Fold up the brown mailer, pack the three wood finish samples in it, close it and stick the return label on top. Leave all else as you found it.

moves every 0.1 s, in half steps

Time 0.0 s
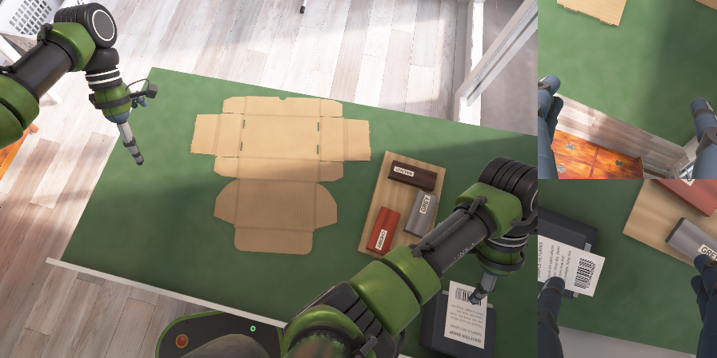C567 R588678276500600500484500599126t500425646i512574647m488574647e515614243 L419665349500600500516500401126t500575645i512426647m488426647e400575288

R498498499 L498498496
L498496496
hold
hold
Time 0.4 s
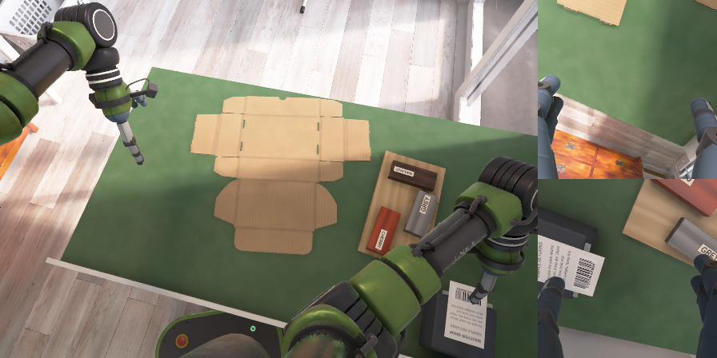C567 R588678276500600500484500599126t500425646i512574647m488574647e515614243 L419665349500600500516500401126t500575645i512426647m488426647e400574288

R498498496
hold
hold
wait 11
R498498503501500498500t500501500i500499500m500499500 L496498495t500499500i500501500m500501500
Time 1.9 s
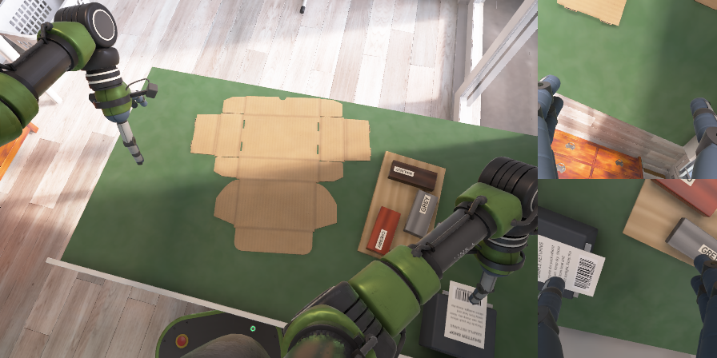C567 R588678276500600500484500599126t500425646i512574647m488574647e515614243 L419665349500600500516500401126t500575645i512426647m488426647e400574288

R494498525509504494500t500509500i500491500m500491500 L494502498504494498500t500491500i500509500m500509500
R489496556520508490500t500512500i500488500m500488500 L489508505510486497500t500488500i500512500m500512500
R477492597535516483500t500511500i500489500m500489500 L483516510514474495500t500489500i500511500m500511500
R465486630547522480500t500510499i500490499m500490499 L478518514517466493500t500489500i500511500m500511500
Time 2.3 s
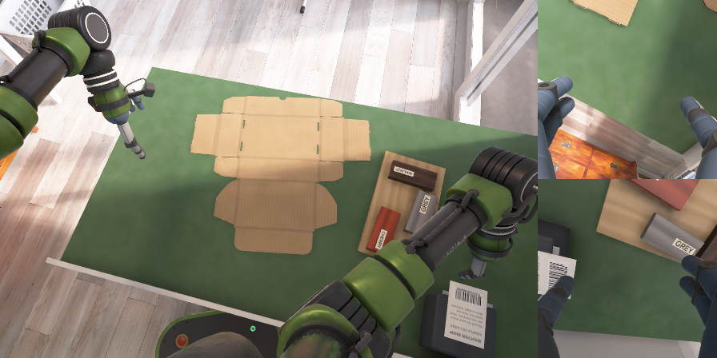C567 R586677288507599512490489599106t500438646i512561647m488561647e514615243 L417667350501600505525505403107t500563646i512439647m488439647e398579285

R450478651556528481500t500511500i500489500m500489500 L473518513520460490500t500497500i500502500m500502500
R438468660559532486500t500511500i500489500m500489500 L472516512521458488500t500487501i500510501m500510501
R425460658559536493500t500512500i500488500m500488500 L471510506519456487500t500496500i500504500m500504500
R414454650559538501500t500511497i500489496m500489496 L469504502519456487500
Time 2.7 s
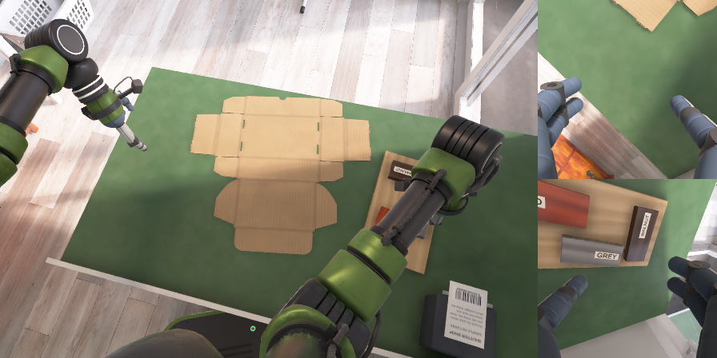C567 R576672316521589541506457590078t500452646i512547647m488547647e508616244 L413670353505598517549512414090t500553646i512447647m488447647e392591276

R402450639557540509500t500511492i500489491m500489491 L469498495518456486500t500497500i500502500m500502500
R391446626557540517500t500513485i500487485m500487485 L470492491516458485500t500484499i500511500m500511500
R382442612551540525500t500510492i500494496m500494496 L472486484516458482500t500497500i500502500m500502500
R373440601549540531500t500511497i500493499m500493499 L471480479516458482500t500505499i500498499m500498499
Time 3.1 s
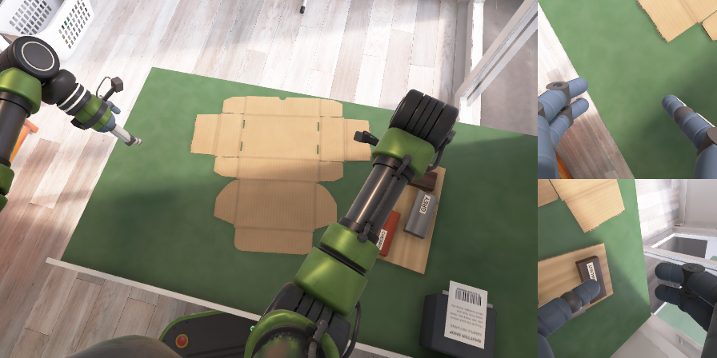C567 R558663338526575561531433568051t500466634i512534636m488534636e503616243 L408668352508596528571514431078t500546646i512452647m488452647e387601264

R365440587543540539500t500503495i500497495m500497495 L471474472514458481500
R358442573537540544500t500506497i500495497m500495497 L472468467512460479500
R349442559530538551500t500497497i500502497m500502497 L475462462511460478500
R342444544525536558500t500503497i500497497m500497497 L476456458512462477500i500499500m500499500
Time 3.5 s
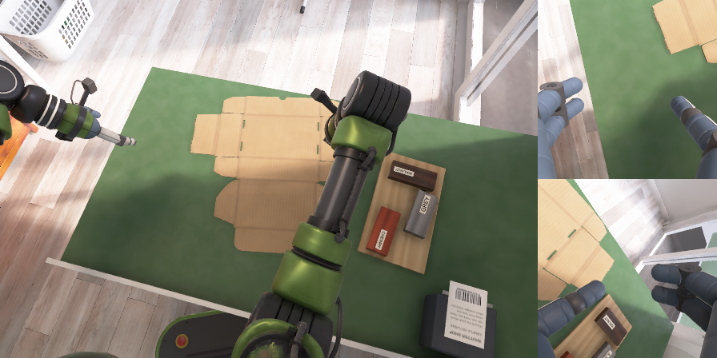C567 R537654351525567570558432545042t500471631i512530633m488530633e499617241 L404663348511592537585510448089t500554645i512448646m488448646e384609250

R336446529517532565500t500497498i500501497m500501497 L481448452510462475500
R331446516511530567500t500498499 L483442445510464475500
R327446501501526570500 L486436441509466474500
R322448487496522571500 L487432436510466473500
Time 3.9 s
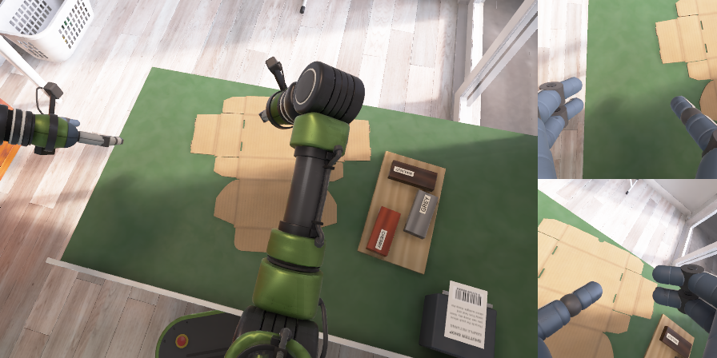C567 R508645355513569571586457526045t500468629i512530630m488530630e496618238 L401654340515588545595499469090t500554645i512447646m488447646e382615234

R322448473487518572500 L490426431508468471500
R326448461481514570500 L493422428508470471500
R334448449475508568500 L498418427508472471500
R346448443473504562500 L500420428507476473500
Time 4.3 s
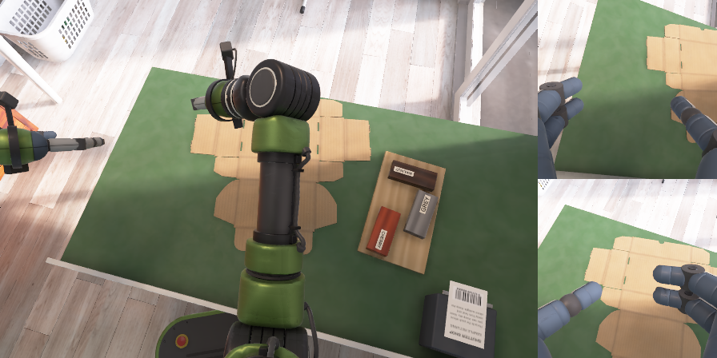C567 R477637349490576564598497519046t500468629i512531630m488531630e494618234 L399641328521583552598484487090t500554645i512447646m488447646e383618218

R374456446475502551500 L503430438505480476500
R405464454479500539500 L502446452504486481500
R445478470487498525500 L503468472
hold
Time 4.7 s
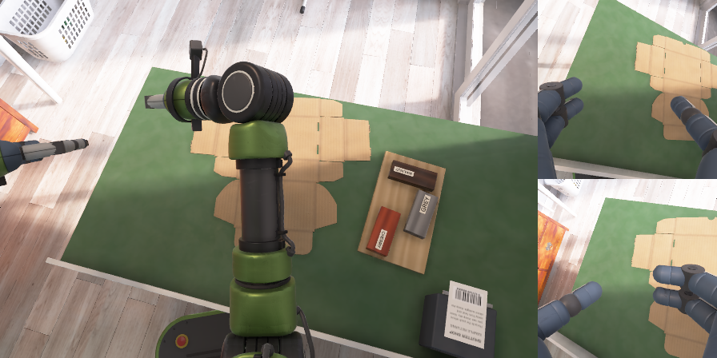C567 R458630341470579553595525517046t500468629i512531630m488531630e493618232 L400630319525578557596472496090t500554645i512447646m488447646e385618208

hold
hold
R501500498
hold
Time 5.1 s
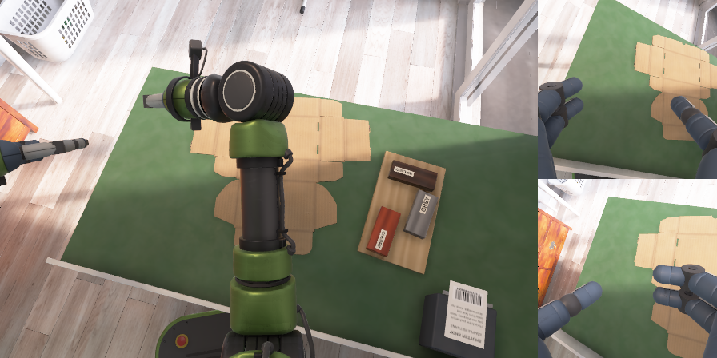C567 R458630341468579553595527517046t500468629i512531630m488531630e493618233 L400630319526578557596472496090t500554645i512447646m488447646e385618207

L501498496
R501498496
R501498496
R501498496
hold
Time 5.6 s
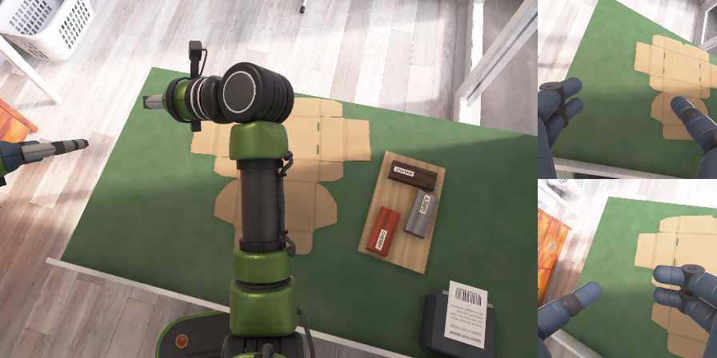C567 R458630341468579553595527517046t500468629i512531630m488531630e493618232 L400630319526578557596472496090t500554645i512447646m488447646e385618207

hold
R500500497 L500502497
R500508497e500510500 L500508497e499510502
R500520497e500522500 L500520497e499522502
R500534497e499538502 L501534498e500538503
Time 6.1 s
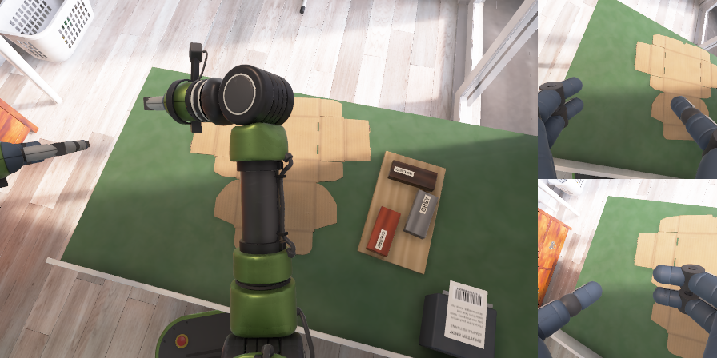C567 R458632340469579553595526517046t500468629i512531630m488531630e493619232 L400631319526578557596472496090t500554645i512447646m488447646e385619207

R501546498e499548502 L501546498e499548502
R501558498e500552500 L501558498e500552500
R501564498e500552497 L500564497e500552497
R500560497e500552497 L500560497e501552498
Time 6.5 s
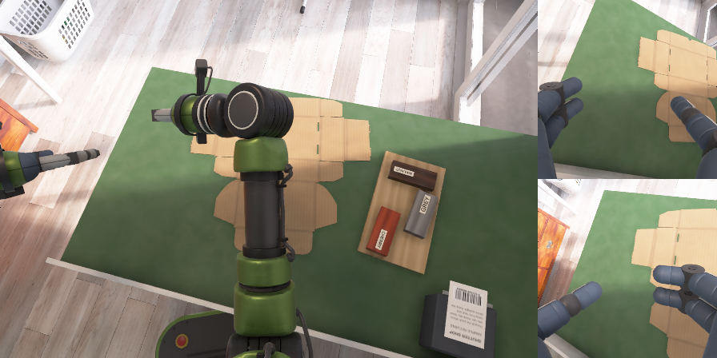C567 R458641341468579553595526517046t500468629i512531630m488531630e493628232 L400641319526578557596472496090t500554645i512447646m488447646e385628207

R500554497e500552500 L500554497e500552500
R500550497e500552500 L500550497e499552502
R500548497e499552502 L500548500e500552503
R500550497e499552502 L500550500e499552502
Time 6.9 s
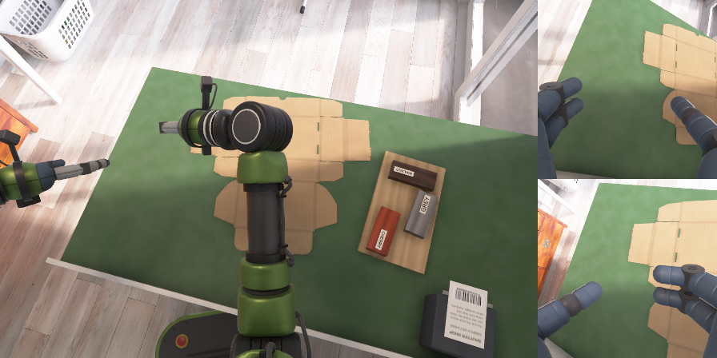C567 R458651341468579553595527517046t500468629i512531630m488531630e493637231 L400651319526578557596472496090t500554645i512447646m488447646e385637207

R500552497e500552500 L500550500e499552502
R501550498e499552502 L500550497e500552500
R501550498e499552502 L500550497e500552500
R501550498e499552502 L500550497e500552500
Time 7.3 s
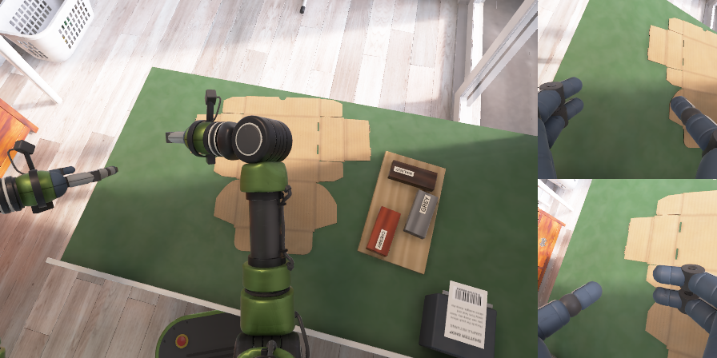C567 R458660341468579553595527517046t500468629i512531630m488531630e493646231 L400659319526578557596472496090t500554645i512447646m488447646e385646207

R500548497e500552503 L501548498e499552502
R500550497e499552502 L501550498e499552502
R500548497e499552502 L501548498e499552502
R501550498e499552502 L500550497e499552502
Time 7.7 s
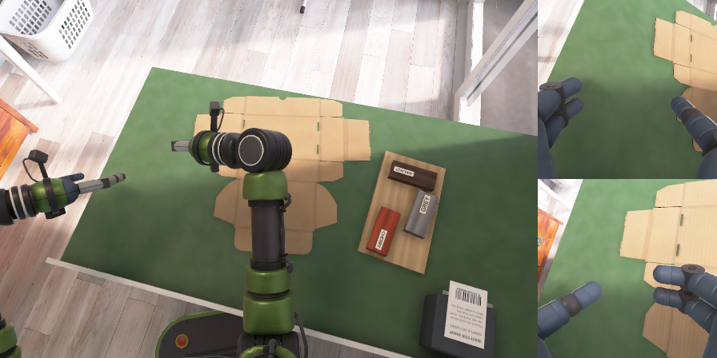C567 R458668340468579553595526517046t500468629i512531630m488531630e493655231 L400668319526578557596472496090t500554645i512447646m488447646e385655207

R501550498e499552502 L500550497e500552500
R501550498e499552502 L500550497e500552500
R500548497e500552503 L501548498e499552502
R498540499e499552504 L501542498e499552504
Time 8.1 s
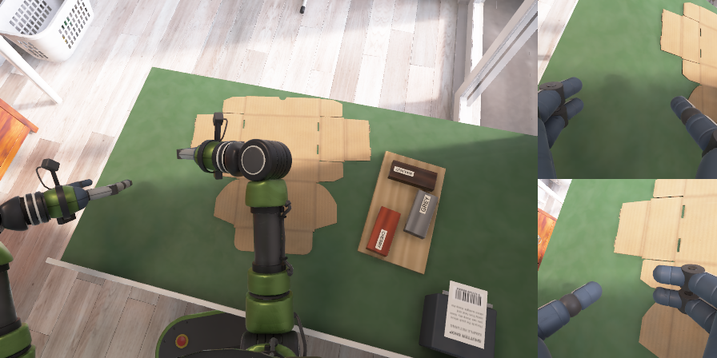C567 R458676340468579553595527517046t500468629i512531630m488531630e493664231 L400676319526578557596472496090t500554645i512447646m488447646e385664207

R498530499e501544506 L501530498e498544506
R500516500e499528504 L500516497e499528504
R501506498 L500506497
hold
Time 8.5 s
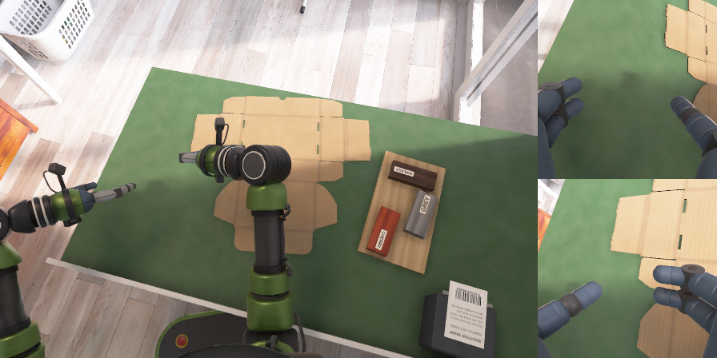C567 R458681341469579553595526517046t500468629i512531630m488531630e493670232 L400681319526578557596472496090t500554645i512447646m488447646e385670207

hold
hold
B500503498
B498510494
L498500499 B497521488
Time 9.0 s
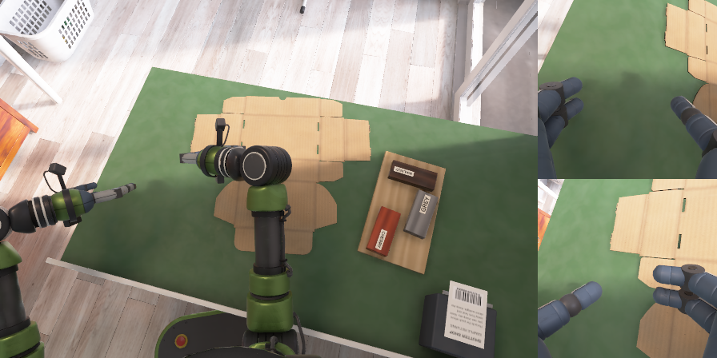C567 R458681340469579553595527517046t500468629i512531630m488531630e492670231 L400681319526578557596472495090t500554645i512447646m488447646e383670207

B496531482
B495541476
B494549471
B493556467
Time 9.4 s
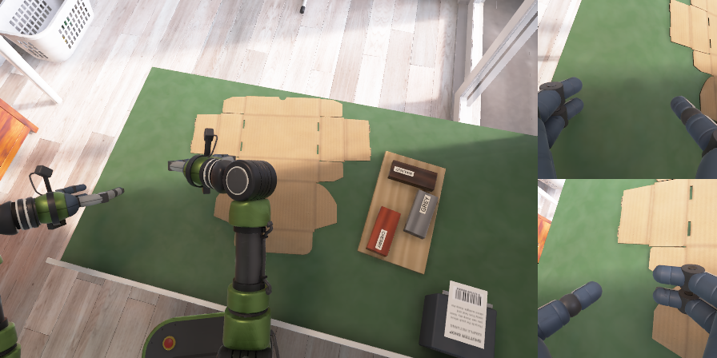C567 R451681334472579555596527510046t500468629i512531630m488531630e479670224 L392681317529578555595472489090t500554645i512447646m488447646e369670207

B493561464
B493566461
B493569459
B492571458
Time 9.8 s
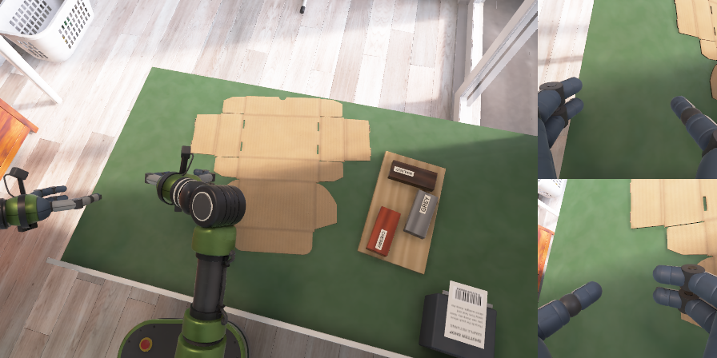C567 R440681326478579558596527500046t500468629i512531630m488531630e455670213 L379681315535578551594472478090t500554645i512447646m488447646e344670208

B492571458
B492570458
B492567460
B493563463
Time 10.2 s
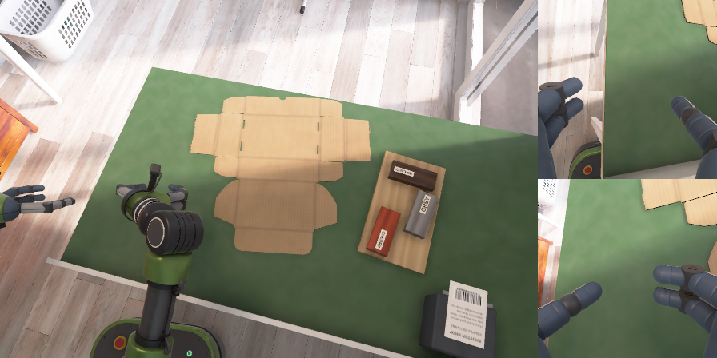C567 R426681318486579560596526488046t500468629i512531630m488531630e428670204 L365681315541578547590472467090t500554645i512447646m488447646e317670213

B494558466
B494551470
B494542474
B495533480
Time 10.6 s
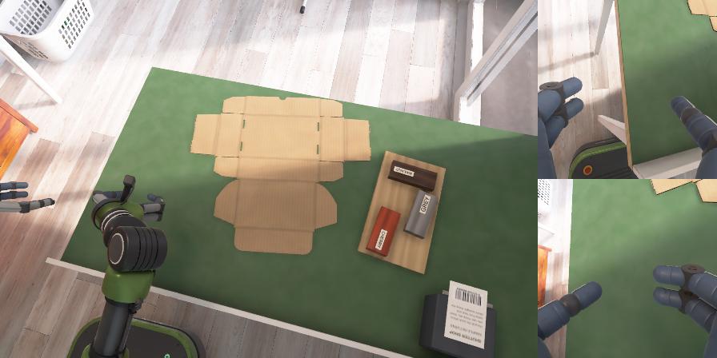C567 R417681314491579561594526480046t500468629i512531630m488531630e408670200 L355681316545578543587472460090t500554645i512447646m488447646e298670218

B497524486
B498514492
B500506496
B500504495
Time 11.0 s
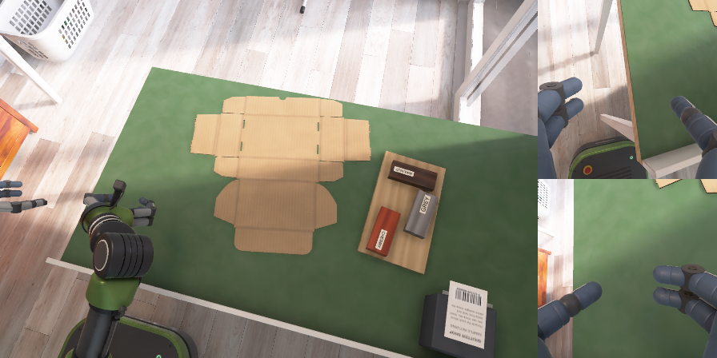C567 R412681312493579561594526477046t500468629i512531630m488531630e401670199 L351681316547578541586472457090t500554645i512447646m488447646e292670221

B500508489
B500514481
B501520473
B501525467
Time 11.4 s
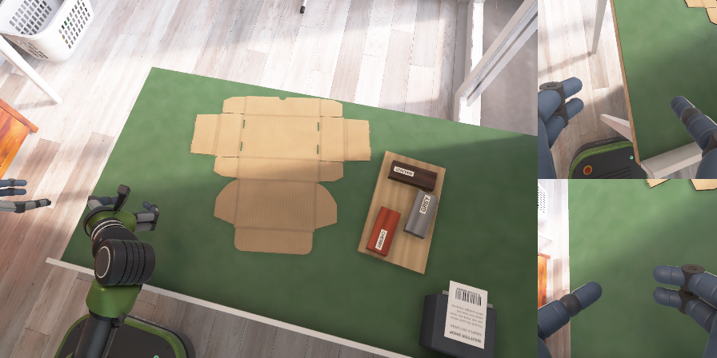C567 R415681310495579561593527473046t500468629i512531630m488531630e396670197 L353681316548578540584472454090t500554645i512447646m488447646e289670224

B501530460
B501535454
B502539448
B502543443
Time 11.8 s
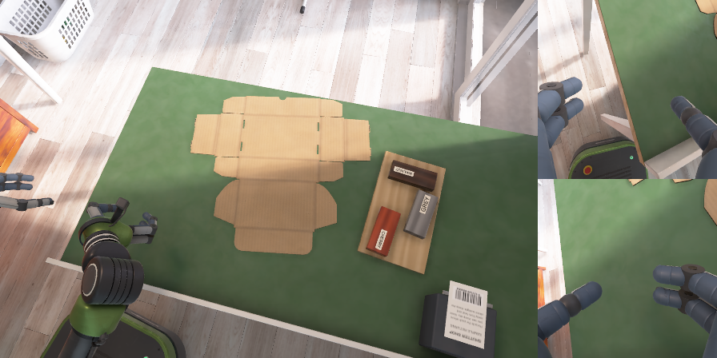C567 R416681305503579562589527462046t500468629i512531630m488531630e384670195 L356681318552578534578472444090t500554645i512447646m488447646e280670235

B503547437
B503551432
B503554428
B504557424
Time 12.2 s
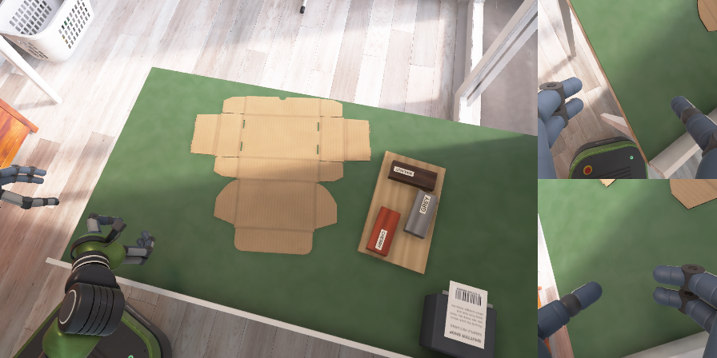C567 R417681296514579560580527447046t500468629i512531630m488531630e365670193 L360681320558578523566472430090t500554645i512447646m488447646e271670253

B505559420
B505561417
B505563415
B505565413
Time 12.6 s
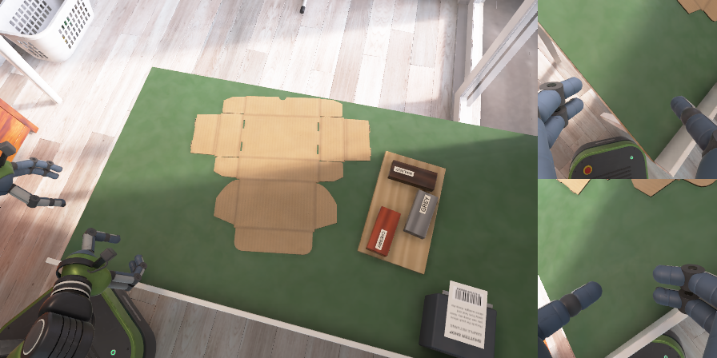C567 R416681283529579554563527427046t500468629i512531630m488531630e341670197 L368681322562578507546472416090t500554645i512447646m488447646e264670277

B505566412
B505566412
B505566412
B506565412
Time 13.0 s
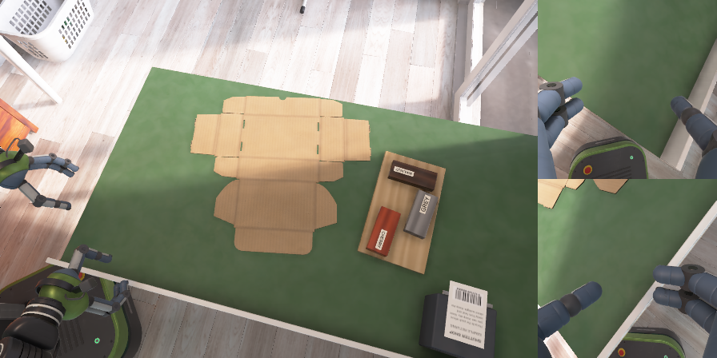C567 R412681272542579545543527414046t500468629i512531630m488531630e318670207 L375681321562578492523472407090t500554645i512447646m488447646e264670304

B505564413
B505563415
B505562417
B505560420
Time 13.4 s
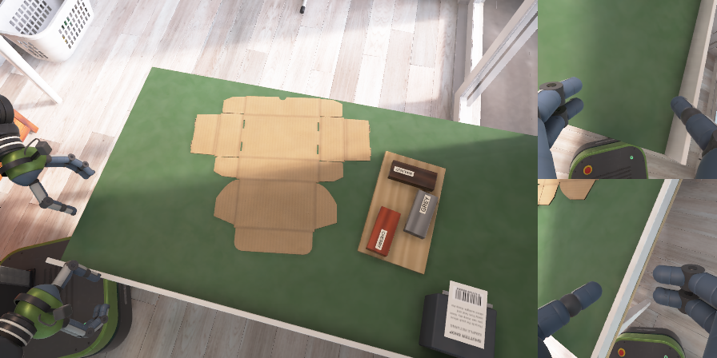C567 R405681261552579533521527406046t500468629i512531630m488531630e299670222 L382681318558578477499472404090t500554645i512447646m488447646e270670330

B504557423
B503554428
B503550432
B503547437
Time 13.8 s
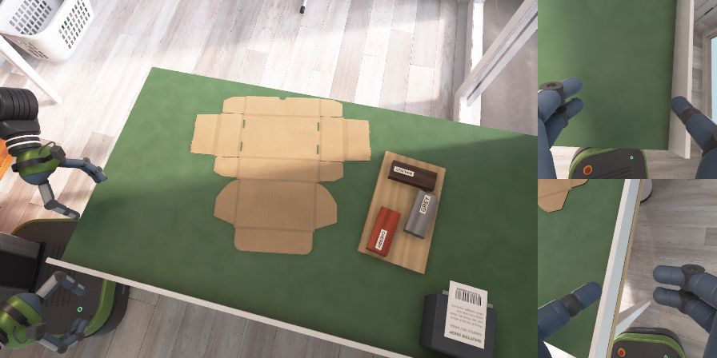C567 R398681255558579522500526404046t500468629i512531630m488531630e285670239 L387681315552578465479472406090t500554645i512447646m488447646e280670350

B502543442
B502539448
B502534454
B501530460
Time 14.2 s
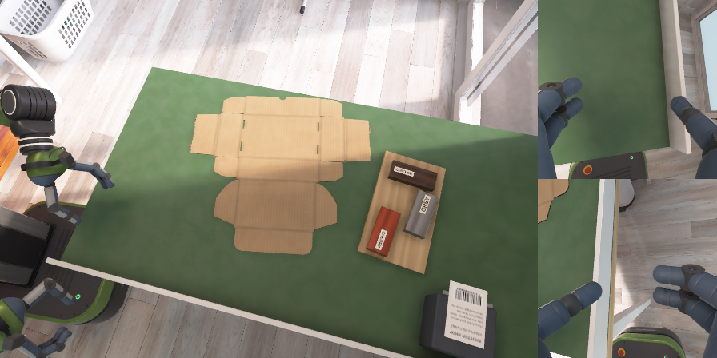C567 R392681251560579512485526405046t500468629i512531630m488531630e278670252 L390681312546578457465472411090t500554645i512447646m488447646e290670363

B500525467
B500519474
B501514481
B500509488
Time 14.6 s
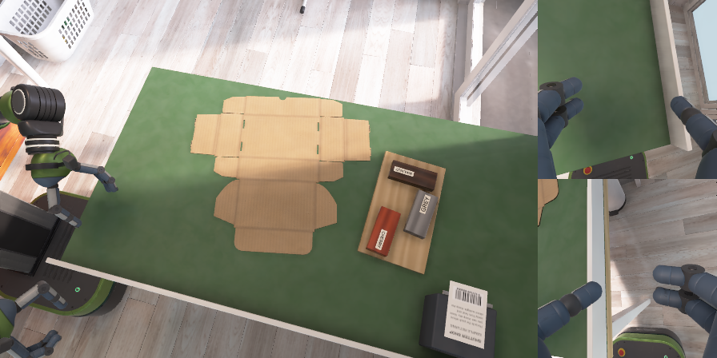C567 R388681249561579508478526406046t500468629i512531630m488531630e275670260 L392681311542578454458472414090t500554645i512447646m488447646e296670369

hold
B500504499
B500511500
B500520500
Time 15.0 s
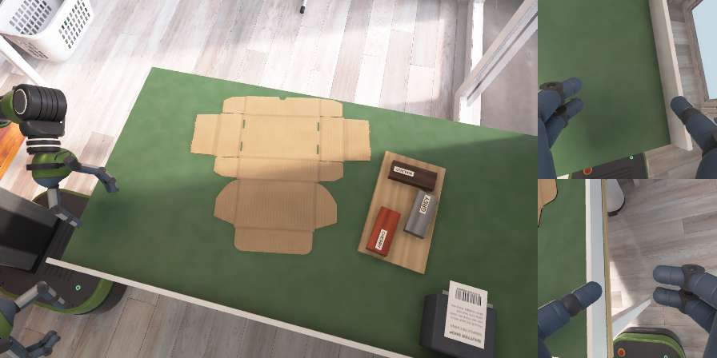C567 R388681249561579507477527406046t500468629i512531630m488531630e275670262 L392681310542578453457472414090t500554645i512447646m488447646e297670371

B500529500
B500536500
B500544500
B500550500
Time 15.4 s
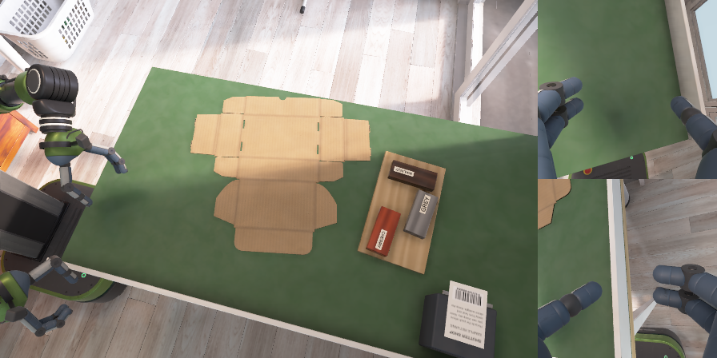C567 R392681264561579507477527406046t500468629i512531630m488531630e279670276 L396681325542578453457472414090t500554645i512447646m488447646e300670385

B500556499
B500561499
B500566500
B500570500
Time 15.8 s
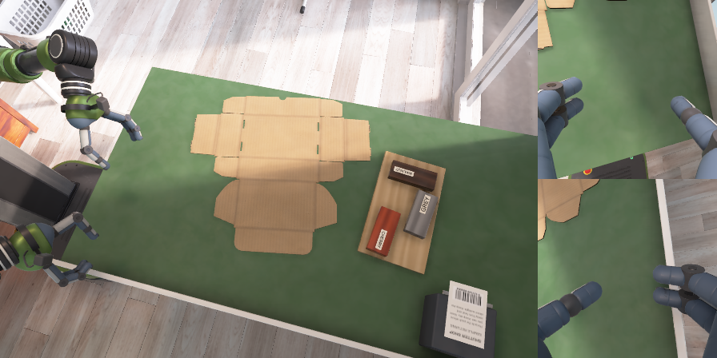C567 R398681287561579507477527407046t500468629i512531630m488531630e285670300 L402681349541578453457472414090t500554645i512447646m488447646e307670409

B500572499
B500574499
B500574500
B500574500
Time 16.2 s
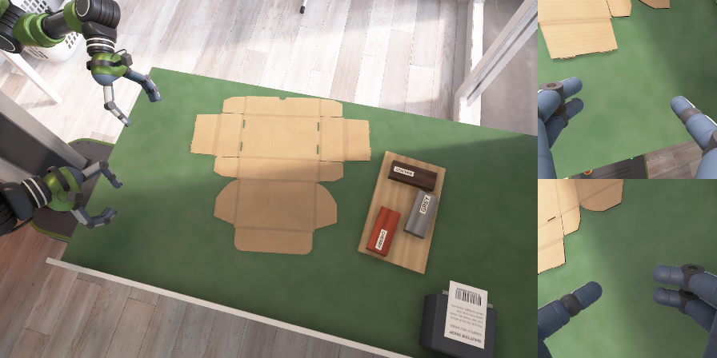C567 R405681313561579507476527407046t500468629i512531630m488531630e293670329 L410681375541578453457472414090t500554645i512447646m488447646e315670438

B500573500
B500571499
B500568499
B500564500
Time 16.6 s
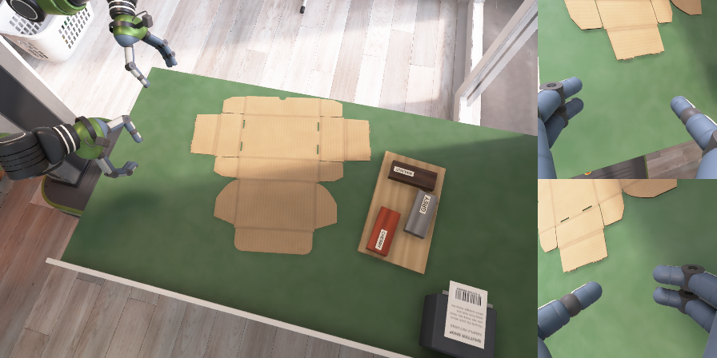C567 R414681345561579507476526407046t500468629i512531630m488531630e301670358 L419681407541578453456472415090t500554645i512447646m488447646e323670467

B500560500
B500554500
B500547499
B500540500
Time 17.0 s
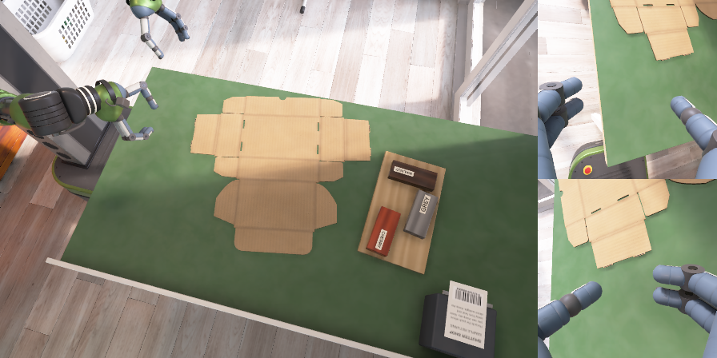C567 R420681368561579506476526406046t500468629i512531630m488531630e307670380 L425681429541578453456471415090t500554645i512447646m488447646e329670489

B500533500
B500525500
B500516500
B500508500
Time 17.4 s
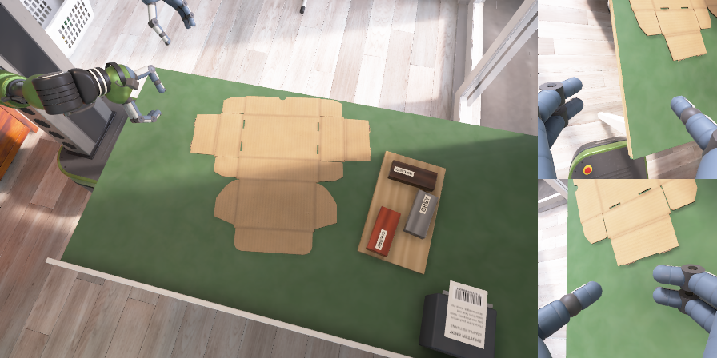C567 R423681378561579506476526406046t500468629i512531630m488531630e310670391 L428681440541578453456471415090t500554645i512447646m488447646e332670500

B500504498
B500505492
B500510485
B501517478
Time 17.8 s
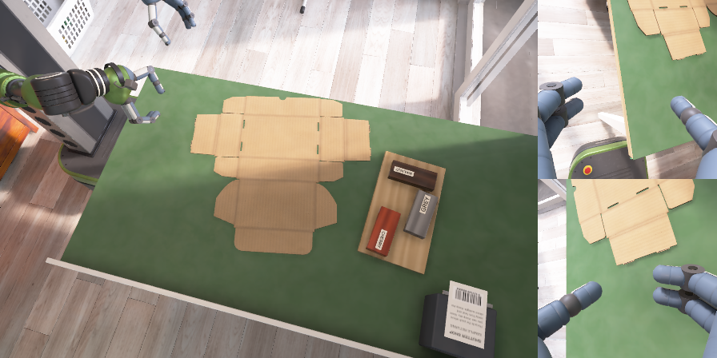C567 R423682377561579506475527407046t500468629i512531630m488531630e309670393 L428681439541578453455472415090t500554645i512447646m488447646e334670501

B501523472
B501527465
B501532458
B501536451
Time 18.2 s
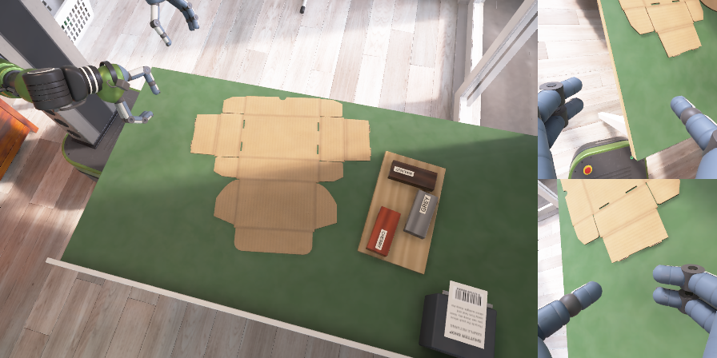C567 R419681377562579500467526409046t500468629i512531630m488531630e307670402 L430681438536578449448472419090t500554645i512447646m488447646e342670508

B502541445
B503544440
B503549435
B503552430
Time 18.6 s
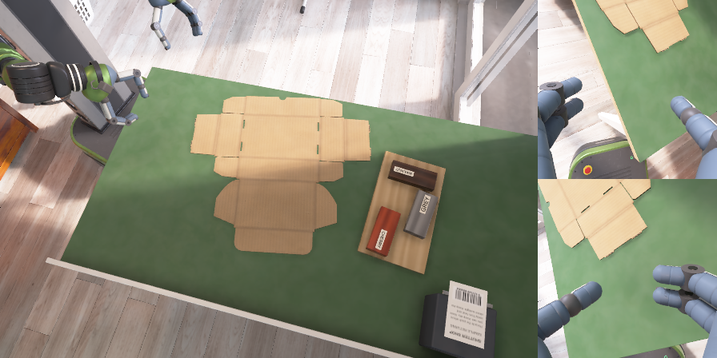C567 R411681375561579491453527416046t500468629i512531630m488531630e305670419 L431681433528578444436472429090t500554645i512447646m488447646e358670517

B504555426
B504558422
B504561419
B505563416
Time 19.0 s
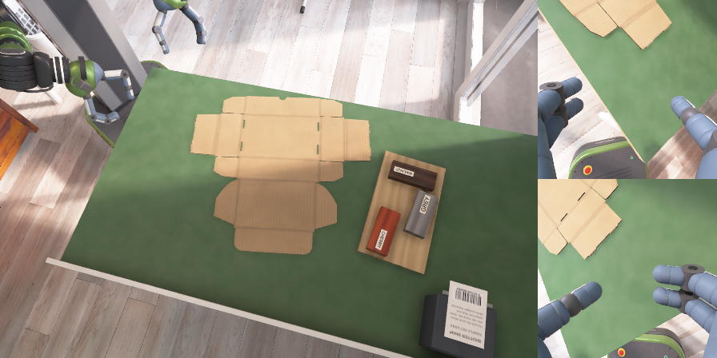C567 R399681375557579476433527430046t500468629i512531630m488531630e307670441 L433681426513578439420472447090t500554645i512447646m488447646e380670525

B506564414
B506565413
B505565412
B505566411
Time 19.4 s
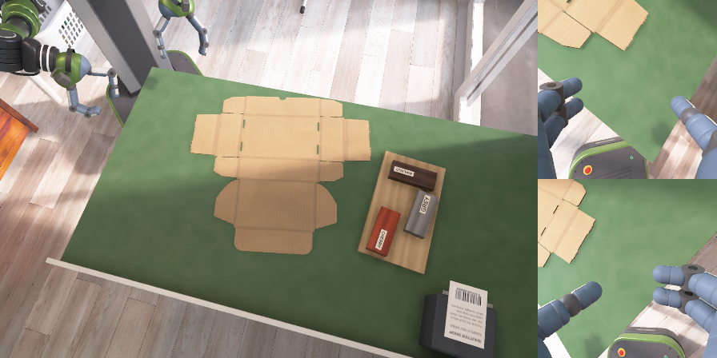C567 R387681378549579463418527449046t500468629i512531630m488531630e314670465 L433681419497578438409472468090t500554645i512447646m488447646e406670528

B505566411
B505565412
B505564414
B505563416
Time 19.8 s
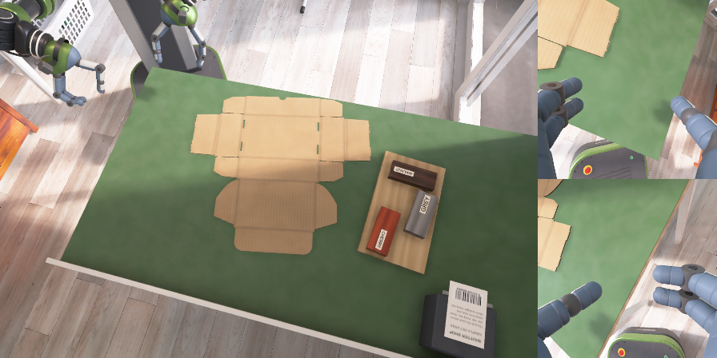C567 R376681384538579451408527471046t500468629i512531630m488531630e328670487 L431681412482578440404472492090t500554645i512447646m488447646e433670524

B505561418
B505558421
B504556425
B503553430
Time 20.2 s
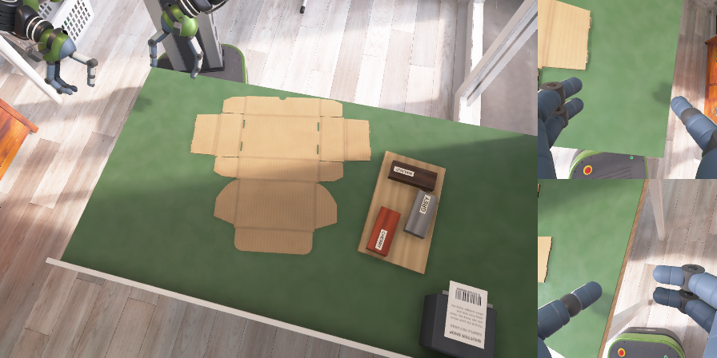C567 R368681391526579444404526493046t500468629i512531630m488531630e345670502 L428681406468578446405472514090t500554645i512447646m488447646e455670515

B503549434
B503545439
B502541444
B501537450
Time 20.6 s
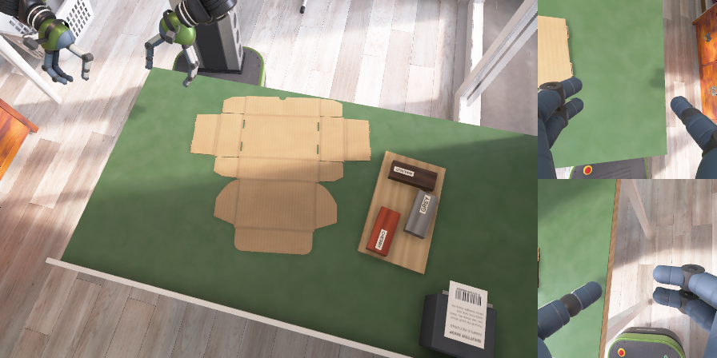C567 R363681398515579440404526510046t500468629i512531630m488531630e360670512 L425681402459578453409472531090t500554645i512447646m488447646e471670505

B501533456
B501528463
B501523470
R499500502 B500517477
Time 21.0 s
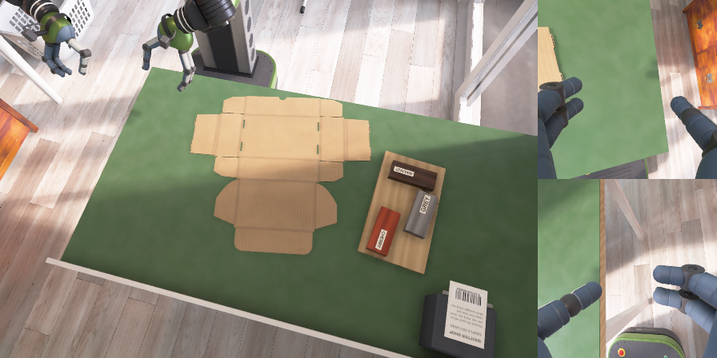C567 R361681403508579439406526521046t500468629i512531630m488531630e370670516 L423681400454578457413472541090t500554645i512447646m488447646e480670497

B500512484
B500507491
B501505497
B502510503
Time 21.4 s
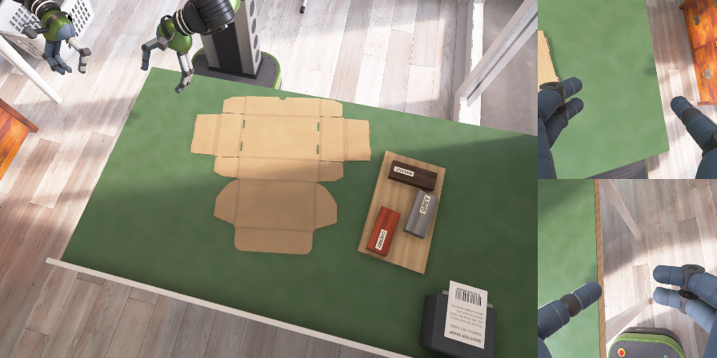C567 R360681404506579439407526524046t500468629i512531630m488531630e373670517 L422681399453578459415472544090t500554645i512447646m488447646e482670494

B504521508
B506534512
B508545516
B510555520
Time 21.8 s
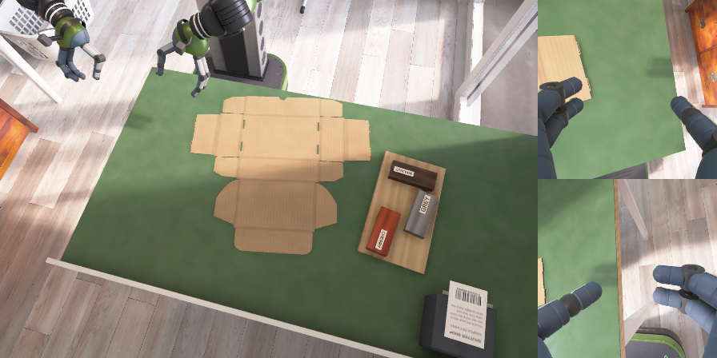C567 R371682398508579439406527522046t500468629i512531630m488531630e385670510 L433681395454578458414472542090t500554645i512447646m488447646e494670490

B511562522
B511566523
B511566523
B511565524
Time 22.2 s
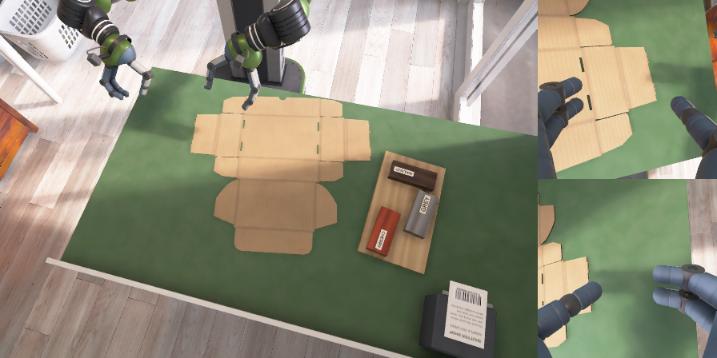C567 R409682381512579440405526515046t500468629i512531630m488531630e411670495 L470681382457578455411472535090t500554645i512447646m488447646e521670483

B511563523
B510558521
B509550517
B507539514
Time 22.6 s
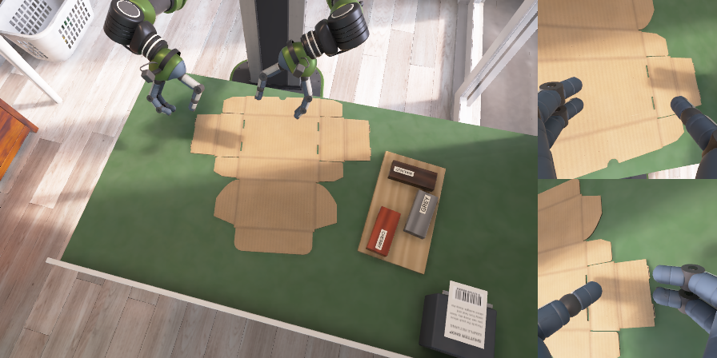C567 R440681369516579441404526509046t500468629i512531630m488531630e435670484 L502681374460578452409471530090t500554645i512447646m488447646e546670478

B505528510
B503516506
B504508502
B513508500
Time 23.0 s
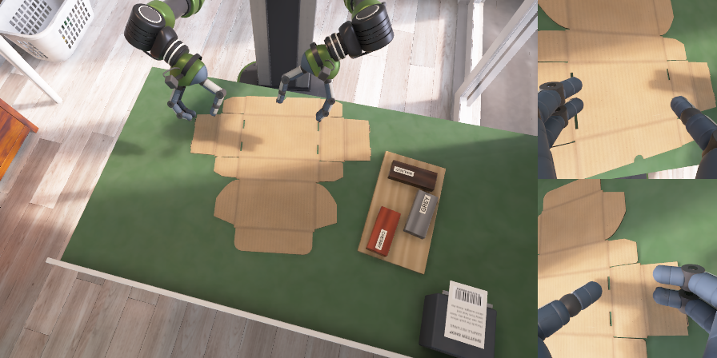C567 R451681366517579441404526507046t500468629i512531630m488531630e443670480 L512681372461578451408471528090t500554645i512447646m488447646e555670476

B526516500
B536524500
B538527500
B531523500
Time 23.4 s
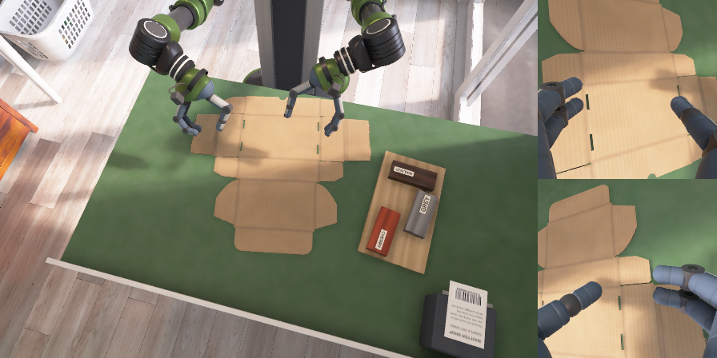C567 R457682352517579441404527507046t500468629i512531630m488531630e450670466 L518681359461578451408472528090t500554645i512447646m488447646e561670463

B518514500
hold
hold
hold
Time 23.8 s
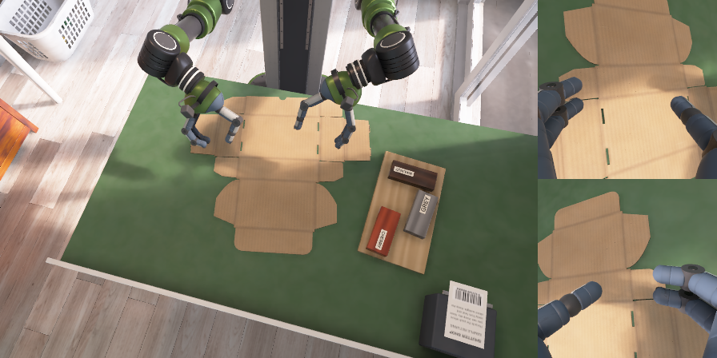C567 R461681348517579441404526507046t500468629i512531630m488531630e454670462 L522681354461578451408472528090t500554645i512447646m488447646e565670459

hold
hold
hold
hold
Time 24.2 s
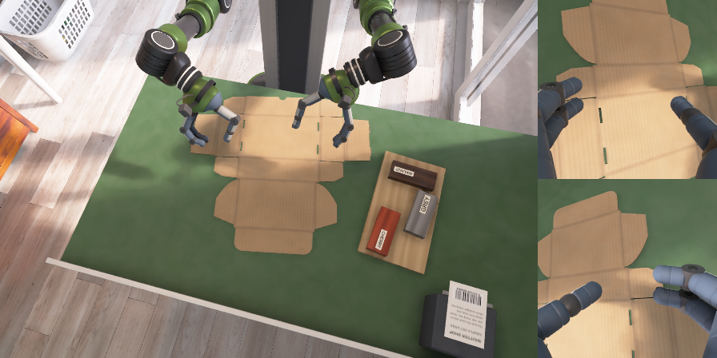C567 R460682347517579441404526507046t500468629i512531630m488531630e453670461 L522682354461578451408472528090t500554645i512447646m488447646e564670458

hold
hold
hold
hold
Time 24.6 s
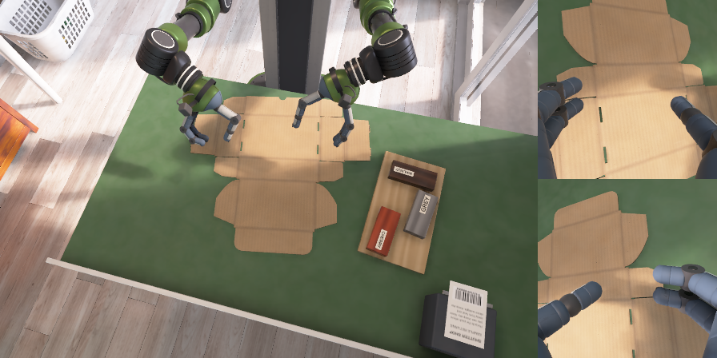C567 R460681348517579441404527507046t500468629i512531630m488531630e453670462 L521681354461578451408472528090t500554645i512447646m488447646e564670458

hold
R500524463507498500500 L479522468500492490500
R497550426512496501500 L454544434498486482500
R496570393517496500500 L434560408497480473500
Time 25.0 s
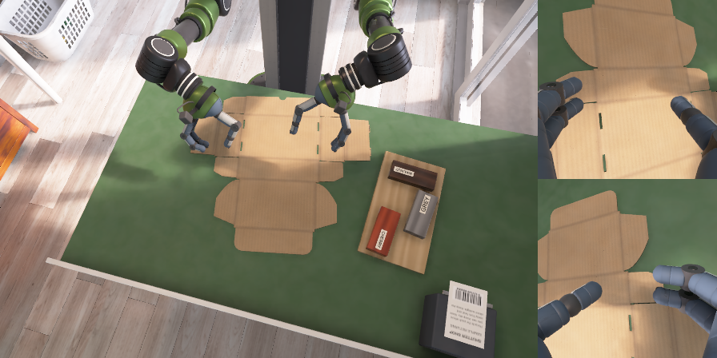C567 R460685343518581443404526507046t500468629i512531630m488531630e452669456 L519684350466580450406476525090t500554645i512447646m488447646e564670455

R494576385519496501500 L429566400497478470500
R496574386519496501500 L429564400497478470500
R496570393517496500500 L430564402496478472500
R497560409514496501500 L432562404496480472500
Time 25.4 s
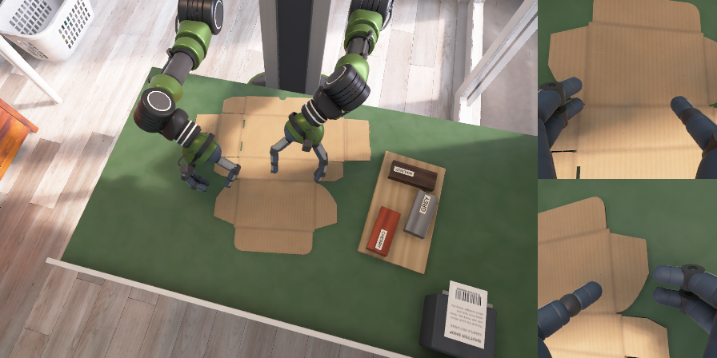C567 R459697325519586452403525508046t500468629i512531630m488531630e448664435 L508695334485583447401491514090t500554645i512447646m488447646e559668440

R497548426512496501500 L437558410494480474500
R498528454507498500500 L455540436497486480500
R500512480
hold
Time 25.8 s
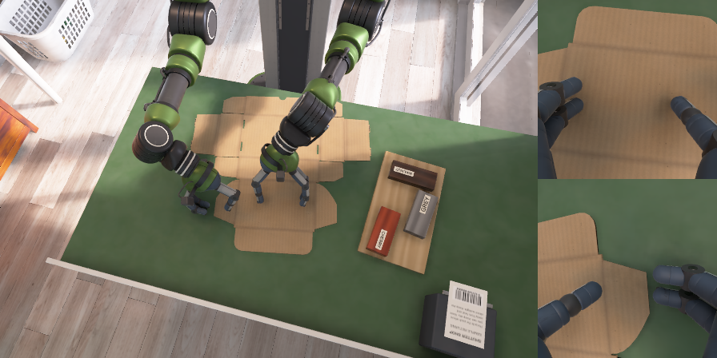C567 R458706313520589459403525508046t500468629i512531630m488531630e446658422 L498705319503583444400506504090t500554645i512447646m488447646e551665428

hold
hold
hold
L500500500
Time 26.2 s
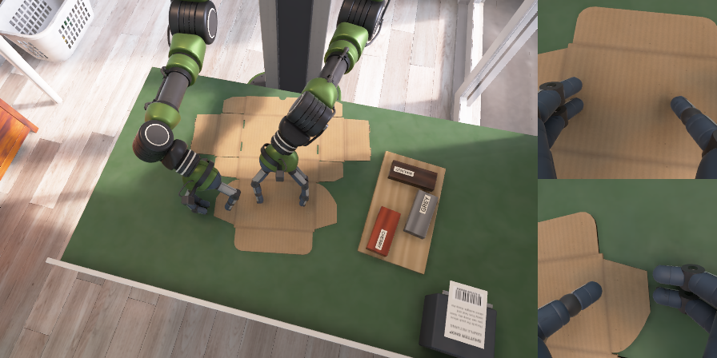C567 R459705313520589459403525508046t500468629i512531630m488531630e446659423 L499704320503583444400506504090t500554645i512447646m488447646e551665428

R500500497
hold
hold
hold
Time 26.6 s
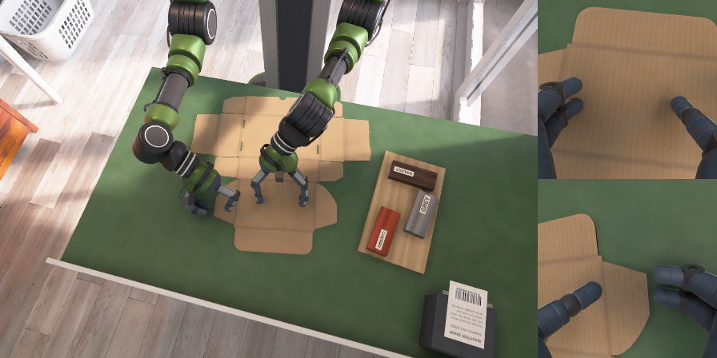C567 R458705312520589459403525508046t500468629i512531630m488531630e446658422 L498704319503583444400506504090t500554645i512447646m488447646e551665428

R500508503 L500512503
R502518504 L500526503
R504526505 L500534503
R506526505 L502532501
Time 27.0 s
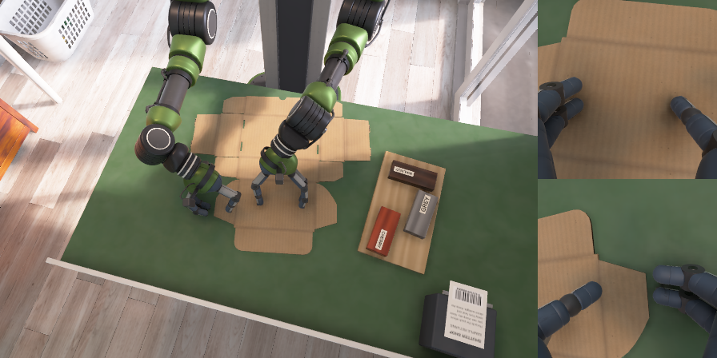C567 R459709313520589459403525508046t500468629i512531630m488531630e446658422 L498708319503583444400506504090t500554645i512447646m488446646e551665428

R512518504 L502520501
R517510500
R524504498
R524502498 Lm500502501
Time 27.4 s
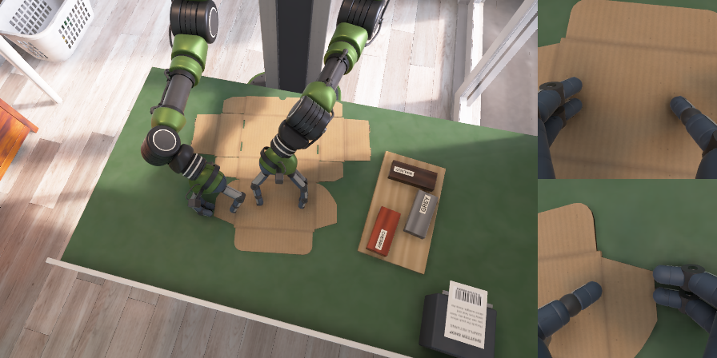C567 R461710313519589459403525508046t500468629i512531630m488532630e447658422 L498708319503582443400506504090t500553645i512447646m488446646e551665428

R518500498 Lt500501501
hold
R507498500m500495500 Lt500502501
R506492499500498497500m500493500 Lm500503501
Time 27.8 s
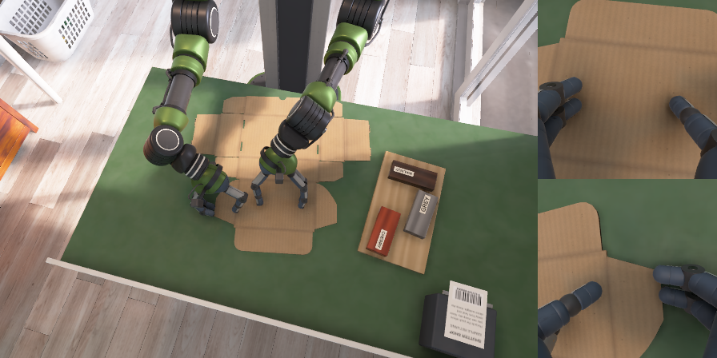C567 R463710313519589459403524508049t500468629i512531630m488537631e448658422 L498708319502582443400505504090t500553646i512447646m488445646e551665428

R506484499500498493500m500492500 Lt500503500m500504502
R507474500500496490500m500490499
R510468500498496489500m500489498 Lt500503500
R516464499498496489500m500487498 L503520502
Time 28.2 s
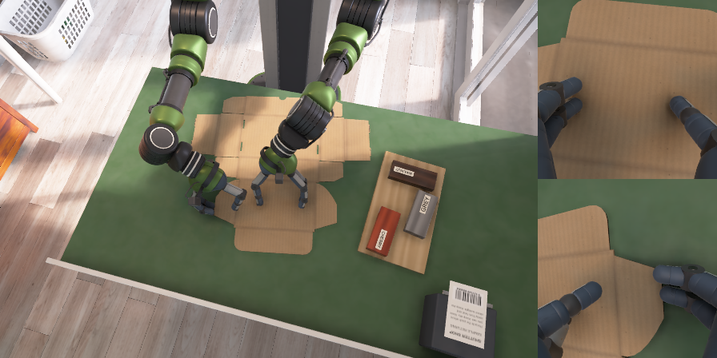C567 R463706313524588459404529505049t500468629i512531630m488538632e447658422 L498708319503582443400506503090t500553646i512447646m488446647e551665428

R520466500498496489500m500486497 Lm500504501
R526466499499494487500m500485497 Lt500504500
R527472500501494488500m500483496 Lm500505501
R526480499500496490500m500482496
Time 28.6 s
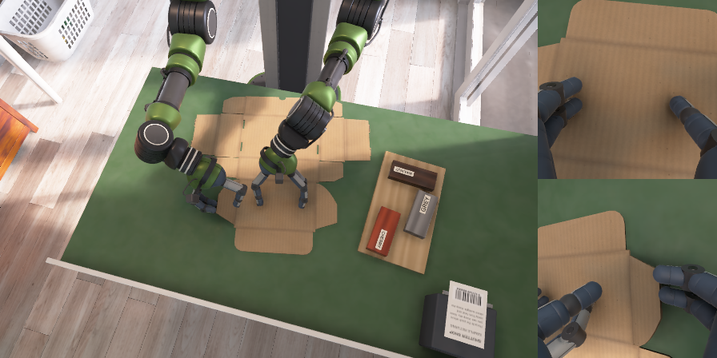C567 R465700313530586459406534503047t500468629i512531630m488534630e447658421 L498708319503582443400506503090t500553646i512447646m488446647e551665428

R509496501500498493500m500483496 Lt500504499
R489514505m500487498 Lt500504499m500505501
R469526505500502503500 Lt500504499m500505501
R458532504500506510500m500498502 Lm500505501
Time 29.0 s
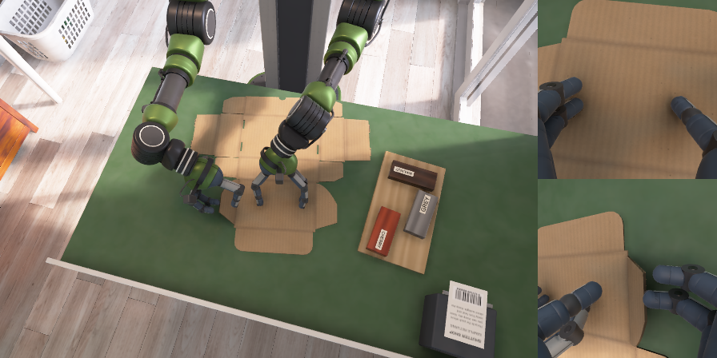C567 R463701313531586459406535502041t500468629i512531630m488521627e446657420 L498708319503582443400506503091t500554645i512447646m488447647e551665428

R464540499502506511500m500501503
R475544494m500504502
R487534493m500508502 Lt500503500
Rm500509501
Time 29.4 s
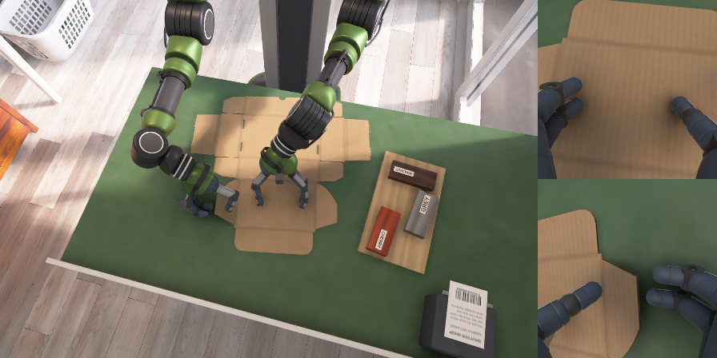C567 R459708312527587459405531505043t500468629i512531630m488526630e445657420 L498708319503582443400506503091t500555645i512447646m488447646e551665428

hold
hold
Lt500503501
R500500500 L501516506
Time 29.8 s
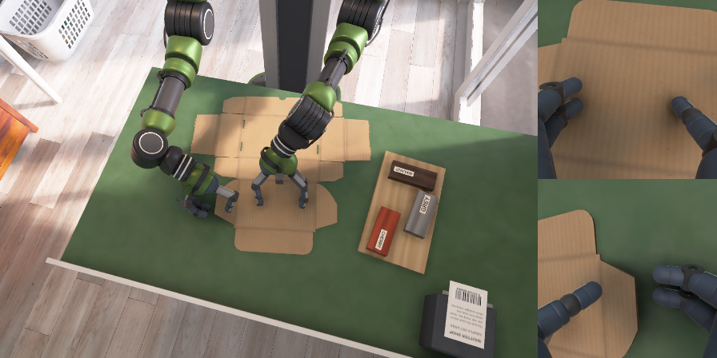C567 R459708312527587459405531505046t500468629i512531630m488531630e445657420 L498708319503582443400506503091t500554646i512447646m488447647e551665428

L503500517
L501484536
L499480573504500501500
L499480608504500501500t500498500i500503500m500502500
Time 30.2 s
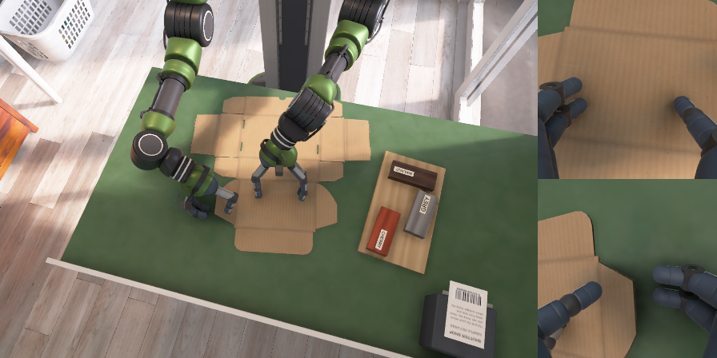C567 R458709312527587460405531505046t500468629i512531630m488531630e444657420 L498706326503583445400506504091t500557646i512447646m488451647e553666432

R503496502506502499500 L500490633507500500500t500492500i500507500m500504499
R504500501516504499500 L500494640507500500500t500486500i500510500m500507499
R506502495527508497500 L498498639507500500500t500500499i500498500m500496499
R507506490535510496500 L498500632507500500500i500494500m500493500
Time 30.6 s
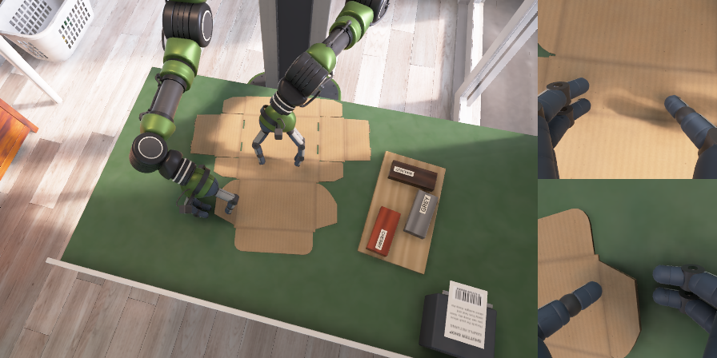C567 R459709312527591468406532511046t500468629i512531630m488531630e444655417 L498705350503585448400505504080t500550646i512452647m488453647e560669448

R514504491532508496500 L498508602
R521504495524506498500 L499518566
R528502498 L501526530t500501500
R530502499506502499500 L501530513
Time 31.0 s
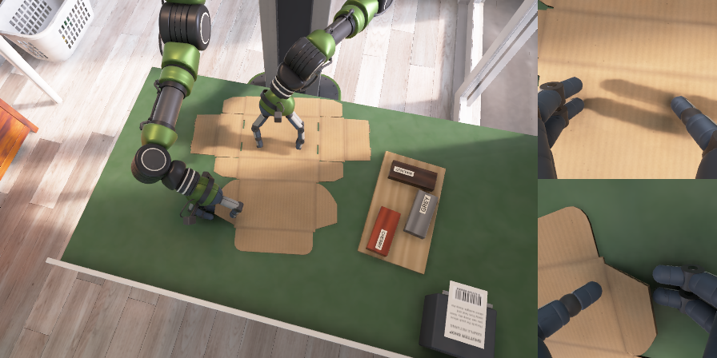C567 R462710311527594479407531518046t500468629i512531630m488531630e445651410 L498708361503586449400505504090t500554645i512447647m488447646e566670457

R534502497 L502522504
R534500497500500497500 L502520504
R527488497489496487500
R518476498479492478500
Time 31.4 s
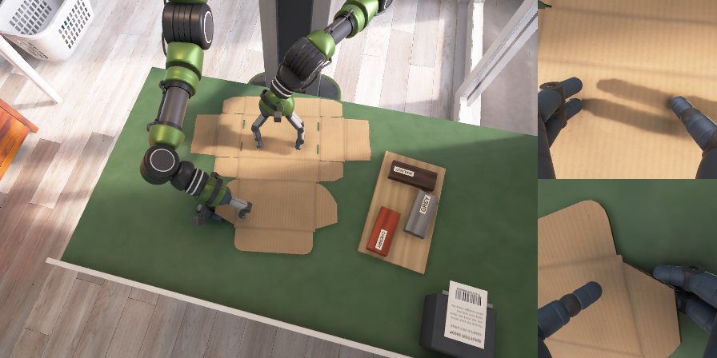C567 R468709310531592477408535517046t500468629i512531630m488531630e446650410 L498708361502586448400505504090t500553645i512447646m488446646e566670458

R516468499469488471500
R520466500467484471500 Lt500501501m500501501
R523464499469478475500
R522460496474472481500
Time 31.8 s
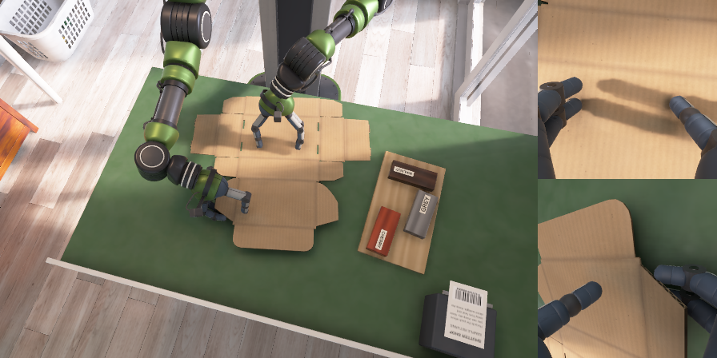C567 R471703310548580465414551499047t500468629i512532630m488532630e445652413 L497708361502586448400505504089t500553646i512447646m488446646e566670458

R520450500477468488500i500499500 Lt500502500m500502501
R519436504479468492500m500499500 Lt500503500m500503502
R520422517483472493500m500498500
R519408528486476492500m500497500 Lt500503500
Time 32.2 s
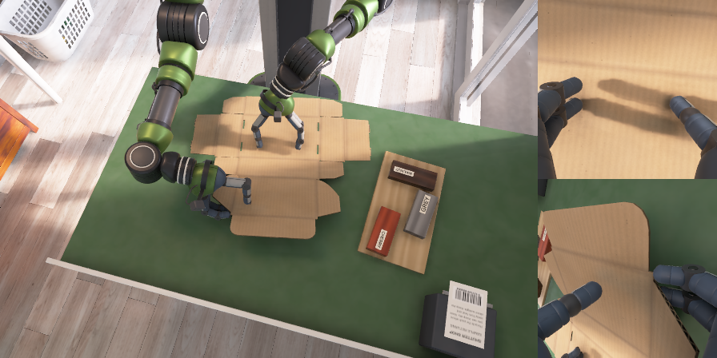C567 R474692311559573465419554478048t500468629i512531630m488534631e444650410 L498708361502586449400505504090t500553646i512447646m488446647e566670458

R518402547486482495500m500495500
R513402564487486498500 Lt500503500
R513410578488490499500m500494499 Lm500503501
R509420586488492499500m500494498 Lt500504500
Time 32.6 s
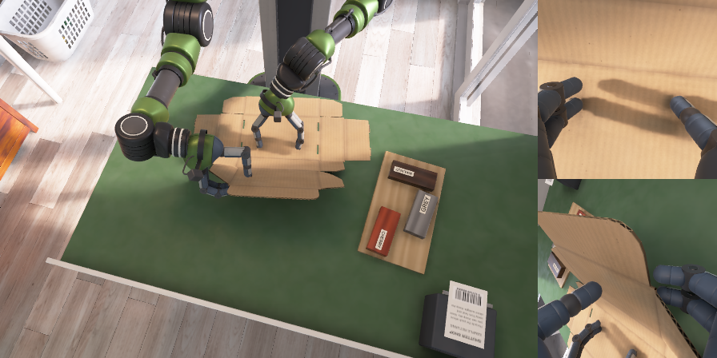C567 R476677319562570465422554468047t500468629i512531630m488533632e445656418 L498708361502586449400505504090t500553646i512447646m488446647e566670458

R510432591488494499500m500494498 L503520502
R509444593488494499500m500494498 Lm500503501
R508456587
R506468576
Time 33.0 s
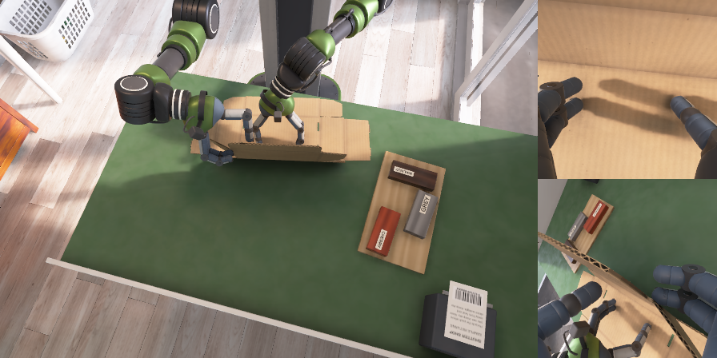C567 R478666337564567462423551461045t500468629i512531630m488529630e446662430 L498708361502586449400505504090t500554646i512447646m488447647e566670457

R504482550 Lm500503501
R500494520
R499510474m500498499
R495526435504500501500m500499500 Lt500504499
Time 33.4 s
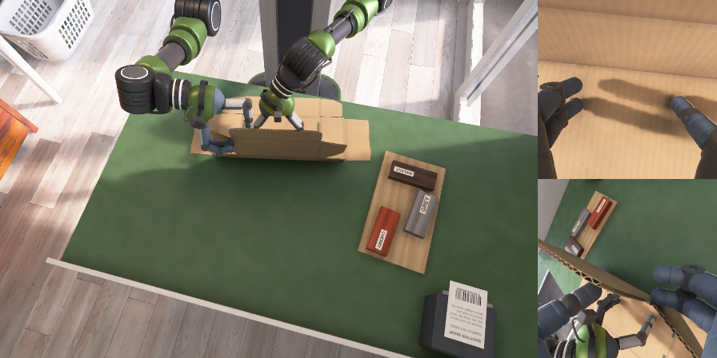C567 R478666338564567462424551461044t500468629i512531630m488528630e447664434 L498708361502586449400505504090t500554646i512447646m488447647e566670457

R495542408507502500500
R492556398512506501500m500501500
R493570401513508499500m500501500 L502516504
R492580408514510501500m500502500 L502510504t500497500i500505500m500506500
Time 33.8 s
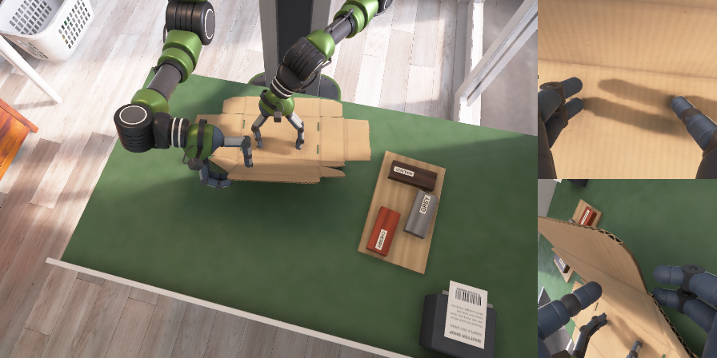C567 R477676321564569465423554467045t500468629i512531630m488529630e445657421 L498708361503586449400506504090t500554645i512447646m488447647e566670457

R492586423513510502500 L505494511504506498500t500487495i500512495m500512496
R485586439511512505500 L510474524505510496500i500512495
R454570462508518513500 L516462546507520490500t500485490i500514488m500514491
R424546482505524521500 L524456566509530484500t500489490i500509492m500510491
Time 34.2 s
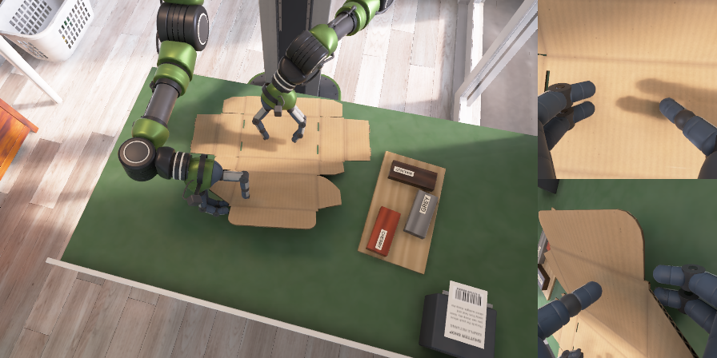C567 R474689311560572466420554475046t500468629i512531630m488530630e443651411 L499705364502587451401508509063t500541639i512462640m488460642e567670459

R423506508504524522500 L527462582512536479500t500488498i500507499m500509498
R447468528503518517500 L529466586514538478500t500499497i500501497m500501497
R487436545502512511500 L529468586514538478500t500499495i500502494m500502494
R522424551501506508500 L531470584514540478500
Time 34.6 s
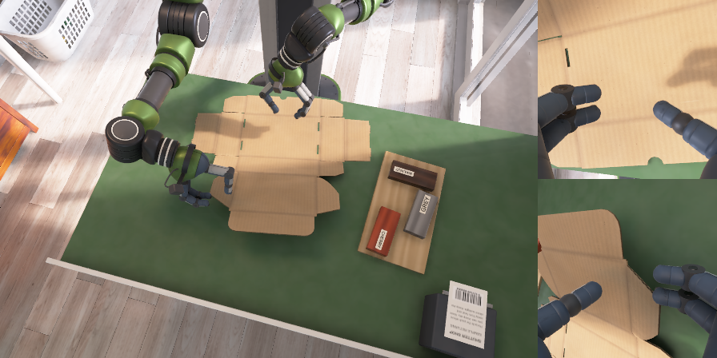C567 R463684315547579461412545486046t500468629i512531630m488530630e442655417 L504698381503590457408520534048t500533632i512469632m488468633e570669463

R566452548501506513500 L528480574511538481500t500500499i500499500m500499500
R602492539502508518500 L523492564508538481500t500491496i500506498m500506498
R622526526501510523500 L520508551505536484500t500499499i500501499m500501498
R621538516502510521500 L516516543501536486500t500495497i500504497m500505496
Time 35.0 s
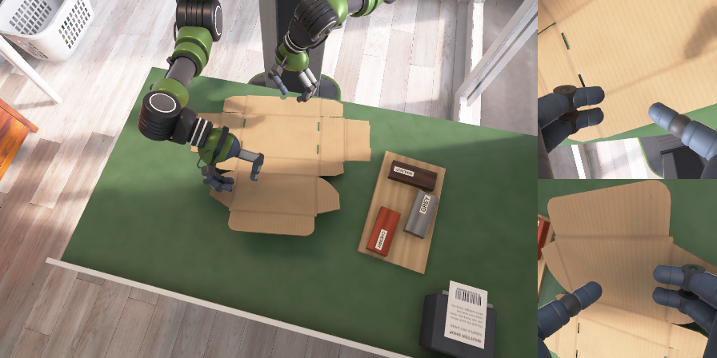C567 R480683321536584460407535491046t500468629i512531630m488530630e450660426 L508697391504592460421527555041t500529629i512471630m488471631e573669466

R595534502501506516500 L515524541499536487500t500504501i500498500m500498499
R562526493 L513524539498536489500
R530514489 L511524540498536489500
L509522539498534489500
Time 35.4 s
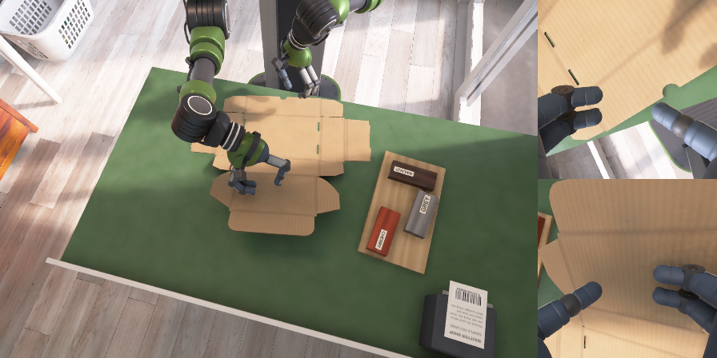C567 R490687320531586460405531493046t500468629i512531630m488530630e455661426 L511701398501591458436533570045t500532630i512470630m488469630e577668470

R503500500498500499500 L508520533498530489500i500499500
L509516529499524492500
L504510518499514494500
L503504510
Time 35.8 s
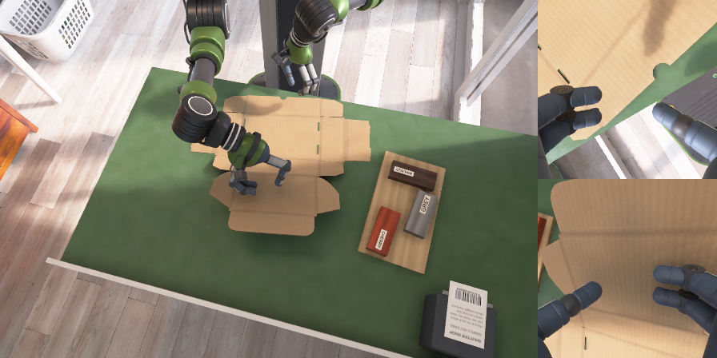C567 R491687320531586459405531493046t500468629i512531630m488530630e455661426 L512704402500590457448536577046t500532630i512469630m488469630e580667472

hold
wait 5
R499498504 L499498504
hold
hold
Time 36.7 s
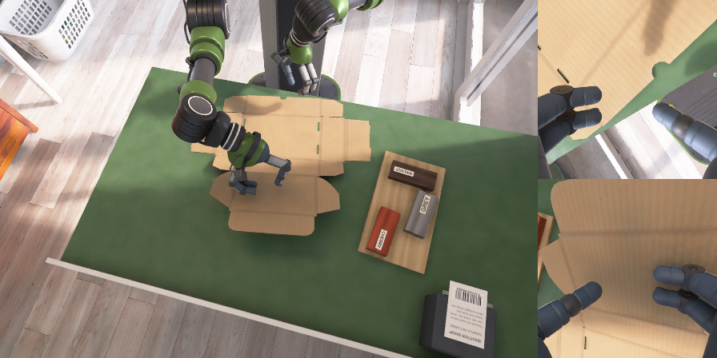C567 R490687320531586459405531493046t500468629i512531630m488530630e455661427 L512704402500590457448537577046t500532630i512469630m488469630e581667472

hold
hold
R499520492 L501504498
R497542483500502500500 L501510496500502500500
R495558476 L501514496
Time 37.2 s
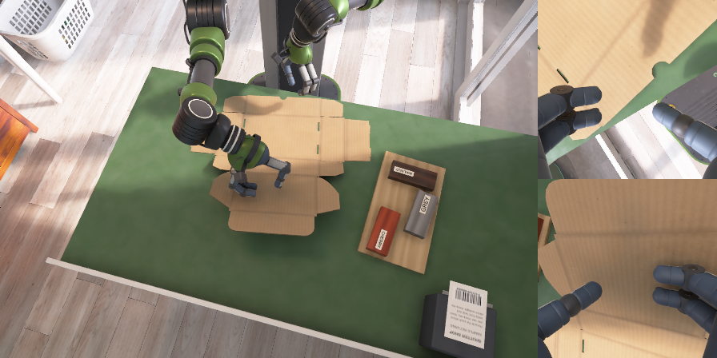C567 R490689320531586459405531493046t500468629i512531630m488530630e455661426 L512704402500590457448537577046t500532630i512469630m488469630e580667472

R496562475 L501514496
R496562475500502500500 L501514496
R496558475 L501514496
R497540483 L501514496
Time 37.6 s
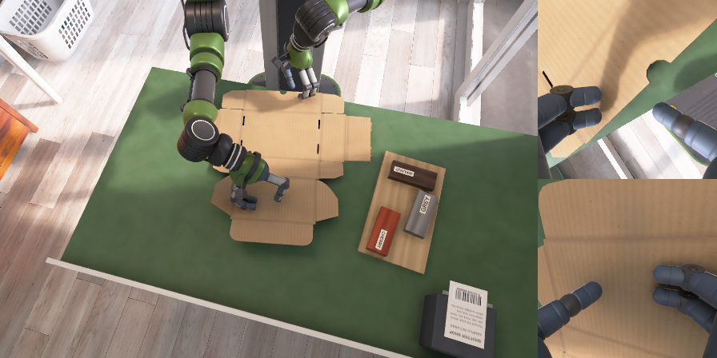C567 R490700315531586459405531494046t500468629i512531630m488530630e455659423 L512707401500590457449536578046t500532630i512469630m488469630e580667472

R497520493 L502514494500502500500
L502510487
L499508477
Rm500501501 L499506464
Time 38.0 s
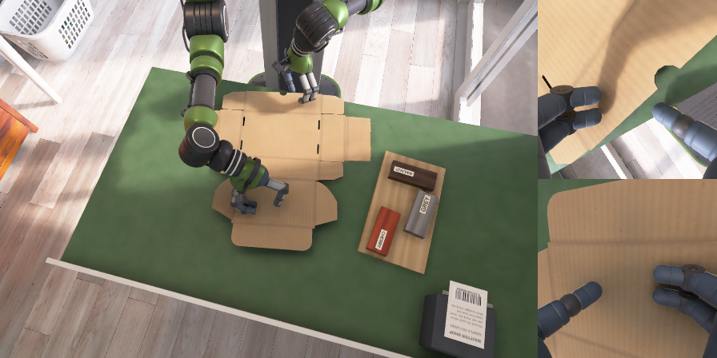C567 R489704313531586459405531494046t500468629i512531630m488530630e455658422 L512709398499590457449536578046t500532630i512469630m488469630e579667471

L496504455
L496500455
R500496503 L496500465
R502474511 L498498479
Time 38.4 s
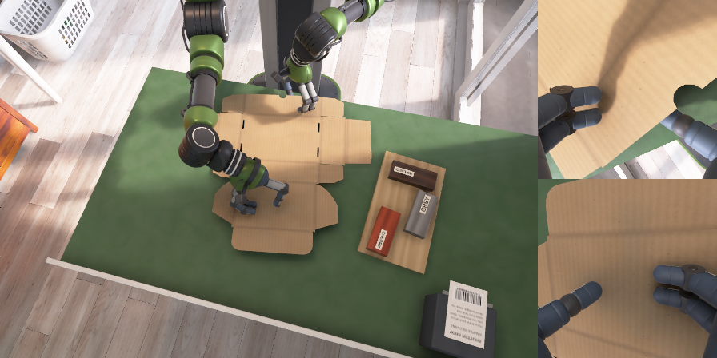C567 R489704313531586459405531494046t500468629i512531630m488531631e455658422 L511710391499591458449536578046t500532630i512469630m488469630e574668467

R504448522 Lm500500501
R503430530
R502430538502500501500
R497452562509502509500
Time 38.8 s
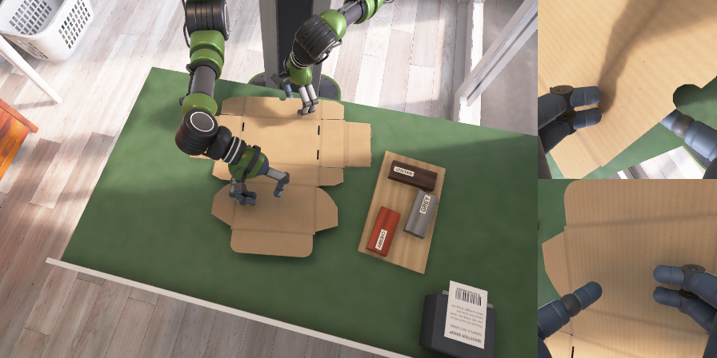C567 R490694317530586459405531494046t500468629i512531630m488531631e455660425 L511710390499590457449536578046t500532630i512469630m488469631e573669467

R493478589519504518500
R490502613527506527500
R486512625529506531500
R484518631533506533500
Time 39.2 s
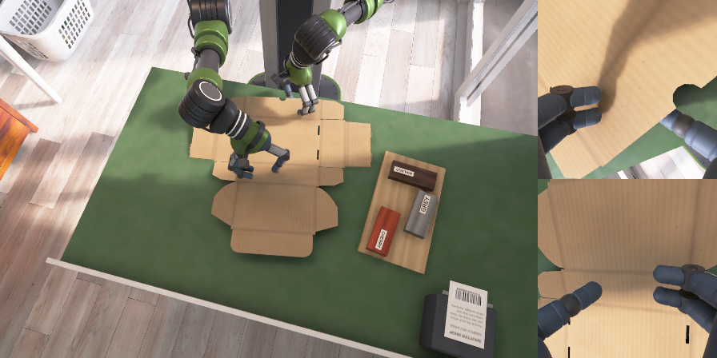C567 R488692335517594470402518501046t500468629i512531630m488531631e456664435 L511710390500590457449536578046t500532630i512469630m488469631e573669467

R485522630533506533500
R487532624529506531500 Lt500500499
R491546612526504526500 Lm500500499
R498568588517502517500
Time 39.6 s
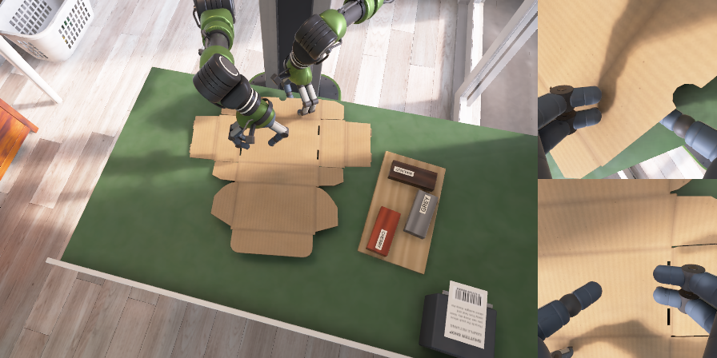C567 R485698356499599486400500506046t500468629i512531630m488531631e457668447 L511710390500590457449536578046t500532629i512469630m488469631e573669466

R507582562
R509574536
R504554518
R501536506 Lt500500501
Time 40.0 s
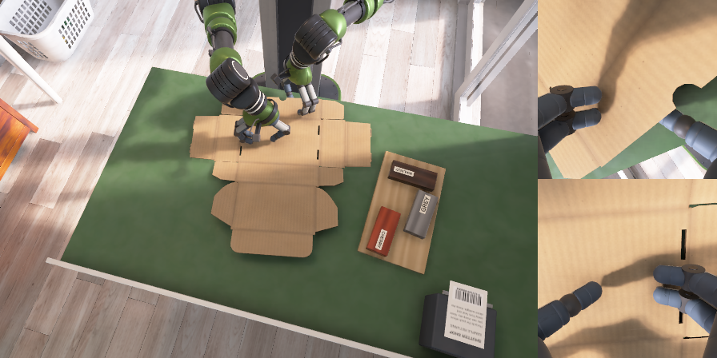C567 R486710364495599490400496506046t500468629i512531630m488531631e456669455 L511710390500591457449536578046t500532629i512469630m488469630e573669466

R500528503
R499522502
hold
Rt500498502
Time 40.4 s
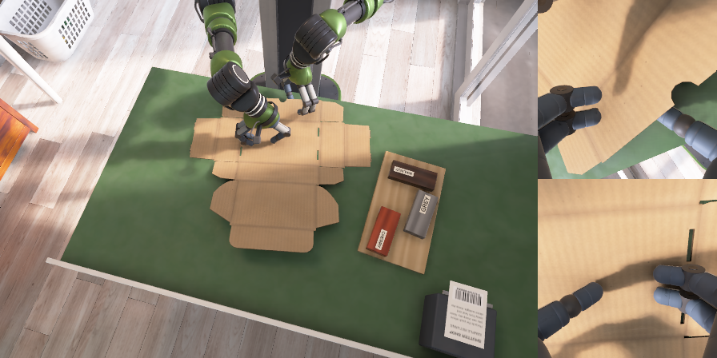C567 R486713365496599490400497506045t500469628i512531630m488531631e456669455 L511710390500590457449537578047t500533630i512469630m488469630e573669466

Rt500498503m500499500
Lt500499499
hold
Rt500497503 L499498492
L498496482499500502500
Rt500496504 L498492482494500508500
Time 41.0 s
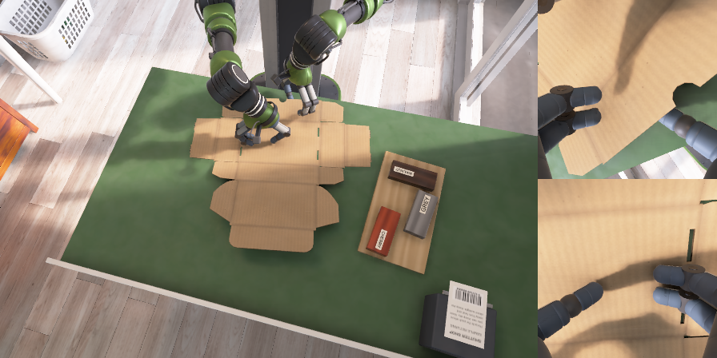C567 R486713365497599490400497506045t500469628i512531630m488531631e456669455 L511710389500590457449537578048t500534630i512469630m488469630e572669466

L499486484490500517500t500497499
L503474485488500521500
L507464480488500521500t500496499
Rt500495503 L511458471489500519500t500495499
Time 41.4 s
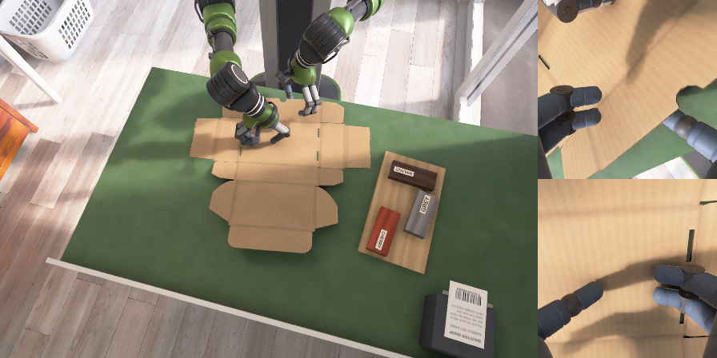C567 R486712364497599490400497506045t500469629i512531630m488531631e456669455 L512707386490587452446536576049t500534630i512469630m488469630e574668470

Rt500495503 L514458461490502520500
R498514506502500504500 L514462451491504523500t500494499
R498514506 L513470445494506523500
L512482442497506518500
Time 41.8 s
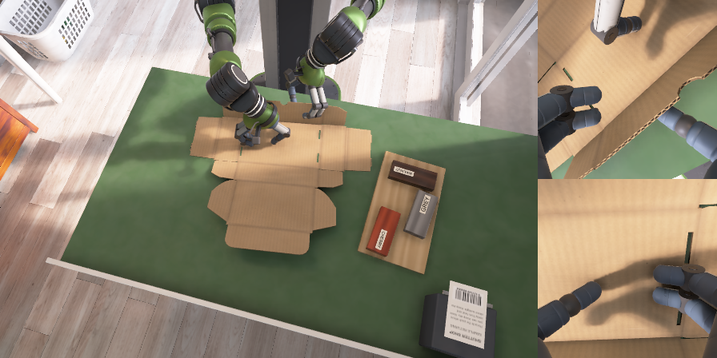C567 R486712364497599490400498506046t500468630i512531630m488531631e456669455 L513701379479583448444533576048t500534630i512469630m488469630e571668470

L511492441499504512500t500494498
Rt500497503 L507502443500504507500t500494498
L502510450499504504500t500493498
L499512457499504504500t500494499
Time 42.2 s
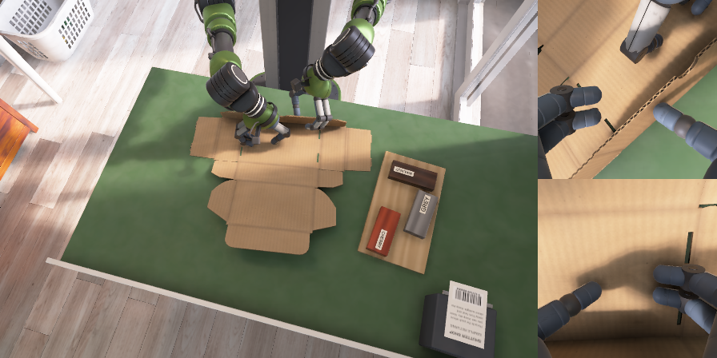C567 R486712364497599490400498506046t500468630i512531630m488531631e456669455 L514700370472582449444530578046t500532629i512469630m488469630e567669464

L497512466
L499510477
hold
Lt500498500
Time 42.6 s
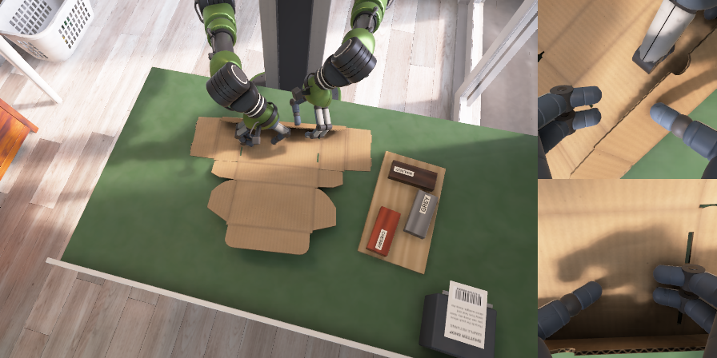C567 R486712364497599490400498506046t500468630i512531630m488531631e456669455 L514702366471581450445529578044t500529629i512469630m488469630e566669461

L500500497t500499500
hold
L500498500t500500501
L501488516498498499500
L503478534500496497500t500501500
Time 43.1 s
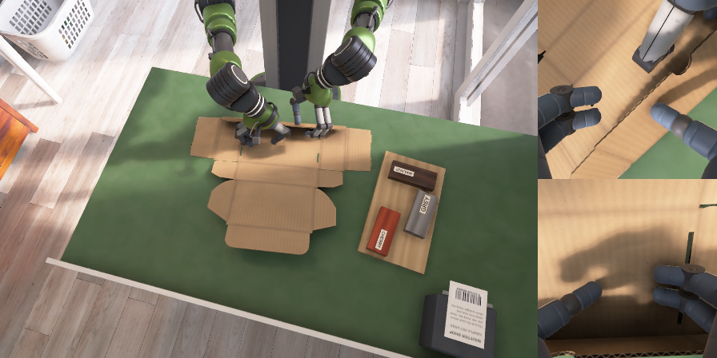C567 R486712364497599490400498506046t500468630i512531630m488531631e456669455 L514701367471581449445529578044t500530629i512469630m488469630e566669461

L504480552499494494500t500501500
L504488562500494493500
L504504570501492486500
L505514568502492480500t500501501
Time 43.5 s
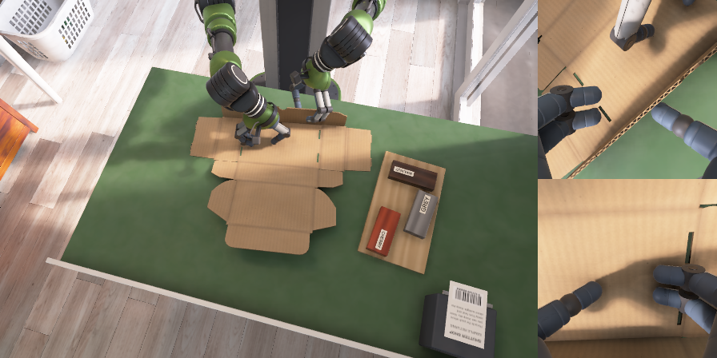C567 R486712364497599490400498506046t500468630i512531630m488531631e456669455 L515699376476582448443532576045t500531629i512469630m488469630e570668469

L504514550501494481500
Lt500501500
L500502507
hold
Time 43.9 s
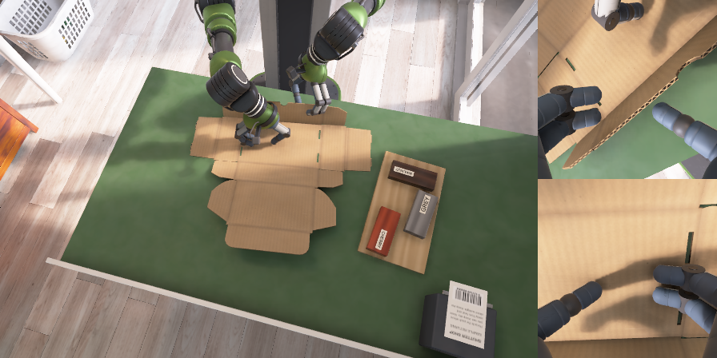C567 R486712364497599490400498506046t500468630i512531630m488531631e456669455 L516701383485584448444536575046t500532630i512469630m488469630e573668473

hold
hold
R494490495499500502500 L514464508500498503500
R491468479496500499500 L531434512503494507500
R482452443487498493500t500497502 L548428498505486516500
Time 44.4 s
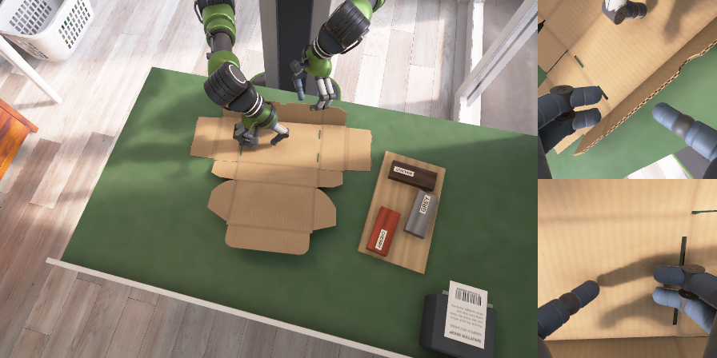C567 R485710362498599489400498506049t500465632i512531630m488531631e456669454 L519695384483584449442534574046t500532629i512469630m488469630e573668474

R477446409481498486500t500501499 L557450479508478523500
R469450389474498481500t500503497 L560470462511472530500
R467454382472498480500 L560478455511468533500
R465454381471498479500 L561480453511468533500
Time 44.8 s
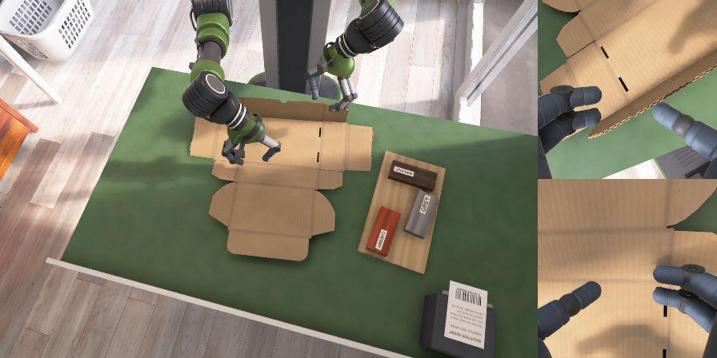C567 R480701343508596475401510504046t500467630i512531630m488531631e455667444 L529689377477584451426517565046t500532629i512469630m488469630e568668474

R465454381471498479500 L564484450509470529500
R464454383472498477500 L565502434504480518500
R466456384474498478500 L567524415498490506500
R466456384474498478500 L568540396495498496500
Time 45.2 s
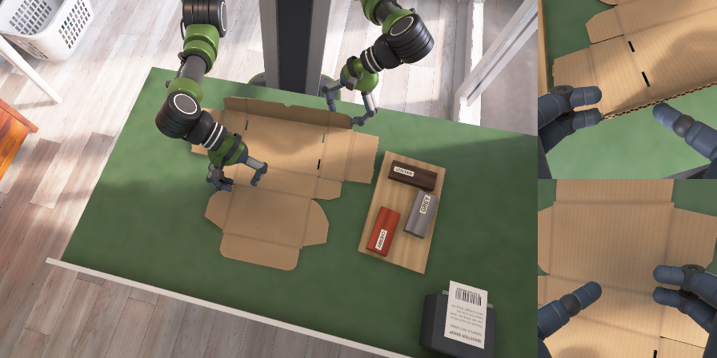C567 R474693322521589460403523500046t500468629i512531630m488531631e452663431 L540690365473583450418508557046t500532629i512469630m488469630e564669466

R466458384472498480500 L566548395493502493500
R466464384474500481500 L554568418
R469478386476500482500 L540588448496500495500
R473510391484500488500 L524590478
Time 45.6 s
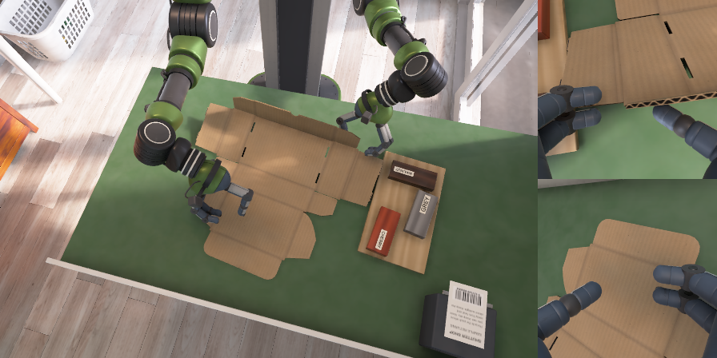C567 R469688301531580448406534496046t500468629i512531630m488531631e448655417 L549702351475582449419511557046t500532629i512469630m488469630e564670454

R483542401 L514578495
R504550429 L504558501498500499500
R529538459 L500542503
R547520487 L500524503
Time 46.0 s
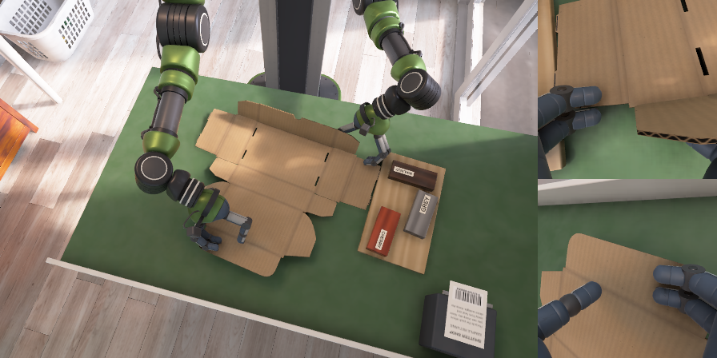C567 R470696289532578447407535495046t500468629i512531630m488531631e446645403 L550712350476582448419512557046t500531629i512469630m488469630e564670455

R550504496
R535480506500498500500
R522454514500496500500
R512422531500492500500 Lt500502502
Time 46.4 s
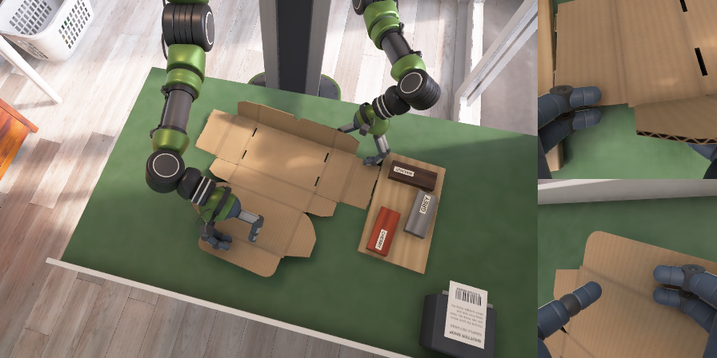C567 R475693289533578447407535494046t500468629i512531630m488531631e449645403 L550712350475582448419512557045t500531628i512469630m488469630e564670454

R509398549501490498500
R509386563502492497500
R508384575504494495500 Lt500503503i500500501
R509392586500494493500
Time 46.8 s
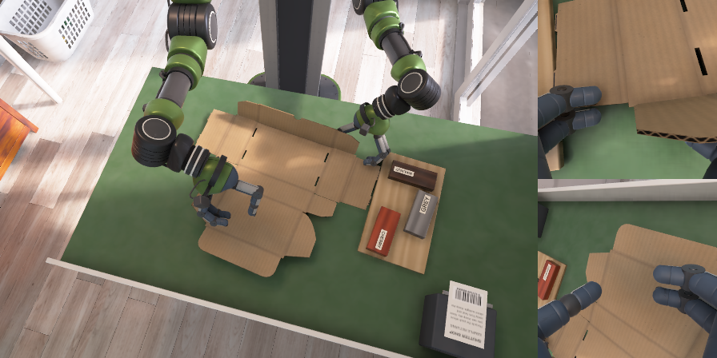C567 R477675299536578449407536490046t500468629i512531630m488531631e449651410 L550712350475582448418512557045t500531628i512469631m488469630e564670454

R511398594498492489500
R513410605497492488500 Lt500503503
R512418613495492486500
R514432621495492489500
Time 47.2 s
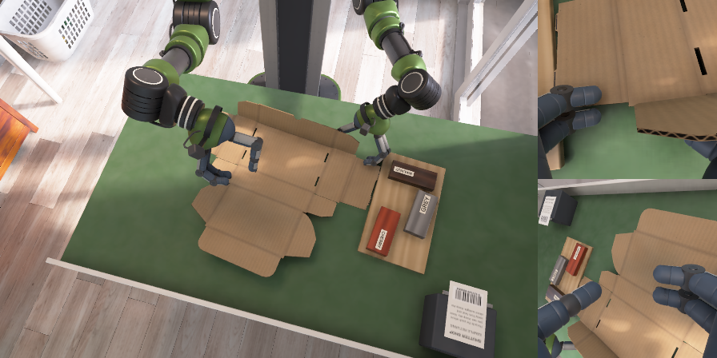C567 R479659316543574449410542486046t500468629i512531630m488531631e449658421 L550712350475582448419511557045t500531629i512469631m488469630e564670454

R516444625496494492500 Li500500499
R517458631 Lt500504502
R517470633497498498500
R517482633498498499500
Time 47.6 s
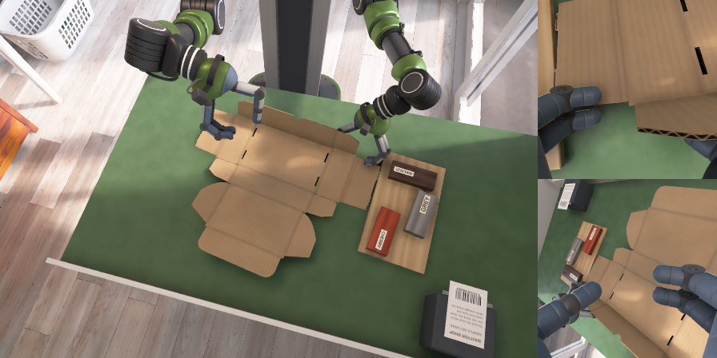C567 R482650340546571447412544482046t500468629i512531630m488531631e450664436 L550712350475582448419511557046t500531629i512469630m488469630e564670454

R519496635501498498500 L500512503
R517510633506498499500
R518524632
R516542625507500500500 Lt500505503
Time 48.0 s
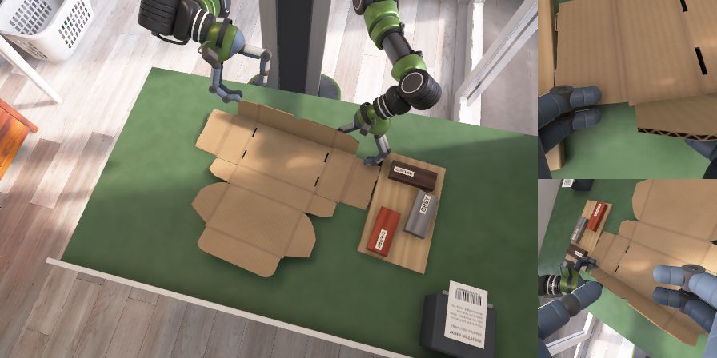C567 R485651360547572449412545483046t500468629i512531630m488531631e453669455 L550712350475582448419511557046t500531629i512469630m488469630e564670454

R514552614507500500500
R510542579
hold
hold
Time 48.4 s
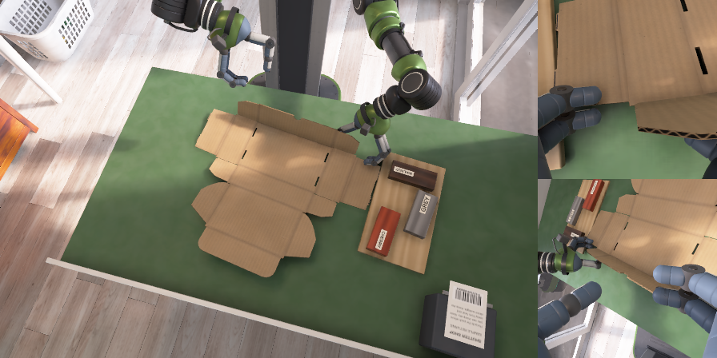C567 R486658376547573451412545484046t500468629i512531630m488531631e455669473 L550712350475582448418511557046t500532629i512469630m488469630e564670454

hold
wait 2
Lt500505503
hold
R501502498
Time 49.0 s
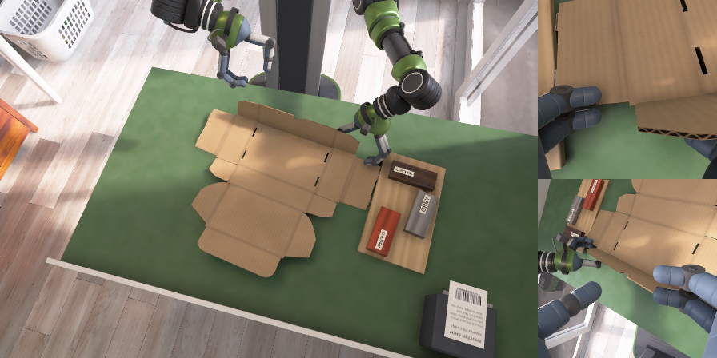C567 R486658376547574451412545484046t500468629i512531630m488531631e455669473 L550712350475582448419511557046t500532629i512469630m488469630e564670454

hold
hold
Lt500506502
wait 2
R506532529505502504500 Lt500506503
R508564550509506509500
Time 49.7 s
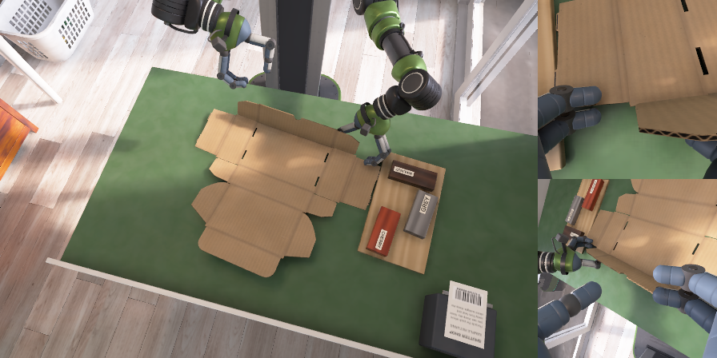C567 R487659376546574451412545485046t500468629i512531630m488531631e455669474 L550712350475582448419511557046t500532629i512469630m488469630e564670454

R510592541517508515500
R506594505523512519500
R511592468529510521500
R516586447535510520500
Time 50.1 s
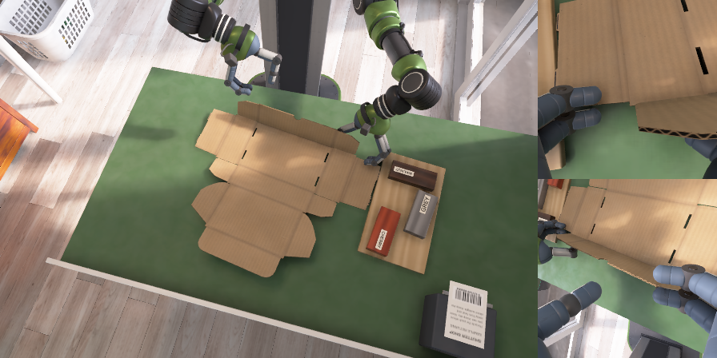C567 R488675380536584459407537495046t500468629i512531630m488531631e455669481 L550712350475582448418511557046t500532629i512469630m488469630e564670454

R517582438537508517500
R514576436537506514500
R506570440531504512500
R502560450526502509500
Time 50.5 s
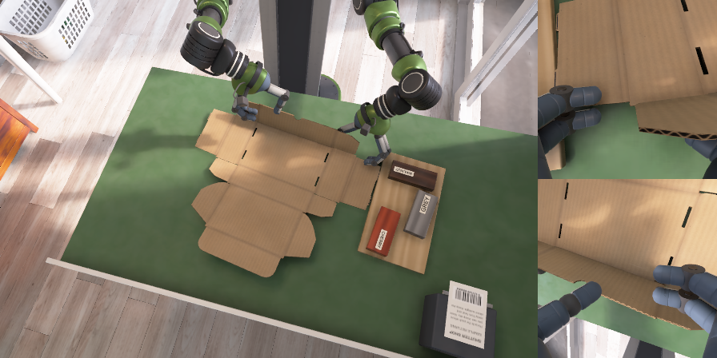C567 R490688371528593475405530505046t500468629i512531630m488531631e454670465 L550712350475582448419511557046t500532629i512469630m488469630e564670454

R498540469517502507500
hold
hold
hold
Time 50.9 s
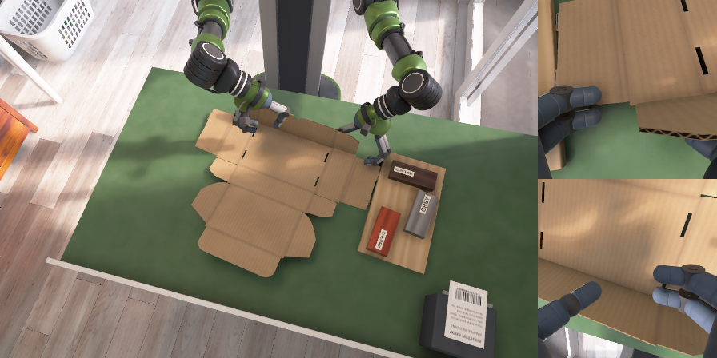C567 R490695365523596484404525508046t500468629i512531630m488531631e455669459 L550712350475582448419511557046t500532629i512469630m488469630e564670454

R502498501
hold
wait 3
R500494503498500499500
R501466516487498493500 Lt500506503
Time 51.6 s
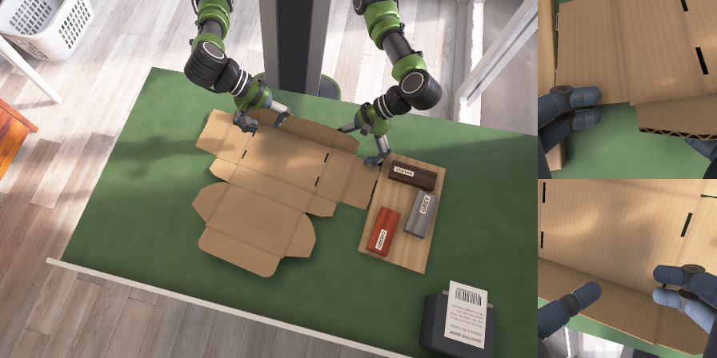C567 R490695365523596484404525508046t500468629i512531630m488531631e455669459 L550712350475582448419511557046t500532629i512469630m488469630e564670454

R501434533475498490500
R490406547465496487500
R481392553460494483500
R478388551460490481500
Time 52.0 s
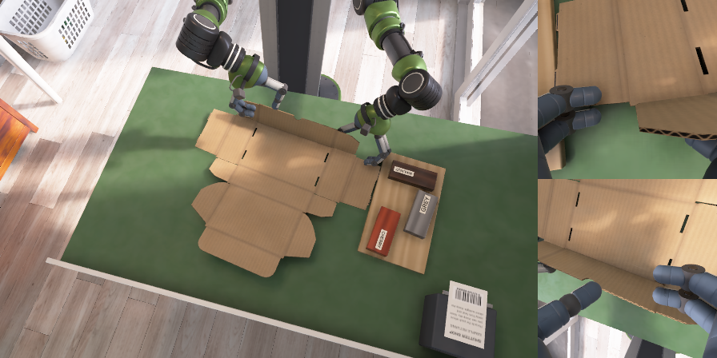C567 R489683370529591470405531503046t500468629i512531630m488531631e454670469 L550712350475582448419511557046t500532629i512469630m488469630e564670454

R485390541462488477500
R490396517468488479500
R492402487474490481500
R491412444482492487500
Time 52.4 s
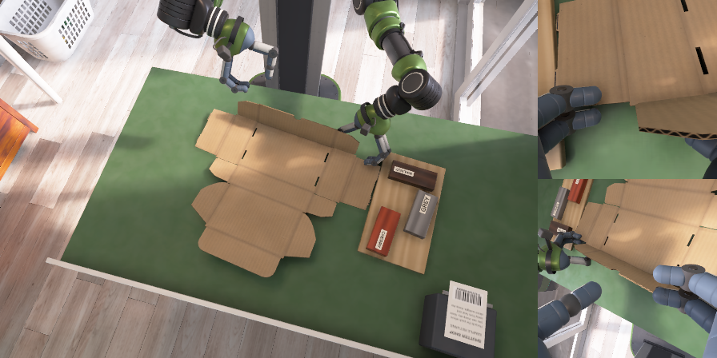C567 R487664376542578454410542489046t500468629i512531630m488531631e455669474 L550712350475582448419511557046t500532629i512469630m488469630e564670454

R488426410489496492500
R487444385492498497500
R485460373494500498500
R485478368494500501500
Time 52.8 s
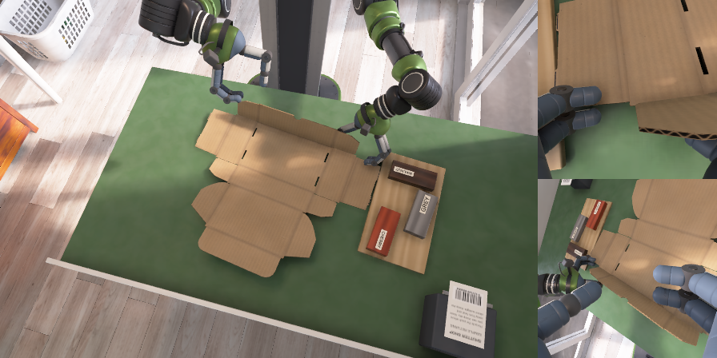C567 R484651358547572449412545483046t500468629i512531630m488531631e452669452 L550712350475582448419511557046t500532629i512469630m488469630e564670454

R484490365
R482504368
R475512378500500500500
R451514408
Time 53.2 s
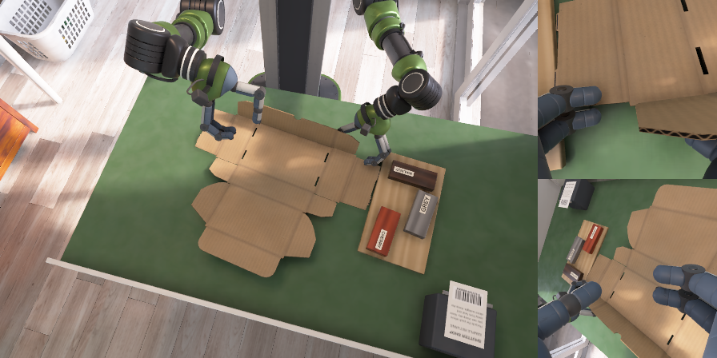C567 R481651335547572449412545482046t500468629i512531630m488531631e450663433 L550712350475582448419511557046t500532629i512469630m488469630e564670454

R429508441
R437502471
hold
hold
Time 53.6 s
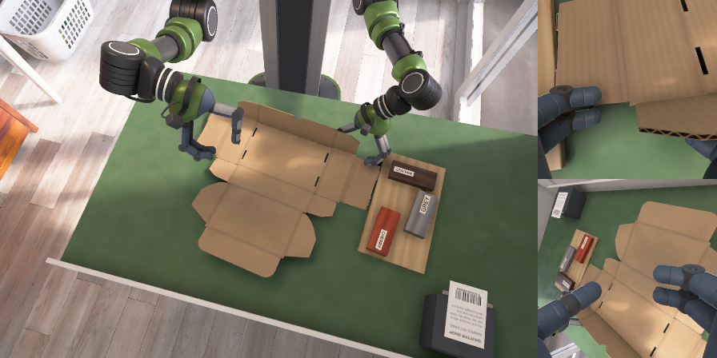C567 R472652327547572449413545482046t500468629i512531630m488531631e446660426 L550712350475582448419511557046t500532629i512469630m488469630e564670454

hold
R502500501
L500508507
L506488522
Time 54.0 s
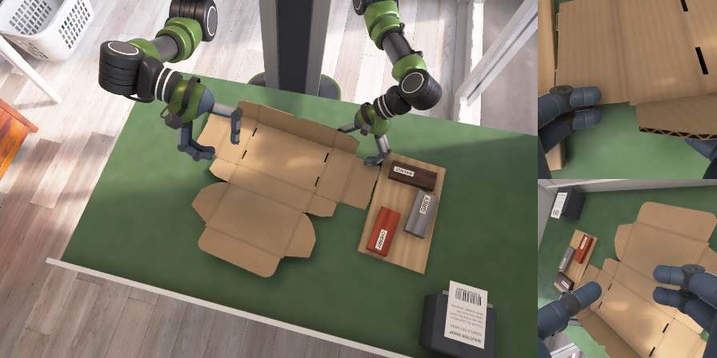C567 R471652327547572449412545482046t500468629i512531630m488531631e446660427 L550712350475582448419511557046t500532630i512469630m488469630e564670454

L513464539
L517436552497498498500
L511414550494494498500t500498499
L489410539497490498500t500495497
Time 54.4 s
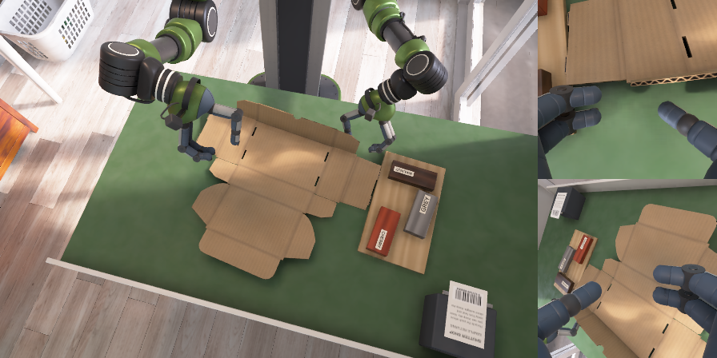C567 R471652327547572449412545482046t500468629i512531630m488531631e446661427 L552703357477581447418513556051t500537632i512469630m488469630e563670461

L466418523502484497500
L440442501513480492500
L423468486525476489500
L412486478532476486500t500499500
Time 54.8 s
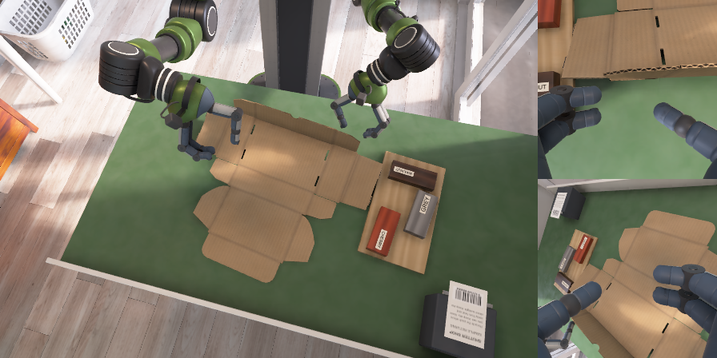C567 R471652327547572449412545482046t500468629i512531630m488531631e446661427 L544692359486585450413513547047t500533629i512469630m488469630e564670460

L412496478537476487500
L424512479535486489500
L438530483534498490500
L457554484532514493500
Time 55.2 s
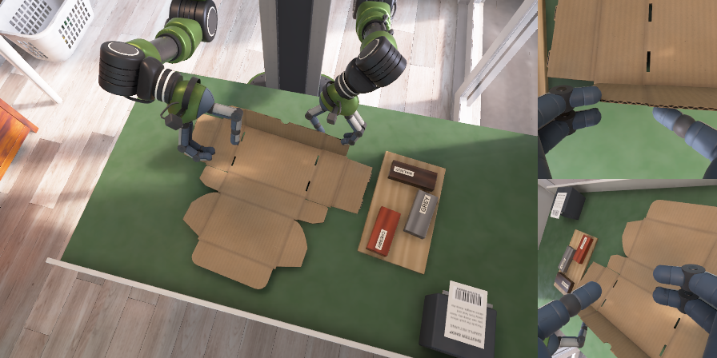C567 R471652327547572449412545482046t500468629i512531630m488531631e446661427 L531694355497595468410511541046t500532629i512469630m488469630e562669446

L472570487531524495500
L485578494526524499500
L493572503520520500500
L502554514
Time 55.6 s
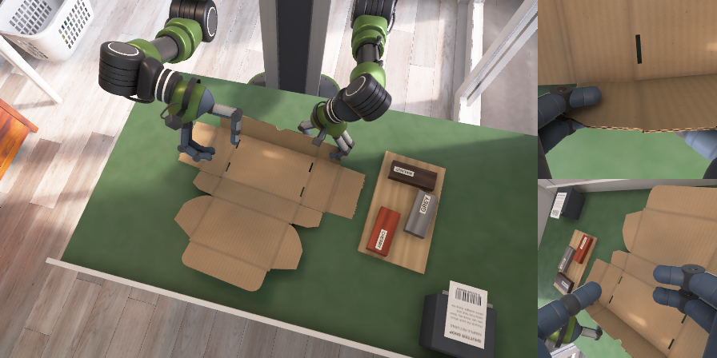C567 R471652327547572449412545482046t500468629i512531630m488531631e446661427 L527707354497599484416506554046t500532629i512469630m488469630e560668436

L506534522
L503520530502498501500i500500501m500501501
R500502500 L500518534503492500500i500500503
R500514490502502501500 L492516541504486501500
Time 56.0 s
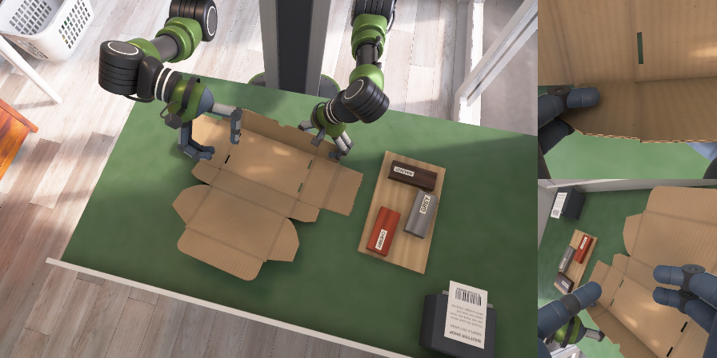C567 R471652327547572449412545482046t500468629i512531630m488531631e446660427 L527709357497599484416506554047t500532629i512468628m488468630e561668439

R498526479500504503500 L486516549504482501500i500501504
R497534470500504503500 L479516559504478501500m500503500
R495536469499504504500 L477516565506476502500i500501504
R495536469502504504500 L475516568506476502500i500502505
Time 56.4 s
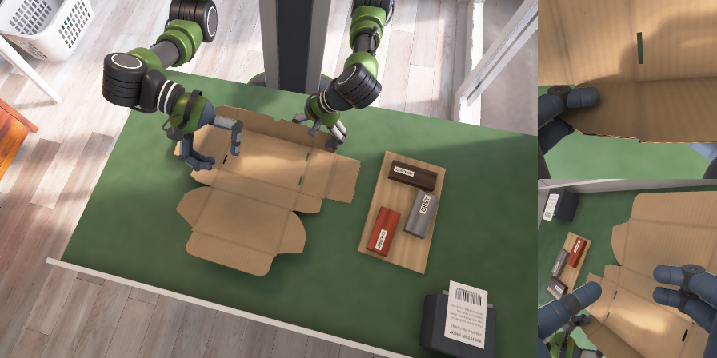C567 R470656323545573448412544484046t500468629i512531630m488531631e446660426 L525709363499599483411507546047t500532629i512468628m488467631e562669448

R495536469501504506500 L475516568506476502500m500504500
R495536469502504504500 L477516562506478502500i500502505
R495536469499504504500 L484516553506480502500i500501506
R495538469500504503500 L491516540505486504500i500501506
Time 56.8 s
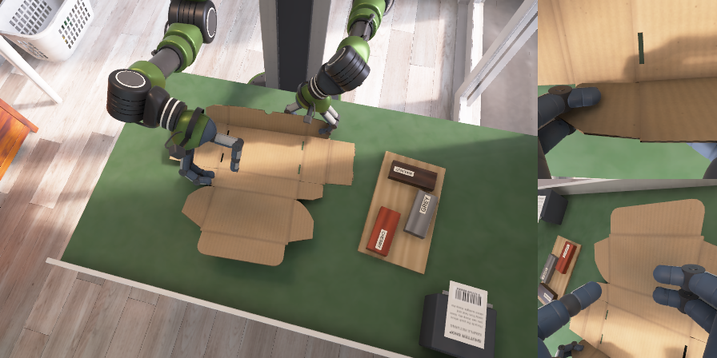C567 R469664317542574448410542486046t500468629i512531630m488531631e446659423 L520709373501599483406507532046t500532629i512469629m488469631e565670457

R495538469499504504500 L494514528
R495536469500504503500 L504504501502498504500m500503500
R495536469501506506500 L516488472496504505500
R494536471 L540484452484512508500
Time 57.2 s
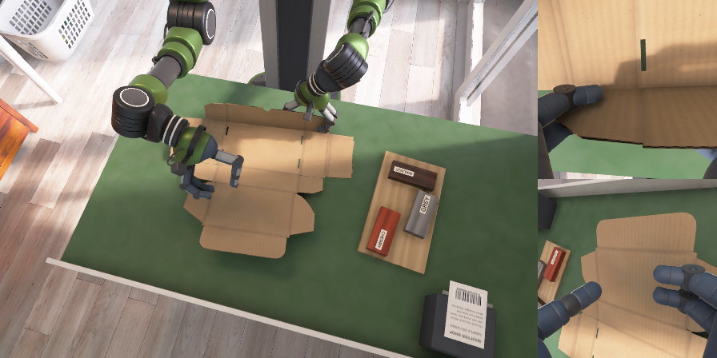C567 R468670312539575447409540489046t500468629i512531630m488531631e446658421 L520710375501599483405506530045t500532629i512470634m488471631e565670459

R494538471501506506500 L561486446473520510500i500500499
R494536471 L578494447466524510500m500499500
R495536469499504504500 L579496449463526510500i500500498m500498500
R494536471500504503500 L580496447463526510500i500499498
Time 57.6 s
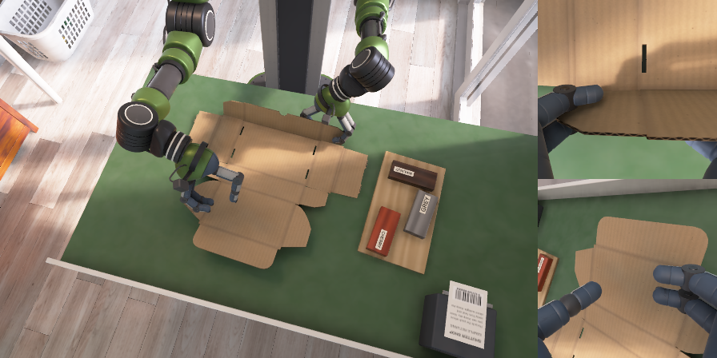C567 R467676307536576447408538491046t500468629i512531630m488531631e446656418 L530708366493595469408506540045t500532629i512470633m488471631e565670460

R494538471502504504500 L579498449463526510500i500499498m500498500
R496534472502504504500 L575498451464526509500i500499498
R496530475499504504500 L566498456468522507500
R497520483 L546498471479514505500
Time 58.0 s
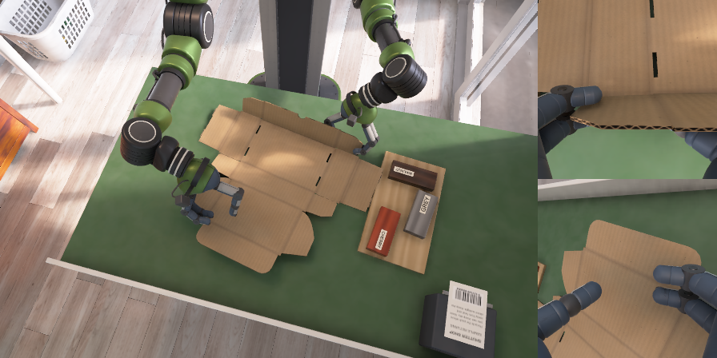C567 R466683301534578447407536494046t500468629i512531630m488531631e445654414 L543707356480585452415510552046t500532629i512469631m488469631e564670459

R497510493499502502500 L522498486489506502500
R500502500
hold
L499498502
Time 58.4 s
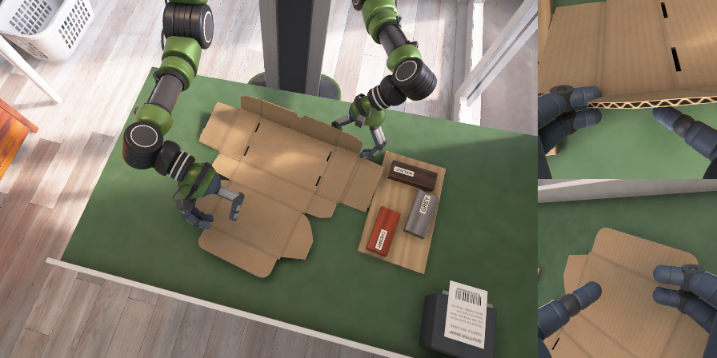C567 R466685299532578446406535494046t500468629i512531630m488531631e445653414 L547707353477582447417512555046t500532629i512469631m488469631e564670458

R500498503
hold
L506492512
L515480533
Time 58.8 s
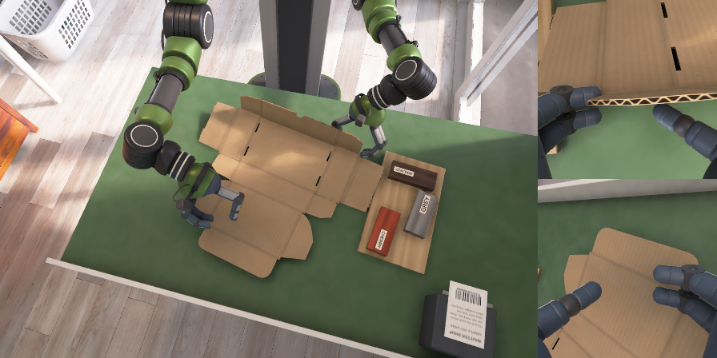C567 R466685299532578446406535495046t500468629i512531630m488531631e445653414 L547706354477582447417512555046t500532629i512469631m488469631e564670458

L516452546497498500500
L504416542493494500500
L489386532487488501500
L480372525486486502500
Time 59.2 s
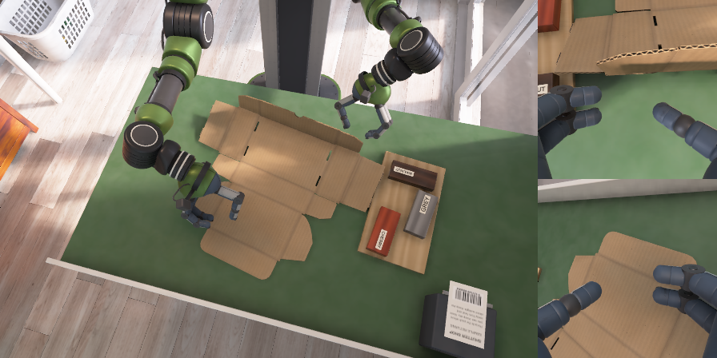C567 R466685300532578446406535494046t500468629i512531630m488531631e445653414 L548692360480579442415515551046t500532629i512469631m488469631e563669465

L466388510493484500500
L448424487509484494500
L430462464523482489500
L419486449532484486500
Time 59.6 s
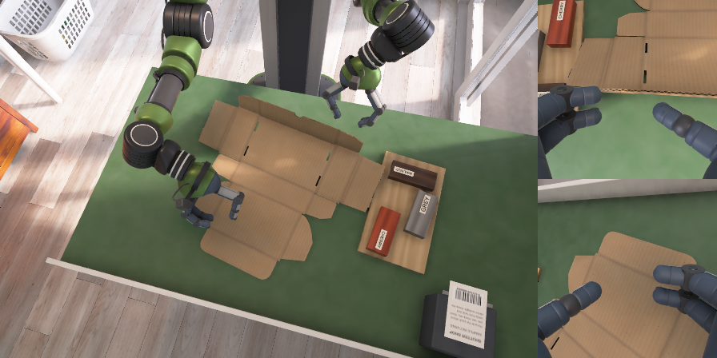C567 R466685300532578446406535495046t500468629i512531630m488531631e445653414 L539680358489583445411516543046t500532629i512469631m488469631e564670460

L416508442531492488500
R500496503 L422532441529506491500
R501492506500498500500 L440566449527518497500
R501488506 L466600468528526498500
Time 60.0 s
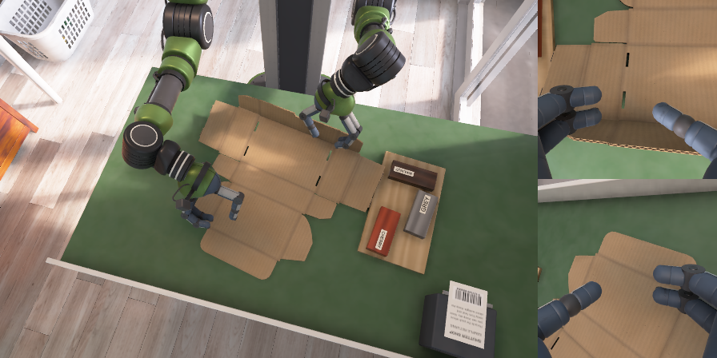C567 R466685300532578446406535494046t500468629i512531630m488531631e445653414 L526687348492592461413513548046t500532629i512469631m488469631e561668441

R501486506 L489612487528526498500
R501486506 L502606504528520496500
R501488506500498500500 L508588513526512492500
R501490506 L509572521525506489500
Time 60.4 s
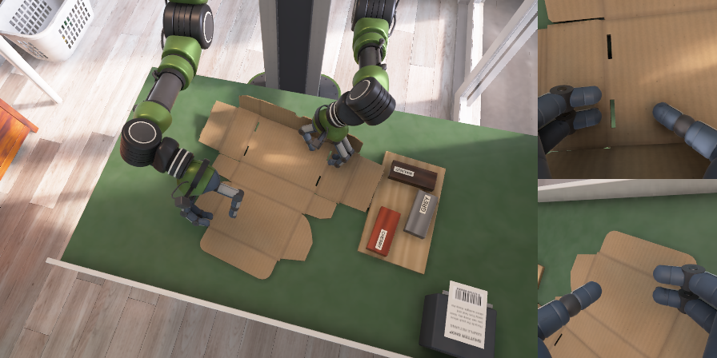C567 R466683300533578447406535493046t500468629i512531630m488531631e445653414 L526705349492597478420506559046t500532629i512469631m488469631e560667434

R501488506 L511554525521502491500
R501488506500498500500 L513534529515500493500
R501488506 L517516532
R501488506 L517506535
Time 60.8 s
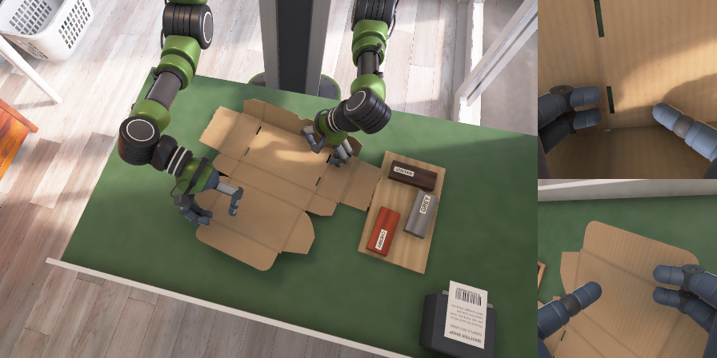C567 R466681301533578447407535492046t500468629i512531630m488531631e445653414 L528711353495599486420504560046t500532629i512469631m488469631e560667434

L513500534500498500500
R500494503 L503498530500496500500
L494500528500490500500
L485500531500486500500
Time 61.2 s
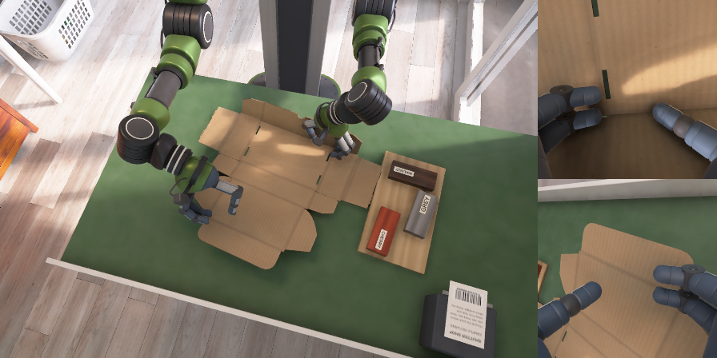C567 R466680301533578447407535492046t500468629i512531630m488531631e445653414 L529711358496599486418505557046t500532629i512469631m488469631e561668440

L479500539500480500500
L475498548500478500500
L473498554500474500500
L471498558500472500500
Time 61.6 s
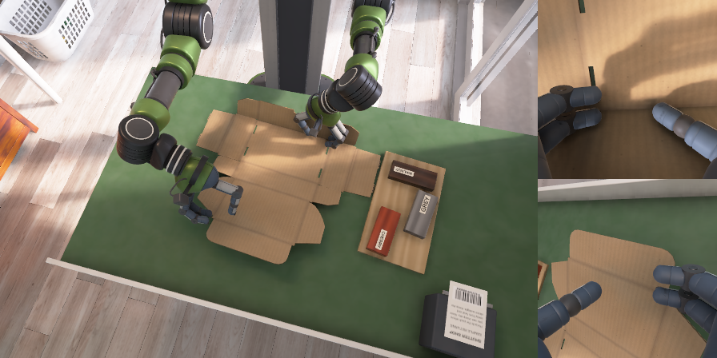C567 R466680301533578447407535492046t500468629i512531630m488531631e445653414 L525711366498599486411505545046t500532629i512469631m488469631e562669448

L471500558500472500500
L473500554500474500500
L478500548499478502500
L483500537499484502500
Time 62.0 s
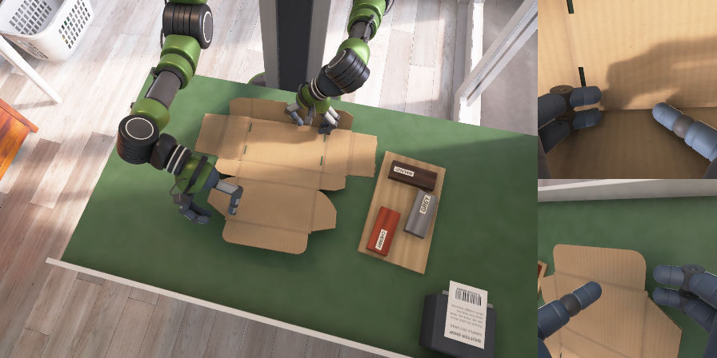C567 R466680301533578447407535492046t500468629i512531630m488531631e445653414 L520711375500599486405505531046t500532629i512469631m488469631e565670457

L491498523499490502500
L495498511
hold
hold
hold
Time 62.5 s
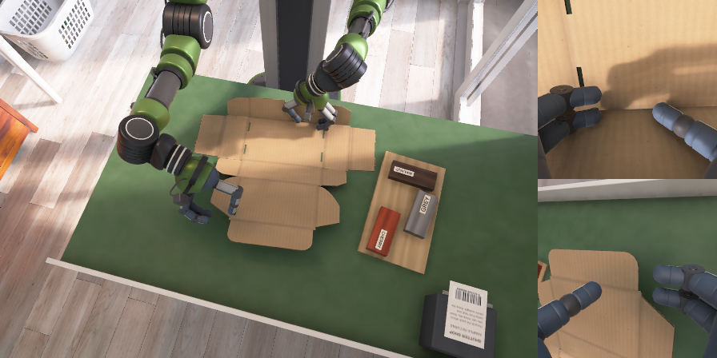C567 R466680301533578447407535492046t500468629i512531630m488531631e445653414 L519711377500599486404504528046t500532629i512469631m488469631e566670460

hold
hold
R501498506
hold
hold
R500496503
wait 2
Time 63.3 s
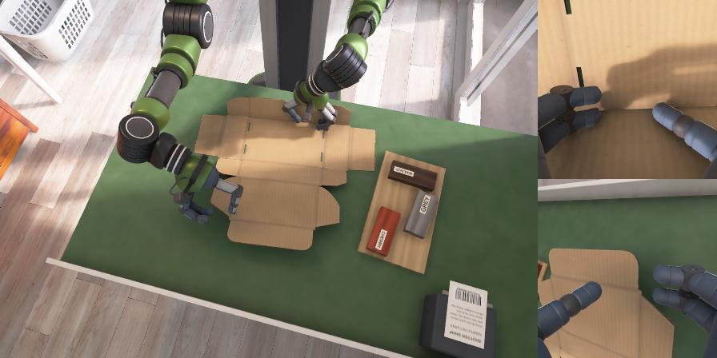C567 R466680301533578447407535492046t500468629i512531630m488531631e445654414 L519711377500599486404504528046t500532629i512469631m488469631e566670460

L510498480
L520498458497502500500
L544496443486512505500
L565496444475520507500
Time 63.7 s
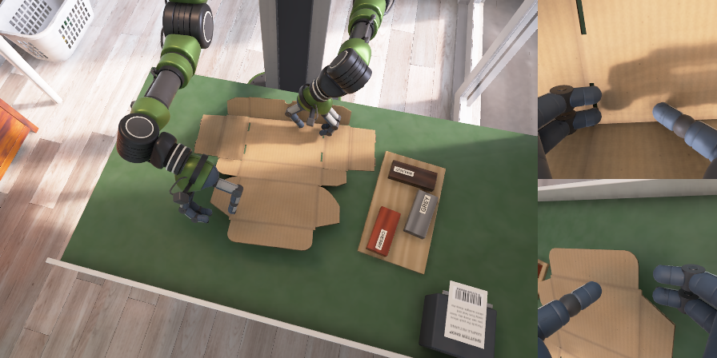C567 R466680301533578447407535492046t500468629i512531630m488531631e445653414 L522711371499599483405504530046t500532629i512469631m488469631e565670457

L583496447467526508500
R502500501 L589496448464528509500
R505510494 L589496448463528510500
R507522483 L588498447463528510500
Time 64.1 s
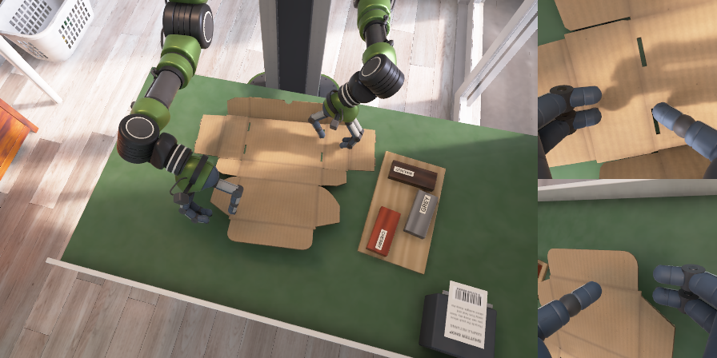C567 R466680301533578447407535492046t500468629i512531630m488531631e445653414 L536710361489593465411506544046t500532629i512469631m488469631e564670458

R509532474500502500500 L587498445464528509500
R509534470 L585498448467528508500
R509534470500504500500 L565502461474522506500
R510534473 L542510476482514504500
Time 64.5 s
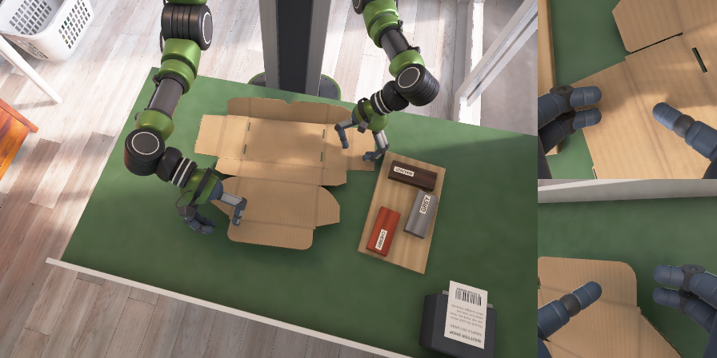C567 R467685297533578447407535493046t500468629i512531630m488531631e446651410 L549710353478585452417510555046t500532629i512469631m488469631e564670455

R513538475 L517516490
R516538477500502500500 L507518497
R533528482 L502518501
R549514486
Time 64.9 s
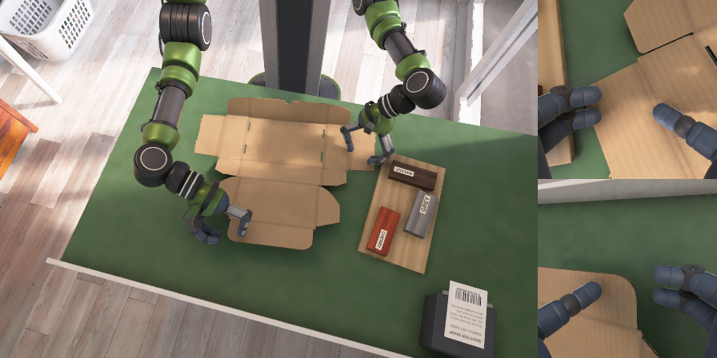C567 R470693292532578447407535495046t500468629i512531630m488531631e447647406 L552711350474581448420512558046t500532628i512469631m488469631e564670454

R550504492
R538496495 Lt500501502
R523476506500498500500 Lt500501503
R513454517500496500500
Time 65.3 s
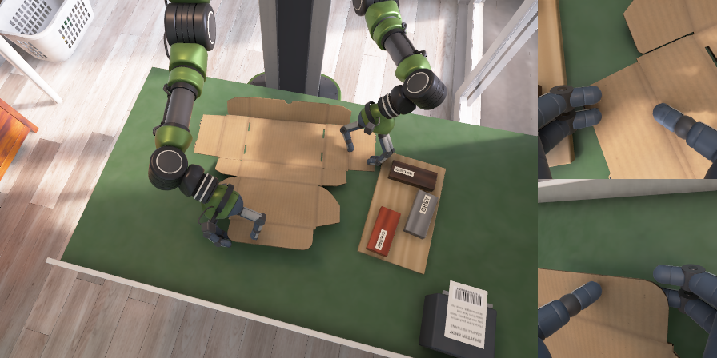C567 R477692291532578447406535495046t500468629i512531630m488531631e449647405 L552711350474581448420511558046t500532628i512469631m488469630e565670453

R510422534501494498500
R511402550502492497500 Lt500501503
R510390564501492496500
R511392577500494493500 Lt500501503
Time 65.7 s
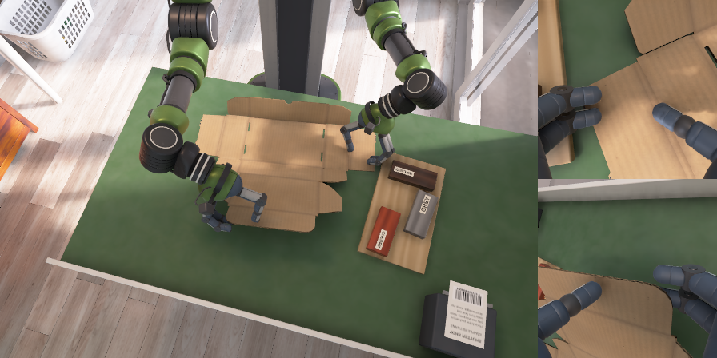C567 R478680297535578448407536492046t500468629i512531630m488531631e450651411 L552711350474581448420511558046t500532628i512469631m488469631e565670453

R511400587499494492500 Lt500501503
R511406597498494489500 Lt500501504
R513416605497492488500m500501500
R513424611495492489500
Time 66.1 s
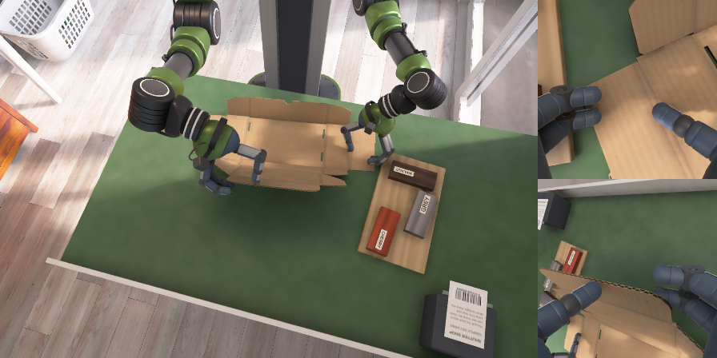C567 R480661314542575448410542488046t500468629i512531630m488531631e450658420 L552711351473581448420511558046t500531629i512469631m488469631e565670453

R517438616494492491500 Lt500502503
R516450621
R519462625497498498500m500499499
R519474627
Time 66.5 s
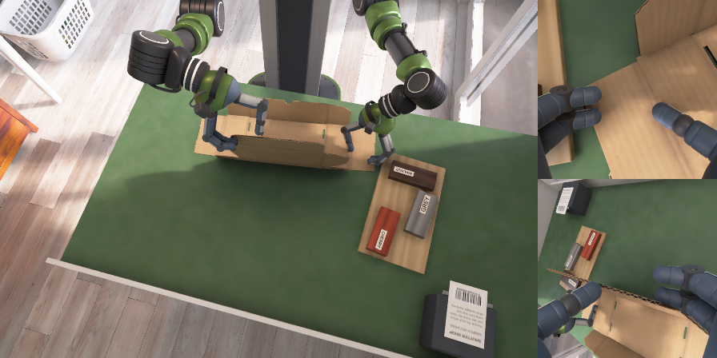C567 R483651335546572447412544483047t500468629i512531630m488532631e451664434 L552711351473581449420511559046t500531630i512469631m488469631e565670453

R519486630
R519498630503498500500 Lt500503503
R518512629506498499500
R519524625507498497500
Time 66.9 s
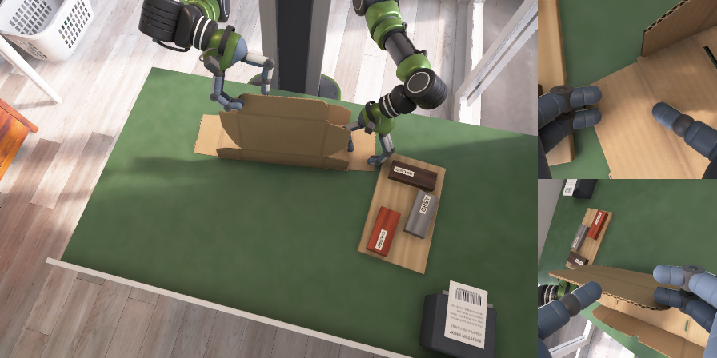C567 R486650357546572448412545483047t500468629i512531630m488531630e453669452 L552711351473581449420511559046t500532630i512469631m488469631e565670453

R518542619507500500500
R516552608m500499500 Lt500503502
R513542574504500501500
R507524537m500499500
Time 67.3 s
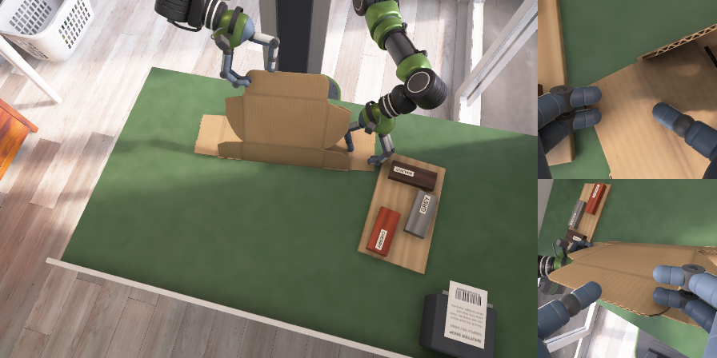C567 R489657376546573450412545485046t500468629i512531630m488531630e455669474 L552711350473581448420511558046t500532630i512469631m488469631e565670453

hold
hold
hold
hold
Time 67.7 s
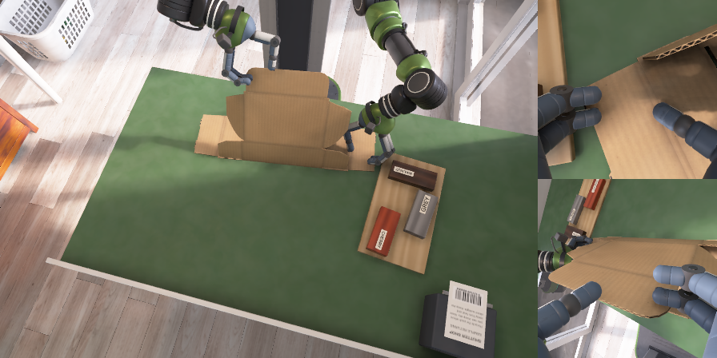C567 R489658377546573450412545485046t500468629i512531630m488530630e455669476 L552711350474581448420511558046t500532629i512469631m488469631e565670453

hold
R502502497m500500501
R504502495m500501501
hold
hold
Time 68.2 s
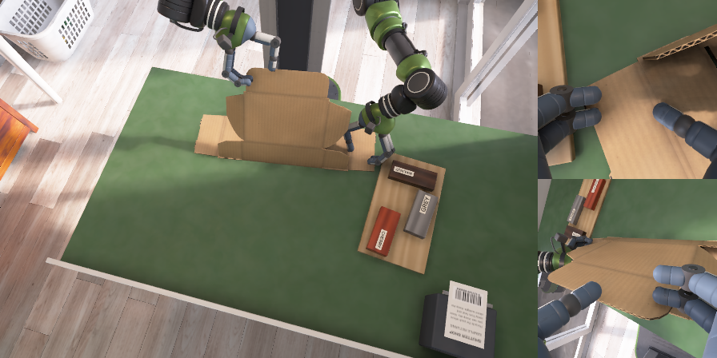C567 R489659377546573450412545485046t500468629i512531630m488531631e455669475 L552711350474581448420511558046t500532629i512469631m488469631e565670453

Lt500503503
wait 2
R506534526505504504500m500501500
R510566547511506508500
R510590537517508515500
R508594503523510519500
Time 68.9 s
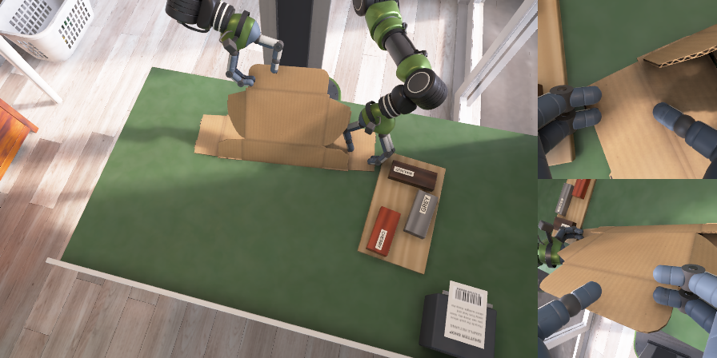C567 R490667382542578453410542490046t500468629i512531630m488531631e455668484 L552711350473581448420511558046t500532629i512469631m488469631e565670453

R512592467529510521500
R517588446533510519500
R519582437535508516500
R514578436537506514500
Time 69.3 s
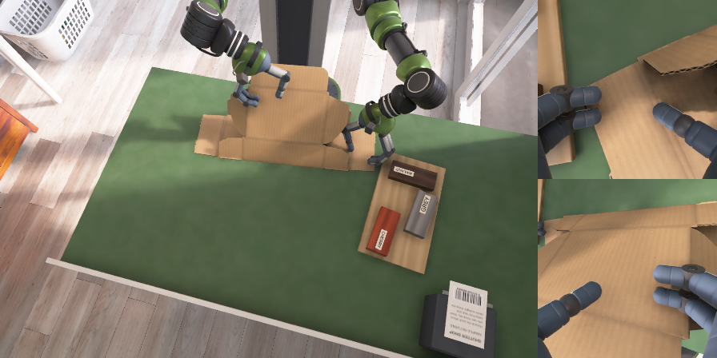C567 R492683375530589466406533502046t500468629i512531630m488531631e454669475 L552711350474581448420511558046t500532630i512469631m488469631e565670453

R506570440533504512500
R502562450527502510500m500501500
R499542467518502506500
hold
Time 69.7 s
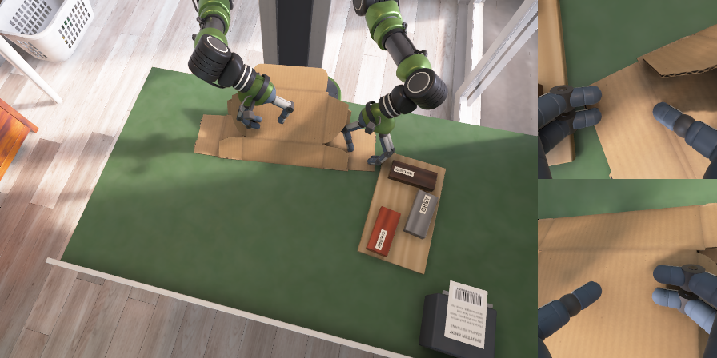C567 R492694367524595483404526509046t500468629i512531630m488530629e455669460 L552711350473581448420511558046t500532630i512469631m488469631e565670453

hold
Rm500503502
hold
Rm500504503
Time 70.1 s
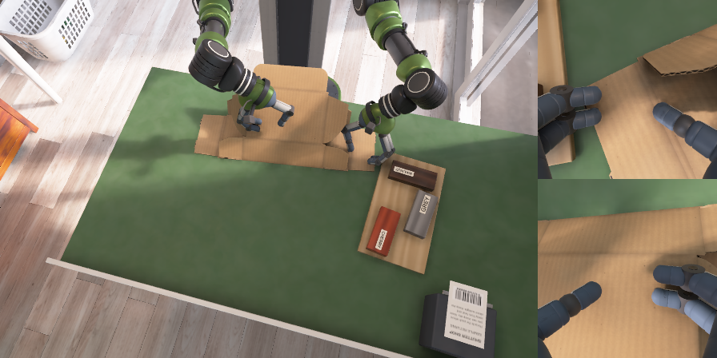C567 R492695366524596484404525510045t500468629i512531630m488529629e455669459 L552711350473581448420511558046t500532630i512469631m488469631e565670453

hold
hold
hold
R500496503497500498500m500504502
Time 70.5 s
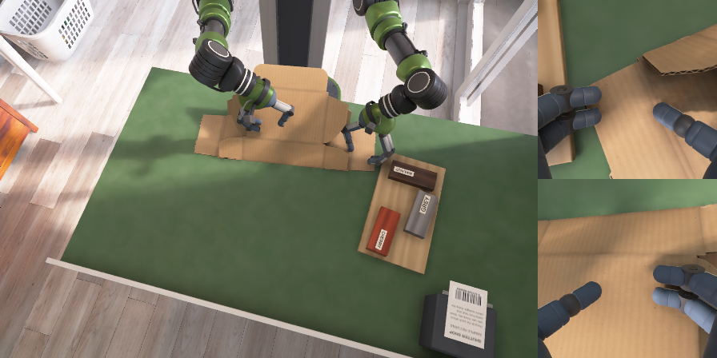C567 R492695366524596484404525510046t500468629i512531630m488530630e455669459 L552711350473581448420511558046t500532630i512469631m488469631e565670453

R503470517486498495500
R501436533474498491500m500504502
R492406549463496486500
R481390553458494482500 Lt500502502
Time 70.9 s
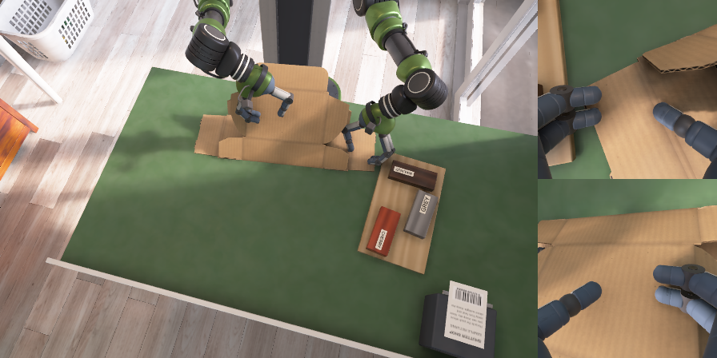C567 R492686370528592473405530505047t500468629i512531630m488533632e454670466 L552711350473581449420511559047t500532630i512469631m488469631e565670453

R480386552458492480500
R487388542461488479500m500500499
R492392519466488478500m500499499
R494398488471490482500m500498499
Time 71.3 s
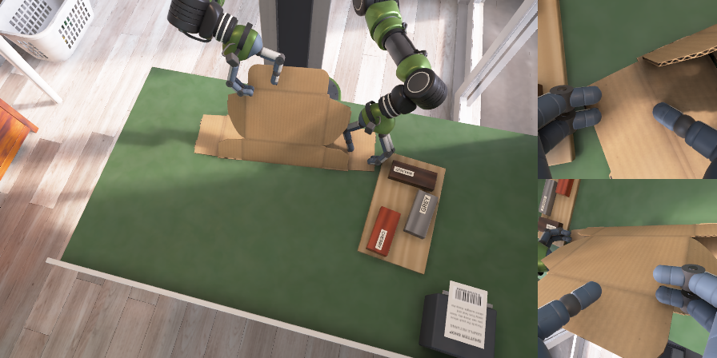C567 R489667377540580455409541491047t500468629i512531630m488533632e455669477 L552711350474581448420511558046t500532629i512469631m488469631e565670453

R492410447481492486500
R488424410487496493500m500498499
R486444383492498497500
R485460371
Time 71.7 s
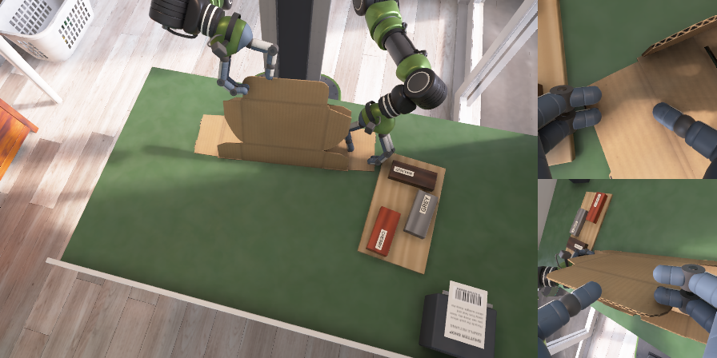C567 R487653364546573449412545484047t500468629i512531630m488532631e454669460 L552711350474581448419511558046t500532629i512469631m488469631e565670453

R486478366496500499500
R484490365
R481504370
R472512378 Lt500503503
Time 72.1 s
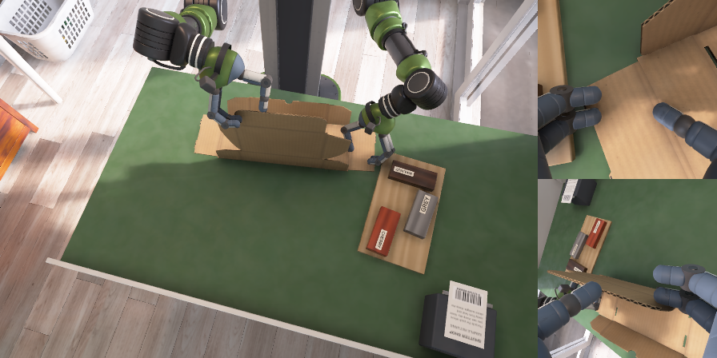C567 R484650341547572448412545483046t500468629i512531630m488531631e451665439 L552711350474581448420511558046t500532629i512469631m488469631e565670453

R449514406
R429510438
R440504471
R465500490
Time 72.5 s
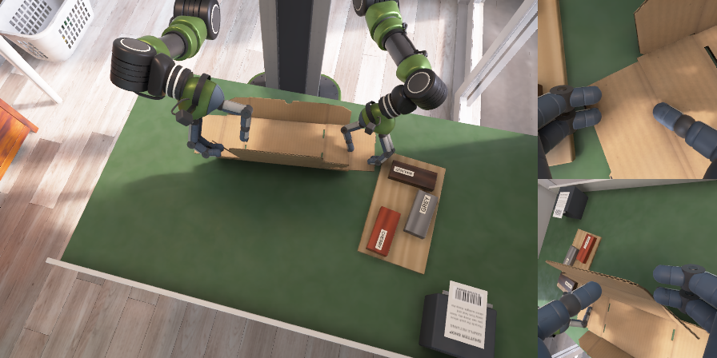C567 R474652328547571448412545483046t500468629i512531630m488531631e447661429 L552711350473582449420511558046t500532629i512469631m488469631e565670453

hold
hold
hold
hold
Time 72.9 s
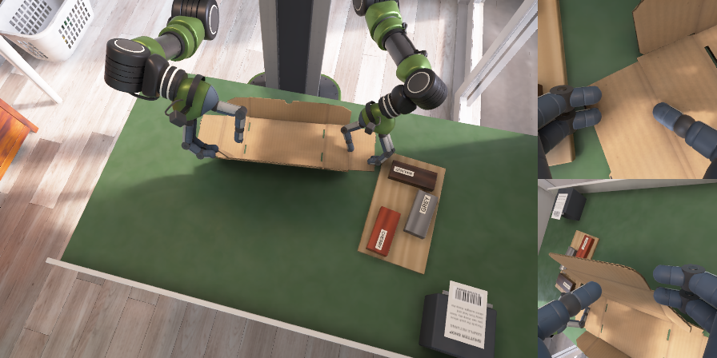C567 R473652328547571448412545483046t500468629i512531630m488531631e447661428 L552711350473581448420511558046t500532629i512469631m488469631e565670453

L502518501
R503502500
Re501490506 L502520501e499488504
Re503480510 Le498476506
Re502470514 Le498464506
Re503466517 Le499460504
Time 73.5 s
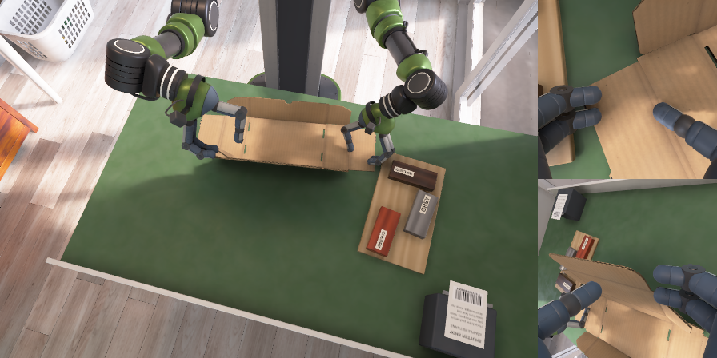C567 R473652328547571448412545483046t500468629i512531630m488531631e447659430 L552711350473581449420511559046t500532629i512469631m488469631e565666453

R502502501e503462517 Le499456504
Re503460517 Le499452502
Re503460517 Le499452502
Re502462514 L502518501t500503504e500456500
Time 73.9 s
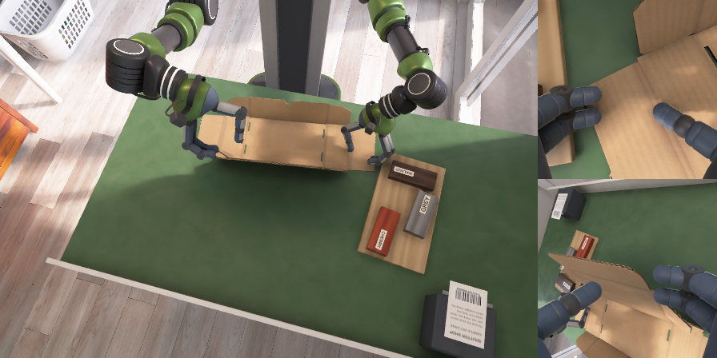C567 R473652328547571448412545483046t500468629i512531630m488531631e447652433 L552711350473581449420511559046t500532629i512469631m488469631e565658453

Re502468511 Le500462500
R502498501e503474507 Le500472500
Re502482504
Lt500503503
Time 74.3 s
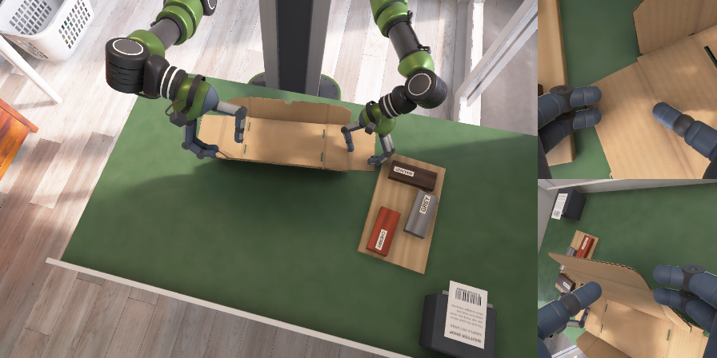C567 R473652328547571448412545483046t500468629i512531630m488531631e448647434 L552711350473581449420511559046t500532630i512469631m488469631e565653452

hold
hold
R498510543505504506500
R495522588512506511500
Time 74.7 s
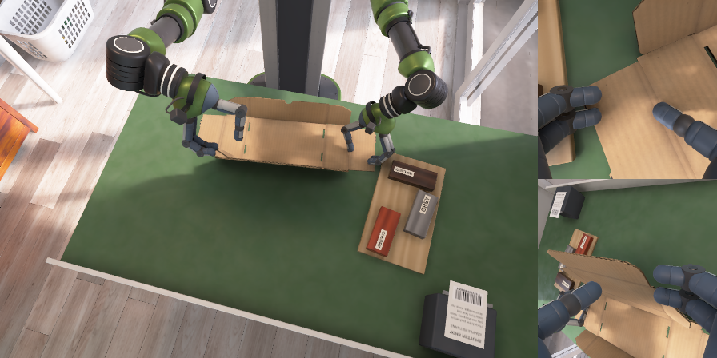C567 R473653332545573448411544485046t500468629i512531630m488531631e448647436 L552711350473582449420510559046t500532630i512469631m488469631e565652452

R493530626514508515500
R493532633515510516500 Lt500503502
R496536628514510518500
R504544617516508519500
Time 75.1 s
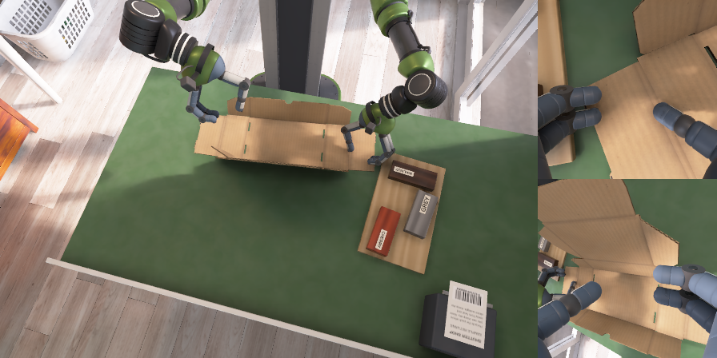C567 R471658352536580452407537493046t500468629i512531630m488531631e452652455 L552711350473581448420511559047t500532630i512469631m488469631e565652452

R528566584517506527500
R551590552519504536500 L500514500t500497502i500504500m500504500
R570610526518502540500 L500496497503498500500t500488501i500512500m500512500
R574616517519502541500 L500478490506498505500t500488500i500512500m500512500
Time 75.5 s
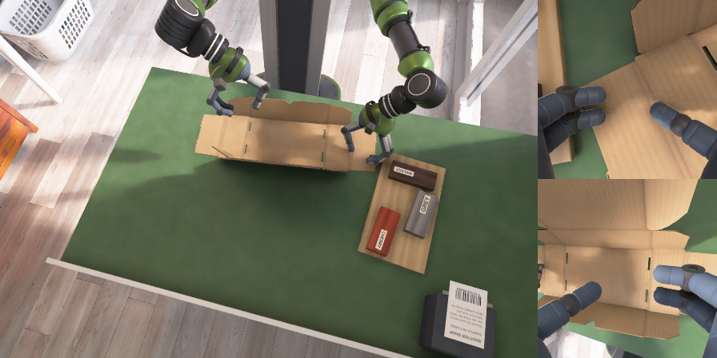C567 R477672363519590460402520499046t500468629i512531630m488531631e454653467 L552711351473582449419510558040t500530630i512473631m488473631e565653452

R575616515519502541500 L499468477513496512500t500487500i500512500m500512500
R573616516518502540500 L496466468521494522500t500488499i500512500m500512500
R562618510512500531500 L494472464528492530500t500494497i500504498m500504498
R550620499506500519500 L494474461530492534500t500497500i500502500m500503500
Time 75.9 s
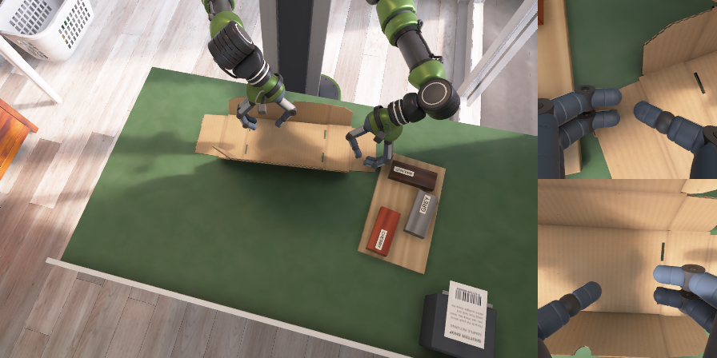C567 R490693365496595470400496501046t500468629i512531630m488531631e455653465 L552706346466584457417495556011t500514629i512486630m488486630e567652444

R533608492 L495476459530492534500t500497499i500502499m500503499
R521590488 L493478458530492534500t500491495i500508497m500508497
R510562493 L495480459530492534500t500499500i500501500m500501500
R504542498 L494478461531492535500t500495498i500504499m500504499
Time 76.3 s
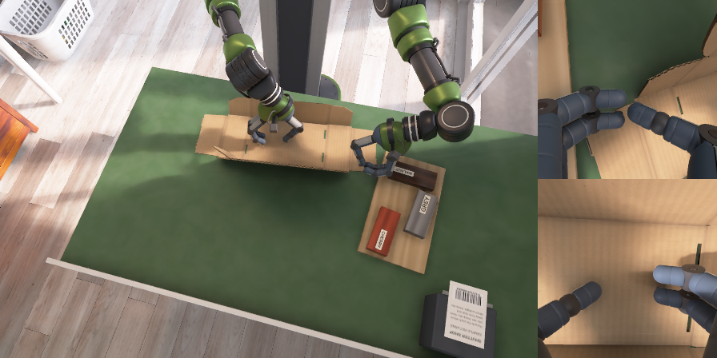C567 R494711363492595471400492501046t500468629i512531630m488531631e455652462 L550702338449581472419465547003t500510627i512490629m488490629e571649429

R500528503 L494478461530492534500t500504503i500498502m500498502
R500522503500500500500 L494478461531492532500t500498500i500502500m500502500
R498520503 L494480464528492530500t500503502i500499501m500499501
Rt500498502 L496482468524494528500m500499501
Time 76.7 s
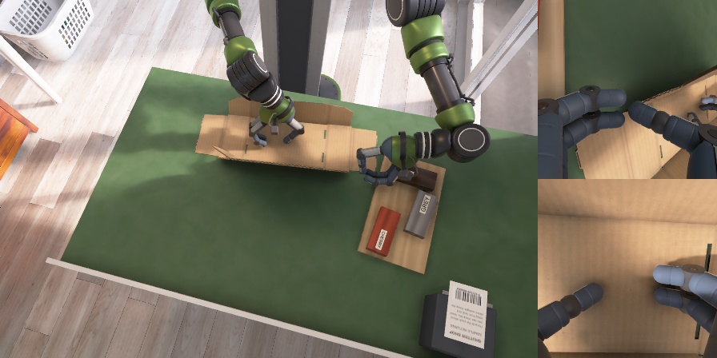C567 R495712363493595471400493501045t500470627i512531630m488532630e456652462 L549698331435574483426442535003t500510628i512490630m488491630e576643415

L496490478516496519500i500499501
Rt500497504m500499501 L498494489t500501501
hold
Rt500496504
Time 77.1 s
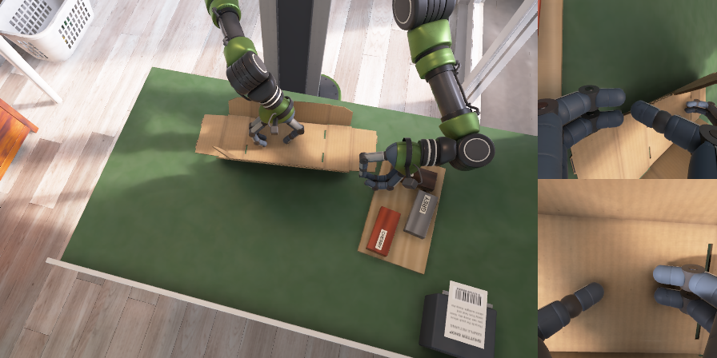C567 R495712363494595471400494501044t500470628i512531630m488532630e456652462 L549697329430570486430436531005t500512629i512490630m488490630e578639409

Rt500495504m500498501
Rt500495505
Rm500498501
Rt500494505 L498500499
L498502499
Rt500493505
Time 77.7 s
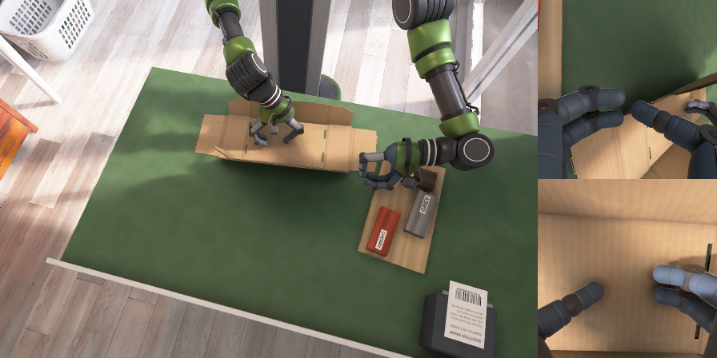C567 R495712363494595471400494500044t500470629i512531630m488531631e456652462 L549697329430570486430436531005t500512629i512490630m488490630e578639409

hold
Rt500492505
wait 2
Rt500491504 L494524498500498500500
Rt500491505 L484546498
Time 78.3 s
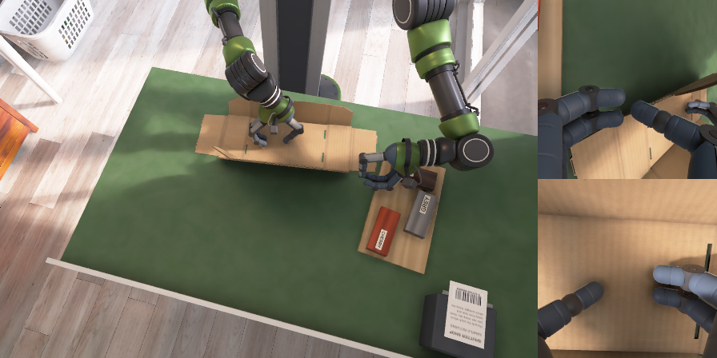C567 R495712363495595471400495500044t500470629i512531630m488530631e456652462 L549698329430570486430436531005t500512629i512490630m488490630e578639408

Rt500490505 L459556505
L441544517500502500500
Rt500490505m500501500 L455516539498502499500
L481490558495500496500
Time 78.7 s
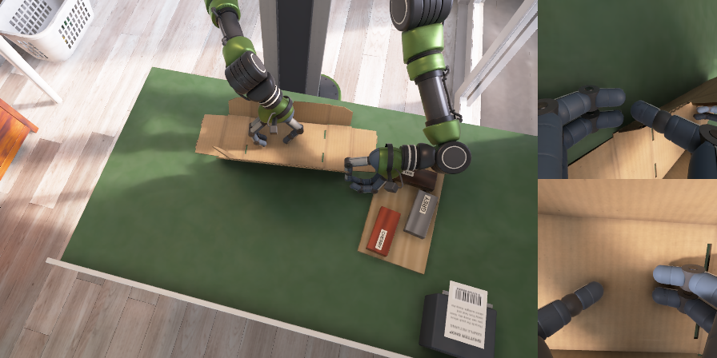C567 R495712363495595471400495500044t500469629i512531630m488530631e455652462 L541706331430570487430436531005t500512629i512490630m488490631e575639408

Rt500489505 L497472572484496488500
L490470579474492481500
L469472577468488477500
Rt500488505 L450476570466486478500
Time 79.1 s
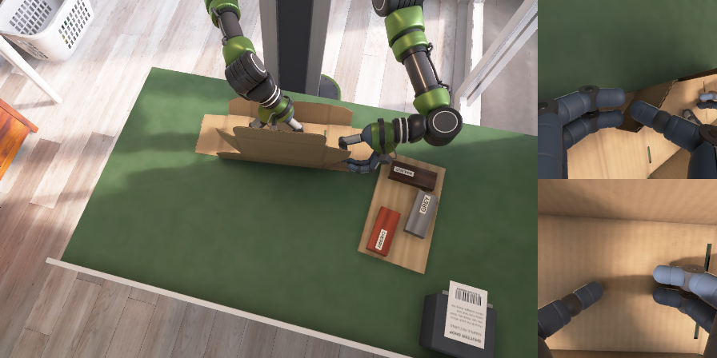C567 R495712363495595471400495500044t500469629i512531630m488531631e456652462 L539702343438574475423447536005t500511629i512490630m488490631e569650433

L432484552467488481500
Rt500488505 L424492534469490485500
Rt500488505 L419502510477492491500
Rt500488505 L423510494484494495500
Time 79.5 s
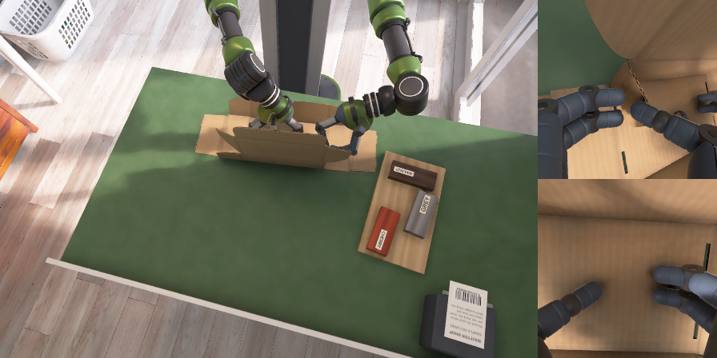C567 R495712363495595471400495501045t500469629i512531630m488531631e456652462 L529700350447574459416461538005t500511629i512490630m488490631e564652452

L438514483t500501501
L457514481
L476508485
L492504494
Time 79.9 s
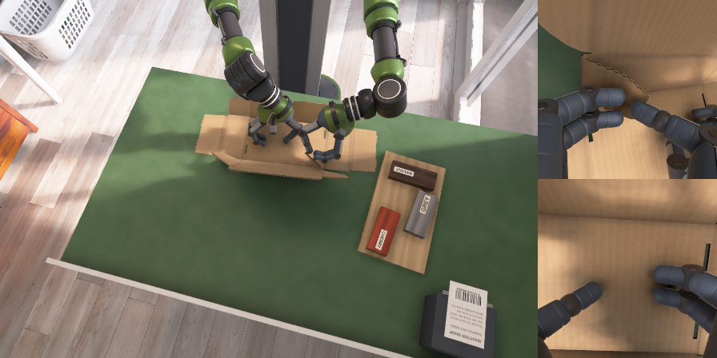C567 R495712363495595471400495500045t500469629i512531630m488531631e455652462 L519702348449573454415465538005t500512630i512490630m488490631e564652451

Rt500487505 L514496508
L537488517503500500500
L566486518509502501500
L587488509516504505500
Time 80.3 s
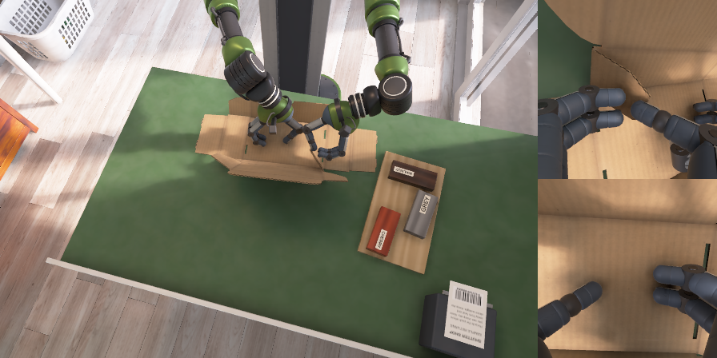C567 R494712363495595471400495500046t500468629i512531630m488531631e455652462 L522701349449573455415464538005t500512630i512490630m488490631e564652453

L593496501525506510500
L590502501533504512500
L578504525537496510500
L567504554539486504500
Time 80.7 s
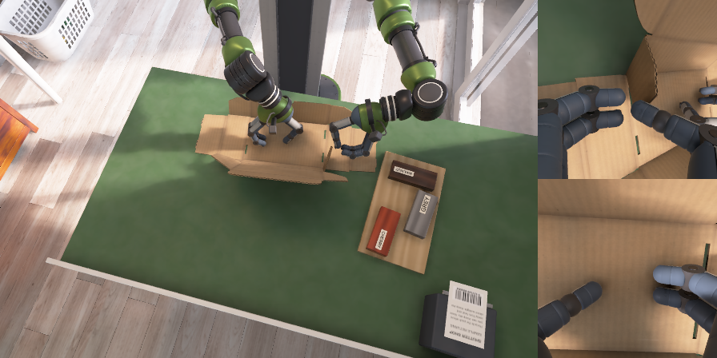C567 R494712363495595471400495500046t500468629i512531630m488531631e455652462 L538700351443576469418452533006t500512630i512490630m488490631e566652446

L560508578542480500500
Rt500487505 L557510585542478500500
L555514584542478503500
L552518585539478504500
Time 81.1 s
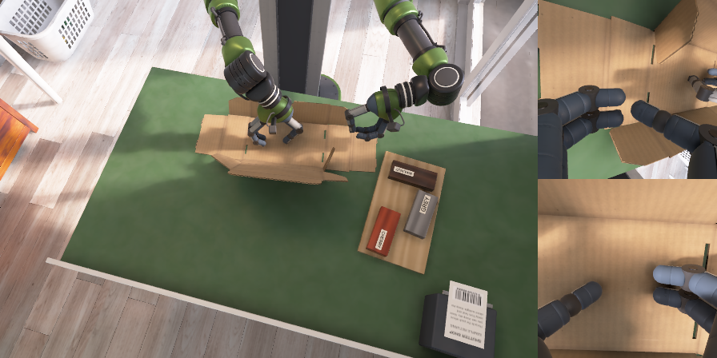C567 R494712363495595470400495500046t500468630i512531630m488531631e455652462 L548701363446581480416447513006t500512630i512490630m488490631e565653454

L539520590535482503500
L525522592528486503500
L511514567518492503500
L504508535
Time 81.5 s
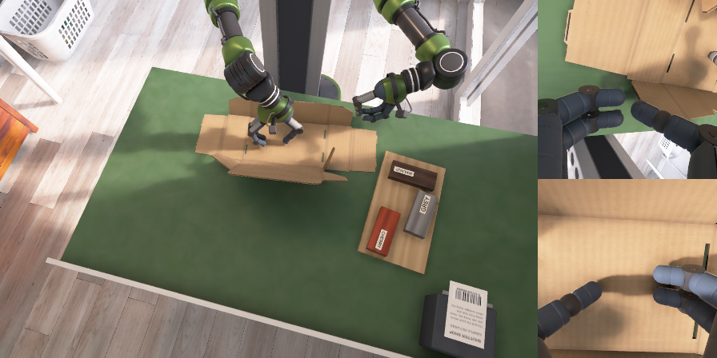C567 R494712363495595470400495500046t500468630i512531630m488531631e455652462 L554705381445583491417444492006t500512630i512490630m488490631e561652462

hold
hold
hold
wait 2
L504502498
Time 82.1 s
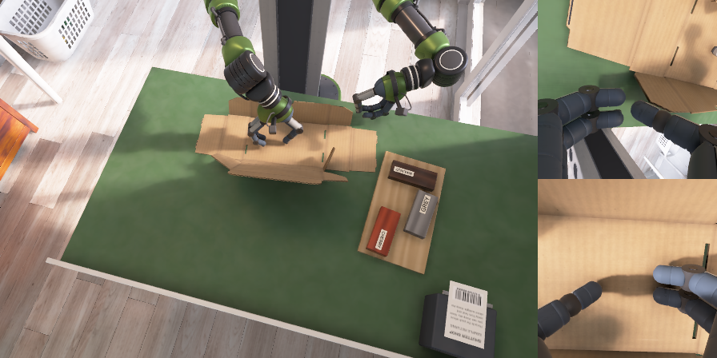C567 R494712363495595470400495500046t500468630i512531630m488531631e455652462 L554705382445583491417444491006t500512630i512490630m488490631e560652463

hold
hold
hold
hold
L471502509
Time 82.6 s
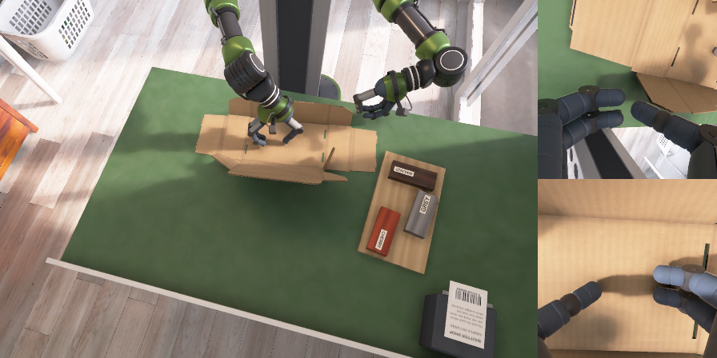C567 R494712363495595470400495500046t500468630i512531630m488531631e455652462 L555705382445583491417444491006t500512630i512490630m488490631e560652462

L446500513
L442490495497504498500
L459478465492508497500t500502501
Rt500486504 L465474443484518491500
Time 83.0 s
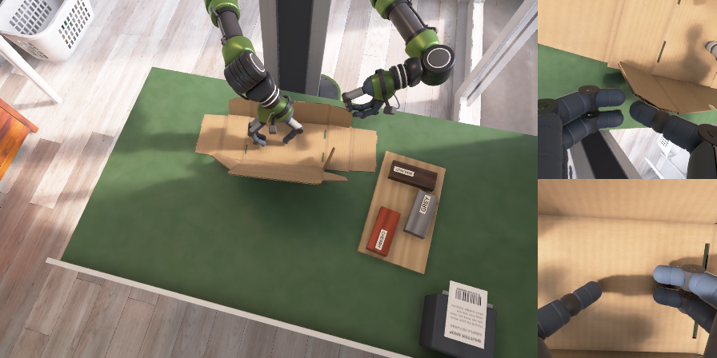C567 R494712363495595470400495501046t500468630i512531630m488531631e456652462 L547704381446584491417445494004t500511629i512490630m488490631e560652466

L463474439478524489500
L448478450473530486500
L437484464475530487500t500502501
Rt500487505 L427490484479524488500
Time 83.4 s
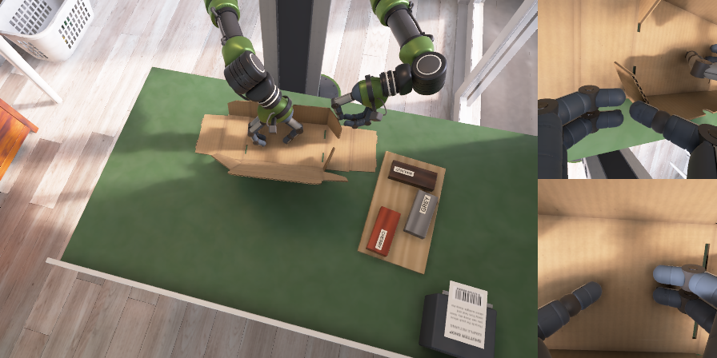C567 R494712363495595471400495500046t500468629i512531630m488531631e455652462 L539700372451586488413452515004t500511629i512490630m488490631e563652460

L424496502484514491500
L432502515491506496500
L446506520t500502501
L469506515
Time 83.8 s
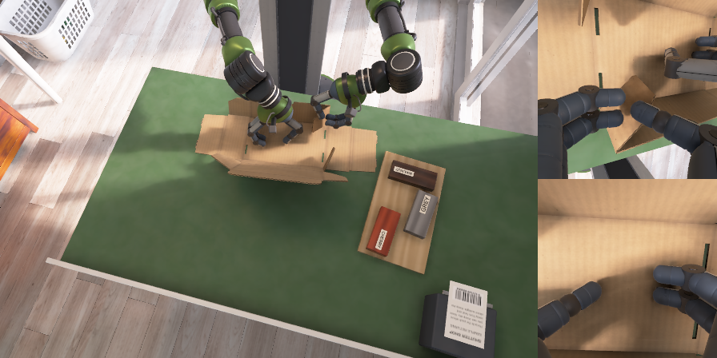C567 R494712363495595471400495500046t500468629i512531630m488531631e455652462 L528699373454587485413458523005t500512629i512490630m488490631e564652463

L490504507
L514500495t500501501
L535496486502500501500
L561496480506496505500
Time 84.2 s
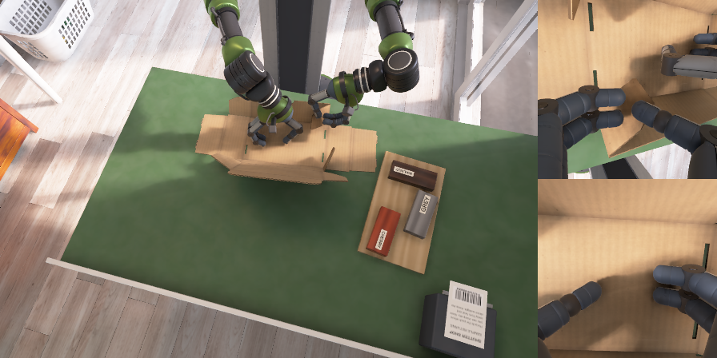C567 R494712363495595470400495501046t500468629i512531630m488531631e455652462 L527700374453587485413457523006t500513630i512490630m488490631e564652464

L580498481511490505500t500505500i500496500m500495500
L582506485514488501500t500514499i500487500m500487500
L572512486512492494500i500486500m500486500
L558516485511496485500i500489500
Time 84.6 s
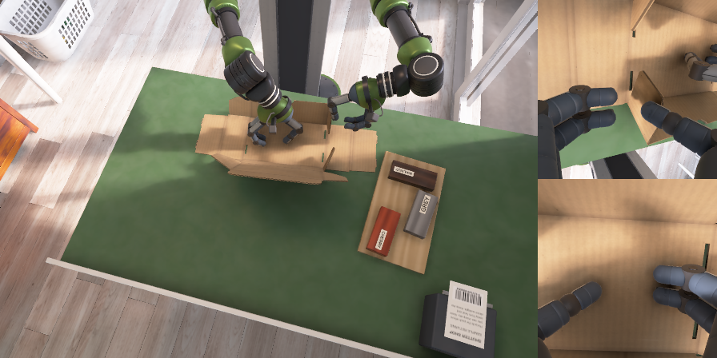C567 R494712363495595471400495500046t500468629i512531630m488531631e455652462 L539700371452587487413454516022t500521630i512483630m488482631e563652459

L551516480507500480500
L548518481506502477500
L547518480505502476500m500499500
L548518481505502476500
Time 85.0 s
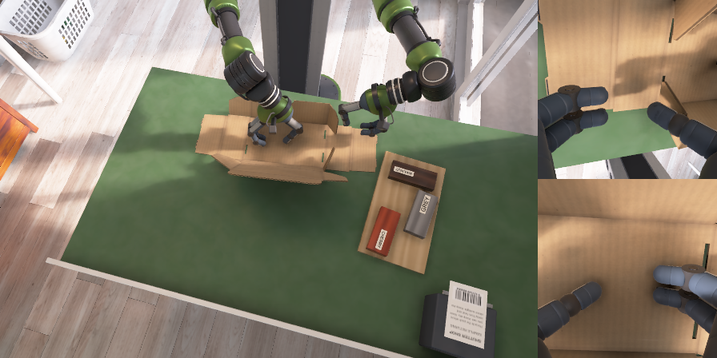C567 R494712363495595471400495500046t500468629i512531630m488531631e455652462 L549703368464593492407465514035t500527629i512475630m488475631e565653453

L547516482505502476500
L548518481506502477500
L546518481506502477500
L540514482505502479500
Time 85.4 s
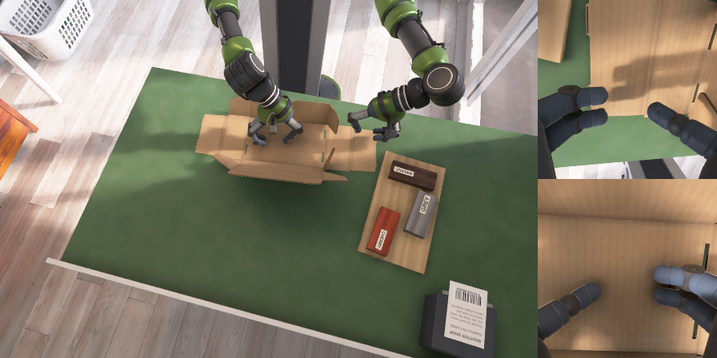C567 R494712363495595471400495500046t500468629i512531630m488531631e455652462 L558706365476597495404477515035t500527629i512475630m488475631e566652448

L531512488505502484500
L520506492
hold
hold
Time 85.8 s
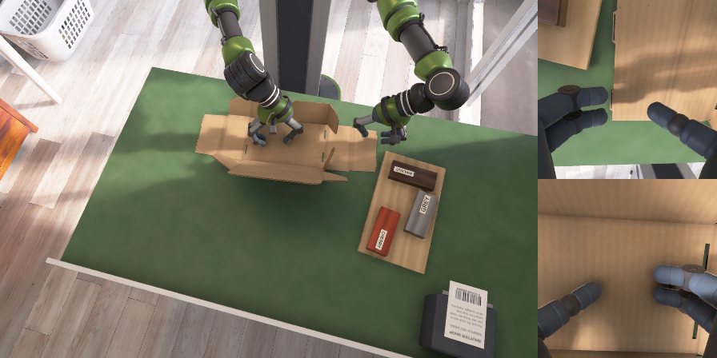C567 R494712363495595471400495500046t500468629i512531630m488531631e455652462 L562708363483599497402484515035t500527629i512475630m488475631e567652445

Rt500487506
hold
L500502500
Rt500487505 L501512498503500500500
L501520498504500498500
L502528497507500497500
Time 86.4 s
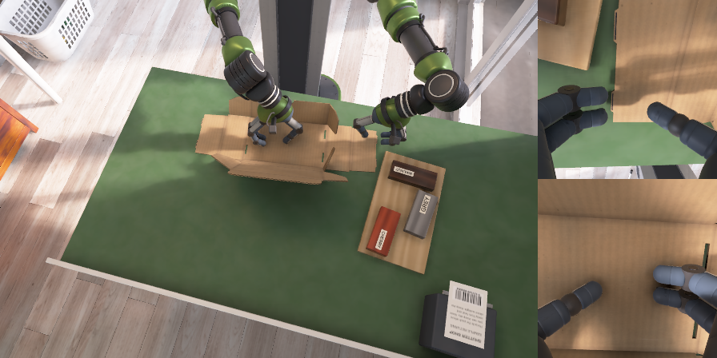C567 R494712363495595470400495500046t500468630i512531630m488531631e455652462 L562709363484599498402484515035t500527629i512475630m488475631e567652445

L500526497
L491520499
L482510502
L476504502
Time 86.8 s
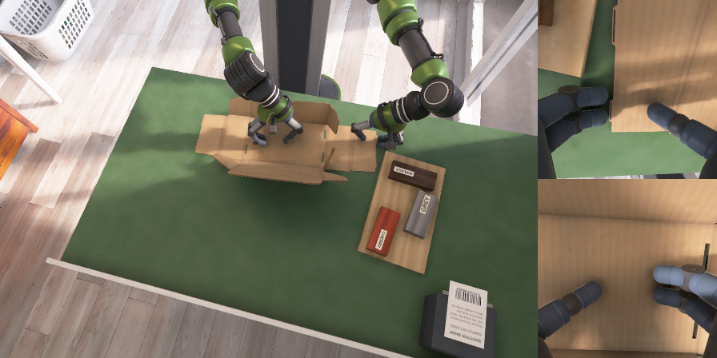C567 R494712363495595471400495500046t500468630i512531630m488531631e455652462 L561713363485599500402485515035t500527629i512475630m488475630e567652444

Rt500487504 L475500504
L480496503500500503500
L486492502501502506500
L490482503503502510500i500504499m500508499
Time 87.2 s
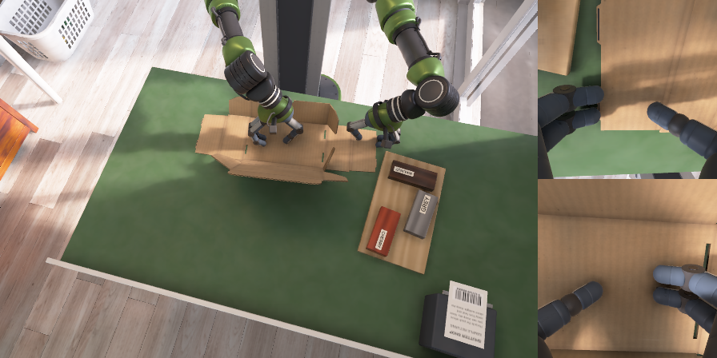C567 R495712363495595471400495500045t500469629i512531630m488531631e456652462 L559712364484599500402484515041t500527629i512470632m488467632e567652445

Rt500486505 L490472503502500511500m500510498
L486464502503500512500i500507498m500512498
Rt500485505 L479460502502500514500i500508497m500513497
L472460504503500517500i500509497m500515496
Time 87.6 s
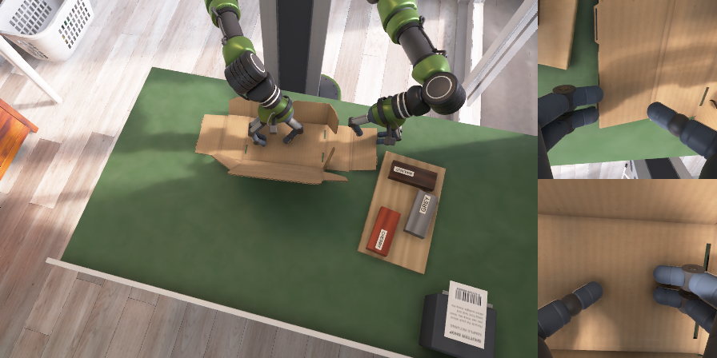C567 R495712363495595471400495500045t500469629i512531630m488531631e455652462 L558707364479598501403479515042t500527629i512470632m488466633e567652444

L472464504503500517500i500503499m500518495
L489486502i500499501m500521494
L510510500i500497501m500523493
Rt500484504 L528528496498500503500m500523494
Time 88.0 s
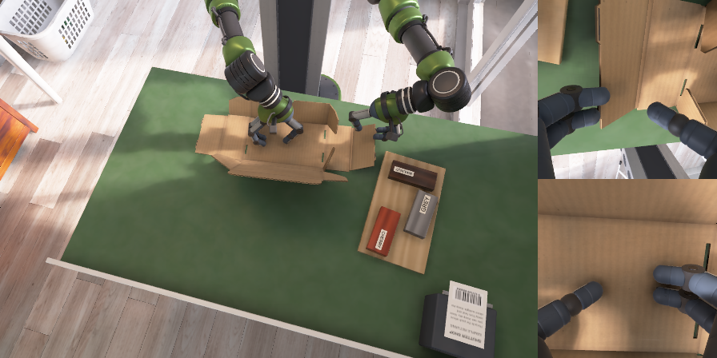C567 R495712363495595470400495501045t500469629i512531630m488531631e456652462 L556702364472596503405472515037t500527629i512476630m488470630e567652443

L535534496496500499500m500519495
L530540497m500514497
Rt500485505 L520544497m500509499
L510534500m500504500
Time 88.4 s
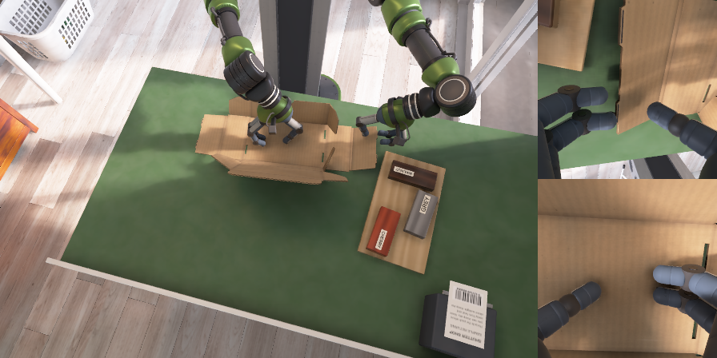C567 R494712363495595471400495501047t500467629i512531630m488531631e455652462 L561707363473596501405473515031t500527629i512475630m488484627e568651442

L503520500m500502501
Lm500501501
Lm500499501
Rt500486505 Lm500498501
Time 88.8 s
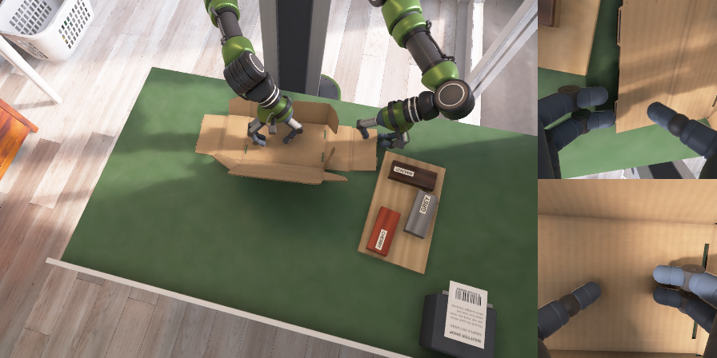C567 R494712363495595471400495500047t500467629i512531630m488531631e455652462 L562710363472596501405473515032t500527629i512475630m488482629e569651441

Lm500497501
Lm500496501
Lm500495501
L498504499501500506500m500495501
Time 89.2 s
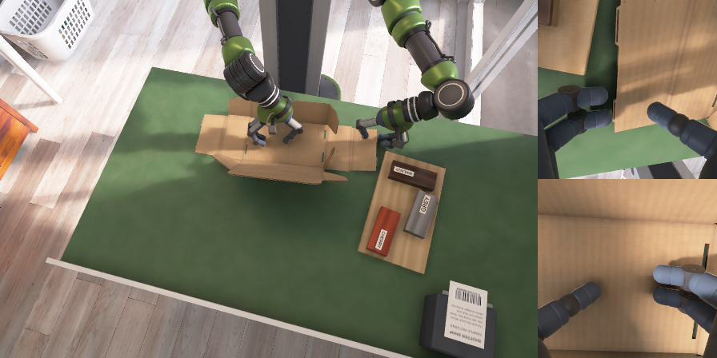C567 R494712363495595471400495500046t500467629i512531630m488531631e455652462 L562710363473596501405473515034t500527629i512475630m488478630e569651441

L494506501502500511500
L486506502
Rt500487505 L478504504
L472504504
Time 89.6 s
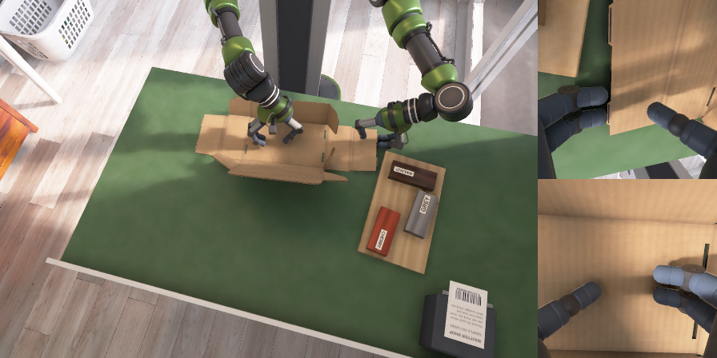C567 R494712363495595471400495500046t500468629i512531630m488531631e455652462 L561711363468595502406468515035t500527629i512475630m488475631e569651441

L472502504
Rt500486506 L475498504
L476488502499500502500i500504500m500508499
L471462496489500505500i500506499m500511498
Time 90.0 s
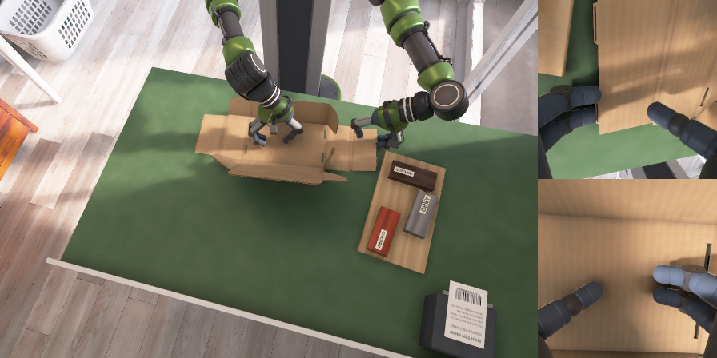C567 R495712363495595471400495500044t500469629i512531630m488531631e456652462 L558711364469595501406469515043t500527629i512469631m488466632e568652442

L463432490480500508500i500509499m500514498
Rt500483505 L450412484469502509500i500510498m500515497
L441406482466502510500i500509499m500511498
L431410482466502510500m500501500
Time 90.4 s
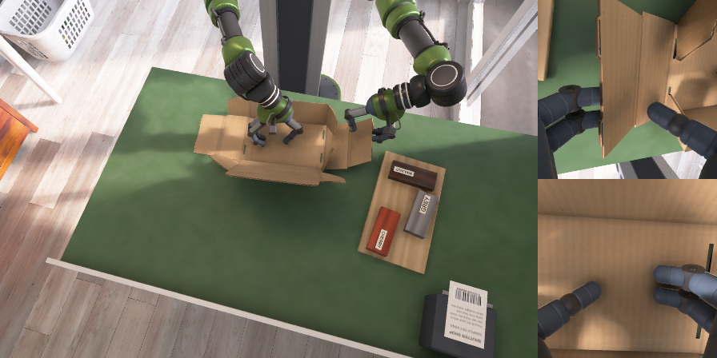C567 R494712363495595470400495501047t500467630i512531630m488531631e455652462 L550697361464593487408467520033t500527629i512476631m488478630e566652448

L422418485469502509500i500503499m500498501
L415434495477502508500m500496501
L412448503i500501499
Rt500487504 L411464510496500505500i500500499m500498500
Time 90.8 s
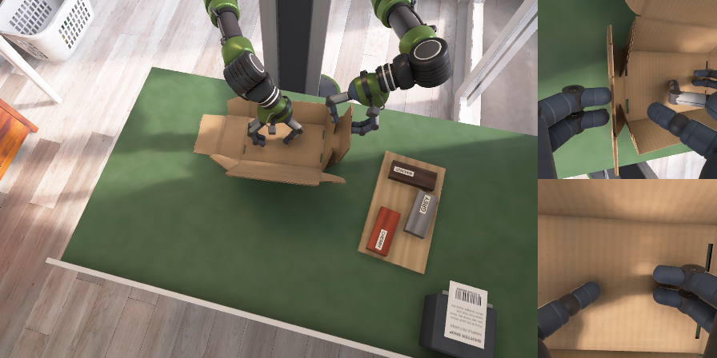C567 R494712363495595470400495501047t500467630i512531630m488531631e455652462 L536685360461588474409467526033t500527629i512478630m488476630e564653454

L417476512499500504500i500499500
L444488509i500499500m500499500
L478498504i500499500
Rt500488504 L531508495
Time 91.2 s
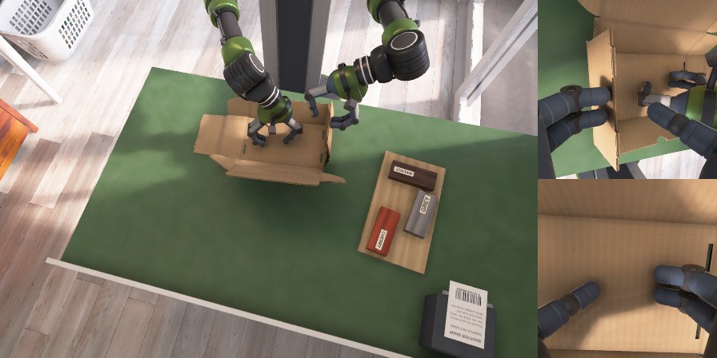C567 R494712363495595470400495501047t500467630i512531630m488531631e455652462 L525682361459588474410466526035t500527629i512476630m488474631e564653456

L573518488500500500500i500499500
L598532487502500497500i500499500
L606540490505498496500
L614524493508490499500
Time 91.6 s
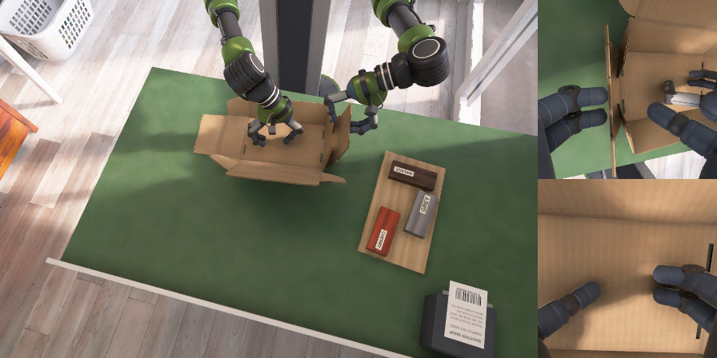C567 R494712363495595470400495501047t500467630i512531630m488531631e455652462 L539686359460588475409466526036t500527629i512475630m488474631e564653454

Rt500488505 L624500493508484503500
L627496491506482505500
Rt500489505 L622510492506486505500
L597526492504490501500
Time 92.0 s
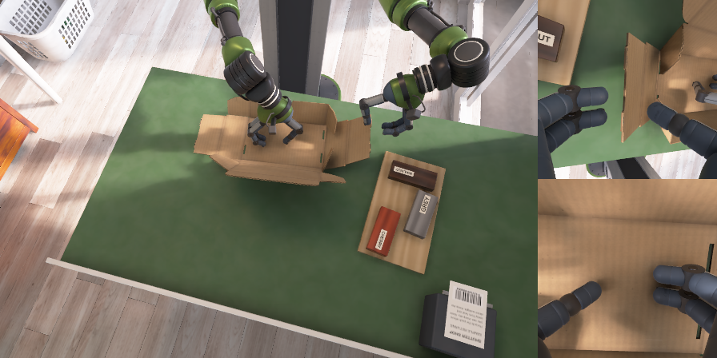C567 R494712363495595470400495501046t500468630i512531630m488531631e456652462 L560687358460588475409463516036t500527629i512475630m488474631e567652449

L566530494
Rt500488504 L535522496501498498500
hold
hold
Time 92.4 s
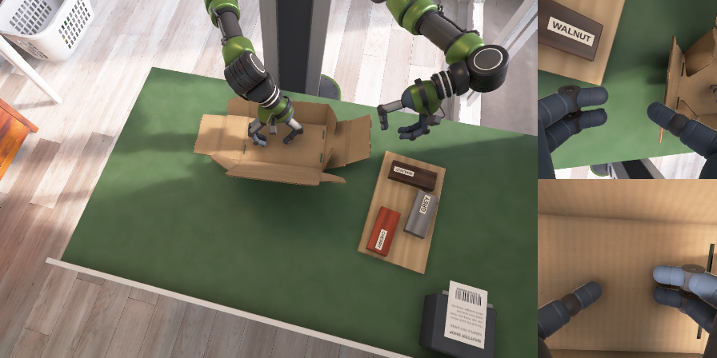C567 R495712363495595470400495501046t500468630i512531630m488531631e455652462 L568691357460588475408462514036t500527629i512475630m488474631e569652446

hold
Li500499501
Lt500506506i500494506m500495506
Lt500521515i500479515m500480515
Lt500537516i500463516m500463516
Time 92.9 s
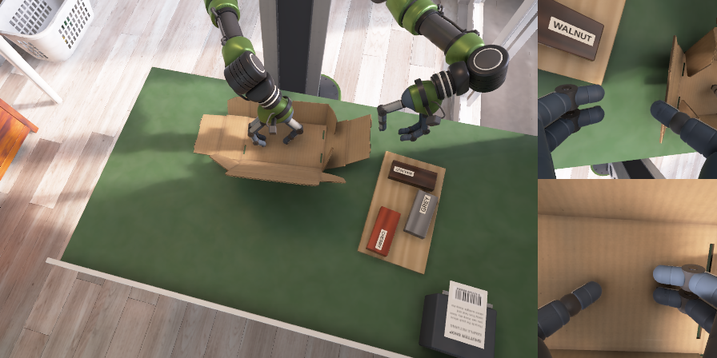C567 R494712363495595470400495501046t500468630i512531630m488531631e455652462 L569691357461588475408463513051t500534636i512467638m488467638e569652446

Lt500537510i500460509m500460509
hold
Lt500514499i500487499m500487499
hold
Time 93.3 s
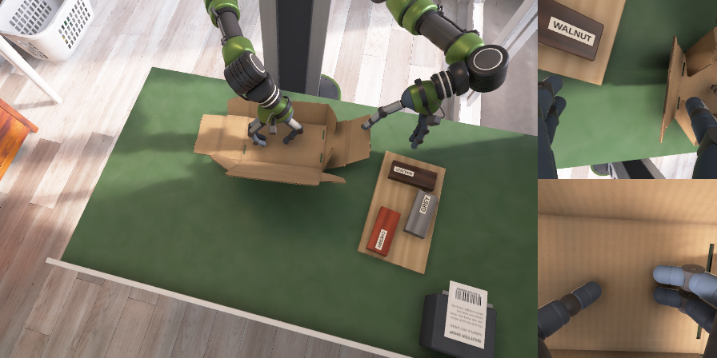C567 R494712363495595470400495501046t500468630i512531630m488531631e455652462 L568691357461588475408463513126t500572646i512427647m488427647e569652446

hold
L493486503495500496500t500496500i500504500m500504500
Rt500489504 L485474507489498492500t500488500i500512500m500512500
L479462509485498489500
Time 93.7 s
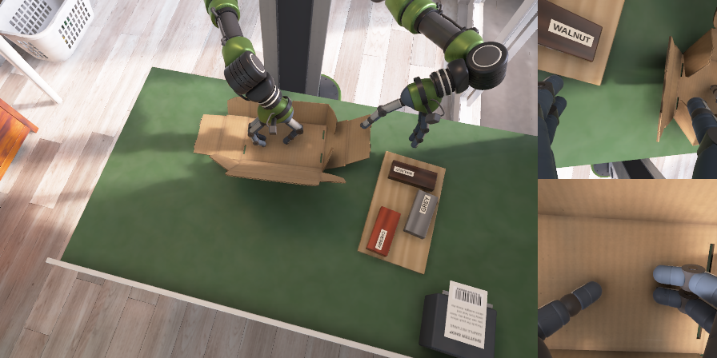C567 R495712363495595470400495501046t500468629i512531630m488531631e455652462 L568689357462588472407465514121t500570646i512431647m488432647e568652448

L477460511484498488500t500490499i500510499m500510499
L477460511484498488500t500490499i500511499m500511499
R498516506 L479460512483498490500t500489500i500511500m500511500
R497490508 L477460511483496490500t500488500i500512500m500512500
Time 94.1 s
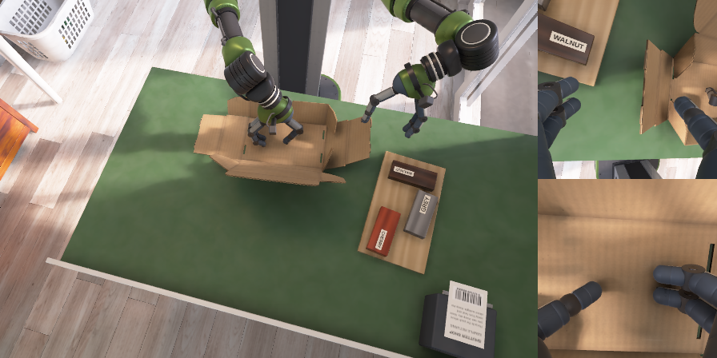C567 R494712363495595470400495501046t500468629i512531630m488531631e456652462 L564683359468588465405472516097t500558645i512444646m488444646e564653455

R493456510 L476462510485498489500t500488500i500513500m500513500
R484416515 L463478510491498489500t500488500i500512500m500512500
R470386521t500503499 L448492514497502490500t500488500i500512500m500512500
R439392530t500509497 L435504517501502491500t500488500i500512500m500512500
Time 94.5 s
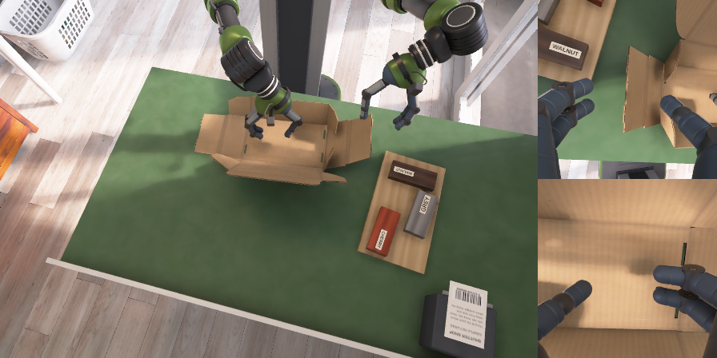C567 R492701365493596471400493501056t500458633i512531630m488531631e455653464 L558678360475587458403480516065t500541646i512460647m488460647e562652461

R411410534t500509496i500496500m500496500 L431508517504504491500t500488500i500512500m500512500
R394430534501500498500t500514497i500488500m500488500 L431512514506502492500t500492500i500507500m500507500
R393442531499500494500t500513499i500488500m500488500 L431512514506502492500t500492498i500506499m500506499
R414464519498500482500t500512500i500488500m500488500 L431512514506502492500t500497500i500503500m500503500
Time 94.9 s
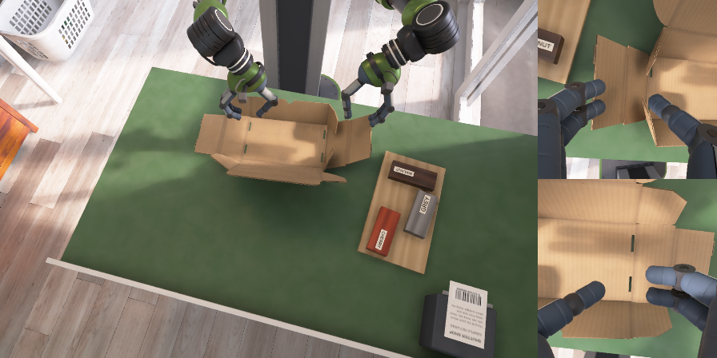C567 R476687371494596471400494501032t500473630i512522631m488522631e454652470 L546679363479590461403485517042t500529645i512471646m488471646e563652465

R435486507496500468500t500512500i500488500m500488500 L431510514506504492500t500493498i500505499m500505499
R451502499495498459500t500511500i500495500m500495500 L431512514506504492500t500484495i500513497m500513497
R456508496494498456500t500505500i500495500m500495500 L432512515506504492500t500498500i500502500m500502500
R456508493493498455500t500501500i500499500m500499500 L432516512503502490500t500493499i500507499m500507499
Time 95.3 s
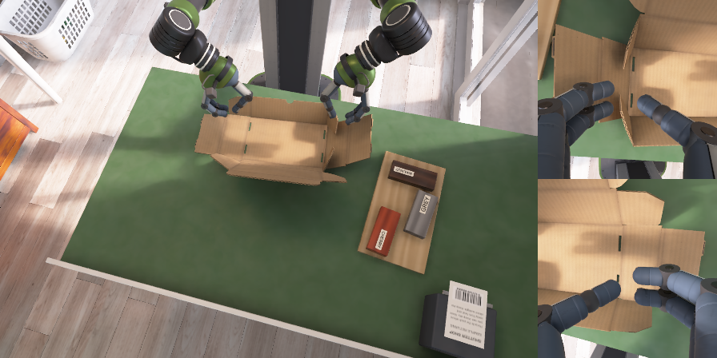C567 R467685371512594469401512500011t500485630i512513631m488513631e455652472 L536681365483592464402489518023t500519642i512479645m488479645e565652466

R456508493494500454500t500503498i500496499m500496499 L433520511499502487500t500508503i500495502m500495502
R457508494494500454500t500503500i500498500m500498500 L434524509498502486500
R457508494494500454500t500503498i500498499m500497498 L437524509498502486500t500507502
R457510494496498455500t500501501i500500501m500499500 L435524507498502486500
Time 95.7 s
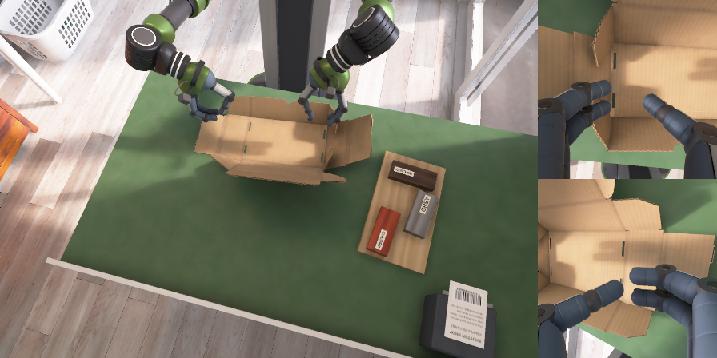C567 R460687370540585465409542498005t500488629i512510630m488510630e455653468 L523685367491593464402498520033t500525645i512475647m488476647e567652465

R460512493494498456500m500501500 L435526507498502486500
R463510486496498465500m500501501 L435526507498502486500
R472510477496498475500 L438526507498502486500
R479510468498498486500i500500499 L456530503
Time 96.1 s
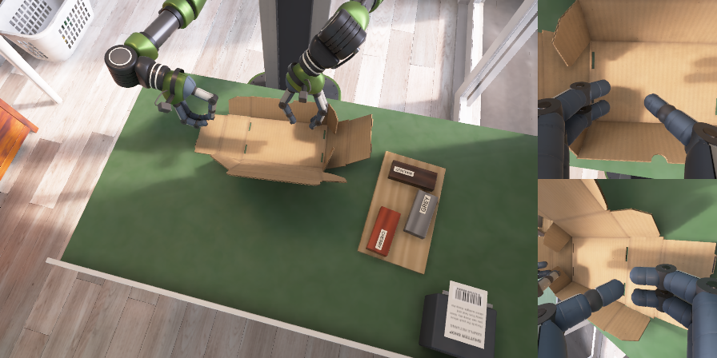C567 R454688367559572464421562495005t500488630i512511631m488510631e451652461 L512690368499593463402507520034t500526645i512475647m488475647e567652461

R485510459499498494500 L474534496499500494500
R487510456501496498500 L489538492
R488510455 L493538493500500500500
R488510455500496500500 L494540491
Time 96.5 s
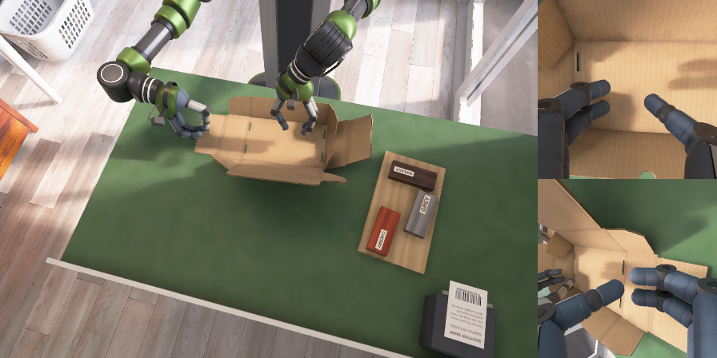C567 R451690361562570465424564494005t500488630i512511630m488511631e446651452 L509696367502593463403510520034t500526645i512475647m488475647e566652459

R488510455 L494538491
R488510455499498502500 L493538490
R488510455499498502500 L493538493
R488510455499496502500 L495538494
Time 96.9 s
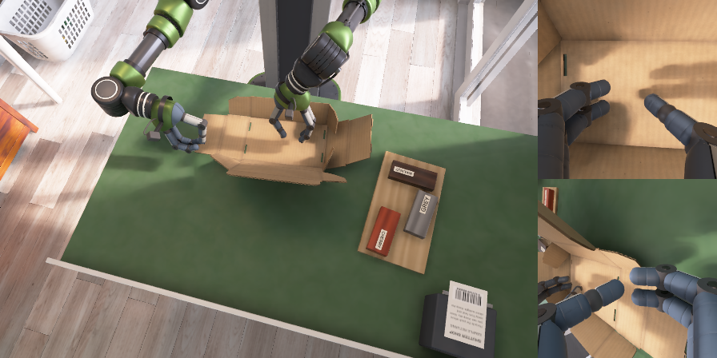C567 R449692352562570466424564492005t500488630i512511630m488511631e442649444 L507703364502593463403510521035t500526645i512475647m488475647e565653457

R488510455 L497538498
R488510455500496500500 L498536499
R489510457 L500532500
R493506473 L503524502
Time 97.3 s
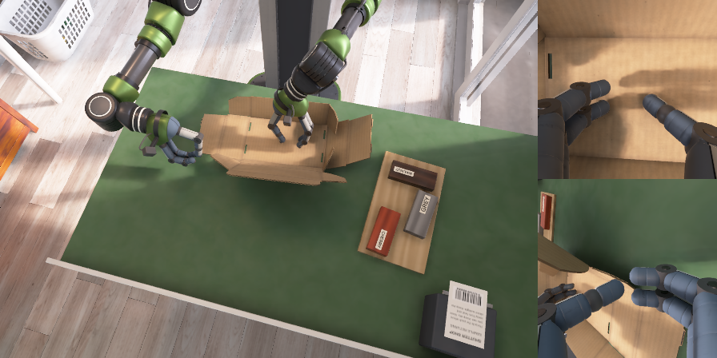C567 R447694344563570467424564491005t500488630i512511630m488511631e437645434 L506708364501593463403509521033t500524645i512475647m488475647e565652456

Lt500503501
Lt500504502
R501500498
Lt500505502
R503506500 Lt500506503
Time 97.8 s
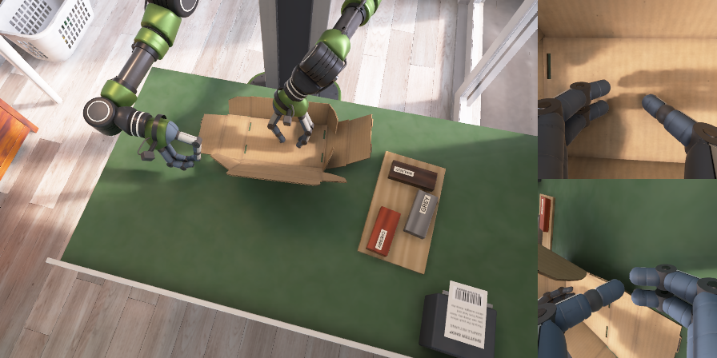C567 R446695342563570467424564491005t500488630i512511630m488511631e436644432 L506708364500593462403509521033t500524644i512475647m488474646e565652456

R513544499
R528578498 Lt500507503m500502501
R551572505
R565536513 Lt500508503
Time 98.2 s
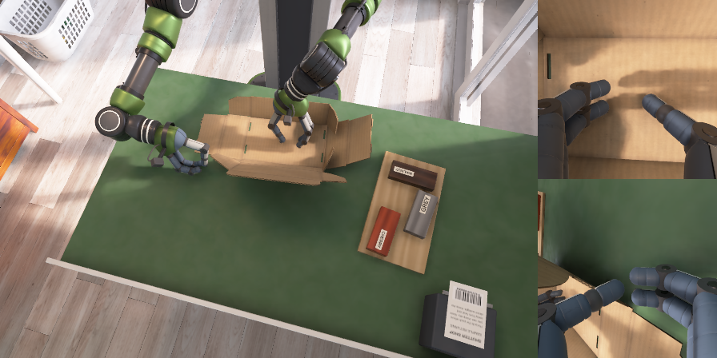C567 R450704342563570467424564490005t500488630i512511630m488511631e436643430 L506708364500593462403509521033t500524645i512475647m488474646e565653456

R555498533496502505500 Lt500509503
R537474551493502510500 L506524502
R530468564486506519500 Lt500509503
R539472565478508526500t500499500 Lt500510503m500501501
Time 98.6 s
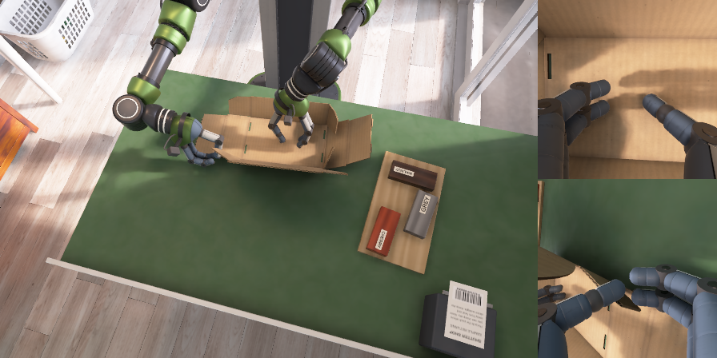C567 R457702349559572464420560489004t500489629i512511630m488511631e444649443 L506708364500593462403508521033t500524645i512475647m488475646e565653456

R558478557475512531500
R570482546473514530500 Lt500511503
R580488526474512526500t500498501
R584496504475510521500 Lt500511503
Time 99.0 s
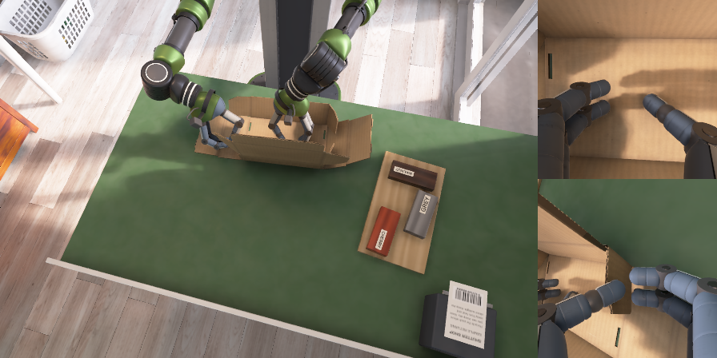C567 R468699357542575449410542488004t500489629i512511630m488511631e454653465 L506708364500593462403508521033t500525645i512475647m488475647e565653456

R578508480481506513500 Lt500511503
R570516464488504506500
R549520464t500498502 Lt500512503
R529516469 Lm500499501
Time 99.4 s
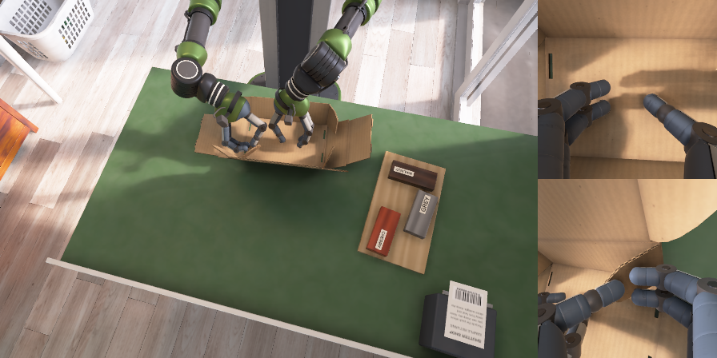C567 R480701353536573441407536488005t500488629i512511630m488511631e454653467 L506708364500593462403508521033t500525645i512475647m488476647e565653456

R513510482
R502502494
R482492514503500500500t500499500 Lt500513503
R461484531504500498500 Lt500513502
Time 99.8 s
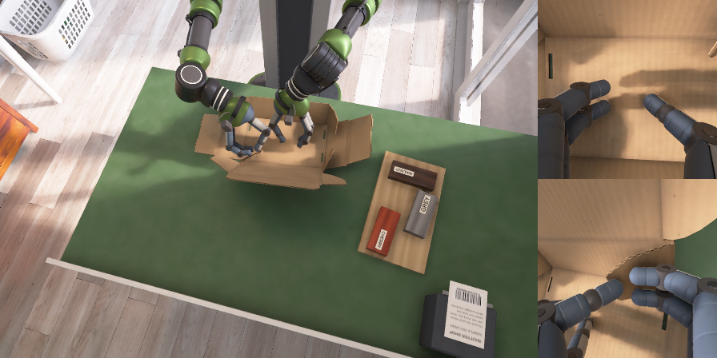C567 R481701351536573441407536488006t500487630i512511630m488511631e454653466 L506708364500593462403508521033t500525645i512475647m488476647e565653457

R433482535509498494500 Lm500498500
R414486529515496489500t500501500 Lt500513502
R411496527525496483500t500501499 Lm500497501
R421504534530498479500 Lt500514503
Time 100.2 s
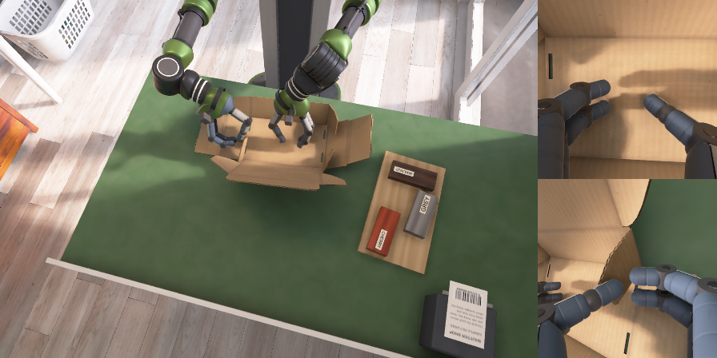C567 R469699358541575448410542489006t500487630i512511630m488511631e454653466 L506708364500593462403508521034t500526645i512475647m488476646e565653457

R439508557535506483500
R454508580537514487500 Lm500497501
R466510594541516490500
R472512596543514489500 Lm500496501
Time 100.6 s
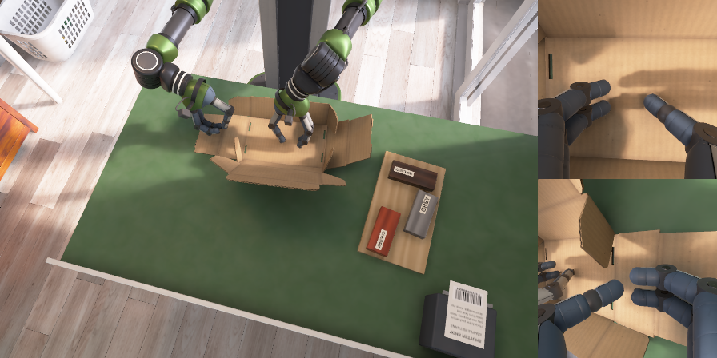C567 R460700370546580461414551504006t500488629i512511630m488511631e456652469 L506708364500593462403508521034t500526645i512475647m488476646e565653457

R475514588545510488500 Lt500515503
R477516582545508488500
R483516581543506489500
R487518579540504489500
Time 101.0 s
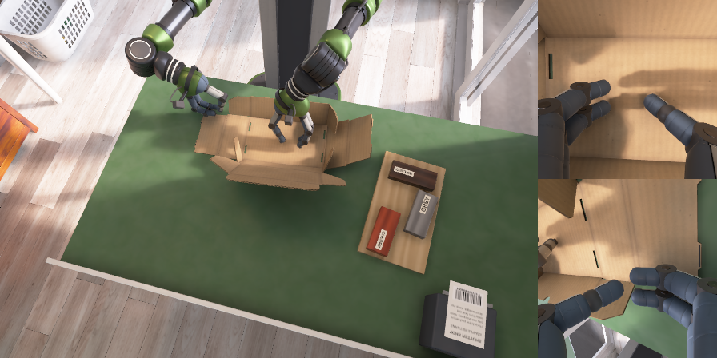C567 R456703386550584480419554523006t500488629i512511630m488511631e459652473 L506708364500593462403508521034t500526645i512475647m488476646e565653457

R493512557527502493500 Lm500495502
R496508529 Lt500516504
hold
hold
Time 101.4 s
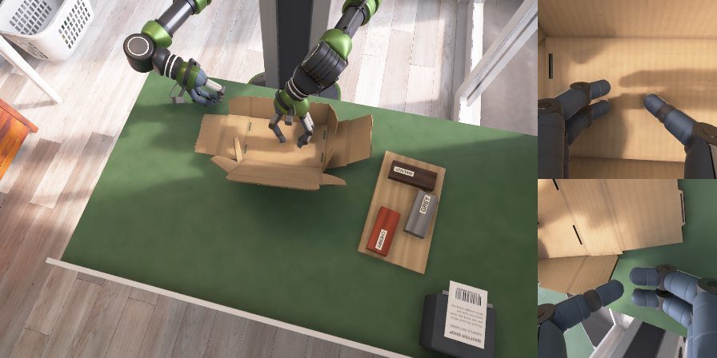C567 R455704394553584489421553530006t500488629i512511630m488511631e460652474 L506708364499593462403508521034t500525646i512475647m488475647e565653457

Lm500495501
Lt500517503
hold
R498500496
Lt500517502
R498502496 Lt500518502
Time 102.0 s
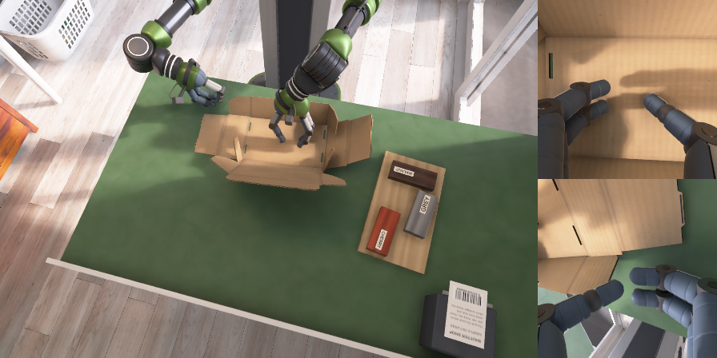C567 R455704394553584489421553530006t500488629i512511630m488511631e460652474 L506708364499593462402508521035t500526646i512475647m488474647e565653457

hold
hold
hold
R532506518
R561510532498502499500
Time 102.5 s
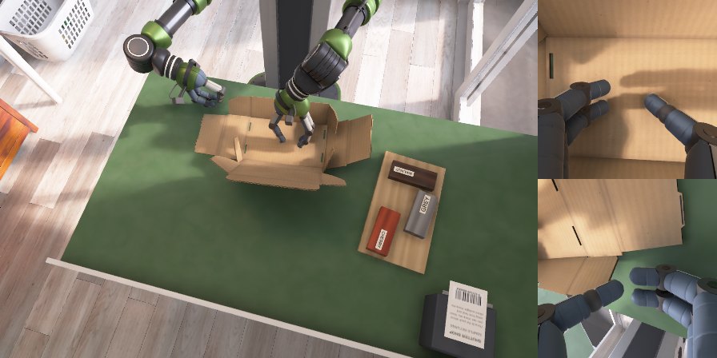C567 R456705394553584489421553530006t500488629i512511630m488511631e460652475 L506708364500593462402508521035t500526645i512475647m488474647e565653457

R562500517492510501500
R537484483480516503500
R519472450475508507500 Lt500518503
R515472435473494513500t500498502
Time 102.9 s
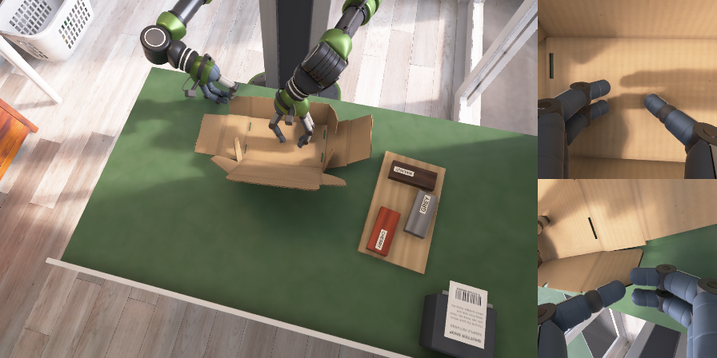C567 R464703394550584479421554530005t500489629i512511630m488511631e464650483 L507708364500593462402508521035t500526645i512475647m488474647e565653457

R525476434475478517500
R537482438478472521500
R555488451480472520500 Lt500518503m500497501
R566492464483478517500
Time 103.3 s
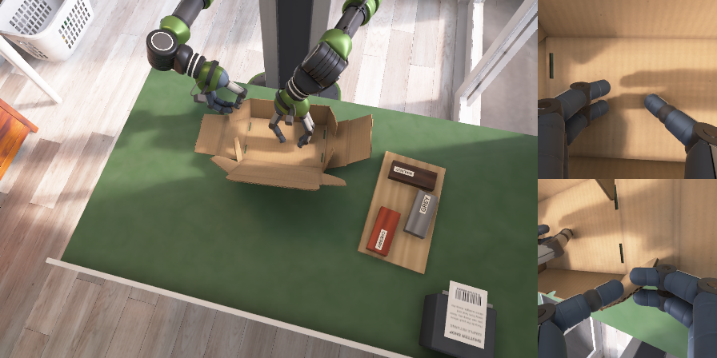C567 R468699384544586475414549514006t500488630i512511630m488512631e459651479 L506708364500593462402508521035t500526645i512475647m488474647e565653457

R579502483489486512500i500500501 Lt500519503
R583514498494494505500m500493499
R563518506i500506505m500492498
R535516510i500510507 Lm500498500
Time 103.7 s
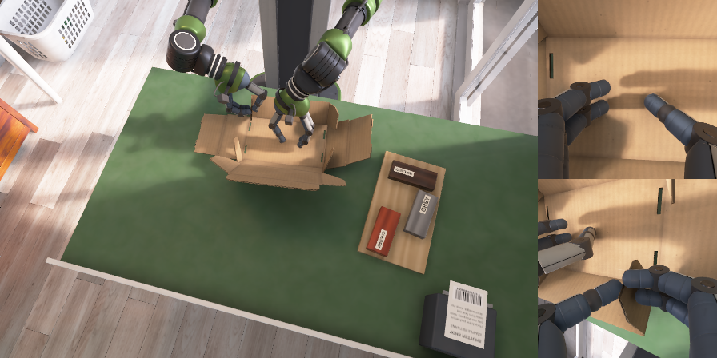C567 R482699381540587472409542502008t500486631i512507629m488514631e457651481 L507708364500593462402508521035t500526645i512475647m488474647e565652457

R511510505501500498500t500503498m500493498
R496506502t500506497i500501500m500492498
R465502497502502497500t500506496i500497498m500497499 Lt500519502
R432498495504504495500t500505497
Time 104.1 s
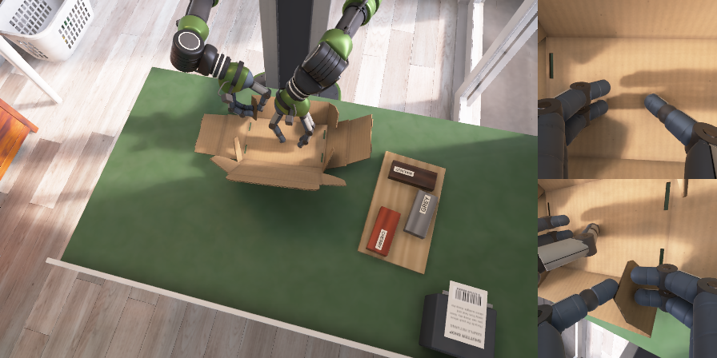C567 R482699381540587472409542502011t500484631i512511631m488513631e457651481 L507708364499593462402508521036t500526645i512475647m488473647e565653457

R411502500510510493500t500501500i500500501m500499500
R410506504513514492500t500495503i500503502m500502501 Lm500499501
R423512501516512499500t500494502i500505501m500505501
R435516490514506508500t500491500i500510500m500509500 Lm500499501
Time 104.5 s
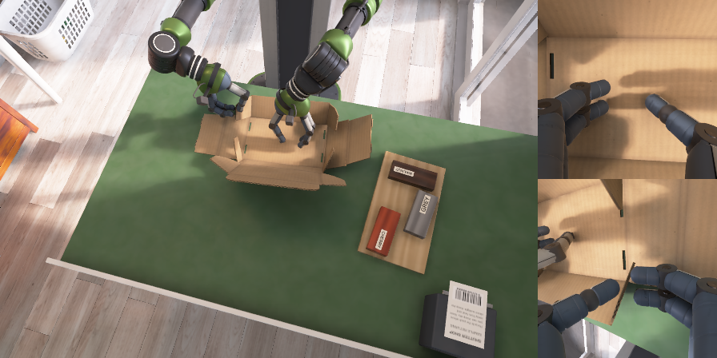C567 R467700382542587475411545510013t500483632i512512632m488513631e459652477 L507708364499593462402508521036t500527645i512475647m488474646e565653457

R442518481513500517500t500489498i500514499m500513500
R446520476512498521500t500492498i500511499m500510500 Lt500518503m500499501
R446520476514498522500m500506500
R446520476512498521500
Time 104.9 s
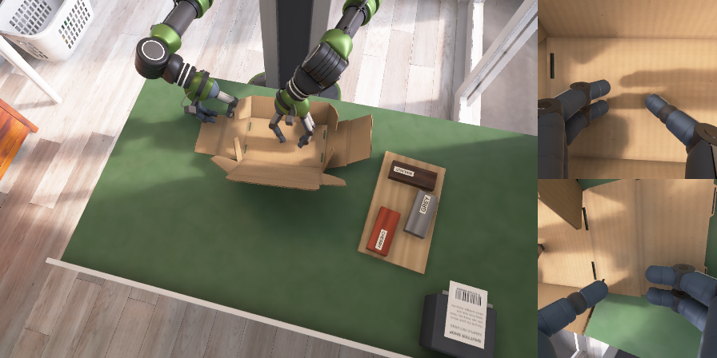C567 R458703378532593481407535513035t500473630i512525631m488525631e456652470 L507708364500593462402508521036t500527645i512475647m488474647e565653457

R446520476512498521500 Lm500500501
R446520476512498521500
R446520476512498521500
R448518477512498518500
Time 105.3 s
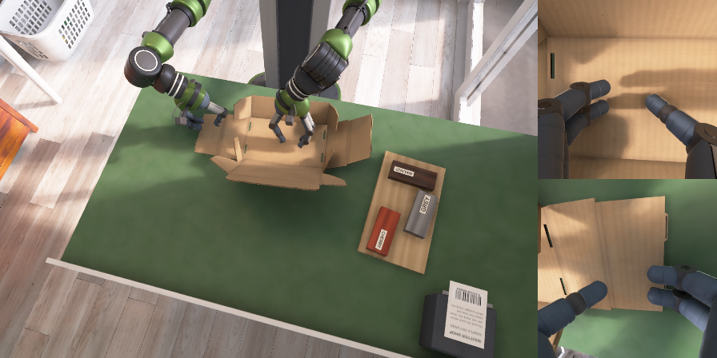C567 R448706375521597489404522514036t500473630i512526631m488526631e453652462 L507708364500593462402508520036t500527645i512475647m488474647e565653457

R463514483508498513500
R478508489 Lt500517503
R492504497502500504500
hold
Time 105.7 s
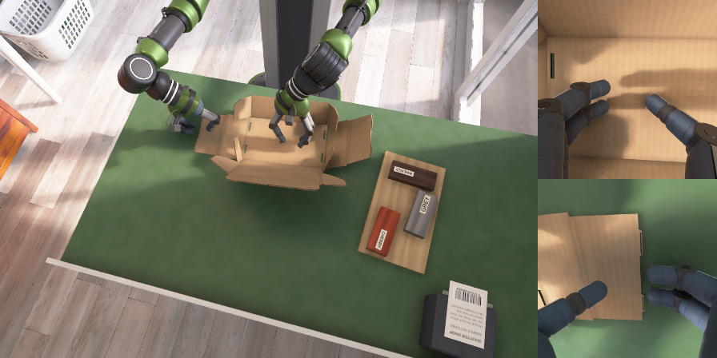C567 R443708373515599492402516514036t500473630i512526631m488526631e451652458 L507708364500593462402508521036t500527645i512475647m488474647e565653457

hold
Lm500501500
hold
Lt500517504
R501510498503500500500
R503520500
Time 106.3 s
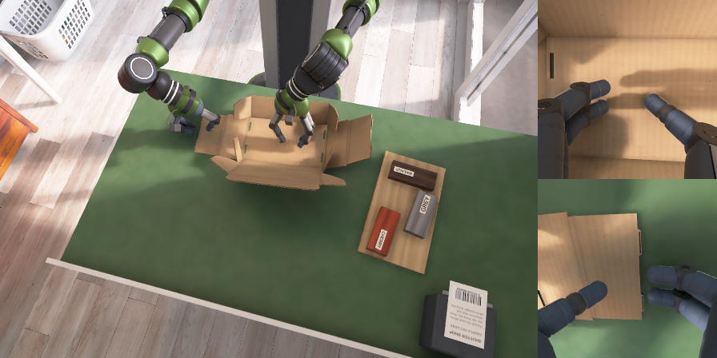C567 R443708373515599493402516514036t500473630i512526631m488526631e451652458 L507708364499593462402508521035t500526646i512475647m488474647e565653457

R503528500506500499500
R503528500506500499500 Lt500518503
R508520499
R517510497 Lt500518502
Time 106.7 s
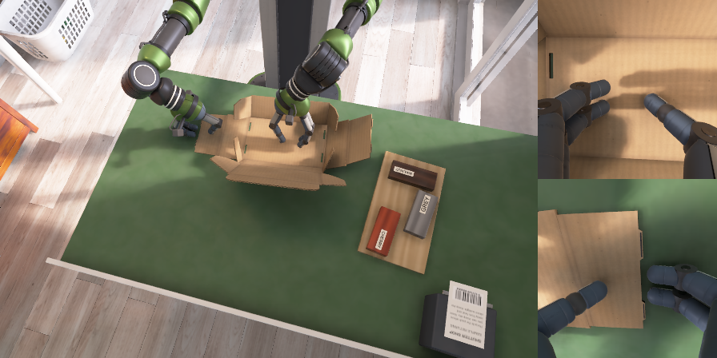C567 R444712373515599496402516514036t500473630i512526631m488526631e451652457 L506708364499593462402507521034t500526646i512475647m488475647e565653457

R522504496
R522500496
R515496496500500497500 Lt500518502
R510490497499500494500i500497499
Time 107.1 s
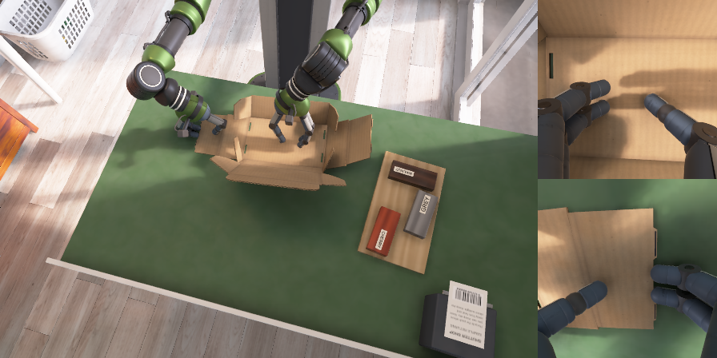C567 R447712373515599496402515515039t500473630i512529631m488529631e451652458 L506708364499593462402508521035t500526646i512475647m488475647e565653457

R508482499499500492500m500495499 Lt500519502m500500499
R508472499500500490500i500493498m500493498
R514464498499500487500i500492498m500492498
R518460496499500484500i500491497m500491497
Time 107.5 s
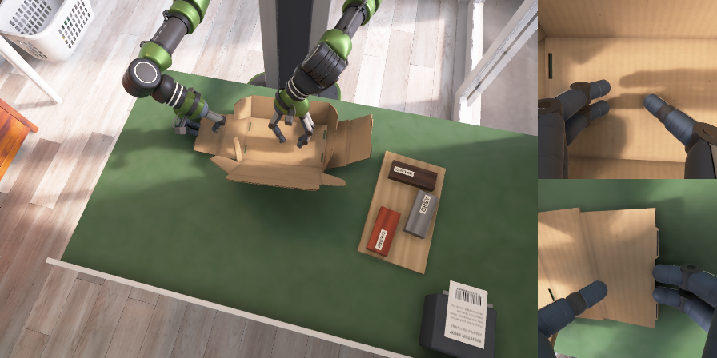C567 R447708373520598495403520515041t500473630i512531632m488531632e451652458 L506708364499593462402508521034t500525645i512475647m488475646e565653457

R525462496497500483500i500490497m500490497 Lt500520503m500500501
R528468496497500483500i500489497m500489497 L502524501
R511488498i500489497m500489498
R490512500i500489497m500489498 Lt500521503
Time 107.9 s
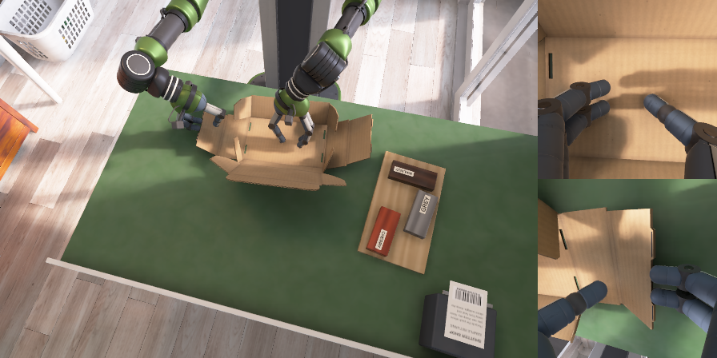C567 R450701372528596493405528514037t500473630i512526630m488527629e451652458 L506708364500593462402508521034t500526645i512475647m488475646e565652457

R470528503498498499500m500491499
R462532505499500502500i500494499
R470538503498500503500i500497500m500496500 Lm500498501
R480544503i500500501m500499501
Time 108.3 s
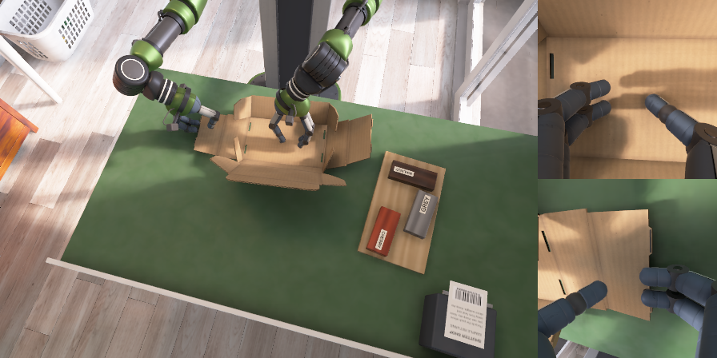C567 R446705373528596493405528514029t500473630i512519628m488519629e450652457 L507708364499593462402508521035t500527645i512475647m488476646e565653457

R492534501i500505502m500505502
R496520499i500506502m500506502 Lm500497501
Rm500506501 Lm500496501
Ri500503501
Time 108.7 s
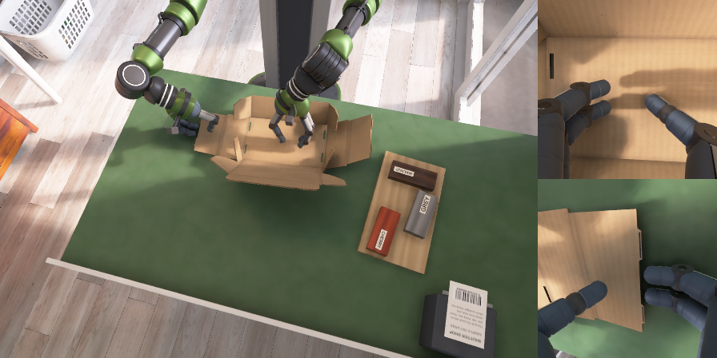C567 R444710373527596492405528514034t500473630i512524630m488524630e450652456 L507708364499593462402508521035t500527645i512475647m488476646e565653457

hold
Lm500495501
hold
R501484498501502498500 Lm500495501
R501452498502506494500 Lt500519503
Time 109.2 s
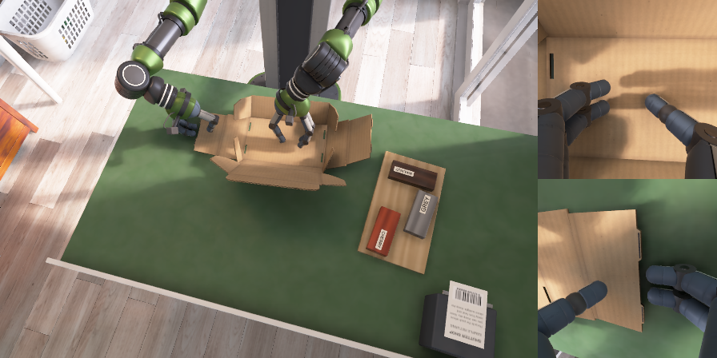C567 R444710373527596492405528514035t500473630i512525631m488526631e450652456 L507708364499593462402508521035t500527645i512475647m488475646e565653457

R506436499504516491500
R508444499507526483500
R512464501508534479500
R513476499509536474500
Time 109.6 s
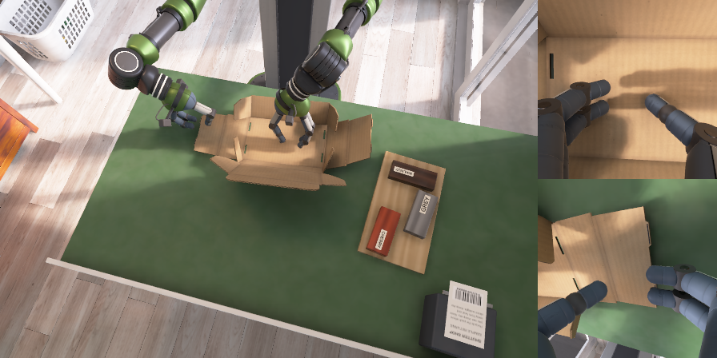C567 R445700373534594492410535527035t500473630i512525631m488526631e450652459 L507708364499593462402508521036t500527645i512475647m488474646e565653457

R513478499509538474500 Lt500519504
R513478499509538474500
R514478501509538474500
R514478501509538474500 Lt500520503m500499501
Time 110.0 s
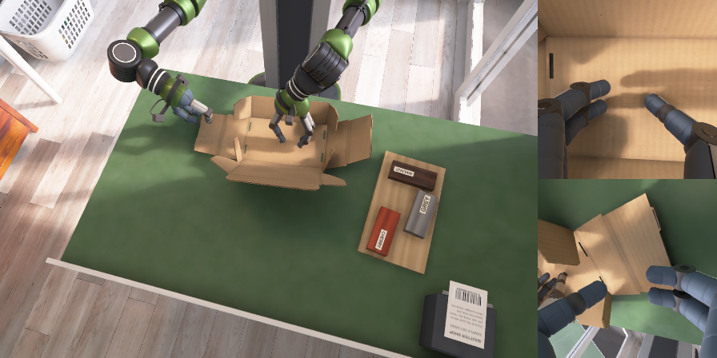C567 R448696373545588487425545548035t500473630i512525631m488526631e453652463 L507708364499593462402507521036t500526646i512475647m488472647e565653457

R514480501510538475500 Lm500502500
R513480499512538474500
R514486498515536476500 Lm500503499
R512496497521534478500 Lt500520502
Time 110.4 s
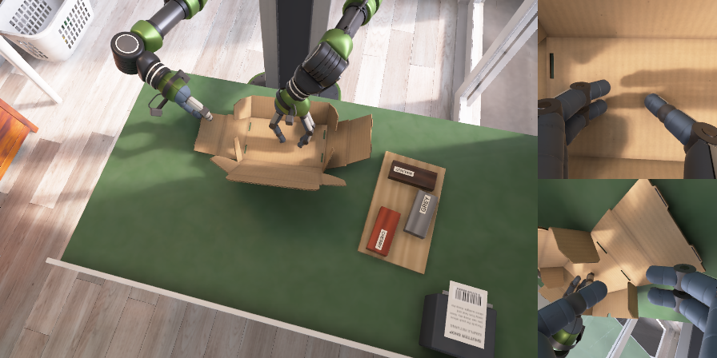C567 R451692373555582482445551566035t500473630i512525631m488526631e456652468 L507708364499593462402507521036t500526646i512475647m488473647e565653457

R511506495527530480500 Lm500503499
R511510495530530482500 Lm500501500
R510510493531528481500
R512510494533528482500
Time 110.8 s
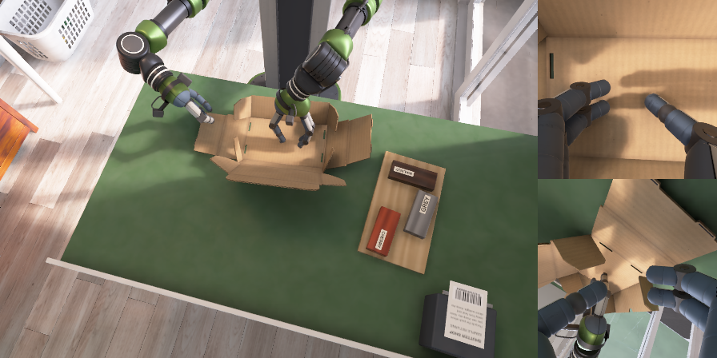C567 R453693373561578485464544582035t500473630i512525631m488526631e457652470 L507708364499593462402507521035t500527646i512475647m488475646e565653457

R512510494531528481500
R511510495530530482500
R511512495530530482500
R511512495532530483500
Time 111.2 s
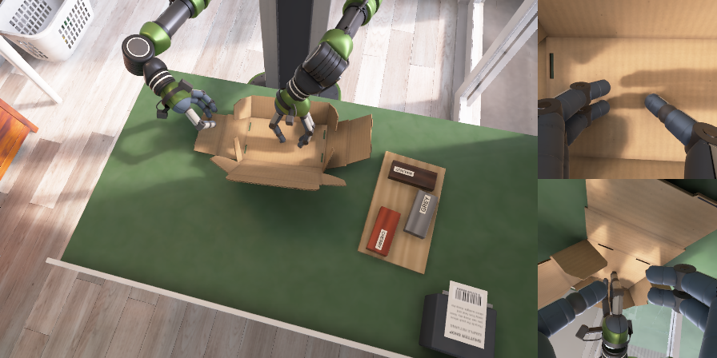C567 R455694372567573487484531594035t500473630i512525631m488526631e457652471 L507708364499593462402507521035t500527646i512475647m488475647e565653457

R511512495533528482500
R511510495531528481500 Lm500499500
R511510495530528482500
R510510497527526483500
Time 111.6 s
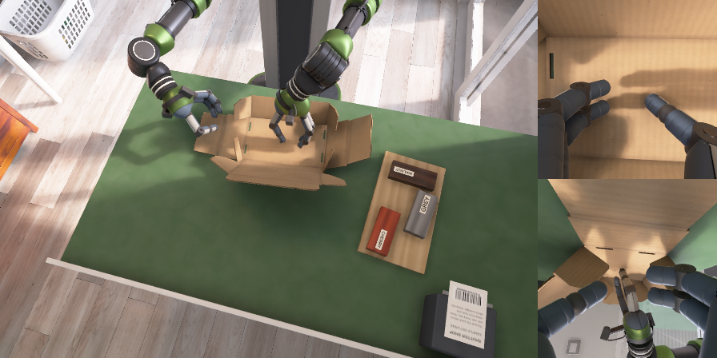C567 R458696372573567489503513599035t500473630i512525631m488526631e457652471 L507708364499593462402507521035t500527646i512475647m488475646e565653457

R507508497522520486500
R502506497513512492500
Lt500519502
hold
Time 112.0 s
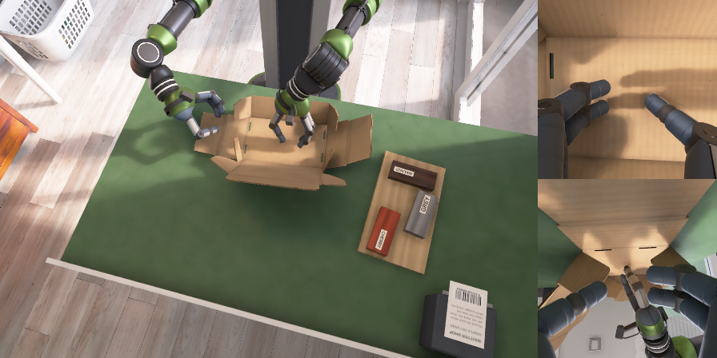C567 R459697372576564488513503599035t500473630i512525631m488526631e457652472 L507708364499593462402507521035t500527646i512475647m488474646e565653457

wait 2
Rt500497502i500504502m500503502 Lt500519502
Rt500479510i500521510m500520510
Rt500453510i500550510m500549510
Rt500437499i500566498m500566498 Lm500500501
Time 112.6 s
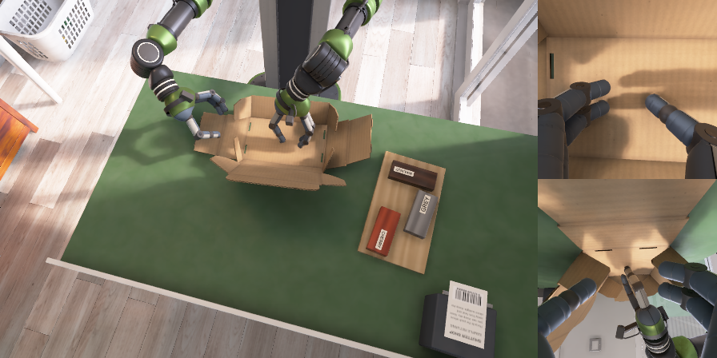C567 R459697372576564488513503599077t500452640i512547641m488546641e457652472 L507708364499593462402508521036t500527645i512475647m488475646e565653457

Rt500448489i500556487m500556487
hold
Rt500486491m500512492
Lt500518503
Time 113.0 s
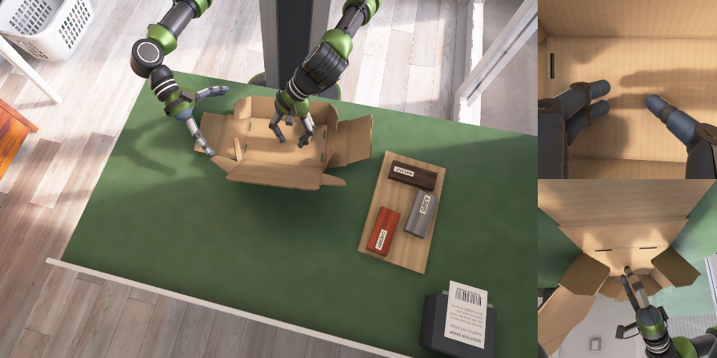C567 R459697372576564488513503599126t500400629i512601629m488600630e457652472 L507708364500593462402508521036t500527645i512475647m488475646e565653457

hold
R511512498t500499499
R532532496
R552552496 Lt500517503
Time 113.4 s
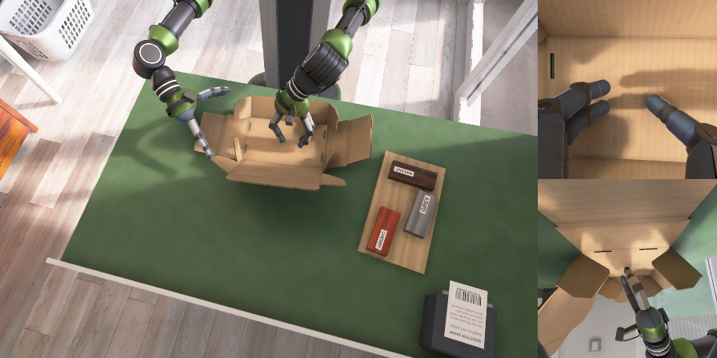C567 R461698372576564488513503599126t500397627i512602629m488601629e457652472 L507708364500593462402508521036t500527645i512475647m488475647e565653457

R564562494
R559554493
R549536494
R536520494
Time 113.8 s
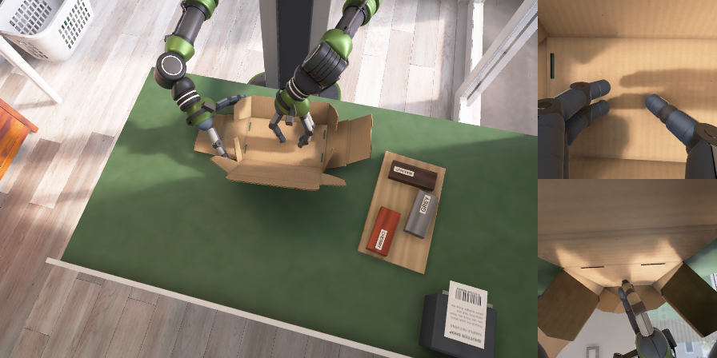C567 R471707371576564489512503599126t500397627i512602629m488601629e457652474 L507708364500593462402508521036t500527645i512475647m488475647e565653457

R532512493
R526508494t500509507i500490506m500490506
R518504496t500513509i500487508m500487508 Lm500499500
R511500495i500487508m500501500 Lt500517504
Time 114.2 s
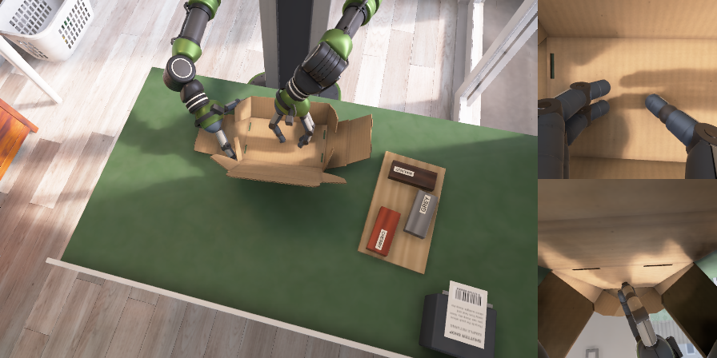C567 R475709370576564488513503599126t500401630i512595634m488595633e456652474 L507708364500593462402508521036t500527645i512475647m488474647e565653457

R510500497t500498498i500489508m500505497
R510498497i500487509
Ri500487508
R505496496t500511507i500494502m500494504 Lm500501500
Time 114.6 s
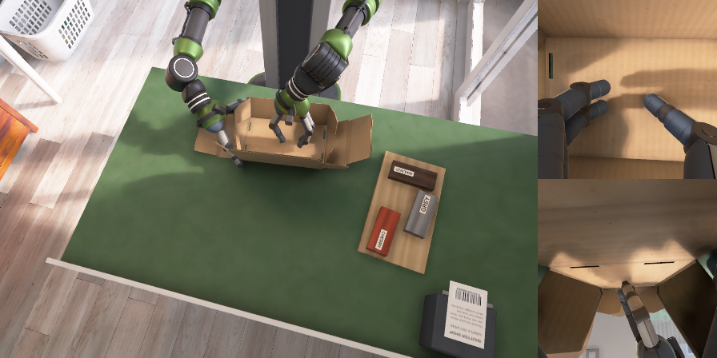C567 R477708370576564488513503599126t500400629i512582643m488600630e456652474 L506708364499593462402507521035t500526646i512475647m488474647e565653457

R506496495t500508505i500503497m500496503
R506496495t500508505m500495503 Lt500519503
Rt500504503i500503499m500496503 Lt500519502
Rt500502502i500499501
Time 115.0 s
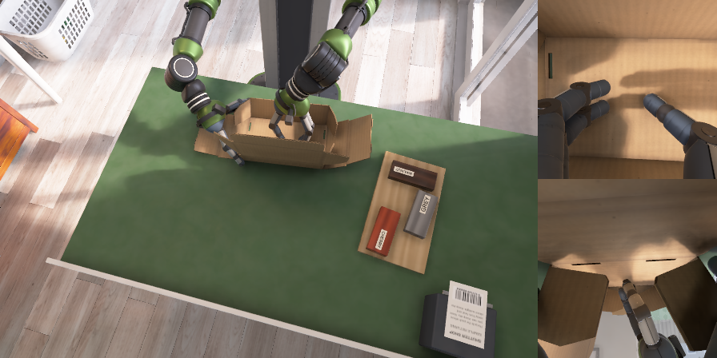C567 R477708369576564488513503599126t500406633i512583640m488597632e456652474 L506708364499593462402507521034t500525646i512475647m488475647e565653457

Lt500520502
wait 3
Lt500520503m500499500
hold
Rt500501501
hold
hold
Lt500521503m500499501
hold
hold
R501496498t500502501m500496503 Lt500521502
R496494499
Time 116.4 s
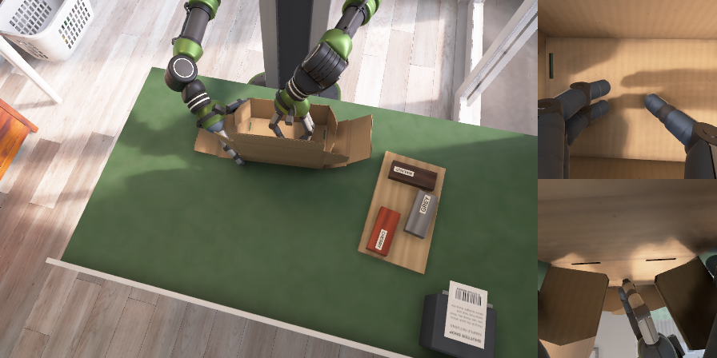C567 R477708369576564488513503599126t500405633i512582642m488597632e456652474 L506708364499593462402508521035t500526645i512475647m488475647e565653457

R493490500
R491490499t500502501i500498501m500496503
R491490499t500503501
R491494499t500503502i500498501 Lm500497501
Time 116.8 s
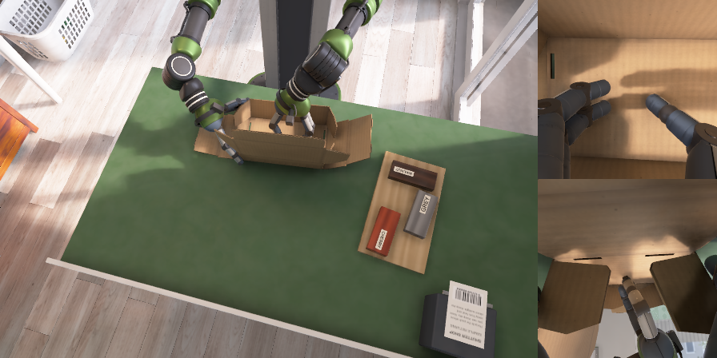C567 R476706369576564488513503599126t500407633i512581642m488594634e456652474 L507708364499593462402508521035t500528645i512475647m488476646e565653457

Rt500503502i500498501m500497501 Lt500519503
Rt500503502i500497501m500497501 Lm500496501
R503504500t500503502i500497501m500497501
R507508497t500506504i500495503m500495503 Lm500496501
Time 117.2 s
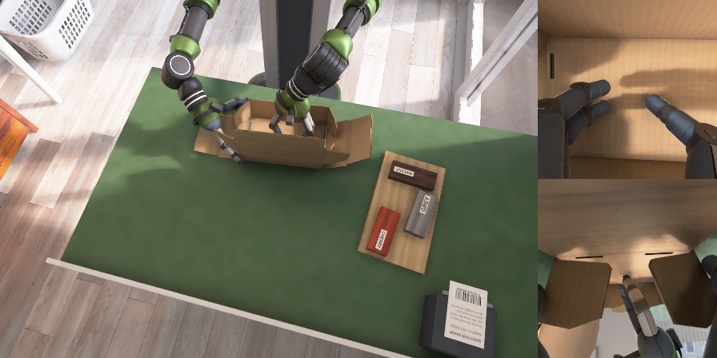C567 R475706369576564488513503599126t500409635i512579643m488591636e456652474 L507708364499593462402508521035t500527645i512475647m488476646e565653457

R510510497i500494503 Lt500519503m500496501
R512512497i500493503 Lm500495501
R511510498t500507504i500490504m500495502
R510510497t500508504i500489504
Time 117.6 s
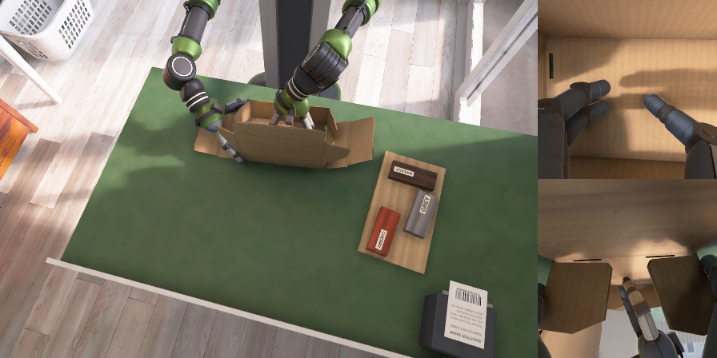C567 R476707369576564488513503599126t500411636i512578644m488588637e456652474 L506708364500593462402508521035t500526645i512475647m488475647e565653457

Rt500509505i500489505
Rt500509505i500487505
Rt500509505i500486505
Ri500484505m500498501
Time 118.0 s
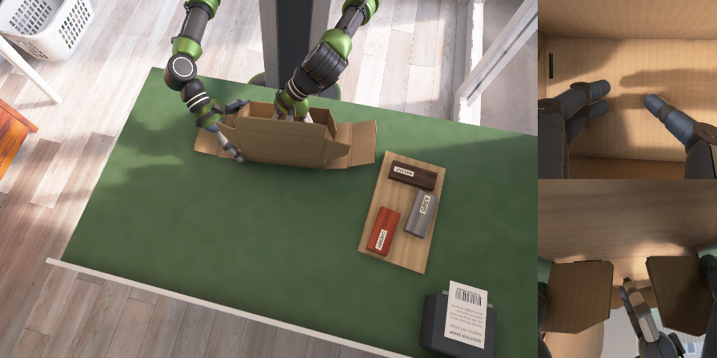C567 R476707369576564488513503599126t500413637i512577645m488586638e456652474 L506708364500593462402508521035t500526645i512475647m488474647e565653457

Rt500509505i500483506
Rm500493504
Rt500510505i500482506m500493504 Lt500521503
R508506499t500511505i500480506m500493504 Lm500497501
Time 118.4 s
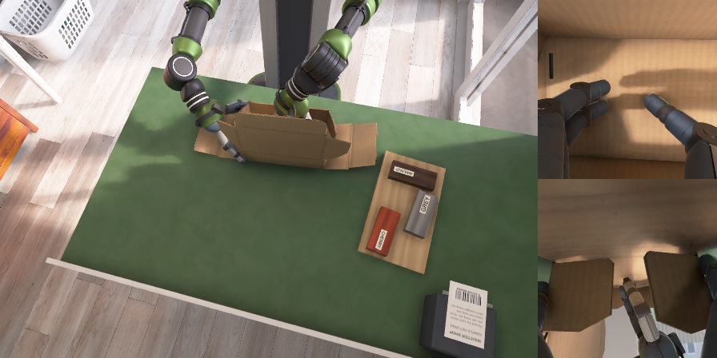C567 R476707369576564488513503599126t500414638i512576645m488581641e456652474 L506708364500593462402508521035t500526645i512475647m488474647e565653457

Rt500512505i500479506m500495502
R508506499t500514506i500476506m500495502
Rt500518509i500470507m500490505 Lm500498500
Rm500488505
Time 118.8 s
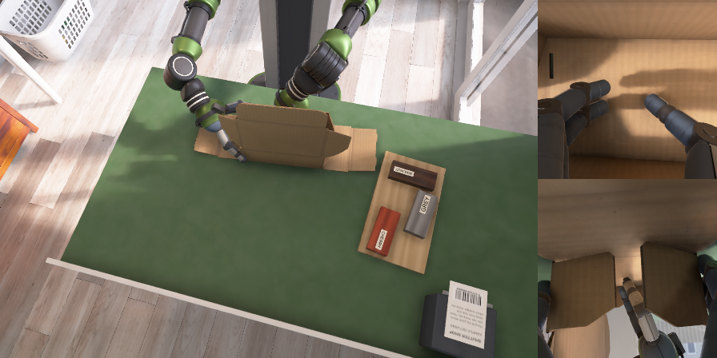C567 R476707369576564488514503599126t500418640i512573646m488575644e456652474 L506708364500593462402508521035t500526645i512475647m488474647e565653457

Rt500518508i500469506m500489505
Rt500520508i500468505m500489504 L500520503t500507503i500504500m500503500
Rt500518507i500471505m500491503 L502492504t500491501i500512500m500512500
Rt500517507i500474505m500493503 L507458507t500489500i500512500
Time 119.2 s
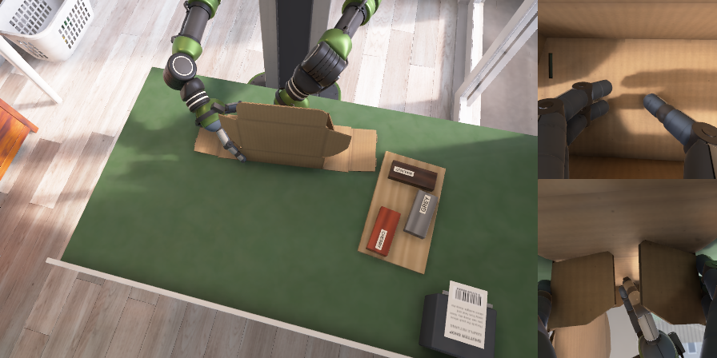C567 R476707369576564488514503599126t500417641i512572646m488572645e456652475 L506708364500593462402508521030t500524646i512478647m488476647e565653457

Rt500515507i500476505m500495502 L515416513t500488500i500511500m500512500
Rt500514506i500477505m500496502 L523388519500500500500t500493499i500506500m500505500
Ri500478505 L540406517503502512500t500495500m500505500
Rt500513506i500480505m500496502 L555440505507504525500t500489495i500508497m500508497
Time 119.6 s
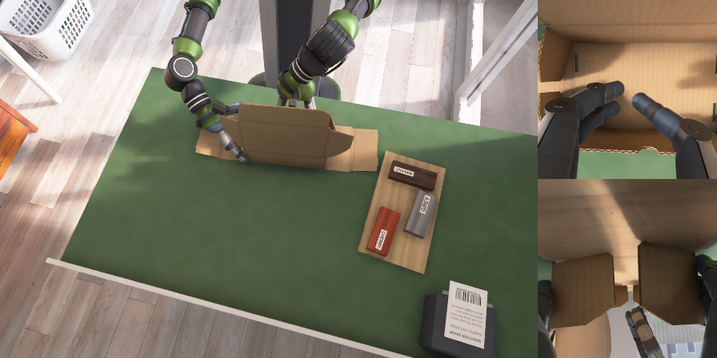C567 R477707368576564488513503599126t500417641i512572646m488573645e456652474 L509694366500593463403509521010t500514646i512488647m488486647e566653459

Rt500512506i500482505 L568470495509506536500t500499500i500501500m500503500
L574484490510508541500
Rt500512505i500483504 L575488488510508544500t500504502
Rt500511505i500484504m500497501 L577494486512508545500
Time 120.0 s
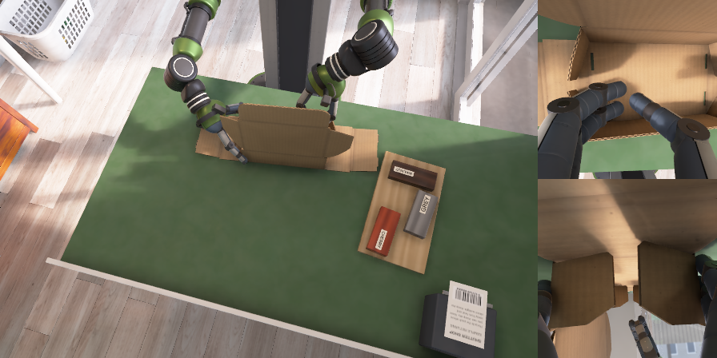C567 R477707368576564488513503599126t500417641i512572646m488573646e456652474 L521688365476592469405483525004t500511645i512490647m488490647e565652462

Rt500510505i500486504m500498501 L585508482513506544500
L592526478514504542500
L600548474515502541500
Rt500510505i500487504m500498501 L594564472516502536500
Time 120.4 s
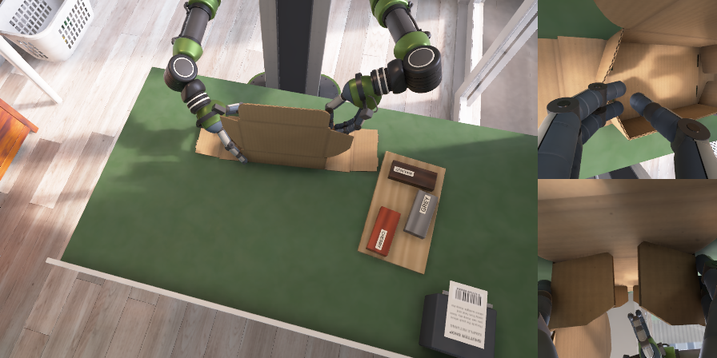C567 R477707368576564488513503599126t500416641i512572646m488574645e456652474 L536691362452585478413457525005t500511646i512490647m488489647e564653455

Rt500509504i500488503m500499500 L555576478512508524500
Rt500508504i500490503m500501500 L508576489507512510500
L471554499503512502500
Ri500490503 L459528505
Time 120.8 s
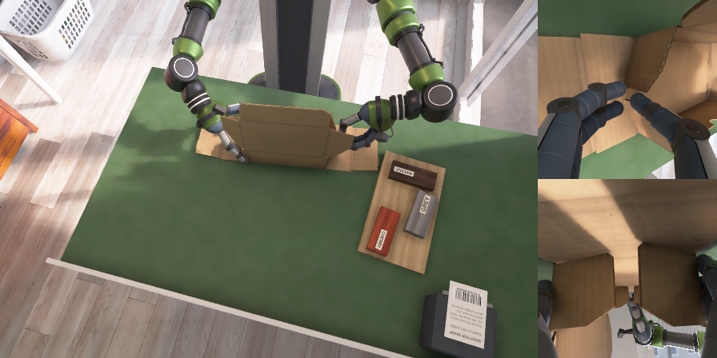C567 R477707368576564488513503599126t500417641i512573646m488576645e456652474 L541704359441580486420446527005t500511645i512490647m488489647e567652445

L457508508
Rt500510505i500486504m500494502 L459502510
Rt500514506i500481505m500489504 L471500506t500501500
L488496503
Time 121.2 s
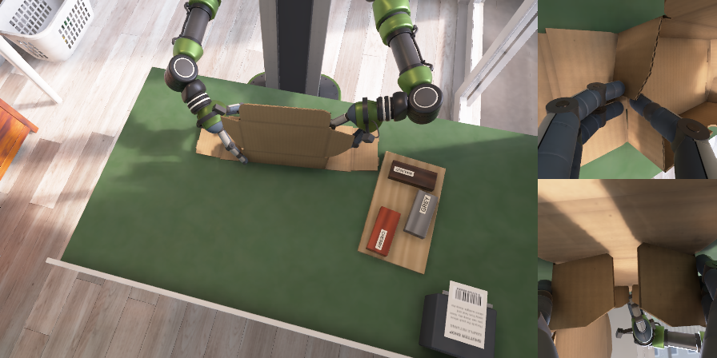C567 R477707368576564488513503599126t500416641i512572646m488575645e456652474 L535705360441580486420446528005t500511645i512489647m488489647e566652446

Ri500482504m500493503 L514482498
Rt500512505i500485503m500496501 L534466495i500502499
Rt500511505i500486503m500498501 L538464495
Ri500487503m500499500 L528474498
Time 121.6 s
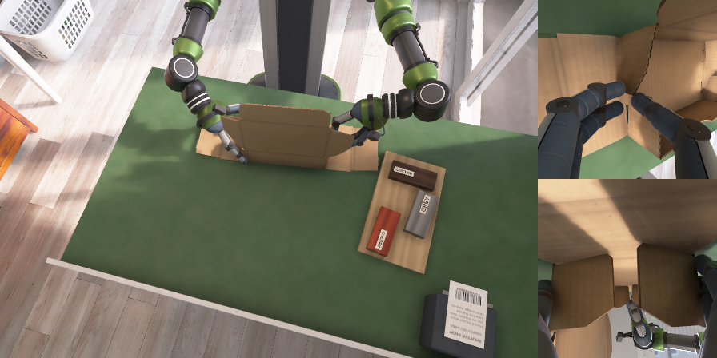C567 R477707368576564488513503599126t500417641i512572646m488573646e456652474 L537701360441580486420446528006t500512646i512489647m488489647e566652446

Rt500510505i500488503 L514488501
hold
Ri500489503m500499501
Rt500509504i500490503m500500501
Rt500508504i500491503m500501500
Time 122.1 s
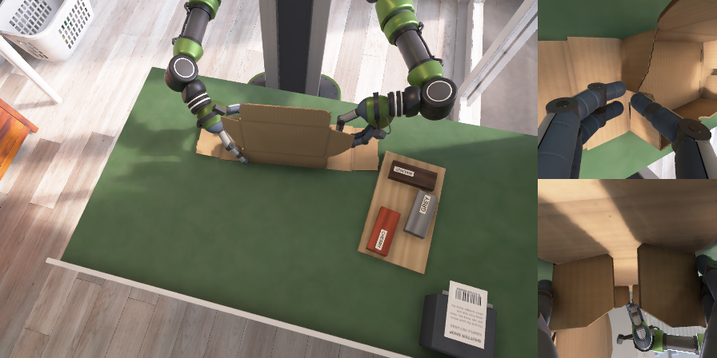C567 R477707368576564488513503599126t500417641i512573646m488576645e456652474 L540699359441580486420446528006t500512645i512490646m488489647e567652445

hold
Rt500509505i500489503m500496501
Rt500512506i500484504m500492503 L500498503
Rt500514506i500482504m500491503 L499498504
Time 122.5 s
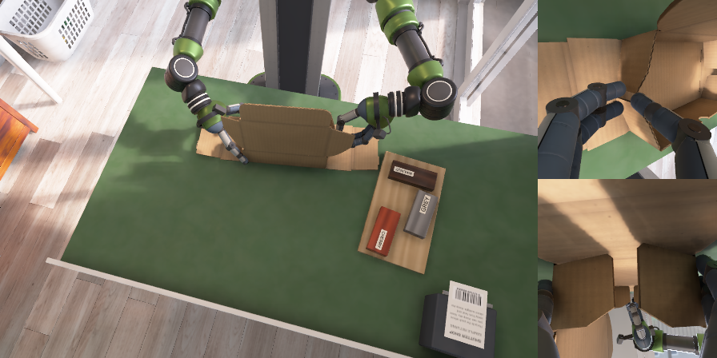C567 R477707368576564488513503599126t500417641i512572646m488574646e456652474 L540699359441580486420446528006t500512645i512490646m488489647e567652445

Rt500512505i500486504m500495502
Rt500510504i500488503m500499500
Rt500509504i500490503m500502500 L499498502
Rt500508504i500491502m500502499
Rt500507504i500492503
Rt500508504i500491503m500498501 L506504495491498499500
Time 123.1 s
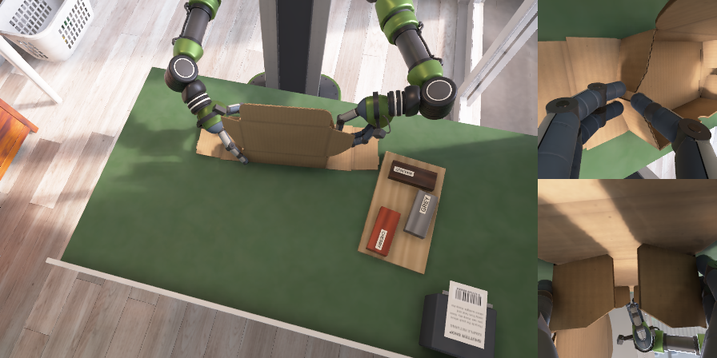C567 R477707368576564488513503599126t500417641i512573645m488576645e456652474 L540699360441580486420446528006t500512645i512490646m488489647e567652446

Rt500511505i500487504m500495502 L517514480477496498500
Rt500510505m500496502 L519524470465494497500
Rt500508504i500489503m500498501 L511528468462492497500
Ri500491503m500501500 L483524483466492495500
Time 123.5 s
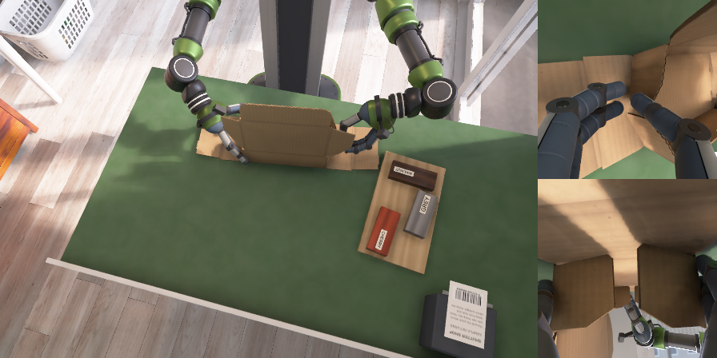C567 R477707368576564488513503599126t500417641i512573645m488575645e456652474 L542701356443578474419451533006t500512645i512490646m488489647e566652447

Rt500507503i500492502m500501499 L449516502470492493500
Ri500493502m500502499 L424508516474492491500
Rt500509504i500490503m500497501 L414502519477492491500
Rt500511505i500486504m500493503 L415500508483494493500
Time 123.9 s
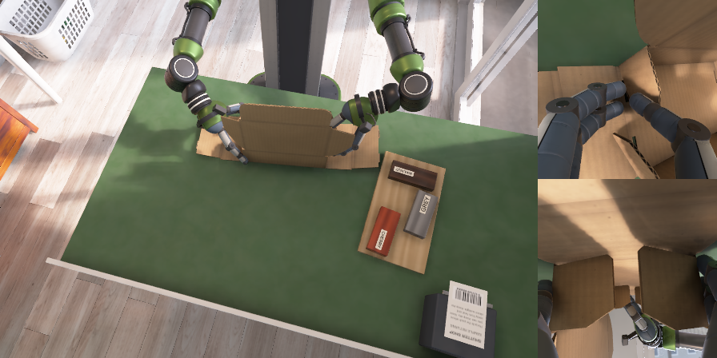C567 R477707368576564488513503599126t500417641i512573645m488577644e456652474 L534704355447574458416460536004t500511645i512490646m488489647e564653457

Rt500514506i500482504m500488504 L419498489
Rt500515507i500480505m500487505 L437498481t500501501
Rt500513506i500484504m500493503 L462498485
Rt500511505i500487504m500499501
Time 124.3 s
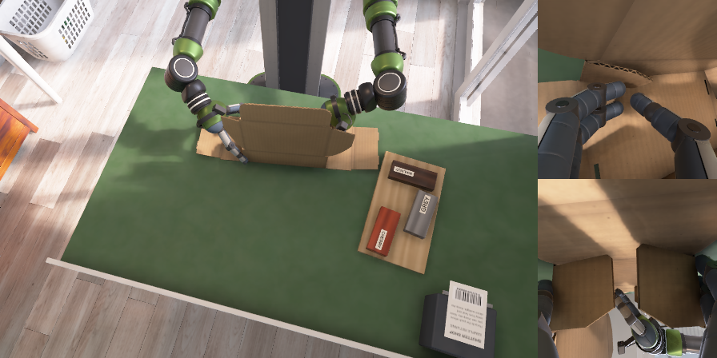C567 R477707369576564488513503599126t500417641i512572646m488573646e456652474 L520704353450573453414465537006t500512646i512490646m488489647e564653458

Rt500509504i500489503m500501500
Rt500508504i500491503m500501500 L521498508
Rt500507504i500492503m500501500 L556500521503500500500i500500501
Rt500507503i500492502m500501499 L585500519509502501500
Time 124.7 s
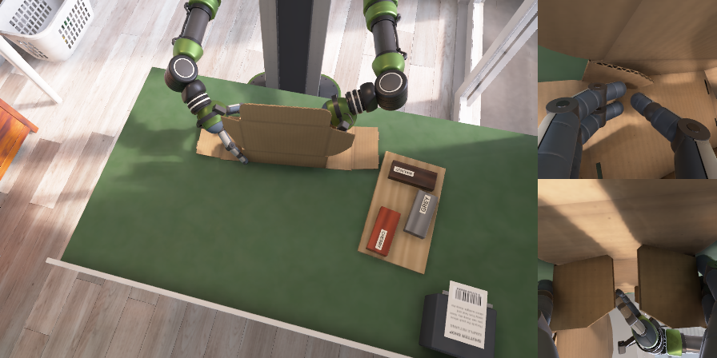C567 R477707368576564488513503599126t500417641i512573645m488576645e456652474 L521704354450573453414465537005t500512646i512490646m488489647e564652458

Rt500509504i500489503m500497501 L593500505517506507500
Rm500495502 L585498495526506509500
Rt500510505i500487504m500493503 L570496502534504507500
Rt500513506i500484505m500490504 L556494521539498504500
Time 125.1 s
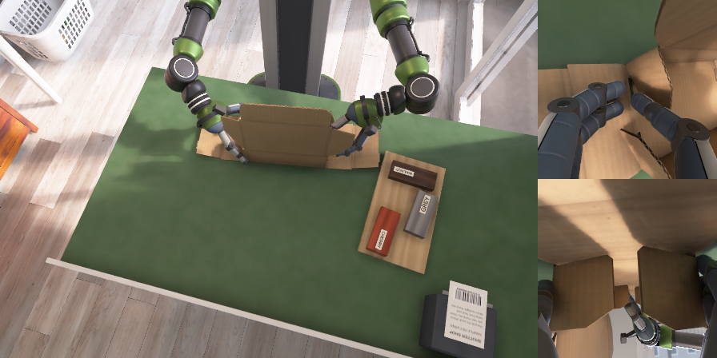C567 R477707368576564488513503599126t500417641i512573645m488576645e456652474 L536704355446575462416458535006t500512646i512489647m488489647e565652452

Ri500483505 L546494543542494496500
Rt500511505i500484504m500493502 L533494556540490492500
Rt500510504i500487503m500498500 L515496558537490490500
Rt500508504i500490503m500501500 L484500545526494492500
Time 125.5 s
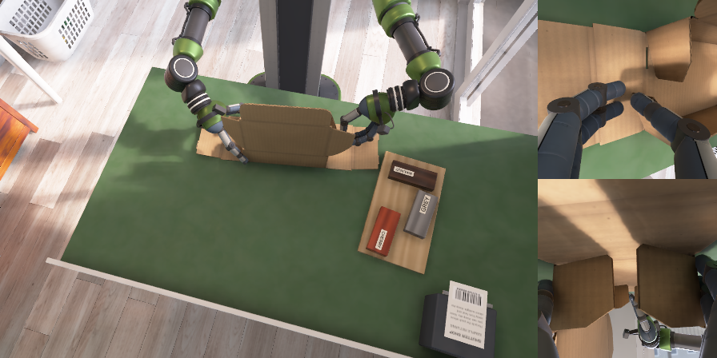C567 R477707369576564488513503599126t500417641i512572646m488573646e456652474 L544703363449584481414452519006t500512646i512489647m488489647e565653453

Rt500508504i500491503m500503500 L449502522510502490500
Rt500507503i500492502m500503499 L422502505497506490500
Ri500493502 L413502501490508493500
Rt500508504i500490503m500495501 L416500513492508497500
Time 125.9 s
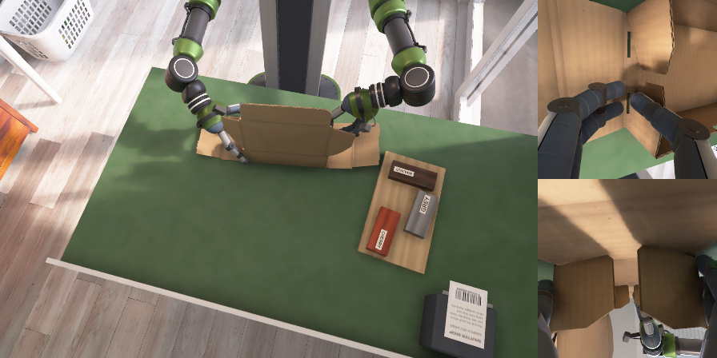C567 R477707368576564488513503599126t500417641i512573645m488578645e456652474 L536704366454587485412456518005t500512646i512489647m488489647e564653456

Rt500510505i500486504m500492503 L425498532
Rt500514506i500481505m500488504 L443498538t500500499i500500499
Rm500490504 L466498530
Rt500512505i500485504m500495502 L487498515
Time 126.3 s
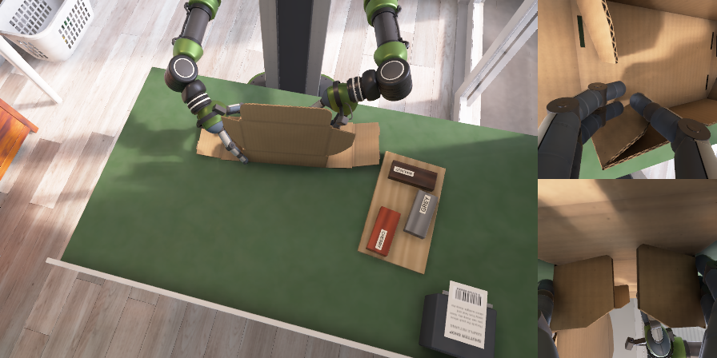C567 R477707369576564488513503599126t500418641i512572646m488573646e456652474 L523704371454587484412458522005t500511645i512490647m488489647e564652461

Rt500510504i500487503m500499500
Rt500508504i500489503m500501500 L515500489
Rt500507504i500491503m500502500 L543500467t500501501
Ri500491503m500502500 L573500461502496501500
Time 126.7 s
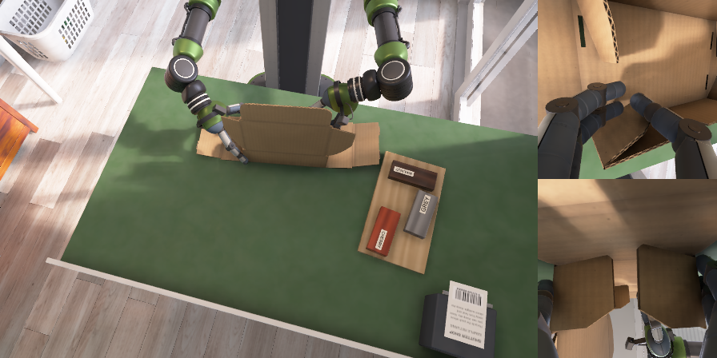C567 R477707368576564488513503599126t500417641i512572645m488575645e456652474 L524704370454587484412457522005t500512645i512490646m488489647e564652460

Ri500492502 L591500477508492503500
Rt500509504i500489503m500496501 L597488489509490504500
Rt500508504i500489503 L597468492507488500500
Rt500507503i500490503m500498500 L592452482503490492500
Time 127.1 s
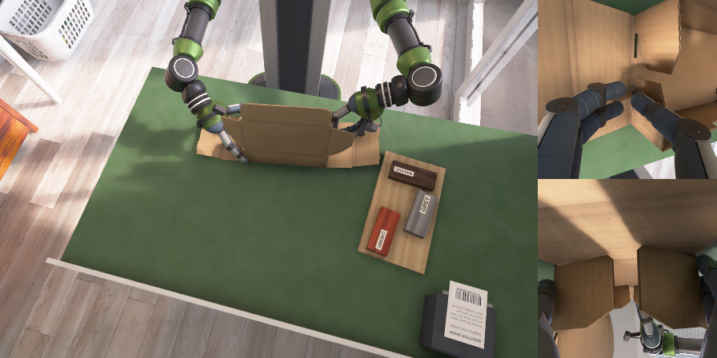C567 R477707368576564488513503599126t500417642i512573645m488575645e456652474 L541702366452587485412454516006t500512646i512490646m488489647e564653455

Ri500491503m500501500 L578446477499494487500
Rt500506503i500492502m500502499 L557456479497498488500
Ri500493502m500502499 L531472488
Rt500507503i500492502m500499500
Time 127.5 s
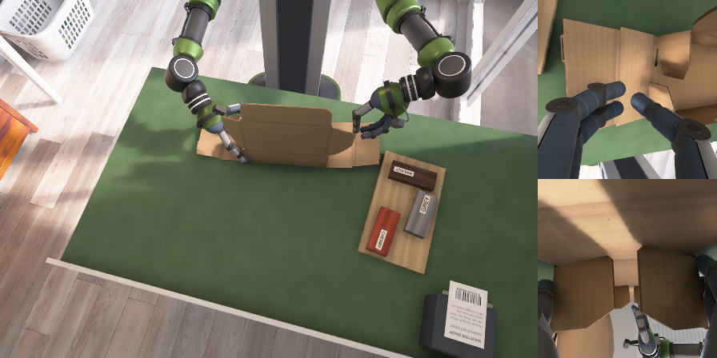C567 R477707368576564488513503599126t500417641i512573645m488577644e456652474 L552695362458589483409460514006t500512646i512490646m488489647e565652451

Rt500509504i500489503m500495502
Rt500511505i500485504m500491504
Rt500513506i500482505m500489504
Rt500506503i500492503m500496502 L499496502502498497500t500508500i500491500m500492500
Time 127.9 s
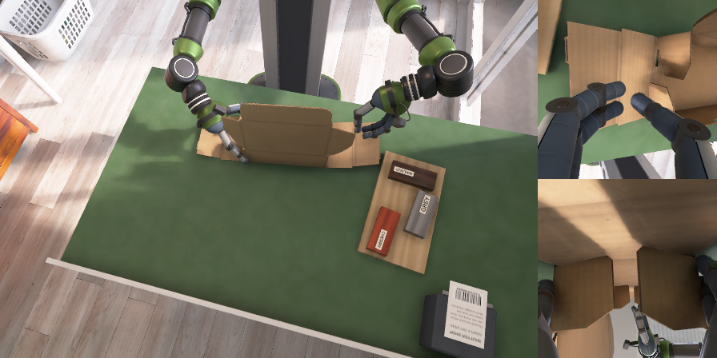C567 R477707369576564488513503599126t500417641i512572645m488574645e456652474 L552694362459589483409460514006t500512646i512490646m488489647e566652451

Rt500501500i500501500m500502499 L499490504507496493500t500514500i500485500m500485500
Rt500499499i500503500m500504499 L505490504509494491500
Rt500498498i500503499m500505498 L514498498507494493500
Rt500498498i500503499 L523508492504496495500
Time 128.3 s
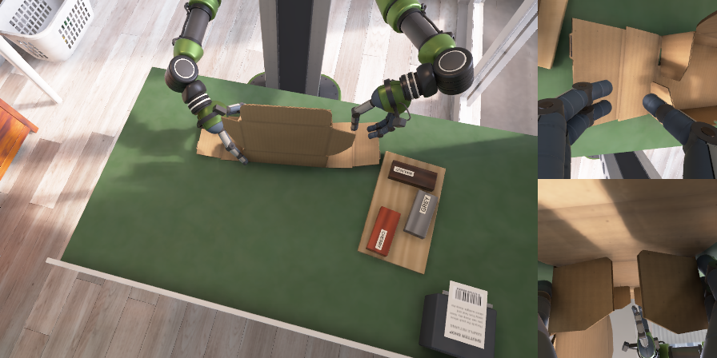C567 R477708369576564489513503599126t500415640i512575645m488578644e456652474 L553693362462591486408463510031t500525646i512477646m488477647e566652451

Ri500502500 L527514490502498497500
Rt500501500i500494502 L528514488502498497500
Rt500506504i500490504m500495503 L530516489502498497500
Rt500516507i500483505m500487505 L530516489504498495500
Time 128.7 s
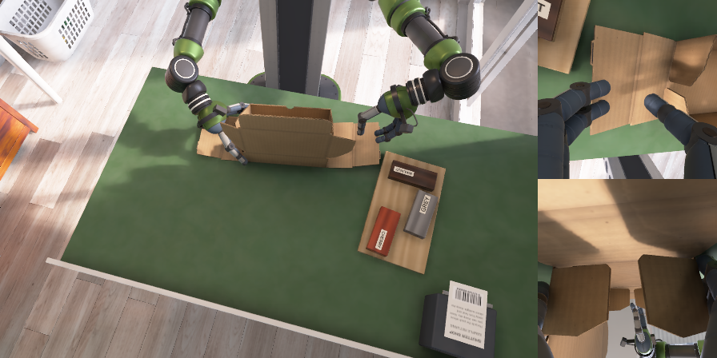C567 R477708369576564489513503599126t500414638i512574646m488581643e456652474 L558696360465593487407465507035t500526646i512475646m488475647e567652448

Rt500526510i500477506m500479507 L528516488
Rt500521508i500480505m500484505 L523520489505500496500
Rt500516507i500483504m500493503 L512530494511508495500
Rt500510505i500487503m500499501 L500536497515512496500
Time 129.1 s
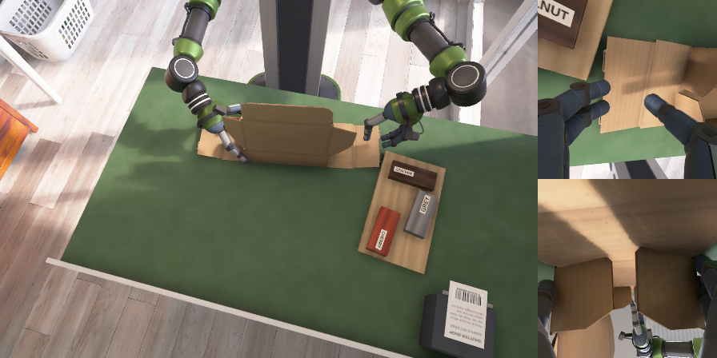C567 R477708369576564488513503599126t500419641i512571647m488572646e456652474 L562700358467594490406467507035t500526646i512475646m488475647e568652444

Rt500507503i500490502m500502500 L487536501517516497500
Rt500504502i500492502m500503499 L478528504513512499500
Rt500503502i500493502m500503499 L471516506
Rt500502501i500494502 L468490507496502502500
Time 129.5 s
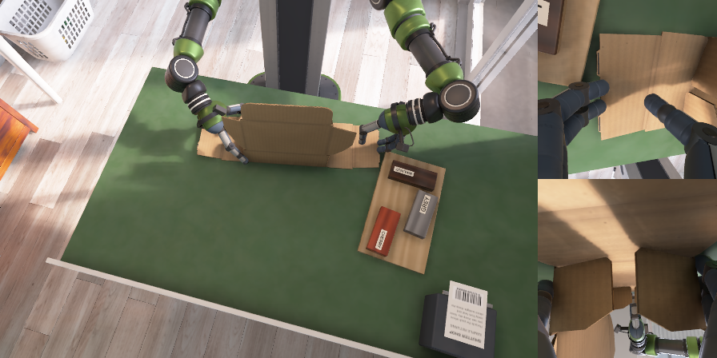C567 R477708369576564488513503599126t500417640i512572646m488576645e456652474 L559705358467595501406468511038t500526646i512474646m488469648e569651438

Rt500502501 L470456508483500503500m500506499
Rt500502501i500495501 L465426511473500507500m500511498
Ri500496501m500500499 L455410514467500508500m500516497
L441408517463502510500m500519497
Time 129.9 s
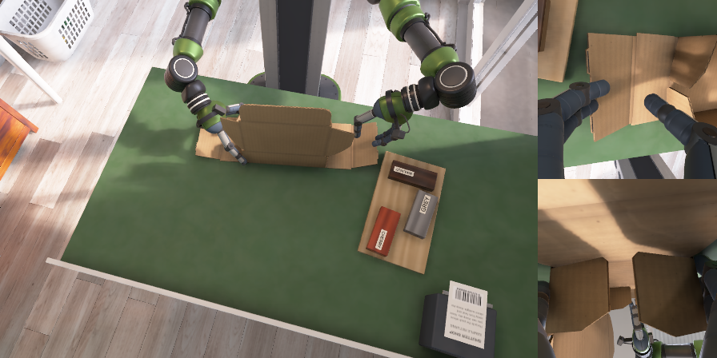C567 R477708369576564488513503599126t500414639i512571646m488578644e456652474 L554695359466593489407468516041t500526646i512474646m488463648e567652446

Rm500499500 L427414516463502510500m500521496
Rt500507504i500496501m500499501 L417426516471502509500m500514497
Rt500509504i500494502m500497502 L412438515483500507500m500499500
Rt500508504 L412454513493500507500m500494502
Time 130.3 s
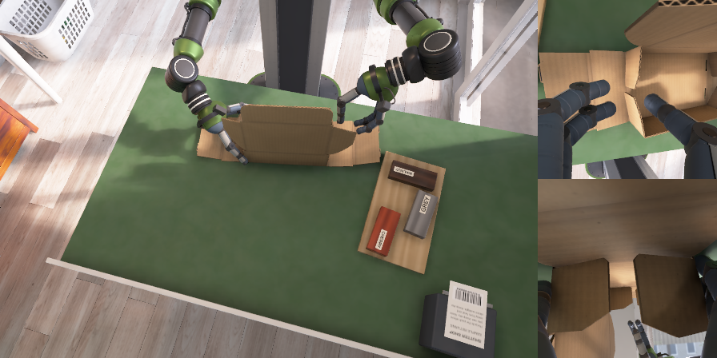C567 R477708369576564488513503599126t500415640i512571646m488579644e456652474 L543683361462589474408467522031t500526646i512474646m488482645e564653456

Rt500505503i500494502 L413470511m500493502
Rt500503502m500499501 L429482510m500496501
Ri500495501 L457490508
Rt500502501m500501500 L503500502
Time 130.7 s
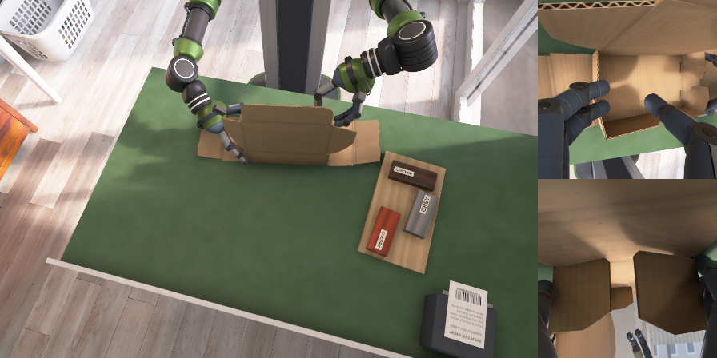C567 R477708369576564488513503599126t500416640i512572646m488578644e456652474 L529678363460588473409466523035t500526646i512474646m488475646e564652459

Ri500496501 L552510496500500500500
L587524492501500498500
Rt500502501i500497501m500499500 L601536489504500498500
L607536491507494497500
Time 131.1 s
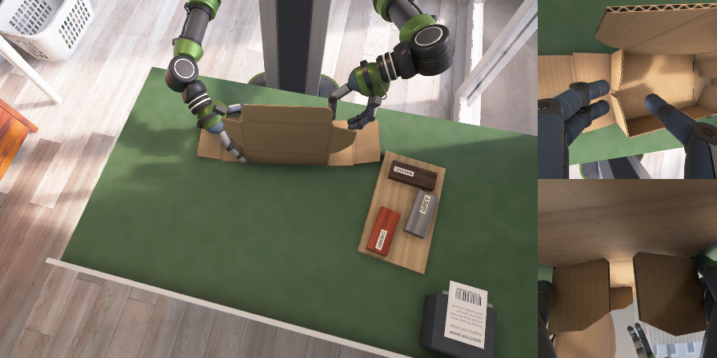C567 R477708369576564489513503599126t500415640i512571646m488580644e456652474 L539682362460588473409466522035t500526646i512474646m488475646e564653457

L618520494509486501500
Rt500502501i500497501 L627514495508480503500
L627526495506482505500
L606536497
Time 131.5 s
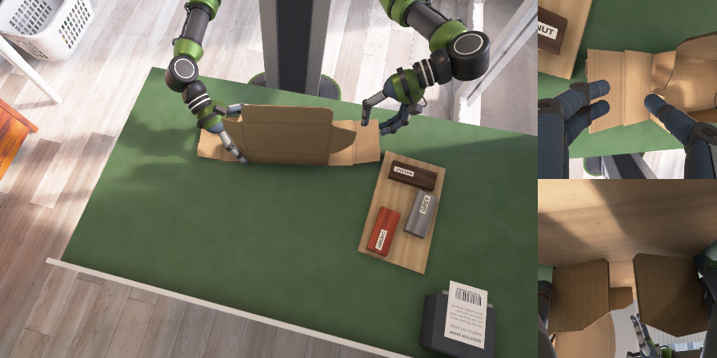C567 R477708369576564489513503599126t500415640i512572646m488579644e456652474 L560686360461588474408463513035t500526646i512474646m488475646e566652452

L571534497
L538522498
Rt500502501
hold
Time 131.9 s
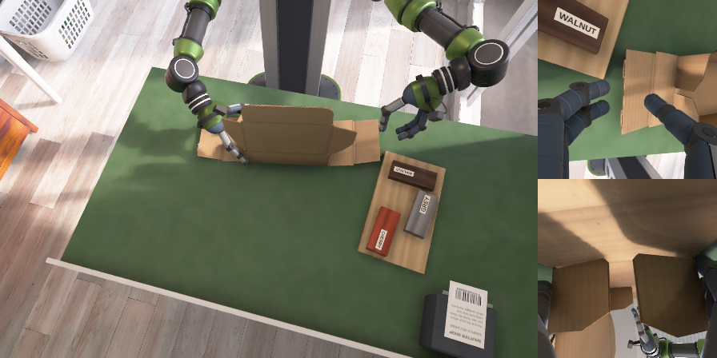C567 R477708369576564489513503599126t500415640i512572646m488579644e456652474 L570691359461588474408462511035t500526646i512474646m488475646e568652449

hold
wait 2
R500498503
R501498506
hold
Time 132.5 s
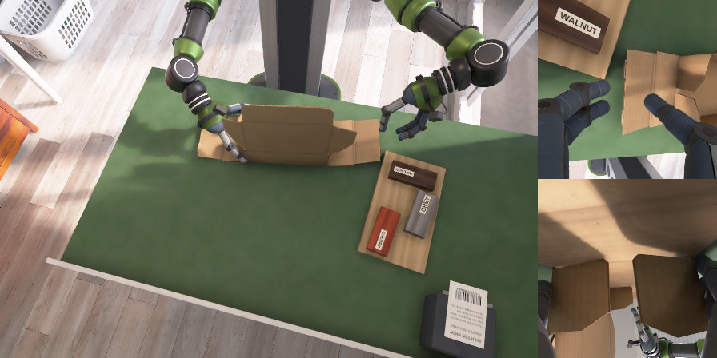C567 R477708369576564489513503599126t500415640i512571646m488579644e456652475 L570691359461588474408463510035t500526646i512474646m488475646e568652449

R499498504
hold
hold
L472512504496500485500
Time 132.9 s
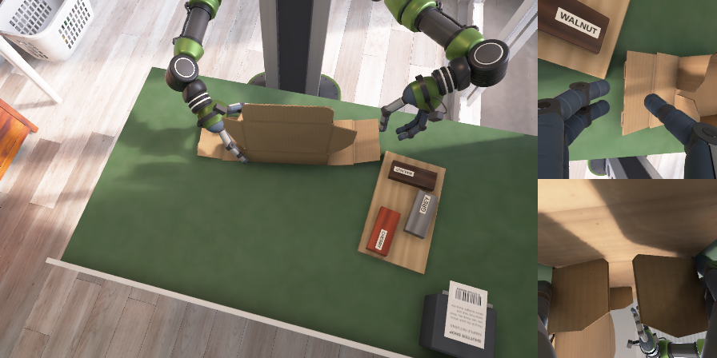C567 R477708369576564488513503599126t500415640i512571646m488579644e456652475 L570691359461588474408463510035t500526646i512474646m488475646e568652449

L444524509492500470500
L421532514490502459500
L418532515488502455500
L416532513488502455500
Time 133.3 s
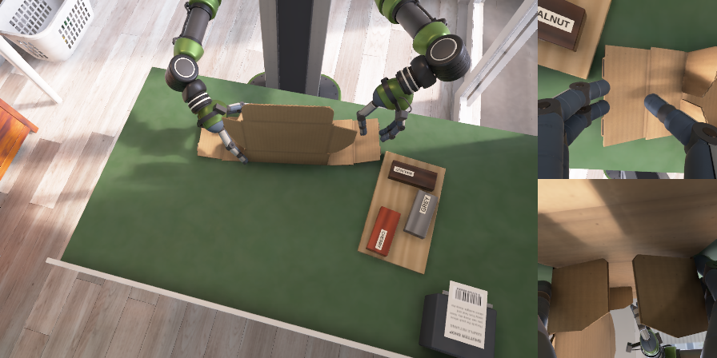C567 R477708369576564489513503599126t500415640i512571646m488579644e456652475 L559696361480593470402483512035t500526646i512474646m488475646e563653458

L422534513487502456500
L436540510489502465500
L453546508492500474500
L474550506495500486500
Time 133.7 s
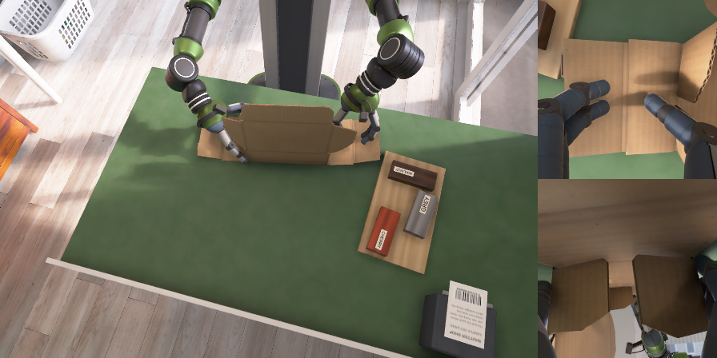C567 R477708369576564489513503599126t500415640i512571646m488579644e456652475 L548703362501593464401507513035t500526646i512474646m488475646e564652466

Rt500501501i500498501 L488546503
R500496503t500501500i500499500m500499500 L498538503
Rt500499500i500501500m500501500 L500528503
R500496503t500498499i500502500m500503499 L502522504t500501500
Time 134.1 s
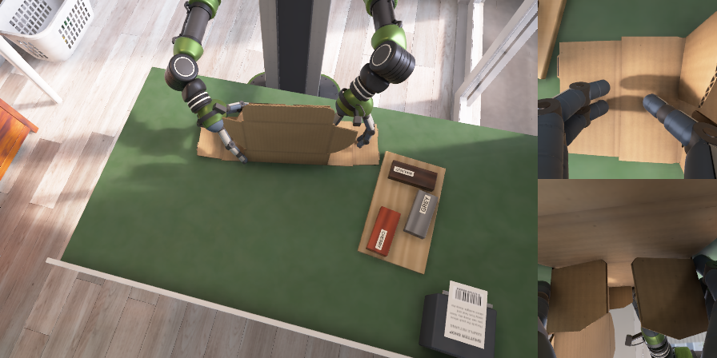C567 R477707369576564488513503599126t500413639i512572646m488580643e456652475 L546708362503593462401509513034t500525645i512474646m488473646e565652467

R501496498t500497498i500504500m500504498
R504496495500496500500t500498498 Lt500503501
R507498493500492500500m500502498
R509500491500488500500 Lt500504502m500502501
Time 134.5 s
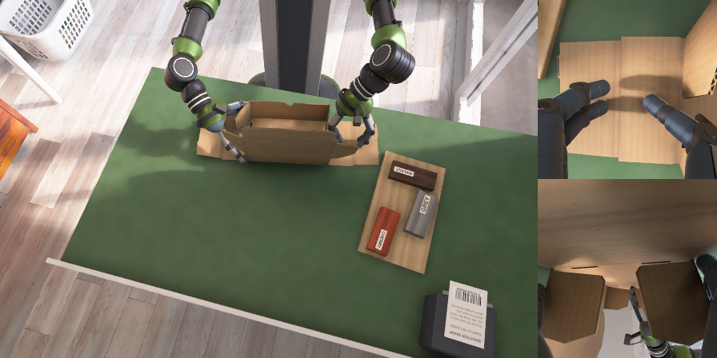C567 R478707369576564490510503599126t500409636i512575646m488584641e456652474 L546708362503592462401509513034t500525644i512474646m488473646e564652467

R509500491500488500500 Lt500500501i500502500m500501500
R507498493 Lt500497500i500504499m500504500
Rt500504502m500499500 Lt500495499i500505499m500505499
Rt500507504i500497501m500495502
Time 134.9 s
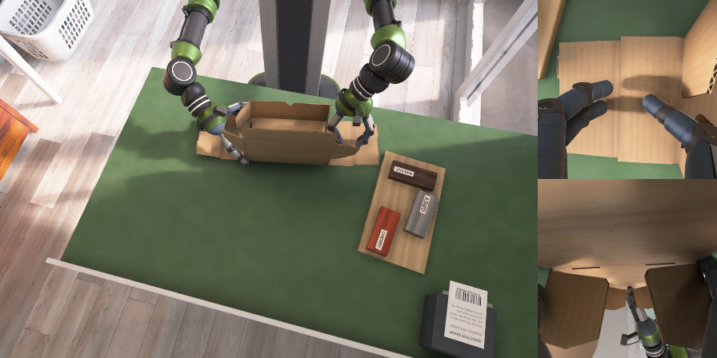C567 R478707368577564493506503600126t500409636i512576645m488585640e455652471 L546708362503592462401509513032t500524644i512478646m488473646e564652467

Rt500511506i500492503m500491504 Lt500496500
Rt500520509i500483505m500484507 Lt500498500m500505500
R506500499502498501500t500531512i500472507m500476509 Li500499500
Rt500531510i500471506m500477507 Lm500504500
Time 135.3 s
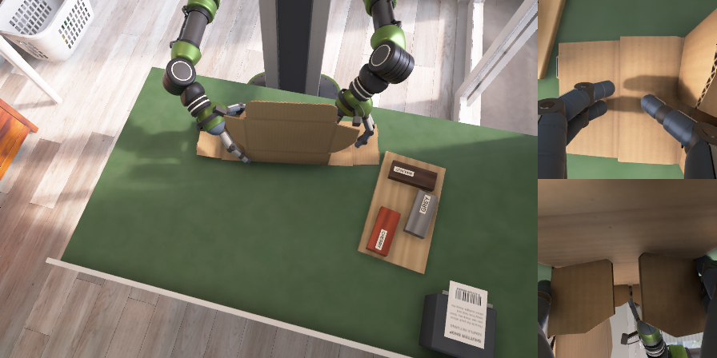C567 R478706368577564493507503600126t500418640i512572647m488572646e455652471 L546708362504592462401509513030t500522644i512479646m488472646e565652467

R507502500t500533510i500466505m500481506 Lt500500501
Rt500531510i500467505m500485505
Rt500529509i500468505m500487504
Rt500528509i500469505
Rt500527509m500488504
Rt500526509i500470505m500489504
hold
R507504500 Li500499500m500503500
R507506500t500525509m500490503 L505514504
L508488503
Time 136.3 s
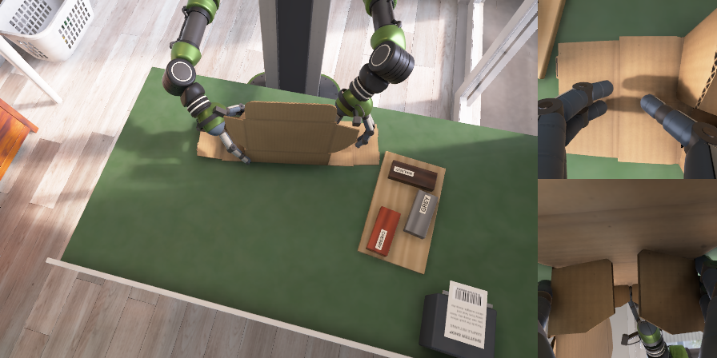C567 R478707368577564493507503600126t500418640i512572647m488572646e455652471 L546708362504592462401509513031t500522644i512478646m488472646e565652467

Rm500491503 L513460502504500501500
R506502502t500524509 L526448499509498509500m500503500
Rt500522508m500492503 L536450499516496519500t500504501i500497501m500500501
Rt500521508m500493503 L547468500523492526500
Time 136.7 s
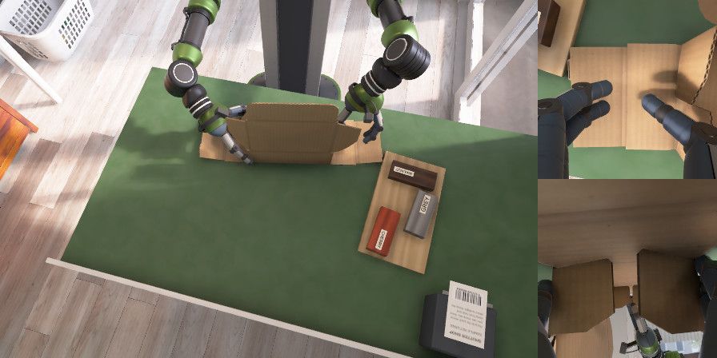C567 R479707368577564494506502600126t500418641i512571647m488572646e455653471 L551701362498595469401502512032t500524645i512476646m488475646e564652465

Rt500520507i500472505m500494502 L551478498527490532500
Rt500519507m500495502 L557486497530490534500
L555490495530490534500
Rt500518507 L551490498526492529500
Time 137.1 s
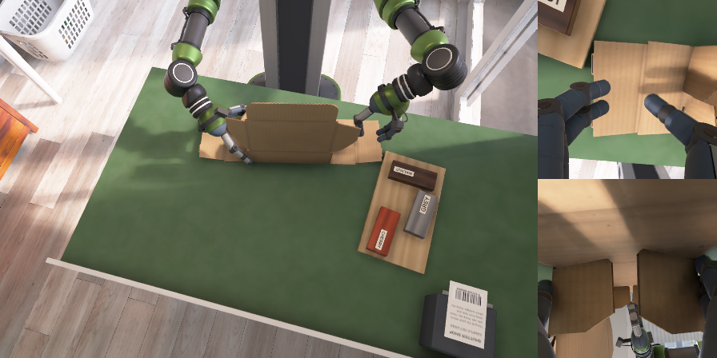C567 R479707368577564494506502600126t500418641i512572647m488573646e455652471 L559699362480597484402481505035t500526645i512475647m488474647e564653454

Rm500496501 L541492498521494525500
Ri500471505 L526494502514496515500
L512496501
hold
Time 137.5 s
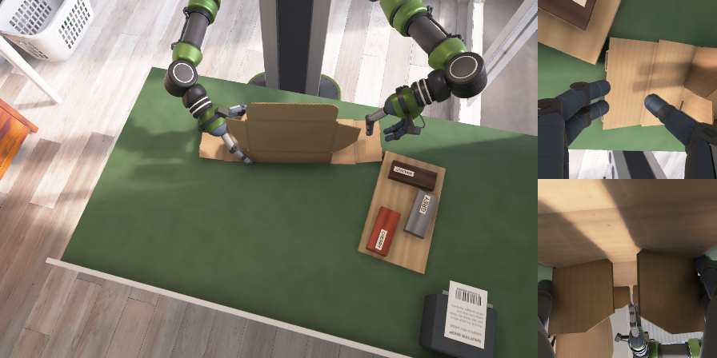C567 R479707368577564494506502600126t500418641i512572647m488573646e455652471 L564698362472596492404472500035t500526645i512475647m488474647e567652448

hold
Rt500516507m500498502
L500502503500502500500
L507522507504508505500
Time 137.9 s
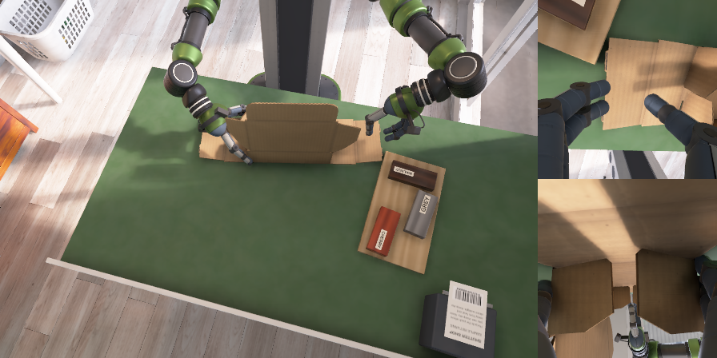C567 R479707368576564494506502600126t500417640i512571647m488574646e455652471 L564698362472596492404472501035t500526645i512475647m488474647e567652448

Rt500516507m500498501 L512544514510514510500
Ri500473505m500498500 L506554512
Rt500515506 L496548509
Ri500474505m500499500 L485530504502502501500
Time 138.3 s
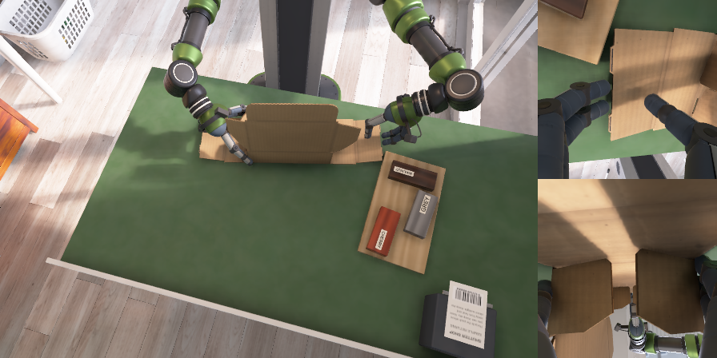C567 R479708368576564494506502600126t500417640i512571647m488573646e455652471 L564707363467595498406468505035t500526645i512475647m488474647e568652444

Rt500514506i500478505m500501500 L478514504
Rt500513506 L475504504
Ri500476505 L473500503
Rt500514506i500474505m500499500 L476496500
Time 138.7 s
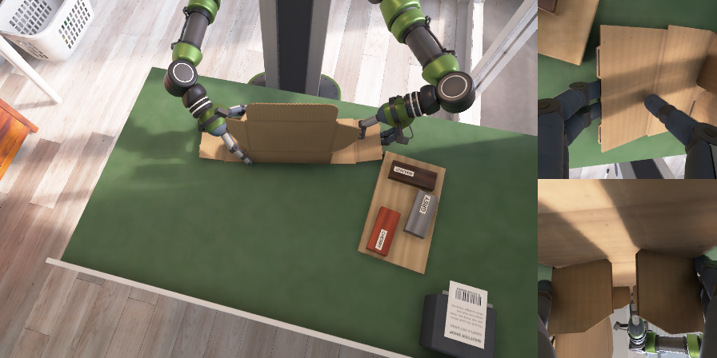C567 R479707368576564494506502600126t500417640i512571647m488575645e455652471 L560707364468595498406468505035t500526645i512474647m488475646e568652445

Ri500475505 L478488496497500500500
L476466500489500502500
L472444504480500503500
Rt500512505i500478505m500501500 L465428511472500504500
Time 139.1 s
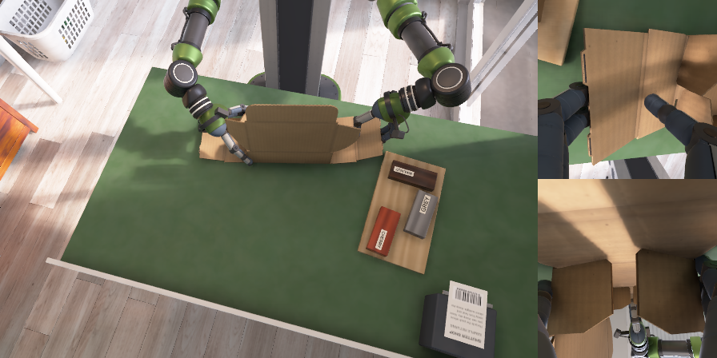C567 R479708368576564494506502600126t500417640i512571647m488575645e455652471 L556701363467594492406467508035t500526645i512474647m488474647e566652448

L460426511469500505500i500501500
L469448509478500504500
Rt500511505i500477505m500489504
Rt500513505i500475505m500487504 L496492502
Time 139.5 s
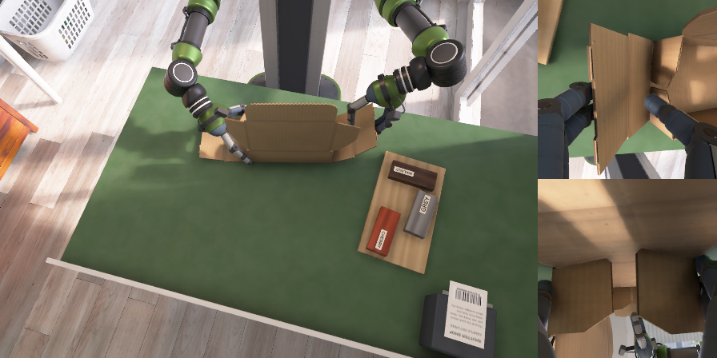C567 R479707368576564494505502600126t500417640i512571647m488573646e455652471 L551693364465592481406467512035t500526645i512474647m488474647e564653456

Rt500514506i500473506
Ri500475505m500493502
Rt500517507i500475505m500494502 L499496502497500500500i500502500
L486478502492500501500
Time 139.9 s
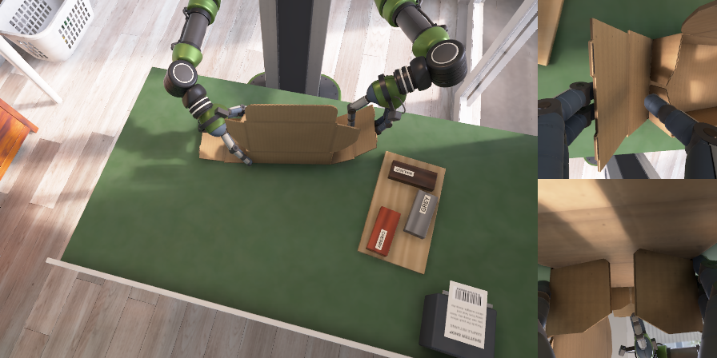C567 R479708368576564494505502600126t500415639i512570648m488570647e455652471 L551693364465591480406467512035t500526645i512474647m488474647e564653456

Rt500516507 L472458504483500503500
L458442507480502503500i500501499
L447440508482502504500
L436446506488502503500
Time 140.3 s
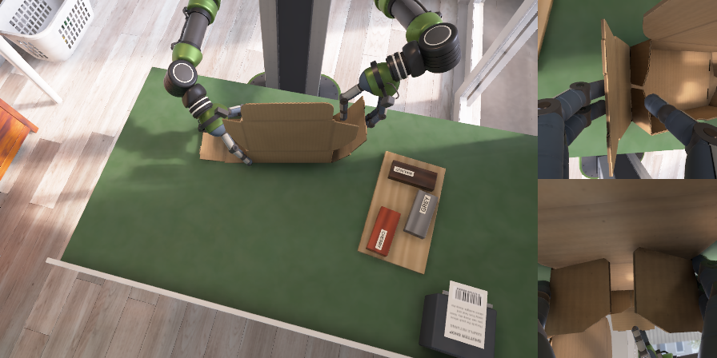C567 R479707368577564494506502600126t500415639i512569648m488570647e455652471 L545685365463589472407467516035t500526645i512474646m488474647e563652461

L429456506
Rm500493503 L425468505498500503500
L428478504
L446490506i500507499
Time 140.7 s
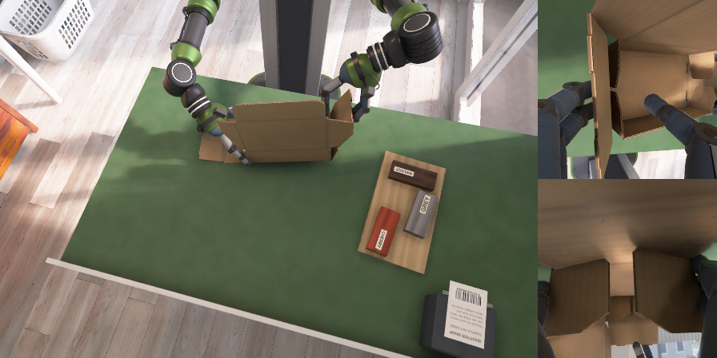C567 R478707368577564494506502600126t500415639i512569648m488572646e455652471 L533678365463588469407466516040t500526645i512468647m488471647e564652464

Rm500489503 L475498504500502503500i500510499m500505499
Rt500519508i500475504m500486504 L526508502i500512499m500507499
Rt500520508i500474504 L567518499500500500500i500514499m500508499
Rm500488504 L594532496503500500500i500513498m500507499
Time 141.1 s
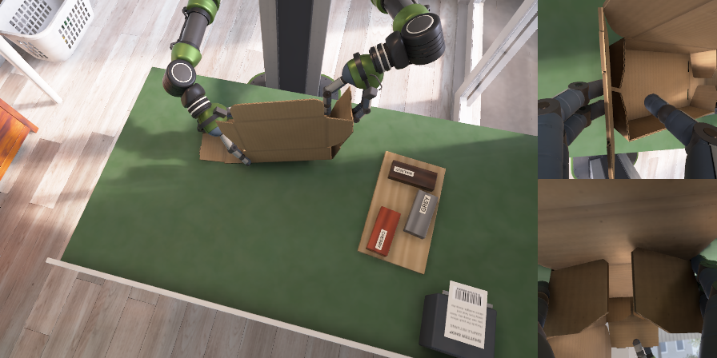C567 R478707368577564494506502600126t500414639i512568648m488570647e455652471 L534679365462587470408466517036t500526645i512473647m488474647e563652463

Rt500519508i500475504m500490503 L603540498506498499500i500510498m500504499
L616530500509490501500m500499500
L625514504508482503500i500502499m500497500
L630518505506482505500i500496501
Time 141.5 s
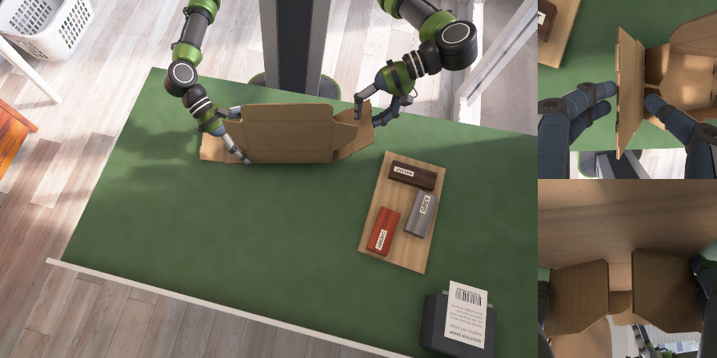C567 R479708368576564494506502600126t500415639i512568648m488569647e455652471 L556684365463588471407464509031t500526645i512482645m488476646e563652460

L620534505505486504500i500494501
L592538502i500494501
L558532502
L529518501
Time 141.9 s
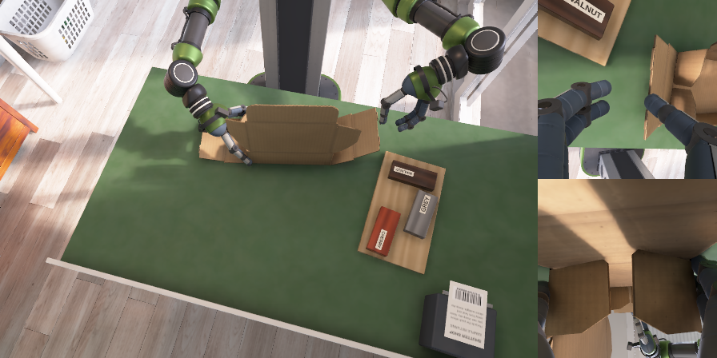C567 R479708368576564494506502600126t500415639i512568648m488569647e455652471 L571690365462588471408462505034t500526645i512476646m488475646e564653455

L510508503
hold
hold
hold
L490534517500500503500
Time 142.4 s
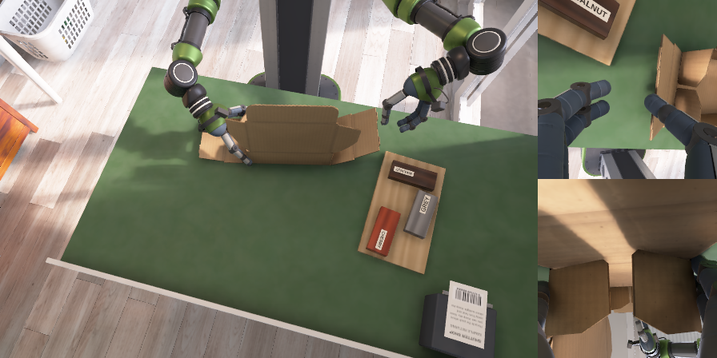C567 R479708368576564494506502600126t500415639i512568648m488569647e455652471 L572691365463588471407463504035t500526645i512475646m488475646e565653454

L479560532501500506500
L461552533503500510500
L446512520502500511500
L432482512503502512500t500506502
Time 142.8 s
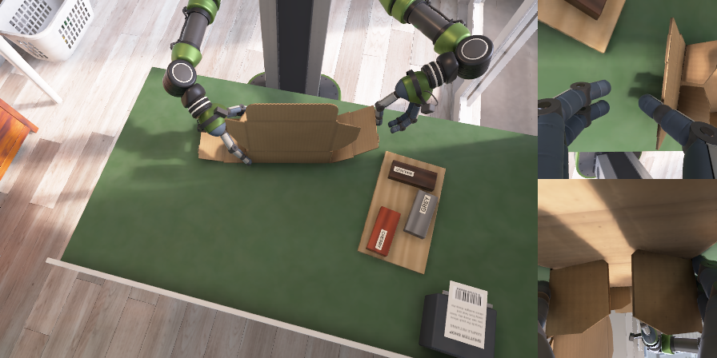C567 R478707368576565495504502600126t500415639i512569648m488569647e455652470 L567697368459586471409458504026t500518643i512475646m488475646e563652458

Rt500517508m500492503 L427470509503502510500t500511503
L425470508503502510500t500511503
L426470506500502510500t500508502
Rt500515506i500477504m500493502 L428476504501502516500t500504501
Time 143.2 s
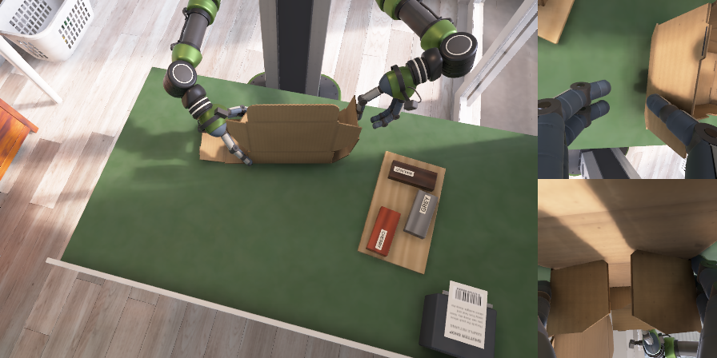C567 R479708368576564495505502600126t500415640i512568648m488569648e455652470 L556693370454585473412453504037t500528646i512475646m488475646e561652463

Rt500514506i500479504m500494502 L428484504502502518500
Rt500513506i500481504m500495502 L426498506504502522500t500504500
Rt500522509i500488503m500493502 L428510504502500524500
Rt500525510i500486503m500490503 L432520505504502525500t500511502
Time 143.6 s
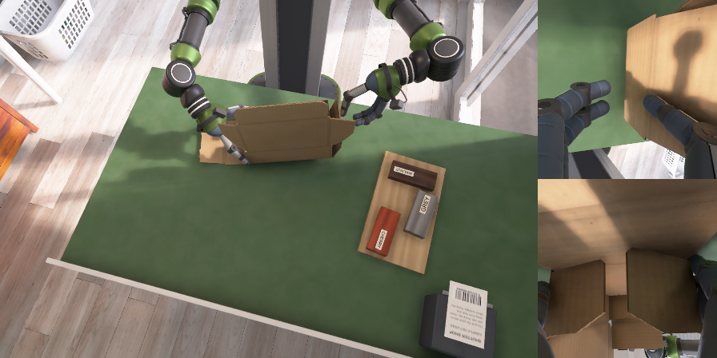C567 R478707368577564495506502600126t500415639i512567648m488570647e455652470 L543691370442578475419441504035t500526645i512475646m488475646e561652465

Ri500485503 L447518501502502524500
Rt500521509i500483504 L460520503503502520500
Rt500520508 L466526503t500511503
Rt500522509i500486504 L473526503500500503500t500516504
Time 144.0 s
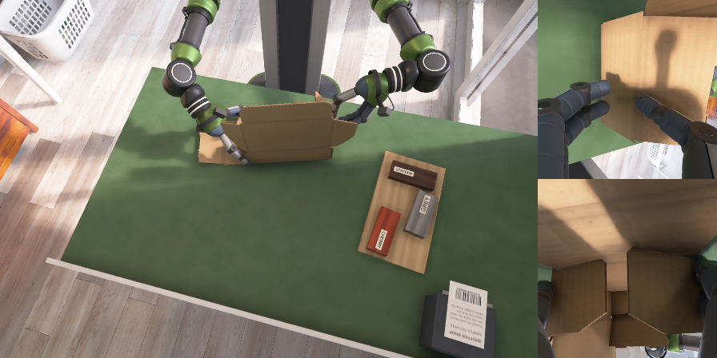C567 R477708368576565494506502600126t500416640i512568648m488570647e455652471 L536693371433570477427432504024t500516642i512475646m488475646e562652464

Rt500521508i500486503m500492502 L476526502500500493500t500521505
Rt500520508i500487503m500493502 L482522502499500484500t500524506
L482518502498500479500t500527506
Rt500520508i500488503m500494503 L482518502499500474500t500530507
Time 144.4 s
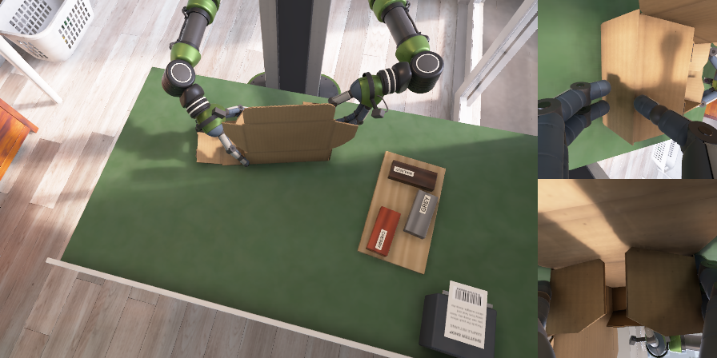C567 R477708367576565493507502600126t500415640i512568648m488570646e455652470 L535696371437574477423436504024t500516641i512475646m488475646e562652465

Rt500519508 L482520502499500474500t500514507i500503501m500503501
L482520502500500480500t500506505i500504501m500504501
L484522501t500509504i500505500m500504500
Rt500522509i500487503m500491503 L490524500t500508504i500501500m500502500
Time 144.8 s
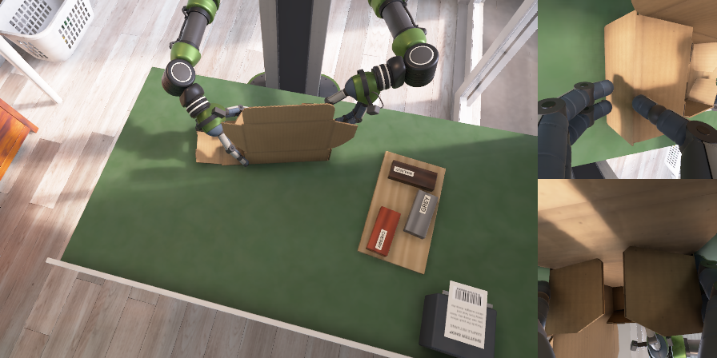C567 R477707368576564493508502600126t500415639i512568648m488572647e455652470 L534695371445580476417444505020t500514641i512478647m488477647e562652467

L497524500504498498500t500505503i500504499m500504499
Lt500499501i500508497m500508497
L500522500503498500500t500492498i500513495m500513495
Lt500491498i500511496
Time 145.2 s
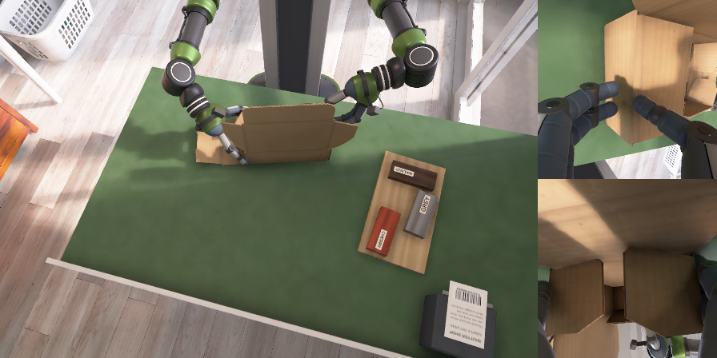C567 R477707368576564493508502600126t500415639i512568648m488571647e455652471 L534695371444579476418443504011t500513640i512486644m488485644e562652467

Li500506498m500506498
Lt500494500i500501500m500501500
Lt500496501i500498501m500498501
Lt500498502i500496502m500496502
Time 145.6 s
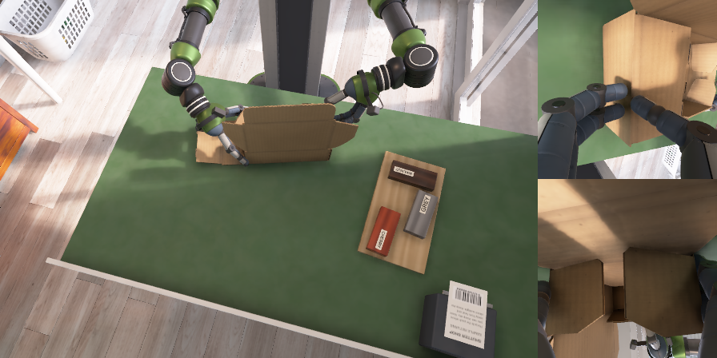C567 R477707368576564493508502600126t500415639i512568648m488571647e455652471 L533695371444579476418443504005t500512640i512491643m488490642e562652467

Lt500499502i500496502m500496502
Lt500500502i500496501m500496501
Lt500500502m500497501
Lt500500502i500498500
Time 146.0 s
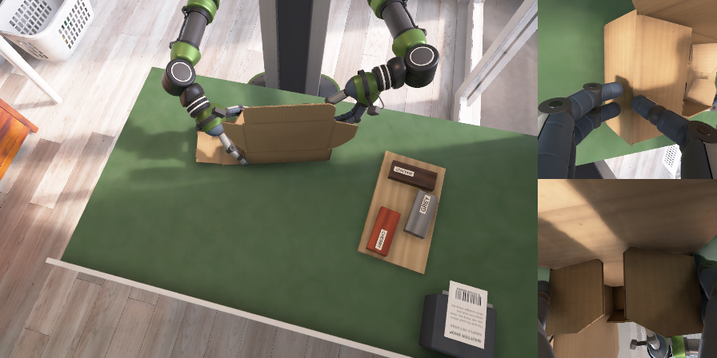C567 R477707368576564493508502600126t500415639i512568648m488571647e455652471 L534695371444579476418443504010t500513641i512486644m488486644e562652467

L500520500
R510502503 L497514500t500503503i500497501m500497501
R508502503 L497506500t500509504i500492502m500493502
R505502504 L497498500t500513505i500489502m500490502
R505500504 L494492501t500514505
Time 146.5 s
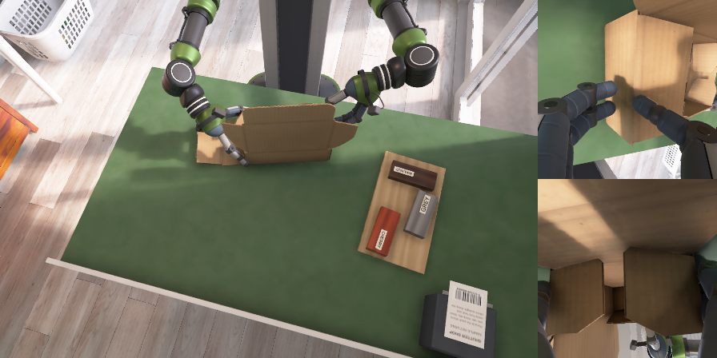C567 R477708367576564493507502600126t500415639i512568648m488571647e455653471 L534695371444580477418444504018t500514641i512480646m488479646e562652467

R504498505 L490490503500498500500t500517505
Rt500520508 L487492508499494502500t500519505
L483496510499492502500t500521505
L483500510499492502500t500524506
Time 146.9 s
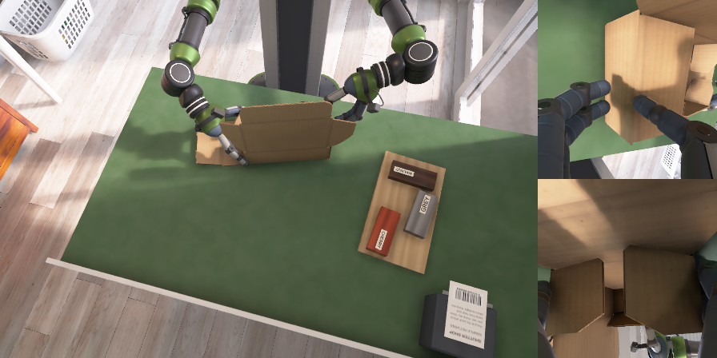C567 R476707367576564493507502600126t500415639i512568648m488571647e455652470 L533694372445580475418443502023t500514642i512475646m488475647e561652469

L480500510499492502500t500527506
L480502510499492502500t500529506
L479510512500494500500t500532506
L479520512500498497500t500535506
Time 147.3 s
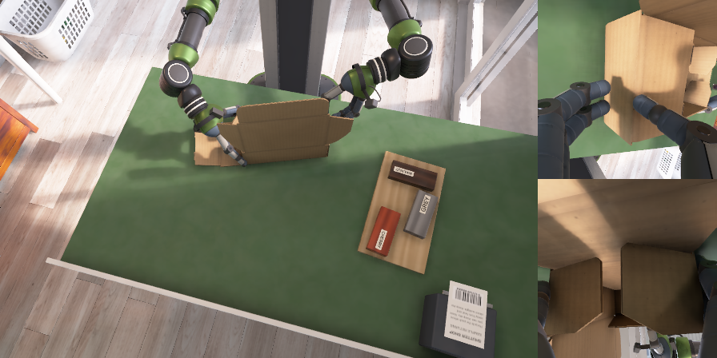C567 R475707367576564494507502600126t500414639i512568648m488571647e455652470 L531694373446579473418443498023t500514642i512475646m488475647e561651473

Rt500522509 L483526507501500496500t500537506
L486526502499500494500t500539505
Rt500525510i500486503m500490503 L487526501502498494500t500541505
L484528501502498494500t500541504
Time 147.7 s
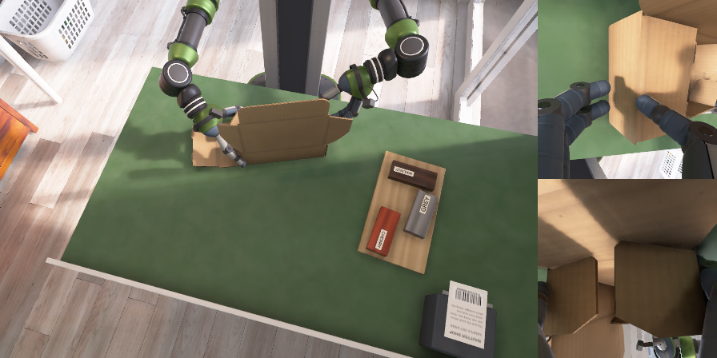C567 R475707367576564493508501600126t500413638i512567648m488570647e455652470 L531696374448580472416445498026t500518642i512475646m488475647e561651474

L482528502502500494500t500540504
Lt500540503
hold
hold
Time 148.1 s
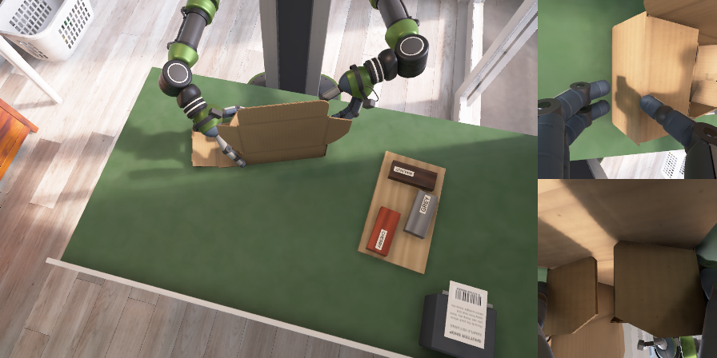C567 R475708367576564493508501600126t500413638i512567648m488570647e455652470 L532696374448581472416446498030t500521642i512475646m488475647e561651474

hold
R516498505 L483520503502500497500
R514498505497496500500 L489516502
R512498504 L493510503
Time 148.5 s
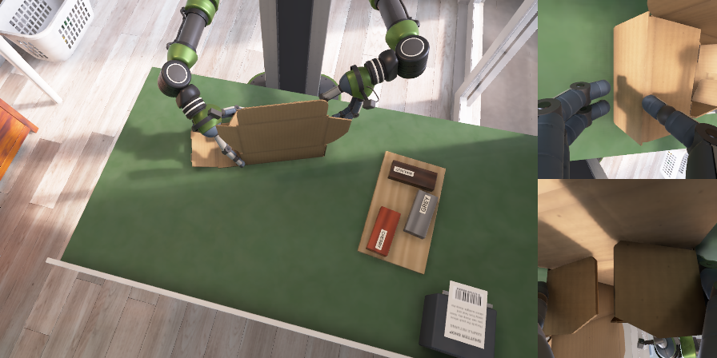C567 R474708367576564494508501600126t500413638i512567648m488570647e455653469 L532697374448581472416445498033t500524643i512475646m488475647e561651474

R509500504500498500500 L499506502500500497500
R508500506500500500500 L502500501t500533503
R508500506 L503494502498500499500t500530502
R508500506 L502488501
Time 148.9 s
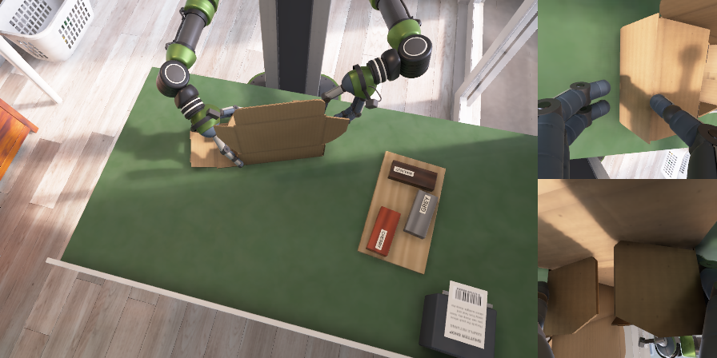C567 R473707367577564493508500600126t500414638i512567648m488570647e455653469 L534696374448581472416445499042t500533646i512475646m488475647e560651474

L500484503t500524501
R511500505 L499482502t500520501
R513502507500502503500 L500482500500502500500t500517501
R514502508500504503500 L501482496500504500500t500514501
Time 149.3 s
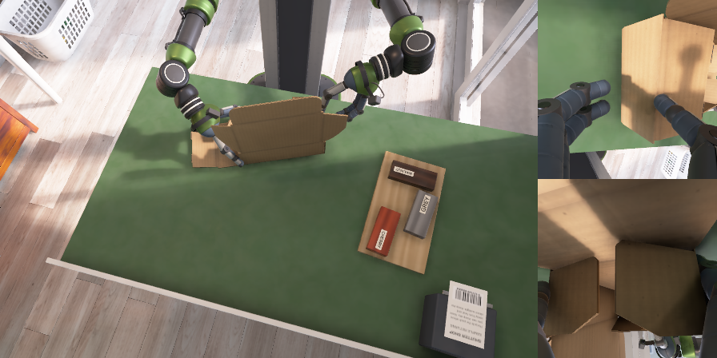C567 R474707367577563493508500600126t500414639i512568648m488571646e455652469 L534693374448581472416445499045t500536647i512475646m488475647e560651474

R516504509500506503500 L503484492500506500500t500512501
R516504509499508504500t500522509i500486503m500491503 L504488491500506500500t500511501
R515504511499508504500 L505492489500508500500t500509500
R515506511499508504500 L504494491500508500500t500508500
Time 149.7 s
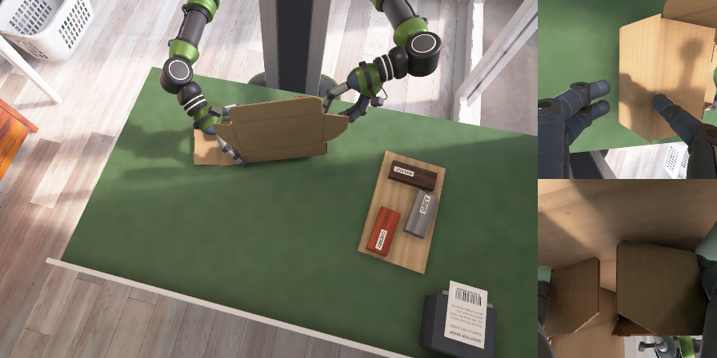C567 R475707368577563490512501599126t500415639i512568648m488571646e456652472 L536691373447581475416445502042t500534647i512475646m488475647e561651471

R513506509500506503500 L503496492t500507500
Rt500520508 Lt500507501
Ri500487503m500491503 L501498498t500506501
R505506506500502503500t500519508m500492503 Lt500506501
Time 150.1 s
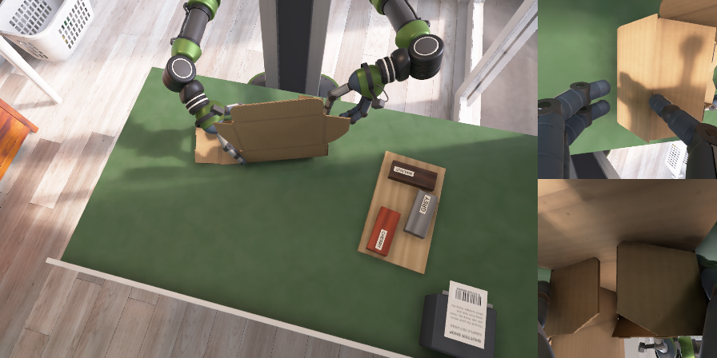C567 R476707368577563489514501599126t500415639i512568648m488571646e456652474 L536691372446581476416446504039t500531647i512475646m488475647e561652469

Lt500505500
Lt500505500
R504504505 Lt500504500
Rt500518508i500485503m500490504 Lt500500499
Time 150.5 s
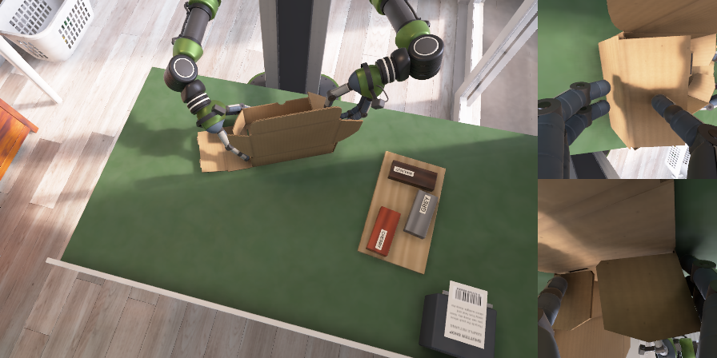C567 R477707369576564489515500599115t500430646i512559650m488565648e456652474 L536691372446581476416446504042t500534646i512475646m488475647e561652469

Rt500515505i500489499m500490502 Lt500496500
Rt500507503i500494498m500496500 Lt500495500
Rt500500501i500500498m500500499 Lt500495500
Rt500496498
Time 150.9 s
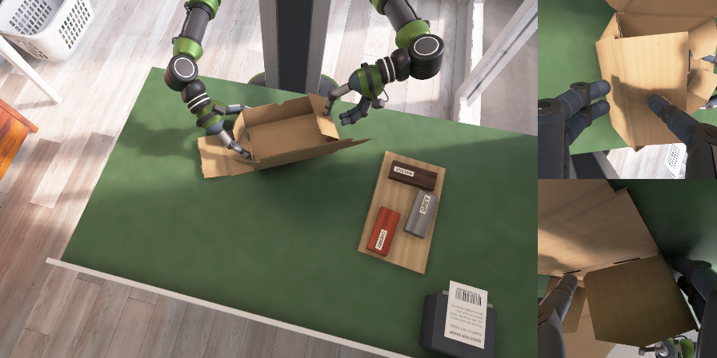C567 R477708369576564489515500599103t500437649i512553648m488561649e456652474 L536691372446581476416445504037t500529646i512475646m488475647e561652469

Rt500493498i500509500m500508499 Lt500497499
Rt500491497i500519499m500511498 Lt500497499
Rt500492498m500510498
Rt500494498i500512498
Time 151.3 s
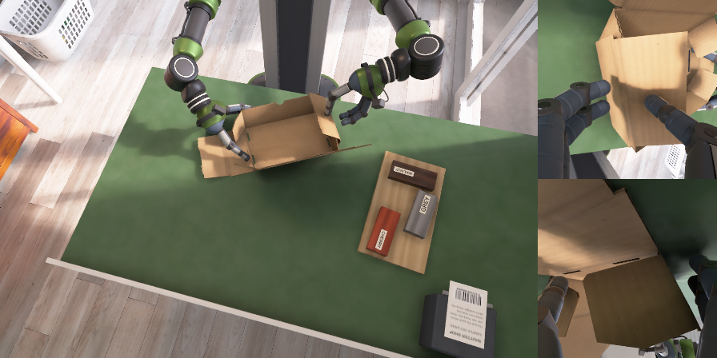C567 R477708369576564488515500599126t500428646i512571647m488572647e456652475 L536691372446581476416445504034t500526645i512475646m488475647e561652469

Rm500503499
hold
Rm500502499
Rt500499500
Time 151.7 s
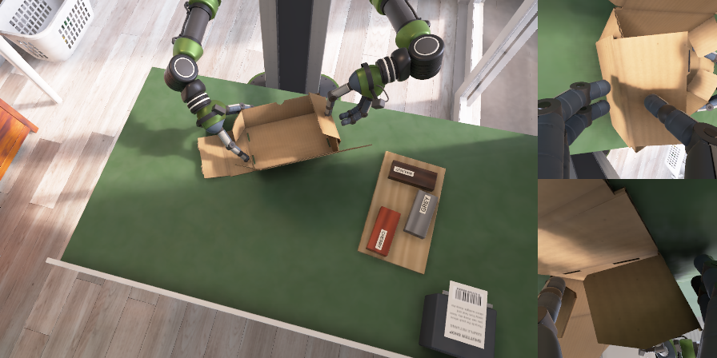C567 R477708369576564488515500599126t500426645i512574647m488574646e456652475 L536691372446581476416445504034t500526645i512475646m488475647e561652469

R498498499500498500500t500497499i500503499m500503499
R493498493500494500500t500487493i500513493m500512494
R488496489500490500500t500477486i500524486m500523487
R485494484499488502500t500476483i500525484m500524484 Lt500500501
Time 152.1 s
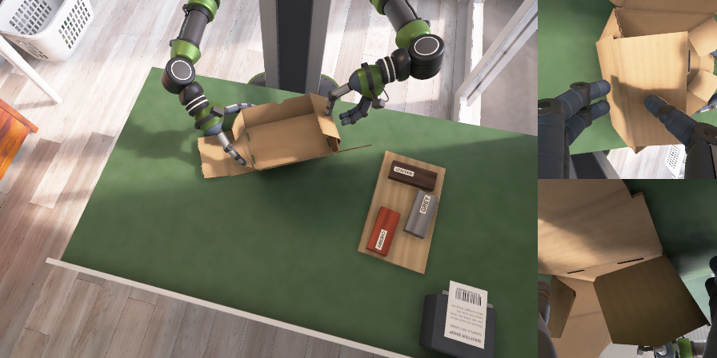C567 R476707368576564491511500599126t500409636i512590638m488590638e456652472 L536691372446581476416445504034t500526645i512475646m488475647e561652469

R483494485499486502500
R483494485498486499500t500492493i500508493m500508493
R486494485498486499500 Lt500501500
R491498486498486499500
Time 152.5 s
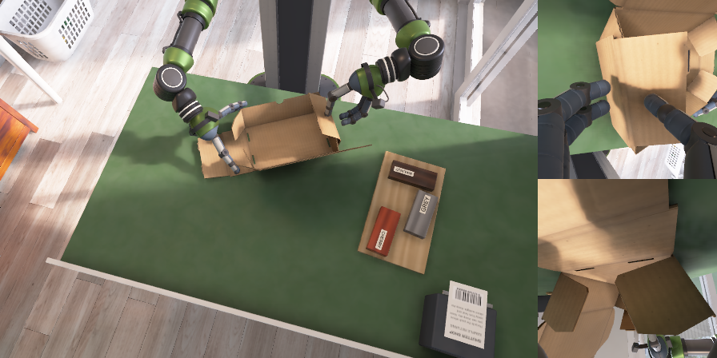C567 R473707365577564496504501600126t500397627i512602629m488601629e454653466 L536691372446581476416445504034t500526646i512475646m488475647e561652469

R497498488499486502500
R499500492499486502500
R499500492500486500500
R499500492500486500500
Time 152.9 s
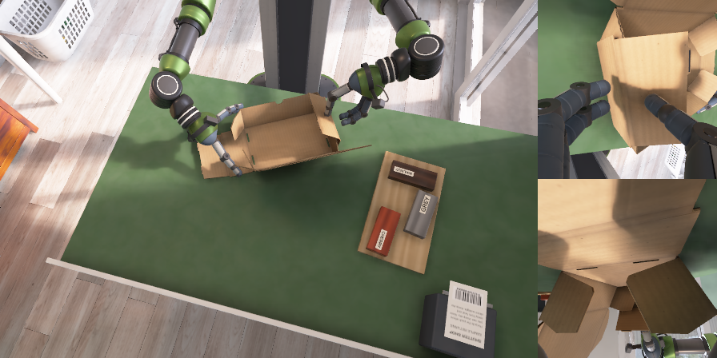C567 R472707363577564503494502600126t500397627i512602629m488601629e453652460 L536691372446581476416446504035t500527646i512475646m488475647e561652469

R500500490500486500500
R500500490500484500500
R500500490498484499500
R500500490498484499500
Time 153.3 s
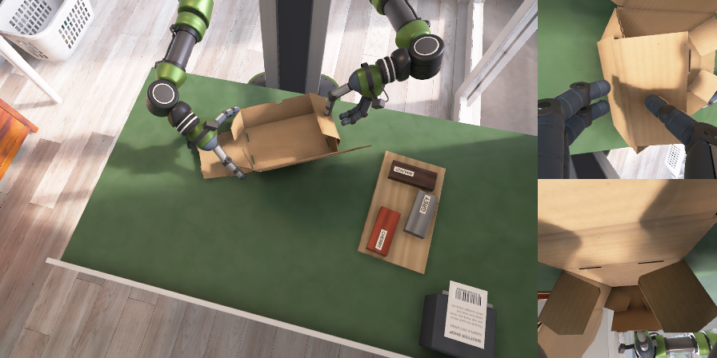C567 R472707361576564510485502599126t500397627i512602629m488601629e451652454 L536691372446581476416446504035t500527646i512475646m488475647e561652469

R500500490497486500500
R500500490499486502500
R505500494500488500500 Lt500500499
R514504501500492500500
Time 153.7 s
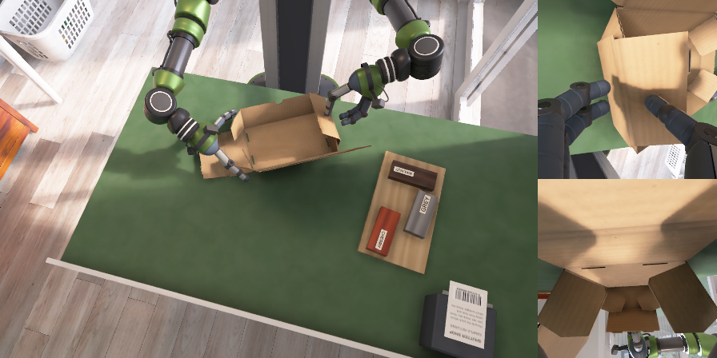C567 R473707359575564516477502597126t500397627i512602629m488601629e449651449 L536691372446581476416446504035t500526645i512475646m488475647e561652469

R525506506
R533508509500498500500
R531506508t500508506i500491505m500491505
R523502506t500513509i500487508m500487508 Lt500501501
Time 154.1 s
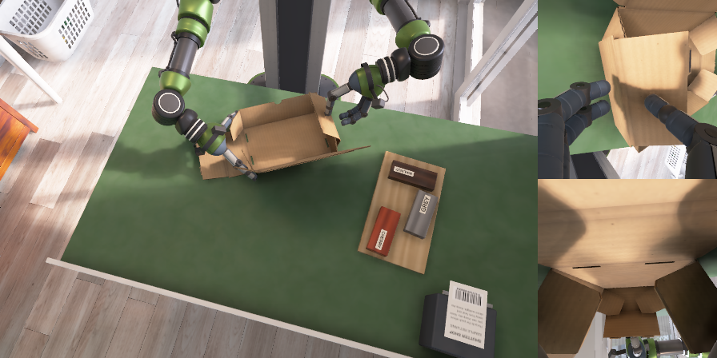C567 R478709361575564517476502597126t500400629i512597632m488597632e450651449 L536691372446581475416446504035t500526645i512475646m488475647e561652469

R514498505t500513509i500487509m500487509
R508496506t500497497i500488508m500503498
R508496506i500487509m500505497
R508496506t500503501i500494503m500501499
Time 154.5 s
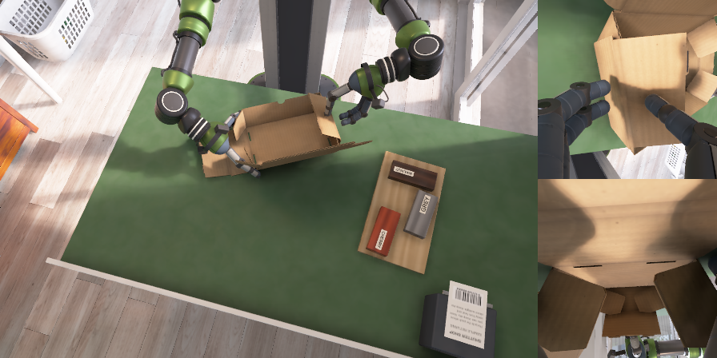C567 R479708361575564517476502597126t500403631i512582642m488596633e451651450 L536691372446581476416446504035t500527645i512475646m488475647e561652469

R508494503t500516509i500491503m500489506
R506494505t500527513i500483505m500480510
R505496504t500530513i500478507m500478511
Rt500526510i500476507m500478509
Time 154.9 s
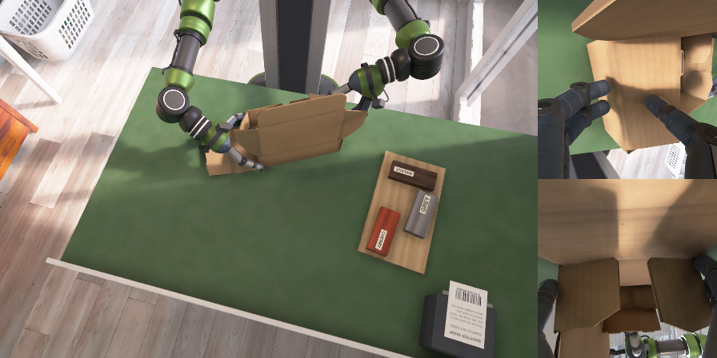C567 R480707361575564517476503597126t500422641i512573645m488581641e451651451 L536691372446581476416446504035t500527645i512475646m488475647e561652469

Rt500536511i500466505m500469511
Rt500529507i500470502m500474508
Rt500522506i500478502m500480507
Rt500515504i500484502m500487505
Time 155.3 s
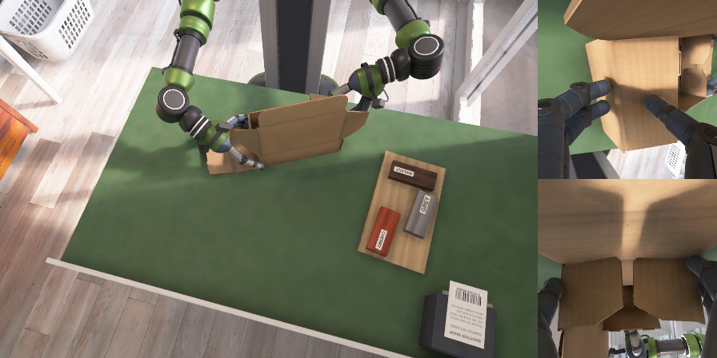C567 R480707361575564517476503597126t500425644i512567647m488576644e451651451 L536691372446581475416446504035t500527645i512475646m488475647e561652469

Rt500511504i500486502m500490504
Rt500510503i500488502m500492503
Rt500509503i500490501m500493503
Rt500508503i500492501
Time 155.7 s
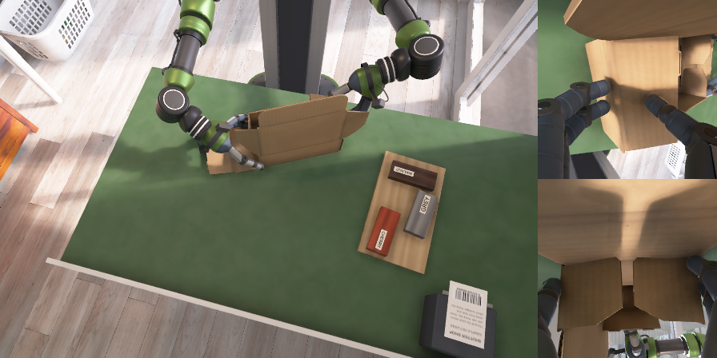C567 R480707361575564517476503597126t500424643i512567646m488577644e451651451 L536691372446581476416446504035t500527645i512475646m488475647e561652469

Ri500493501
Rt500507503
Ri500494501
hold
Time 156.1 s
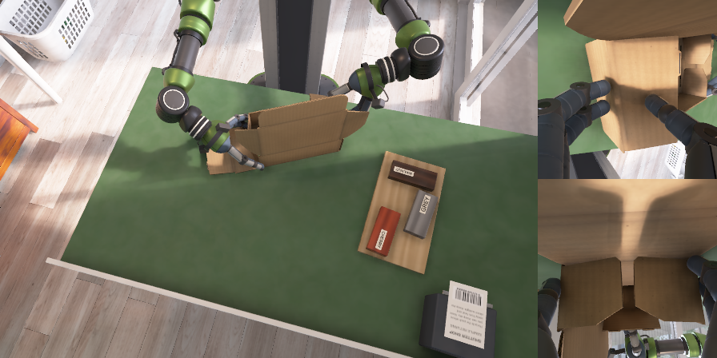C567 R480707361575564517476503597126t500424643i512567646m488577644e451651451 L536691372446581476416446504035t500527645i512475646m488475647e561652469

hold
Rt500507502i500495501
hold
L498502503
L496506505500494500500
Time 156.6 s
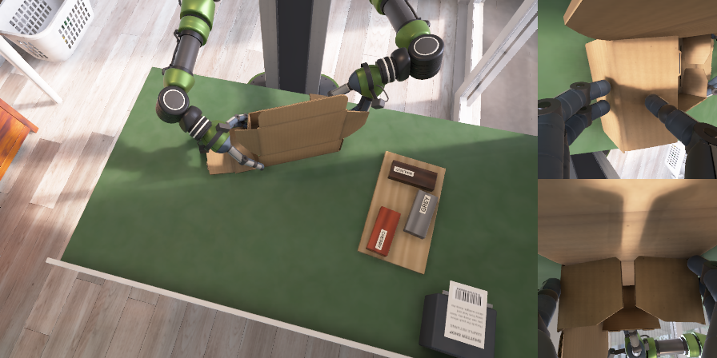C567 R480707361575564517476503597126t500424643i512567646m488577644e451651451 L536691372446581475416446504035t500527645i512475646m488475647e561652469

L494508505500490500500
L493510507500486500500
L491514509500484500500
L491520509500480500500
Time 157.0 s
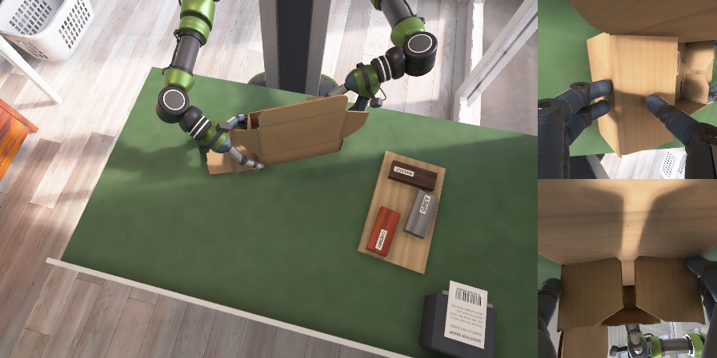C567 R480707361575564517476503597126t500424643i512567646m488577644e451651451 L535693373448581471416445497035t500527646i512475646m488475647e560651473

L493526507501476498500
L494528508501474496500
Rt500506503m500493503 L497526508501476496500t500495500i500504500m500505500
L501522506502484494500t500499500
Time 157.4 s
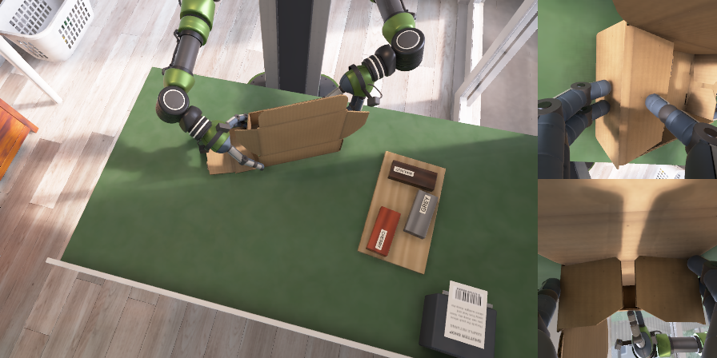C567 R480707361575564517476503597126t500424643i512567646m488577644e451651451 L534697373454582465417447486035t500527646i512475646m488475647e560649480

L502518504502492494500i500505500m500501500
L503516502502498494500t500494498i500502499m500503499
L503512502501500496500t500491498i500502499m500503499
hold
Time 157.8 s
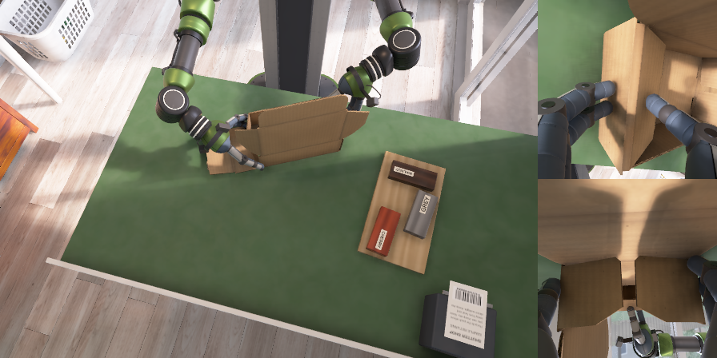C567 R480707362575564517476503597126t500424643i512567646m488577644e451651451 L534699374457583464416449482031t500527645i512480646m488478646e560649481

hold
L502504501t500494499m500502500
hold
Lt500496499m500503500
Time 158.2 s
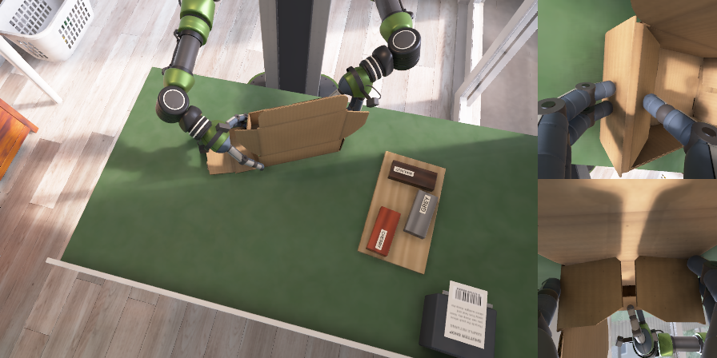C567 R480707362575564517476503597126t500424643i512567646m488577644e451651451 L535700374458583464415450482028t500524645i512480645m488479646e560649481

hold
hold
L497502500501500491500
L494502501503500482500
L493504500505500476500
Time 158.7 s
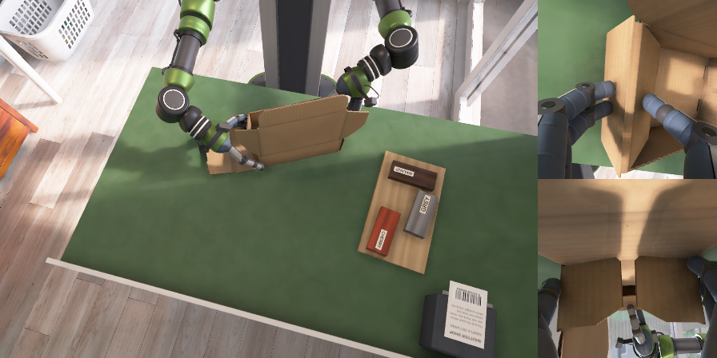C567 R480707362575564517476503597126t500424643i512567646m488577644e451651451 L534700374463586465412455482028t500524645i512480645m488479646e561649481

Rt500505502i500496501m500495502 L493506500505500476500
Rt500502501i500499501m500498501 L494508501505500484500
Rt500499500i500501500m500501500 L497506500
Rt500498500i500502500m500502499 Li500502500m500504499
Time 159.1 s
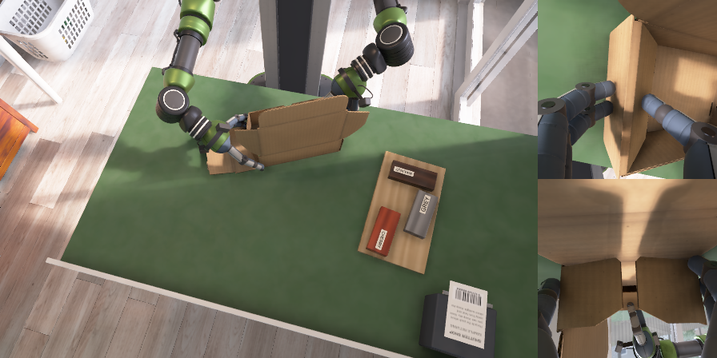C567 R480707361575564517476503597126t500423643i512568646m488579644e451651451 L534700374471590467409464481026t500523644i512480645m488479646e563649481

Rt500497500i500504500m500503498
Rt500497499i500505500m500503497
Rt500491494i500519493m500513491
Rt500490493i500521490m500516489
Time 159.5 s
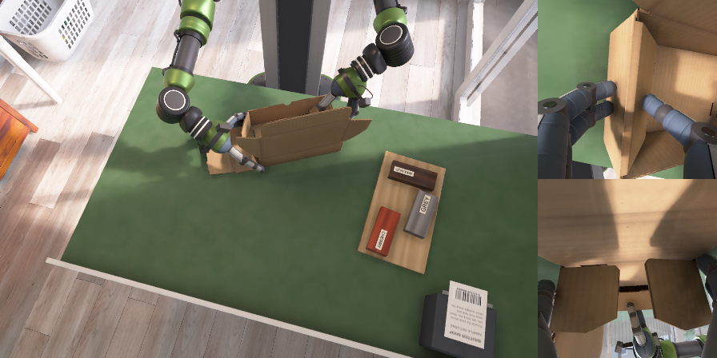C567 R480708362575564517476502597126t500415640i512580643m488588638e451651451 L534701374471590467409464481026t500523645i512481646m488480646e563649481

Rt500494496m500510493
Rt500499499i500504497m500501499
Rt500502501i500498501m500495503
Ri500496502m500494504
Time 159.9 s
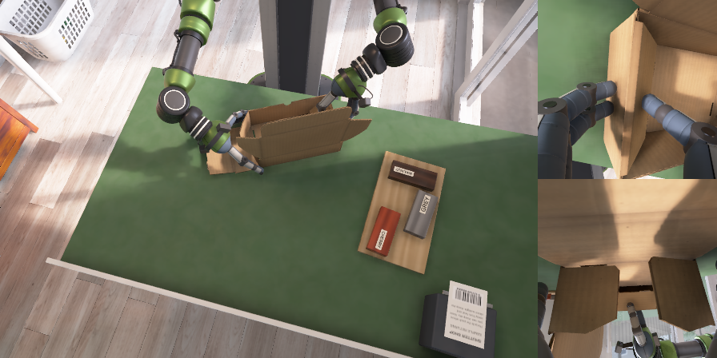C567 R480708362575564517476502597126t500412637i512588638m488591635e451651451 L534701374471590467409464481026t500523645i512481646m488480646e563649481

Rt500501501m500494505
hold
hold
hold
R496496502
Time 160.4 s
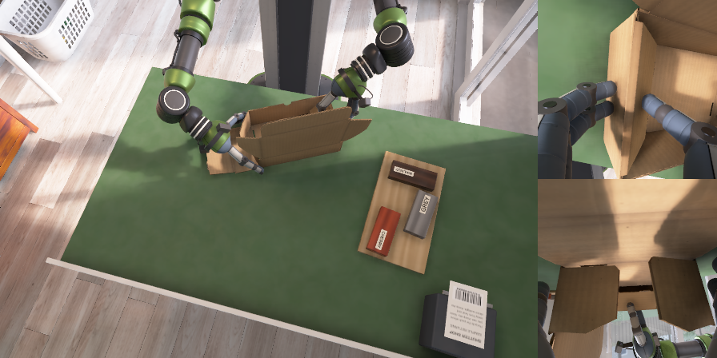C567 R480708362575564517476502597126t500413638i512587639m488587639e451651451 L534701374471590467409464481026t500523645i512481646m488480646e563649481

R473484503
R448472504500502500500
R440470504
R453476503500502500500
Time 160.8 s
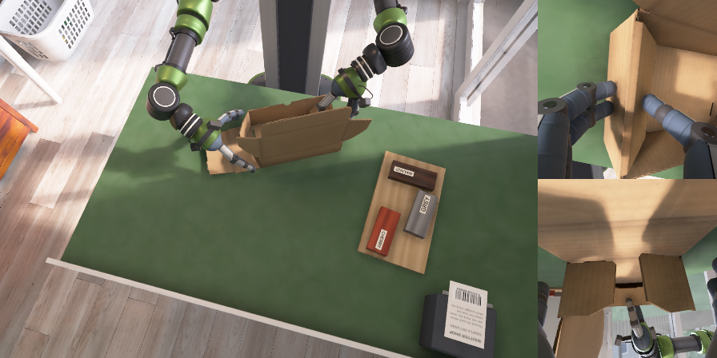C567 R474704362575564516477502597126t500413638i512586639m488586639e450651451 L534701374471590467409464481026t500523645i512481646m488480646e563649481

R473486503
hold
Lt500497500i500502499
hold
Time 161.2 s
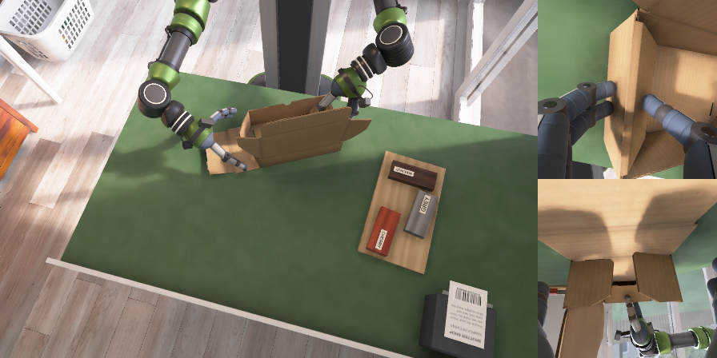C567 R470703362575564516477502597126t500413638i512586639m488586639e450651451 L534701374471590467409464481026t500523645i512481646m488480646e563649481

hold
Lt500496499i500503499m500504499
Lt500495499i500504499m500505499
R497496500t500510506i500492505m500490506 Lt500494498m500506499
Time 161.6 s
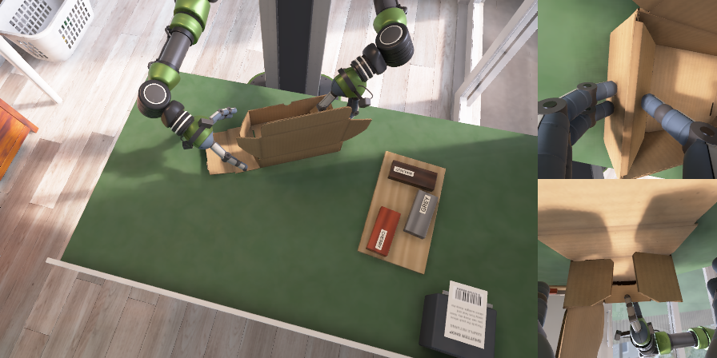C567 R470703362575564516477502597126t500413638i512586639m488586639e450651451 L534701374471590467409464481024t500522645i512482645m488480646e563649481

R489488502t500513507i500488507m500486507 Lt500493498i500505499
R480482500t500513506i500489507m500486506 Lt500492498i500505499m500507499
R477478501t500511503i500489504m500488503 Lt500492498i500506499
R477478498t500512501i500489502m500489501 Lt500491497i500507498m500508498
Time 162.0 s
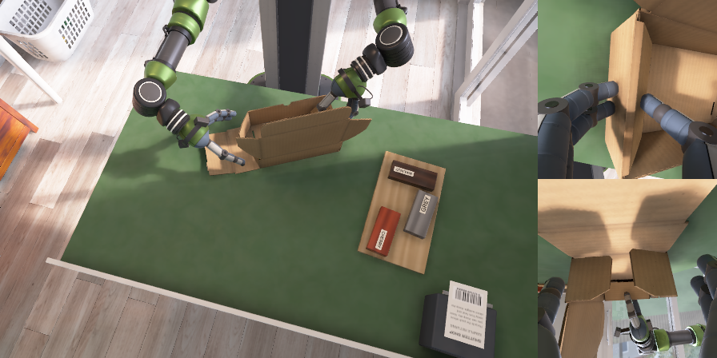C567 R468700362575564516477502597126t500427645i512574646m488571646e449651451 L534701374471590467409464481022t500521645i512483645m488482646e563649481

R477478498t500513500i500488500m500487500 Lt500490497i500507498m500509498
R476478500t500512500i500488500m500488500 Lt500489496i500508497
R476478500t500511500i500488500m500488500 Lt500488496i500508497m500509497
R477478501t500512500i500488500m500488500 Lt500488496i500509497m500509497
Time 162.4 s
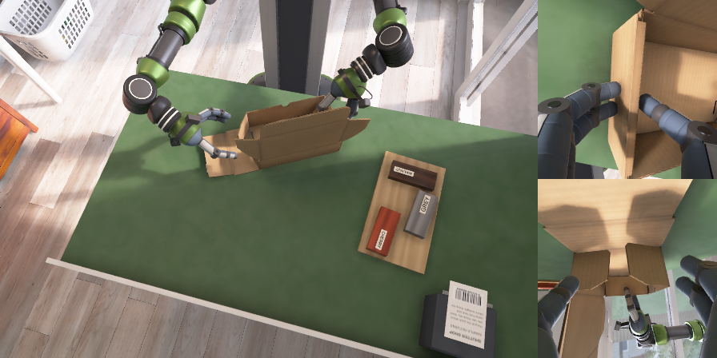C567 R463697361575564516477502597098t500442646i512559647m488556647e448651450 L534701373471590468409464481016t500518644i512486644m488484645e563649481

R476478500t500512500i500488500m500488500 Lt500488496m500509497
R477478501t500511500i500488500m500488500 Lt500490497m500507499
R477478501t500512500i500488500m500488500 Lt500493498i500505498m500505499
R482480502494496501500t500512500i500488500m500488500 Lt500494499i500504499m500504500
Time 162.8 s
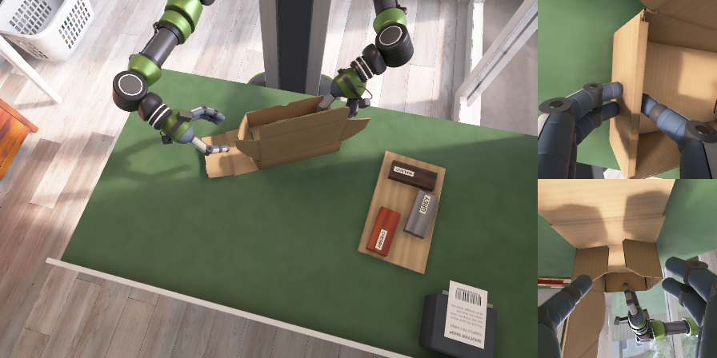C567 R459693361575564516477502597069t500457646i512544647m488542647e447651449 L534701373471590468409464481013t500517644i512488644m488486645e563649481

R492484504483490503500t500512500i500488500m500488500 Lt500495499i500503500m500503500
R501488506475484504500t500512500i500488500m500488500 Lt500497499i500502500m500502500
R506490509470480503500t500512500i500488500m500488500 Lt500498499i500501500m500501500
R507492510470478503500t500513500i500488500m500488500 Lt500499500i500499500m500499500
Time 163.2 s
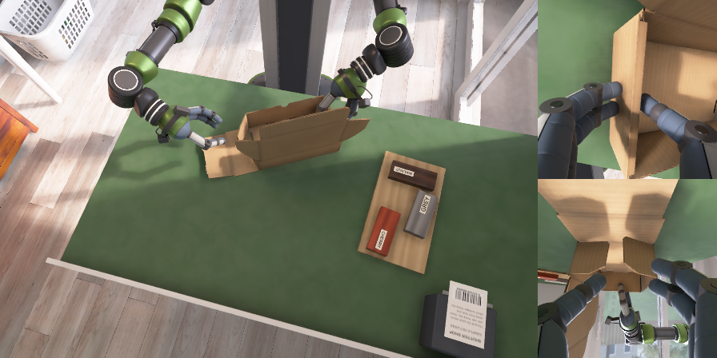C567 R458691362573567514470513594040t500471646i512530647m488527647e447651450 L534701373471590467409464481015t500518645i512487645m488485646e563649481

R507492510470478503500t500513500i500488500m500488500 Lt500499499i500498500
R509492509470478503500t500513500i500488500m500488500 Lt500499499
R509490509469478505500t500506500i500488500m500495500
R509490509469478505500t500505500i500495500m500494500 Lt500496499i500502499m500503499
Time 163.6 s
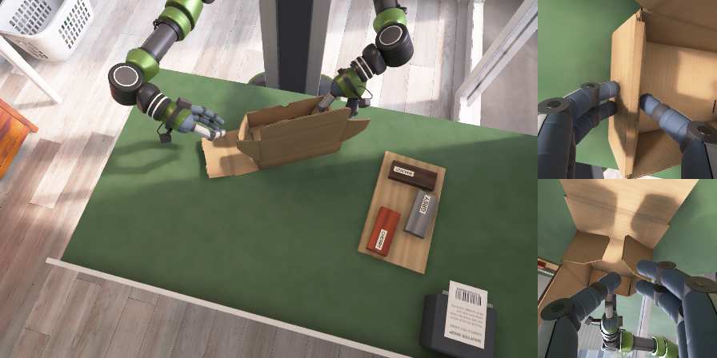C567 R459690363569571511457529586013t500486646i512516647m488515647e448651451 L534701373471590467409464481020t500520645i512484645m488483646e563649481

R507490510469478505500i500494500m500496500 Lt500493498i500504499m500505499
R506492509470478503500t500505498i500497499m500496499 Lt500492498i500505499m500506499
R506492509470478503500t500501500i500497500m500498500
R506492509470478503500
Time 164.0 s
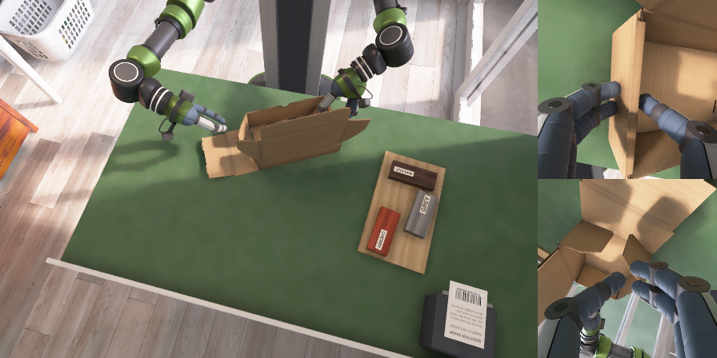C567 R460688364566575507446542573005t500489645i512511646m488511646e448651452 L534701373471590467409464481017t500518645i512486645m488484646e563649481

R507490510469478502500 Lt500495499
R507490510469478502500 Lt500496499i500502499m500503499
R509490509470478503500 Lt500497499m500502499
R513492509472478504500 Lt500498500i500501500m500501500
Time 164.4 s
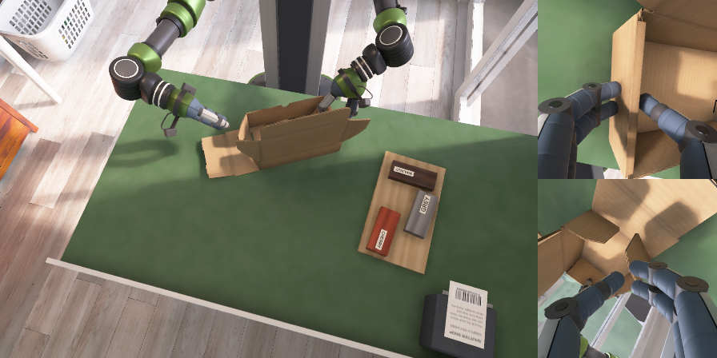C567 R461687365564577501436552556005t500488646i512511647m488511647e449652454 L534701373471590467409464481017t500519645i512486645m488484646e563649481

R523494509473476503500 Li500501500
R533496512476476502500
R539496511479476502500 Li500501500
R542496510479476502500 Lt500498499i500500501
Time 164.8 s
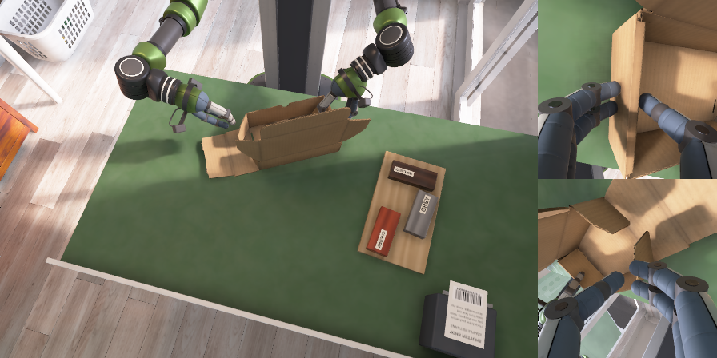C567 R466686367562578498428558538005t500488646i512511647m488511647e450652455 L534701374471590467409464481019t500520646i512485646m488483647e563649481

R540496509479476502500 Lm500501499
R540496509477476501500 Lt500499499i500499500m500501500
R539496511477476501500
R541496512477476501500
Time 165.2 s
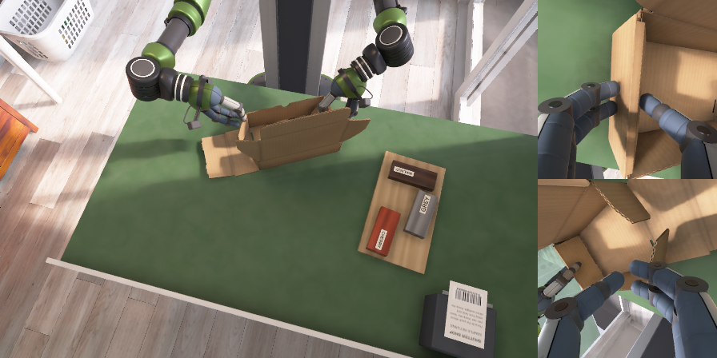C567 R473686368562579497423561520005t500488646i512511647m488511647e451652456 L534701373471590467409464481020t500520646i512484646m488483647e563649481

R539496511478476504500 Lt500495499i500502500m500503499
R545496510482478504500 Lt500493498i500503499m500504498
R552500510490484503500 Li500504499m500505498
R559502513498490503500 Lt500495498i500502499m500503499
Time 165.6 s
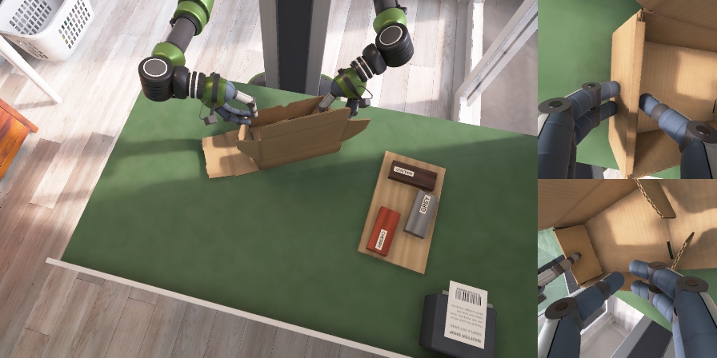C567 R481686370560580496420561503005t500488646i512511647m488511647e452652456 L534701373471590467409464481018t500519645i512485646m488484646e563649481

R563506516502494504500 Lt500497499i500501500
R551504515 Lm500502500
R532502511
hold
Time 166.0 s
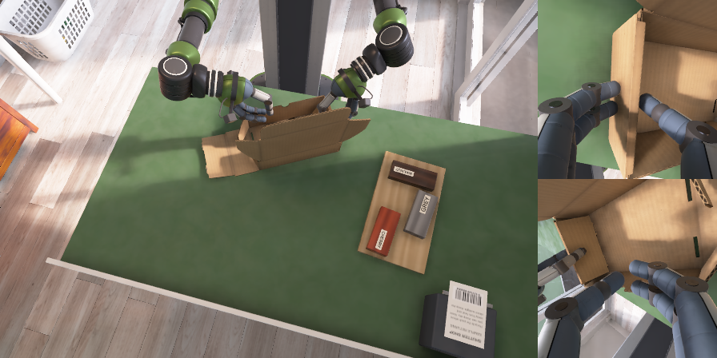C567 R490687372559581499419559501005t500488646i512511647m488511647e453652458 L534701373471590467409464481018t500519645i512485646m488484647e563649481

hold
hold
R521500505502498501500
R543502509500496503500
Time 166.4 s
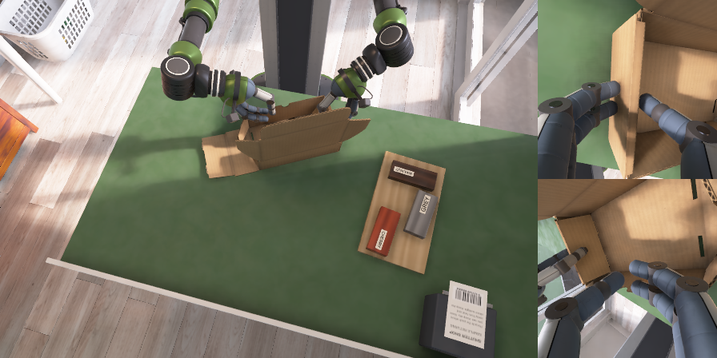C567 R491687372559581499419559501005t500488646i512511647m488511647e453652458 L534701373471590467409464481018t500519645i512485646m488484647e563649481

R559504513502494504500
R563506516502494504500
R559510513502494501500
R552516513498496499500
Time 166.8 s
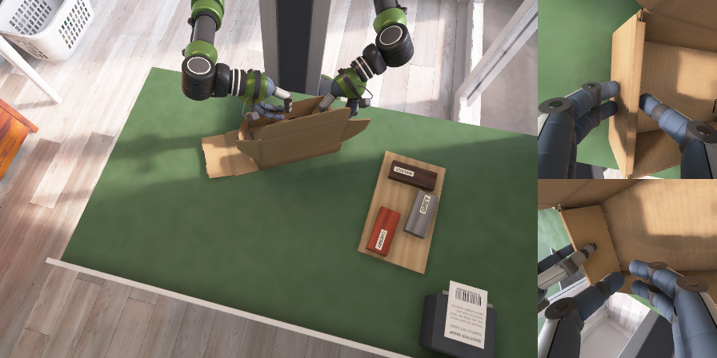C567 R502688374557582502418557499005t500488646i512511647m488511647e454652459 L534701373471590467409464481018t500519645i512485646m488484647e563649481

R545524510495496496500
R539530508494498495500
R534534507493498493500
R531536508493500493500
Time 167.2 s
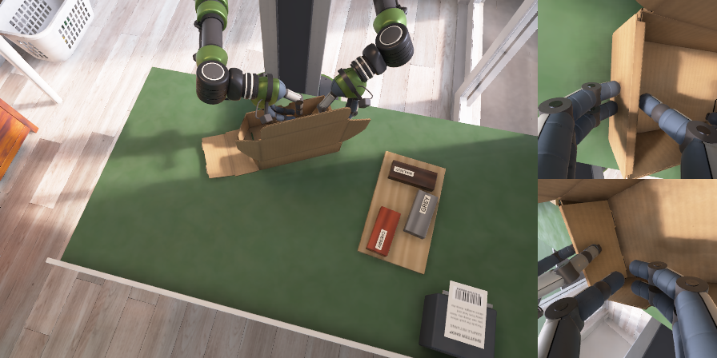C567 R509693375560580501420560495005t500488646i512511647m488511647e455652460 L534701373471590467409464481018t500519645i512485646m488484647e563649481

R531538508493500493500
R534538507493500493500
R544538507496500492500
R552540510498498489500
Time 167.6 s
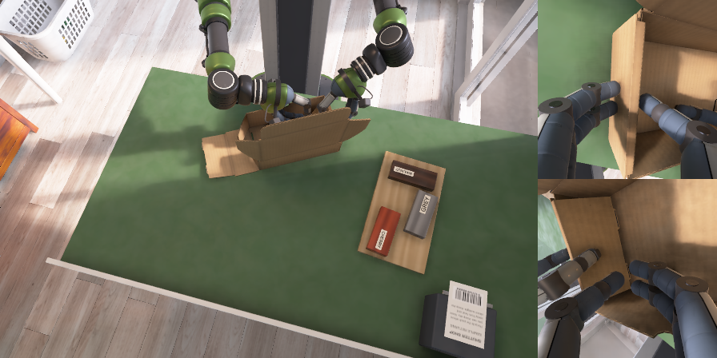C567 R514699376563578498422562494005t500488646i512511647m488511647e455652460 L534701373471590467409464481018t500519645i512485646m488484647e563649481

R550536509
R539530508 L500500503t500498500
R522516504500500497500 L501496506499502514500t500499500i500501500m500501500
L501492506498502530500t500501500i500499500m500499500
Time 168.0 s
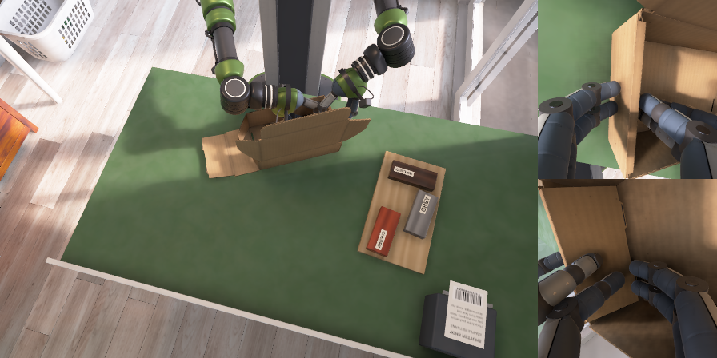C567 R522705377566575499425566493005t500489646i512511647m488511647e456652458 L534701374468589468410460481019t500520646i512485646m488483647e563649481

L504490505497502542500t500502500i500497500m500498500
Rt500499500 L506490505494502545500t500504500i500496500m500497500
L509490504494504545500t500505500i500496500m500496500
R500500503 L510492503494504545500t500502500
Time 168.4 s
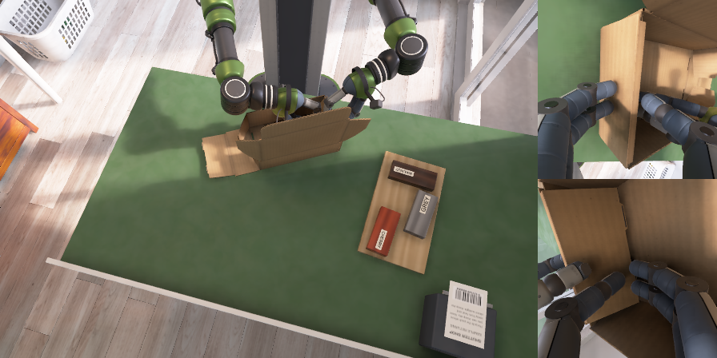C567 R522705377566575499425566493004t500489645i512511647m488511647e456652458 L534699374448578466422440483026t500523646i512481646m488479647e559649479

L512492501494504545500m500498499
Rt500499500 L512494504494504545500
R506504502 L512494504493504544500
R512506501t500499500 L510494503494504543500t500496500i500503500m500505500
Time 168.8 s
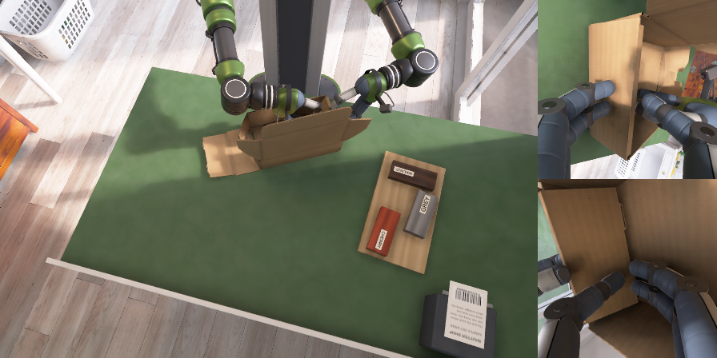C567 R522705377566575499425566493005t500489645i512511647m488511647e456652458 L536697375426557466443419488029t500523646i512479646m488476647e558651472

R516508502 L509496501496504529500t500496499i500503499m500503499
R518508503 L506498502t500495498i500504499m500505499
Rt500498501 L503498502499500502500
R509504504 L500500503500500497500
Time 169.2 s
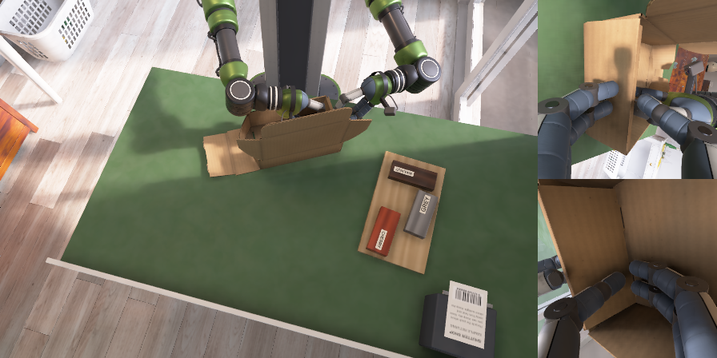C567 R524706377566575499425566493004t500489645i512511647m488511647e456652457 L537697374420550466451414490022t500519644i512483646m488478646e558651468

R506504505502500497500 L498502503501500496500
R511504505502498494500 L496504502
R515506506503498490500t500496502 L494506501502500497500
R518506506503498490500 L493508500
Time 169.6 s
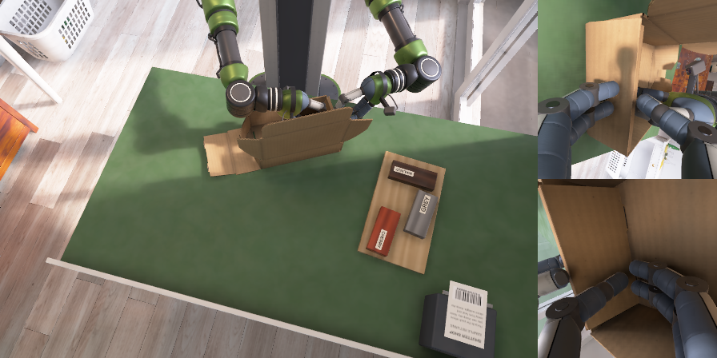C567 R526706377568573500427568493001t500492643i512511647m488511647e457652456 L537697375421551466449415490020t500518644i512483646m488479646e558651469

R520506507t500493504 L493506500501500498500
R520506507t500490505
R519508508t500488506
R519510508t500485507 L492504501
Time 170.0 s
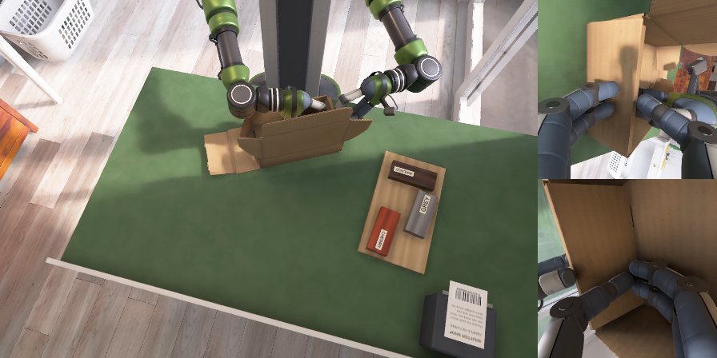C567 R527706377571571500430571493000t500497642i512511647m488511647e457652455 L538698374422553466448415489020t500518644i512483646m488479645e558651468

Rt500482507
R514510508500498500500t500480508
Rt500478508
R513510507t500476508
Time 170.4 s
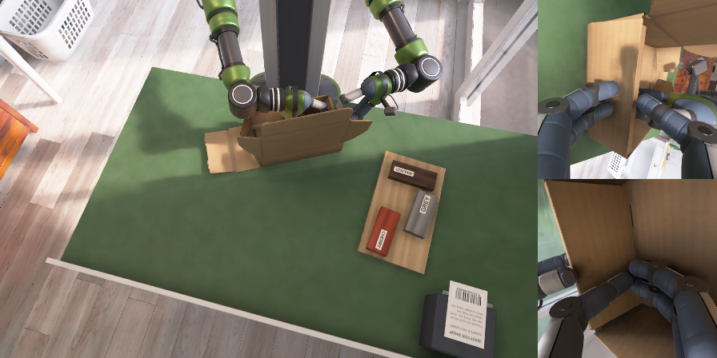C567 R528706377571571501430571493000t500496643i512511647m488511647e457652455 L538698375422553467447416489020t500518644i512483646m488479645e558651468

Rt500475508
Rt500475508
Rt500477507
Rt500479505
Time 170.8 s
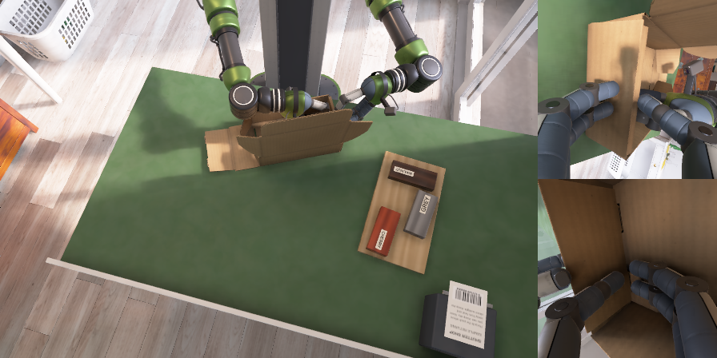C567 R528707378571571501430571493006t500488646i512511647m488511647e457652455 L538698374422553467447416489021t500519644i512483646m488479645e558651469

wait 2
Rt500481504 L489512502
L490520503
R509504504 L490526503
R508508503 L489530502
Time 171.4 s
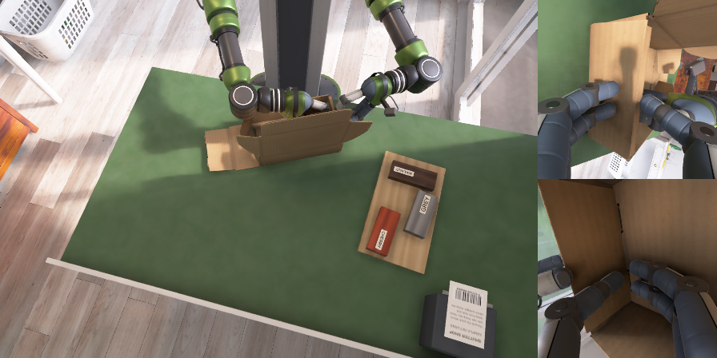C567 R528707378571571501430571493006t500488646i512511647m488511647e457652455 L538699374422552466448415490022t500522644i512483646m488482643e559652468

L488526503
R508508503
Rt500483503
R509506504m500502500
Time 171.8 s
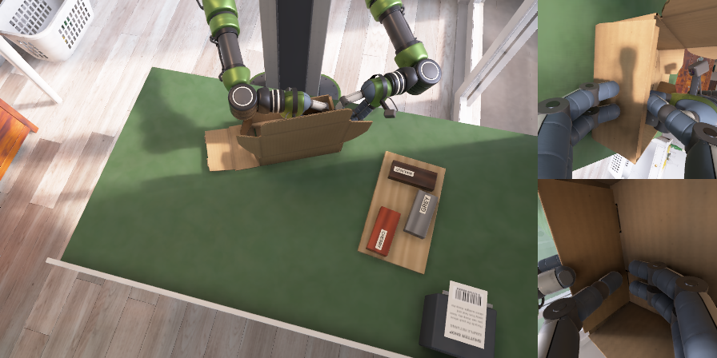C567 R528707378571571501430571493006t500486646i512510647m488508646e457652455 L538700374422552466448415490025t500526646i512483646m488486641e559652467

Rt500484503 L486514502
Rt500485503m500504501
Rt500486503
Rt500486504i500502500
Rt500487504m500505502
L486512502
Rt500488504m500505502 L487502501500502500500
Rm500505502 L486490499500506500500
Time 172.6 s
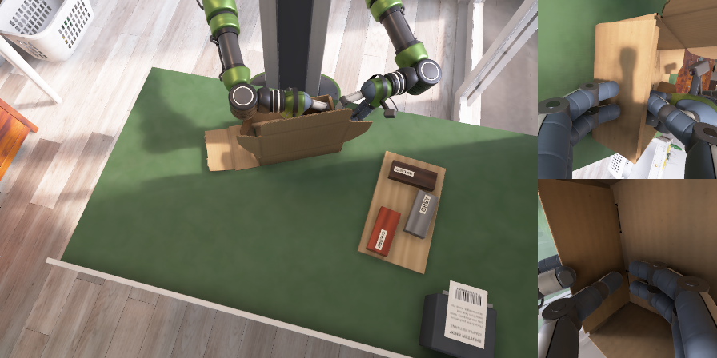C567 R528707378571571501430571493006t500486646i512510646m488509646e457652455 L538700374422552467448415490025t500526645i512483646m488486641e559652467

L486482499
Rt500488504m500505502 L486478499
Rt500489503m500505501 L487482501502500494500
L488484499502500487500
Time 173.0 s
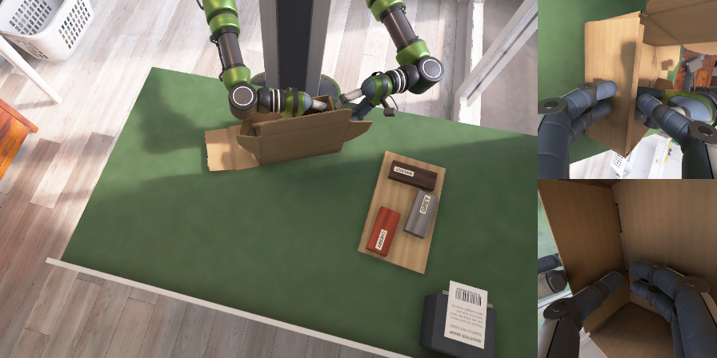C567 R528707378571571501430571493006t500487646i512511646m488510647e457652455 L537697374422554469446416491024t500519644i512481646m488475646e559652468

Ri500501501m500505501 L490486500503498482500i500503499
Rm500506501 L493488500502498480500
Rt500490503 L494490501502498480500
Rt500491503m500507502 L496490502502500480500
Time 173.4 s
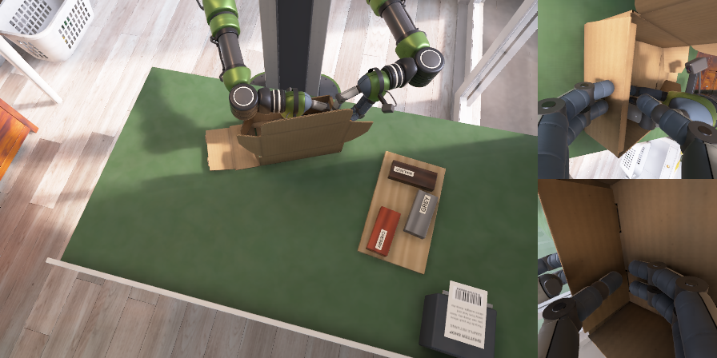C567 R528707377571571501430571493006t500486646i512510647m488509646e457652455 L537695374429564470436424489026t500518644i512478647m488473647e558651471

L499494502503500485500m500508498
Rt500492503 L499498502503500490500
Rt500493502i500502500m500508502 L499506502
Rm500508503 L499512502
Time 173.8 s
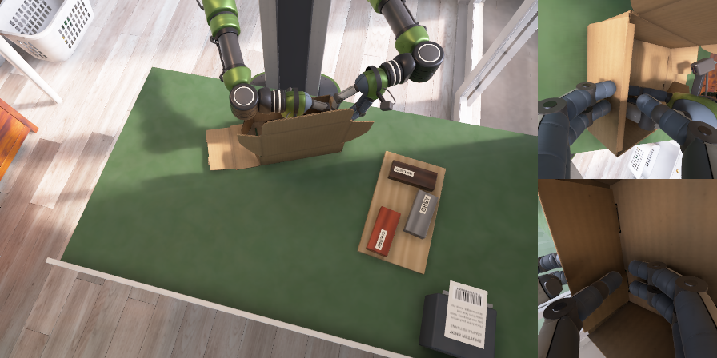C567 R529707378571571501430571493007t500486647i512510647m488509646e457652455 L537695374434570471430429488023t500518644i512481646m488476647e558651472

Rt500494502i500503501m500509503 L499516502
L497520500
Rt500495502 L494520501
Rt500495501 L494520501
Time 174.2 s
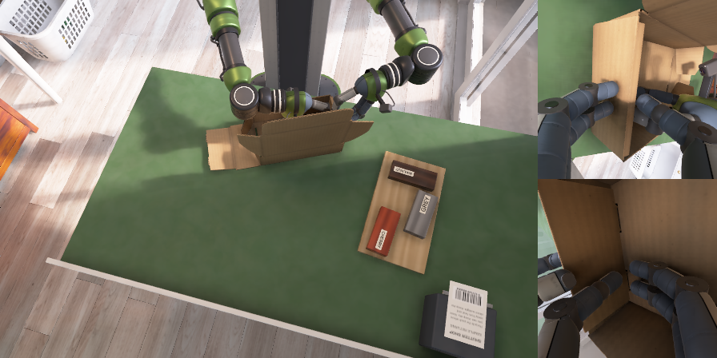C567 R529707378571571501430571493007t500486647i512511647m488510647e457652455 L537698374434570471430429488021t500518644i512483645m488479645e559651472

Rt500495501i500502500
Rt500496501m500508502 L494510501
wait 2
Rt500497501i500501501
Rm500508502
Rt500498501
Rt500498500i500501500
hold
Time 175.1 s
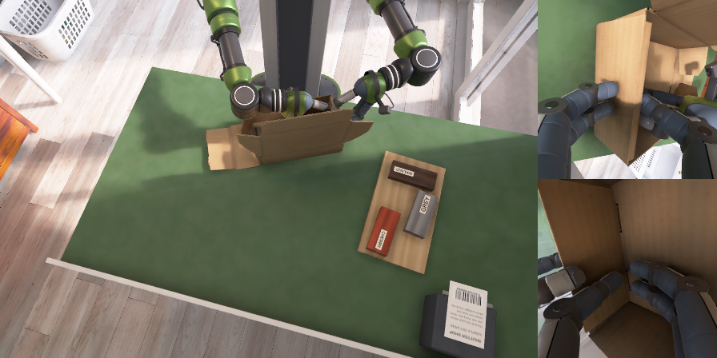C567 R529707378570571501429570493007t500487646i512511647m488511647e457652455 L537699374434570471430429488021t500518644i512483645m488479645e559651471

Rt500498500
Lt500501501i500499501m500501501
Rt500499501 L494502501500500500500t500503501i500497501m500500501
Ri500501500 Lt500505501i500495501m500499501
Ri500501500 L497500500t500504501m500499501
Rt500499500i500499500 L497500500
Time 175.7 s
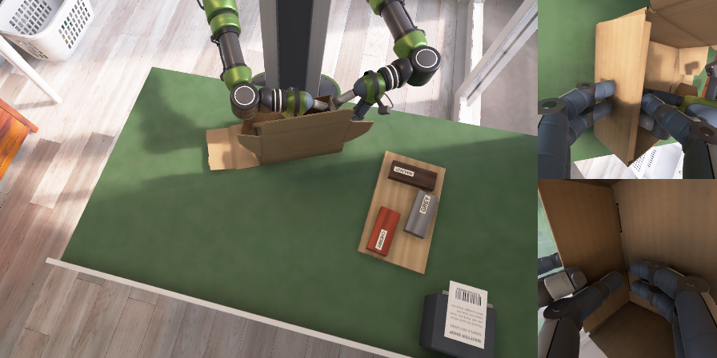C567 R529707378570571501429570493007t500487646i512511647m488511647e457652455 L537699374435570471430430488028t500523645i512479646m488477646e559651471

Rt500500499i500499500 L497498500499500502500
Rt500501500 L499492502499502504500
L500486500499500509500
Rt500501500 L502482501498500513500
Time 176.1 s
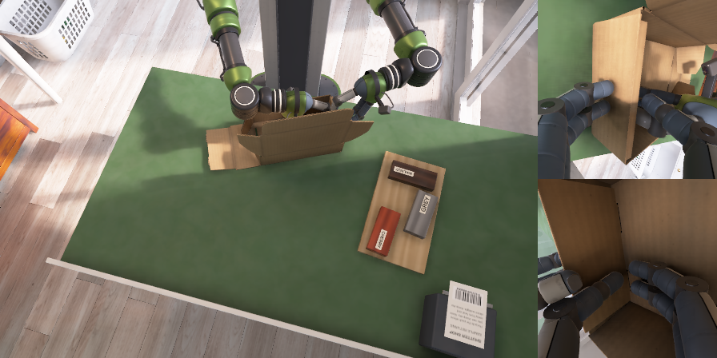C567 R529707378570571501429570493006t500488646i512510647m488510647e457652455 L537698374433568472431428489030t500523645i512478646m488475647e559651471

L504480501497500515500t500496500i500504500m500502499
L503484502t500495500i500505500
L502490501m500502499
L502494501t500495500i500499500m500501500
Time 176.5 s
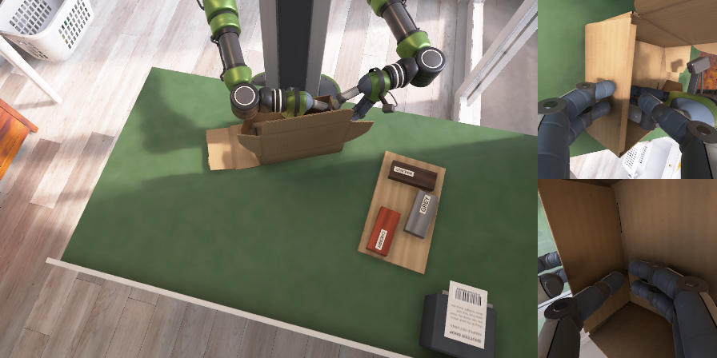C567 R529707378570571501429570493005t500488646i512510647m488510647e457652455 L538695374429564471436424490025t500519645i512479647m488475647e558651470

L503496502t500495500
L503496502t500495500
L505496504t500495500
L506498502t500495500
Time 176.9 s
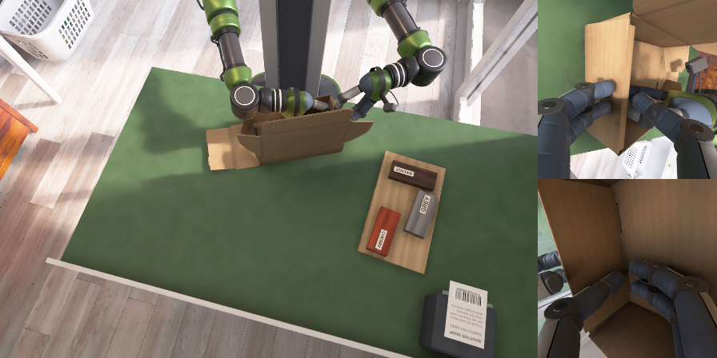C567 R529707378570571501429570493005t500488645i512510647m488510647e457652455 L538695374429564471436424490020t500514645i512479647m488476647e558651470

L506498502t500495500
L506498502t500495500
Lt500495500
L503498502t500497499i500504499m500504499
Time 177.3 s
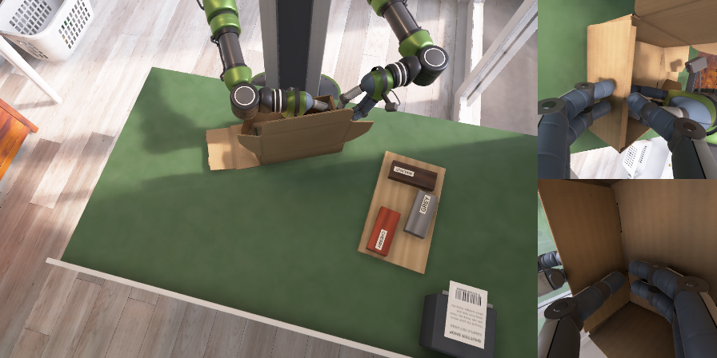C567 R529707378570571501429570493005t500488645i512510647m488510647e457652455 L539694374429564471436424490014t500508645i512478647m488476647e558651470

Lt500489494i500512497m500512497
L502502501t500499500i500505500m500505500
L502506501i500503501m500503501
L502510501t500505502i500502501m500502501
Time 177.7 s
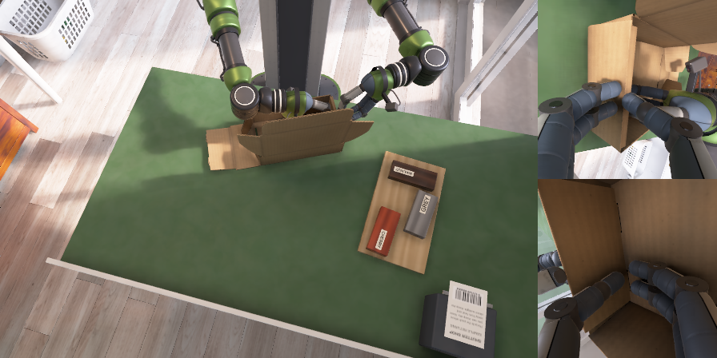C567 R529707378570571501429570493005t500488645i512510647m488510647e457652455 L539695374429564471436424490004t500504644i512485646m488482646e558651470

L499510502i500504500m500504500
Li500505500m500505500
Li500505500m500504500
Lt500501501i500505500m500504500
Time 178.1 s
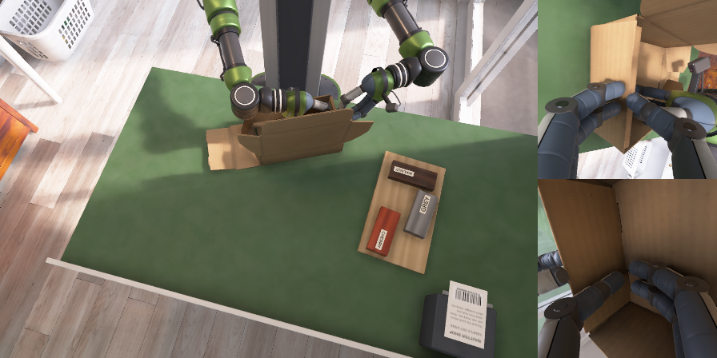C567 R529707378570571501429570493005t500488645i512510647m488511647e457652455 L539695375428563471436423490003t500507645i512489647m488486646e558651469

L497504500i500505500m500505500
Lt500501500i500503500m500501500
Lt500496498i500503498m500503498
R504506505m500507501 L496506499t500495498
R506504505 L494508501
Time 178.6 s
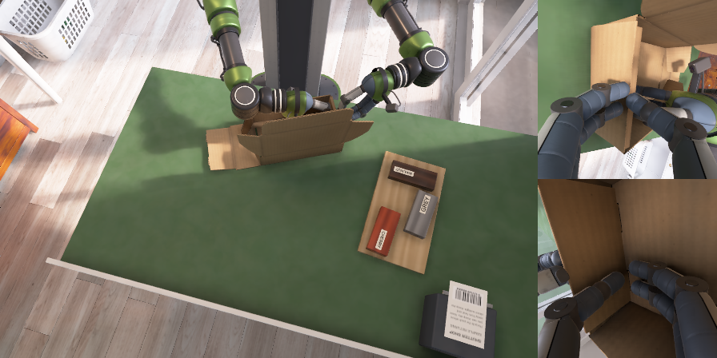C567 R529707378570571501429570493005t500489645i512510647m488511646e457652455 L540695374428563471436424490000t500507644i512494646m488489646e558651469

R509504504 L494510501t500496499
R511504505m500506502 L494512501i500501500
L494518501
Rt500497501 L493522500
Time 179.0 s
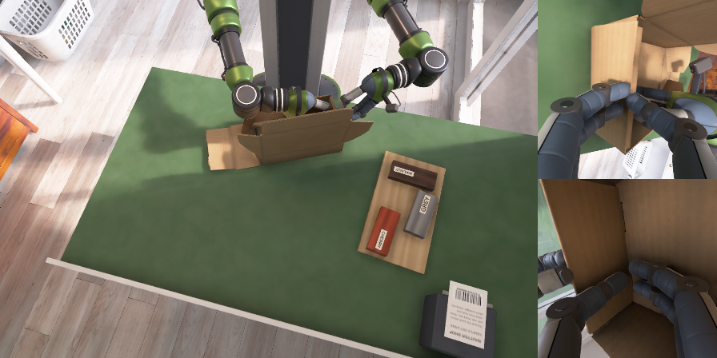C567 R530707378570571501429570493003t500492644i512510647m488513647e457652455 L540696374428563470437423491000t500508645i512494645m488490645e558651469

R504508505t500495502m500503502 L492528501
R502510504t500494502 L490532500
Rt500493503m500502501
R503510502t500493503 Li500501499
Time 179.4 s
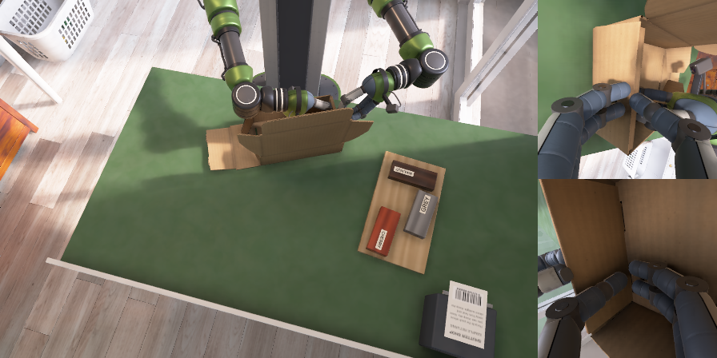C567 R530707378571571501429570492003t500491644i512510647m488512647e457652455 L540696374428562470437423491002t500511645i512494646m488491645e559651468

Rt500493503m500503501 Lm500501500
Rt500492503m500503501
hold
Rt500491503m500503501
hold
Rt500490504
hold
Rt500490504
Rt500489504 L490520500
Rm500504501 L490512500
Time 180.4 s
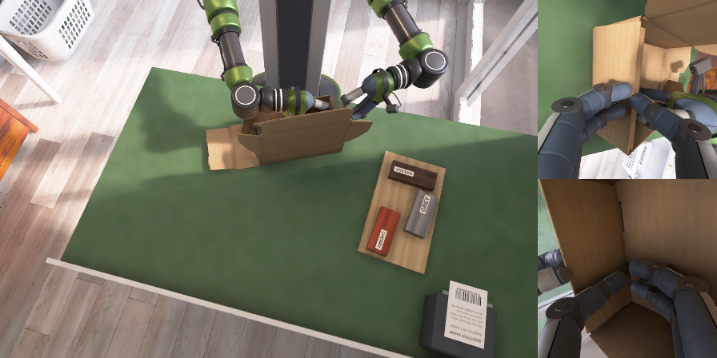C567 R530707378571570501430571493003t500490645i512510647m488510647e457652454 L540696374428562470437423491000t500511645i512496645m488492645e559651468

L492504501
Rt500489504 L492498501
Rt500488504 L492494501505500494500
Rt500488503m500505501 L492490501504500488500t500496499m500503499
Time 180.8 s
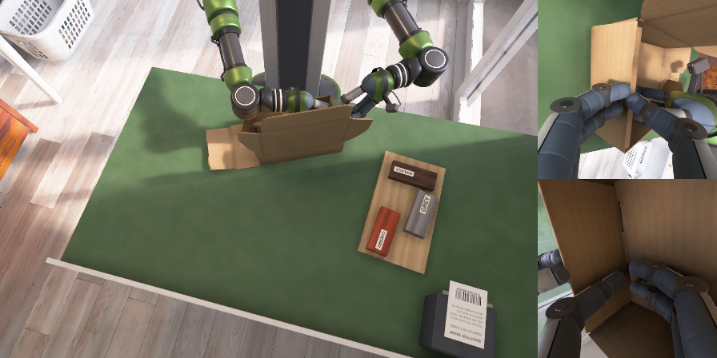C567 R529707378571570501430571493003t500490645i512510647m488509647e457652455 L539695374429564471436424490000t500507644i512494645m488488646e558651469

L492492501503500485500
L492494501502500484500
Ri500501500 L492502501
Rt500488504m500507502 L493508503502500494500i500504499
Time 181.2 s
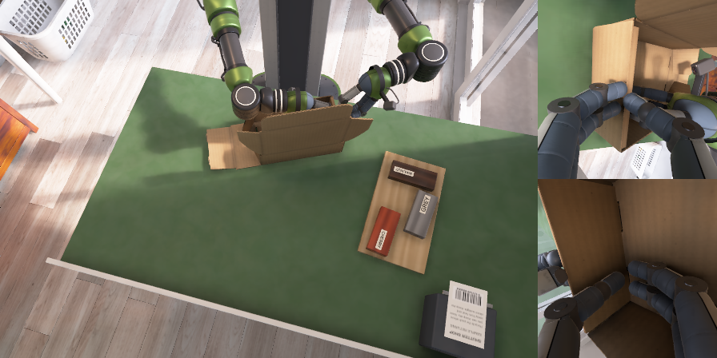C567 R530707378571571501430571493003t500489645i512509646m488508646e457652455 L539695374435571472429430489000t500505644i512491646m488487647e558651471

L493514503
Ri500502501m500508502 L493518503
R508506503 L492524501m500504499
Rm500508502 L492528501
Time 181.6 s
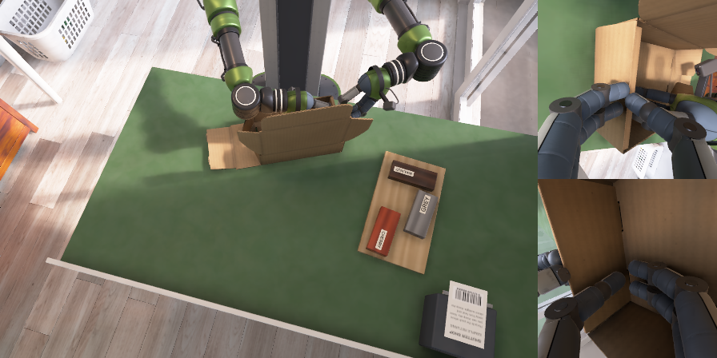C567 R530707378571571501430571493003t500489645i512510647m488509646e457652455 L539695374436571471429431489000t500507644i512494645m488489646e558651471

R508508503i500502500m500508502 L489532502
Rt500487504m500508502 L487534501
Rt500486504
Rm500509503
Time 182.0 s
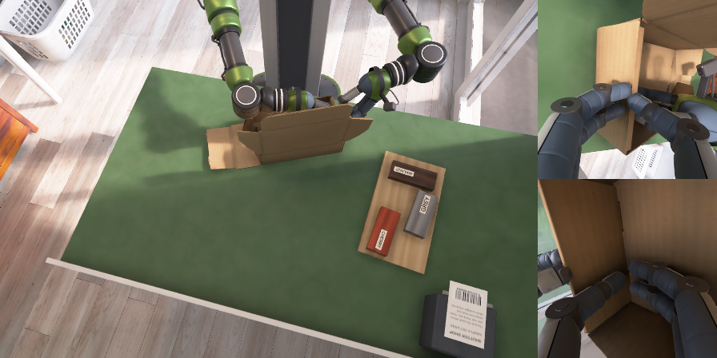C567 R530707378570571501429570493003t500490645i512510646m488509646e457652454 L540696374435570471429430489000t500509644i512495645m488491645e558651471

Ri500502501
Rt500485504
Rm500509503
Rm500510503
Rt500484504
Ri500502501
hold
Rt500483505 L487528501
R502502504 L489514502
R494494501m500511503 L493498503t500495499
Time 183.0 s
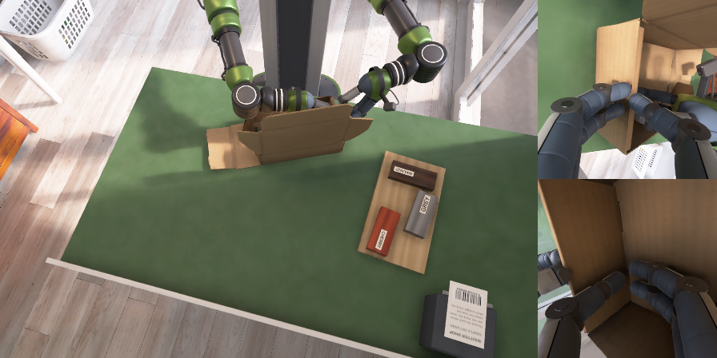C567 R530707378570571501429570493003t500490645i512510647m488509646e457652455 L540696374435570471429430489000t500510644i512495645m488490645e558651471

R474478496500502500500t500483504 L496488502t500499500m500501500
R451458489496504505500 L499478504t500502500i500500499m500500499
R428434487492508514500i500500499m500505501 L502470504t500504500i500499499m500499499
R411418487488512523500t500502499i500499499m500495498 L505466506498502499500t500505501i500497500m500497500
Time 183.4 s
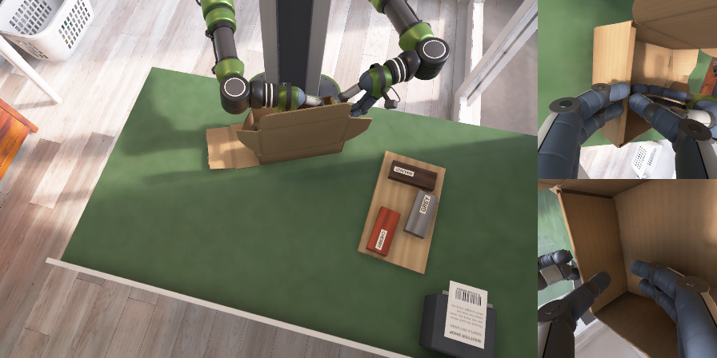C567 R521700376567574497426567493025t500474649i512511647m488519649e456652458 L540692374435571472429431488003t500511644i512493645m488489645e558651472

R399414486483512527500t500512497m500492497 L505468506491506489500t500510501i500488501m500491501
R392420486477508528500t500513497 L501474508485512477500i500488501
R385434486471496523500t500510497m500496499 L488478506484514471500t500507501i500490501m500494501
R379444486467486518500m500498500 L472484504491508471500m500497501
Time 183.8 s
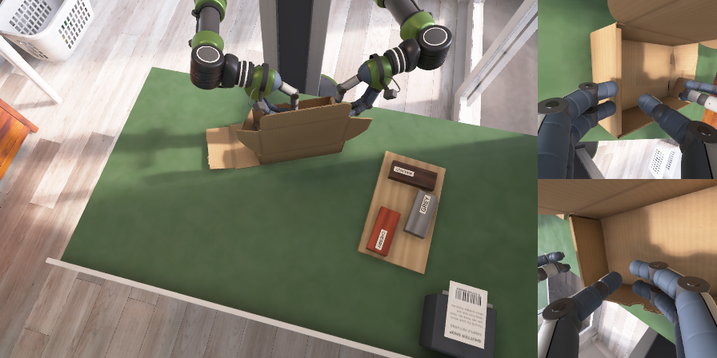C567 R502687373555582484416553487007t500487646i512511646m488512647e454653466 L539688375443577470420440498022t500520645i512482646m488481646e558651473

R375454489465480514500 L446492500508496476500i500497501
R382458489465480511500t500501500 L421500497522484479500m500499500
R411468490473486510500 L405504495530476482500m500499500
R443474491481494506500 L400510494531474485500
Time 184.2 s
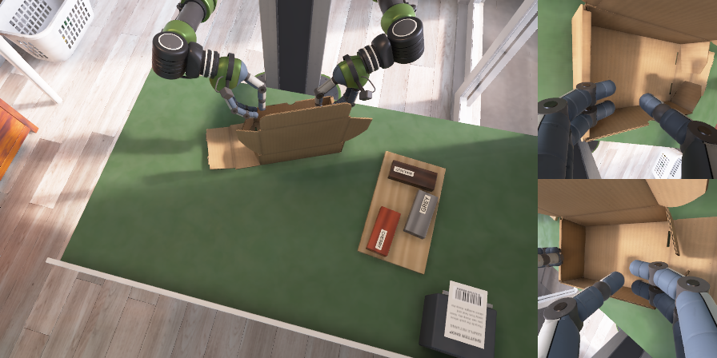C567 R483680371551582474415544470006t500488645i512511646m488511647e454653465 L526688375456587476414452484024t500521646i512480647m488480647e563650477

R467480491488500506500 L404530492523478489500
R474482491489502505500 L410554492516484495500
R477482491491502506500 L420578491
R477482491490502503500 L434586492
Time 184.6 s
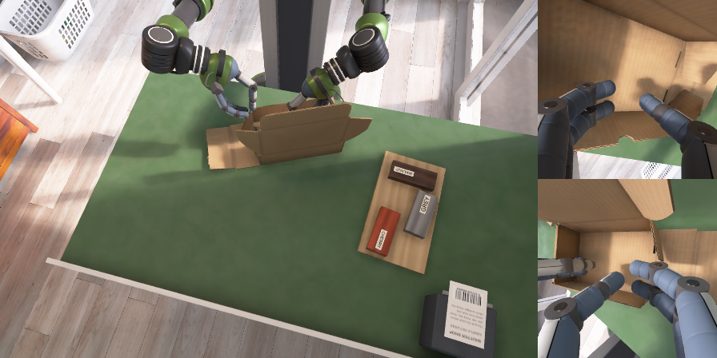C567 R478677369549581468414539468006t500488645i512511646m488511647e454653464 L511698373462590481414458472024t500521646i512480647m488480647e568651473

R474482491490502503500 L459576495500498500500
R478484486490502503500 L481556499
R492488460490502503500 L494538501
R507492429490500500500 L499530502
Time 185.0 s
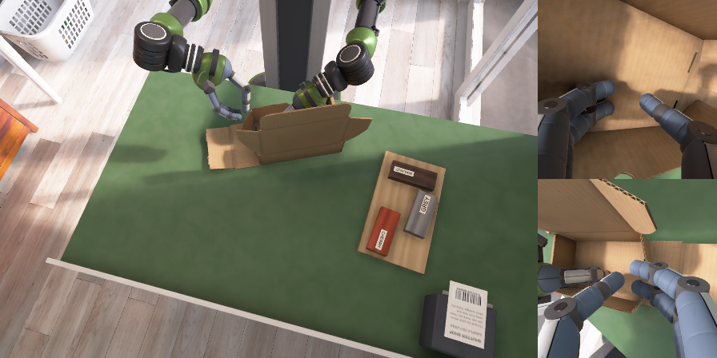C567 R475674364547580463413536467006t500488645i512511646m488511647e453652462 L507707372462590481414458471024t500521646i512480647m488481646e569651470

R512500405493500500500 L502522501
R511506397
R507512401 Li500497501m500495502
R507514409 L497512500i500495502m500493503
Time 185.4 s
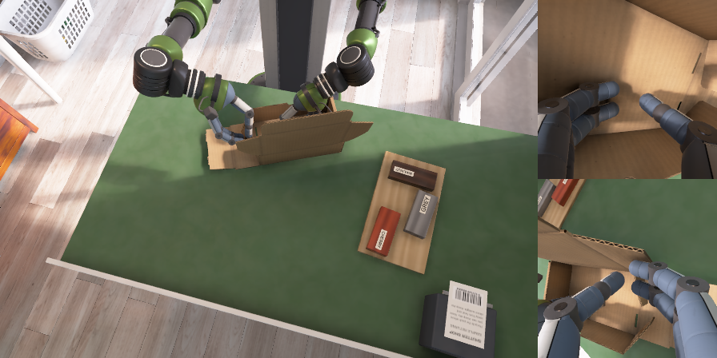C567 R477675347548579462413536466005t500488645i512510646m488511647e451651448 L508708372462590481414458471020t500521646i512484645m488485644e569651470

R507516421 Li500494503m500492504
R508514434i500501501 Li500493503m500490504
R508510459 Li500492503m500489504
R503504482i500502501 Li500492503m500488504
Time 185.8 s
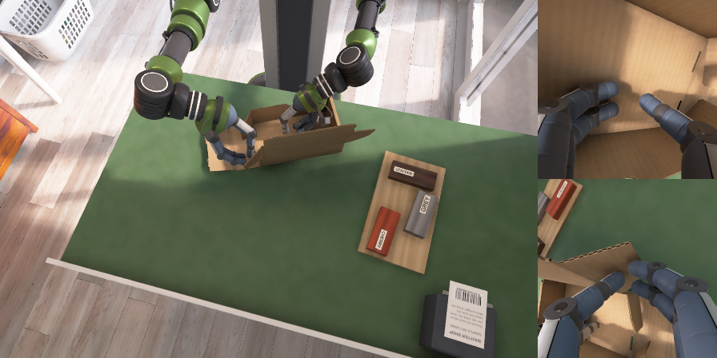C567 R478677337547579462413536466005t500488645i512510646m488511647e450648437 L508708372462590480414458471020t500521646i512483645m488485645e568651470

R492500519i500502501 Li500491503m500487505
R481500550 Li500490503m500486505
R465516579501500496500 Lm500485505
R453538589504500491500 Li500489503m500484505
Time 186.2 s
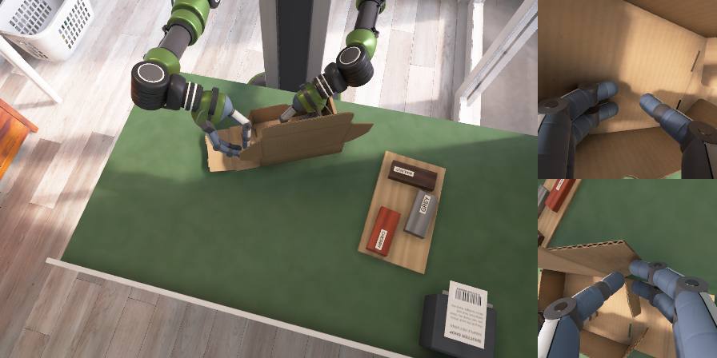C567 R474679345548579461413536466005t500488645i512511647m488511647e450649443 L507708372462590481414458471021t500521646i512482646m488484645e568651470

R444566588506500485500 Li500489503m500484505
R444580578508500481500i500499500 Li500488503m500483505
R457566556506500485500 Lm500482505
R475540531504500491500 Li500488504m500481505
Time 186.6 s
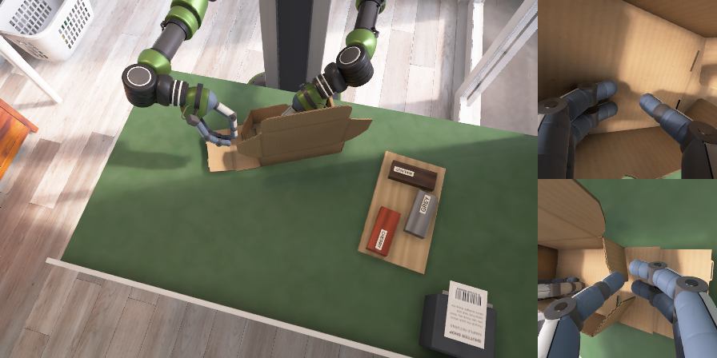C567 R466690357555575464417545468005t500488645i512511647m488511647e449651452 L507707372462590481414457472022t500521646i512482646m488483645e568651469

Li500487504m500481505
Li500487503m500480504
Li500487503m500480504
Lm500479504
Li500487503m500479504
Lm500478504
Li500487503
Li500486503m500477504
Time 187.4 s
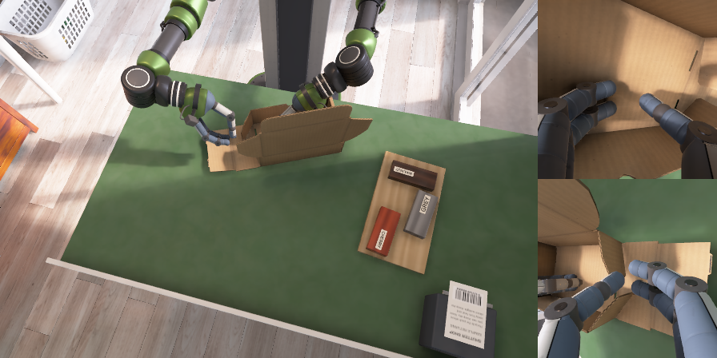C567 R465692358556575465418547468005t500488645i512510647m488511647e449651453 L507707372462590480414457471023t500521646i512480646m488482646e568651469

R503500500
Lm500476504
hold
Lm500475504
hold
Li500486503m500475504
R504520488500496500500 Lm500474504
R508560469499486502500
R529576467495484504500
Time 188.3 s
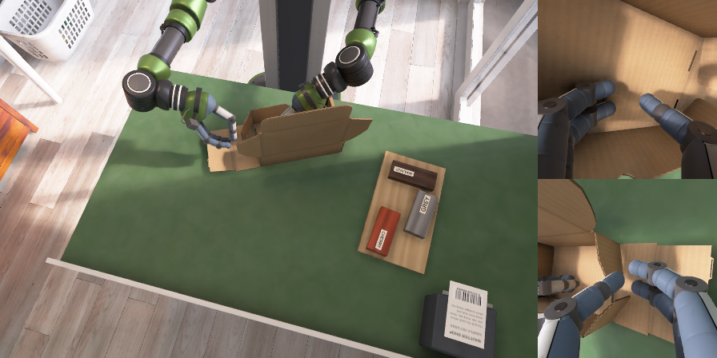C567 R466695356557575466419547466005t500488645i512510647m488511647e448651450 L507707372461590480414457471024t500521646i512480647m488481646e568651469

R561560487491490506500 Lm500473504
R584530517484500508500
R590508536479508509500 Lm500473504
R585500532477508508500
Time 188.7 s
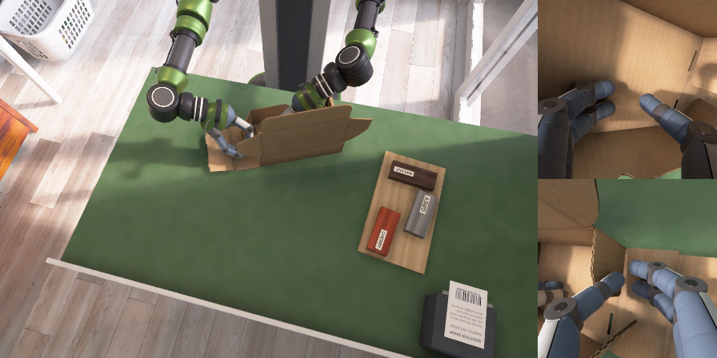C567 R477703356555574462418540460005t500489645i512510647m488511647e451651453 L507707372462590480414457471024t500521646i512479647m488481646e568651469

R584498514484506505500 Lm500472504
R576500494
R565500483
R545500483 Lm500471504
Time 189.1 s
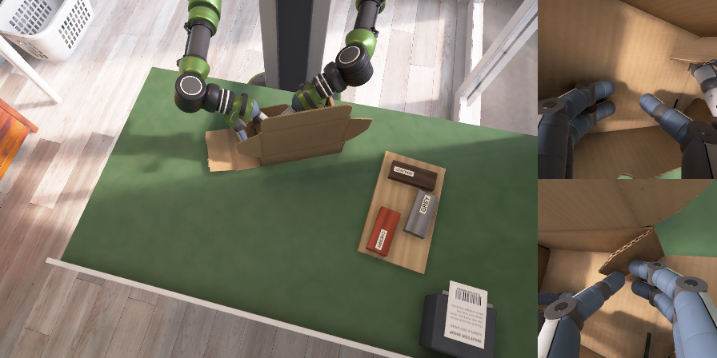C567 R489703357552573456416535459005t500489645i512510647m488511647e454652459 L507707372461590480414457471024t500521646i512479647m488481646e568651469

hold
R501500498 Li500487503
R479500509i500500499
R451498514503500500500 Lm500470504
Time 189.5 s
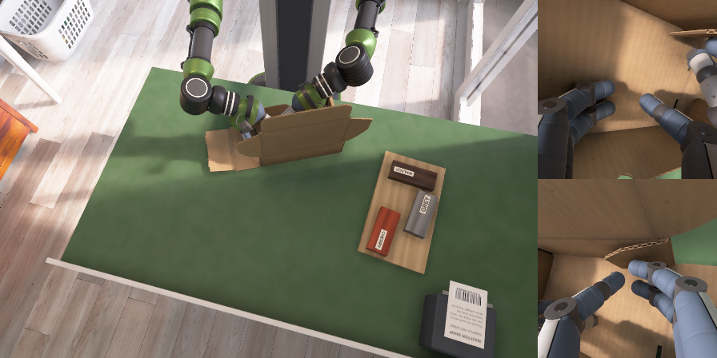C567 R493703355552573455416535459005t500489645i512510647m488511647e454652458 L507707372461590480414457471024t500521646i512479647m488481646e568651469

R422498515507500500500
R408498500514496498500
R411500480524492490500 Lm500469504
R425500480531494488500
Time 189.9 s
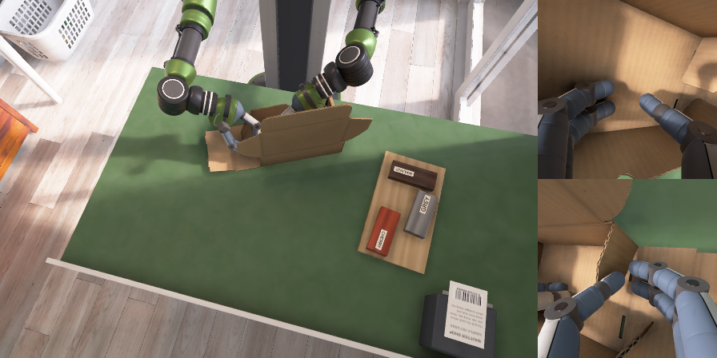C567 R478703357555574462417540460005t500489645i512510646m488511647e451652453 L507707372461590480414457471024t500521646i512479647m488481646e568651469

R441498507537504493500i500500501 Li500488503
R451496541540514499500 Lm500469504
R458494561539520504500
R458494568540522507500 Lm500468504
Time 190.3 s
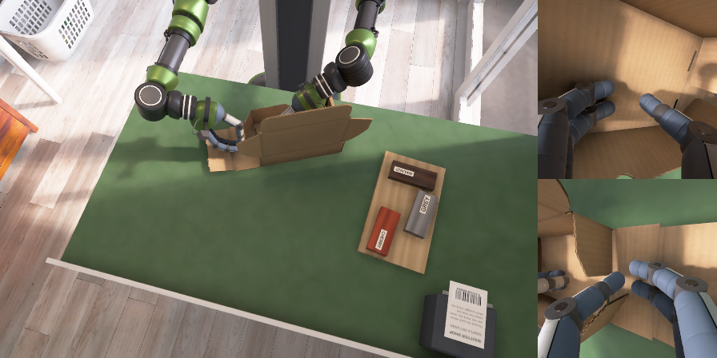C567 R468703361556580476417550475005t500489645i512511647m488511647e449651450 L507707372461590480414457471025t500521646i512479647m488481646e568651469

R459496567540524507500
R484498553531514508500
R531500529514492508500
R569502503496476509500 Lm500468503
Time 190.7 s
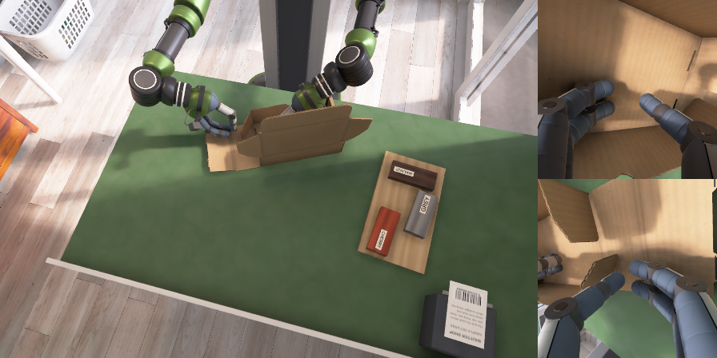C567 R465702371551585487414550492005t500489645i512510647m488511647e451652457 L507707372461590480414457471025t500521646i512479647m488480647e568651469

R587502486486472509500 Li500489502
R587500486483480510500
R584498497487488508500 Lm500467503
R579498517492494504500 Li500490502
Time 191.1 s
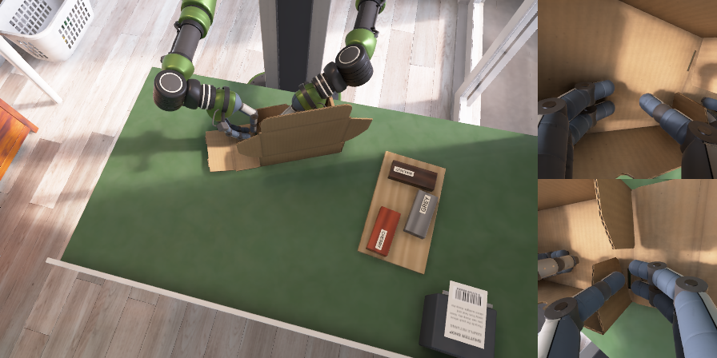C567 R479703369547587487413543476005t500489645i512510647m488511647e453652456 L507707372461590481414457471025t500521646i512479647m488480646e568651469

R571500539
R555500547
R536502539
R519500521
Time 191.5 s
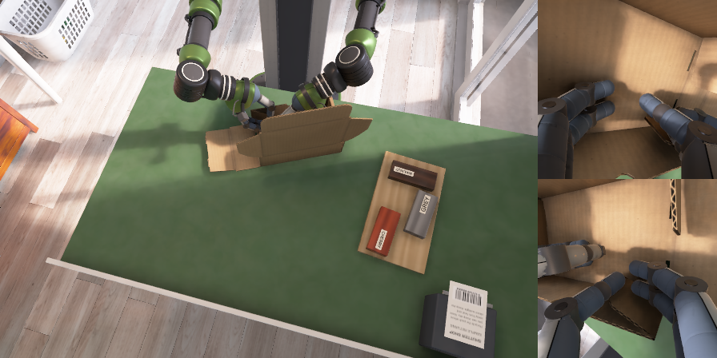C567 R489703375547587486413542475005t500489645i512510647m488511647e454653464 L507707372461590480414457471025t500521646i512479647m488480646e568651469

Rt500499501 Lm500466503
R491500489 Li500491502
R470498466t500499500
R442498453t500500499m500499500
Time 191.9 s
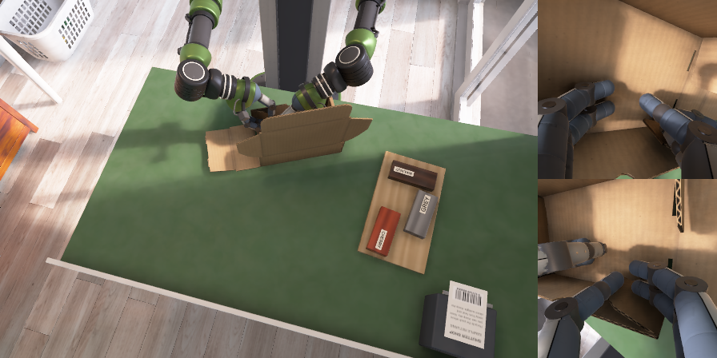C567 R489703375547587486413543475006t500488646i512510647m488511647e454652463 L507707372461590480414457471025t500521646i512479647m488480646e568651469

R418498456503502500500
R410494472506504499500t500501500
R416484483507510500500 Li500492502m500465503
R434474489506512505500
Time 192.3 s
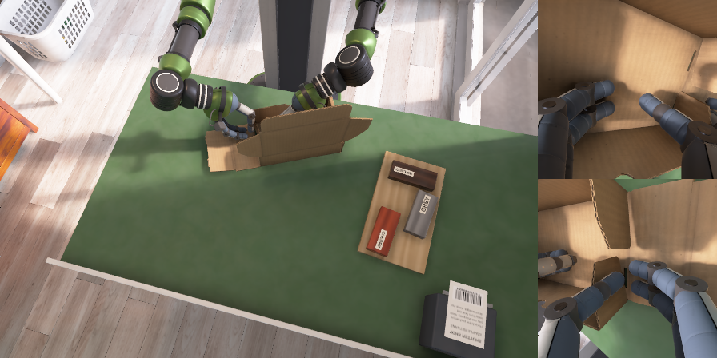C567 R474702368548587487413544478005t500488646i512510647m488510647e452652455 L507707372461590481414457471025t500521646i512479647m488480646e568651469

R456466486500508510500
R476468485496502512500
hold
R496492495
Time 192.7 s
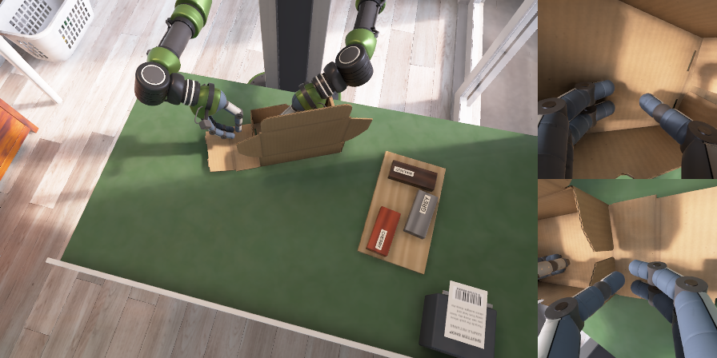C567 R468697366543589485410540480005t500489646i512510647m488510647e451652454 L507707372461590481414457471025t500521646i512479647m488480646e568651469

Li500493502
Lm500464503
hold
R491492496498504503500t500492500i500508500m500508500
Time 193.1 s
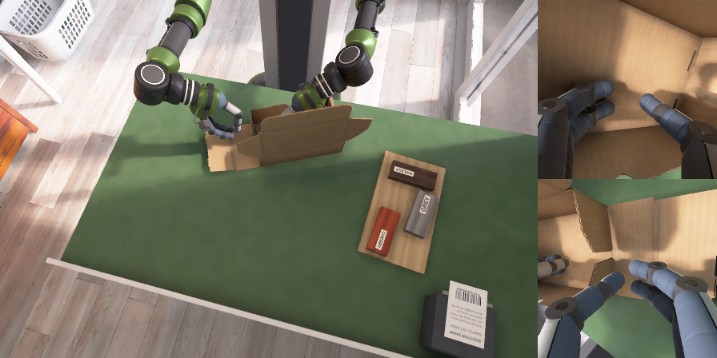C567 R467697366542589485410539480005t500489646i512510647m488510647e451652454 L507707372461590481414457471025t500521646i512479647m488480646e568651469

R467476488491510509500t500485500i500515500m500515500
R453476483492514511500
R454490482496512509500 Li500494502
R464508481503508507500 Lm500463503
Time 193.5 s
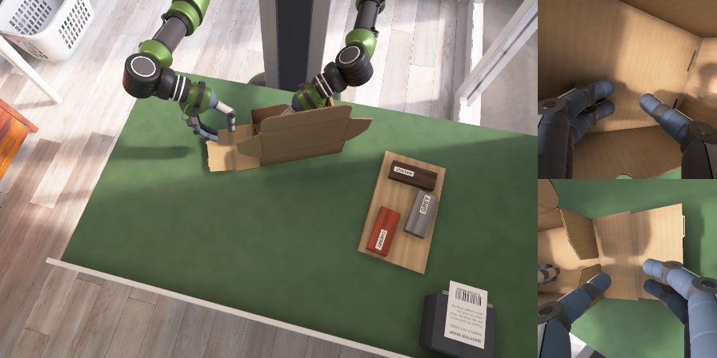C567 R460694363536591479407534485033t500474646i512524647m488524647e450652454 L507707372461590480414457471025t500521646i512479647m488480646e568651469

R470518481505504506500
R471520482505504506500
R470522483506504505500
R472522484506506505500
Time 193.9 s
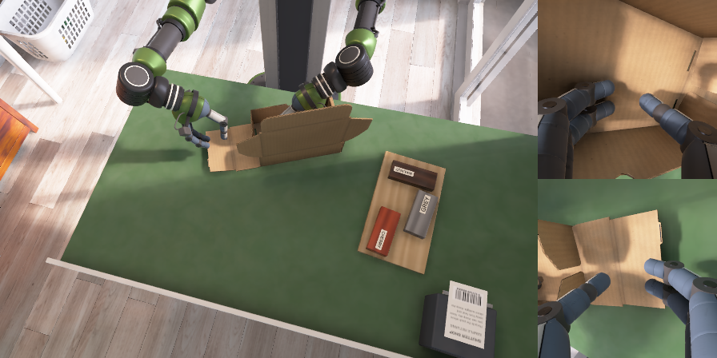C567 R454698360533592482406532489034t500474646i512525647m488525647e449651450 L507707372461590481414457471025t500521646i512479647m488480646e568651469

R470520483506506505500 Li500495502
R476524485509500504500
R484530488513492502500 Lm500462502
R496536495519484501500
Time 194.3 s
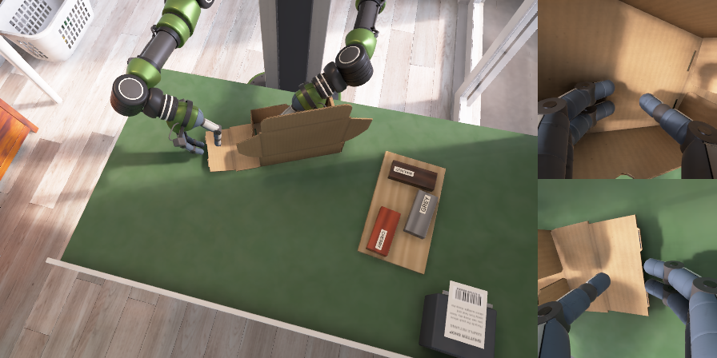C567 R450702358532594488405531490034t500474646i512525647m488525647e446650444 L507707372461590480414457471025t500521646i512479647m488480646e568651469

R507540497524478500500 Li500495501
R514532501523478499500
R520518502
R524506505 Li500496501
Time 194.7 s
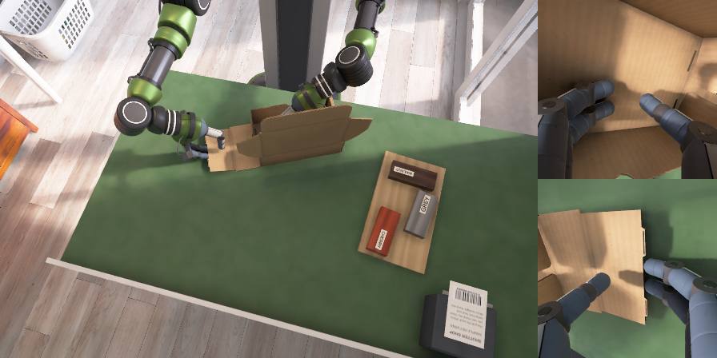C567 R452707358533594502407533483034t500474646i512525647m488525647e444646435 L507707372461590481414457471025t500521646i512479647m488480646e568651469

R527500507
R524498508497502500500
R519494504492508501500
R516472505484510498500
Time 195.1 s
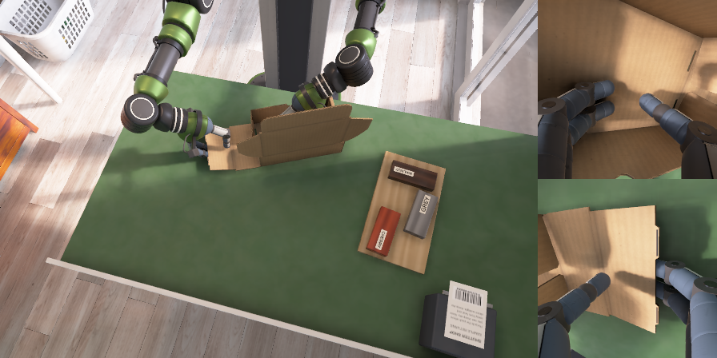C567 R455707359532595499406532484035t500474646i512526647m488526647e445648437 L507707372461590481414457471025t500521646i512479647m488480646e568651469

R517442507475508497500
R526418512470504493500i500499499 Li500497502
R540406517466500493500
R556406518467496491500
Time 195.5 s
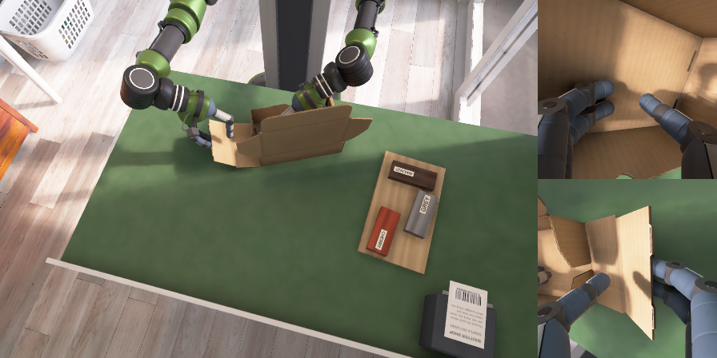C567 R460693360535592482407532481035t500474646i512527647m488526647e449651448 L507707372461590481414457471025t500521646i512479647m488480646e568651469

R569412520473490490500i500498499 Li500497501
R579426520483488490500 Lm500463503
R585440519i500497499
R589456517499494494500 Li500497501
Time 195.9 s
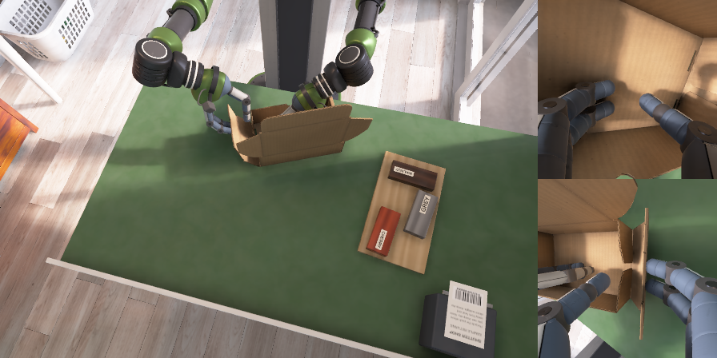C567 R474681363541588475410534472035t500474646i512526646m488526647e452652455 L507707372461590481414457471025t500521646i512479647m488480646e568651469

R590470516i500497500
R572482513501498496500
R544492507
R497502500i500501500
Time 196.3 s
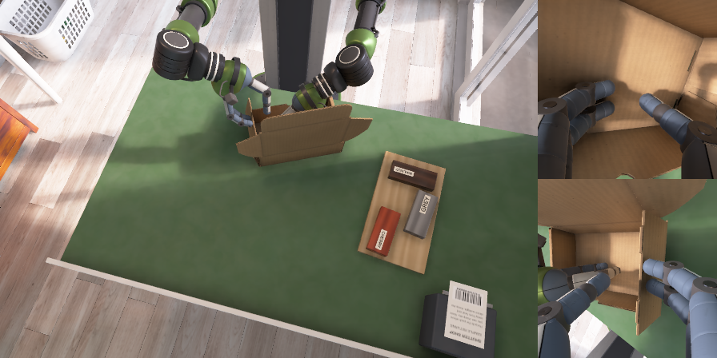C567 R485678365542587475411535472034t500474646i512524646m488526647e453652458 L507707372461590481414457471025t500521646i512479647m488480646e568651469

R450510491499500502500m500499499
R417524485498504503500
R404540482496510505500 Li500498501
R397540482498514503500 Lm500464503
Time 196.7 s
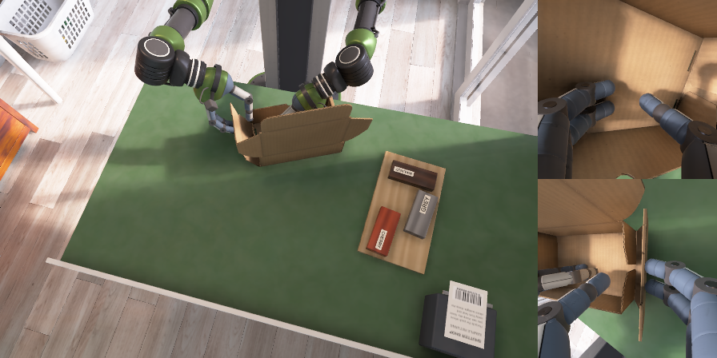C567 R471682363540587473410534474035t500474646i512526646m488525646e452652456 L507707372461590481414457471025t500521646i512479647m488480646e568651469

R385524478508516499500
R376516477512514497500
R376526477514510495500
R397536482
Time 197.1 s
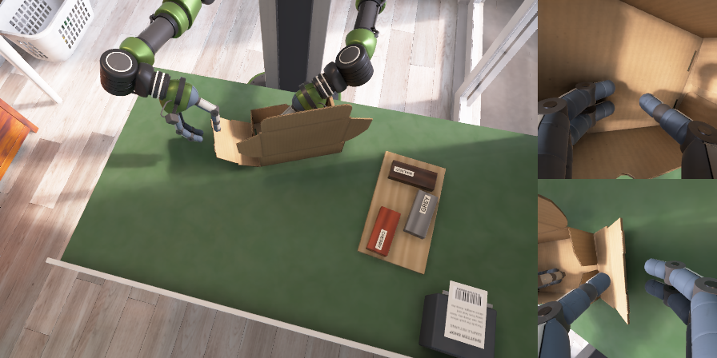C567 R453686359540588475409537482035t500474646i512526646m488525646e447651449 L507707372461590481414457471025t500521646i512479647m488480646e568651469

R431532487
R465520494502502501500 Li500498500
R488510499
hold
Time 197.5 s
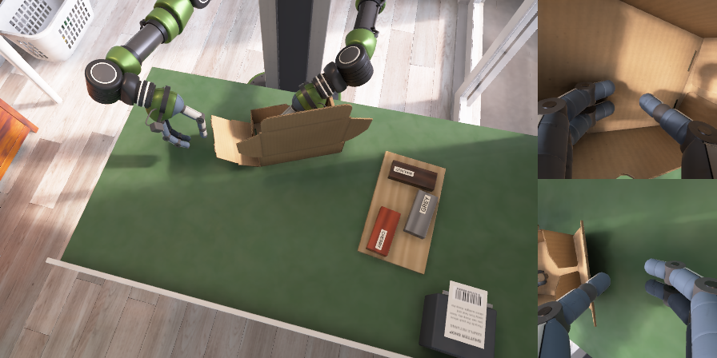C567 R443691358541588476409538484035t500474646i512526646m488525646e444650445 L507707372461590481414457471025t500521646i512479647m488480646e568651469

hold
hold
R526528504501500496500
R549552508503500492500
R563538511504500491500
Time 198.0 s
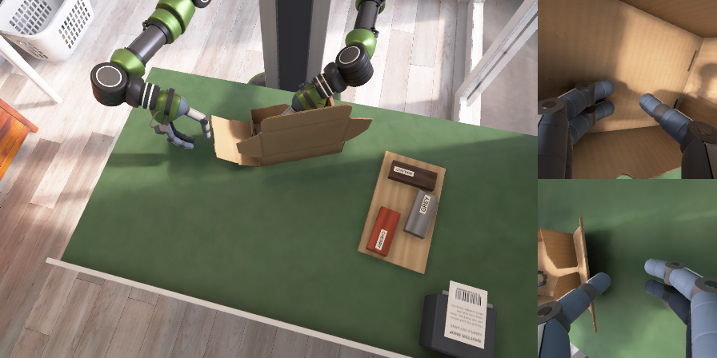C567 R447694358543587476410540484035t500474646i512526646m488525646e445650446 L507707372461590481414457471025t500521646i512479646m488480646e568651469

R561498512505498489500 Li500499501
R559470511504498488500
R561462512504498488500t500499500 Lm500465503
R563468511501500488500
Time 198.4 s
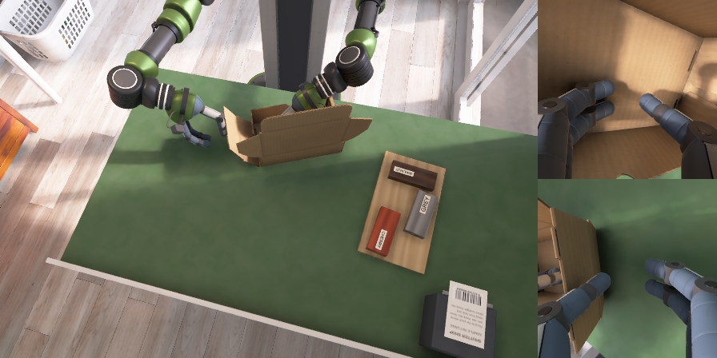C567 R457693360548585479413546485035t500474646i512526646m488525646e447651449 L507707372461590481414457471025t500521646i512479647m488480646e568651469

R568474512501500488500
R572484513505500486500
R574490514506498485500
R569498513505498486500
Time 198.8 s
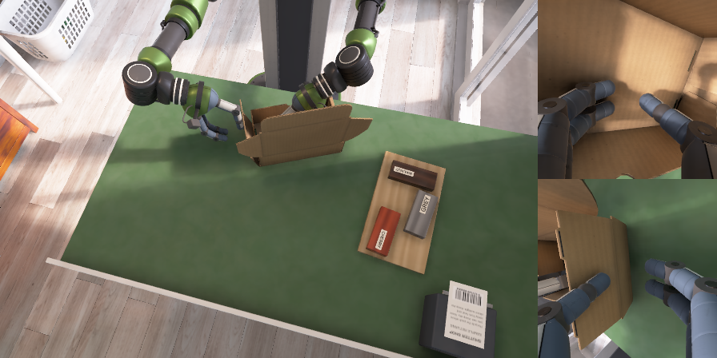C567 R467689362554582480416552486035t500474646i512526646m488525646e450651452 L507707372461590481414457471025t500521646i512479647m488480646e568651469

R563504511504500488500
R557510509
R549512508501500496500
R534510507 Li500499500
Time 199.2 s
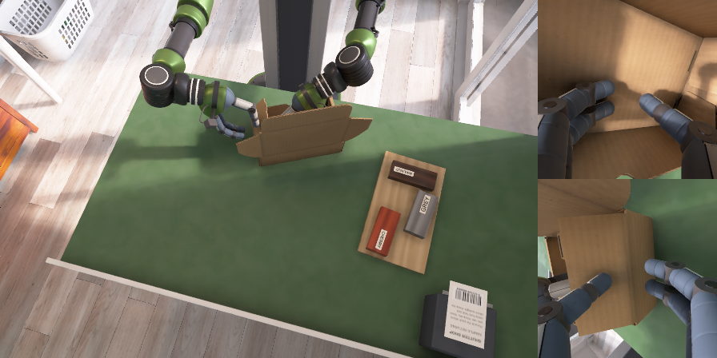C567 R479690364559579482419557487033t500476645i512526646m488525646e452652455 L507707372461590481414457471025t500521646i512479647m488480646e568651469

Rt500496500
Rt500496501
Rt500496501
Rt500496501
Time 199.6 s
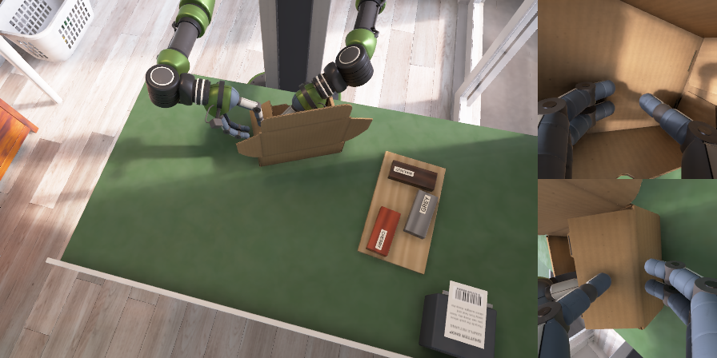C567 R481691364559578483420558486034t500474645i512526646m488525646e452652455 L507707372461590481414457471024t500521646i512479646m488480646e568651469

Rt500496501 Lm500465504
hold
R504506501
R507510500t500497501
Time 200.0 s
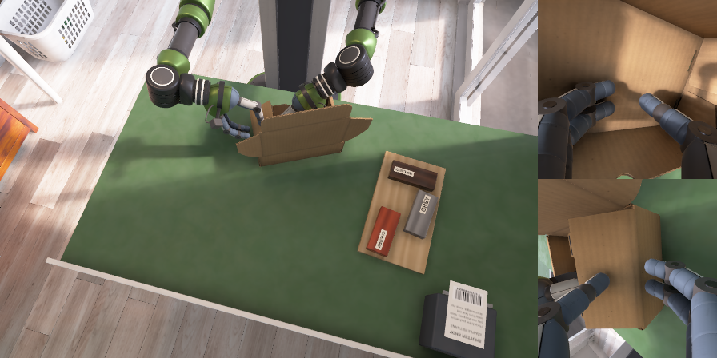C567 R481691364560578483420558486036t500473645i512526646m488525646e452652456 L507707372461590481414457471024t500521646i512479646m488480646e568651469

R509512501500500503500
R509514501 Lm500466504
R509518501499500504500
R509524501501498506500 Li500499501
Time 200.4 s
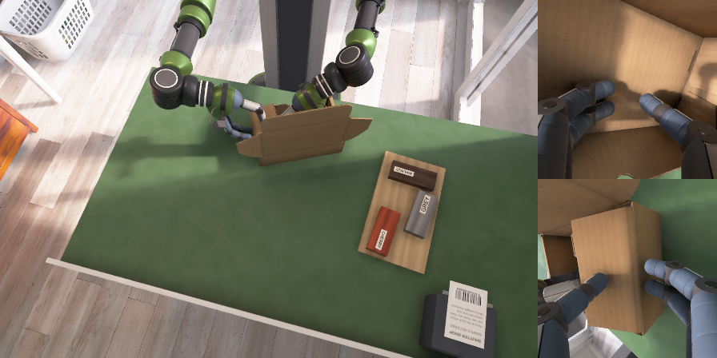C567 R482694364558579483419557486037t500471646i512526646m488525646e452652456 L507707372461590481414457471024t500521646i512479646m488480646e568651469

R506528502500498507500t500500501
R504528501500498510500t500504500i500496500m500497500 L505516506
R502526501t500506499m500496500 L510504507
R500520500499500509500t500502499i500496500 L513488509t500496500i500504500m500486504
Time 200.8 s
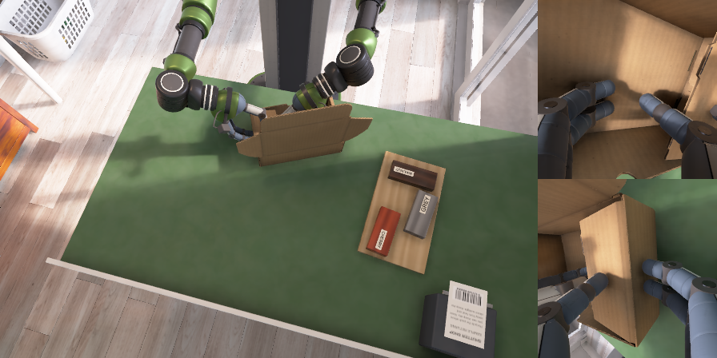C567 R483698365555582483417554485035t500471646i512523646m488524646e452652455 L507707372461590481414457471025t500521646i512479647m488479646e568651469

R497514500500500507500t500503499i500499500m500501500 L506480509496502505500t500495500i500506500m500505502
R496510499498500506500t500508498i500497499m500497500 L494476508495502511500t500495500i500506499m500507499
R497506500499500504500 L484474505493502517500t500495500i500506500m500512498
R497502500 L479472505493502517500t500497500i500503500m500507498
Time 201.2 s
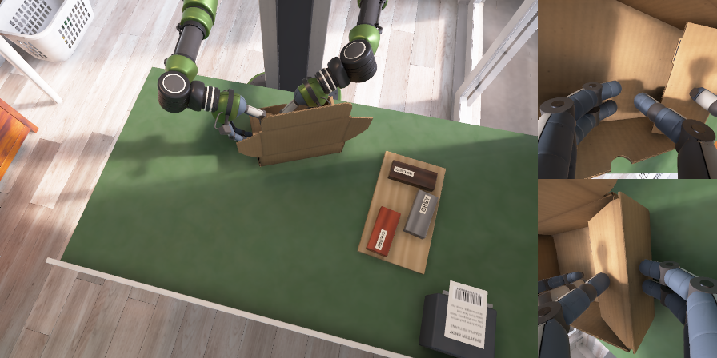C567 R482700364553583483415551485030t500474645i512520646m488522646e452652456 L507703373456587479417451473013t500515646i512486647m488484647e569651472

L478474504492502519500t500493497i500506498m500509497
Rm500498499 L478474504491502516500t500497500i500503500m500505500
L473482503493502517500t500494498i500505498m500505498
L472492502494502515500t500489495i500509496m500508496
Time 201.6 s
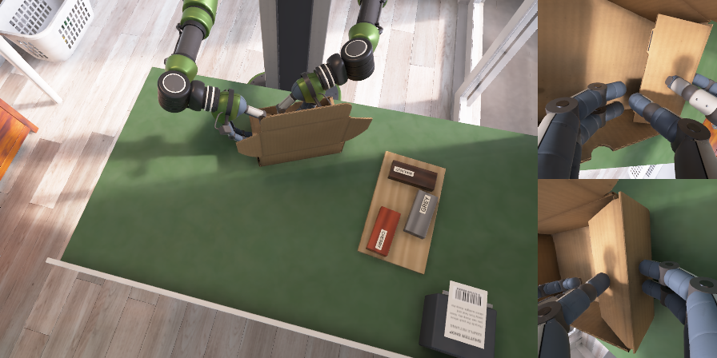C567 R482700364552584483415550485030t500474645i512520646m488522646e452652455 L503699373448582476421443476004t500510645i512490646m488490646e569651473

L465508497496502512500t500501501i500499500m500500501
L463522493497500510500i500497502
L466530493497502510500m500496502
R499500502501500498500 L472530494497502510500t500503501
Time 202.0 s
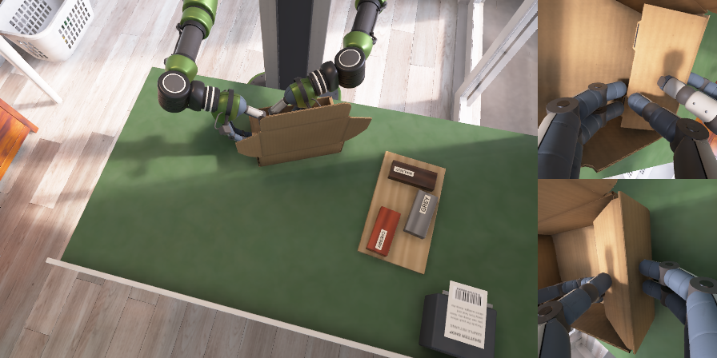C567 R482700364552584483415550485027t500477645i512520645m488522646e452652455 L496702372442577475426437478003t500509645i512490646m488490647e569651470

R499496502504500488500i500498500m500496500 L476524495
R500490500508498479500 L481520496499500504500t500503501
R498486499512496469500t500498501i500503501m500501501
R496482499514494463500t500497501 Lt500504502
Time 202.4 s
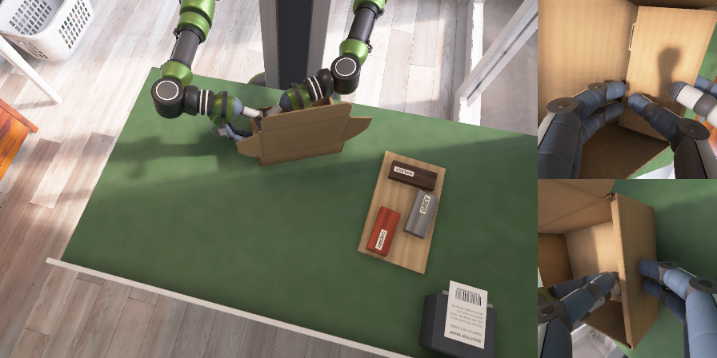C567 R482698364563577488422561487027t500478645i512521646m488524647e451652453 L493705371439575475427435479003t500510645i512490647m488489646e569652467

R493482500514492461500 Lt500504502
R491482499513494462500t500503500i500496500 L499500502
R494484498t500504500m500498499 Lt500504501
R497488500504498491500
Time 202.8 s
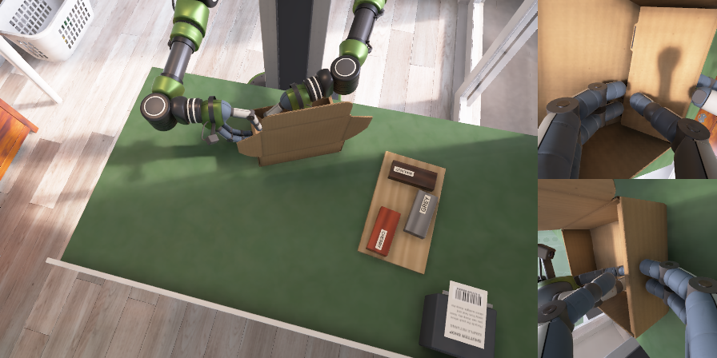C567 R481695364577564495436576489026t500480645i512521647m488526647e449650445 L493705371439575475427435479005t500512646i512490647m488489646e569652467

R499492502t500504501i500501500
R499494502t500504501
R497496500t500505500m500499500
R496496502t500506500m500499500
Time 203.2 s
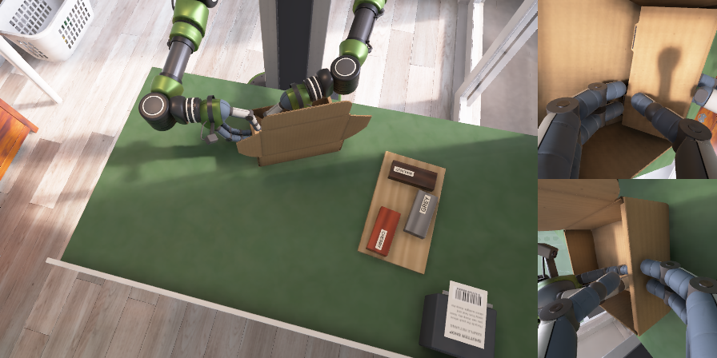C567 R480694364576565496435576489023t500485646i512522647m488527647e448650445 L493705371439575475427435479006t500513646i512490647m488489646e569652467

R496498502t500506500
R496498502t500505500 Lt500501501
R497498500t500506500 L494504498
R497498500t500504500i500499500 L489506495
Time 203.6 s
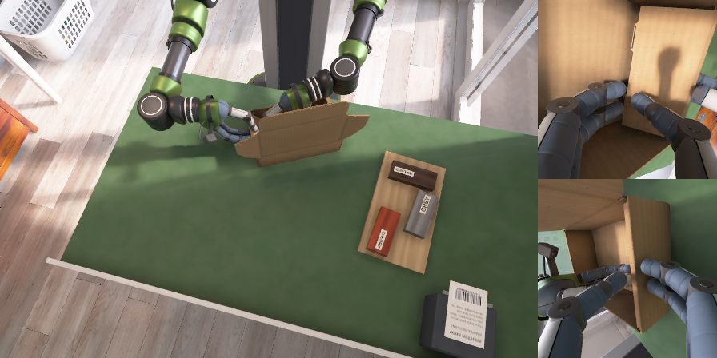C567 R479694364576565496435576489017t500491646i512522647m488527647e448650445 L493705371439575475427435479006t500513646i512490647m488489646e569652467

R499498502499500502500t500505497i500495498m500494498 L484510495
R499498502499500504500 L482510494499500502500
R502498501499500504500t500502498i500496499 L482510497499500504500t500501500
R503498502499500504500 L484508498498502506500
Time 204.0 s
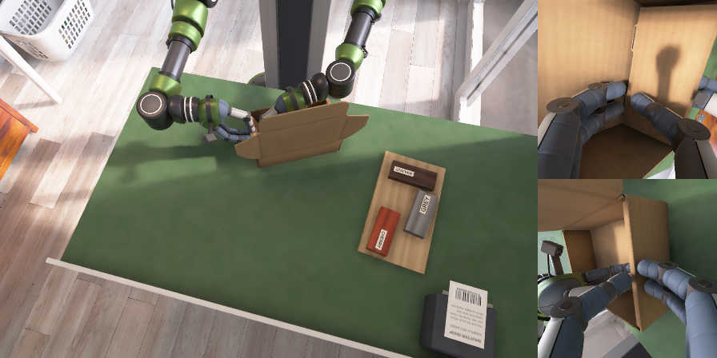C567 R479694363575566495434574489009t500496643i512519646m488524646e448650445 L490707370438575475428434479006t500512646i512490647m488489646e568652465

L484506498499502509500t500501500
L484506498497502510500t500501500
L486508499499502509500
R503500502500500500500 L487508501
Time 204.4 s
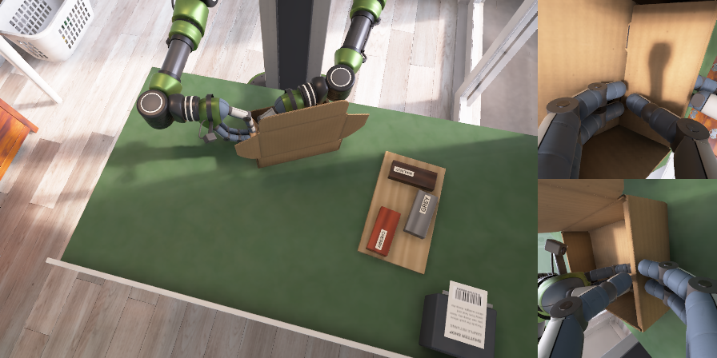C567 R479694364574567495433573488010t500496643i512519646m488525646e448650445 L488707369434571474432429481000t500507643i512490647m488490646e567652463

L487508501t500506503m500499501
L484510501t500508504
Lt500509505
Lt500511505
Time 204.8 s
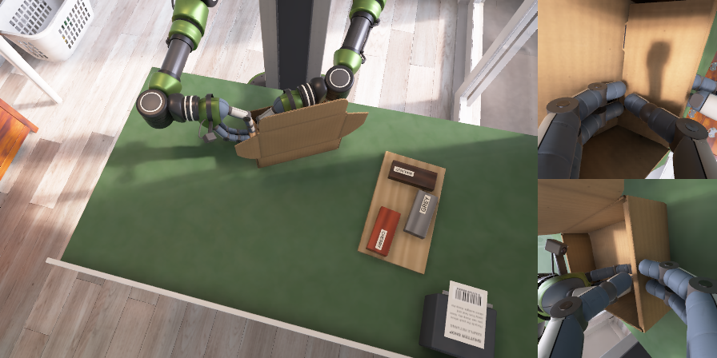C567 R479694363574568495432573488010t500496643i512520646m488526646e448650445 L487707369434570474432429481000t500506642i512490647m488489647e567652462

Lt500512506
Lt500513506
Lt500514506i500499500
Lt500516506m500497501
Lt500517506m500496501
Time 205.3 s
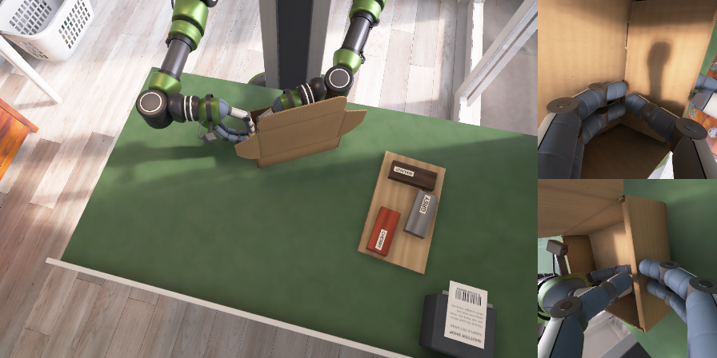C567 R479694363573568495432573488011t500496643i512521646m488527646e448650445 L487707370434570475432429481000t500507644i512491646m488492646e567652462

R506502505 Lt500518506i500498500
Lt500519506m500495501
Lt500519506i500498501
Lt500519506i500497501m500494502
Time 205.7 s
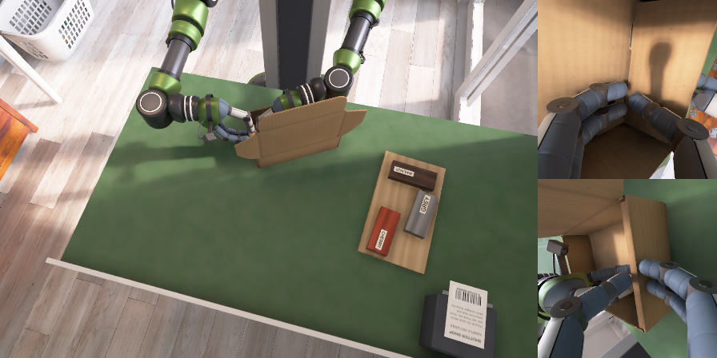C567 R479694363573568495432573488011t500496643i512520646m488527646e448650445 L487708370434571475431430481002t500511646i512492646m488493645e567652462

Lt500518505i500496502m500493503
Lm500492503
Li500495502m500492503
Lt500512503m500492503
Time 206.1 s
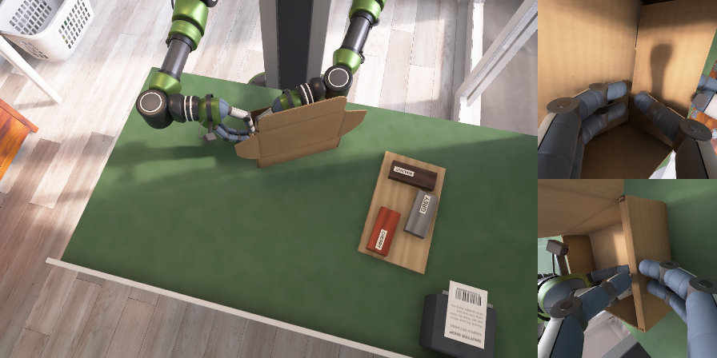C567 R479694363573568495432573488011t500496643i512520646m488527646e448650445 L486708370435571475431430480008t500516648i512491646m488492646e567652462

Lt500510502m500491502
Lt500509501m500491502
Lt500508501
L494506501t500507501
Lt500506502m500491503
Lt500505502i500496502m500491503
Lt500504501i500496501m500490503
Lt500504501
Lt500503501
Lt500502501
hold
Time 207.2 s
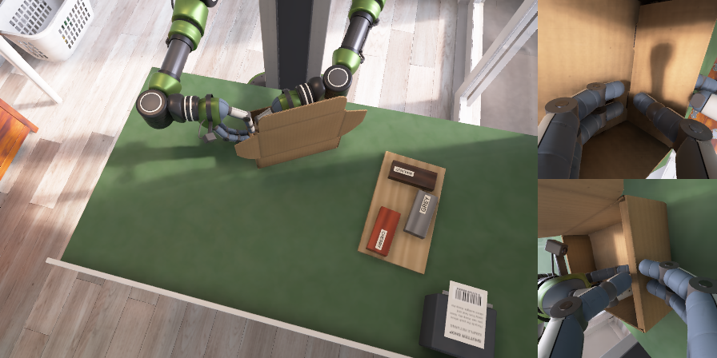C567 R479694363574567495432573488011t500496643i512520646m488527646e448650445 L486707369435571475431430480009t500515646i512488647m488489647e567652462

Lt500501500i500498501
Lt500501500m500492502
hold
Lt500500499i500499500
Lt500499500
Lt500498500m500493502
Lt500497500i500499500
Lt500498499i500499500
Li500501500
hold
Lm500494502
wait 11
Li500500499
hold
hold
hold
Li500500501
hold
hold
hold
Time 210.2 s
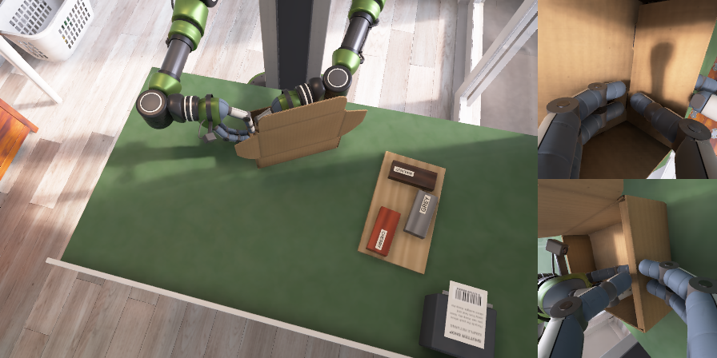C567 R479694363574567495432573488011t500496643i512520646m488527646e448650445 L486707369434571475431430480005t500512645i512490647m488490647e567652462

hold
Lm500492502
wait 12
R505502504503500492500 L494504501499490502500
R505502504504500488500 L491502499499482502500m500492503
R502502504505500484500 L487500498499482502500
R502500504506500482500 L484502498
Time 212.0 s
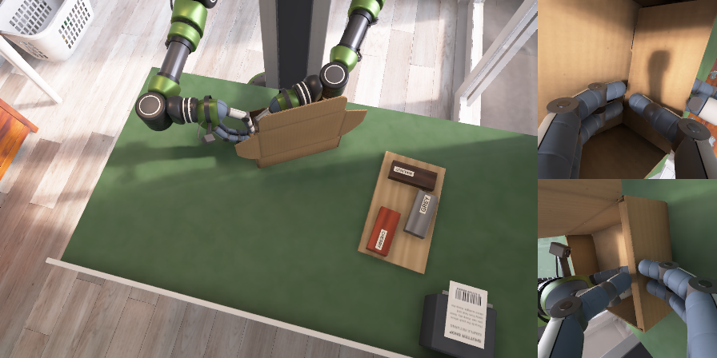C567 R478694363577564496436576489011t500496643i512520646m488527646e448650444 L485707369436571471433430475004t500510644i512490647m488488648e568652463

R503500502506500482500 L484502498
R503500502506500482500 L482504497499498502500
R505502504505500486500 Lt500507504m500497501
L487506498t500510505m500498500
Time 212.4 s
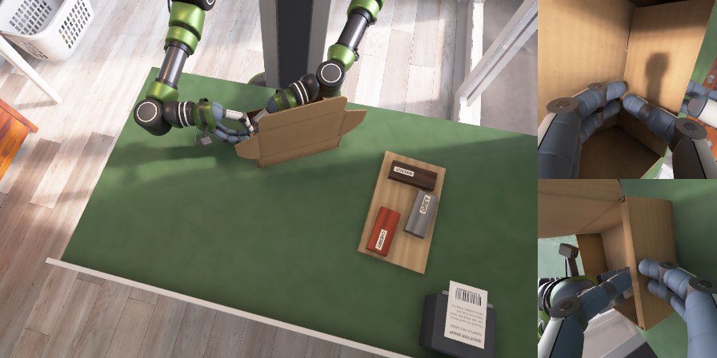C567 R478693363582557497443582491012t500496643i512520646m488529646e446649441 L483706368437571469434430474000t500504642i512490647m488486648e568652463

L487506498t500512506m500499500
Lt500514506m500500499
Lt500515506
Lt500516506m500500499
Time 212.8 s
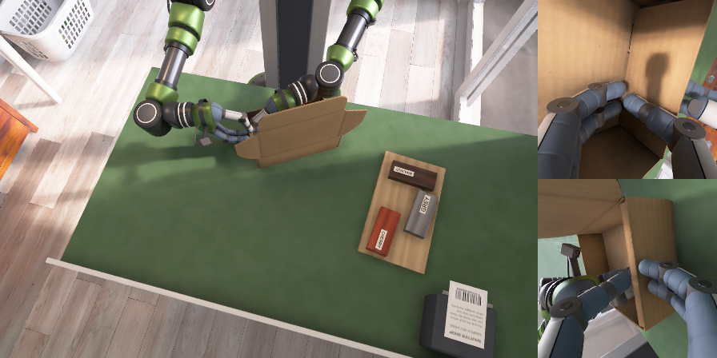C567 R478693363583556498444582491012t500496643i512520646m488529646e446649441 L483707368437571469434430474000t500505643i512490647m488487647e568652463

Lt500518506
Lt500519506
Lt500520507m500499501
Lt500521507m500499501
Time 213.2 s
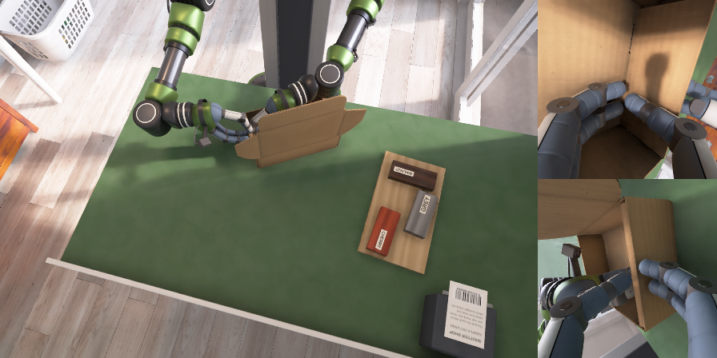C567 R478693363582557498443582491012t500496643i512520646m488529646e446649441 L483707368437571469434429474000t500506643i512490647m488489646e568652463

Lt500522507m500499501
Lt500522506
Lt500523506
Lt500523506
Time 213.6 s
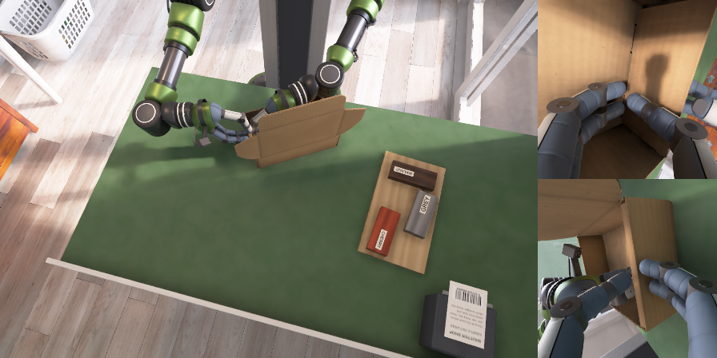C567 R477693363582557498443582491013t500496643i512521646m488530646e446649441 L483707368437571469434429474001t500508645i512490647m488491646e568652463

Lt500524506
Ri500496499 Lm500497501
Lt500524506
Lt500525506
Lm500496501
Lt500526505
Lm500495501
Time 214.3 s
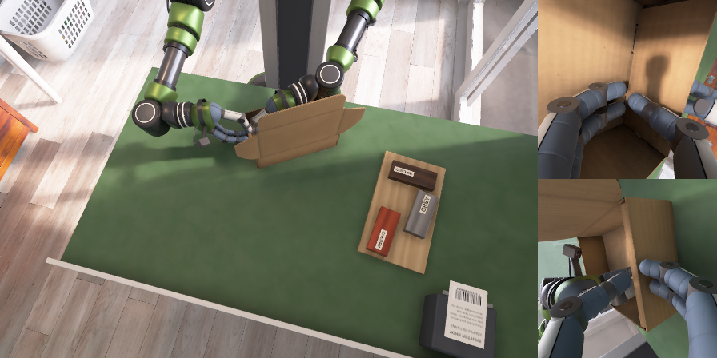C567 R477693363582557497443582491013t500496643i512521646m488530646e446649441 L483707368437571469434430474002t500510645i512490647m488491646e568652463

Rm500491500 Lt500526505i500499500
Lm500494502
Li500498500m500493502
Lt500526505
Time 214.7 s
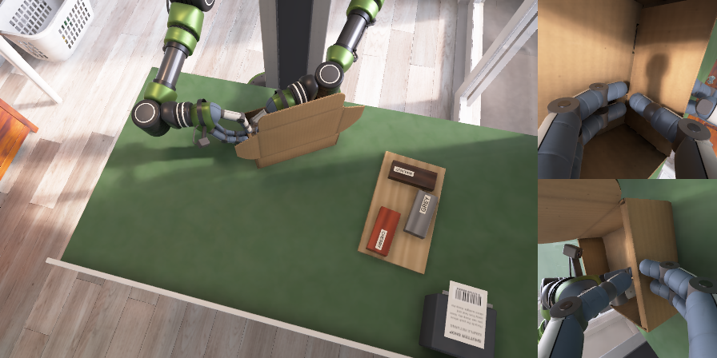C567 R477693363582557498443582491013t500496643i512521646m488531646e446649441 L483707368437571469434430474002t500511645i512491646m488492646e568652463

Li500497501m500492503
hold
Lt500526506i500496501m500491503
L490498497
Lm500491503
Li500496501m500490502
Lt500527505m500490502
hold
Li500496502m500489503
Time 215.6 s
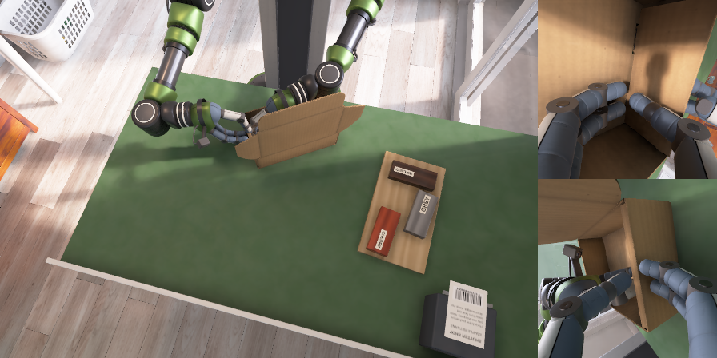C567 R477693363582557498443582491013t500496643i512521646m488531646e446649441 L483707368437571469434430474003t500511645i512490646m488491646e568652463

hold
hold
Lt500528505i500496501m500489503
Lt500528506m500488503
Li500495501
hold
Lt500529505m500488503
hold
Lm500487503
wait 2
Lt500530505
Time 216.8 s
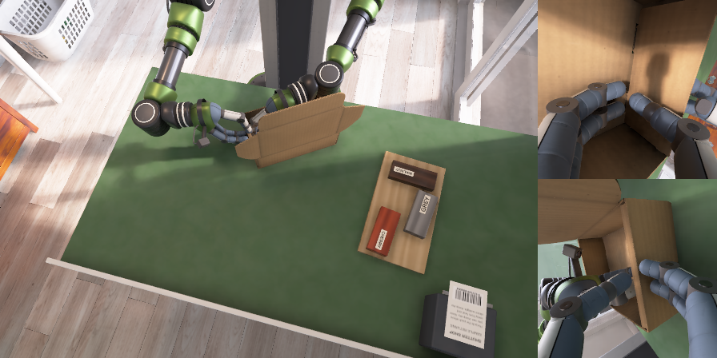C567 R477693363582557498443582491013t500496643i512521646m488531646e446649441 L483707368437571469433430474004t500511645i512490647m488491646e568652463

hold
Lm500486503
hold
hold
Lt500531506m500486504
hold
hold
hold
Lt500532505m500486503
hold
hold
hold
hold
Lm500485503
Lt500533505i500495501
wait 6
Lt500532505m500484503
hold
Li500495502
Lm500484503
hold
hold
hold
hold
hold
R514510508 L490500497
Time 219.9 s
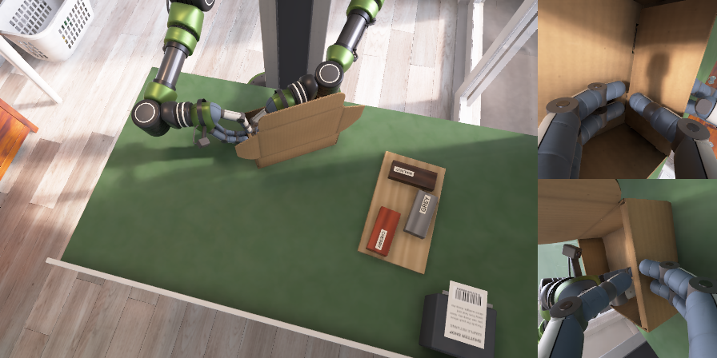C567 R477693363582557498443582491013t500496643i512521646m488531646e446649441 L483707368437572469433430474004t500511645i512489647m488490646e568652463

R514514508 L490502497
R514516508
R514518508 L490504497m500483503
R516520509 Li500495501
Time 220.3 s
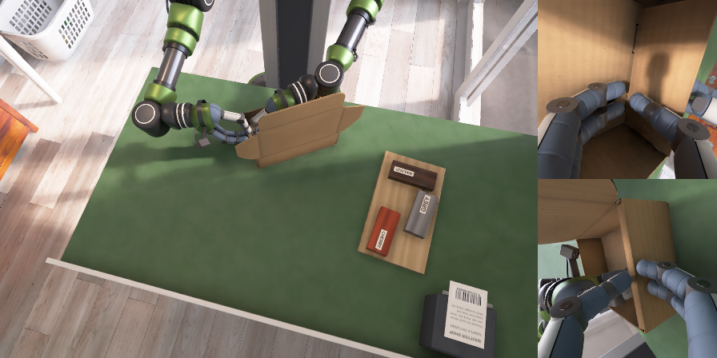C567 R477694363582557497443582491010t500496643i512517645m488527645e446648440 L483707368437571469433430474004t500511645i512489647m488490646e568652463

R516524509 L490506497
R517524510 L491506499m500483504
R517526510 L491508499i500495501
R519528511
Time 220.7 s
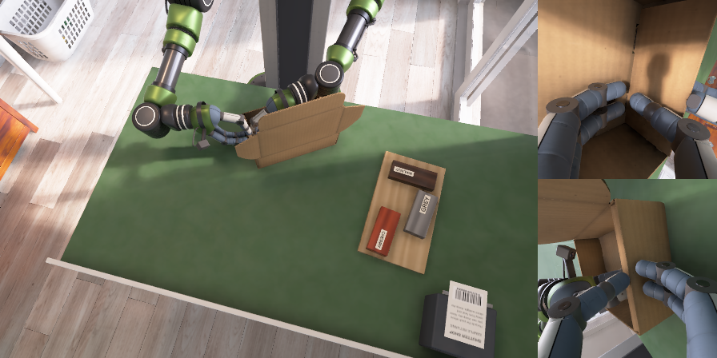C567 R476695362582557497443582491009t500493644i512517645m488522643e445648439 L483707369437571469433430474004t500511645i512490646m488491646e568652463

R520530510 L491508499m500482504
R522530511
Lm500481505
hold
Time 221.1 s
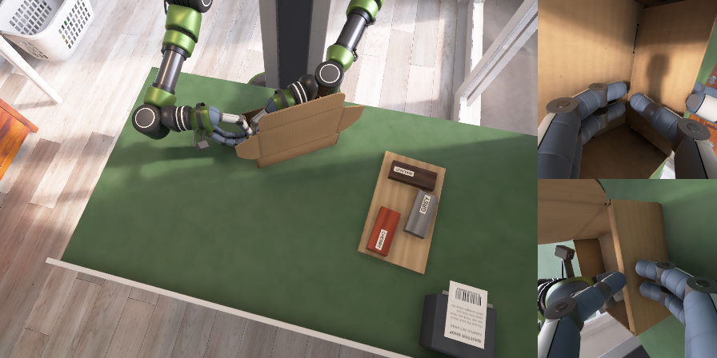C567 R476696362583556497444582490011t500490645i512517645m488519643e445648438 L483708369437572469433430474004t500511646i512491646m488491646e568652462

Li500493502
Lm500480505
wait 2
R517512507 L491508499i500492503
R510502503502500501500t500505499m500502502 L494510498m500479504
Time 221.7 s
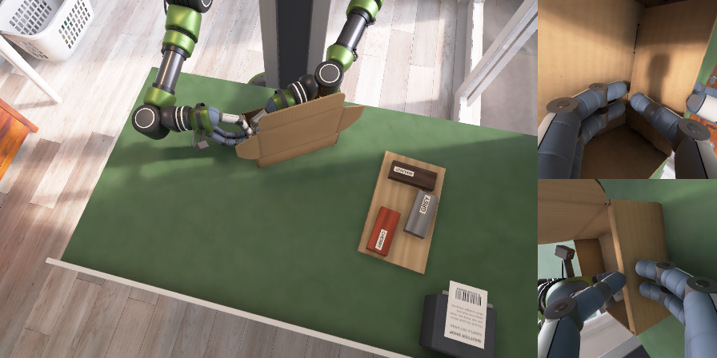C567 R476696362583556497444583491011t500490645i512517645m488520643e445648438 L483708369438572469433431474004t500512646i512491646m488491647e568652462

R506500502500498507500t500501500m500500501 L496510499
R502500504495494516500t500498500i500501500m500499499 L497512500
R501498506495494516500i500499500 Lt500528504i500491502
R504498505497496515500i500498500m500497499 Lt500523503
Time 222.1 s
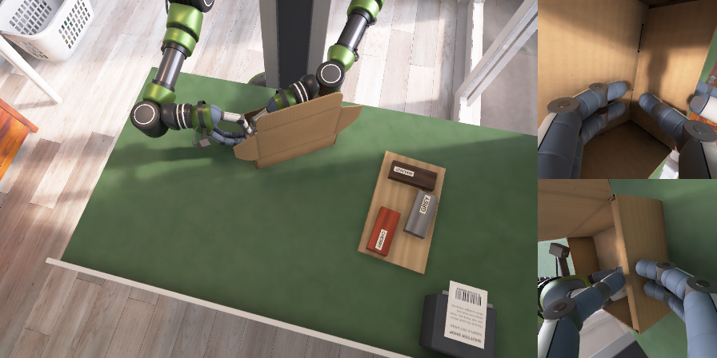C567 R475695362578563498438577487015t500489644i512517645m488524643e446648439 L484707369437571469433430474014t500521648i512490647m488491647e568652463

R505496504499500509500 Lt500519503m500478504
R505494504498500506500t500502501i500502501m500505503 Lt500508501i500495501m500487503
R503494502498500506500t500503501i500502501m500505503 Lt500493498i500501500m500499500
R500496500t500503501 Lt500487495i500504498m500503498
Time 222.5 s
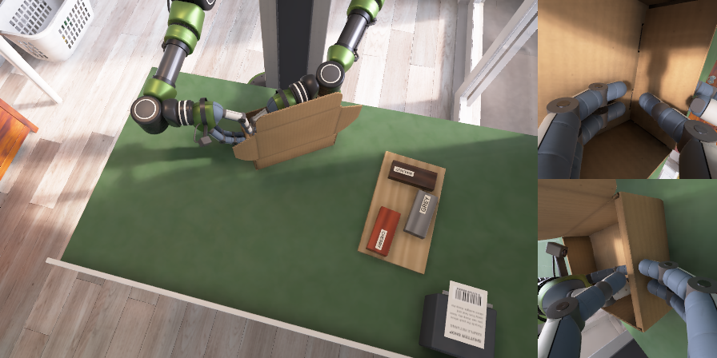C567 R476695363575566498434574486017t500490645i512520647m488528646e447649441 L483707369437571469433430474013t500521648i512491646m488491646e568652463

R496498499499500504500t500504500 Lt500484494i500506498m500505498
R494498498t500503499i500496499m500496500 Lm500502499
R494496498t500506497i500493498m500493499 Lt500501502i500492503m500491504
Rt500504498i500494499m500494499 Li500490504m500488505
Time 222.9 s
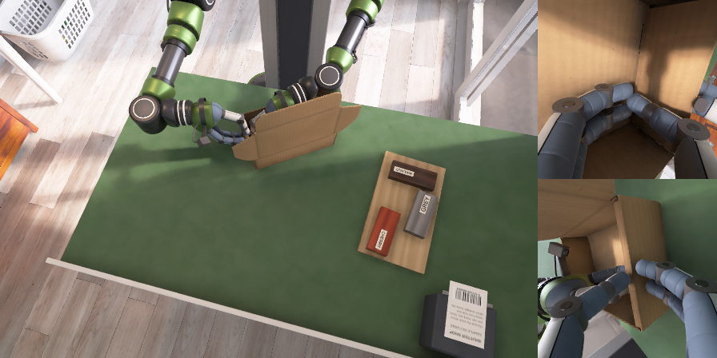C567 R475694362574567498433573486011t500494645i512517646m488526647e447649441 L483708368437571469434430474000t500508643i512497644m488498643e568652462

R497498500t500504498 Li500488504m500486505
Ri500498500m500498500 Li500489503m500486504
R503498502499500509500t500503499i500497499m500497499 Li500489503m500486504
R509498504497500518500t500498502i500499501m500498501 Li500489503m500486504
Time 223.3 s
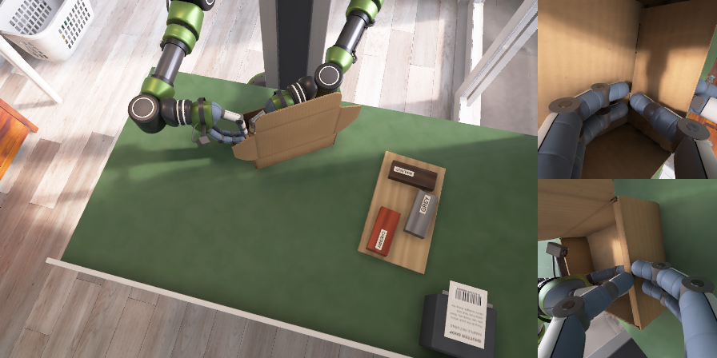C567 R474694362572569497431571486002t500498643i512512645m488522646e446649441 L482708368437571469434430475002t500511646i512493646m488494645e568652462

R511502505496500519500i500498501m500497501 Li500489503m500486504
R509508504t500495502i500501501m500497501 Li500488503m500485504
R506510502498500506500i500502500m500495500 Lm500485504
Ri500502500m500495500 Lm500485504
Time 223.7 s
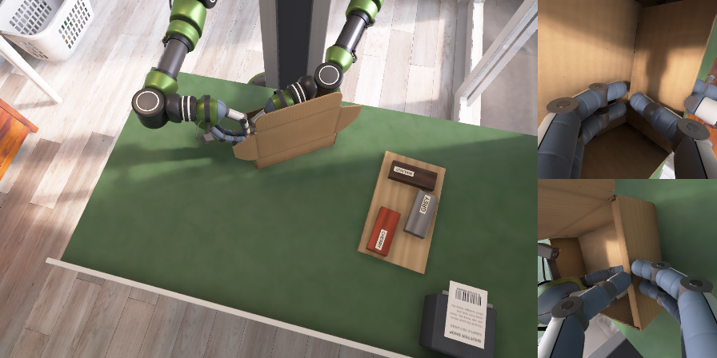C567 R475695362567574496426566485004t500495644i512514646m488519647e448650444 L482707368437571469434430475003t500511646i512491646m488492646e568652462

Rt500504499i500496499m500497499 Li500489503m500485504
Li500489503m500484503
hold
Lm500484503
hold
R505512504 L504510505i500489503
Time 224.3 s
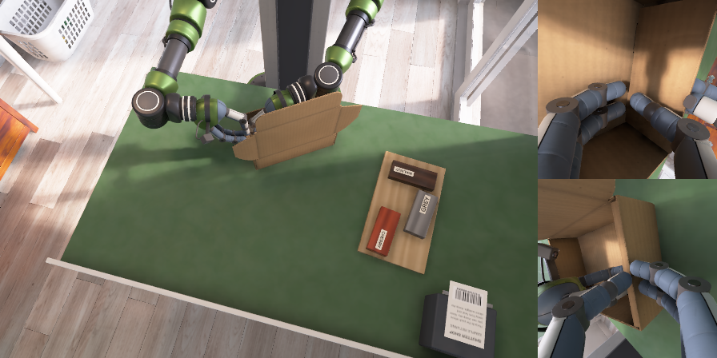C567 R475695362567574496426566484002t500496644i512511646m488519646e448650443 L482707368437571469434430475004t500511646i512490647m488491646e568652462

R505516504 L500506503m500483504
L496506502
R506518502 L493508500i500491502
L490510500
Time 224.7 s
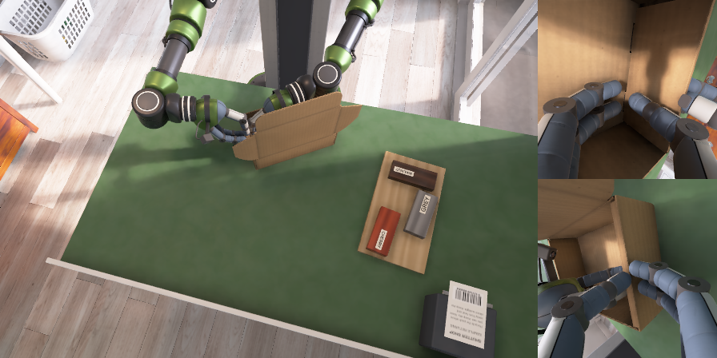C567 R475695362567574495426566484002t500495644i512511646m488518646e448649443 L481707368437571469434430474007t500510645i512485648m488487647e567652461

R508520503 L488510499t500502500i500495501m500488503
R508524503 L488512499i500496500
R508528503 L488516499t500504501i500498500m500491502
R508532503 Li500499500m500492502
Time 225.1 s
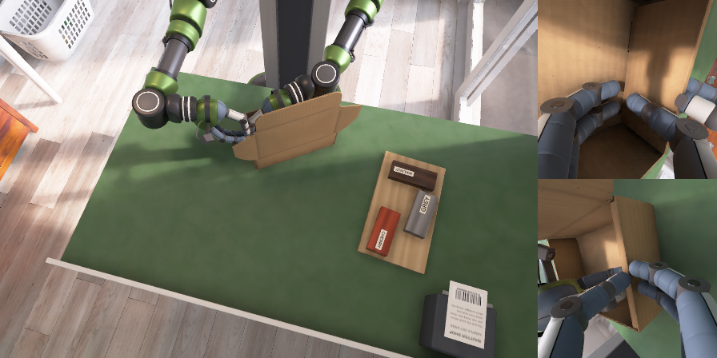C567 R475695362567574495426565484003t500494644i512510646m488518646e448649443 L481707368437572469433430474006t500508644i512484648m488486648e567652461

R508534503 L491518499t500506502i500501500m500493502
R509534504 Lt500507502m500493502
Lt500508503i500501500m500493502
Lt500508503i500501500m500493502
Lt500508503i500501500m500494502
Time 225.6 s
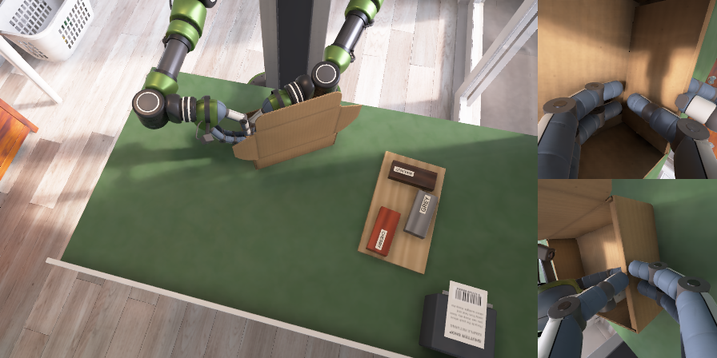C567 R475696362567574495426566483004t500493644i512510646m488517646e448649443 L481707368437572469433430474005t500509644i512487647m488488647e567652460

Lt500509503i500501500
Lt500510504i500501500
Li500501500m500493502
Lt500510504m500493502
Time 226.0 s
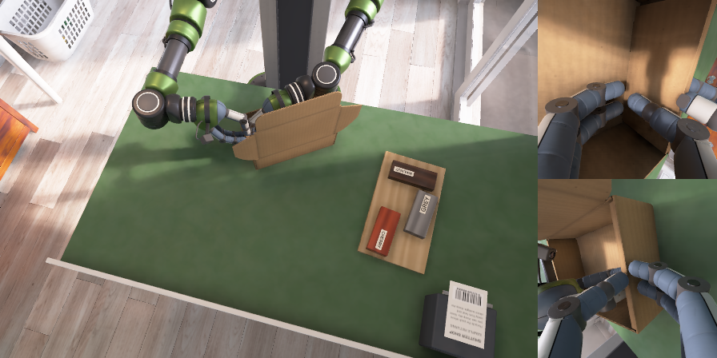C567 R475696362567574495426566484004t500493644i512510645m488517646e448649443 L481707368437571469433430474004t500509644i512489647m488489647e567652460

Lt500511504m500493502
R508530503
R505524504 L494510498t500512504m500493502
R503514502 L497506500
R500506500m500498500 L502502501
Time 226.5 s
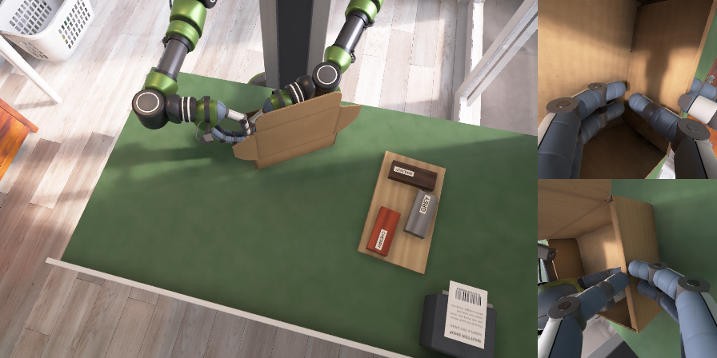C567 R475696362567574495426566484004t500493644i512510646m488517646e448649443 L481707368437571469434430474003t500510645i512490647m488490647e567652461

R497498500t500505499m500499500 L508496503t500512504
R494492498t500501500 L526480504
R491486499t500498500i500501500m500502500 L547460510498498496500
R493482500498498506500t500496500i500503500m500503500 L570438519499492484500m500497501
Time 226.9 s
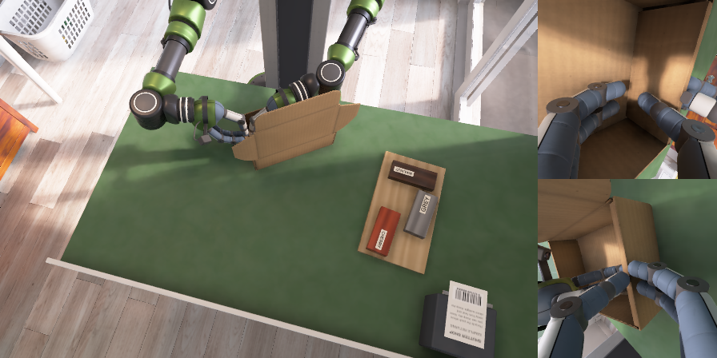C567 R474694361567574496426566485003t500493645i512510645m488517646e447650443 L485705368437571469433430474017t500521648i512490647m488484648e569652464

R495480504492498514500t500492500i500506500m500506500 L585422532500486473500t500498498i500495500m500499499
R503482507485496524500t500483501i500514501m500514501 L593418538501484464500t500504497i500487500m500493498
R509486509482494532500t500482501i500515501m500514501 L597424543499486460500t500512497i500480500m500485498
R511488508479492536500t500486500i500512501m500508500 L598444546499494457500t500521499i500475500m500477499
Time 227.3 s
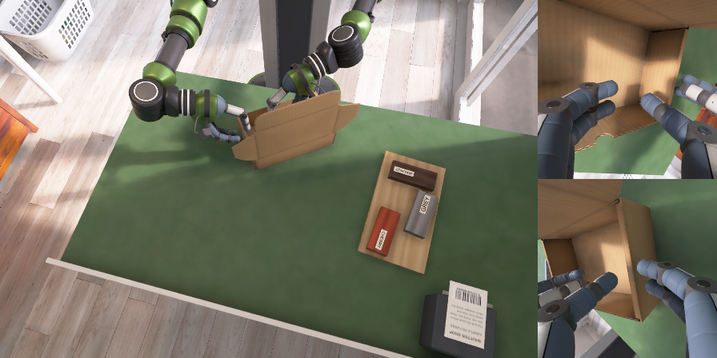C567 R473691362558581492419555479029t500478646i512521646m488528647e449650446 L500691374454581465424443469030t500525646i512479647m488478647e574649478

R511490508479492539500m500501500 L598464549497502456500t500525500i500473500m500474500
R510490507477492538500i500503500m500497500 L598476552497508453500t500526500i500472500m500472500
R511490508477492538500t500499500 L597480553497510453500t500527499i500472499m500472499
R511490508477492538500 L598482546498512454500t500526499i500472499m500473499
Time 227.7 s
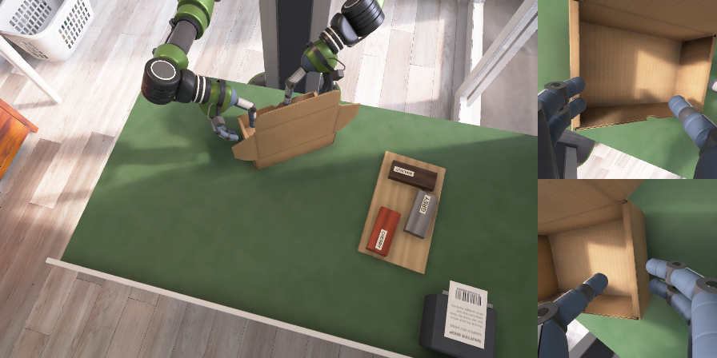C567 R475690363538591483410532469040t500471645i512527647m488529647e452651452 L518686382476590464411465472094t500556646i512445648m488445647e576646489

R510490510480494535500 L600486533500516458500m500484500
R507492507487496525500 L604492499501524464500t500510499m500490499
R502498504493498513500 L608496467506532472500m500496500
R502500501 L609498441508538476500
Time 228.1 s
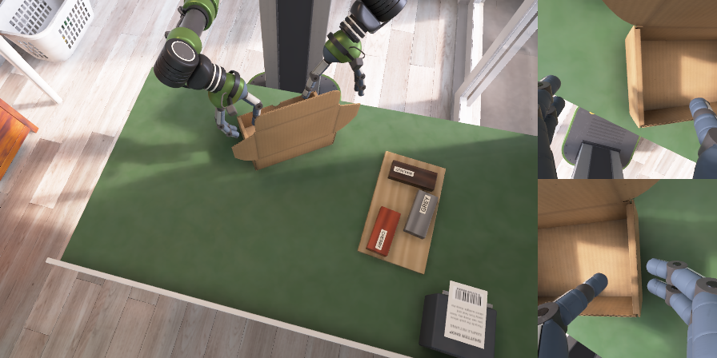C567 R476688364523594476408514465040t500471645i512528647m488528647e453652456 L536684384492594466402485484126t500575645i512426646m488427647e569646491

L610500434508540479500
L602500438508538479500
L588500447507532483500
L558498468505522489500
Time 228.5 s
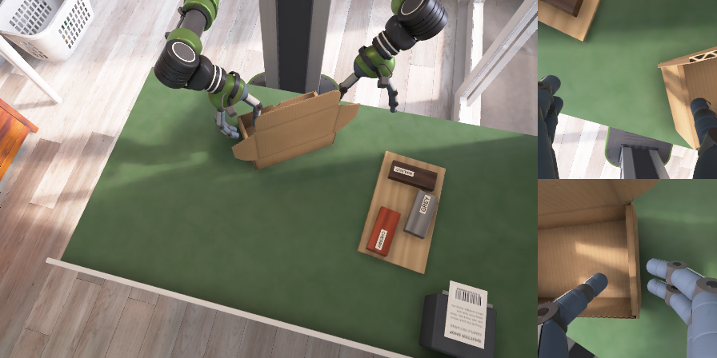C567 R476689363523594476408514464040t500471645i512528647m488528647e453652456 L553684373496596471400498505126t500575645i512426646m488426647e562651472

L529498484
hold
hold
hold
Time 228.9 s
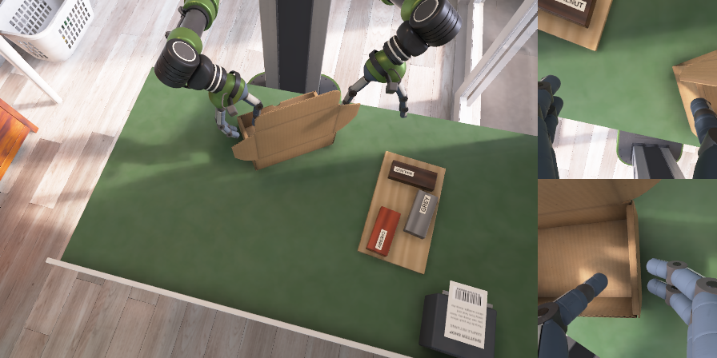C567 R476689364523594476408514464040t500471645i512528647m488528647e453652456 L557684371497596473400500510126t500575645i512426646m488426647e562652467

hold
hold
R499500502 L499502502
Re500492503 Le500492503
R499502502e500482503 Le499482504
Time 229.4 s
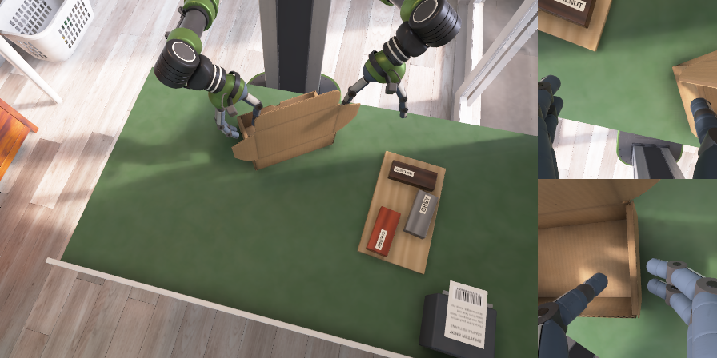C567 R476689364523594476408514464040t500471645i512528647m488528647e453652456 L557684371497596473400500510126t500575645i512426646m488426647e562652467

Re499470504 Le500470507
Re501462506 Le499462509
R500500503e501458506 Le499456509
Re501454506 Le499454509
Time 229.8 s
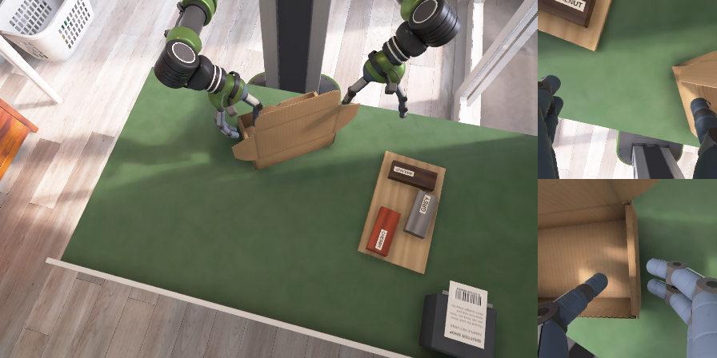C567 R476689364523594476408514464040t500471645i512528647m488528647e453646457 L557684371497596473400500510126t500575645i512426646m488426647e562646469

Re500456503 Le500454507
Re500460503 Le498458506
R500498503e500466500 L500498503e499466504
Re500476500 Le500476503
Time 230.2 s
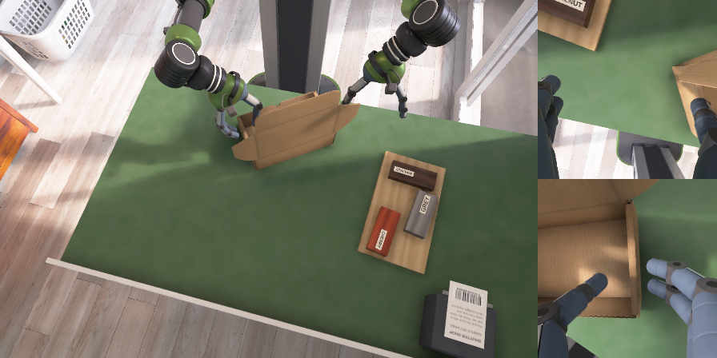C567 R476689364523594476408514464040t500471645i512528647m488528647e454639457 L557684371497596473400500510126t500575645i512426646m488426647e562638470

hold
hold
hold
R498524499498500503500t500503500i500497500m500496500 L529502467497510500500
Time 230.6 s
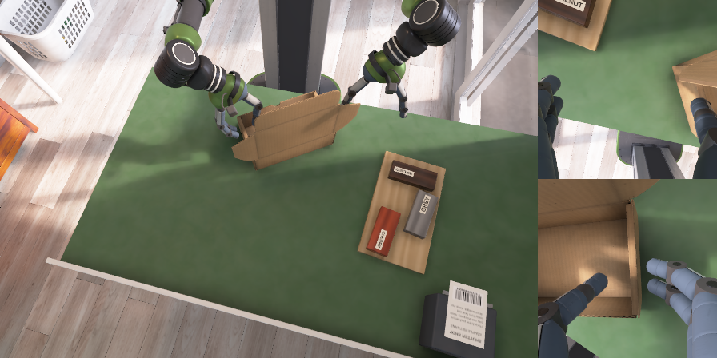C567 R476689364523594476408514464040t500471645i512528647m488528647e454637457 L557684371497596473400500510126t500575645i512426646m488426647e562637470

R498550499496500505500t500505500i500495500m500495500 L559504429493522500500
R498566499498498506500m500495500 L584506401492530501500
R498562499t500505500i500495500m500495500 L589508394492530501500
R499540502498498503500t500505500i500495500m500495500 L588518396494524501500
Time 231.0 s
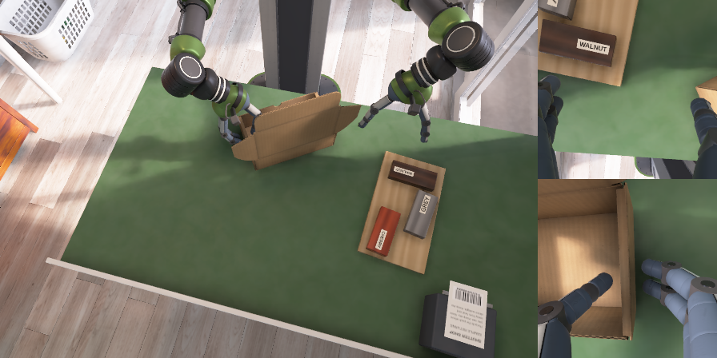C567 R475700363521595475408511463028t500477645i512522647m488522647e454637456 L570686355491595469403500526126t500575645i512426646m488426647e565638452

Ri500495500m500495500 L583526399494518501500
R499502504t500504500i500495500m500495500 L575532411496512499500
Rt500504500i500495500m500495500 L564530423496508499500
Rt500504500i500495500m500495500 L541520451
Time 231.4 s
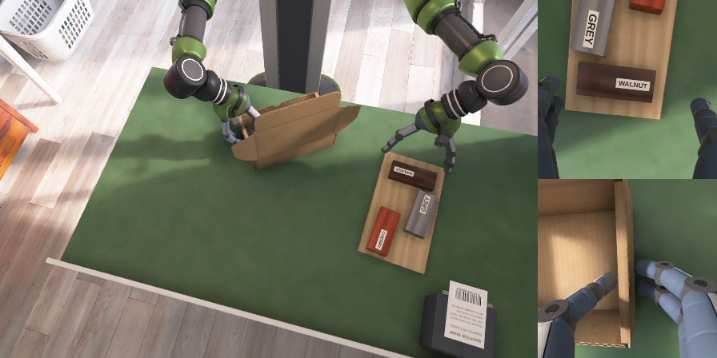C567 R475701363520594474408510463017t500482645i512516647m488516647e454637457 L583691339488594468406500533126t500575645i512426646m488426647e573635433

Rt500504500i500495500m500495500
Rt500504500i500495500m500495500
R499498502500502500500t500504500i500495500m500495500
R499498504t500504500i500495500m500495500
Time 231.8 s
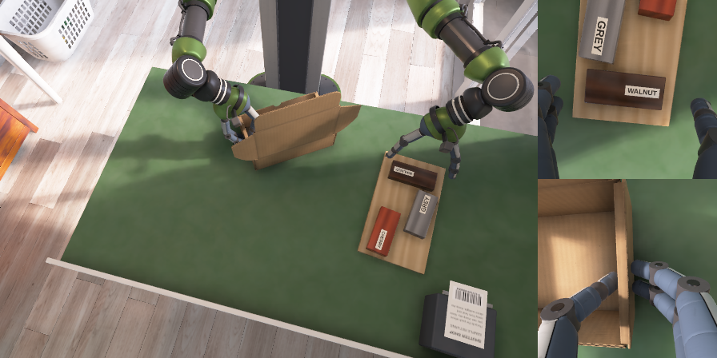C567 R475701363520595474407510464008t500486646i512511647m488511647e454637457 L584692337489594468406500534126t500575645i512426646m488426647e575634429

R498498506500506500500t500499500i500499500m500494500
R497498510500512500500t500505498i500496498m500496498
R497498515500518500500t500512495i500491496m500492496
R496498519500522500500t500518492i500488495m500489494
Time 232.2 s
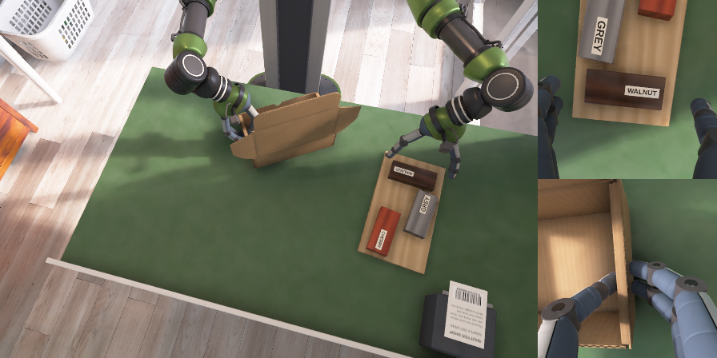C567 R475701364518595473405510469006t500487645i512509646m488509647e454638460 L584692337489594468406500533126t500575645i512426646m488426647e575634429

R496498522500524500500t500516492i500489495 L500498503
R496498522500526500500t500515493i500489495m500487494
R496498522500526500500
R498498520498524499500
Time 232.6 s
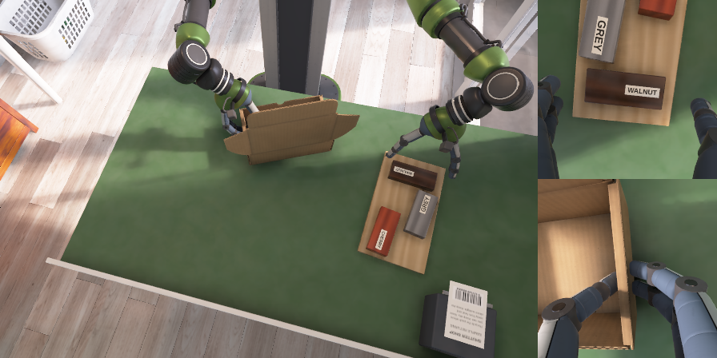C567 R474701368513595471402509485004t500488645i512509646m488510646e454638467 L584692337489594467406500533126t500575645i512426646m488426647e575634429

R499500522498524499500
R500500520498524499500
R502500521500524500500
R502500518500522500500 L499498502
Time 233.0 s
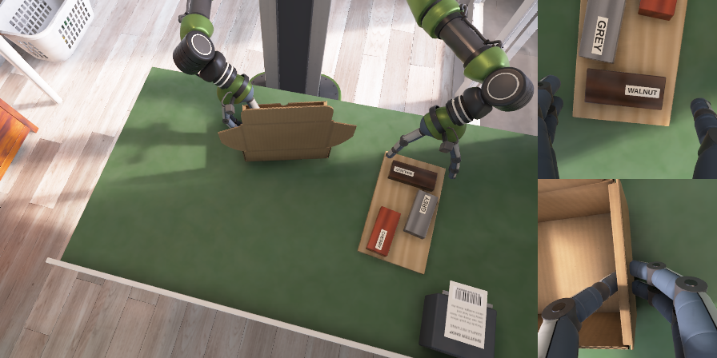C567 R474701371509595469400510499004t500488645i512509646m488510646e455638474 L584692337489594468406500533126t500575645i512426646m488426647e575634429

R503500517500518500500t500511495i500492497m500490496
R501500513500512500500t500504499i500497499m500497499
Rt500499500i500501500m500501500
Rt500498500i500502500m500502500
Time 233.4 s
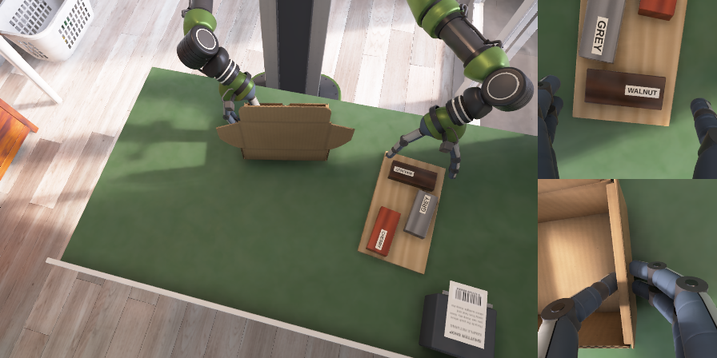C567 R474701373507595468401509506007t500487645i512510646m488511647e455637477 L584692337489594467406500533126t500575645i512426646m488426647e575634429

Rt500497500i500503500m500503500
Rt500496500i500504500m500504500
Rt500488500i500513500m500513500
R499498502t500481500i500521500m500520500
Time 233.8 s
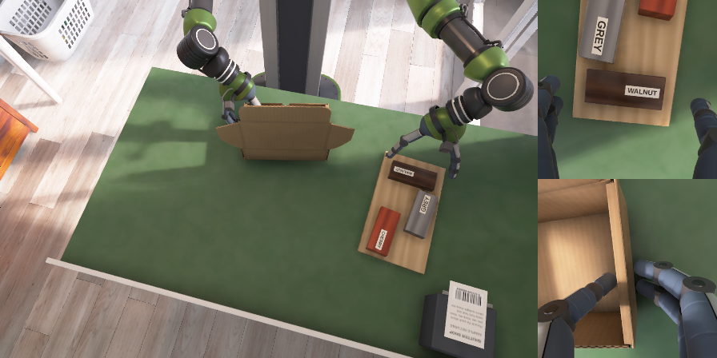C567 R474701373507595468401509506024t500478645i512518646m488519647e455637477 L584692337489594468406500533126t500575645i512426646m488426647e575634429

Rt500483500i500520500m500519500
hold
hold
hold
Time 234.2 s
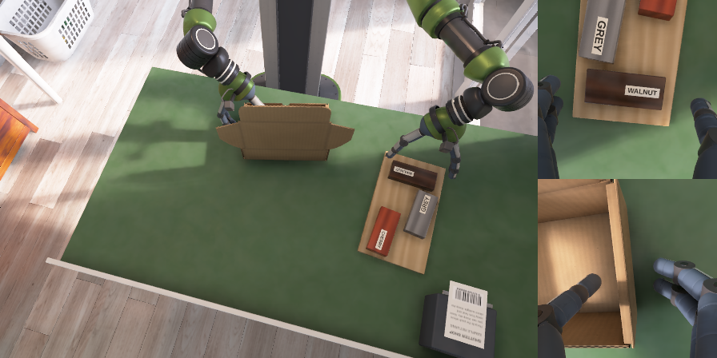C567 R474701373507595468401509506054t500464645i512535646m488535647e455637477 L584692337489594468406500533126t500575645i512426646m488426647e575634429

hold
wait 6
R499490504
R500478507
R501450513
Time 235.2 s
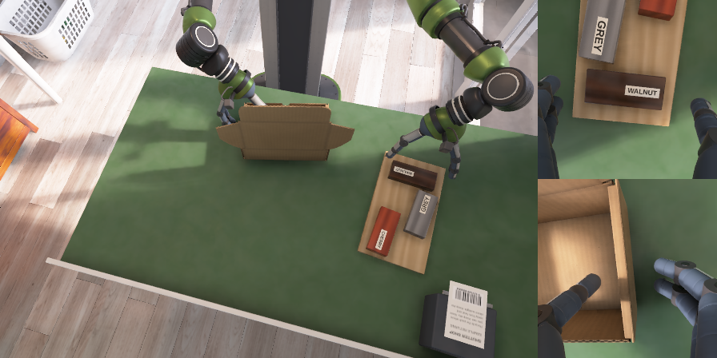C567 R474699374507595469401509506054t500464645i512535646m488535647e455637478 L584692337489594468406500533126t500575645i512426646m488426647e575634429

R495426521
R465418534501500496500
R431426551502500494500
R405436562503498492500
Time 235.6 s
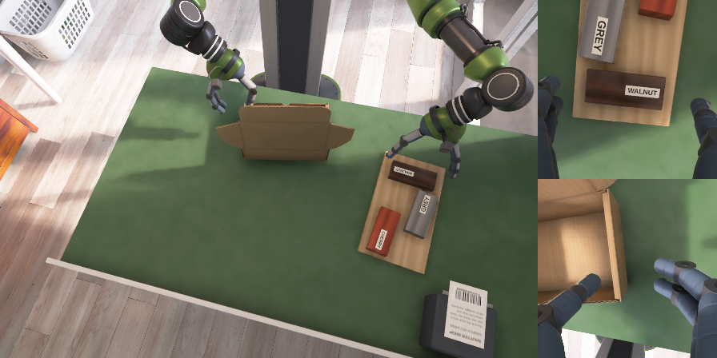C567 R468686380509595469401512506054t500464645i512535646m488535647e456636483 L584692337489594467406500533126t500575645i512426646m488426647e575634429

R395442567503498492500
R396446565503498492500
R405452560505498494500
R436466540
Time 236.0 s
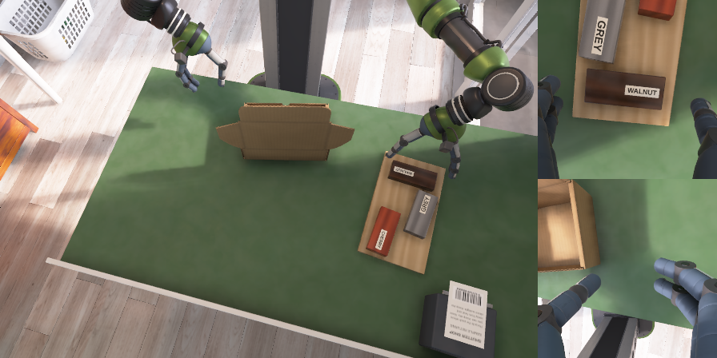C567 R451677391514594471402517505054t500464645i512535646m488535647e463635485 L584692337489594467406500533126t500575645i512426646m488426647e575634429

R466482520
hold
hold
R500500503500500500500
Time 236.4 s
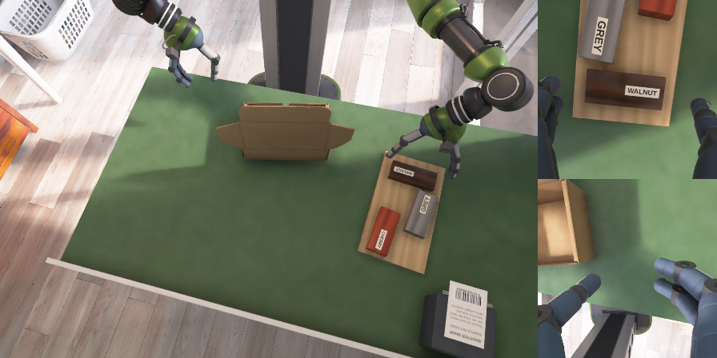C567 R448675392514595471401516505054t500464645i512535646m488535647e464636484 L584692337489594468406500533126t500575645i512426646m488426647e575634429

L499506502
L498540496500504500500
R499500502 L499576492500506500500
L500582490500506500500
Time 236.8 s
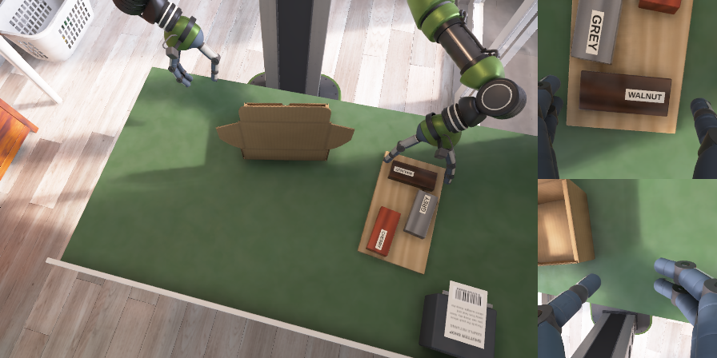C567 R449675392515595471402517505054t500464645i512535646m488535647e464636484 L584700336488594468407500536126t500575645i512426646m488426647e575633427

L501566496
L500534500
hold
hold
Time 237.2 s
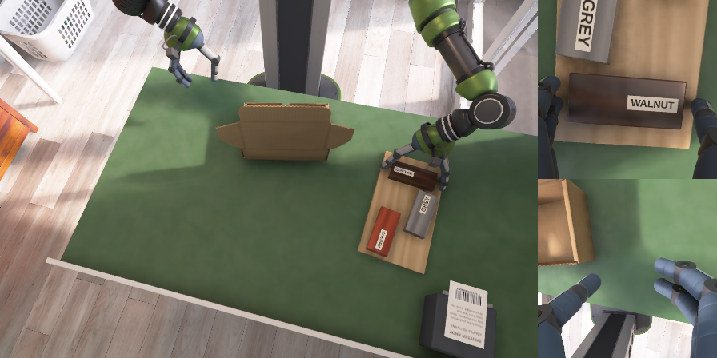C567 R449675392514595471402517505054t500464645i512535646m488535647e464636484 L584707335488594468407500536126t500575645i512426646m488426647e576632425

Lt500495500i500505500m500505500
Lt500487500i500512500m500512500
Lt500487500i500512500
Lt500490500i500510500m500510499
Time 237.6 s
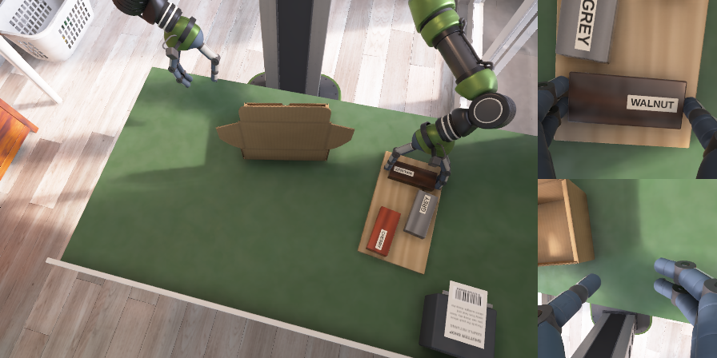C567 R449675392515595471402517505054t500464645i512535646m488535647e464636484 L584707336488594468407500536112t500565645i512436646m488435647e576632425

Lt500499502i500501501m500500501
Lt500493503i500505502m500503502
L499498502t500487504i500509503m500507503
Lm500509502
Lt500487502i500512502m500510502
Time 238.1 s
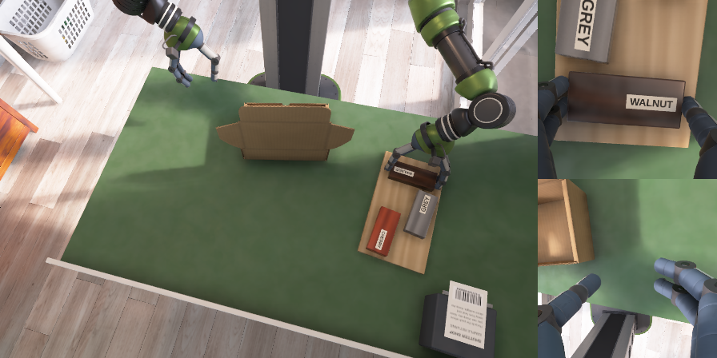C567 R449675392515595471402517505054t500464645i512535646m488535647e464636484 L584706336488594468407500536111t500563647i512436647m488436647e576632425

hold
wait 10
L498472503
L493444510
L474414528
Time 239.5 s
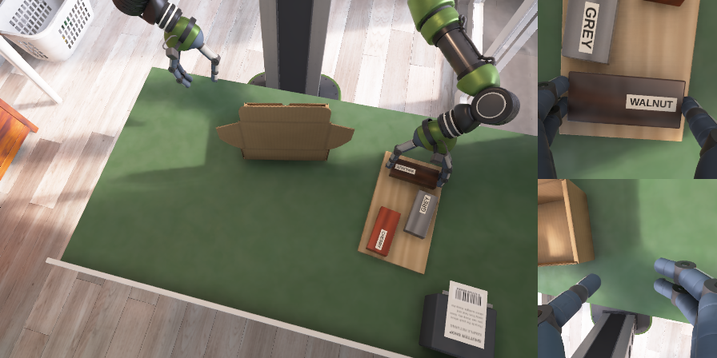C567 R449675392514595471401517505054t500464645i512535646m488535647e464636484 L583701336488594468407500536111t500563647i512436647m488436647e576632426

L452406552
L433416572500494500500
L422436584500486500500
L412462594500478500500
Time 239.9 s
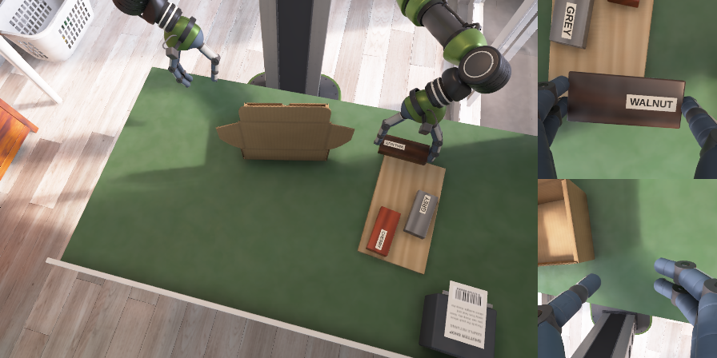C567 R449675392515595471402517505054t500464645i512535646m488535647e464636484 L573688348490594467405501532111t500563647i512436647m488436647e569636440

L407480598500470500500
L403492603500468503500
L403496600500466503500
L398498589499472502500
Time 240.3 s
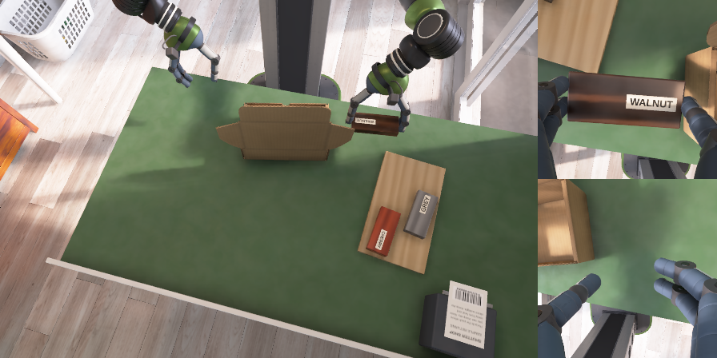C567 R448675392515595471402517505054t500464645i512535646m488535647e464636484 L556686365496594467401500513111t500563647i512436647m488436647e563637464

L391498569500476500500
L381500542
L370502519499494502500
L366502504
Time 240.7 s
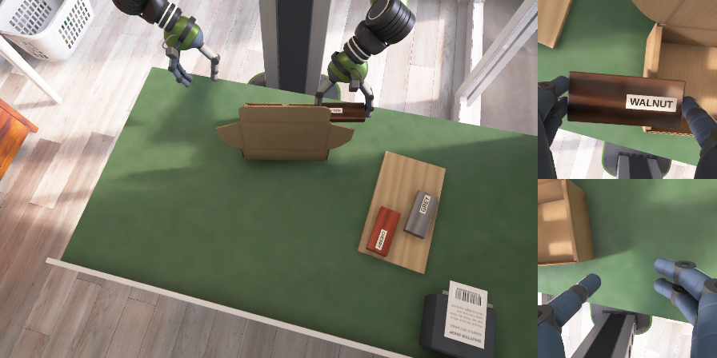C567 R448675392515595471402517505054t500464645i512535646m488535647e464636484 L535686373500594466400501504111t500563647i512436647m488436647e567636476

L362504496
L362512489
L368526481
L391550470
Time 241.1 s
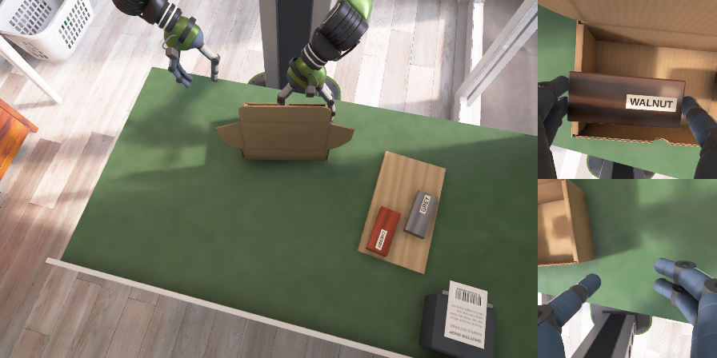C567 R448675392515595471402517505054t500464645i512535646m488535647e464636484 L512689371499594466400501504111t500563647i512436647m488436647e570637467

L417570462
L447584461
L471584464
L489568477
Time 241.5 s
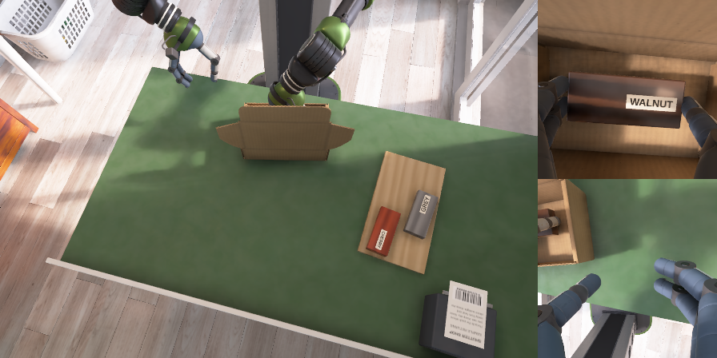C567 R448675392515595471402517505054t500464645i512535646m488535647e464636484 L503703364499594466400501505111t500563647i512436647m488436647e565638457

L500548490t500492501i500510502m500508502
L501524498t500497501i500503501m500503501
Lt500501500i500499500m500499500
Lt500502500i500498500m500498500
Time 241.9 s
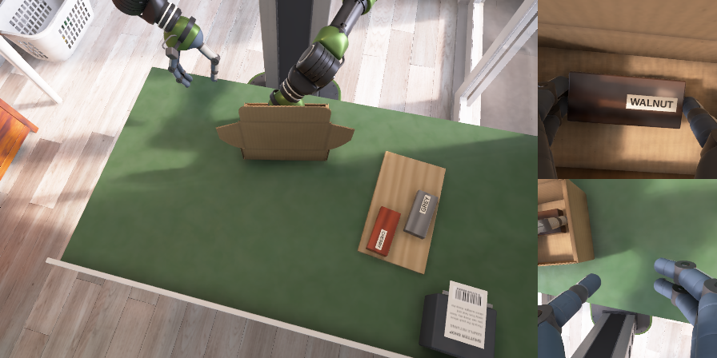C567 R448675392515595471402517505054t500464645i512535646m488535647e464636484 L503708363499594466400500505114t500565646i512435647m488435647e564638455

Lt500503500i500497500m500496500
Li500497500
Lm500497500
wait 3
Lt500501500m500501500
Lt500503500i500499500
hold
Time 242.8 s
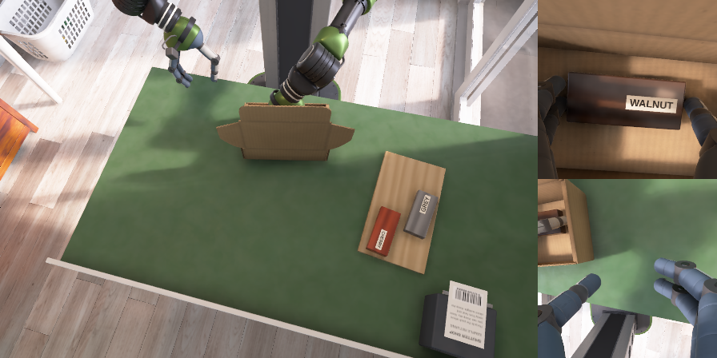C567 R448675392515595471402517505054t500464645i512535646m488535647e464636484 L503708363499594466400500505123t500570646i512430647m488431647e564638455

hold
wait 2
L502462514
L507428527t500504500i500496500m500496500
L522402538
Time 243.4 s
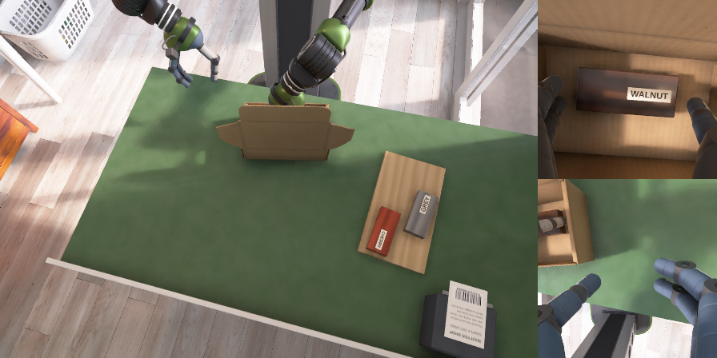C567 R448675392515595471402517505054t500464645i512535646m488535647e464636484 L503701366498594466400500505126t500573646i512427647m488428647e565638457

L541404542
L573424538m500499500
L601446531
L625472519
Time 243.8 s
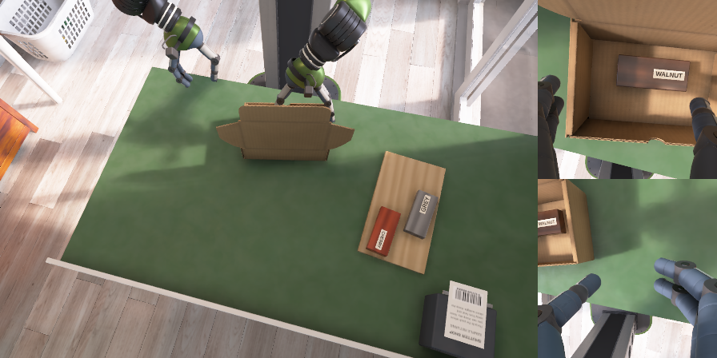C567 R448675392515595471402517505054t500464645i512535646m488535647e464636484 L516688372498594466400500505126t500575646i512426647m488426647e570637467

L635488509
L638498504
L637500498
L633500487
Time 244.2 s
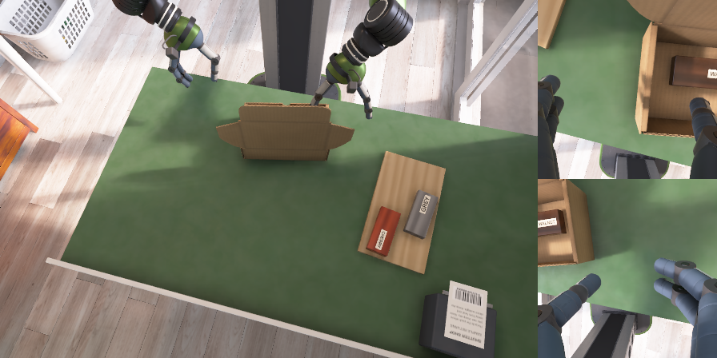C567 R448675392515595471402517505054t500464645i512535646m488535647e464636484 L540687372498594466400499505126t500575646i512426647m488426647e567635476

L627498471
L617492444
L607488424501498498500
L592486414501492498500
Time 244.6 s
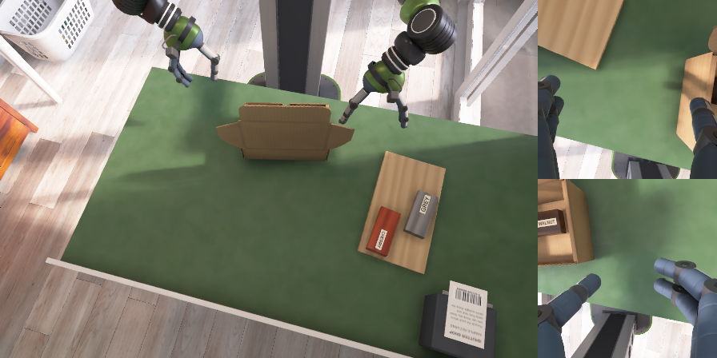C567 R448675392515595471402517505054t500464645i512535646m488535647e464636484 L557686364498594466400500505126t500575646i512426647m488426647e562637468

L577488417503486500500
L553492430504474501500
L534494443506464502500
L520496452506456502500
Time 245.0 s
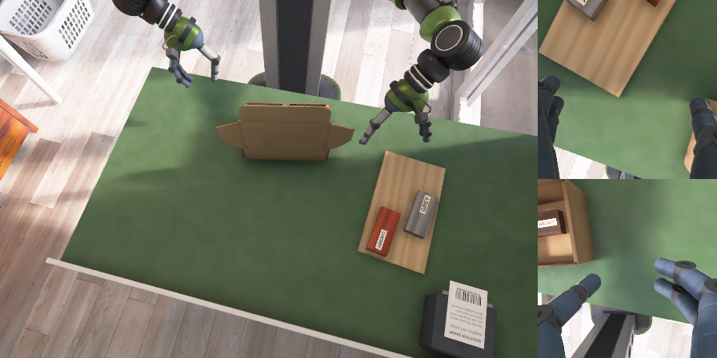C567 R449675392515595471402517505054t500464645i512535646m488535647e464636484 L569685350502595469401499489126t500575646i512426647m488426647e564638454

L514498456505454504500
L516498455503454502500
L516500455505454504500
L517500453505454504500
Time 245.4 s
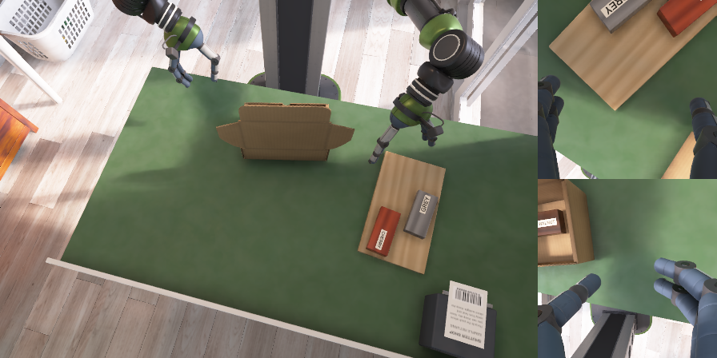C567 R448675392515595471402517505054t500464645i512535646m488535647e464636484 L571685342508596474408498462126t500575646i512426647m488426647e566638449

L517500456505454504500
L517498456505454504500
L517498456505454504500
L517498453505454504500
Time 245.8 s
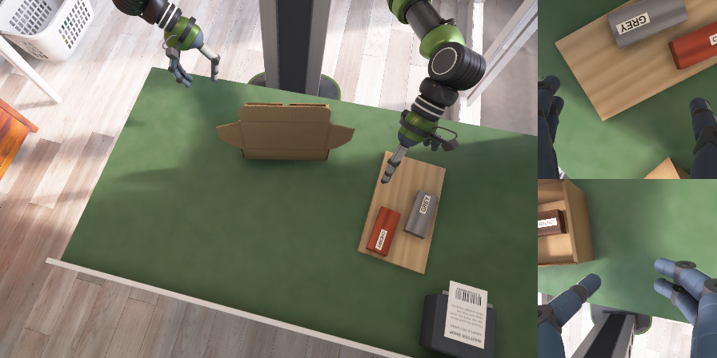C567 R448675392515595471402517505054t500464645i512535646m488535647e464636484 L574685334513597480422498438126t500575646i512426647m488426647e567637442

L518500451506454502500
L520504445506456502500
L524510436505456504500
L533522417505458504500
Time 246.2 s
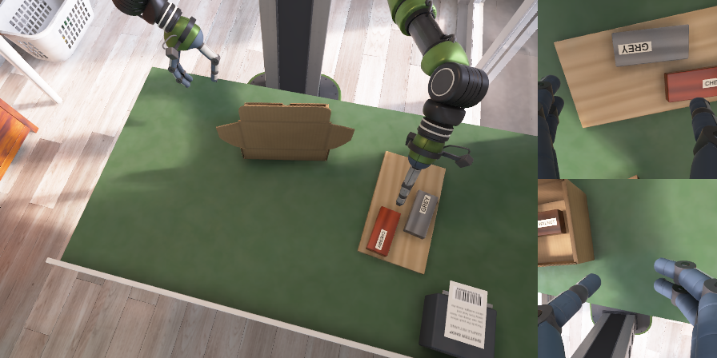C567 R448675392515595471402517505054t500464645i512535646m488535647e464636484 L578687324515598488441499419126t500575646i512426647m488426647e568635432

L538532404503462502500
L532528415503472502500
L522520442502482501500
L512508474
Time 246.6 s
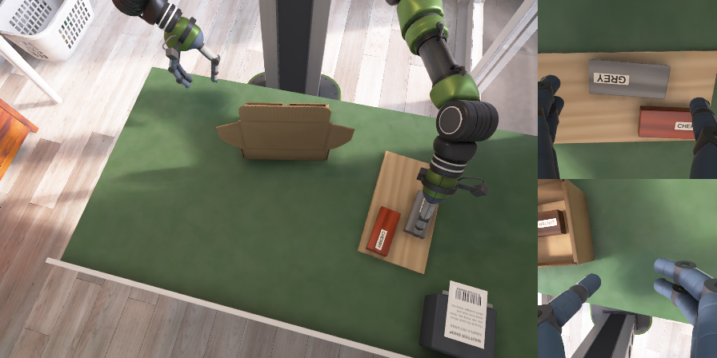C567 R449675392515595471402517505054t500464645i512535646m488535647e464636484 L583691311515599493455500411126t500575646i512426647m488426647e570629416

hold
L502498501498500499500
hold
hold
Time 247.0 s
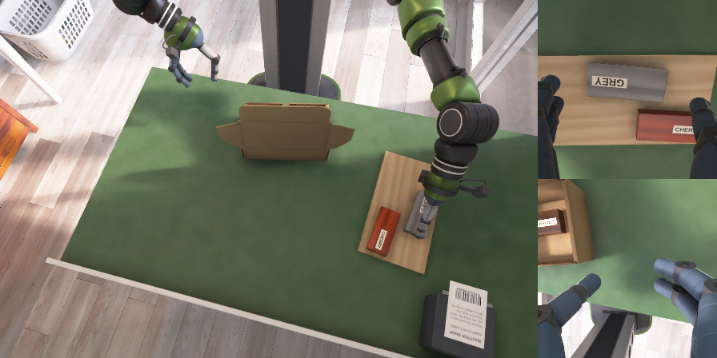C567 R448675392515595471402517505054t500464645i512535646m488535647e464636484 L584692310516598492456500410126t500575646i512426647m488426647e570629415

L504542498
L507578497
L507590500
L504566501
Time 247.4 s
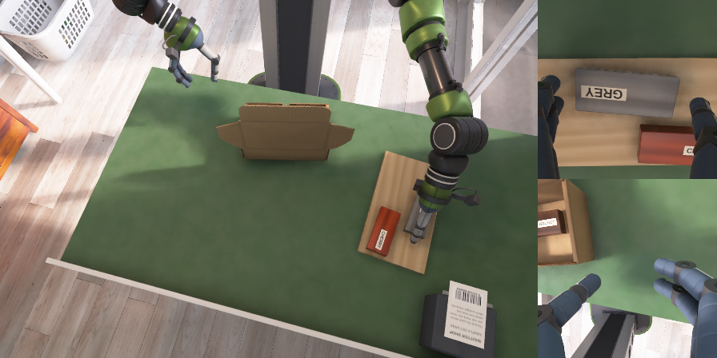C567 R448675392515595471402517505054t500464645i512535646m488535647e464636484 L585703309516599493456500410126t500575646i512426647m488426647e571627413

L502536501
hold
hold
Lt500496500i500504500m500504500
Lt500488500i500512500m500512500
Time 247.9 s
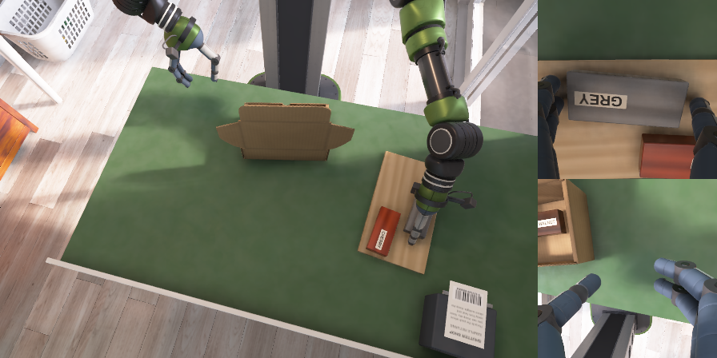C567 R449675392515595471402517505054t500464645i512535646m488535647e464636484 L585707309516598492456500410126t500575646i512426647m488426647e571627411

Lt500489499
Lt500491499i500510499m500509499
Lt500501500i500499500m500498500
Lt500495503i500503502m500502502
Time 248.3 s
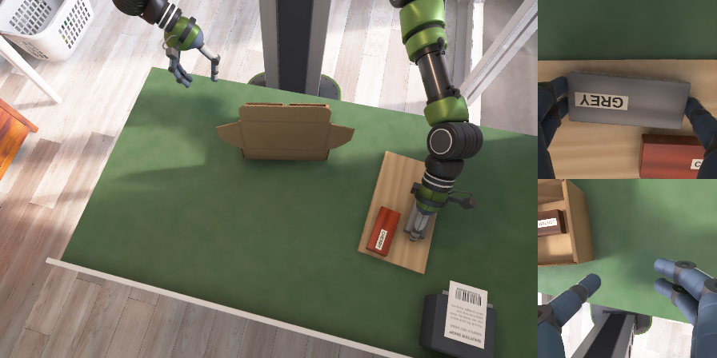C567 R449675392515595471402517505054t500464645i512535646m488535647e464636484 L585707309516598492456500410113t500566645i512436646m488436647e571627411

Lt500489504i500507503m500507503
Lt500488503i500510502m500509502
Lt500488502i500511502m500510502
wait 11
L498470506
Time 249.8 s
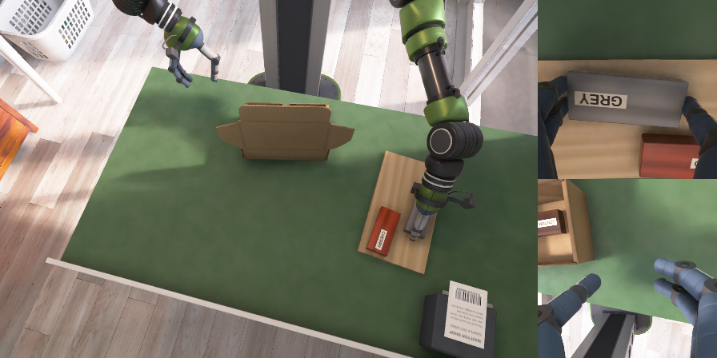C567 R448675392515595471402517505054t500464645i512535646m488535647e464636484 L585707309516598492456500410111t500564647i512436647m488436648e571627411

L496442512
L486414537
L474406563500502500500
L467416580500508500500
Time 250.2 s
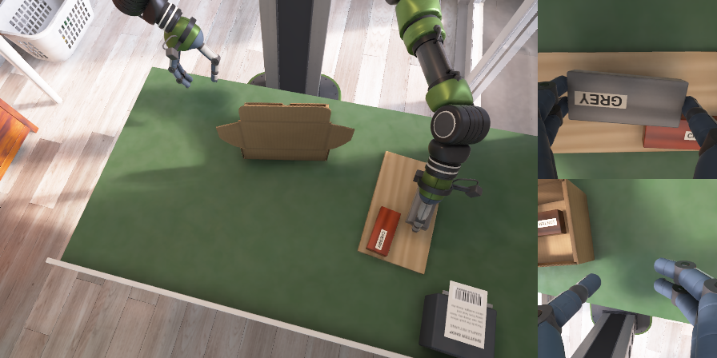C567 R449675392515595471402517505054t500464645i512535646m488535647e464636484 L583695314516598492455500411111t500564647i512436647m488436648e569631420

L467434583500518500500
L469460577500530500500
L471480570500540500500
L474492567502544501500
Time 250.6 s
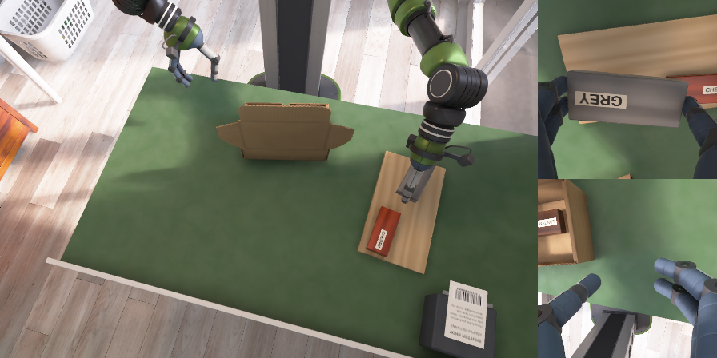C567 R448675392515595471402517505054t500464645i512535646m488535647e464636484 L577686327515598489442500418111t500564647i512436647m488436648e567635433

L475496568502546501500
L474496570502546501500
L474496570500548500500
L472494569500548500500
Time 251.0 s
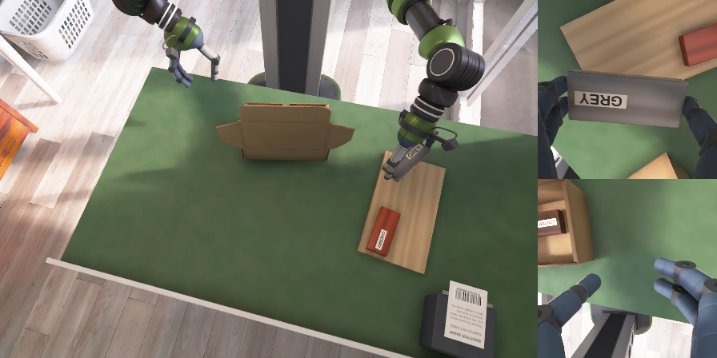C567 R449675392515595471402517505054t500464645i512535646m488535647e464636484 L573686339511598486422500437111t500564647i512436647m488436648e566637443

L472494569500546500500
L474494567500546500500
L472496569502546501500
L463498572503546500500
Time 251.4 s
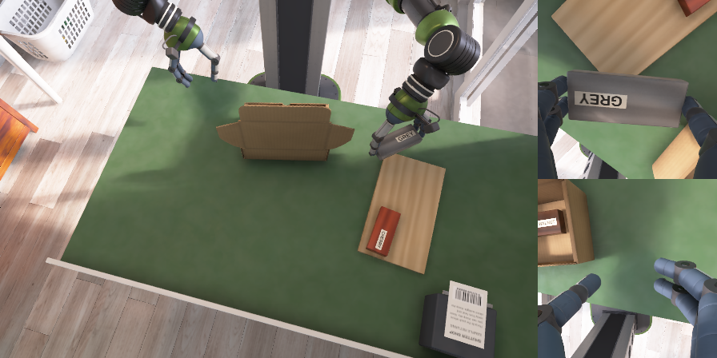C567 R448675392515595471402517505054t500464645i512535646m488535647e464636484 L569685349508598483409500458111t500564647i512436647m488436648e565638451

L449500574503546500500
L434504578500546500500
L428504579500546500500
L420504576500542500500
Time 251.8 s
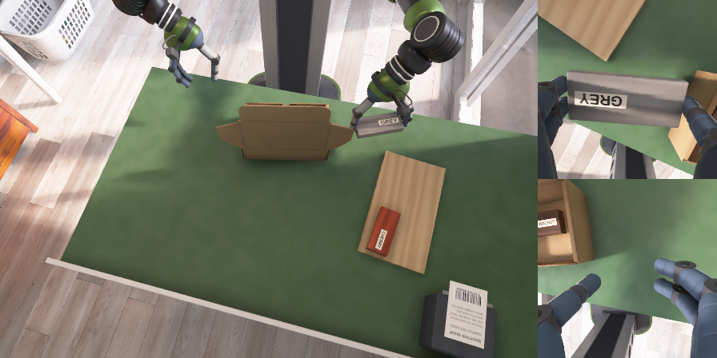C567 R448675392515595471402517505054t500464645i512535646m488535647e464636484 L558686363503598482401501488111t500564647i512436647m488436648e564638461

L412504567502538501500
L393504549502524501500
L379504531
L367504520
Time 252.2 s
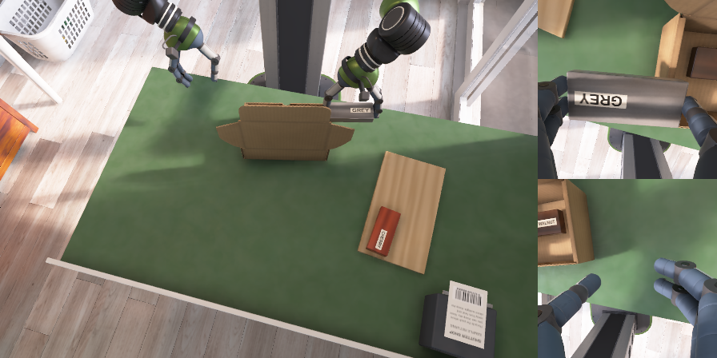C567 R448675392515595471402517505054t500464645i512535646m488535647e464636484 L543686372500598482400501505111t500564647i512436647m488436648e565637467

L363504515
L363510512
L367520510
L381542508
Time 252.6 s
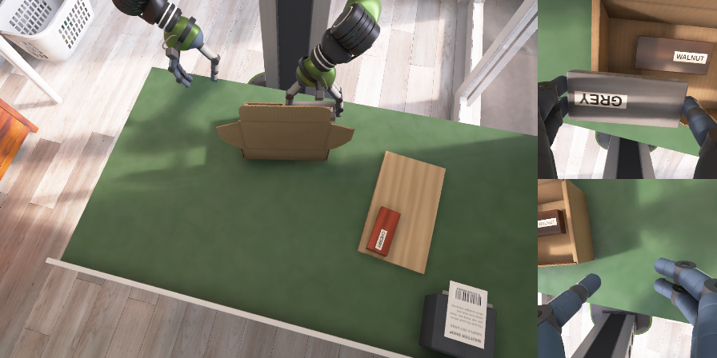C567 R448675392515595471402517505054t500464645i512535646m488535647e464636484 L517688375500599483400501505111t500564647i512436647m488436648e567637463

L402564506
L436582503
L466588503i500512502m500508501
L487574501
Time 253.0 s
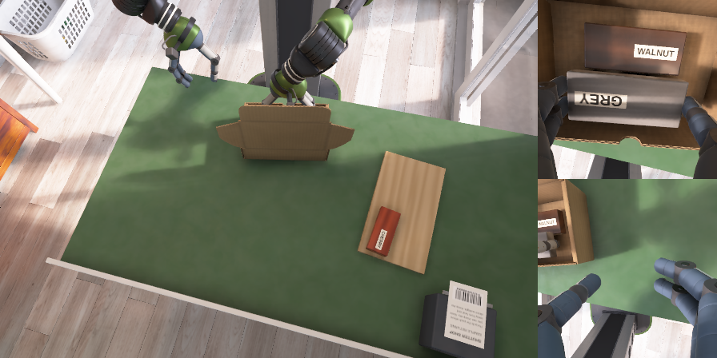C567 R448675392515595471402517505054t500464645i512535646m488535647e464636484 L504699376500599483400501505111t500564647i512436647m488436648e566638458

L497554500499500502500t500492502i500509502m500506501
L502528501t500497501i500503501m500502501
Lt500501500i500499500m500499500
Lt500502500i500498500m500498500
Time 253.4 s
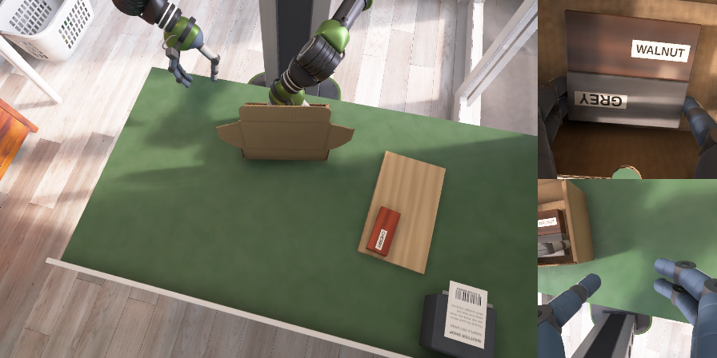C567 R448675392515595471402517505054t500464645i512535646m488535647e464636484 L503708376499598483400500505113t500565647i512435647m488435647e565638457

Lt500503500i500497500m500497500
hold
Lm500500501
Lt500502500i500498500m500499500
Lt500503499
Lm500498499
Lt500502499
Li500499499
hold
Lm500499500
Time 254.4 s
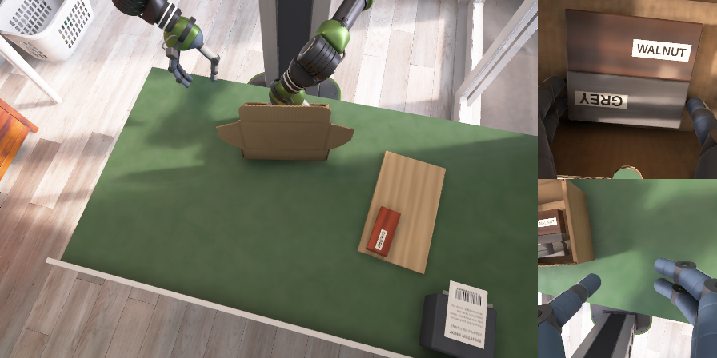C567 R448675392515595471402517505054t500464645i512535646m488535647e464636484 L504708376499598483400500505125t500571646i512429646m488429647e565638457

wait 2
L502460501
L506422502t500504500i500497500m500497500
L524398500
L547404500
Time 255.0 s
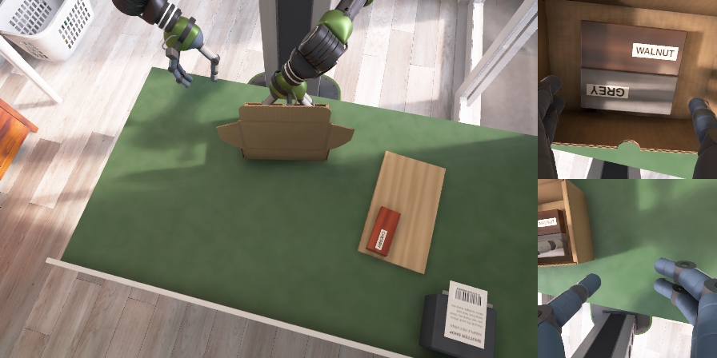C567 R448675392515595471402517505054t500464645i512535646m488535647e464636484 L505698376499598482400500505126t500574645i512427646m488427647e566638459

L581426497
L608450494
L629476492
L636492490
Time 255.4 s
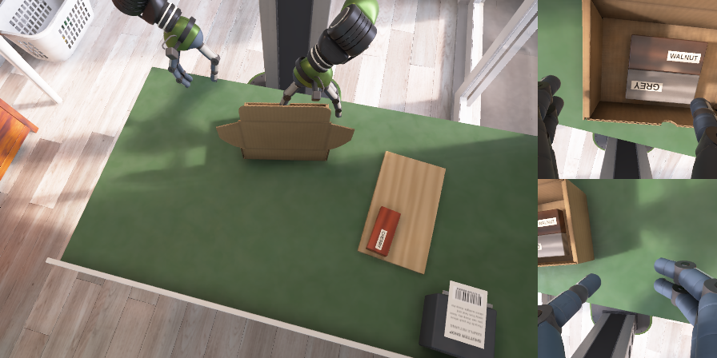C567 R448675392515595471402517505054t500464645i512535646m488535647e464636484 L518688375499598482400500505126t500575645i512426646m488426647e567637465

L639500489
L638500486
L630498473
L623494456
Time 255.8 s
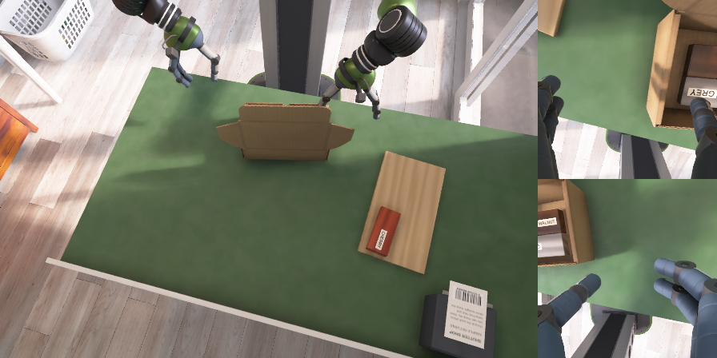C567 R448675392515595471402517505054t500464645i512535646m488535647e464636484 L542688372499598483400500505126t500575646i512426646m488426647e564637467

L612490433
L603486416
L579486411500492497500
L557488418500482497500
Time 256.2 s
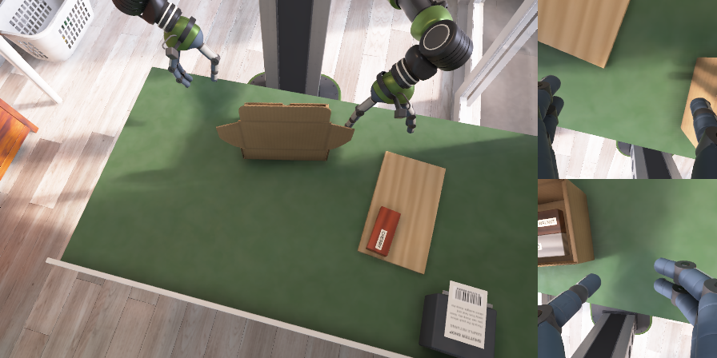C567 R448675392515595471402517505054t500464645i512535646m488535647e464636484 L562686359499598482400500505126t500575646i512426646m488426647e565638452

L527492428498470499500
L507496436497460498500
L495498439497456498500
L491500441497454498500
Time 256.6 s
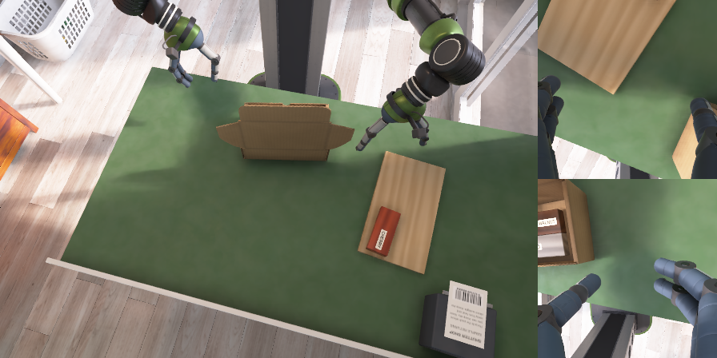C567 R449675392515595471402517505054t500464645i512535646m488535647e464636484 L566685348503598482401501487126t500575646i512426646m488426647e566637444

L491498441496454499500
L491500441496452499500
L491500441497452498500
L491500441497454498500
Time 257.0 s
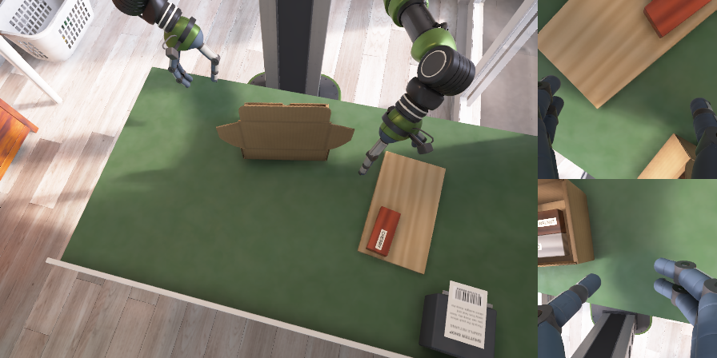C567 R448675392515595471402517505054t500464645i512535646m488535647e464636484 L564685336510598483410501457126t500575646i512426646m488426647e566636439

L491500441497454498500
L491498441494454498500
L491498441494454498500
L490500439496454499500
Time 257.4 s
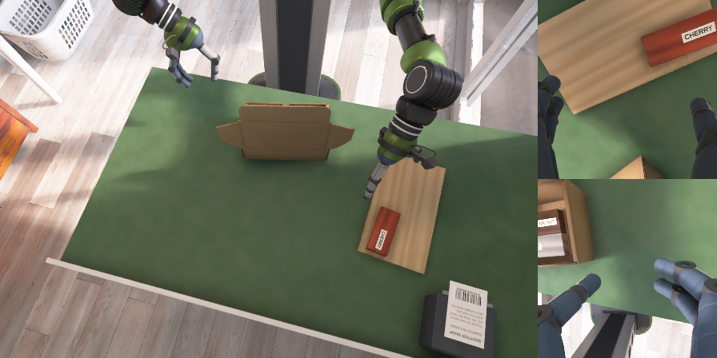C567 R448675392515595471402517505054t500464645i512535646m488535647e464636484 L563686327515598484423501436126t500575646i512426646m488426647e565635432

L489504433497456498500
L489510423497456498500
L486522406497458498500
L486532393497462498500
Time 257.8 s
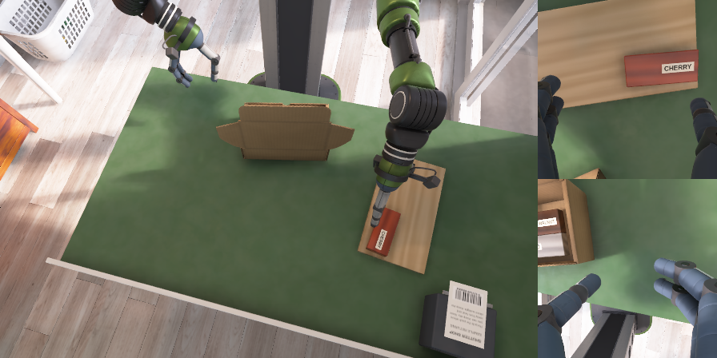C567 R448675392515595471402517505054t500464645i512535646m488535647e464636484 L561687314520597488443501418126t500575646i512426646m488426647e563631420

L488530410496472499500
L492520440497482500500
L497510473
L499502492
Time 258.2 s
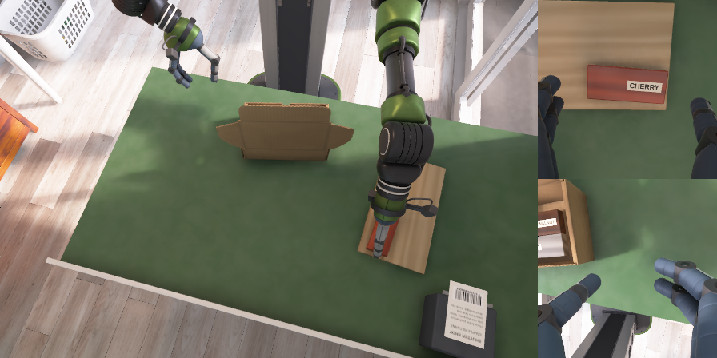C567 R448676392515595471402517505054t500464645i512535646m488535647e464636484 L559692300522597490457500410126t500575646i512426646m488426647e561624406

hold
L500498503498500499500
hold
hold
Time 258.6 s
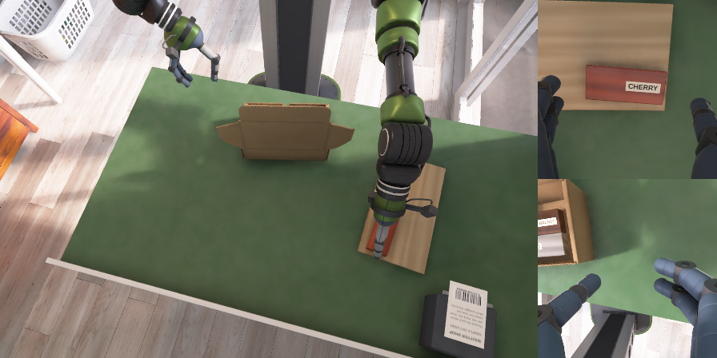C567 R448675392515595471402517505054t500464645i512535646m488535647e464636484 L559692299522597490458500409126t500575646i512426646m488426647e560624406

L506538499
L511574498500502500500
L512586501
L507564500
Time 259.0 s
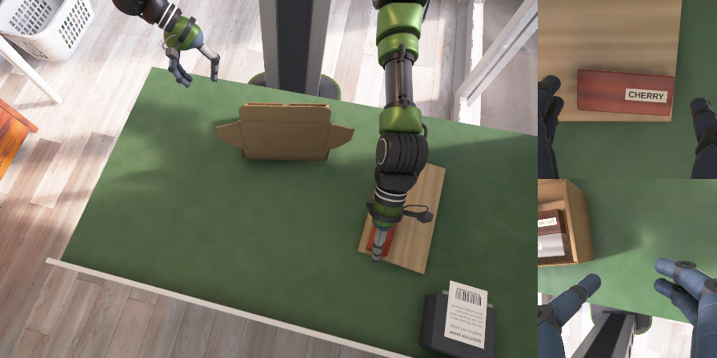C567 R448675392515595471402517505054t500464645i512535646m488535647e464636484 L560702299522597490457500410126t500575646i512426646m488426647e561622403

L503536502
L500514503
hold
Lt500496500i500505501m500504500
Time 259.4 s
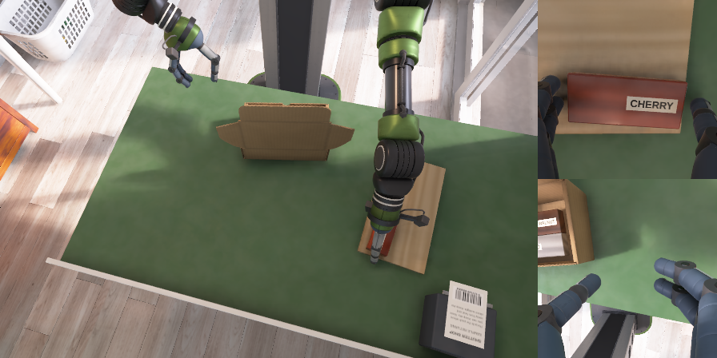C567 R448675392515595471402517505054t500464645i512535646m488535647e464636484 L561707299522597490457500410126t500575646i512426646m488426647e561620401

Lt500488500i500513501m500512500
Lt500488500
Lt500489499i500510499m500510499
Lt500500501i500499500m500498500
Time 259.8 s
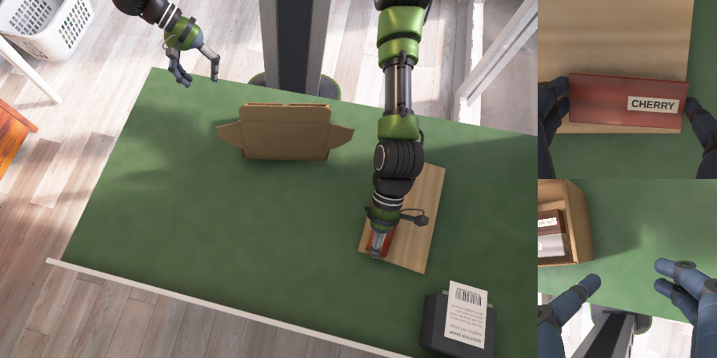C567 R448675392515595471402517505054t500464645i512535646m488535647e464636484 L560707299522597490457500410112t500565645i512436647m488437647e561620401

Lt500495503i500503502m500502502
Lt500489504i500508503m500507503
Lt500488503i500510503m500509503
Lt500488502i500512502m500510502
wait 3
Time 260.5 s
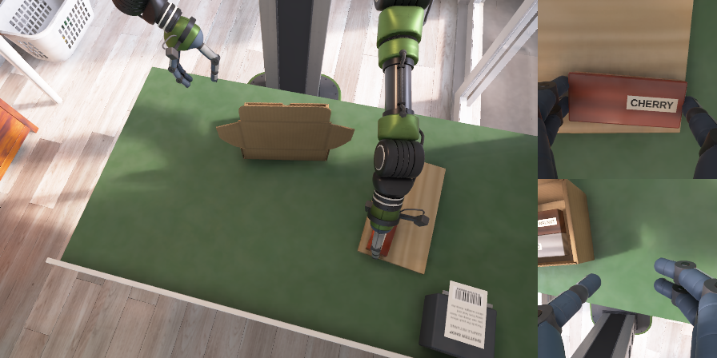C567 R448675392515595471402517505054t500464645i512535646m488535647e464636484 L560706299522597490457500410111t500564647i512436647m488436648e561620401

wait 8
L501470506
L501442513
L503414540
L507406569
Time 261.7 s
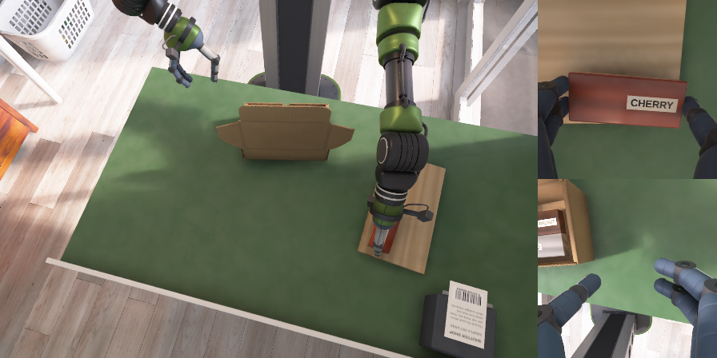C567 R448675392515595471402517505054t500464645i512535646m488535647e464636484 L561699300522597489457500410111t500564647i512436647m488436648e561624407

L510416589500508500500
L509434593500518500500
L509462590502532501500
L510480589502540501500
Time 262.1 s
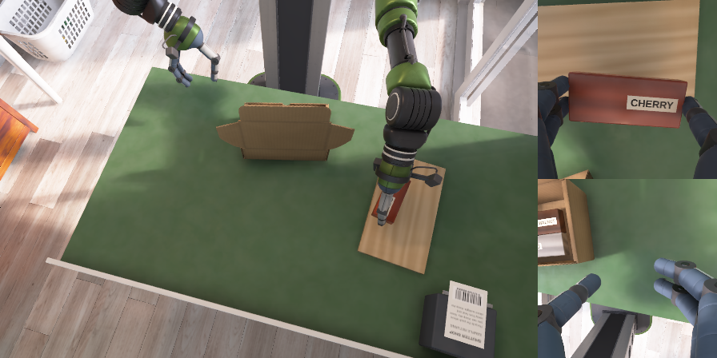C567 R448675392515595471402517505054t500464645i512535646m488535647e464636484 L562687316521597487449499414111t500564647i512436647m488436648e563633424

L510492589502546501500
L510496589500546500500
L510496589500546500500
L508496587500546500500
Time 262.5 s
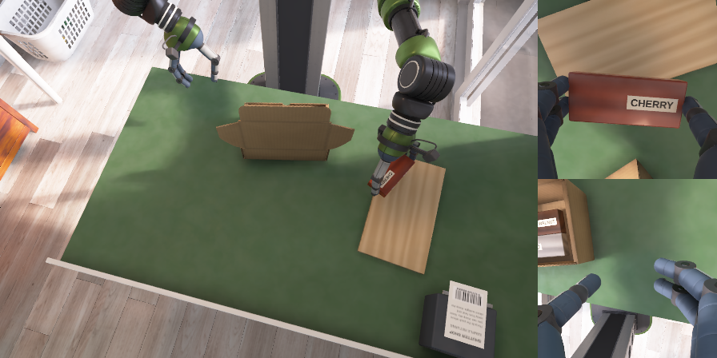C567 R448675392515595471402517505054t500464645i512535646m488535647e464636484 L564686331517597482428500431111t500564647i512436647m488436648e565636439

L508494587501546498500
L508496587501546498500
L509494586500546500500
L507496586502546501500
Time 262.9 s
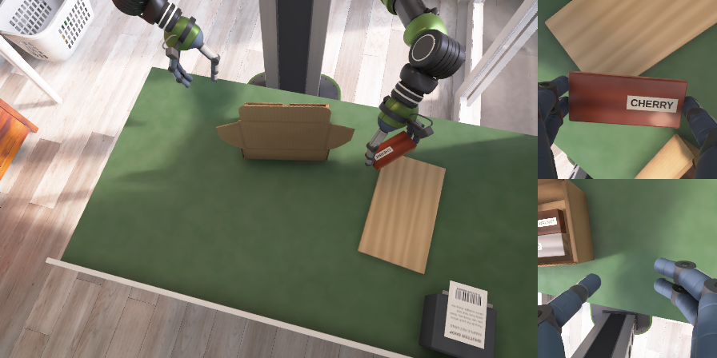C567 R448675392515595471402517505054t500464645i512535646m488535647e464636484 L565685345512597478411500453111t500564647i512436647m488436648e565638451

L491496585502546501500
L472500583503546500500
L449502581500546500500
L434504581500546500500i500512502m500508501
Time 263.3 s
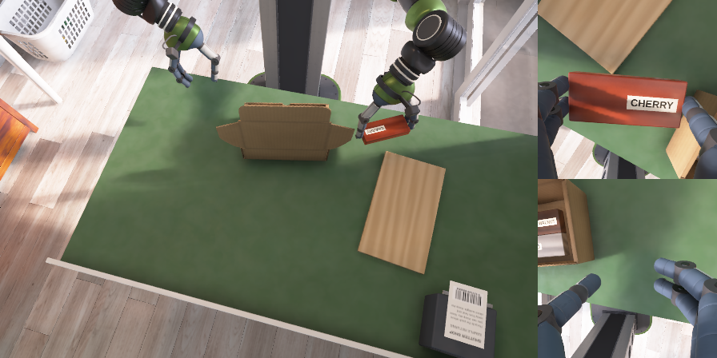C567 R449675392515595471402517505054t500464645i512535646m488535647e464636484 L562685360505597476402500480111t500564647i512436647m488436648e563638462

L425504576500544500500
L416504568502540501500
L398504545502528501500
L380504522
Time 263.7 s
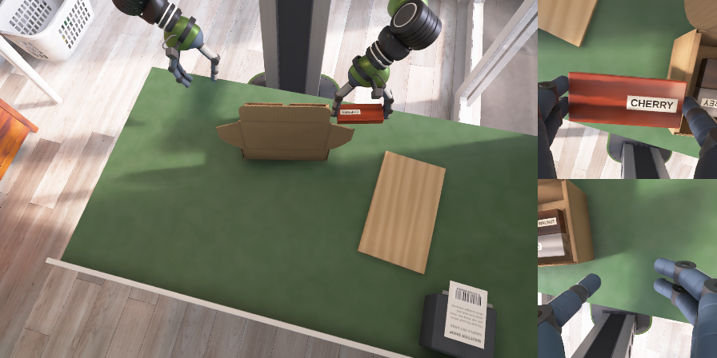C567 R448675392515595471402517505054t500464645i512535646m488535647e464636484 L547686371499597476400500503111t500564647i512436647m488436647e564637470

L366504507
L361504501
L363508495
L367516490
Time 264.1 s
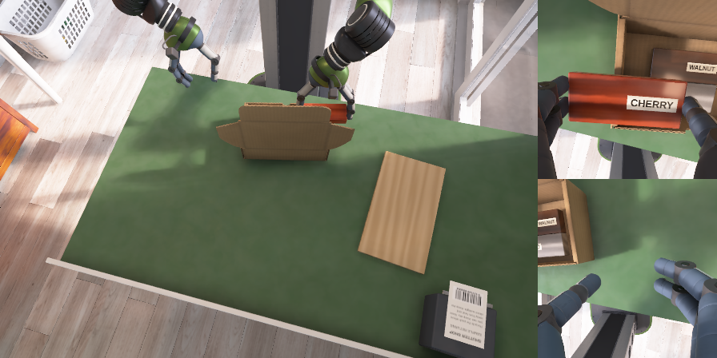C567 R448675392515595471402517505054t500464645i512535646m488535647e464636484 L524687372499597476400501506111t500564647i512436647m488436647e568637467

L377534485
L393552484
L427564489
L457566494
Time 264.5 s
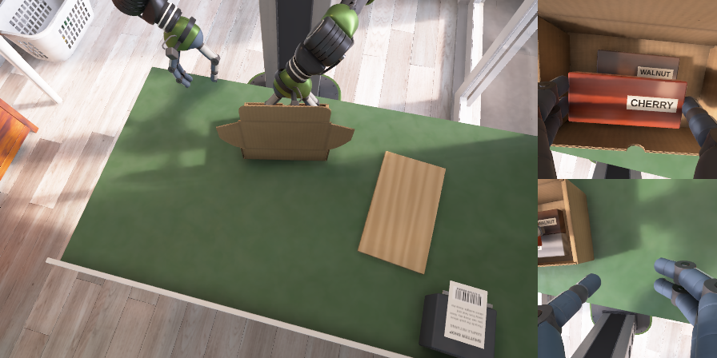C567 R448675392515595471402517505054t500464645i512535646m488535647e464636484 L505695370499597476400501506111t500564647i512436647m488436647e565638457

L486556499
L496540502t500491502i500509502m500506501
L500522503t500497501i500503501m500502501
L500508500t500501500i500499500m500499500
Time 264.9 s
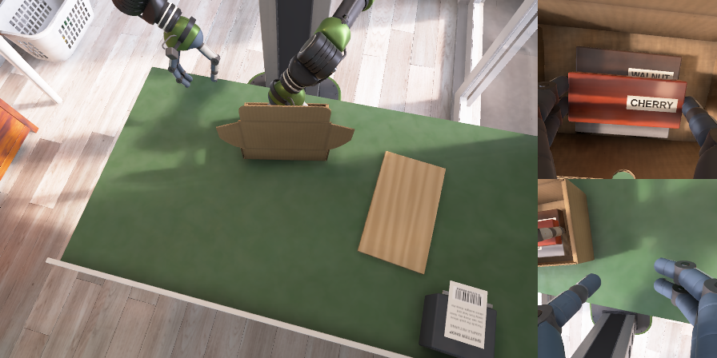C567 R448675392515595471402517505054t500464645i512535646m488535647e464636484 L503703369499597476400500505112t500564647i512436647m488436647e564638456

Lt500502500i500498500m500498500
Lt500503500i500497500m500497500
hold
Lt500502500i500498500m500498500
Lt500502500i500498500m500498500
Lt500503499
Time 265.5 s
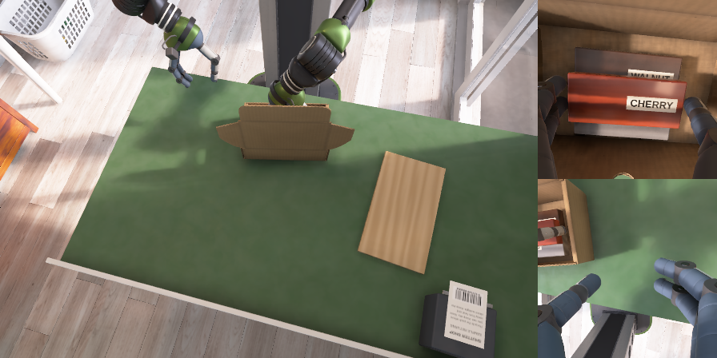C567 R448675392515595471402517505054t500464645i512535646m488535647e464636484 L503703369498597476400500505123t500570646i512430647m488430647e564638456

hold
Li500499499m500499499
hold
Lt500501500
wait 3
R500494503 L500496503
R500484503e500484500 L500484503e500484500
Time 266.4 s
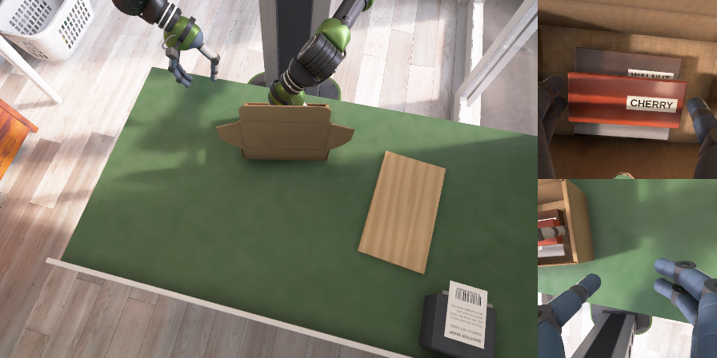C567 R448675392515595471402517505054t500464645i512535646m488535647e464636484 L503703369499597476400500505125t500572646i512430646m488430646e564638456

R502466501e500466500 L500466503e500466500
R502448501e500450500 L502446501e500450500
R502436501e498446499 L502434501e500446500
R500436503e500446500 L502436501e500446500
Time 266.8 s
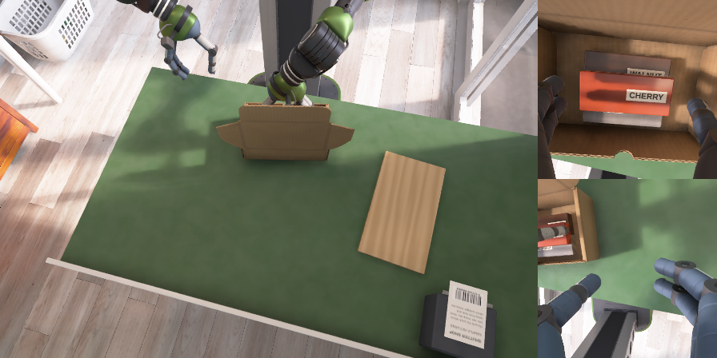C567 R448668392515595471402517505054t500464645i512535646m488535647e464629484 L503695369498597476400500505125t500572646i512430646m488430646e564631456

R500440503e500448500 L500440503e500446500
R500446503e500448500 L500448503e500448500
R500448503e500448500 L500450503e500448500
R502452501e500448500 L502452501e500448500
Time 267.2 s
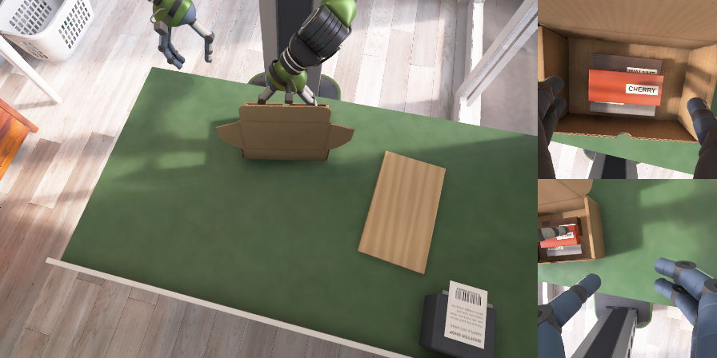C567 R448657392515595471402517505054t500464645i512535646m488535647e464620484 L503685369499597476400500505125t500572646i512430646m488430646e565622456

R502460501e502448501 L502460501e500448497
Re502464501 L502474501e500464497
R500490503
hold
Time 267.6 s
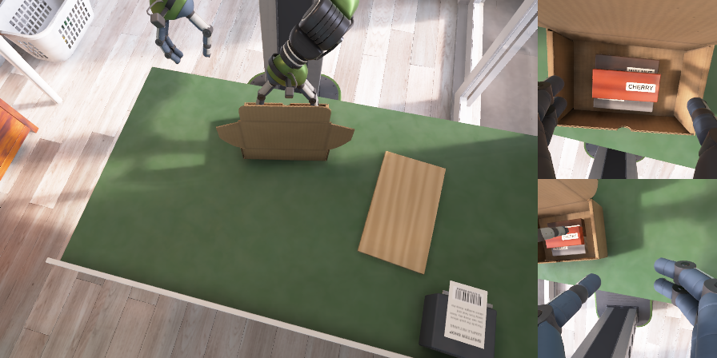C567 R448653392515595471402517505054t500464645i512535646m488535647e464613484 L503681369499597476400500505125t500572646i512430646m488430646e564615456

hold
hold
R517504483495486504500 L528482498496514502500t500497500i500504500m500504500
R533512462488472506500 L556468494492530501500t500489500i500513500m500513500
R546518447483460510500 L580454491489542505500t500489500i500513500m500513500
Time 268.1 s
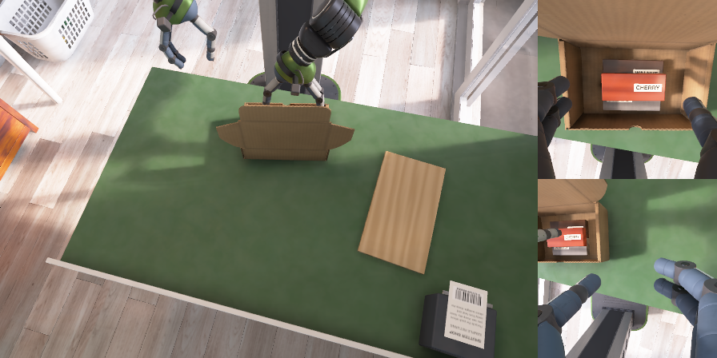C567 R451654388515594469401514495054t500464645i512535646m488535647e462613483 L508678368495596474401499515110t500565646i512438647m488438647e565615457

R547518442483458510500 L586452491489544505500t500489500i500512500m500512500
R548518444483458510500 L585452488489544505500t500489499i500512500m500512500
R548518441483458510500 L585452488488544503500t500489499i500512500m500513500
R547518442483458510500 L584452489488546503500t500489500i500512500m500512500
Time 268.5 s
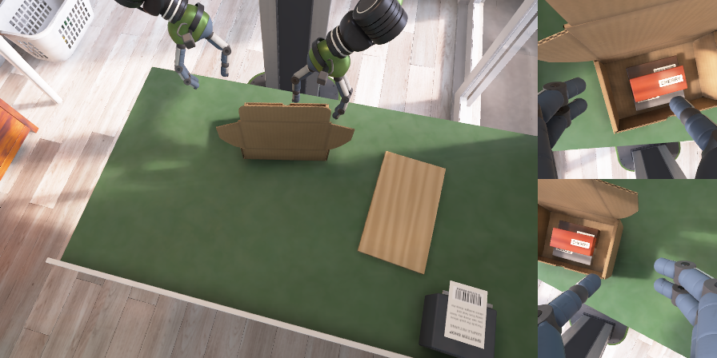C567 R460658377518592464405506469054t500464645i512535646m488535647e457615476 L523669366484594469409498541082t500551645i512452646m488453646e565615460

R546518440483458510500 L583452491489546505500t500488500i500512500m500512500
R546516437487460508500 L577456489490542503500t500487500i500510500m500505500
R548512426493462507500 L567462486492536501500t500494500i500505500m500505500
R548508406502468504500 L540474482496524499500t500495500i500504500m500504500
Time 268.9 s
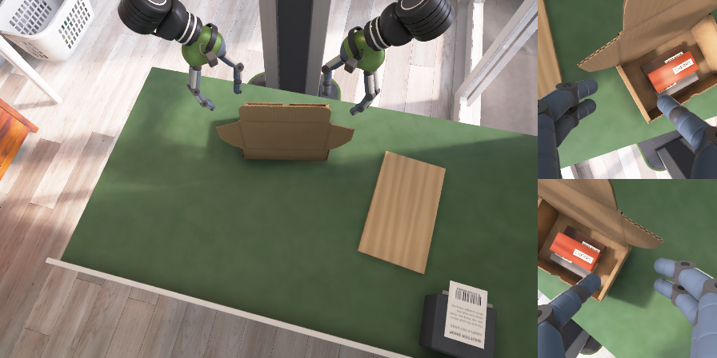C567 R468661365522590463415499447054t500464645i512535646m488535647e454615464 L535662364475591469422499562061t500540645i512463647m488461646e564615457

R547502394512474501500 L512488479t500497500
R537498411513482499500 L495496476503504500500t500490498i500508499m500508499
R524496443510490500500 L488498476503502500500t500497500i500503500m500502500
R512496477 L486498478503502500500t500501500i500499500
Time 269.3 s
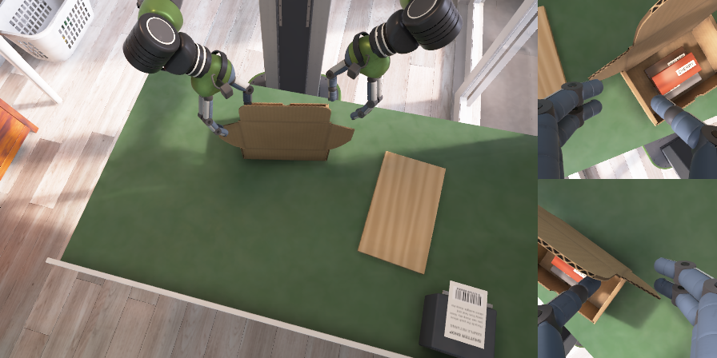C567 R474661351525592472421503439054t500464645i512535646m488535647e452612443 L535661359474592471424499565050t500534645i512467646m488466646e564615451

R504496495501498498500 L487496481
L488498482501502498500
L488498479m500499500
L486500478502502501500
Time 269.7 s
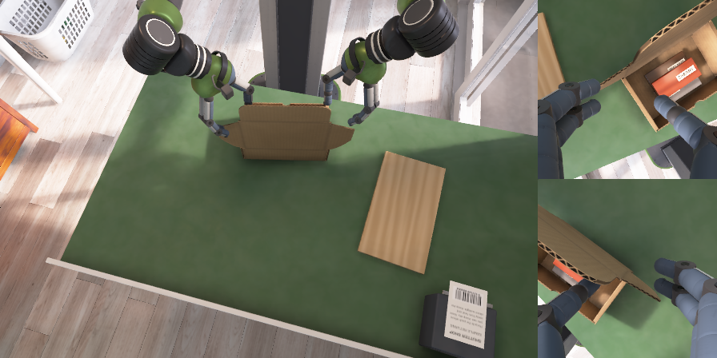C567 R474661351526592472422503438054t500464645i512535646m488535647e452612442 L533661356474592472425499566055t500536645i512465646m488465646e564615447

L488498476502502501500
L489498477503502500500
L489498477503502500500
L488498479
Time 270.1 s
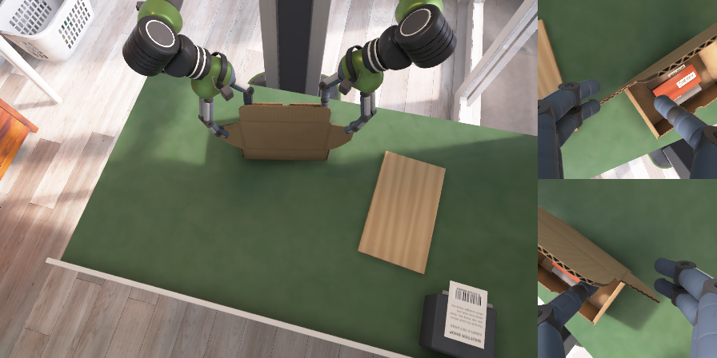C567 R474661350526592472422503438054t500464645i512535646m488535647e452612442 L531661351474593474426498567055t500536645i512465646m488465646e563614441

L487498481502502501500
L490498483
L492498487500502500500
L496498492500502500500
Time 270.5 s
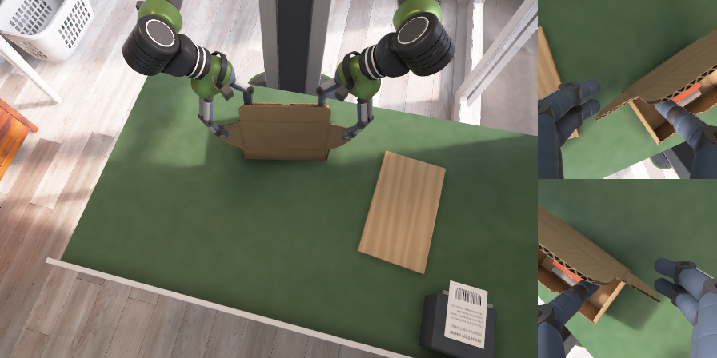C567 R474661351526592472422503438054t500464645i512535646m488535647e452612442 L529661348473593474426497567055t500536645i512465646m488465646e563613437

hold
hold
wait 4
R498498503
hold
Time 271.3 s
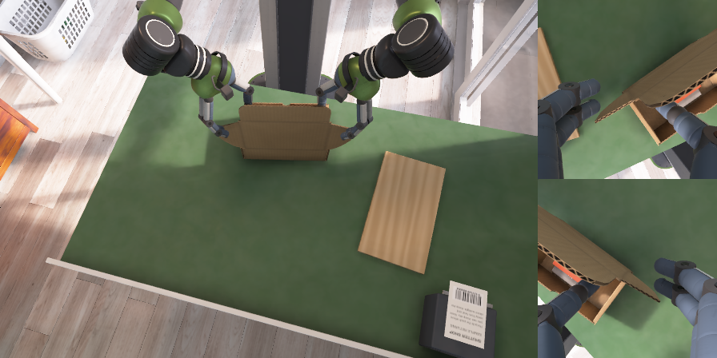C567 R474661351526592472422503438054t500464645i512535646m488535647e452612442 L529661348473593475427497568055t500536645i512465646m488465646e563613436

hold
hold
R500526503499502502500 L500524503
R502548501500504503500 L500546503500498500500
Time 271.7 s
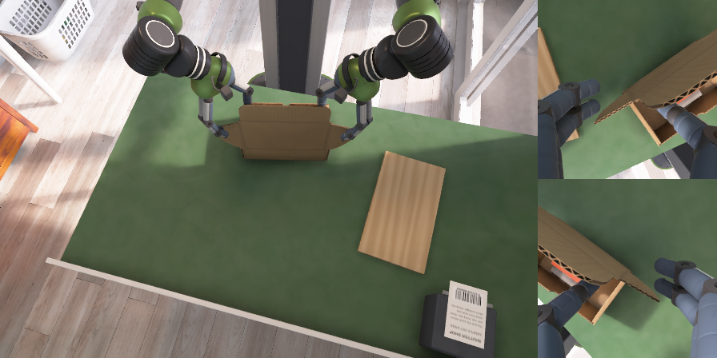C567 R474663351526592472421503438054t500464645i512535646m488535647e452612442 L529663348473593475427497568055t500536645i512465646m488465646e563613436

R503554502502514501500 L500552503501488498500
R503536502502526501500 L498536503501476498500
R504516505502536501500 L498516503501466498500
R504504505500542503500 L496504505501460498500
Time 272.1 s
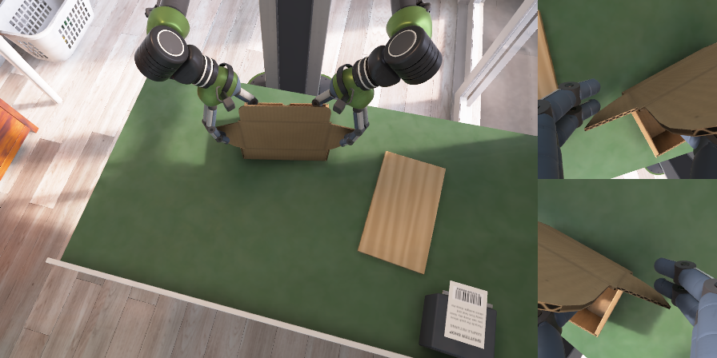C567 R474669351520593469413503451054t500464645i512535646m488535647e453613445 L529669348477593472418497557055t500536645i512465646m488465646e563614439

R504500508502546501500 L497498508498456499500
R505500511502546501500 L496500512498454499500
R502500514502546501500 L497500515500454500500
R504500515500546503500 L498500516500454500500
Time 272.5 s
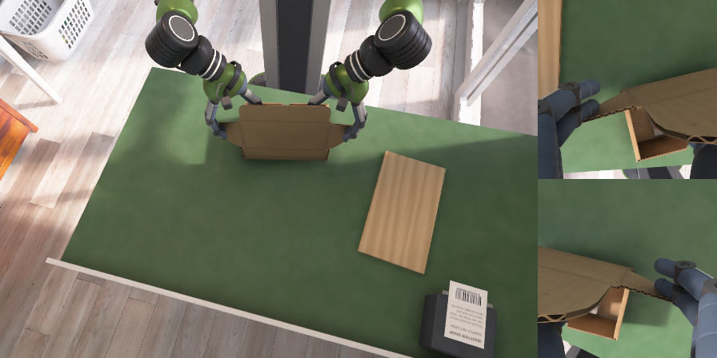C567 R474670352512594467404503474054t500464645i512535646m488535647e454614452 L528669349485594468407498536055t500536645i512465646m488464646e563615446

R505500516502548501500t500499500 L495500516501454498500
R508500516500548500500 L493502517501454498500
R511502515500546500500m500500499 L490502517500454500500t500500501
R514502515501546498500 L488504516502454501500t500501501
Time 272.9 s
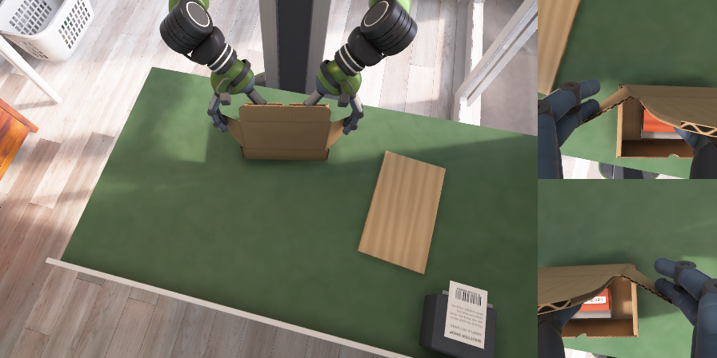C567 R476670355500594466400502505054t500464645i512535646m488536647e454615460 L527670352496594466400498506054t500535645i512465646m488464646e564615454

R517504515501546496500m500500499 L485504517502454504500
R519504514500546493500t500498501 L484506515503454507500m500501500
R522506514500546493500 L479506515501454508500t500503500m500502500
R525506513500542493500 L477504515500458507500
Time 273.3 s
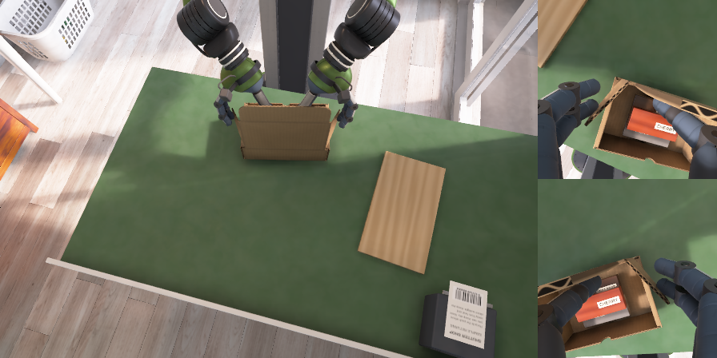C567 R479671357494594467405505531055t500464646i512535646m488537646e454615466 L525671354502594467402495479055t500536646i512465646m488463647e565615459

R527504510502536494500m500498500 L473504513501464506500m500503500
R531502508501526496500t500497500 L470502511500472503500
R529502504501518498500m500497500 L473502507500482503500
R525502503 L475502504t500503500m500504500
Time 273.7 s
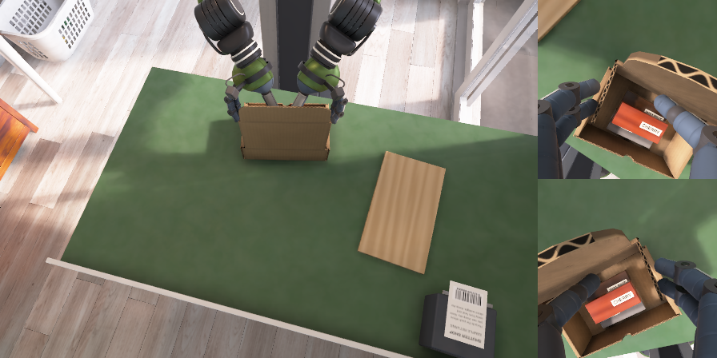C567 R483671358491595469411507545056t500463646i512535646m488538646e454615467 L520671356505595468407493464056t500536645i512465646m488463647e566615460

R516500502m500496500 L485502504500496500500t500503501
Rm500496501 Lt500502501m500504500
Rm500495501 Lm500504500
L499498502
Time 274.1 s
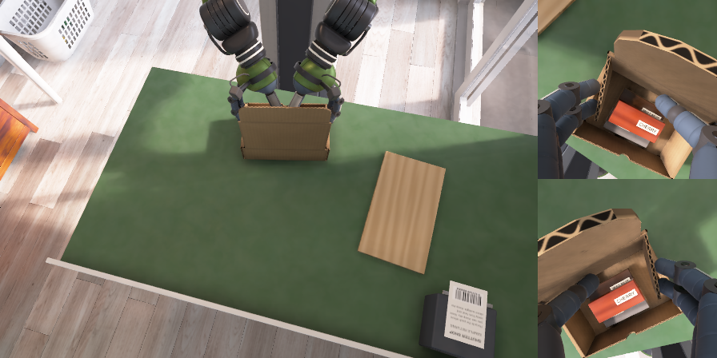C567 R485671358491595469411506546057t500462646i512535646m488536647e454615467 L519671356506595468407494463056t500538646i512465646m488464647e566615459

hold
Rt500501500
Rm500497499 Lt500500499
R496500502500500497500 L502498501500500503500
R483494503508500486500t500501500m500497499 L516492502509500514500
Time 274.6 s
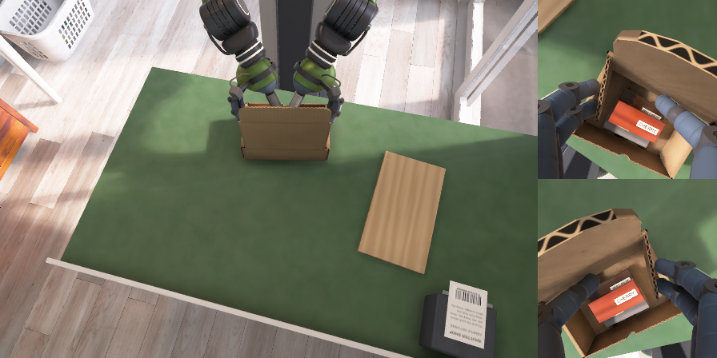C567 R485671358491595469411507546055t500463646i512535646m488535647e454615467 L519671356505595469407493464056t500538646i512465646m488465647e566615459

R468488504516500475500 L532486501518500526500t500499500m500503499
R456480503521500464500 L543482502525500533500
R452478505524500460500 L547480500527500537500
R450478504524500460500m500499500 L549478501527500537500
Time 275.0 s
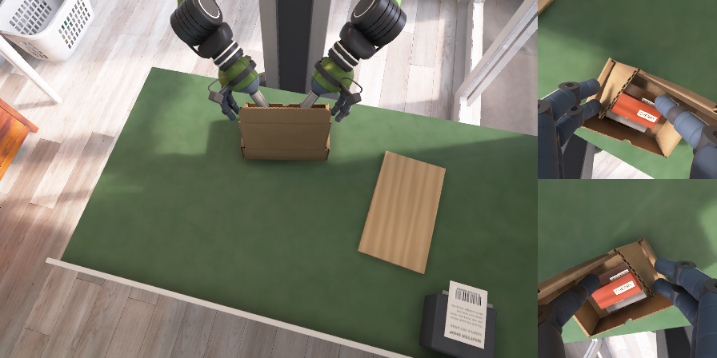C567 R480670358506597478413516547055t500463646i512535646m488534647e454615465 L524670356492597479409484462055t500537645i512465646m488466646e565615458

R449476502524500460500 L550478499527500537500m500501500
R447476501524500460500 L554476497527500537500
R446478500525500462500m500501500 L555476493527500537500m500499500
R447480494525500462500 L553480489529500536500m500498500
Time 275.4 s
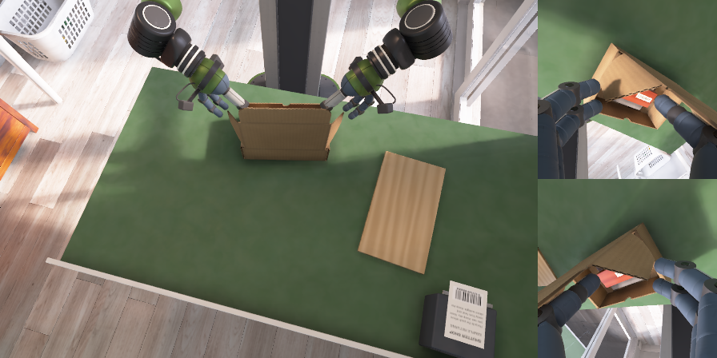C567 R472666359530595492419530550054t500463646i512535646m488534647e453615457 L532666356470595495414470459054t500537645i512465646m488467646e564615451

R453486483525498462500m500502500 L546486481529500536500
R470506466523498465500 L526506464525500533500
R494526454518500471500 L501526454520500527500
R526530464511500481500 L471530464513500517500
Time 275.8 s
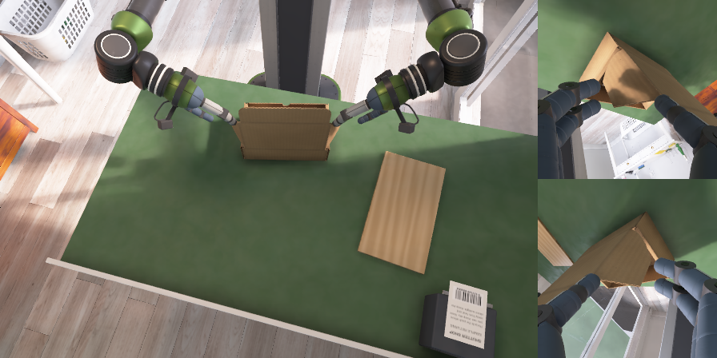C567 R465665354552585506427541555055t500463646i512535646m488535647e447612443 L538665351449585511422459452055t500537645i512465646m488465646e567613438

R549520484 L449520488
R564510504 L437508509
R567502514 L436504520
R556504521489500502500 L445504525490500500500
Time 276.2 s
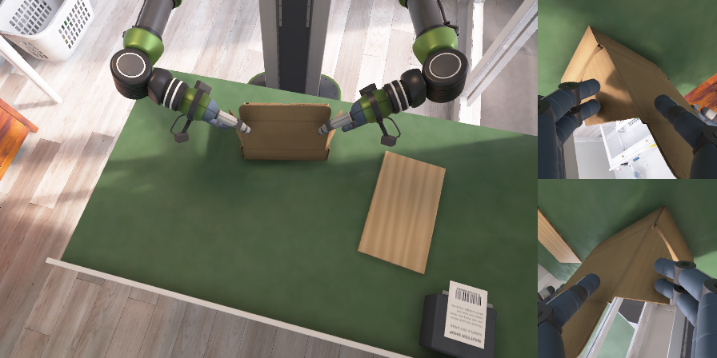C567 R473668352555583508429542556055t500463646i512535646m488536647e449612441 L530668349446583514423458451055t500537645i512465646m488465646e566613436

R543506526480500500500 L460506528480500500500
R525512533469500502500 L477512535469500502500
R513516539460500501500m500498500 L490514542460500503500m500501501
R506518546454500502500 L498518548455500504500
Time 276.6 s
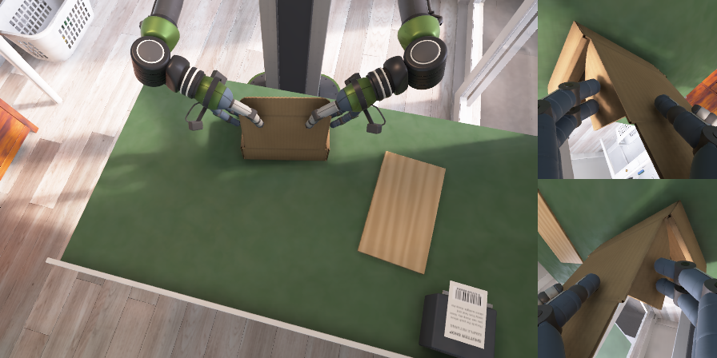C567 R480670357554584495428549549056t500463646i512535646m488537647e452614452 L523670355446584501423451459056t500537645i512465646m488463646e564615446

R503520547453500500500 L500520547453500503500
R502522546453500503500m500498500 L503524544453498500500m500502500
R501528540453500503500 L502528541453500500500
R501532540454498502500m500498500 L503532540454502502500m500503500
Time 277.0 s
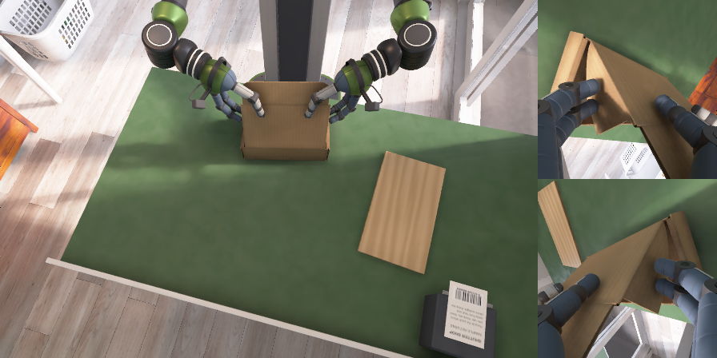C567 R480674364553580472427560533056t500463646i512535646m488536646e454615466 L524673362445580478424440474056t500537646i512465646m488464647e564615461

R499534539456494500500 L503534540455506504500
R499536539456490500500m500497500 L505536538455510504500t500499500
R499536536455488497500 L506536536455512504500
R499540536457484498500t500502499 L505540534456516506500
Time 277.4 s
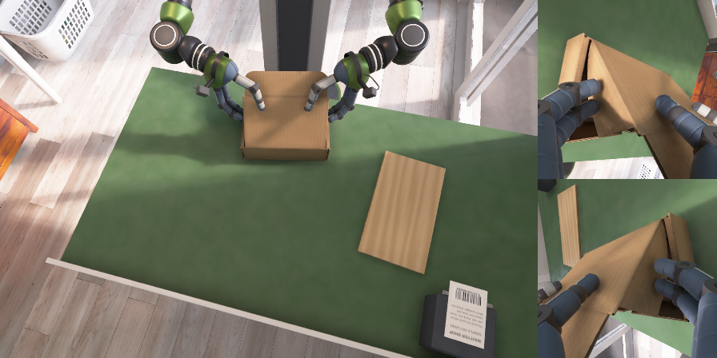C567 R480679370555571455426566513056t500462646i512535646m488535646e456615473 L524679368441571460425434495056t500538646i512465646m488465647e563614468

R495538531460484498500 L508538530459516505500t500498500
R488526521471488499500 L515528521472512504500
R479512512t500502500 L523512509
R481502506m500499500 L520502502
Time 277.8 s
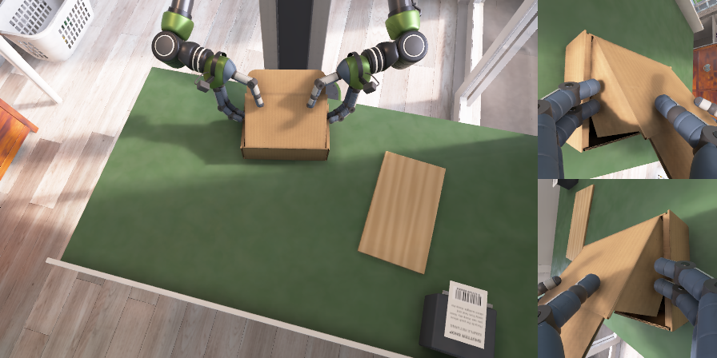C567 R479684373559561447426567495055t500463645i512535646m488535646e456615471 L526684371437561452427433512056t500537646i512465646m488465647e562614467

Rm500501500
R496500502 Lm500499500
hold
L500500503
R500498503500500503500 Lt500498499
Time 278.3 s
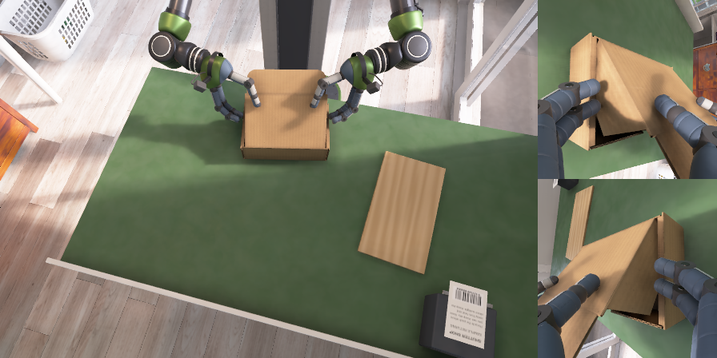C567 R477684374559560446426567495055t500463645i512535646m488535646e456615470 L528684371436561452427433512055t500537646i512465646m488465647e562615466

R500486507503500517500
R499474512507500532500
R498462516510500541500
R497458518510502544500
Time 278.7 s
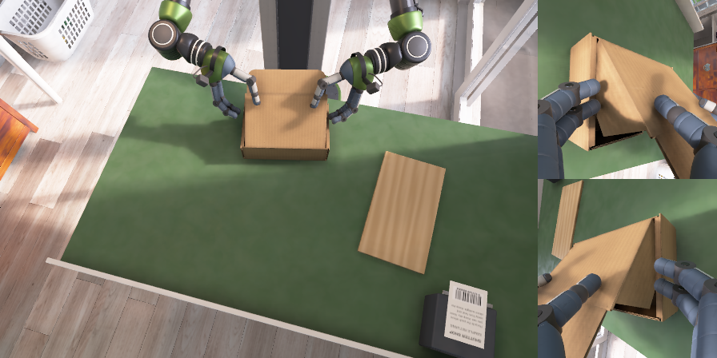C567 R476681375549570449417556497054t500464645i512535646m488535646e458614477 L528684371436561452427433512055t500536645i512465646m488465647e562615466

R500456517510502544500t500499500 Lt500499500
R500458517509502546500
R501458516509500546500 Lt500499501
R504458515510500544500
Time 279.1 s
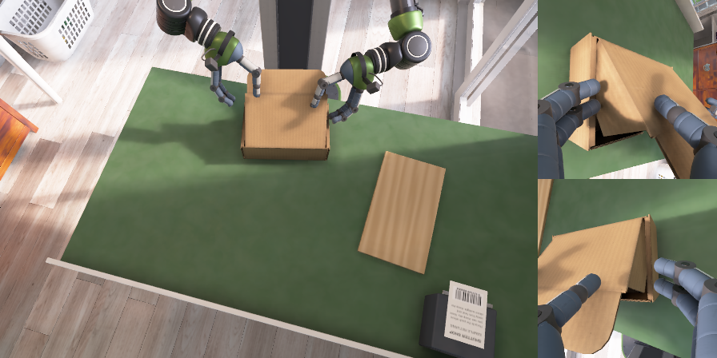C567 R476675378528584453405531500054t500464645i512535646m488535646e458613487 L528684371436561452427433512055t500537645i512465646m488465647e562615466

R523460516510500544500
R546462518510502544500
R575468522509502546500
R598470524510502544500
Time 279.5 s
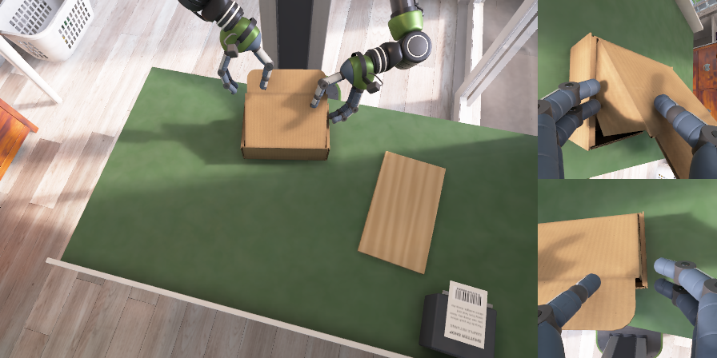C567 R480669380507591458400508502054t500464645i512535646m488535646e451612490 L528684371436561452427433512055t500536646i512465646m488465647e562615466

R607474526510500541500
R603480528509502539500 L500496497
R572498530506502526500 L502470480500500497500
R539514528503502512500 L501448461500502493500t500499499
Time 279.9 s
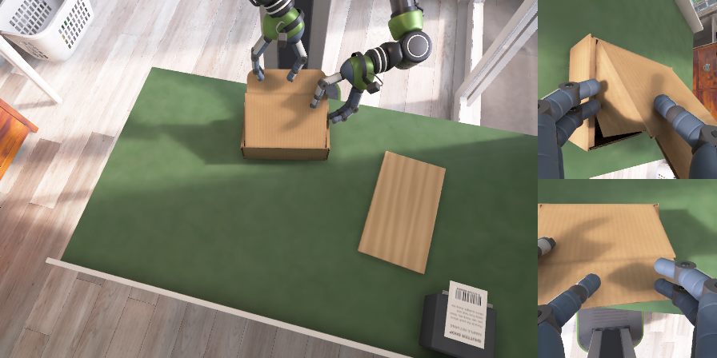C567 R498665385482591463402481502054t500464645i512535646m488535646e446614479 L528683370436561453427433512055t500536646i512465646m488465647e562615466

R509518521 L488448452503504482500t500500499
R499516514 L468468455509508470500t500501500
R499524519502502497500 L455488460511508461500
R498542526505504496500t500499501 L452494460513510458500
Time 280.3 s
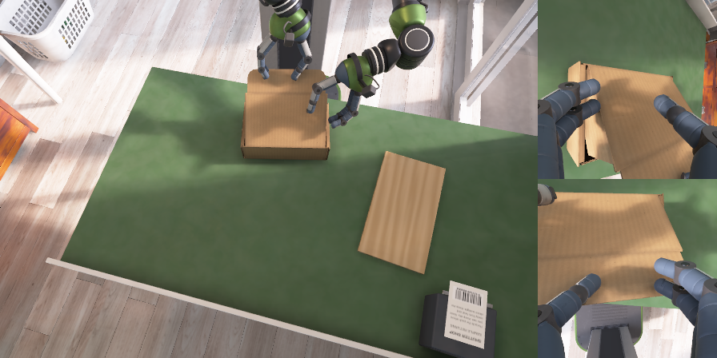C567 R500668388481591464402480503054t500464645i512535646m488535646e445614480 L524677362445572458418444512055t500536645i512465646m488465647e564615464

R500560534506504495500 L451496462512510457500
R499570536506506495500 L451496462512510457500
R500576534505506494500t500499500 L451498462512508457500
R499574529505506494500 L451498462513508458500
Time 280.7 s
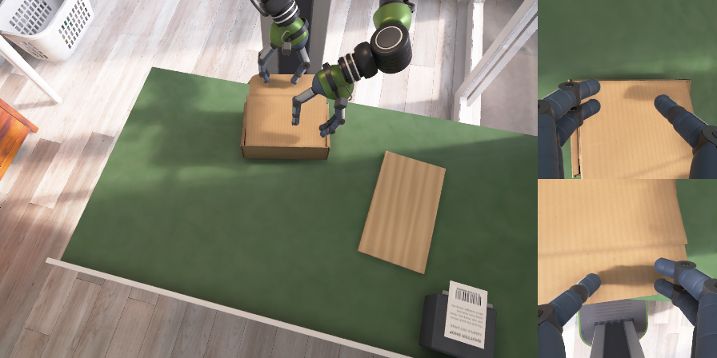C567 R500680394482593468402483506054t500464646i512535646m488535646e443613482 L516677356464587466407466514055t500537646i512465646m488465647e564615456

R499560522504504495500t500498500 L451502462513508458500
R499542514502502497500 L450510464513510458500
R501522508t500499500 L442542468512510457500
R501510506501500498500 L438572473512510459500
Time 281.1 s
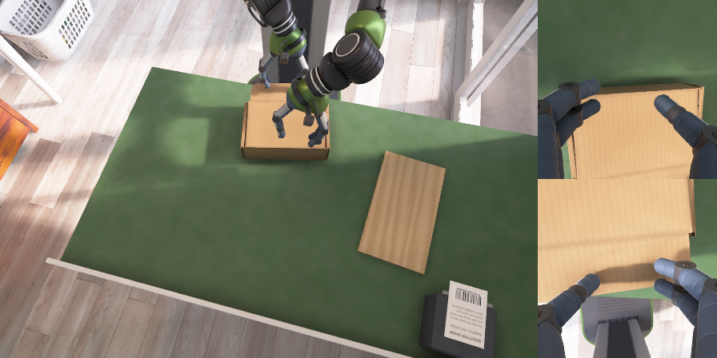C567 R500688396484594470401486508055t500463646i512535646m488535646e443613483 L508680349486596474402490518055t500537646i512465646m488465647e560614441

L448572482509506467500
L467548491507504480500
L486522499
hold
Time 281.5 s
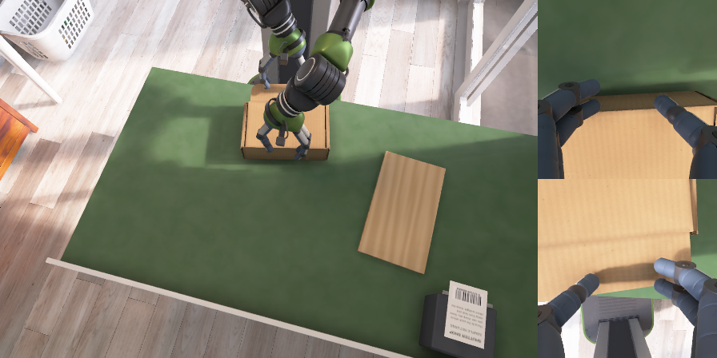C567 R500689396485594471401486508056t500462646i512535646m488535646e442613483 L501690347500598479402504520055t500537646i512465646m488465647e553611430

Rt500501500
R502498501
hold
hold
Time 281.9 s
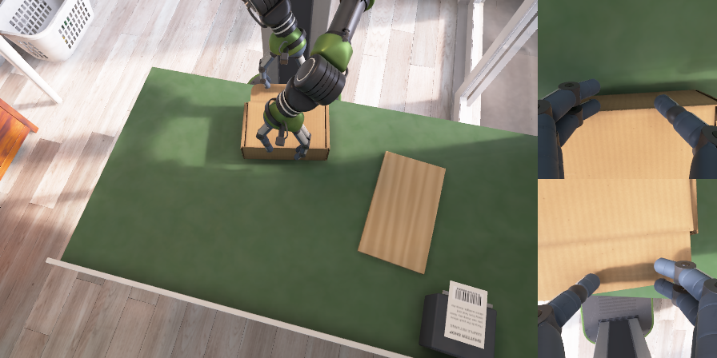C567 R500688397484594471401486508055t500463646i512535646m488535646e443613483 L501691347500598479402504521055t500537646i512465646m488465647e553611430

L500498500
hold
R502500501 L500498500
hold
hold
L502498501
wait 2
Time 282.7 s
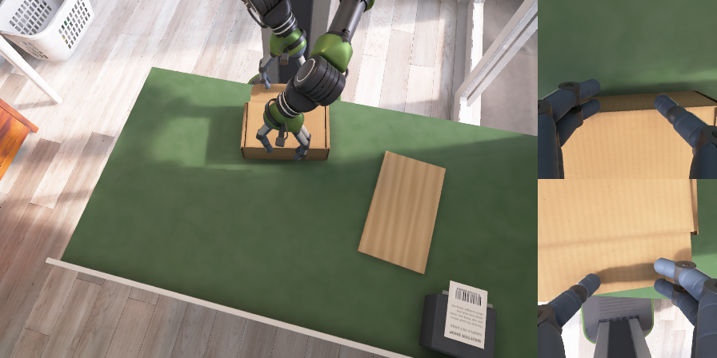C567 R500688396485594471401486507054t500464646i512535646m488535646e443613483 L501690347499598479402504521055t500537646i512465646m488465647e553611430

R501514506500502500500 L501504506
R502528511501504498500 L501512508
R502540511501508496500 L502516511
R501542508500510493500 L502516511
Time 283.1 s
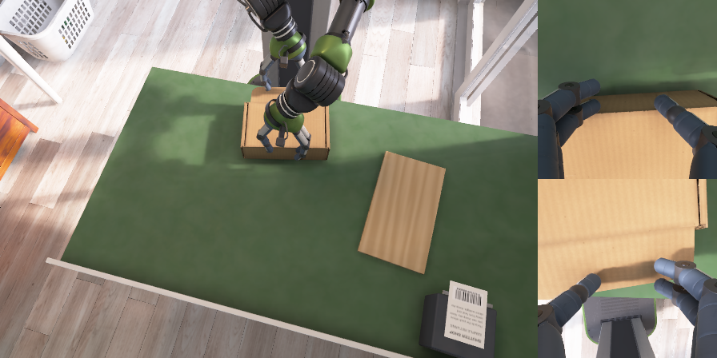C567 R500693397485595471401488510054t500464645i512535646m488535646e443613482 L501692348499598479402504521055t500537646i512465646m488465647e553611430

R500542507497514490500 L501512508498500499500
R498544506498516489500t500499500
R496546505497520488500t500498500
R498546503498522486500t500497500
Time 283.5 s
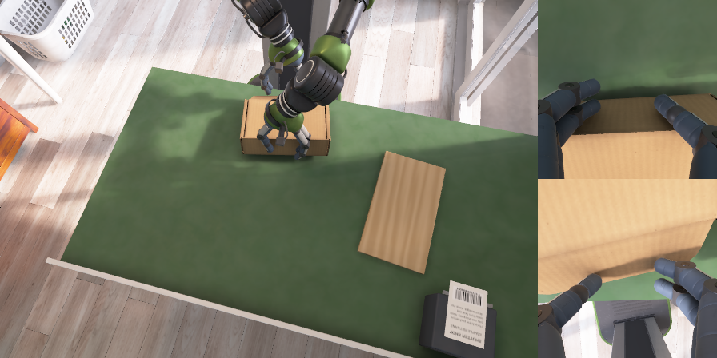C567 R500699398490595471402496520053t500465645i512535646m488535646e442613483 L501694348500598479402504521055t500537646i512465646m488465647e553611431

R498540503497520490500
R499532502499512494500t500497501
R499526502500506497500
R498524499500504500500
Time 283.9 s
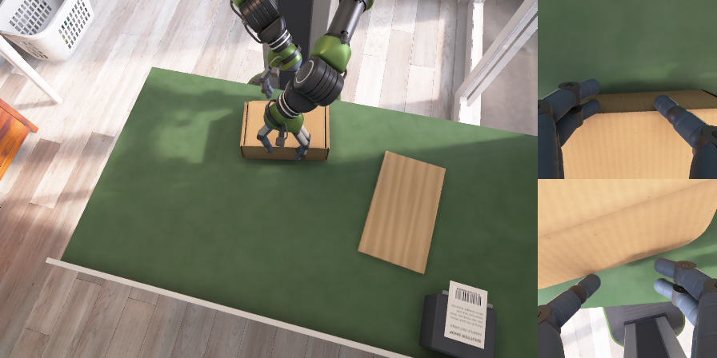C567 R500705399493596471404500527055t500463645i512535646m488535646e442613483 L501694348500598479402504520055t500537646i512465646m488465647e553611431

Rt500498501
hold
R501500498
hold
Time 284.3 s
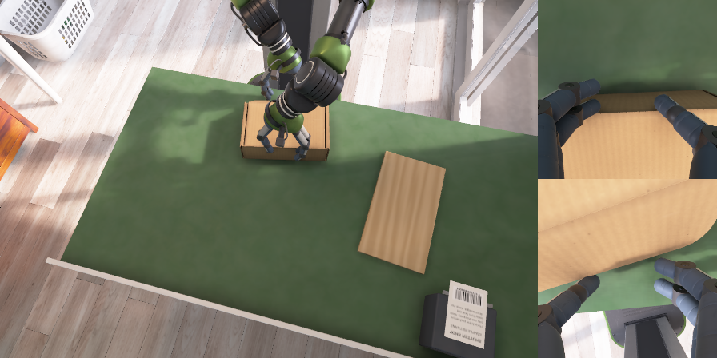C567 R500706399492595471404500527055t500463646i512535646m488535646e443613482 L501694348500598479402504520055t500537646i512465646m488465647e553611431

Lm500499499
Lt500500499
hold
R502490497498504499500
R502480497t500500501
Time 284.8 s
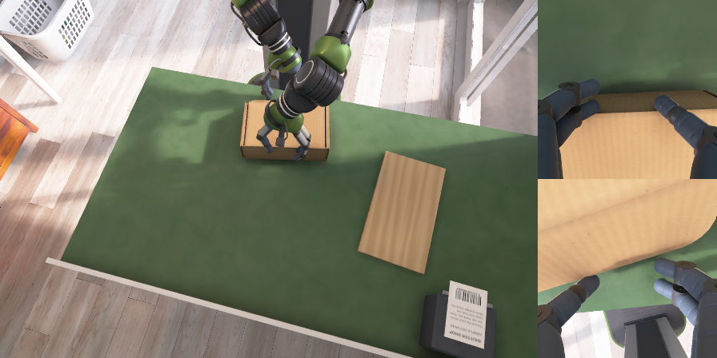C567 R500706399492595471404500528056t500462646i512535646m488535646e443613482 L501694348500598479402504520055t500537645i512465646m488464646e553611431

R502472497500506497500
R502468494500506497500
R501468491500506497500
R501468488497506498500t500500499 Lt500500501m500500501
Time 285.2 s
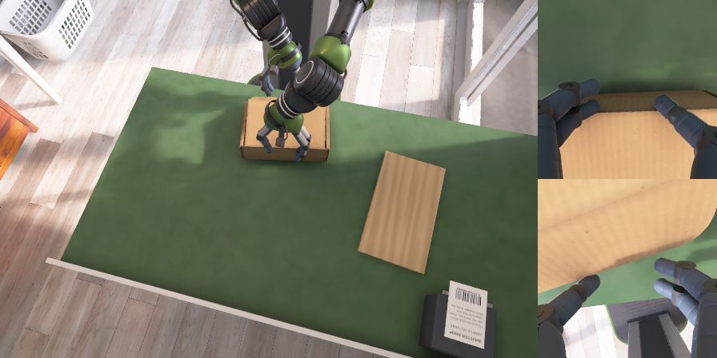C567 R500701399492596472405501530055t500463646i512535646m488535646e442613483 L501693348500598478402504520056t500537645i512465646m488464646e553611431

R501468486497506498500
R500468483497506498500t500500499
R500468476500508497500
R501470468500508497500
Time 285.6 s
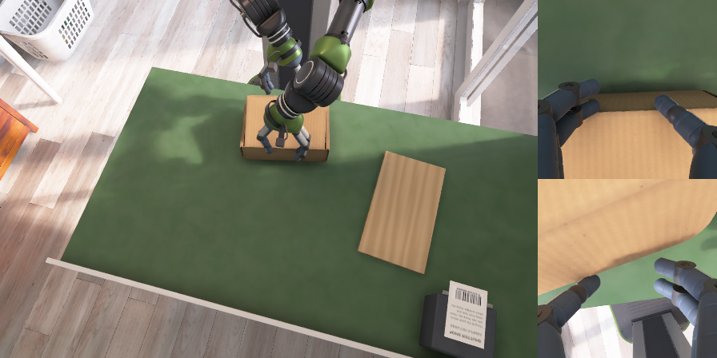C567 R500697397493596472406503533055t500463645i512535646m488535646e441612484 L501694348500598478402504520056t500537646i512465646m488464647e553611431

R500472463498508499500
R500476463498506499500
R499482467
R498488472498504499500 Lt500499499
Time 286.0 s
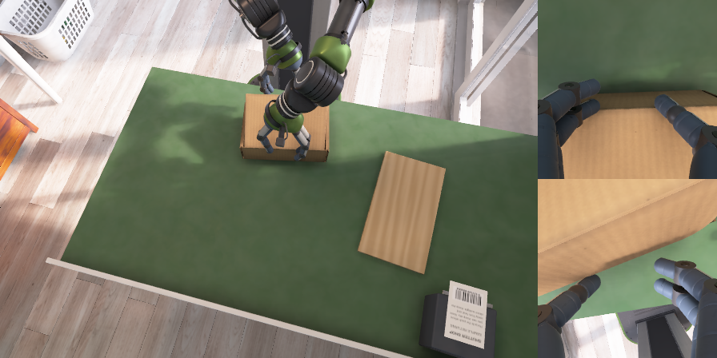C567 R500693391493596472407504536054t500464645i512535646m488535646e444613483 L501694348500598479402504520056t500537646i512465646m488464647e553611431

R499492474
R500494480
hold
R500496493 Lm500500499
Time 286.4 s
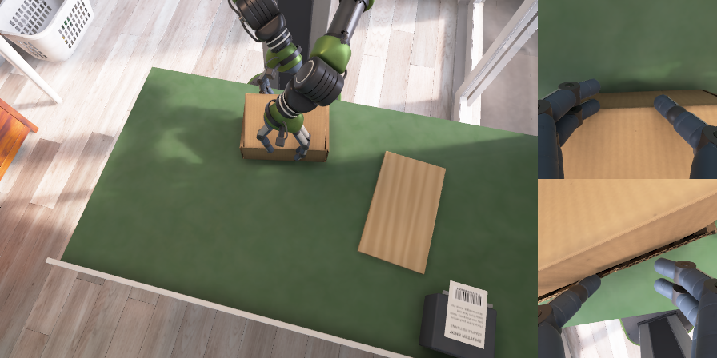C567 R500693388493596471407504537054t500464645i512535646m488535646e445614481 L501693348500598479402504521055t500536645i512465646m488464647e553611431

Rt500499501
hold
Lt500501501
R500498497499498502500
R499496494501486506500
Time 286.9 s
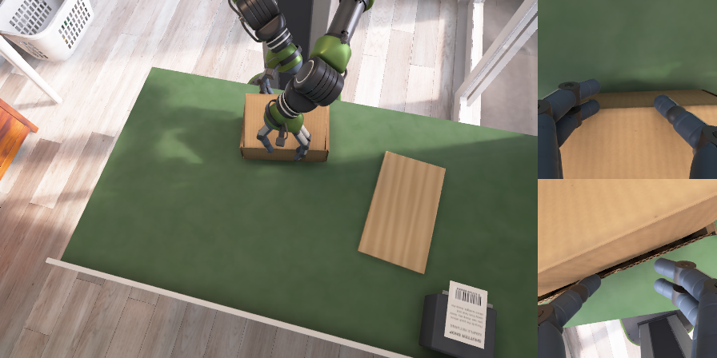C567 R500692388493596471407504536054t500464646i512535646m488535646e445614481 L501693348500598479402504521055t500536646i512465646m488464646e553611431

R497496490502472511500
R496494492503464510500t500499500
R496496495501460506500
R497496500500460497500 Lm500501501
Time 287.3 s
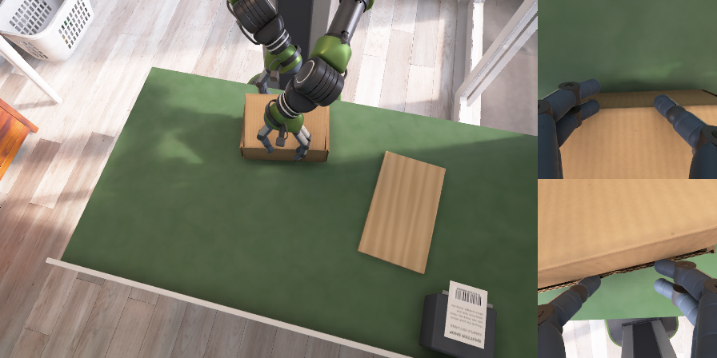C567 R499692387493596472402499519055t500463646i512535646m488535646e447614479 L501693348500598479402504520055t500536646i512465646m488464646e553611431

R496496505499462492500t500497499i500503500m500503500
R498494506500474480500i500503500 Lt500501500
R500492503501486471500t500496500i500505500m500504500
R503490500501496464500i500505500m500504500
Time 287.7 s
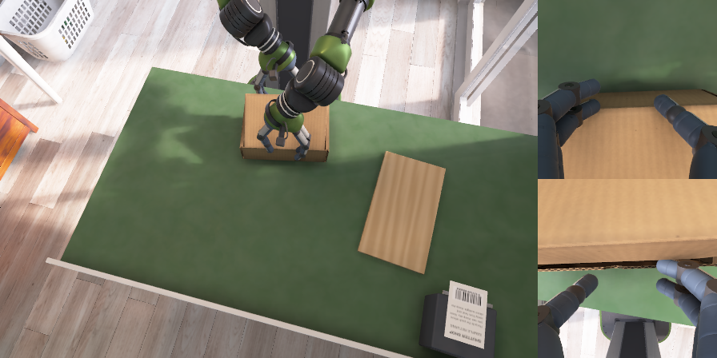C567 R499692388507596471400508502060t500460645i512538646m488538646e449614481 L501693348500598479402504520055t500536646i512465646m488465647e553611431

R502490497501500464500t500496500i500507500m500504500
R501488498500502463500i500507500m500504500
R500488497501502464500t500496500i500507500m500504500
R498488499503500462500t500496500i500508500m500505500
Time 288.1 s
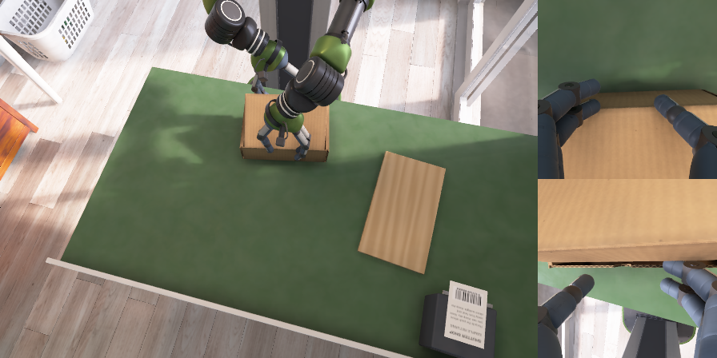C567 R500690388527592472404529503070t500456645i512544646m488542646e451614483 L501693348500598479402504520055t500536646i512465646m488465647e553611431

R498488496503500462500t500496500i500507500
R497486498503500462500t500496500i500507500m500505500
R497486498503502462500t500496500i500507500m500504500
R495486496503502462500t500496500i500507500m500505500
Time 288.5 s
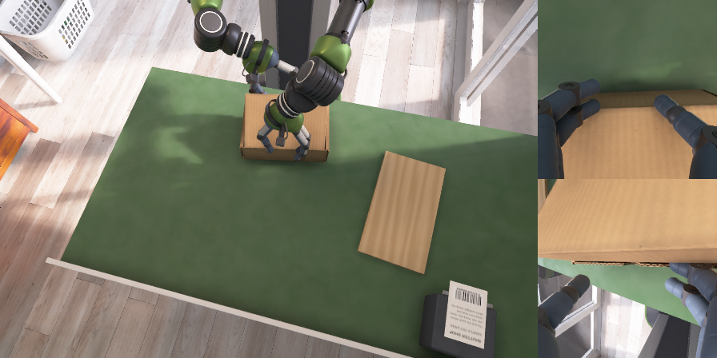C567 R500687387547584474413550504080t500452645i512551646m488547647e453614482 L501693348500598479402504520055t500536646i512465646m488465647e553611431

R494486498501500461500t500496500i500507500m500504500
R494486498501500461500t500495500i500507500m500505500 Lm500500499
R494486498501500464500m500503500 Lt500501499
R497490498502500474500t500498500
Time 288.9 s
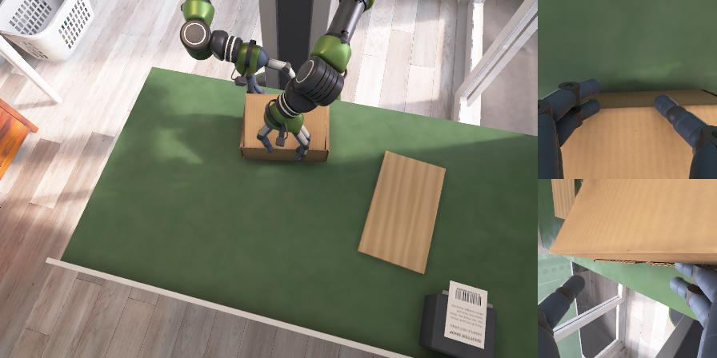C567 R499685387562574474425565506089t500447646i512555646m488552647e455614478 L501693348500598479402504520055t500536646i512465646m488465646e553611431

R498496499i500503500
Ri500501500 Lt500502500
hold
Ri500499501 Lm500500501
R502500501500502500500i500498501 Lt500501501
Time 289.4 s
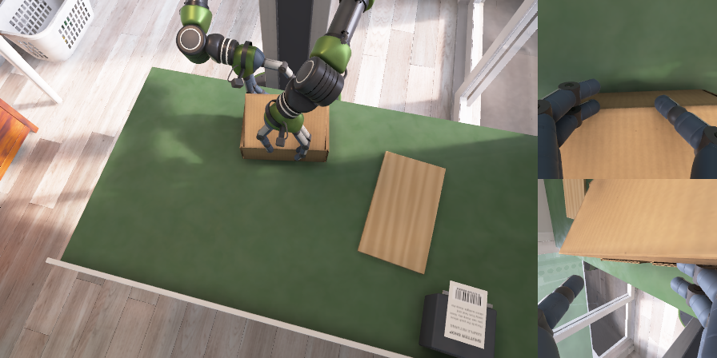C567 R499684387568569474430571506092t500446646i512557646m488552647e455615477 L501694348500598479402504520055t500537645i512465646m488464646e553611431

R502498494510512500500
R504496488520522500500i500497500
R503496482527532500500i500497500
R504496481527534500500i500496500
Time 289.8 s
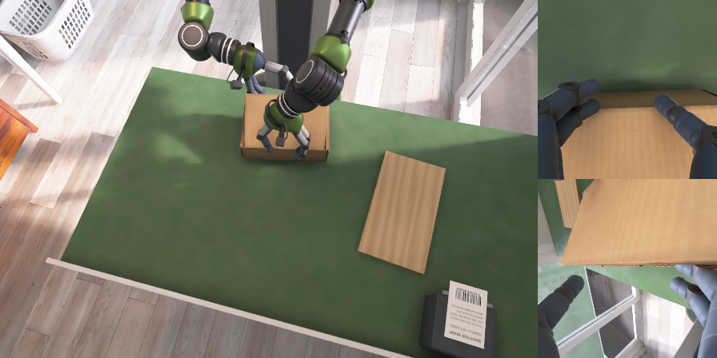C567 R499684385565571473432570520091t500446646i512556647m488552647e455614479 L501693348500598479402504520055t500537645i512465646m488464647e553611431

R501498478527536500500
R502498480526534502500
R505502486517526510500i500496500
R510504493508514523500
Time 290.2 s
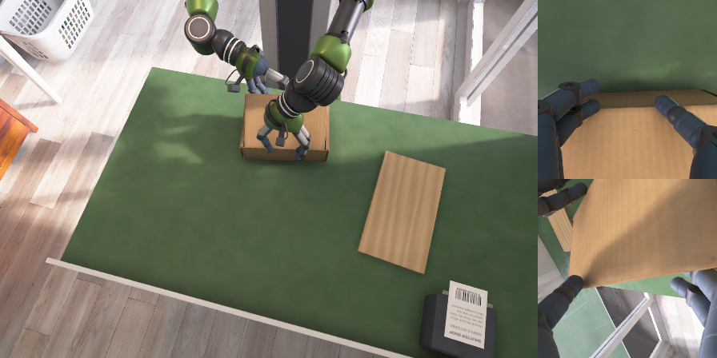C567 R499684382558576473437564544091t500446645i512554647m488552647e454614482 L501693348500598479402504520055t500537645i512465646m488464647e553611431

R513506499498502533500
R516510505492496541500
R517514510491490543500i500495501
R516516512491486543500t500504501i500493501
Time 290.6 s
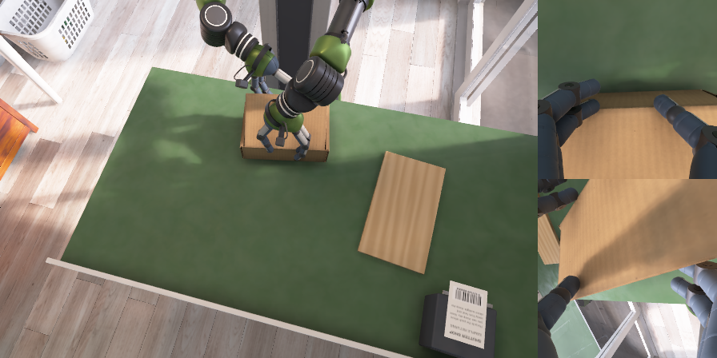C567 R501686382542586470426551544096t500442645i512557646m488552647e451613485 L501693348500598479402504520055t500536645i512465646m488464647e553611431

R513512509494488533500i500495501m500499500
Rt500506501i500496501m500496501
Rt500506500i500496500m500495500
Rt500506500i500495500m500495500
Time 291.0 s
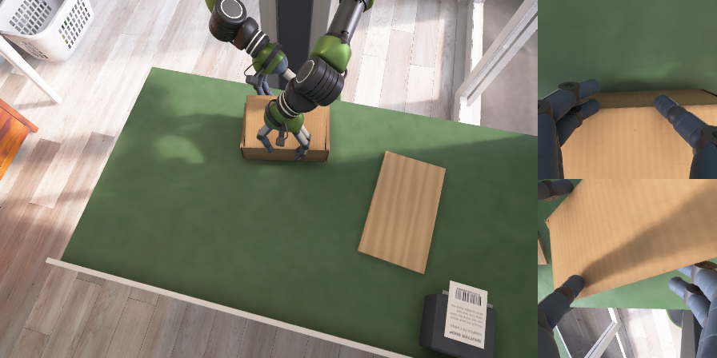C567 R502687383531590470418541540088t500447646i512556647m488550647e449613484 L501693348500598479402504520055t500537645i512465646m488464647e553611431

Rt500504500m500498500 Lm500501499
Rt500502500i500496500 Lt500502500
R500500500t500501500i500497500m500502500
R502502501499498504500t500500501i500498500
R505506506499500514500m500502500
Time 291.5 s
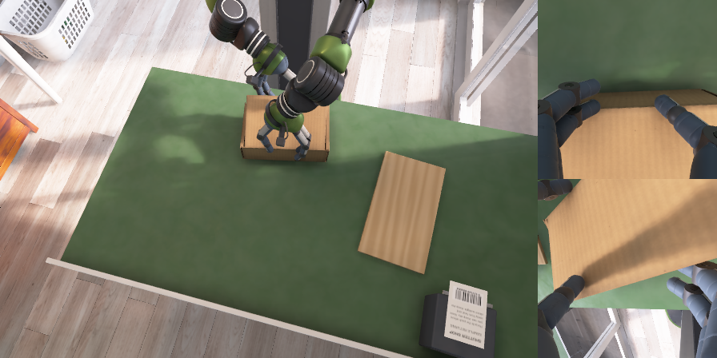C567 R502687383530590470418541540088t500447646i512556646m488549647e449613484 L501693348500598479402504520055t500537645i512465646m488465646e553611431

R509512514500502527500m500502500 Lt500501501
R510516520504512535500m500503500 Lm500500501
R512516521505518538500 L500498503
R512516518502516538500 L500486500
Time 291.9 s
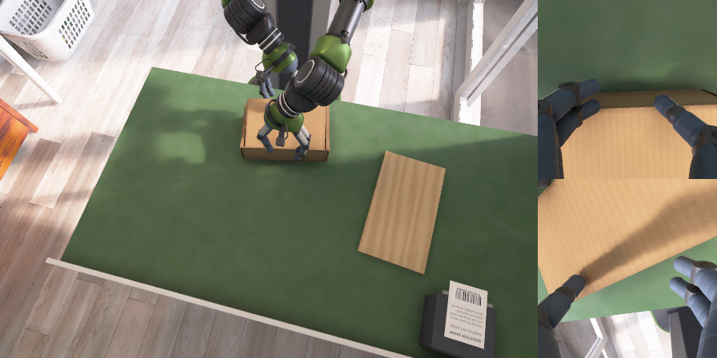C567 R503690386510595471415523547088t500447646i512554646m488551647e446613483 L501693348500598479402504520055t500537646i512465646m488465647e553611431

R511518513501508540500t500498499m500502499 L502470497500502500500t500496500i500504500m500504500
R508518506500500537500m500502500 L515460493498510496500t500495500i500510501m500505500
R505516504502498531500m500501500 L529458494493520493500t500494499i500505500m500505500
R503512502502498524500 L545466496489530487500t500494499i500505500m500505500
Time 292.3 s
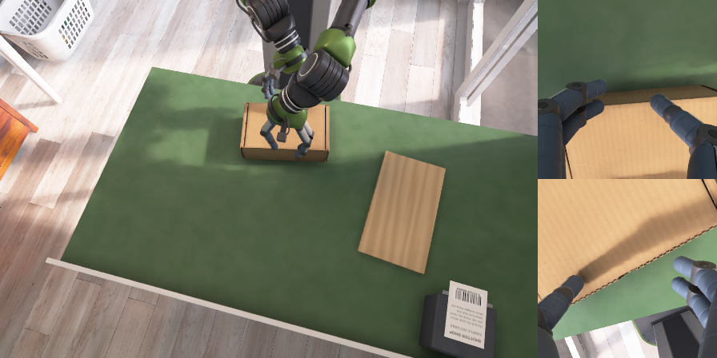C567 R504693387492595471412507548091t500446645i512554646m488553647e446614478 L503688347500598478403506525046t500533646i512471647m488469647e554612432

R502510501502500518500 L556472498486536485500t500494500i500503500m500505500
R500506503502500511500 L560478499486540485500t500494499i500505499m500505499
R502500501 L562480500485542484500t500483495i500514497m500513497
R500490503 L562482500485542484500t500495499i500504499m500504499
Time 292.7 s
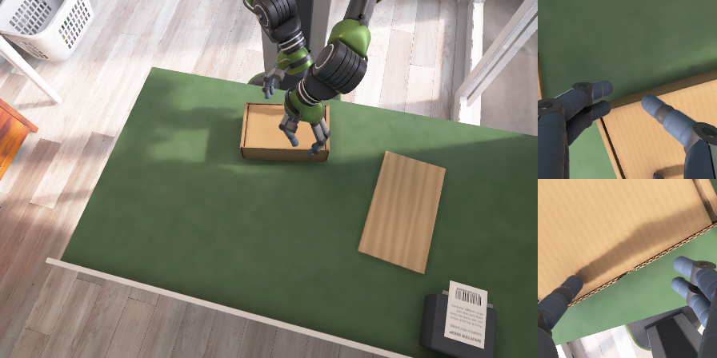C567 R504694387484595472412500548091t500445645i512554646m488553647e447614476 L514683346503595468414519548023t500519643i512480645m488479645e557613435

R496478502502498501500t500505500i500495500m500496500 L560482502485540484500t500504501i500497501m500498501
R483464500500492497500t500513500i500487500m500488500 L562482500485540484500
R466456500500484490500t500513500m500488500 L562480500485540484500
R443460501497476483500t500513500i500488500m500488500 L560482502486542482500m500499500
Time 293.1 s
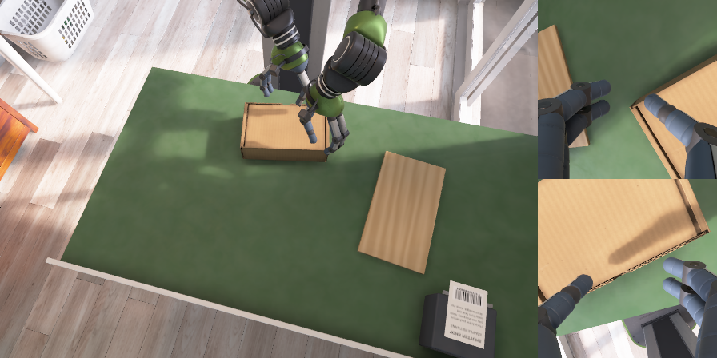C567 R501688386489595471409502542069t500457645i512543646m488543647e446614479 L525680346502591458431531565035t500526645i512475647m488475647e559614440

R428466500496470478500t500512500i500488500m500488500 L558482502487540483500
R422474498496466475500t500512500i500488500m500488500 L548486502489532487500
R422474495494464474500t500512500i500488500m500488500 L534488500491522491500
R425474495494464474500t500512500i500488500m500488500 L520494500495512494500
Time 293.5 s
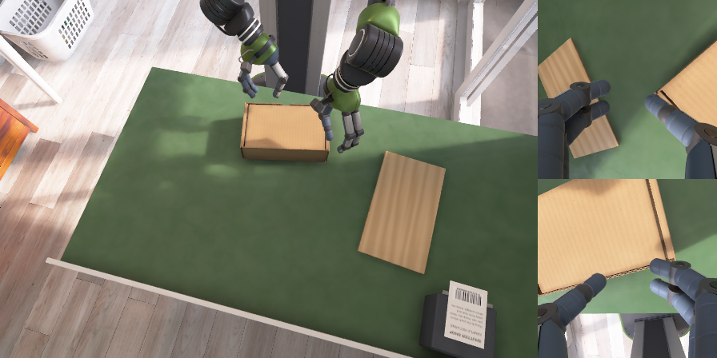C567 R488683386509595470404516524041t500471645i512529647m488529647e448612489 L532678346500588452446540574035t500527645i512475647m488475646e561614443

R425474495494464474500t500510500i500488500m500488500
R423476494493464475500t500507499i500494499m500494499
R423478494495466476500t500502500i500498500m500497500
R436482496497472480500t500506499i500495499m500495499
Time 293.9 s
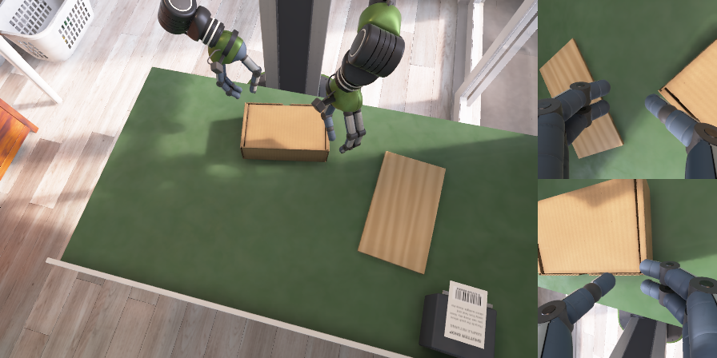C567 R475679385529591470405532503025t500479645i512521646m488521646e457613486 L533678345501588452448541575035t500527645i512475647m488475646e561614443

R454486499499480487500t500514495i500488497m500488497
R474492501499488494500t500502500i500498500m500498500 L500498503
Rt500495502i500502501m500502501
Rt500492503i500505502
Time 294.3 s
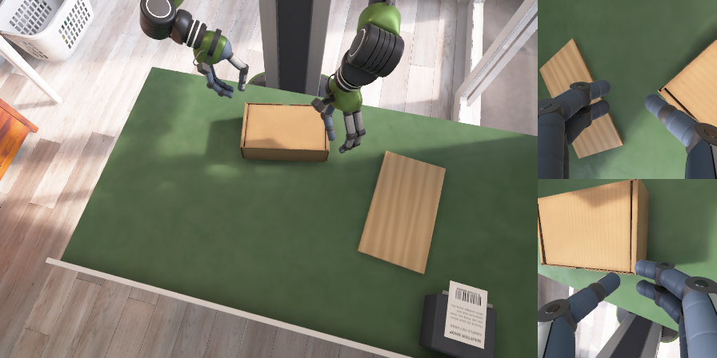C567 R471678385536589472407536496018t500482645i512517646m488517646e459614481 L533678346501588452448541574035t500527645i512475647m488475646e561614443

Rm500503501
hold
hold
R502498501 L500498500
Re500512503 Le500512500
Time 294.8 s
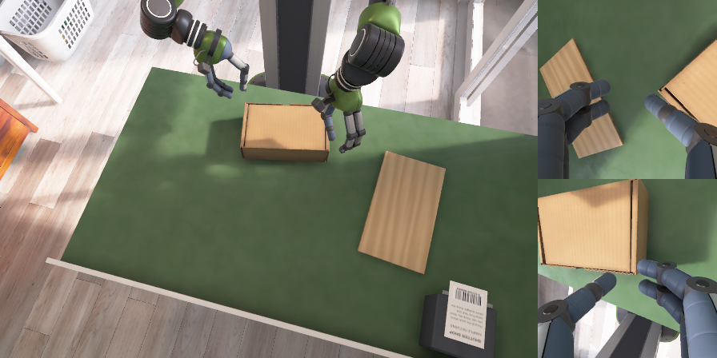C567 R471678385535589472407536496021t500480645i512518647m488519647e459614481 L533678346501588452447541574035t500527645i512475647m488475646e561614443

Re502524504 Le500524500
R500498503e501534506 Le500536500
Re501540506 L500496503e500542500
Re501544506 Le500546500
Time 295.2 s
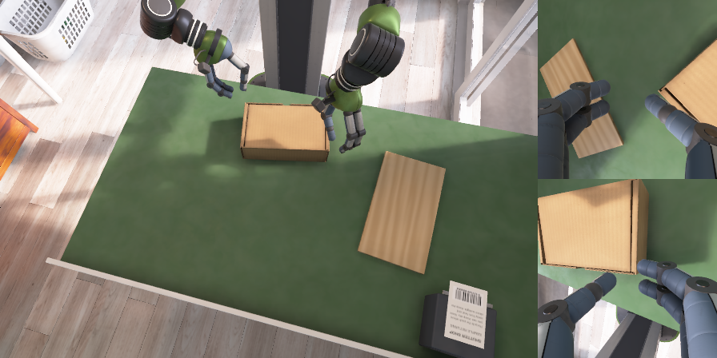C567 R471678385535589472407535496021t500480645i512518647m488519647e459619482 L533678345501588452447541574035t500527645i512475647m488475646e561619443

Re502548504 Le500548497
Re502546504 Le500548497
Re500544503 Le499544494
R500500503e500538500 L502500501e499538494
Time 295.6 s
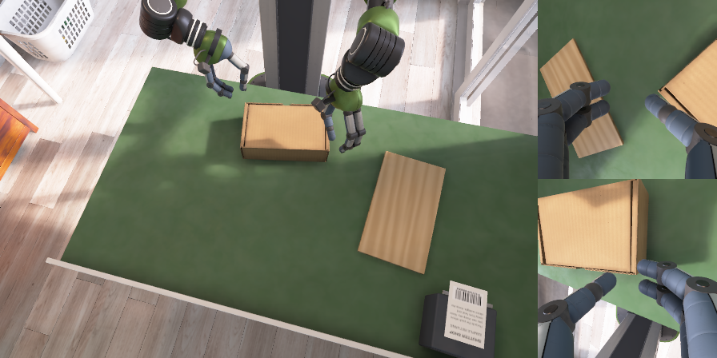C567 R471678385535589472407535496021t500480645i512518647m488519647e459627483 L533677346501588452447541574035t500527645i512475647m488475646e561627443

Re500530500 Le499530494
hold
hold
hold
hold
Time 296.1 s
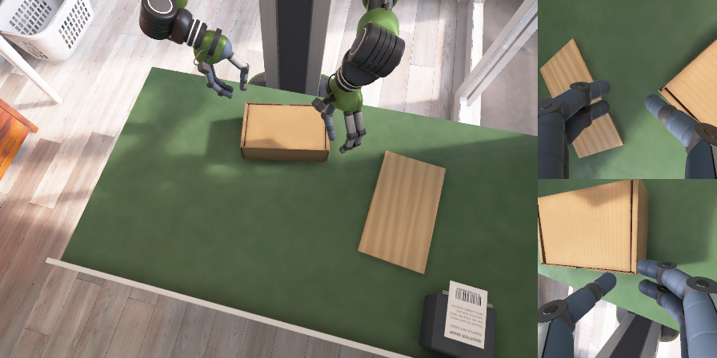C567 R471678385535589472407536496021t500480645i512518647m488519647e459630483 L533678345501588452447541574035t500527645i512475647m488475646e561631443

B501501499
R500500500 B506509491
B515522477
B524535464
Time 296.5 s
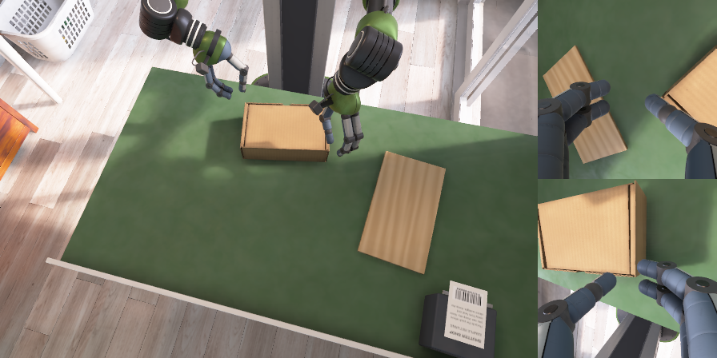C567 R470678384535589470407536498021t500480645i512518647m488519647e463631481 L532677343500587452450542576035t500527645i512475647m488475646e564631438

B528540458
B527539461
B521530469
B511517483
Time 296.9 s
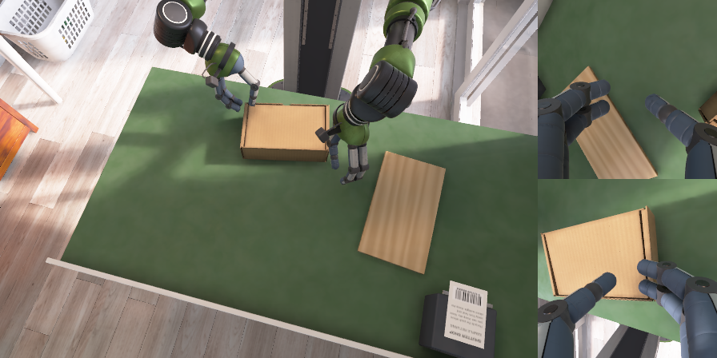C567 R477678373530590468407535510021t500480645i512518647m488519647e477631474 L533679325493588453458540582035t500527645i512475647m488475646e573631420

hold
hold
R495498511
hold
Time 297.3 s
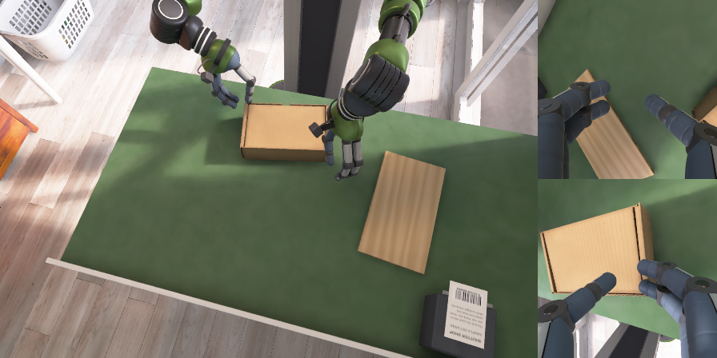C567 R474678377531589466407536510021t500480645i512518647m488519647e478630474 L530677329494588452459542581035t500527645i512475647m488475646e573631420

hold
L506504492
hold
hold
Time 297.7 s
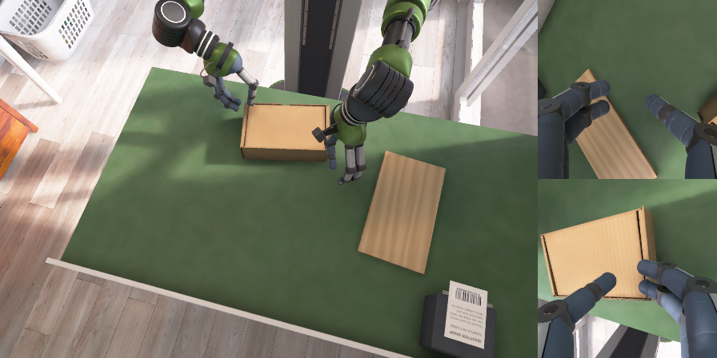C567 R476678375530589467407535510021t500480645i512518647m488519647e478631474 L532678326494588453459541581035t500527645i512475647m488475646e573631419

hold
hold
hold
hold
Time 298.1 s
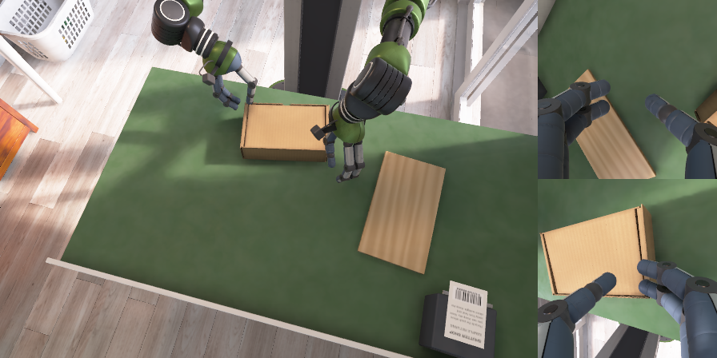C567 R475678375531589467407536510021t500480645i512518647m488519647e478630474 L531678327494588452459541581035t500527645i512475647m488475646e573631419

L540500472495512496500
L576500446490522490500
L604498425485532487500
L610498419483534485500
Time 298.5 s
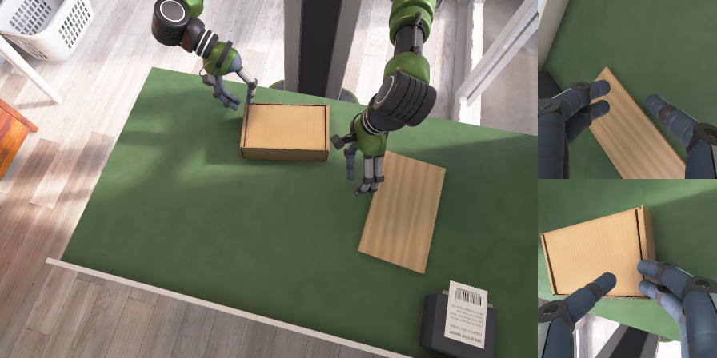C567 R475678375531589467407536510021t500480645i512518647m488519647e478630474 L543678318491585448472548583035t500527645i512475647m488475646e574631416

L611498418483534485500
L611500418483534485500
L610504419483532485500
L610508419483530485500
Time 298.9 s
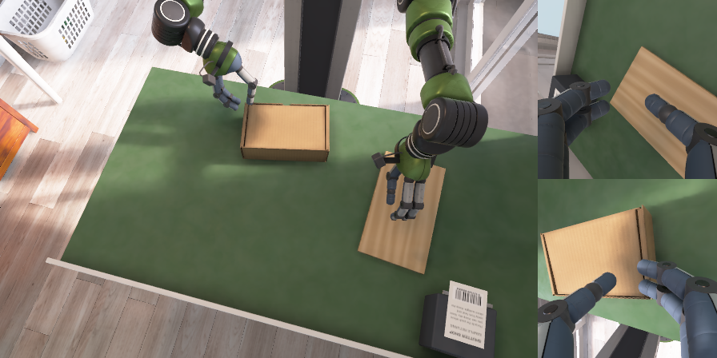C567 R475678375531589467407536510021t500480645i512518647m488519647e478630474 L562678303487581442493557582035t500527645i512475647m488475646e576629408

L610516419485526487500
L609522421489524487500
L607528420491522489500
L606528421490522490500
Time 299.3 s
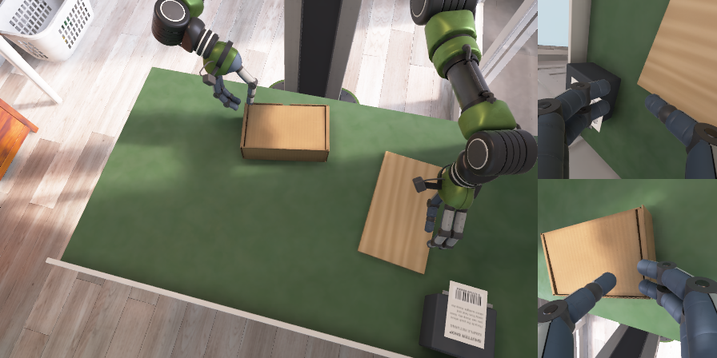C567 R475678375531589467407536510021t500480645i512518647m488519647e478630474 L579682290484578439507562578035t500527645i512475647m488475646e580625396

L607530420488522489500
L604528425488520489500
L582520441491516491500
L554512463494510495500
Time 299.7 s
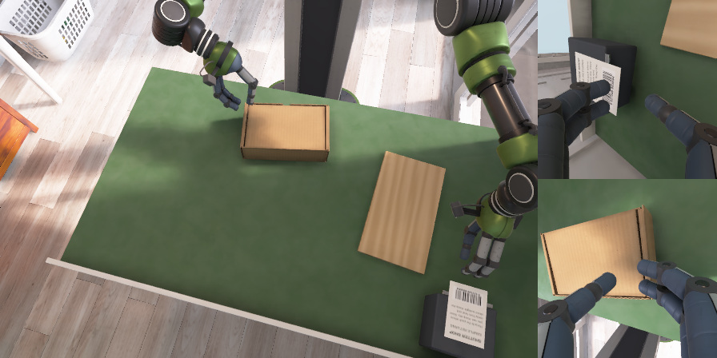C567 R475678375531589467407535510021t500480645i512518647m488519647e478630474 L597687276480575437521566572035t500527645i512475647m488475646e587618383

L526504482
hold
hold
hold
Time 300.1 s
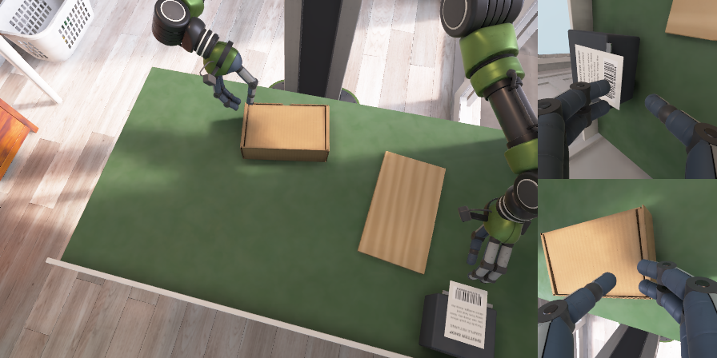C567 R475678375531589467407535510021t500480645i512518647m488519647e478630474 L600688274479574436522567571035t500527645i512475647m488475646e589616380

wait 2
L500498503
hold
L501498506
hold
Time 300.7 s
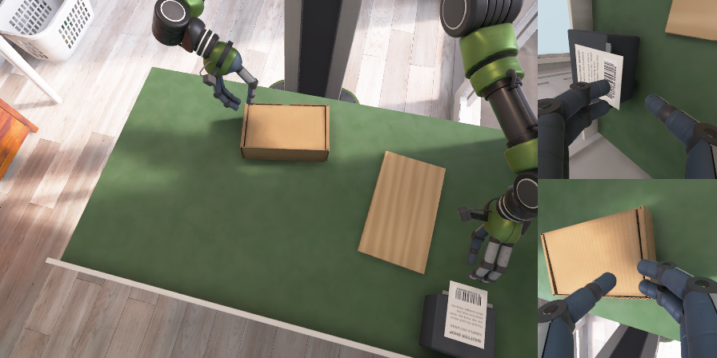C567 R475678375531589467407535510021t500480645i512518647m488519647e478630474 L600688274479574436522567571035t500527645i512475647m488475646e589616380

L499498504
hold
hold
L493514475
L488530452500502497500t500496500i500504500m500504500
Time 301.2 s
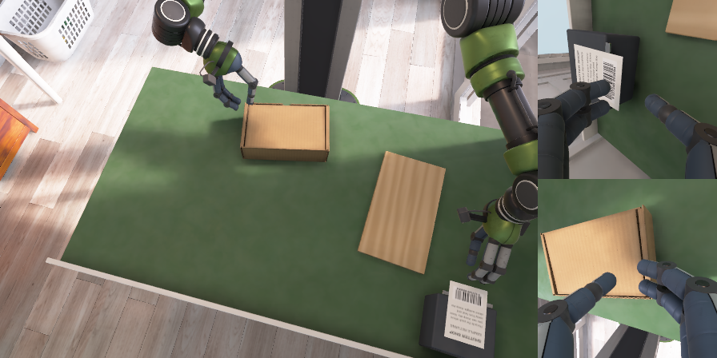C567 R475678375531589467407535510021t500480645i512518647m488519647e478630474 L599689272479574436522567571035t500527645i512475647m488475646e589616379

L484530444i500505500m500505500
L486522458t500496500i500505500
L490508473500500500500t500496500i500505500m500505500
L493500485t500496500i500505500m500505500
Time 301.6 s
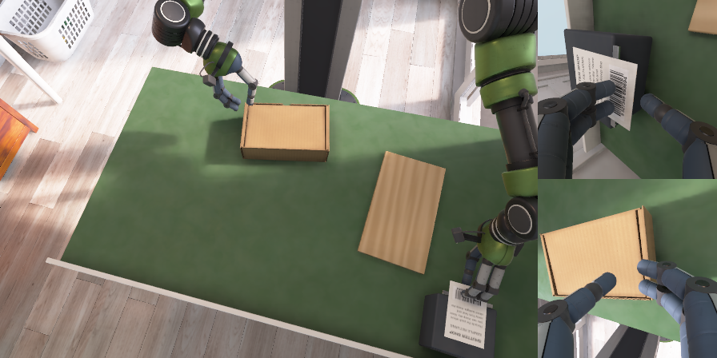C567 R475678375531589467407535510021t500480645i512518647m488519647e478630474 L597693264480574436523567571024t500521645i512481647m488481646e590605366

L495496494t500496500i500505500m500505500
L497496498t500496500i500505500m500505500
Lt500496500i500505500m500505500
Lt500496500i500505500m500505500
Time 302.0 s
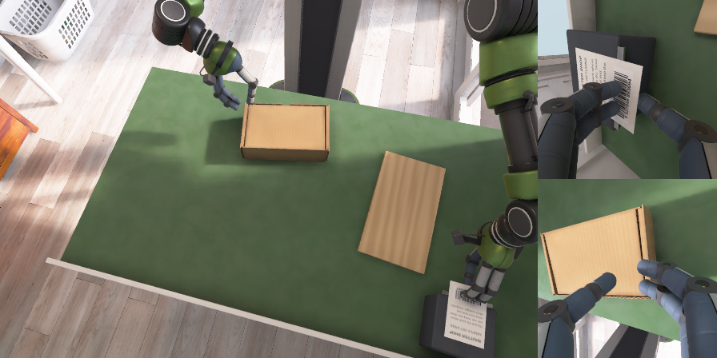C567 R475678375531589467407535510021t500480645i512518647m488519647e478630474 L597693264479574436523567571015t500517645i512486647m488486647e590602364

Lt500496500i500505500m500505500
Lt500496500i500505500m500505500
Lt500496500i500502500m500505500
Lt500498499i500502499m500502499
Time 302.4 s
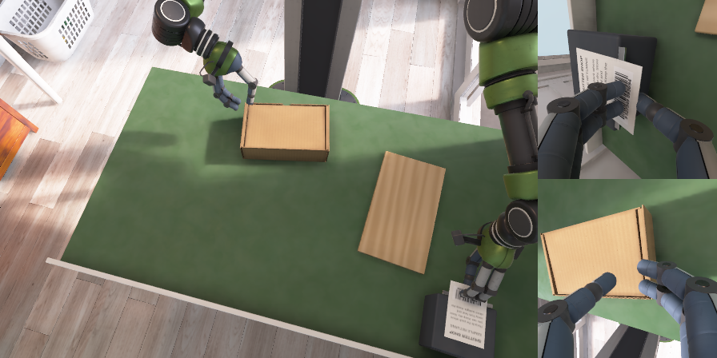C567 R475678375531589467407535510021t500480645i512518647m488519647e478630474 L597693263479574436523567570007t500513646i512489647m488490647e590602364

Lt500495497i500505497m500505497
Lt500492496i500508496m500508496
hold
Lt500493497
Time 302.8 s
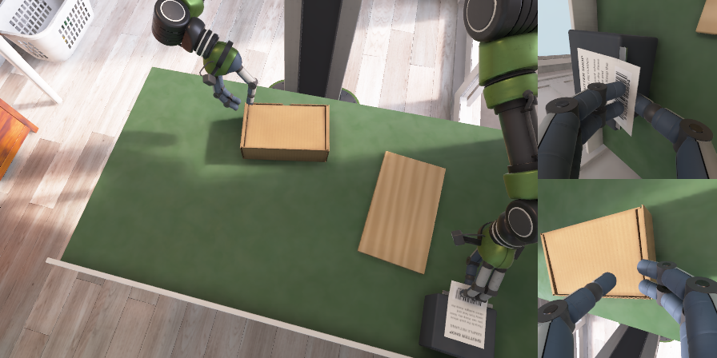C567 R475678375531589467407535510021t500480645i512518647m488519647e478630474 L597692263479574436523567570004t500510643i512490646m488490646e590602364

L499498504
L499494504i500508497
L499482502
L497466500i500508497m500508497
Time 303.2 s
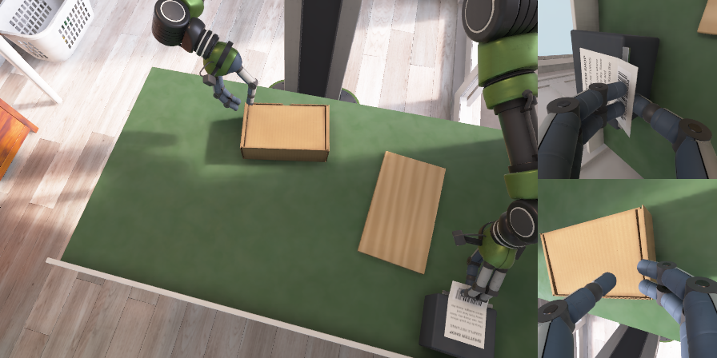C567 R475678375531589467407535510021t500480645i512518647m488519647e478630474 L596691263479574436523567570000t500509643i512492646m488492646e590603364

L498448499
L497432500t500496499m500505498
L497418498i500505498
L495410494t500496499
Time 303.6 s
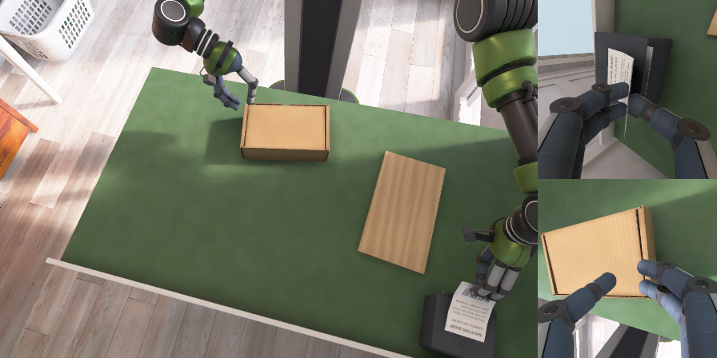C567 R476678375531589467407535510021t500480645i512518647m488519647e478630474 L596680262480574436523567571000t500508643i512494645m488494645e589607368

L494410491
L496416492t500495498
L496442495
L498468499i500505498
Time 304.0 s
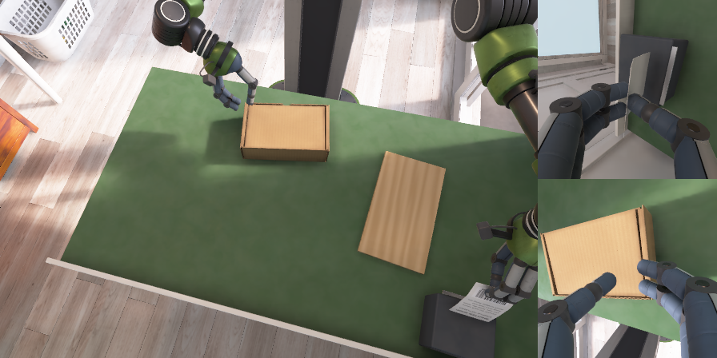C567 R475678375531589467407535510021t500480645i512518647m488519647e478630474 L596667261480574436523567571000t500507643i512494645m488494645e589608369

hold
hold
hold
L473496537497516500500
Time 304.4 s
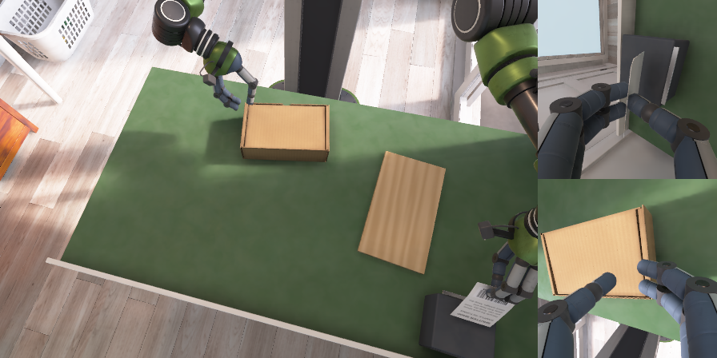C567 R475678375531589467407535510021t500480645i512518647m488519647e478630474 L596666261479574436523567571000t500507643i512494645m488494645e589608369

L446494575497530500500
L423492607496542502500
L418488613494546501500
L418488613494548501500
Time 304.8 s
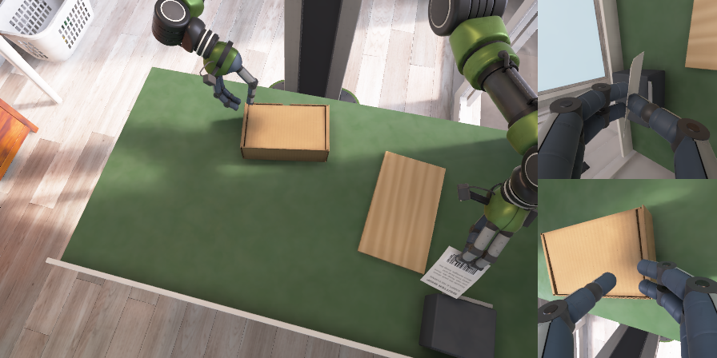C567 R475678375531589467407535510021t500480645i512518647m488519647e478630474 L583665278464573441539569561000t500507643i512494645m488494645e585618383

L417490611494548501500
L417492608494546501500
L417492608496546502500
L417490608496546502500
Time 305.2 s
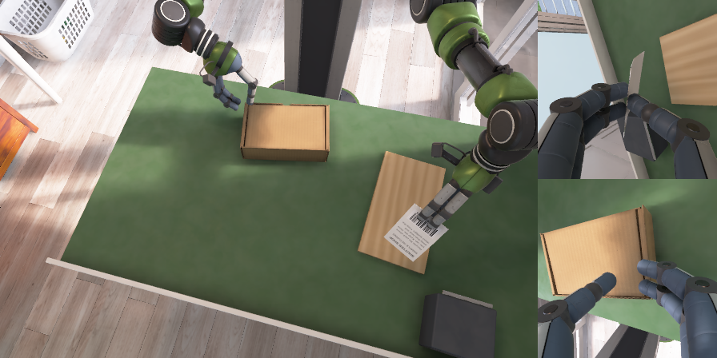C567 R475678375531589467407535510021t500480645i512518647m488519647e478630474 L568664297449571451554570546000t500507643i512494645m488494645e581626399

L419490609496546502500
L417492611496546502500
L417494611496544502500
L419498609499540502500
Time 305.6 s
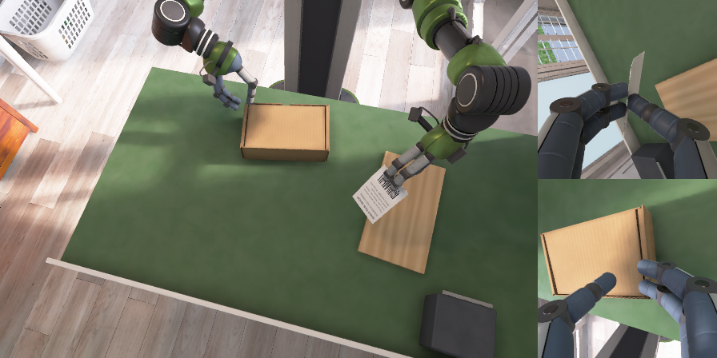C567 R475678375531589467407535510021t500480645i512518647m488519647e478630474 L554663316437570465563572529000t500507643i512494645m488494645e578630413

L417502608500536500500
L417504608503532500500
L416506609503532500500
L417504611504532501500
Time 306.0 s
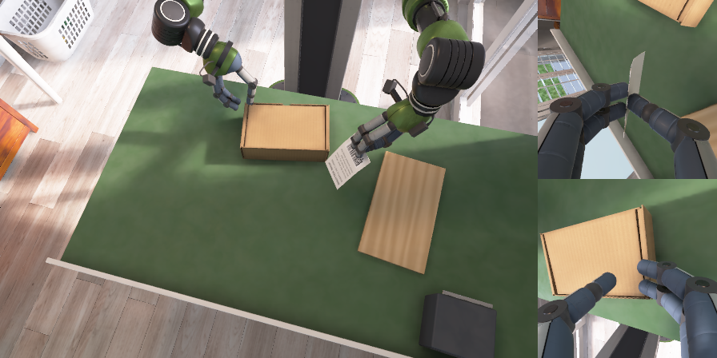C567 R475678375531589467407535510021t500480645i512518647m488519647e478630474 L539663335432570478568571517000t500507643i512494645m488494645e577632425

L417506611504532501500
L419504609504532501500
L419506609503530500500
R503500500500498500500 L417506608502530501500
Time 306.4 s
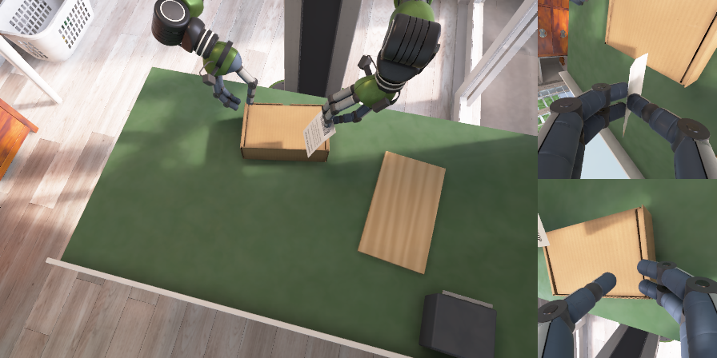C567 R475678375531589467407535510021t500480645i512518647m488519647e478630474 L527664351430571491571570507000t500507643i512494645m488494645e579632435

R506506495501494498500 L417506605502530501500
R519518484503482492500 L411512586503526502500
R531530471505472489500 L407522561503522500500
R538530471504474491500 L419536530
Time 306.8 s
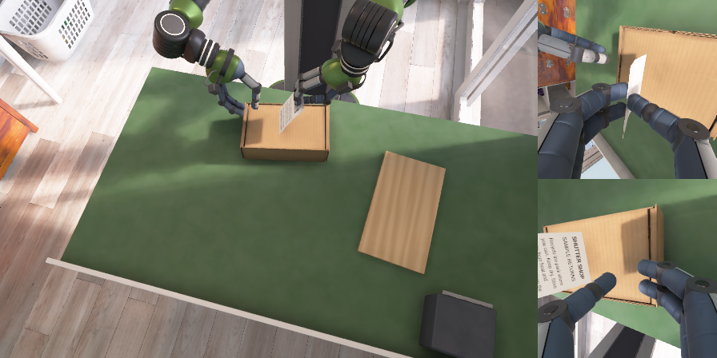C567 R479681372538588472408539500021t500480645i512518647m488519647e475631468 L510667368430571504571570496000t500507643i512494645m488494645e582632438

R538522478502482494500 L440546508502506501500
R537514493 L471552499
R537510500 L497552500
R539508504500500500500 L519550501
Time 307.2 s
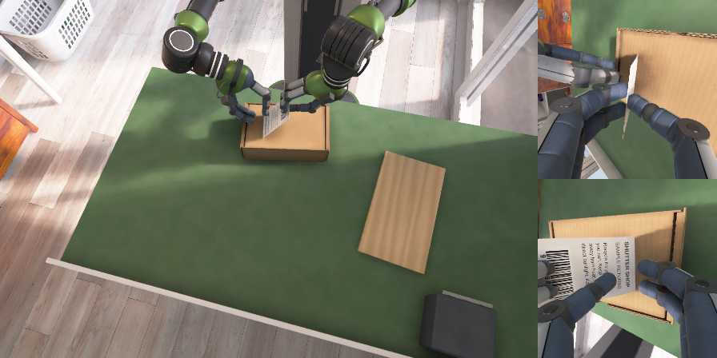C567 R485684370541588475409541496021t500480645i512518647m488519647e473632465 L504676368430571505571571495000t500507643i512494645m488494645e581632436

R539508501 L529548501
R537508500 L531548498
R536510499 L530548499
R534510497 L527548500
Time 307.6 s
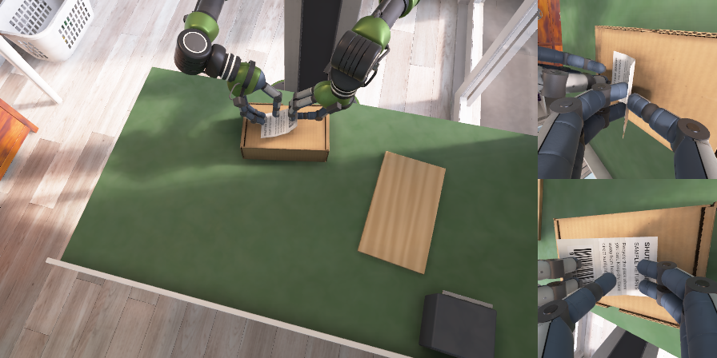C567 R492686370540588475409541496021t500480645i512518647m488519647e473632466 L509685368429571505570571495000t500507643i512494645m488494645e583632438

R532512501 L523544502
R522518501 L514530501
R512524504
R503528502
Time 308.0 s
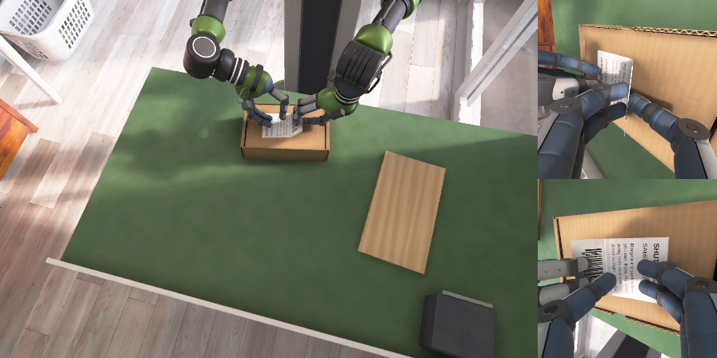C567 R495689370540588475409541496021t500480645i512518647m488519647e472632466 L512690368429571505570571495000t500508643i512494645m488494645e583632440

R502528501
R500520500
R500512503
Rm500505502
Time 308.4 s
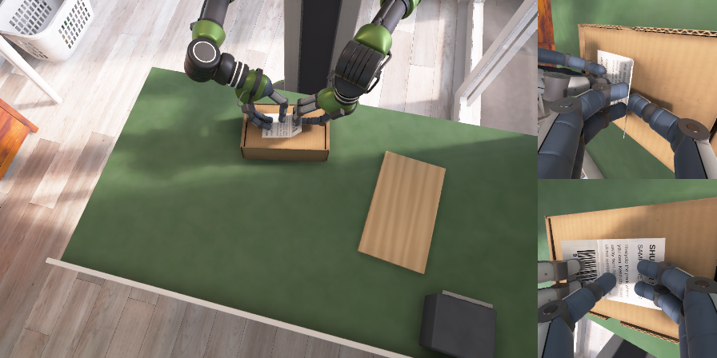C567 R495692369540588475409541496019t500480645i512518647m488514644e472632465 L512690368429571505571571495000t500508643i512494645m488494645e583632440

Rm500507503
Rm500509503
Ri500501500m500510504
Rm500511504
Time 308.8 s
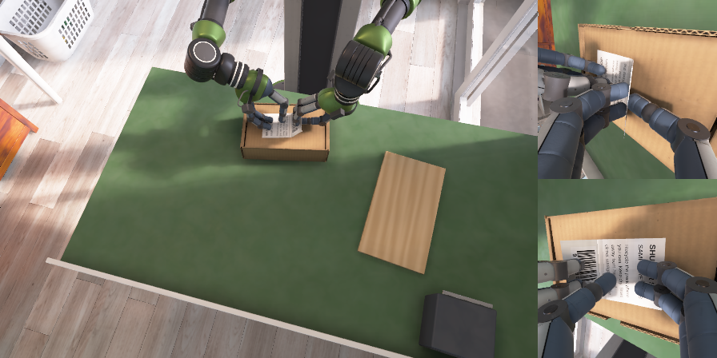C567 R495692369540588475409541496019t500480645i512519646m488514644e472632465 L512690368429571505571571495000t500508643i512494645m488494645e583632440

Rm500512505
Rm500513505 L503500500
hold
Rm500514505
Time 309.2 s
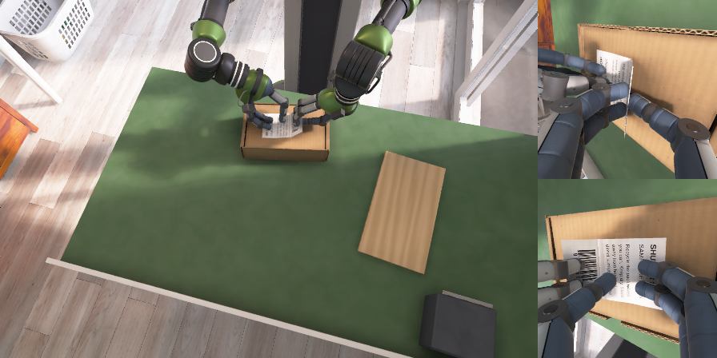C567 R495692369540588475409541496020t500480645i512519647m488515645e472632465 L512690368429571505570571495000t500508643i512494645m488494645e583632440

Rm500515505
Rm500516505 Lt500494497i500504499m500504499
Rm500517505
Lt500497499i500502500m500502500
Rm500518505 Lt500501500i500500499m500500499
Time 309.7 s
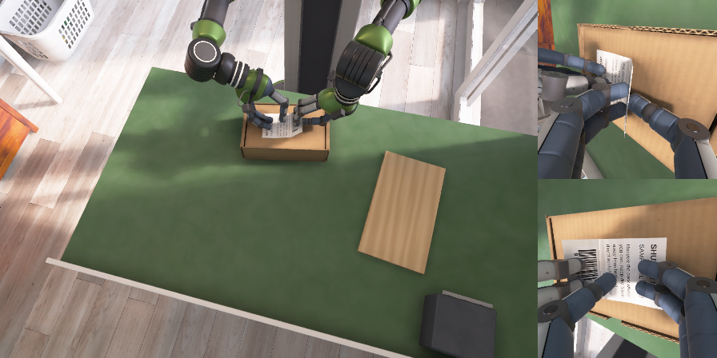C567 R495692369540588475409541496020t500480645i512519647m488515645e472632465 L512690368429571505570571495000t500508643i512494646m488494646e583632440

Rm500519506 Lt500502500i500499499m500499499
Rm500520506 Lt500503500i500497500m500497500
Rm500521506 Lt500504500i500496500m500496500
R500510503 Lt500508501i500491501m500491501
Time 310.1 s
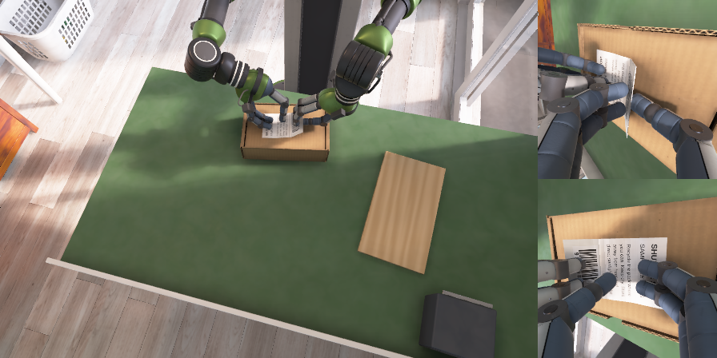C567 R495691369541588475409541496020t500480645i512519647m488516646e472632465 L512690368429571505571571495003t500511643i512491645m488491645e583632440

Rm500522505 Lt500511502i500491501m500491501
Rm500523505 Lt500511502i500492501
Lt500510502m500496501
Rm500524505
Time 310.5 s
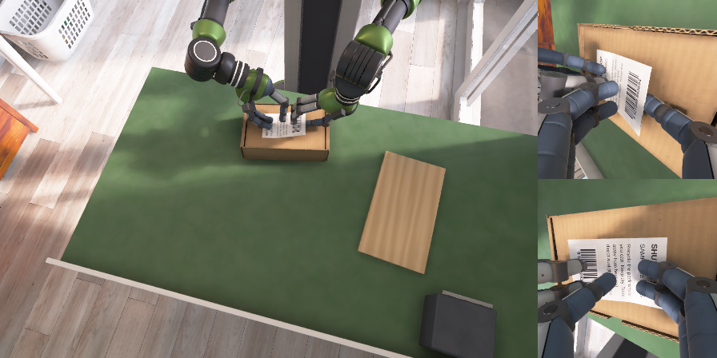C567 R495691369541588475409541496020t500480645i512519647m488516646e472632465 L512690368429571505570571495023t500523645i512482646m488483646e583632439

Rm500525505 Lt500504501m500498500
hold
Rm500526505 L502500501m500499500
Rm500527505
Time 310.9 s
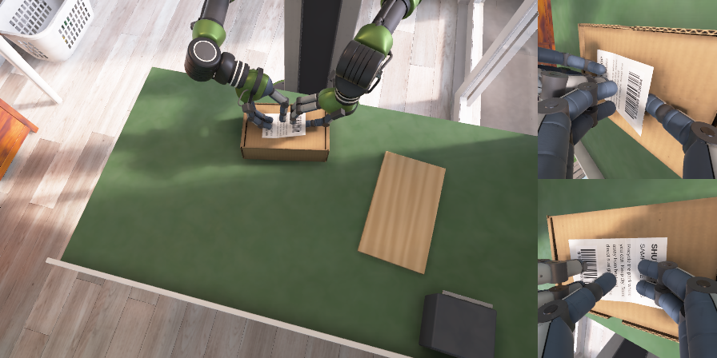C567 R495691369541588475409541496020t500480645i512519647m488516646e472632465 L512690368429571505570571495025t500524645i512482646m488481646e583632439

Rm500528505 L514498501t500502501
L536496499
Rm500529505 L559488501t500513500i500489500m500490500
Rm500530504 L575476505t500525499i500481500m500481500
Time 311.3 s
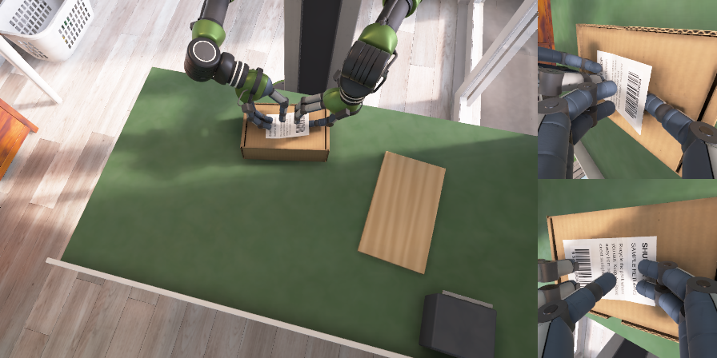C567 R495691369541588475409541496020t500480645i512519647m488516646e472632465 L516689368429570505570571495029t500525646i512480646m488479647e583631441

L587460516t500526498
Rm500527504 L597442530t500522498i500489500
L594432541t500515498
L587428543t500497500
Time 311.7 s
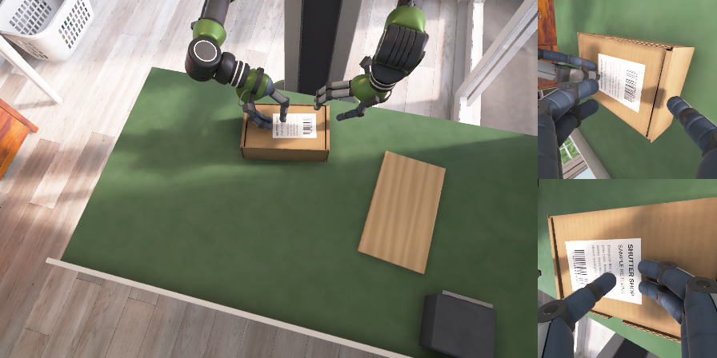C567 R495691369541588475409541496022t500480645i512519647m488518646e472632465 L532681371429571505570571495072t500551644i512463646m488463647e585630452

Rm500526504 L566442535t500489501
Rm500526505 L538464520t500488501
hold
Rm500527505 L502496501
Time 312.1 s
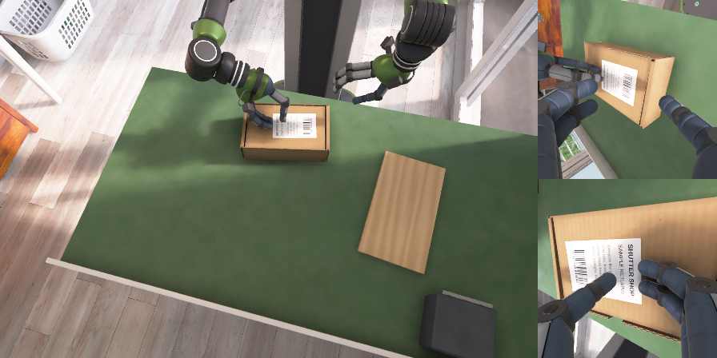C567 R495691369541588475409541496022t500480645i512519647m488518646e472632465 L540673376429571505570571495062t500541645i512462646m488462646e583628458

hold
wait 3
Rm500528505 L498500499
L497500498
hold
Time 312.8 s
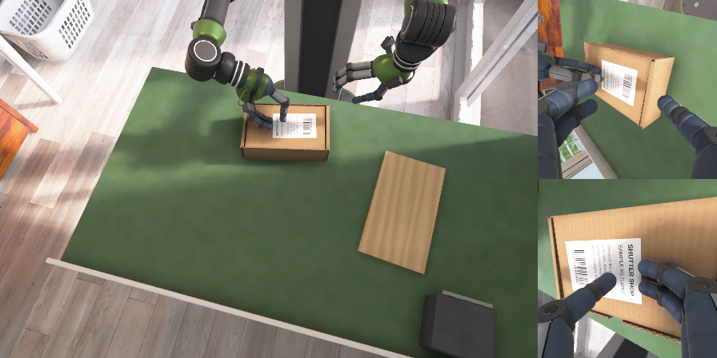C567 R495691369541588475409541496022t500480645i512519647m488518646e472632465 L540673376429571505570571495061t500540645i512462646m488462646e583628458

hold
hold
R502492501500498503500m500515504
R509474501500496507500t500504499i500497499m500502501
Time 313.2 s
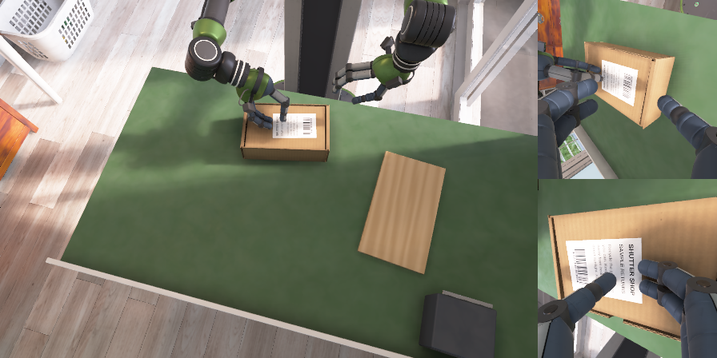C567 R496690370540588476409540496023t500480645i512519646m488521647e472632465 L540673376429571505570571495061t500540645i512462646m488462646e583628458

R524474498499492519500t500507498i500495499m500496499
R541482495497488532500t500508497i500494498m500489496
R552496493496484539500t500498501i500501501m500497499 L500500503
R556500494496484544500t500495502i500503501
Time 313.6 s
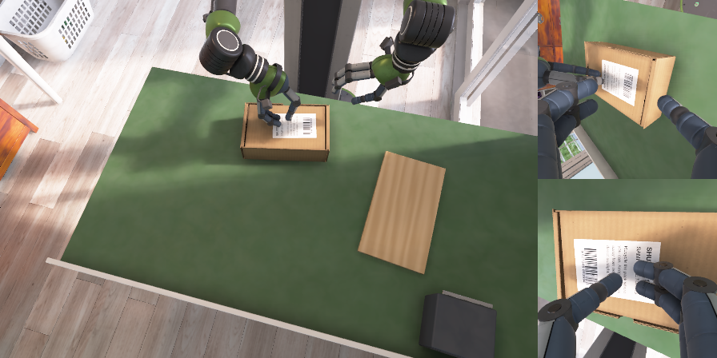C567 R502688368525594477403523488014t500485644i512516646m488516646e471632466 L540673375429571505571571495061t500540645i512462646m488462646e583628458

R555504493497484542500
R554504494497484542500
R549506494497484538500
R542510496497486532500
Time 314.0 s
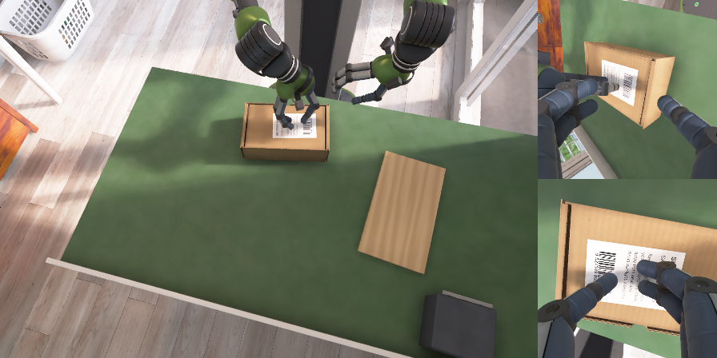C567 R510689367503597477402498479020t500481645i512518646m488518646e470632461 L540673375429571505571571495061t500540645i512462646m488462646e583628458

R527514497498492520500
R513520502
R503522502
R500524503500500500500
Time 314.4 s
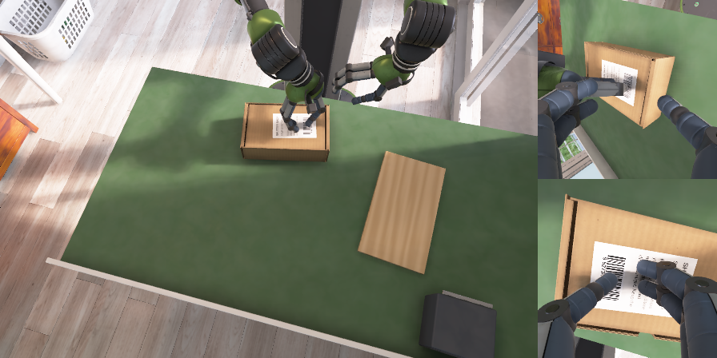C567 R513692367497597476403492477019t500482645i512518646m488518646e471632458 L540673375429571505571571495061t500540645i512462646m488462646e583628458

R499516502
hold
Rt500498501
Rt500497501
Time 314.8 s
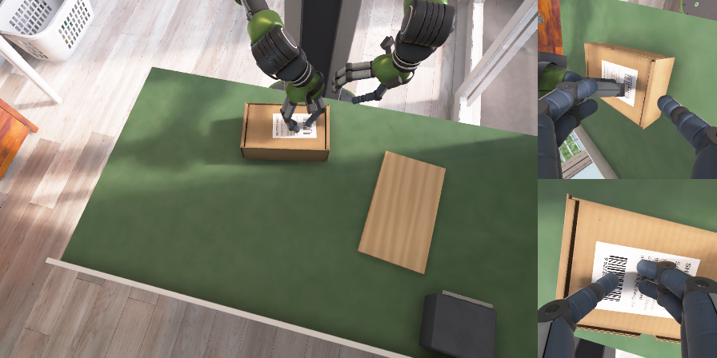C567 R513693367498597476403492477018t500483644i512518646m488518646e471632458 L540673376429571505571571495061t500540645i512462646m488462646e583628458

Rt500497502m500500501
hold
Rt500496502m500500501
R494510501
R486494502
R468476504t500496502
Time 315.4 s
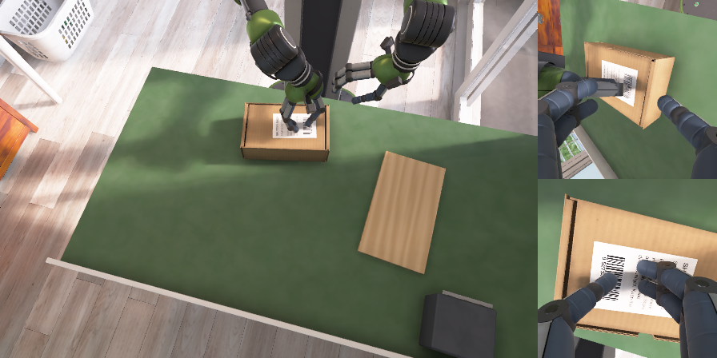C567 R513692367498597476403492477020t500481645i512518646m488518647e471632458 L540673376429571505571571495061t500540645i512462646m488462646e583628458

R431474507
R400480509t500501500
R396500511t500502499
R416512511
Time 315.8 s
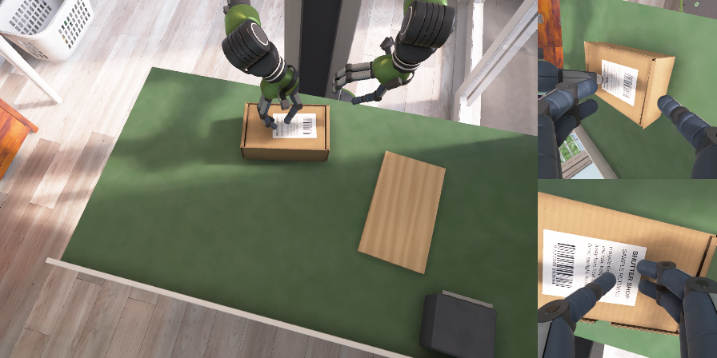C567 R498689368498597476403492477021t500479646i512518646m488518647e470632462 L540673375429571505571571495061t500540645i512462646m488462646e583628458

R451524506
R478530504
R494524501
hold
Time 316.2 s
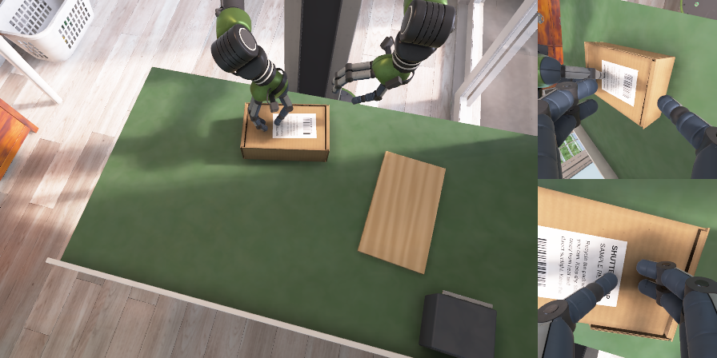C567 R492692368498597476403492476020t500481645i512518646m488518647e471632464 L540673376429571505571571495061t500540645i512462646m488462646e583628458

hold
Rt500496501i500503500m500502500
R500510500502504501500m500503499
R503508500500508500500t500493501i500504500m500506499
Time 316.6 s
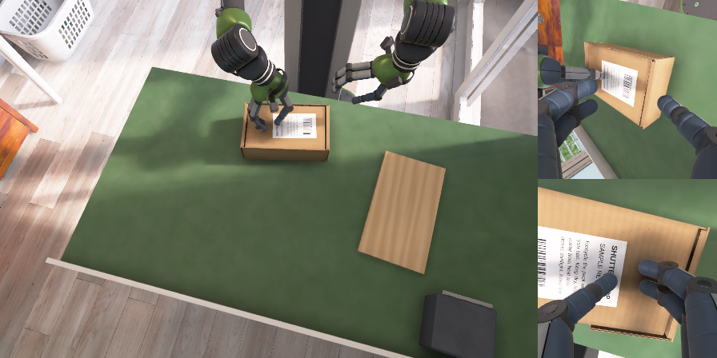C567 R493693368498597476403492477022t500481644i512520646m488520646e471632463 L540673376429571505571571495061t500540645i512462646m488462646e583628458

R504506501500510500500t500492502i500503500m500506500
R507504500498510499500t500489502i500504500
R510504500500510497500t500486502i500504500m500503500
R510504500500508497500t500486502m500502500
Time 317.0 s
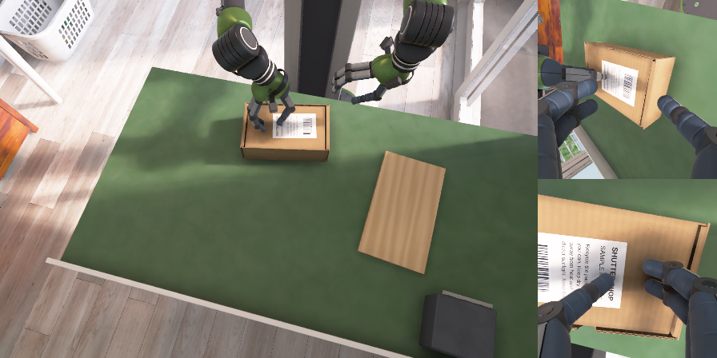C567 R493693368498597476402493482030t500477644i512524647m488525646e470632464 L540673376430571505571571495061t500540645i512462646m488462646e583628458

Rt500487502
R503500502t500485502i500505500m500504500
R502476504499502502500t500476500i500513500m500512500
R495448511t500477500
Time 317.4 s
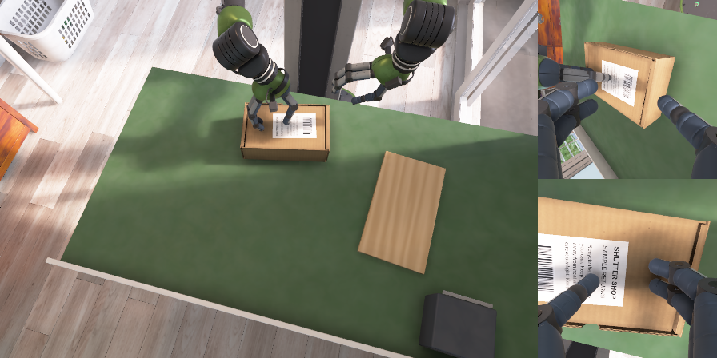C567 R494691368498597476401494485058t500457646i512533647m488532646e470632465 L540673375429571505571571495061t500540645i512462646m488462646e583628458

R474430536493508503500t500490499
R446428567487512501500t500505500
R428436593484516501500t500510500
R423438600483516500500
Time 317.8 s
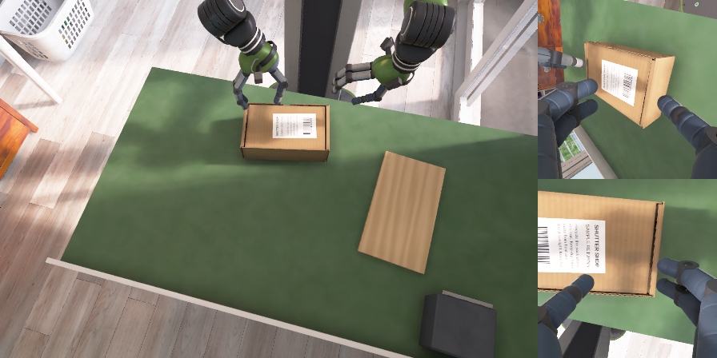C567 R485679379496595469401493492062t500458645i512538647m488537646e471630478 L540673375429571505570571495061t500540645i512462646m488462646e583628458

R425442596483516500500
R433446585484514501500
R453464558489510502500
R477482528
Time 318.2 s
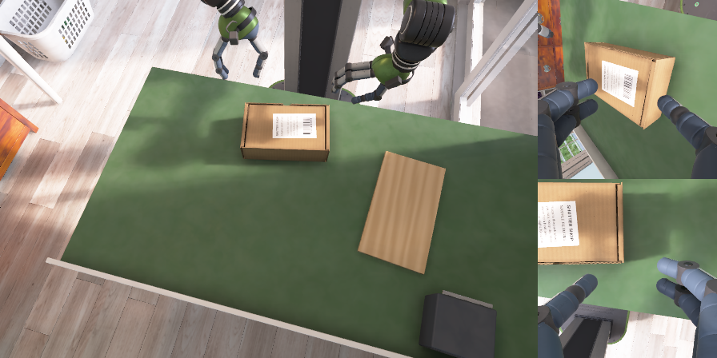C567 R474670392493592462400493500060t500460645i512538647m488537646e480623497 L540673376429571505570571495061t500540645i512462646m488462646e583628458

hold
hold
hold
hold
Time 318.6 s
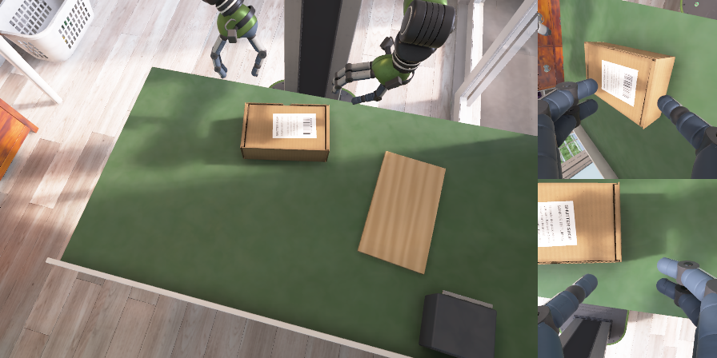C567 R474670393493592462400492500060t500460645i512538647m488537646e481623498 L540673376429571505571571495061t500540645i512462646m488462646e583628458

hold
hold
hold
hold
hold
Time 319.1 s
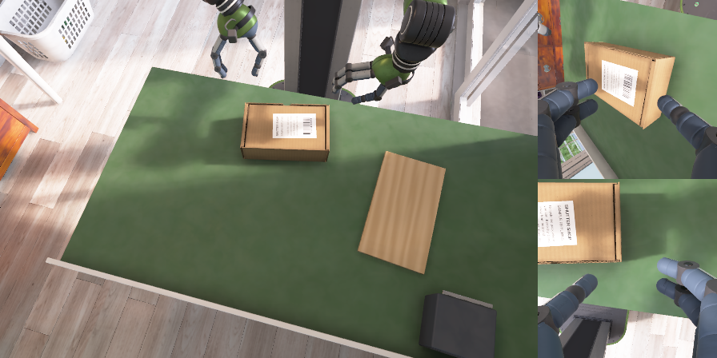C567 R474670393493592462400492500060t500460645i512538647m488537646e480623498 L540673376429571505571571495061t500540645i512462646m488462646e583628458

hold
hold
hold
hold
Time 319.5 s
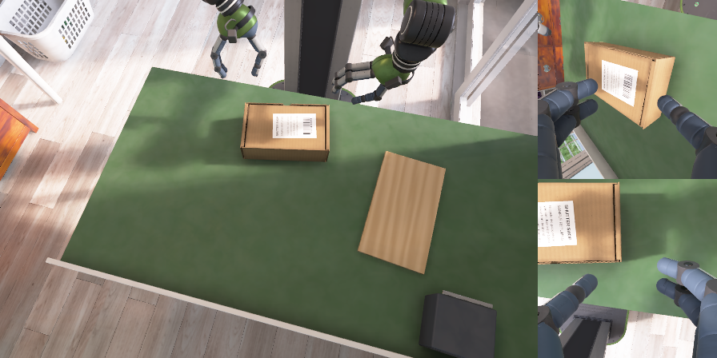C567 R474670393493592462400492500060t500460645i512538647m488537646e480623498 L540673376429571505571571495061t500540645i512462646m488462646e583628458

done
